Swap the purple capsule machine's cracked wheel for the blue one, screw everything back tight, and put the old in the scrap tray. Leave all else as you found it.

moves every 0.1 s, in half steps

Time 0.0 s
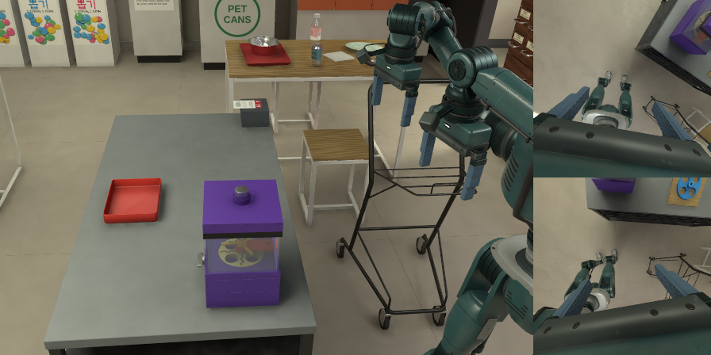C532 R577632530500600499463501593110e612597595 L587631457500600500463500593110e624594394

hold
L507500488
L516500470
L532500445
L546500422
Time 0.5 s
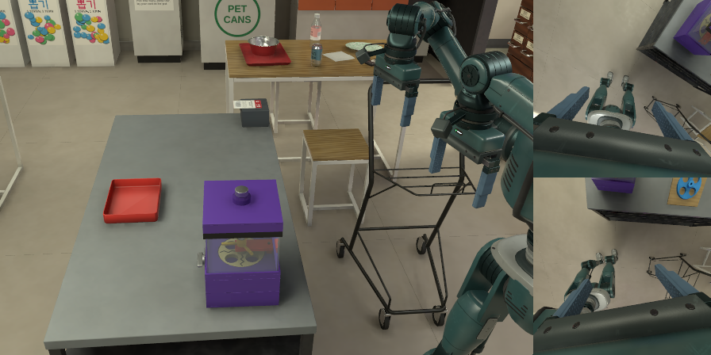C532 R577632531500600499463501593110e612597595 L591631449500600500463500593110e627595388

L555500409e560514420
L556500405e578504423
L554500407e586502431
L556500405e585516434
L556500405e582528439
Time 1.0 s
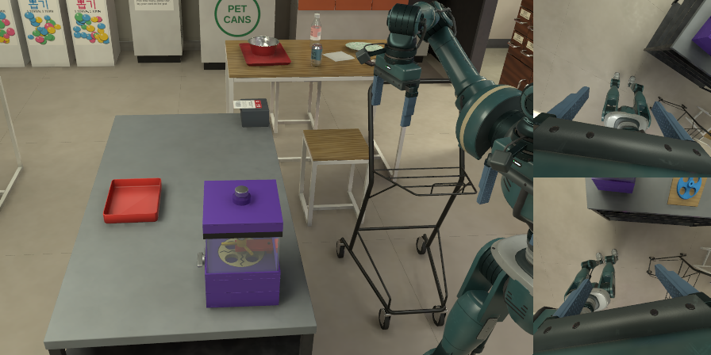C532 R577632530500600499463501593110e612597595 L606631424500600501463499593110e647598368

L554498405e589522447
L556500405e595524454
L556500407e590534459
L558500404e588540466
L554500405e589534476
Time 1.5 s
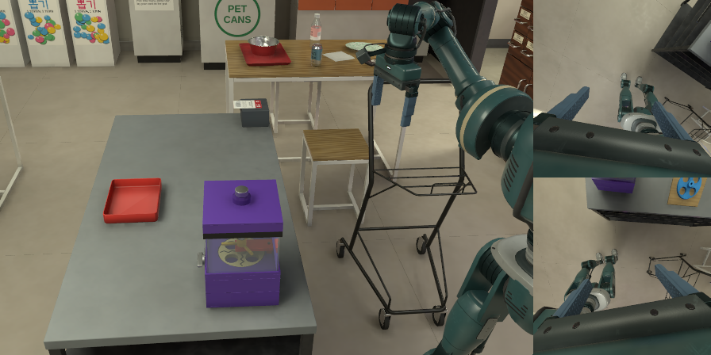C532 R577632530500600499463501593110e612597595 L620631399500600501463499593110e671607356

L552500408e587530485
L552500412e590520495
L544500423e583504505
L535500440e567498510
L523498458e546496509
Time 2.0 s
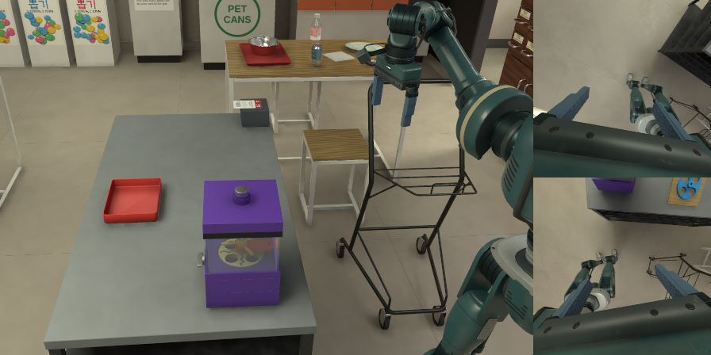C532 R577632530500600499463501593110e612597595 L631631379500600501463499593110e693611355

L511498480
hold
hold
hold
hold
hold
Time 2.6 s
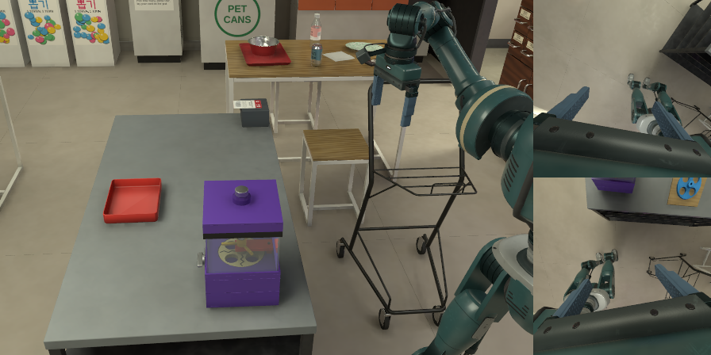C532 R577632530500600499463501593110e612597595 L632631378500600500463500593110e695611355

B501498499
B503494497
B505490495
B508486493
B510481491
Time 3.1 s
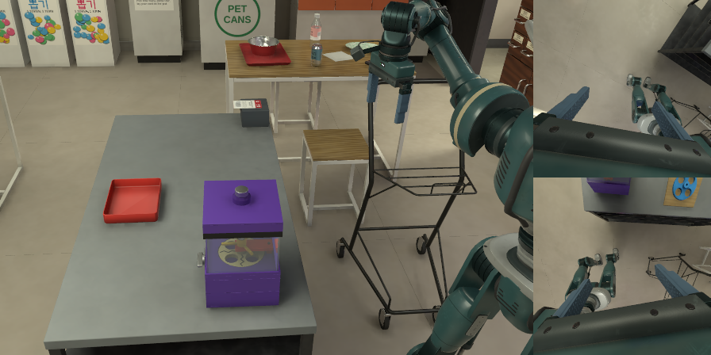C532 R573632535500600499464500593110e610597598 L626631382500600500464500593110e690611357

B512477488
B514473486
B515470485
B517468484
B518465483
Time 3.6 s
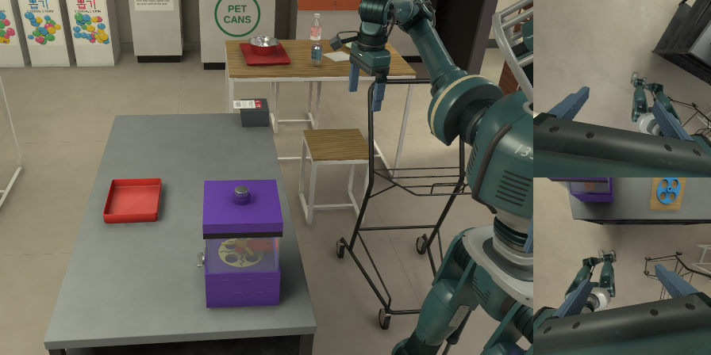C532 R563632552500600499470501595110e603597612 L608631395500600500469500595110e672611367

B519464482
B519461481
B520461480
B520460480
B520461480
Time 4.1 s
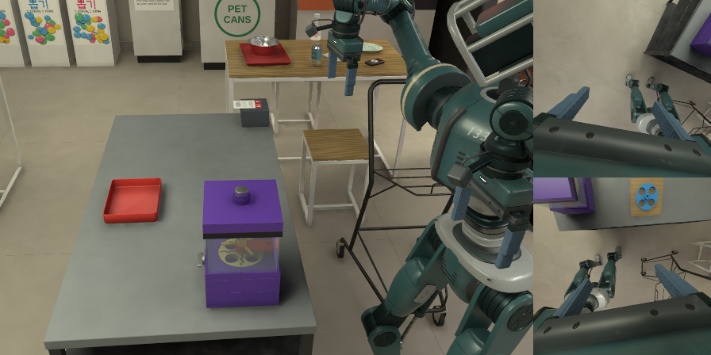C532 R551632574500600499476501597110e596597631 L585631415500600500476500597110e647611383

B520461480
B520462481
B518464482
B517466483
B516469484
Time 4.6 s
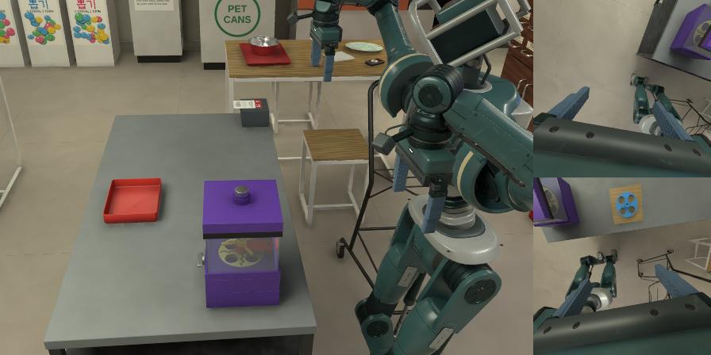C532 R542632597500600499483501599110e590597651 L564631436500600500483500599110e623611399

B515472486
B513475488
B511479489
B509483491
B506488494
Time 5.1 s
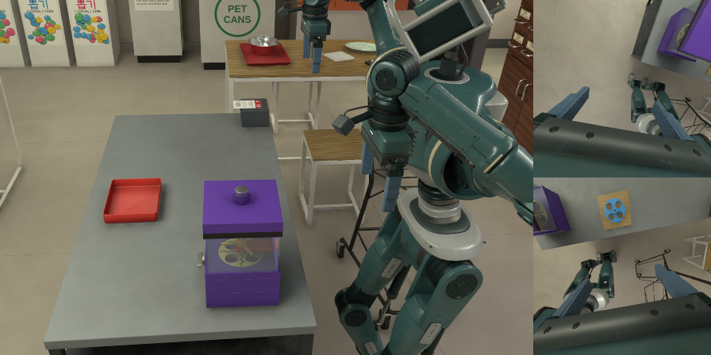C532 R536632610500600499487501599110e586597663 L553631449500600500487500599110e609611410

B504492496
hold
hold
hold
hold
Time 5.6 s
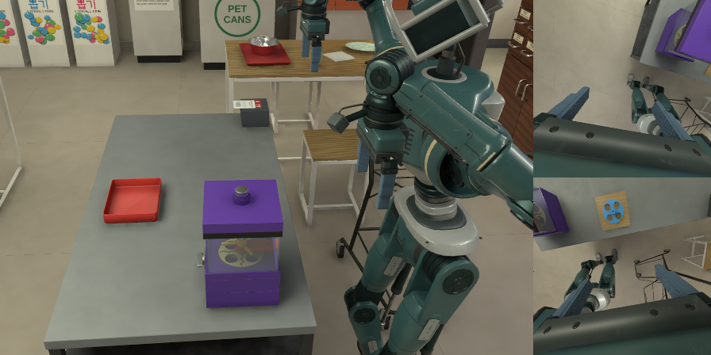C532 R536632612500600499487501599110e586597665 L551631450500600500487500599110e607611412

R500500500498502501500
R498502499494506500500
R499502496489510499500
R498504492485514498500e507514508
R495504491481518499500e510518512
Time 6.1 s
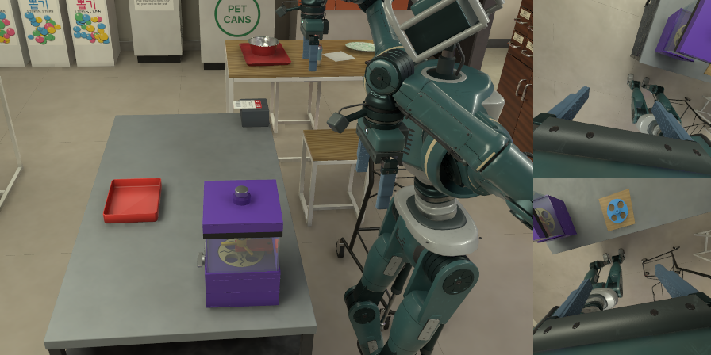C532 R536633611500600491496509599110e587599667 L551631450500600500487500599110e607611412

R495504489476522497500e508526514
R492502486470526496500e507534517
R491502482465530494500e508538519
R488500479462534490500e506542519
R486496475459536487500e501548518
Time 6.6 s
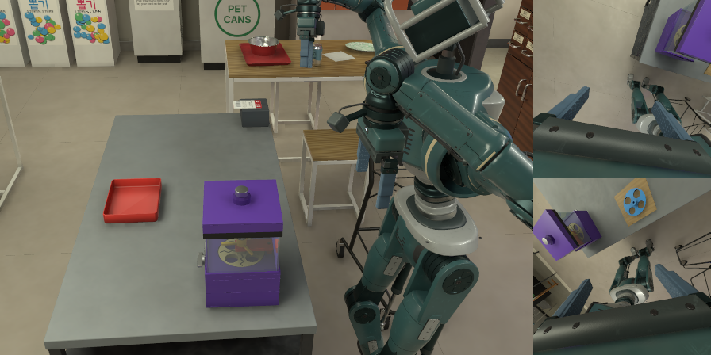C532 R533633606499592461523538589110e589608671 L551631450500600500487500599110e607611412

R481492470453536482500e497556520
R478488467450538479500e492560517
R475482464447538474500e490564515
R474476460444536466500e481568512
R470470455440534459500e473568508
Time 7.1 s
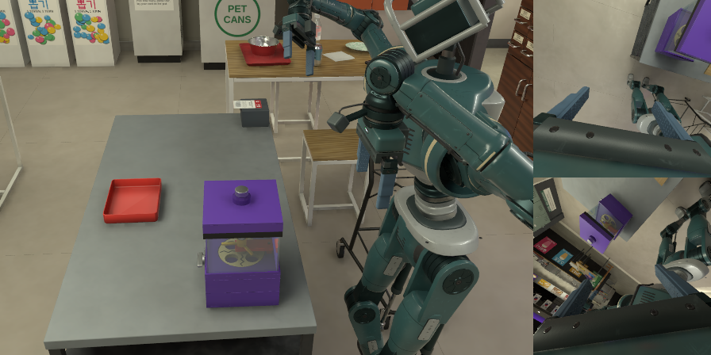C532 R527628597498563423561562549110e586624675 L551631450500600500487500599110e607611412

R465464452440530453500e465568502
R463458450443524446500e459566495
R462454447442520438500e447564490 Le502496499
R458452441445514433500e439558484
R458448435448508428500e431548476
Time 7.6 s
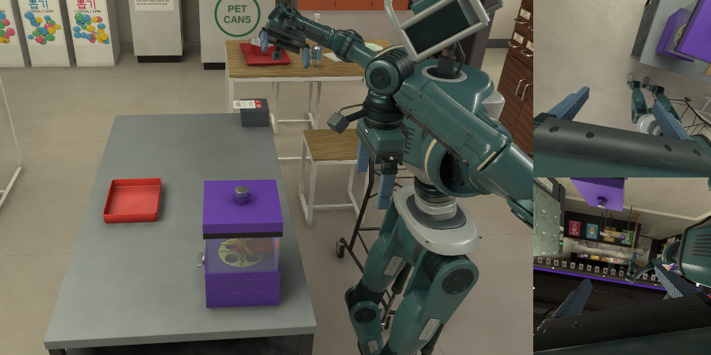C532 R516617584503515401594532508110e573641674 L551631450500600500487500599110e607611412

R457450429454500422500e427536471
R458450421459492416500e420530463
R461452409466488412500e416520454
R459452395473484406500e411508445
R451444383473482400500e405500432
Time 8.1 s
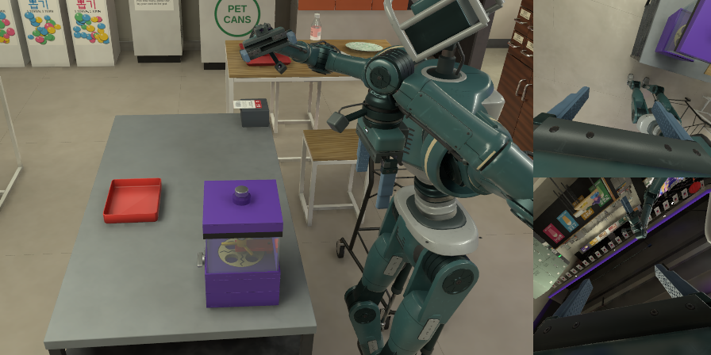C532 R505604560508476403589457518110e552648663 L551631450500600500487500599110e607610412

R438432380469484394500e407494423
R427428392467490395500
R421436406470494398500
R419450409472496398500
R425470405474496397500
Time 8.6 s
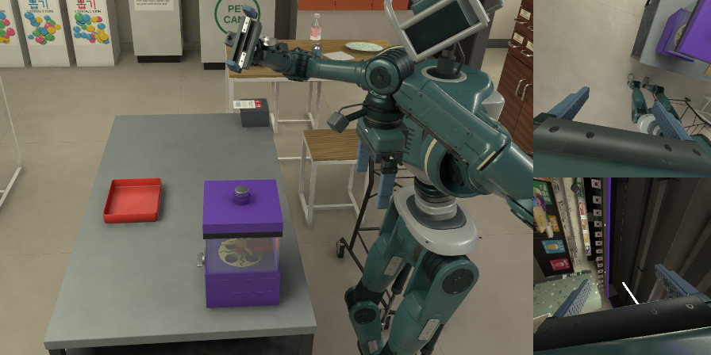C532 R485588533482453414519412544110e530646641 L551631450500600500487500599110e607610412

R436494400480494395500
R449514396485492398500
R466532391490490401500
R484550388497492403500
R500562392504494405500e479486412
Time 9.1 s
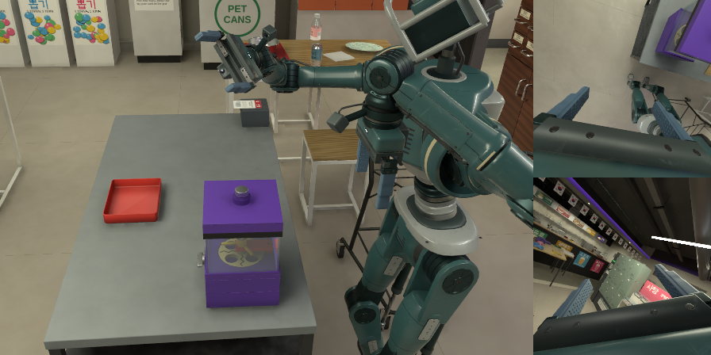C532 R476594507455471415448432551110e520645616 L551631450500600500487500599110e607610412

R510572405507498408500e485482421
R513578430511504416500e491484434
R510578455513510423500e496488449
R503576482517516428500e498484463
R501572502518522434500e499484475
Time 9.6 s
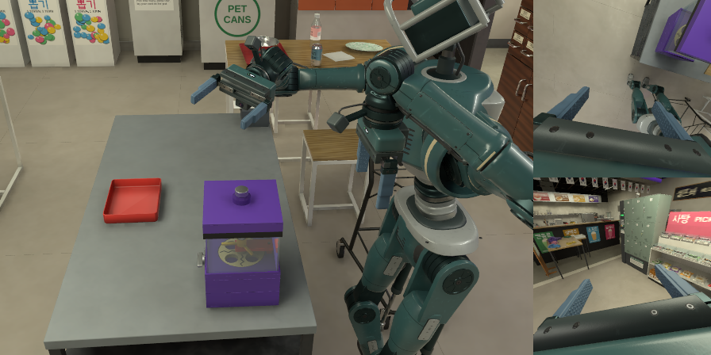C532 R478616490445521419416486553110e517641600 L551631450500600500487500599110e607611412

R501570516519524442500e499484484
R503564526518526449500
R507558531518526453500
R513552532518526455500
R515546531517524460500
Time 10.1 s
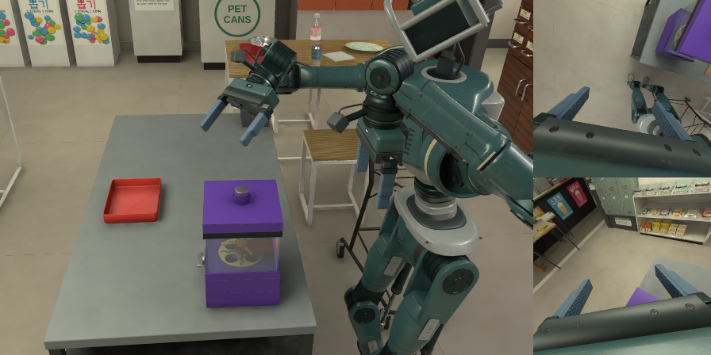C532 R481632497446557438430512571110e517638596 L551631450500600500487500599110e607611412

R517538530517522466500
R516534533517520472500
R517530530516518475500
R516524527513518480500
R515518523511514482500
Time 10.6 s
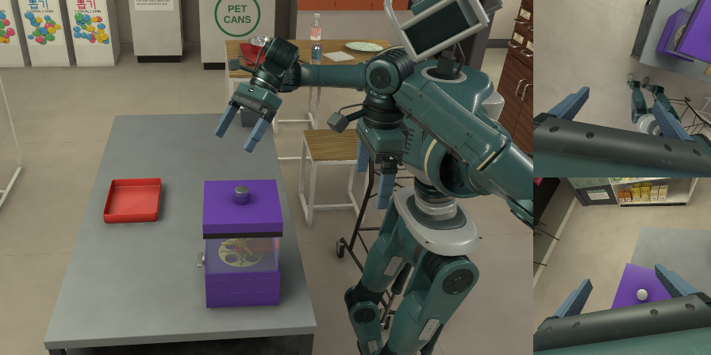C532 R485639505453576455447516583110e517635594 L551631450500600500487500599110e607611412

R514514519511512486500
R511510516507510490500
R508508512506508492500
R505504509
hold
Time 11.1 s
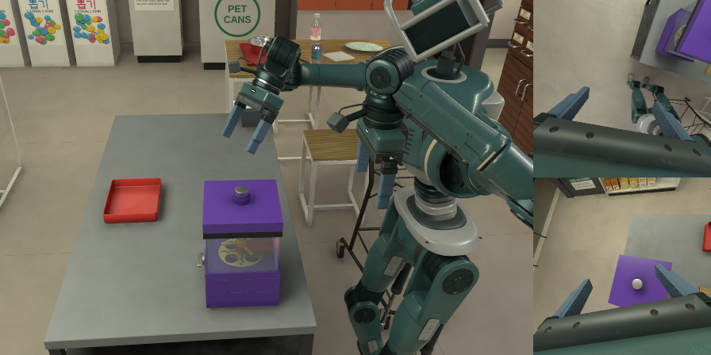C532 R488641508456582462454516587110e517634593 L551631450500600500487500599110e607611412

hold
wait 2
R499510502503514497460
R497520505506532492460
R500528506508554485460
R500532508509572481460e509464454
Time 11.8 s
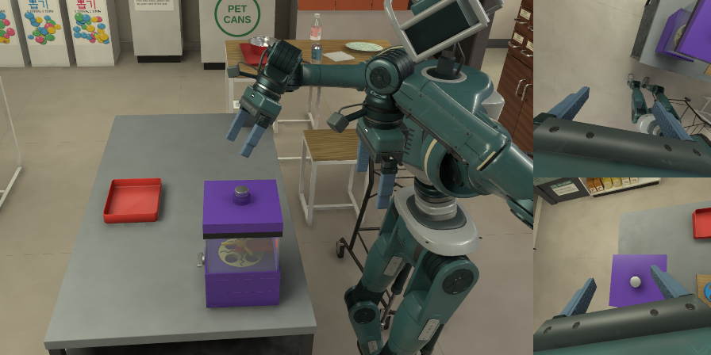C532 R488645509455586475475514596091e518633588 L551631450500600500487500599110e607611412

R503534510508582477462e514436456
R504534513505586476500e519426457
R505536511500588473500e521440458
R505534509497586474500e520460461
R506532507491586476500e515482464
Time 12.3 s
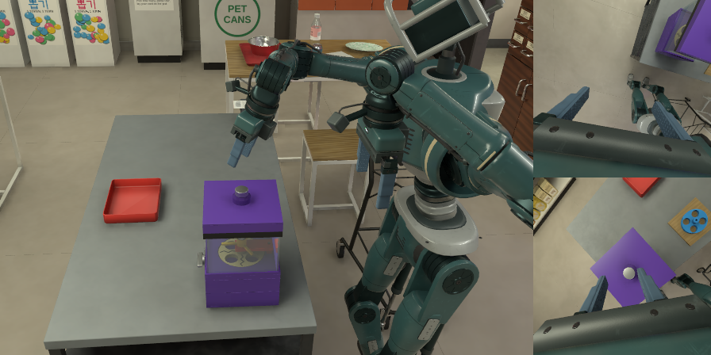C532 R489653511468594507545508589053e523618577 L551631450500600500487500599110e607610412

R507532504487588477500
R508532500484586480500
R507532496480586483500
R505532496477586486500
R505532496476580488500e484528532
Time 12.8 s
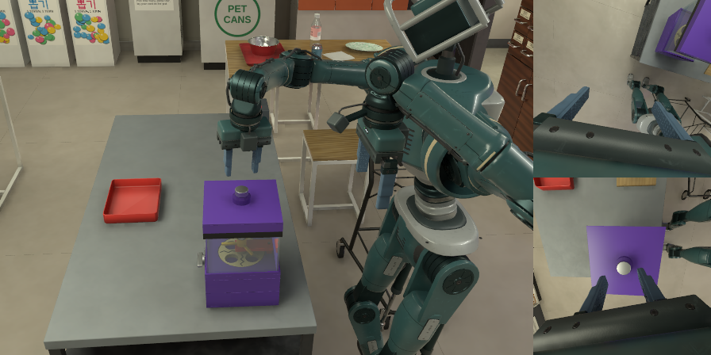C532 R491662511497600507598502522053e522624574 L551631450500600500487500599110e607611412

R503536497484552494500
R502538499493524498500
R501528498
hold
hold
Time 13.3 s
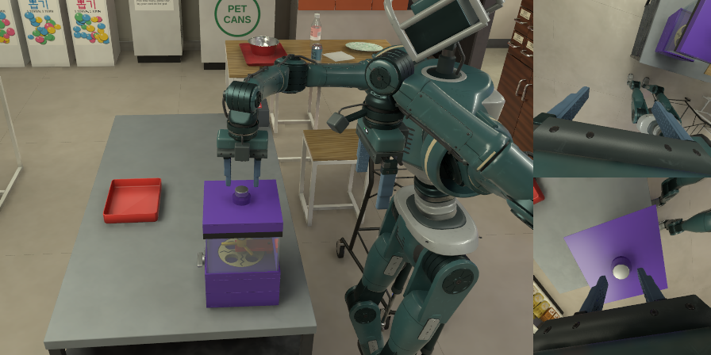C532 R491669511501600500600499498053e520628578 L551631450500600500487500599110e607610412

hold
hold
hold
R499500502
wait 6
R500514500500500500493
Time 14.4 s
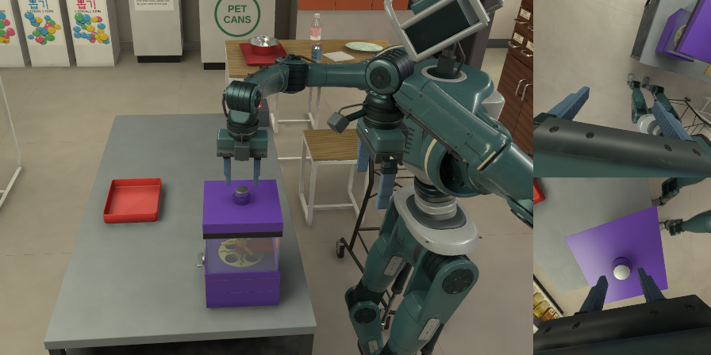C532 R491669511500600500600500498052e520628578 L551631450500600500487500599110e607610412

R498528501499500498500
R499536502
R499534502499502498500
R500522500
R500508500
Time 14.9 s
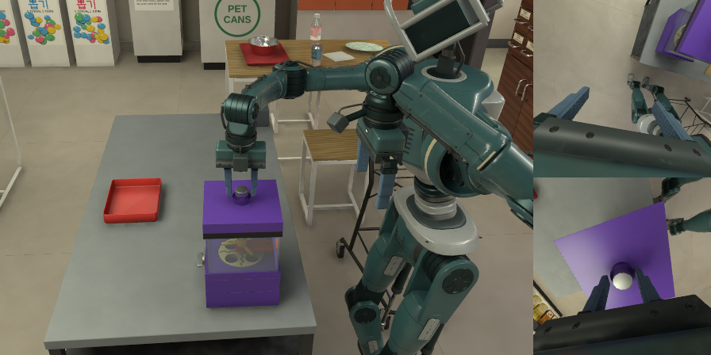C532 R490677512502600500600498497046e520633579 L551631450500600500487500599110e607610412

hold
hold
R500500500500500500460
R500500500500500500460
R500500500500500500460
R500500500500500500465
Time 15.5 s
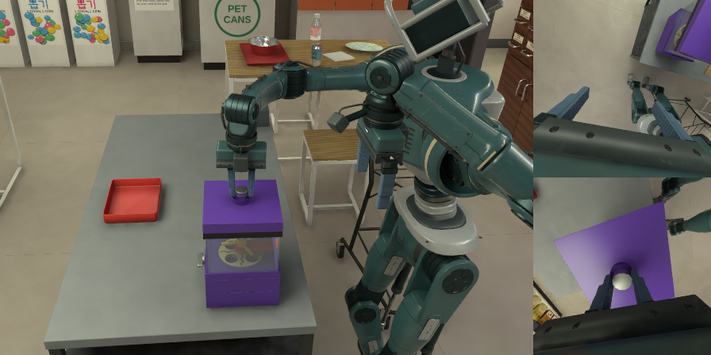C532 R491677512502600500600498497032e520633579 L551631450500600500487500599110e607610412

hold
hold
R500500500500474500500
R500500500500432500500
R500500500500398500500e501494504
R500500500498388501500
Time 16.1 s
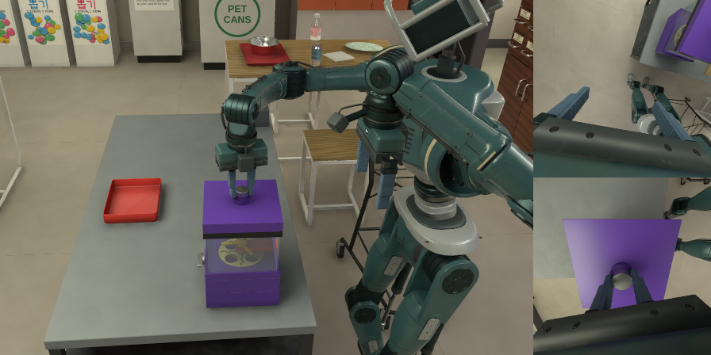C532 R491677512502600500593499538031e520633579 L551631450500600500487500599110e607610412

R500500500498386501500
R500500500498386501500
R500500500498384501500
R500500500498386501500e499496504
R500500500498386501500
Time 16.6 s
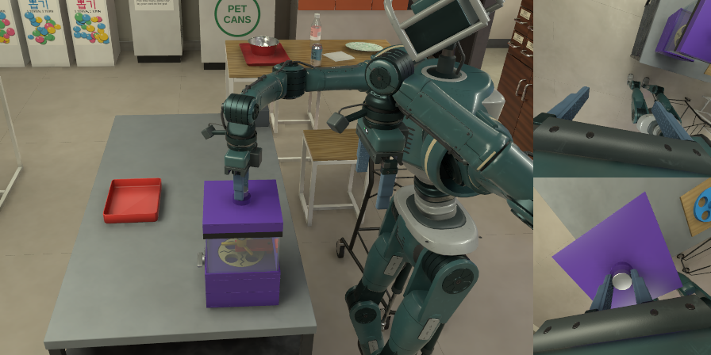C532 R490677511502600500515500599031e520632579 L551631450500600500487500599110e607610412

R500500500498386501500
R500500500498386501500
R501500502500386500500
R501500502499386498500
R501500502499386498500e501496504
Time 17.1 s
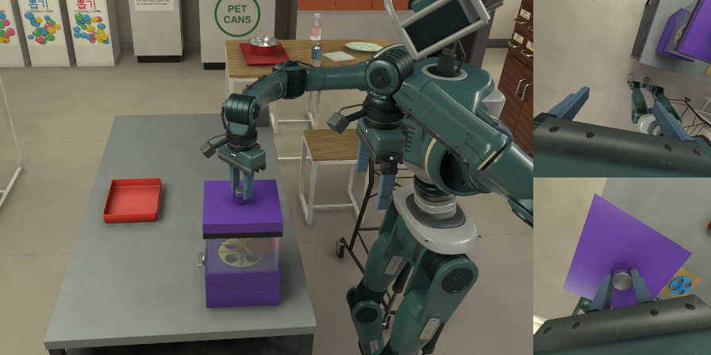C532 R491677511501600500423501564031e520633579 L551631450500600500487500599110e607610412

R501500502499386498500
R501500502499388498500
R499500502500386500500
R499498502500386500500
R499498502500386500500e500494500
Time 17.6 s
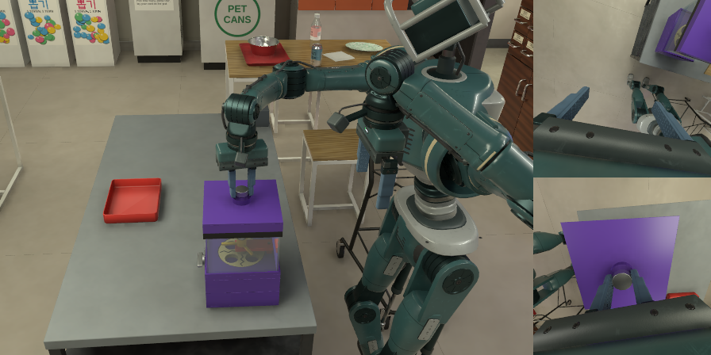C532 R491677511501600500405501467031e520633579 L551631450500600500487500599110e607610412

R499498502500386500500
R499498502500388500500
R499498502500388500500
R499498502500386500500e499496498
R498498501500386500500
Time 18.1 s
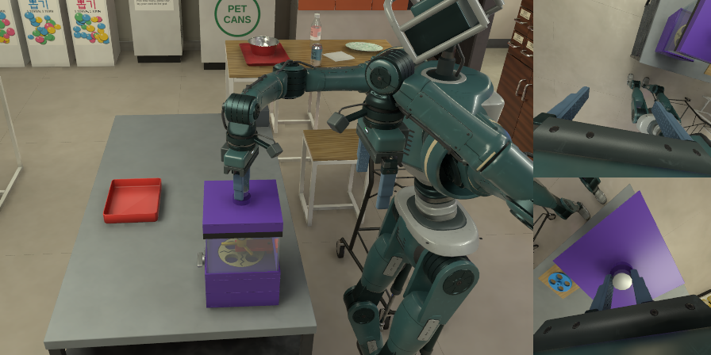C532 R491677511501600500478500402031e520632579 L551631450500600500487500599110e607611413

R498498501500384500500
R498498501500388500500e500496500
R498498501500386500500
R498498501500388500500
R498498501499412498500
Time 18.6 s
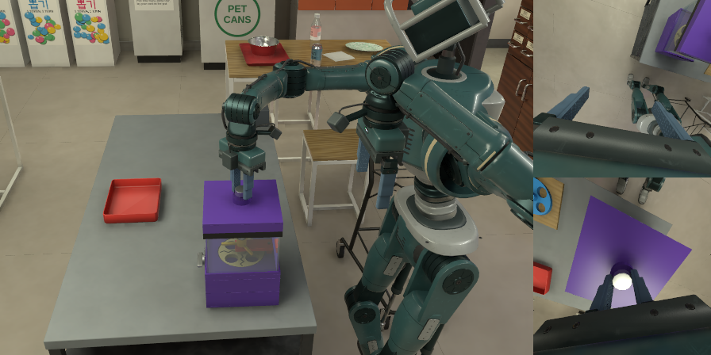C532 R491677512501600500573499431031e520632579 L551631450500600500487500599110e607611412

R498498501499454498500
hold
R498498501498498501500
hold
hold
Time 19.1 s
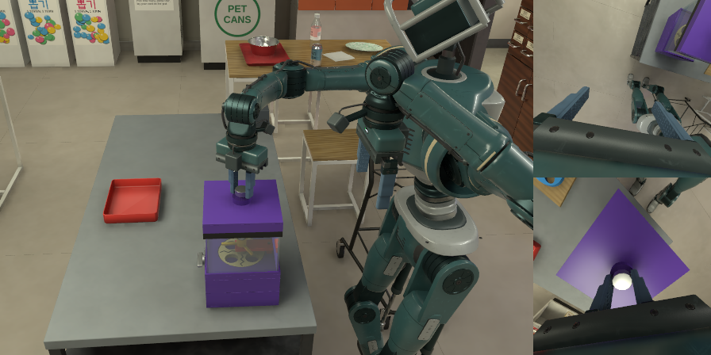C532 R491676512501600500586499448031e520633579 L551631450500600500487500599110e607611412

hold
R500500500500500500500
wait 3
R498500501500552500510
R498498501500602500509
R500500500499624498500
R500500500500622500500e499500498
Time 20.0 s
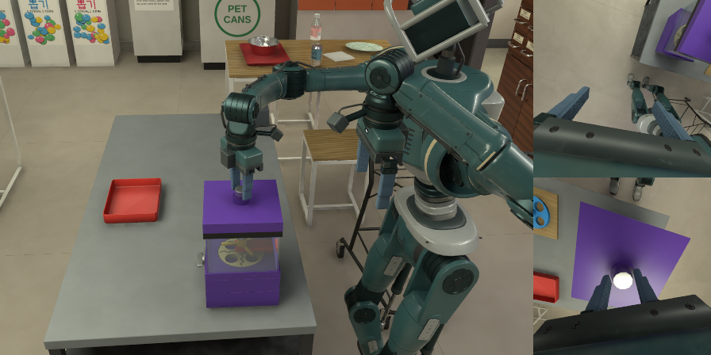C532 R490676512502600499544499410040e520633579 L551631450500600500487500599110e607611412

R500500500500624500500
R500498500500624500500e499494498
R500500500500624500500
R500500500502626499500
R500500500502624499500
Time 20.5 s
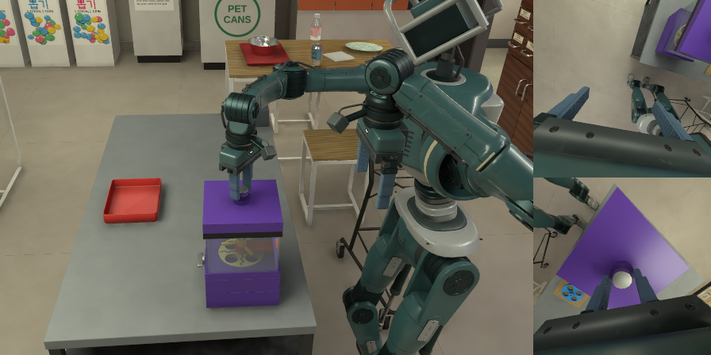C532 R490676512501600499447500415040e520633579 L551631450500600500487500599110e607611413

R500500500500624500500e498498501
R500500500500624500500
R500500500500624500500
R500504500500624500500e501502502
R500500500500624500500
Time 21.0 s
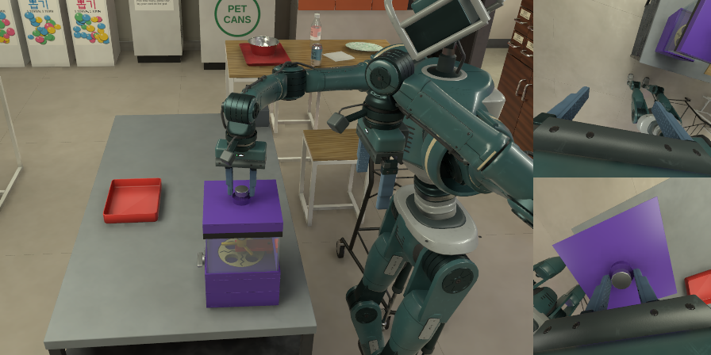C532 R490677512501600499402501521040e520634579 L551631450500600500487500599110e607610412

R500498500500624500500
R500498500499624498500
R500500500499624498500e499500498
R500500500502624499500
R500500500502624499500
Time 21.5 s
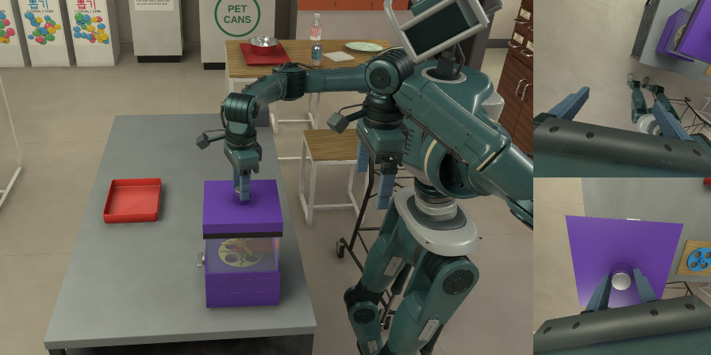C532 R490676512502600500477501597040e520634579 L551631450500600500487500599110e607611412

R502500499500624500500e499502498
R500500500500626500500
R498498501500624500500e499498502
R500500500500624500500
R500502500500624500500
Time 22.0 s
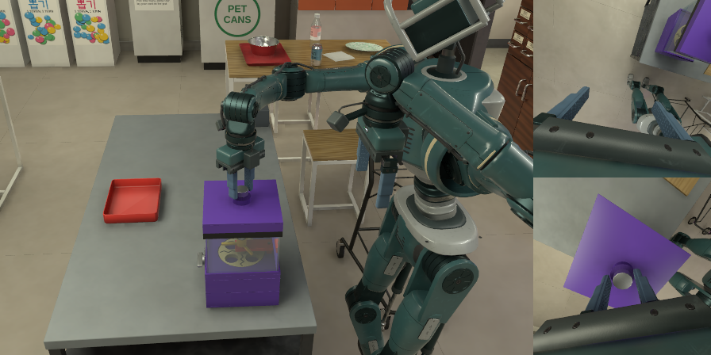C532 R490676512501600499578499563040e520634579 L551631450500600500487500599110e607610412

R500504500500624500500e501502502
R500498500502616499500
R501498502500574500500
R502498499500530500500
hold
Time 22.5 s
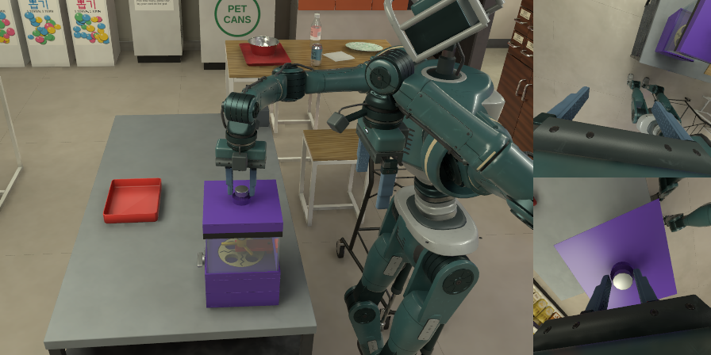C532 R490676512501600499599498490040e520635579 L551631450500600500487500599110e607611412

hold
hold
hold
R500502500
hold
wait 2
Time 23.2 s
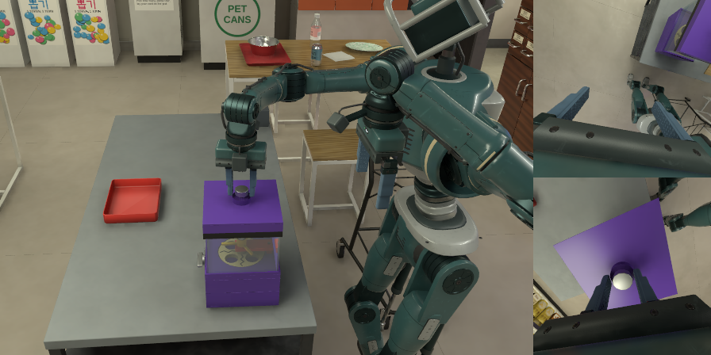C532 R491676512502600500600498490040e520635579 L551631450500600500487500599110e607611412

R500500500500500500460
hold
hold
hold
hold
hold
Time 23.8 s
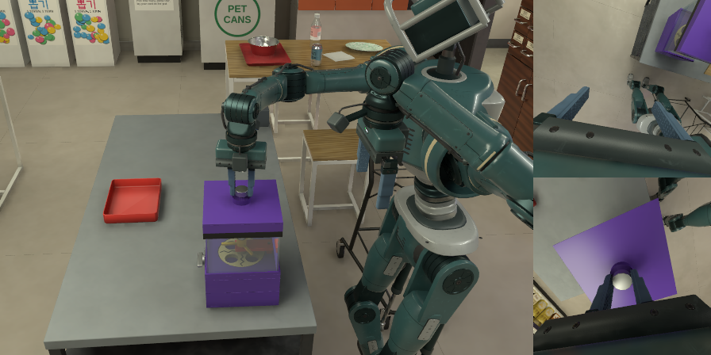C532 R491677512502600500600498490031e520635579 L551631450500600500487500599110e607611412

R500500500500476500500
R500500500500432500500
R500500500498398501500
R500500500498384501500e499494502
R500500500500386500500
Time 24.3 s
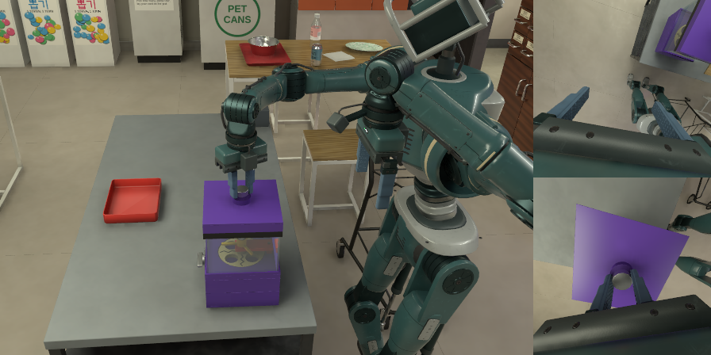C532 R491676512502600499580499560031e520635579 L551631450500600500487500599110e607611412

R500500500500384500500
R500500500500386500500
R500500500498386501500
R500500500498384501500e500494506
R500500500498382501500
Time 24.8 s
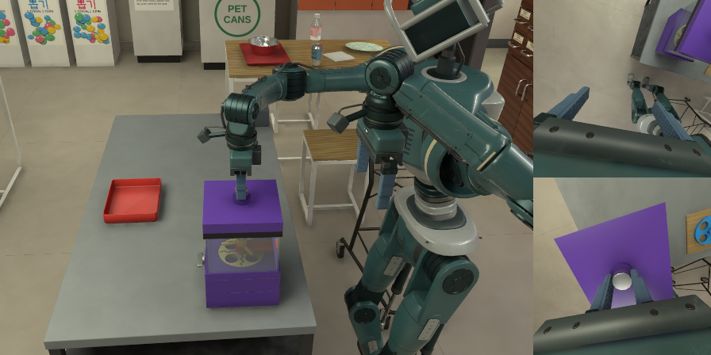C532 R490676511502600500490500599031e520634579 L551631450500600500487500599110e607611412

R501500502498384501500
R501500502498386501500
R501500502498386499500
R501500502499384498500e500496500
R501500502499384498500
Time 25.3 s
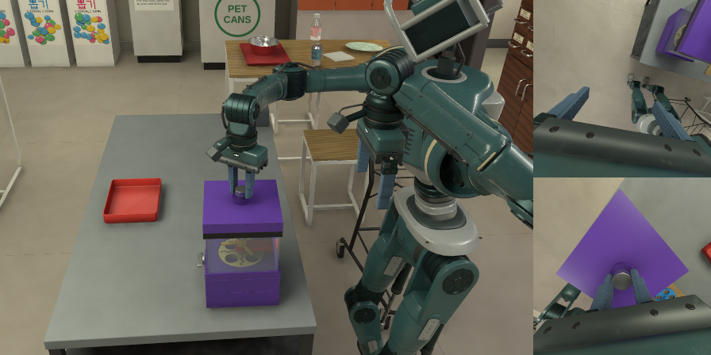C532 R491676511501600500409501542031e520634579 L551631450500600500487500599110e607611412

R501500502499386498500
R501500502499384498500
R501500502499384498500e500496500
R499500502499386498500
R499500502499386498500
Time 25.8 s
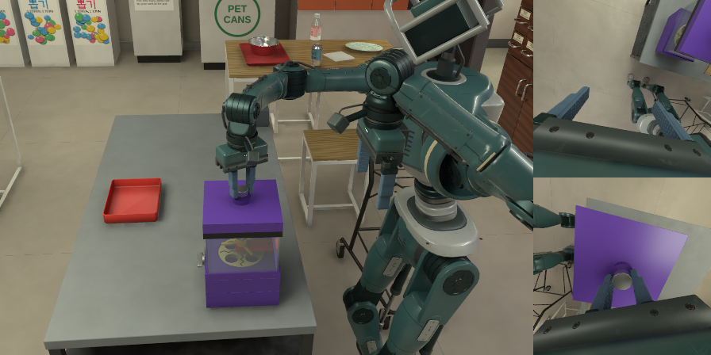C532 R491676511501600499418501442031e520633579 L552631450500600500487500599110e607611413

R499500502499386498500
R499500502500386500500e499494502
R499500502500384500500
R499500502500384500500
R499498502500384500500
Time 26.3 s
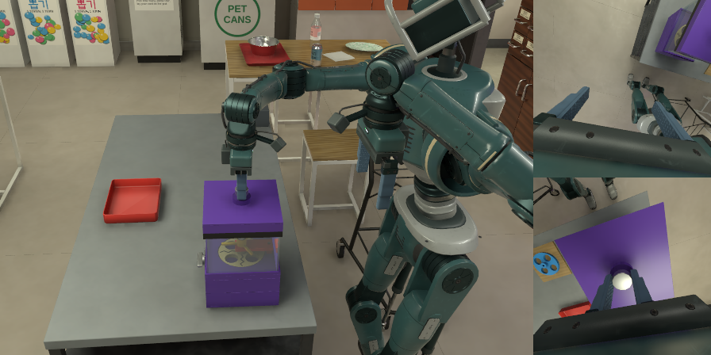C532 R491676511502600499508499400031e520633579 L552631450500600500487500599110e607610412

R498498501500386500500
R498498501500384500500
R498498501498386501500e501494502
R498498501498410501500
R498498501500454500500
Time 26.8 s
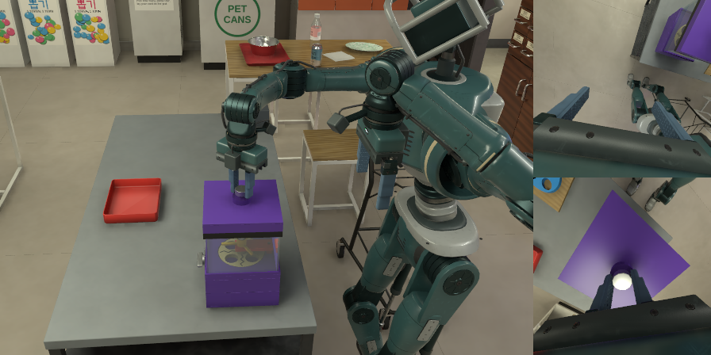C532 R491676512502600500582498443031e520633579 L551631450500600500487500599110e607611413

hold
hold
hold
R500500500500500500500
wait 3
R500500500500550500510
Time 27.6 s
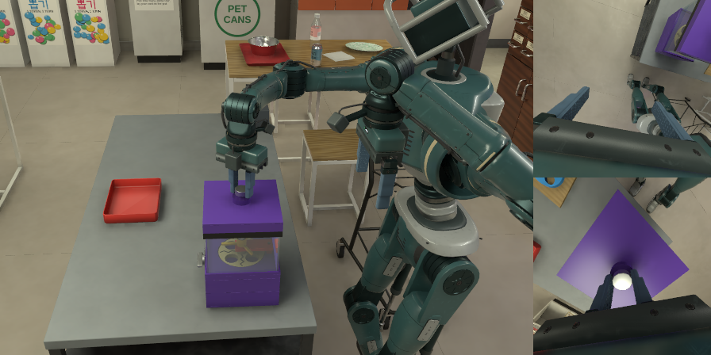C532 R491676512502600500584498445031e520633579 L551631450500600500487500599110e607611413

R498500501500600500500
R498500501500624500500e499498498
R500500500500626500500
R500498500500624500500
R500500500500624500500
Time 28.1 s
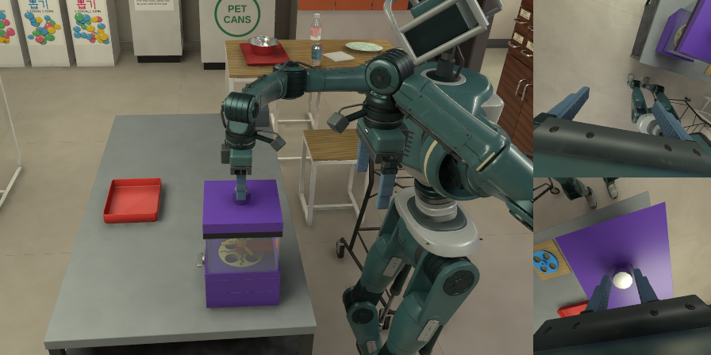C532 R490676512502600499489499401041e520633579 L551631450500600500487500599110e607611413

R500500500502624499500e501498498
R502500499502624499500
R501500498500622500500
R500500500500622500500e499496502
R500500500500624500500
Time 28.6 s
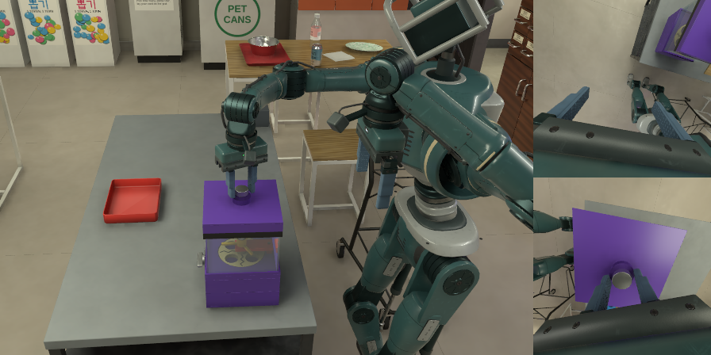C532 R490676512502600499406501466041e520633579 L551631450500600500487500599110e607611413

R500500500500624500500
R500504500500624500500
R500500500500624500500e500498500
R500500500499624498500
R500498500499626498500
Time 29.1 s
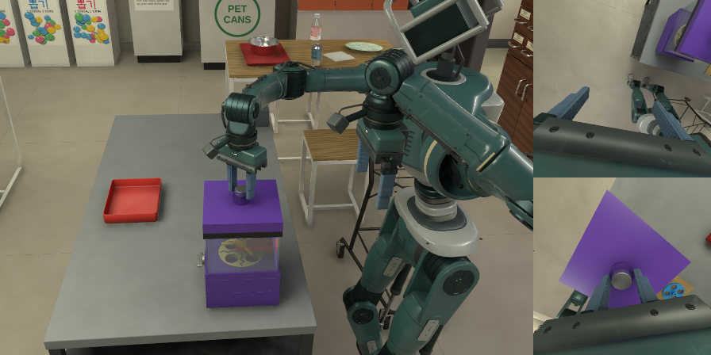C532 R490676512502600499429502570041e520633579 L551631450500600500487500599110e607611413

R500498500502626499500
R500500500502624499500e501496498
R500500500500622500500
R500500500500624500500
R500500500500624500500
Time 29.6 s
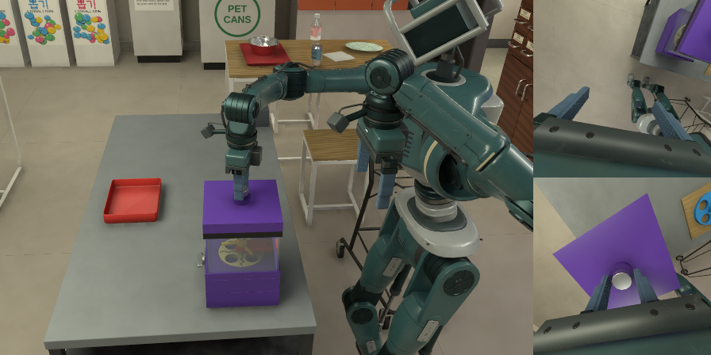C532 R491676512502600500533500595041e520634579 L551631450500600500487500599110e607611413

R500500500500624500500e498498501
R500500500500624500500
R500502500500622500500
R500504500500626500500e501500502
R500498500500616500500
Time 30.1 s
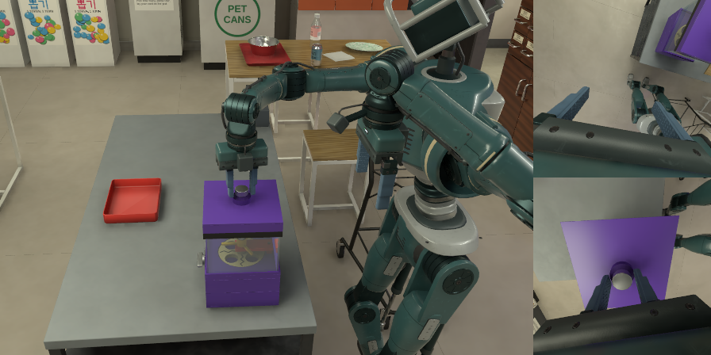C532 R491676512501600499599499512041e520634579 L551631450500600500487500599110e607611412

R500498500500574500500
R500498500500528500500
hold
hold
R500500500500500500460
hold
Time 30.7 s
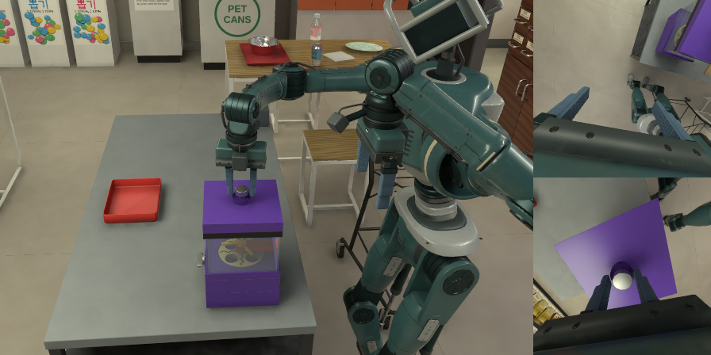C532 R491676512501600499599499490039e520634579 L551631450500600500487500599110e607611413

hold
hold
R500500500500492500500
R500500500500454500500
R500500500500412500500
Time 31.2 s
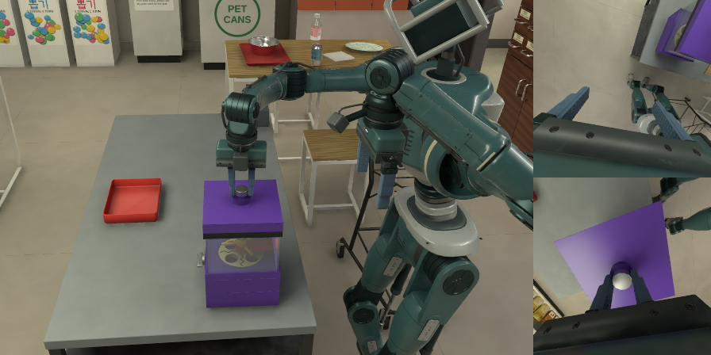C532 R491676512501600499600499503031e520634579 L551631450500600500487500599110e607611413

R500500500500390500500
R500500500500384500500
R500500500500386500500e501494502
R500500500500386500500
R500500500500384500500
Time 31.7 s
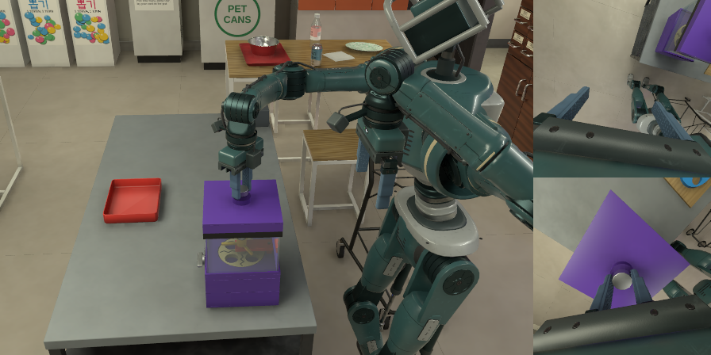C532 R491676512502600500550499586031e520633579 L551631450500600500487500599110e607611413

R500500500500384500500
R500500500500384500500
R501500502500384500500e499492504
R501500502498384499500
R501500502499384498500
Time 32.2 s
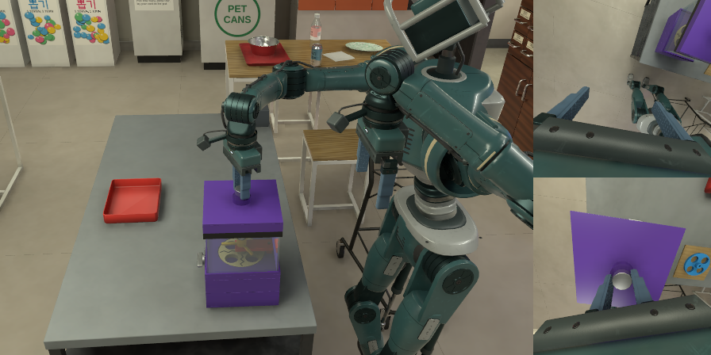C532 R491676511501600500450501587031e520633579 L551631450500600500487500599110e607610412

R501500502500386500500
R501500502500384500500
R501500502500384500500
R501500502500384500500
R501500502500386500500e501494502
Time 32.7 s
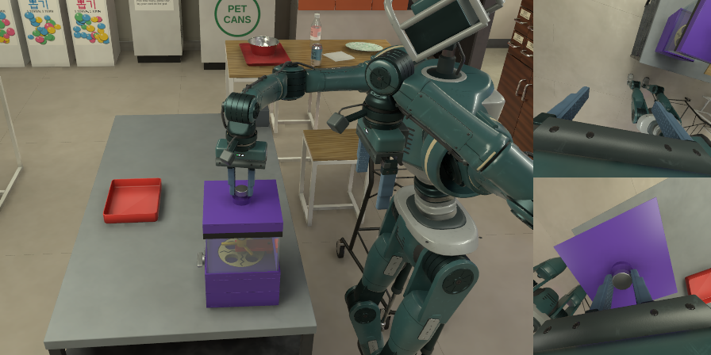C532 R491676511501600500400501502031e520634579 L551631450500600500487500599110e607610412

R499500502500384500500
R499500502499384498500
R499500502499386498500
R499500502500386500500
R499500502500384500500e501492502
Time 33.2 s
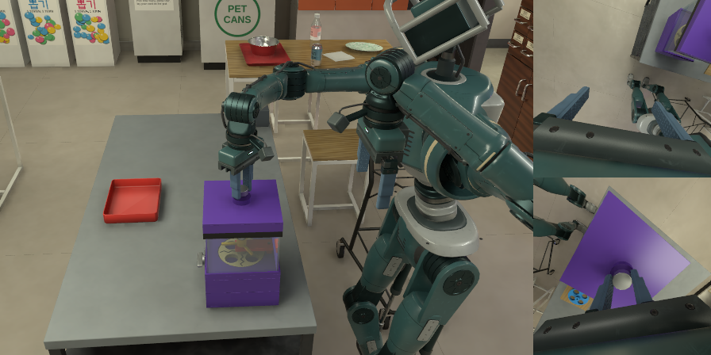C532 R491676511502600500448501415031e520634579 L551631450500600500487500599110e607611413

R499500502500384500500
R498500501500384500500
R498500501498384501500
R498500501498384501500
R498498501500386500500e500494500
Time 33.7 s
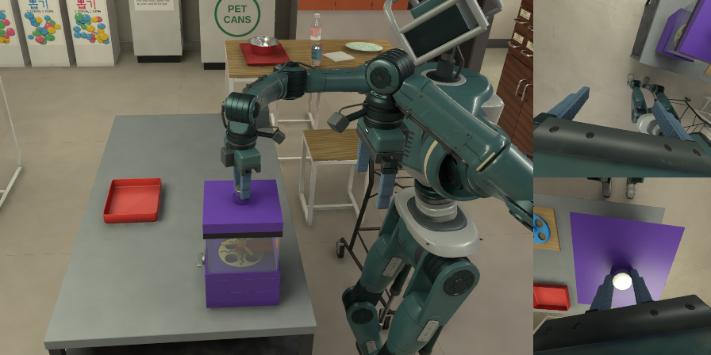C532 R491676512502600500548499412031e520633579 L551631450500600500487500599110e607611413

R498498501498394501500
R498498501498430501500
R498500501500472500500
hold
hold
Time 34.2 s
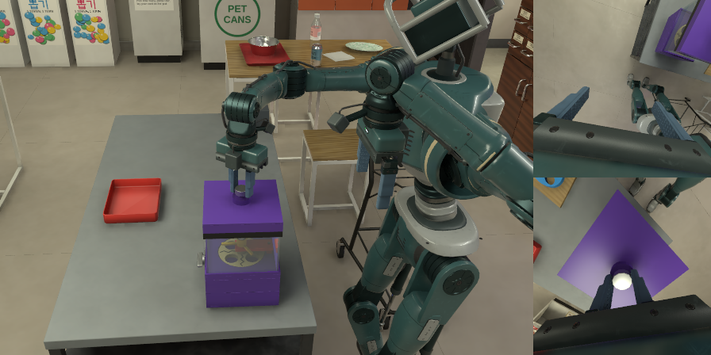C532 R491676512501600500585499447031e520633579 L551631450500600500487500599110e607611413

R498500501500550500510
R498500501500600500509
R500500500499624498500e499496498
R502500499499626498500
R500498500500624500500
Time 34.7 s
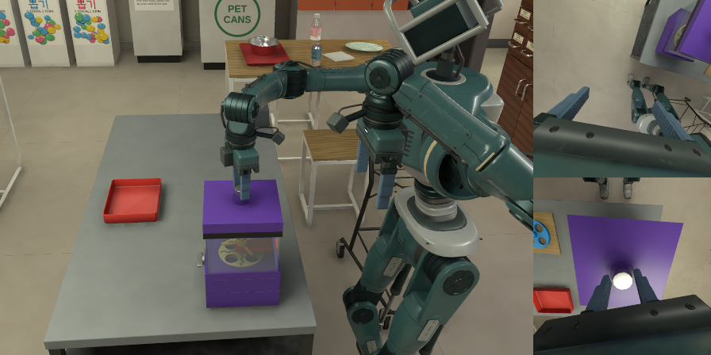C532 R491676512502600499523499403040e520633579 L551631450500600500487500599110e607611413

R500498500502624499500
R500500500502626499500e501496498
R501500498500624500500
R500500500500624500500
R500500500500624500500
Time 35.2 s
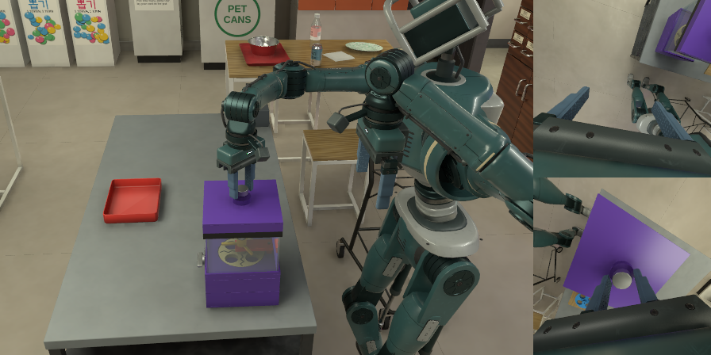C532 R491676511502600499423501437040e520633579 L551631450500600500487500599110e607611413

R500500500502626499500e501498498
R502500499502624499500
R500500500500626500500
R500500500500624500500e499496504
R500500500500624500500
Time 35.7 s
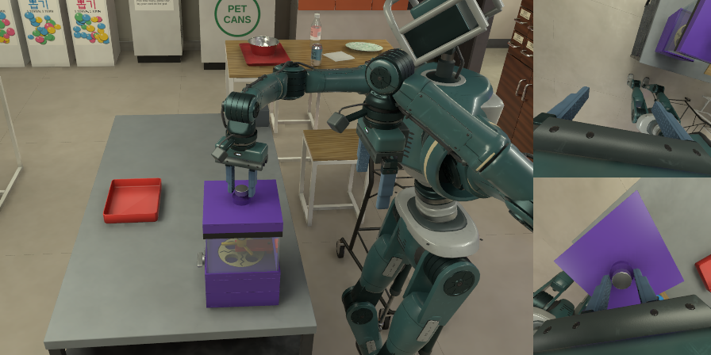C532 R491676512501600499410502544040e520633579 L551631450500600500487500599110e607611413

R500500500500622500500
R500502500499622498500
R500500500500624500500e500500500
R500500500502624499500
R500500500500624500500
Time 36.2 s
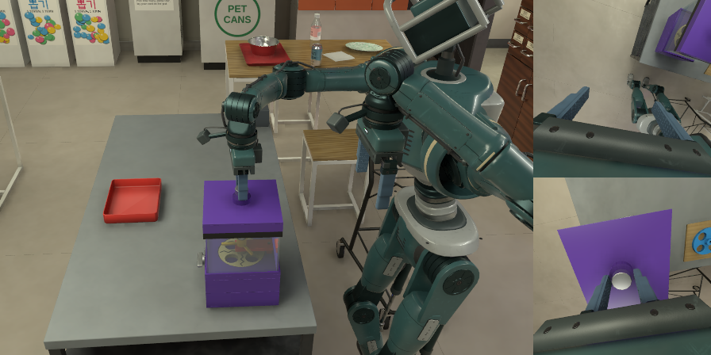C532 R491676512501600500488501599040e520633579 L551631450500600500487500599110e607611413

R500500500500624500500e500502500
R501500502500624500500
R500498500500624500500e499498498
R500498500500624500500
R500500500500624500500
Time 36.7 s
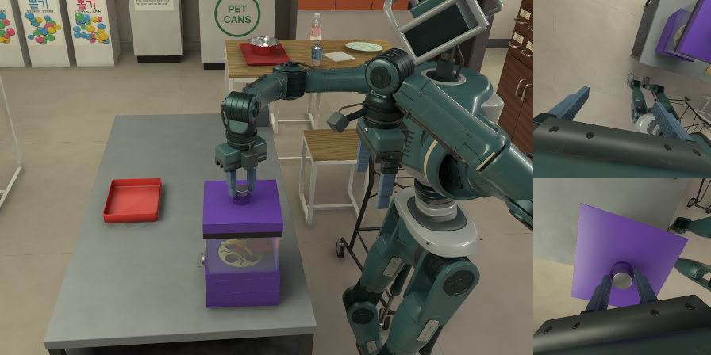C532 R491676512501600499590499544040e520634579 L551631450500600500487500599110e607611413

R500502500500616500500e499498498
R500502500500576500500
hold
hold
hold
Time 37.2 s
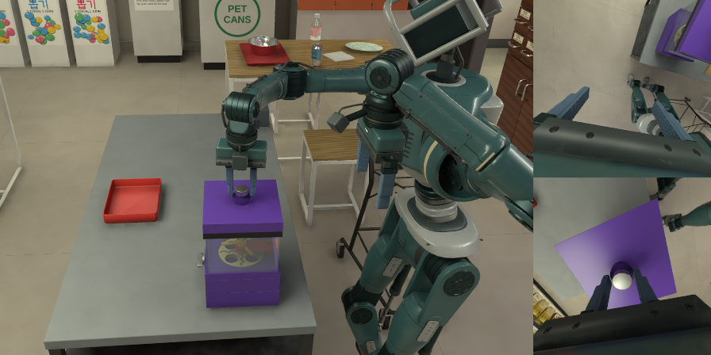C532 R491676512501600499599499490040e520633579 L551631450500600500487500599110e607612413

R500500500500500500460
hold
hold
hold
R500500500500492500500
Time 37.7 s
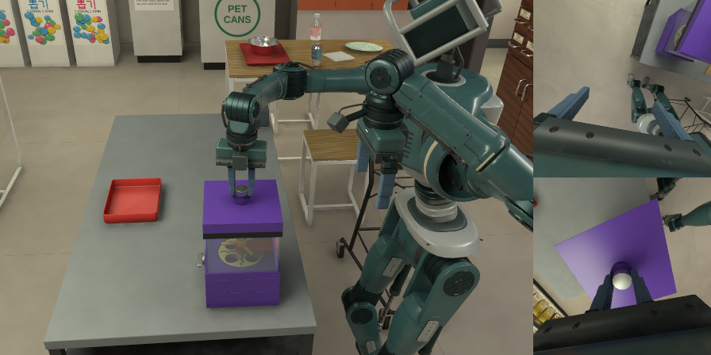C532 R491676512501600499600499490031e520633579 L551631450500600500487500599110e607612413

R500500500500454500500
R500500500500412500500
R500500500500390500500
R500500500500384500500
R500500500500384500500e501494502
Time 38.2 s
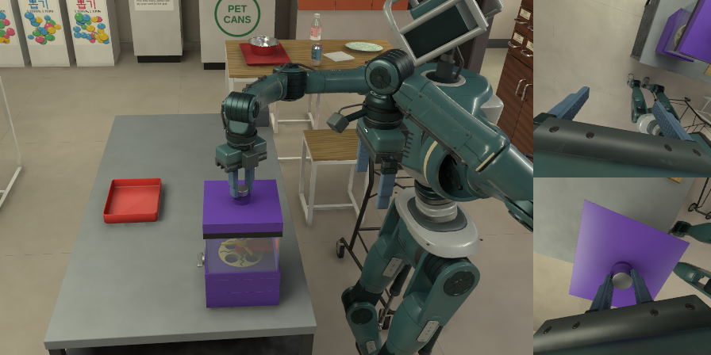C532 R491676512501600499581499559031e520634579 L551631450500600500487500599110e607612413

R500500500500384500500
R500500500500384500500
R500500500500386500500
R500500500500386500500
R501500502500384500500e501496502
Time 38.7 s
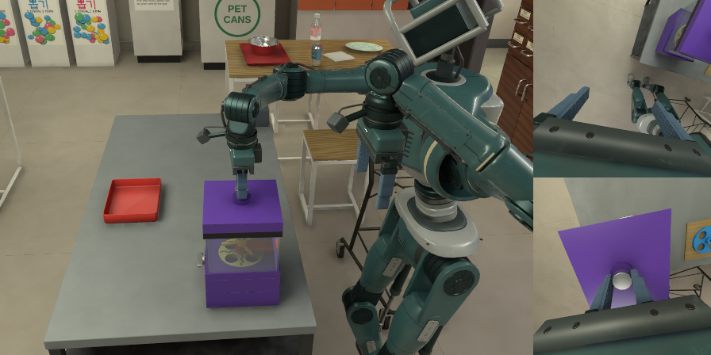C532 R490676511501600500479501598031e520634579 L551631450500600500487500599110e607611413

R501500502500384500500 Le505496503
R501500502500386500500
R501500502500386500500
R501500502500386500500
R501500502499384498500
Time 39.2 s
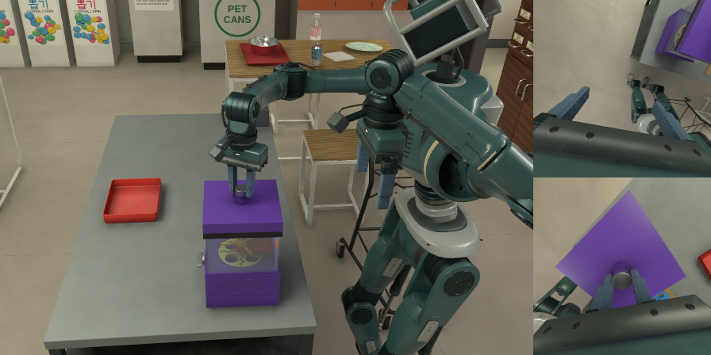C532 R491676511501600500409501541031e520633579 L551631450500600500487500599110e607611413

R501498502499386498500e501496502
R501498502500384500500
R499498502500384500500
R499498502500384500500
R499498502500386500500
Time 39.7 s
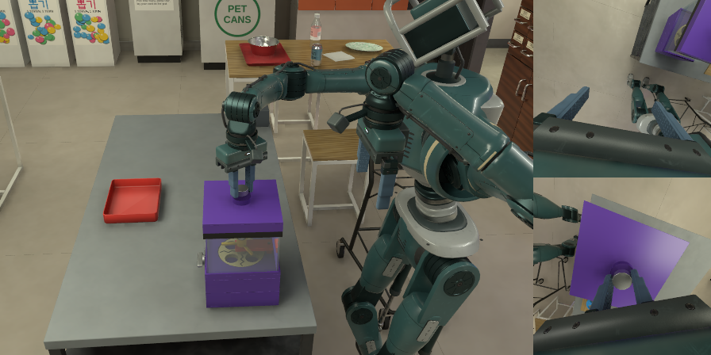C532 R491676511501600499425501434031e520634579 L551631450500600500487500599110e607611413

R499498502500386500500e500494500
R499498502500384500500
R499498502500386500500
R499498502500386500500
R498498501500384500500e501496502
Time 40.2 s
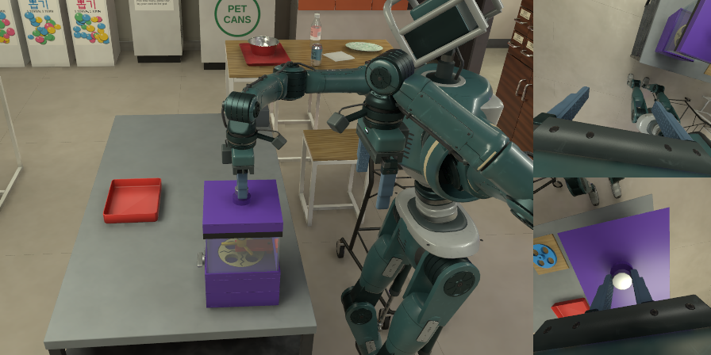C532 R491676511501600500519499402031e520634579 L551631450500600500487500599110e607611413

R498498501500384500500
R498498501500386500500
R498498501500390500500
R498498501500430500500
hold
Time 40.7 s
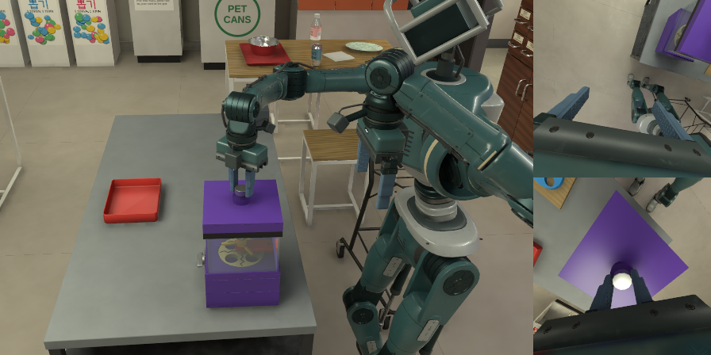C532 R491676512501600500585499447031e520634579 L551631450500600500487500599110e607610413

hold
hold
R498498501500550500510e501494504
R498498501500598500509
R500500500500620500500
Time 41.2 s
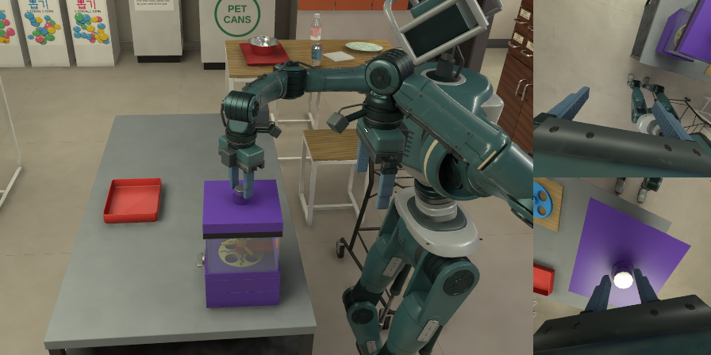C532 R490675512501600500554499416040e520633579 L551631450500600500487500599110e607611413

R501502498500622500500e501500498
R501502498500624500500
R500500500500624500500
R500498500500624500500e499498498
R500500500500622500500
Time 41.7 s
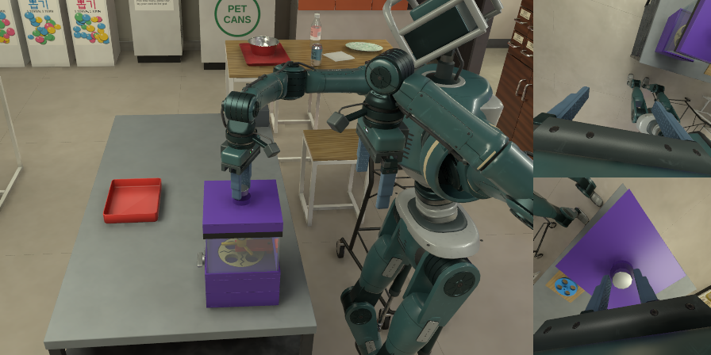C532 R490675512501600500448500414040e520633579 L551631450500600500487500599110e607611413

R500500500500622500500
R500502500499622498500e499498502
R500500500499624498500
R500500500500624500500
R502502499502622499500
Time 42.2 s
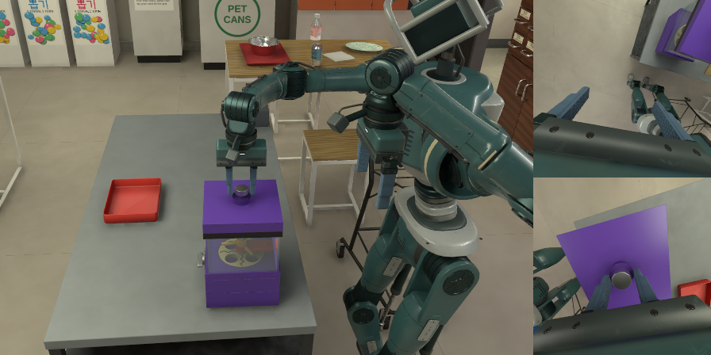C532 R490676512502600499400501497040e520633579 L551631450500600500487500599110e607610413

R500500500502622499500e502498499
R500500500500624500500
R498500501500622500500
R500500500500624500500e501498502
R500500500500622500500
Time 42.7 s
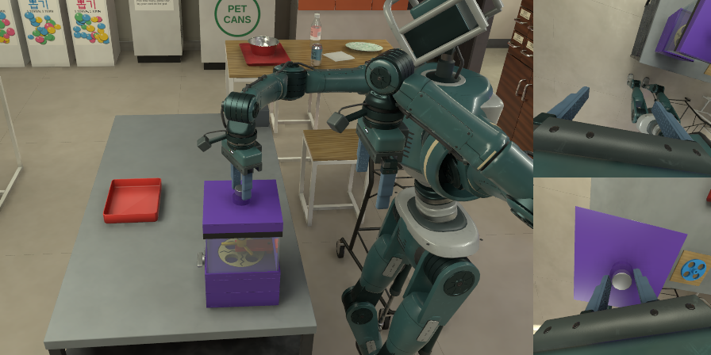C532 R490676512501600500462501593040e520633579 L551631450500600500487500599110e607611413

R500498500500624500500
R500500500499624498500e499500498
R500502500499622498500
R500500500500614500500
R500500500500574500500
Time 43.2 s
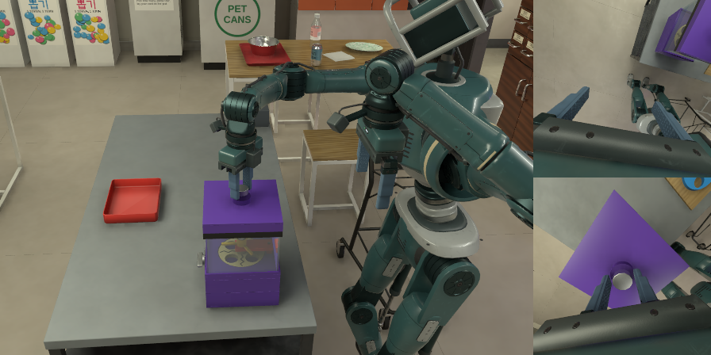C532 R490676511502600499562500578040e520634579 L551631450500600500487500599110e607611413

hold
hold
hold
R500500500502500499460
hold
R500500500500500500500
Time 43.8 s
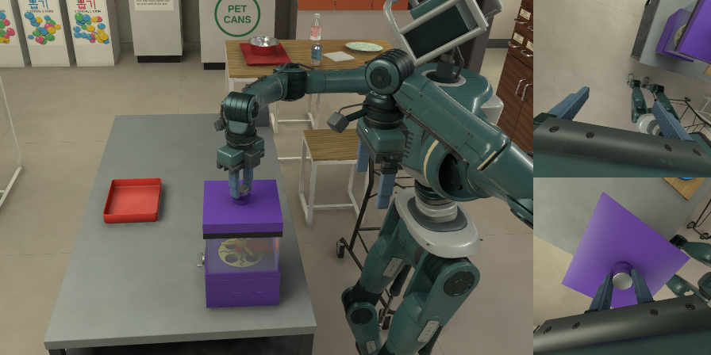C532 R491676512502600500566499575032e520634578 L551631450500600500487500599110e607611413

R499500498
hold
hold
R499500498498476501500
R499500498498434501500e499494504
R499500498498402501500
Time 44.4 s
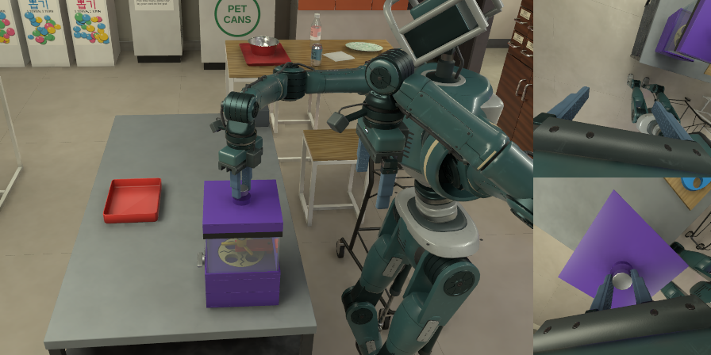C532 R491676512502600500549499587031e520634578 L551631450500600500487500599110e607611413

R500500500498392501500
R500500500498390501500
R500500500498390501500
R500500500498388501500
R500500500498388499500e500494500
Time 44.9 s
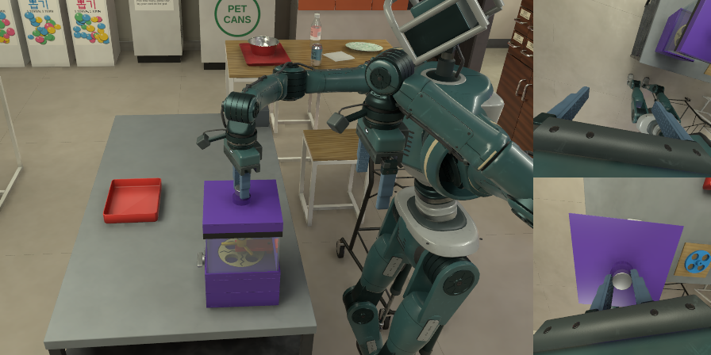C532 R491676511501600500453501589031e520634578 L551631450500600500487500599110e607610413

R500498500498390499500
R500498500498390499500
R500498500498390501500
R501498502500390500500
R499498502500390500500e499494502
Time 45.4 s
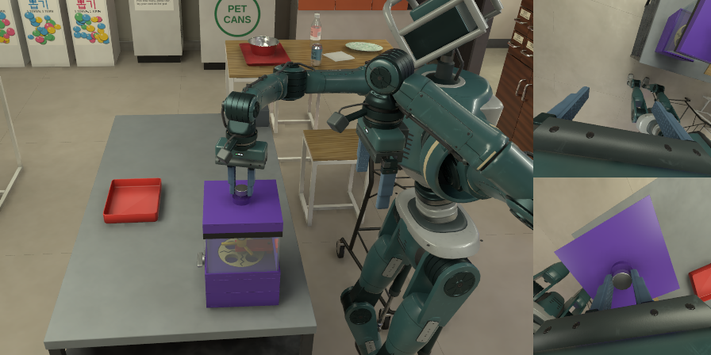C532 R491675511501600500400501510031e520634579 L551631450500600500487500599110e607611413

R500498500500388500500
R501500502500390500500
R498502501500390500500
R498498501500388500500
R500498500500388500500
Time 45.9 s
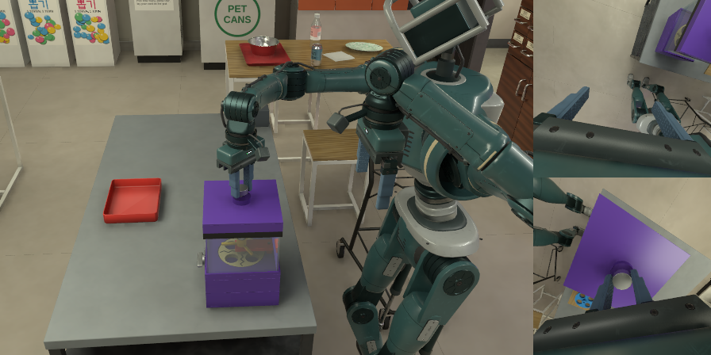C532 R491675511502600500439501421031e520634578 L551631450500600500487500599110e607611413

R499500502498390501500e499494504
R498500501498390501500
R498498501498390501500
R498498501501390502500
R498500501501390502500
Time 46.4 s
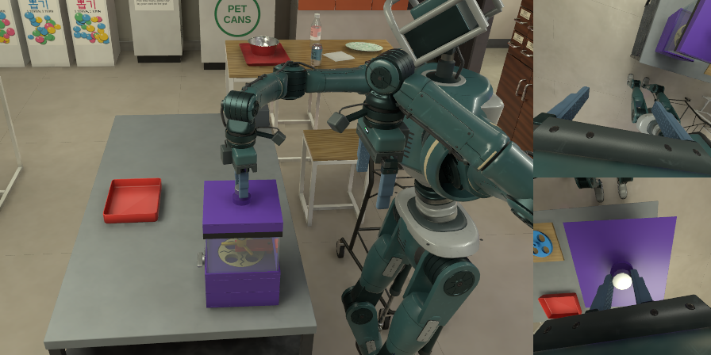C532 R491675511502600499533499406031e520633579 L551631450500600500487500599110e607611413

R500500500500390500500e501496504
R500498500500414500500
R500494500500454500500
R500494500
hold
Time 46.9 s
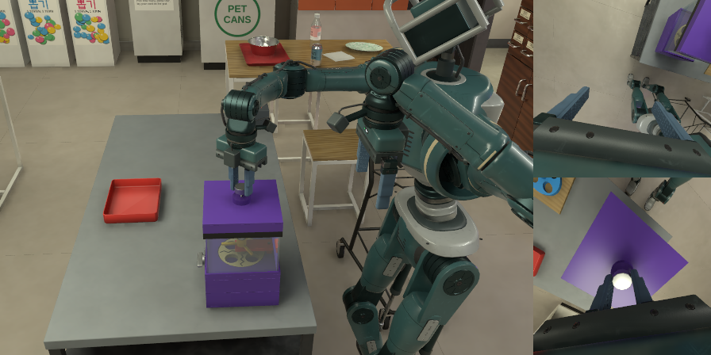C532 R491674512502600500580498441031e520632579 L551631450500600500487500599110e607610413

hold
hold
R500480500
R500462500
R500454500
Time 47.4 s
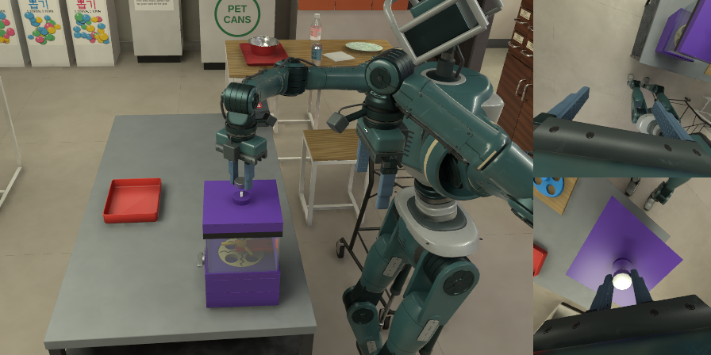C532 R491669512502600500580498440031e520630578 L551631450500600500487500599110e607610413

R500458500
R500472500
hold
hold
hold
R498500523500506500500
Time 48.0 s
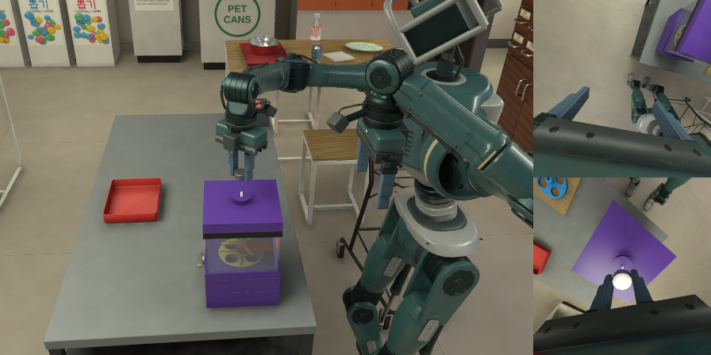C532 R491665512502600500580498440031e521627577 L551631450500600500487500599110e607610413

R497500549500518500500
R493502577500550500500e484506582
R492504594500580500500e486506596
R491518598500596500500e492512600
R494536593499602498500
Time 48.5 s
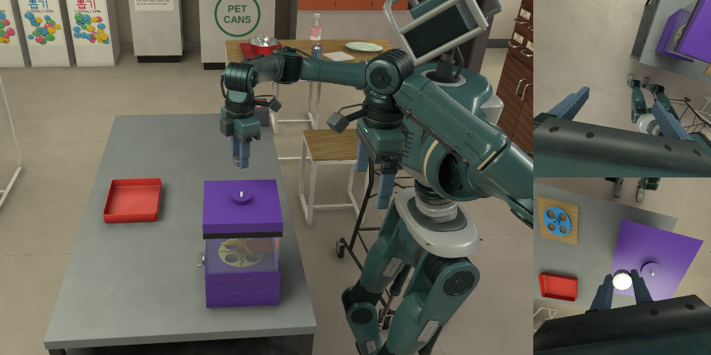C532 R489666531501600499541499409031e518629597 L551631450500600500487500599110e607611413

R496560580499602498500
R496574566500600500500
R497586555502600499500
R496590549500602500500e508542550
R496590545500602500500
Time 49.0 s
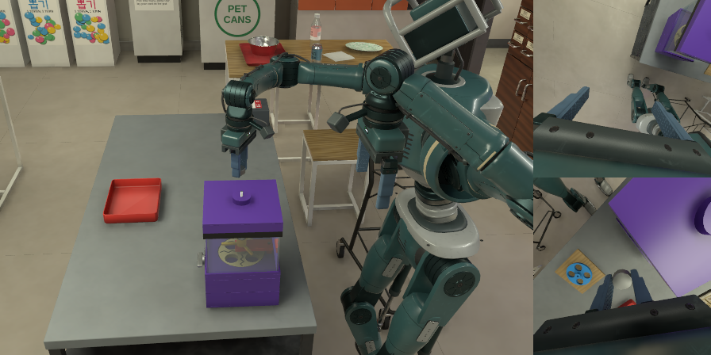C532 R488686548501600499452500412031e519641616 L551631450500600500487500599110e607611413

R497592547499602498500
R498592544499600498500
R498592542500600500500
R497596540500602500500e519544530
R497596538500602500500e519544524
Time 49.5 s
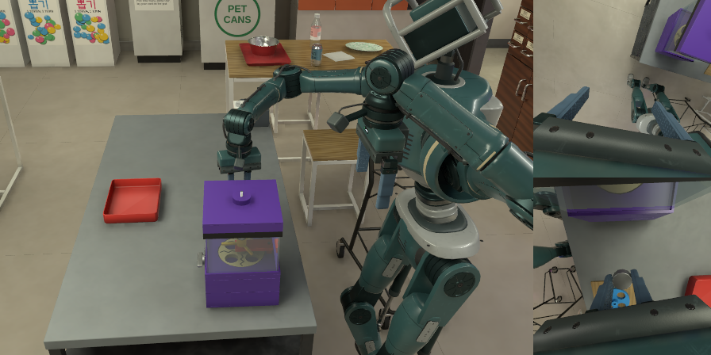C532 R488711560501600499401501485031e523653625 L551631450500600500487500599110e607611413

R498596536502602499500e517542516
R499598534502598499500
R499598525500586500500
R499598519500568500500
R500584508500540500500
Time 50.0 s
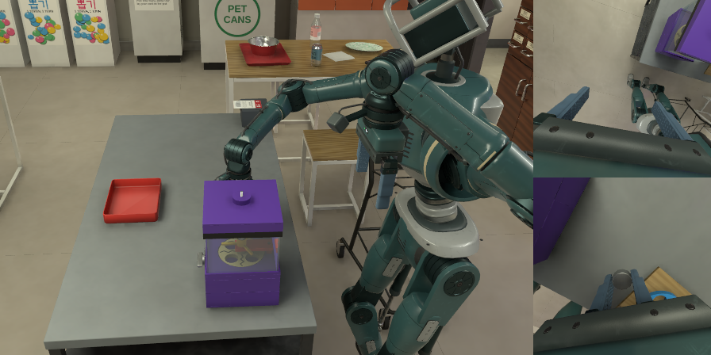C532 R487737568501600500421501561031e528666628 L551631450500600500487500599110e607611413

R501564502
R500538500501502502500
R500518500
hold
hold
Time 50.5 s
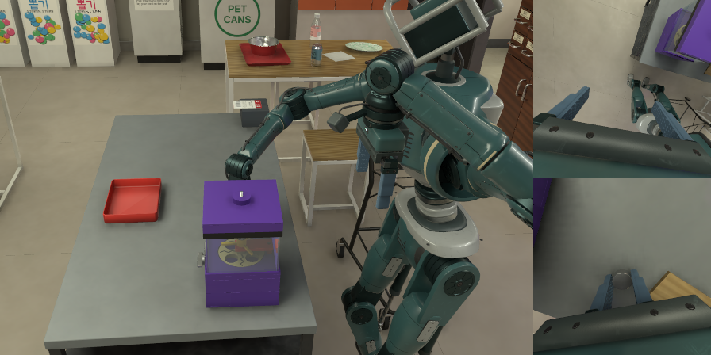C532 R487746568500600501425500566031e529670626 L551631450500600500487500599110e607611413

hold
R499500498499500498515
hold
hold
hold
R501500502
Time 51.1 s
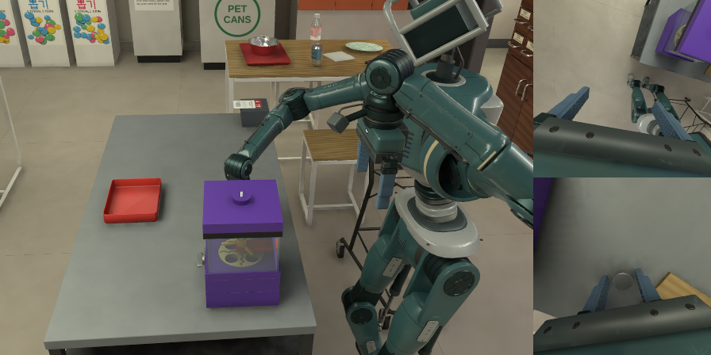C532 R487747568501600500425501566046e529670625 L551631450500600500487500599110e607611413

hold
hold
hold
R500478500500500500518e501482504
R500450500499500502500e497470511
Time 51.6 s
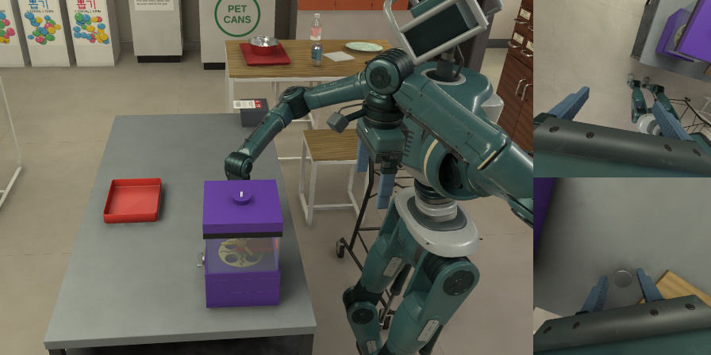C532 R487743568501600500425501566055e529669626 L551631450500600500487500599110e607610413

R498418494497500503500
R500402492493500504500
R497388482490500509500
R500386473487498512500
R501388466485498513500
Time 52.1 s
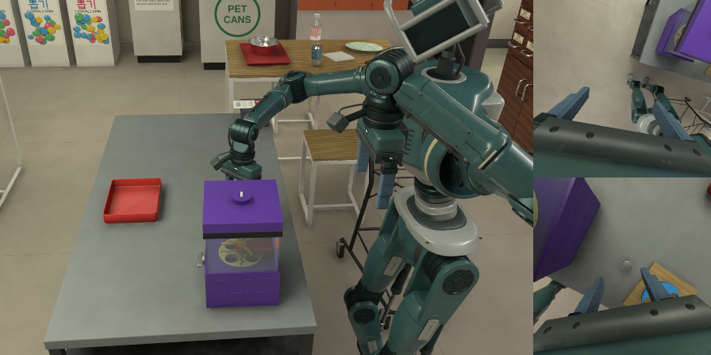C532 R487716564493599492424500565064e528659632 L551631450500600500487500599110e607610413

R501388466484498511500e493456510
R500392463484498511500
R500390458485500513500
R504394449484500511500
R504398441484498511500
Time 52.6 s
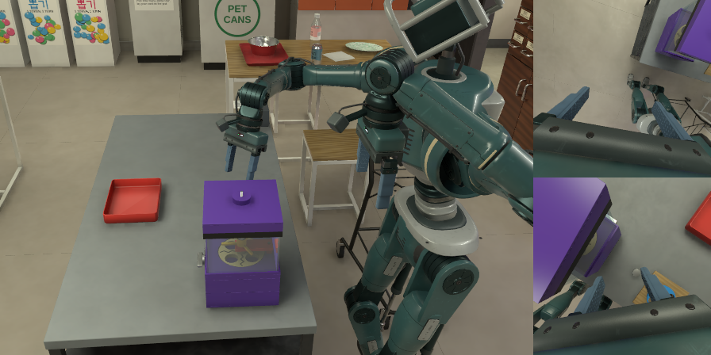C532 R488688552483596478424501565064e526649632 L551631450500600500487500599110e607610413

R503404432485498513500
R505410424485498513500
R508422414484498511500e479470450
R510430405482498511500e478468440
R510442397483498513500
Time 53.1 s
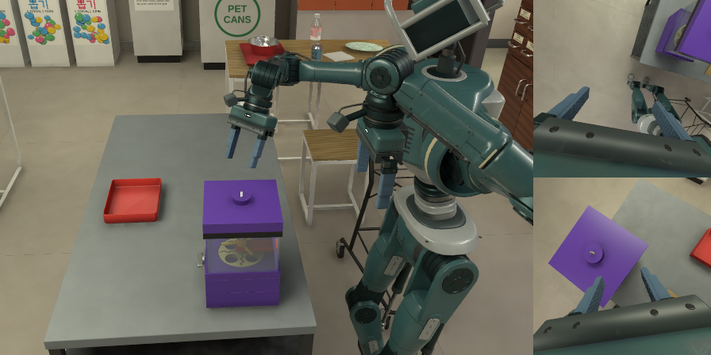C532 R489666530473589464423501563064e520641620 L551631450500600500487500599110e608610412

R512460397485500513500
R510486412488500510500
R508514433490498507500
R503538462
R502546485
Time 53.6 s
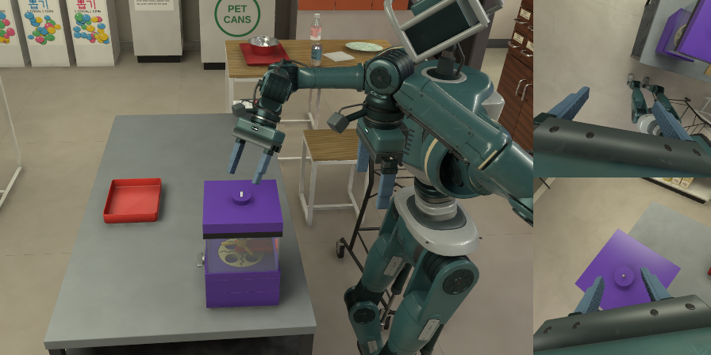C532 R491668512467584457422501563064e518642607 L551631450500600500487500599110e607610413

R501532498
hold
hold
hold
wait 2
R495518497500502500494
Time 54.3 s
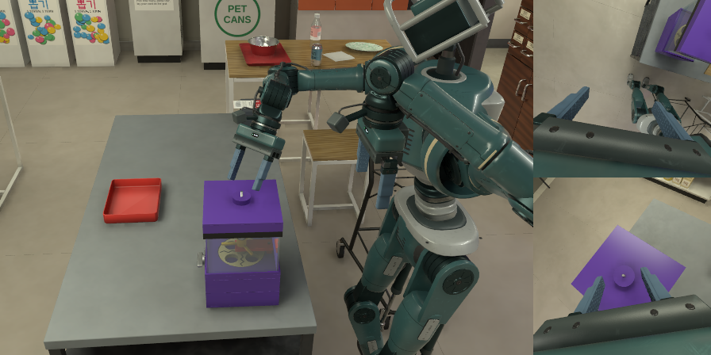C532 R491671512467584457422501563064e518645607 L551631450500600500487500599110e607610413

R491534492
R491542490
R493536490
R496524495
hold
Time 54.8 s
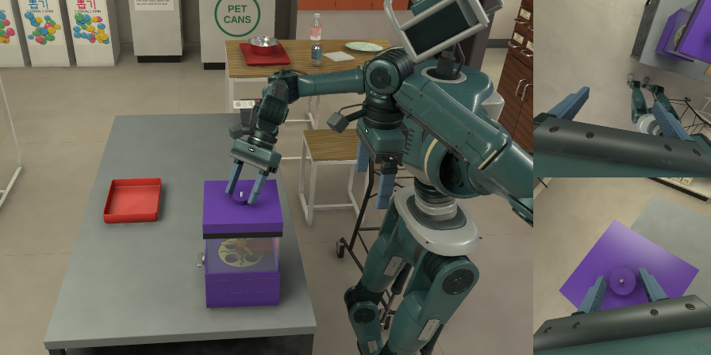C532 R489679510467584457423501563058e518649606 L551631450500600500487500599110e607610413

hold
R500500500
R500500500500500500460
R500500500500500500460
R500500500500500500460
R500500500500500500460
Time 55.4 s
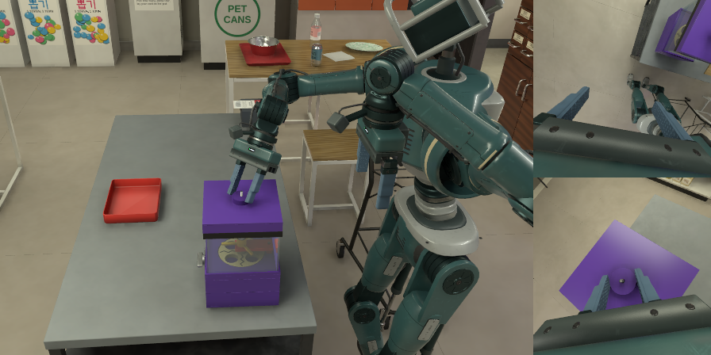C532 R489679510467584457423501563044e518649606 L551631450500600500487500599110e607610413

R500500500500500500490
R500500500500500500490
R500498500500500500490
R500486500e498484499
R500468500
R500446500
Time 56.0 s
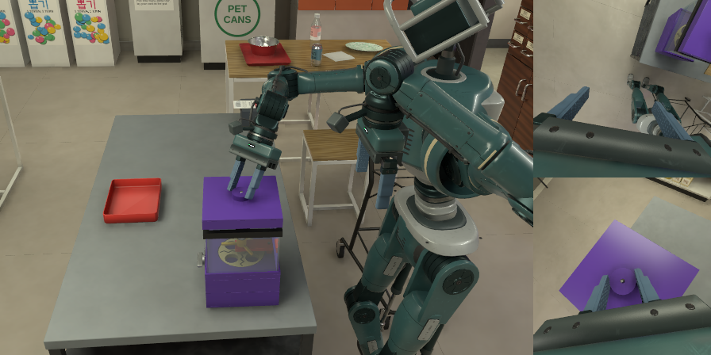C532 R489676510467584458423501563044e518647606 L551631450500600500487500599110e607610413

R500434500
R500438500
R500456500
R500478500
hold
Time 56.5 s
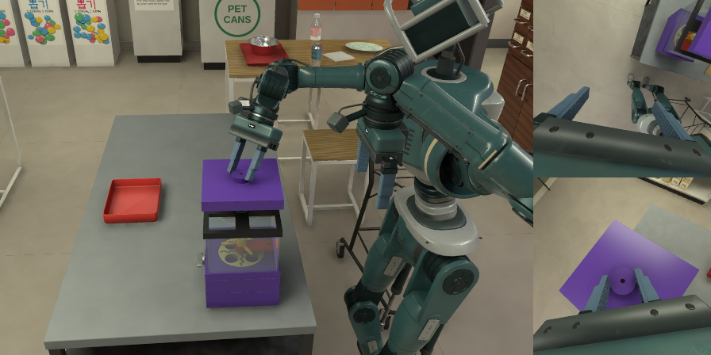C532 R489664510467584457422501563044e517640604 L551631450500600500487500599110e607610413

hold
R491492519
R483482540
R470472567
R464466583
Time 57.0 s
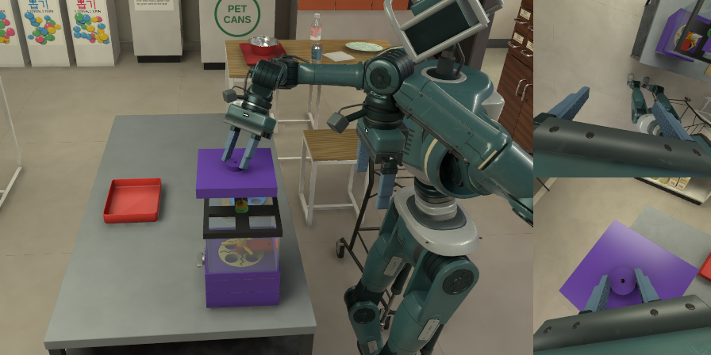C532 R484660520467584457422502563044e518640610 L551631450500600500487500599110e608610413

R458466593
R460470597e517486572
R463482600
R466494604
R474510603
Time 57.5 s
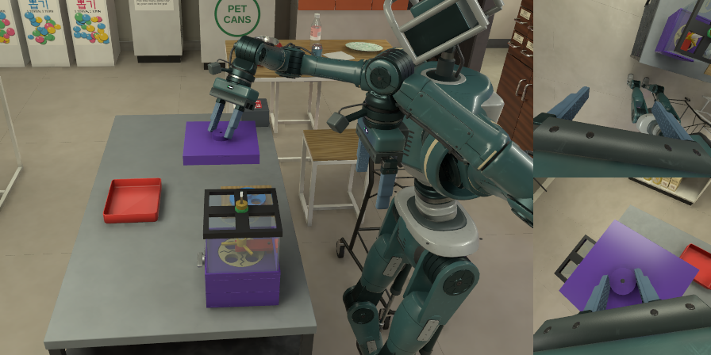C532 R475655547467584457422502563044e523639629 L551631450500600500487500599110e607610413

R480526604
R486542602502502499500
R489550599502506499500
R491554596500510500500
R491554596500516500500e556514565
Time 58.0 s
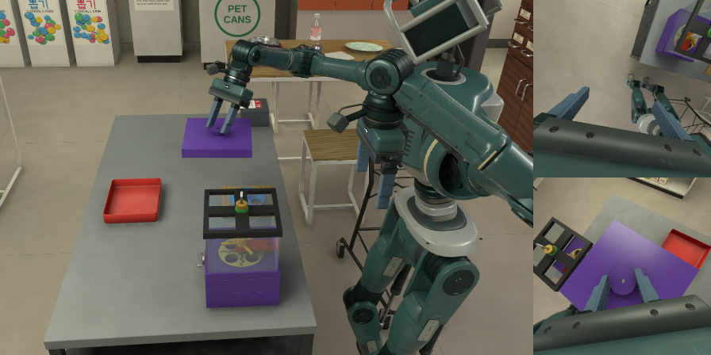C532 R472667573465584459426502567044e535646648 L551631450500600500487500599110e607610413

R491556596500518500500
R492556596500518500500
R493556598500518500500
R495552597500518500500
R495552599500518500500
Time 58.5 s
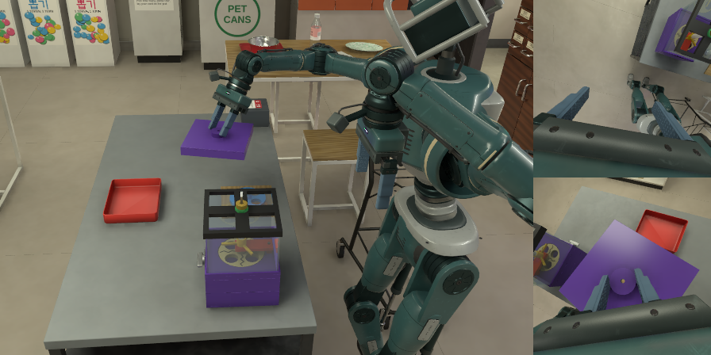C532 R470680596459584464437501577044e550648662 L551631450500600500487500599110e607610413

R497550599500518500500
R500550600502520499500
R502550599502520499500
R502550599500518500500
R502550601500518500500
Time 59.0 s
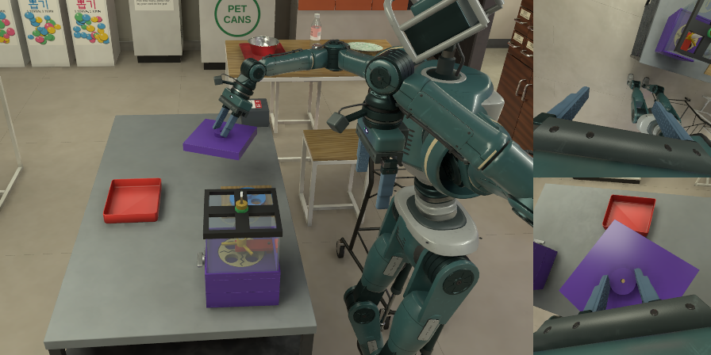C532 R470695625453584473452501588044e564647669 L551631450500600500487500599110e607610413

R505550603500518500500
R507548602500518500500
R506546600500518500500
R507546602500520500500
R508546600500518500500
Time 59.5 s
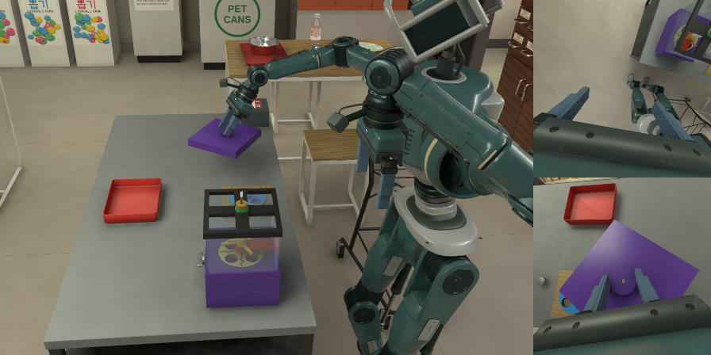C532 R472708652449584481467501595044e572645673 L551631450500600500487500599110e607610413

R509548604502518499500
R507548602502518499500
R506546600500518500500
R506548600500518500500
R508550598500518500500e486514494
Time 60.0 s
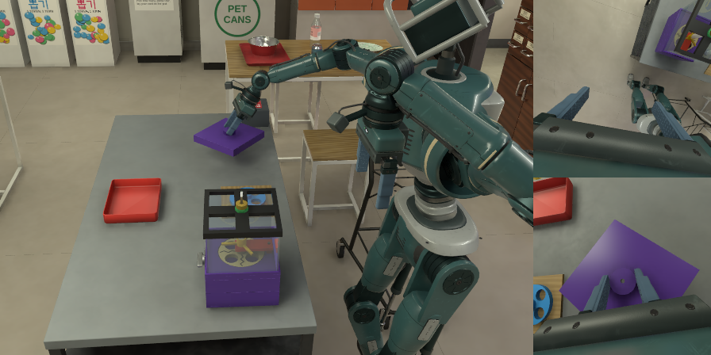C532 R474720679446584490483501598044e573647673 L551631450500600500487500599110e607610413

R508564577500514500500
R505574553
R505576526502502499500
R500560508
R499536498
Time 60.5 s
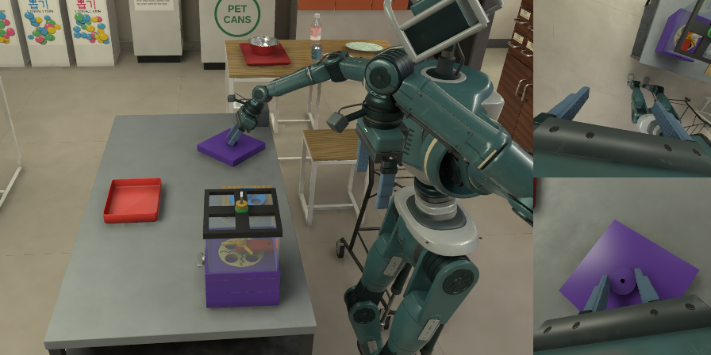C532 R475737689446584493487501599044e567656669 L551631450500600500487500599110e607610413

R501516498
R502504499
hold
hold
R500500500500500500500
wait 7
R500500500500500500515
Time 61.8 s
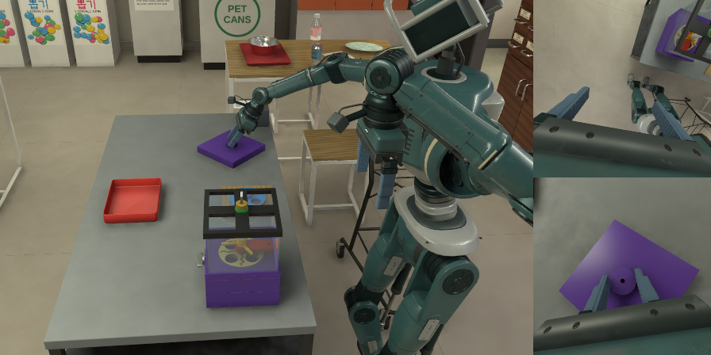C532 R475738689445583493488500599044e567657668 L551631450500600500487500599110e607610413

hold
hold
hold
hold
hold
R509480502
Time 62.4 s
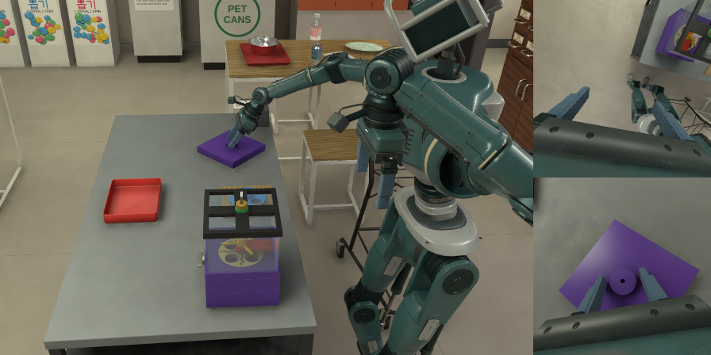C532 R475738688445583493488501599059e567657668 L551631450500600500487500599110e607610413

R515458500
R520436490499502498500
R520428469499504498500
R515440444501512496500
R508458421500520492500
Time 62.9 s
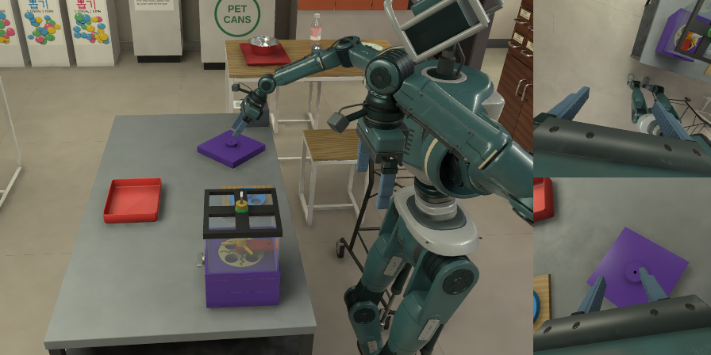C532 R480723680447585496494500600059e575645674 L552631450500600500487500599110e607610413

R504468405499528490500
R501468398499532490500
R501468396499532490500
R503466395499532490500
R504464393497534490500
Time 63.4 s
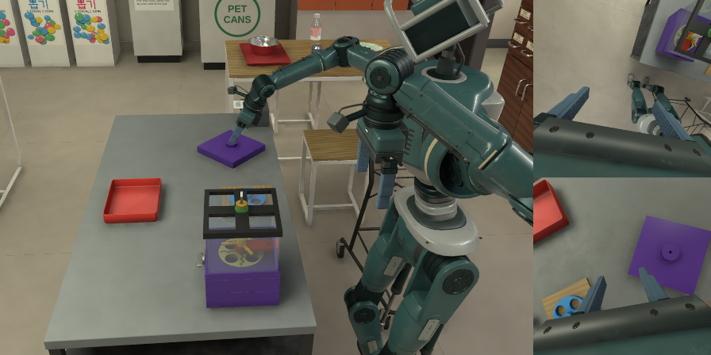C532 R480714653456589510522500598059e573645673 L551631450500600500487500599110e607610413

R507464394497534488500
R507462396497532488500
R509462395497532488500
R509462393495532491500e430524460
R511464393495532489500e426520453
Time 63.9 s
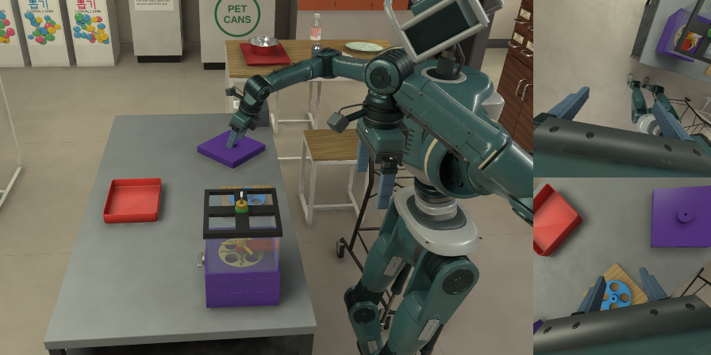C532 R482704625469593517549500587059e558652666 L551631450500600500487500599110e607610413

R511462393495532489500
R511462393495532489500
R511462393493532492500
R511462393493532492500e428500425
R511462393491532492500e430476424
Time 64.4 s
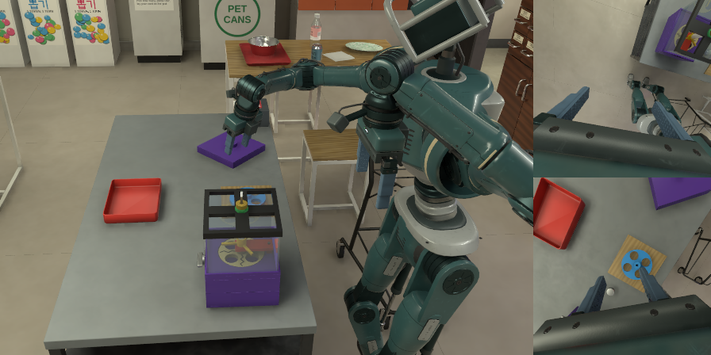C532 R485694596483597519572499570059e538656648 L551631450500600500487500599110e607610413

R510462391491532492500e435456425
R511462393491530492500e443450427
R509462393492530494500e448440421
R509462393492532494500e457434423
R508462391490532495500e464432421
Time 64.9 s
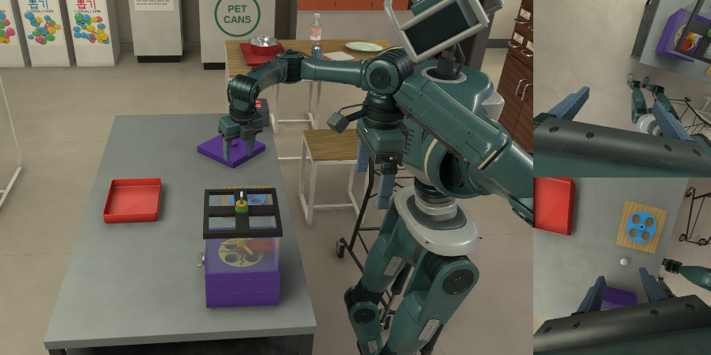C532 R487685570493598516587499549059e523642628 L551631450500600500487500599110e607610413

R508460391490532495500e472438419 Le502500499
R507460390489532497500e479456414
R509462387489532497500e484476409
R507460390489532497500e490482409
R507460390489532497500e496482407
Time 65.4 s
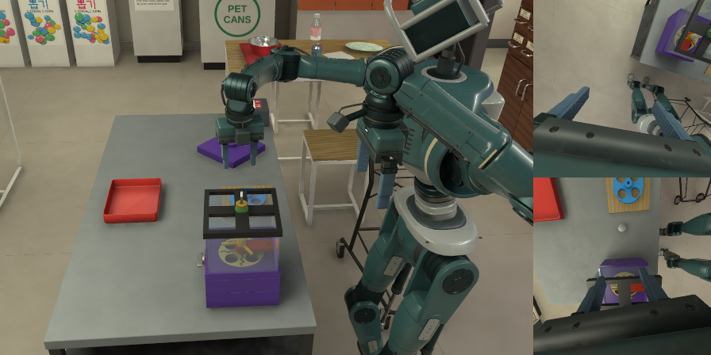C532 R489673538501600507598498519059e518631604 L551631450500600500487500599110e608610413

R507460390489532499500e504478405
R506464392490528501500
R506472400490526501500
R506496419492518500500
R503534451
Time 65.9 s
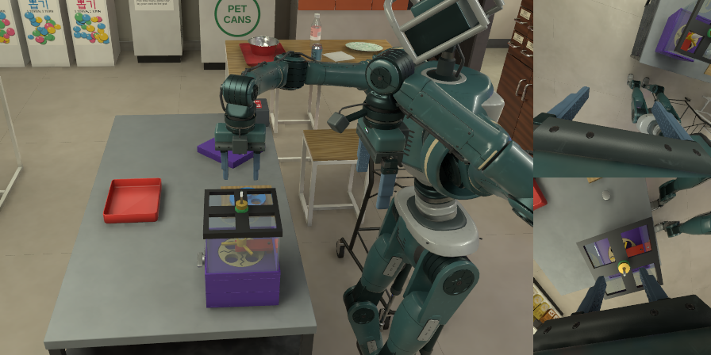C532 R490668513502600500600498497059e520627581 L552631450500600500487500599110e607610413

R500558477
R500560492
R502542499
hold
hold
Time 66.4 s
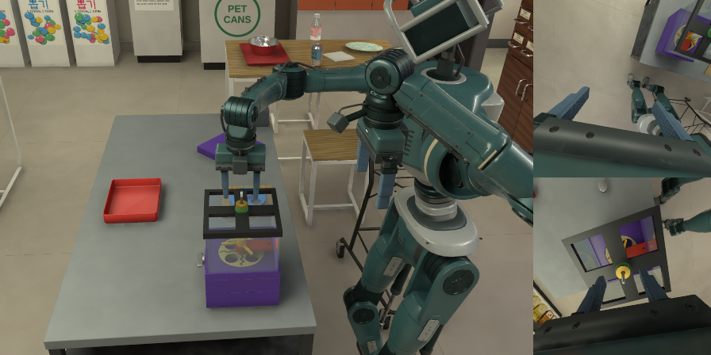C532 R490678512502600499600498497059e520634579 L551631450500600500487500599110e607610413

hold
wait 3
R499514498500500500483
R499528498
R501536498
R502532499
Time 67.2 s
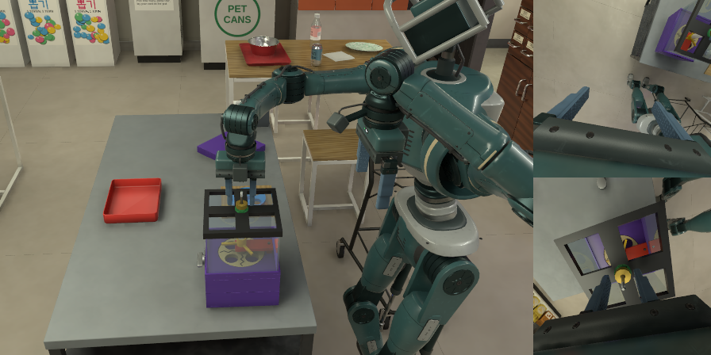C532 R490684511502600499600498497042e520636579 L551631450500600500487500599110e607610413

R502518499
R500506500
hold
hold
R500500500500498500460
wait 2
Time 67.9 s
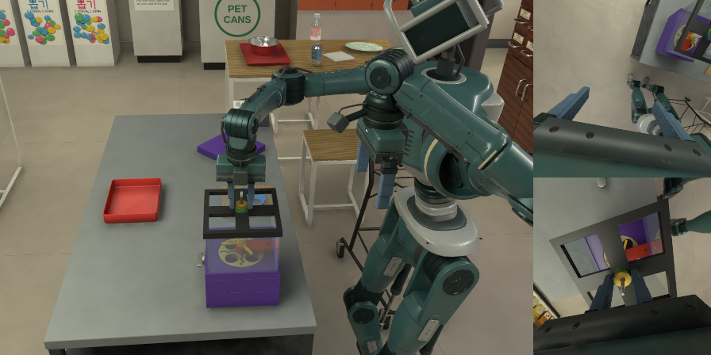C532 R491686511502600500600498498028e520637580 L551631450500600500487500599110e607610413

hold
hold
hold
R498500501500476500500e498492501
R498500501500434500500
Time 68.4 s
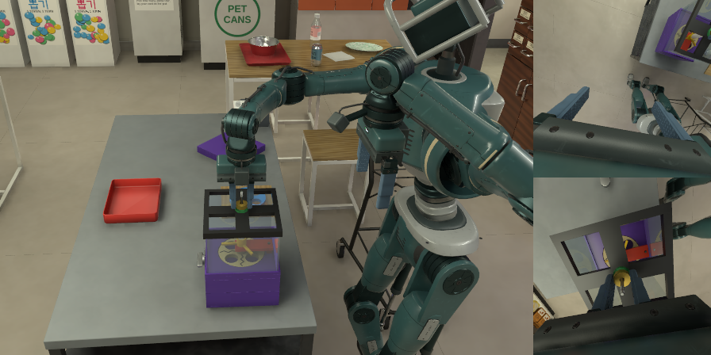C532 R491685511502600500599498510027e520637580 L551631450500600500487500599110e608610413

R498500501500400500500
R498500501500386500500
R498500501500384500500e499496498
R498500501500386500500
R498500501500386500500
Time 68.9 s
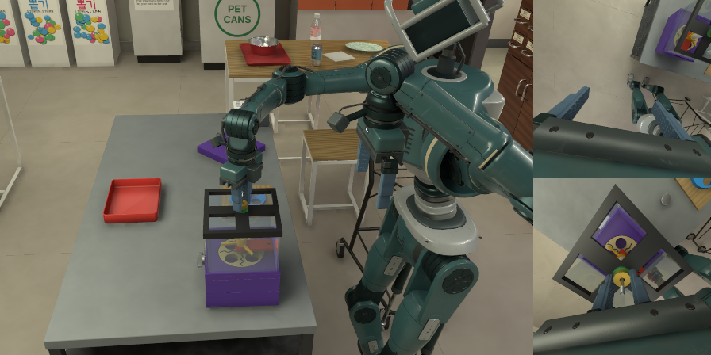C532 R491685511502600500545499589027e520636579 L551631450500600500487500599110e608610413

R498500499500384500500
R498500499498386501500e498496501
R498500499498386501500
R498500499500386500500
R498500499499386498500
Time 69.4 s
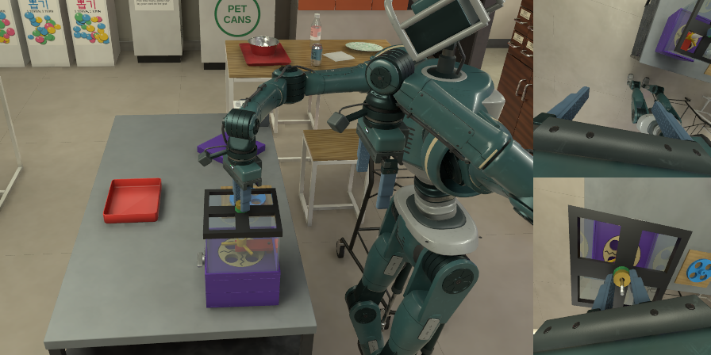C532 R491685512501600500447500585027e520636579 L552631450500600500487500599110e608610413

R498500499499386498500
R498500499498384501500e499494502 Le501500502
R498500499498384501500
R498500499498386499500
R498500499499384498500
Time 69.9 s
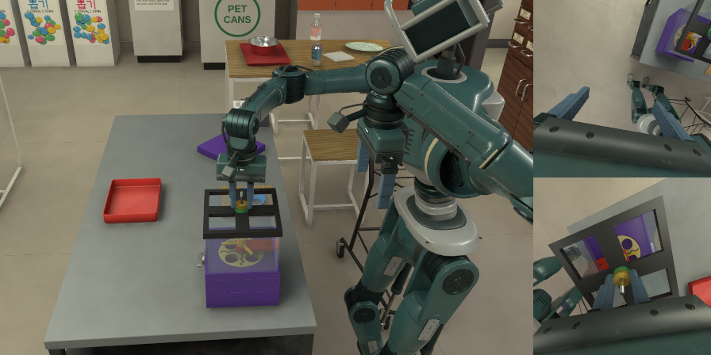C532 R491685512501600500400501498027e520636580 L552631450500600500487500599110e608610413

R498500499500384500500
R498500499500386500500e502494499
R498500499500386500500
R498500499500384500500
R498500499499386498500
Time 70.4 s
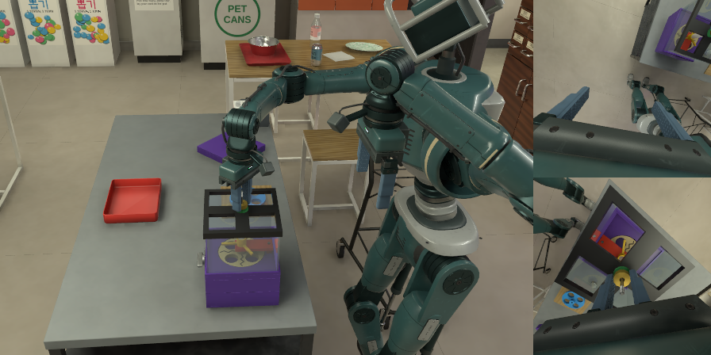C532 R491685511501600500450501413027e520636579 L552631450500600500487500599110e608610413

R498500499499384498500e500498500
R498500499500384500500
R498500499500384500500
R498500501498384501500
R498500501498386501500e499496502 Le501500502
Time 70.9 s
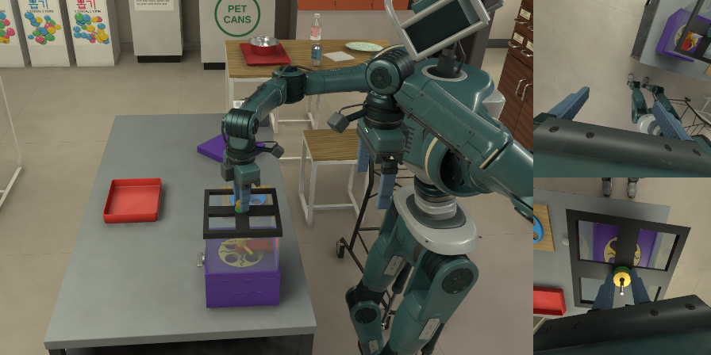C532 R491685511502600500549499413027e520636579 L551631450500600500487500599110e608609413

R498500501498386501500
R498500501500412500500
R498500501500456500500
hold
R498500501500498500500
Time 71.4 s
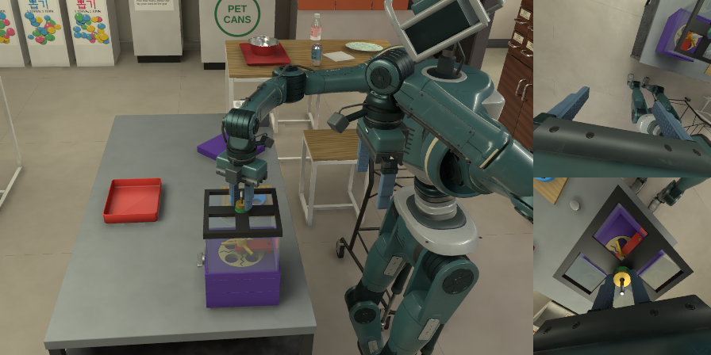C532 R491685511501600500585499448027e520636579 L551631450500600500487500599110e608609413

hold
hold
R498500501500552500510
R498500501500602500508e500498500 Le501500502
R500500500500624500500
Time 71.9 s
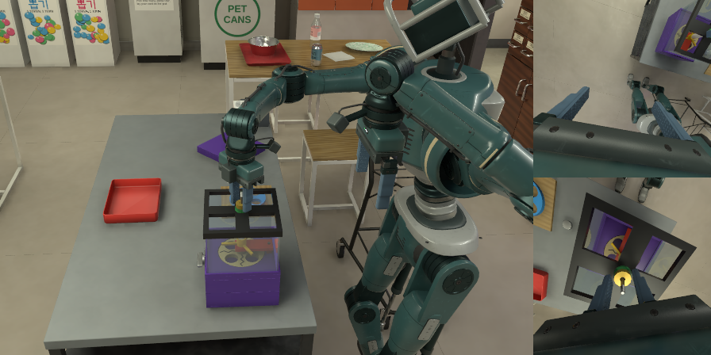C532 R490685512501600500554499416035e520636579 L551631450500600500487500599110e608609413

R502500499500624500500
R502500499500624500500e500498500
R500500500500624500500
R500500500500622500500
R500500500500624500500e500500500
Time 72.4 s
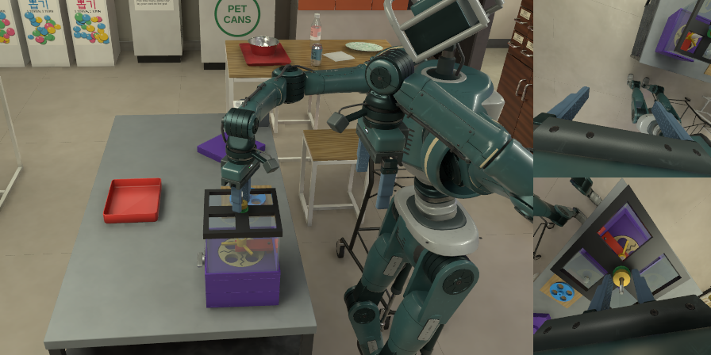C532 R490685511502600500448500415035e520636580 L551631450500600500487500599110e608609413

R500500500500624500500
R500500500500624500500
R500500500500624500500e500498500
R500500500502626499500 Le495506497
R500500500502624499500
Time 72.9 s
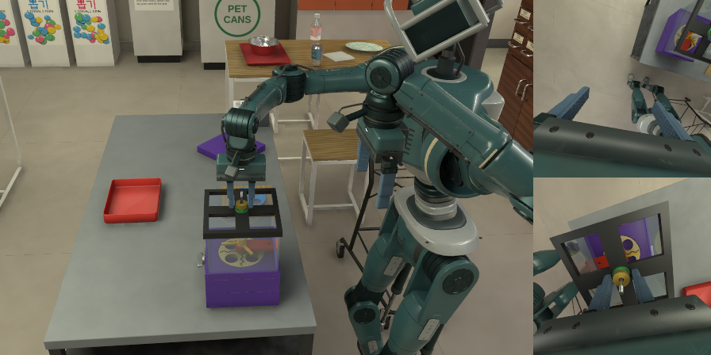C532 R490685511501600500401501510035e520635580 L551631450500600500487500599110e608610413

R500500500500624500500
R500500500500624500500e501500502
R500500500500624500500
R500500500500624500500
R500500500500626500500e500502500
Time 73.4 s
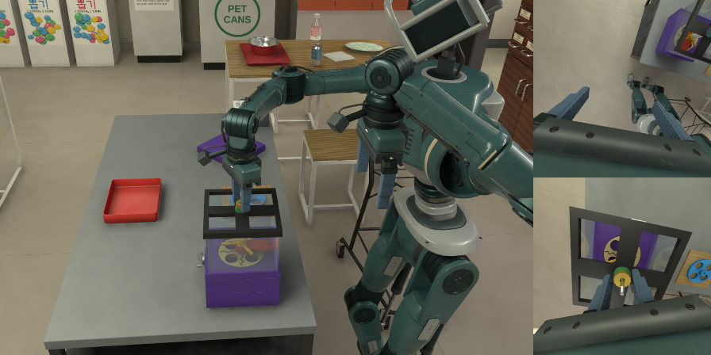C532 R490685511502600500455501589035e520636579 L551631450500600500487500599110e607610413

R500500500500624500500
R500500500500624500500e500496500 Le500502500
R500500500500624500500
R498498501500624500500
R500500500500624500500e501502502
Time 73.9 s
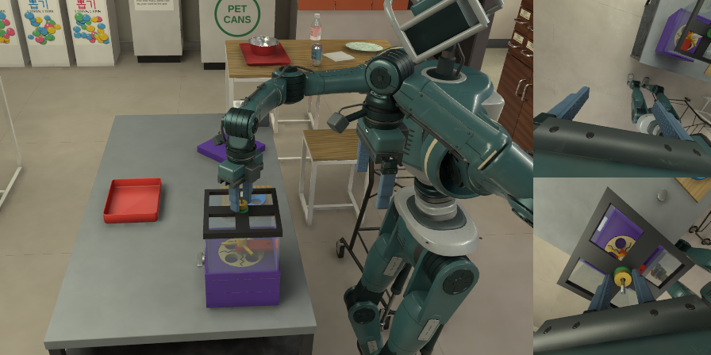C532 R490685511502600499570499572035e520636580 L551631450500600500487500599110e607610413

R500502500502624499500
R500500500502624499500e499498498
R502500499500616500500
R500500500501574502500
R500500500500528500500
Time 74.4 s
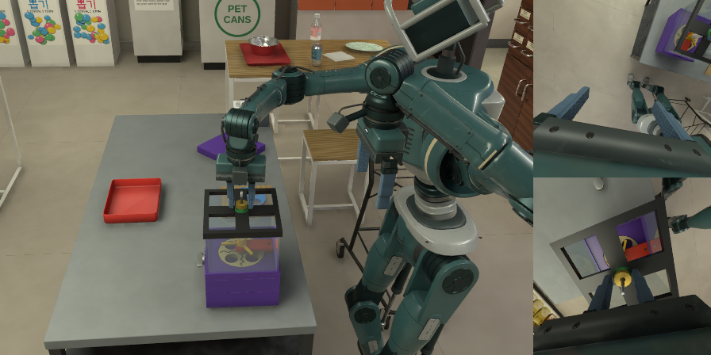C532 R490685511501600500600499491035e520637579 L551631450500600500487500599110e607610412

hold
hold
R500500500500498500465
hold
hold
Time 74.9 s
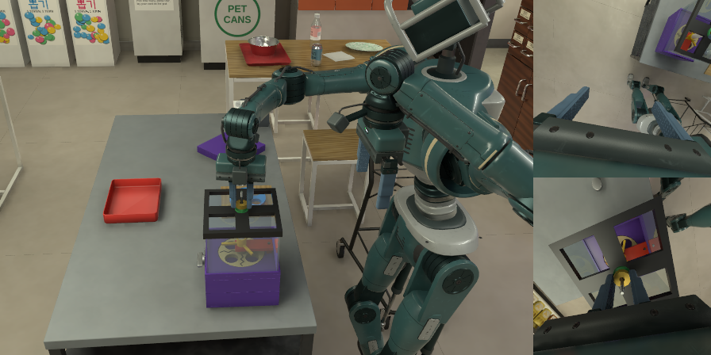C532 R491685511502600500600498491026e520637579 L551631450500600500487500599110e607610412

hold
R498500501500494500500
R498500501500454500500
R498500501500412500500
R498500501500388500500e498494501
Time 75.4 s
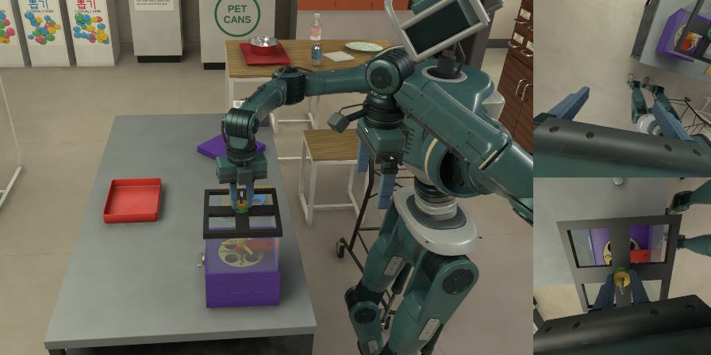C532 R491685511502600500597498522025e520637579 L552631450500600500487500599110e607610412

R498500501498386501500
R498500501498384501500
R498500501500384500500
R498500501500384500500e500496500 Le501500502
R498500499500384500500
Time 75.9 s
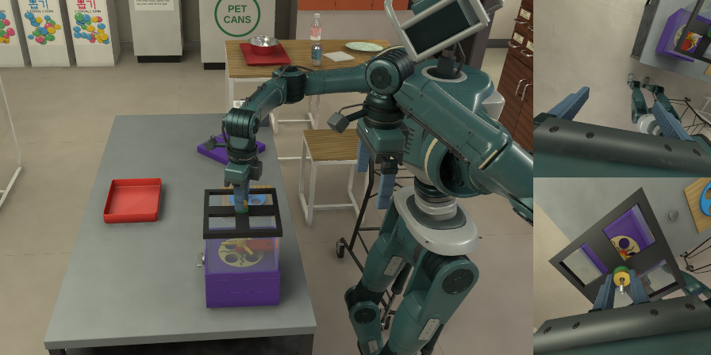C532 R491685511501600500520499598025e520636579 L551631450500600500487500599110e608610413

R498500499499384498500
R498500499499384498500
R498500499498386501500e501496502 Le498500501
R498500499498384501500
R498500499498384501500
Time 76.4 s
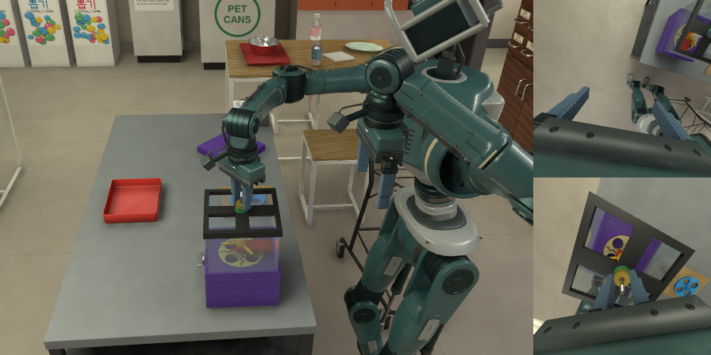C532 R491685512501600500426501567025e520636579 L552631450500600500487500599110e607610413

R498500499498384499500
R498500499499384498500e501496498
R498500499499384498500
R498500499499386498500
R498500499499384498500
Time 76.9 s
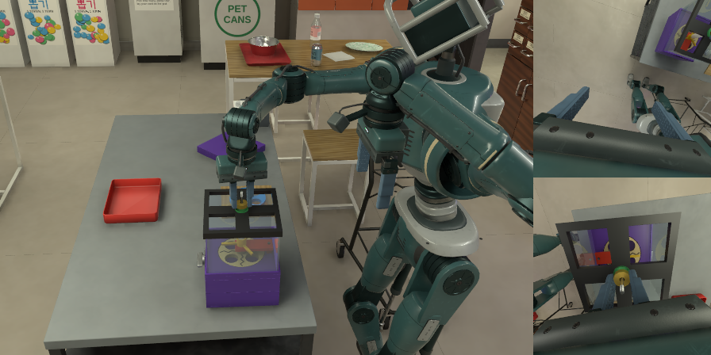C532 R491685512501600500404501470025e520636579 L552631450500600500487500599110e607610413

R498500499499384498500e500498500
R498500499499384498500
R499500498499384498500
R499500498500386500500e500496500 Le501502502
R499500498500384500500
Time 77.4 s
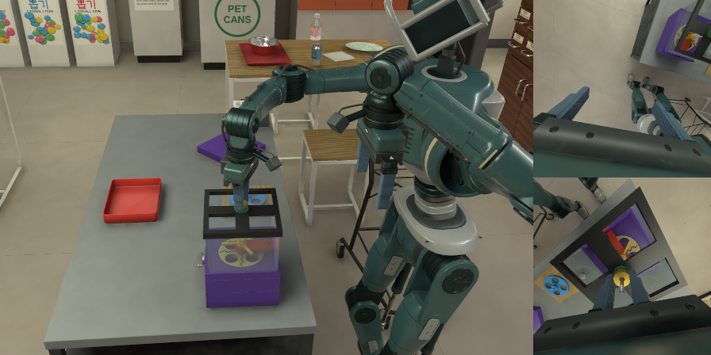C532 R490685511501600500477500403025e520636579 L551631450500600500487500599110e608610413

R499500498499384498500
R500500500499384498500
R500500500500386500500
R500500500500384500500e501494502
R498500501499392498500
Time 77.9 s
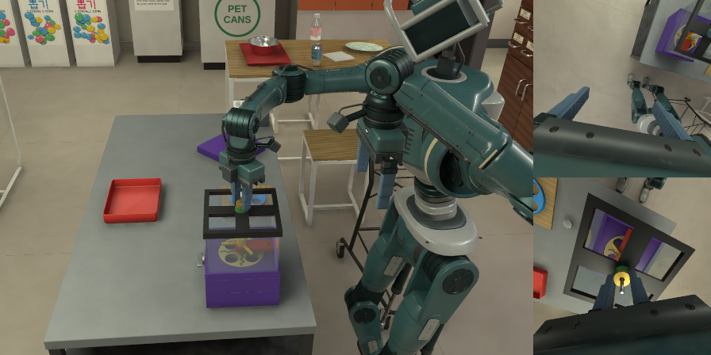C532 R491685511501600500573499431025e520636579 L551631450500600500487500599110e608610413

R498500501499430498500
R498500501500474500500
hold
hold
R498500501500550500510
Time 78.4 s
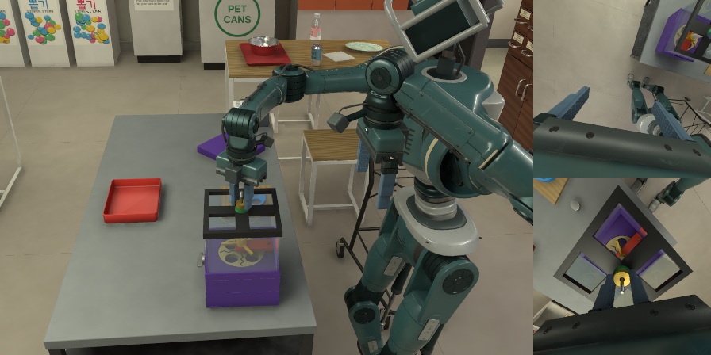C532 R490685511501600500584499445026e520635579 L551631450500600500487500599110e608610413

R498500501500600500500
R500500500500622500500e501500502
R502500499500626500500
R502500499500626500500e501496502
R500502500500624500500
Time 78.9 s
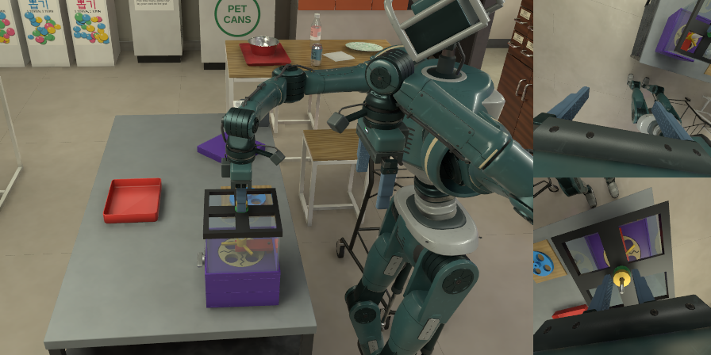C532 R490685511502600500501500400035e520636579 L551631450500600500487500599110e608609413

R498500501500624500500
R500500500500624500500e500498500 Le501500502
R500500500502624499500
R500500500502624499500
R502500499500624500500
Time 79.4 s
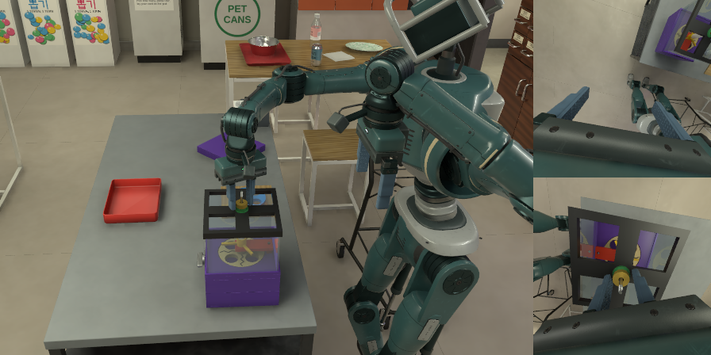C532 R490685511502600500406502466035e520636579 L551631450500600500487500599110e608610413

R502500499501624502500e500496500
R500500500500624500500
R500500500500622500500
R500500500500624500500
R500500500500626500500e499496498
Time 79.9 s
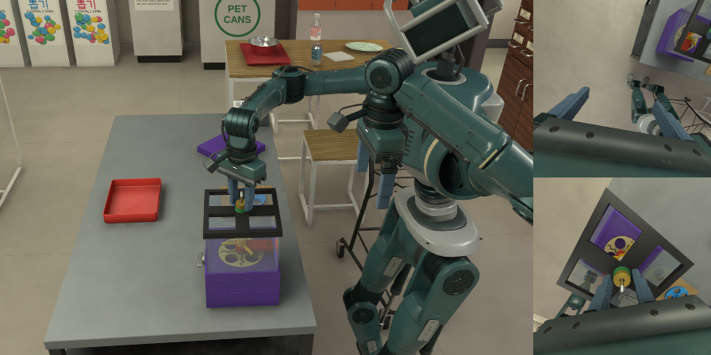C532 R490685511501600500429501570035e520636580 L551631450500600500487500599110e608610413

R500500500500624500500
R500500500500624500500
R500500500500622500500
R500500500500624500500e500496500
R500500500500624500500
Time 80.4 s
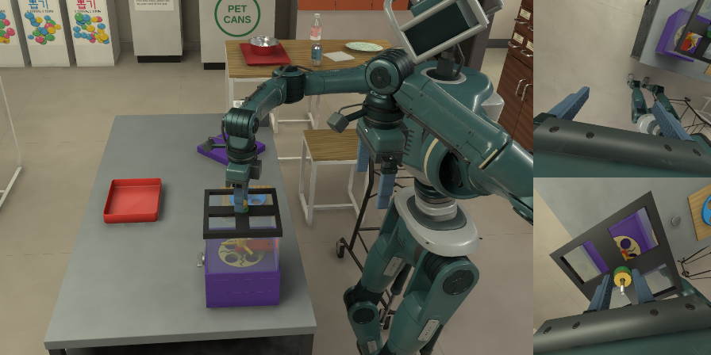C532 R490685511501600500532500595035e520636579 L551631450500600500487500599110e608610413

R500500500500624500500
R500500500500624500500
R500500500500622500500e501500502
R500500500500622500500
R500500500500616500500
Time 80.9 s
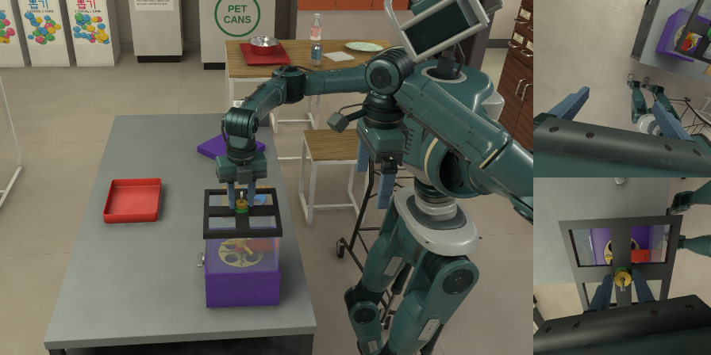C532 R490685511501600500599499513035e520636579 L551631450500600500487500599110e608609413

R500500500500574500500e500498500 Le498500501
R500500500500528500500
hold
hold
R500500500500500500465
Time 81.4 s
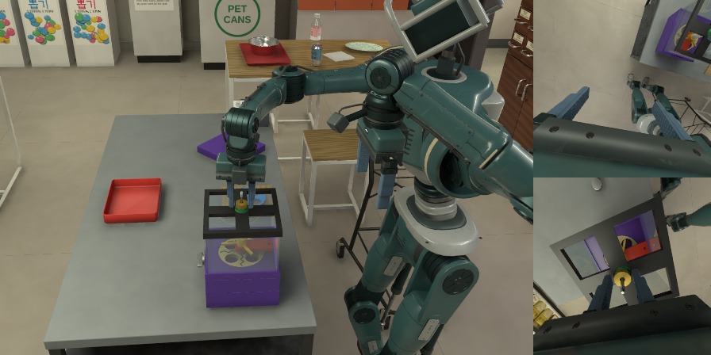C532 R490685511501600500600499490035e520636579 L551631450500600500487500599110e608610413

hold
hold
hold
R500500500500492500500
R500500500500452500500
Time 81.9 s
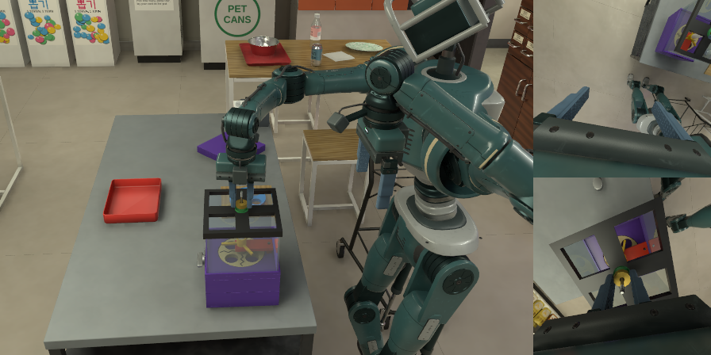C532 R491685511502600500600498496027e520636579 L551631450500600500487500599110e608610413

R500500500500412500500
R498500501500390500500
R498500501500386500500e500494500 Le498500501
R498500501500384500500
R498500501500384500500
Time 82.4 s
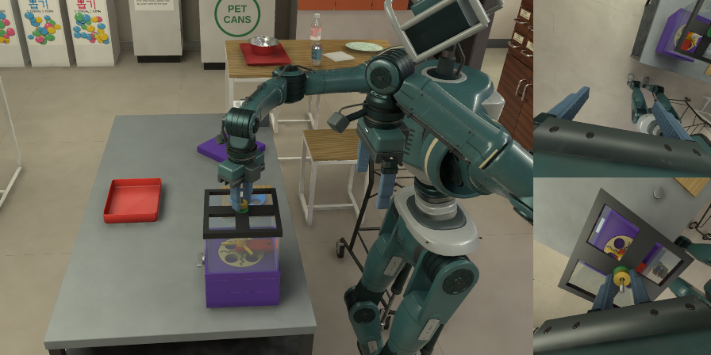C532 R491685511501600500558499581027e520636579 L552631450500600500487500599110e608610413

R498500501500386500500
R498500501500384500500e501498502
R498500501500386500500
R498500501499384498500
R498500501499386498500e501498502
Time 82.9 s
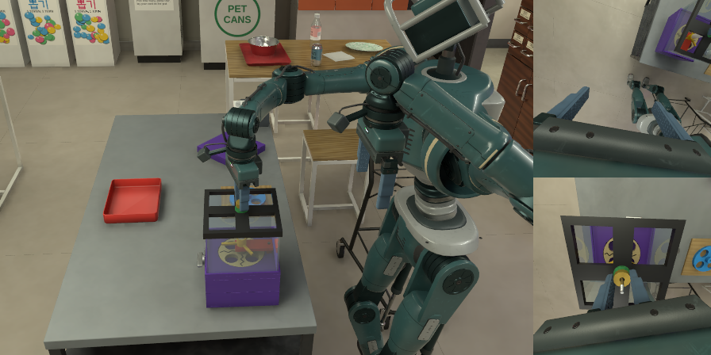C532 R491685512502600500459501591027e520636579 L551631450500600500487500599110e608610413

R498500499500384500500
R498500499498384501500
R498500499498384501500
R498500499500386500500e500496500 Le501500502
R499500498500384500500
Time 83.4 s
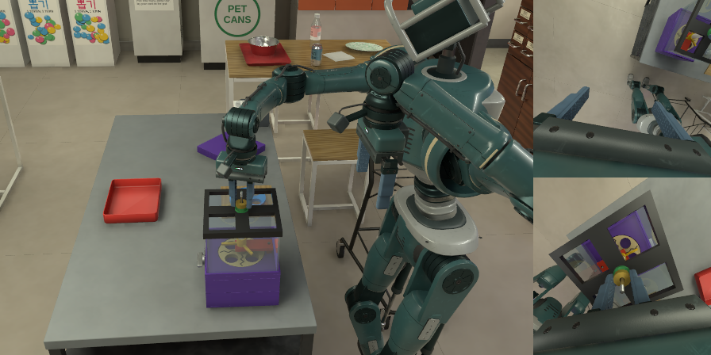C532 R491685512501600500401501512027e520636579 L552631450500600500487500599110e608609413

R499500498499384498500
R499500498499384498500
R499500498499384498500e501496502 Le500502500
R499500498499386498500
R500500500499384498500
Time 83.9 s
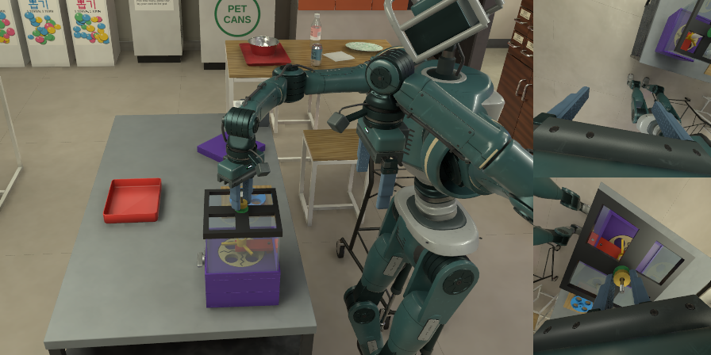C532 R491685511501600500440501420027e520635579 L552631450500600500487500599110e608610413

R500500500499384498500
R500500500499384498500e501498502
R500500500500386500500
R500500500500384500500
R500500500500384500500
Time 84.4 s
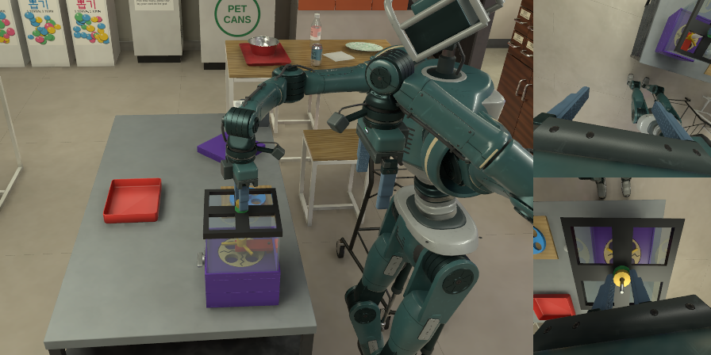C532 R491685511501600500539500408027e520636579 L551631450500600500487500599110e608609413

R500500500500382500500e500496500 Le501500502
R500500500499392498500
R500500500499430498500
R500500500500472500500
hold
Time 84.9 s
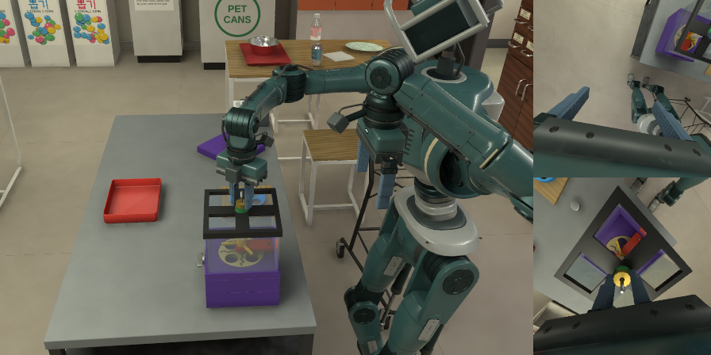C532 R491685511501600500585499448027e520635579 L551631450500600500487500599110e608609413

hold
R500500500500550500510
R500500500500600500508e501498502
R500500500500622500500
R500500500500624500500
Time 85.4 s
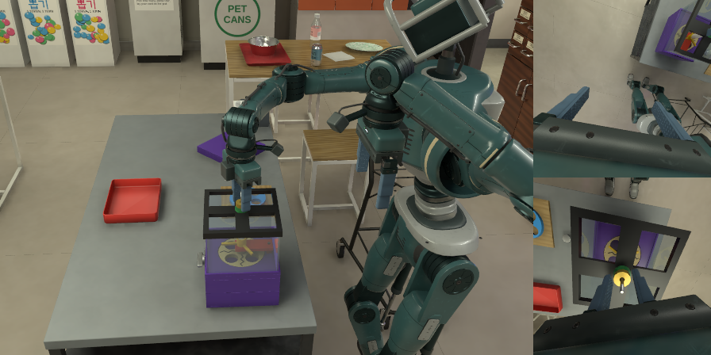C532 R491684511501600500545499411035e520635579 L551631450500600500487500599110e608609413

R500500500500626500500e500498500
R500500500500626500500
R500500500501624502500
R500500500500622500500
R500500500500624500500e499498498
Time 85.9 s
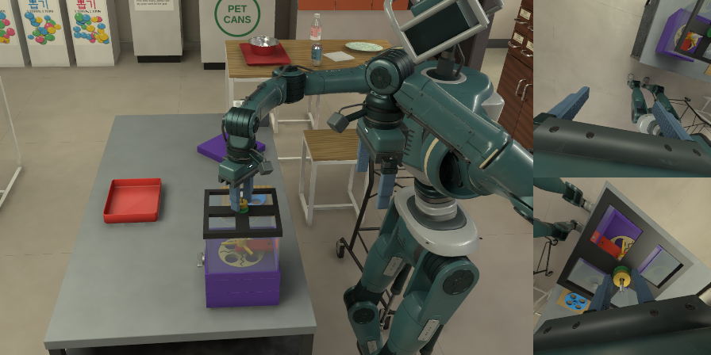C532 R491685511501600499430501428035e520636580 L551631450500600500487500599110e608610413

R500500500502624499500
R500500500502624499500
R500502500500624500500e500498500
R500500500500626500500
R501500502500626500500
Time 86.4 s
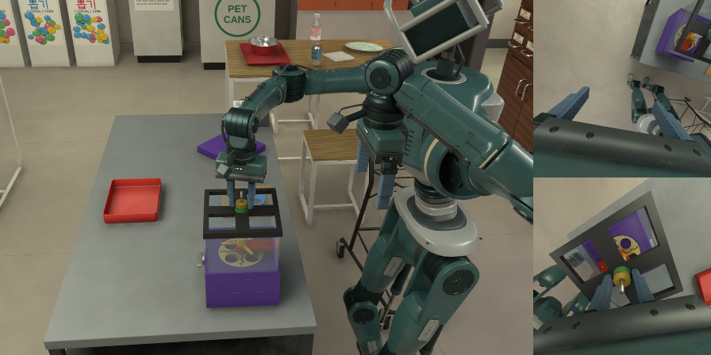C532 R490685511502600500405502532035e520635579 L551631450500600500487500599110e608610413

R502498499500624500500
R500500500500624500500e498500501
R500500500500624500500 Le497504497
R500502500500624500500e499496498
R500502500502624499500
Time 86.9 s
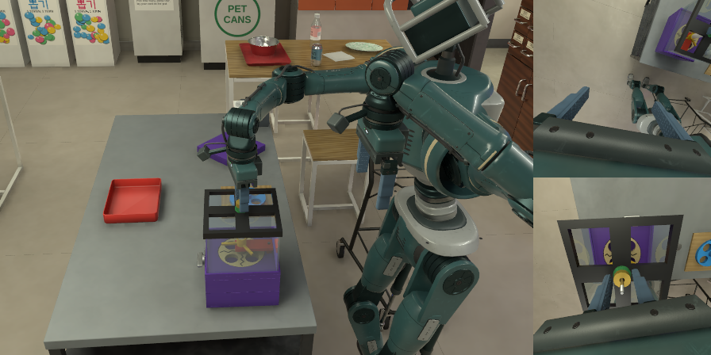C532 R491685511502600500488500599035e520636580 L551631450500600500487500599110e607610413

R500498500500624500500
R502500499500624500500
R501500502500624500500e498500501
R500500500500624500500
R500500500500624500500e498498501
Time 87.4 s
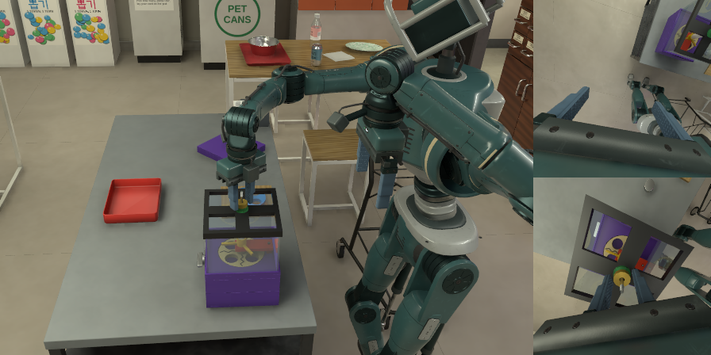C532 R491685511502600500584499554035e520636580 L551631450500600500487500599110e608610413

R500502500502622499500
R500500500502616499500
R502500499500576500500e501498502 Le501500502
R500500500
hold
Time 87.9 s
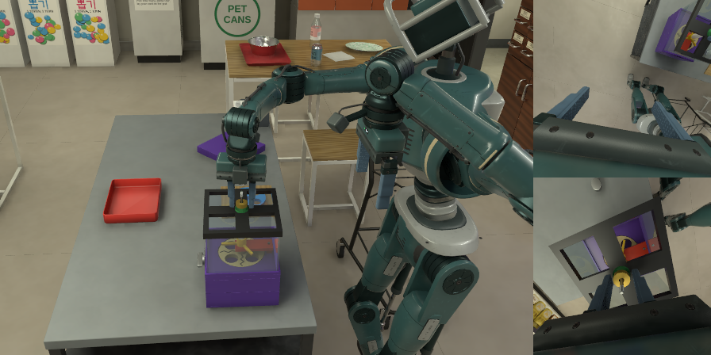C532 R491685511502600500600498490035e520636580 L551631450500600500487500599110e608610413

R500500500500500500500
hold
hold
R500500500500500500465
hold
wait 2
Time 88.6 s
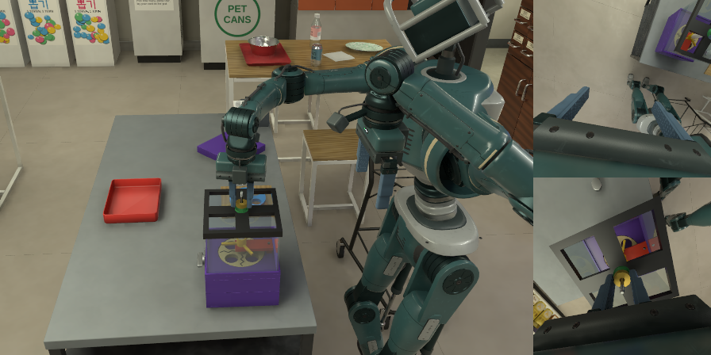C532 R491685511502600500599498490026e520636580 L551631450500600500487500599110e608610413

R502500499500492500500
R502500499500452500500
R502500499500410500500
R502500499500390500500
R500500500500386500500e500496500
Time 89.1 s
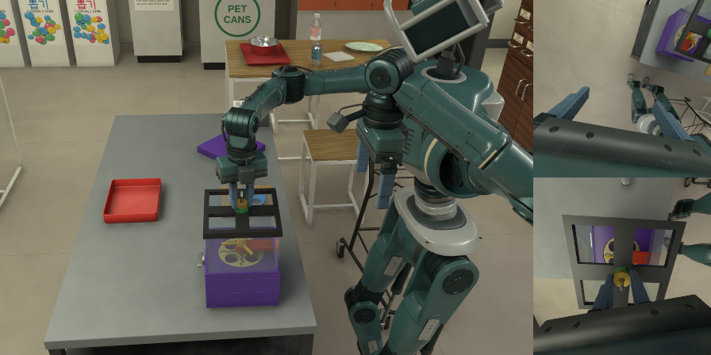C532 R491685511501600500591499542026e520636580 L551631450500600500487500599110e608610413

R500500500500384500500
R500500500500384500500
R500500500500386500500
R500500500500386500500e501496502 Le501500502
R500500500499386498500
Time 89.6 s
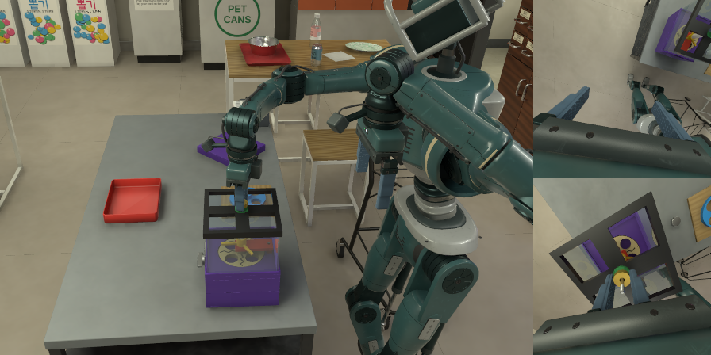C532 R491685511501600500510500600026e520636580 L551631450500600500487500599110e608609413

R500500500499386498500
R500500500500384500500
R500500500498384501500e499496502 Le500502500
R500498500499384498500
R500498500500384500500
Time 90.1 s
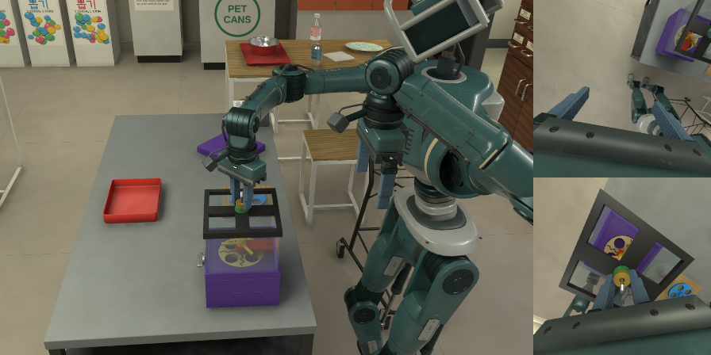C532 R491685511501600500419501559026e520635579 L551631450500600500487500599110e608610413

R500498500500386500500
R500498500499386498500e501498502
R500498500499386498500
R500498500500384500500
R500498500500384500500
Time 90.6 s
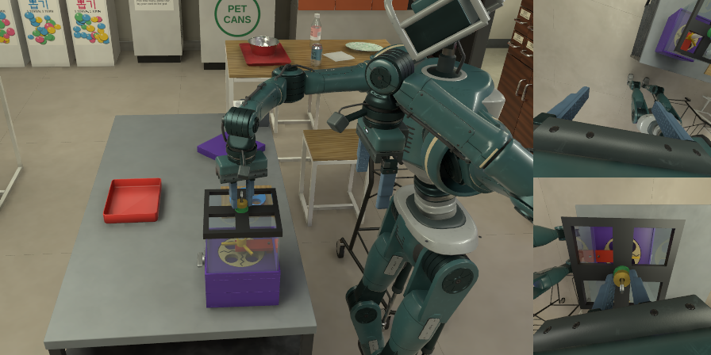C532 R491684511501600500408501461026e520636580 L551631450500600500487500599110e608609413

R500498500500384500500e500494500 Le501500502
R500498500500384500500
R500498500500384500500
R500498500499384498500
R500498500499384498500
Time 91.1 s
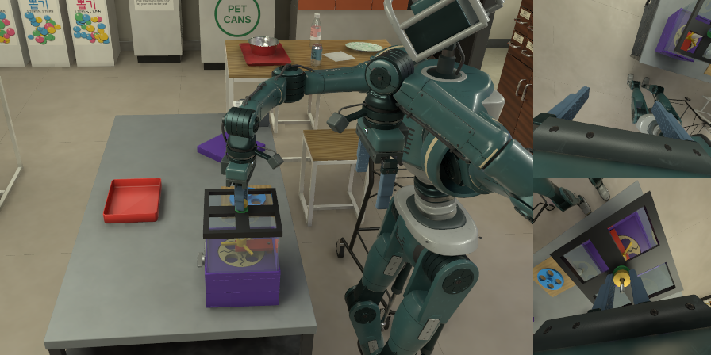C532 R491684511502600500489500401026e520636580 L551631450500600500487500599110e608609413

R500498500500386500500e500494500 Le501500502
R500498500498386501500 Le496506499
R498498501498384501500
R498498501500392500500
R498498501500432500500
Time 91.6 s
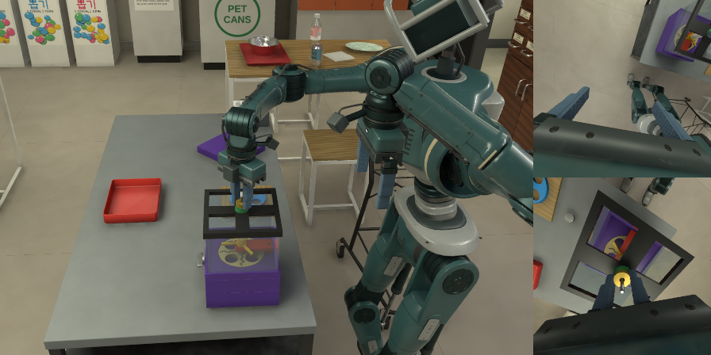C532 R491684511501600500578499438026e520635580 L551631450500600500487500599110e607610413

hold
R500498500500496500500
hold
R500498500500508500510
R498498501500550500509
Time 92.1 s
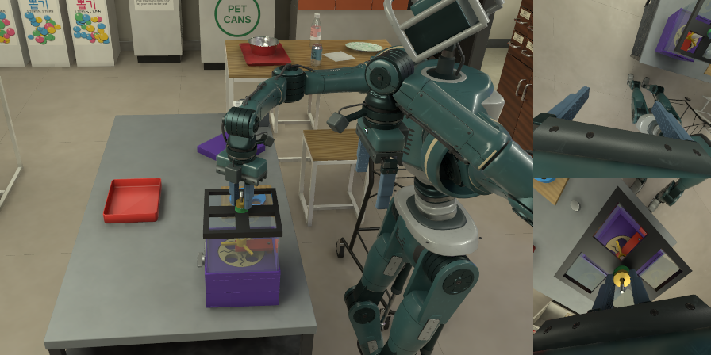C532 R491684511501600500584499446030e520635580 L551631450500600500487500599110e607610413

R500498500500594500500e501498502
R500502500500616500500
R500502500500622500500e501498502
R500502500500624500500
R500500500500624500500
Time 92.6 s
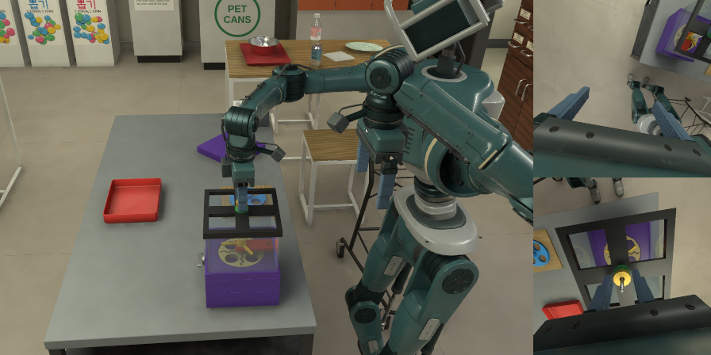C532 R490684511501600500502500400035e520635580 L551631450500600500487500599110e608610412

R502500499500622500500e500498500 Le501500502
R500500500500624500500
R500500500500622500500
R500500500500624500500e500500500
R500500500502622499500
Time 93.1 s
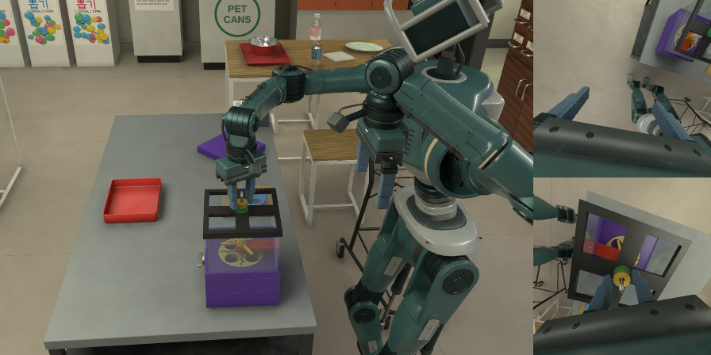C532 R490684511501600500412501453035e520636580 L551631450500600500487500599110e608610413

R500500500502622499500e499496498 Le500502500
R500502500500622500500
R500500500500624500500
R500498500500622500500e501500502
R500500500500622500500
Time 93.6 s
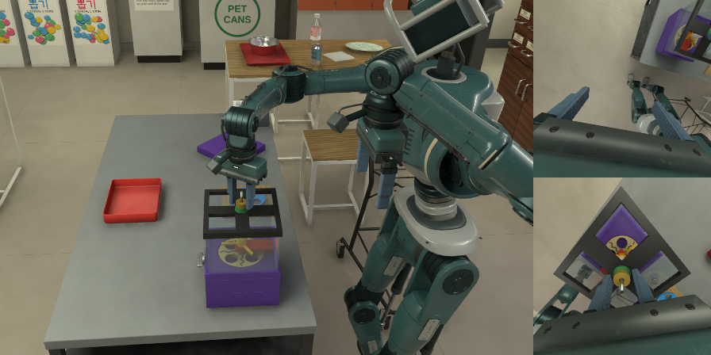C532 R490684511502600500419501558035e520636579 L551631450500600500487500599110e608610413

R500500500500622500500e499496498
R500502500500622500500
R500500500500624500500
R500500500500622500500
R500500500500624500500e499496498
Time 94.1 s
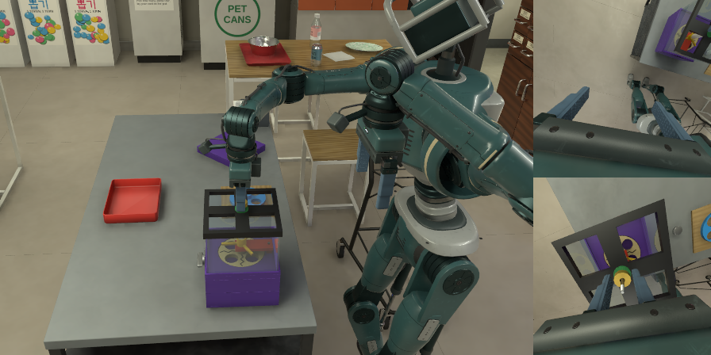C532 R490684511502600500516500599035e520636579 L551631450500600500487500599110e608610413

R500500500500614500500
R500500500500572500500
R500500500500530500500
R500500500
hold
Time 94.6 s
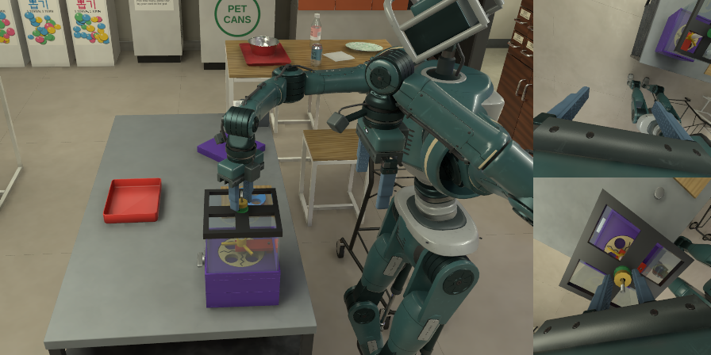C532 R490684511501600500565499576035e520636580 L551631450500600500487500599110e608610413

R500500500500498500465
hold
hold
hold
R500500500500494500500
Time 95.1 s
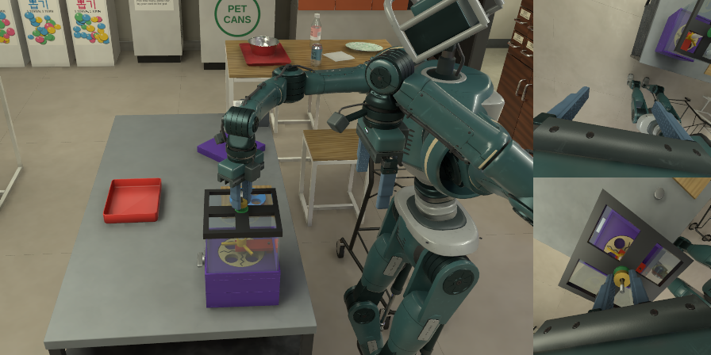C532 R490684512502600500565499576025e520636580 L551631450500600500487500599110e608610413

R500500500500456500500
R500500500500414500500
R500500500500394500500e501498502
R500500500500390500500
R500500500500388500500
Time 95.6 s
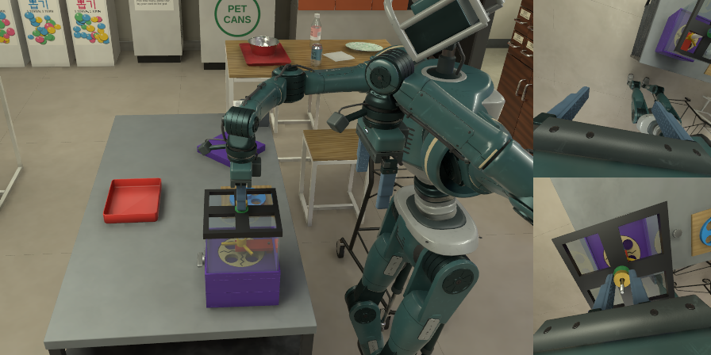C532 R490684511501600500500500600025e520636580 L551631450500600500487500599110e608609413

R500498500500390500500
R500498500500390500500e500494500 Le501500502
R500498500500388500500
R500498500499390498500
R500498500499390498500
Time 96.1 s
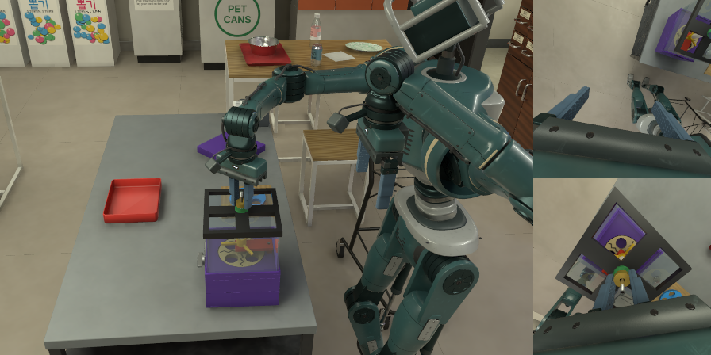C532 R491684511501600500411501546025e520636579 L551631450500600500487500599110e608610413

R500498500500390500500e501494502
R500498500500390500500
R500498500499388498500
R500500500499390498500
R500500500500390500500
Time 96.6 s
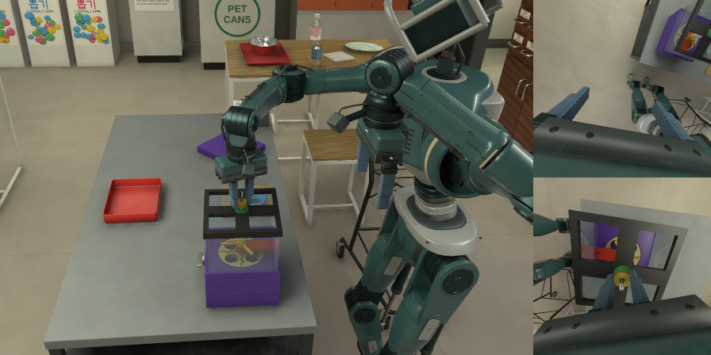C532 R491684511502600500413502451025e520635579 L551631450500600500487500599110e608610413

R498500501500390500500e501494502 Le498500501
R498498501500388500500
R498498501498390501500
R498498501498390501500
R498500501500388500500
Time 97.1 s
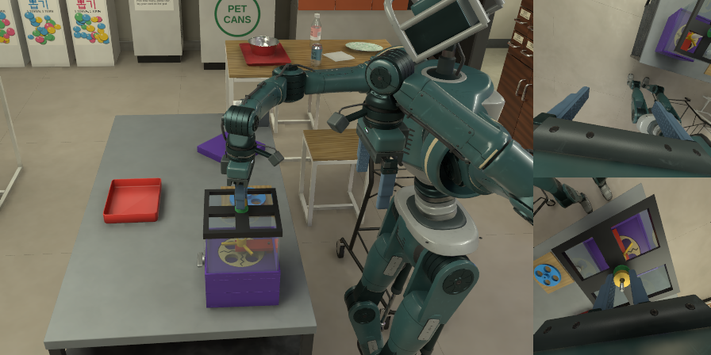C532 R491684511502600500495500400025e520635580 L551631450500600500487500599110e608610413

R500500500500390500500e500494500 Le498500501
R498500501500390500500
R498498501498390501500
R498498501498396501500
R500496500500434500500
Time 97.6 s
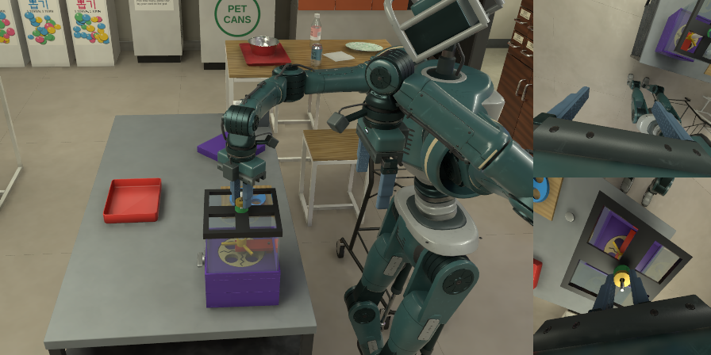C532 R491683511502600500578498437025e520635580 L551631450500600500487500599110e608610413

R500494500
R499494498500496500500
hold
hold
hold
R500478500
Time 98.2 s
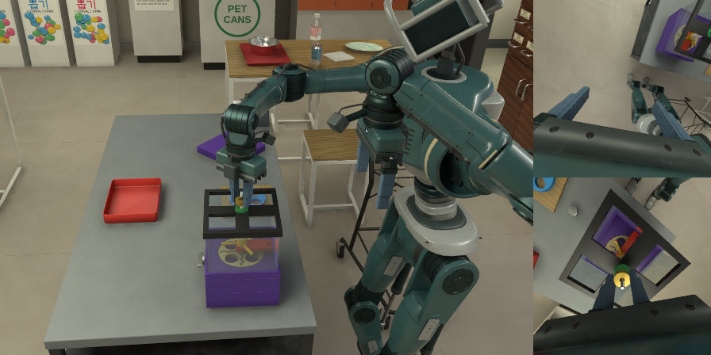C532 R490683511502600500580499441025e520635579 L551631450500600500487500599110e608610413

R500458500
R500446500
R500452500e505466496
R500468500e503474495
hold
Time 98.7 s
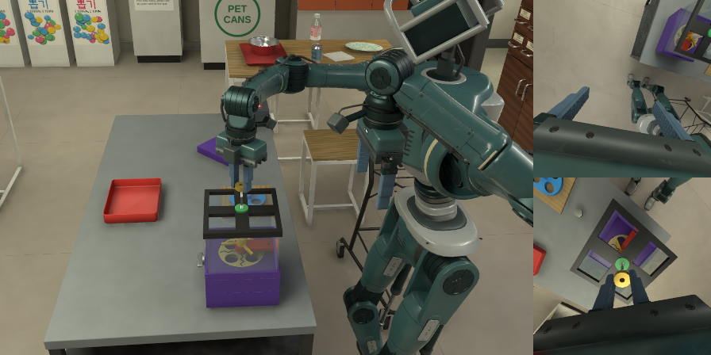C532 R490672511502600500580499441025e521628578 L551631450500600500487500599110e608610413

hold
hold
hold
hold
R493490519500506500500
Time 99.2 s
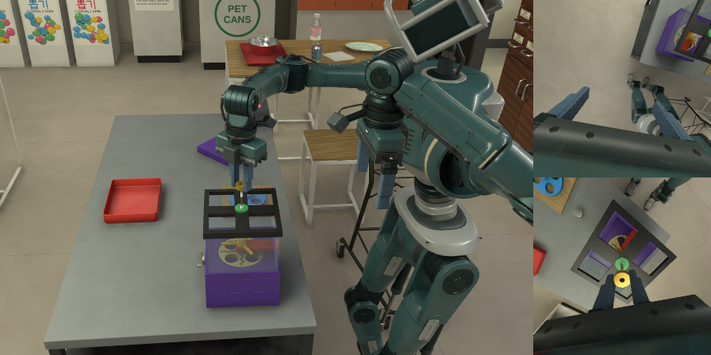C532 R490672511502600500580498440025e520628578 L551631450500600500487500599110e608610413

R484480538500518500500
R473478558500546500500
R470486567500574500500
R468512570501590502500
R470538567501594502500e491520561
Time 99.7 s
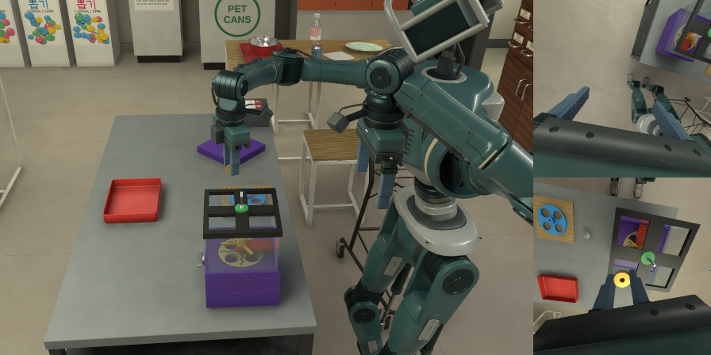C532 R484670527501600500536499407025e518628590 L551631450500600500487500599110e608610413

R471554567500598500500e494524560
R472558562500598500500e497526553
R476566559502598499500e499532546
R474568555500600500500e500532544
R478576552501602502500
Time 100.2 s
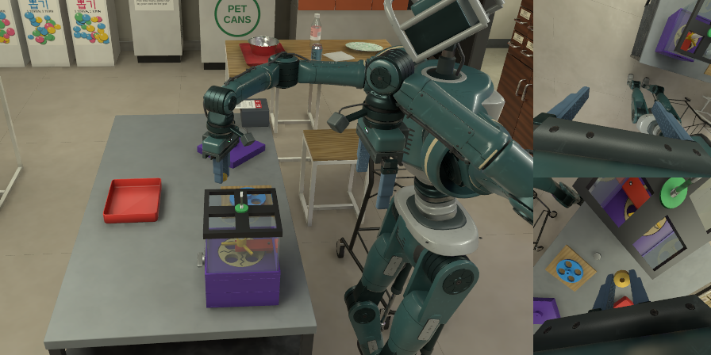C532 R477687543501600500449500414025e517636604 L551631450500600500487500599110e608610413

R479574548501602502500
R481578543502600499500
R483580540500600500500
R483582540500600500500e505536517
R483580540500600500500e507532517
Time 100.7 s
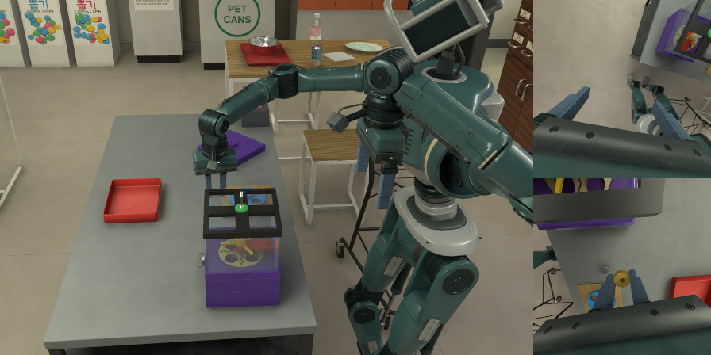C532 R472708555501600500401502487025e519647611 L551631450500600500487500599110e608610413

R483580540502600499500
R483580540502602499500
R482580539501600502500
R482582539501598502500
R486586531500586500500e510538491
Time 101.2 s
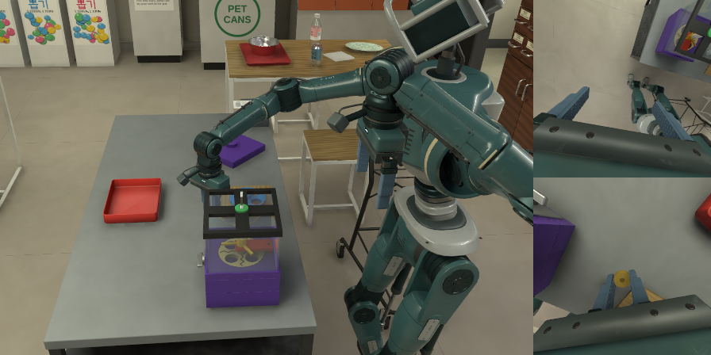C532 R467730565502600501428501570025e521658612 L551631450500600500487500599110e608610413

R491588519500570500500
R496578509500540500500
R501562502
R500538500
R499518498
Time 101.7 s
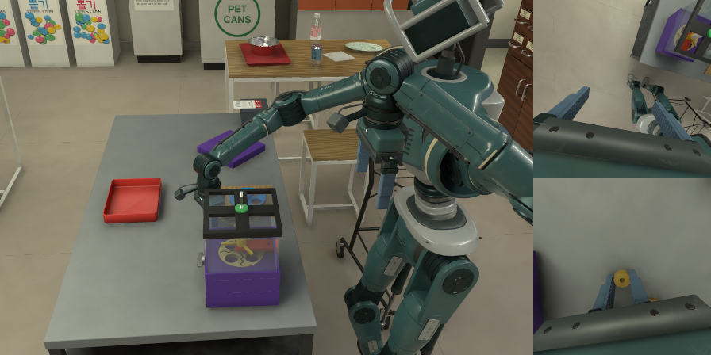C532 R467746567503600500448501585025e523666607 L551631450500600500487500599110e608610413

R499504498
hold
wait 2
R500502500
R500504500
R500508500
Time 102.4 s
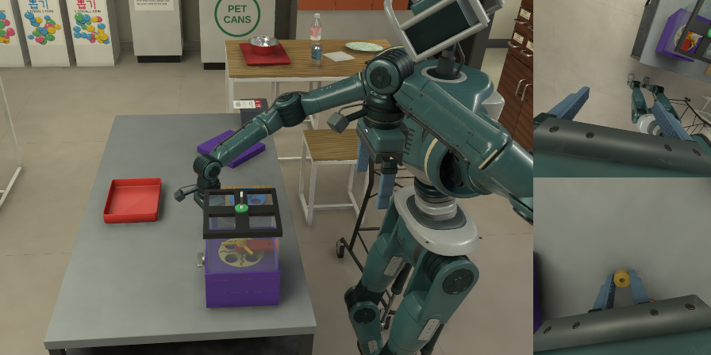C532 R467747567503600500448501585025e523666606 L551631450500600500487500599110e608610413

R500500500
hold
hold
hold
hold
hold
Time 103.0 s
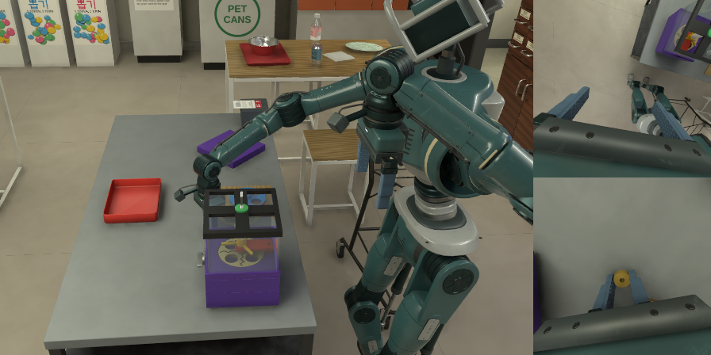C532 R467747567503600500448501585025e523666606 L551631450500600500487500599110e608610413

R500500500500500500516
hold
hold
hold
hold
hold
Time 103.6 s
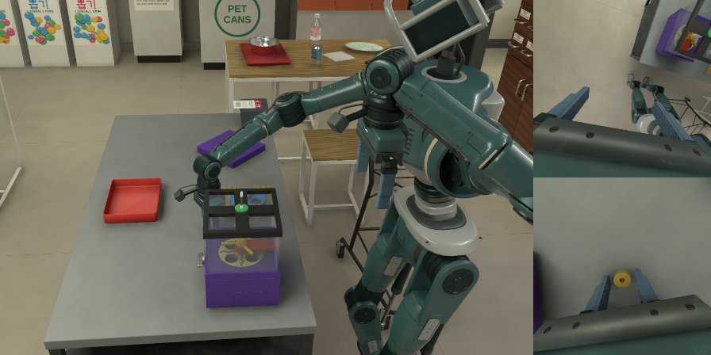C532 R467747567503600500448501585041e523666606 L551631450500600500487500599110e608610413

R500478500500500500511
R500452500
R502420493497492505500
R506402486495480510500
R511394472489470514500
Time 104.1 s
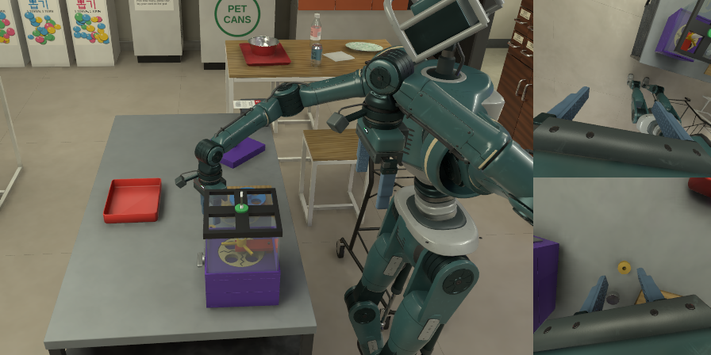C532 R467732566499600498442501581052e522660614 L551631450500600500487500599110e608610413

R517398460486462515500e498456544
R521400452484458515500e498458536
R523398450484458515500e500462529
R524398447481458514500e500468523
R524400447481458512500e501470516
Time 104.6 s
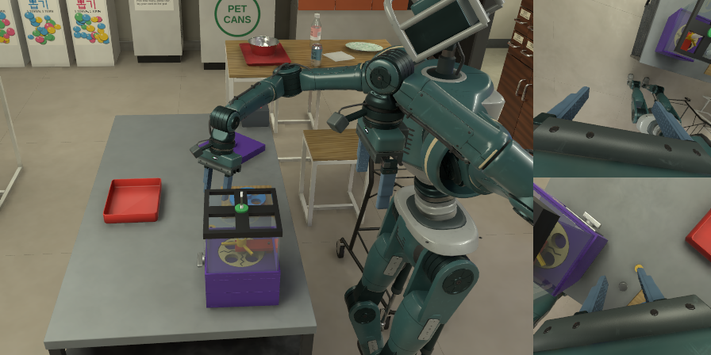C532 R472705553488597481417500555052e522650624 L551631450500600500487500599110e608610413

R529406442479458508500e497474505
R533410434477458507500
R540420424477458507500
R547428418477458507500
R546434416478460504500
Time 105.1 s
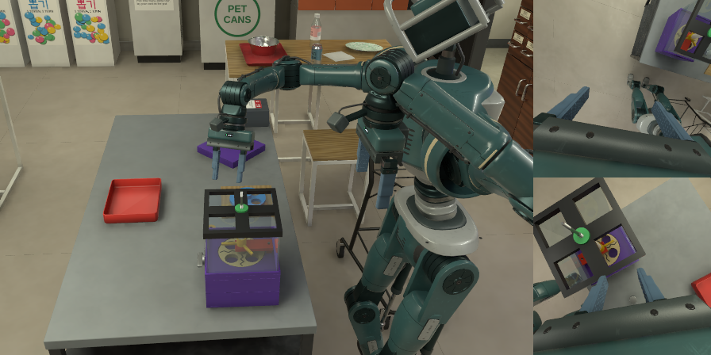C532 R482682535492591458402501519052e521645622 L551631450500600500487500599110e608610413

R546442420477462500500
R537468435481470499500
R525502457487480500500
R514530477494490500500
R504542493
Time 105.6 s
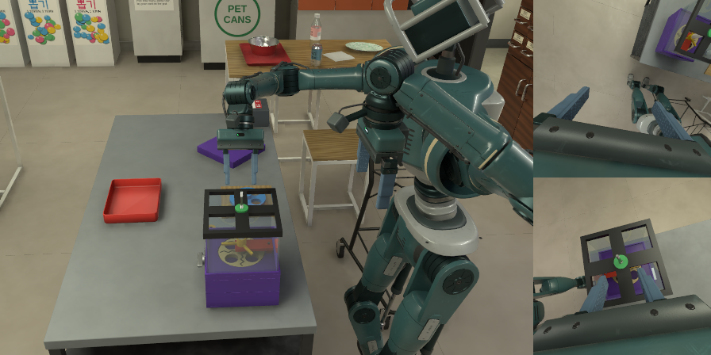C532 R490677520503584446400501496052e520648616 L551631450500600500487500599110e608610413

R500532500
R500514500500500500500
hold
R500500500
hold
hold
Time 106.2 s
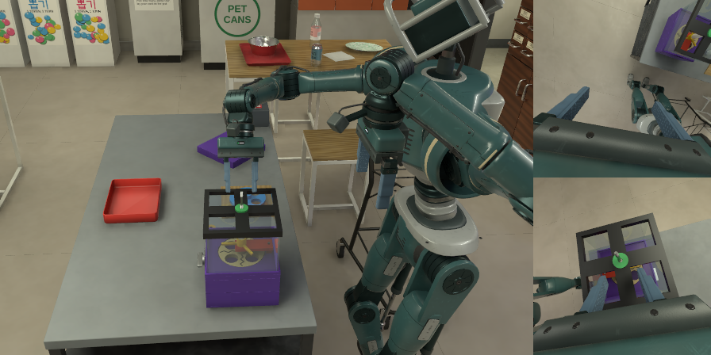C532 R490681520503584445400501495052e520650616 L551631450500600500487500599110e608610413

hold
hold
R499516496500500500494e499500498
R500532494
R500540492
R500538492
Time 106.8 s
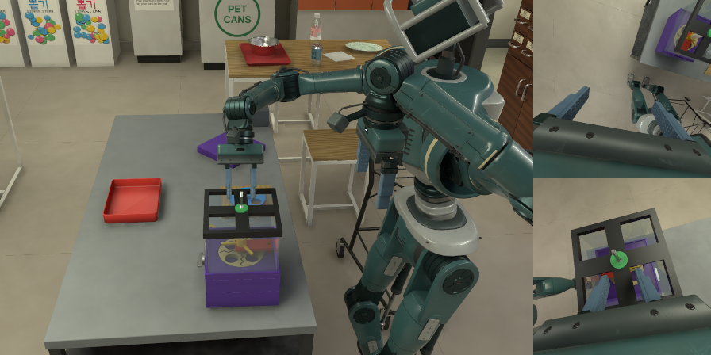C532 R490686519503584445400501496046e520652615 L551631450500600500487500599110e608610413

R499524496
hold
hold
R500500500
R500500500500498500460
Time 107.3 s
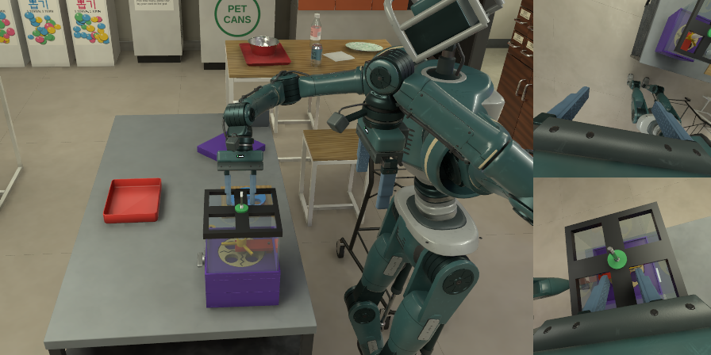C532 R490690519503584446400501495046e521654615 L551631450500600500487500599110e608610413

R500500500500498500460
R500500500500500500460
R500500500500502500464
hold
R500500500500500500500
R500498500
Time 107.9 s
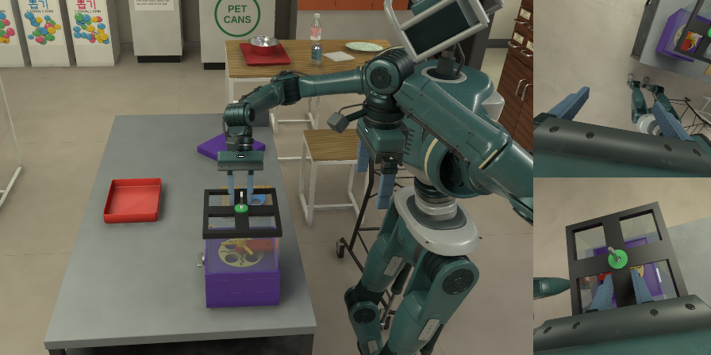C532 R490690519503584446400501495032e521654615 L551631450500600500487500599110e608610413

R500482500
R500460500
R499432498
R500418500
R500424500
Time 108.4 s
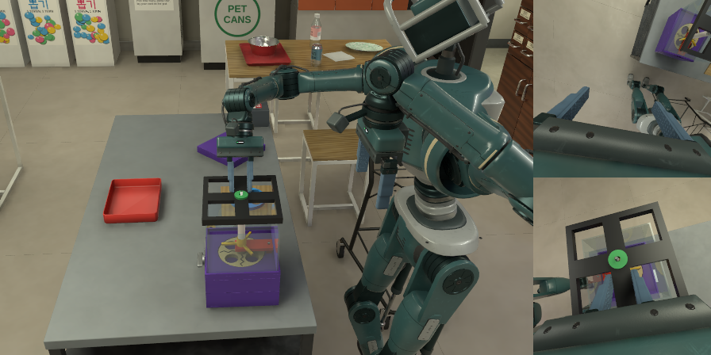C532 R490680519504584446400501495032e519648614 L551631450500600500487500599110e608610413

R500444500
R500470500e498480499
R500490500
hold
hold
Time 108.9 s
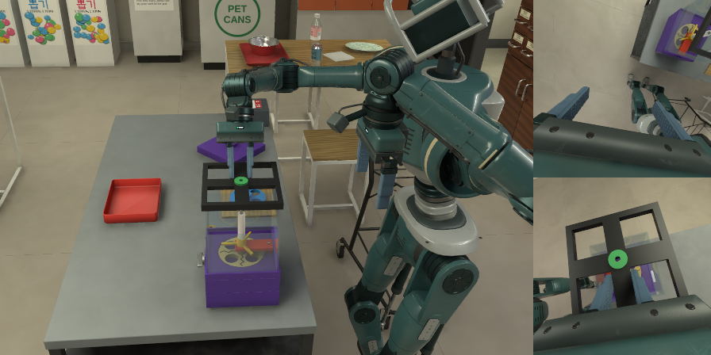C532 R490670519504584446400501495032e519644613 L551631450500600500487500599110e608610413

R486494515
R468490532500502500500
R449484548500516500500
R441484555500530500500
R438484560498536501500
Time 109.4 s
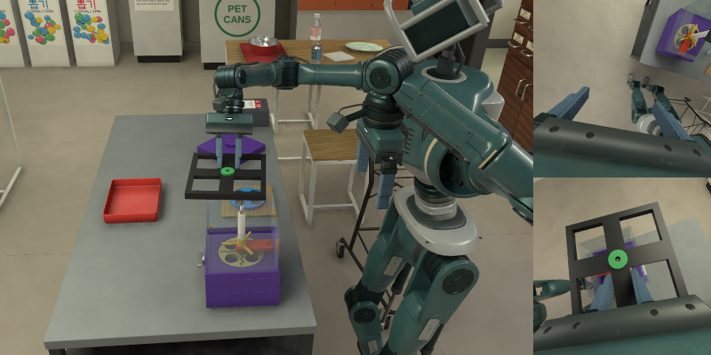C532 R480668528498584446400501506032e520642618 L551631450500600500487500599110e608610413

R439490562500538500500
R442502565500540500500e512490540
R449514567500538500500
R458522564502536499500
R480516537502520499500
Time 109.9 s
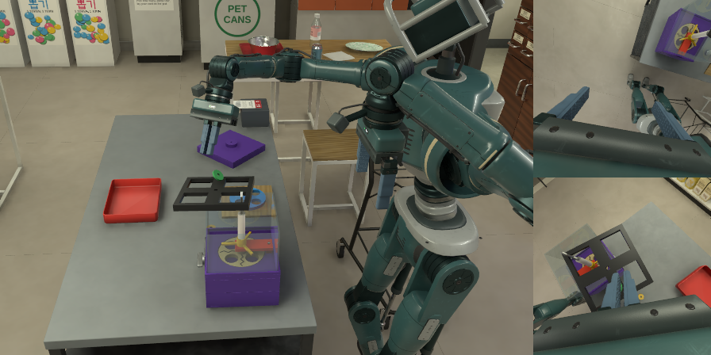C532 R467669545480584450408502539003e523642628 L551631450500600500487500599110e608610413

R495506510
hold
R500500500500500500540
R501500502500500500540
R500500500500500500540
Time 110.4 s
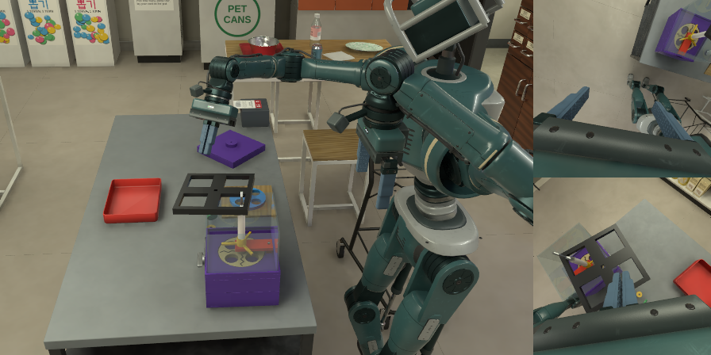C532 R466669546479584450409501542008e523642629 L551631450500600500487500599110e608610413

R499500498500500500540
R500500500500500500535
hold
hold
hold
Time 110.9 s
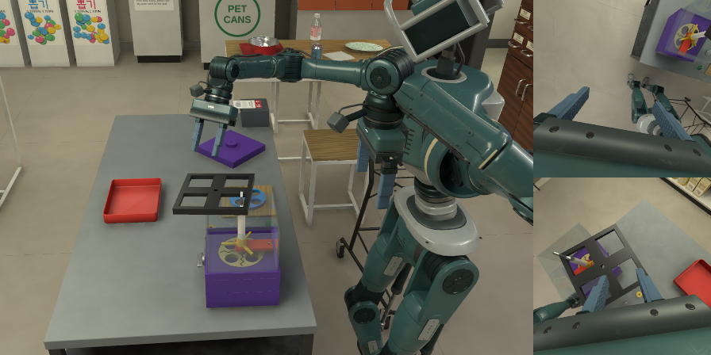C532 R466669546479584450409501542053e523642629 L551631450500600500487500599110e608610413

hold
hold
hold
hold
hold
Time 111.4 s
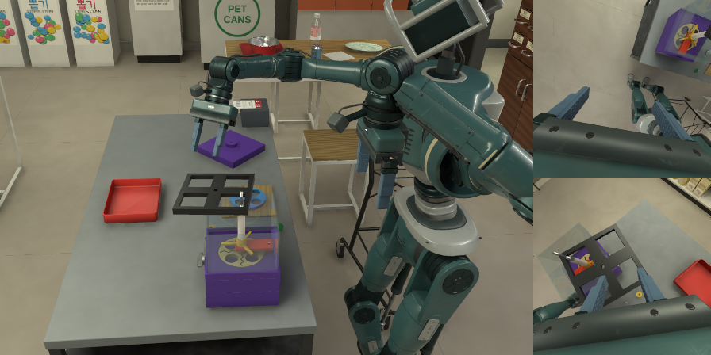C532 R466669546479584450409501542052e523642629 L551631450500600500487500599110e608610413

hold
hold
R507508494498492499500
R516518489496484499500
R523526487493474498500
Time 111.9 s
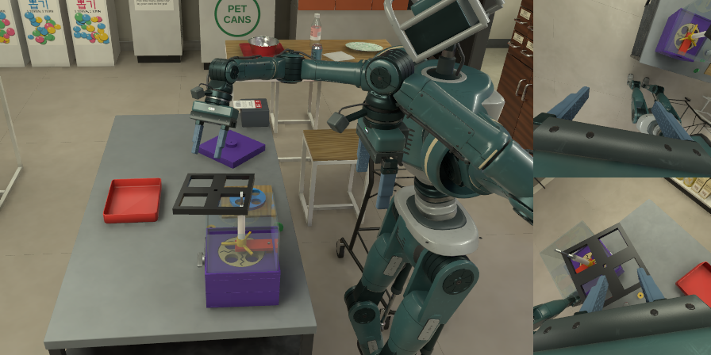C532 R467671545482583448407502536052e524643629 L551631450500600500487500599110e608610413

R527528486493468496500
R527526486492468494500
R527524486494472495500
R518528489497482497500
R509532489498488499500
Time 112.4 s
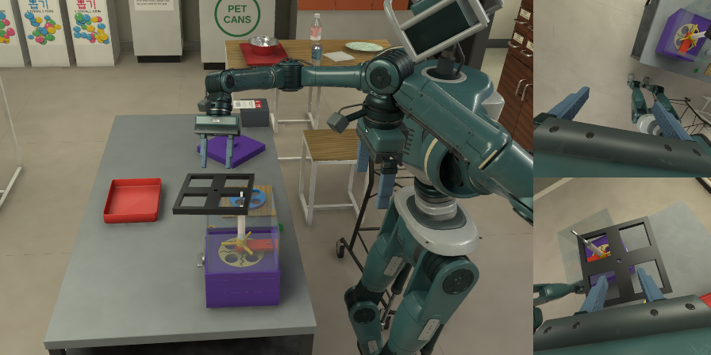C532 R474678542498581441401507512052e524649628 L551631450500600500487500599110e608610413

R502524493
hold
hold
R500500500
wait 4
R501510498500500500494
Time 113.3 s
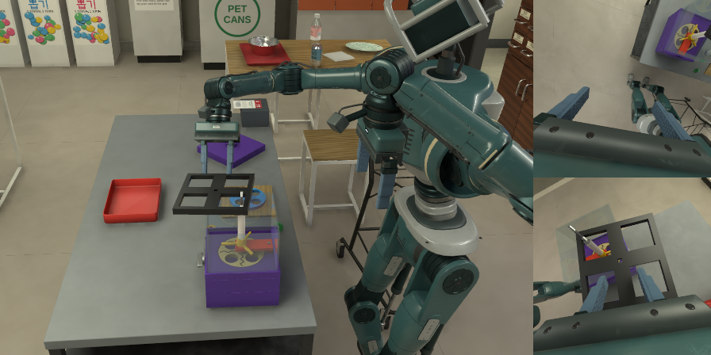C532 R474681541500580440401507510052e524651627 L551631450500600500487500599110e608610413

R500520494
R502530491
R500530492
R502528493
R502524493
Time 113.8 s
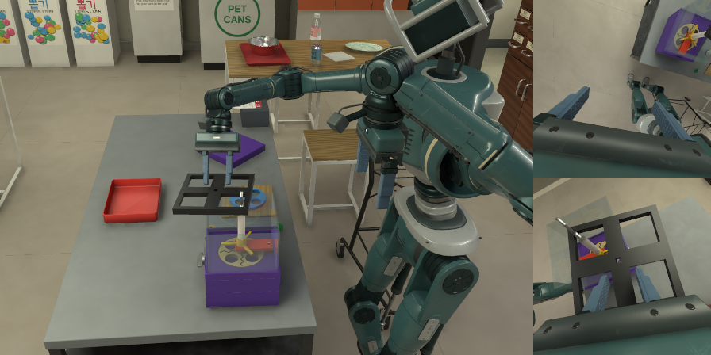C532 R474688539500580440401507510046e524654626 L551631450500600500487500599110e608610413

R501514496
R499504498
hold
hold
R500500500500500500460
R500500500500500500460
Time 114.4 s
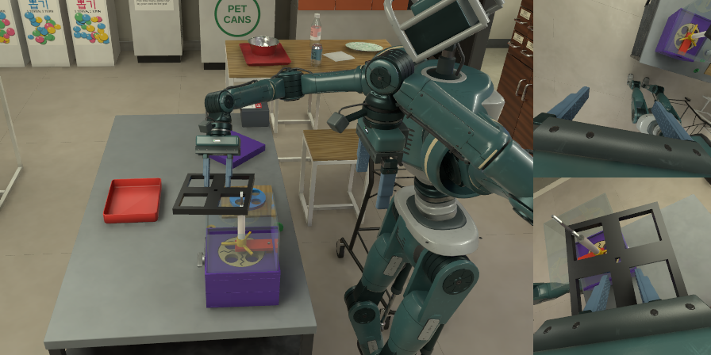C532 R474690538500580440401507510040e524655626 L551631450500600500487500599110e608610413

R500500500500500500460
R500500500500500500465
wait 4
R500498500
R500492500
R500488500
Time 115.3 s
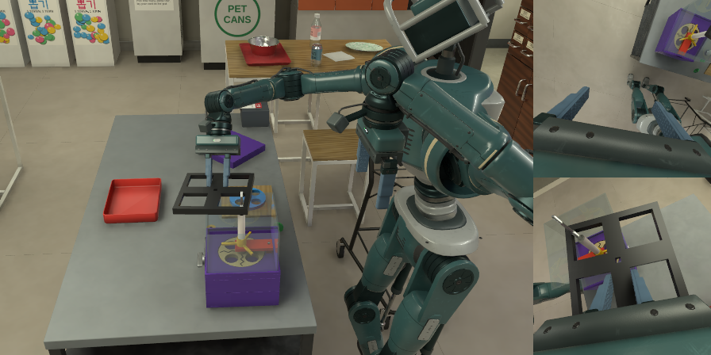C532 R474689538500580441401507510032e524655626 L551631450500600500487500599110e608610413

R500486500
R500486500
R500486500
R500488500e499490502
Re499490502
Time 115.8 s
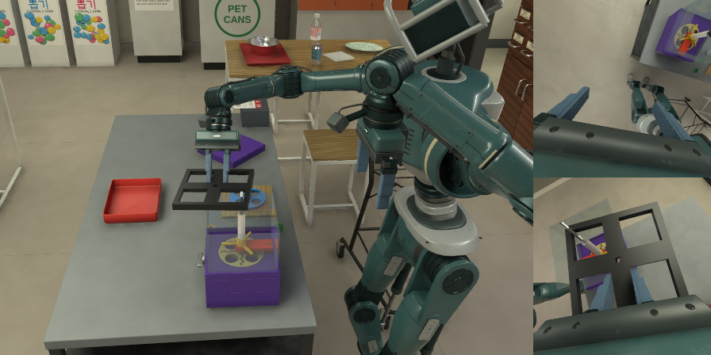C532 R474686538500580441401507510032e524653626 L551631450500600500487500599110e608610413

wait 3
R500498500
hold
hold
R501476498
R503450497
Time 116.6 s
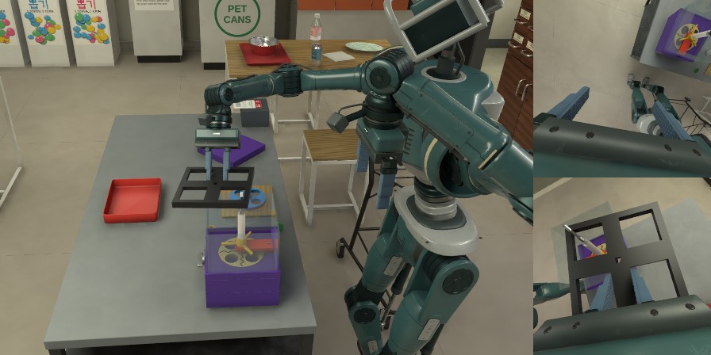C532 R474683538500580440401507510032e524652626 L551631450500600500487500599110e608610413

R505420494
R505406496
R504418505498502501500
R499446517498504499500
R491488532500514500500
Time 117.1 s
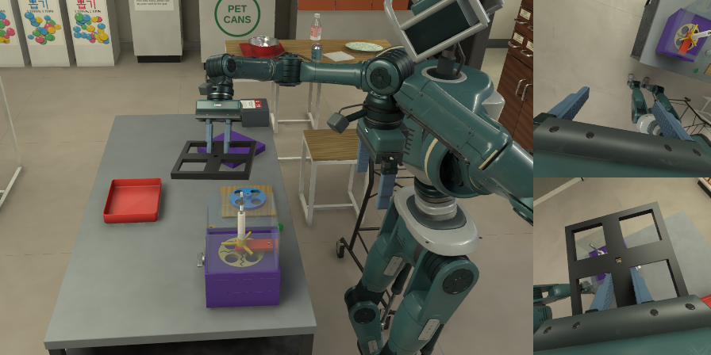C532 R475665540499580440401508512032e522644626 L551631450500600500487500599110e608610413

R483520542500524500500e516500541
R480542552500534500500e523510552
R479546558500536500500
R480550560502538501500
R477548559502538501500
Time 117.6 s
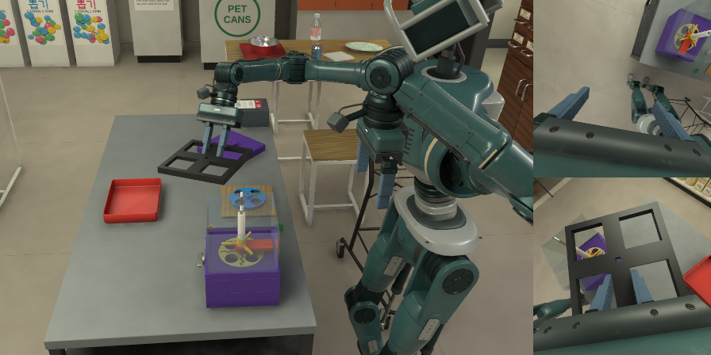C532 R470676554480581445410506543032e528647638 L551631450500600500487500599110e608610413

R478546561502538499500
R479542562500538500500
R479544564502538499500
R479542564502538501500
R479540564502538501500
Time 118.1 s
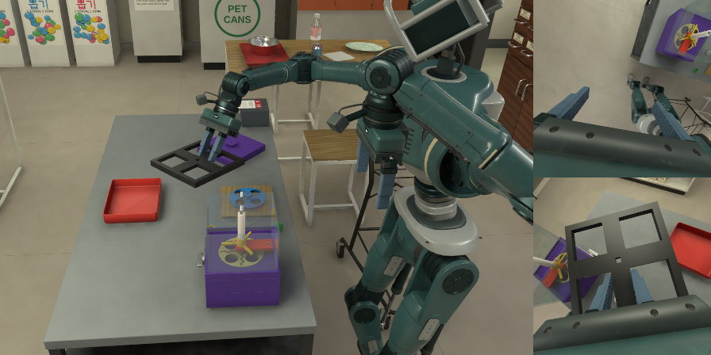C532 R464688571462582457431505572032e535650647 L551631450500600500487500599110e608610413

R480542566500538500500
R480540566500538500500e521504523
R480540568502538499500e518502520
R480538566502538499500e515504514
R482540568502538499500
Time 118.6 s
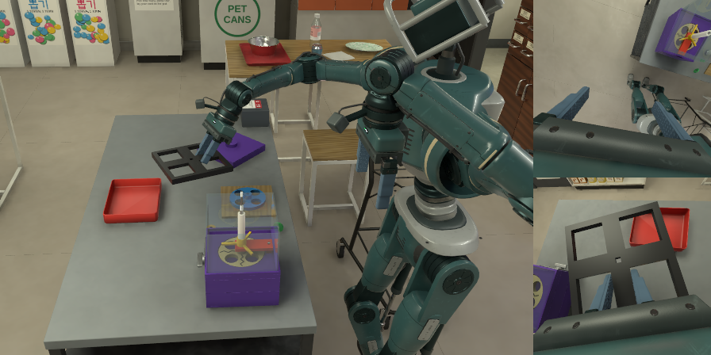C532 R459699589450583474460504591032e541652653 L551631450500600500487500599110e608610413

R482540568502538499500
R481540570502538499500
R482538568502538499500
R482538568502538499500
R482538568502538499500
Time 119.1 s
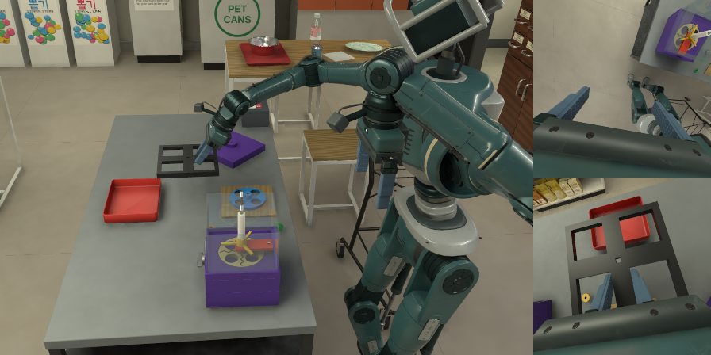C532 R454709607446584494494503600032e543655654 L551631450500600500487500599110e608610413

R482538568502538499500
R485540569502540499500e499508496
R484538567500538500500
R485536569500538500500
R485536569502538499500
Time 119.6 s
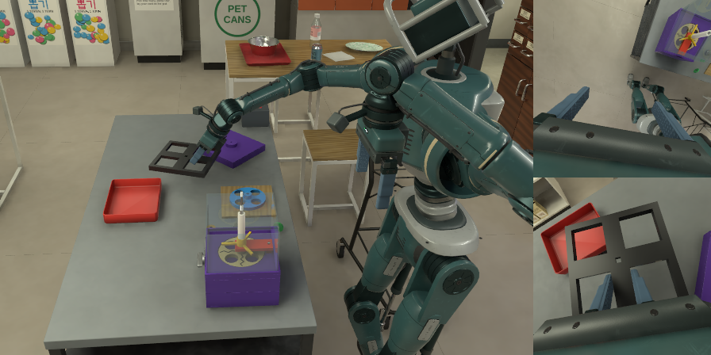C532 R450720625448584514529502596032e543658653 L551631450500600500487500599110e608610413

R487540568502538499500
R486540567502538499500
R486538567502538499500
R487542564502538499500
R490558553500530500500
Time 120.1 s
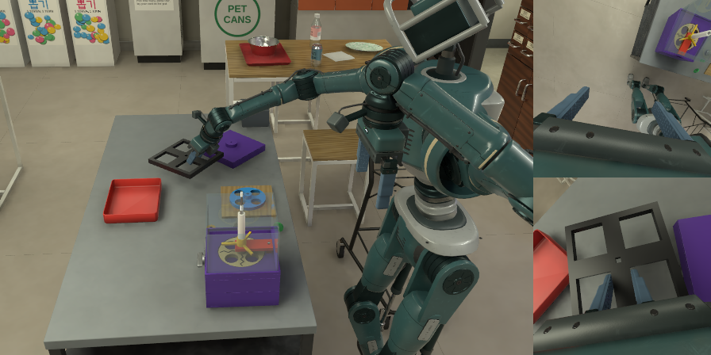C532 R447731643457585532560500580032e539663647 L551631450500600500487500599110e608610413

R492572538500522500500e479526458
R497570520500512500500
R499554504
R502536499
R499518498
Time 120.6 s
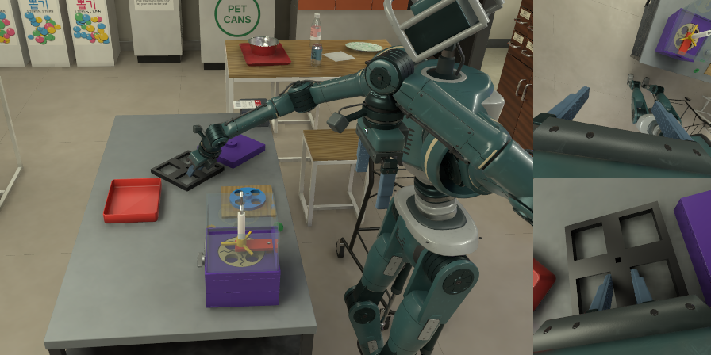C532 R446745647460584536566500575032e536669638 L551631450500600500487500599110e608610413

hold
R501504498
hold
hold
R500500500
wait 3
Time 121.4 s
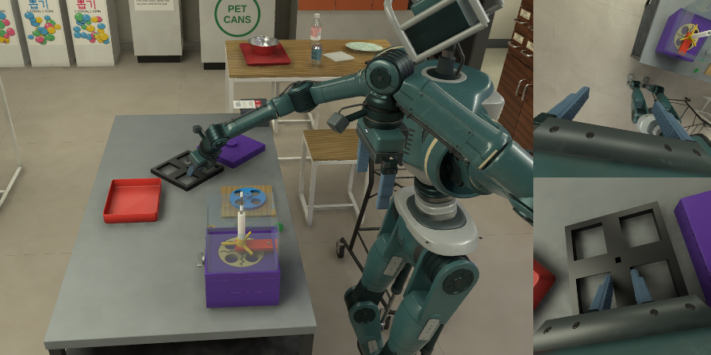C532 R446745647460584536566500575032e536670638 L551631450500600500487500599110e608610413

R500500500500500500515
hold
hold
hold
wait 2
R505480496500500500506
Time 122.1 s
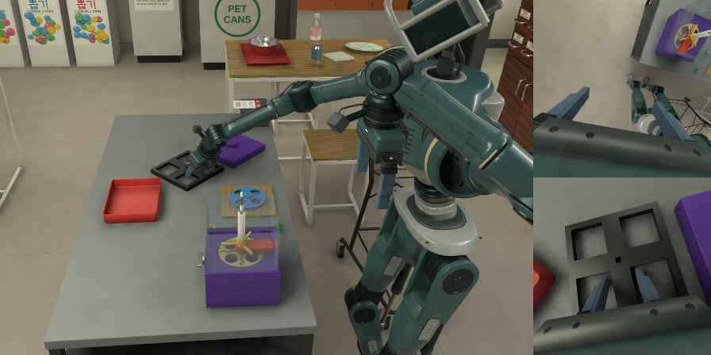C532 R446745647460584536566500575047e536670638 L551631450500600500487500599110e608610413

R510458491499500498500
R518440484496504495500
R530438475493510492500
R543454462488518487500
R553474453482522482500
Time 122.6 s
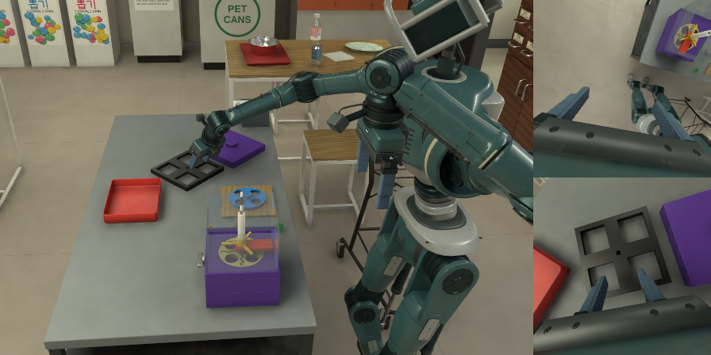C532 R451733642465587534569500572053e539664645 L551631450500600500487500599110e608610413

R560490449479526479500
R562496447477528479500
R563498444476528482500e504496507
R561496445476526482500
R561494445477526484500
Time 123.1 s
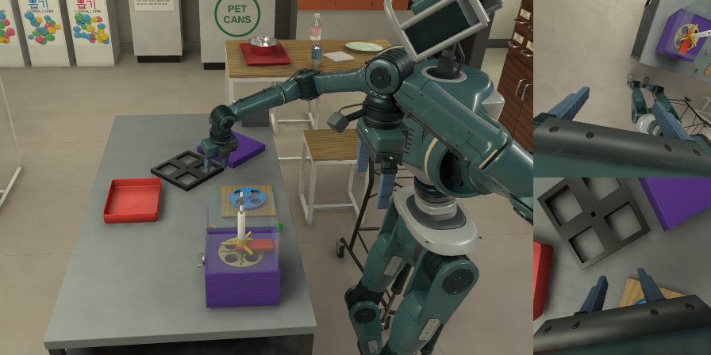C532 R467731628487597522584500554053e540663647 L551631450500600500487500599110e608610413

R560496443475526484500
R560496443473526487500
R558494441473528487500
R560496441471528487500
R558498441472526489500
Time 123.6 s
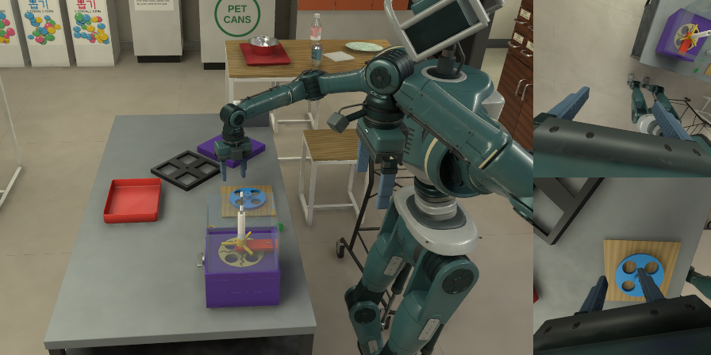C532 R484729611502600497595499530053e545666651 L551631450500600500487500599110e608610413

R556498442472526491500
R556498440471526494500e530502525
R556498442470526496500
R556496442470526496500
R554496443470526496500
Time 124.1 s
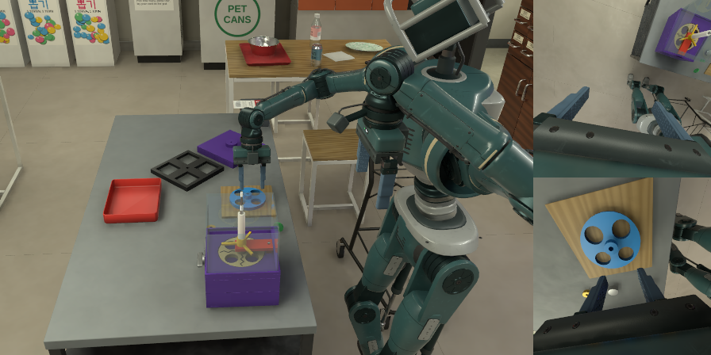C532 R498728595503596471600499507053e554667658 L551631450500600500487500599110e608610413

R552496441470526498500
R552496441471526500500
R552494443471526502500
R551496446472526504500
R547500447472526504500
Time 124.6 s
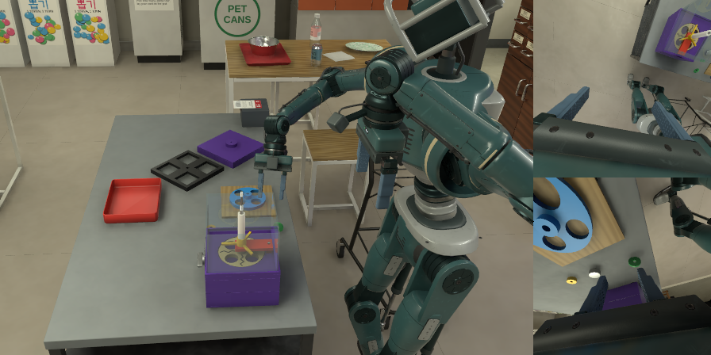C532 R512728580492585448598499483053e565667664 L551631450500600500487500599110e608610413

R539514455476522505500
R530528466482516503500
R517542480490508503500
R508548491e502518491
R504534499
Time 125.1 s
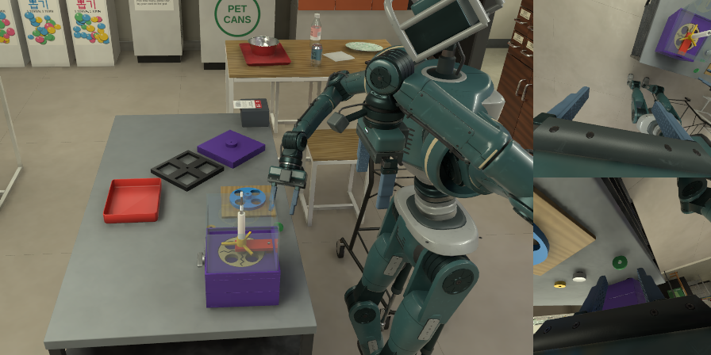C532 R518736573482577439596499471053e570671664 L551631450500600500487500599110e608610413

R499512502500500500500
hold
R500500500
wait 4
R497510497500500500494
R495520491
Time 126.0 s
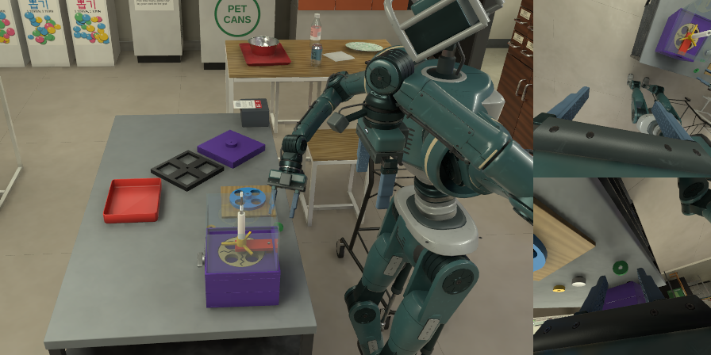C532 R518738573482577439596499471048e569672663 L551631450500600500487500599110e608610413

R497528488
R497530488500498500500
R495528489
R495524491
R498514494
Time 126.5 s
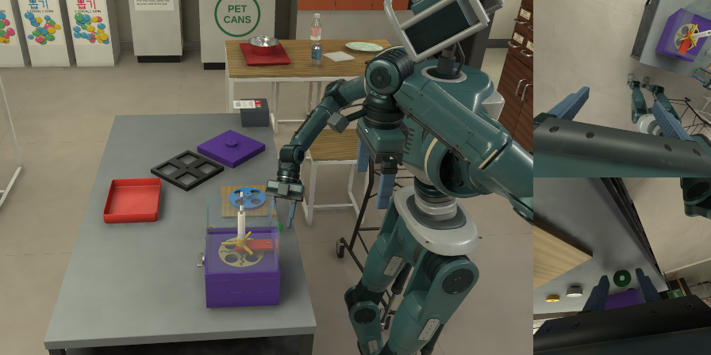C532 R517745570483577439596499472047e568677660 L551631450500600500487500599110e608610413

hold
hold
R500500500500500500460
R500500500500500500460
R500500500500500500460
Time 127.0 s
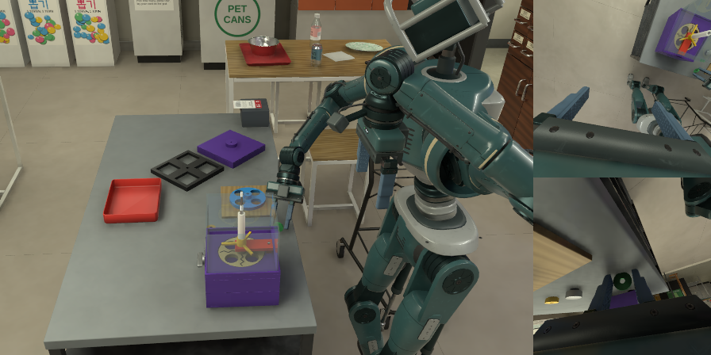C532 R517746570483577439596499472030e568678659 L551631450500600500487500599110e608610413

R500500500500500500466
hold
hold
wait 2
R500476500
R498452501
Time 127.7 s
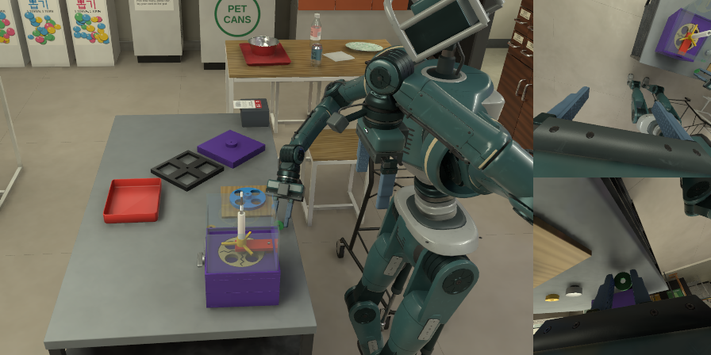C532 R517743570483577439596499472029e568677660 L551631450500600500487500599110e608610413

R492438509504498499500
R486440517508494498500
R473456531516488497500
R464478542522482496500
R456496550527478494500
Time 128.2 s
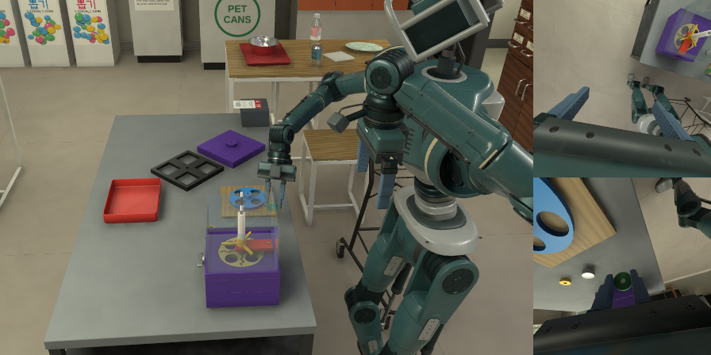C532 R511731577491585448598499481029e564670662 L551631450500600500487500599110e608610413

R453502553530476495500
R452502556532478497500
R451502560532478497500
R451502560531476499500
R448502559532476501500
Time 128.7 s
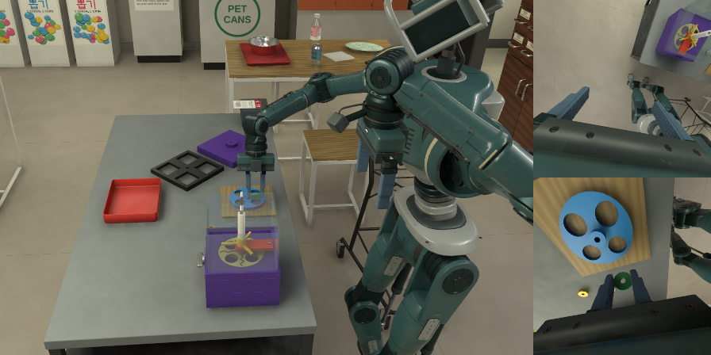C532 R499732591502595470600498500029e554669656 L551631450500600500487500599110e608610413

R448500559532478503500
R448500559533478505500
R446500559533476505500
R444500560533476507500
R444500558531478508500e472484481
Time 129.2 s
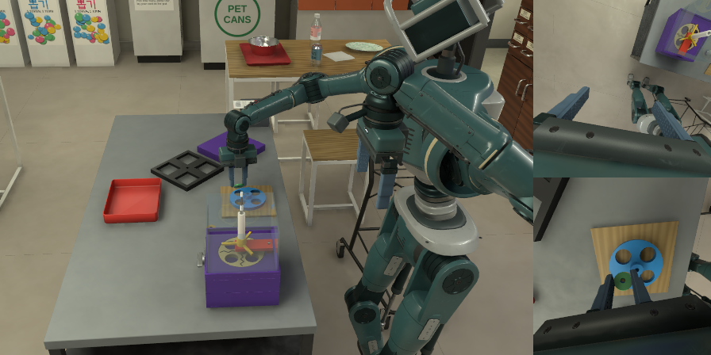C532 R484732608501600502597498523029e545667650 L551631450500600500487500599110e608610413

R444500560530478510500
R446498557528476511500
R446498557529476513500
R442498559531476514500
R441496557529478514500
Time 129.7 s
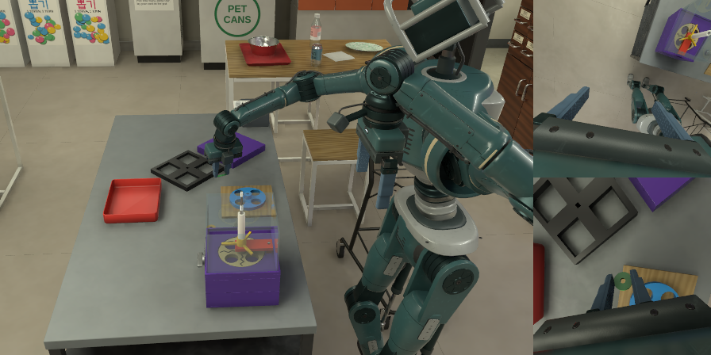C532 R470731623489596527590499543029e540664646 L551631450500600500487500599110e608610413

R441496557528478517500
R441496557528476517500
R441496557526476517500
R441494555526476519500
R441494555525478522500
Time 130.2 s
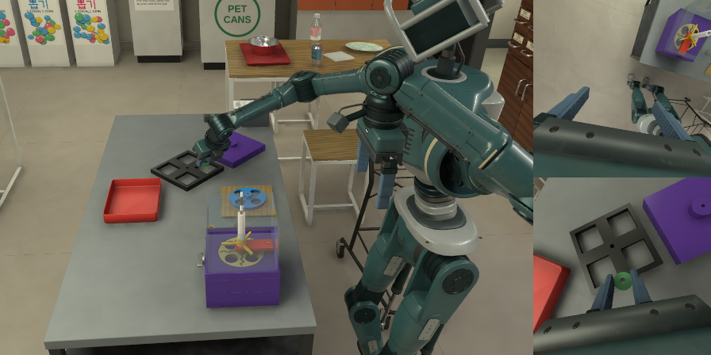C532 R455730638467583544579499561029e538664644 L551631450500600500487500599110e608610413

R442494552523478521500e498494501
R442496552523476521500
R443500548521478521500
R457518538516482518500
R469534528511488516500
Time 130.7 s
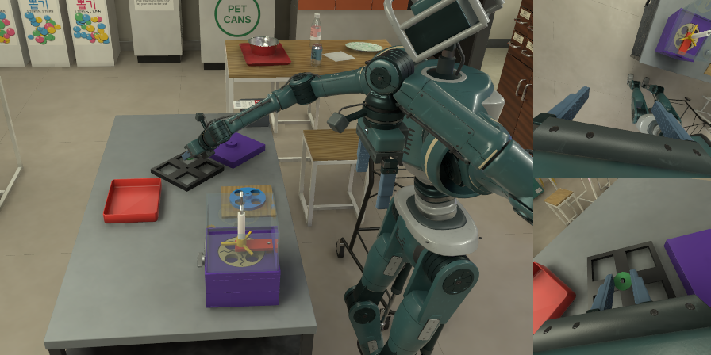C532 R441731651445567550567499574029e537665643 L551631450500600500487500599110e608610413

R484544515507494508500
R493546506
R500532500
hold
hold
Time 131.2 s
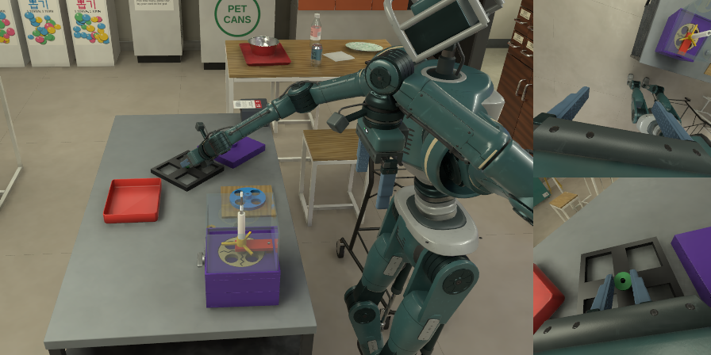C532 R440739653443564551566499575029e536670638 L551631450500600500487500599110e608610413

hold
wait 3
R498506501
R496510501
R498512499
R499510498
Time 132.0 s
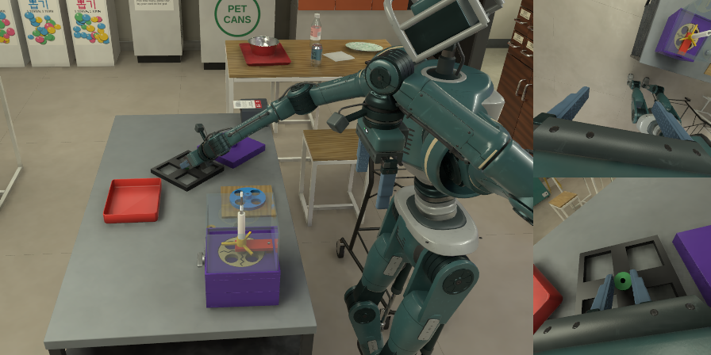C532 R439741653443565551566499575029e536671636 L551631450500600500487500599110e608610413

R500506500
hold
hold
hold
R500500500500498500517
hold
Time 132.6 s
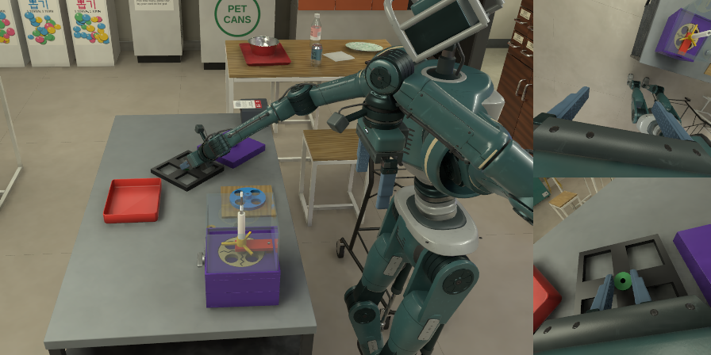C532 R439741653443565551566499575034e536671636 L551631450500600500487500599110e608610413

R500500500500500500500
hold
hold
hold
R503478497
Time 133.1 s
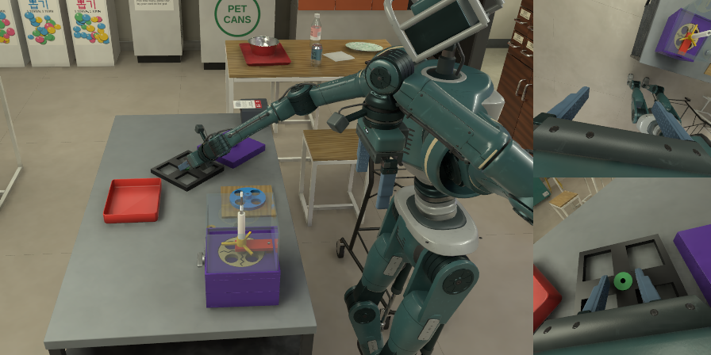C532 R439741652443565551566499575046e536671636 L551631450500600500487500599110e608610413

R508454491
R515426481500496500500e515458552
R523416466498490499500
R533424441497474497500
R538442414496458495500
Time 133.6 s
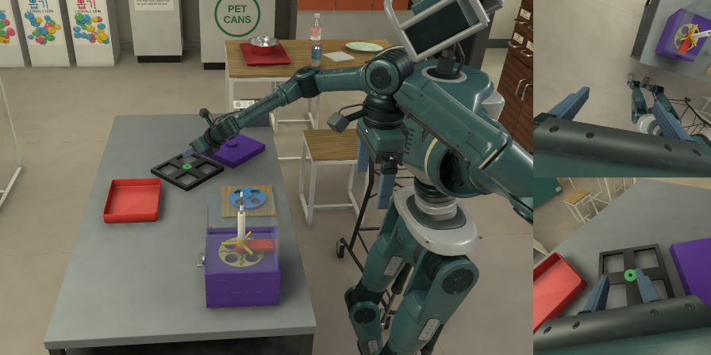C532 R445723642438566542555500583046e541662649 L551631450500600500487500599110e608610413

R542452400496450495500
R543456398498448494500e525468536
R547456395498448494500
R547456397498448492500
R547456397498448492500
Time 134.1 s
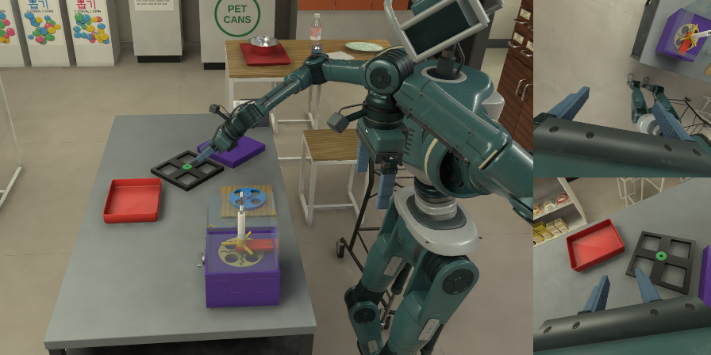C532 R456711616430570509512499599046e548654658 L551631450500600500487500599110e608610413

R548454399498448494500
R550456398500448494500
R551456398500448494500e497476503
R551458398500448494500e488476495
R551456398502448493500
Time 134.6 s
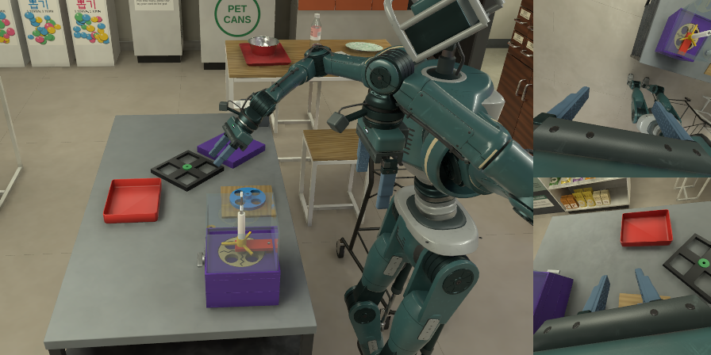C532 R468700592435574480471500596046e549649660 L551631450500600500487500599110e608610413

R554458399502448493500
R555460401502448493500
R556464400503448495500
R556466400505448494500
R556466400505448494500e458480462
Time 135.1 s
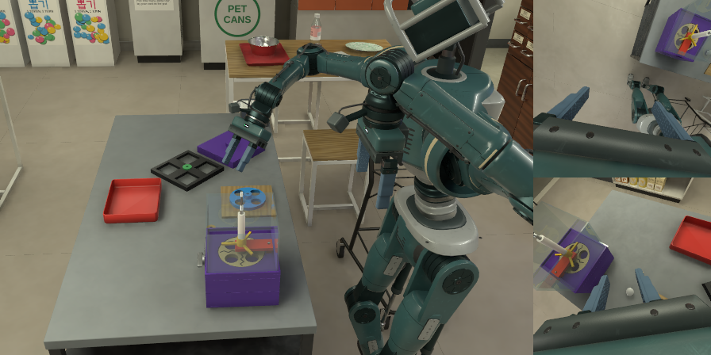C532 R483689562458578454427501568046e541645655 L551631450500600500487500599110e608610413

R556466400505450496500
R559468402505448496500
R559470402505448496500
R558470404505450496500
R558470404506450498500
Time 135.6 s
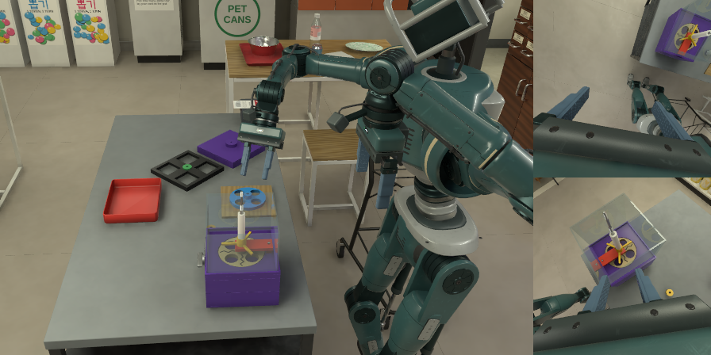C532 R498681536485582444404501528046e529642640 L551631450500600500487500599110e608610413

R558470406506450498500
R557474409506452498500
R547494424504464499500e472494425
R534518444502478499500e483500449
R518538470500490500500
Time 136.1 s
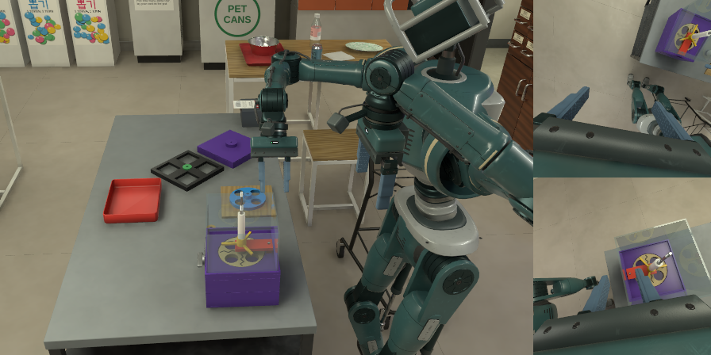C532 R510680516504584446400502496046e520640620 L551631450500600500487500599110e608610413

R507546488
R499530498
hold
hold
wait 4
R501516498500500500478
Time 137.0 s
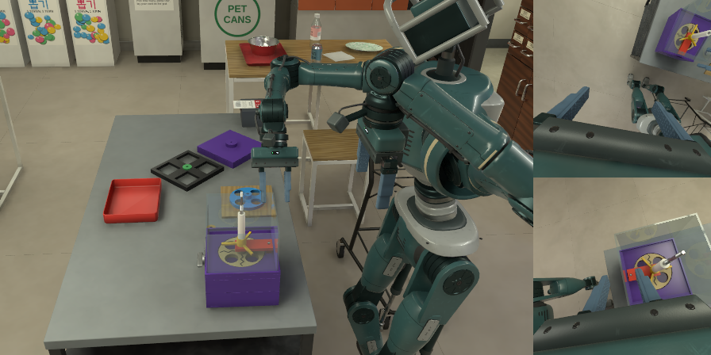C532 R510685515504584445400501495046e520643619 L551631450500600500487500599110e608610413

R500532494
R502544491
R501548489
R502546491
R500538492
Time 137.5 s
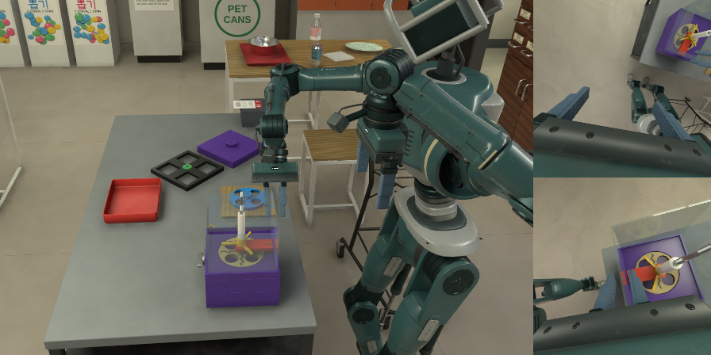C532 R511695513504584446400502495024e520649617 L551631450500600500487500599110e608610413

R499522496
hold
hold
R500498500500500500476
hold
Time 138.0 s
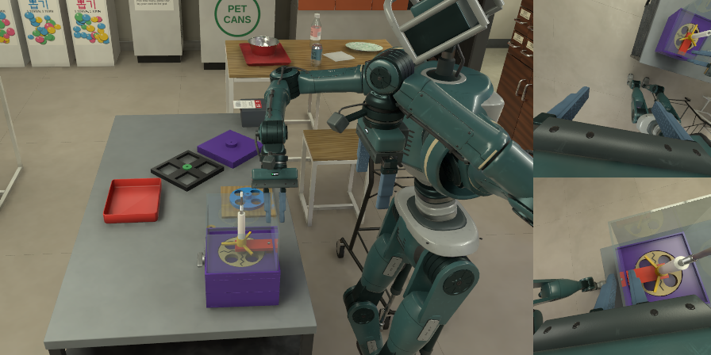C532 R511698513504584446400501495018e520650616 L551631450500600500487500599110e608610413

hold
R500500500
hold
hold
R500496500
R500478500
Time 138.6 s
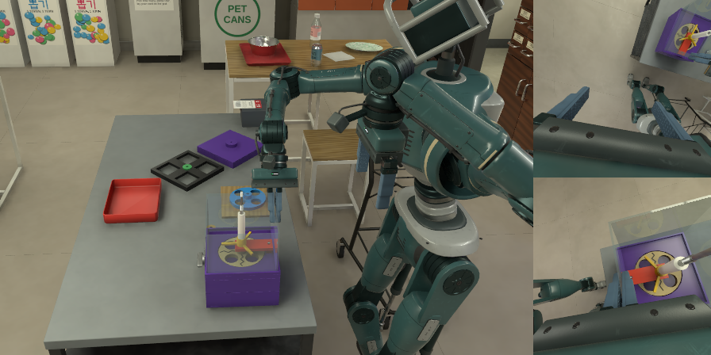C532 R511698513504584446400501495003e520650616 L551631450500600500487500599110e608610413

R500452500
R500418500e496456499
R500394500e495442497
R498384501499500504500e496438499
R500384500e496440495 Le500506500
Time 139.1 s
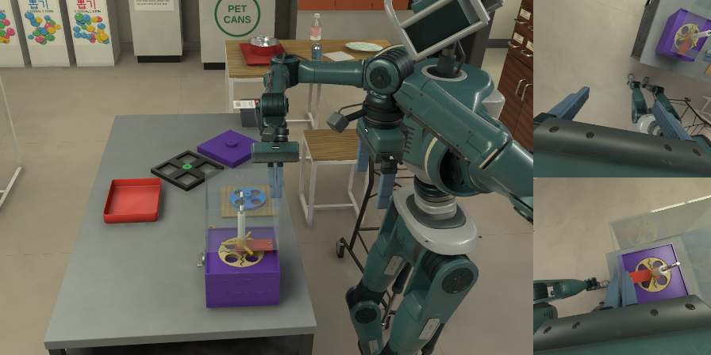C532 R511677513504584446400502495003e519639616 L551631450500600500487500599110e608609412

R500382500e499440490
R500388500e502444491
R500408500e502456493
R500434500e502468493
R500464500e501484498
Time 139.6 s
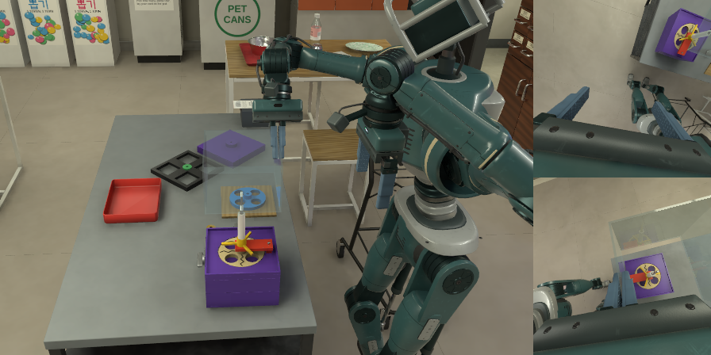C532 R511651513504584446400502495003e519626613 L551631450500600500487500599110e608610413

Re501492498
hold
hold
R480488504
R457480508499504502500
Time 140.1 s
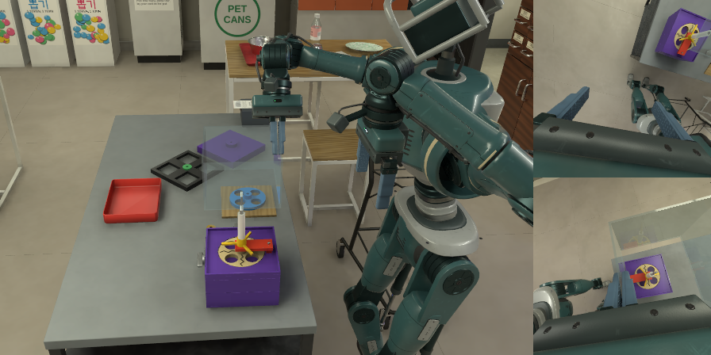C532 R511650513504584446400502495003e519625613 L551631450500600500487500599110e607610413

R427474513499512502500
R404478515499520502500
R395496518499522502500e498496492
R393518519499524502500e498500494
R397540519501524502500
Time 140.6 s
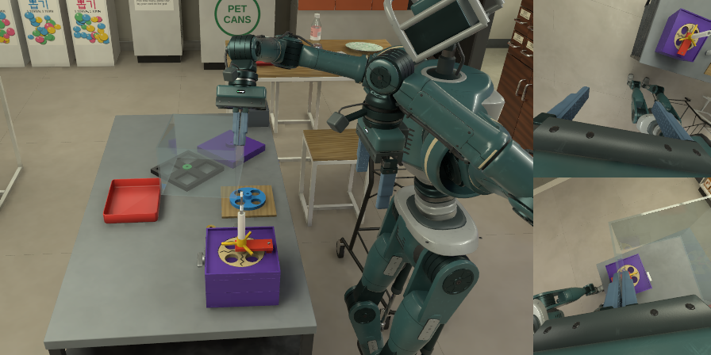C532 R486647517496583445401502511003e519625612 L551631450500600500487500599110e608610413

R407558517501524504500
R422576512499524504500
R436590510499526502500
R445596510501526502500
R449600511501524502500e496536495
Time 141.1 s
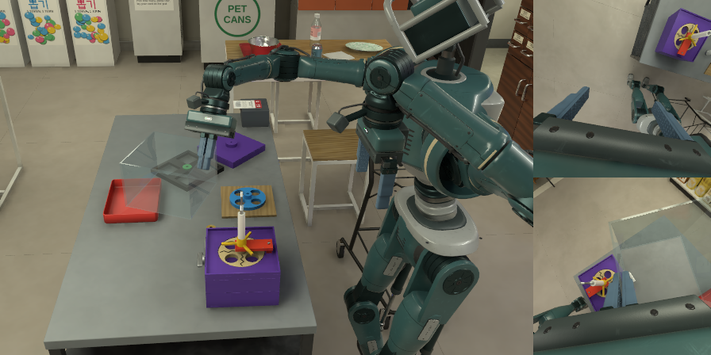C532 R466668521483583448406501533003e518634610 L551631450500600500487500599110e608610413

R453598510501524502500
R453598510501524502500
R450598508501524502500
R450600508501524502500
R451600510499524502500
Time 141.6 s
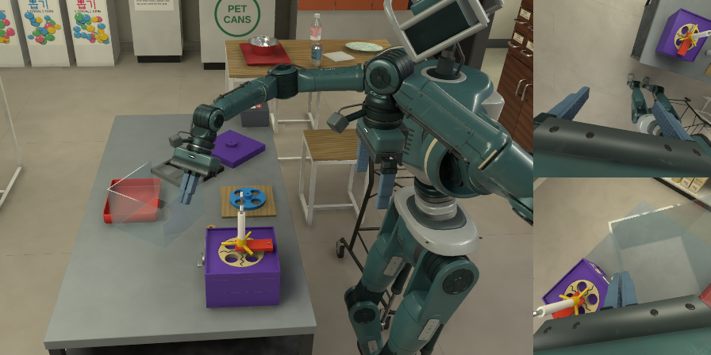C532 R453695524472584453415501553003e518646605 L551631450500600500487500599110e608610413

R455598509499524502500
R463602509501520502500e507542458
R476598505501514502500e509540458
R488584501501508502500e508538464
R496560501
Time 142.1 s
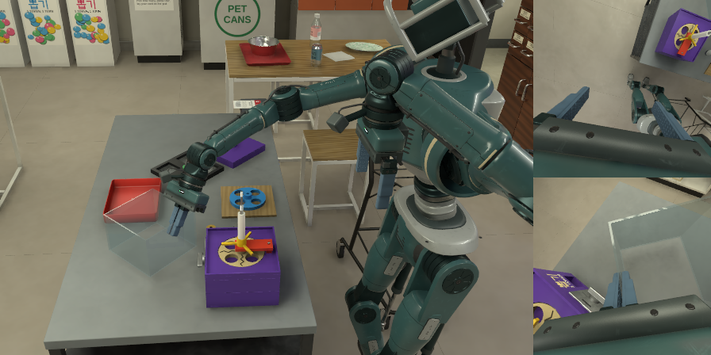C532 R445719526465583457424502565003e520658595 L551631450500600500487500599110e608610413

R500534500
R500514500
R501504498
hold
hold
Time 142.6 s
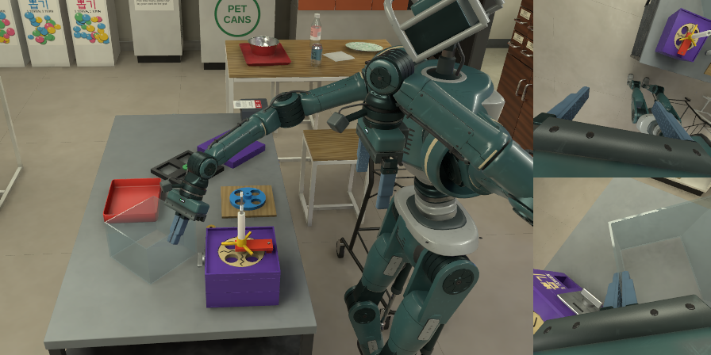C532 R444726526465584458424501565003e521660593 L551631450500600500487500599110e608610413

R500502500500500500521
hold
hold
R500500500
hold
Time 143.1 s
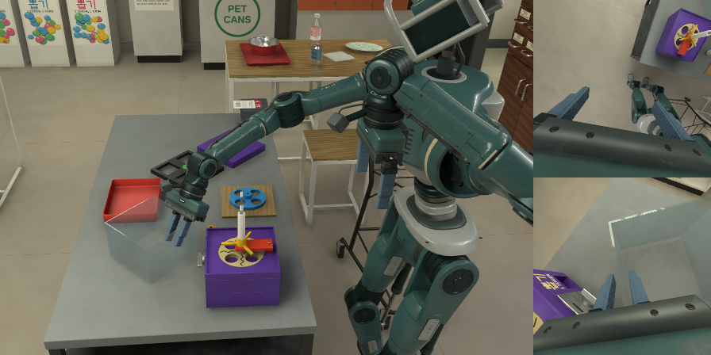C532 R444726526465584458424501565024e521660593 L551631450500600500487500599110e608610413

hold
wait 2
R500480500500502500514
R500456500
R502428501500500500500
R509412504
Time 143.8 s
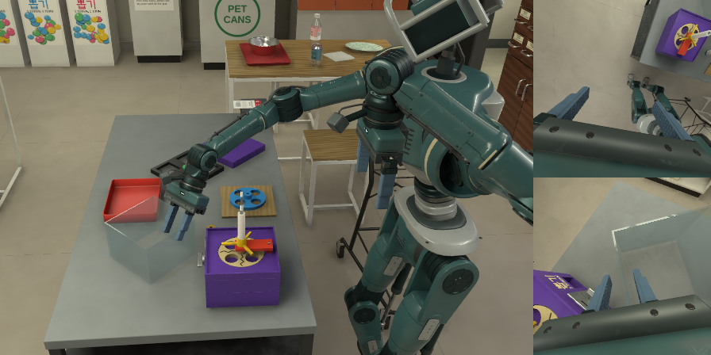C532 R445717526464584458425501566038e520656596 L551631450500600500487500599110e608610413

R532416509496500501500
R559436516495500504500e498460586
R581450522495498504500
R592458521495498504500
R596462514495498504500
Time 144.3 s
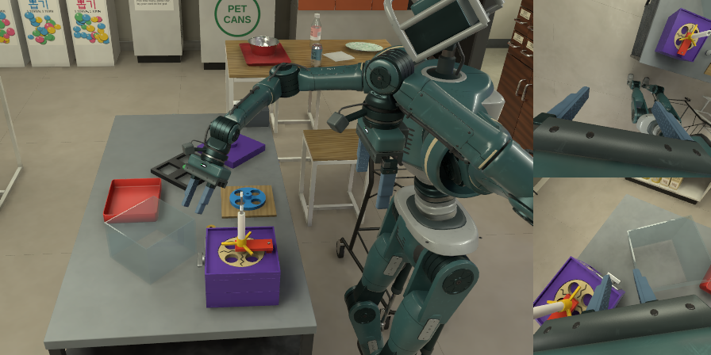C532 R460700530462581455425501566038e520647617 L551631450500600500487500599110e608610413

R600460506495498504500
R598458494e512480542
R597460484494500502500e506480521
R591460476495500504500e501480510
R583460470495498504500
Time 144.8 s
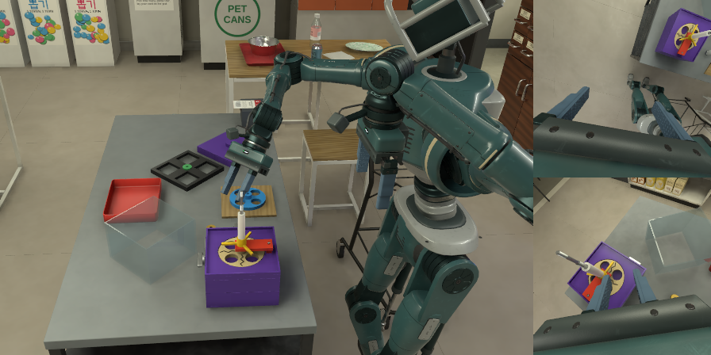C532 R485689528459577452424501565038e523642627 L551631450500600500487500599110e608610413

R553456453497498503500
R524458439496498501500
R501484439496500501500
R492510452496500501500
R495534474
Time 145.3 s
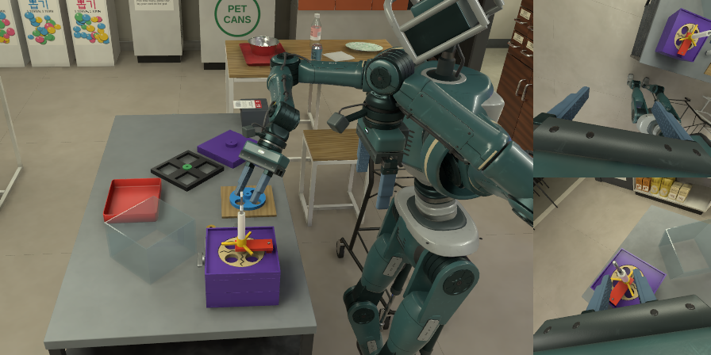C532 R492683515458575449424501565038e519641617 L551631450500600500487500599110e607610413

R498540492
R500530500
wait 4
R500500500
hold
hold
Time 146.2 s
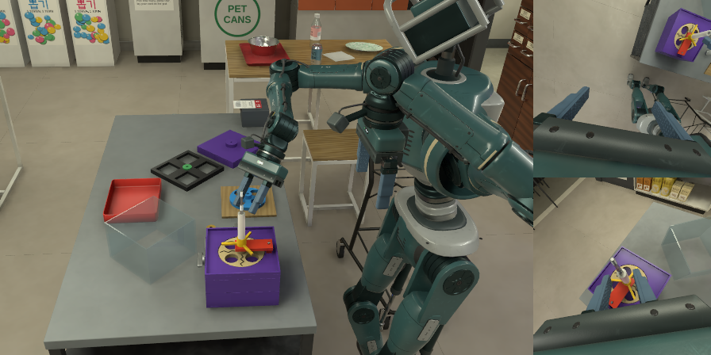C532 R491689513458575449424501565038e519645616 L551631450500600500487500599110e607610413

R496512495500500500494
R493526492
R490538486e499514484
R487542485
R490538486
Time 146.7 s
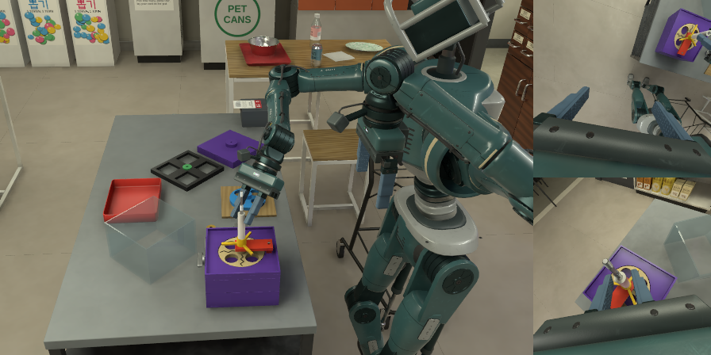C532 R489697511458575449424501565032e519648613 L551631450500600500487500599110e608610413

R493532490
R494516495501500502500
hold
hold
R500500500500500500468
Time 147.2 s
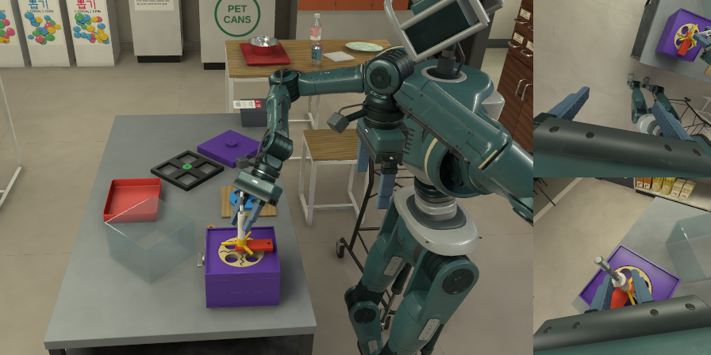C532 R488700510457575449424500565032e519650611 L551631450500600500487500599110e608610413

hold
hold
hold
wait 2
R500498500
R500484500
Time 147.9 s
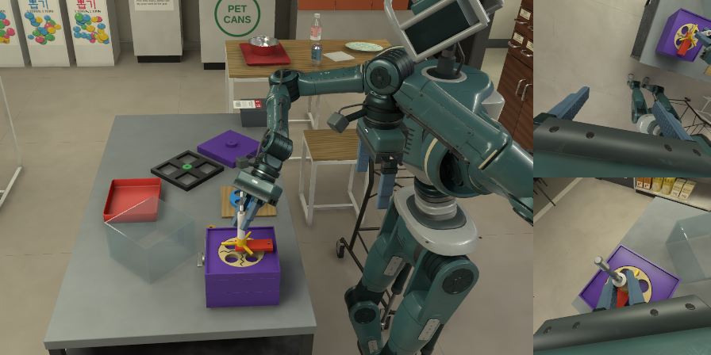C532 R488700510457575449424500565017e519650611 L551631450500600500487500599110e608610413

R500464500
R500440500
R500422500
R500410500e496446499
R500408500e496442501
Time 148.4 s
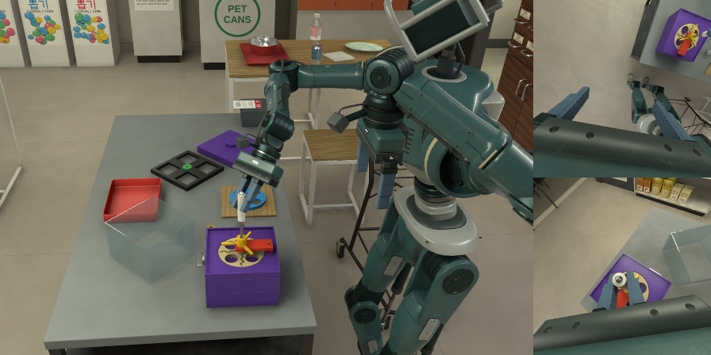C532 R488686510457575449424501565017e518641612 L551631450500600500487500599110e608610413

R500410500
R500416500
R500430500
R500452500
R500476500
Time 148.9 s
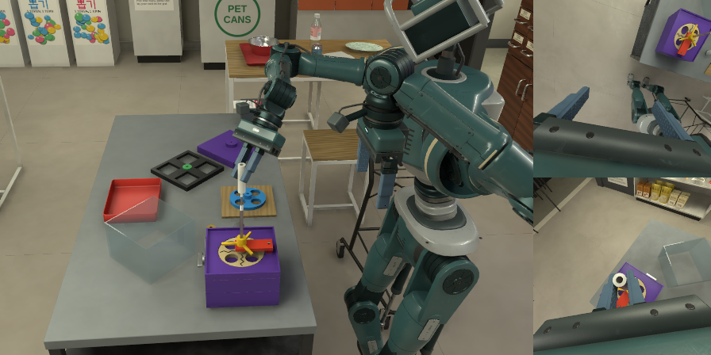C532 R488664510458575449424501564017e518631611 L551631450500600500487500599110e608610413

R500492500
hold
hold
R492500521
R485506542500504500500
R481526556500510500500e509510545
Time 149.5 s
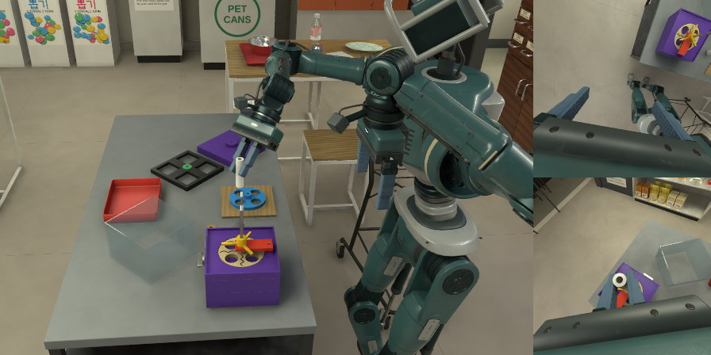C532 R487663512457575449424501565017e519631615 L551631450500600500487500599110e608610413

R482552559500516500500e510518543
R479576558500520500500
R481590556500522500500
R480594554500522500500
R483596555500522500500
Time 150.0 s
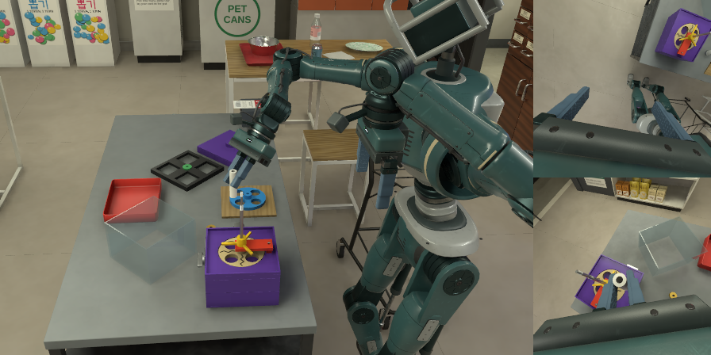C532 R482683529449574458437501578017e522641626 L551631450500600500487500599110e607610413

R483596555500522500500e515548525
R482594553500522500500e517546522
R483598555500522500500e518548520
R483598555500522500500e518548518
R482596553500522500500
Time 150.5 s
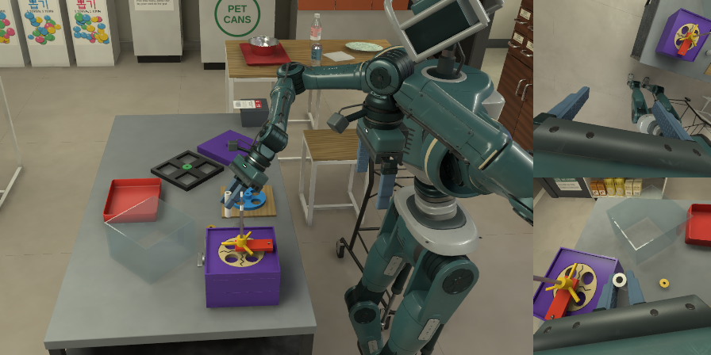C532 R478706542442575468452500588017e526653632 L551631450500600500487500599110e608610413

R483598551500522500500
R488598539500520500500
R491600528500516500500e516552489
R497582511e510540485
R499562504e506528486
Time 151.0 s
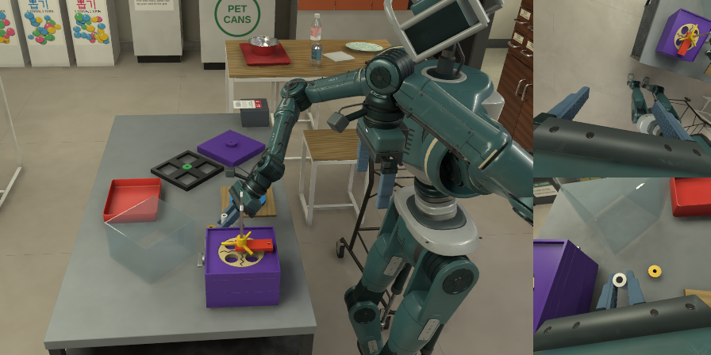C532 R474734553437575478468500595017e531667631 L551631450500600500487500599110e608610413

R501536502
R500518500
R499504498500502500500
hold
R500504500500500500500
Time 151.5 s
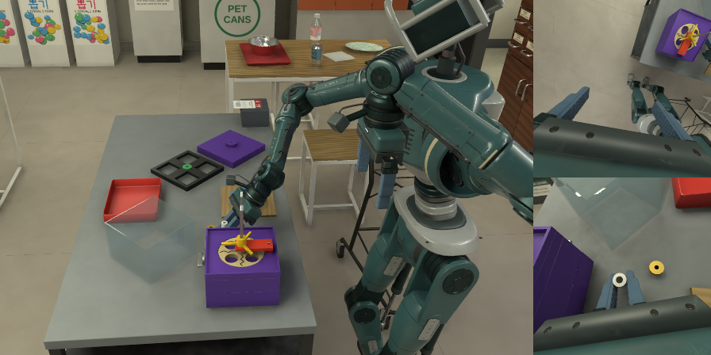C532 R474738553436574479468500595017e531669630 L552631450500600500487500599110e608610413

hold
hold
R500500500
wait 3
R500500500500500500515
hold
hold
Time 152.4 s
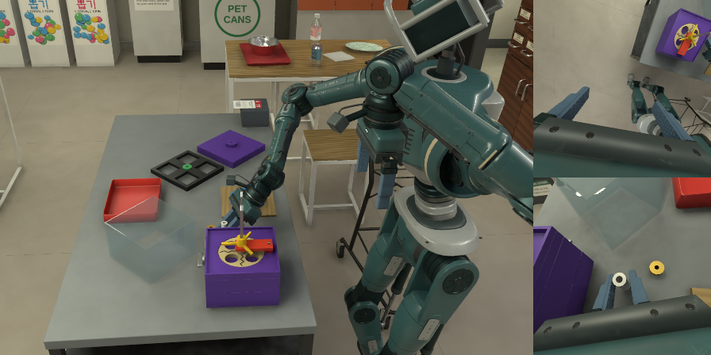C532 R474738553437574479468500595029e531669630 L551631450500600500487500599110e608610413

hold
hold
hold
hold
R509482504500500500512
R520460505
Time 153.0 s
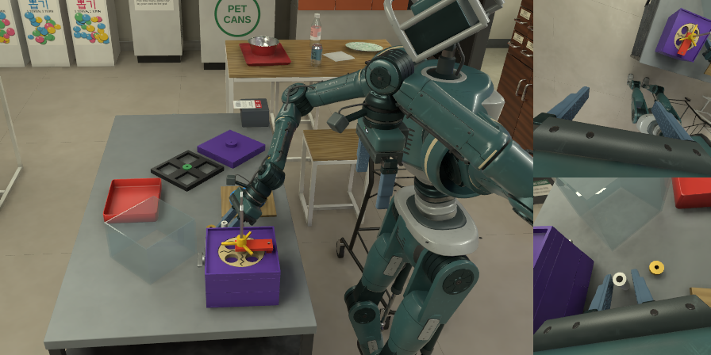C532 R475737553437574479468500595037e531669630 L551631450500600500487500599110e608610413

R535432500500494500500
R549416488500484500500e498460530
R560418464500476500500e490456515
R565428444500474500500
R563432430502472499500
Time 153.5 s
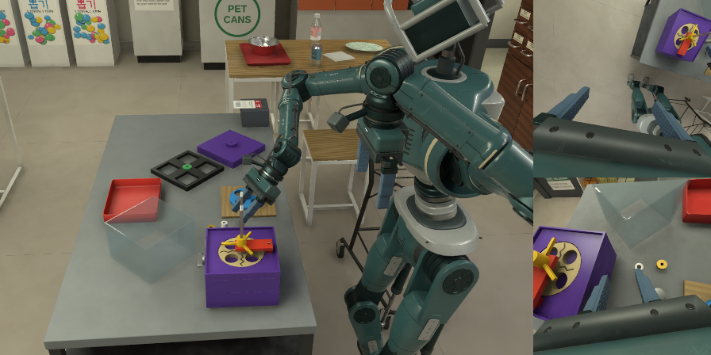C532 R488718547440574470454500589044e530660635 L551631450500600500487500599110e608610413

R557432423500470500500
R544432416499470498500
R529430413499472498500e467462445
R501434410500472500500e467454443
R477446415500472500500
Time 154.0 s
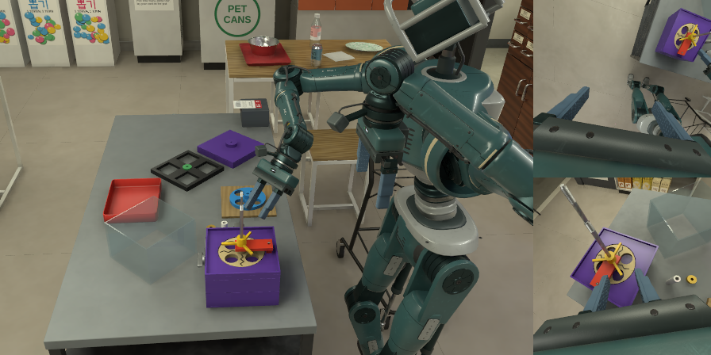C532 R497702527450575457435500576044e522651623 L551631450500600500487500599110e608610413

R465474431500476500500
R470504453500482500500
R482532474500490500500
R493544492
R498532499
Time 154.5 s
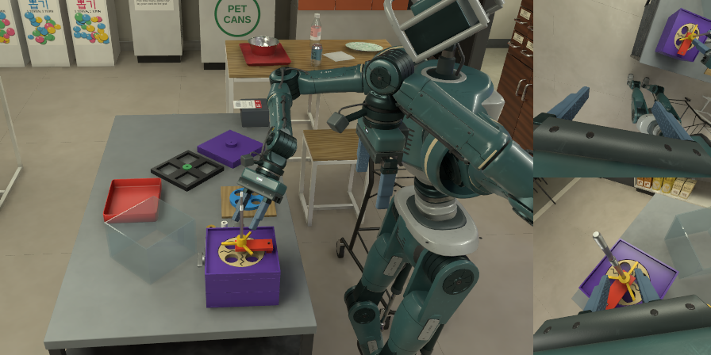C532 R491702513458575449423500564044e520651615 L551631450500600500487500599110e608610413

hold
R500502500
hold
hold
hold
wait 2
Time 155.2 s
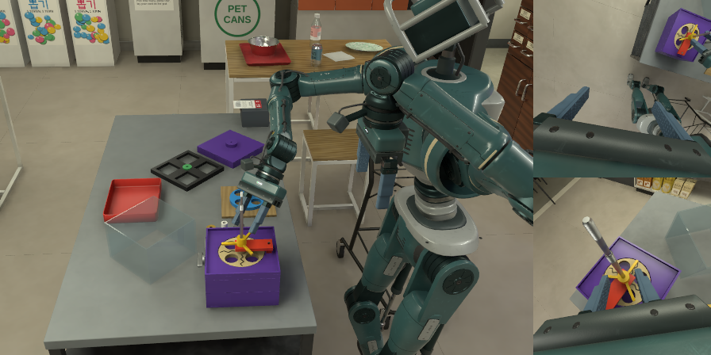C532 R491704513457575449423500564044e520652614 L551631450500600500487500599110e608610413

R494514495500500500494
R491530490
R490538488
R490534488
R493522492
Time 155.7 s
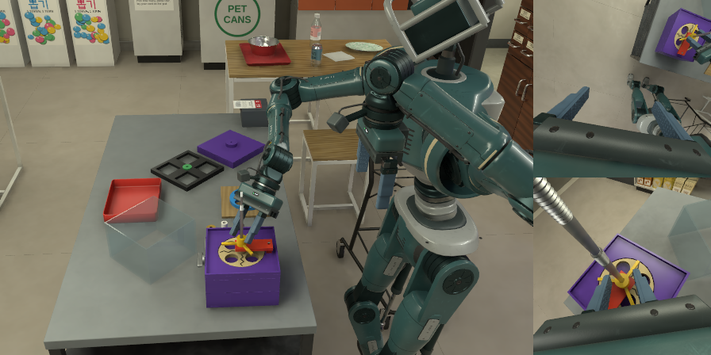C532 R488711511458575449423500564038e521656612 L551631450500600500487500599110e608610413

hold
R500500500
hold
R500498500500500500462
hold
hold
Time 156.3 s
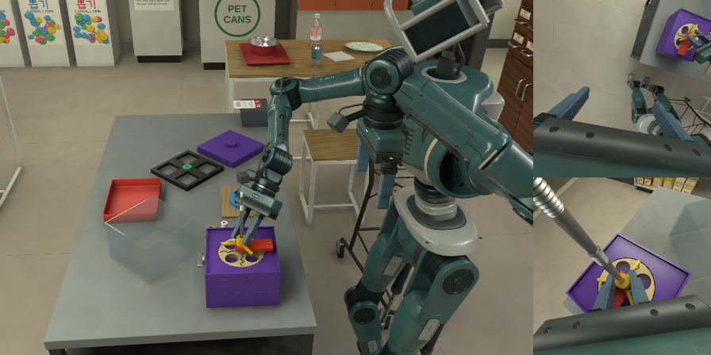C532 R488711511458575449423500564024e521657611 L551631450500600500487500599110e608610413

R500500500
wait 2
R500498500
R500480500e496482501
R500458500
R500432500
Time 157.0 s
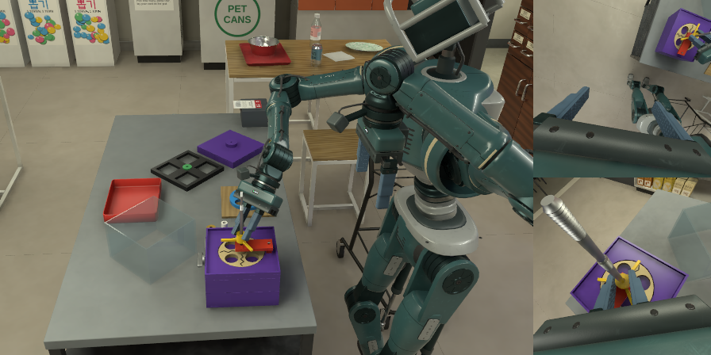C532 R488708510457575449423500564023e520654611 L551631450500600500487500599110e608610413

R500410500
R498398501e492440507
R500396500e493436506
R500396500
R500402500
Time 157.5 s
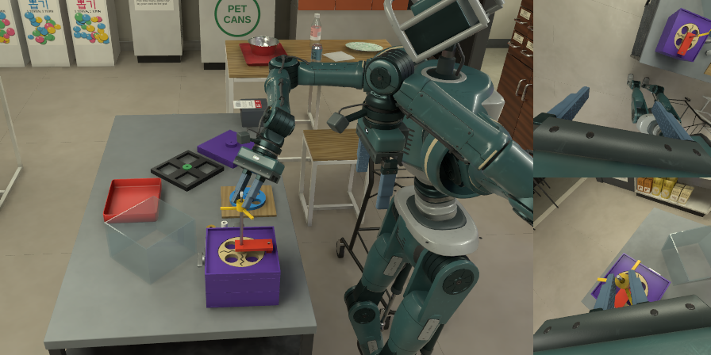C532 R489681510458575449423501564023e518639613 L551631450500600500487500599110e608610413

R500422500
R500444500
R500470500
hold
hold
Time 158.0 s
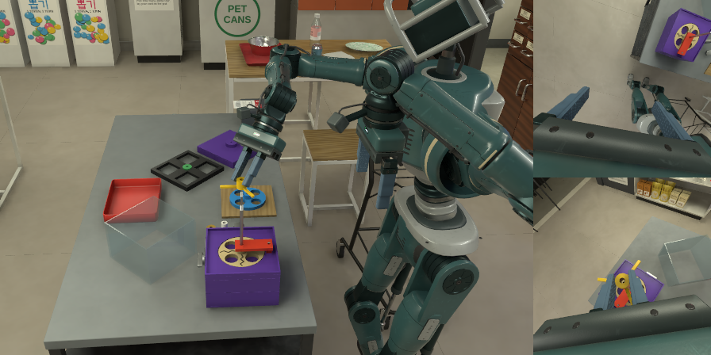C532 R489668510458575449423501564023e518633613 L551631450500600500487500599110e608610413

hold
hold
R488492516
R475484536
R458478562500504500500e513486550
R448482580500506500500
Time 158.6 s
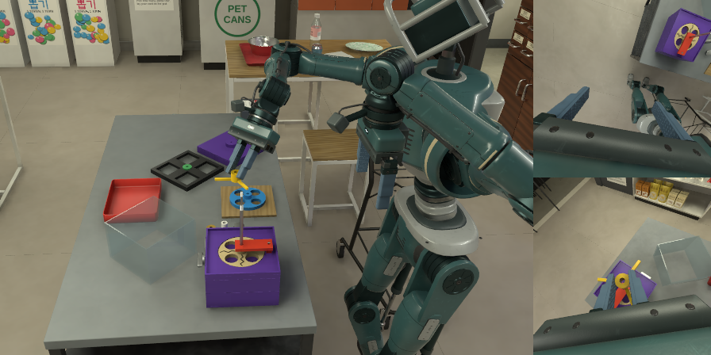C532 R484666517457575449424501565023e520632619 L551631450500600500487500599110e608610413

R444504585500508500500
R442530586500508500500
R443548583500508500500
R445554583500508500500
R448556580500510500500e524526547
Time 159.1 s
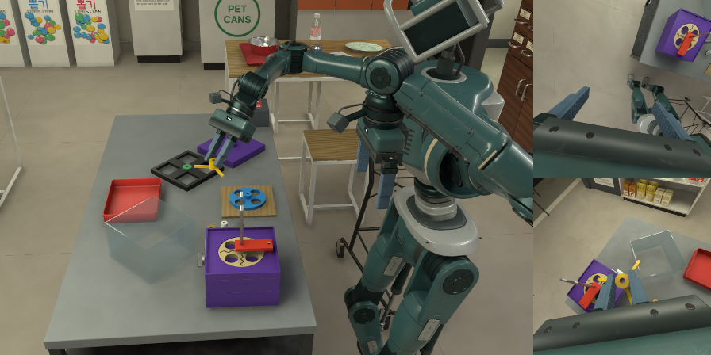C532 R470673540454575452429501570023e525637634 L551631450500600500487500599110e608610413

R448558580500510500500e522518539
R448560578500508500500
R449564575500508500500
R454570572500508500500
R457576567500508500500
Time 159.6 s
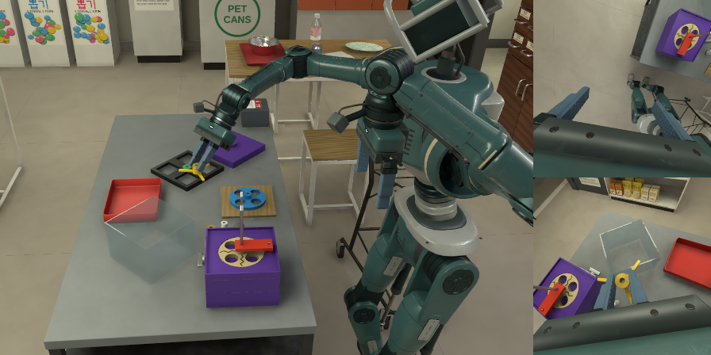C532 R457690560451575455434501575023e531644642 L551631450500600500487500599110e608610413

R461584559500508500500
R463590552500510500500
R470594546502510499500
R474596541502508501500e504534491
R475600536501508502500e499536484
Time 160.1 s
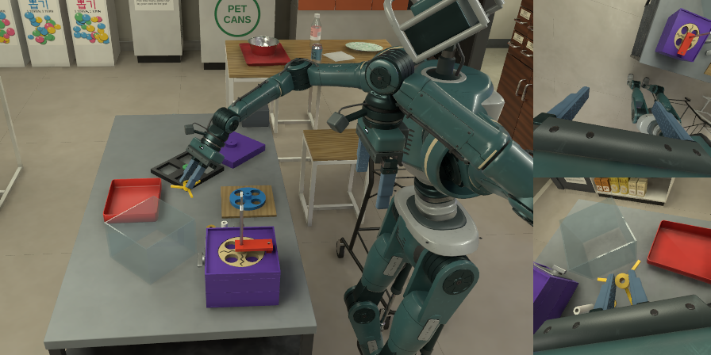C532 R448711573448575460440501580023e532654642 L551631450500600500487500599110e608610413

R477602534500508500500e497540476
R483604526500506500500
R489600518500504500500
R495582510
R499560502500502500500
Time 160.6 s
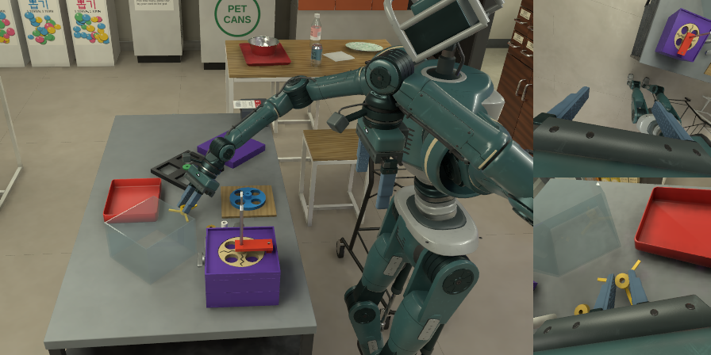C532 R444739581445575462444501583023e532666634 L551631450500600500487500599110e608610413

R500534500
R500516500
hold
R502504499
hold
hold
R500500500
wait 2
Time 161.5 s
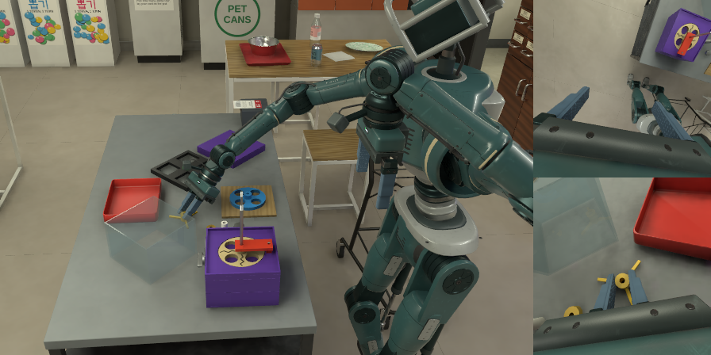C532 R444744581445575463444500583023e532668632 L551631450500600500487500599110e608610413

hold
R500500500500500500515
hold
hold
hold
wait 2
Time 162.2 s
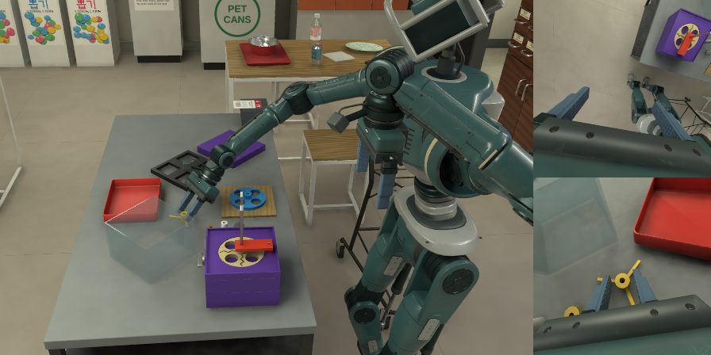C532 R444744581445575463444500583038e532668632 L551631450500600500487500599110e608610413

R507482504500500500518
R517462510
R532440509500502500500
R547434505500506500500
R569446488499510498500
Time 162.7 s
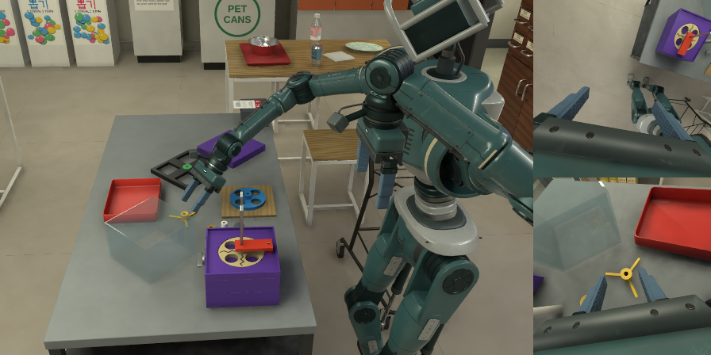C532 R450733582444575464446500584056e536662642 L551631450500600500487500599110e608610413

R585464469499514498500
R588474452500516500500
R581472443498518501500
R574468433498518501500e499518488
R568464426500518500500
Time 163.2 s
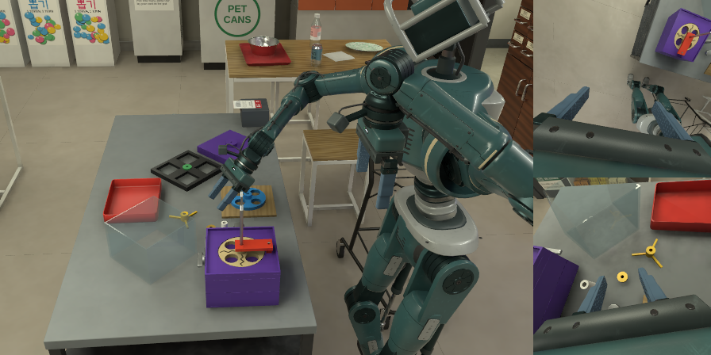C532 R471725570440575473459500591056e541666647 L551631450500600500487500599110e608610413

R564464419500518500500
R560464418500518500500
R553462418500516500500
R549460417500516500500e463518417
R544460414500518500500e462514405
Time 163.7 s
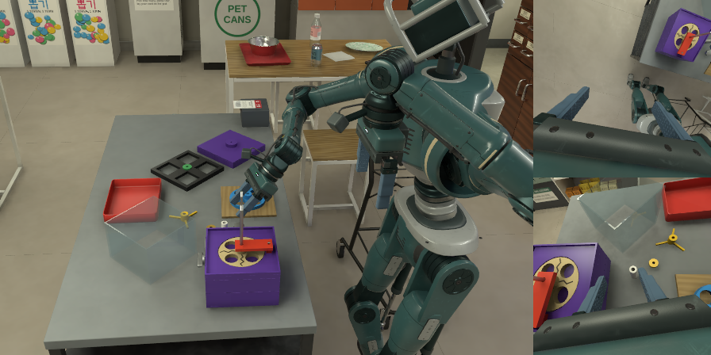C532 R486715548436575482473500596056e534672631 L551631450500600500487500599110e608610413

R541460411500518500500e465512394
R538458410500518500500e471508386
R534458411500516500500e479502383
R534458411500516500500e486498381
R534464417502516499500e494496387
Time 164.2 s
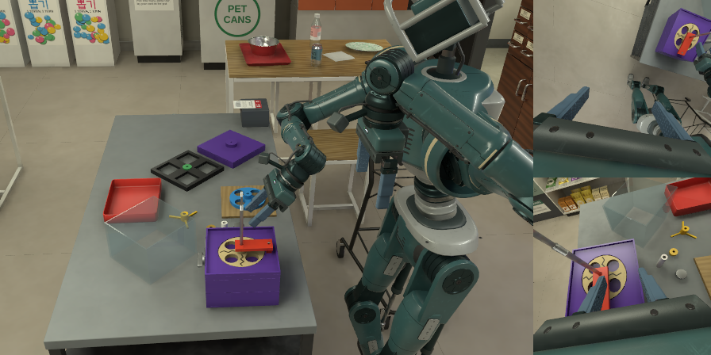C532 R496704524434575493489500599056e527674601 L551631450500600500487500599110e608610413

R528486431500512500500e503498410
R521514450500508500500
R509536474
R504542491
R499530498
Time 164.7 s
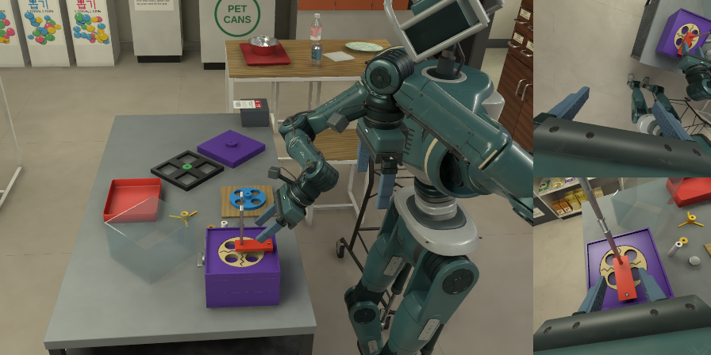C532 R500707513434575498496499600056e529676587 L551631450500600500487500599110e608610413

R500514500
hold
R500500500
hold
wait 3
R494514500500500500494
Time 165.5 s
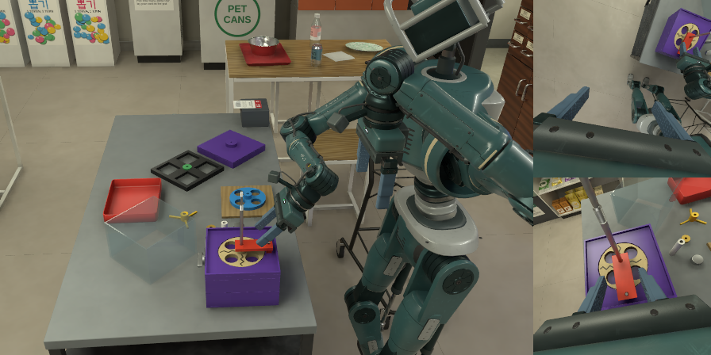C532 R500709513434575498495499600056e529676588 L551631450500600500487500599110e608610413

R487530500
R484538501
R485534500
R492522500
hold
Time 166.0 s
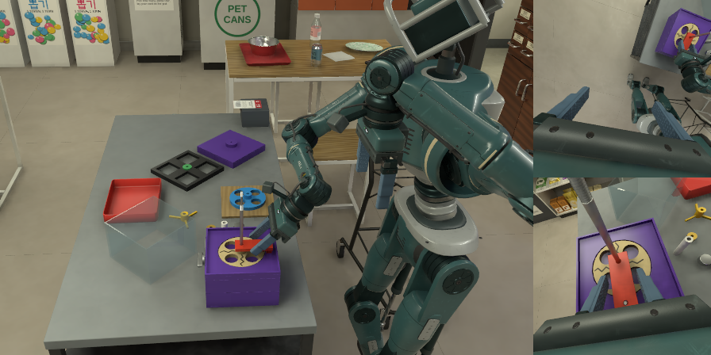C532 R497717513434575498496499600050e531679588 L551631450500600500487500599110e608610413

hold
hold
R499500498500500500460
R499500498500500500460
R500500500500500500460
R500500500500500500463
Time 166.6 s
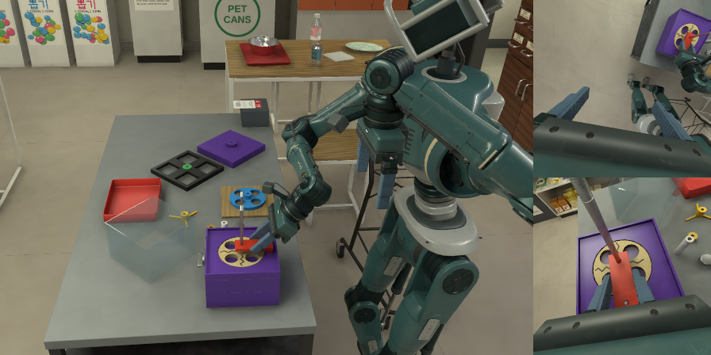C532 R497717513434575498496499600035e531679588 L551631450500600500487500599110e608610413

hold
hold
R500488500
R500468500
R500440500e482472497
R500414500e477460494
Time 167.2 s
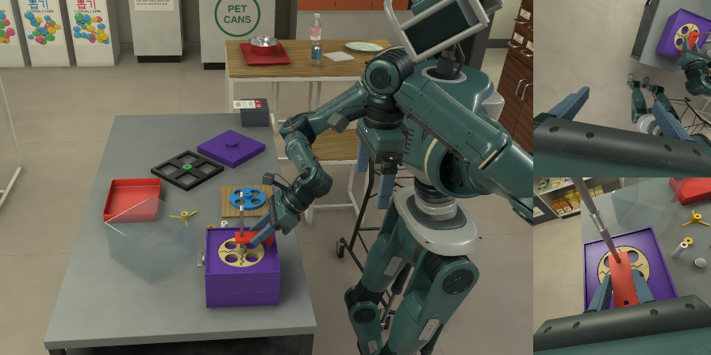C532 R497708513434575497495499600035e529676588 L551631450500600500487500599110e608610413

R500398500e478456490
R500394500e482456487
R500392500e480452483
R500394500e482450482
R498406501e483448484
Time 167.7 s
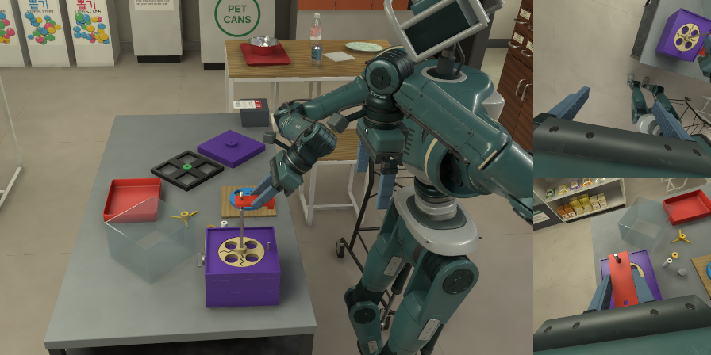C532 R497683512434575497495499600035e524664584 L551631450500600500487500599110e608610413

R500426500e483444492
R500456500e487456498
R500482500
hold
hold
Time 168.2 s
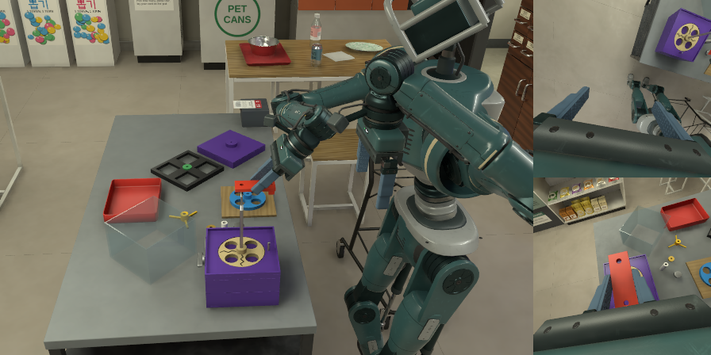C532 R497672512434575497495499600035e521656583 L551631450500600500487500599110e608610413

R499488517e493486519
R500480535499498498500e485468542
R500484550499496498500e482460561
R500504556501494496500e486464573
R502538556503492495500e490466580
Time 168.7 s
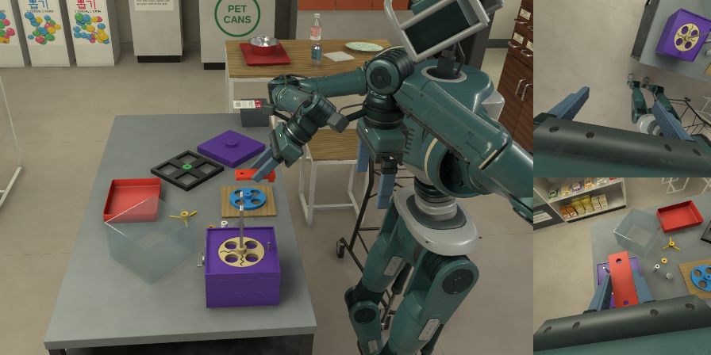C532 R497670523435576495492500600035e518648594 L551631450500600500487500599110e608610413

R502572551502490493500e498490580
R502590551500490494500e507518575
R502594551500490492500
R502596551500490494500
R502594549500490494500
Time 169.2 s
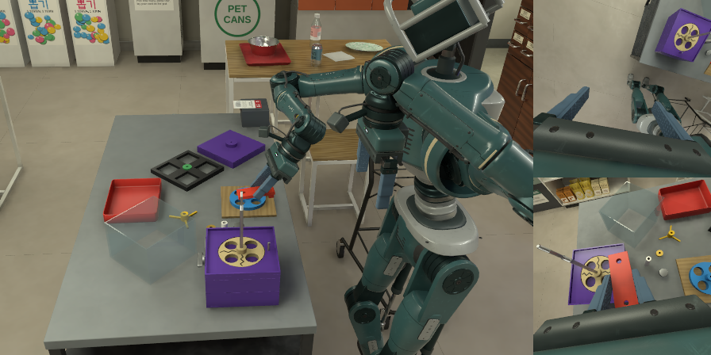C532 R498694537440580490483500599035e520653614 L551631450500600500487500599110e608610413

R502594549502490493500
R502594551502488493500
R502592551501488496500
R501594552500490494500
R501594552502490493500
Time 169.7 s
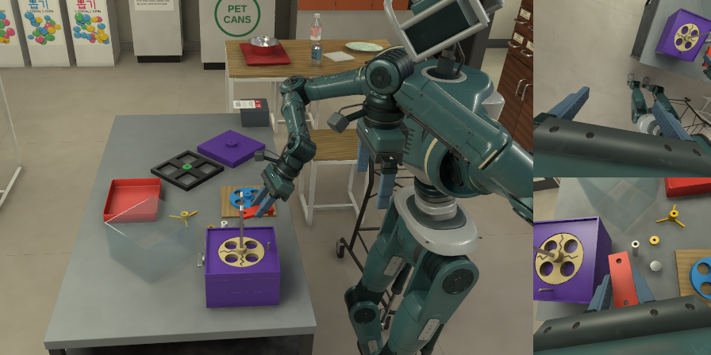C532 R498719550446583485474500596035e529663631 L551631450500600500487500599110e608610413

R502594549502490493500
R502598537501492496500
R502596522501494498500e520528511
R503582512
R501558504500498500500
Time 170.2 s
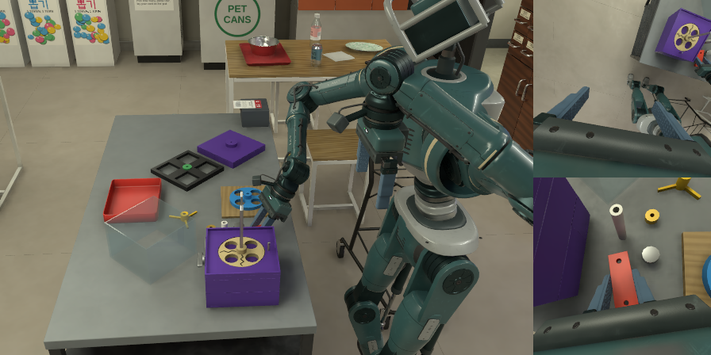C532 R499742558450585483468499595035e536671637 L551631450500600500487500599110e608610413

R500534500
R500518500
hold
hold
hold
R500500500
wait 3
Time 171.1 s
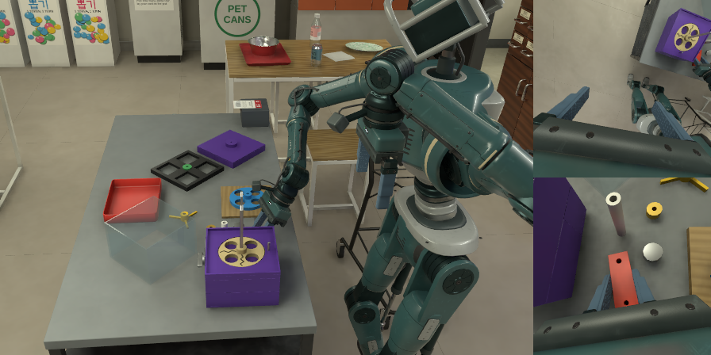C532 R499746558450585483468500595035e537673636 L551631450500600500487500599110e608610413

R500500500500500500515
hold
hold
hold
hold
hold
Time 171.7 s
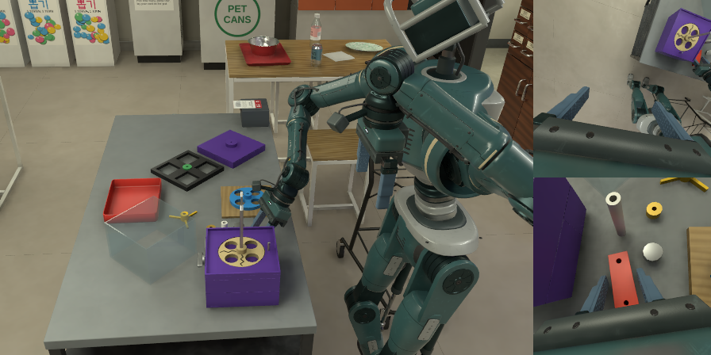C532 R499746558450585483468500595050e537673636 L551631450500600500487500599110e608610413

R507480502
R513456502
R515426496499494502500
R511406482497486505500e486456515
R498402459497478505500
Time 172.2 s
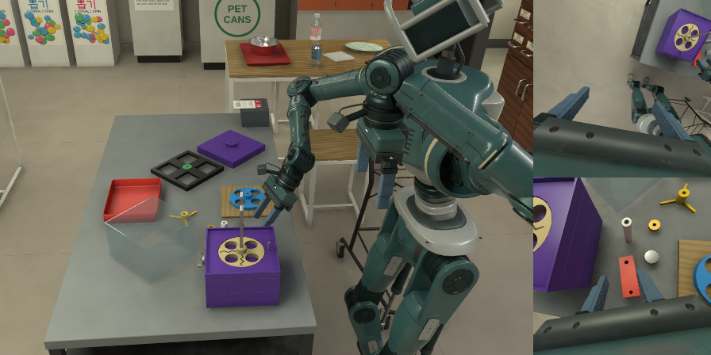C532 R502729555449583478461500592050e536667639 L551631450500600500487500599110e608610413

R484406438498472507500
R478412423496470507500
R477416419496472507500
R477424413496472507500
R476434405494472508500e465468444
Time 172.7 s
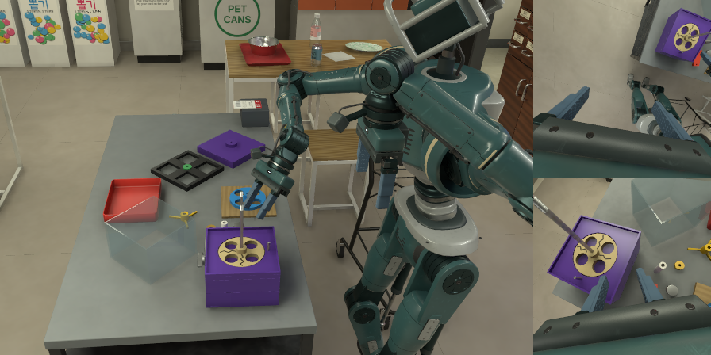C532 R496709537451580464441500581050e527658630 L551631450500600500487500599110e608610413

R475450399493472506500e468476434
R477466398493472506500e474484431
R485498419495476506500e484500446
R490526445495482504500
R494546473496490501500
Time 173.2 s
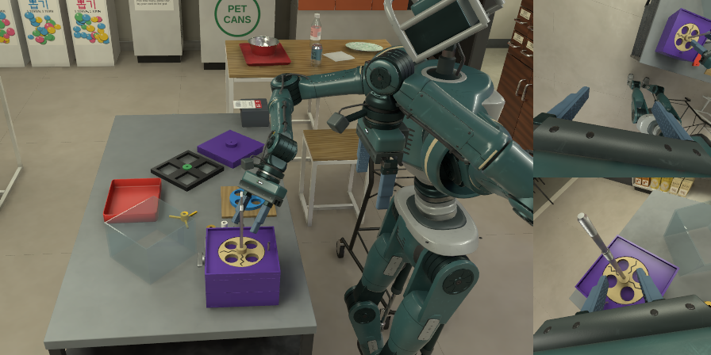C532 R491705513458575449424501565050e521655616 L551631450500600500487500599110e608610413

R498550492
R501532502
hold
hold
R500502500
hold
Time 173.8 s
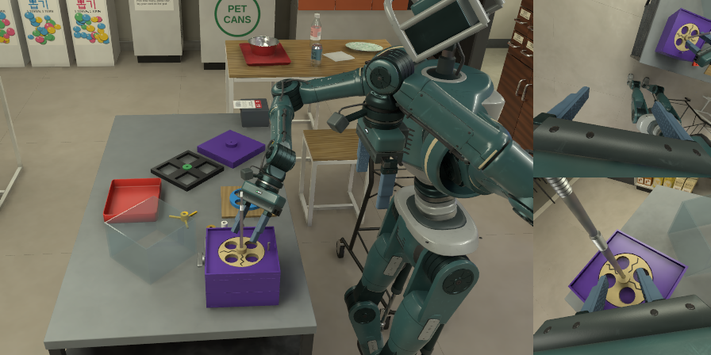C532 R491711513458575449423501564050e522659615 L551631450500600500487500599110e608610413

hold
hold
R496514495500500500490
R491530490
R490540488
R490536488501500502500
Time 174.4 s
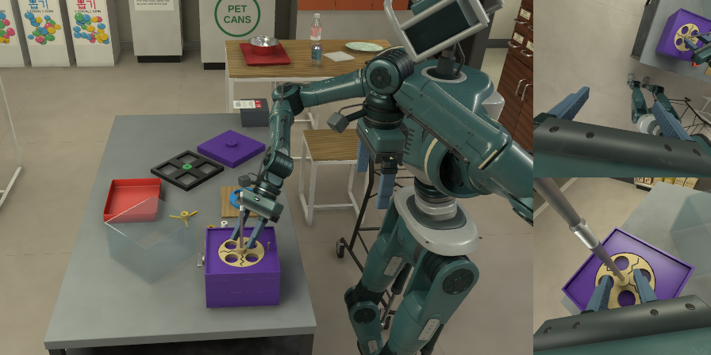C532 R489716512458575449424501564040e523662612 L551631450500600500487500599110e608610413

R494524493
hold
hold
hold
R500500500500500500460
hold
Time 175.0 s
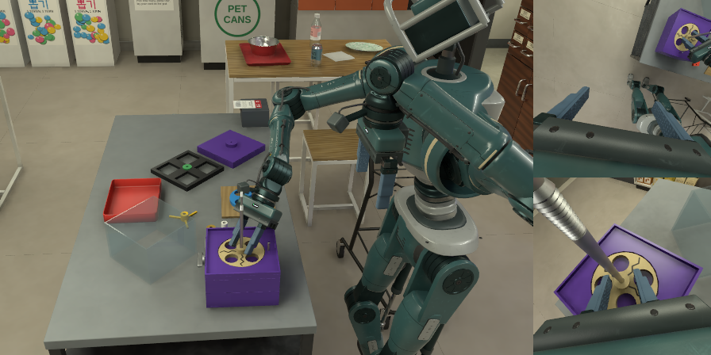C532 R488719511457575449424500564038e523664611 L551631450500600500487500599110e608610413

hold
hold
hold
hold
R500490500
R500472500e492478502
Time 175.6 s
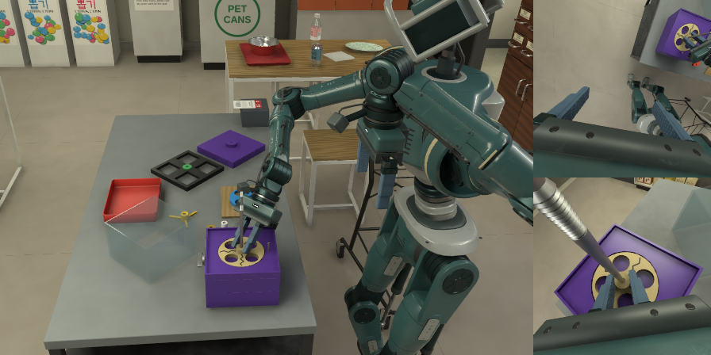C532 R488718511457575449424500564025e523664611 L551631450500600500487500599110e608610413

R500446500
R500422500
R500406500
R500400500e487442506
R500400500e488440503
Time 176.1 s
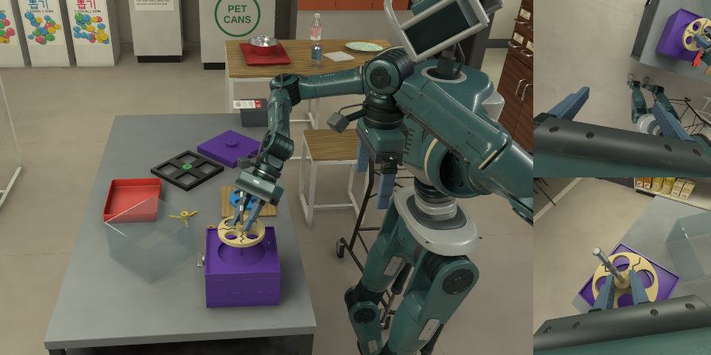C532 R489698511457575449424500564025e520652612 L551631450500600500487500599110e608610413

R498398501e491440505
R500400500
R498400501
R500414500
R500436500
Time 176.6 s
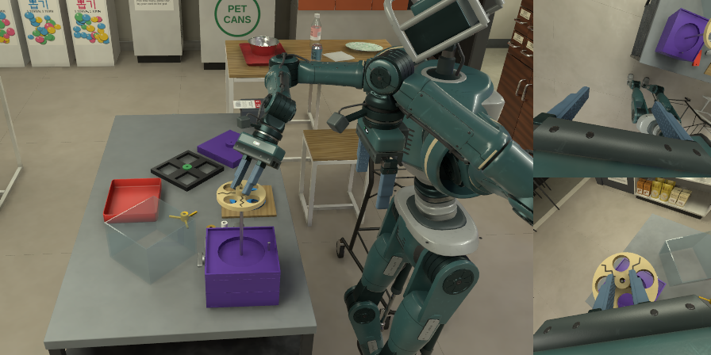C532 R489672511458575449423501564025e518638613 L551631450500600500487500599110e608610413

R500460500
hold
hold
R499500498
hold
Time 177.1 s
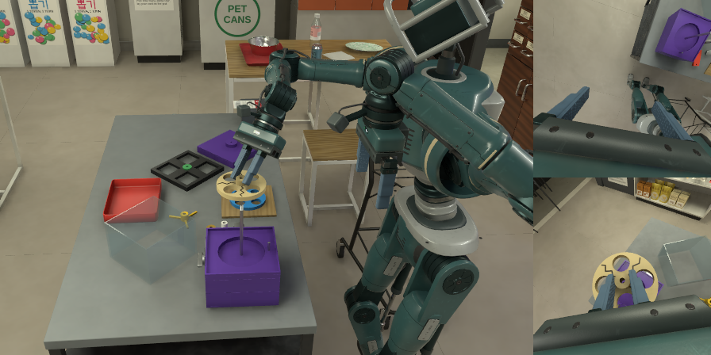C532 R489667511458575449423501564025e518636612 L551631450500600500487500599110e608610413

R500500500
R499500504 B500500502
R498500507 B500499504
R498500509500502500500 B500499506
R499500511500504500500 B501499507
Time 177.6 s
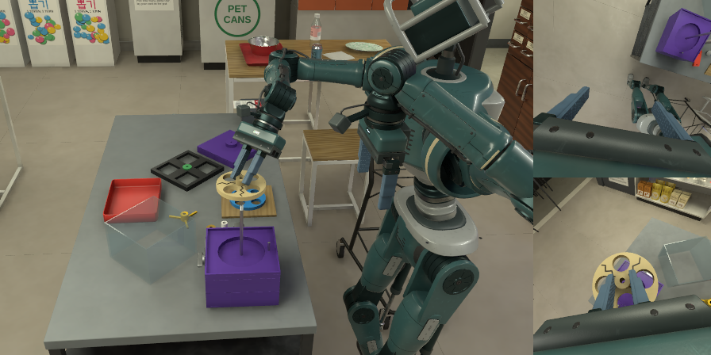C532 R489667511458575448423501564025e518636612 L552631450500600500486500599110e609610413

R498500513500504500500 B501499509
R496500516500504500500 B501498511
R495500518500506500500 B500498513
R496498522500506500500 B500497515
R496500522500506500500 B501497516
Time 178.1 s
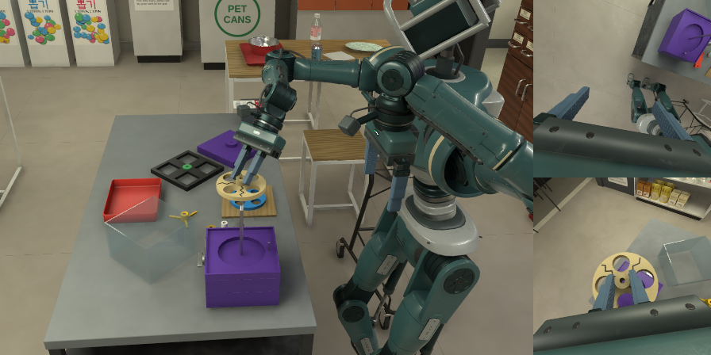C532 R489667511458575449423501564025e515636612 L556631448500600500482500598110e614610414

R495500524500508500500e504494520 B501497517
R493500527500508500500e504490522 B501497519
R494498529500508500500e504498522 B501497520
R494500531500508500500e505500524 B501497521
R492500531500508500500 B501496522
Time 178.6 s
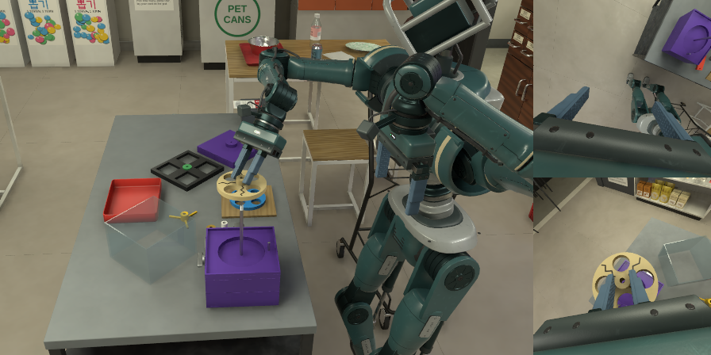C532 R489667510458575449423501564025e510636613 L562631446500600500475500597110e622610415

R491500532500508500500 B502496523
R493500533500510500500 B502496524
R494500535500510500500 B501496525
R494500535500510500500 B501496525
R494498535500510500500 B501496525
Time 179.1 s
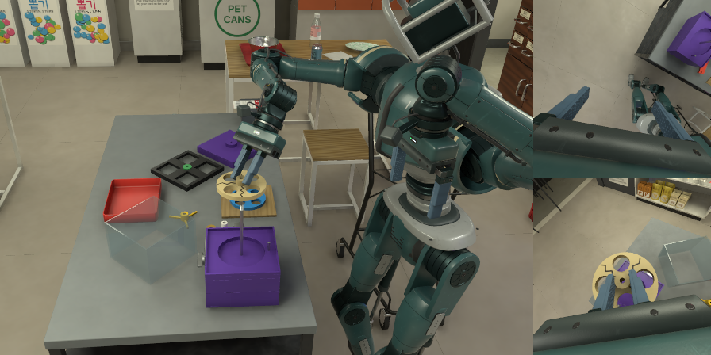C532 R489667510458574448423501564025e505636612 L570631443500600500467500594110e633610419

R492500536500510500500 B502496525
R491500534500510500500 B502496525
R491500534500510500500 B502496525
R493500533500510500500 B501496524
R494500535500510500500 B501496524
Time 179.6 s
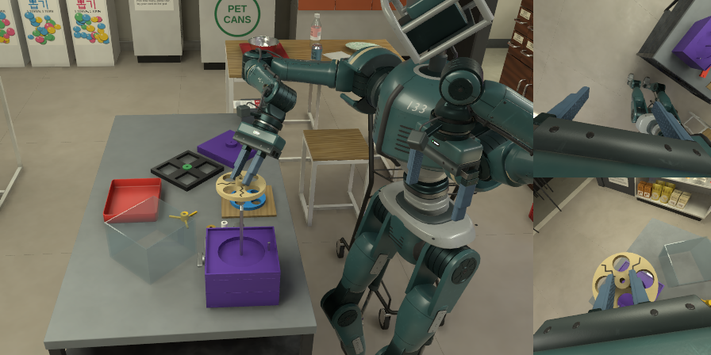C532 R489667510458574448423501564025e499636611 L578631442500600500458500591110e643610423

R493500533500508500500 B501496523
R492500531500508500500e506490527 B501496522
R492500529500508500500e505490526 B501497521
R494498529500508500500e505496524 B501497521
R495500526502508499500 B501497520
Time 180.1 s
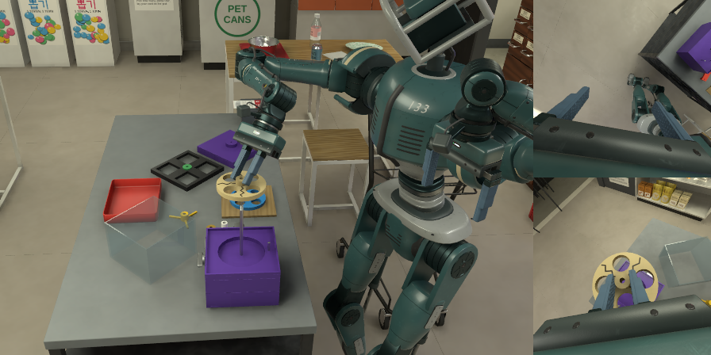C532 R489667510458574448423501563025e494635610 L586631441500600500451500587110e652610427

R495500524502508499500 B501497518
R494500523500506500500 B501497516
R495498520500506500500 B501497515
R495500520500506500500 B501498513
R496500516 B501498511
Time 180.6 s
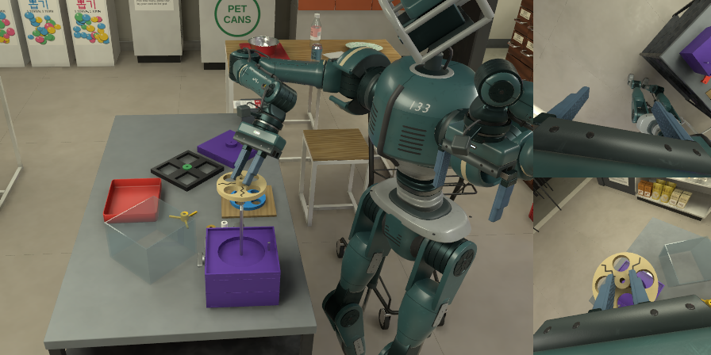C532 R489667510458575449423501564025e490635609 L591631441500600500446500584110e658610431

R497500511500504500500 B500498510
R497500511 B500499508
R498498509 B500499506
R499498504 B501499504
R499500502500502500500
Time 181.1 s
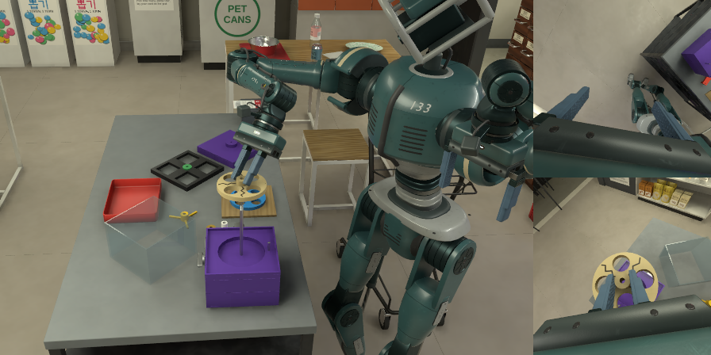C532 R489667509458575448422501563025e489635608 L594631441500600500444500583110e661610433

hold
hold
hold
R479494506
R456490515
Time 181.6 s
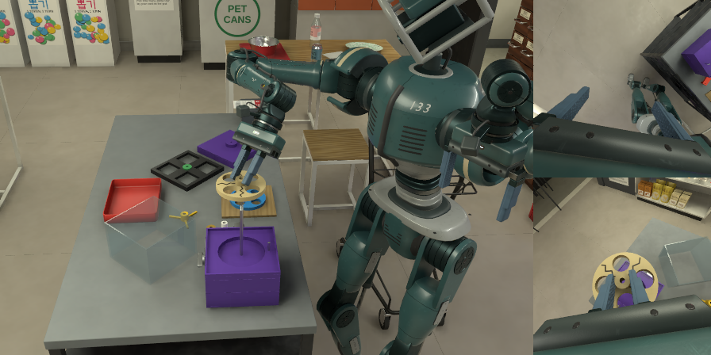C532 R487667510458575449423500564025e489635609 L594631441500600500444500583110e660610433

R428482525
R411482532
R401488539
R403500545
R409520553
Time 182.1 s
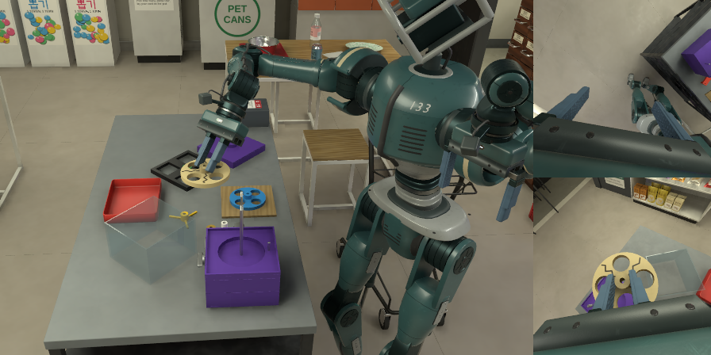C532 R465664519459575448423501563025e492636621 L593631441500600500444500583110e660610433

R418538561
R427550565500506500500e522510548
R432556566500514500500
R434560567501520502500
R435562569501522502500
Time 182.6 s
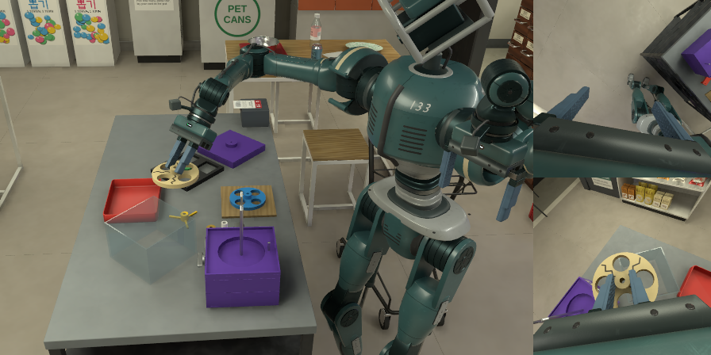C532 R445677536454575452428501570025e497639632 L593631441500600500444500583110e660610433

R436560573500524500500
R438558574500524500500
R439556576500524500500
R439556578500524500500
R442556579500524500500
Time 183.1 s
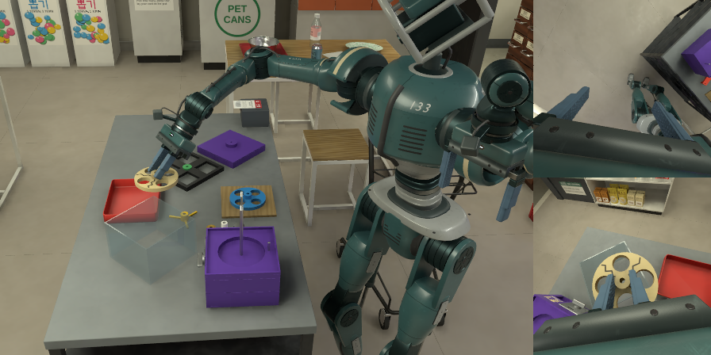C532 R429692556445575463445501584025e501643638 L593631441500600500444500583110e661610433

R444554581500524500500
R444552585500524500500e507504508
R445552585500524500500e503504503
R446552587501524502500e500504500
R448554586500524500500e499510496
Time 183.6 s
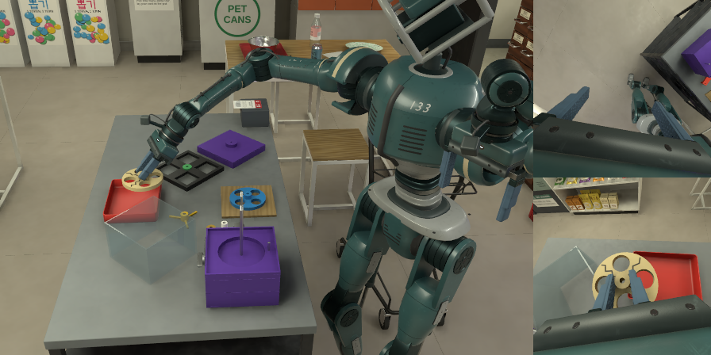C532 R415707579438574476464501593025e503645639 L593631441500600500444500583110e660610433

R448550586500524500500
R449552583500522500500
R455560574501520502500
R463568561500518500500
R480566537
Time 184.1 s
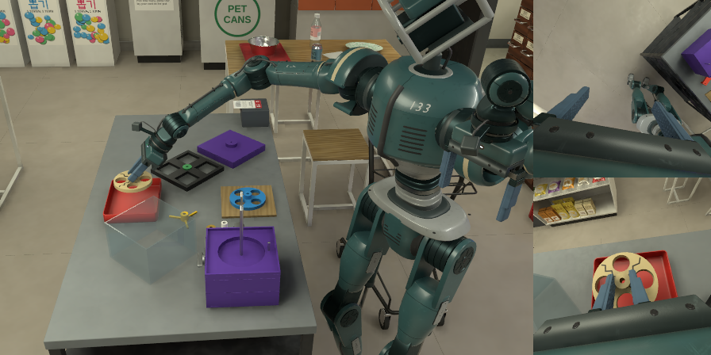C532 R402722599434574488483501599025e500650634 L593631441500600500444500583110e660610433

R492554515
R499532502
hold
hold
hold
hold
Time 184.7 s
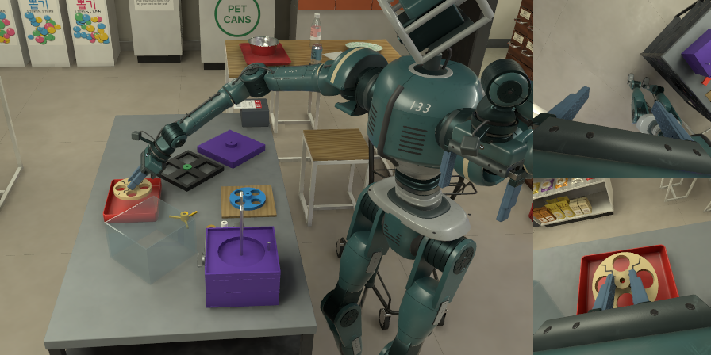C532 R401729601434574489484501599025e499654631 L593631441500600500444500583110e660610433

hold
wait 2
R499520496
R500540494
R500554494502502499500
R499550498
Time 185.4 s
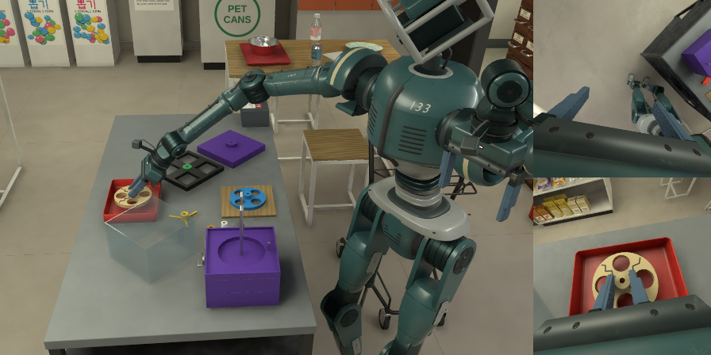C532 R401737600434574490485500599025e498658628 L593631441500600500444500583110e660610433

R500538500
R500520500
R500508500
hold
hold
hold
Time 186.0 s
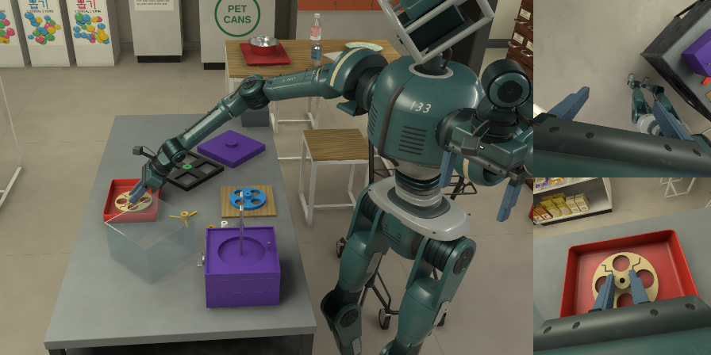C532 R401741600434574490485500599025e498661625 L594631441500600500444500583110e660610433

R500504500500500500515
hold
R500502500
hold
hold
hold
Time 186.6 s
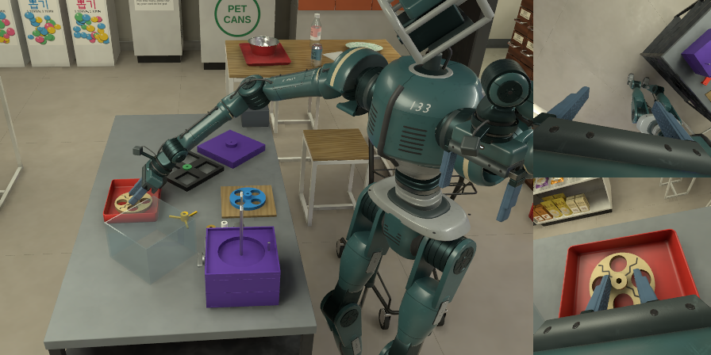C532 R401741600434574490485500599040e498661625 L593631441500600500444500583110e660610433

R509482502
R520460503e507464540
R532438497
R548432486500498500500
R565444465
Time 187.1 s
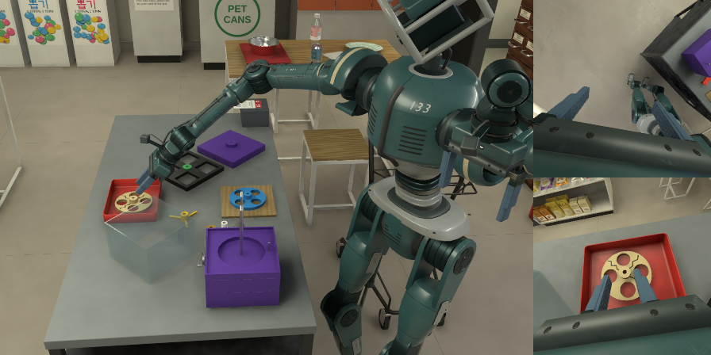C532 R409729599434574490485500599040e501653635 L593631441500600500444500583110e660610433

R576466445500498500500
R582478432
R582482430500498500500
R582488432
R582492432
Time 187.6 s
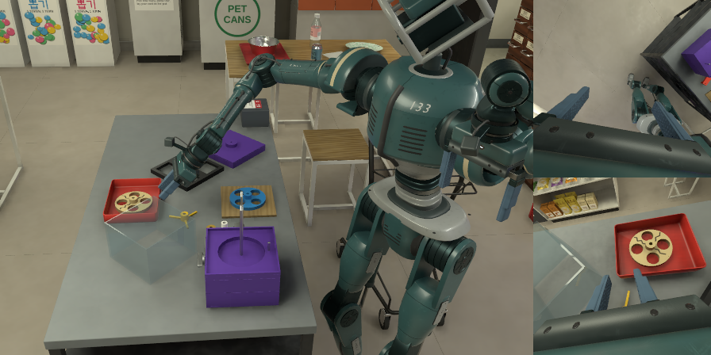C532 R431724581434574489483499599040e505650642 L593631441500600500444500583110e660610433

R586494431499498498500e496502495
R587496433e492506488
R587498433500498500500e489512482
R587502435500498500500
R587502435500498500500
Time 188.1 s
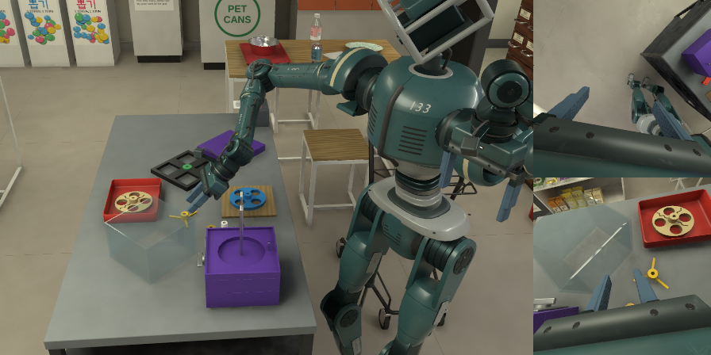C532 R453723563434574488482499598040e503653638 L593631441500600500444500583110e660610433

R584502438
R568502449500498500500
R548500463
R524500481
R508500493
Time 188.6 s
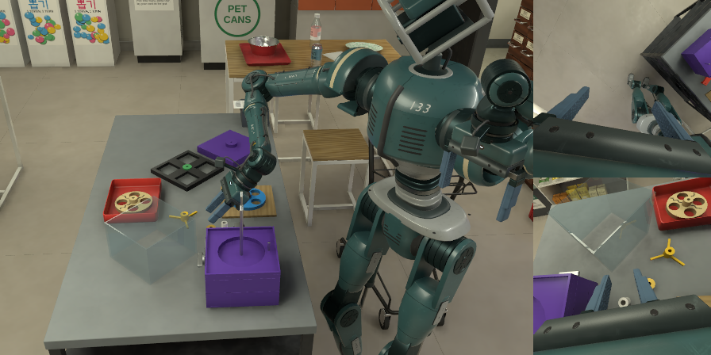C532 R466724553434574488481499598040e501660631 L593631441500600500444500583110e660610433

hold
hold
B500500499
B499501492
B498504479
B497507463
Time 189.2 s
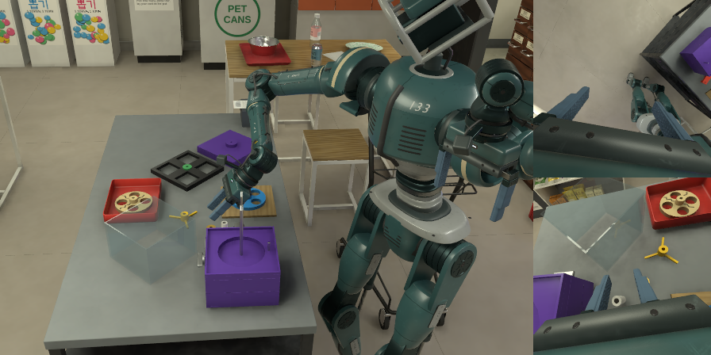C532 R467724558434574490485499599040e503660633 L590631441500600500447500585110e658610431

R500500500 B496510449
B495512439
B495513431
B495514427
B494514426
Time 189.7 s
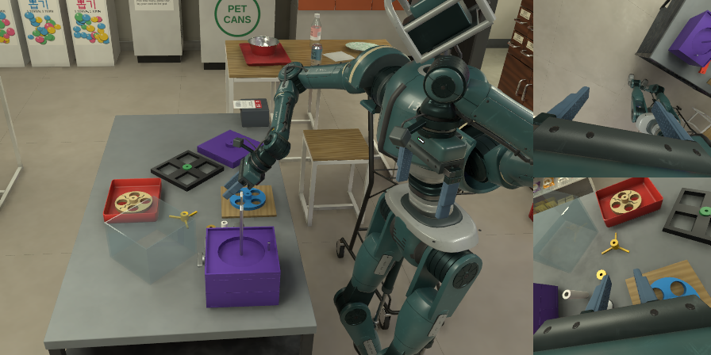C532 R476724584433574504506499600040e529660650 L572631443500600500466500594110e635610419

B494513429
B495512436
B496510447
B497507460
B498504475
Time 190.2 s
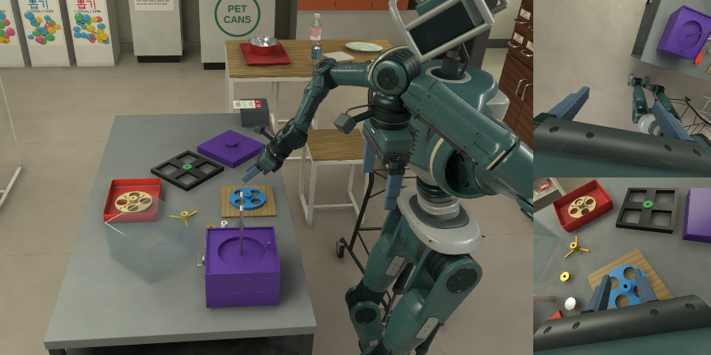C532 R492724608436574519528499596040e557660661 L553631450500600500488500599110e610610413

B499502490
hold
hold
hold
hold
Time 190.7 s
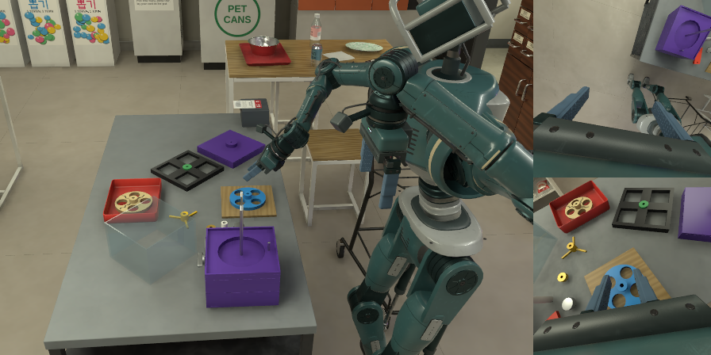C532 R493724609436574520528499596040e559660662 L553631450500600500489500599110e609610412

R507516490500500500506
R513534482500498500500
R512546484
R505544494
R501528498
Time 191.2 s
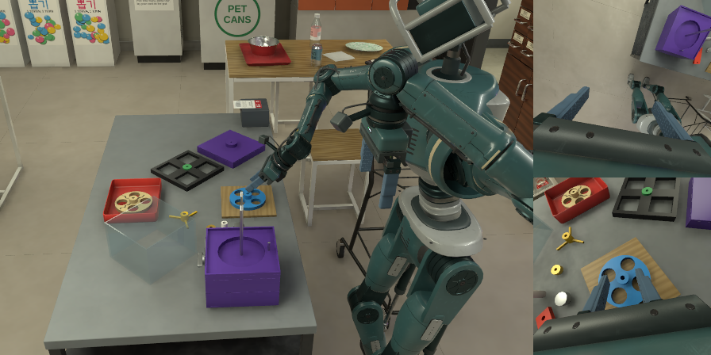C532 R495733607436574519528499596046e558664659 L553631450500600500489500599110e609610412

hold
hold
hold
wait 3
R494514502500500500494
R488530501
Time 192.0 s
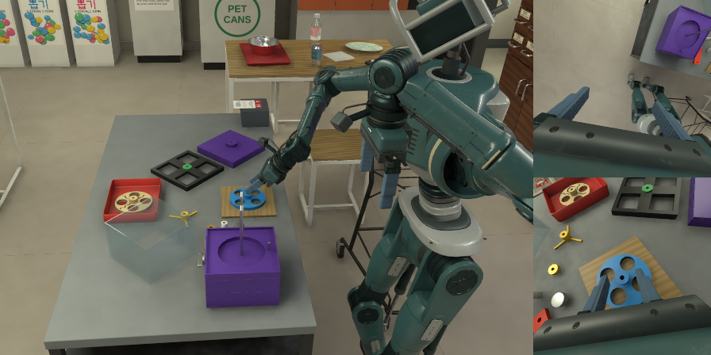C532 R494734607436574519528499596046e558665659 L553631450500600500489500599110e609610412

R485538500
R485534500
R492520500
R498508501
hold
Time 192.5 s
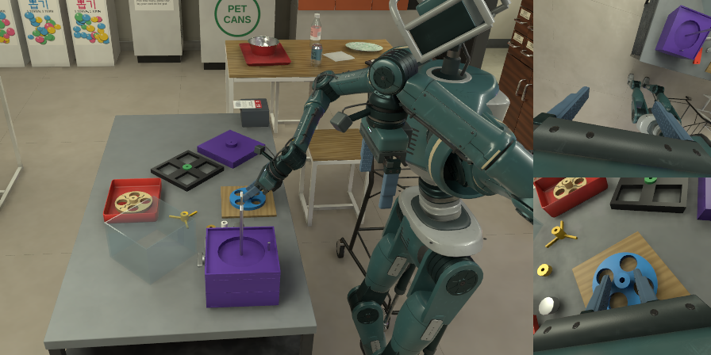C532 R492741607436574519528499596040e557668656 L553631450500600500489500599110e609610412

hold
hold
hold
R500500500499500498460
hold
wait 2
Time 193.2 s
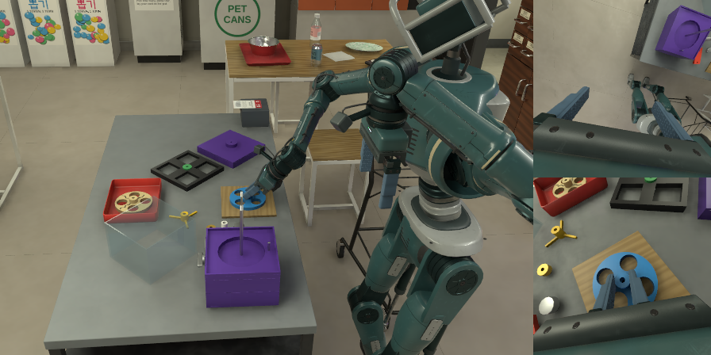C532 R492741607436575519528499596024e557668656 L553631450500600500489500599110e609610412

hold
hold
R500490500
R500472500
R500458500e499478511
R500454500e497474511
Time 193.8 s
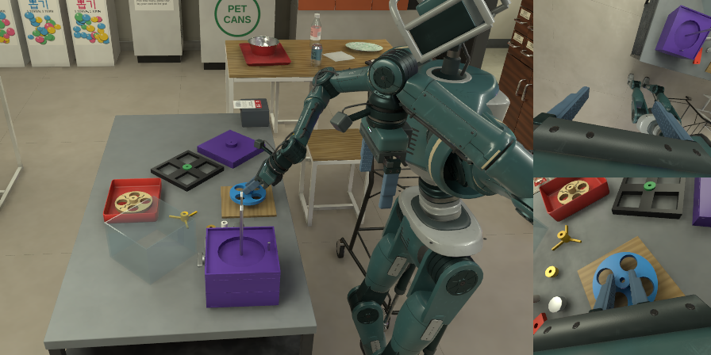C532 R492735607436575519528499596024e557666658 L553631450500600500489500599110e609610412

R500464500
R500482500
hold
hold
hold
R497482484501498502500
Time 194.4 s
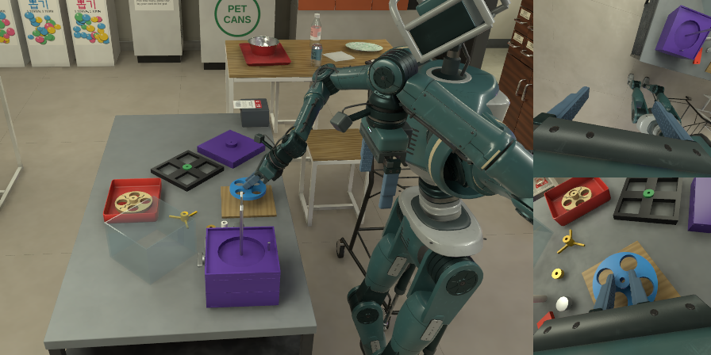C532 R492731607436575519528499596024e557663659 L553631450500600500489500599110e609610412

R496464466501492502500
R496444445500480500500
R498434436499470498500
R496428428498462501500
R497430426498460501500
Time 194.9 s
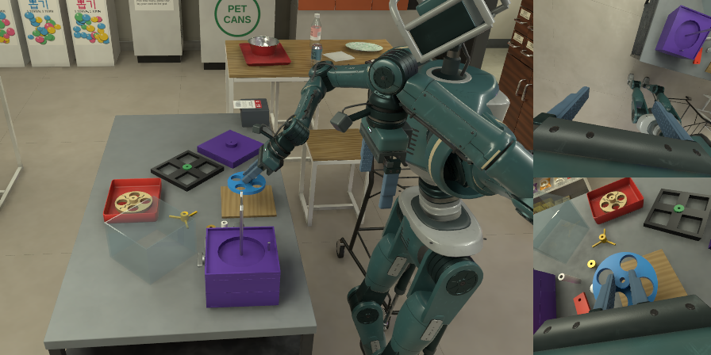C532 R491715591434575503504500600024e554660658 L553631450500600500489500599110e609610412

R497432424500460500500e474472489
R497432420500460500500
R497436420500460500500
R497436420500460500500
R497436420500460500500
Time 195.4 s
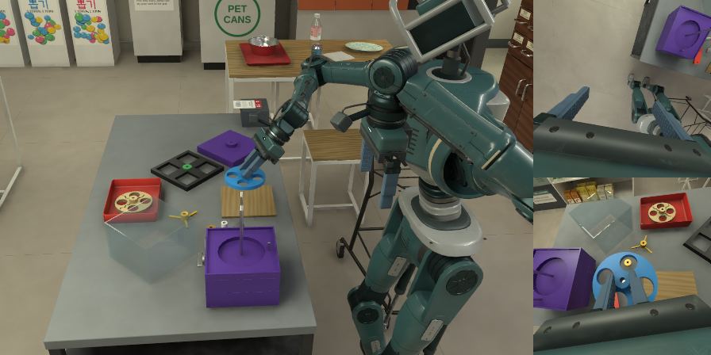C532 R490698570437575479468500595024e546654653 L553631450500600500489500599110e609610412

R499436419500460500500
R499438419500460500500
R500438421498460501500
R500438421498460501500e465464464
R502436420500460500500e463464459
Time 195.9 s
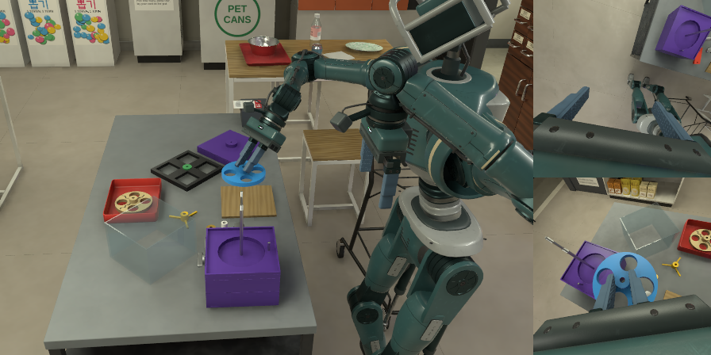C532 R489681548449575457436501577024e537647645 L553631450500600500489500599110e609610412

R502436420500460500500
R502436420500460500500
R502440420500460500500
R503444416500460500500
R502452412500460500500
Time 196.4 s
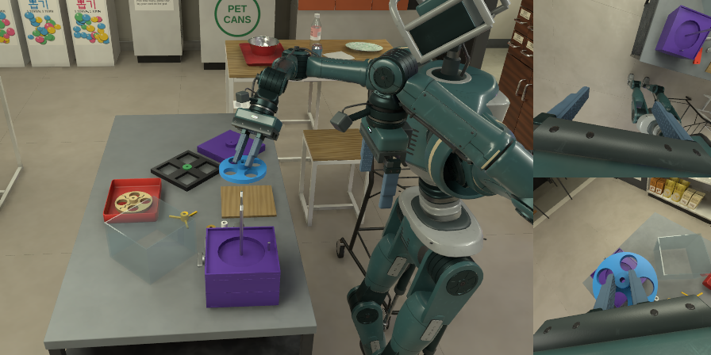C532 R490666526469575442413501549024e528640630 L553631450500600500489500599110e609610412

R502460412499462502500
R502480422499468502500
R501502439500476500500
R500526465500488500500
R499540484e499516490
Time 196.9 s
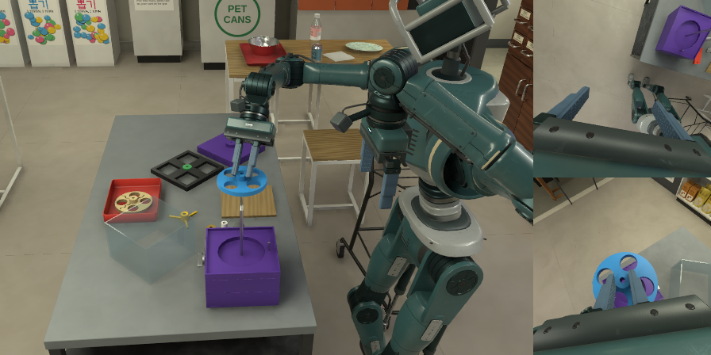C532 R490665511482575436404501529024e522640615 L553631450500600500489500599110e609610412

R499532496e501508502
hold
R501500502500500500500
hold
hold
hold
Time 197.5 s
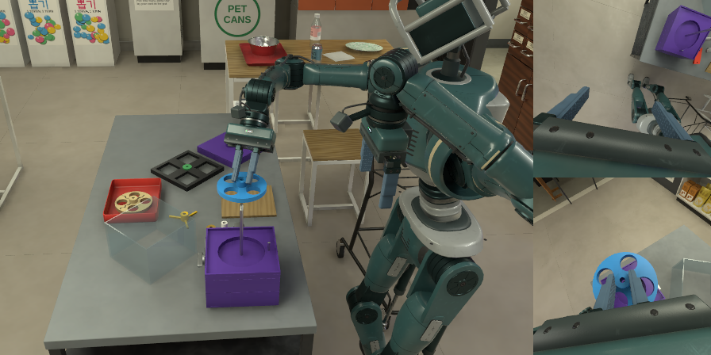C532 R490668510482575436404501529024e523641615 L553631450500600500489500599110e608610412

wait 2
R500502500
R499506498
R499510498
R500510500
R500510500
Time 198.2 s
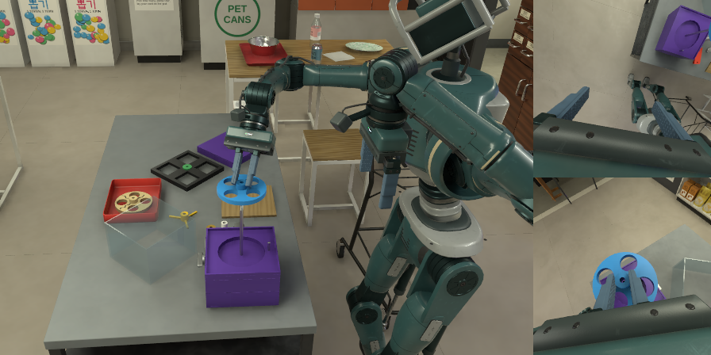C532 R490670510482575436404501529024e523642615 L553631450500600500489500599110e608610412

R500510500
R500508500
hold
hold
hold
R500520500
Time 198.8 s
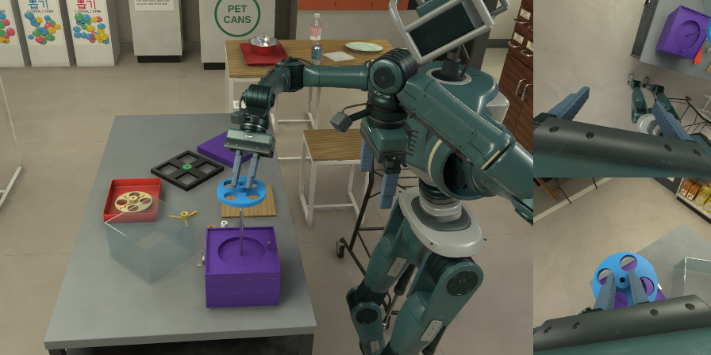C532 R490671510482575436404501529024e523643615 L553631450500600500489500599110e608610412

R500544500
R500574500
R500594500
R500606500
R500606500e513548500
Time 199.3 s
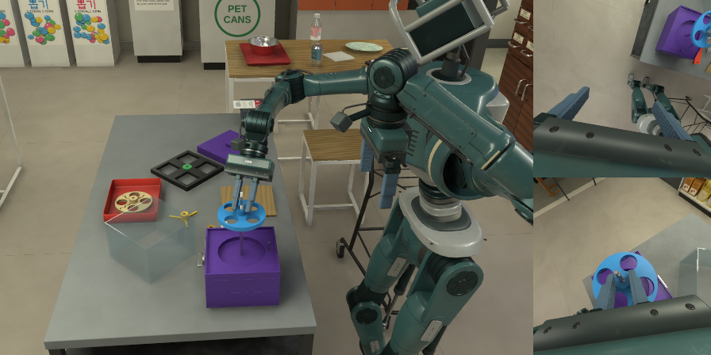C532 R489691510482575436404501529024e524654615 L553631450500600500489500599110e608610412

R500608500e513546496
R500602500e515546494
R501588502e513542494
R501564502
R500540500
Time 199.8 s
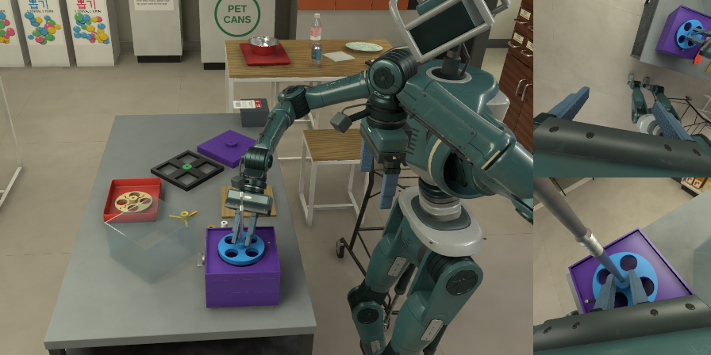C532 R489716511481575437404501529024e528665614 L553631450500600500489500599110e609610412

R500520500
R500508500
R500502500
hold
hold
R500500500500500500517
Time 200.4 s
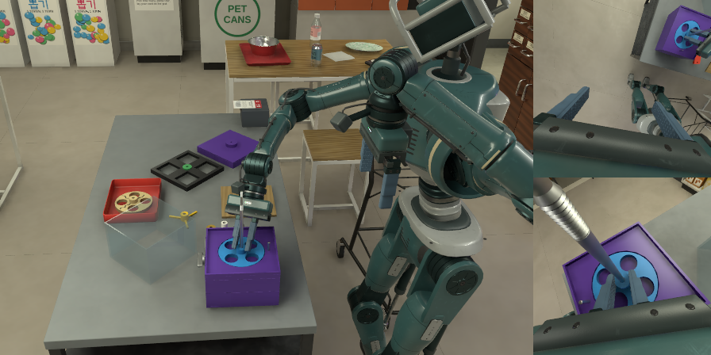C532 R489718511481575437404501529024e528666613 L553631450500600500489500599110e609610412

hold
hold
hold
hold
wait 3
R505490517500500500515
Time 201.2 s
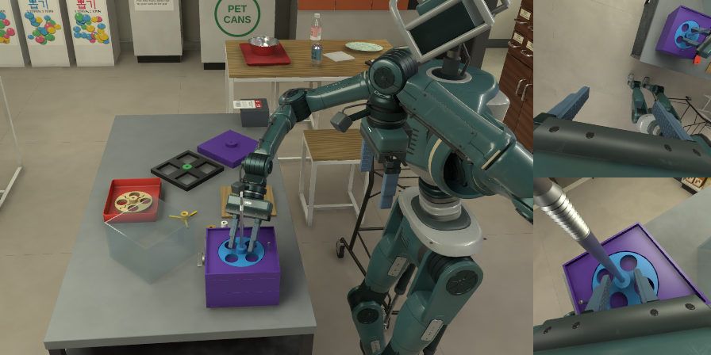C532 R489718511481575437404501529041e528666613 L553631450500600500489500599110e609610412

R511478536
R514464563500508500500
R519462580502518499500
R523480593505536496500
R525504599509550495500
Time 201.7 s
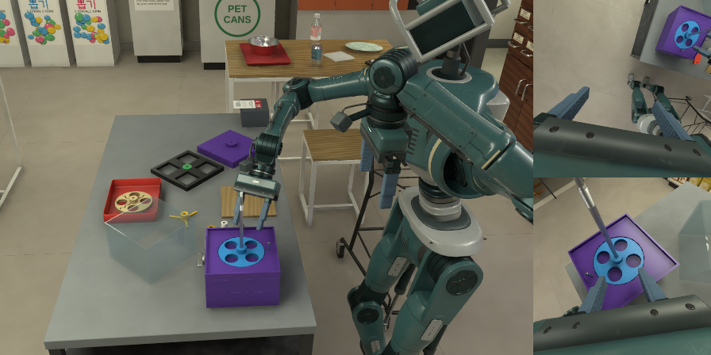C532 R494711527474576441409501542056e532663630 L553631450500600500489500599110e609610412

R524516605508560493500e540508567
R522518604508562493500e540508557
R522536598508562491500e538518543
R519558580506560492500
R513582561506560492500
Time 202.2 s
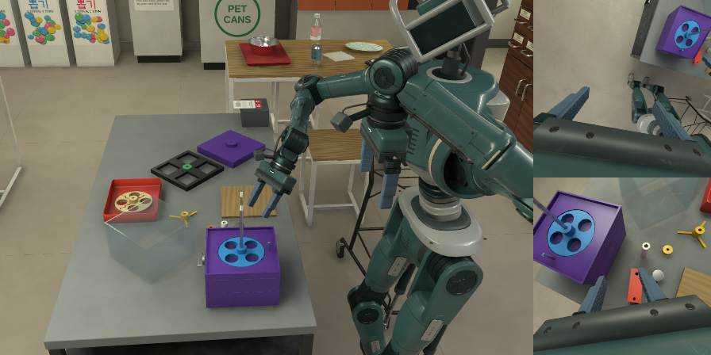C532 R500720553453582468444500583056e543668643 L553631450500600500489500599110e609610412

R508592541506554492500
R504580522502534493500
R502558508
R500530500500502500500
hold
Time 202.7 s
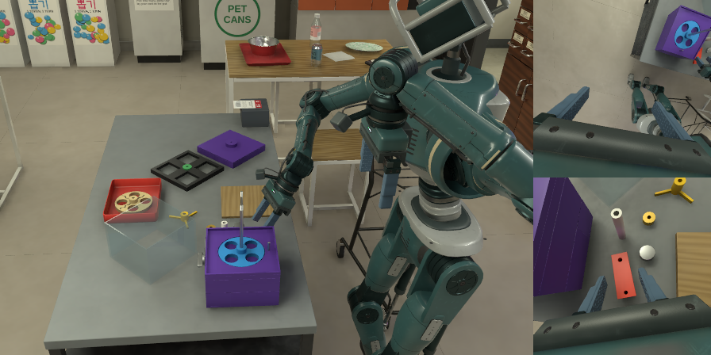C532 R501737559450585483467500595056e547678640 L553631450500600500489500599110e609610412

hold
hold
hold
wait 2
R496516499500500500495e496500495
R491532496
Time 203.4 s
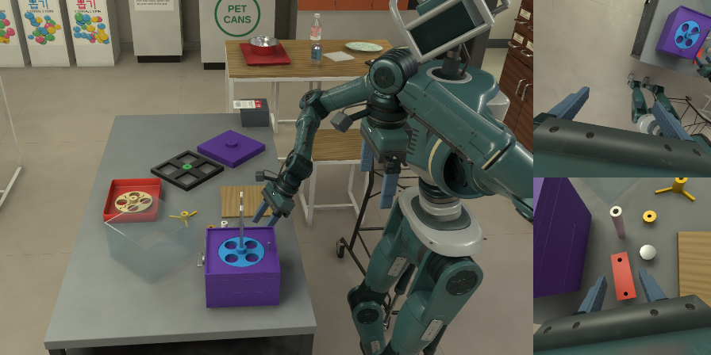C532 R501739559450585483467499595052e546678639 L553631450500600500489500599110e609610412

R488540495
R490536495
R493522498
hold
hold
hold
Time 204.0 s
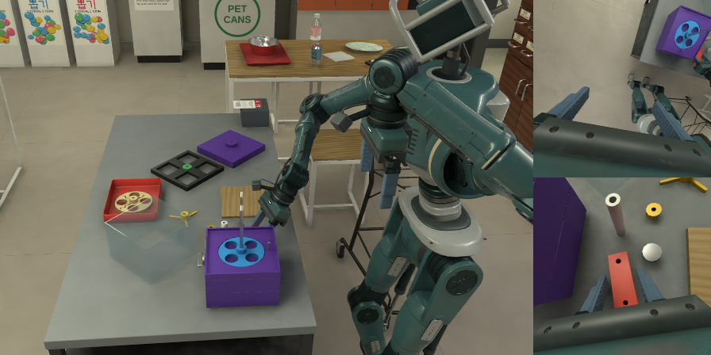C532 R499745558450585483467500595051e546680637 L553631450500600500489500599110e609610412

R500500500500500500460
R500502500500500500460
R500502500500500500460
R500500500500500500463
hold
hold
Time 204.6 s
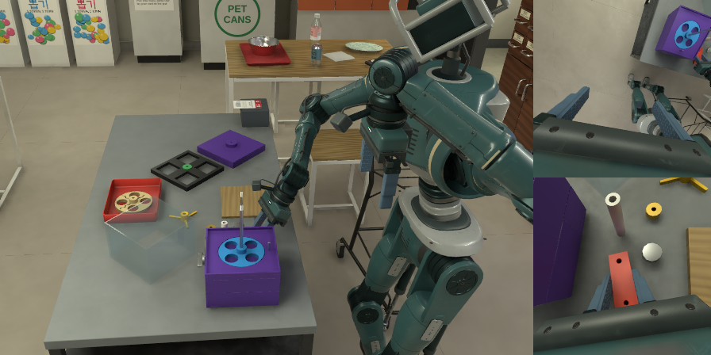C532 R499746558450585483467500595035e547680637 L553631450500600500489500599110e609610412

R500490500
R500472500
R500458500
R498454501
R500464500
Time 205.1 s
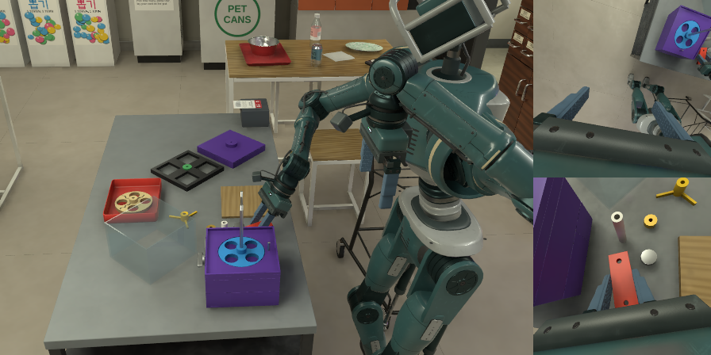C532 R499737558450585483467500595035e546678638 L553631450500600500489500599110e609610412

R500482500
hold
hold
hold
R499480490
R500456477501502502500e479486485
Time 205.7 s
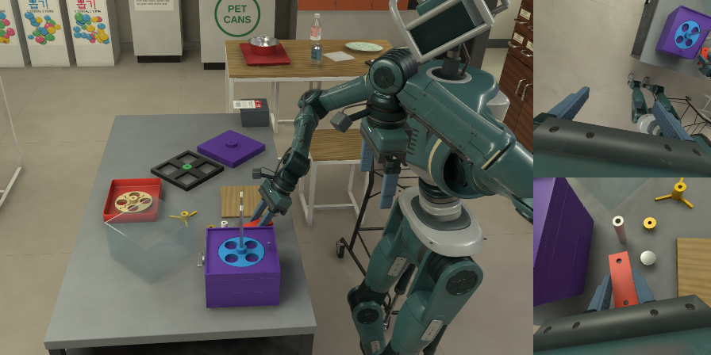C532 R499735558450585483467500595035e545677638 L553631450500600500489500599110e609610412

R500426463499506504500
R500408456499510504500
R499398452497512505500
R499396452497512505500e459476445
R496396451498512507500e457470438
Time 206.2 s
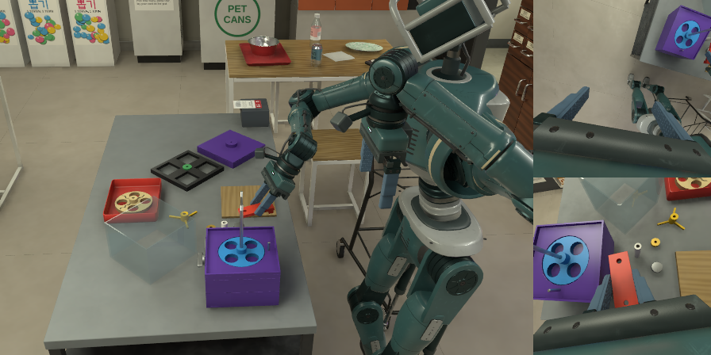C532 R499714547445583486474500597035e536672628 L553631450500600500489500599110e609610412

R498396451500510506500e458466435
R498398449500510506500e460464428
R497400447498512507500e465462423
R497404440498512507500e469458413
R499406432498512507500e473448406
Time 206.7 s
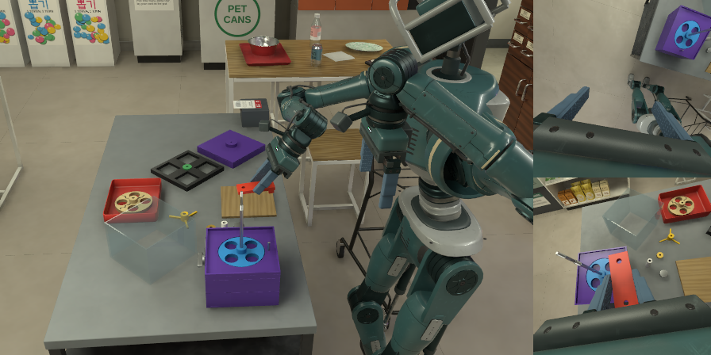C532 R498684532439579491485500599035e526662608 L553631450500600500489500599110e609610412

R499414425500512506500e475426407
R500424423500510508500e481404412
R501452431500508506500e490412430
R499480446499506504500e499440446
R497512468e502482472
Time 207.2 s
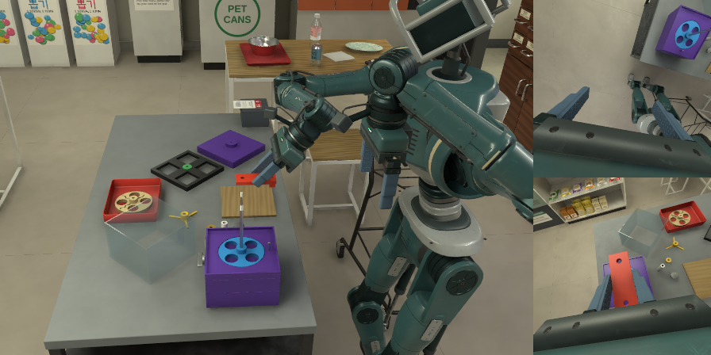C532 R498668514434575497494499600035e522642587 L553631450500600500489500599110e609610412

R499534488e502512493
R499528498498500501500
R500512500
hold
hold
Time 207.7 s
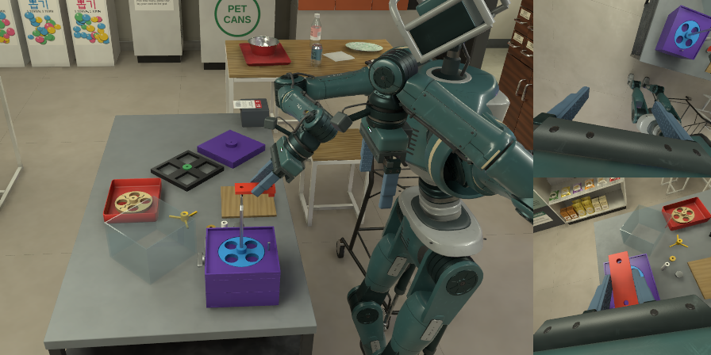C532 R497673512434575496495500600035e522644586 L553631450500600500489500599110e609610412

hold
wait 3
R501504502
R501506502
R500508500
R500508500
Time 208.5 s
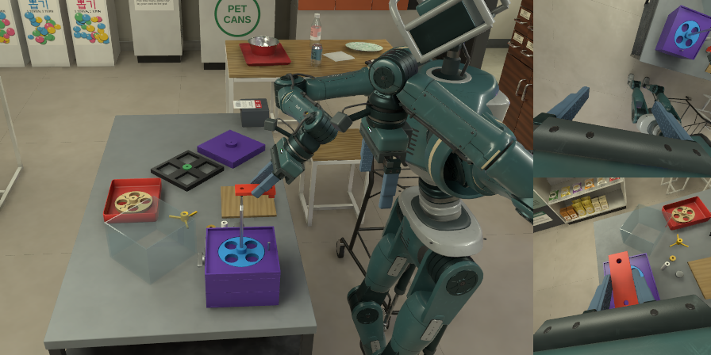C532 R497674512434575497495500600035e522645587 L553631450500600500489500599110e609610412

R500510500
R500508500
hold
hold
hold
R500516500
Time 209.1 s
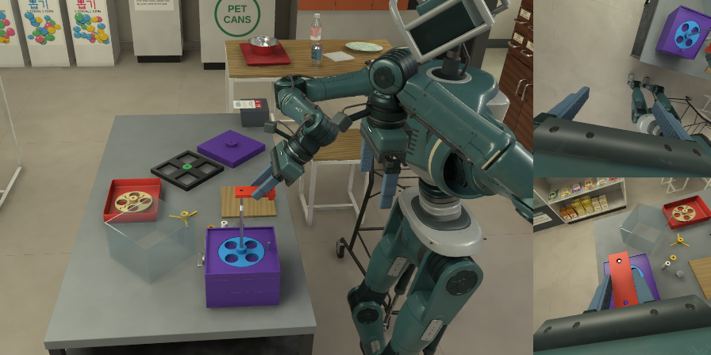C532 R497676512434575497495500600035e522646587 L553631450500600500489500599110e609610412

R500536500
R500560500
R500576500
R500590500e508542506
R500592500e509540504
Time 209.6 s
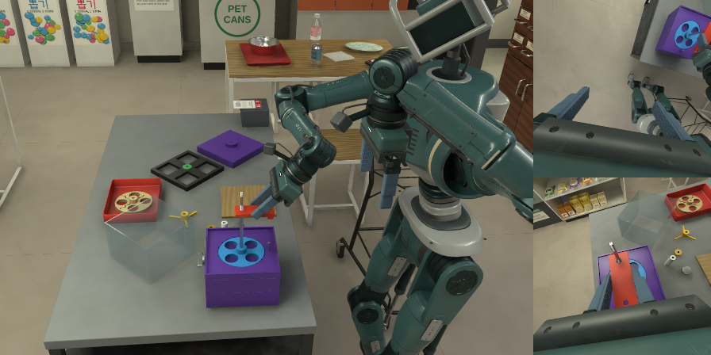C532 R497692512434575497495500600035e524654588 L553631450500600500489500599110e609610412

R500590500e511540501
R500586500e512540499
R500568500e509530504
R502546499
R500522500
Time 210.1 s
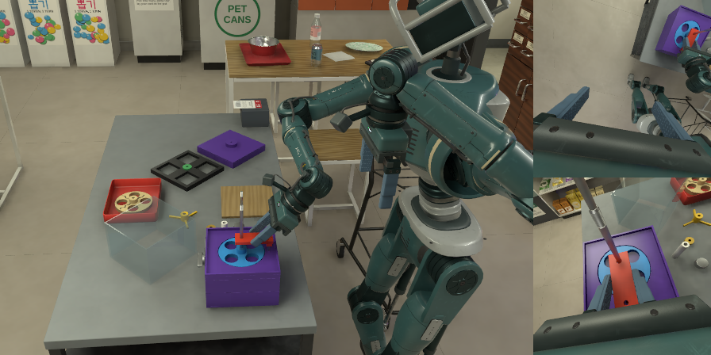C532 R497712512433575497495500600035e526663588 L553631450500600500489500599110e609610412

hold
R500500500
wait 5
R500502500
R500506500
R500510500
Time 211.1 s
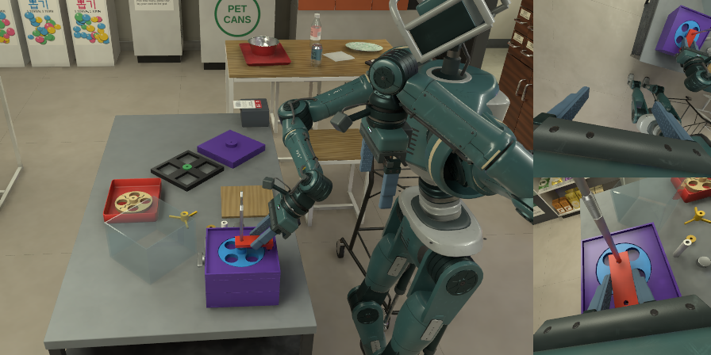C532 R497713512434575497495500600035e526664588 L553631450500600500489500599110e609610412

R500510500
R500508500
R500508500
R500510500
R500510500
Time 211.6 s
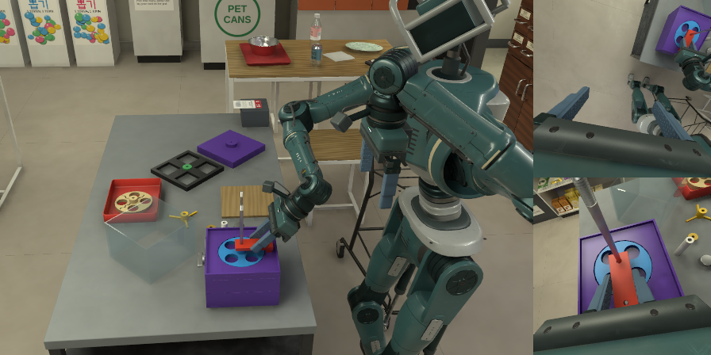C532 R497716512434575497495500600035e527665588 L553631450500600500489500599110e609610412

R500508500
hold
hold
R500502500500500500515
hold
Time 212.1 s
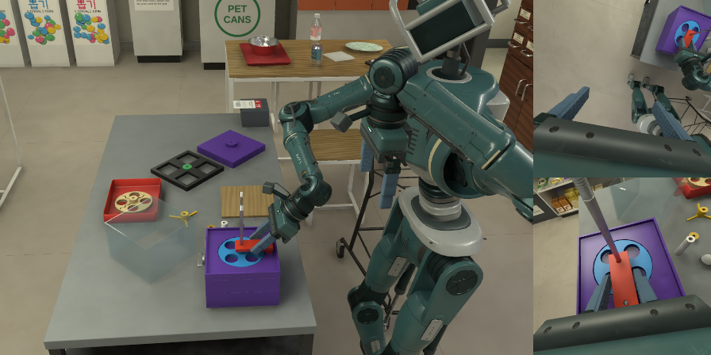C532 R497717512434575497495500600044e527665588 L553631450500600500489500599110e609610412

hold
hold
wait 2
R515486502
R530468504
R536456510
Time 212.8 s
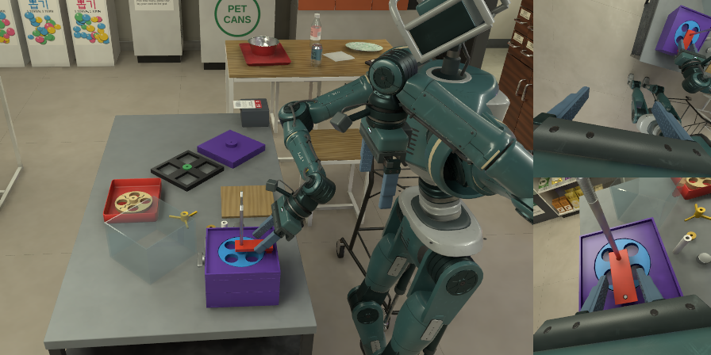C532 R499715513433575497495500600050e527665588 L553631450500600500489500599110e609610412

R531452520500498500500e489476518
R500464537500490500500
R464480554500484500500
R438492566502480499500
R429496571502478499500
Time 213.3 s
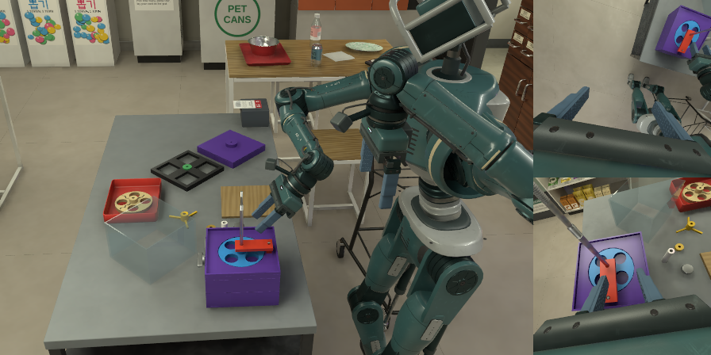C532 R497706524434575490485500599050e524659603 L553631450500600500489500599110e609610412

R426496574500476500500
R424498574500476500500e513468602
R424498576500476500500
R424498576500476500500
R431506576500478500500
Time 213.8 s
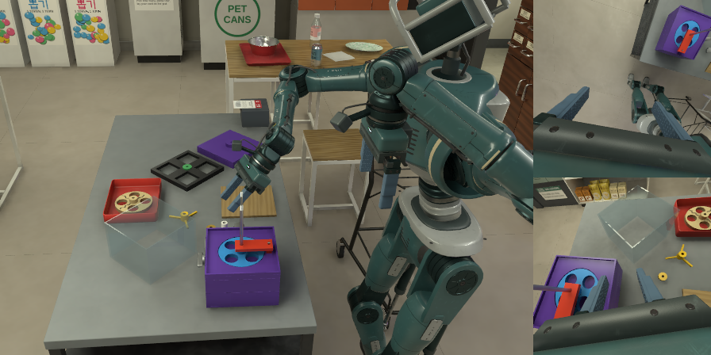C532 R477705544438575476463500593050e528652628 L553631450500600500489500599110e609610412

R435516577500478500500
R438532574500476500500
R440542572500476500500
R440550574500482500500e513494523
R440550574500490500500
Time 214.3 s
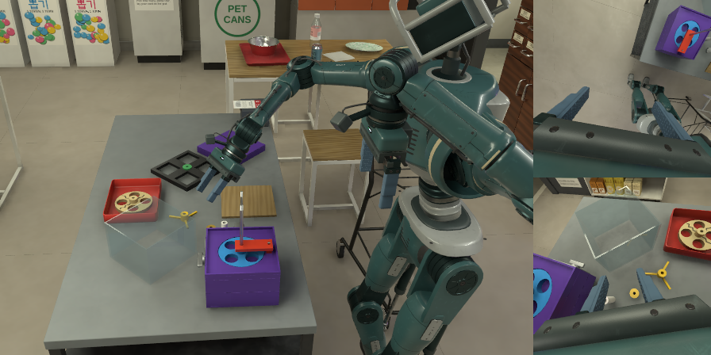C532 R461713564444575464446501584050e534650640 L553631450500600500489500599110e609610412

R439548576
R440550574
R449562563
R461570547
R479568527
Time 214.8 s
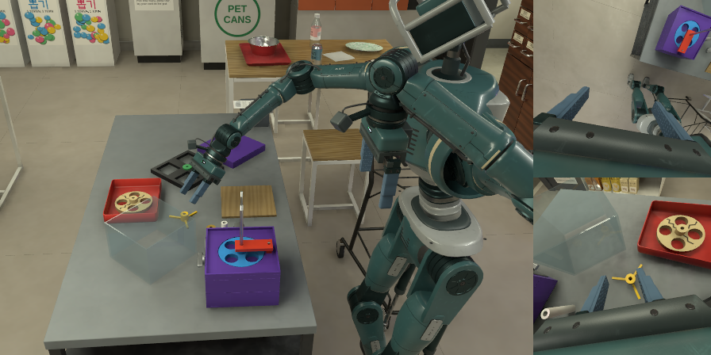C532 R447728581445575463445501583050e534655638 L553631450500600500489500599110e609610412

R491554511
R498530501
R500510500
hold
hold
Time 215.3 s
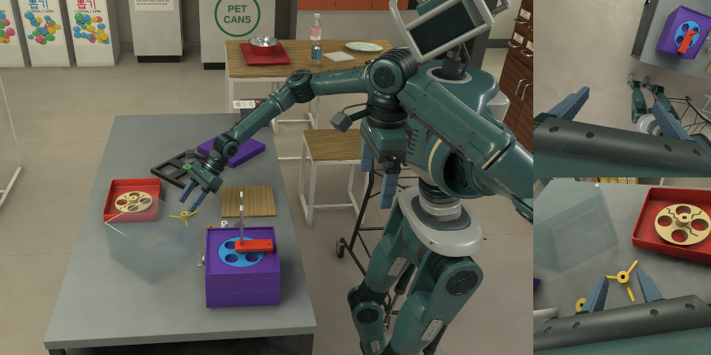C532 R446736583445575463445501583050e534660635 L553631450500600500489500599110e609610412

hold
hold
R499500498
hold
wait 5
R494514495501500502488
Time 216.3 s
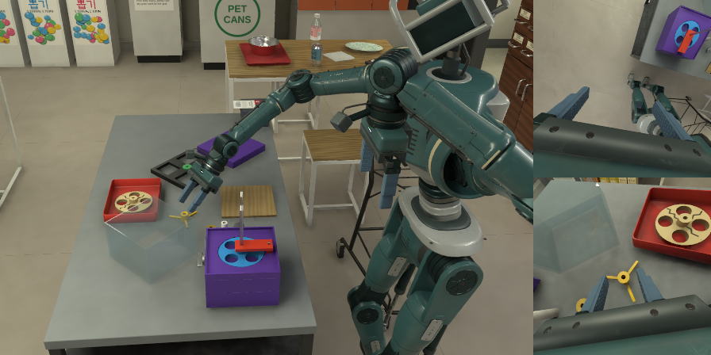C532 R446736582445575463445501583050e534660635 L553631450500600500489500599110e609610412

R490530493
R489540491
R488536493
R493524496
hold
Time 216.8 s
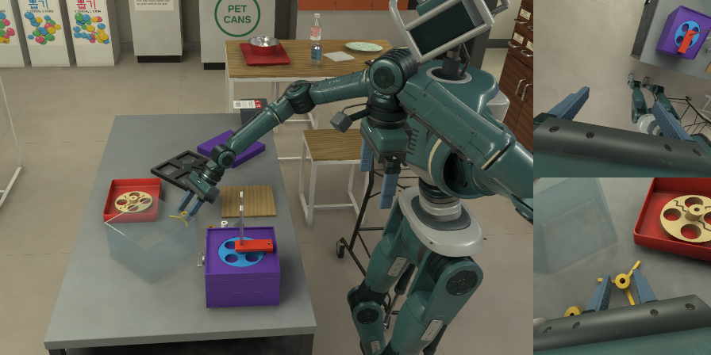C532 R443744581444574463445500583038e533666628 L553631450500600500489500599110e609610412

hold
hold
R500500500500500500462
hold
hold
hold
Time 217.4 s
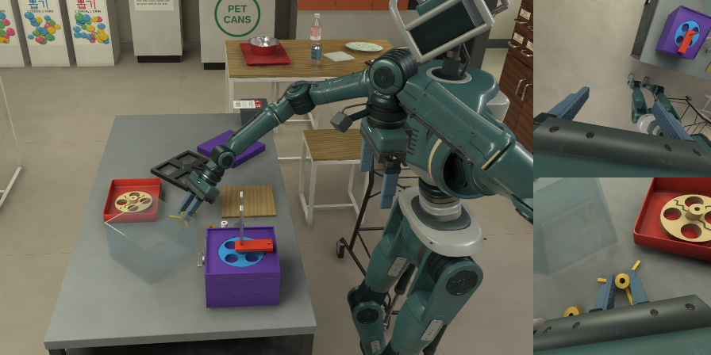C532 R443744581444574463445500583024e533666628 L553631450500600500489500599110e609610412

hold
hold
R500490500
R500472500e493476510
R498458501e494466516
R498452501e495466518
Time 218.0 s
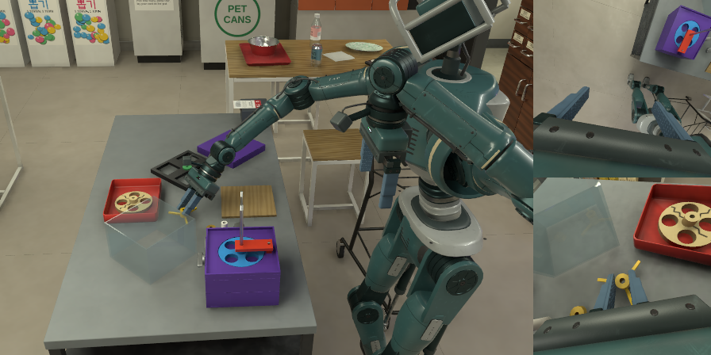C532 R443739580444574463445500583023e532662630 L553631450500600500489500599110e609610412

R500464500
hold
hold
R500500500
hold
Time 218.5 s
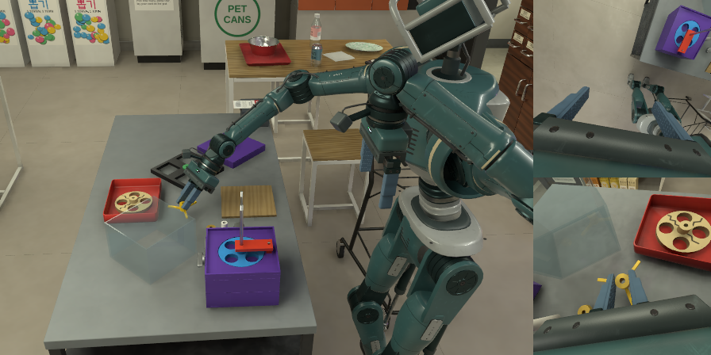C532 R443734580444574463445500583023e532659632 L553631450500600500489500599110e609610412

R504490493500498500500
R511472482
R523450466500498500500
R534428451500494500500
R539416441499492498500e499450517
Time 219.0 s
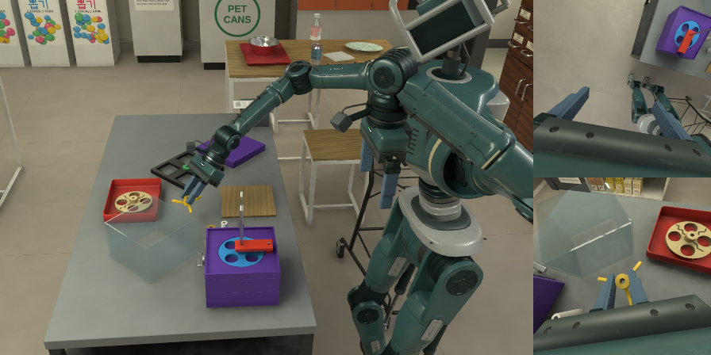C532 R449722572445574461442500581023e532653636 L553631450500600500489500599110e609610412

R542410436499490498500e497450511
R544410435500490500500e495454506
R544410435500490500500e494458500
R542412436500492500500e492458494
R544414435500490500500
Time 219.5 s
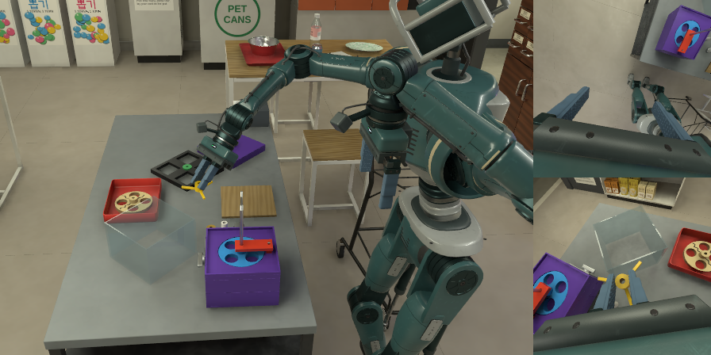C532 R459699555449574457436500577023e531641637 L553631450500600500489500599110e609610412

R545418433500490500500
R546418430499490498500
R548422428499492498500
R551424425500490500500
R551428425500490500500e487456462
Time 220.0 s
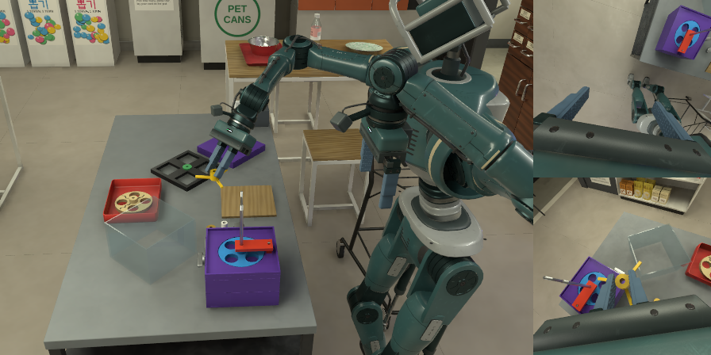C532 R472678536453575453429500571023e528632631 L553631450500600500489500599110e609610412

R551430425500490500500
R554434420500492500500
R555442417500492500500
R552458420500492500500
R545482433500492500500e491480446
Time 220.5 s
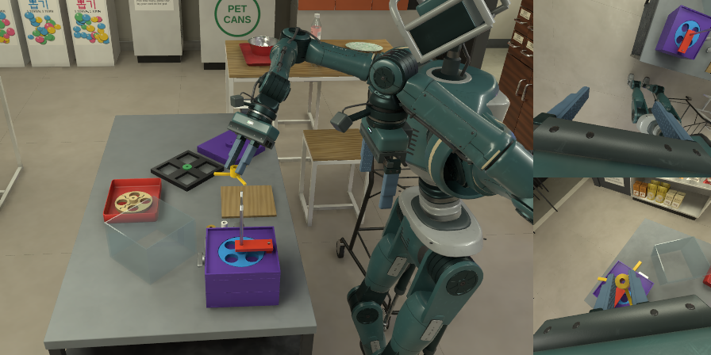C532 R486663515457575449424500565023e524622617 L553631450500600500489500599110e609610412

R532508453
R516534477498498501500
R506538492
R501522498
hold
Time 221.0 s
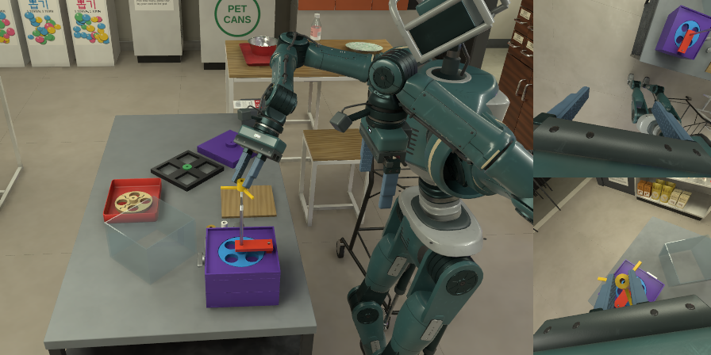C532 R489669510458574448423501564023e523624612 L553631450500600500489500599110e609610412

R500500500
hold
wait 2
R499500502
hold
hold
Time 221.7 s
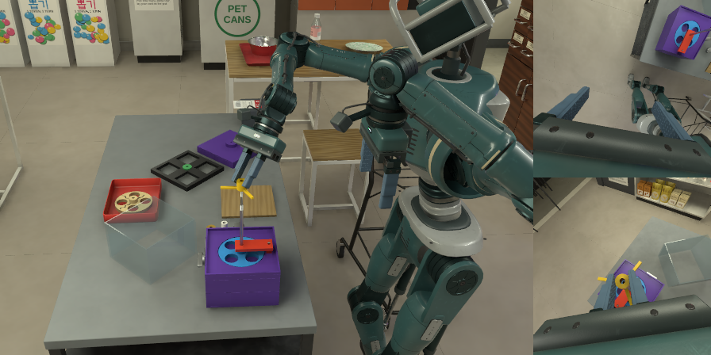C532 R489669510458574448423501564023e523624612 L553631450500600500489500599110e609610412

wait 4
R500502500
R499506498
R501508498
R499510498
R500510500
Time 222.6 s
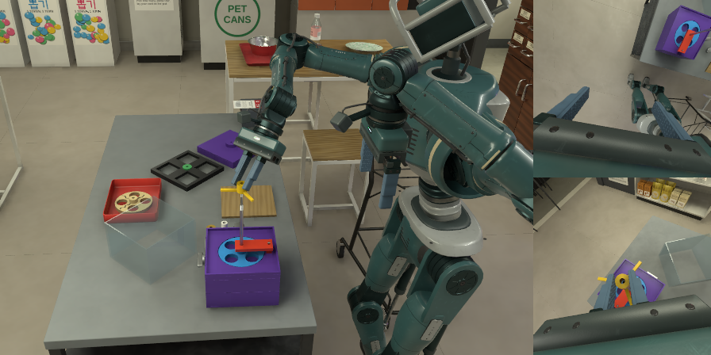C532 R489671510458574448423501564023e523625612 L553631450500600500489500599110e609610412

R500510500
R500508500
hold
hold
R502500499502500499500
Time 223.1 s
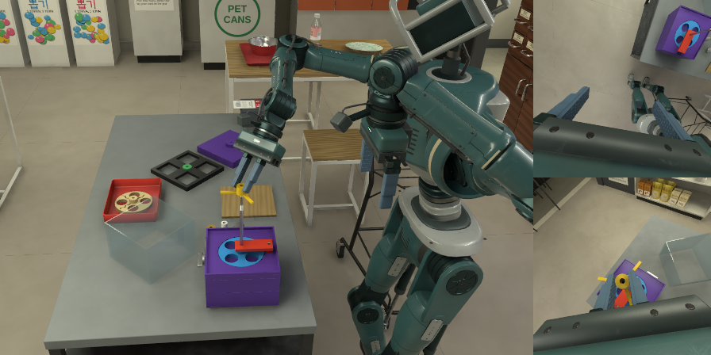C532 R489672510458574448423501564023e523626612 L553631450500600500489500599110e609610412

hold
hold
R500522500
R498548501
R498580501e496538499
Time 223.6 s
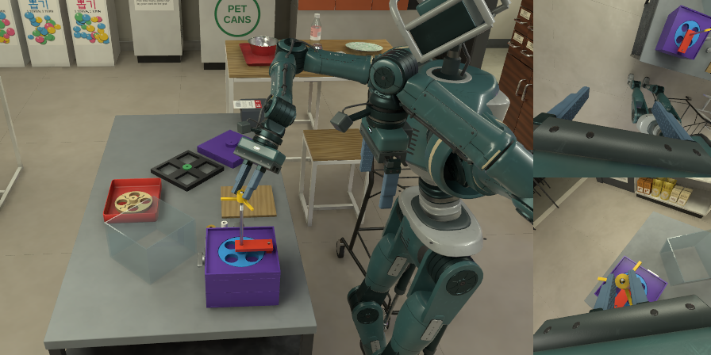C532 R489679510458575449423500564023e522628611 L553631450500600500489500599110e609610412

R498600501e496550493
R500612500e496562493
R501610502e499568490
R501594502e502558491
R502576501e503544495
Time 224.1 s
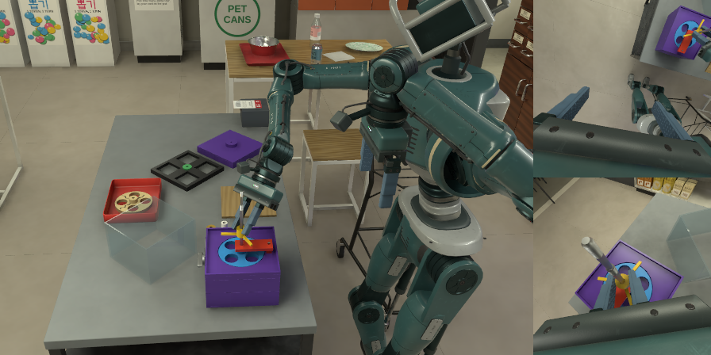C532 R488706510457575449423500564023e522643609 L553631450500600500489500599110e609609412

R502550501
R501526502
hold
R501502502
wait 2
R501502502499500498515
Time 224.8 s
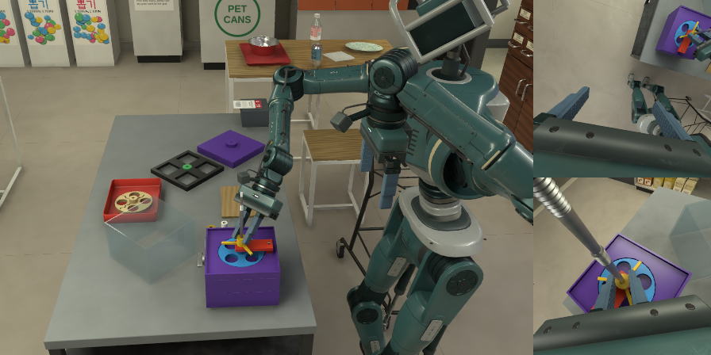C532 R488711510457575449423500564023e522647609 L553631450500600500489500599110e609610412

hold
R501502502500500500500
hold
R499498498
hold
hold
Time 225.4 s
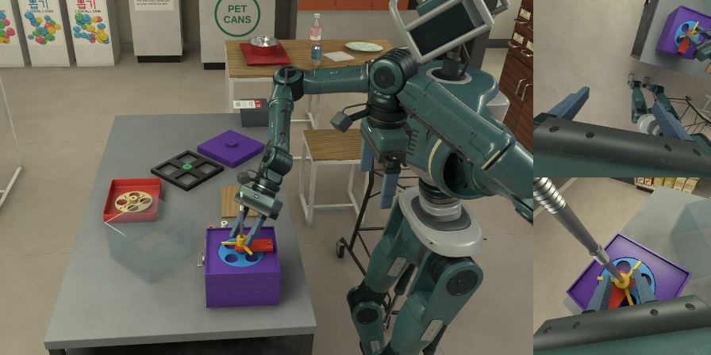C532 R488711510458575449423500564038e522647609 L553631450500600500489500599110e609610412

hold
R511488516
R523476531
R532464551500504500500
R529462564500510500500
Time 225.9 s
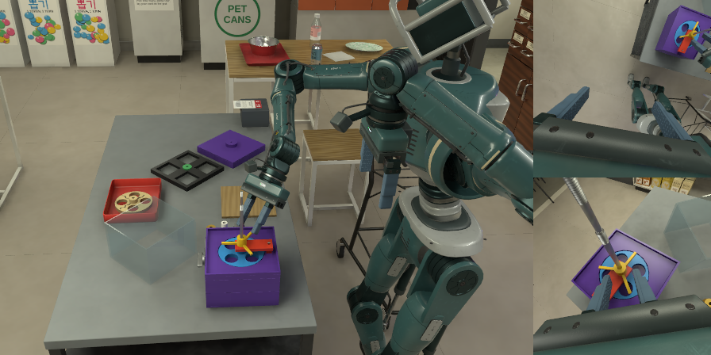C532 R493705518457575450424500566038e523645615 L553631450500600500489500599110e609610412

R503478574500518500500e515486560
R472500577500526500500e516498549
R451514581500532500500e517506545
R447524584500534500500e519514542
R452538587500536500500e520524540
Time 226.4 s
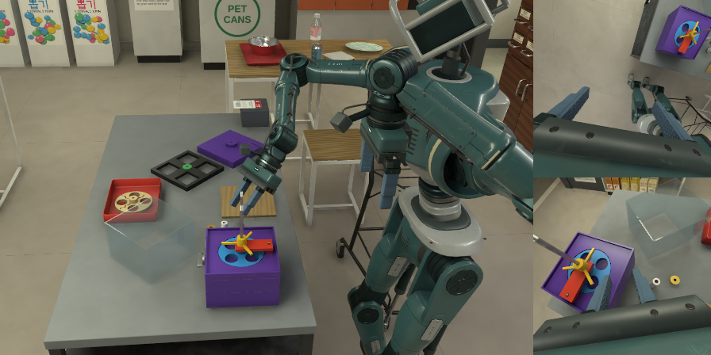C532 R485707539445575462444500583038e528645629 L553631450500600500489500599110e609610412

R460552585500538500500e520532532
R469570573500538500500e516540520
R476578559500534500500
R487572535500522500500
R494554514
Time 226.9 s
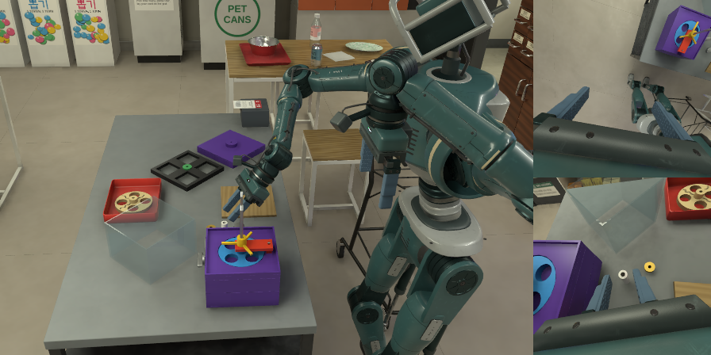C532 R479725555437575479468500595038e532656634 L553631450500600500489500599110e609610412

R501530502
R502512499
R501502498
hold
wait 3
R499498498
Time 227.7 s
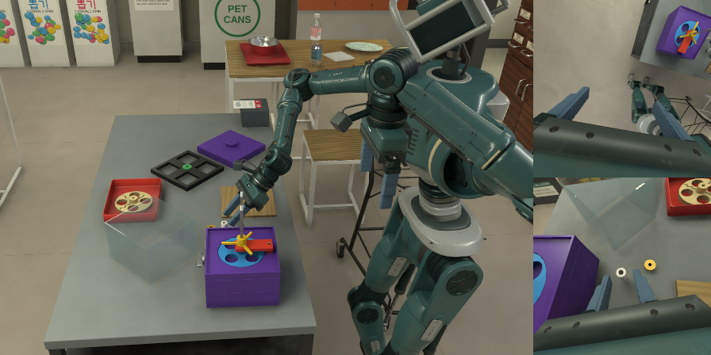C532 R479728555437575479468500595038e532658633 L553631450500600500489500599110e609610412

hold
hold
hold
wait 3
R495514497500500500494
R491526496
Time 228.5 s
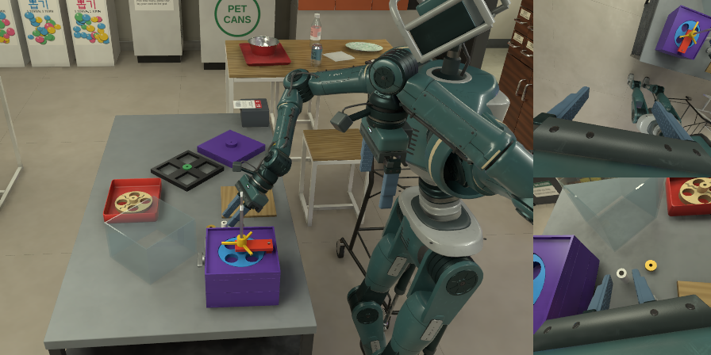C532 R478729554437575479468500595032e532659632 L553631450500600500489500599110e609610412

R486538494
R482542495
R483540492e496514478
R486530496
R493518496
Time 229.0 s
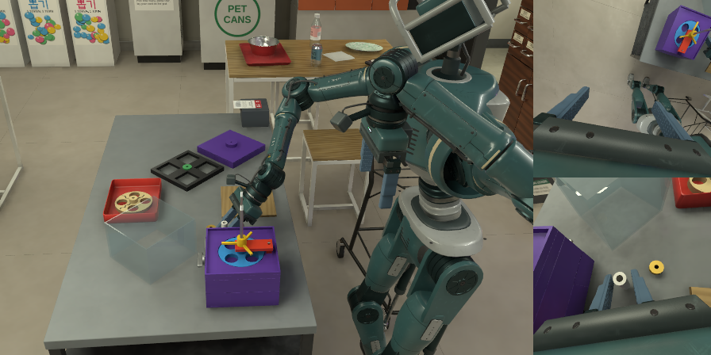C532 R474738553437575479468500595032e531663627 L553631450500600500489500599110e609610412

R498508501
hold
hold
R500498500500500500468
hold
hold
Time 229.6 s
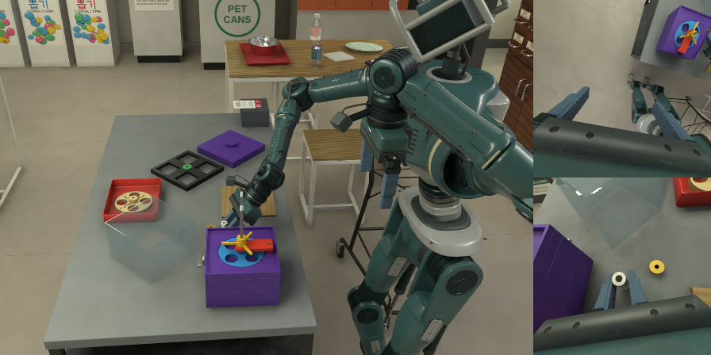C532 R474739553437575479468500595018e531664627 L553631450500600500489500599110e609610412

hold
hold
hold
R500498500
R500488500
R500472500
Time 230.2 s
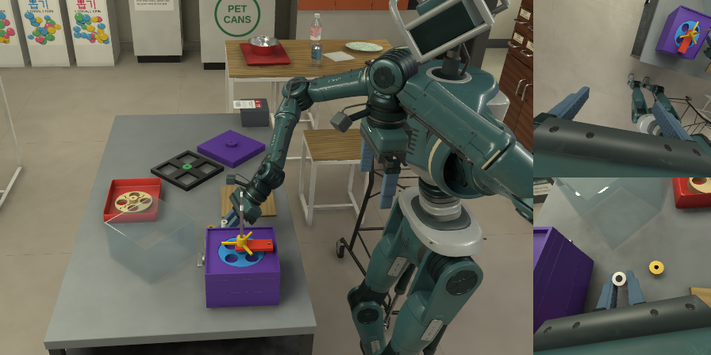C532 R474737553437575479468500595017e531663627 L553631450500600500489500599110e609610412

R500454500
R500444500
R498448501
R498462501
R500482500
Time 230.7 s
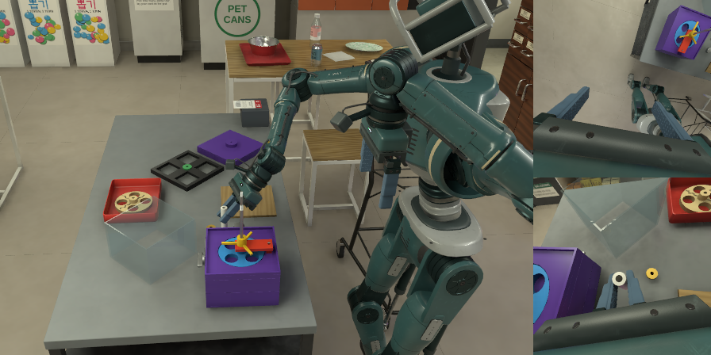C532 R474725553437575479468500595017e531657630 L553631450500600500489500599110e609610412

hold
hold
hold
R504480491500498500500e494486495
R507458479500496500500e490472495
R511430466500488500500e488460495
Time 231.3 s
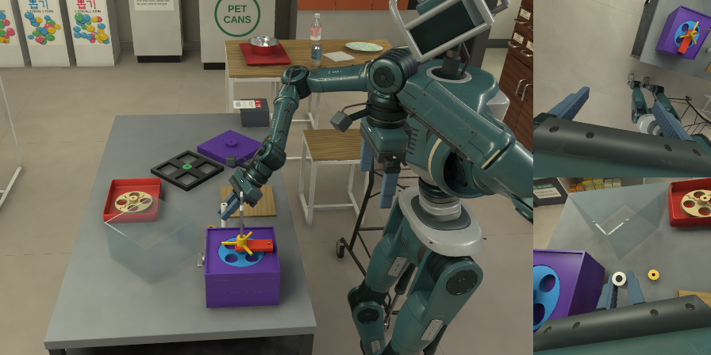C532 R475721551437575478467500594017e530654630 L553631450500600500489500599110e609610412

R514414456500482500500e488452493
R515404450500478500500e486446489
R517406445499478498500e487446483
R520406440501478498500e486444481
R520408440500478500500e486446475
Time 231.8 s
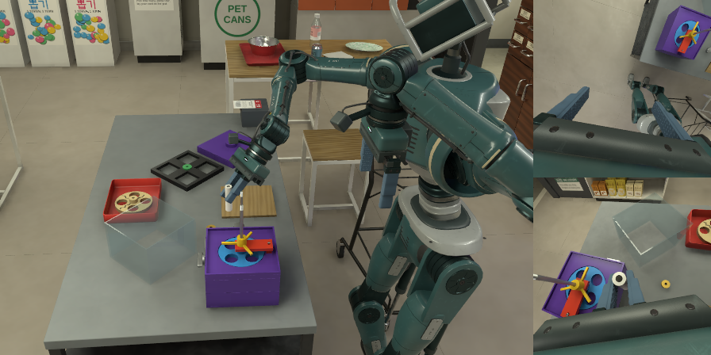C532 R479697537443575466450501587017e526640627 L553631450500600500489500599110e609610412

R522410439500476500500
R520404438500476500500
R520410440500478500500
R520406438500478500500
R519410442499478498500e497454468
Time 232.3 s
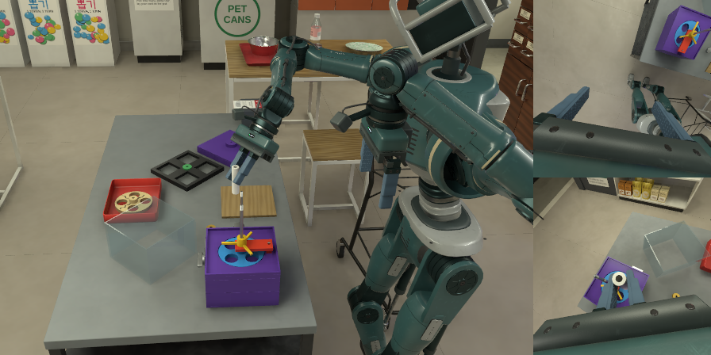C532 R485672521452575455433501574017e524628619 L553631450500600500489500599110e609610412

R519416444499478498500e498458465
R517442451500482500500e499470467
R514474463500488500500
R507508479
R502528491
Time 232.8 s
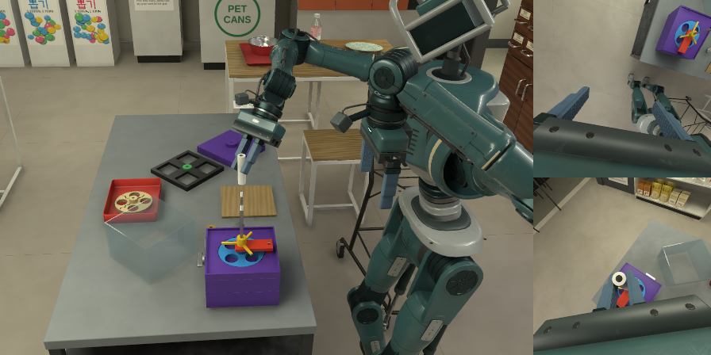C532 R488660510459576449423502564017e523622611 L553631450500600500489500599110e609610412

R499526498
hold
R501502502
hold
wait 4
R500502500
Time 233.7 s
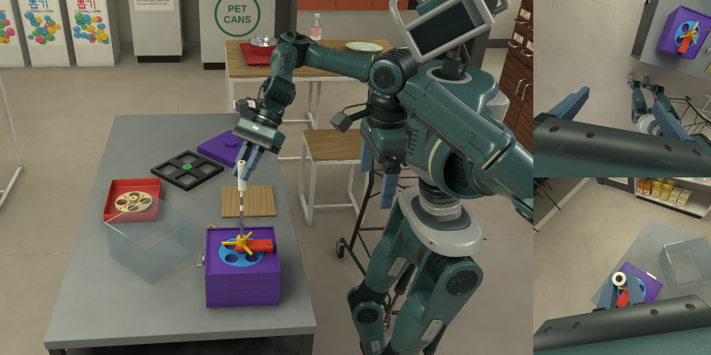C532 R489664510459575449423502564017e523623611 L553631450500600500489500599110e609610412

R499504498502500499500
R498508499
R498508499502500499500
R500510500
R500512500
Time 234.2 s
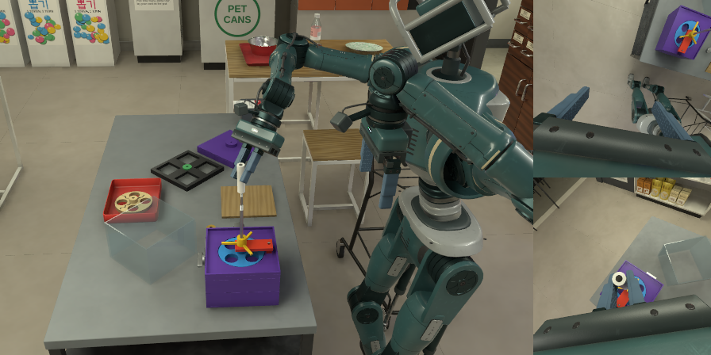C532 R488666509459576450423501564017e523624610 L553631450500600500489500599110e609610412

R500510500
hold
hold
hold
R500520500
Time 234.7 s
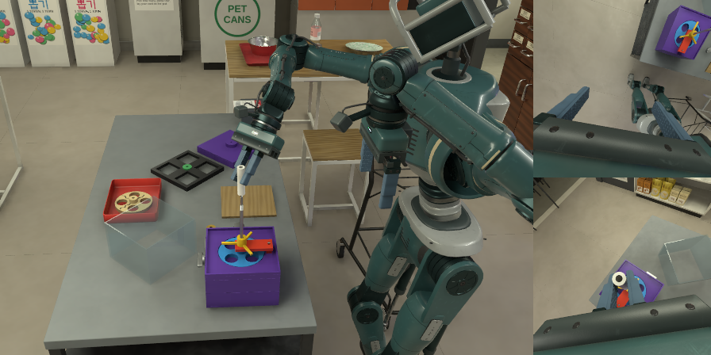C532 R488667509459576450423501564017e523625610 L553631450500600500489500599110e609610412

R500542500
R500570500
R500588500e496542499
R500600500e496546495
R500598500e498548494 Le502502499
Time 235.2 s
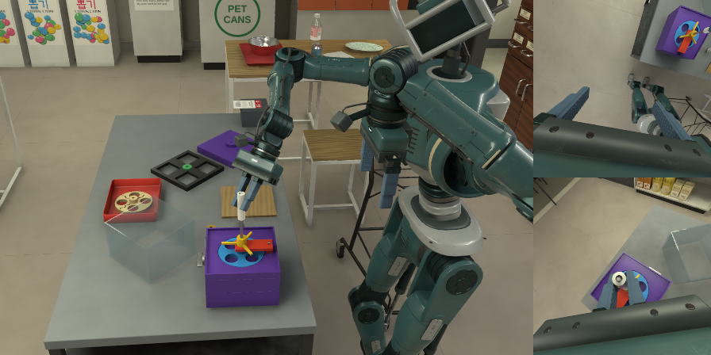C532 R488688510459576450424501564017e522634610 L553631450500600500489500599110e609610412

R500584500
R498560499
R499538498
R498522499
hold
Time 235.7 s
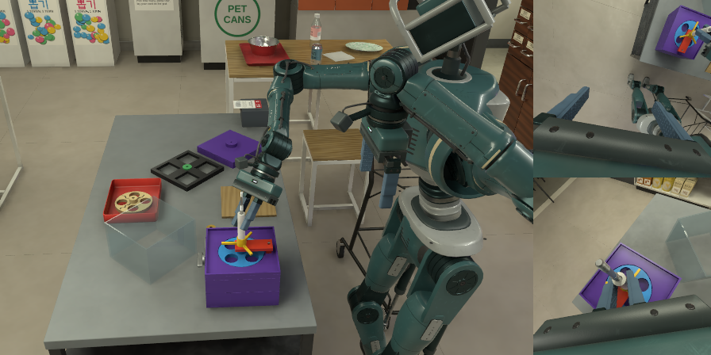C532 R488700510459576450424501564017e522643609 L553631450500600500489500599110e609610412

hold
R500500500500500500500
hold
hold
hold
R499500498500500500515
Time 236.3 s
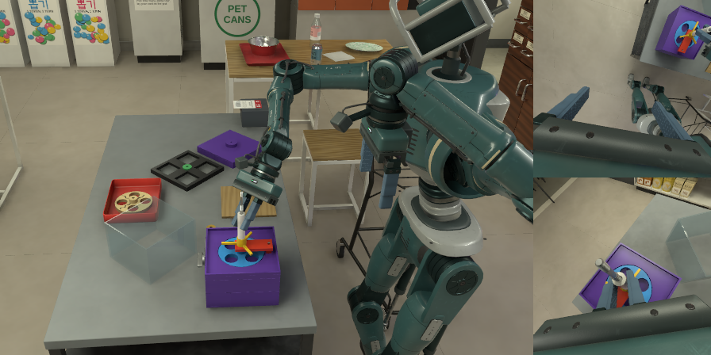C532 R488700510459576450424501564017e522643609 L553631450500600500489500599110e609610412

hold
hold
hold
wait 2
R510490514
R522478531502500499500
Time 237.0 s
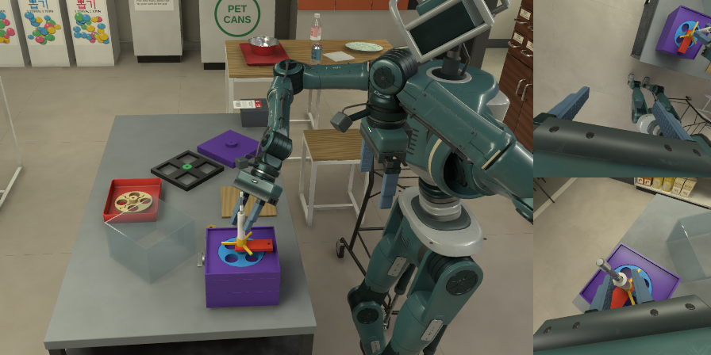C532 R489699510459576450424501564032e522642610 L553631450500600500489500599110e609610412

R533462551502500499503
R532452561
R504442565501500498500
R471444565503500497500
R438460558505502496500
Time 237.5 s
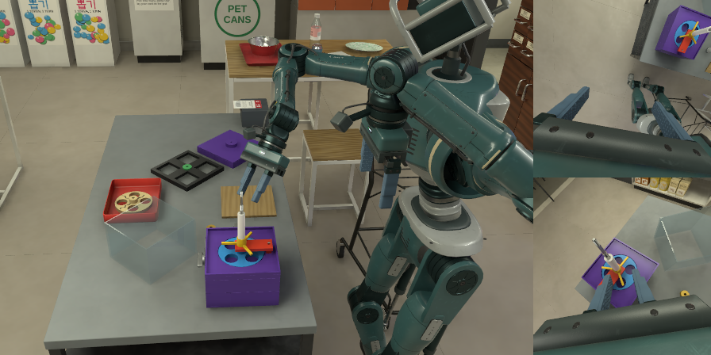C532 R492687526460577451423501564035e525634625 L553631450500600500489500599110e609610412

R418482547505502496500e506482515
R405508532505500494500e499496496
R402532520505500496500
R405548503505500496500
R405548490505502496500
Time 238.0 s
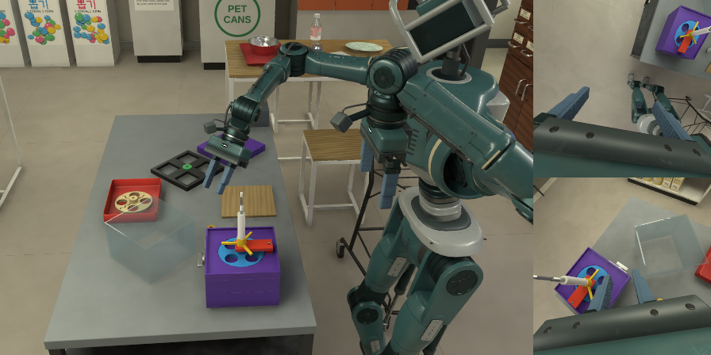C532 R468690533463581455424501565035e525636623 L553631450500600500489500599110e609610412

R408550479505502496500
R411552474
R426564476504500499500
R442574479504500499500
R469568488504502499500
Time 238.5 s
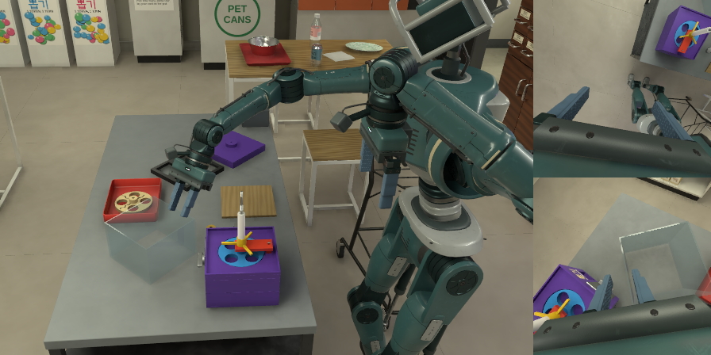C532 R447705528465584458424501565035e522647601 L553631450500600500489500599110e609610412

R488554495e505526467
R498532499e502510487
hold
hold
hold
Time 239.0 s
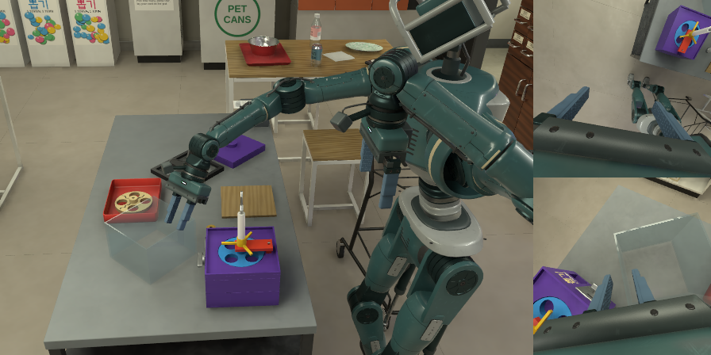C532 R446713528465584459425501566035e522651596 L553631450500600500489500599110e609610412

hold
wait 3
R498514499500500500489
R495530497
R496544493
R493548492
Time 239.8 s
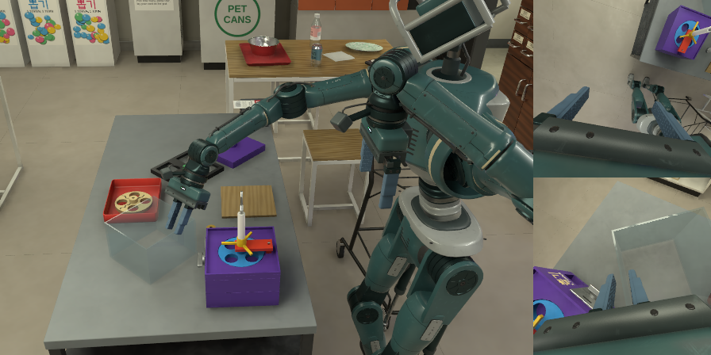C532 R445718527465584459425501566024e523654593 L553631450500600500489500599110e609610412

R494546493
R494538495
R497522497
hold
hold
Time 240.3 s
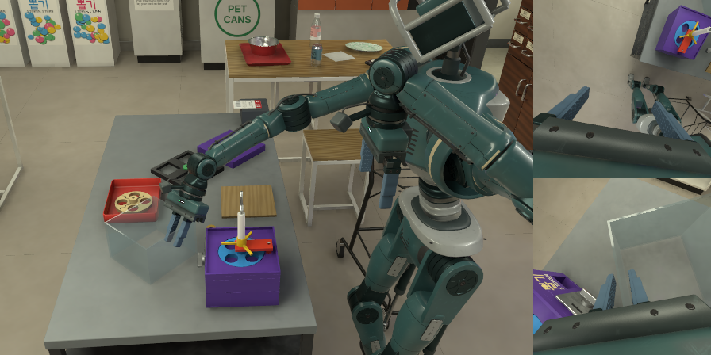C532 R444726526465584459425501566024e525659586 L553631450500600500489500599110e609610412

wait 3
R498498501
hold
R500500500
hold
hold
R500500500500500500476
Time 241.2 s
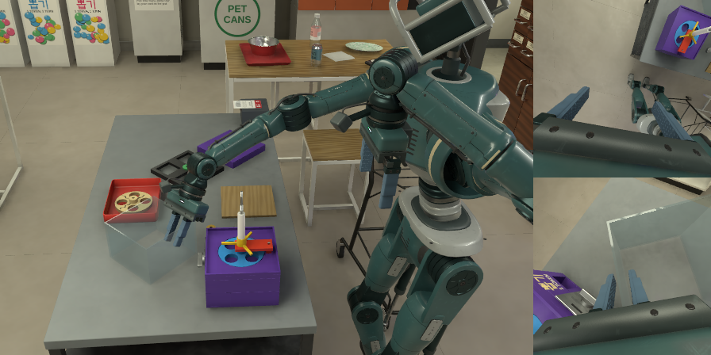C532 R444726526465584459425501566024e525659586 L553631450500600500489500599110e609610412

hold
hold
hold
hold
hold
R498498501
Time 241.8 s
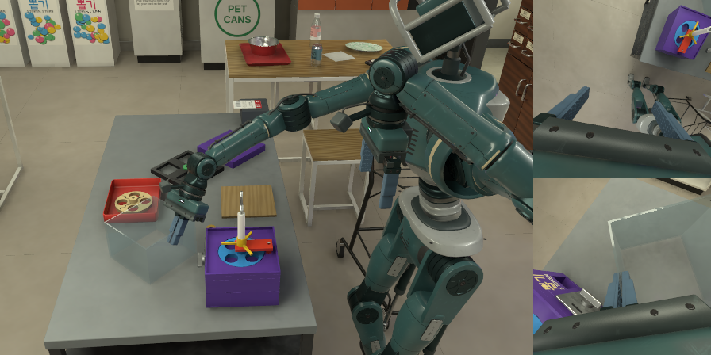C532 R444726526465584459425501566003e525659586 L553631450500600500489500599110e609610412

R498486501
R500472500
R498450501
R500438500
R498444501
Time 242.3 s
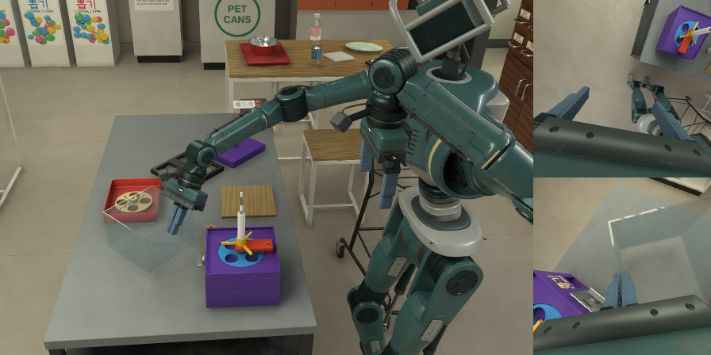C532 R444716526465584459425501566003e523655590 L553631450500600500489500599110e609610412

R500460500
R500478500
hold
hold
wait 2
R510478499501498502500e492480515
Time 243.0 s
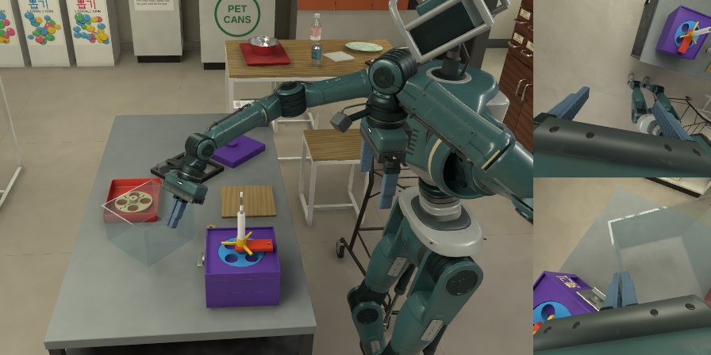C532 R444712526465584458425502566003e523652592 L553631450500600500489500599110e609610412

R524456495501496504500e489464534
R540426495503488503500e492454550
R554410491502478501500e493450548
R557398490502474501500e496444543
R559400489502474501500e498448536
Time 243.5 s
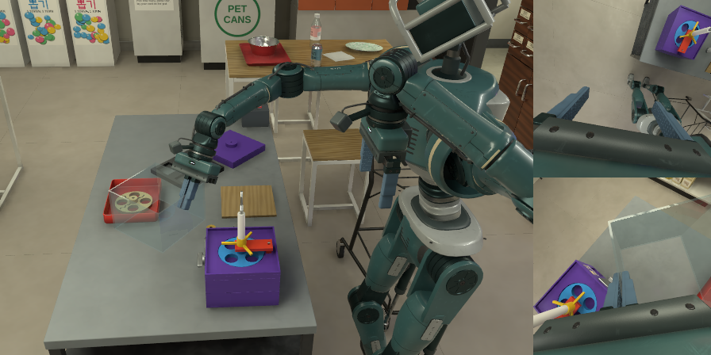C532 R455694524470584455417500555003e521640603 L553631450500600500489500599110e609610412

R559398489502472501500e503450532
R559398489502472501500e505450526
R559394487502474501500e504452515
R561394488503474503500e506452513
R559396489501472504500e507450510
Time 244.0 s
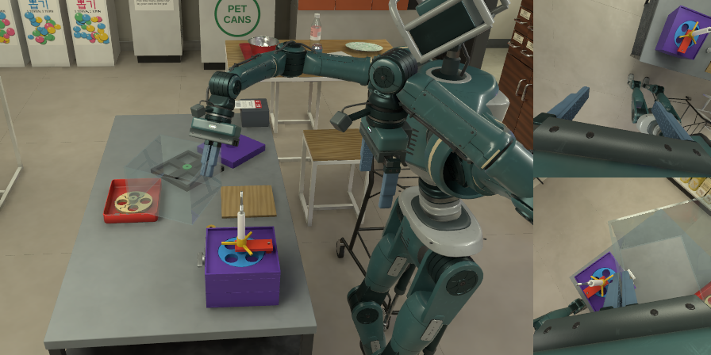C532 R469670521481585451407500536003e522628609 L553631450500600500489500599110e609610412

R561402488501472502500e508456506
R573410485501474502500e507460504
R587426483503474503500e507466504
R599448484503474503500e510470512
R607464481501474502500e507478510
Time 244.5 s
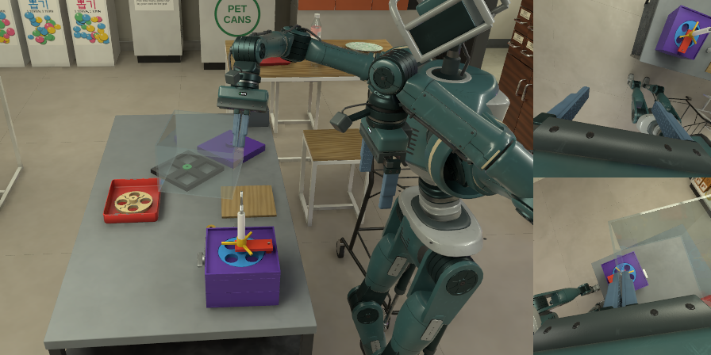C532 R491646516493586449401498510003e524618611 L553631450500600500489500599110e609610412

R603480483501476502500e505488509
R593494483501478502500e503492503
R564528490501486502500e500506506
R534566494e495526510
R510594499500498500500e491546513
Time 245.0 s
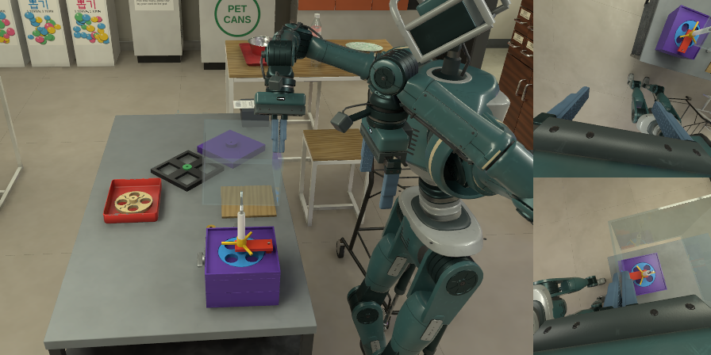C532 R511651513500586449400497495003e524618613 L553631450500600500489500599110e609610412

R500608500e492548509
R498614501e493550506
R500614500e495552504
R500610500e496554501
R500608500e496556501
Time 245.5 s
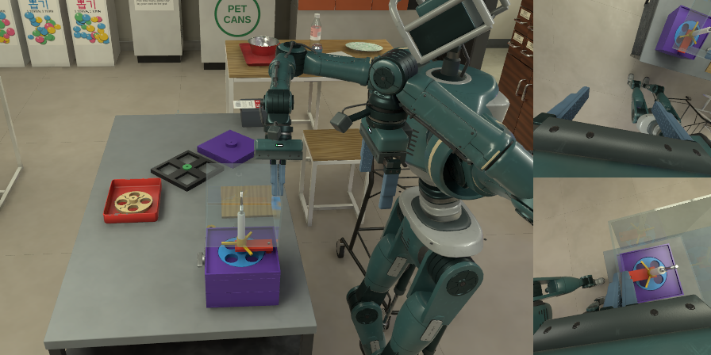C532 R511681512500586449400497495003e522633614 L553631450500600500489500599110e609610412

R500586500e499540502
R501562502
R501532502
R500508500
R500500500
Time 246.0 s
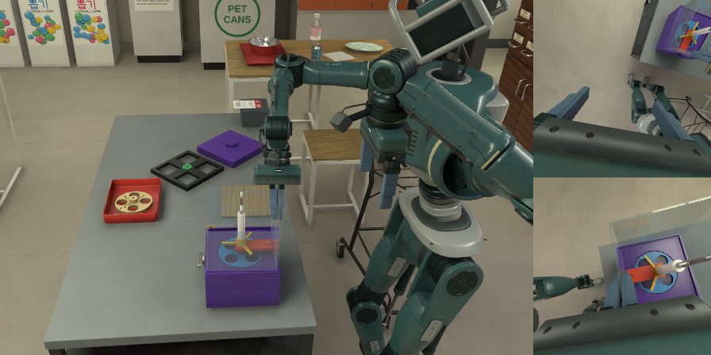C532 R511695513500586449400497495003e522640613 L553631450500600500489500599110e609610412

hold
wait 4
R498500499499500502500
R498504499497500503500
R499506498
R500504500
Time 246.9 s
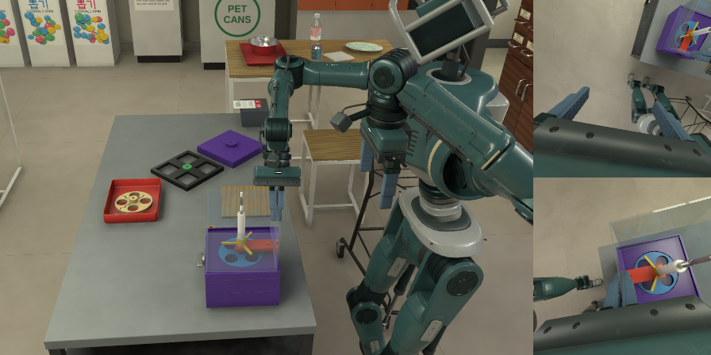C532 R511696512500586449400497495003e522641614 L553631450500600500489500599110e609610412

R501500498
R505500496
R507498494
R505498496500500500500
R500500500498500499500
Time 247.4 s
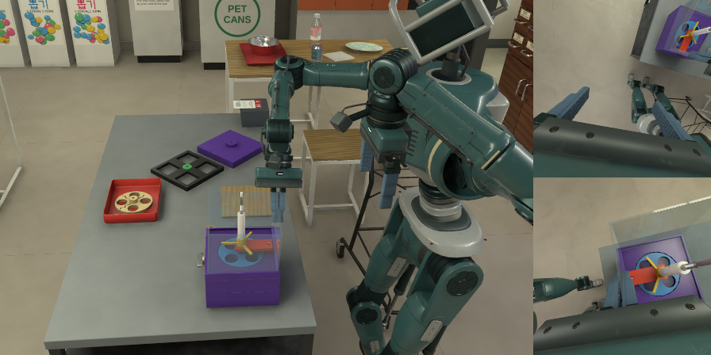C532 R512697511500586448400497495003e522641613 L553631450500600500489500599110e609610412

R498502501495500497500
R497502503493500496500
R496502501494500495500
R496504501
R496504501
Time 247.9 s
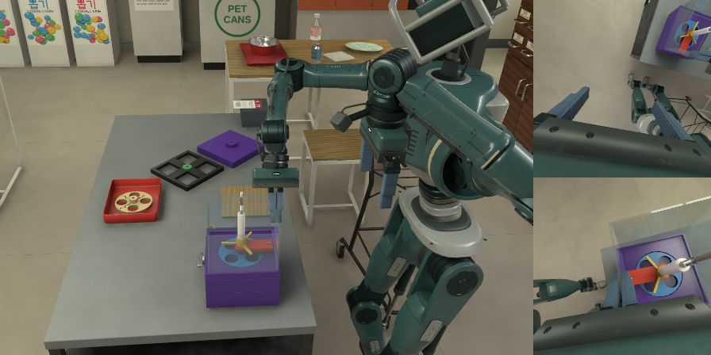C532 R511697512503584446400501495003e523643615 L553631450500600500489500599110e609610412

R497506503498500501500
R496506501
hold
hold
R500500500
hold
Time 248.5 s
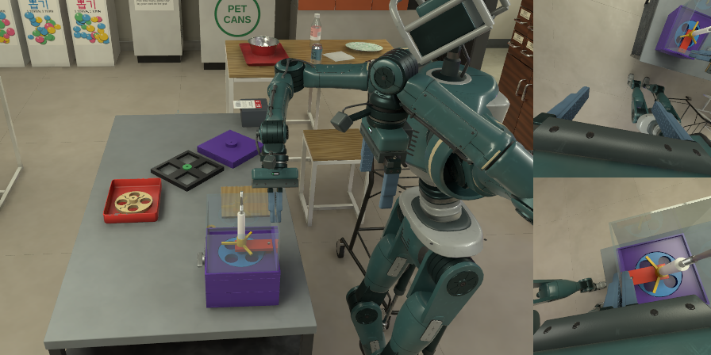C532 R511698512503583445400501495003e523644615 L553631450500600500489500599110e609610412

hold
hold
R498500501500500500521
hold
hold
hold
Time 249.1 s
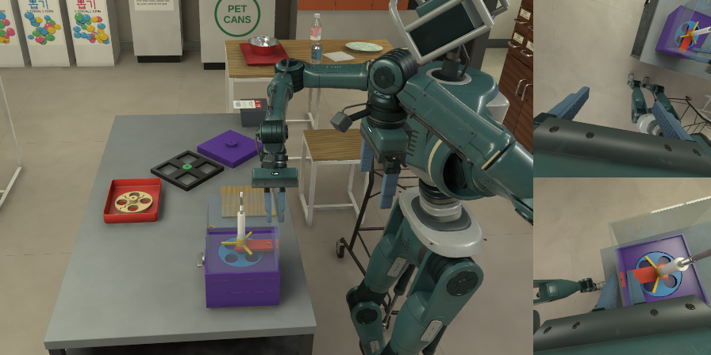C532 R510698512503583445400501495023e523644615 L553631450500600500489500599110e609610412

hold
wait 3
R502502499
hold
hold
hold
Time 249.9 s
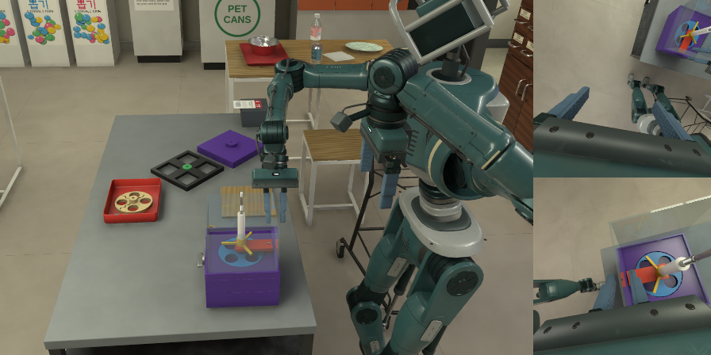C532 R511698512503583445400501495024e523644615 L553631450500600500489500599110e609610412

R500480500500500500528
R501458502
R500432506
R498422515500502500500
R497444538500514500500e510466543
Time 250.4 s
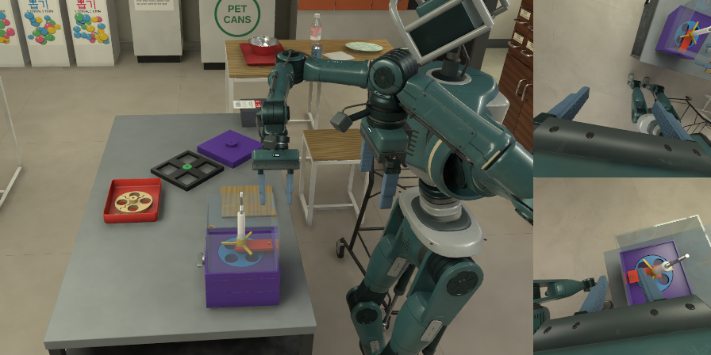C532 R511684515502583445400501497052e523638617 L553631450500600500489500599110e609610412

R494478566500526500500e521474567
R489508593500538500500e531486587
R486522608499548498500e543498598
R479526608499552498500
R474540610502554499500
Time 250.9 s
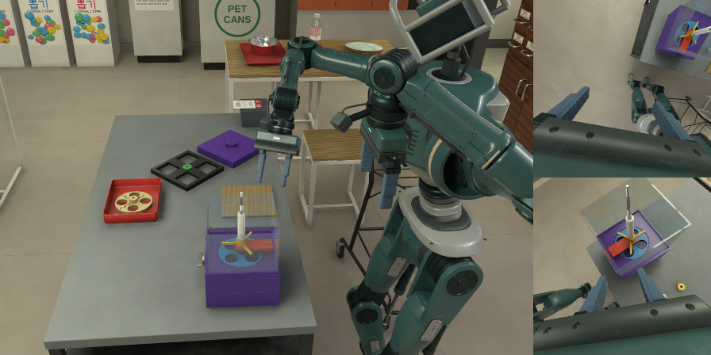C532 R507687540481583448407501536052e532635639 L553631450500600500489500599110e609610412

R464540604500552500500
R459544603500552500500
R452544601502552499500
R450548600502552499500e538512539
R447548597500552500500
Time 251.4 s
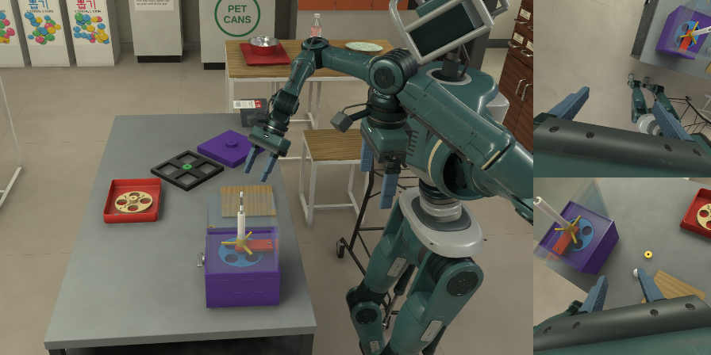C532 R496699567459584463433500575052e545640655 L553631450500600500489500599110e609610412

R445546597500554500500
R445544599500554500500
R444542600500552500500
R441540598500552500500e513508509
R439538597502552499500
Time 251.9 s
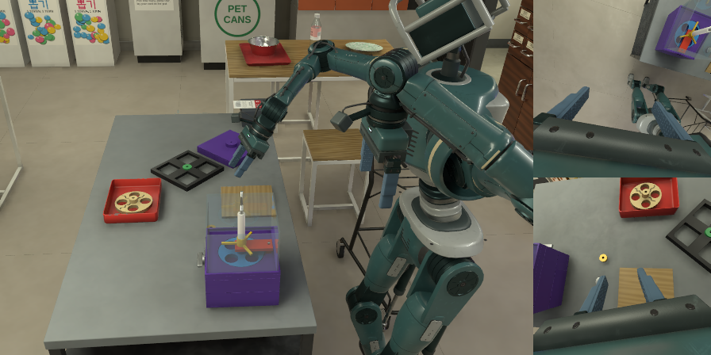C532 R481710594447584486476501597052e551644660 L553631450500600500489500599110e609610412

R437536598502552499500
R436534596500552500500
R436528594500552500500
R434528594500552500500
R434528594500552500500e474510476
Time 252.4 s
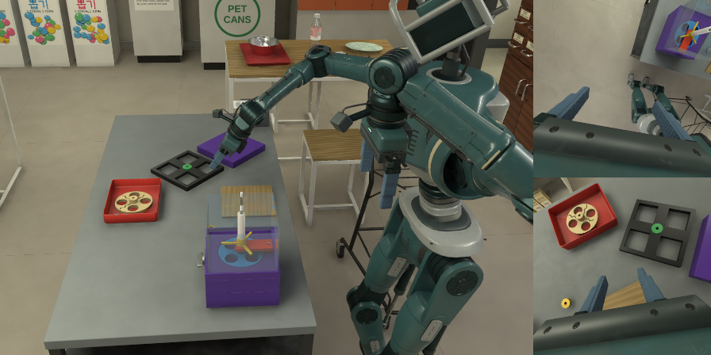C532 R464719619447584512523501597052e549648658 L553631450500600500489500599110e609610412

R436528594500552500500e468510470
R435528592500552500500e464512463
R438530589500550500500
R448542578500542500500
R459554560500532500500
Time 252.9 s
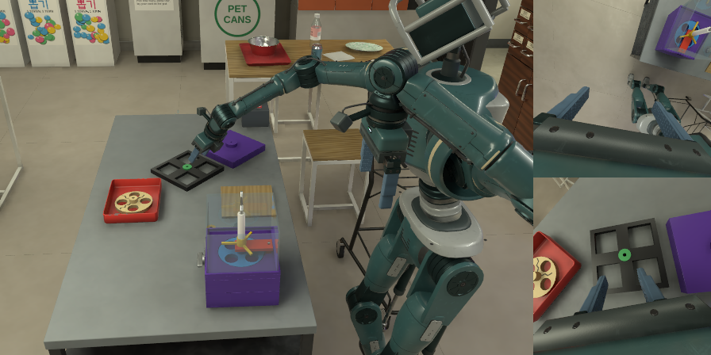C532 R450728642457584533562501578052e540653647 L553631450500600500489500599110e609610412

R476558532502516499500
R489554512
R498534501501500502500
R499512498
hold
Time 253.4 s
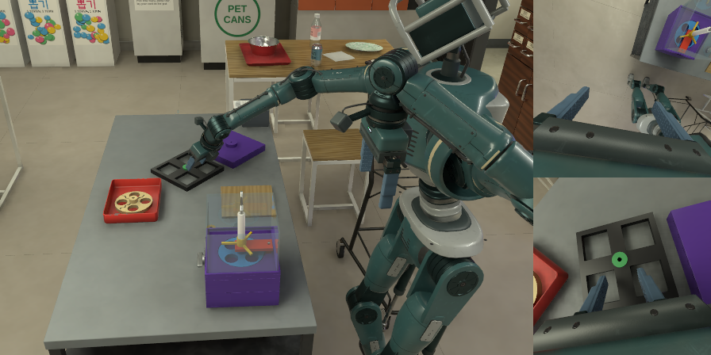C532 R447737645459584535566501575052e536659640 L553631450500600500489500599110e609610412

hold
hold
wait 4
R497516503500500500494
R495534506
R493542506
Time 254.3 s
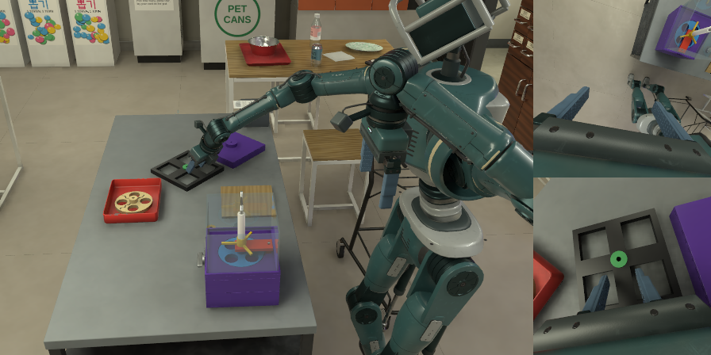C532 R447741646459584535566501575046e536661638 L553631450500600500489500599110e609610412

R493538506
R497524503
hold
hold
R500498500500500500460
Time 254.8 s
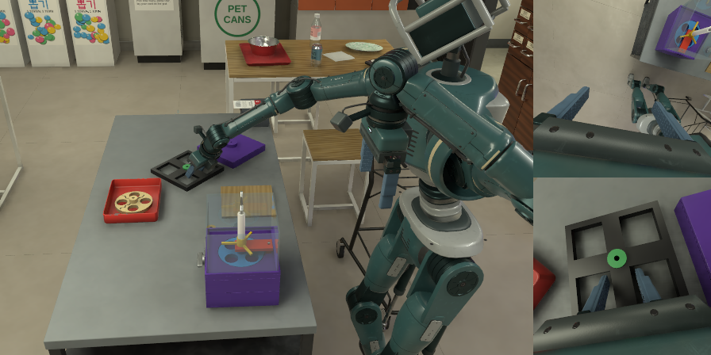C532 R446746647458584535566501575046e535665634 L553631450500600500489500599110e609610412

R498498501499500498460
R498500501499500498460
R500500500500500500466
hold
hold
R500498500
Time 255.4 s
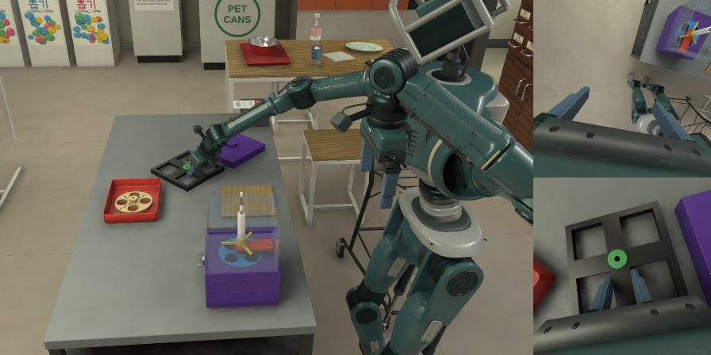C532 R446745647459584535566501575032e535665634 L553631450500600500489500599110e609610412

R500482500
R498464501
R498452501e502468522
R500454500
R500470500
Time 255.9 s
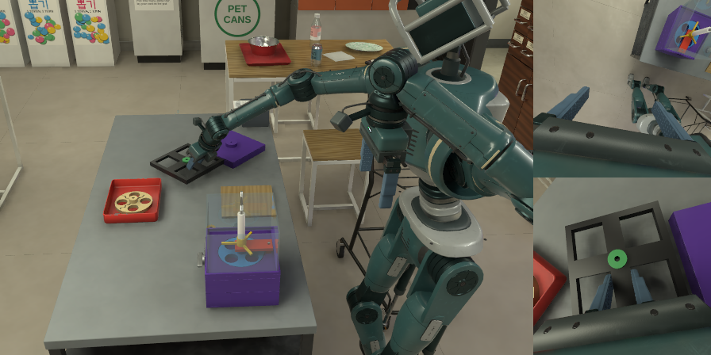C532 R446737647459584535566501575032e535659639 L553631450500600500489500599110e609610412

hold
hold
hold
R505484482
R512470463502498501500
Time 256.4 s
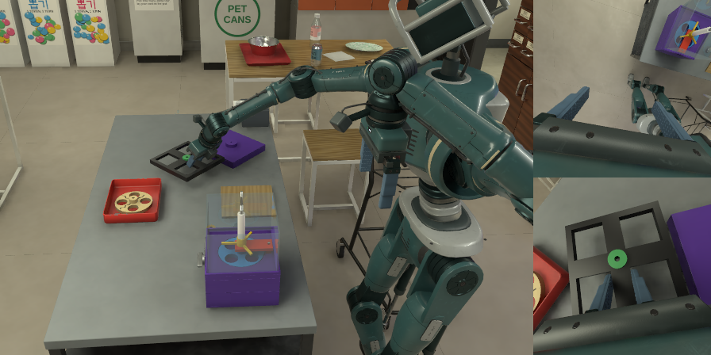C532 R447734644459584535566501576032e536658640 L553631450500600500489500599110e609610412

R516456447501484502500
R518450441500470500500
R518446434500462500500
R520448432500462500500e515468529
R520450432500462500500
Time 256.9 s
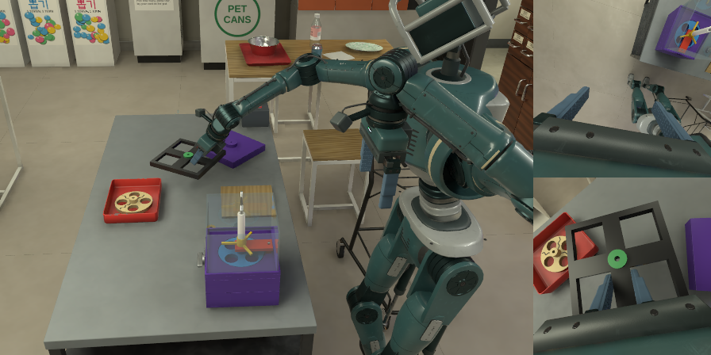C532 R451721628450584522542501591032e540651648 L553631450500600500489500599110e609610412

R518448432500460500500
R520448432500460500500
R520448434500462500500
R522448433500462500500
R520448434500460500500
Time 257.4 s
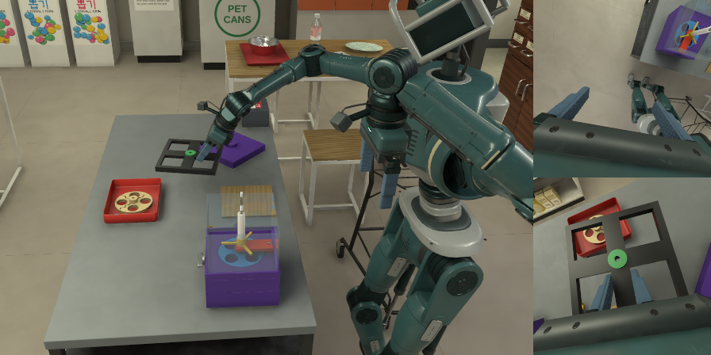C532 R457708610446584504507500600032e543645653 L553631450500600500489500599110e609610412

R522448431500460500500e501478504
R522448431500462500500e498476501
R522452433500462500500e495478497
R524450431500460500500
R524450431500460500500
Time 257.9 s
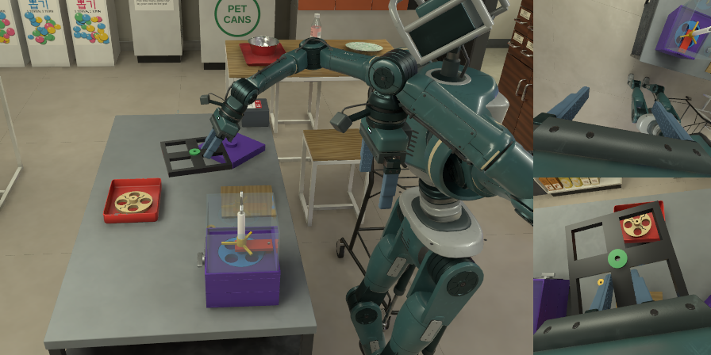C532 R462695592449584484471500596032e543640653 L553631450500600500489500599110e609610412

R524450431500462500500
R524452431500462500500
R524452433498462501500
R526454432498462501500
R527452430500462500500
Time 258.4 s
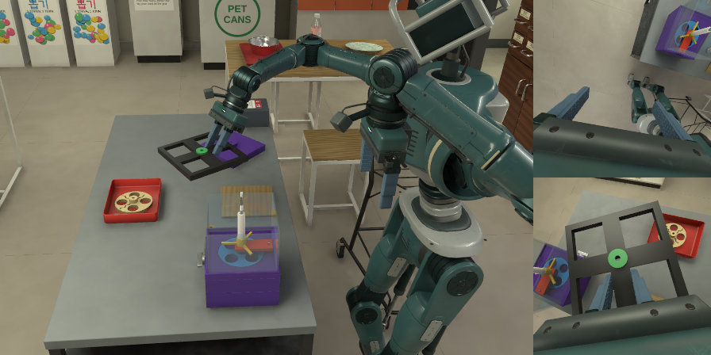C532 R469683573458584467439501580032e540637650 L553631450500600500489500599110e609610412

R527452430500460500500e480480475
R526454432500462500500e480480473
R526454432500462500500e479486471
R527454430498462501500e478486467
R527456430498460501500
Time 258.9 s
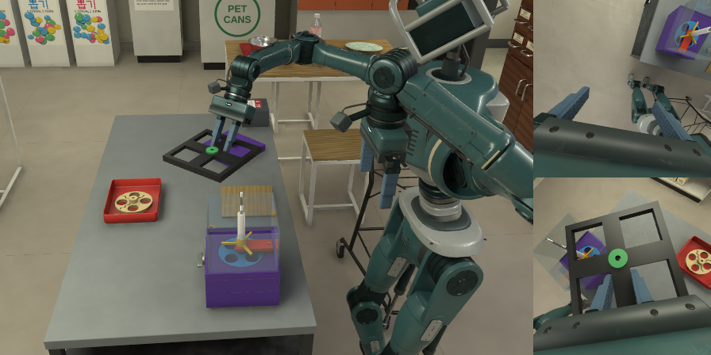C532 R476671555472584454415501553032e534632642 L553631450500600500489500599110e609610412

R528458431500462500500
R529464429500462500500
R533472426498462501500
R532478422498462501500
R532486422500462500500
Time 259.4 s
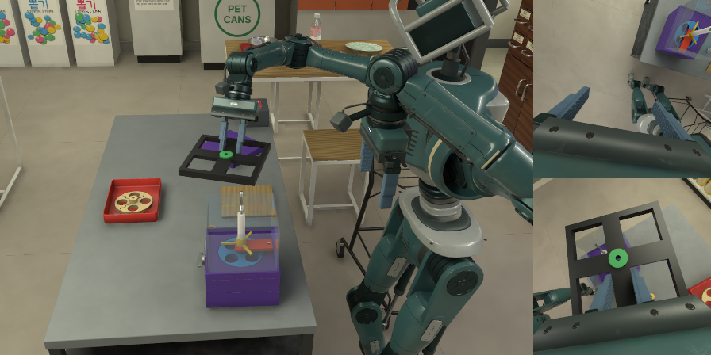C532 R483663537488584447403501524032e527630629 L553631450500600500489500599110e609610412

R533492422500462500500e477496434
R533500426498464501500e479498435
R526516438498472501500
R518538455498484501500
R509550474
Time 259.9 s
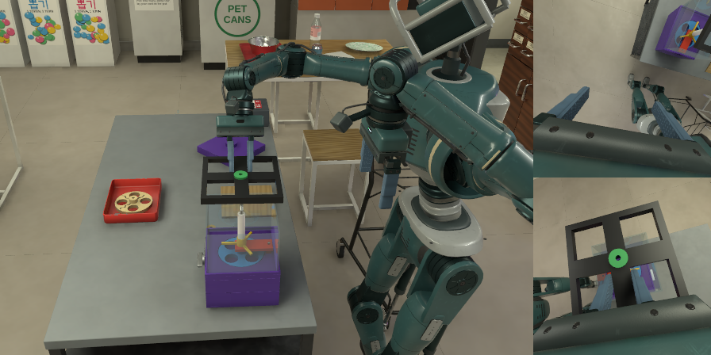C532 R490668519503584446400501495032e522632614 L553631450500600500489500599110e609610412

R504546491500498500500
R500528500
hold
hold
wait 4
R501500502
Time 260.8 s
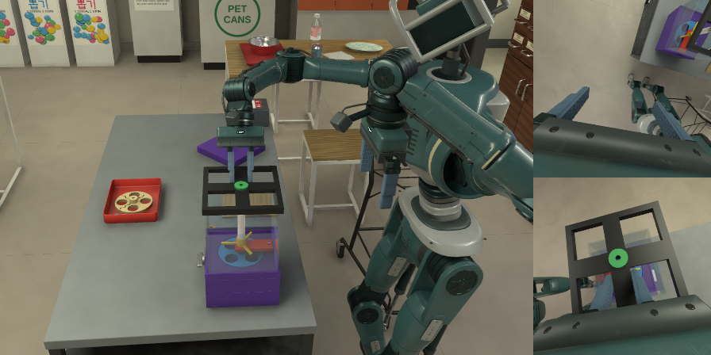C532 R490673519504584446400501495032e522636614 L553631450500600500489500599110e609610412

R501504502
R501508502
R501510502
R501510502
R500508500
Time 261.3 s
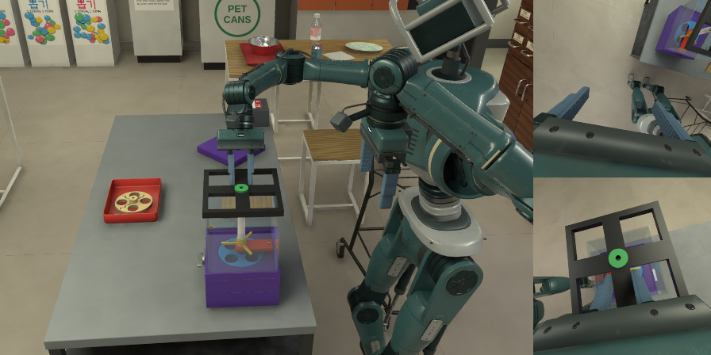C532 R490675519504584446400501495032e522637614 L553631450500600500489500599110e609610412

R500508500
R500508500
R502510499
R500510500
R500508500
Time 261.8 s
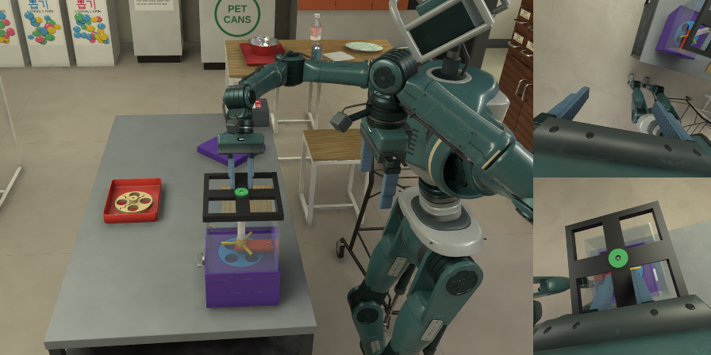C532 R490678519504584446400501495032e522638614 L553631450500600500489500599110e609610412

hold
hold
hold
R500514500498500501500
R499530498496500501500e502514506
R502540499496500501500e503516510
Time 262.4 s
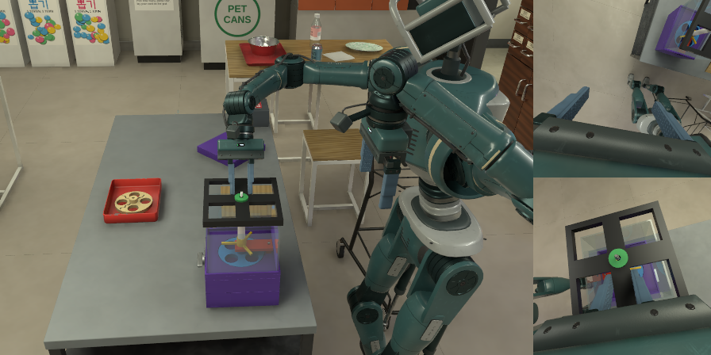C532 R490682519503584445400501495032e523640615 L553631450500600500489500599110e609610412

R500534500495500504500
R501524502
R501512502
R501508502
R501508502
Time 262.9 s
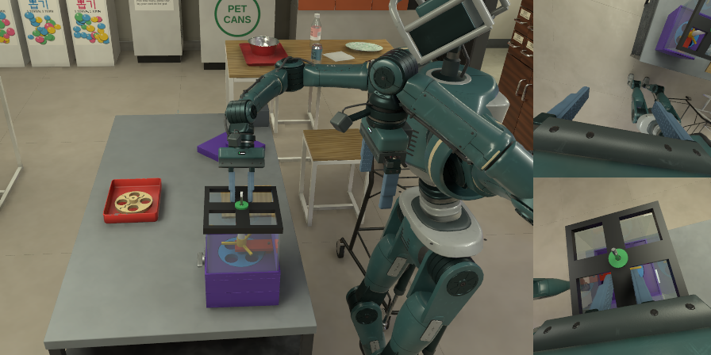C532 R490688519502583444400499495032e523643616 L553631450500600500489500599110e609610412

R499504498
R497500497
R497502497503500497500
R500504500505500496500
R501506502503500497500
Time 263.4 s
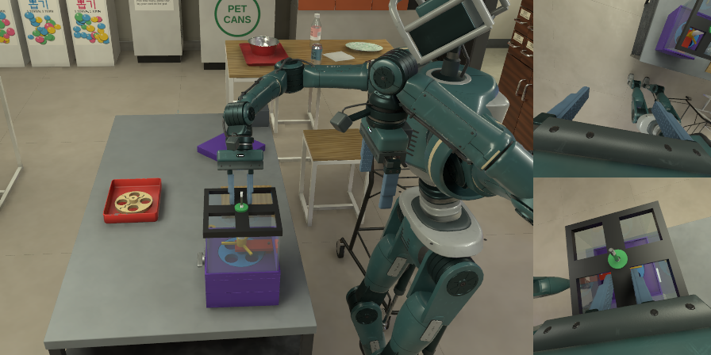C532 R490689519504584446400501495032e523643614 L553631450500600500489500599110e609610412

R501506502
hold
R502502501
hold
R500502500
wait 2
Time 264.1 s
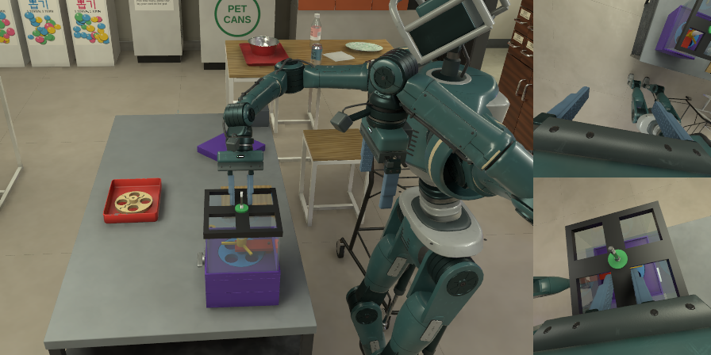C532 R490689519504584446400501495032e523644614 L553631450500600500489500599110e609610412

R500504500502500499515
hold
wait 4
R500500500500500500500
R500498500
hold
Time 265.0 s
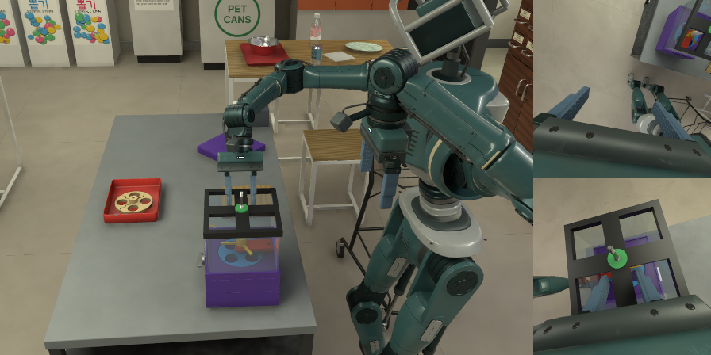C532 R490690519504584446400502495047e523644614 L553631450500600500489500599110e609610412

hold
hold
R499480504
R499460511
R493444521502504499500
R487442533504510501500
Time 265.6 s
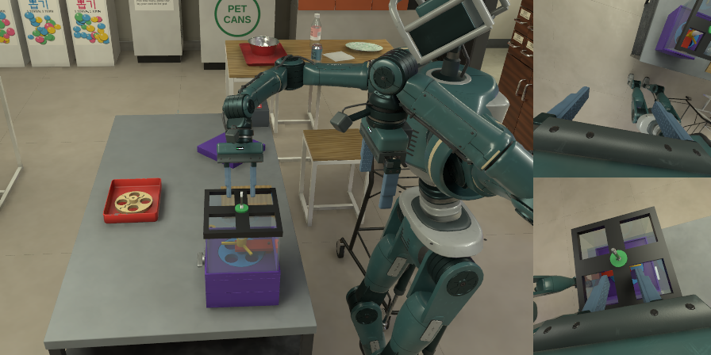C532 R489683521504584447400502496047e523641616 L553631450500600500489500599110e609610412

R474468553511522501500e506464527
R460502570516532499500e510472535
R451532581520540498500e508482529
R449550583522544496500
R454564580523546493500
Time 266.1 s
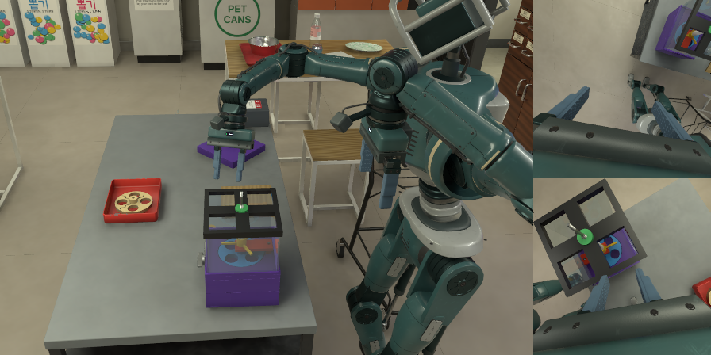C532 R481683537492591458402501521047e525635623 L553631450500600500489500599110e609610412

R461576574522544491500
R465584566521544492500
R468586561520544490500
R474588553519544488500e494522479
R477592550519544488500e495526474
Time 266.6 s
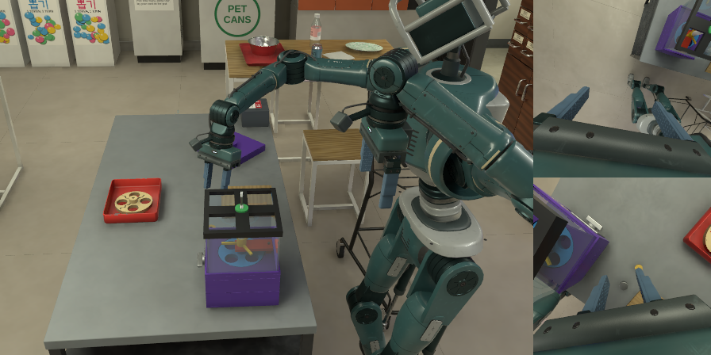C532 R471706556489598483422502562047e524640622 L553631450500600500489500599110e609610412

R479594548517544487500e492534467
R483596542514544485500
R487596533514540483500
R493596525513536486500
R498578513506520492500
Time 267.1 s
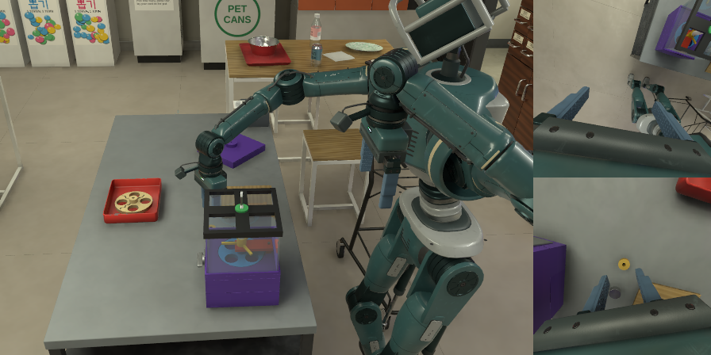C532 R467731567500600499450501587047e523652610 L553631450500600500489500599110e609610412

R499556504501508498500
R498528501
hold
hold
hold
hold
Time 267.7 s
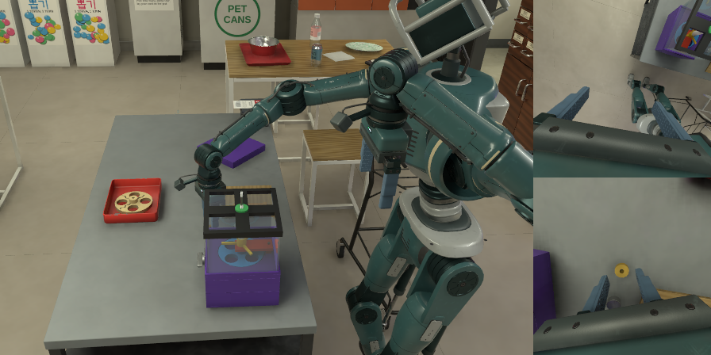C532 R467739567501600500454501589047e524657607 L553631450500600500489500599110e609610412

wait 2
R500514500500500500495
R500530500
R500540500
R500534500
R500522500
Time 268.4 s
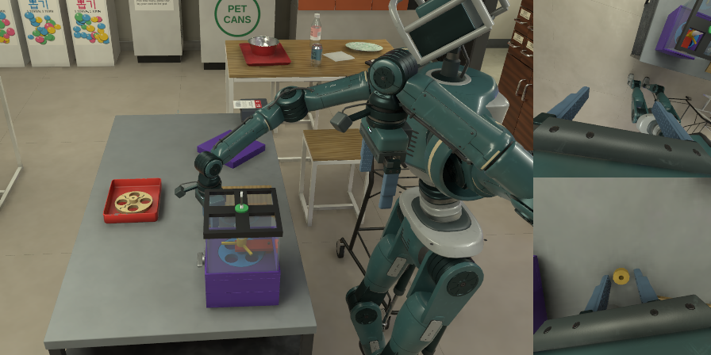C532 R467746568501600500454501589042e525662604 L553631450500600500489500599110e609610412

hold
hold
hold
R500500500500500500460
hold
hold
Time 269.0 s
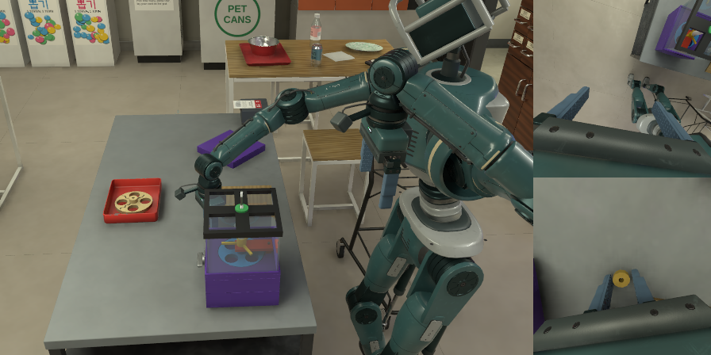C532 R467747567501600500454501589029e525662603 L553631450500600500489500599110e609610412

hold
hold
hold
R500490500e497486503
R500472500
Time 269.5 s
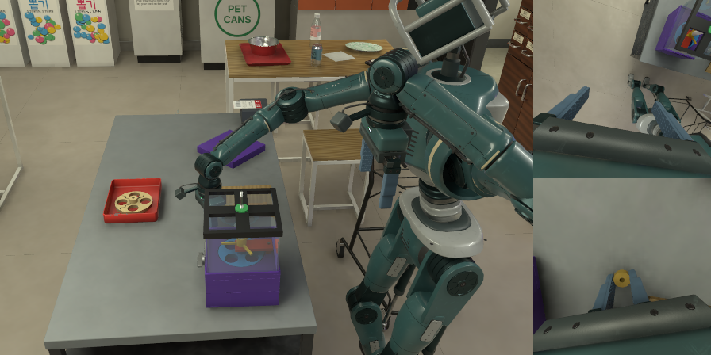C532 R467746567501600500453501588025e525661603 L553631450500600500489500599110e609610412

R500458500
R500452500
R500462500
hold
hold
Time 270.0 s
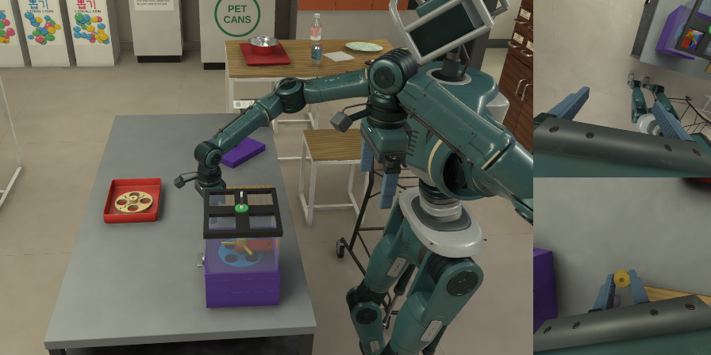C532 R467737567501600500454501589025e523656608 L553631450500600500489500599110e609610412

hold
R504480491500492500500
R507458481500480500500
R511436472501452502500
R515426466500422500500e493456506
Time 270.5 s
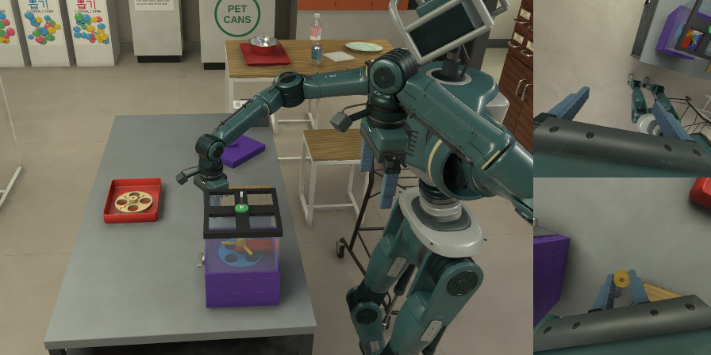C532 R468727563500600500433500574025e523652609 L553631450500600500489500599110e609610412

R517420464500406500500e492452500
R517418464500402500500
R517418464500402500500
R517416464502400499500
R518418461502400499500
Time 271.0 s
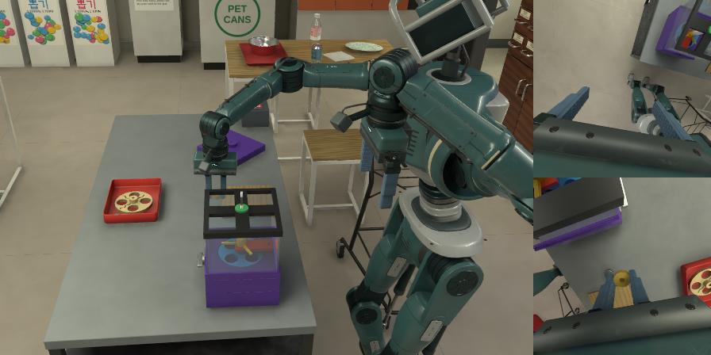C532 R473706553500600500400500494025e521641609 L553631450500600500489500599110e609610412

R516418462500400500500e497456482
R516418462500400500500
R518420461500402500500
R520424455500402500500
R522428448500400500500
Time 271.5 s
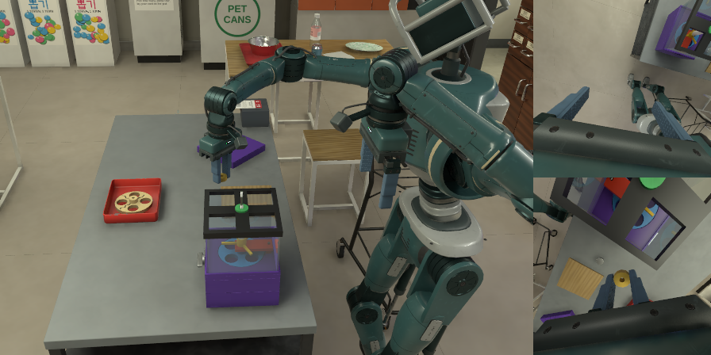C532 R477685542500600499443499418025e521631604 L553631450500600500489500599110e609610412

R526436440500400500500e501468454
R530444433502400499500e505470446
R531450428502400499500e508474441
R531456427500402500500
R531458428500402500500
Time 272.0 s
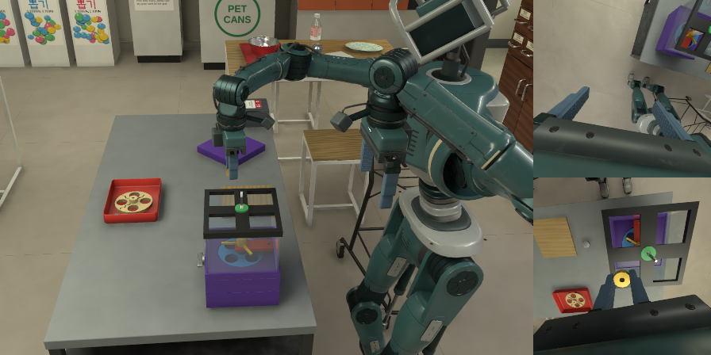C532 R485671524501600500530499404025e523624590 L553631450500600500489500599110e609610412

R532460430500404500500
R526476440500422500500
R521498452500442500500
R511526472500468500500e505510480
R505540488e499514496
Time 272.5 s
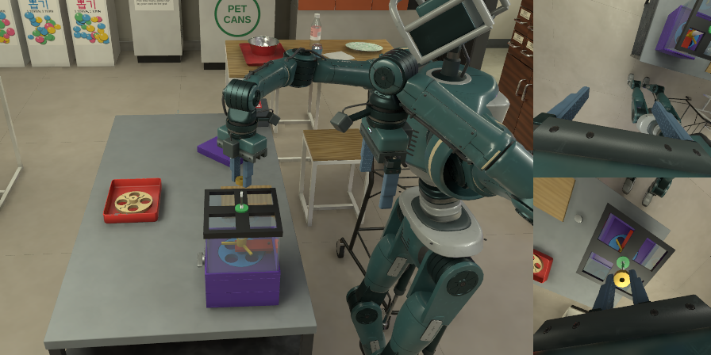C532 R491670511501600500574499433025e525623577 L553631450500600500489500599110e609610412

R501530498
hold
R500500500
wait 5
R500502500
R500506500
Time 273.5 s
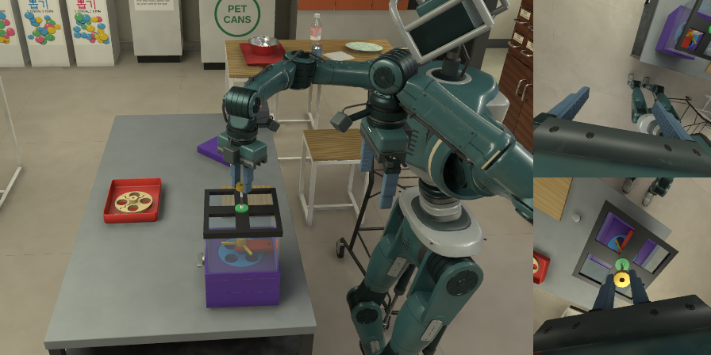C532 R491673511501600500574499433025e525625577 L553631450500600500489500599110e609610412

R500508500
R500508500
R500508500
R500510500
R500508500
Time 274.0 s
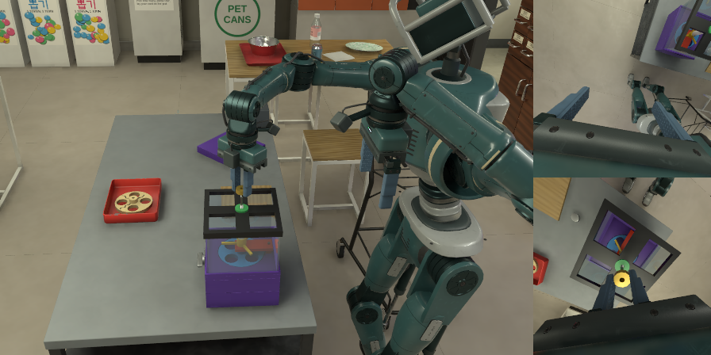C532 R491675511501600500574499433025e525626577 L553631450500600500489500599110e609610412

hold
hold
hold
R500512500
R500526500
R500534500
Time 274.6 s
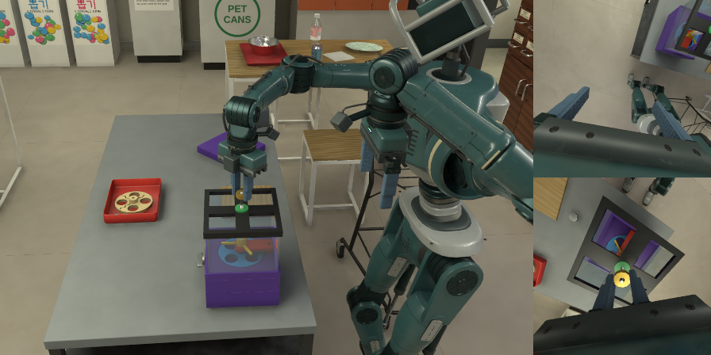C532 R491679511501600500574499433025e524628578 L553631450500600500489500599110e609610412

R500530500
R500518500
hold
hold
R500500500
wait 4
R500500500
R499504498
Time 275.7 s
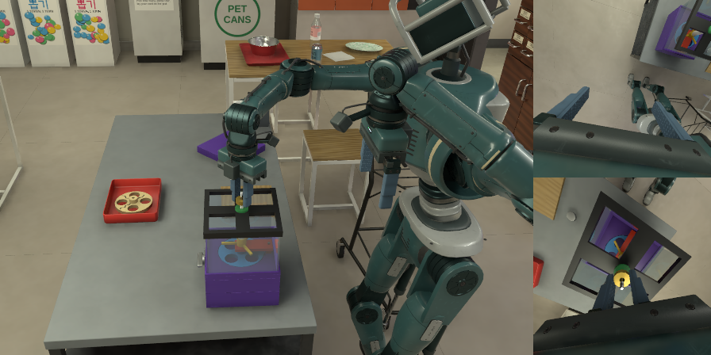C532 R491682511501600500574499433025e524630578 L553631450500600500489500599110e609610412

R499508498
R499508498
R500508500
R500508500
R500506500
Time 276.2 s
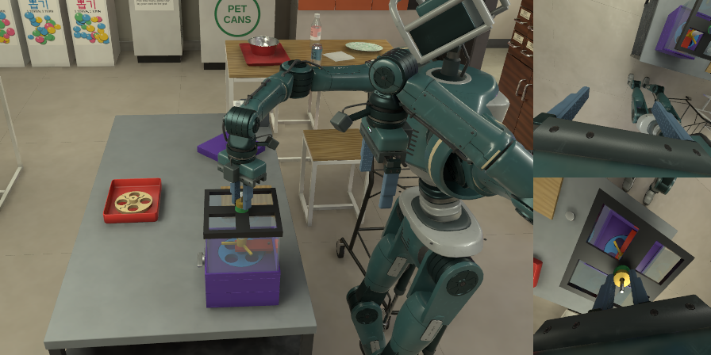C532 R491684511501600500574499433025e524631578 L553631450500600500489500599110e609610412

hold
hold
R500506500500544500500e501498502
R500506500500590500500
R500506500500612500500
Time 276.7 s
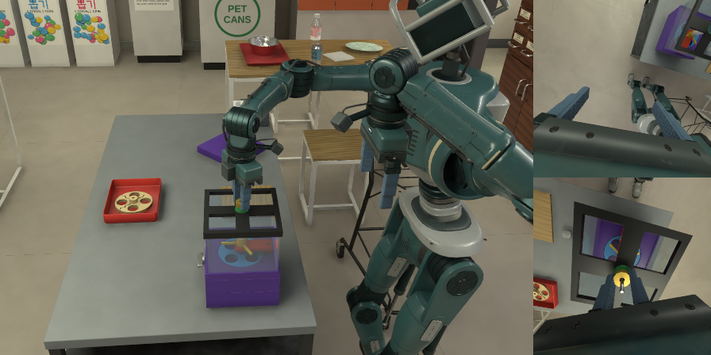C532 R490684511501600500541500409025e524631578 L553631450500600500489500599110e609610412

R500504500498614501500e498498501
R500504500498614501500
R499504498498614501500e500492500
R499504498500616500500
R499504498498614501500
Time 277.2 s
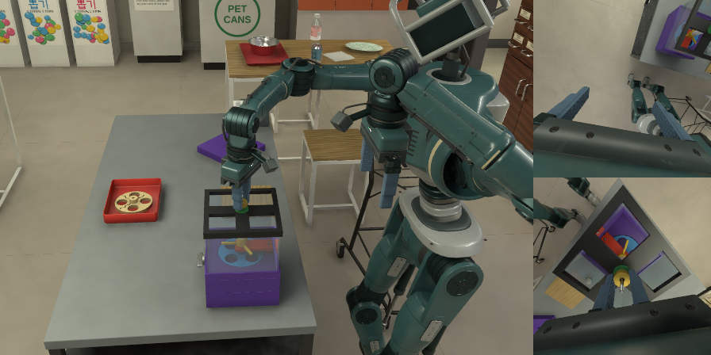C532 R490684511501600500444501417025e524630578 L553631450500600500489500599110e609610412

R499504498499616502500e499498504
R499504498501616502500
R499504498498614501500e500492500
R499504498498612501500
R499504498501614502500
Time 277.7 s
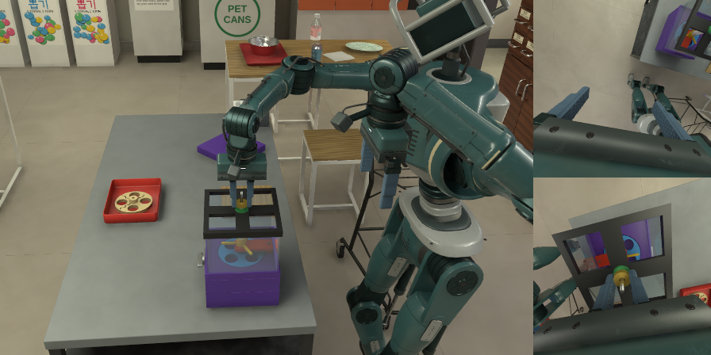C532 R491684511501600500400501495025e524629578 L553631450500600500489500599110e609610412

R499504498499614502500e500494500
R499504498499616502500
R500504500501614502500
R500504500500614500500e501496502
R500504500500614500500
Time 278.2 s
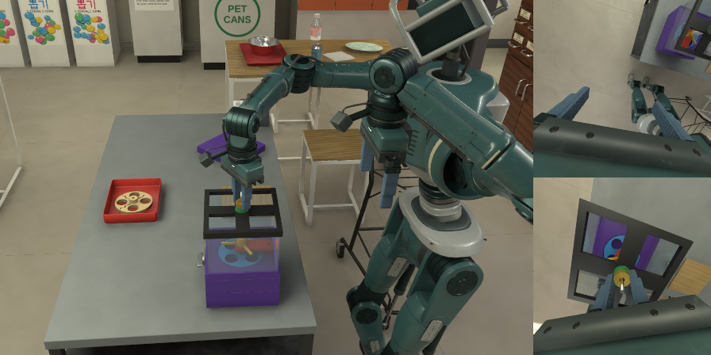C532 R491684511501600500452501588025e524628578 L553631450500600500489500599110e609610412

R500504500501616502500e502490499
R500502500501616502500
R500502500501612502500
R500502500501614502500e504488499
R501502502501614502500
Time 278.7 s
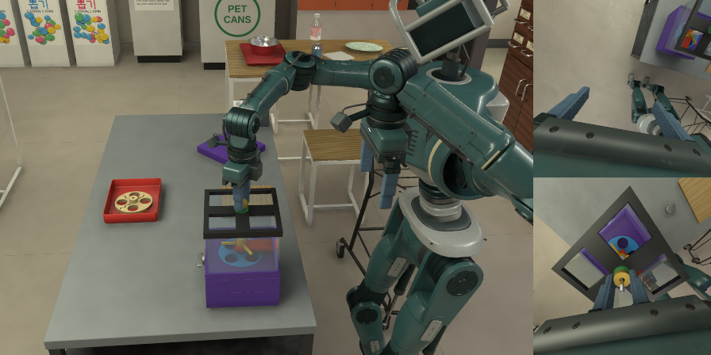C532 R491684511501600500551500586025e525625577 L553631450500600500489500599110e609610412

R501502502501614502500
R501502502500612500500
R501502502500614500500e504486499
R501502502501614502500
R501502502501606502500
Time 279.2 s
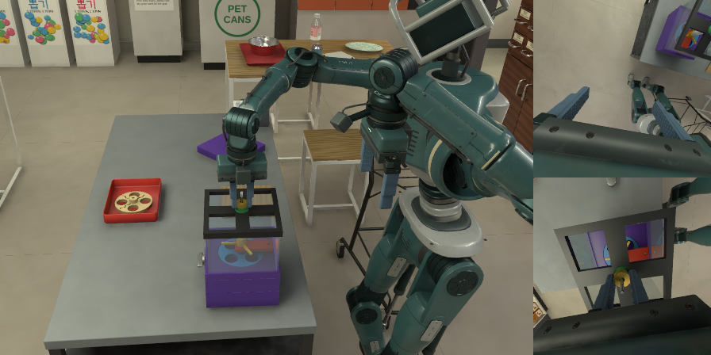C532 R491684511501600500600499502025e525623577 L553631450500600500489500599110e609610412

R501502502501568502500
R501502502501526502500
hold
hold
R500500500500500500500
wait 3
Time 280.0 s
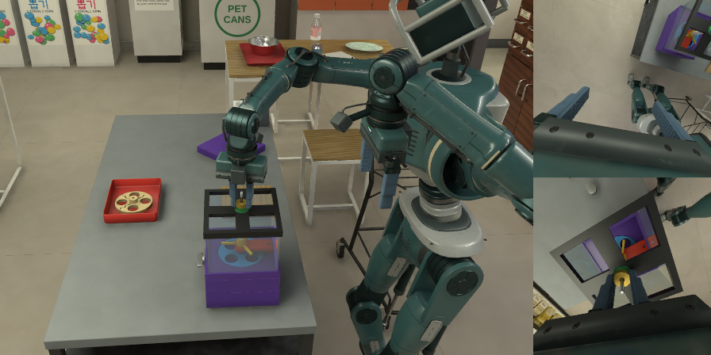C532 R491684511501600500598499481025e526623577 L553631450500600500489500599110e609610412

R501500502500448500510
R501502502500398500500
R501502502500378500500e497508505
R500500500500378500500
R500500500500376500500
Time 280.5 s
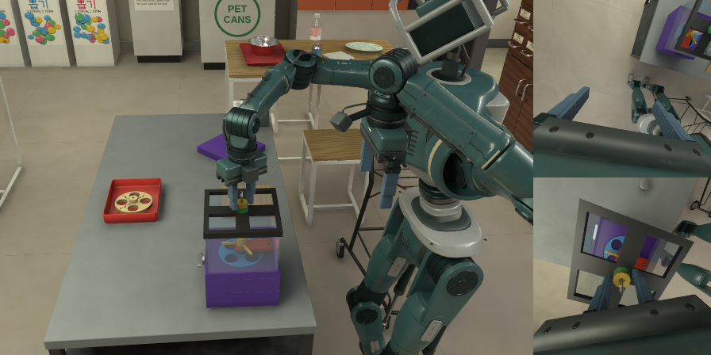C532 R491684511501600500576500565035e525625577 L553631450500600500489500599110e609610412

R502500499500376500500e498506501
R500500500500376500500
R499498498502374499500
R500500500502374499500e499506498
R499500498500374500500
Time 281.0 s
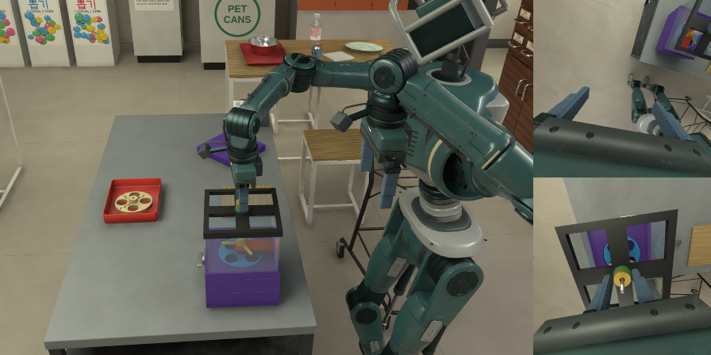C532 R491684511501600500473500596035e525627578 L553631450500600500489500599110e609610412

R500500500500376500500
R500500500500378500500e498506501
R500500500502374499500
R500500500502376499500
R502500499500376500500e498504501
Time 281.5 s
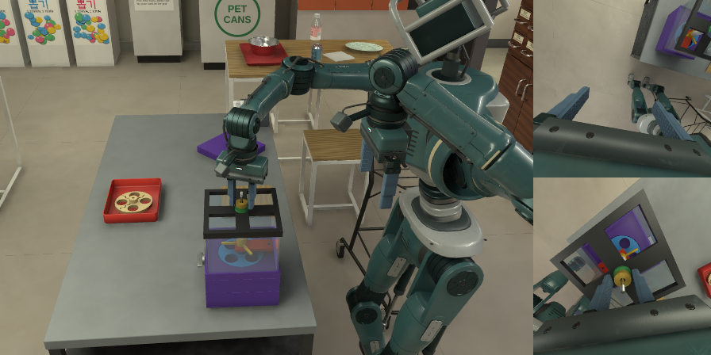C532 R491684511501600500402501518035e524629578 L553631450500600500489500599110e609610412

R500500500500376500500
R500498500500376500500
R499500498502376499500e501506498
R499500498502376499500
R500500500500376500500e499498498
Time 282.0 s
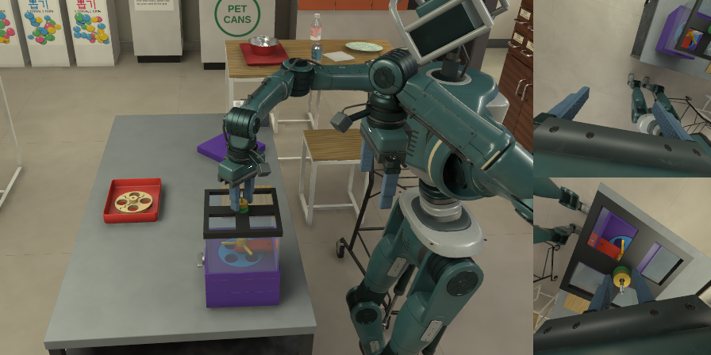C532 R491684511501600500441500419035e524630578 L553631450500600500489500599110e609610412

R500500500500374500500
R500498500500376500500
R500500500500376500500
R500500500500378500500e498504501
R500500500502378499500
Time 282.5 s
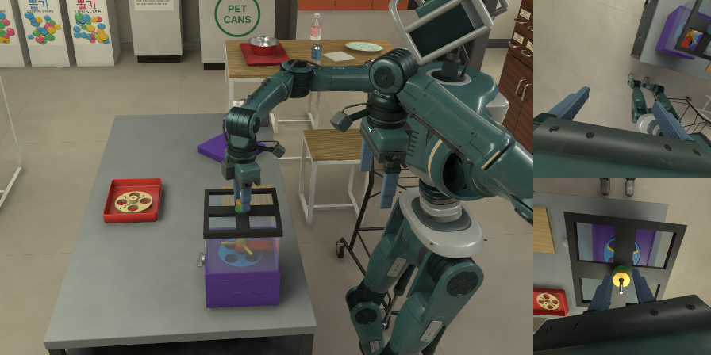C532 R491684511501600499537499407035e524631578 L553631450500600500489500599110e609610412

R500500500500384500500
R500502500500426500500e499496498
R500500500500472500500
hold
hold
R500500500500500500465
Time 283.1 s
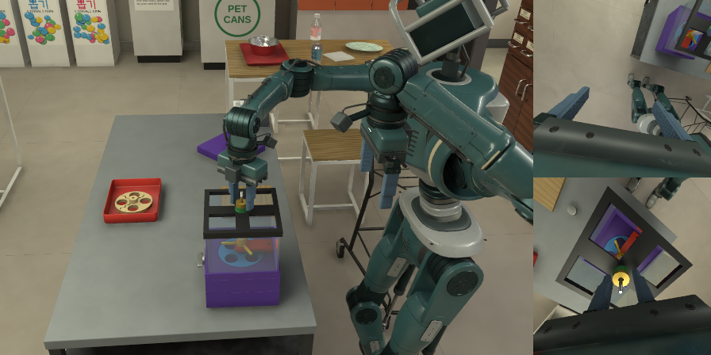C532 R491684511501600500580499441035e524631578 L553631450500600500489500599110e609610412

hold
hold
hold
R501500498500508500500
R501500498500546500500
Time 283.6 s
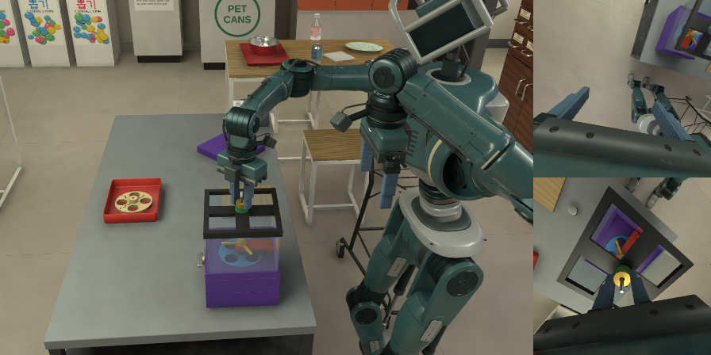C532 R491684511500600500580500440027e524631578 L553631450500600500489500599110e608610412

R501500498498588501500
R502500499498610501500
R502500499498616501500e498498501
R501500498500618500500
R503500497500616500500e503490497
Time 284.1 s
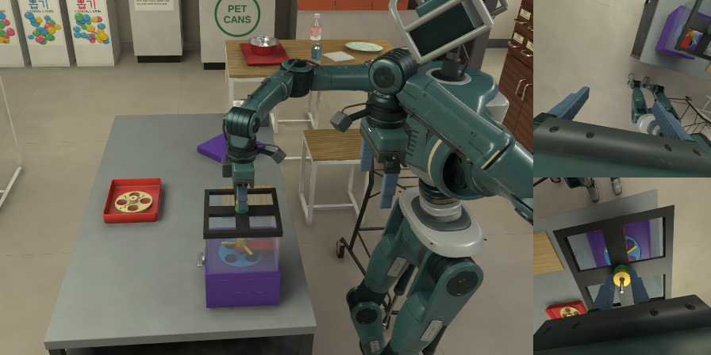C532 R490684511500600500499500400027e524631578 L553631450500600500489500599110e609610412

R503500497498614501500
R503500497498614501500
R503500497498616501500
R503500497498616501500e500494500
R501500498498616501500
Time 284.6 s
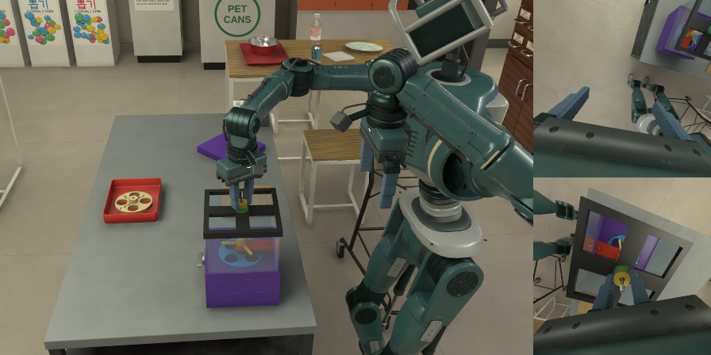C532 R491684511500600500414500450027e524630578 L553631450500600500489500599110e609610412

R501500498498616501500
R501500498498614501500e501496504
R501500498498614501500
R501502498498616501500e501492504
R501502498499616502500
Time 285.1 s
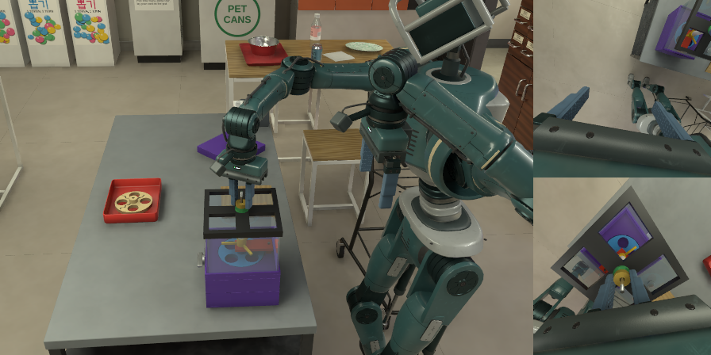C532 R491684511501600500413501550027e524628578 L553631450500600500489500599110e609610412

R501502498499616502500
R501502498500616500500e504490499
R502502499500616500500
R500502500500616500500
R500502500500616500500
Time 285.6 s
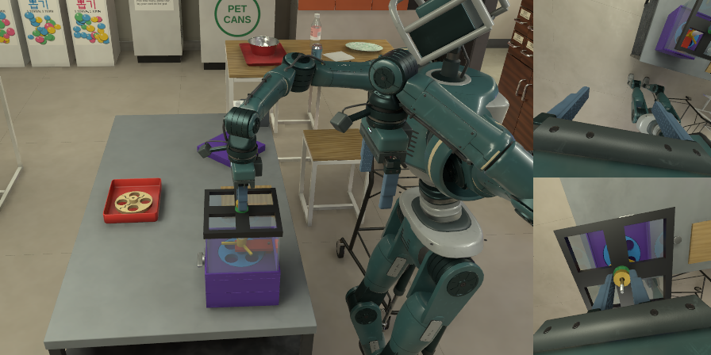C532 R491684511501600500499500600027e525627578 L553631450500600500489500599110e609610412

R500502500500614500500e502492499
R500502500498614501500
R500502500501616502500
R500502500501616502500e504488499
R501502502500616500500
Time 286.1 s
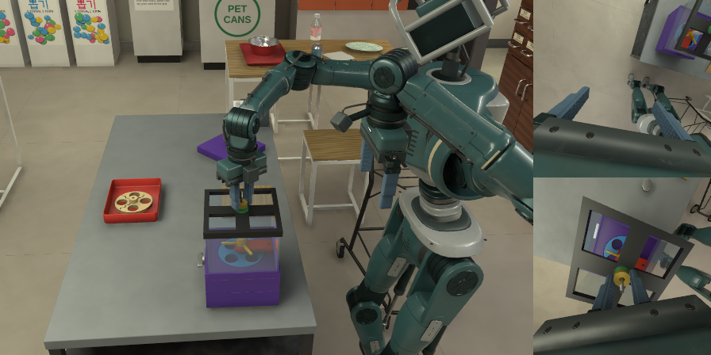C532 R491684511500600500586500551027e525624577 L553631450500600500489500599110e609610412

R501502502500614500500
R501502502500608500500
R501502502500570500500
R501502502500528500500
hold
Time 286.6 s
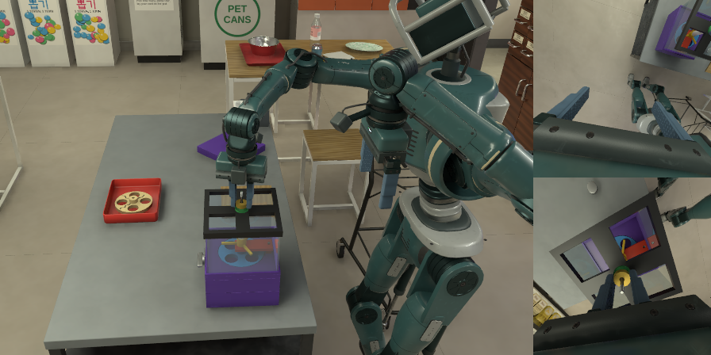C532 R491684511501600500598499481026e525624577 L553631450500600500489500599110e609610412

hold
R500500500500500500500
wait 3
R501500502500448500510
R501502502500398500509
R501502502500378500500e497508505
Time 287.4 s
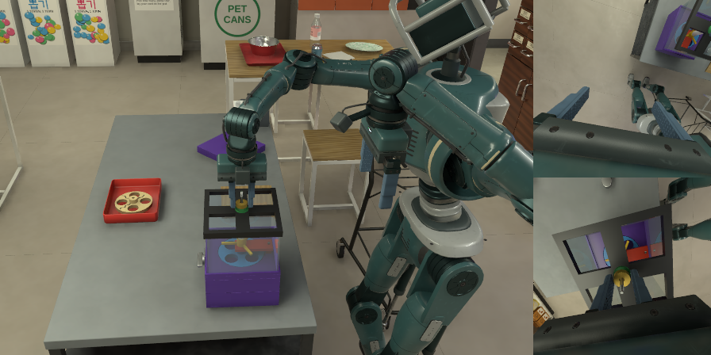C532 R491685511501600500599499516035e525625577 L553631450500600500489500599110e609610412

R500500500500378500500
R500498500500374500500
R500500500500376500500e498504501
R500500500500378500500
R500500500500378500500
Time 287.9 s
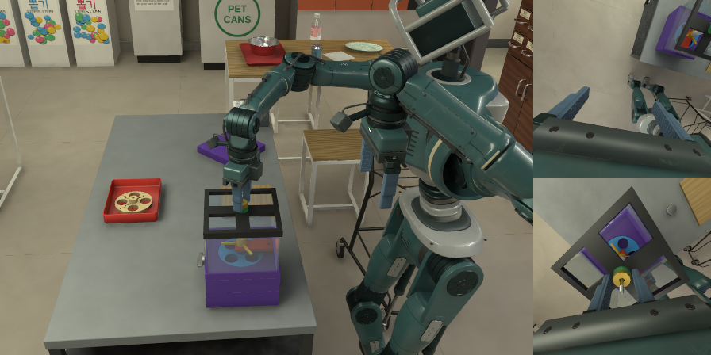C532 R491684511500600499529500596035e524626578 L553631450500600500489500599110e609610412

R500500500502376499500
R498500501502376499500e501502498
R500500500502376499500
R499500498500376500500
R500500500500376500500
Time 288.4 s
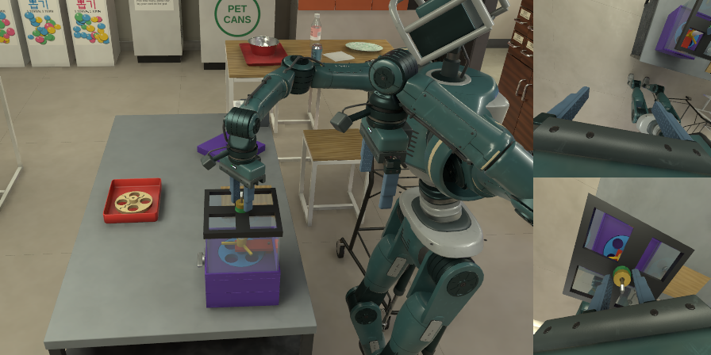C532 R491685511501600500426501568035e524629578 L553631450500600500489500599110e609610412

R500500500500376500500e498504501
R500500500502376499500
R500500500502376499500
R500500500500376500500e498504501
R500500500500378500500
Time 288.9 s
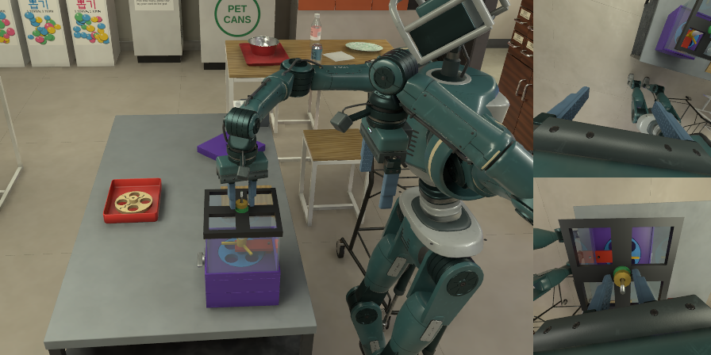C532 R491685511501600500407501463035e524630578 L553631450500600500489500599110e609610412

R500500500500376500500
R500500500502376499500e501500498
R498500501500376500500
R499498498500376500500
R500500500500376500500e498504501
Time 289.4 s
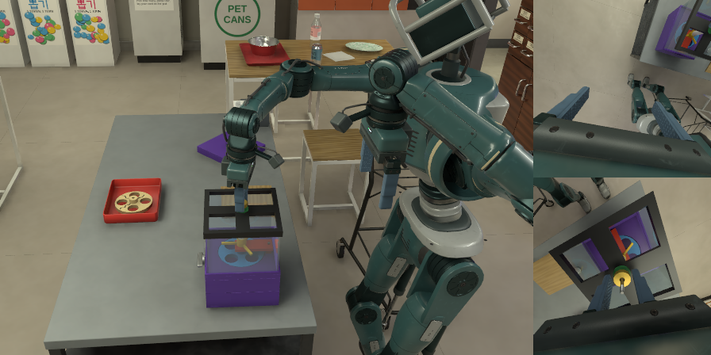C532 R491685511501600500493500400035e524631578 L553631450500600500489500599110e609610412

R500500500500378500500
R500500500500376500500
R500502500502384499500e502504499
R500500500502426499500
R500500500500470500500
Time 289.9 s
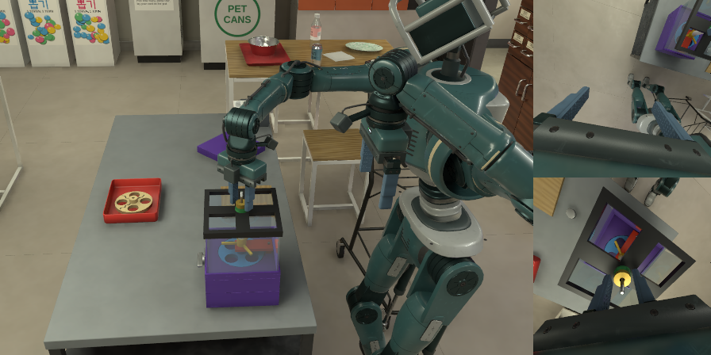C532 R490685511501600500579499438035e524632578 L553631450500600500489500599110e609610412

hold
hold
R500500500500502500465
hold
hold
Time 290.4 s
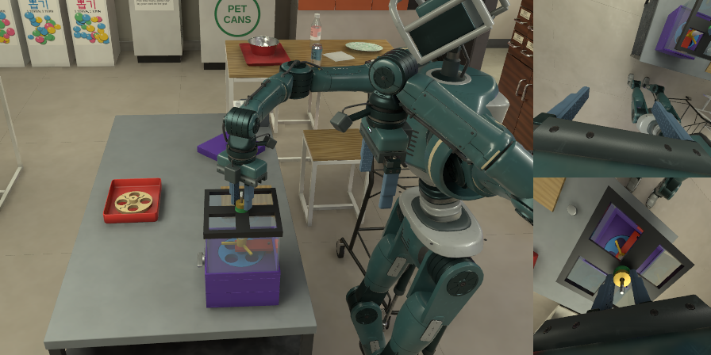C532 R491685511501600500580499440028e524632578 L553631450500600500489500599110e609610412

hold
R500500500500508500500
R500500500500546500500
R500500500500588500500e502492499
R500500500500610500500
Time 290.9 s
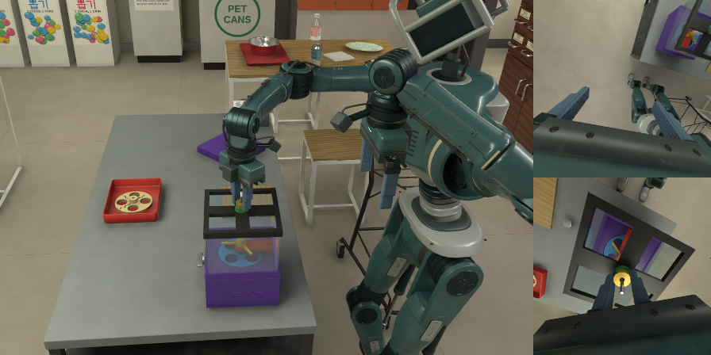C532 R491685511501600500558499418027e524632578 L553631450500600500489500599110e609610412

R500500500500616500500
R500500500500614500500
R500500500498616501500e499494502
R500500500499614502500
R500500500500614500500
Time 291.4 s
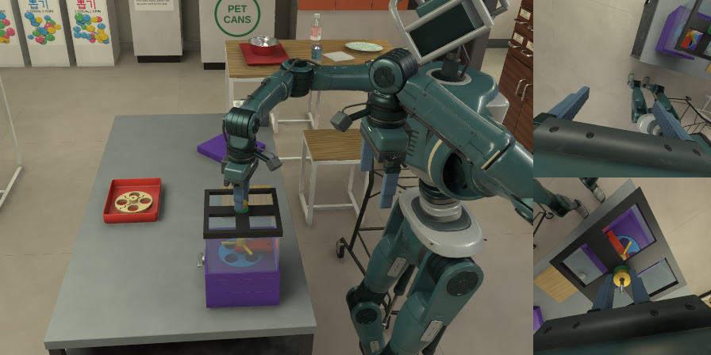C532 R491685511500600500459500409027e524631578 L553631450500600500489500599110e609610412

R500500500498616501500e499494498
R500500500498616501500
R500500500500616500500
R500500500498614501500
R500500500499616502500e499494502
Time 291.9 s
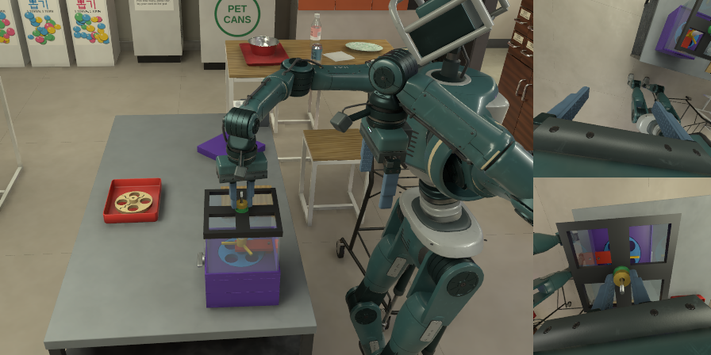C532 R491685511501600500401501489027e524630578 L553631450500600500489500599110e608610413

R500500500501616502500
R500500500500616500500e502490499
R500500500500616500500
R500500500501616502500
R500500500501614502500e501492498
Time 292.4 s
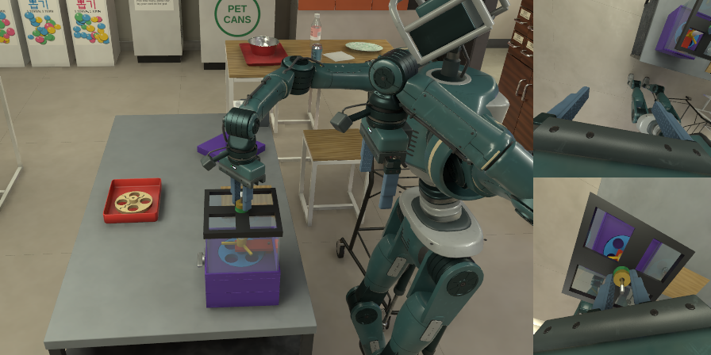C532 R491685511501600500441501581027e524629578 L553631450500600500489500599110e609610412

R500502500501614502500
R500502500501616502500
R500502500500616500500e502492499
R500502500500616500500
R500502500500616500500
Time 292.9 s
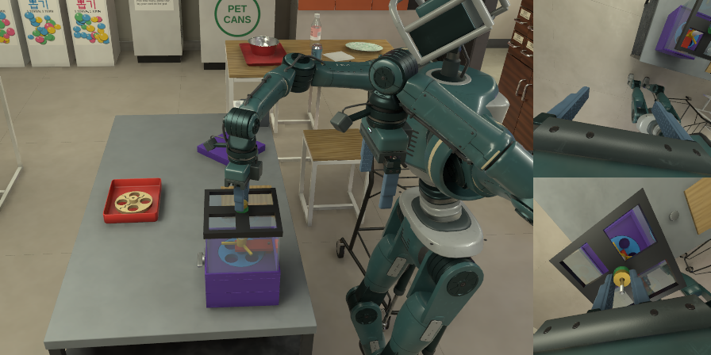C532 R491685511501600500539500592027e525627577 L553631450500600500489500599110e609610412

R501502502501616502500e501494504
R501502502501616502500
R501502502500614500500e502490499
R501502502498616501500
R501502502501608502500
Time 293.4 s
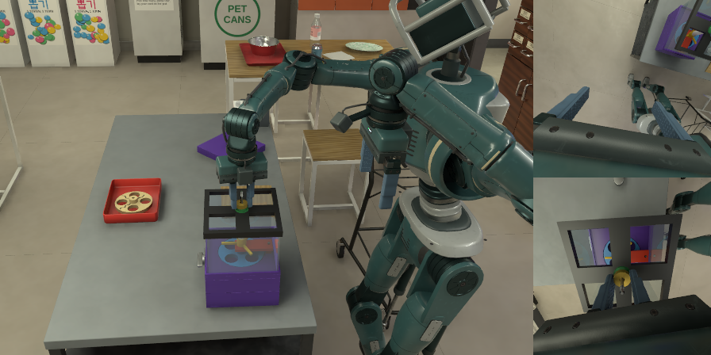C532 R491685511501600500599499512027e525625577 L553631450500600500489500599110e609610412

R501502502501568502500
R501502502500528500500
hold
hold
R500500500500500500500
hold
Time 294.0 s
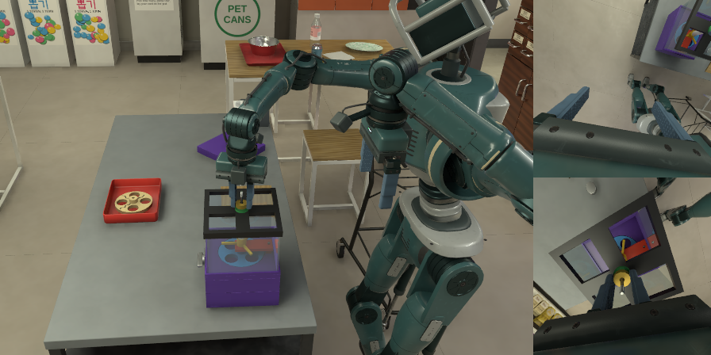C532 R491685511501600500598499480027e525625577 L553631450500600500489500599110e609610412

hold
hold
R501500502500448500510
R501502502500398500508
R500500500500376500500e499506502
R500500500500376500500
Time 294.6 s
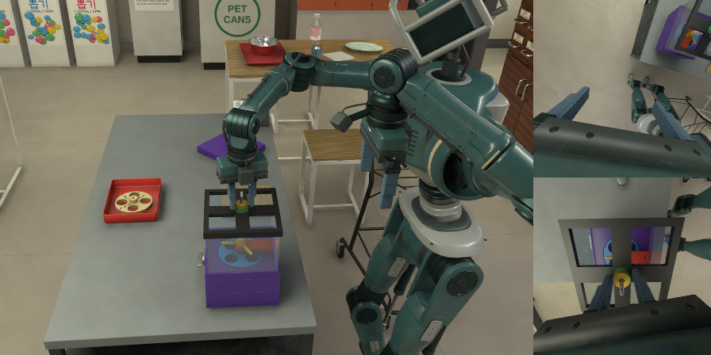C532 R491685511501600500593499537035e525626578 L553631450500600500489500599110e609610412

R500500500500376500500
R500502500502376499500e500508500
R500500500500376500500
R500498500500376500500
R500500500500376500500e498506501
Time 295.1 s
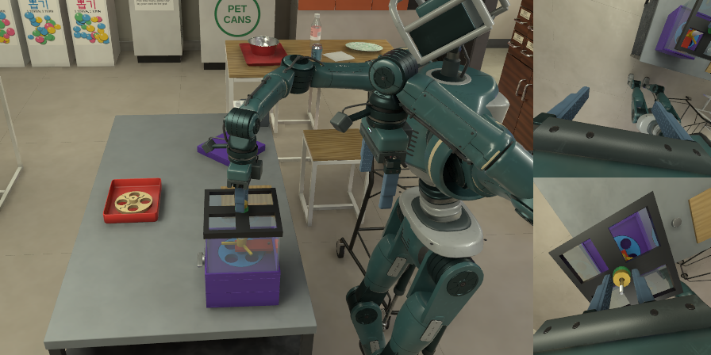C532 R491685511501600499507501600035e524628578 L553631450500600500489500599110e609610412

R500500500502376499500
R500500500502376499500
R500500500500376500500e499500498
R498500501500374500500
R498498501500376500500
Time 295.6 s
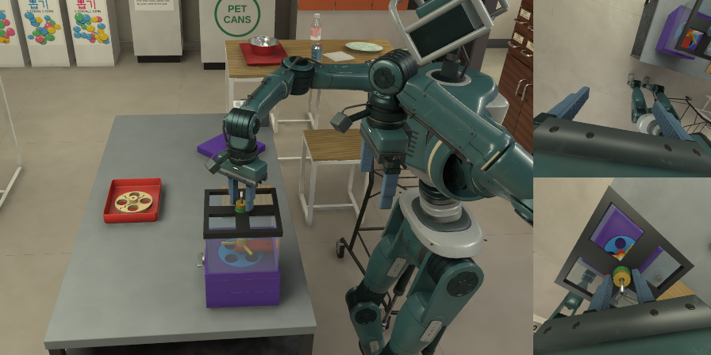C532 R491685511500600500413501549035e524629578 L553631450500600500489500599110e608611413

R500500500502378499500
R500500500502376499500e500504500
R500500500500374500500
R499500498500374500500
R500502500500376500500e500502500
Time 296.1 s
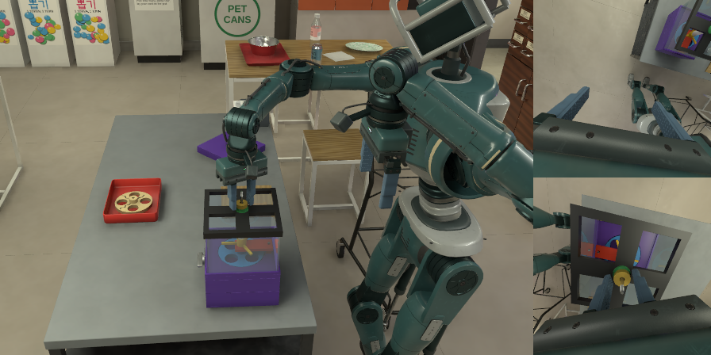C532 R491685512501600500412500453035e524631578 L553631450500600500489500599110e609610412

R500500500500378500500
R500500500500376500500
R500498500500376500500e499498496
R500500500502374499500
R500500500500374500500
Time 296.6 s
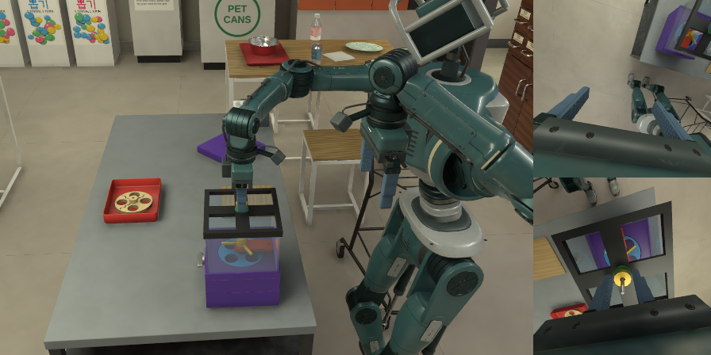C532 R490685512501600500515500401035e524631578 L553631450500600500489500599110e609610412

R500502500500376500500
R498500501500384500500e500500500
R500500500500428500500
R500500500500470500500
R500500500
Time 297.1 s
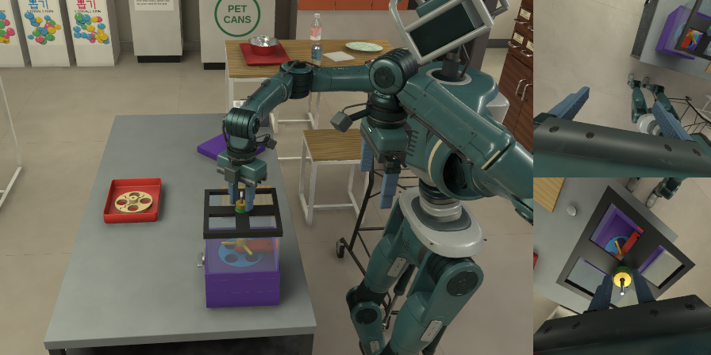C532 R491685511501600500580499440035e524632578 L553631450500600500489500599110e609610412

hold
R500500500500502500465
hold
hold
hold
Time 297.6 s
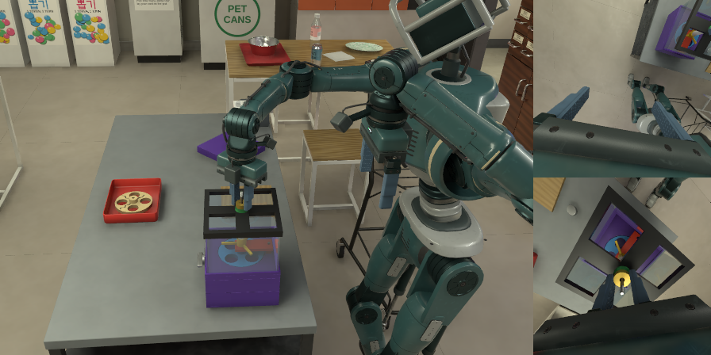C532 R491685511501600500580499440026e524632578 L553631450500600500489500599110e609610412

R498500501500508500500
R498500501500546500500
R498500501500588500500
R500500500501610502500e501496502
R500500500501616502500
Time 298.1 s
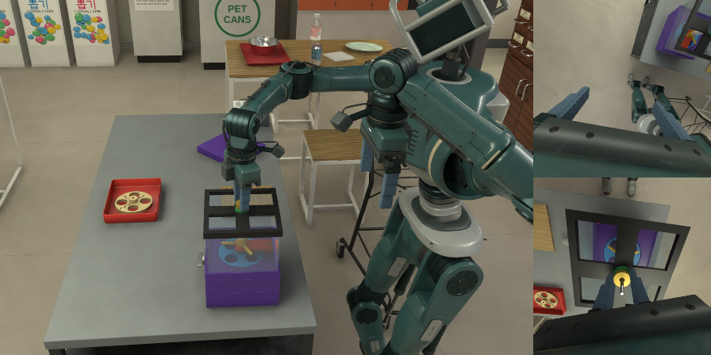C532 R491685511500600500530500405026e524632578 L553631450500600500489500599110e609610412

R500500500500616500500e502490499
R500500500500616500500
R500500500500616500500
R500500500498614501500
R500500500498614501500e499496502
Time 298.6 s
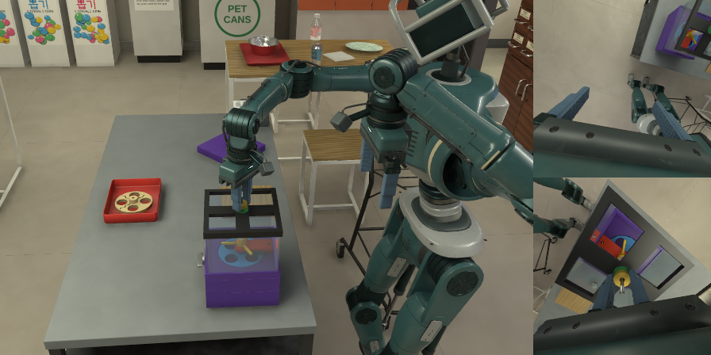C532 R491685511501600500432500426026e524632578 L553631450500600500489500599110e609610412

R500500500500614500500
R500500500500614500500
R500500500500614500500e502492499
R500500500500616500500
R500500500501616502500
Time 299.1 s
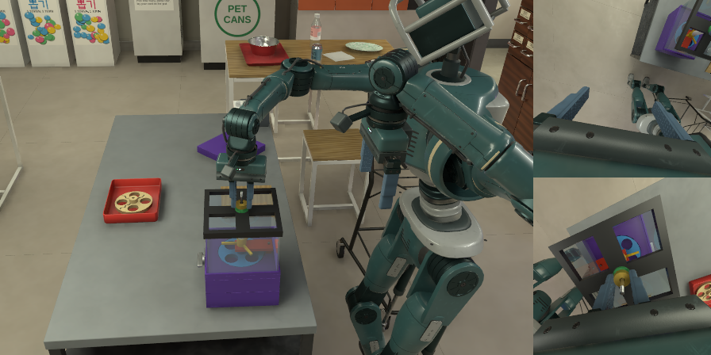C532 R491685511501600500401501510026e524630578 L553631450500600500489500599110e608610412

R500500500501616502500
R500500500500616500500e502490501
R500500500498614501500
R500502500498616501500
R500502500498616501500
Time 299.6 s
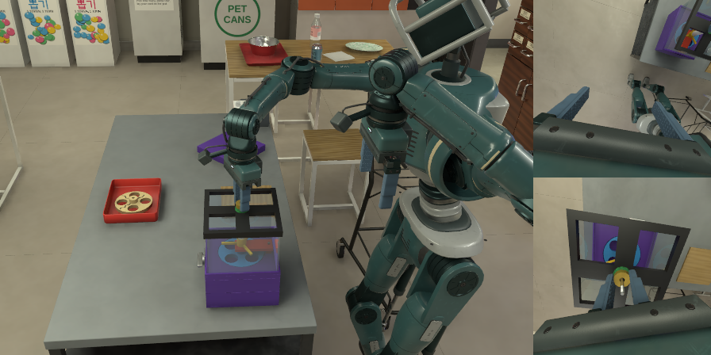C532 R491685511501600500469500595025e524629578 L553631450500600500489500599110e608610413

R500502500500616500500e501494498
R500502500498616501500
R500502500498616501500
R501502502500614500500e501494504
R501502502500616500500
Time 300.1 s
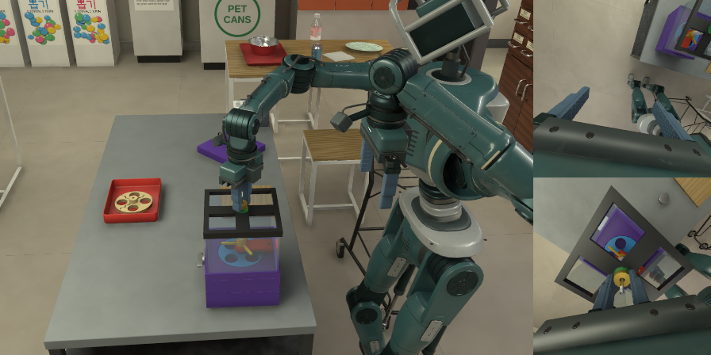C532 R491685511501600500566499575025e524628578 L553631450500600500489500599110e609610412

R500502500501616502500
R500502500501614502500e504488501
R501502502499614502500
R501502502499606502500
R501502502501568502500
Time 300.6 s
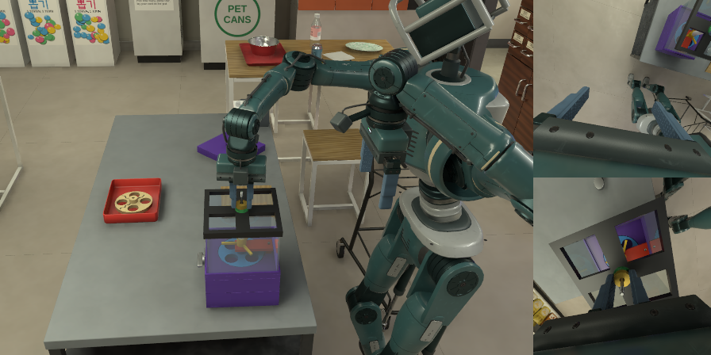C532 R491685511501600499599499486025e525626578 L553631450500600500489500599110e609610412

R501502502500528500500
hold
hold
R500500500500500500500
hold
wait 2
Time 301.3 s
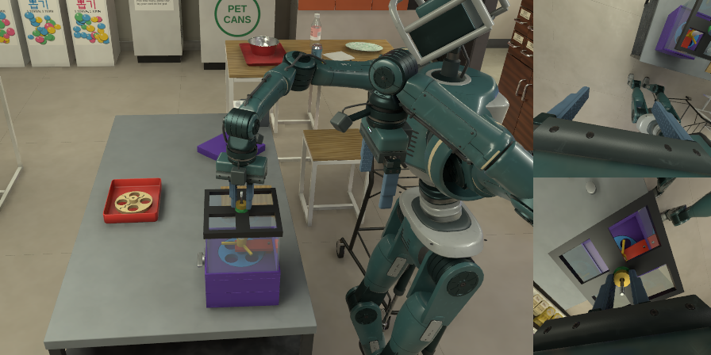C532 R491685511501600499598499480025e525626578 L553631450500600500489500599110e609610412

R501500502500450500510
R501502502500400500500
R500502500500380500500e498508501
R500500500502380499500
R499498498502378499500
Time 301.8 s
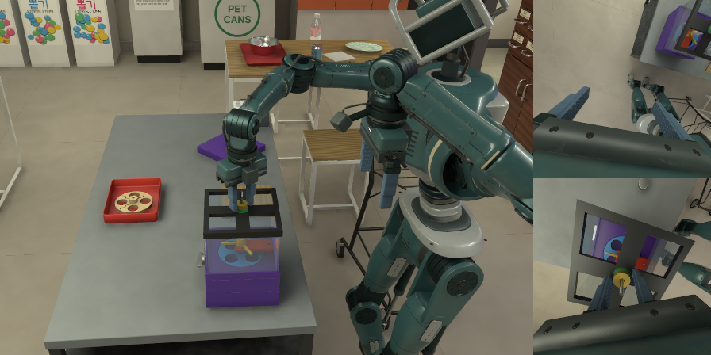C532 R491685512501600500584500555035e524627578 L553631450500600500489500599110e609610412

R499500498500378500500e500504500
R500502500500380500500
R501500502500380500500
R500500500500378500500
R500500500500378500500e498504501
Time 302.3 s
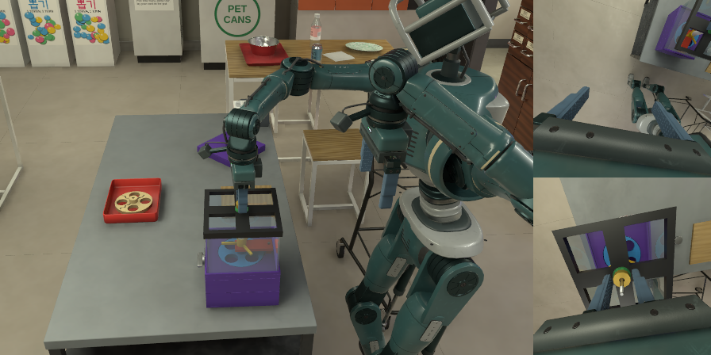C532 R491685511500600499489501599035e524630578 L553631450500600500489500599110e608610413

R500500500502378499500
R500500500502378499500
R499502498500378500500e500504500
R500500500500380500500
R500500500500378500500
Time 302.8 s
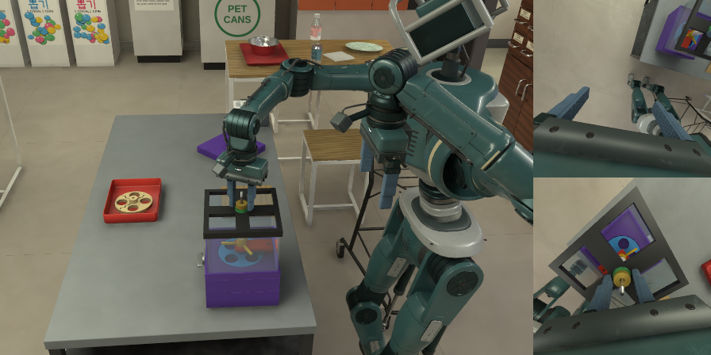C532 R491685511500600499403501525035e524631578 L553631450500600500489500599110e609610412

R500500500502378499500e501500498
R498500501502378499500
R500498500500388500500
R502502499500426500500
hold
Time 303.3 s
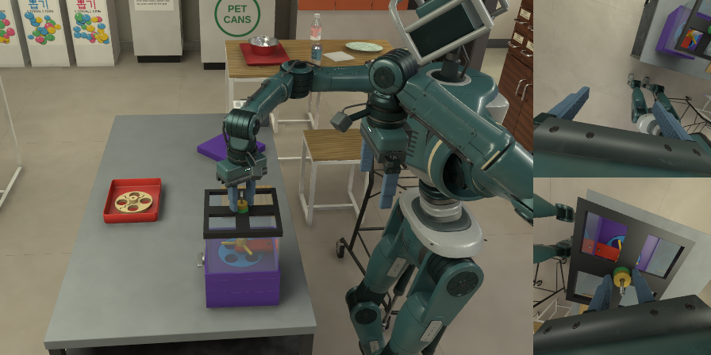C532 R491686511501600500419500442035e524632578 L553631450500600500489500599110e608610413

R500500500500496500500
hold
R498500501500500500465
hold
R500500500
hold
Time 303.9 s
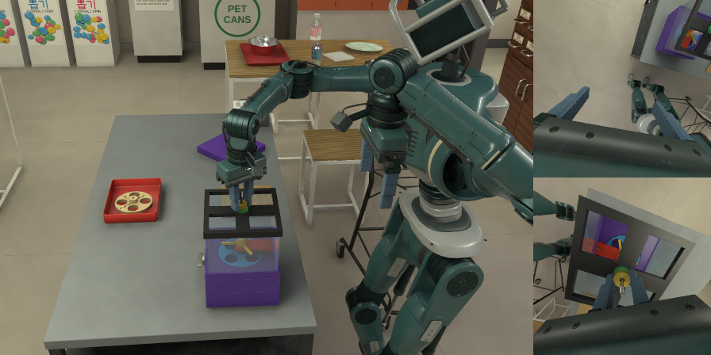C532 R490686512501600500419500441026e524632578 L553631450500600500489500599110e608610413

R499500498500506500500
R499500498500540500500
R500500500500576500500e501494502
R500500500500594500500
R500500500500598500500
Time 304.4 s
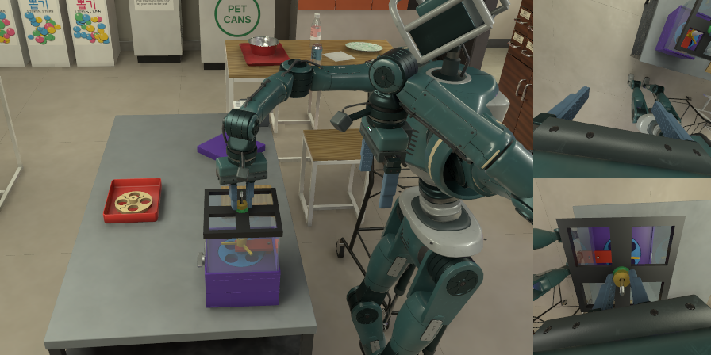C532 R491686512501600500402501483025e524631578 L553631450500600500489500599110e609610412

R499500498498598501500e500496500
R499500498499600502500
R499500498501598502500
R499500498500594500500e502496499
R499500498501574502500
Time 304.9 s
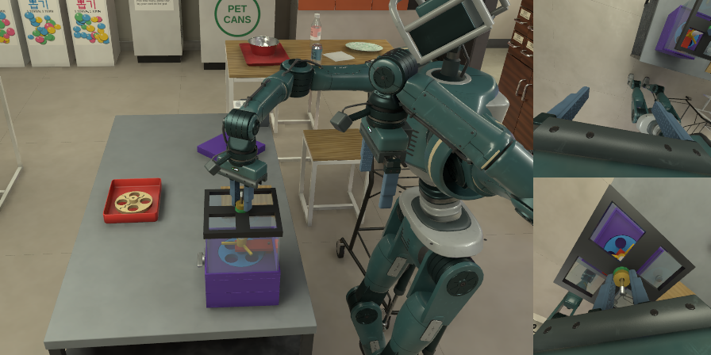C532 R491686511501600500424501565025e524630578 L553631450500600500489500599110e609610412

R500500500501550502500
R500500500501538502500
R500500500501536502500
R500500500501536502500
R500500500501536502500
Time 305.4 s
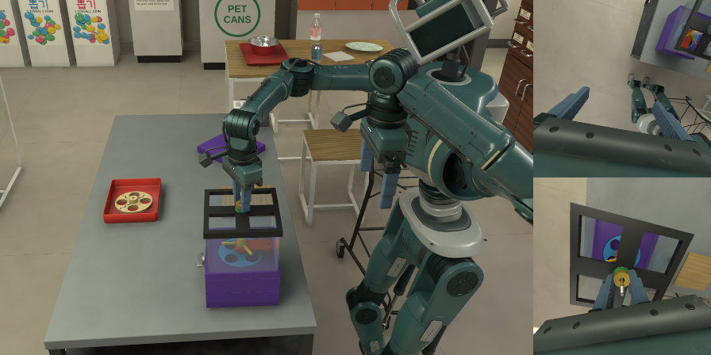C532 R491686511501600500455501589025e524630578 L553631450500600500489500599110e609610412

R500500500501534502500e502490499
R500500500500536500500
R500500500500536500500
R498500501500536500500
R498500501500536500500
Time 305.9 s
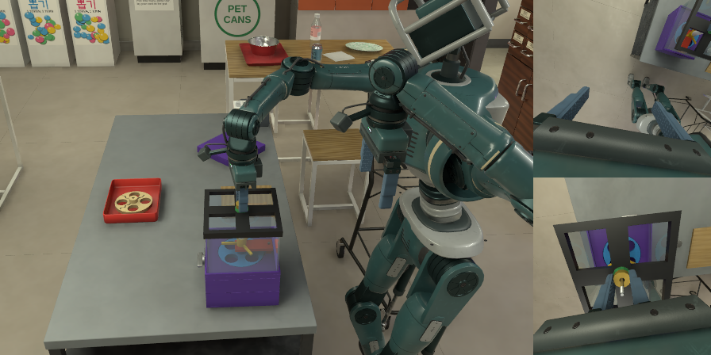C532 R491686511501600500485500599025e524629578 L553631450500600500489500599110e608610413

R498500501501536502500
R498500501501536502500
R498500501501534502500
R498500501500528500500
R500500500500498500500
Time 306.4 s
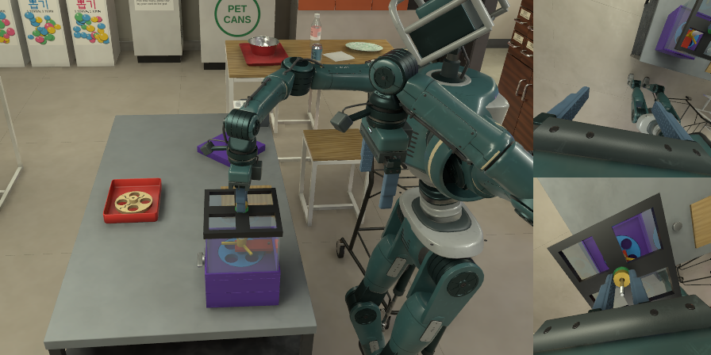C532 R491686511501600500514500599025e524629578 L553631450500600500489500599110e608610413

hold
hold
hold
hold
R500500500500496500516
hold
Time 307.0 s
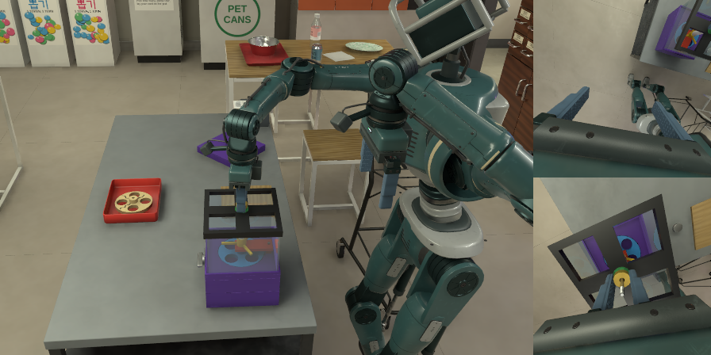C532 R491686511501600500509500600030e524630578 L553631450500600500489500599110e608610413

hold
hold
hold
hold
R500476500500500500523
R500450500e502470499
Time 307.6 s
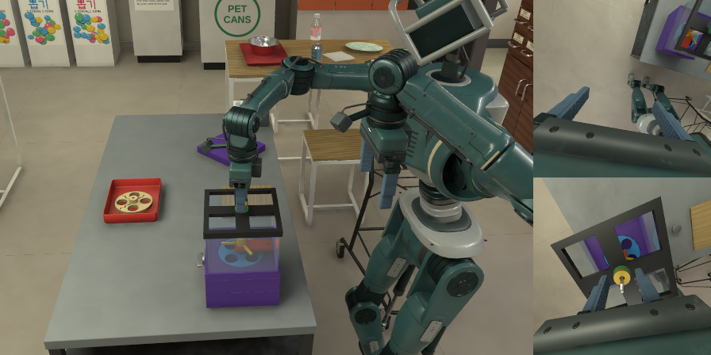C532 R491682511501600500509500600051e524629578 L553631450500600500489500599110e608610413

R501426502e504458499
R501418510e506452505
R497442534
R494474558501498502500
R490510586500496506500
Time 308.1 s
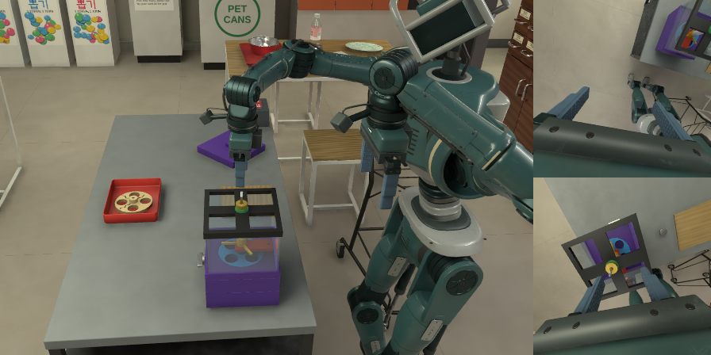C532 R490669520499600500507500600064e524620584 L553631450500600500489500599110e609610412

R490530601501496510500
R490540609501496510500
R488542610501494510500e503510612
R488540608501494510500e512508605
R489538605501494510500e519512601
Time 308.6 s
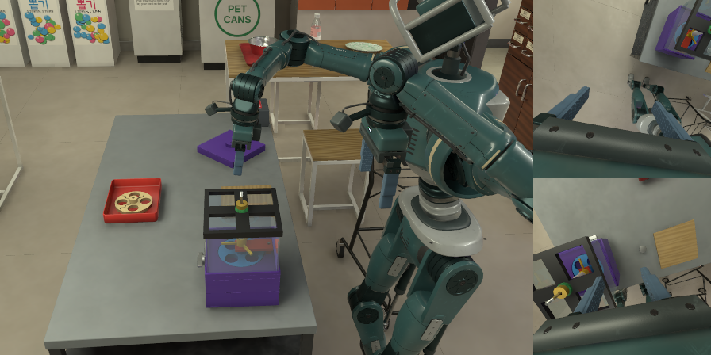C532 R487679548489599500503500600064e523623613 L553631450500600500489500599110e609610412

R489540607501494510500e525520601
R489540607500494508500e533518599
R488540610501496510500
R489538607499496511500
R489540607499494511500
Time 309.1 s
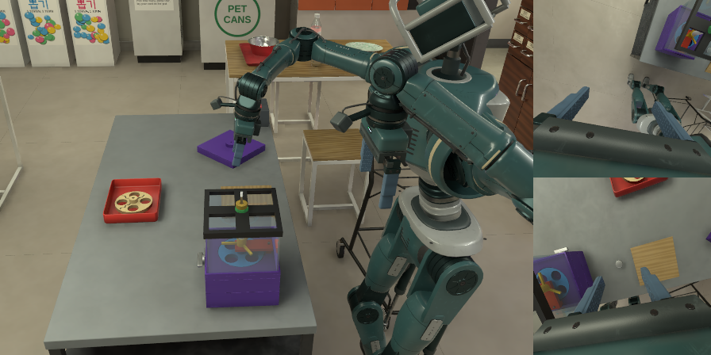C532 R485690577479598499498501600064e533628639 L553631450500600500489500599110e609610412

R489540607501494510500
R488540608501494510500
R489538605499494511500e561514566
R489538605499496511500
R489536607499496511500
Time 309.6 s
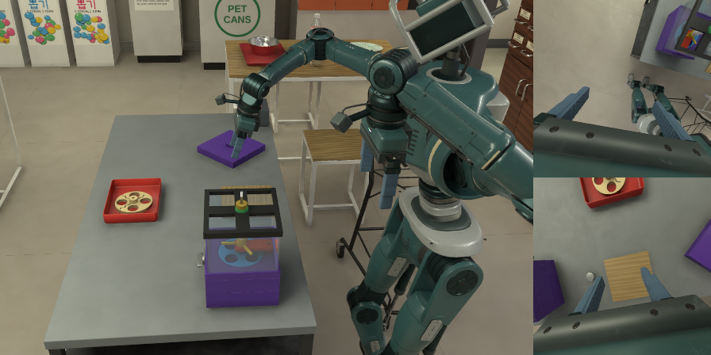C532 R482700605470595497493501600064e548634658 L553631450500600500489500599110e609610412

R490538609499494511500
R489538607499494511500
R489538605499494511500
R488538608499496511500
R488536608499498511500e544504523
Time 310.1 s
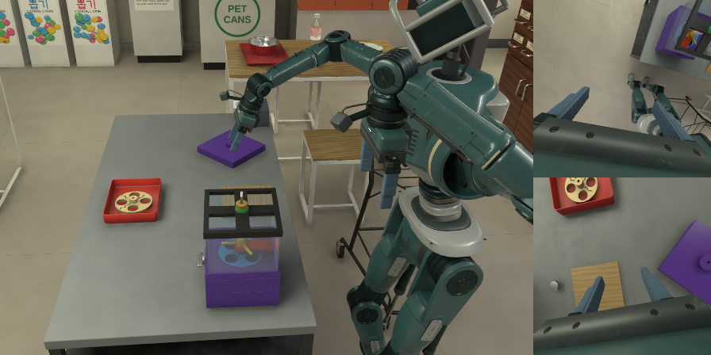C532 R480710634461592495488501599064e564639668 L553631450500600500489500599110e609610412

R490534609499498511500e536502517
R490530609499498511500
R491528611499500511500
R489522612499502511500
R489518614499500511500
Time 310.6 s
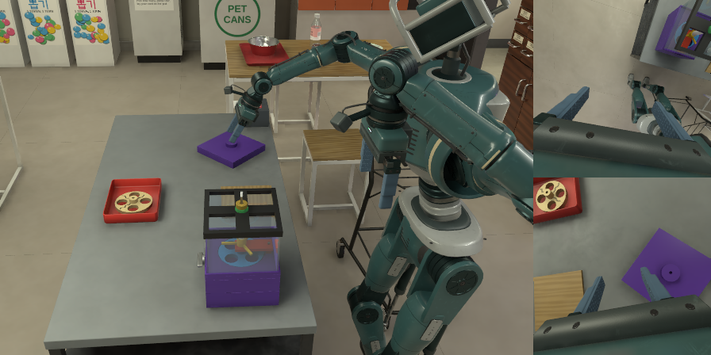C532 R477717663452587493488501599064e572640672 L553631450500600500489500599110e609610412

R487514614499500511500
R489514614499500511500
R492526594500500508500
R494542573
R495552539501500502500
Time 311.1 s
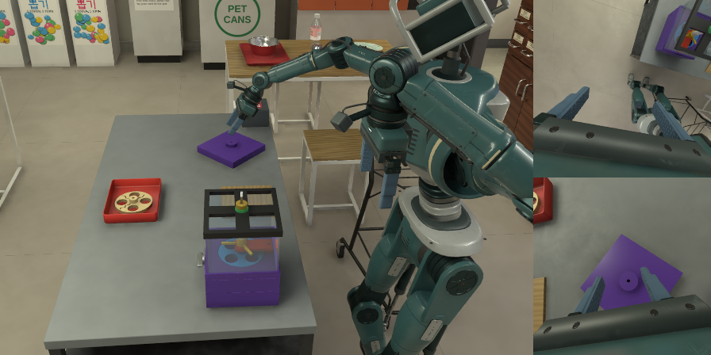C532 R475724688446584493488501599064e569645670 L553631450500600500489500599110e609610412

R498552513
R501534502e483510490
Re491500496
hold
hold
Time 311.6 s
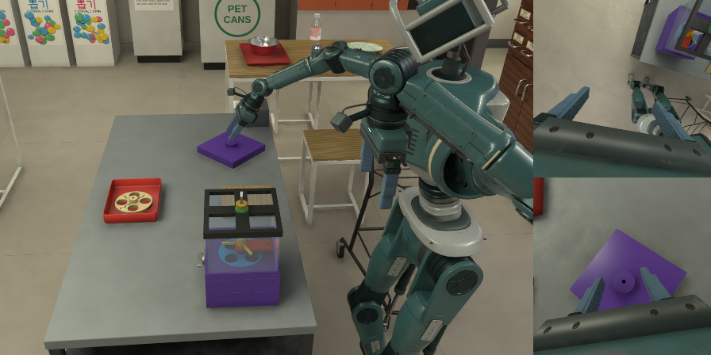C532 R475730689446584493488500599064e565648668 L553631450500600500489500599110e609610412

hold
hold
hold
R499516498500500500494
R499532498
R500540500
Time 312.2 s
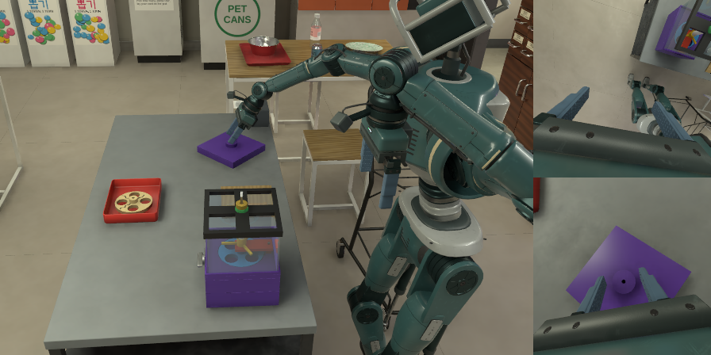C532 R475734689446584493488500599058e564650667 L553631450500600500489500599110e609610412

R500536500500502500500
R500522500
hold
R500500500
hold
R500500500500500500460
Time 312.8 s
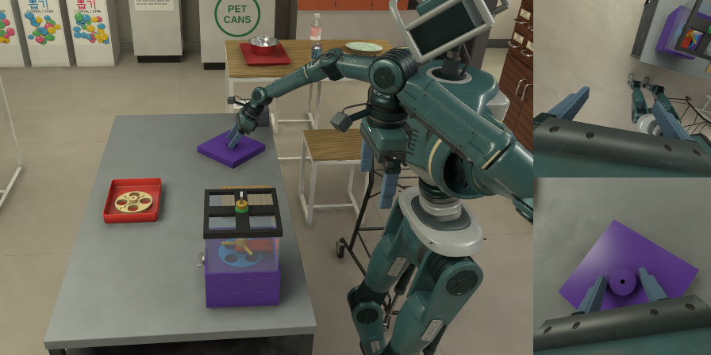C532 R475738689445584494489500599058e563653666 L553631450500600500489500599110e609610412

R500500500500500500460
R500500500500500500460
R500500500500500500460
R500500500500500500490
R500500500500500500490
R500496500500500500490
R500482500
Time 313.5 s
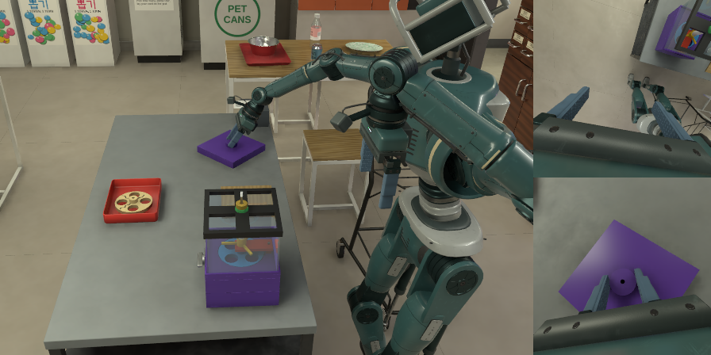C532 R475738689446584493489500599044e563653666 L553631450500600500489500599110e609610412

R501464502
R501452502
R500454500
R499470498
hold
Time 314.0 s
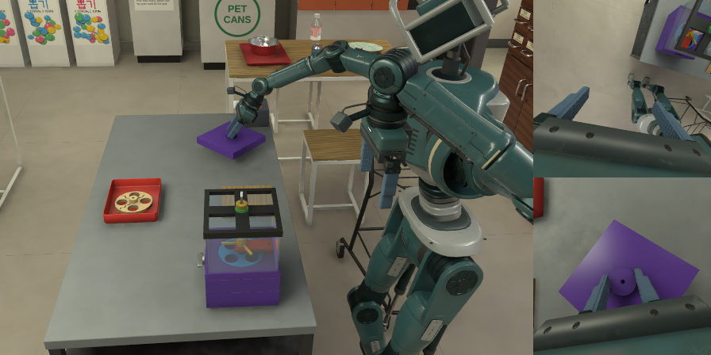C532 R475729689446584494489500599044e566647669 L553631450500600500489500599110e609610412

hold
hold
R502492479
R504484455
R506474427
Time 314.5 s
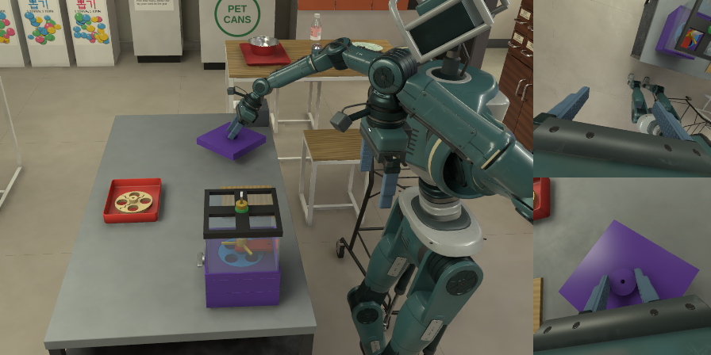C532 R475728684446584494489500599044e568645670 L553631450500600500489500599110e609610412

R508468406
R507466396
R509464393e515478508
R509460395
R509456395
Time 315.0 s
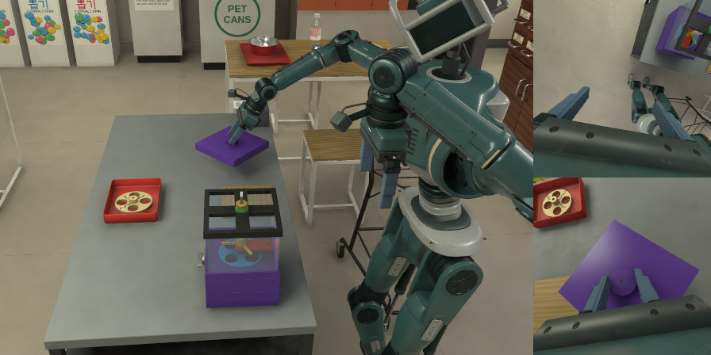C532 R477719658446584494489500599044e573640672 L553631450500600500489500599110e609610412

R510456397
R508452398
R508448398498496501500
R508448400498492501500
R508446398500486500500e472488491
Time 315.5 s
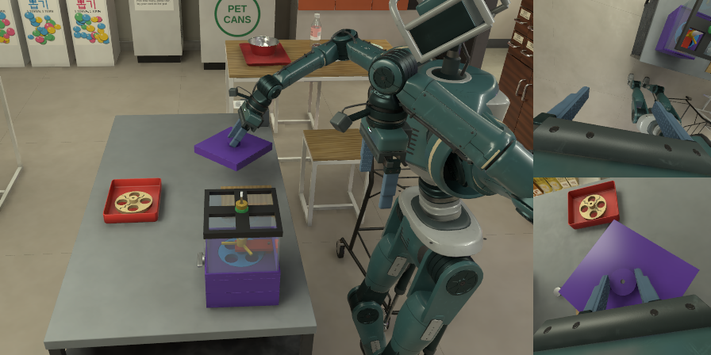C532 R479705629446584492485501599044e570638671 L553631450500600500489500599110e609610412

R508446400500482500500e468486489
R508446400500480500500e465484481
R510448399500480500500e461482480
R510446397500482500500
R510448399500482500500
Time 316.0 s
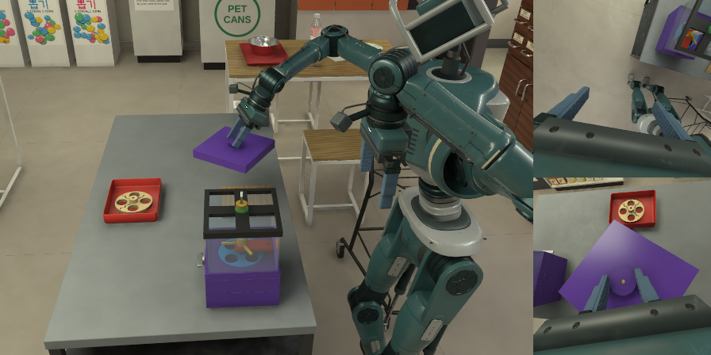C532 R481691602449584483469500595044e560634666 L553631450500600500489500599110e609610412

R508448400498480501500
R508446400498480501500
R510444397500480500500
R510446399500482500500e446466449
R510446399500482500500
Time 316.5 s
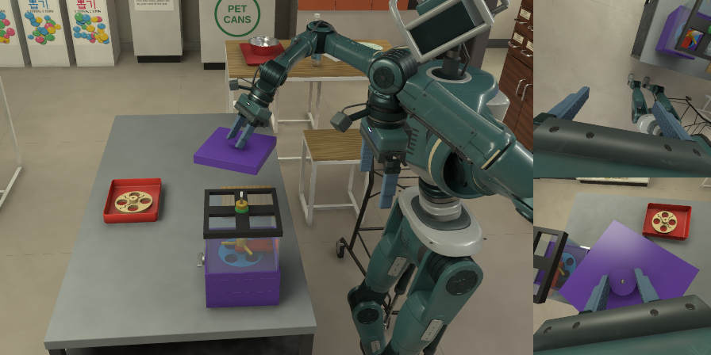C532 R484677575453584474452501588044e547628656 L553631450500600500489500599110e609610412

R509448402500482500500
R509448402498480501500
R510450399498480501500
R512452397500480500500e458468429
R511456395501482502500e461468422
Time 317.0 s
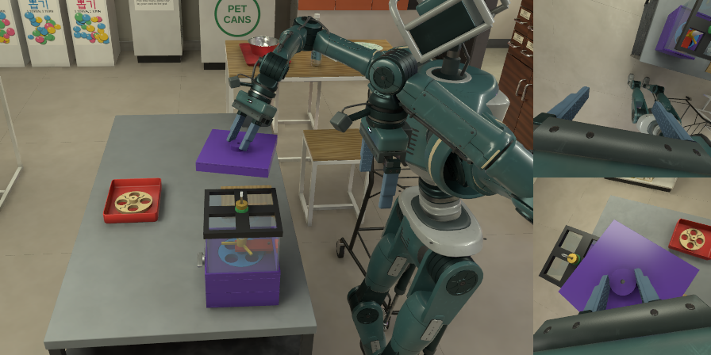C532 R486664548458584466437501578044e534620639 L553631450500600500489500599110e609610412

R511462393499482502500e464474419
R511468393498482501500e468482418
R511472393500480500500e472484412
R511476393500482500500e476490411
R511488403498486501500e483494420
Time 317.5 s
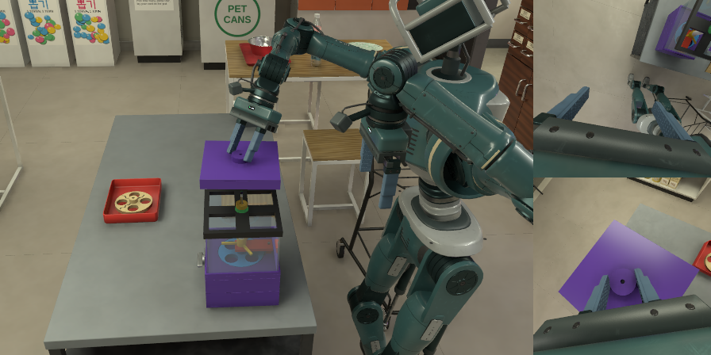C532 R488657519465584459426501567044e526615616 L553631450500600500489500599110e609610412

R508506421498490501500e489498432
R504532451e490514459
R502552477500498500500e491526482
R501558496e493526496
R502548499
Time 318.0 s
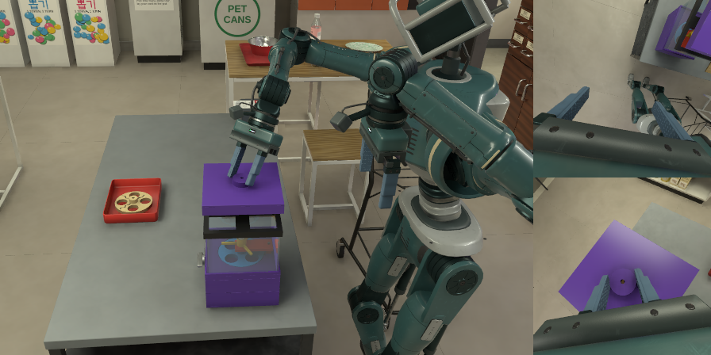C532 R489667510466584458423501564044e523619606 L553631450500600500489500599110e609610412

R501526502
hold
hold
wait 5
R500502500
R499506498
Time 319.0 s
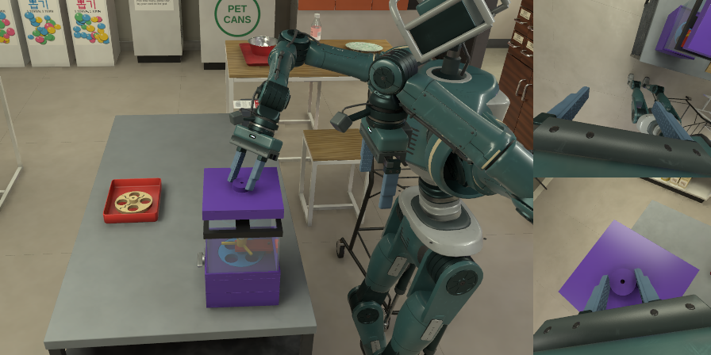C532 R489670510466584458423501564044e523620606 L553631450500600500489500599110e609610412

R499508498
R500508500
R500508500
R500510500
hold
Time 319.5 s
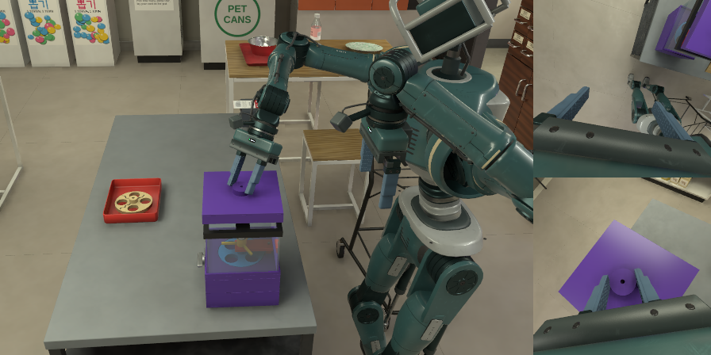C532 R489672510466584458423501564044e522622606 L553631450500600500489500599110e609610412

R500502500
hold
hold
R502516501
R501530502
R500530500
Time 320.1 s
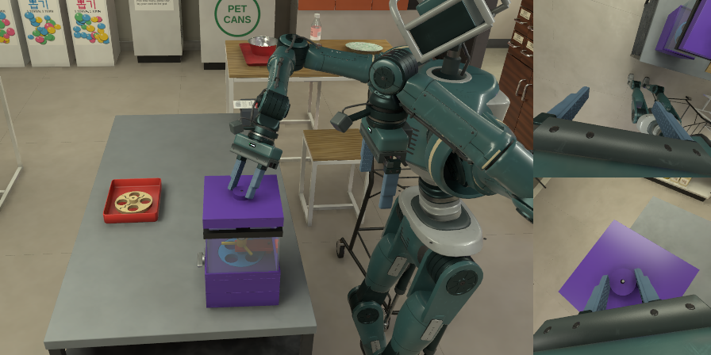C532 R489676510466584458423501564044e522624606 L553631450500600500489500599110e609610412

R500518500
R502508499
hold
R500500500
hold
R500500500500498500515
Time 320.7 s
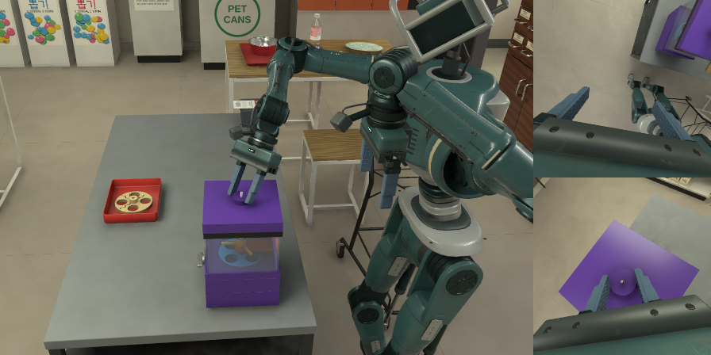C532 R489679510466584458423501564044e522625606 L553631450500600500489500599110e609610412

hold
hold
hold
hold
hold
R504480507
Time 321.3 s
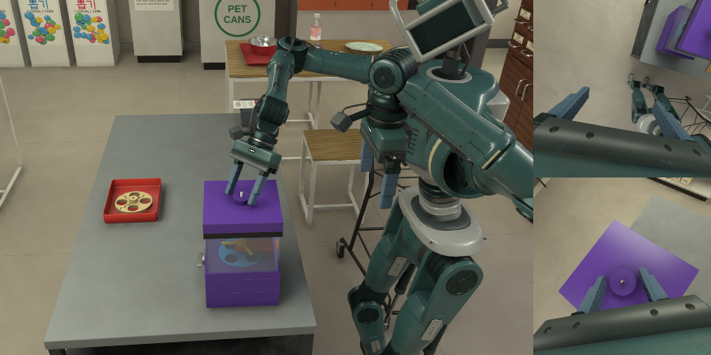C532 R489679510466584458423501564059e522625606 L553631450500600500489500599110e609610412

R508456514
R505442526e509466524
R497446538503500497500
R474472560508500493500
R451504577512500490500
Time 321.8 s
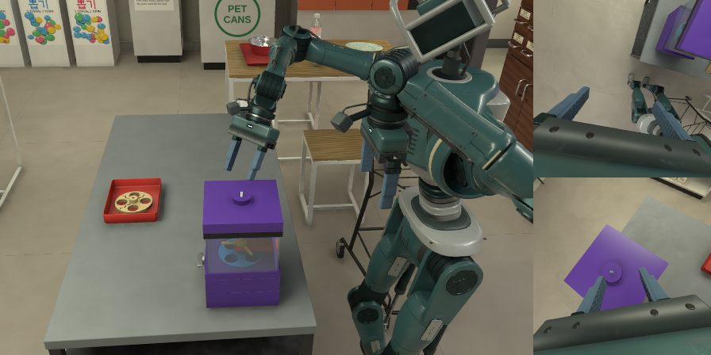C532 R487668520469586461423501564059e524619613 L553631450500600500489500599110e609610412

R440526588516500489500
R443536591515500487500
R457544596515502487500e506516536
R469554601517502487500e509516539
R486566596518502489500e509522537
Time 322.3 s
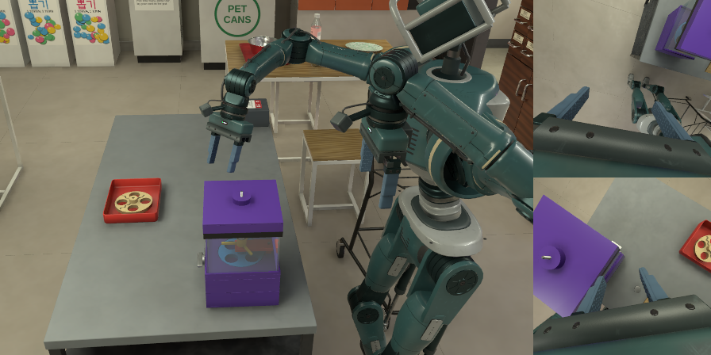C532 R476679545479594473423501564059e526624623 L553631450500600500489500599110e609610412

R498578586516502489500e508530535
R511590568515502487500e505532524
R521600552515502487500e501532512
R528606540515502487500e499534502
R531608535517502487500
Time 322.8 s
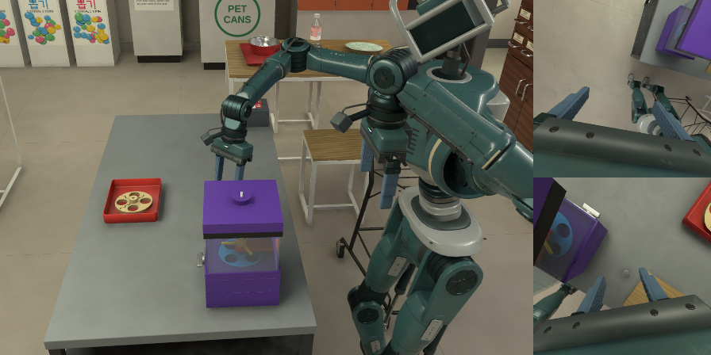C532 R479701560488598485424501565059e527633628 L553631450500600500489500599110e609610412

R530608533517502487500
R528606531516502489500
R525610528514502490500
R519604522512502490500e495544474
R514586513
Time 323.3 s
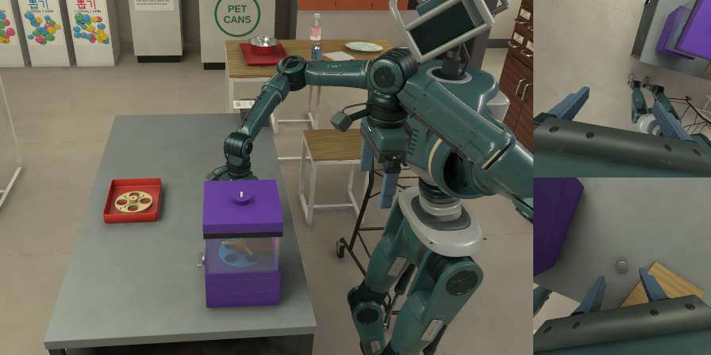C532 R487732568500600499426500567059e526645624 L553631450500600500489500599110e609610412

R506562505503500497500
R500534500
hold
R500500500
hold
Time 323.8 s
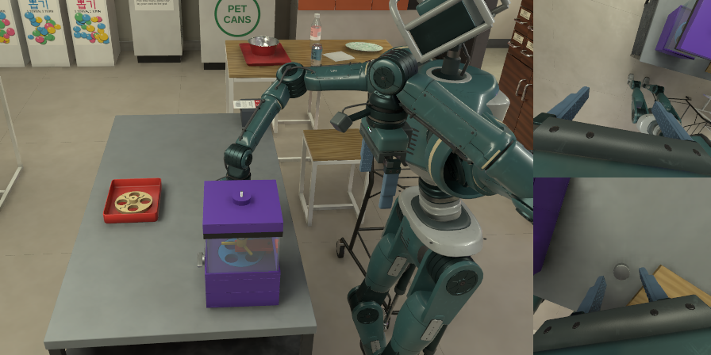C532 R487739568501600500426500567059e525650622 L553631450500600500489500599110e609610412

hold
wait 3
R500516500500500500488
R498532499
R499542498
R499536498
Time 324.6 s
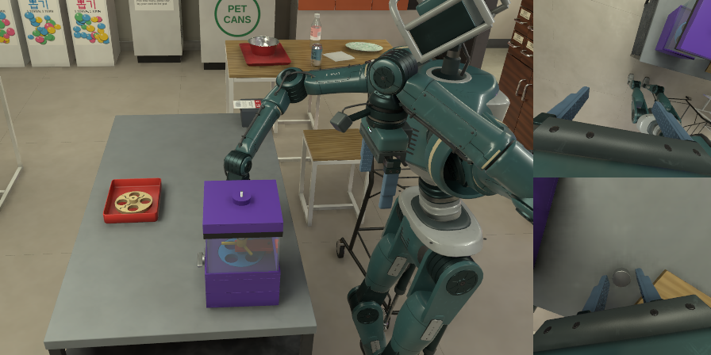C532 R487745568501600500426500567047e526653620 L553631450500600500489500599110e609610412

R500522500
R500508500
hold
hold
R500500500500500500460
R500500500500500500460
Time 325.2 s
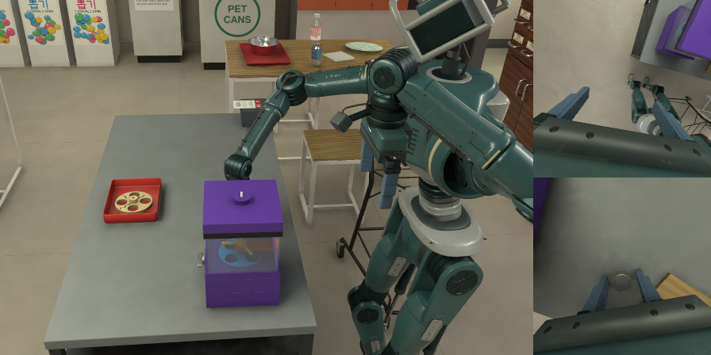C532 R487747568501600500426500567042e526655619 L553631450500600500489500599110e609610412

R500500500500500500460
R500500500500500500462
hold
hold
R500490500
R500472500
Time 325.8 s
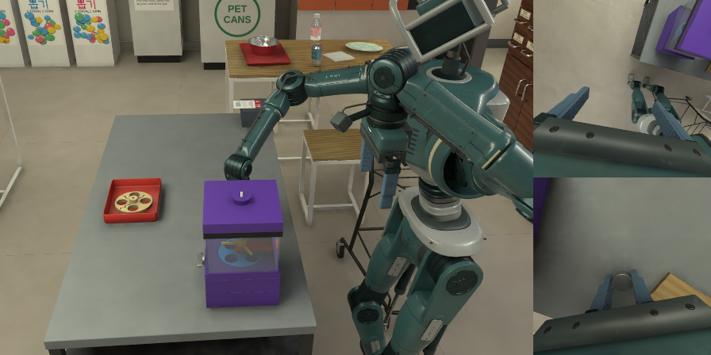C532 R487746568501600500426500567031e526655620 L553631450500600500489500599110e609610412

R500458500
R500454500e497468511
R500462500
R500482500500500500500
hold
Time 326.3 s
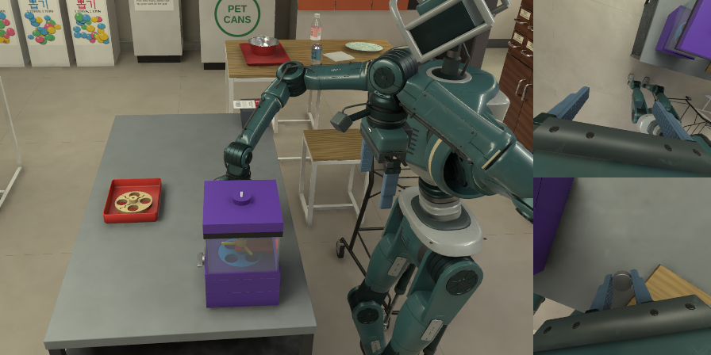C532 R487737568500600500426500567031e525649622 L553631450500600500489500599110e609610412

hold
hold
R501478496500494500500
R501454489500484500500
R501426481500454500500
R502410477500422500500
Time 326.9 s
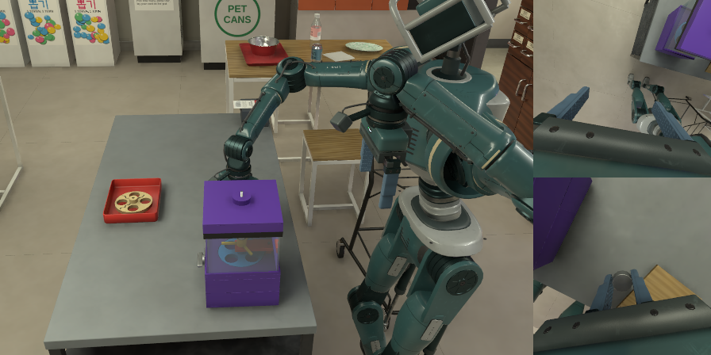C532 R487729566500600500416500555031e525645623 L553631450500600500489500599110e609610412

R503398474500404500500e496446499
R503398474500402500500e496446495
R502400472502402499500e497454490
R502400470500400500500e499454488
R504404463500400500500
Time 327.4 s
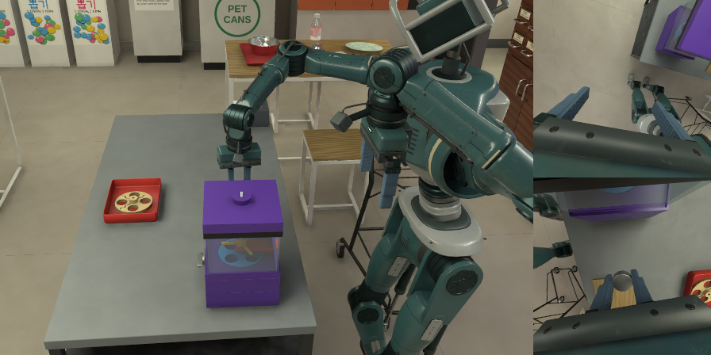C532 R488702559500600499405500470031e524632622 L553631450500600500489500599110e609610412

R504404457500402500500
R504408449502402499500
R504414441500400500500e494462452
R505424432500402500500
R506428427500402500500
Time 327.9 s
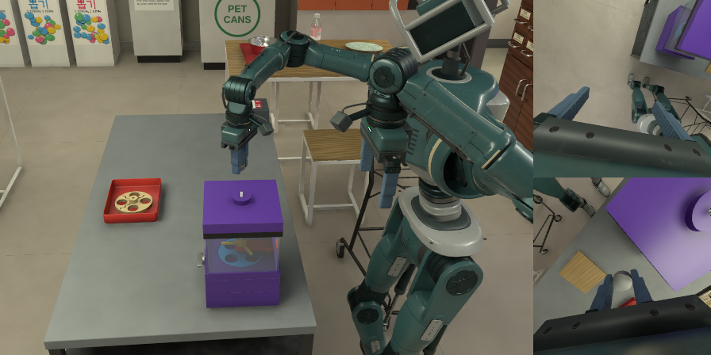C532 R489679544501600499464499407031e523622611 L553631450500600500489500599110e609610412

R508438419500400500500
R506446413501400502500e500484413
R506456405501400502500e508482404
R508468404500404500500e513488402
R507490417500418500500
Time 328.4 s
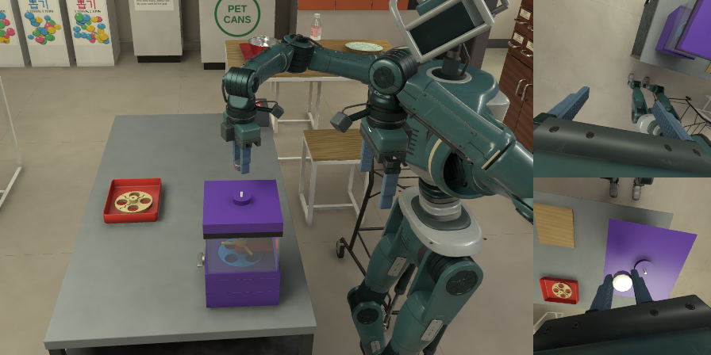C532 R490665521501600500550499413031e524618587 L553631450500600500489500599110e609610412

R504510436498436501500
R501532462498464501500
R500540485
R499530498500498500500
hold
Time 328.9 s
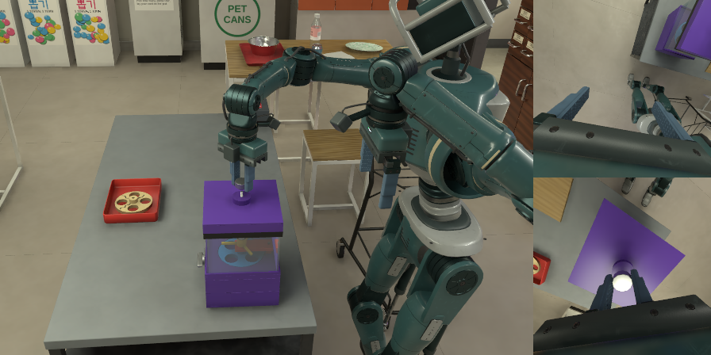C532 R491672512501600499574499432031e525623578 L553631450500600500489500599110e609610412

hold
hold
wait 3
R499502498
R501506498
R501510498
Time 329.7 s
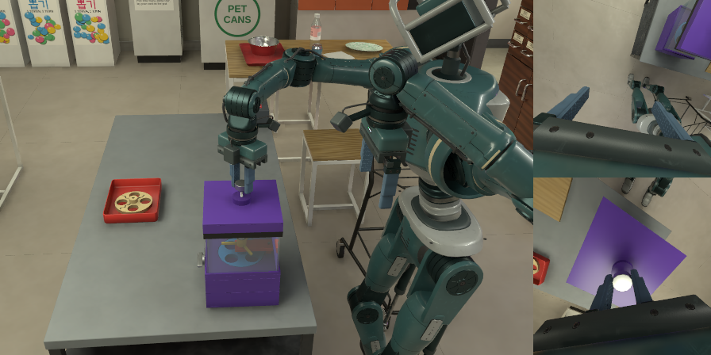C532 R491673512501600499574499432031e525624578 L553631450500600500489500599110e609610412

R500510500
R500510500
R500512500
R500512500
R500512500
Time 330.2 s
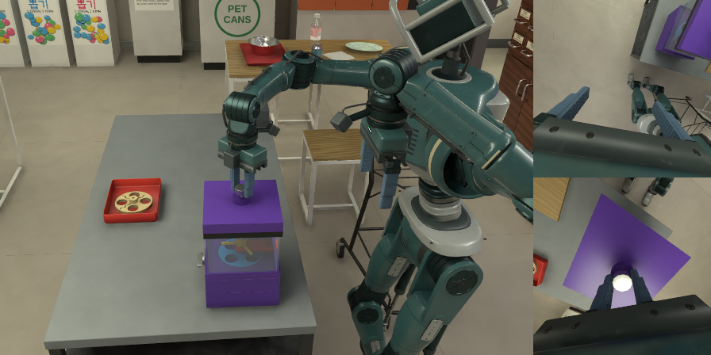C532 R491676512501600499574499432031e524625578 L553631450500600500489500599110e609610412

R500508500
R500506500
hold
R500500500
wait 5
R500500500500546500500
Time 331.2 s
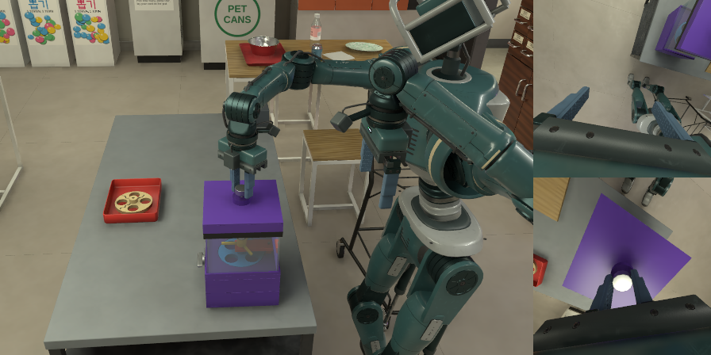C532 R491676512501600499572499431031e524625578 L553631450500600500489500599110e609610412

R500500500500590500500
R500500500500612500500e501496502
R500500500500614500500
R498500501500614500500e502490501
R499500502500614500500
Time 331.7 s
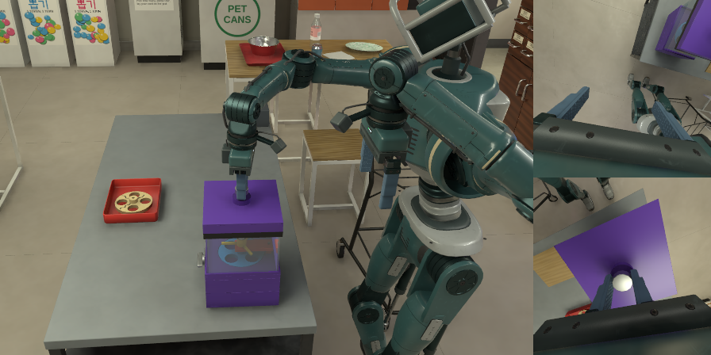C532 R491676511501600499480499402031e525624578 L553631450500600500489500599110e609610412

R499500502500612500500
R499500502500614500500e502490501
R499500504500614500500
R499500504500614500500
R499500504500614500500
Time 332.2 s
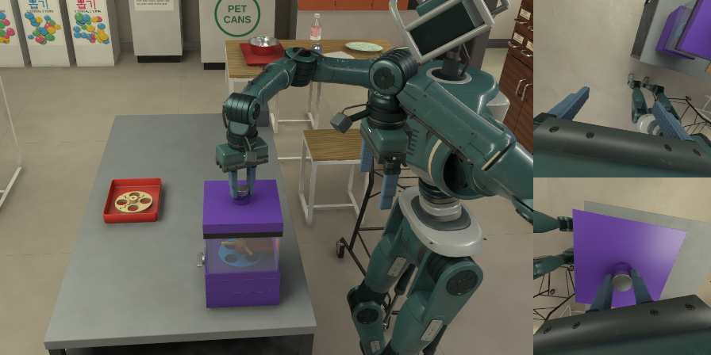C532 R491676511501600499406501466031e525623578 L553631450500600500489500599110e609610412

R500500506500614500500e501490502
R502500506500612500500
R502500506500612500500
R502500506502614499500e504488501
R502500506502614499500
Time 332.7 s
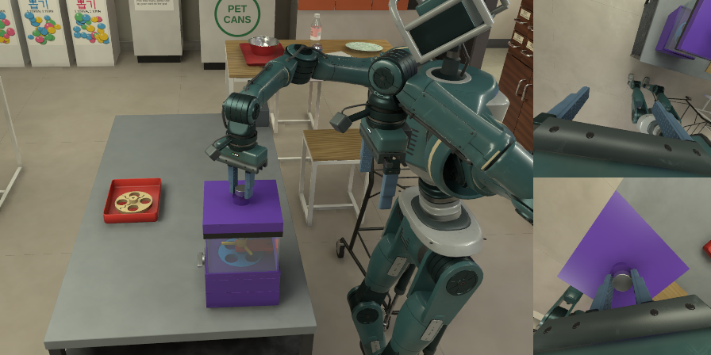C532 R490676511500600499422501563031e525621578 L553631450500600500489500599110e609610412

R504500505502614499500
R504500505502614499500e504488501
R504500505499614498500
R506500505499612498500
R506500505499614498500e502488499
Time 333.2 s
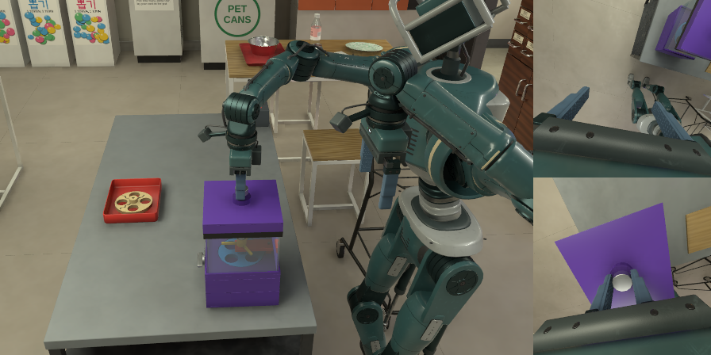C532 R490676511500600499513501599031e526619577 L553631450500600500489500599110e609610412

R505500503499612498500
R505500503500612500500
R505500503500612500500e502490499
R504500501500614500500
R502502501500614500500e505486496
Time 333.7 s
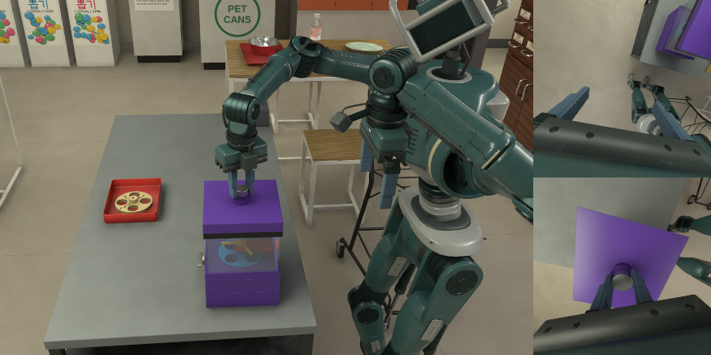C532 R490676511501600499591500541031e527616577 L553631450500600500489500599110e609610412

R502502501500614500500
R502502501500606500500
R502502499500566500500
R500502500500526500500
hold
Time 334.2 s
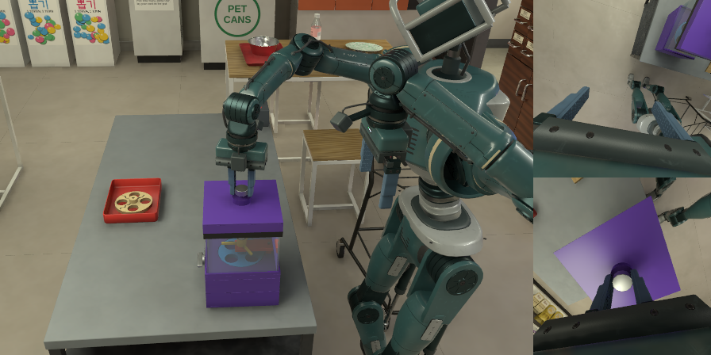C532 R491676511501600499598499481031e528614576 L553631450500600500489500599110e609610412

hold
R500502500500450500510e501500502
R500500500500400500509
R500500500500378500500
R500500500500376500500e495512506
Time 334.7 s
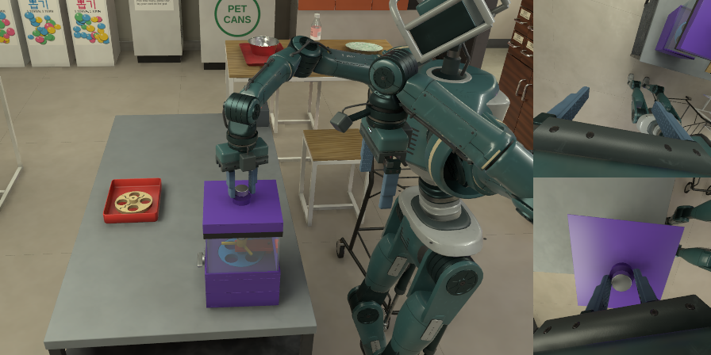C532 R491676511501600499588500547040e527616577 L553631450500600500489500599110e609610412

R500500500500376500500
R499498498500376500500e498506501
R499500498499378498500
R499498498500376500500
R500500500500376500500
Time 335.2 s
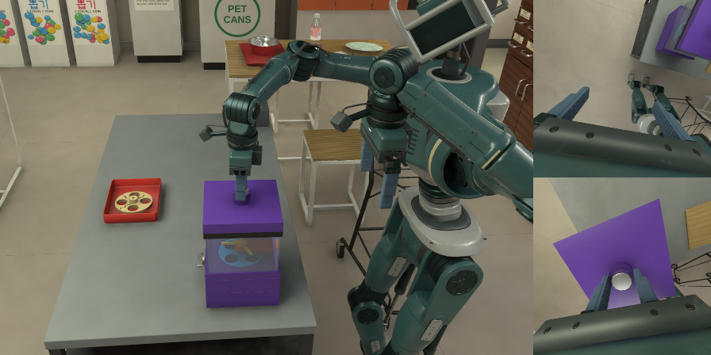C532 R491676511501600499496501600040e526619577 L553631450500600500489500599110e609610412

R500500500500376500500e498506501
R500500500500376500500
R502498499500376500500
R502500499500376500500e498506501
R500500500500376500500
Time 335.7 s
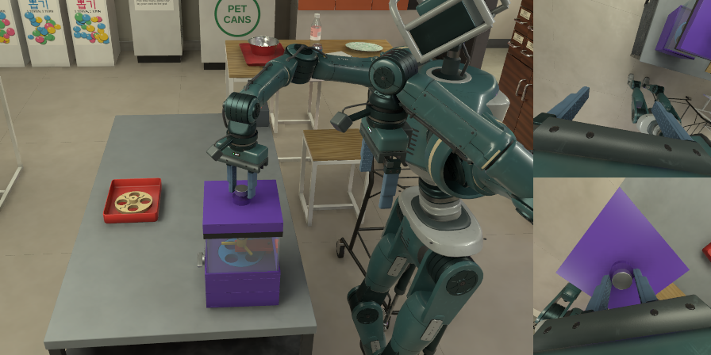C532 R491676511501600499409501540040e525621578 L553631450500600500489500599110e609610412

R499500498501374502500
R499500498501376502500
R500500500500376500500e498508499
R500500500502376499500
R500500500500376500500e499502498
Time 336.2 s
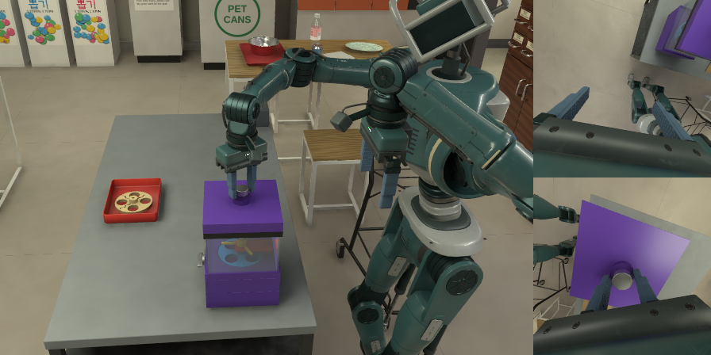C532 R491676511501600499417500444040e525623578 L553631450500600500489500599110e609610412

R499500498500376500500
R498498501501376502500
R500500500501376502500e498506501
R500500500500376500500
R500500500500374500500
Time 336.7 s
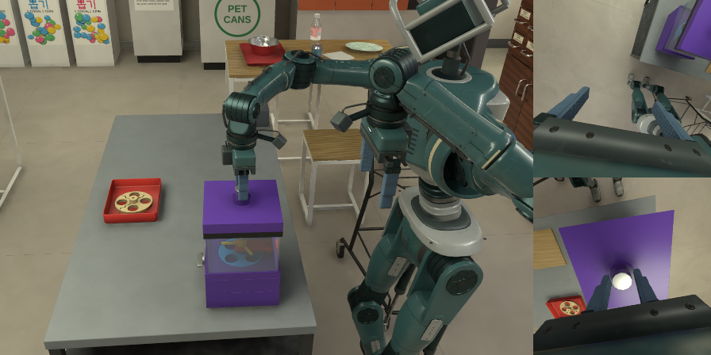C532 R491676511501600499525499403040e525625578 L553631450500600500489500599110e609610412

R502500499500376500500e500500500
R500500500500386500500
R499498498500426500500
R500500500500470500500
R500500500
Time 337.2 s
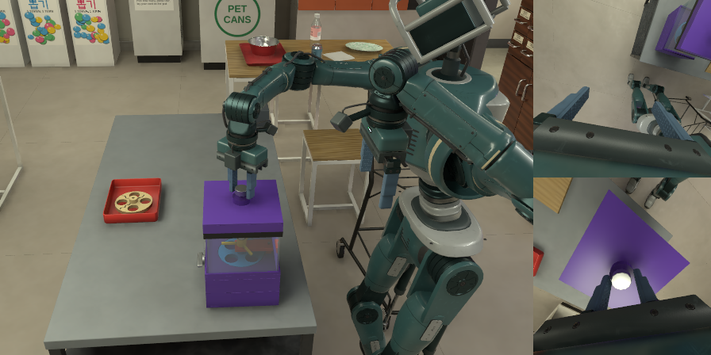C532 R491676511501600499580499440040e525626578 L553631450500600500489500599110e609610412

hold
R500500500500500500460
hold
hold
hold
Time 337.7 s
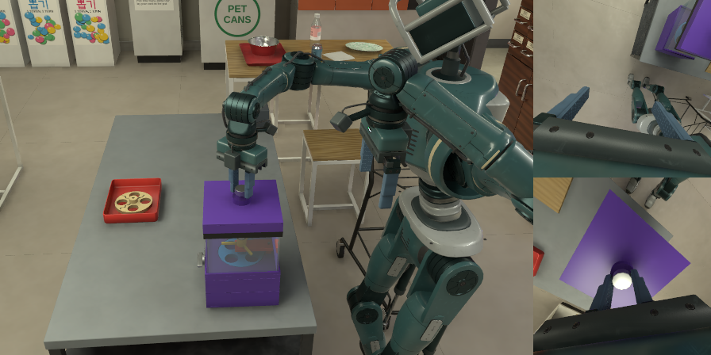C532 R491676511501600499580499440031e525626578 L553631450500600500489500599110e609610412

R502500499500508500500
R502500499500546500500
R502500499500588500500
R502500499500610500500e502490499
R502500499500614500500
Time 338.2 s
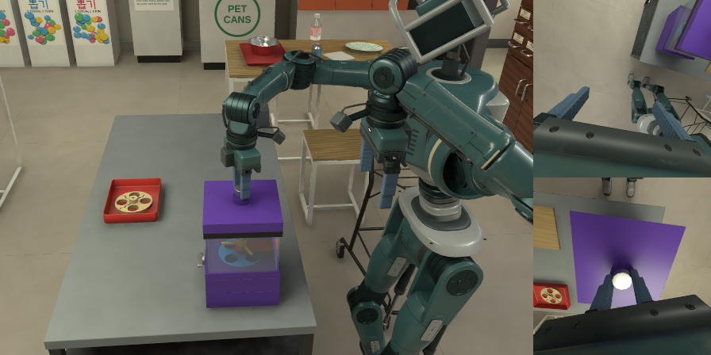C532 R491676511501600499530499405031e525625578 L553631450500600500489500599110e609610412

R502500499500616500500
R502502499498616501500
R502502499498616501500e501490502
R502502499499616498500
R502502499499614498500
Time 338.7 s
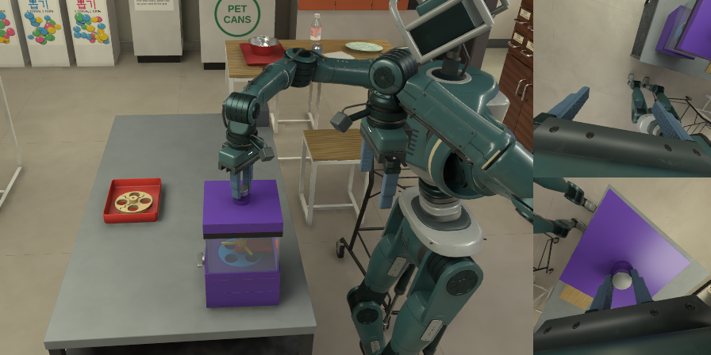C532 R491676511501600500440500420031e525623577 L553631450500600500489500599110e609610412

R502502499498614501500
R502502499498616501500e499494502
R502502499498618501500
R500502500500616500500e502492499
R500502500500614500500
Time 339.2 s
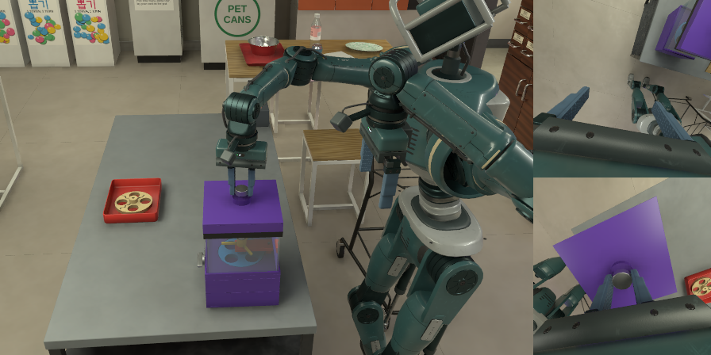C532 R491676511501600499401501511031e525622578 L553631450500600500489500599110e609610412

R500502500500614500500e504488501
R500504500500614500500
R500504500500616500500
R501504502500616500500e501494502
R501504502500616500500
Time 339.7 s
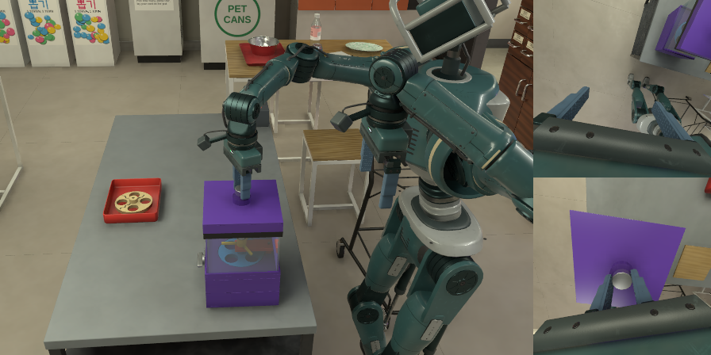C532 R491676511501600499469501595031e526620577 L553631450500600500489500599110e609610412

R501504502500614500500e502490501
R501504502500614500500
R501504502500616500500e504488499
R501504502500616500500
R501506504500616500500
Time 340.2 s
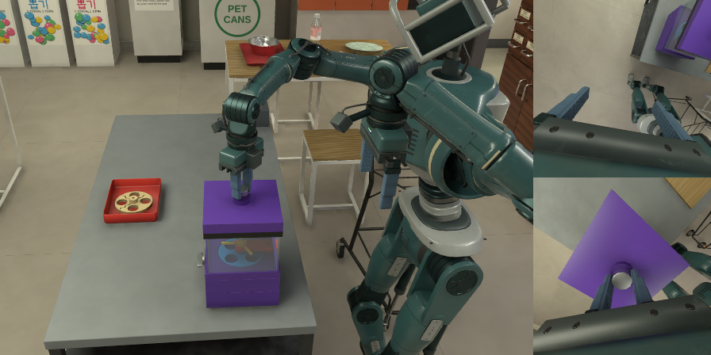C532 R491676511501600499566500575031e527617577 L553631450500600500489500599110e609610412

R501506504500616500500e502488501
R501506504500616500500
R501506504500614500500
R499506504502608499500e505490496
R501506504502570499500
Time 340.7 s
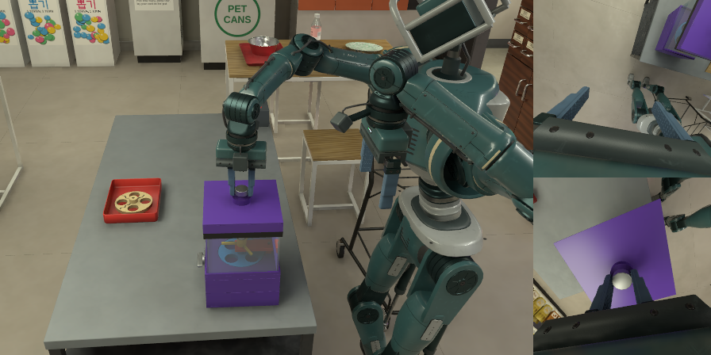C532 R491676511501600499599499486031e528614576 L553631450500600500489500599110e609610412

hold
hold
hold
R500500500500500500500
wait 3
R501502502502450499510
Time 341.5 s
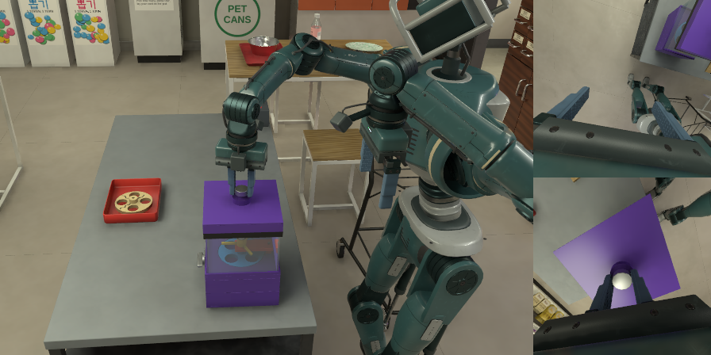C532 R491676511501600499599499483032e528614576 L553631450500600500489500599110e609610412

R501504504502400499509
R499504504500376500500e494512508
R499502502500376500500
R500500500500374500500
R500500500500376500500e497508503
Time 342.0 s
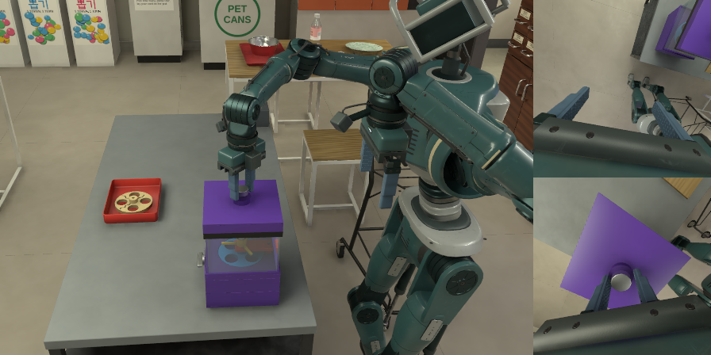C532 R491676511501600499559500581040e526618577 L553631450500600500489500599110e609610412

R500500500500376500500
R500498500500378500500
R500500500500376500500
R500500500500376500500e496510501
R499500498500374500500
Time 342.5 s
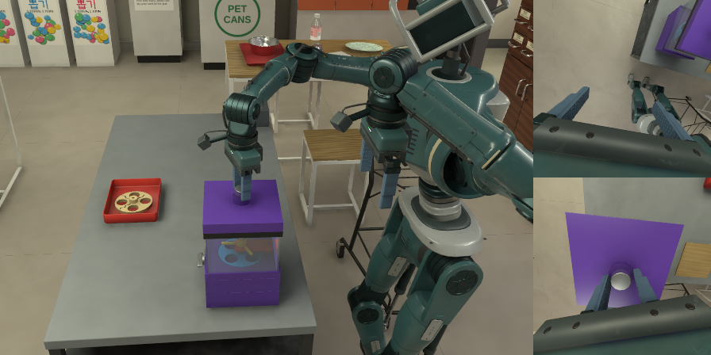C532 R491676512501600499454501589040e525620578 L553631450500600500489500599110e609610412

R499500498500376500500e499504498
R502500499500376500500
R500498500500376500500
R500500500500374500500e498508501
R500500500500374500500
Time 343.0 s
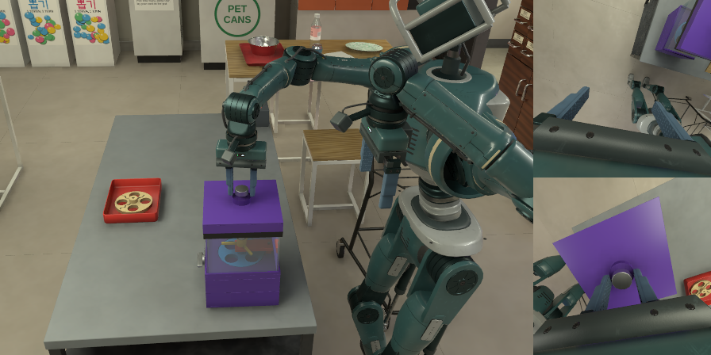C532 R491676512501600499400501496040e525622578 L553631450500600500489500599110e609610412

R500500500501374502500
R500500500501378502500e498508501
R500500500500378500500
R500500500500376500500e499502498
R500500500500374500500
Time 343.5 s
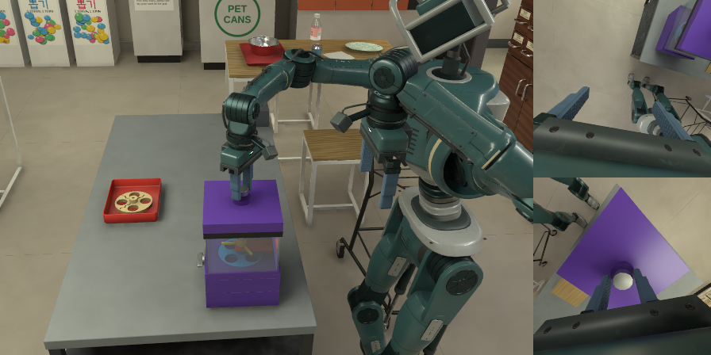C532 R491676512501600499459499409040e525624578 L553631450500600500489500599110e609610412

R500500500501376502500
R500500500501376502500e498506501
R500500500500376500500
R500498500500376500500
R499500498500384500500e501500498
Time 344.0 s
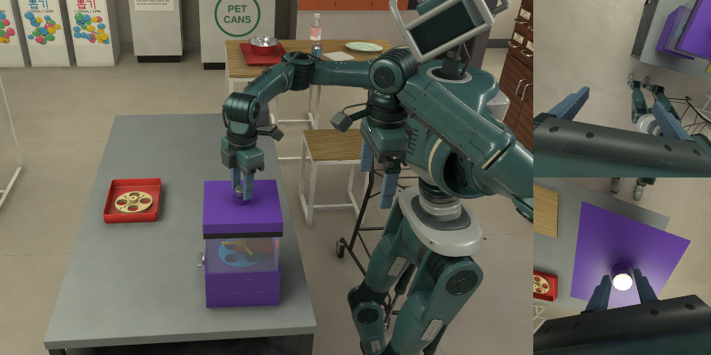C532 R491676512501600499564499423040e524626578 L553631450500600500489500599110e609610412

R500500500500426500500
R500500500500470500500
hold
hold
R500500500500502500460
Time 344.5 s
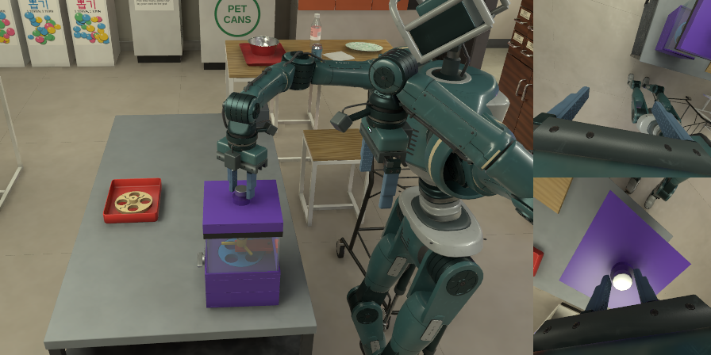C532 R491676512501600499580499440040e524626578 L553631450500600500489500599110e609610412

hold
hold
hold
R500500500500508500500
R500500500500546500500
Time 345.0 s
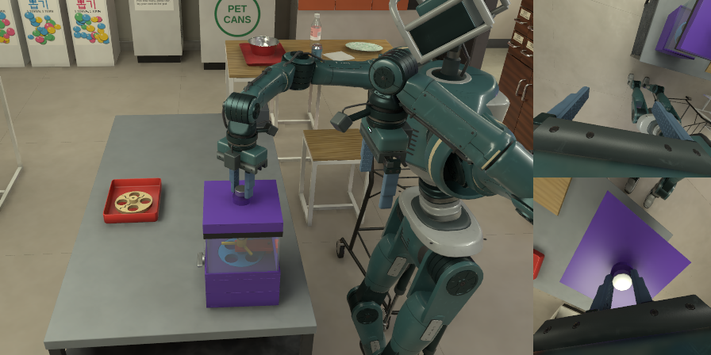C532 R491676511501600499576499435031e524626578 L553631450500600500489500599110e609610412

R500500500500588500500
R500500500500610500500e500494500
R500500500500616500500
R498500501500614500500
R498500501500616500500e502494499
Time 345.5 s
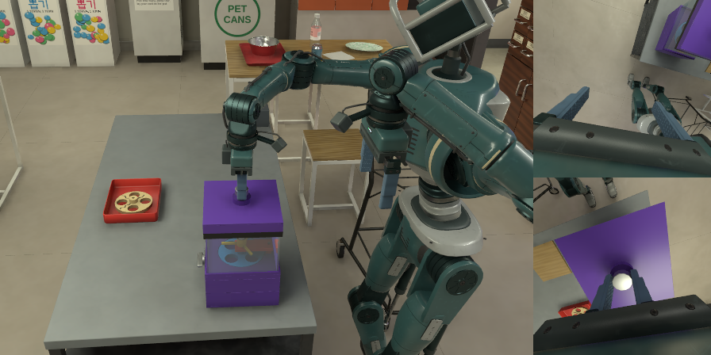C532 R491676511501600499488499401031e524625578 L553631450500600500489500599110e609610412

R499500502500616500500
R499500502500616500500
R499500502500614500500e502490501
R499500502500614500500
R499500502500616500500
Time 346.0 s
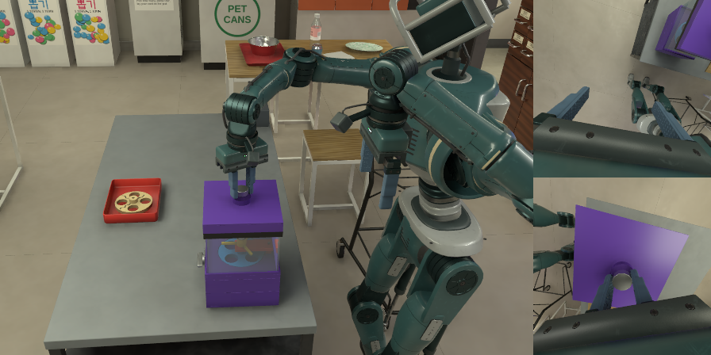C532 R491676511501600499408500460031e525623578 L553631450500600500489500599110e609610412

R499500504500616500500e501492502
R501502504500616500500
R501502504500616500500
R501502504500616500500e502488501
R501502504500616500500
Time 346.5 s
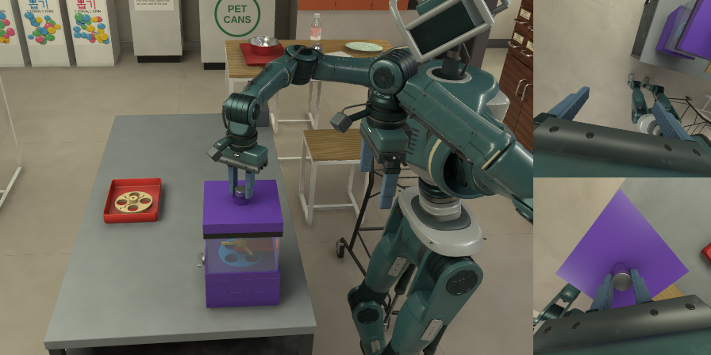C532 R490676511500600499419501559031e525621578 L553631450500600500489500599110e609610412

R501502504500616500500
R501502504500616500500
R503502503499616498500e502488499
R503502503499614498500
R503502503499614498500
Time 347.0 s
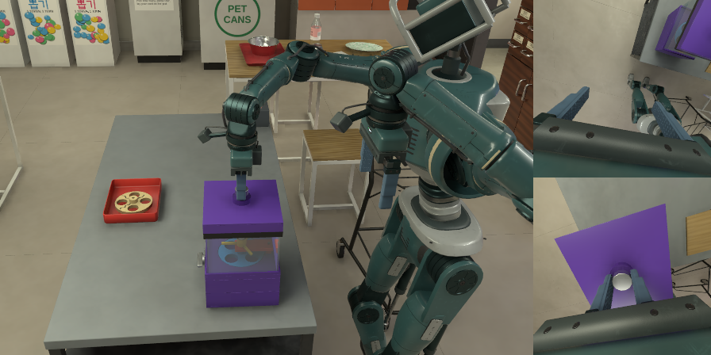C532 R490676511500600499510501600031e526619577 L553631450500600500489500599110e609610412

R503502503499616498500e502492501
R503502503500616500500
R503502503500616500500e504486501
R503502503500616500500
R502502501500616500500
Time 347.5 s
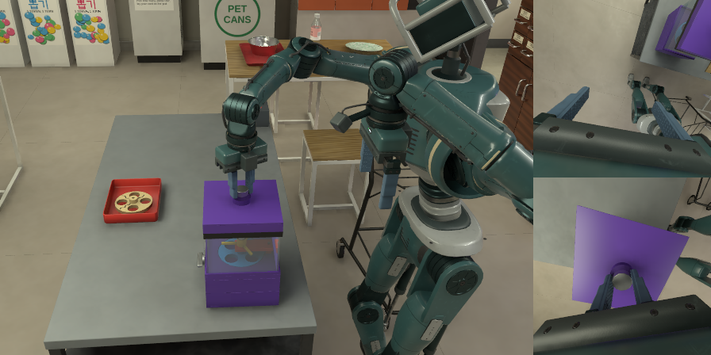C532 R491676511501600499591499541031e527616577 L553631450500600500489500599110e609610412

R501504502500614500500e506486498
R501504502500606500500
R501504502500568500500
R501504502500528500500
hold
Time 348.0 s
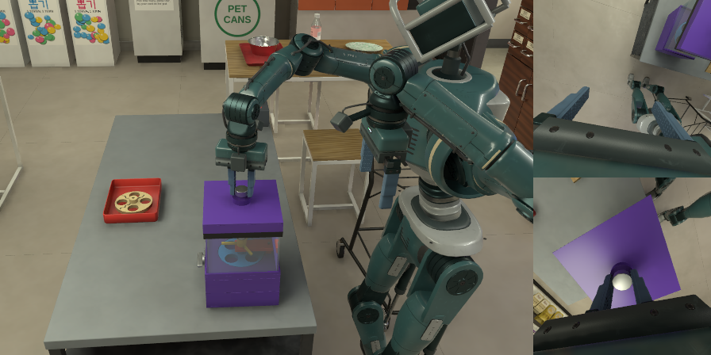C532 R491676511501600499598499480031e528614576 L553631450500600500489500599110e609610412

hold
R500500500500500500500
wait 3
R501502502500448500510
R501502502500398500500
R501502502500376500500e495512504
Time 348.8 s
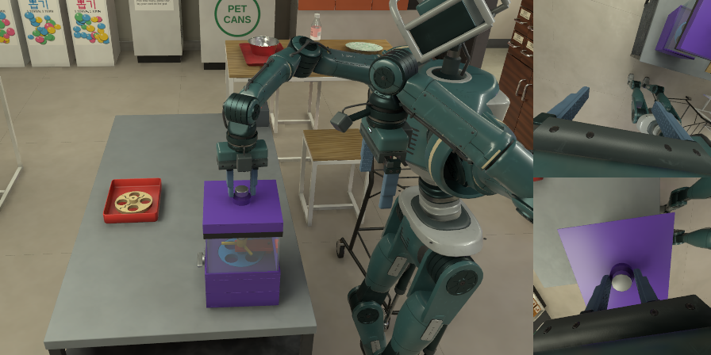C532 R491676511501600499597499526041e527616577 L553631450500600500489500599110e609610412

R500500500500376500500
R500500500500376500500
R500500500500376500500e496508501
R500500500500376500500
R499498498500376500500
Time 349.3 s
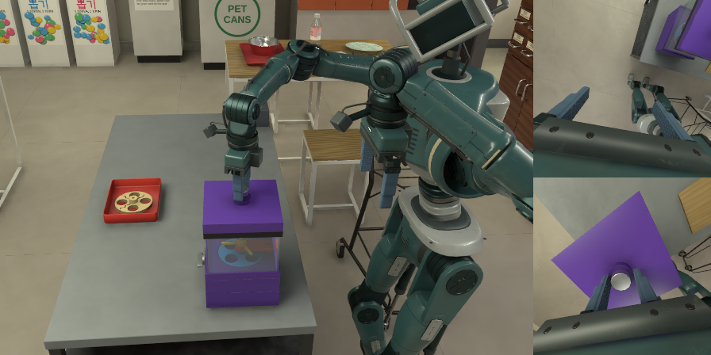C532 R491676512501600499519501598041e526618578 L553631450500600500489500599110e609610412

R499500498500376500500e498510501
R500500500500376500500
R500500500500376500500
R500500500500376500500e498508501
R500500500500376500500
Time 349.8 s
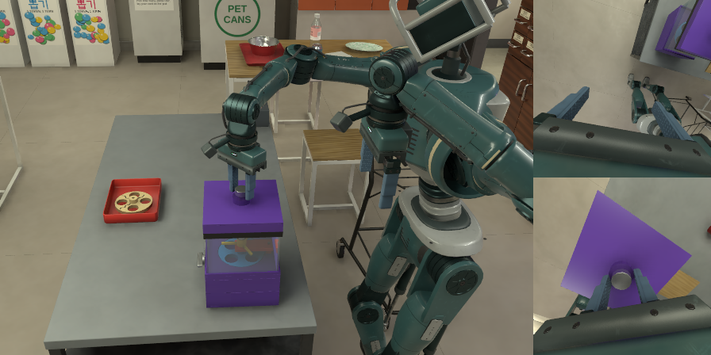C532 R491676512501600499420501560041e525621578 L553631450500600500489500599110e609610412

R500498500501376502500
R500500500500376500500e498508501
R500500500500374500500
R500500500500378500500
R500500500500378500500e500502500
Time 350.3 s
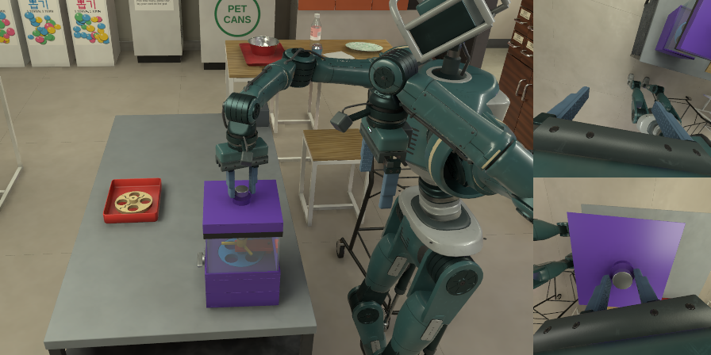C532 R491676512501600499411501454041e525624578 L553631450500600500489500599110e609610412

R500500500501374502500
R499498498501374502500
R500500500500374500500
R500500500500376500500e498506501
R500500500500376500500
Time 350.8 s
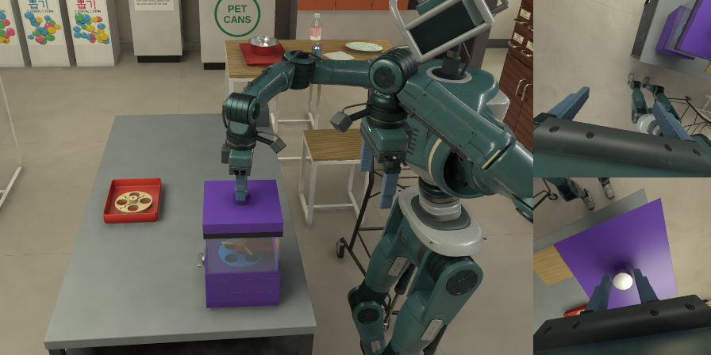C532 R491676512501600499502499400041e524625578 L553631450500600500489500599110e609610412

R500500500501376502500e500498500
R500500500500374500500
R500498500500384500500
R500500500500424500500
hold
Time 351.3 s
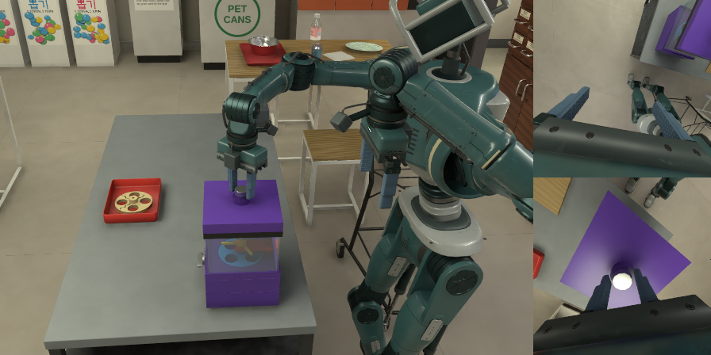C532 R491676512501600499580499440041e524626578 L553631450500600500489500599110e609610412

R500500500500496500500
hold
hold
R500500500500502500460
hold
R500500500500500500500
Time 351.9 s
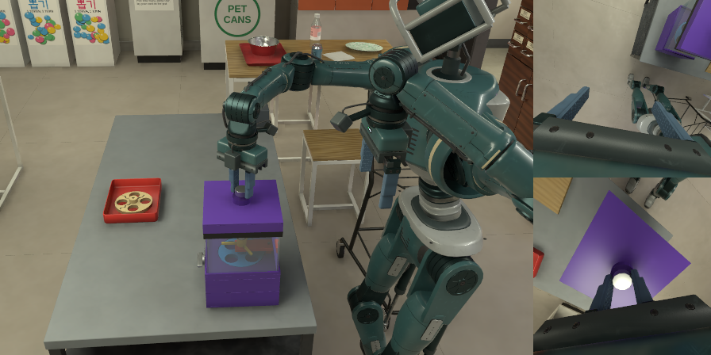C532 R491676512501600499580499439032e524626578 L553631450500600500489500599110e609610412

hold
R500500500500508500500
R500500500500546500500
R500502500500588500500e502490499
R500502500500610500500
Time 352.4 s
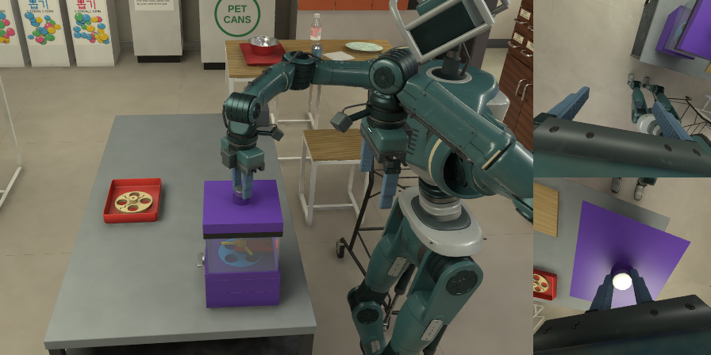C532 R491676511501600499548499412031e524626578 L553631450500600500489500599110e609610412

R500502500500614500500
R498502501500616500500
R498502501500614500500e502492499
R499502502500616500500
R499502502500616500500
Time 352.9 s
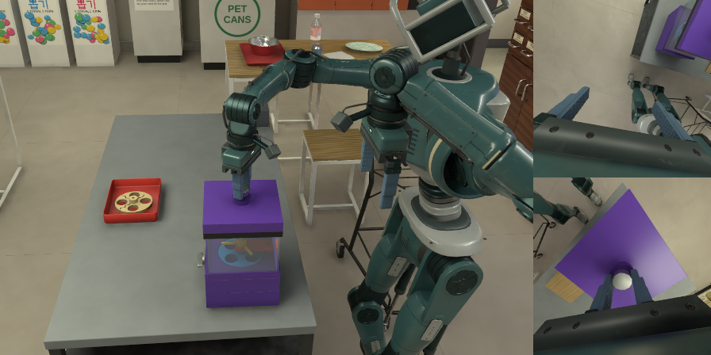C532 R491676511501600499458500409031e525624578 L553631450500600500489500599110e609610412

R499502502500616500500e501496502
R499502502500616500500
R499502502498616501500e501490504
R499504504498614501500
R501504504500616500500
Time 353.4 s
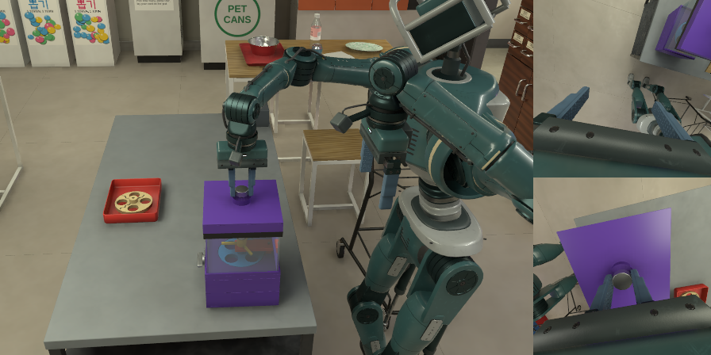C532 R491676511501600499400501500031e525623578 L553631450500600500489500599110e609610412

R501504504500614500500e500492500
R501504504500616500500
R501504504502614499500
R501504504501616498500e504490499
R501504504499616498500
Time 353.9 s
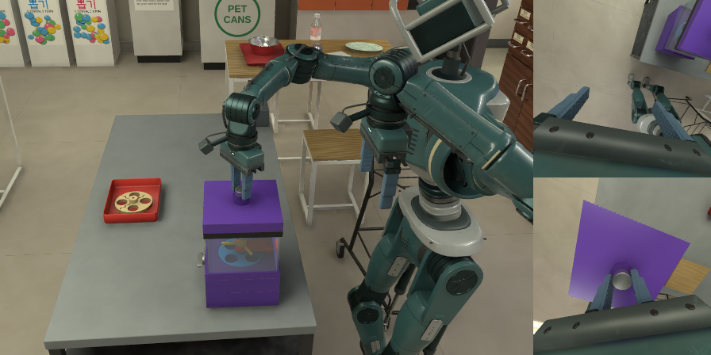C532 R490676511500600499451501587031e525621578 L553631450500600500489500599110e609610412

R503504503500614500500
R503504503499614498500
R503506503499614498500e502490499
R503506503499614498500
R503506503499616498500
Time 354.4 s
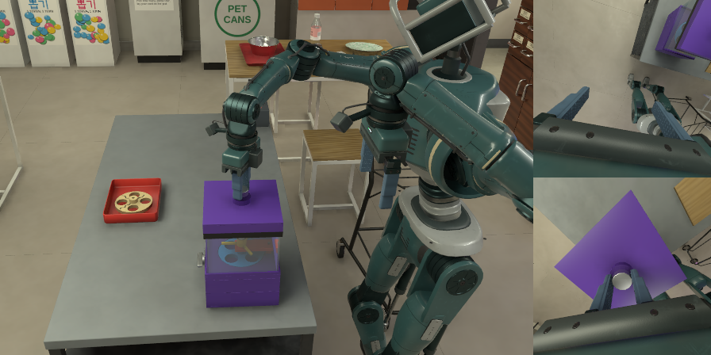C532 R490676511500600499550501587031e526618577 L553631450500600500489500599110e609610412

R503506503499616498500e502492499
R503506503500616500500
R502506501500614500500
R501506502500616500500e503488497
R501506502500608500500
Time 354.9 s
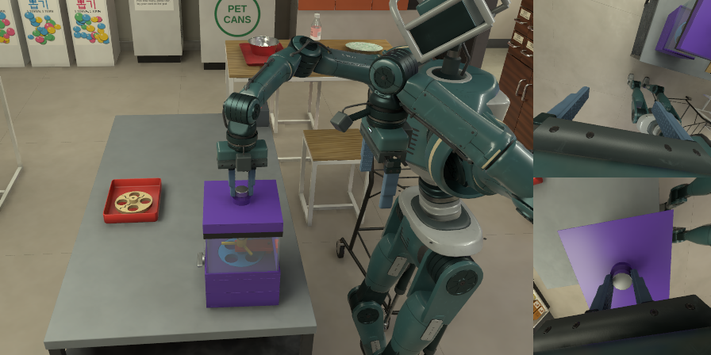C532 R491676511500600499600500501031e527616577 L553631450500600500489500599110e609610412

R501506502500570500500
R501506502500526500500
hold
hold
R500500500500500500500
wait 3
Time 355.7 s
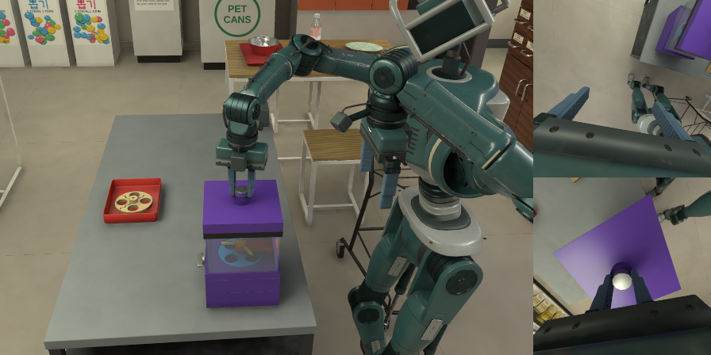C532 R491676511500600499598499480031e527615576 L553631450500600500489500599110e609610412

R501504502502454499510
R501506502502408499509
R500504500500386500500e495512504
R500500500500386500500
R500500500500386500500
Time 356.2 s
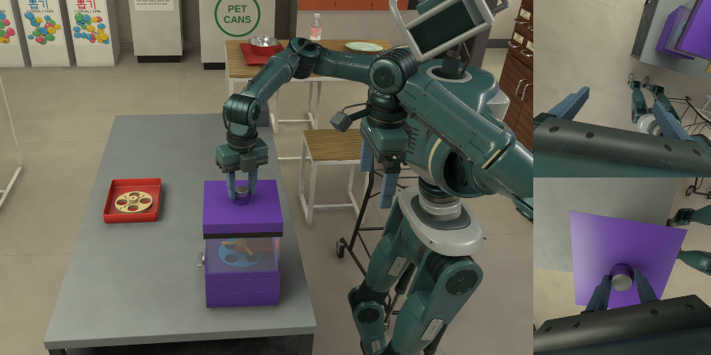C532 R491677511501600499591500541040e526617577 L553631450500600500489500599110e609609412

R500500500500386500500e497510503
R500500500500386500500
R500498500500386500500
R500500500500386500500e498506501
R500500500500386500500
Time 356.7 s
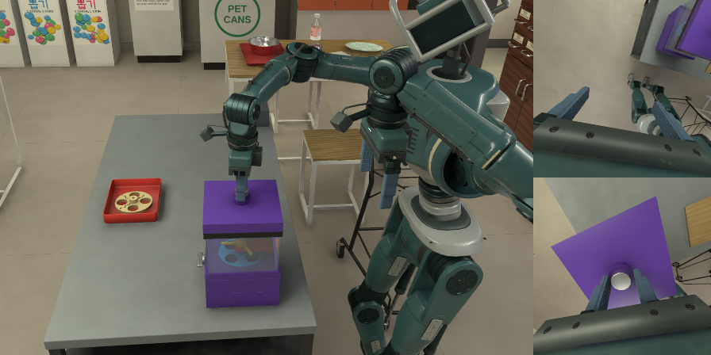C532 R491677512501600499501501600040e525620578 L553631450500600500489500599110e609610412

R500500500500388500500
R500500500502386499500
R500500500502386499500e499508498
R499500498500384500500
R499500498500386500500e500504500
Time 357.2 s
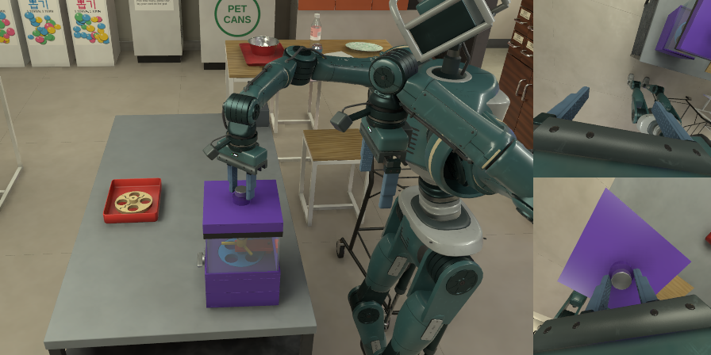C532 R491677511501600499415501553040e525622578 L553631450500600500489500599110e609609412

R500500500500386500500
R502498499500386500500
R500500500500386500500e501502502
R500500500501386502500
R500500500501392502500
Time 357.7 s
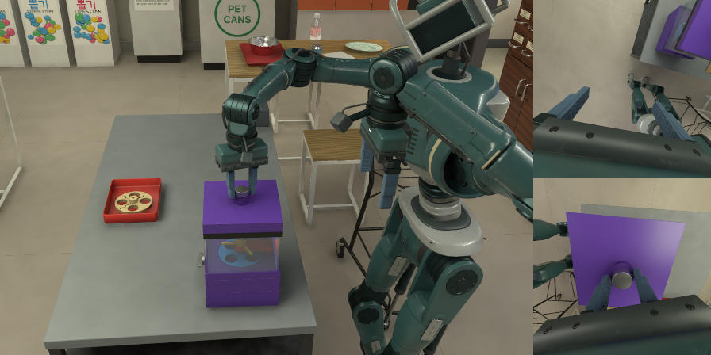C532 R491677512501600499411500455040e525624578 L553631450500600500489500599110e609610412

R500500500500432500500
R500500500500474500500
R500500500500496500500
hold
R498500501500500500460
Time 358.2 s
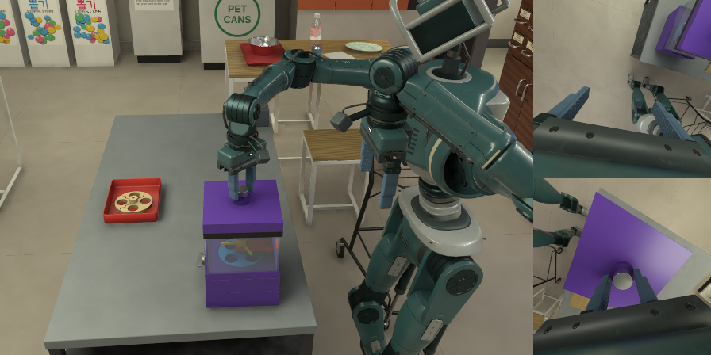C532 R491676511501600499428500430040e524625578 L553631450500600500489500599110e609610412

hold
hold
hold
R502500501500508500500
R502502501500544500500
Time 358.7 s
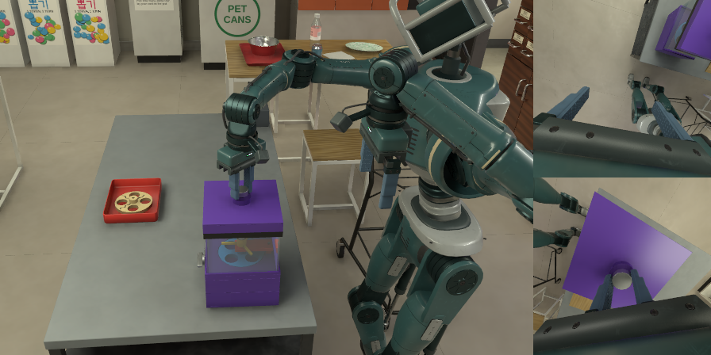C532 R491676511500600499427500431031e524625578 L553631450500600500489500599110e609610412

R502502501500584500500e500494500
R502502501499604498500
R502502501499610498500e502490499
R501502502499610498500
R501502502500612500500
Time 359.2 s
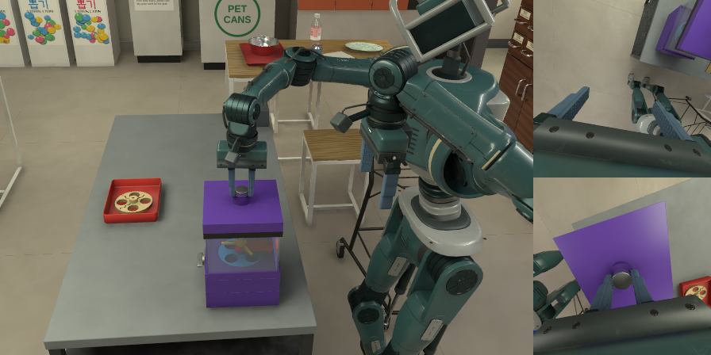C532 R491676511500600499401501510031e525623578 L553631450500600500489500599110e609610412

R501502502500612500500e502490499
R501502502499606498500
R501502502500582500500
R501502502500556500500
R501502502500540500500
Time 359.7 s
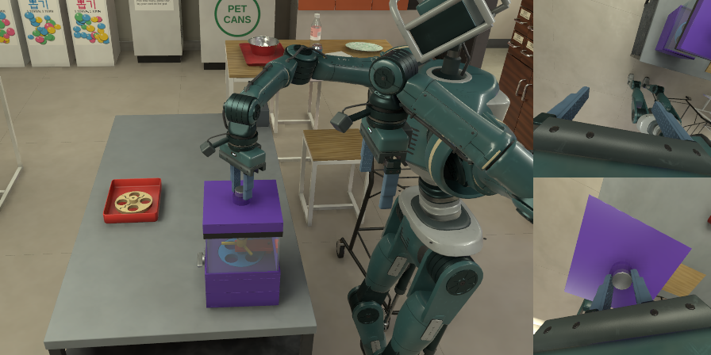C532 R491676511501600499438501578031e525621578 L553631450500600500489500599110e609610412

R501502502500538500500
R501502502500538500500
R501502502500536500500
R501502502500536500500e502490501
R501502502500538500500
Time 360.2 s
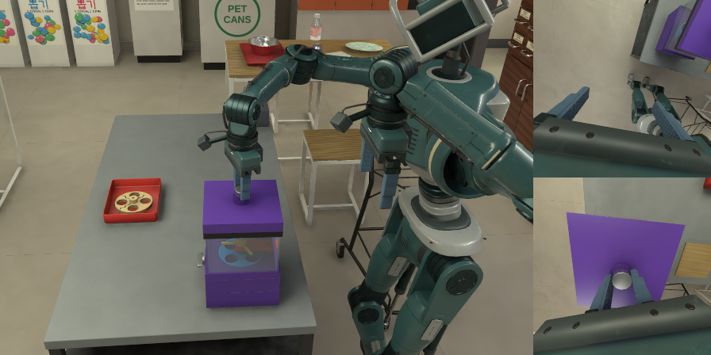C532 R491676511501600499466501594031e525621578 L553631450500600500489500599110e609610412

R501502502500538500500
R501502502500536500500
R501502502500536500500
R501502502500536500500
R501502502500530500500
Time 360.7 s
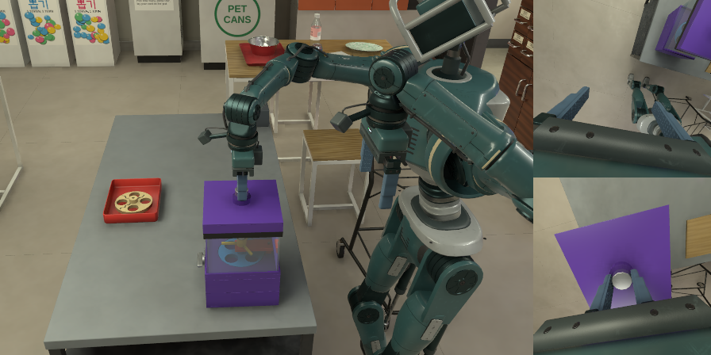C532 R491676511500600500497500600031e526620577 L553631450500600500489500599110e609610412

R501502502499520498500
R501502502499516498500
R500500500500500500500
hold
hold
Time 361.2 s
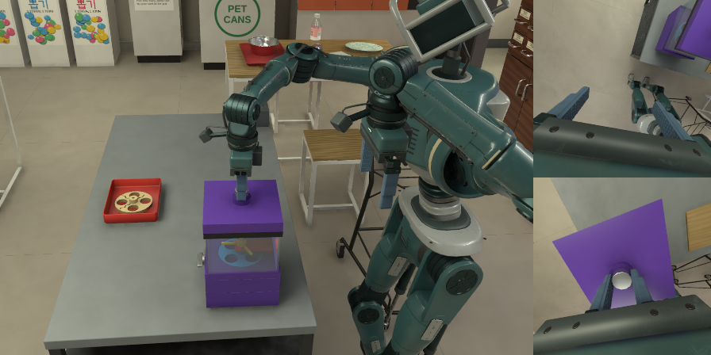C532 R491676511501600499505501600031e526620577 L553631450500600500489500599110e609610412

hold
hold
R500500500500498500515
hold
hold
hold
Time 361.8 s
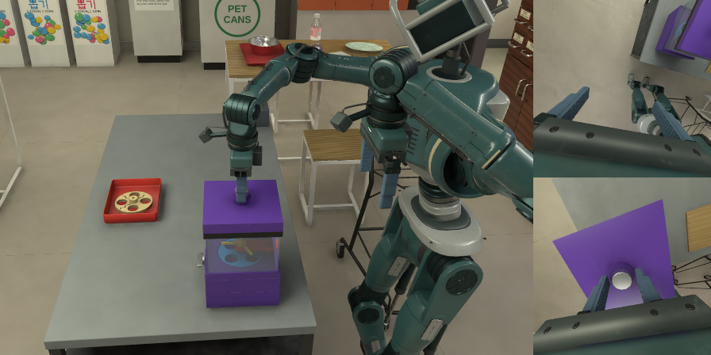C532 R491676511501600499504501600046e526620577 L553631450500600500489500599110e609610412

hold
hold
R500478500
R503460503
R517454514
R536464529
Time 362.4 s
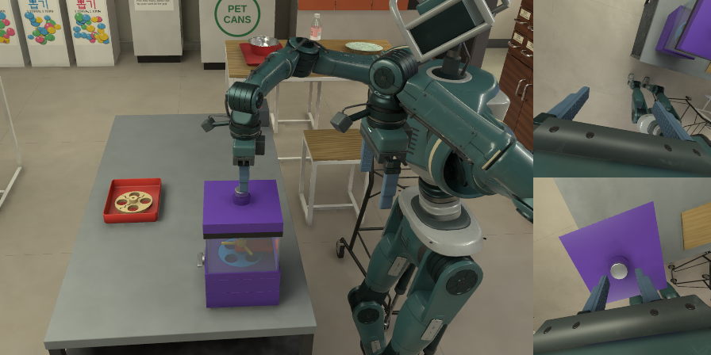C532 R493669513501600499504501600046e526617579 L553631450500600500489500599110e609610412

R556474550e494466573
R573480564e497466588
R583482572e502466593
R586484573e507472590
R586484573e512476584
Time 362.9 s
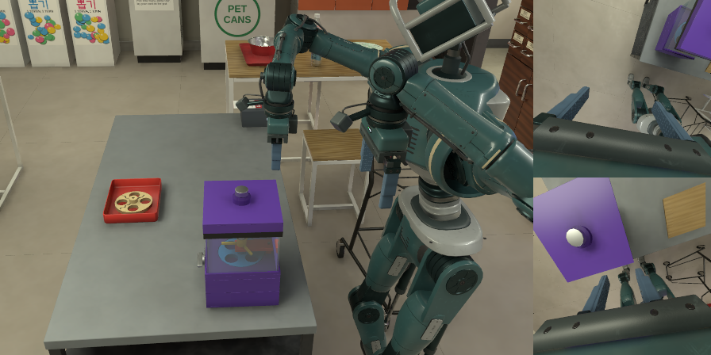C532 R513664530500600499504501600046e526608601 L553631450500600500489500599110e609610412

R583484570e516480577
R567488558
R550492542
R527496521
R508498506
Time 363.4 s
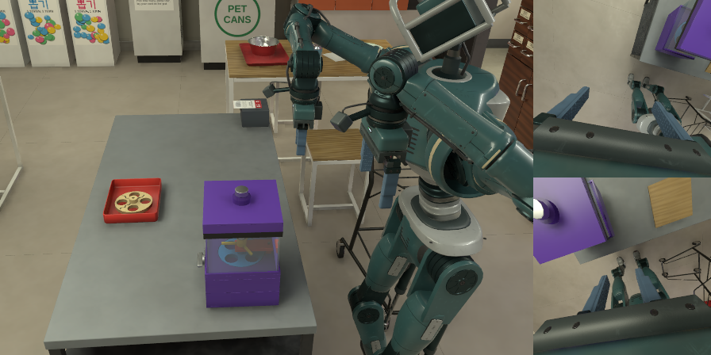C532 R526662541500600499504501600046e529605615 L553631450500600500489500599110e609610412

hold
hold
hold
hold
hold
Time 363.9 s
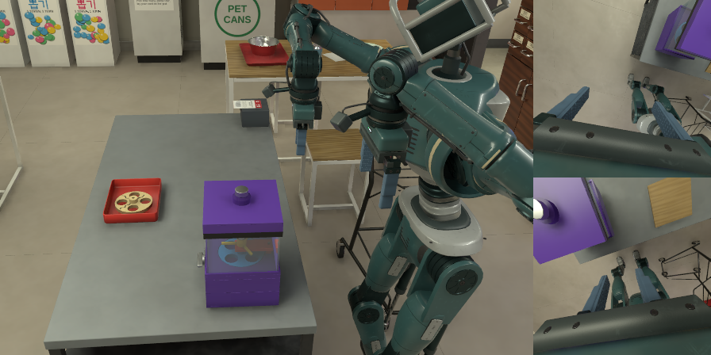C532 R526661541501600499504501600046e529605615 L553631450500600500489500599110e609610412

hold
hold
hold
hold
hold
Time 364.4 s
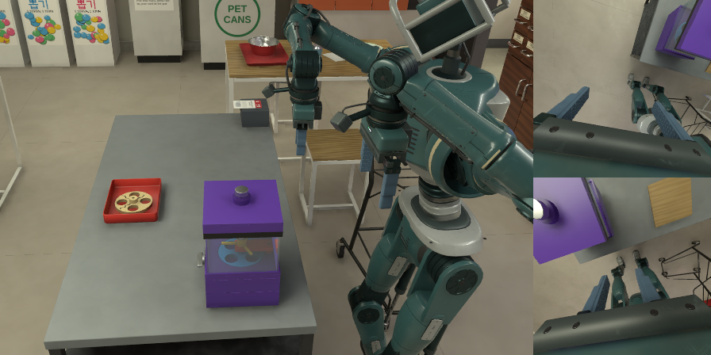C532 R526661541501600499504501600046e529605615 L553631450500600500489500599110e609610412

done
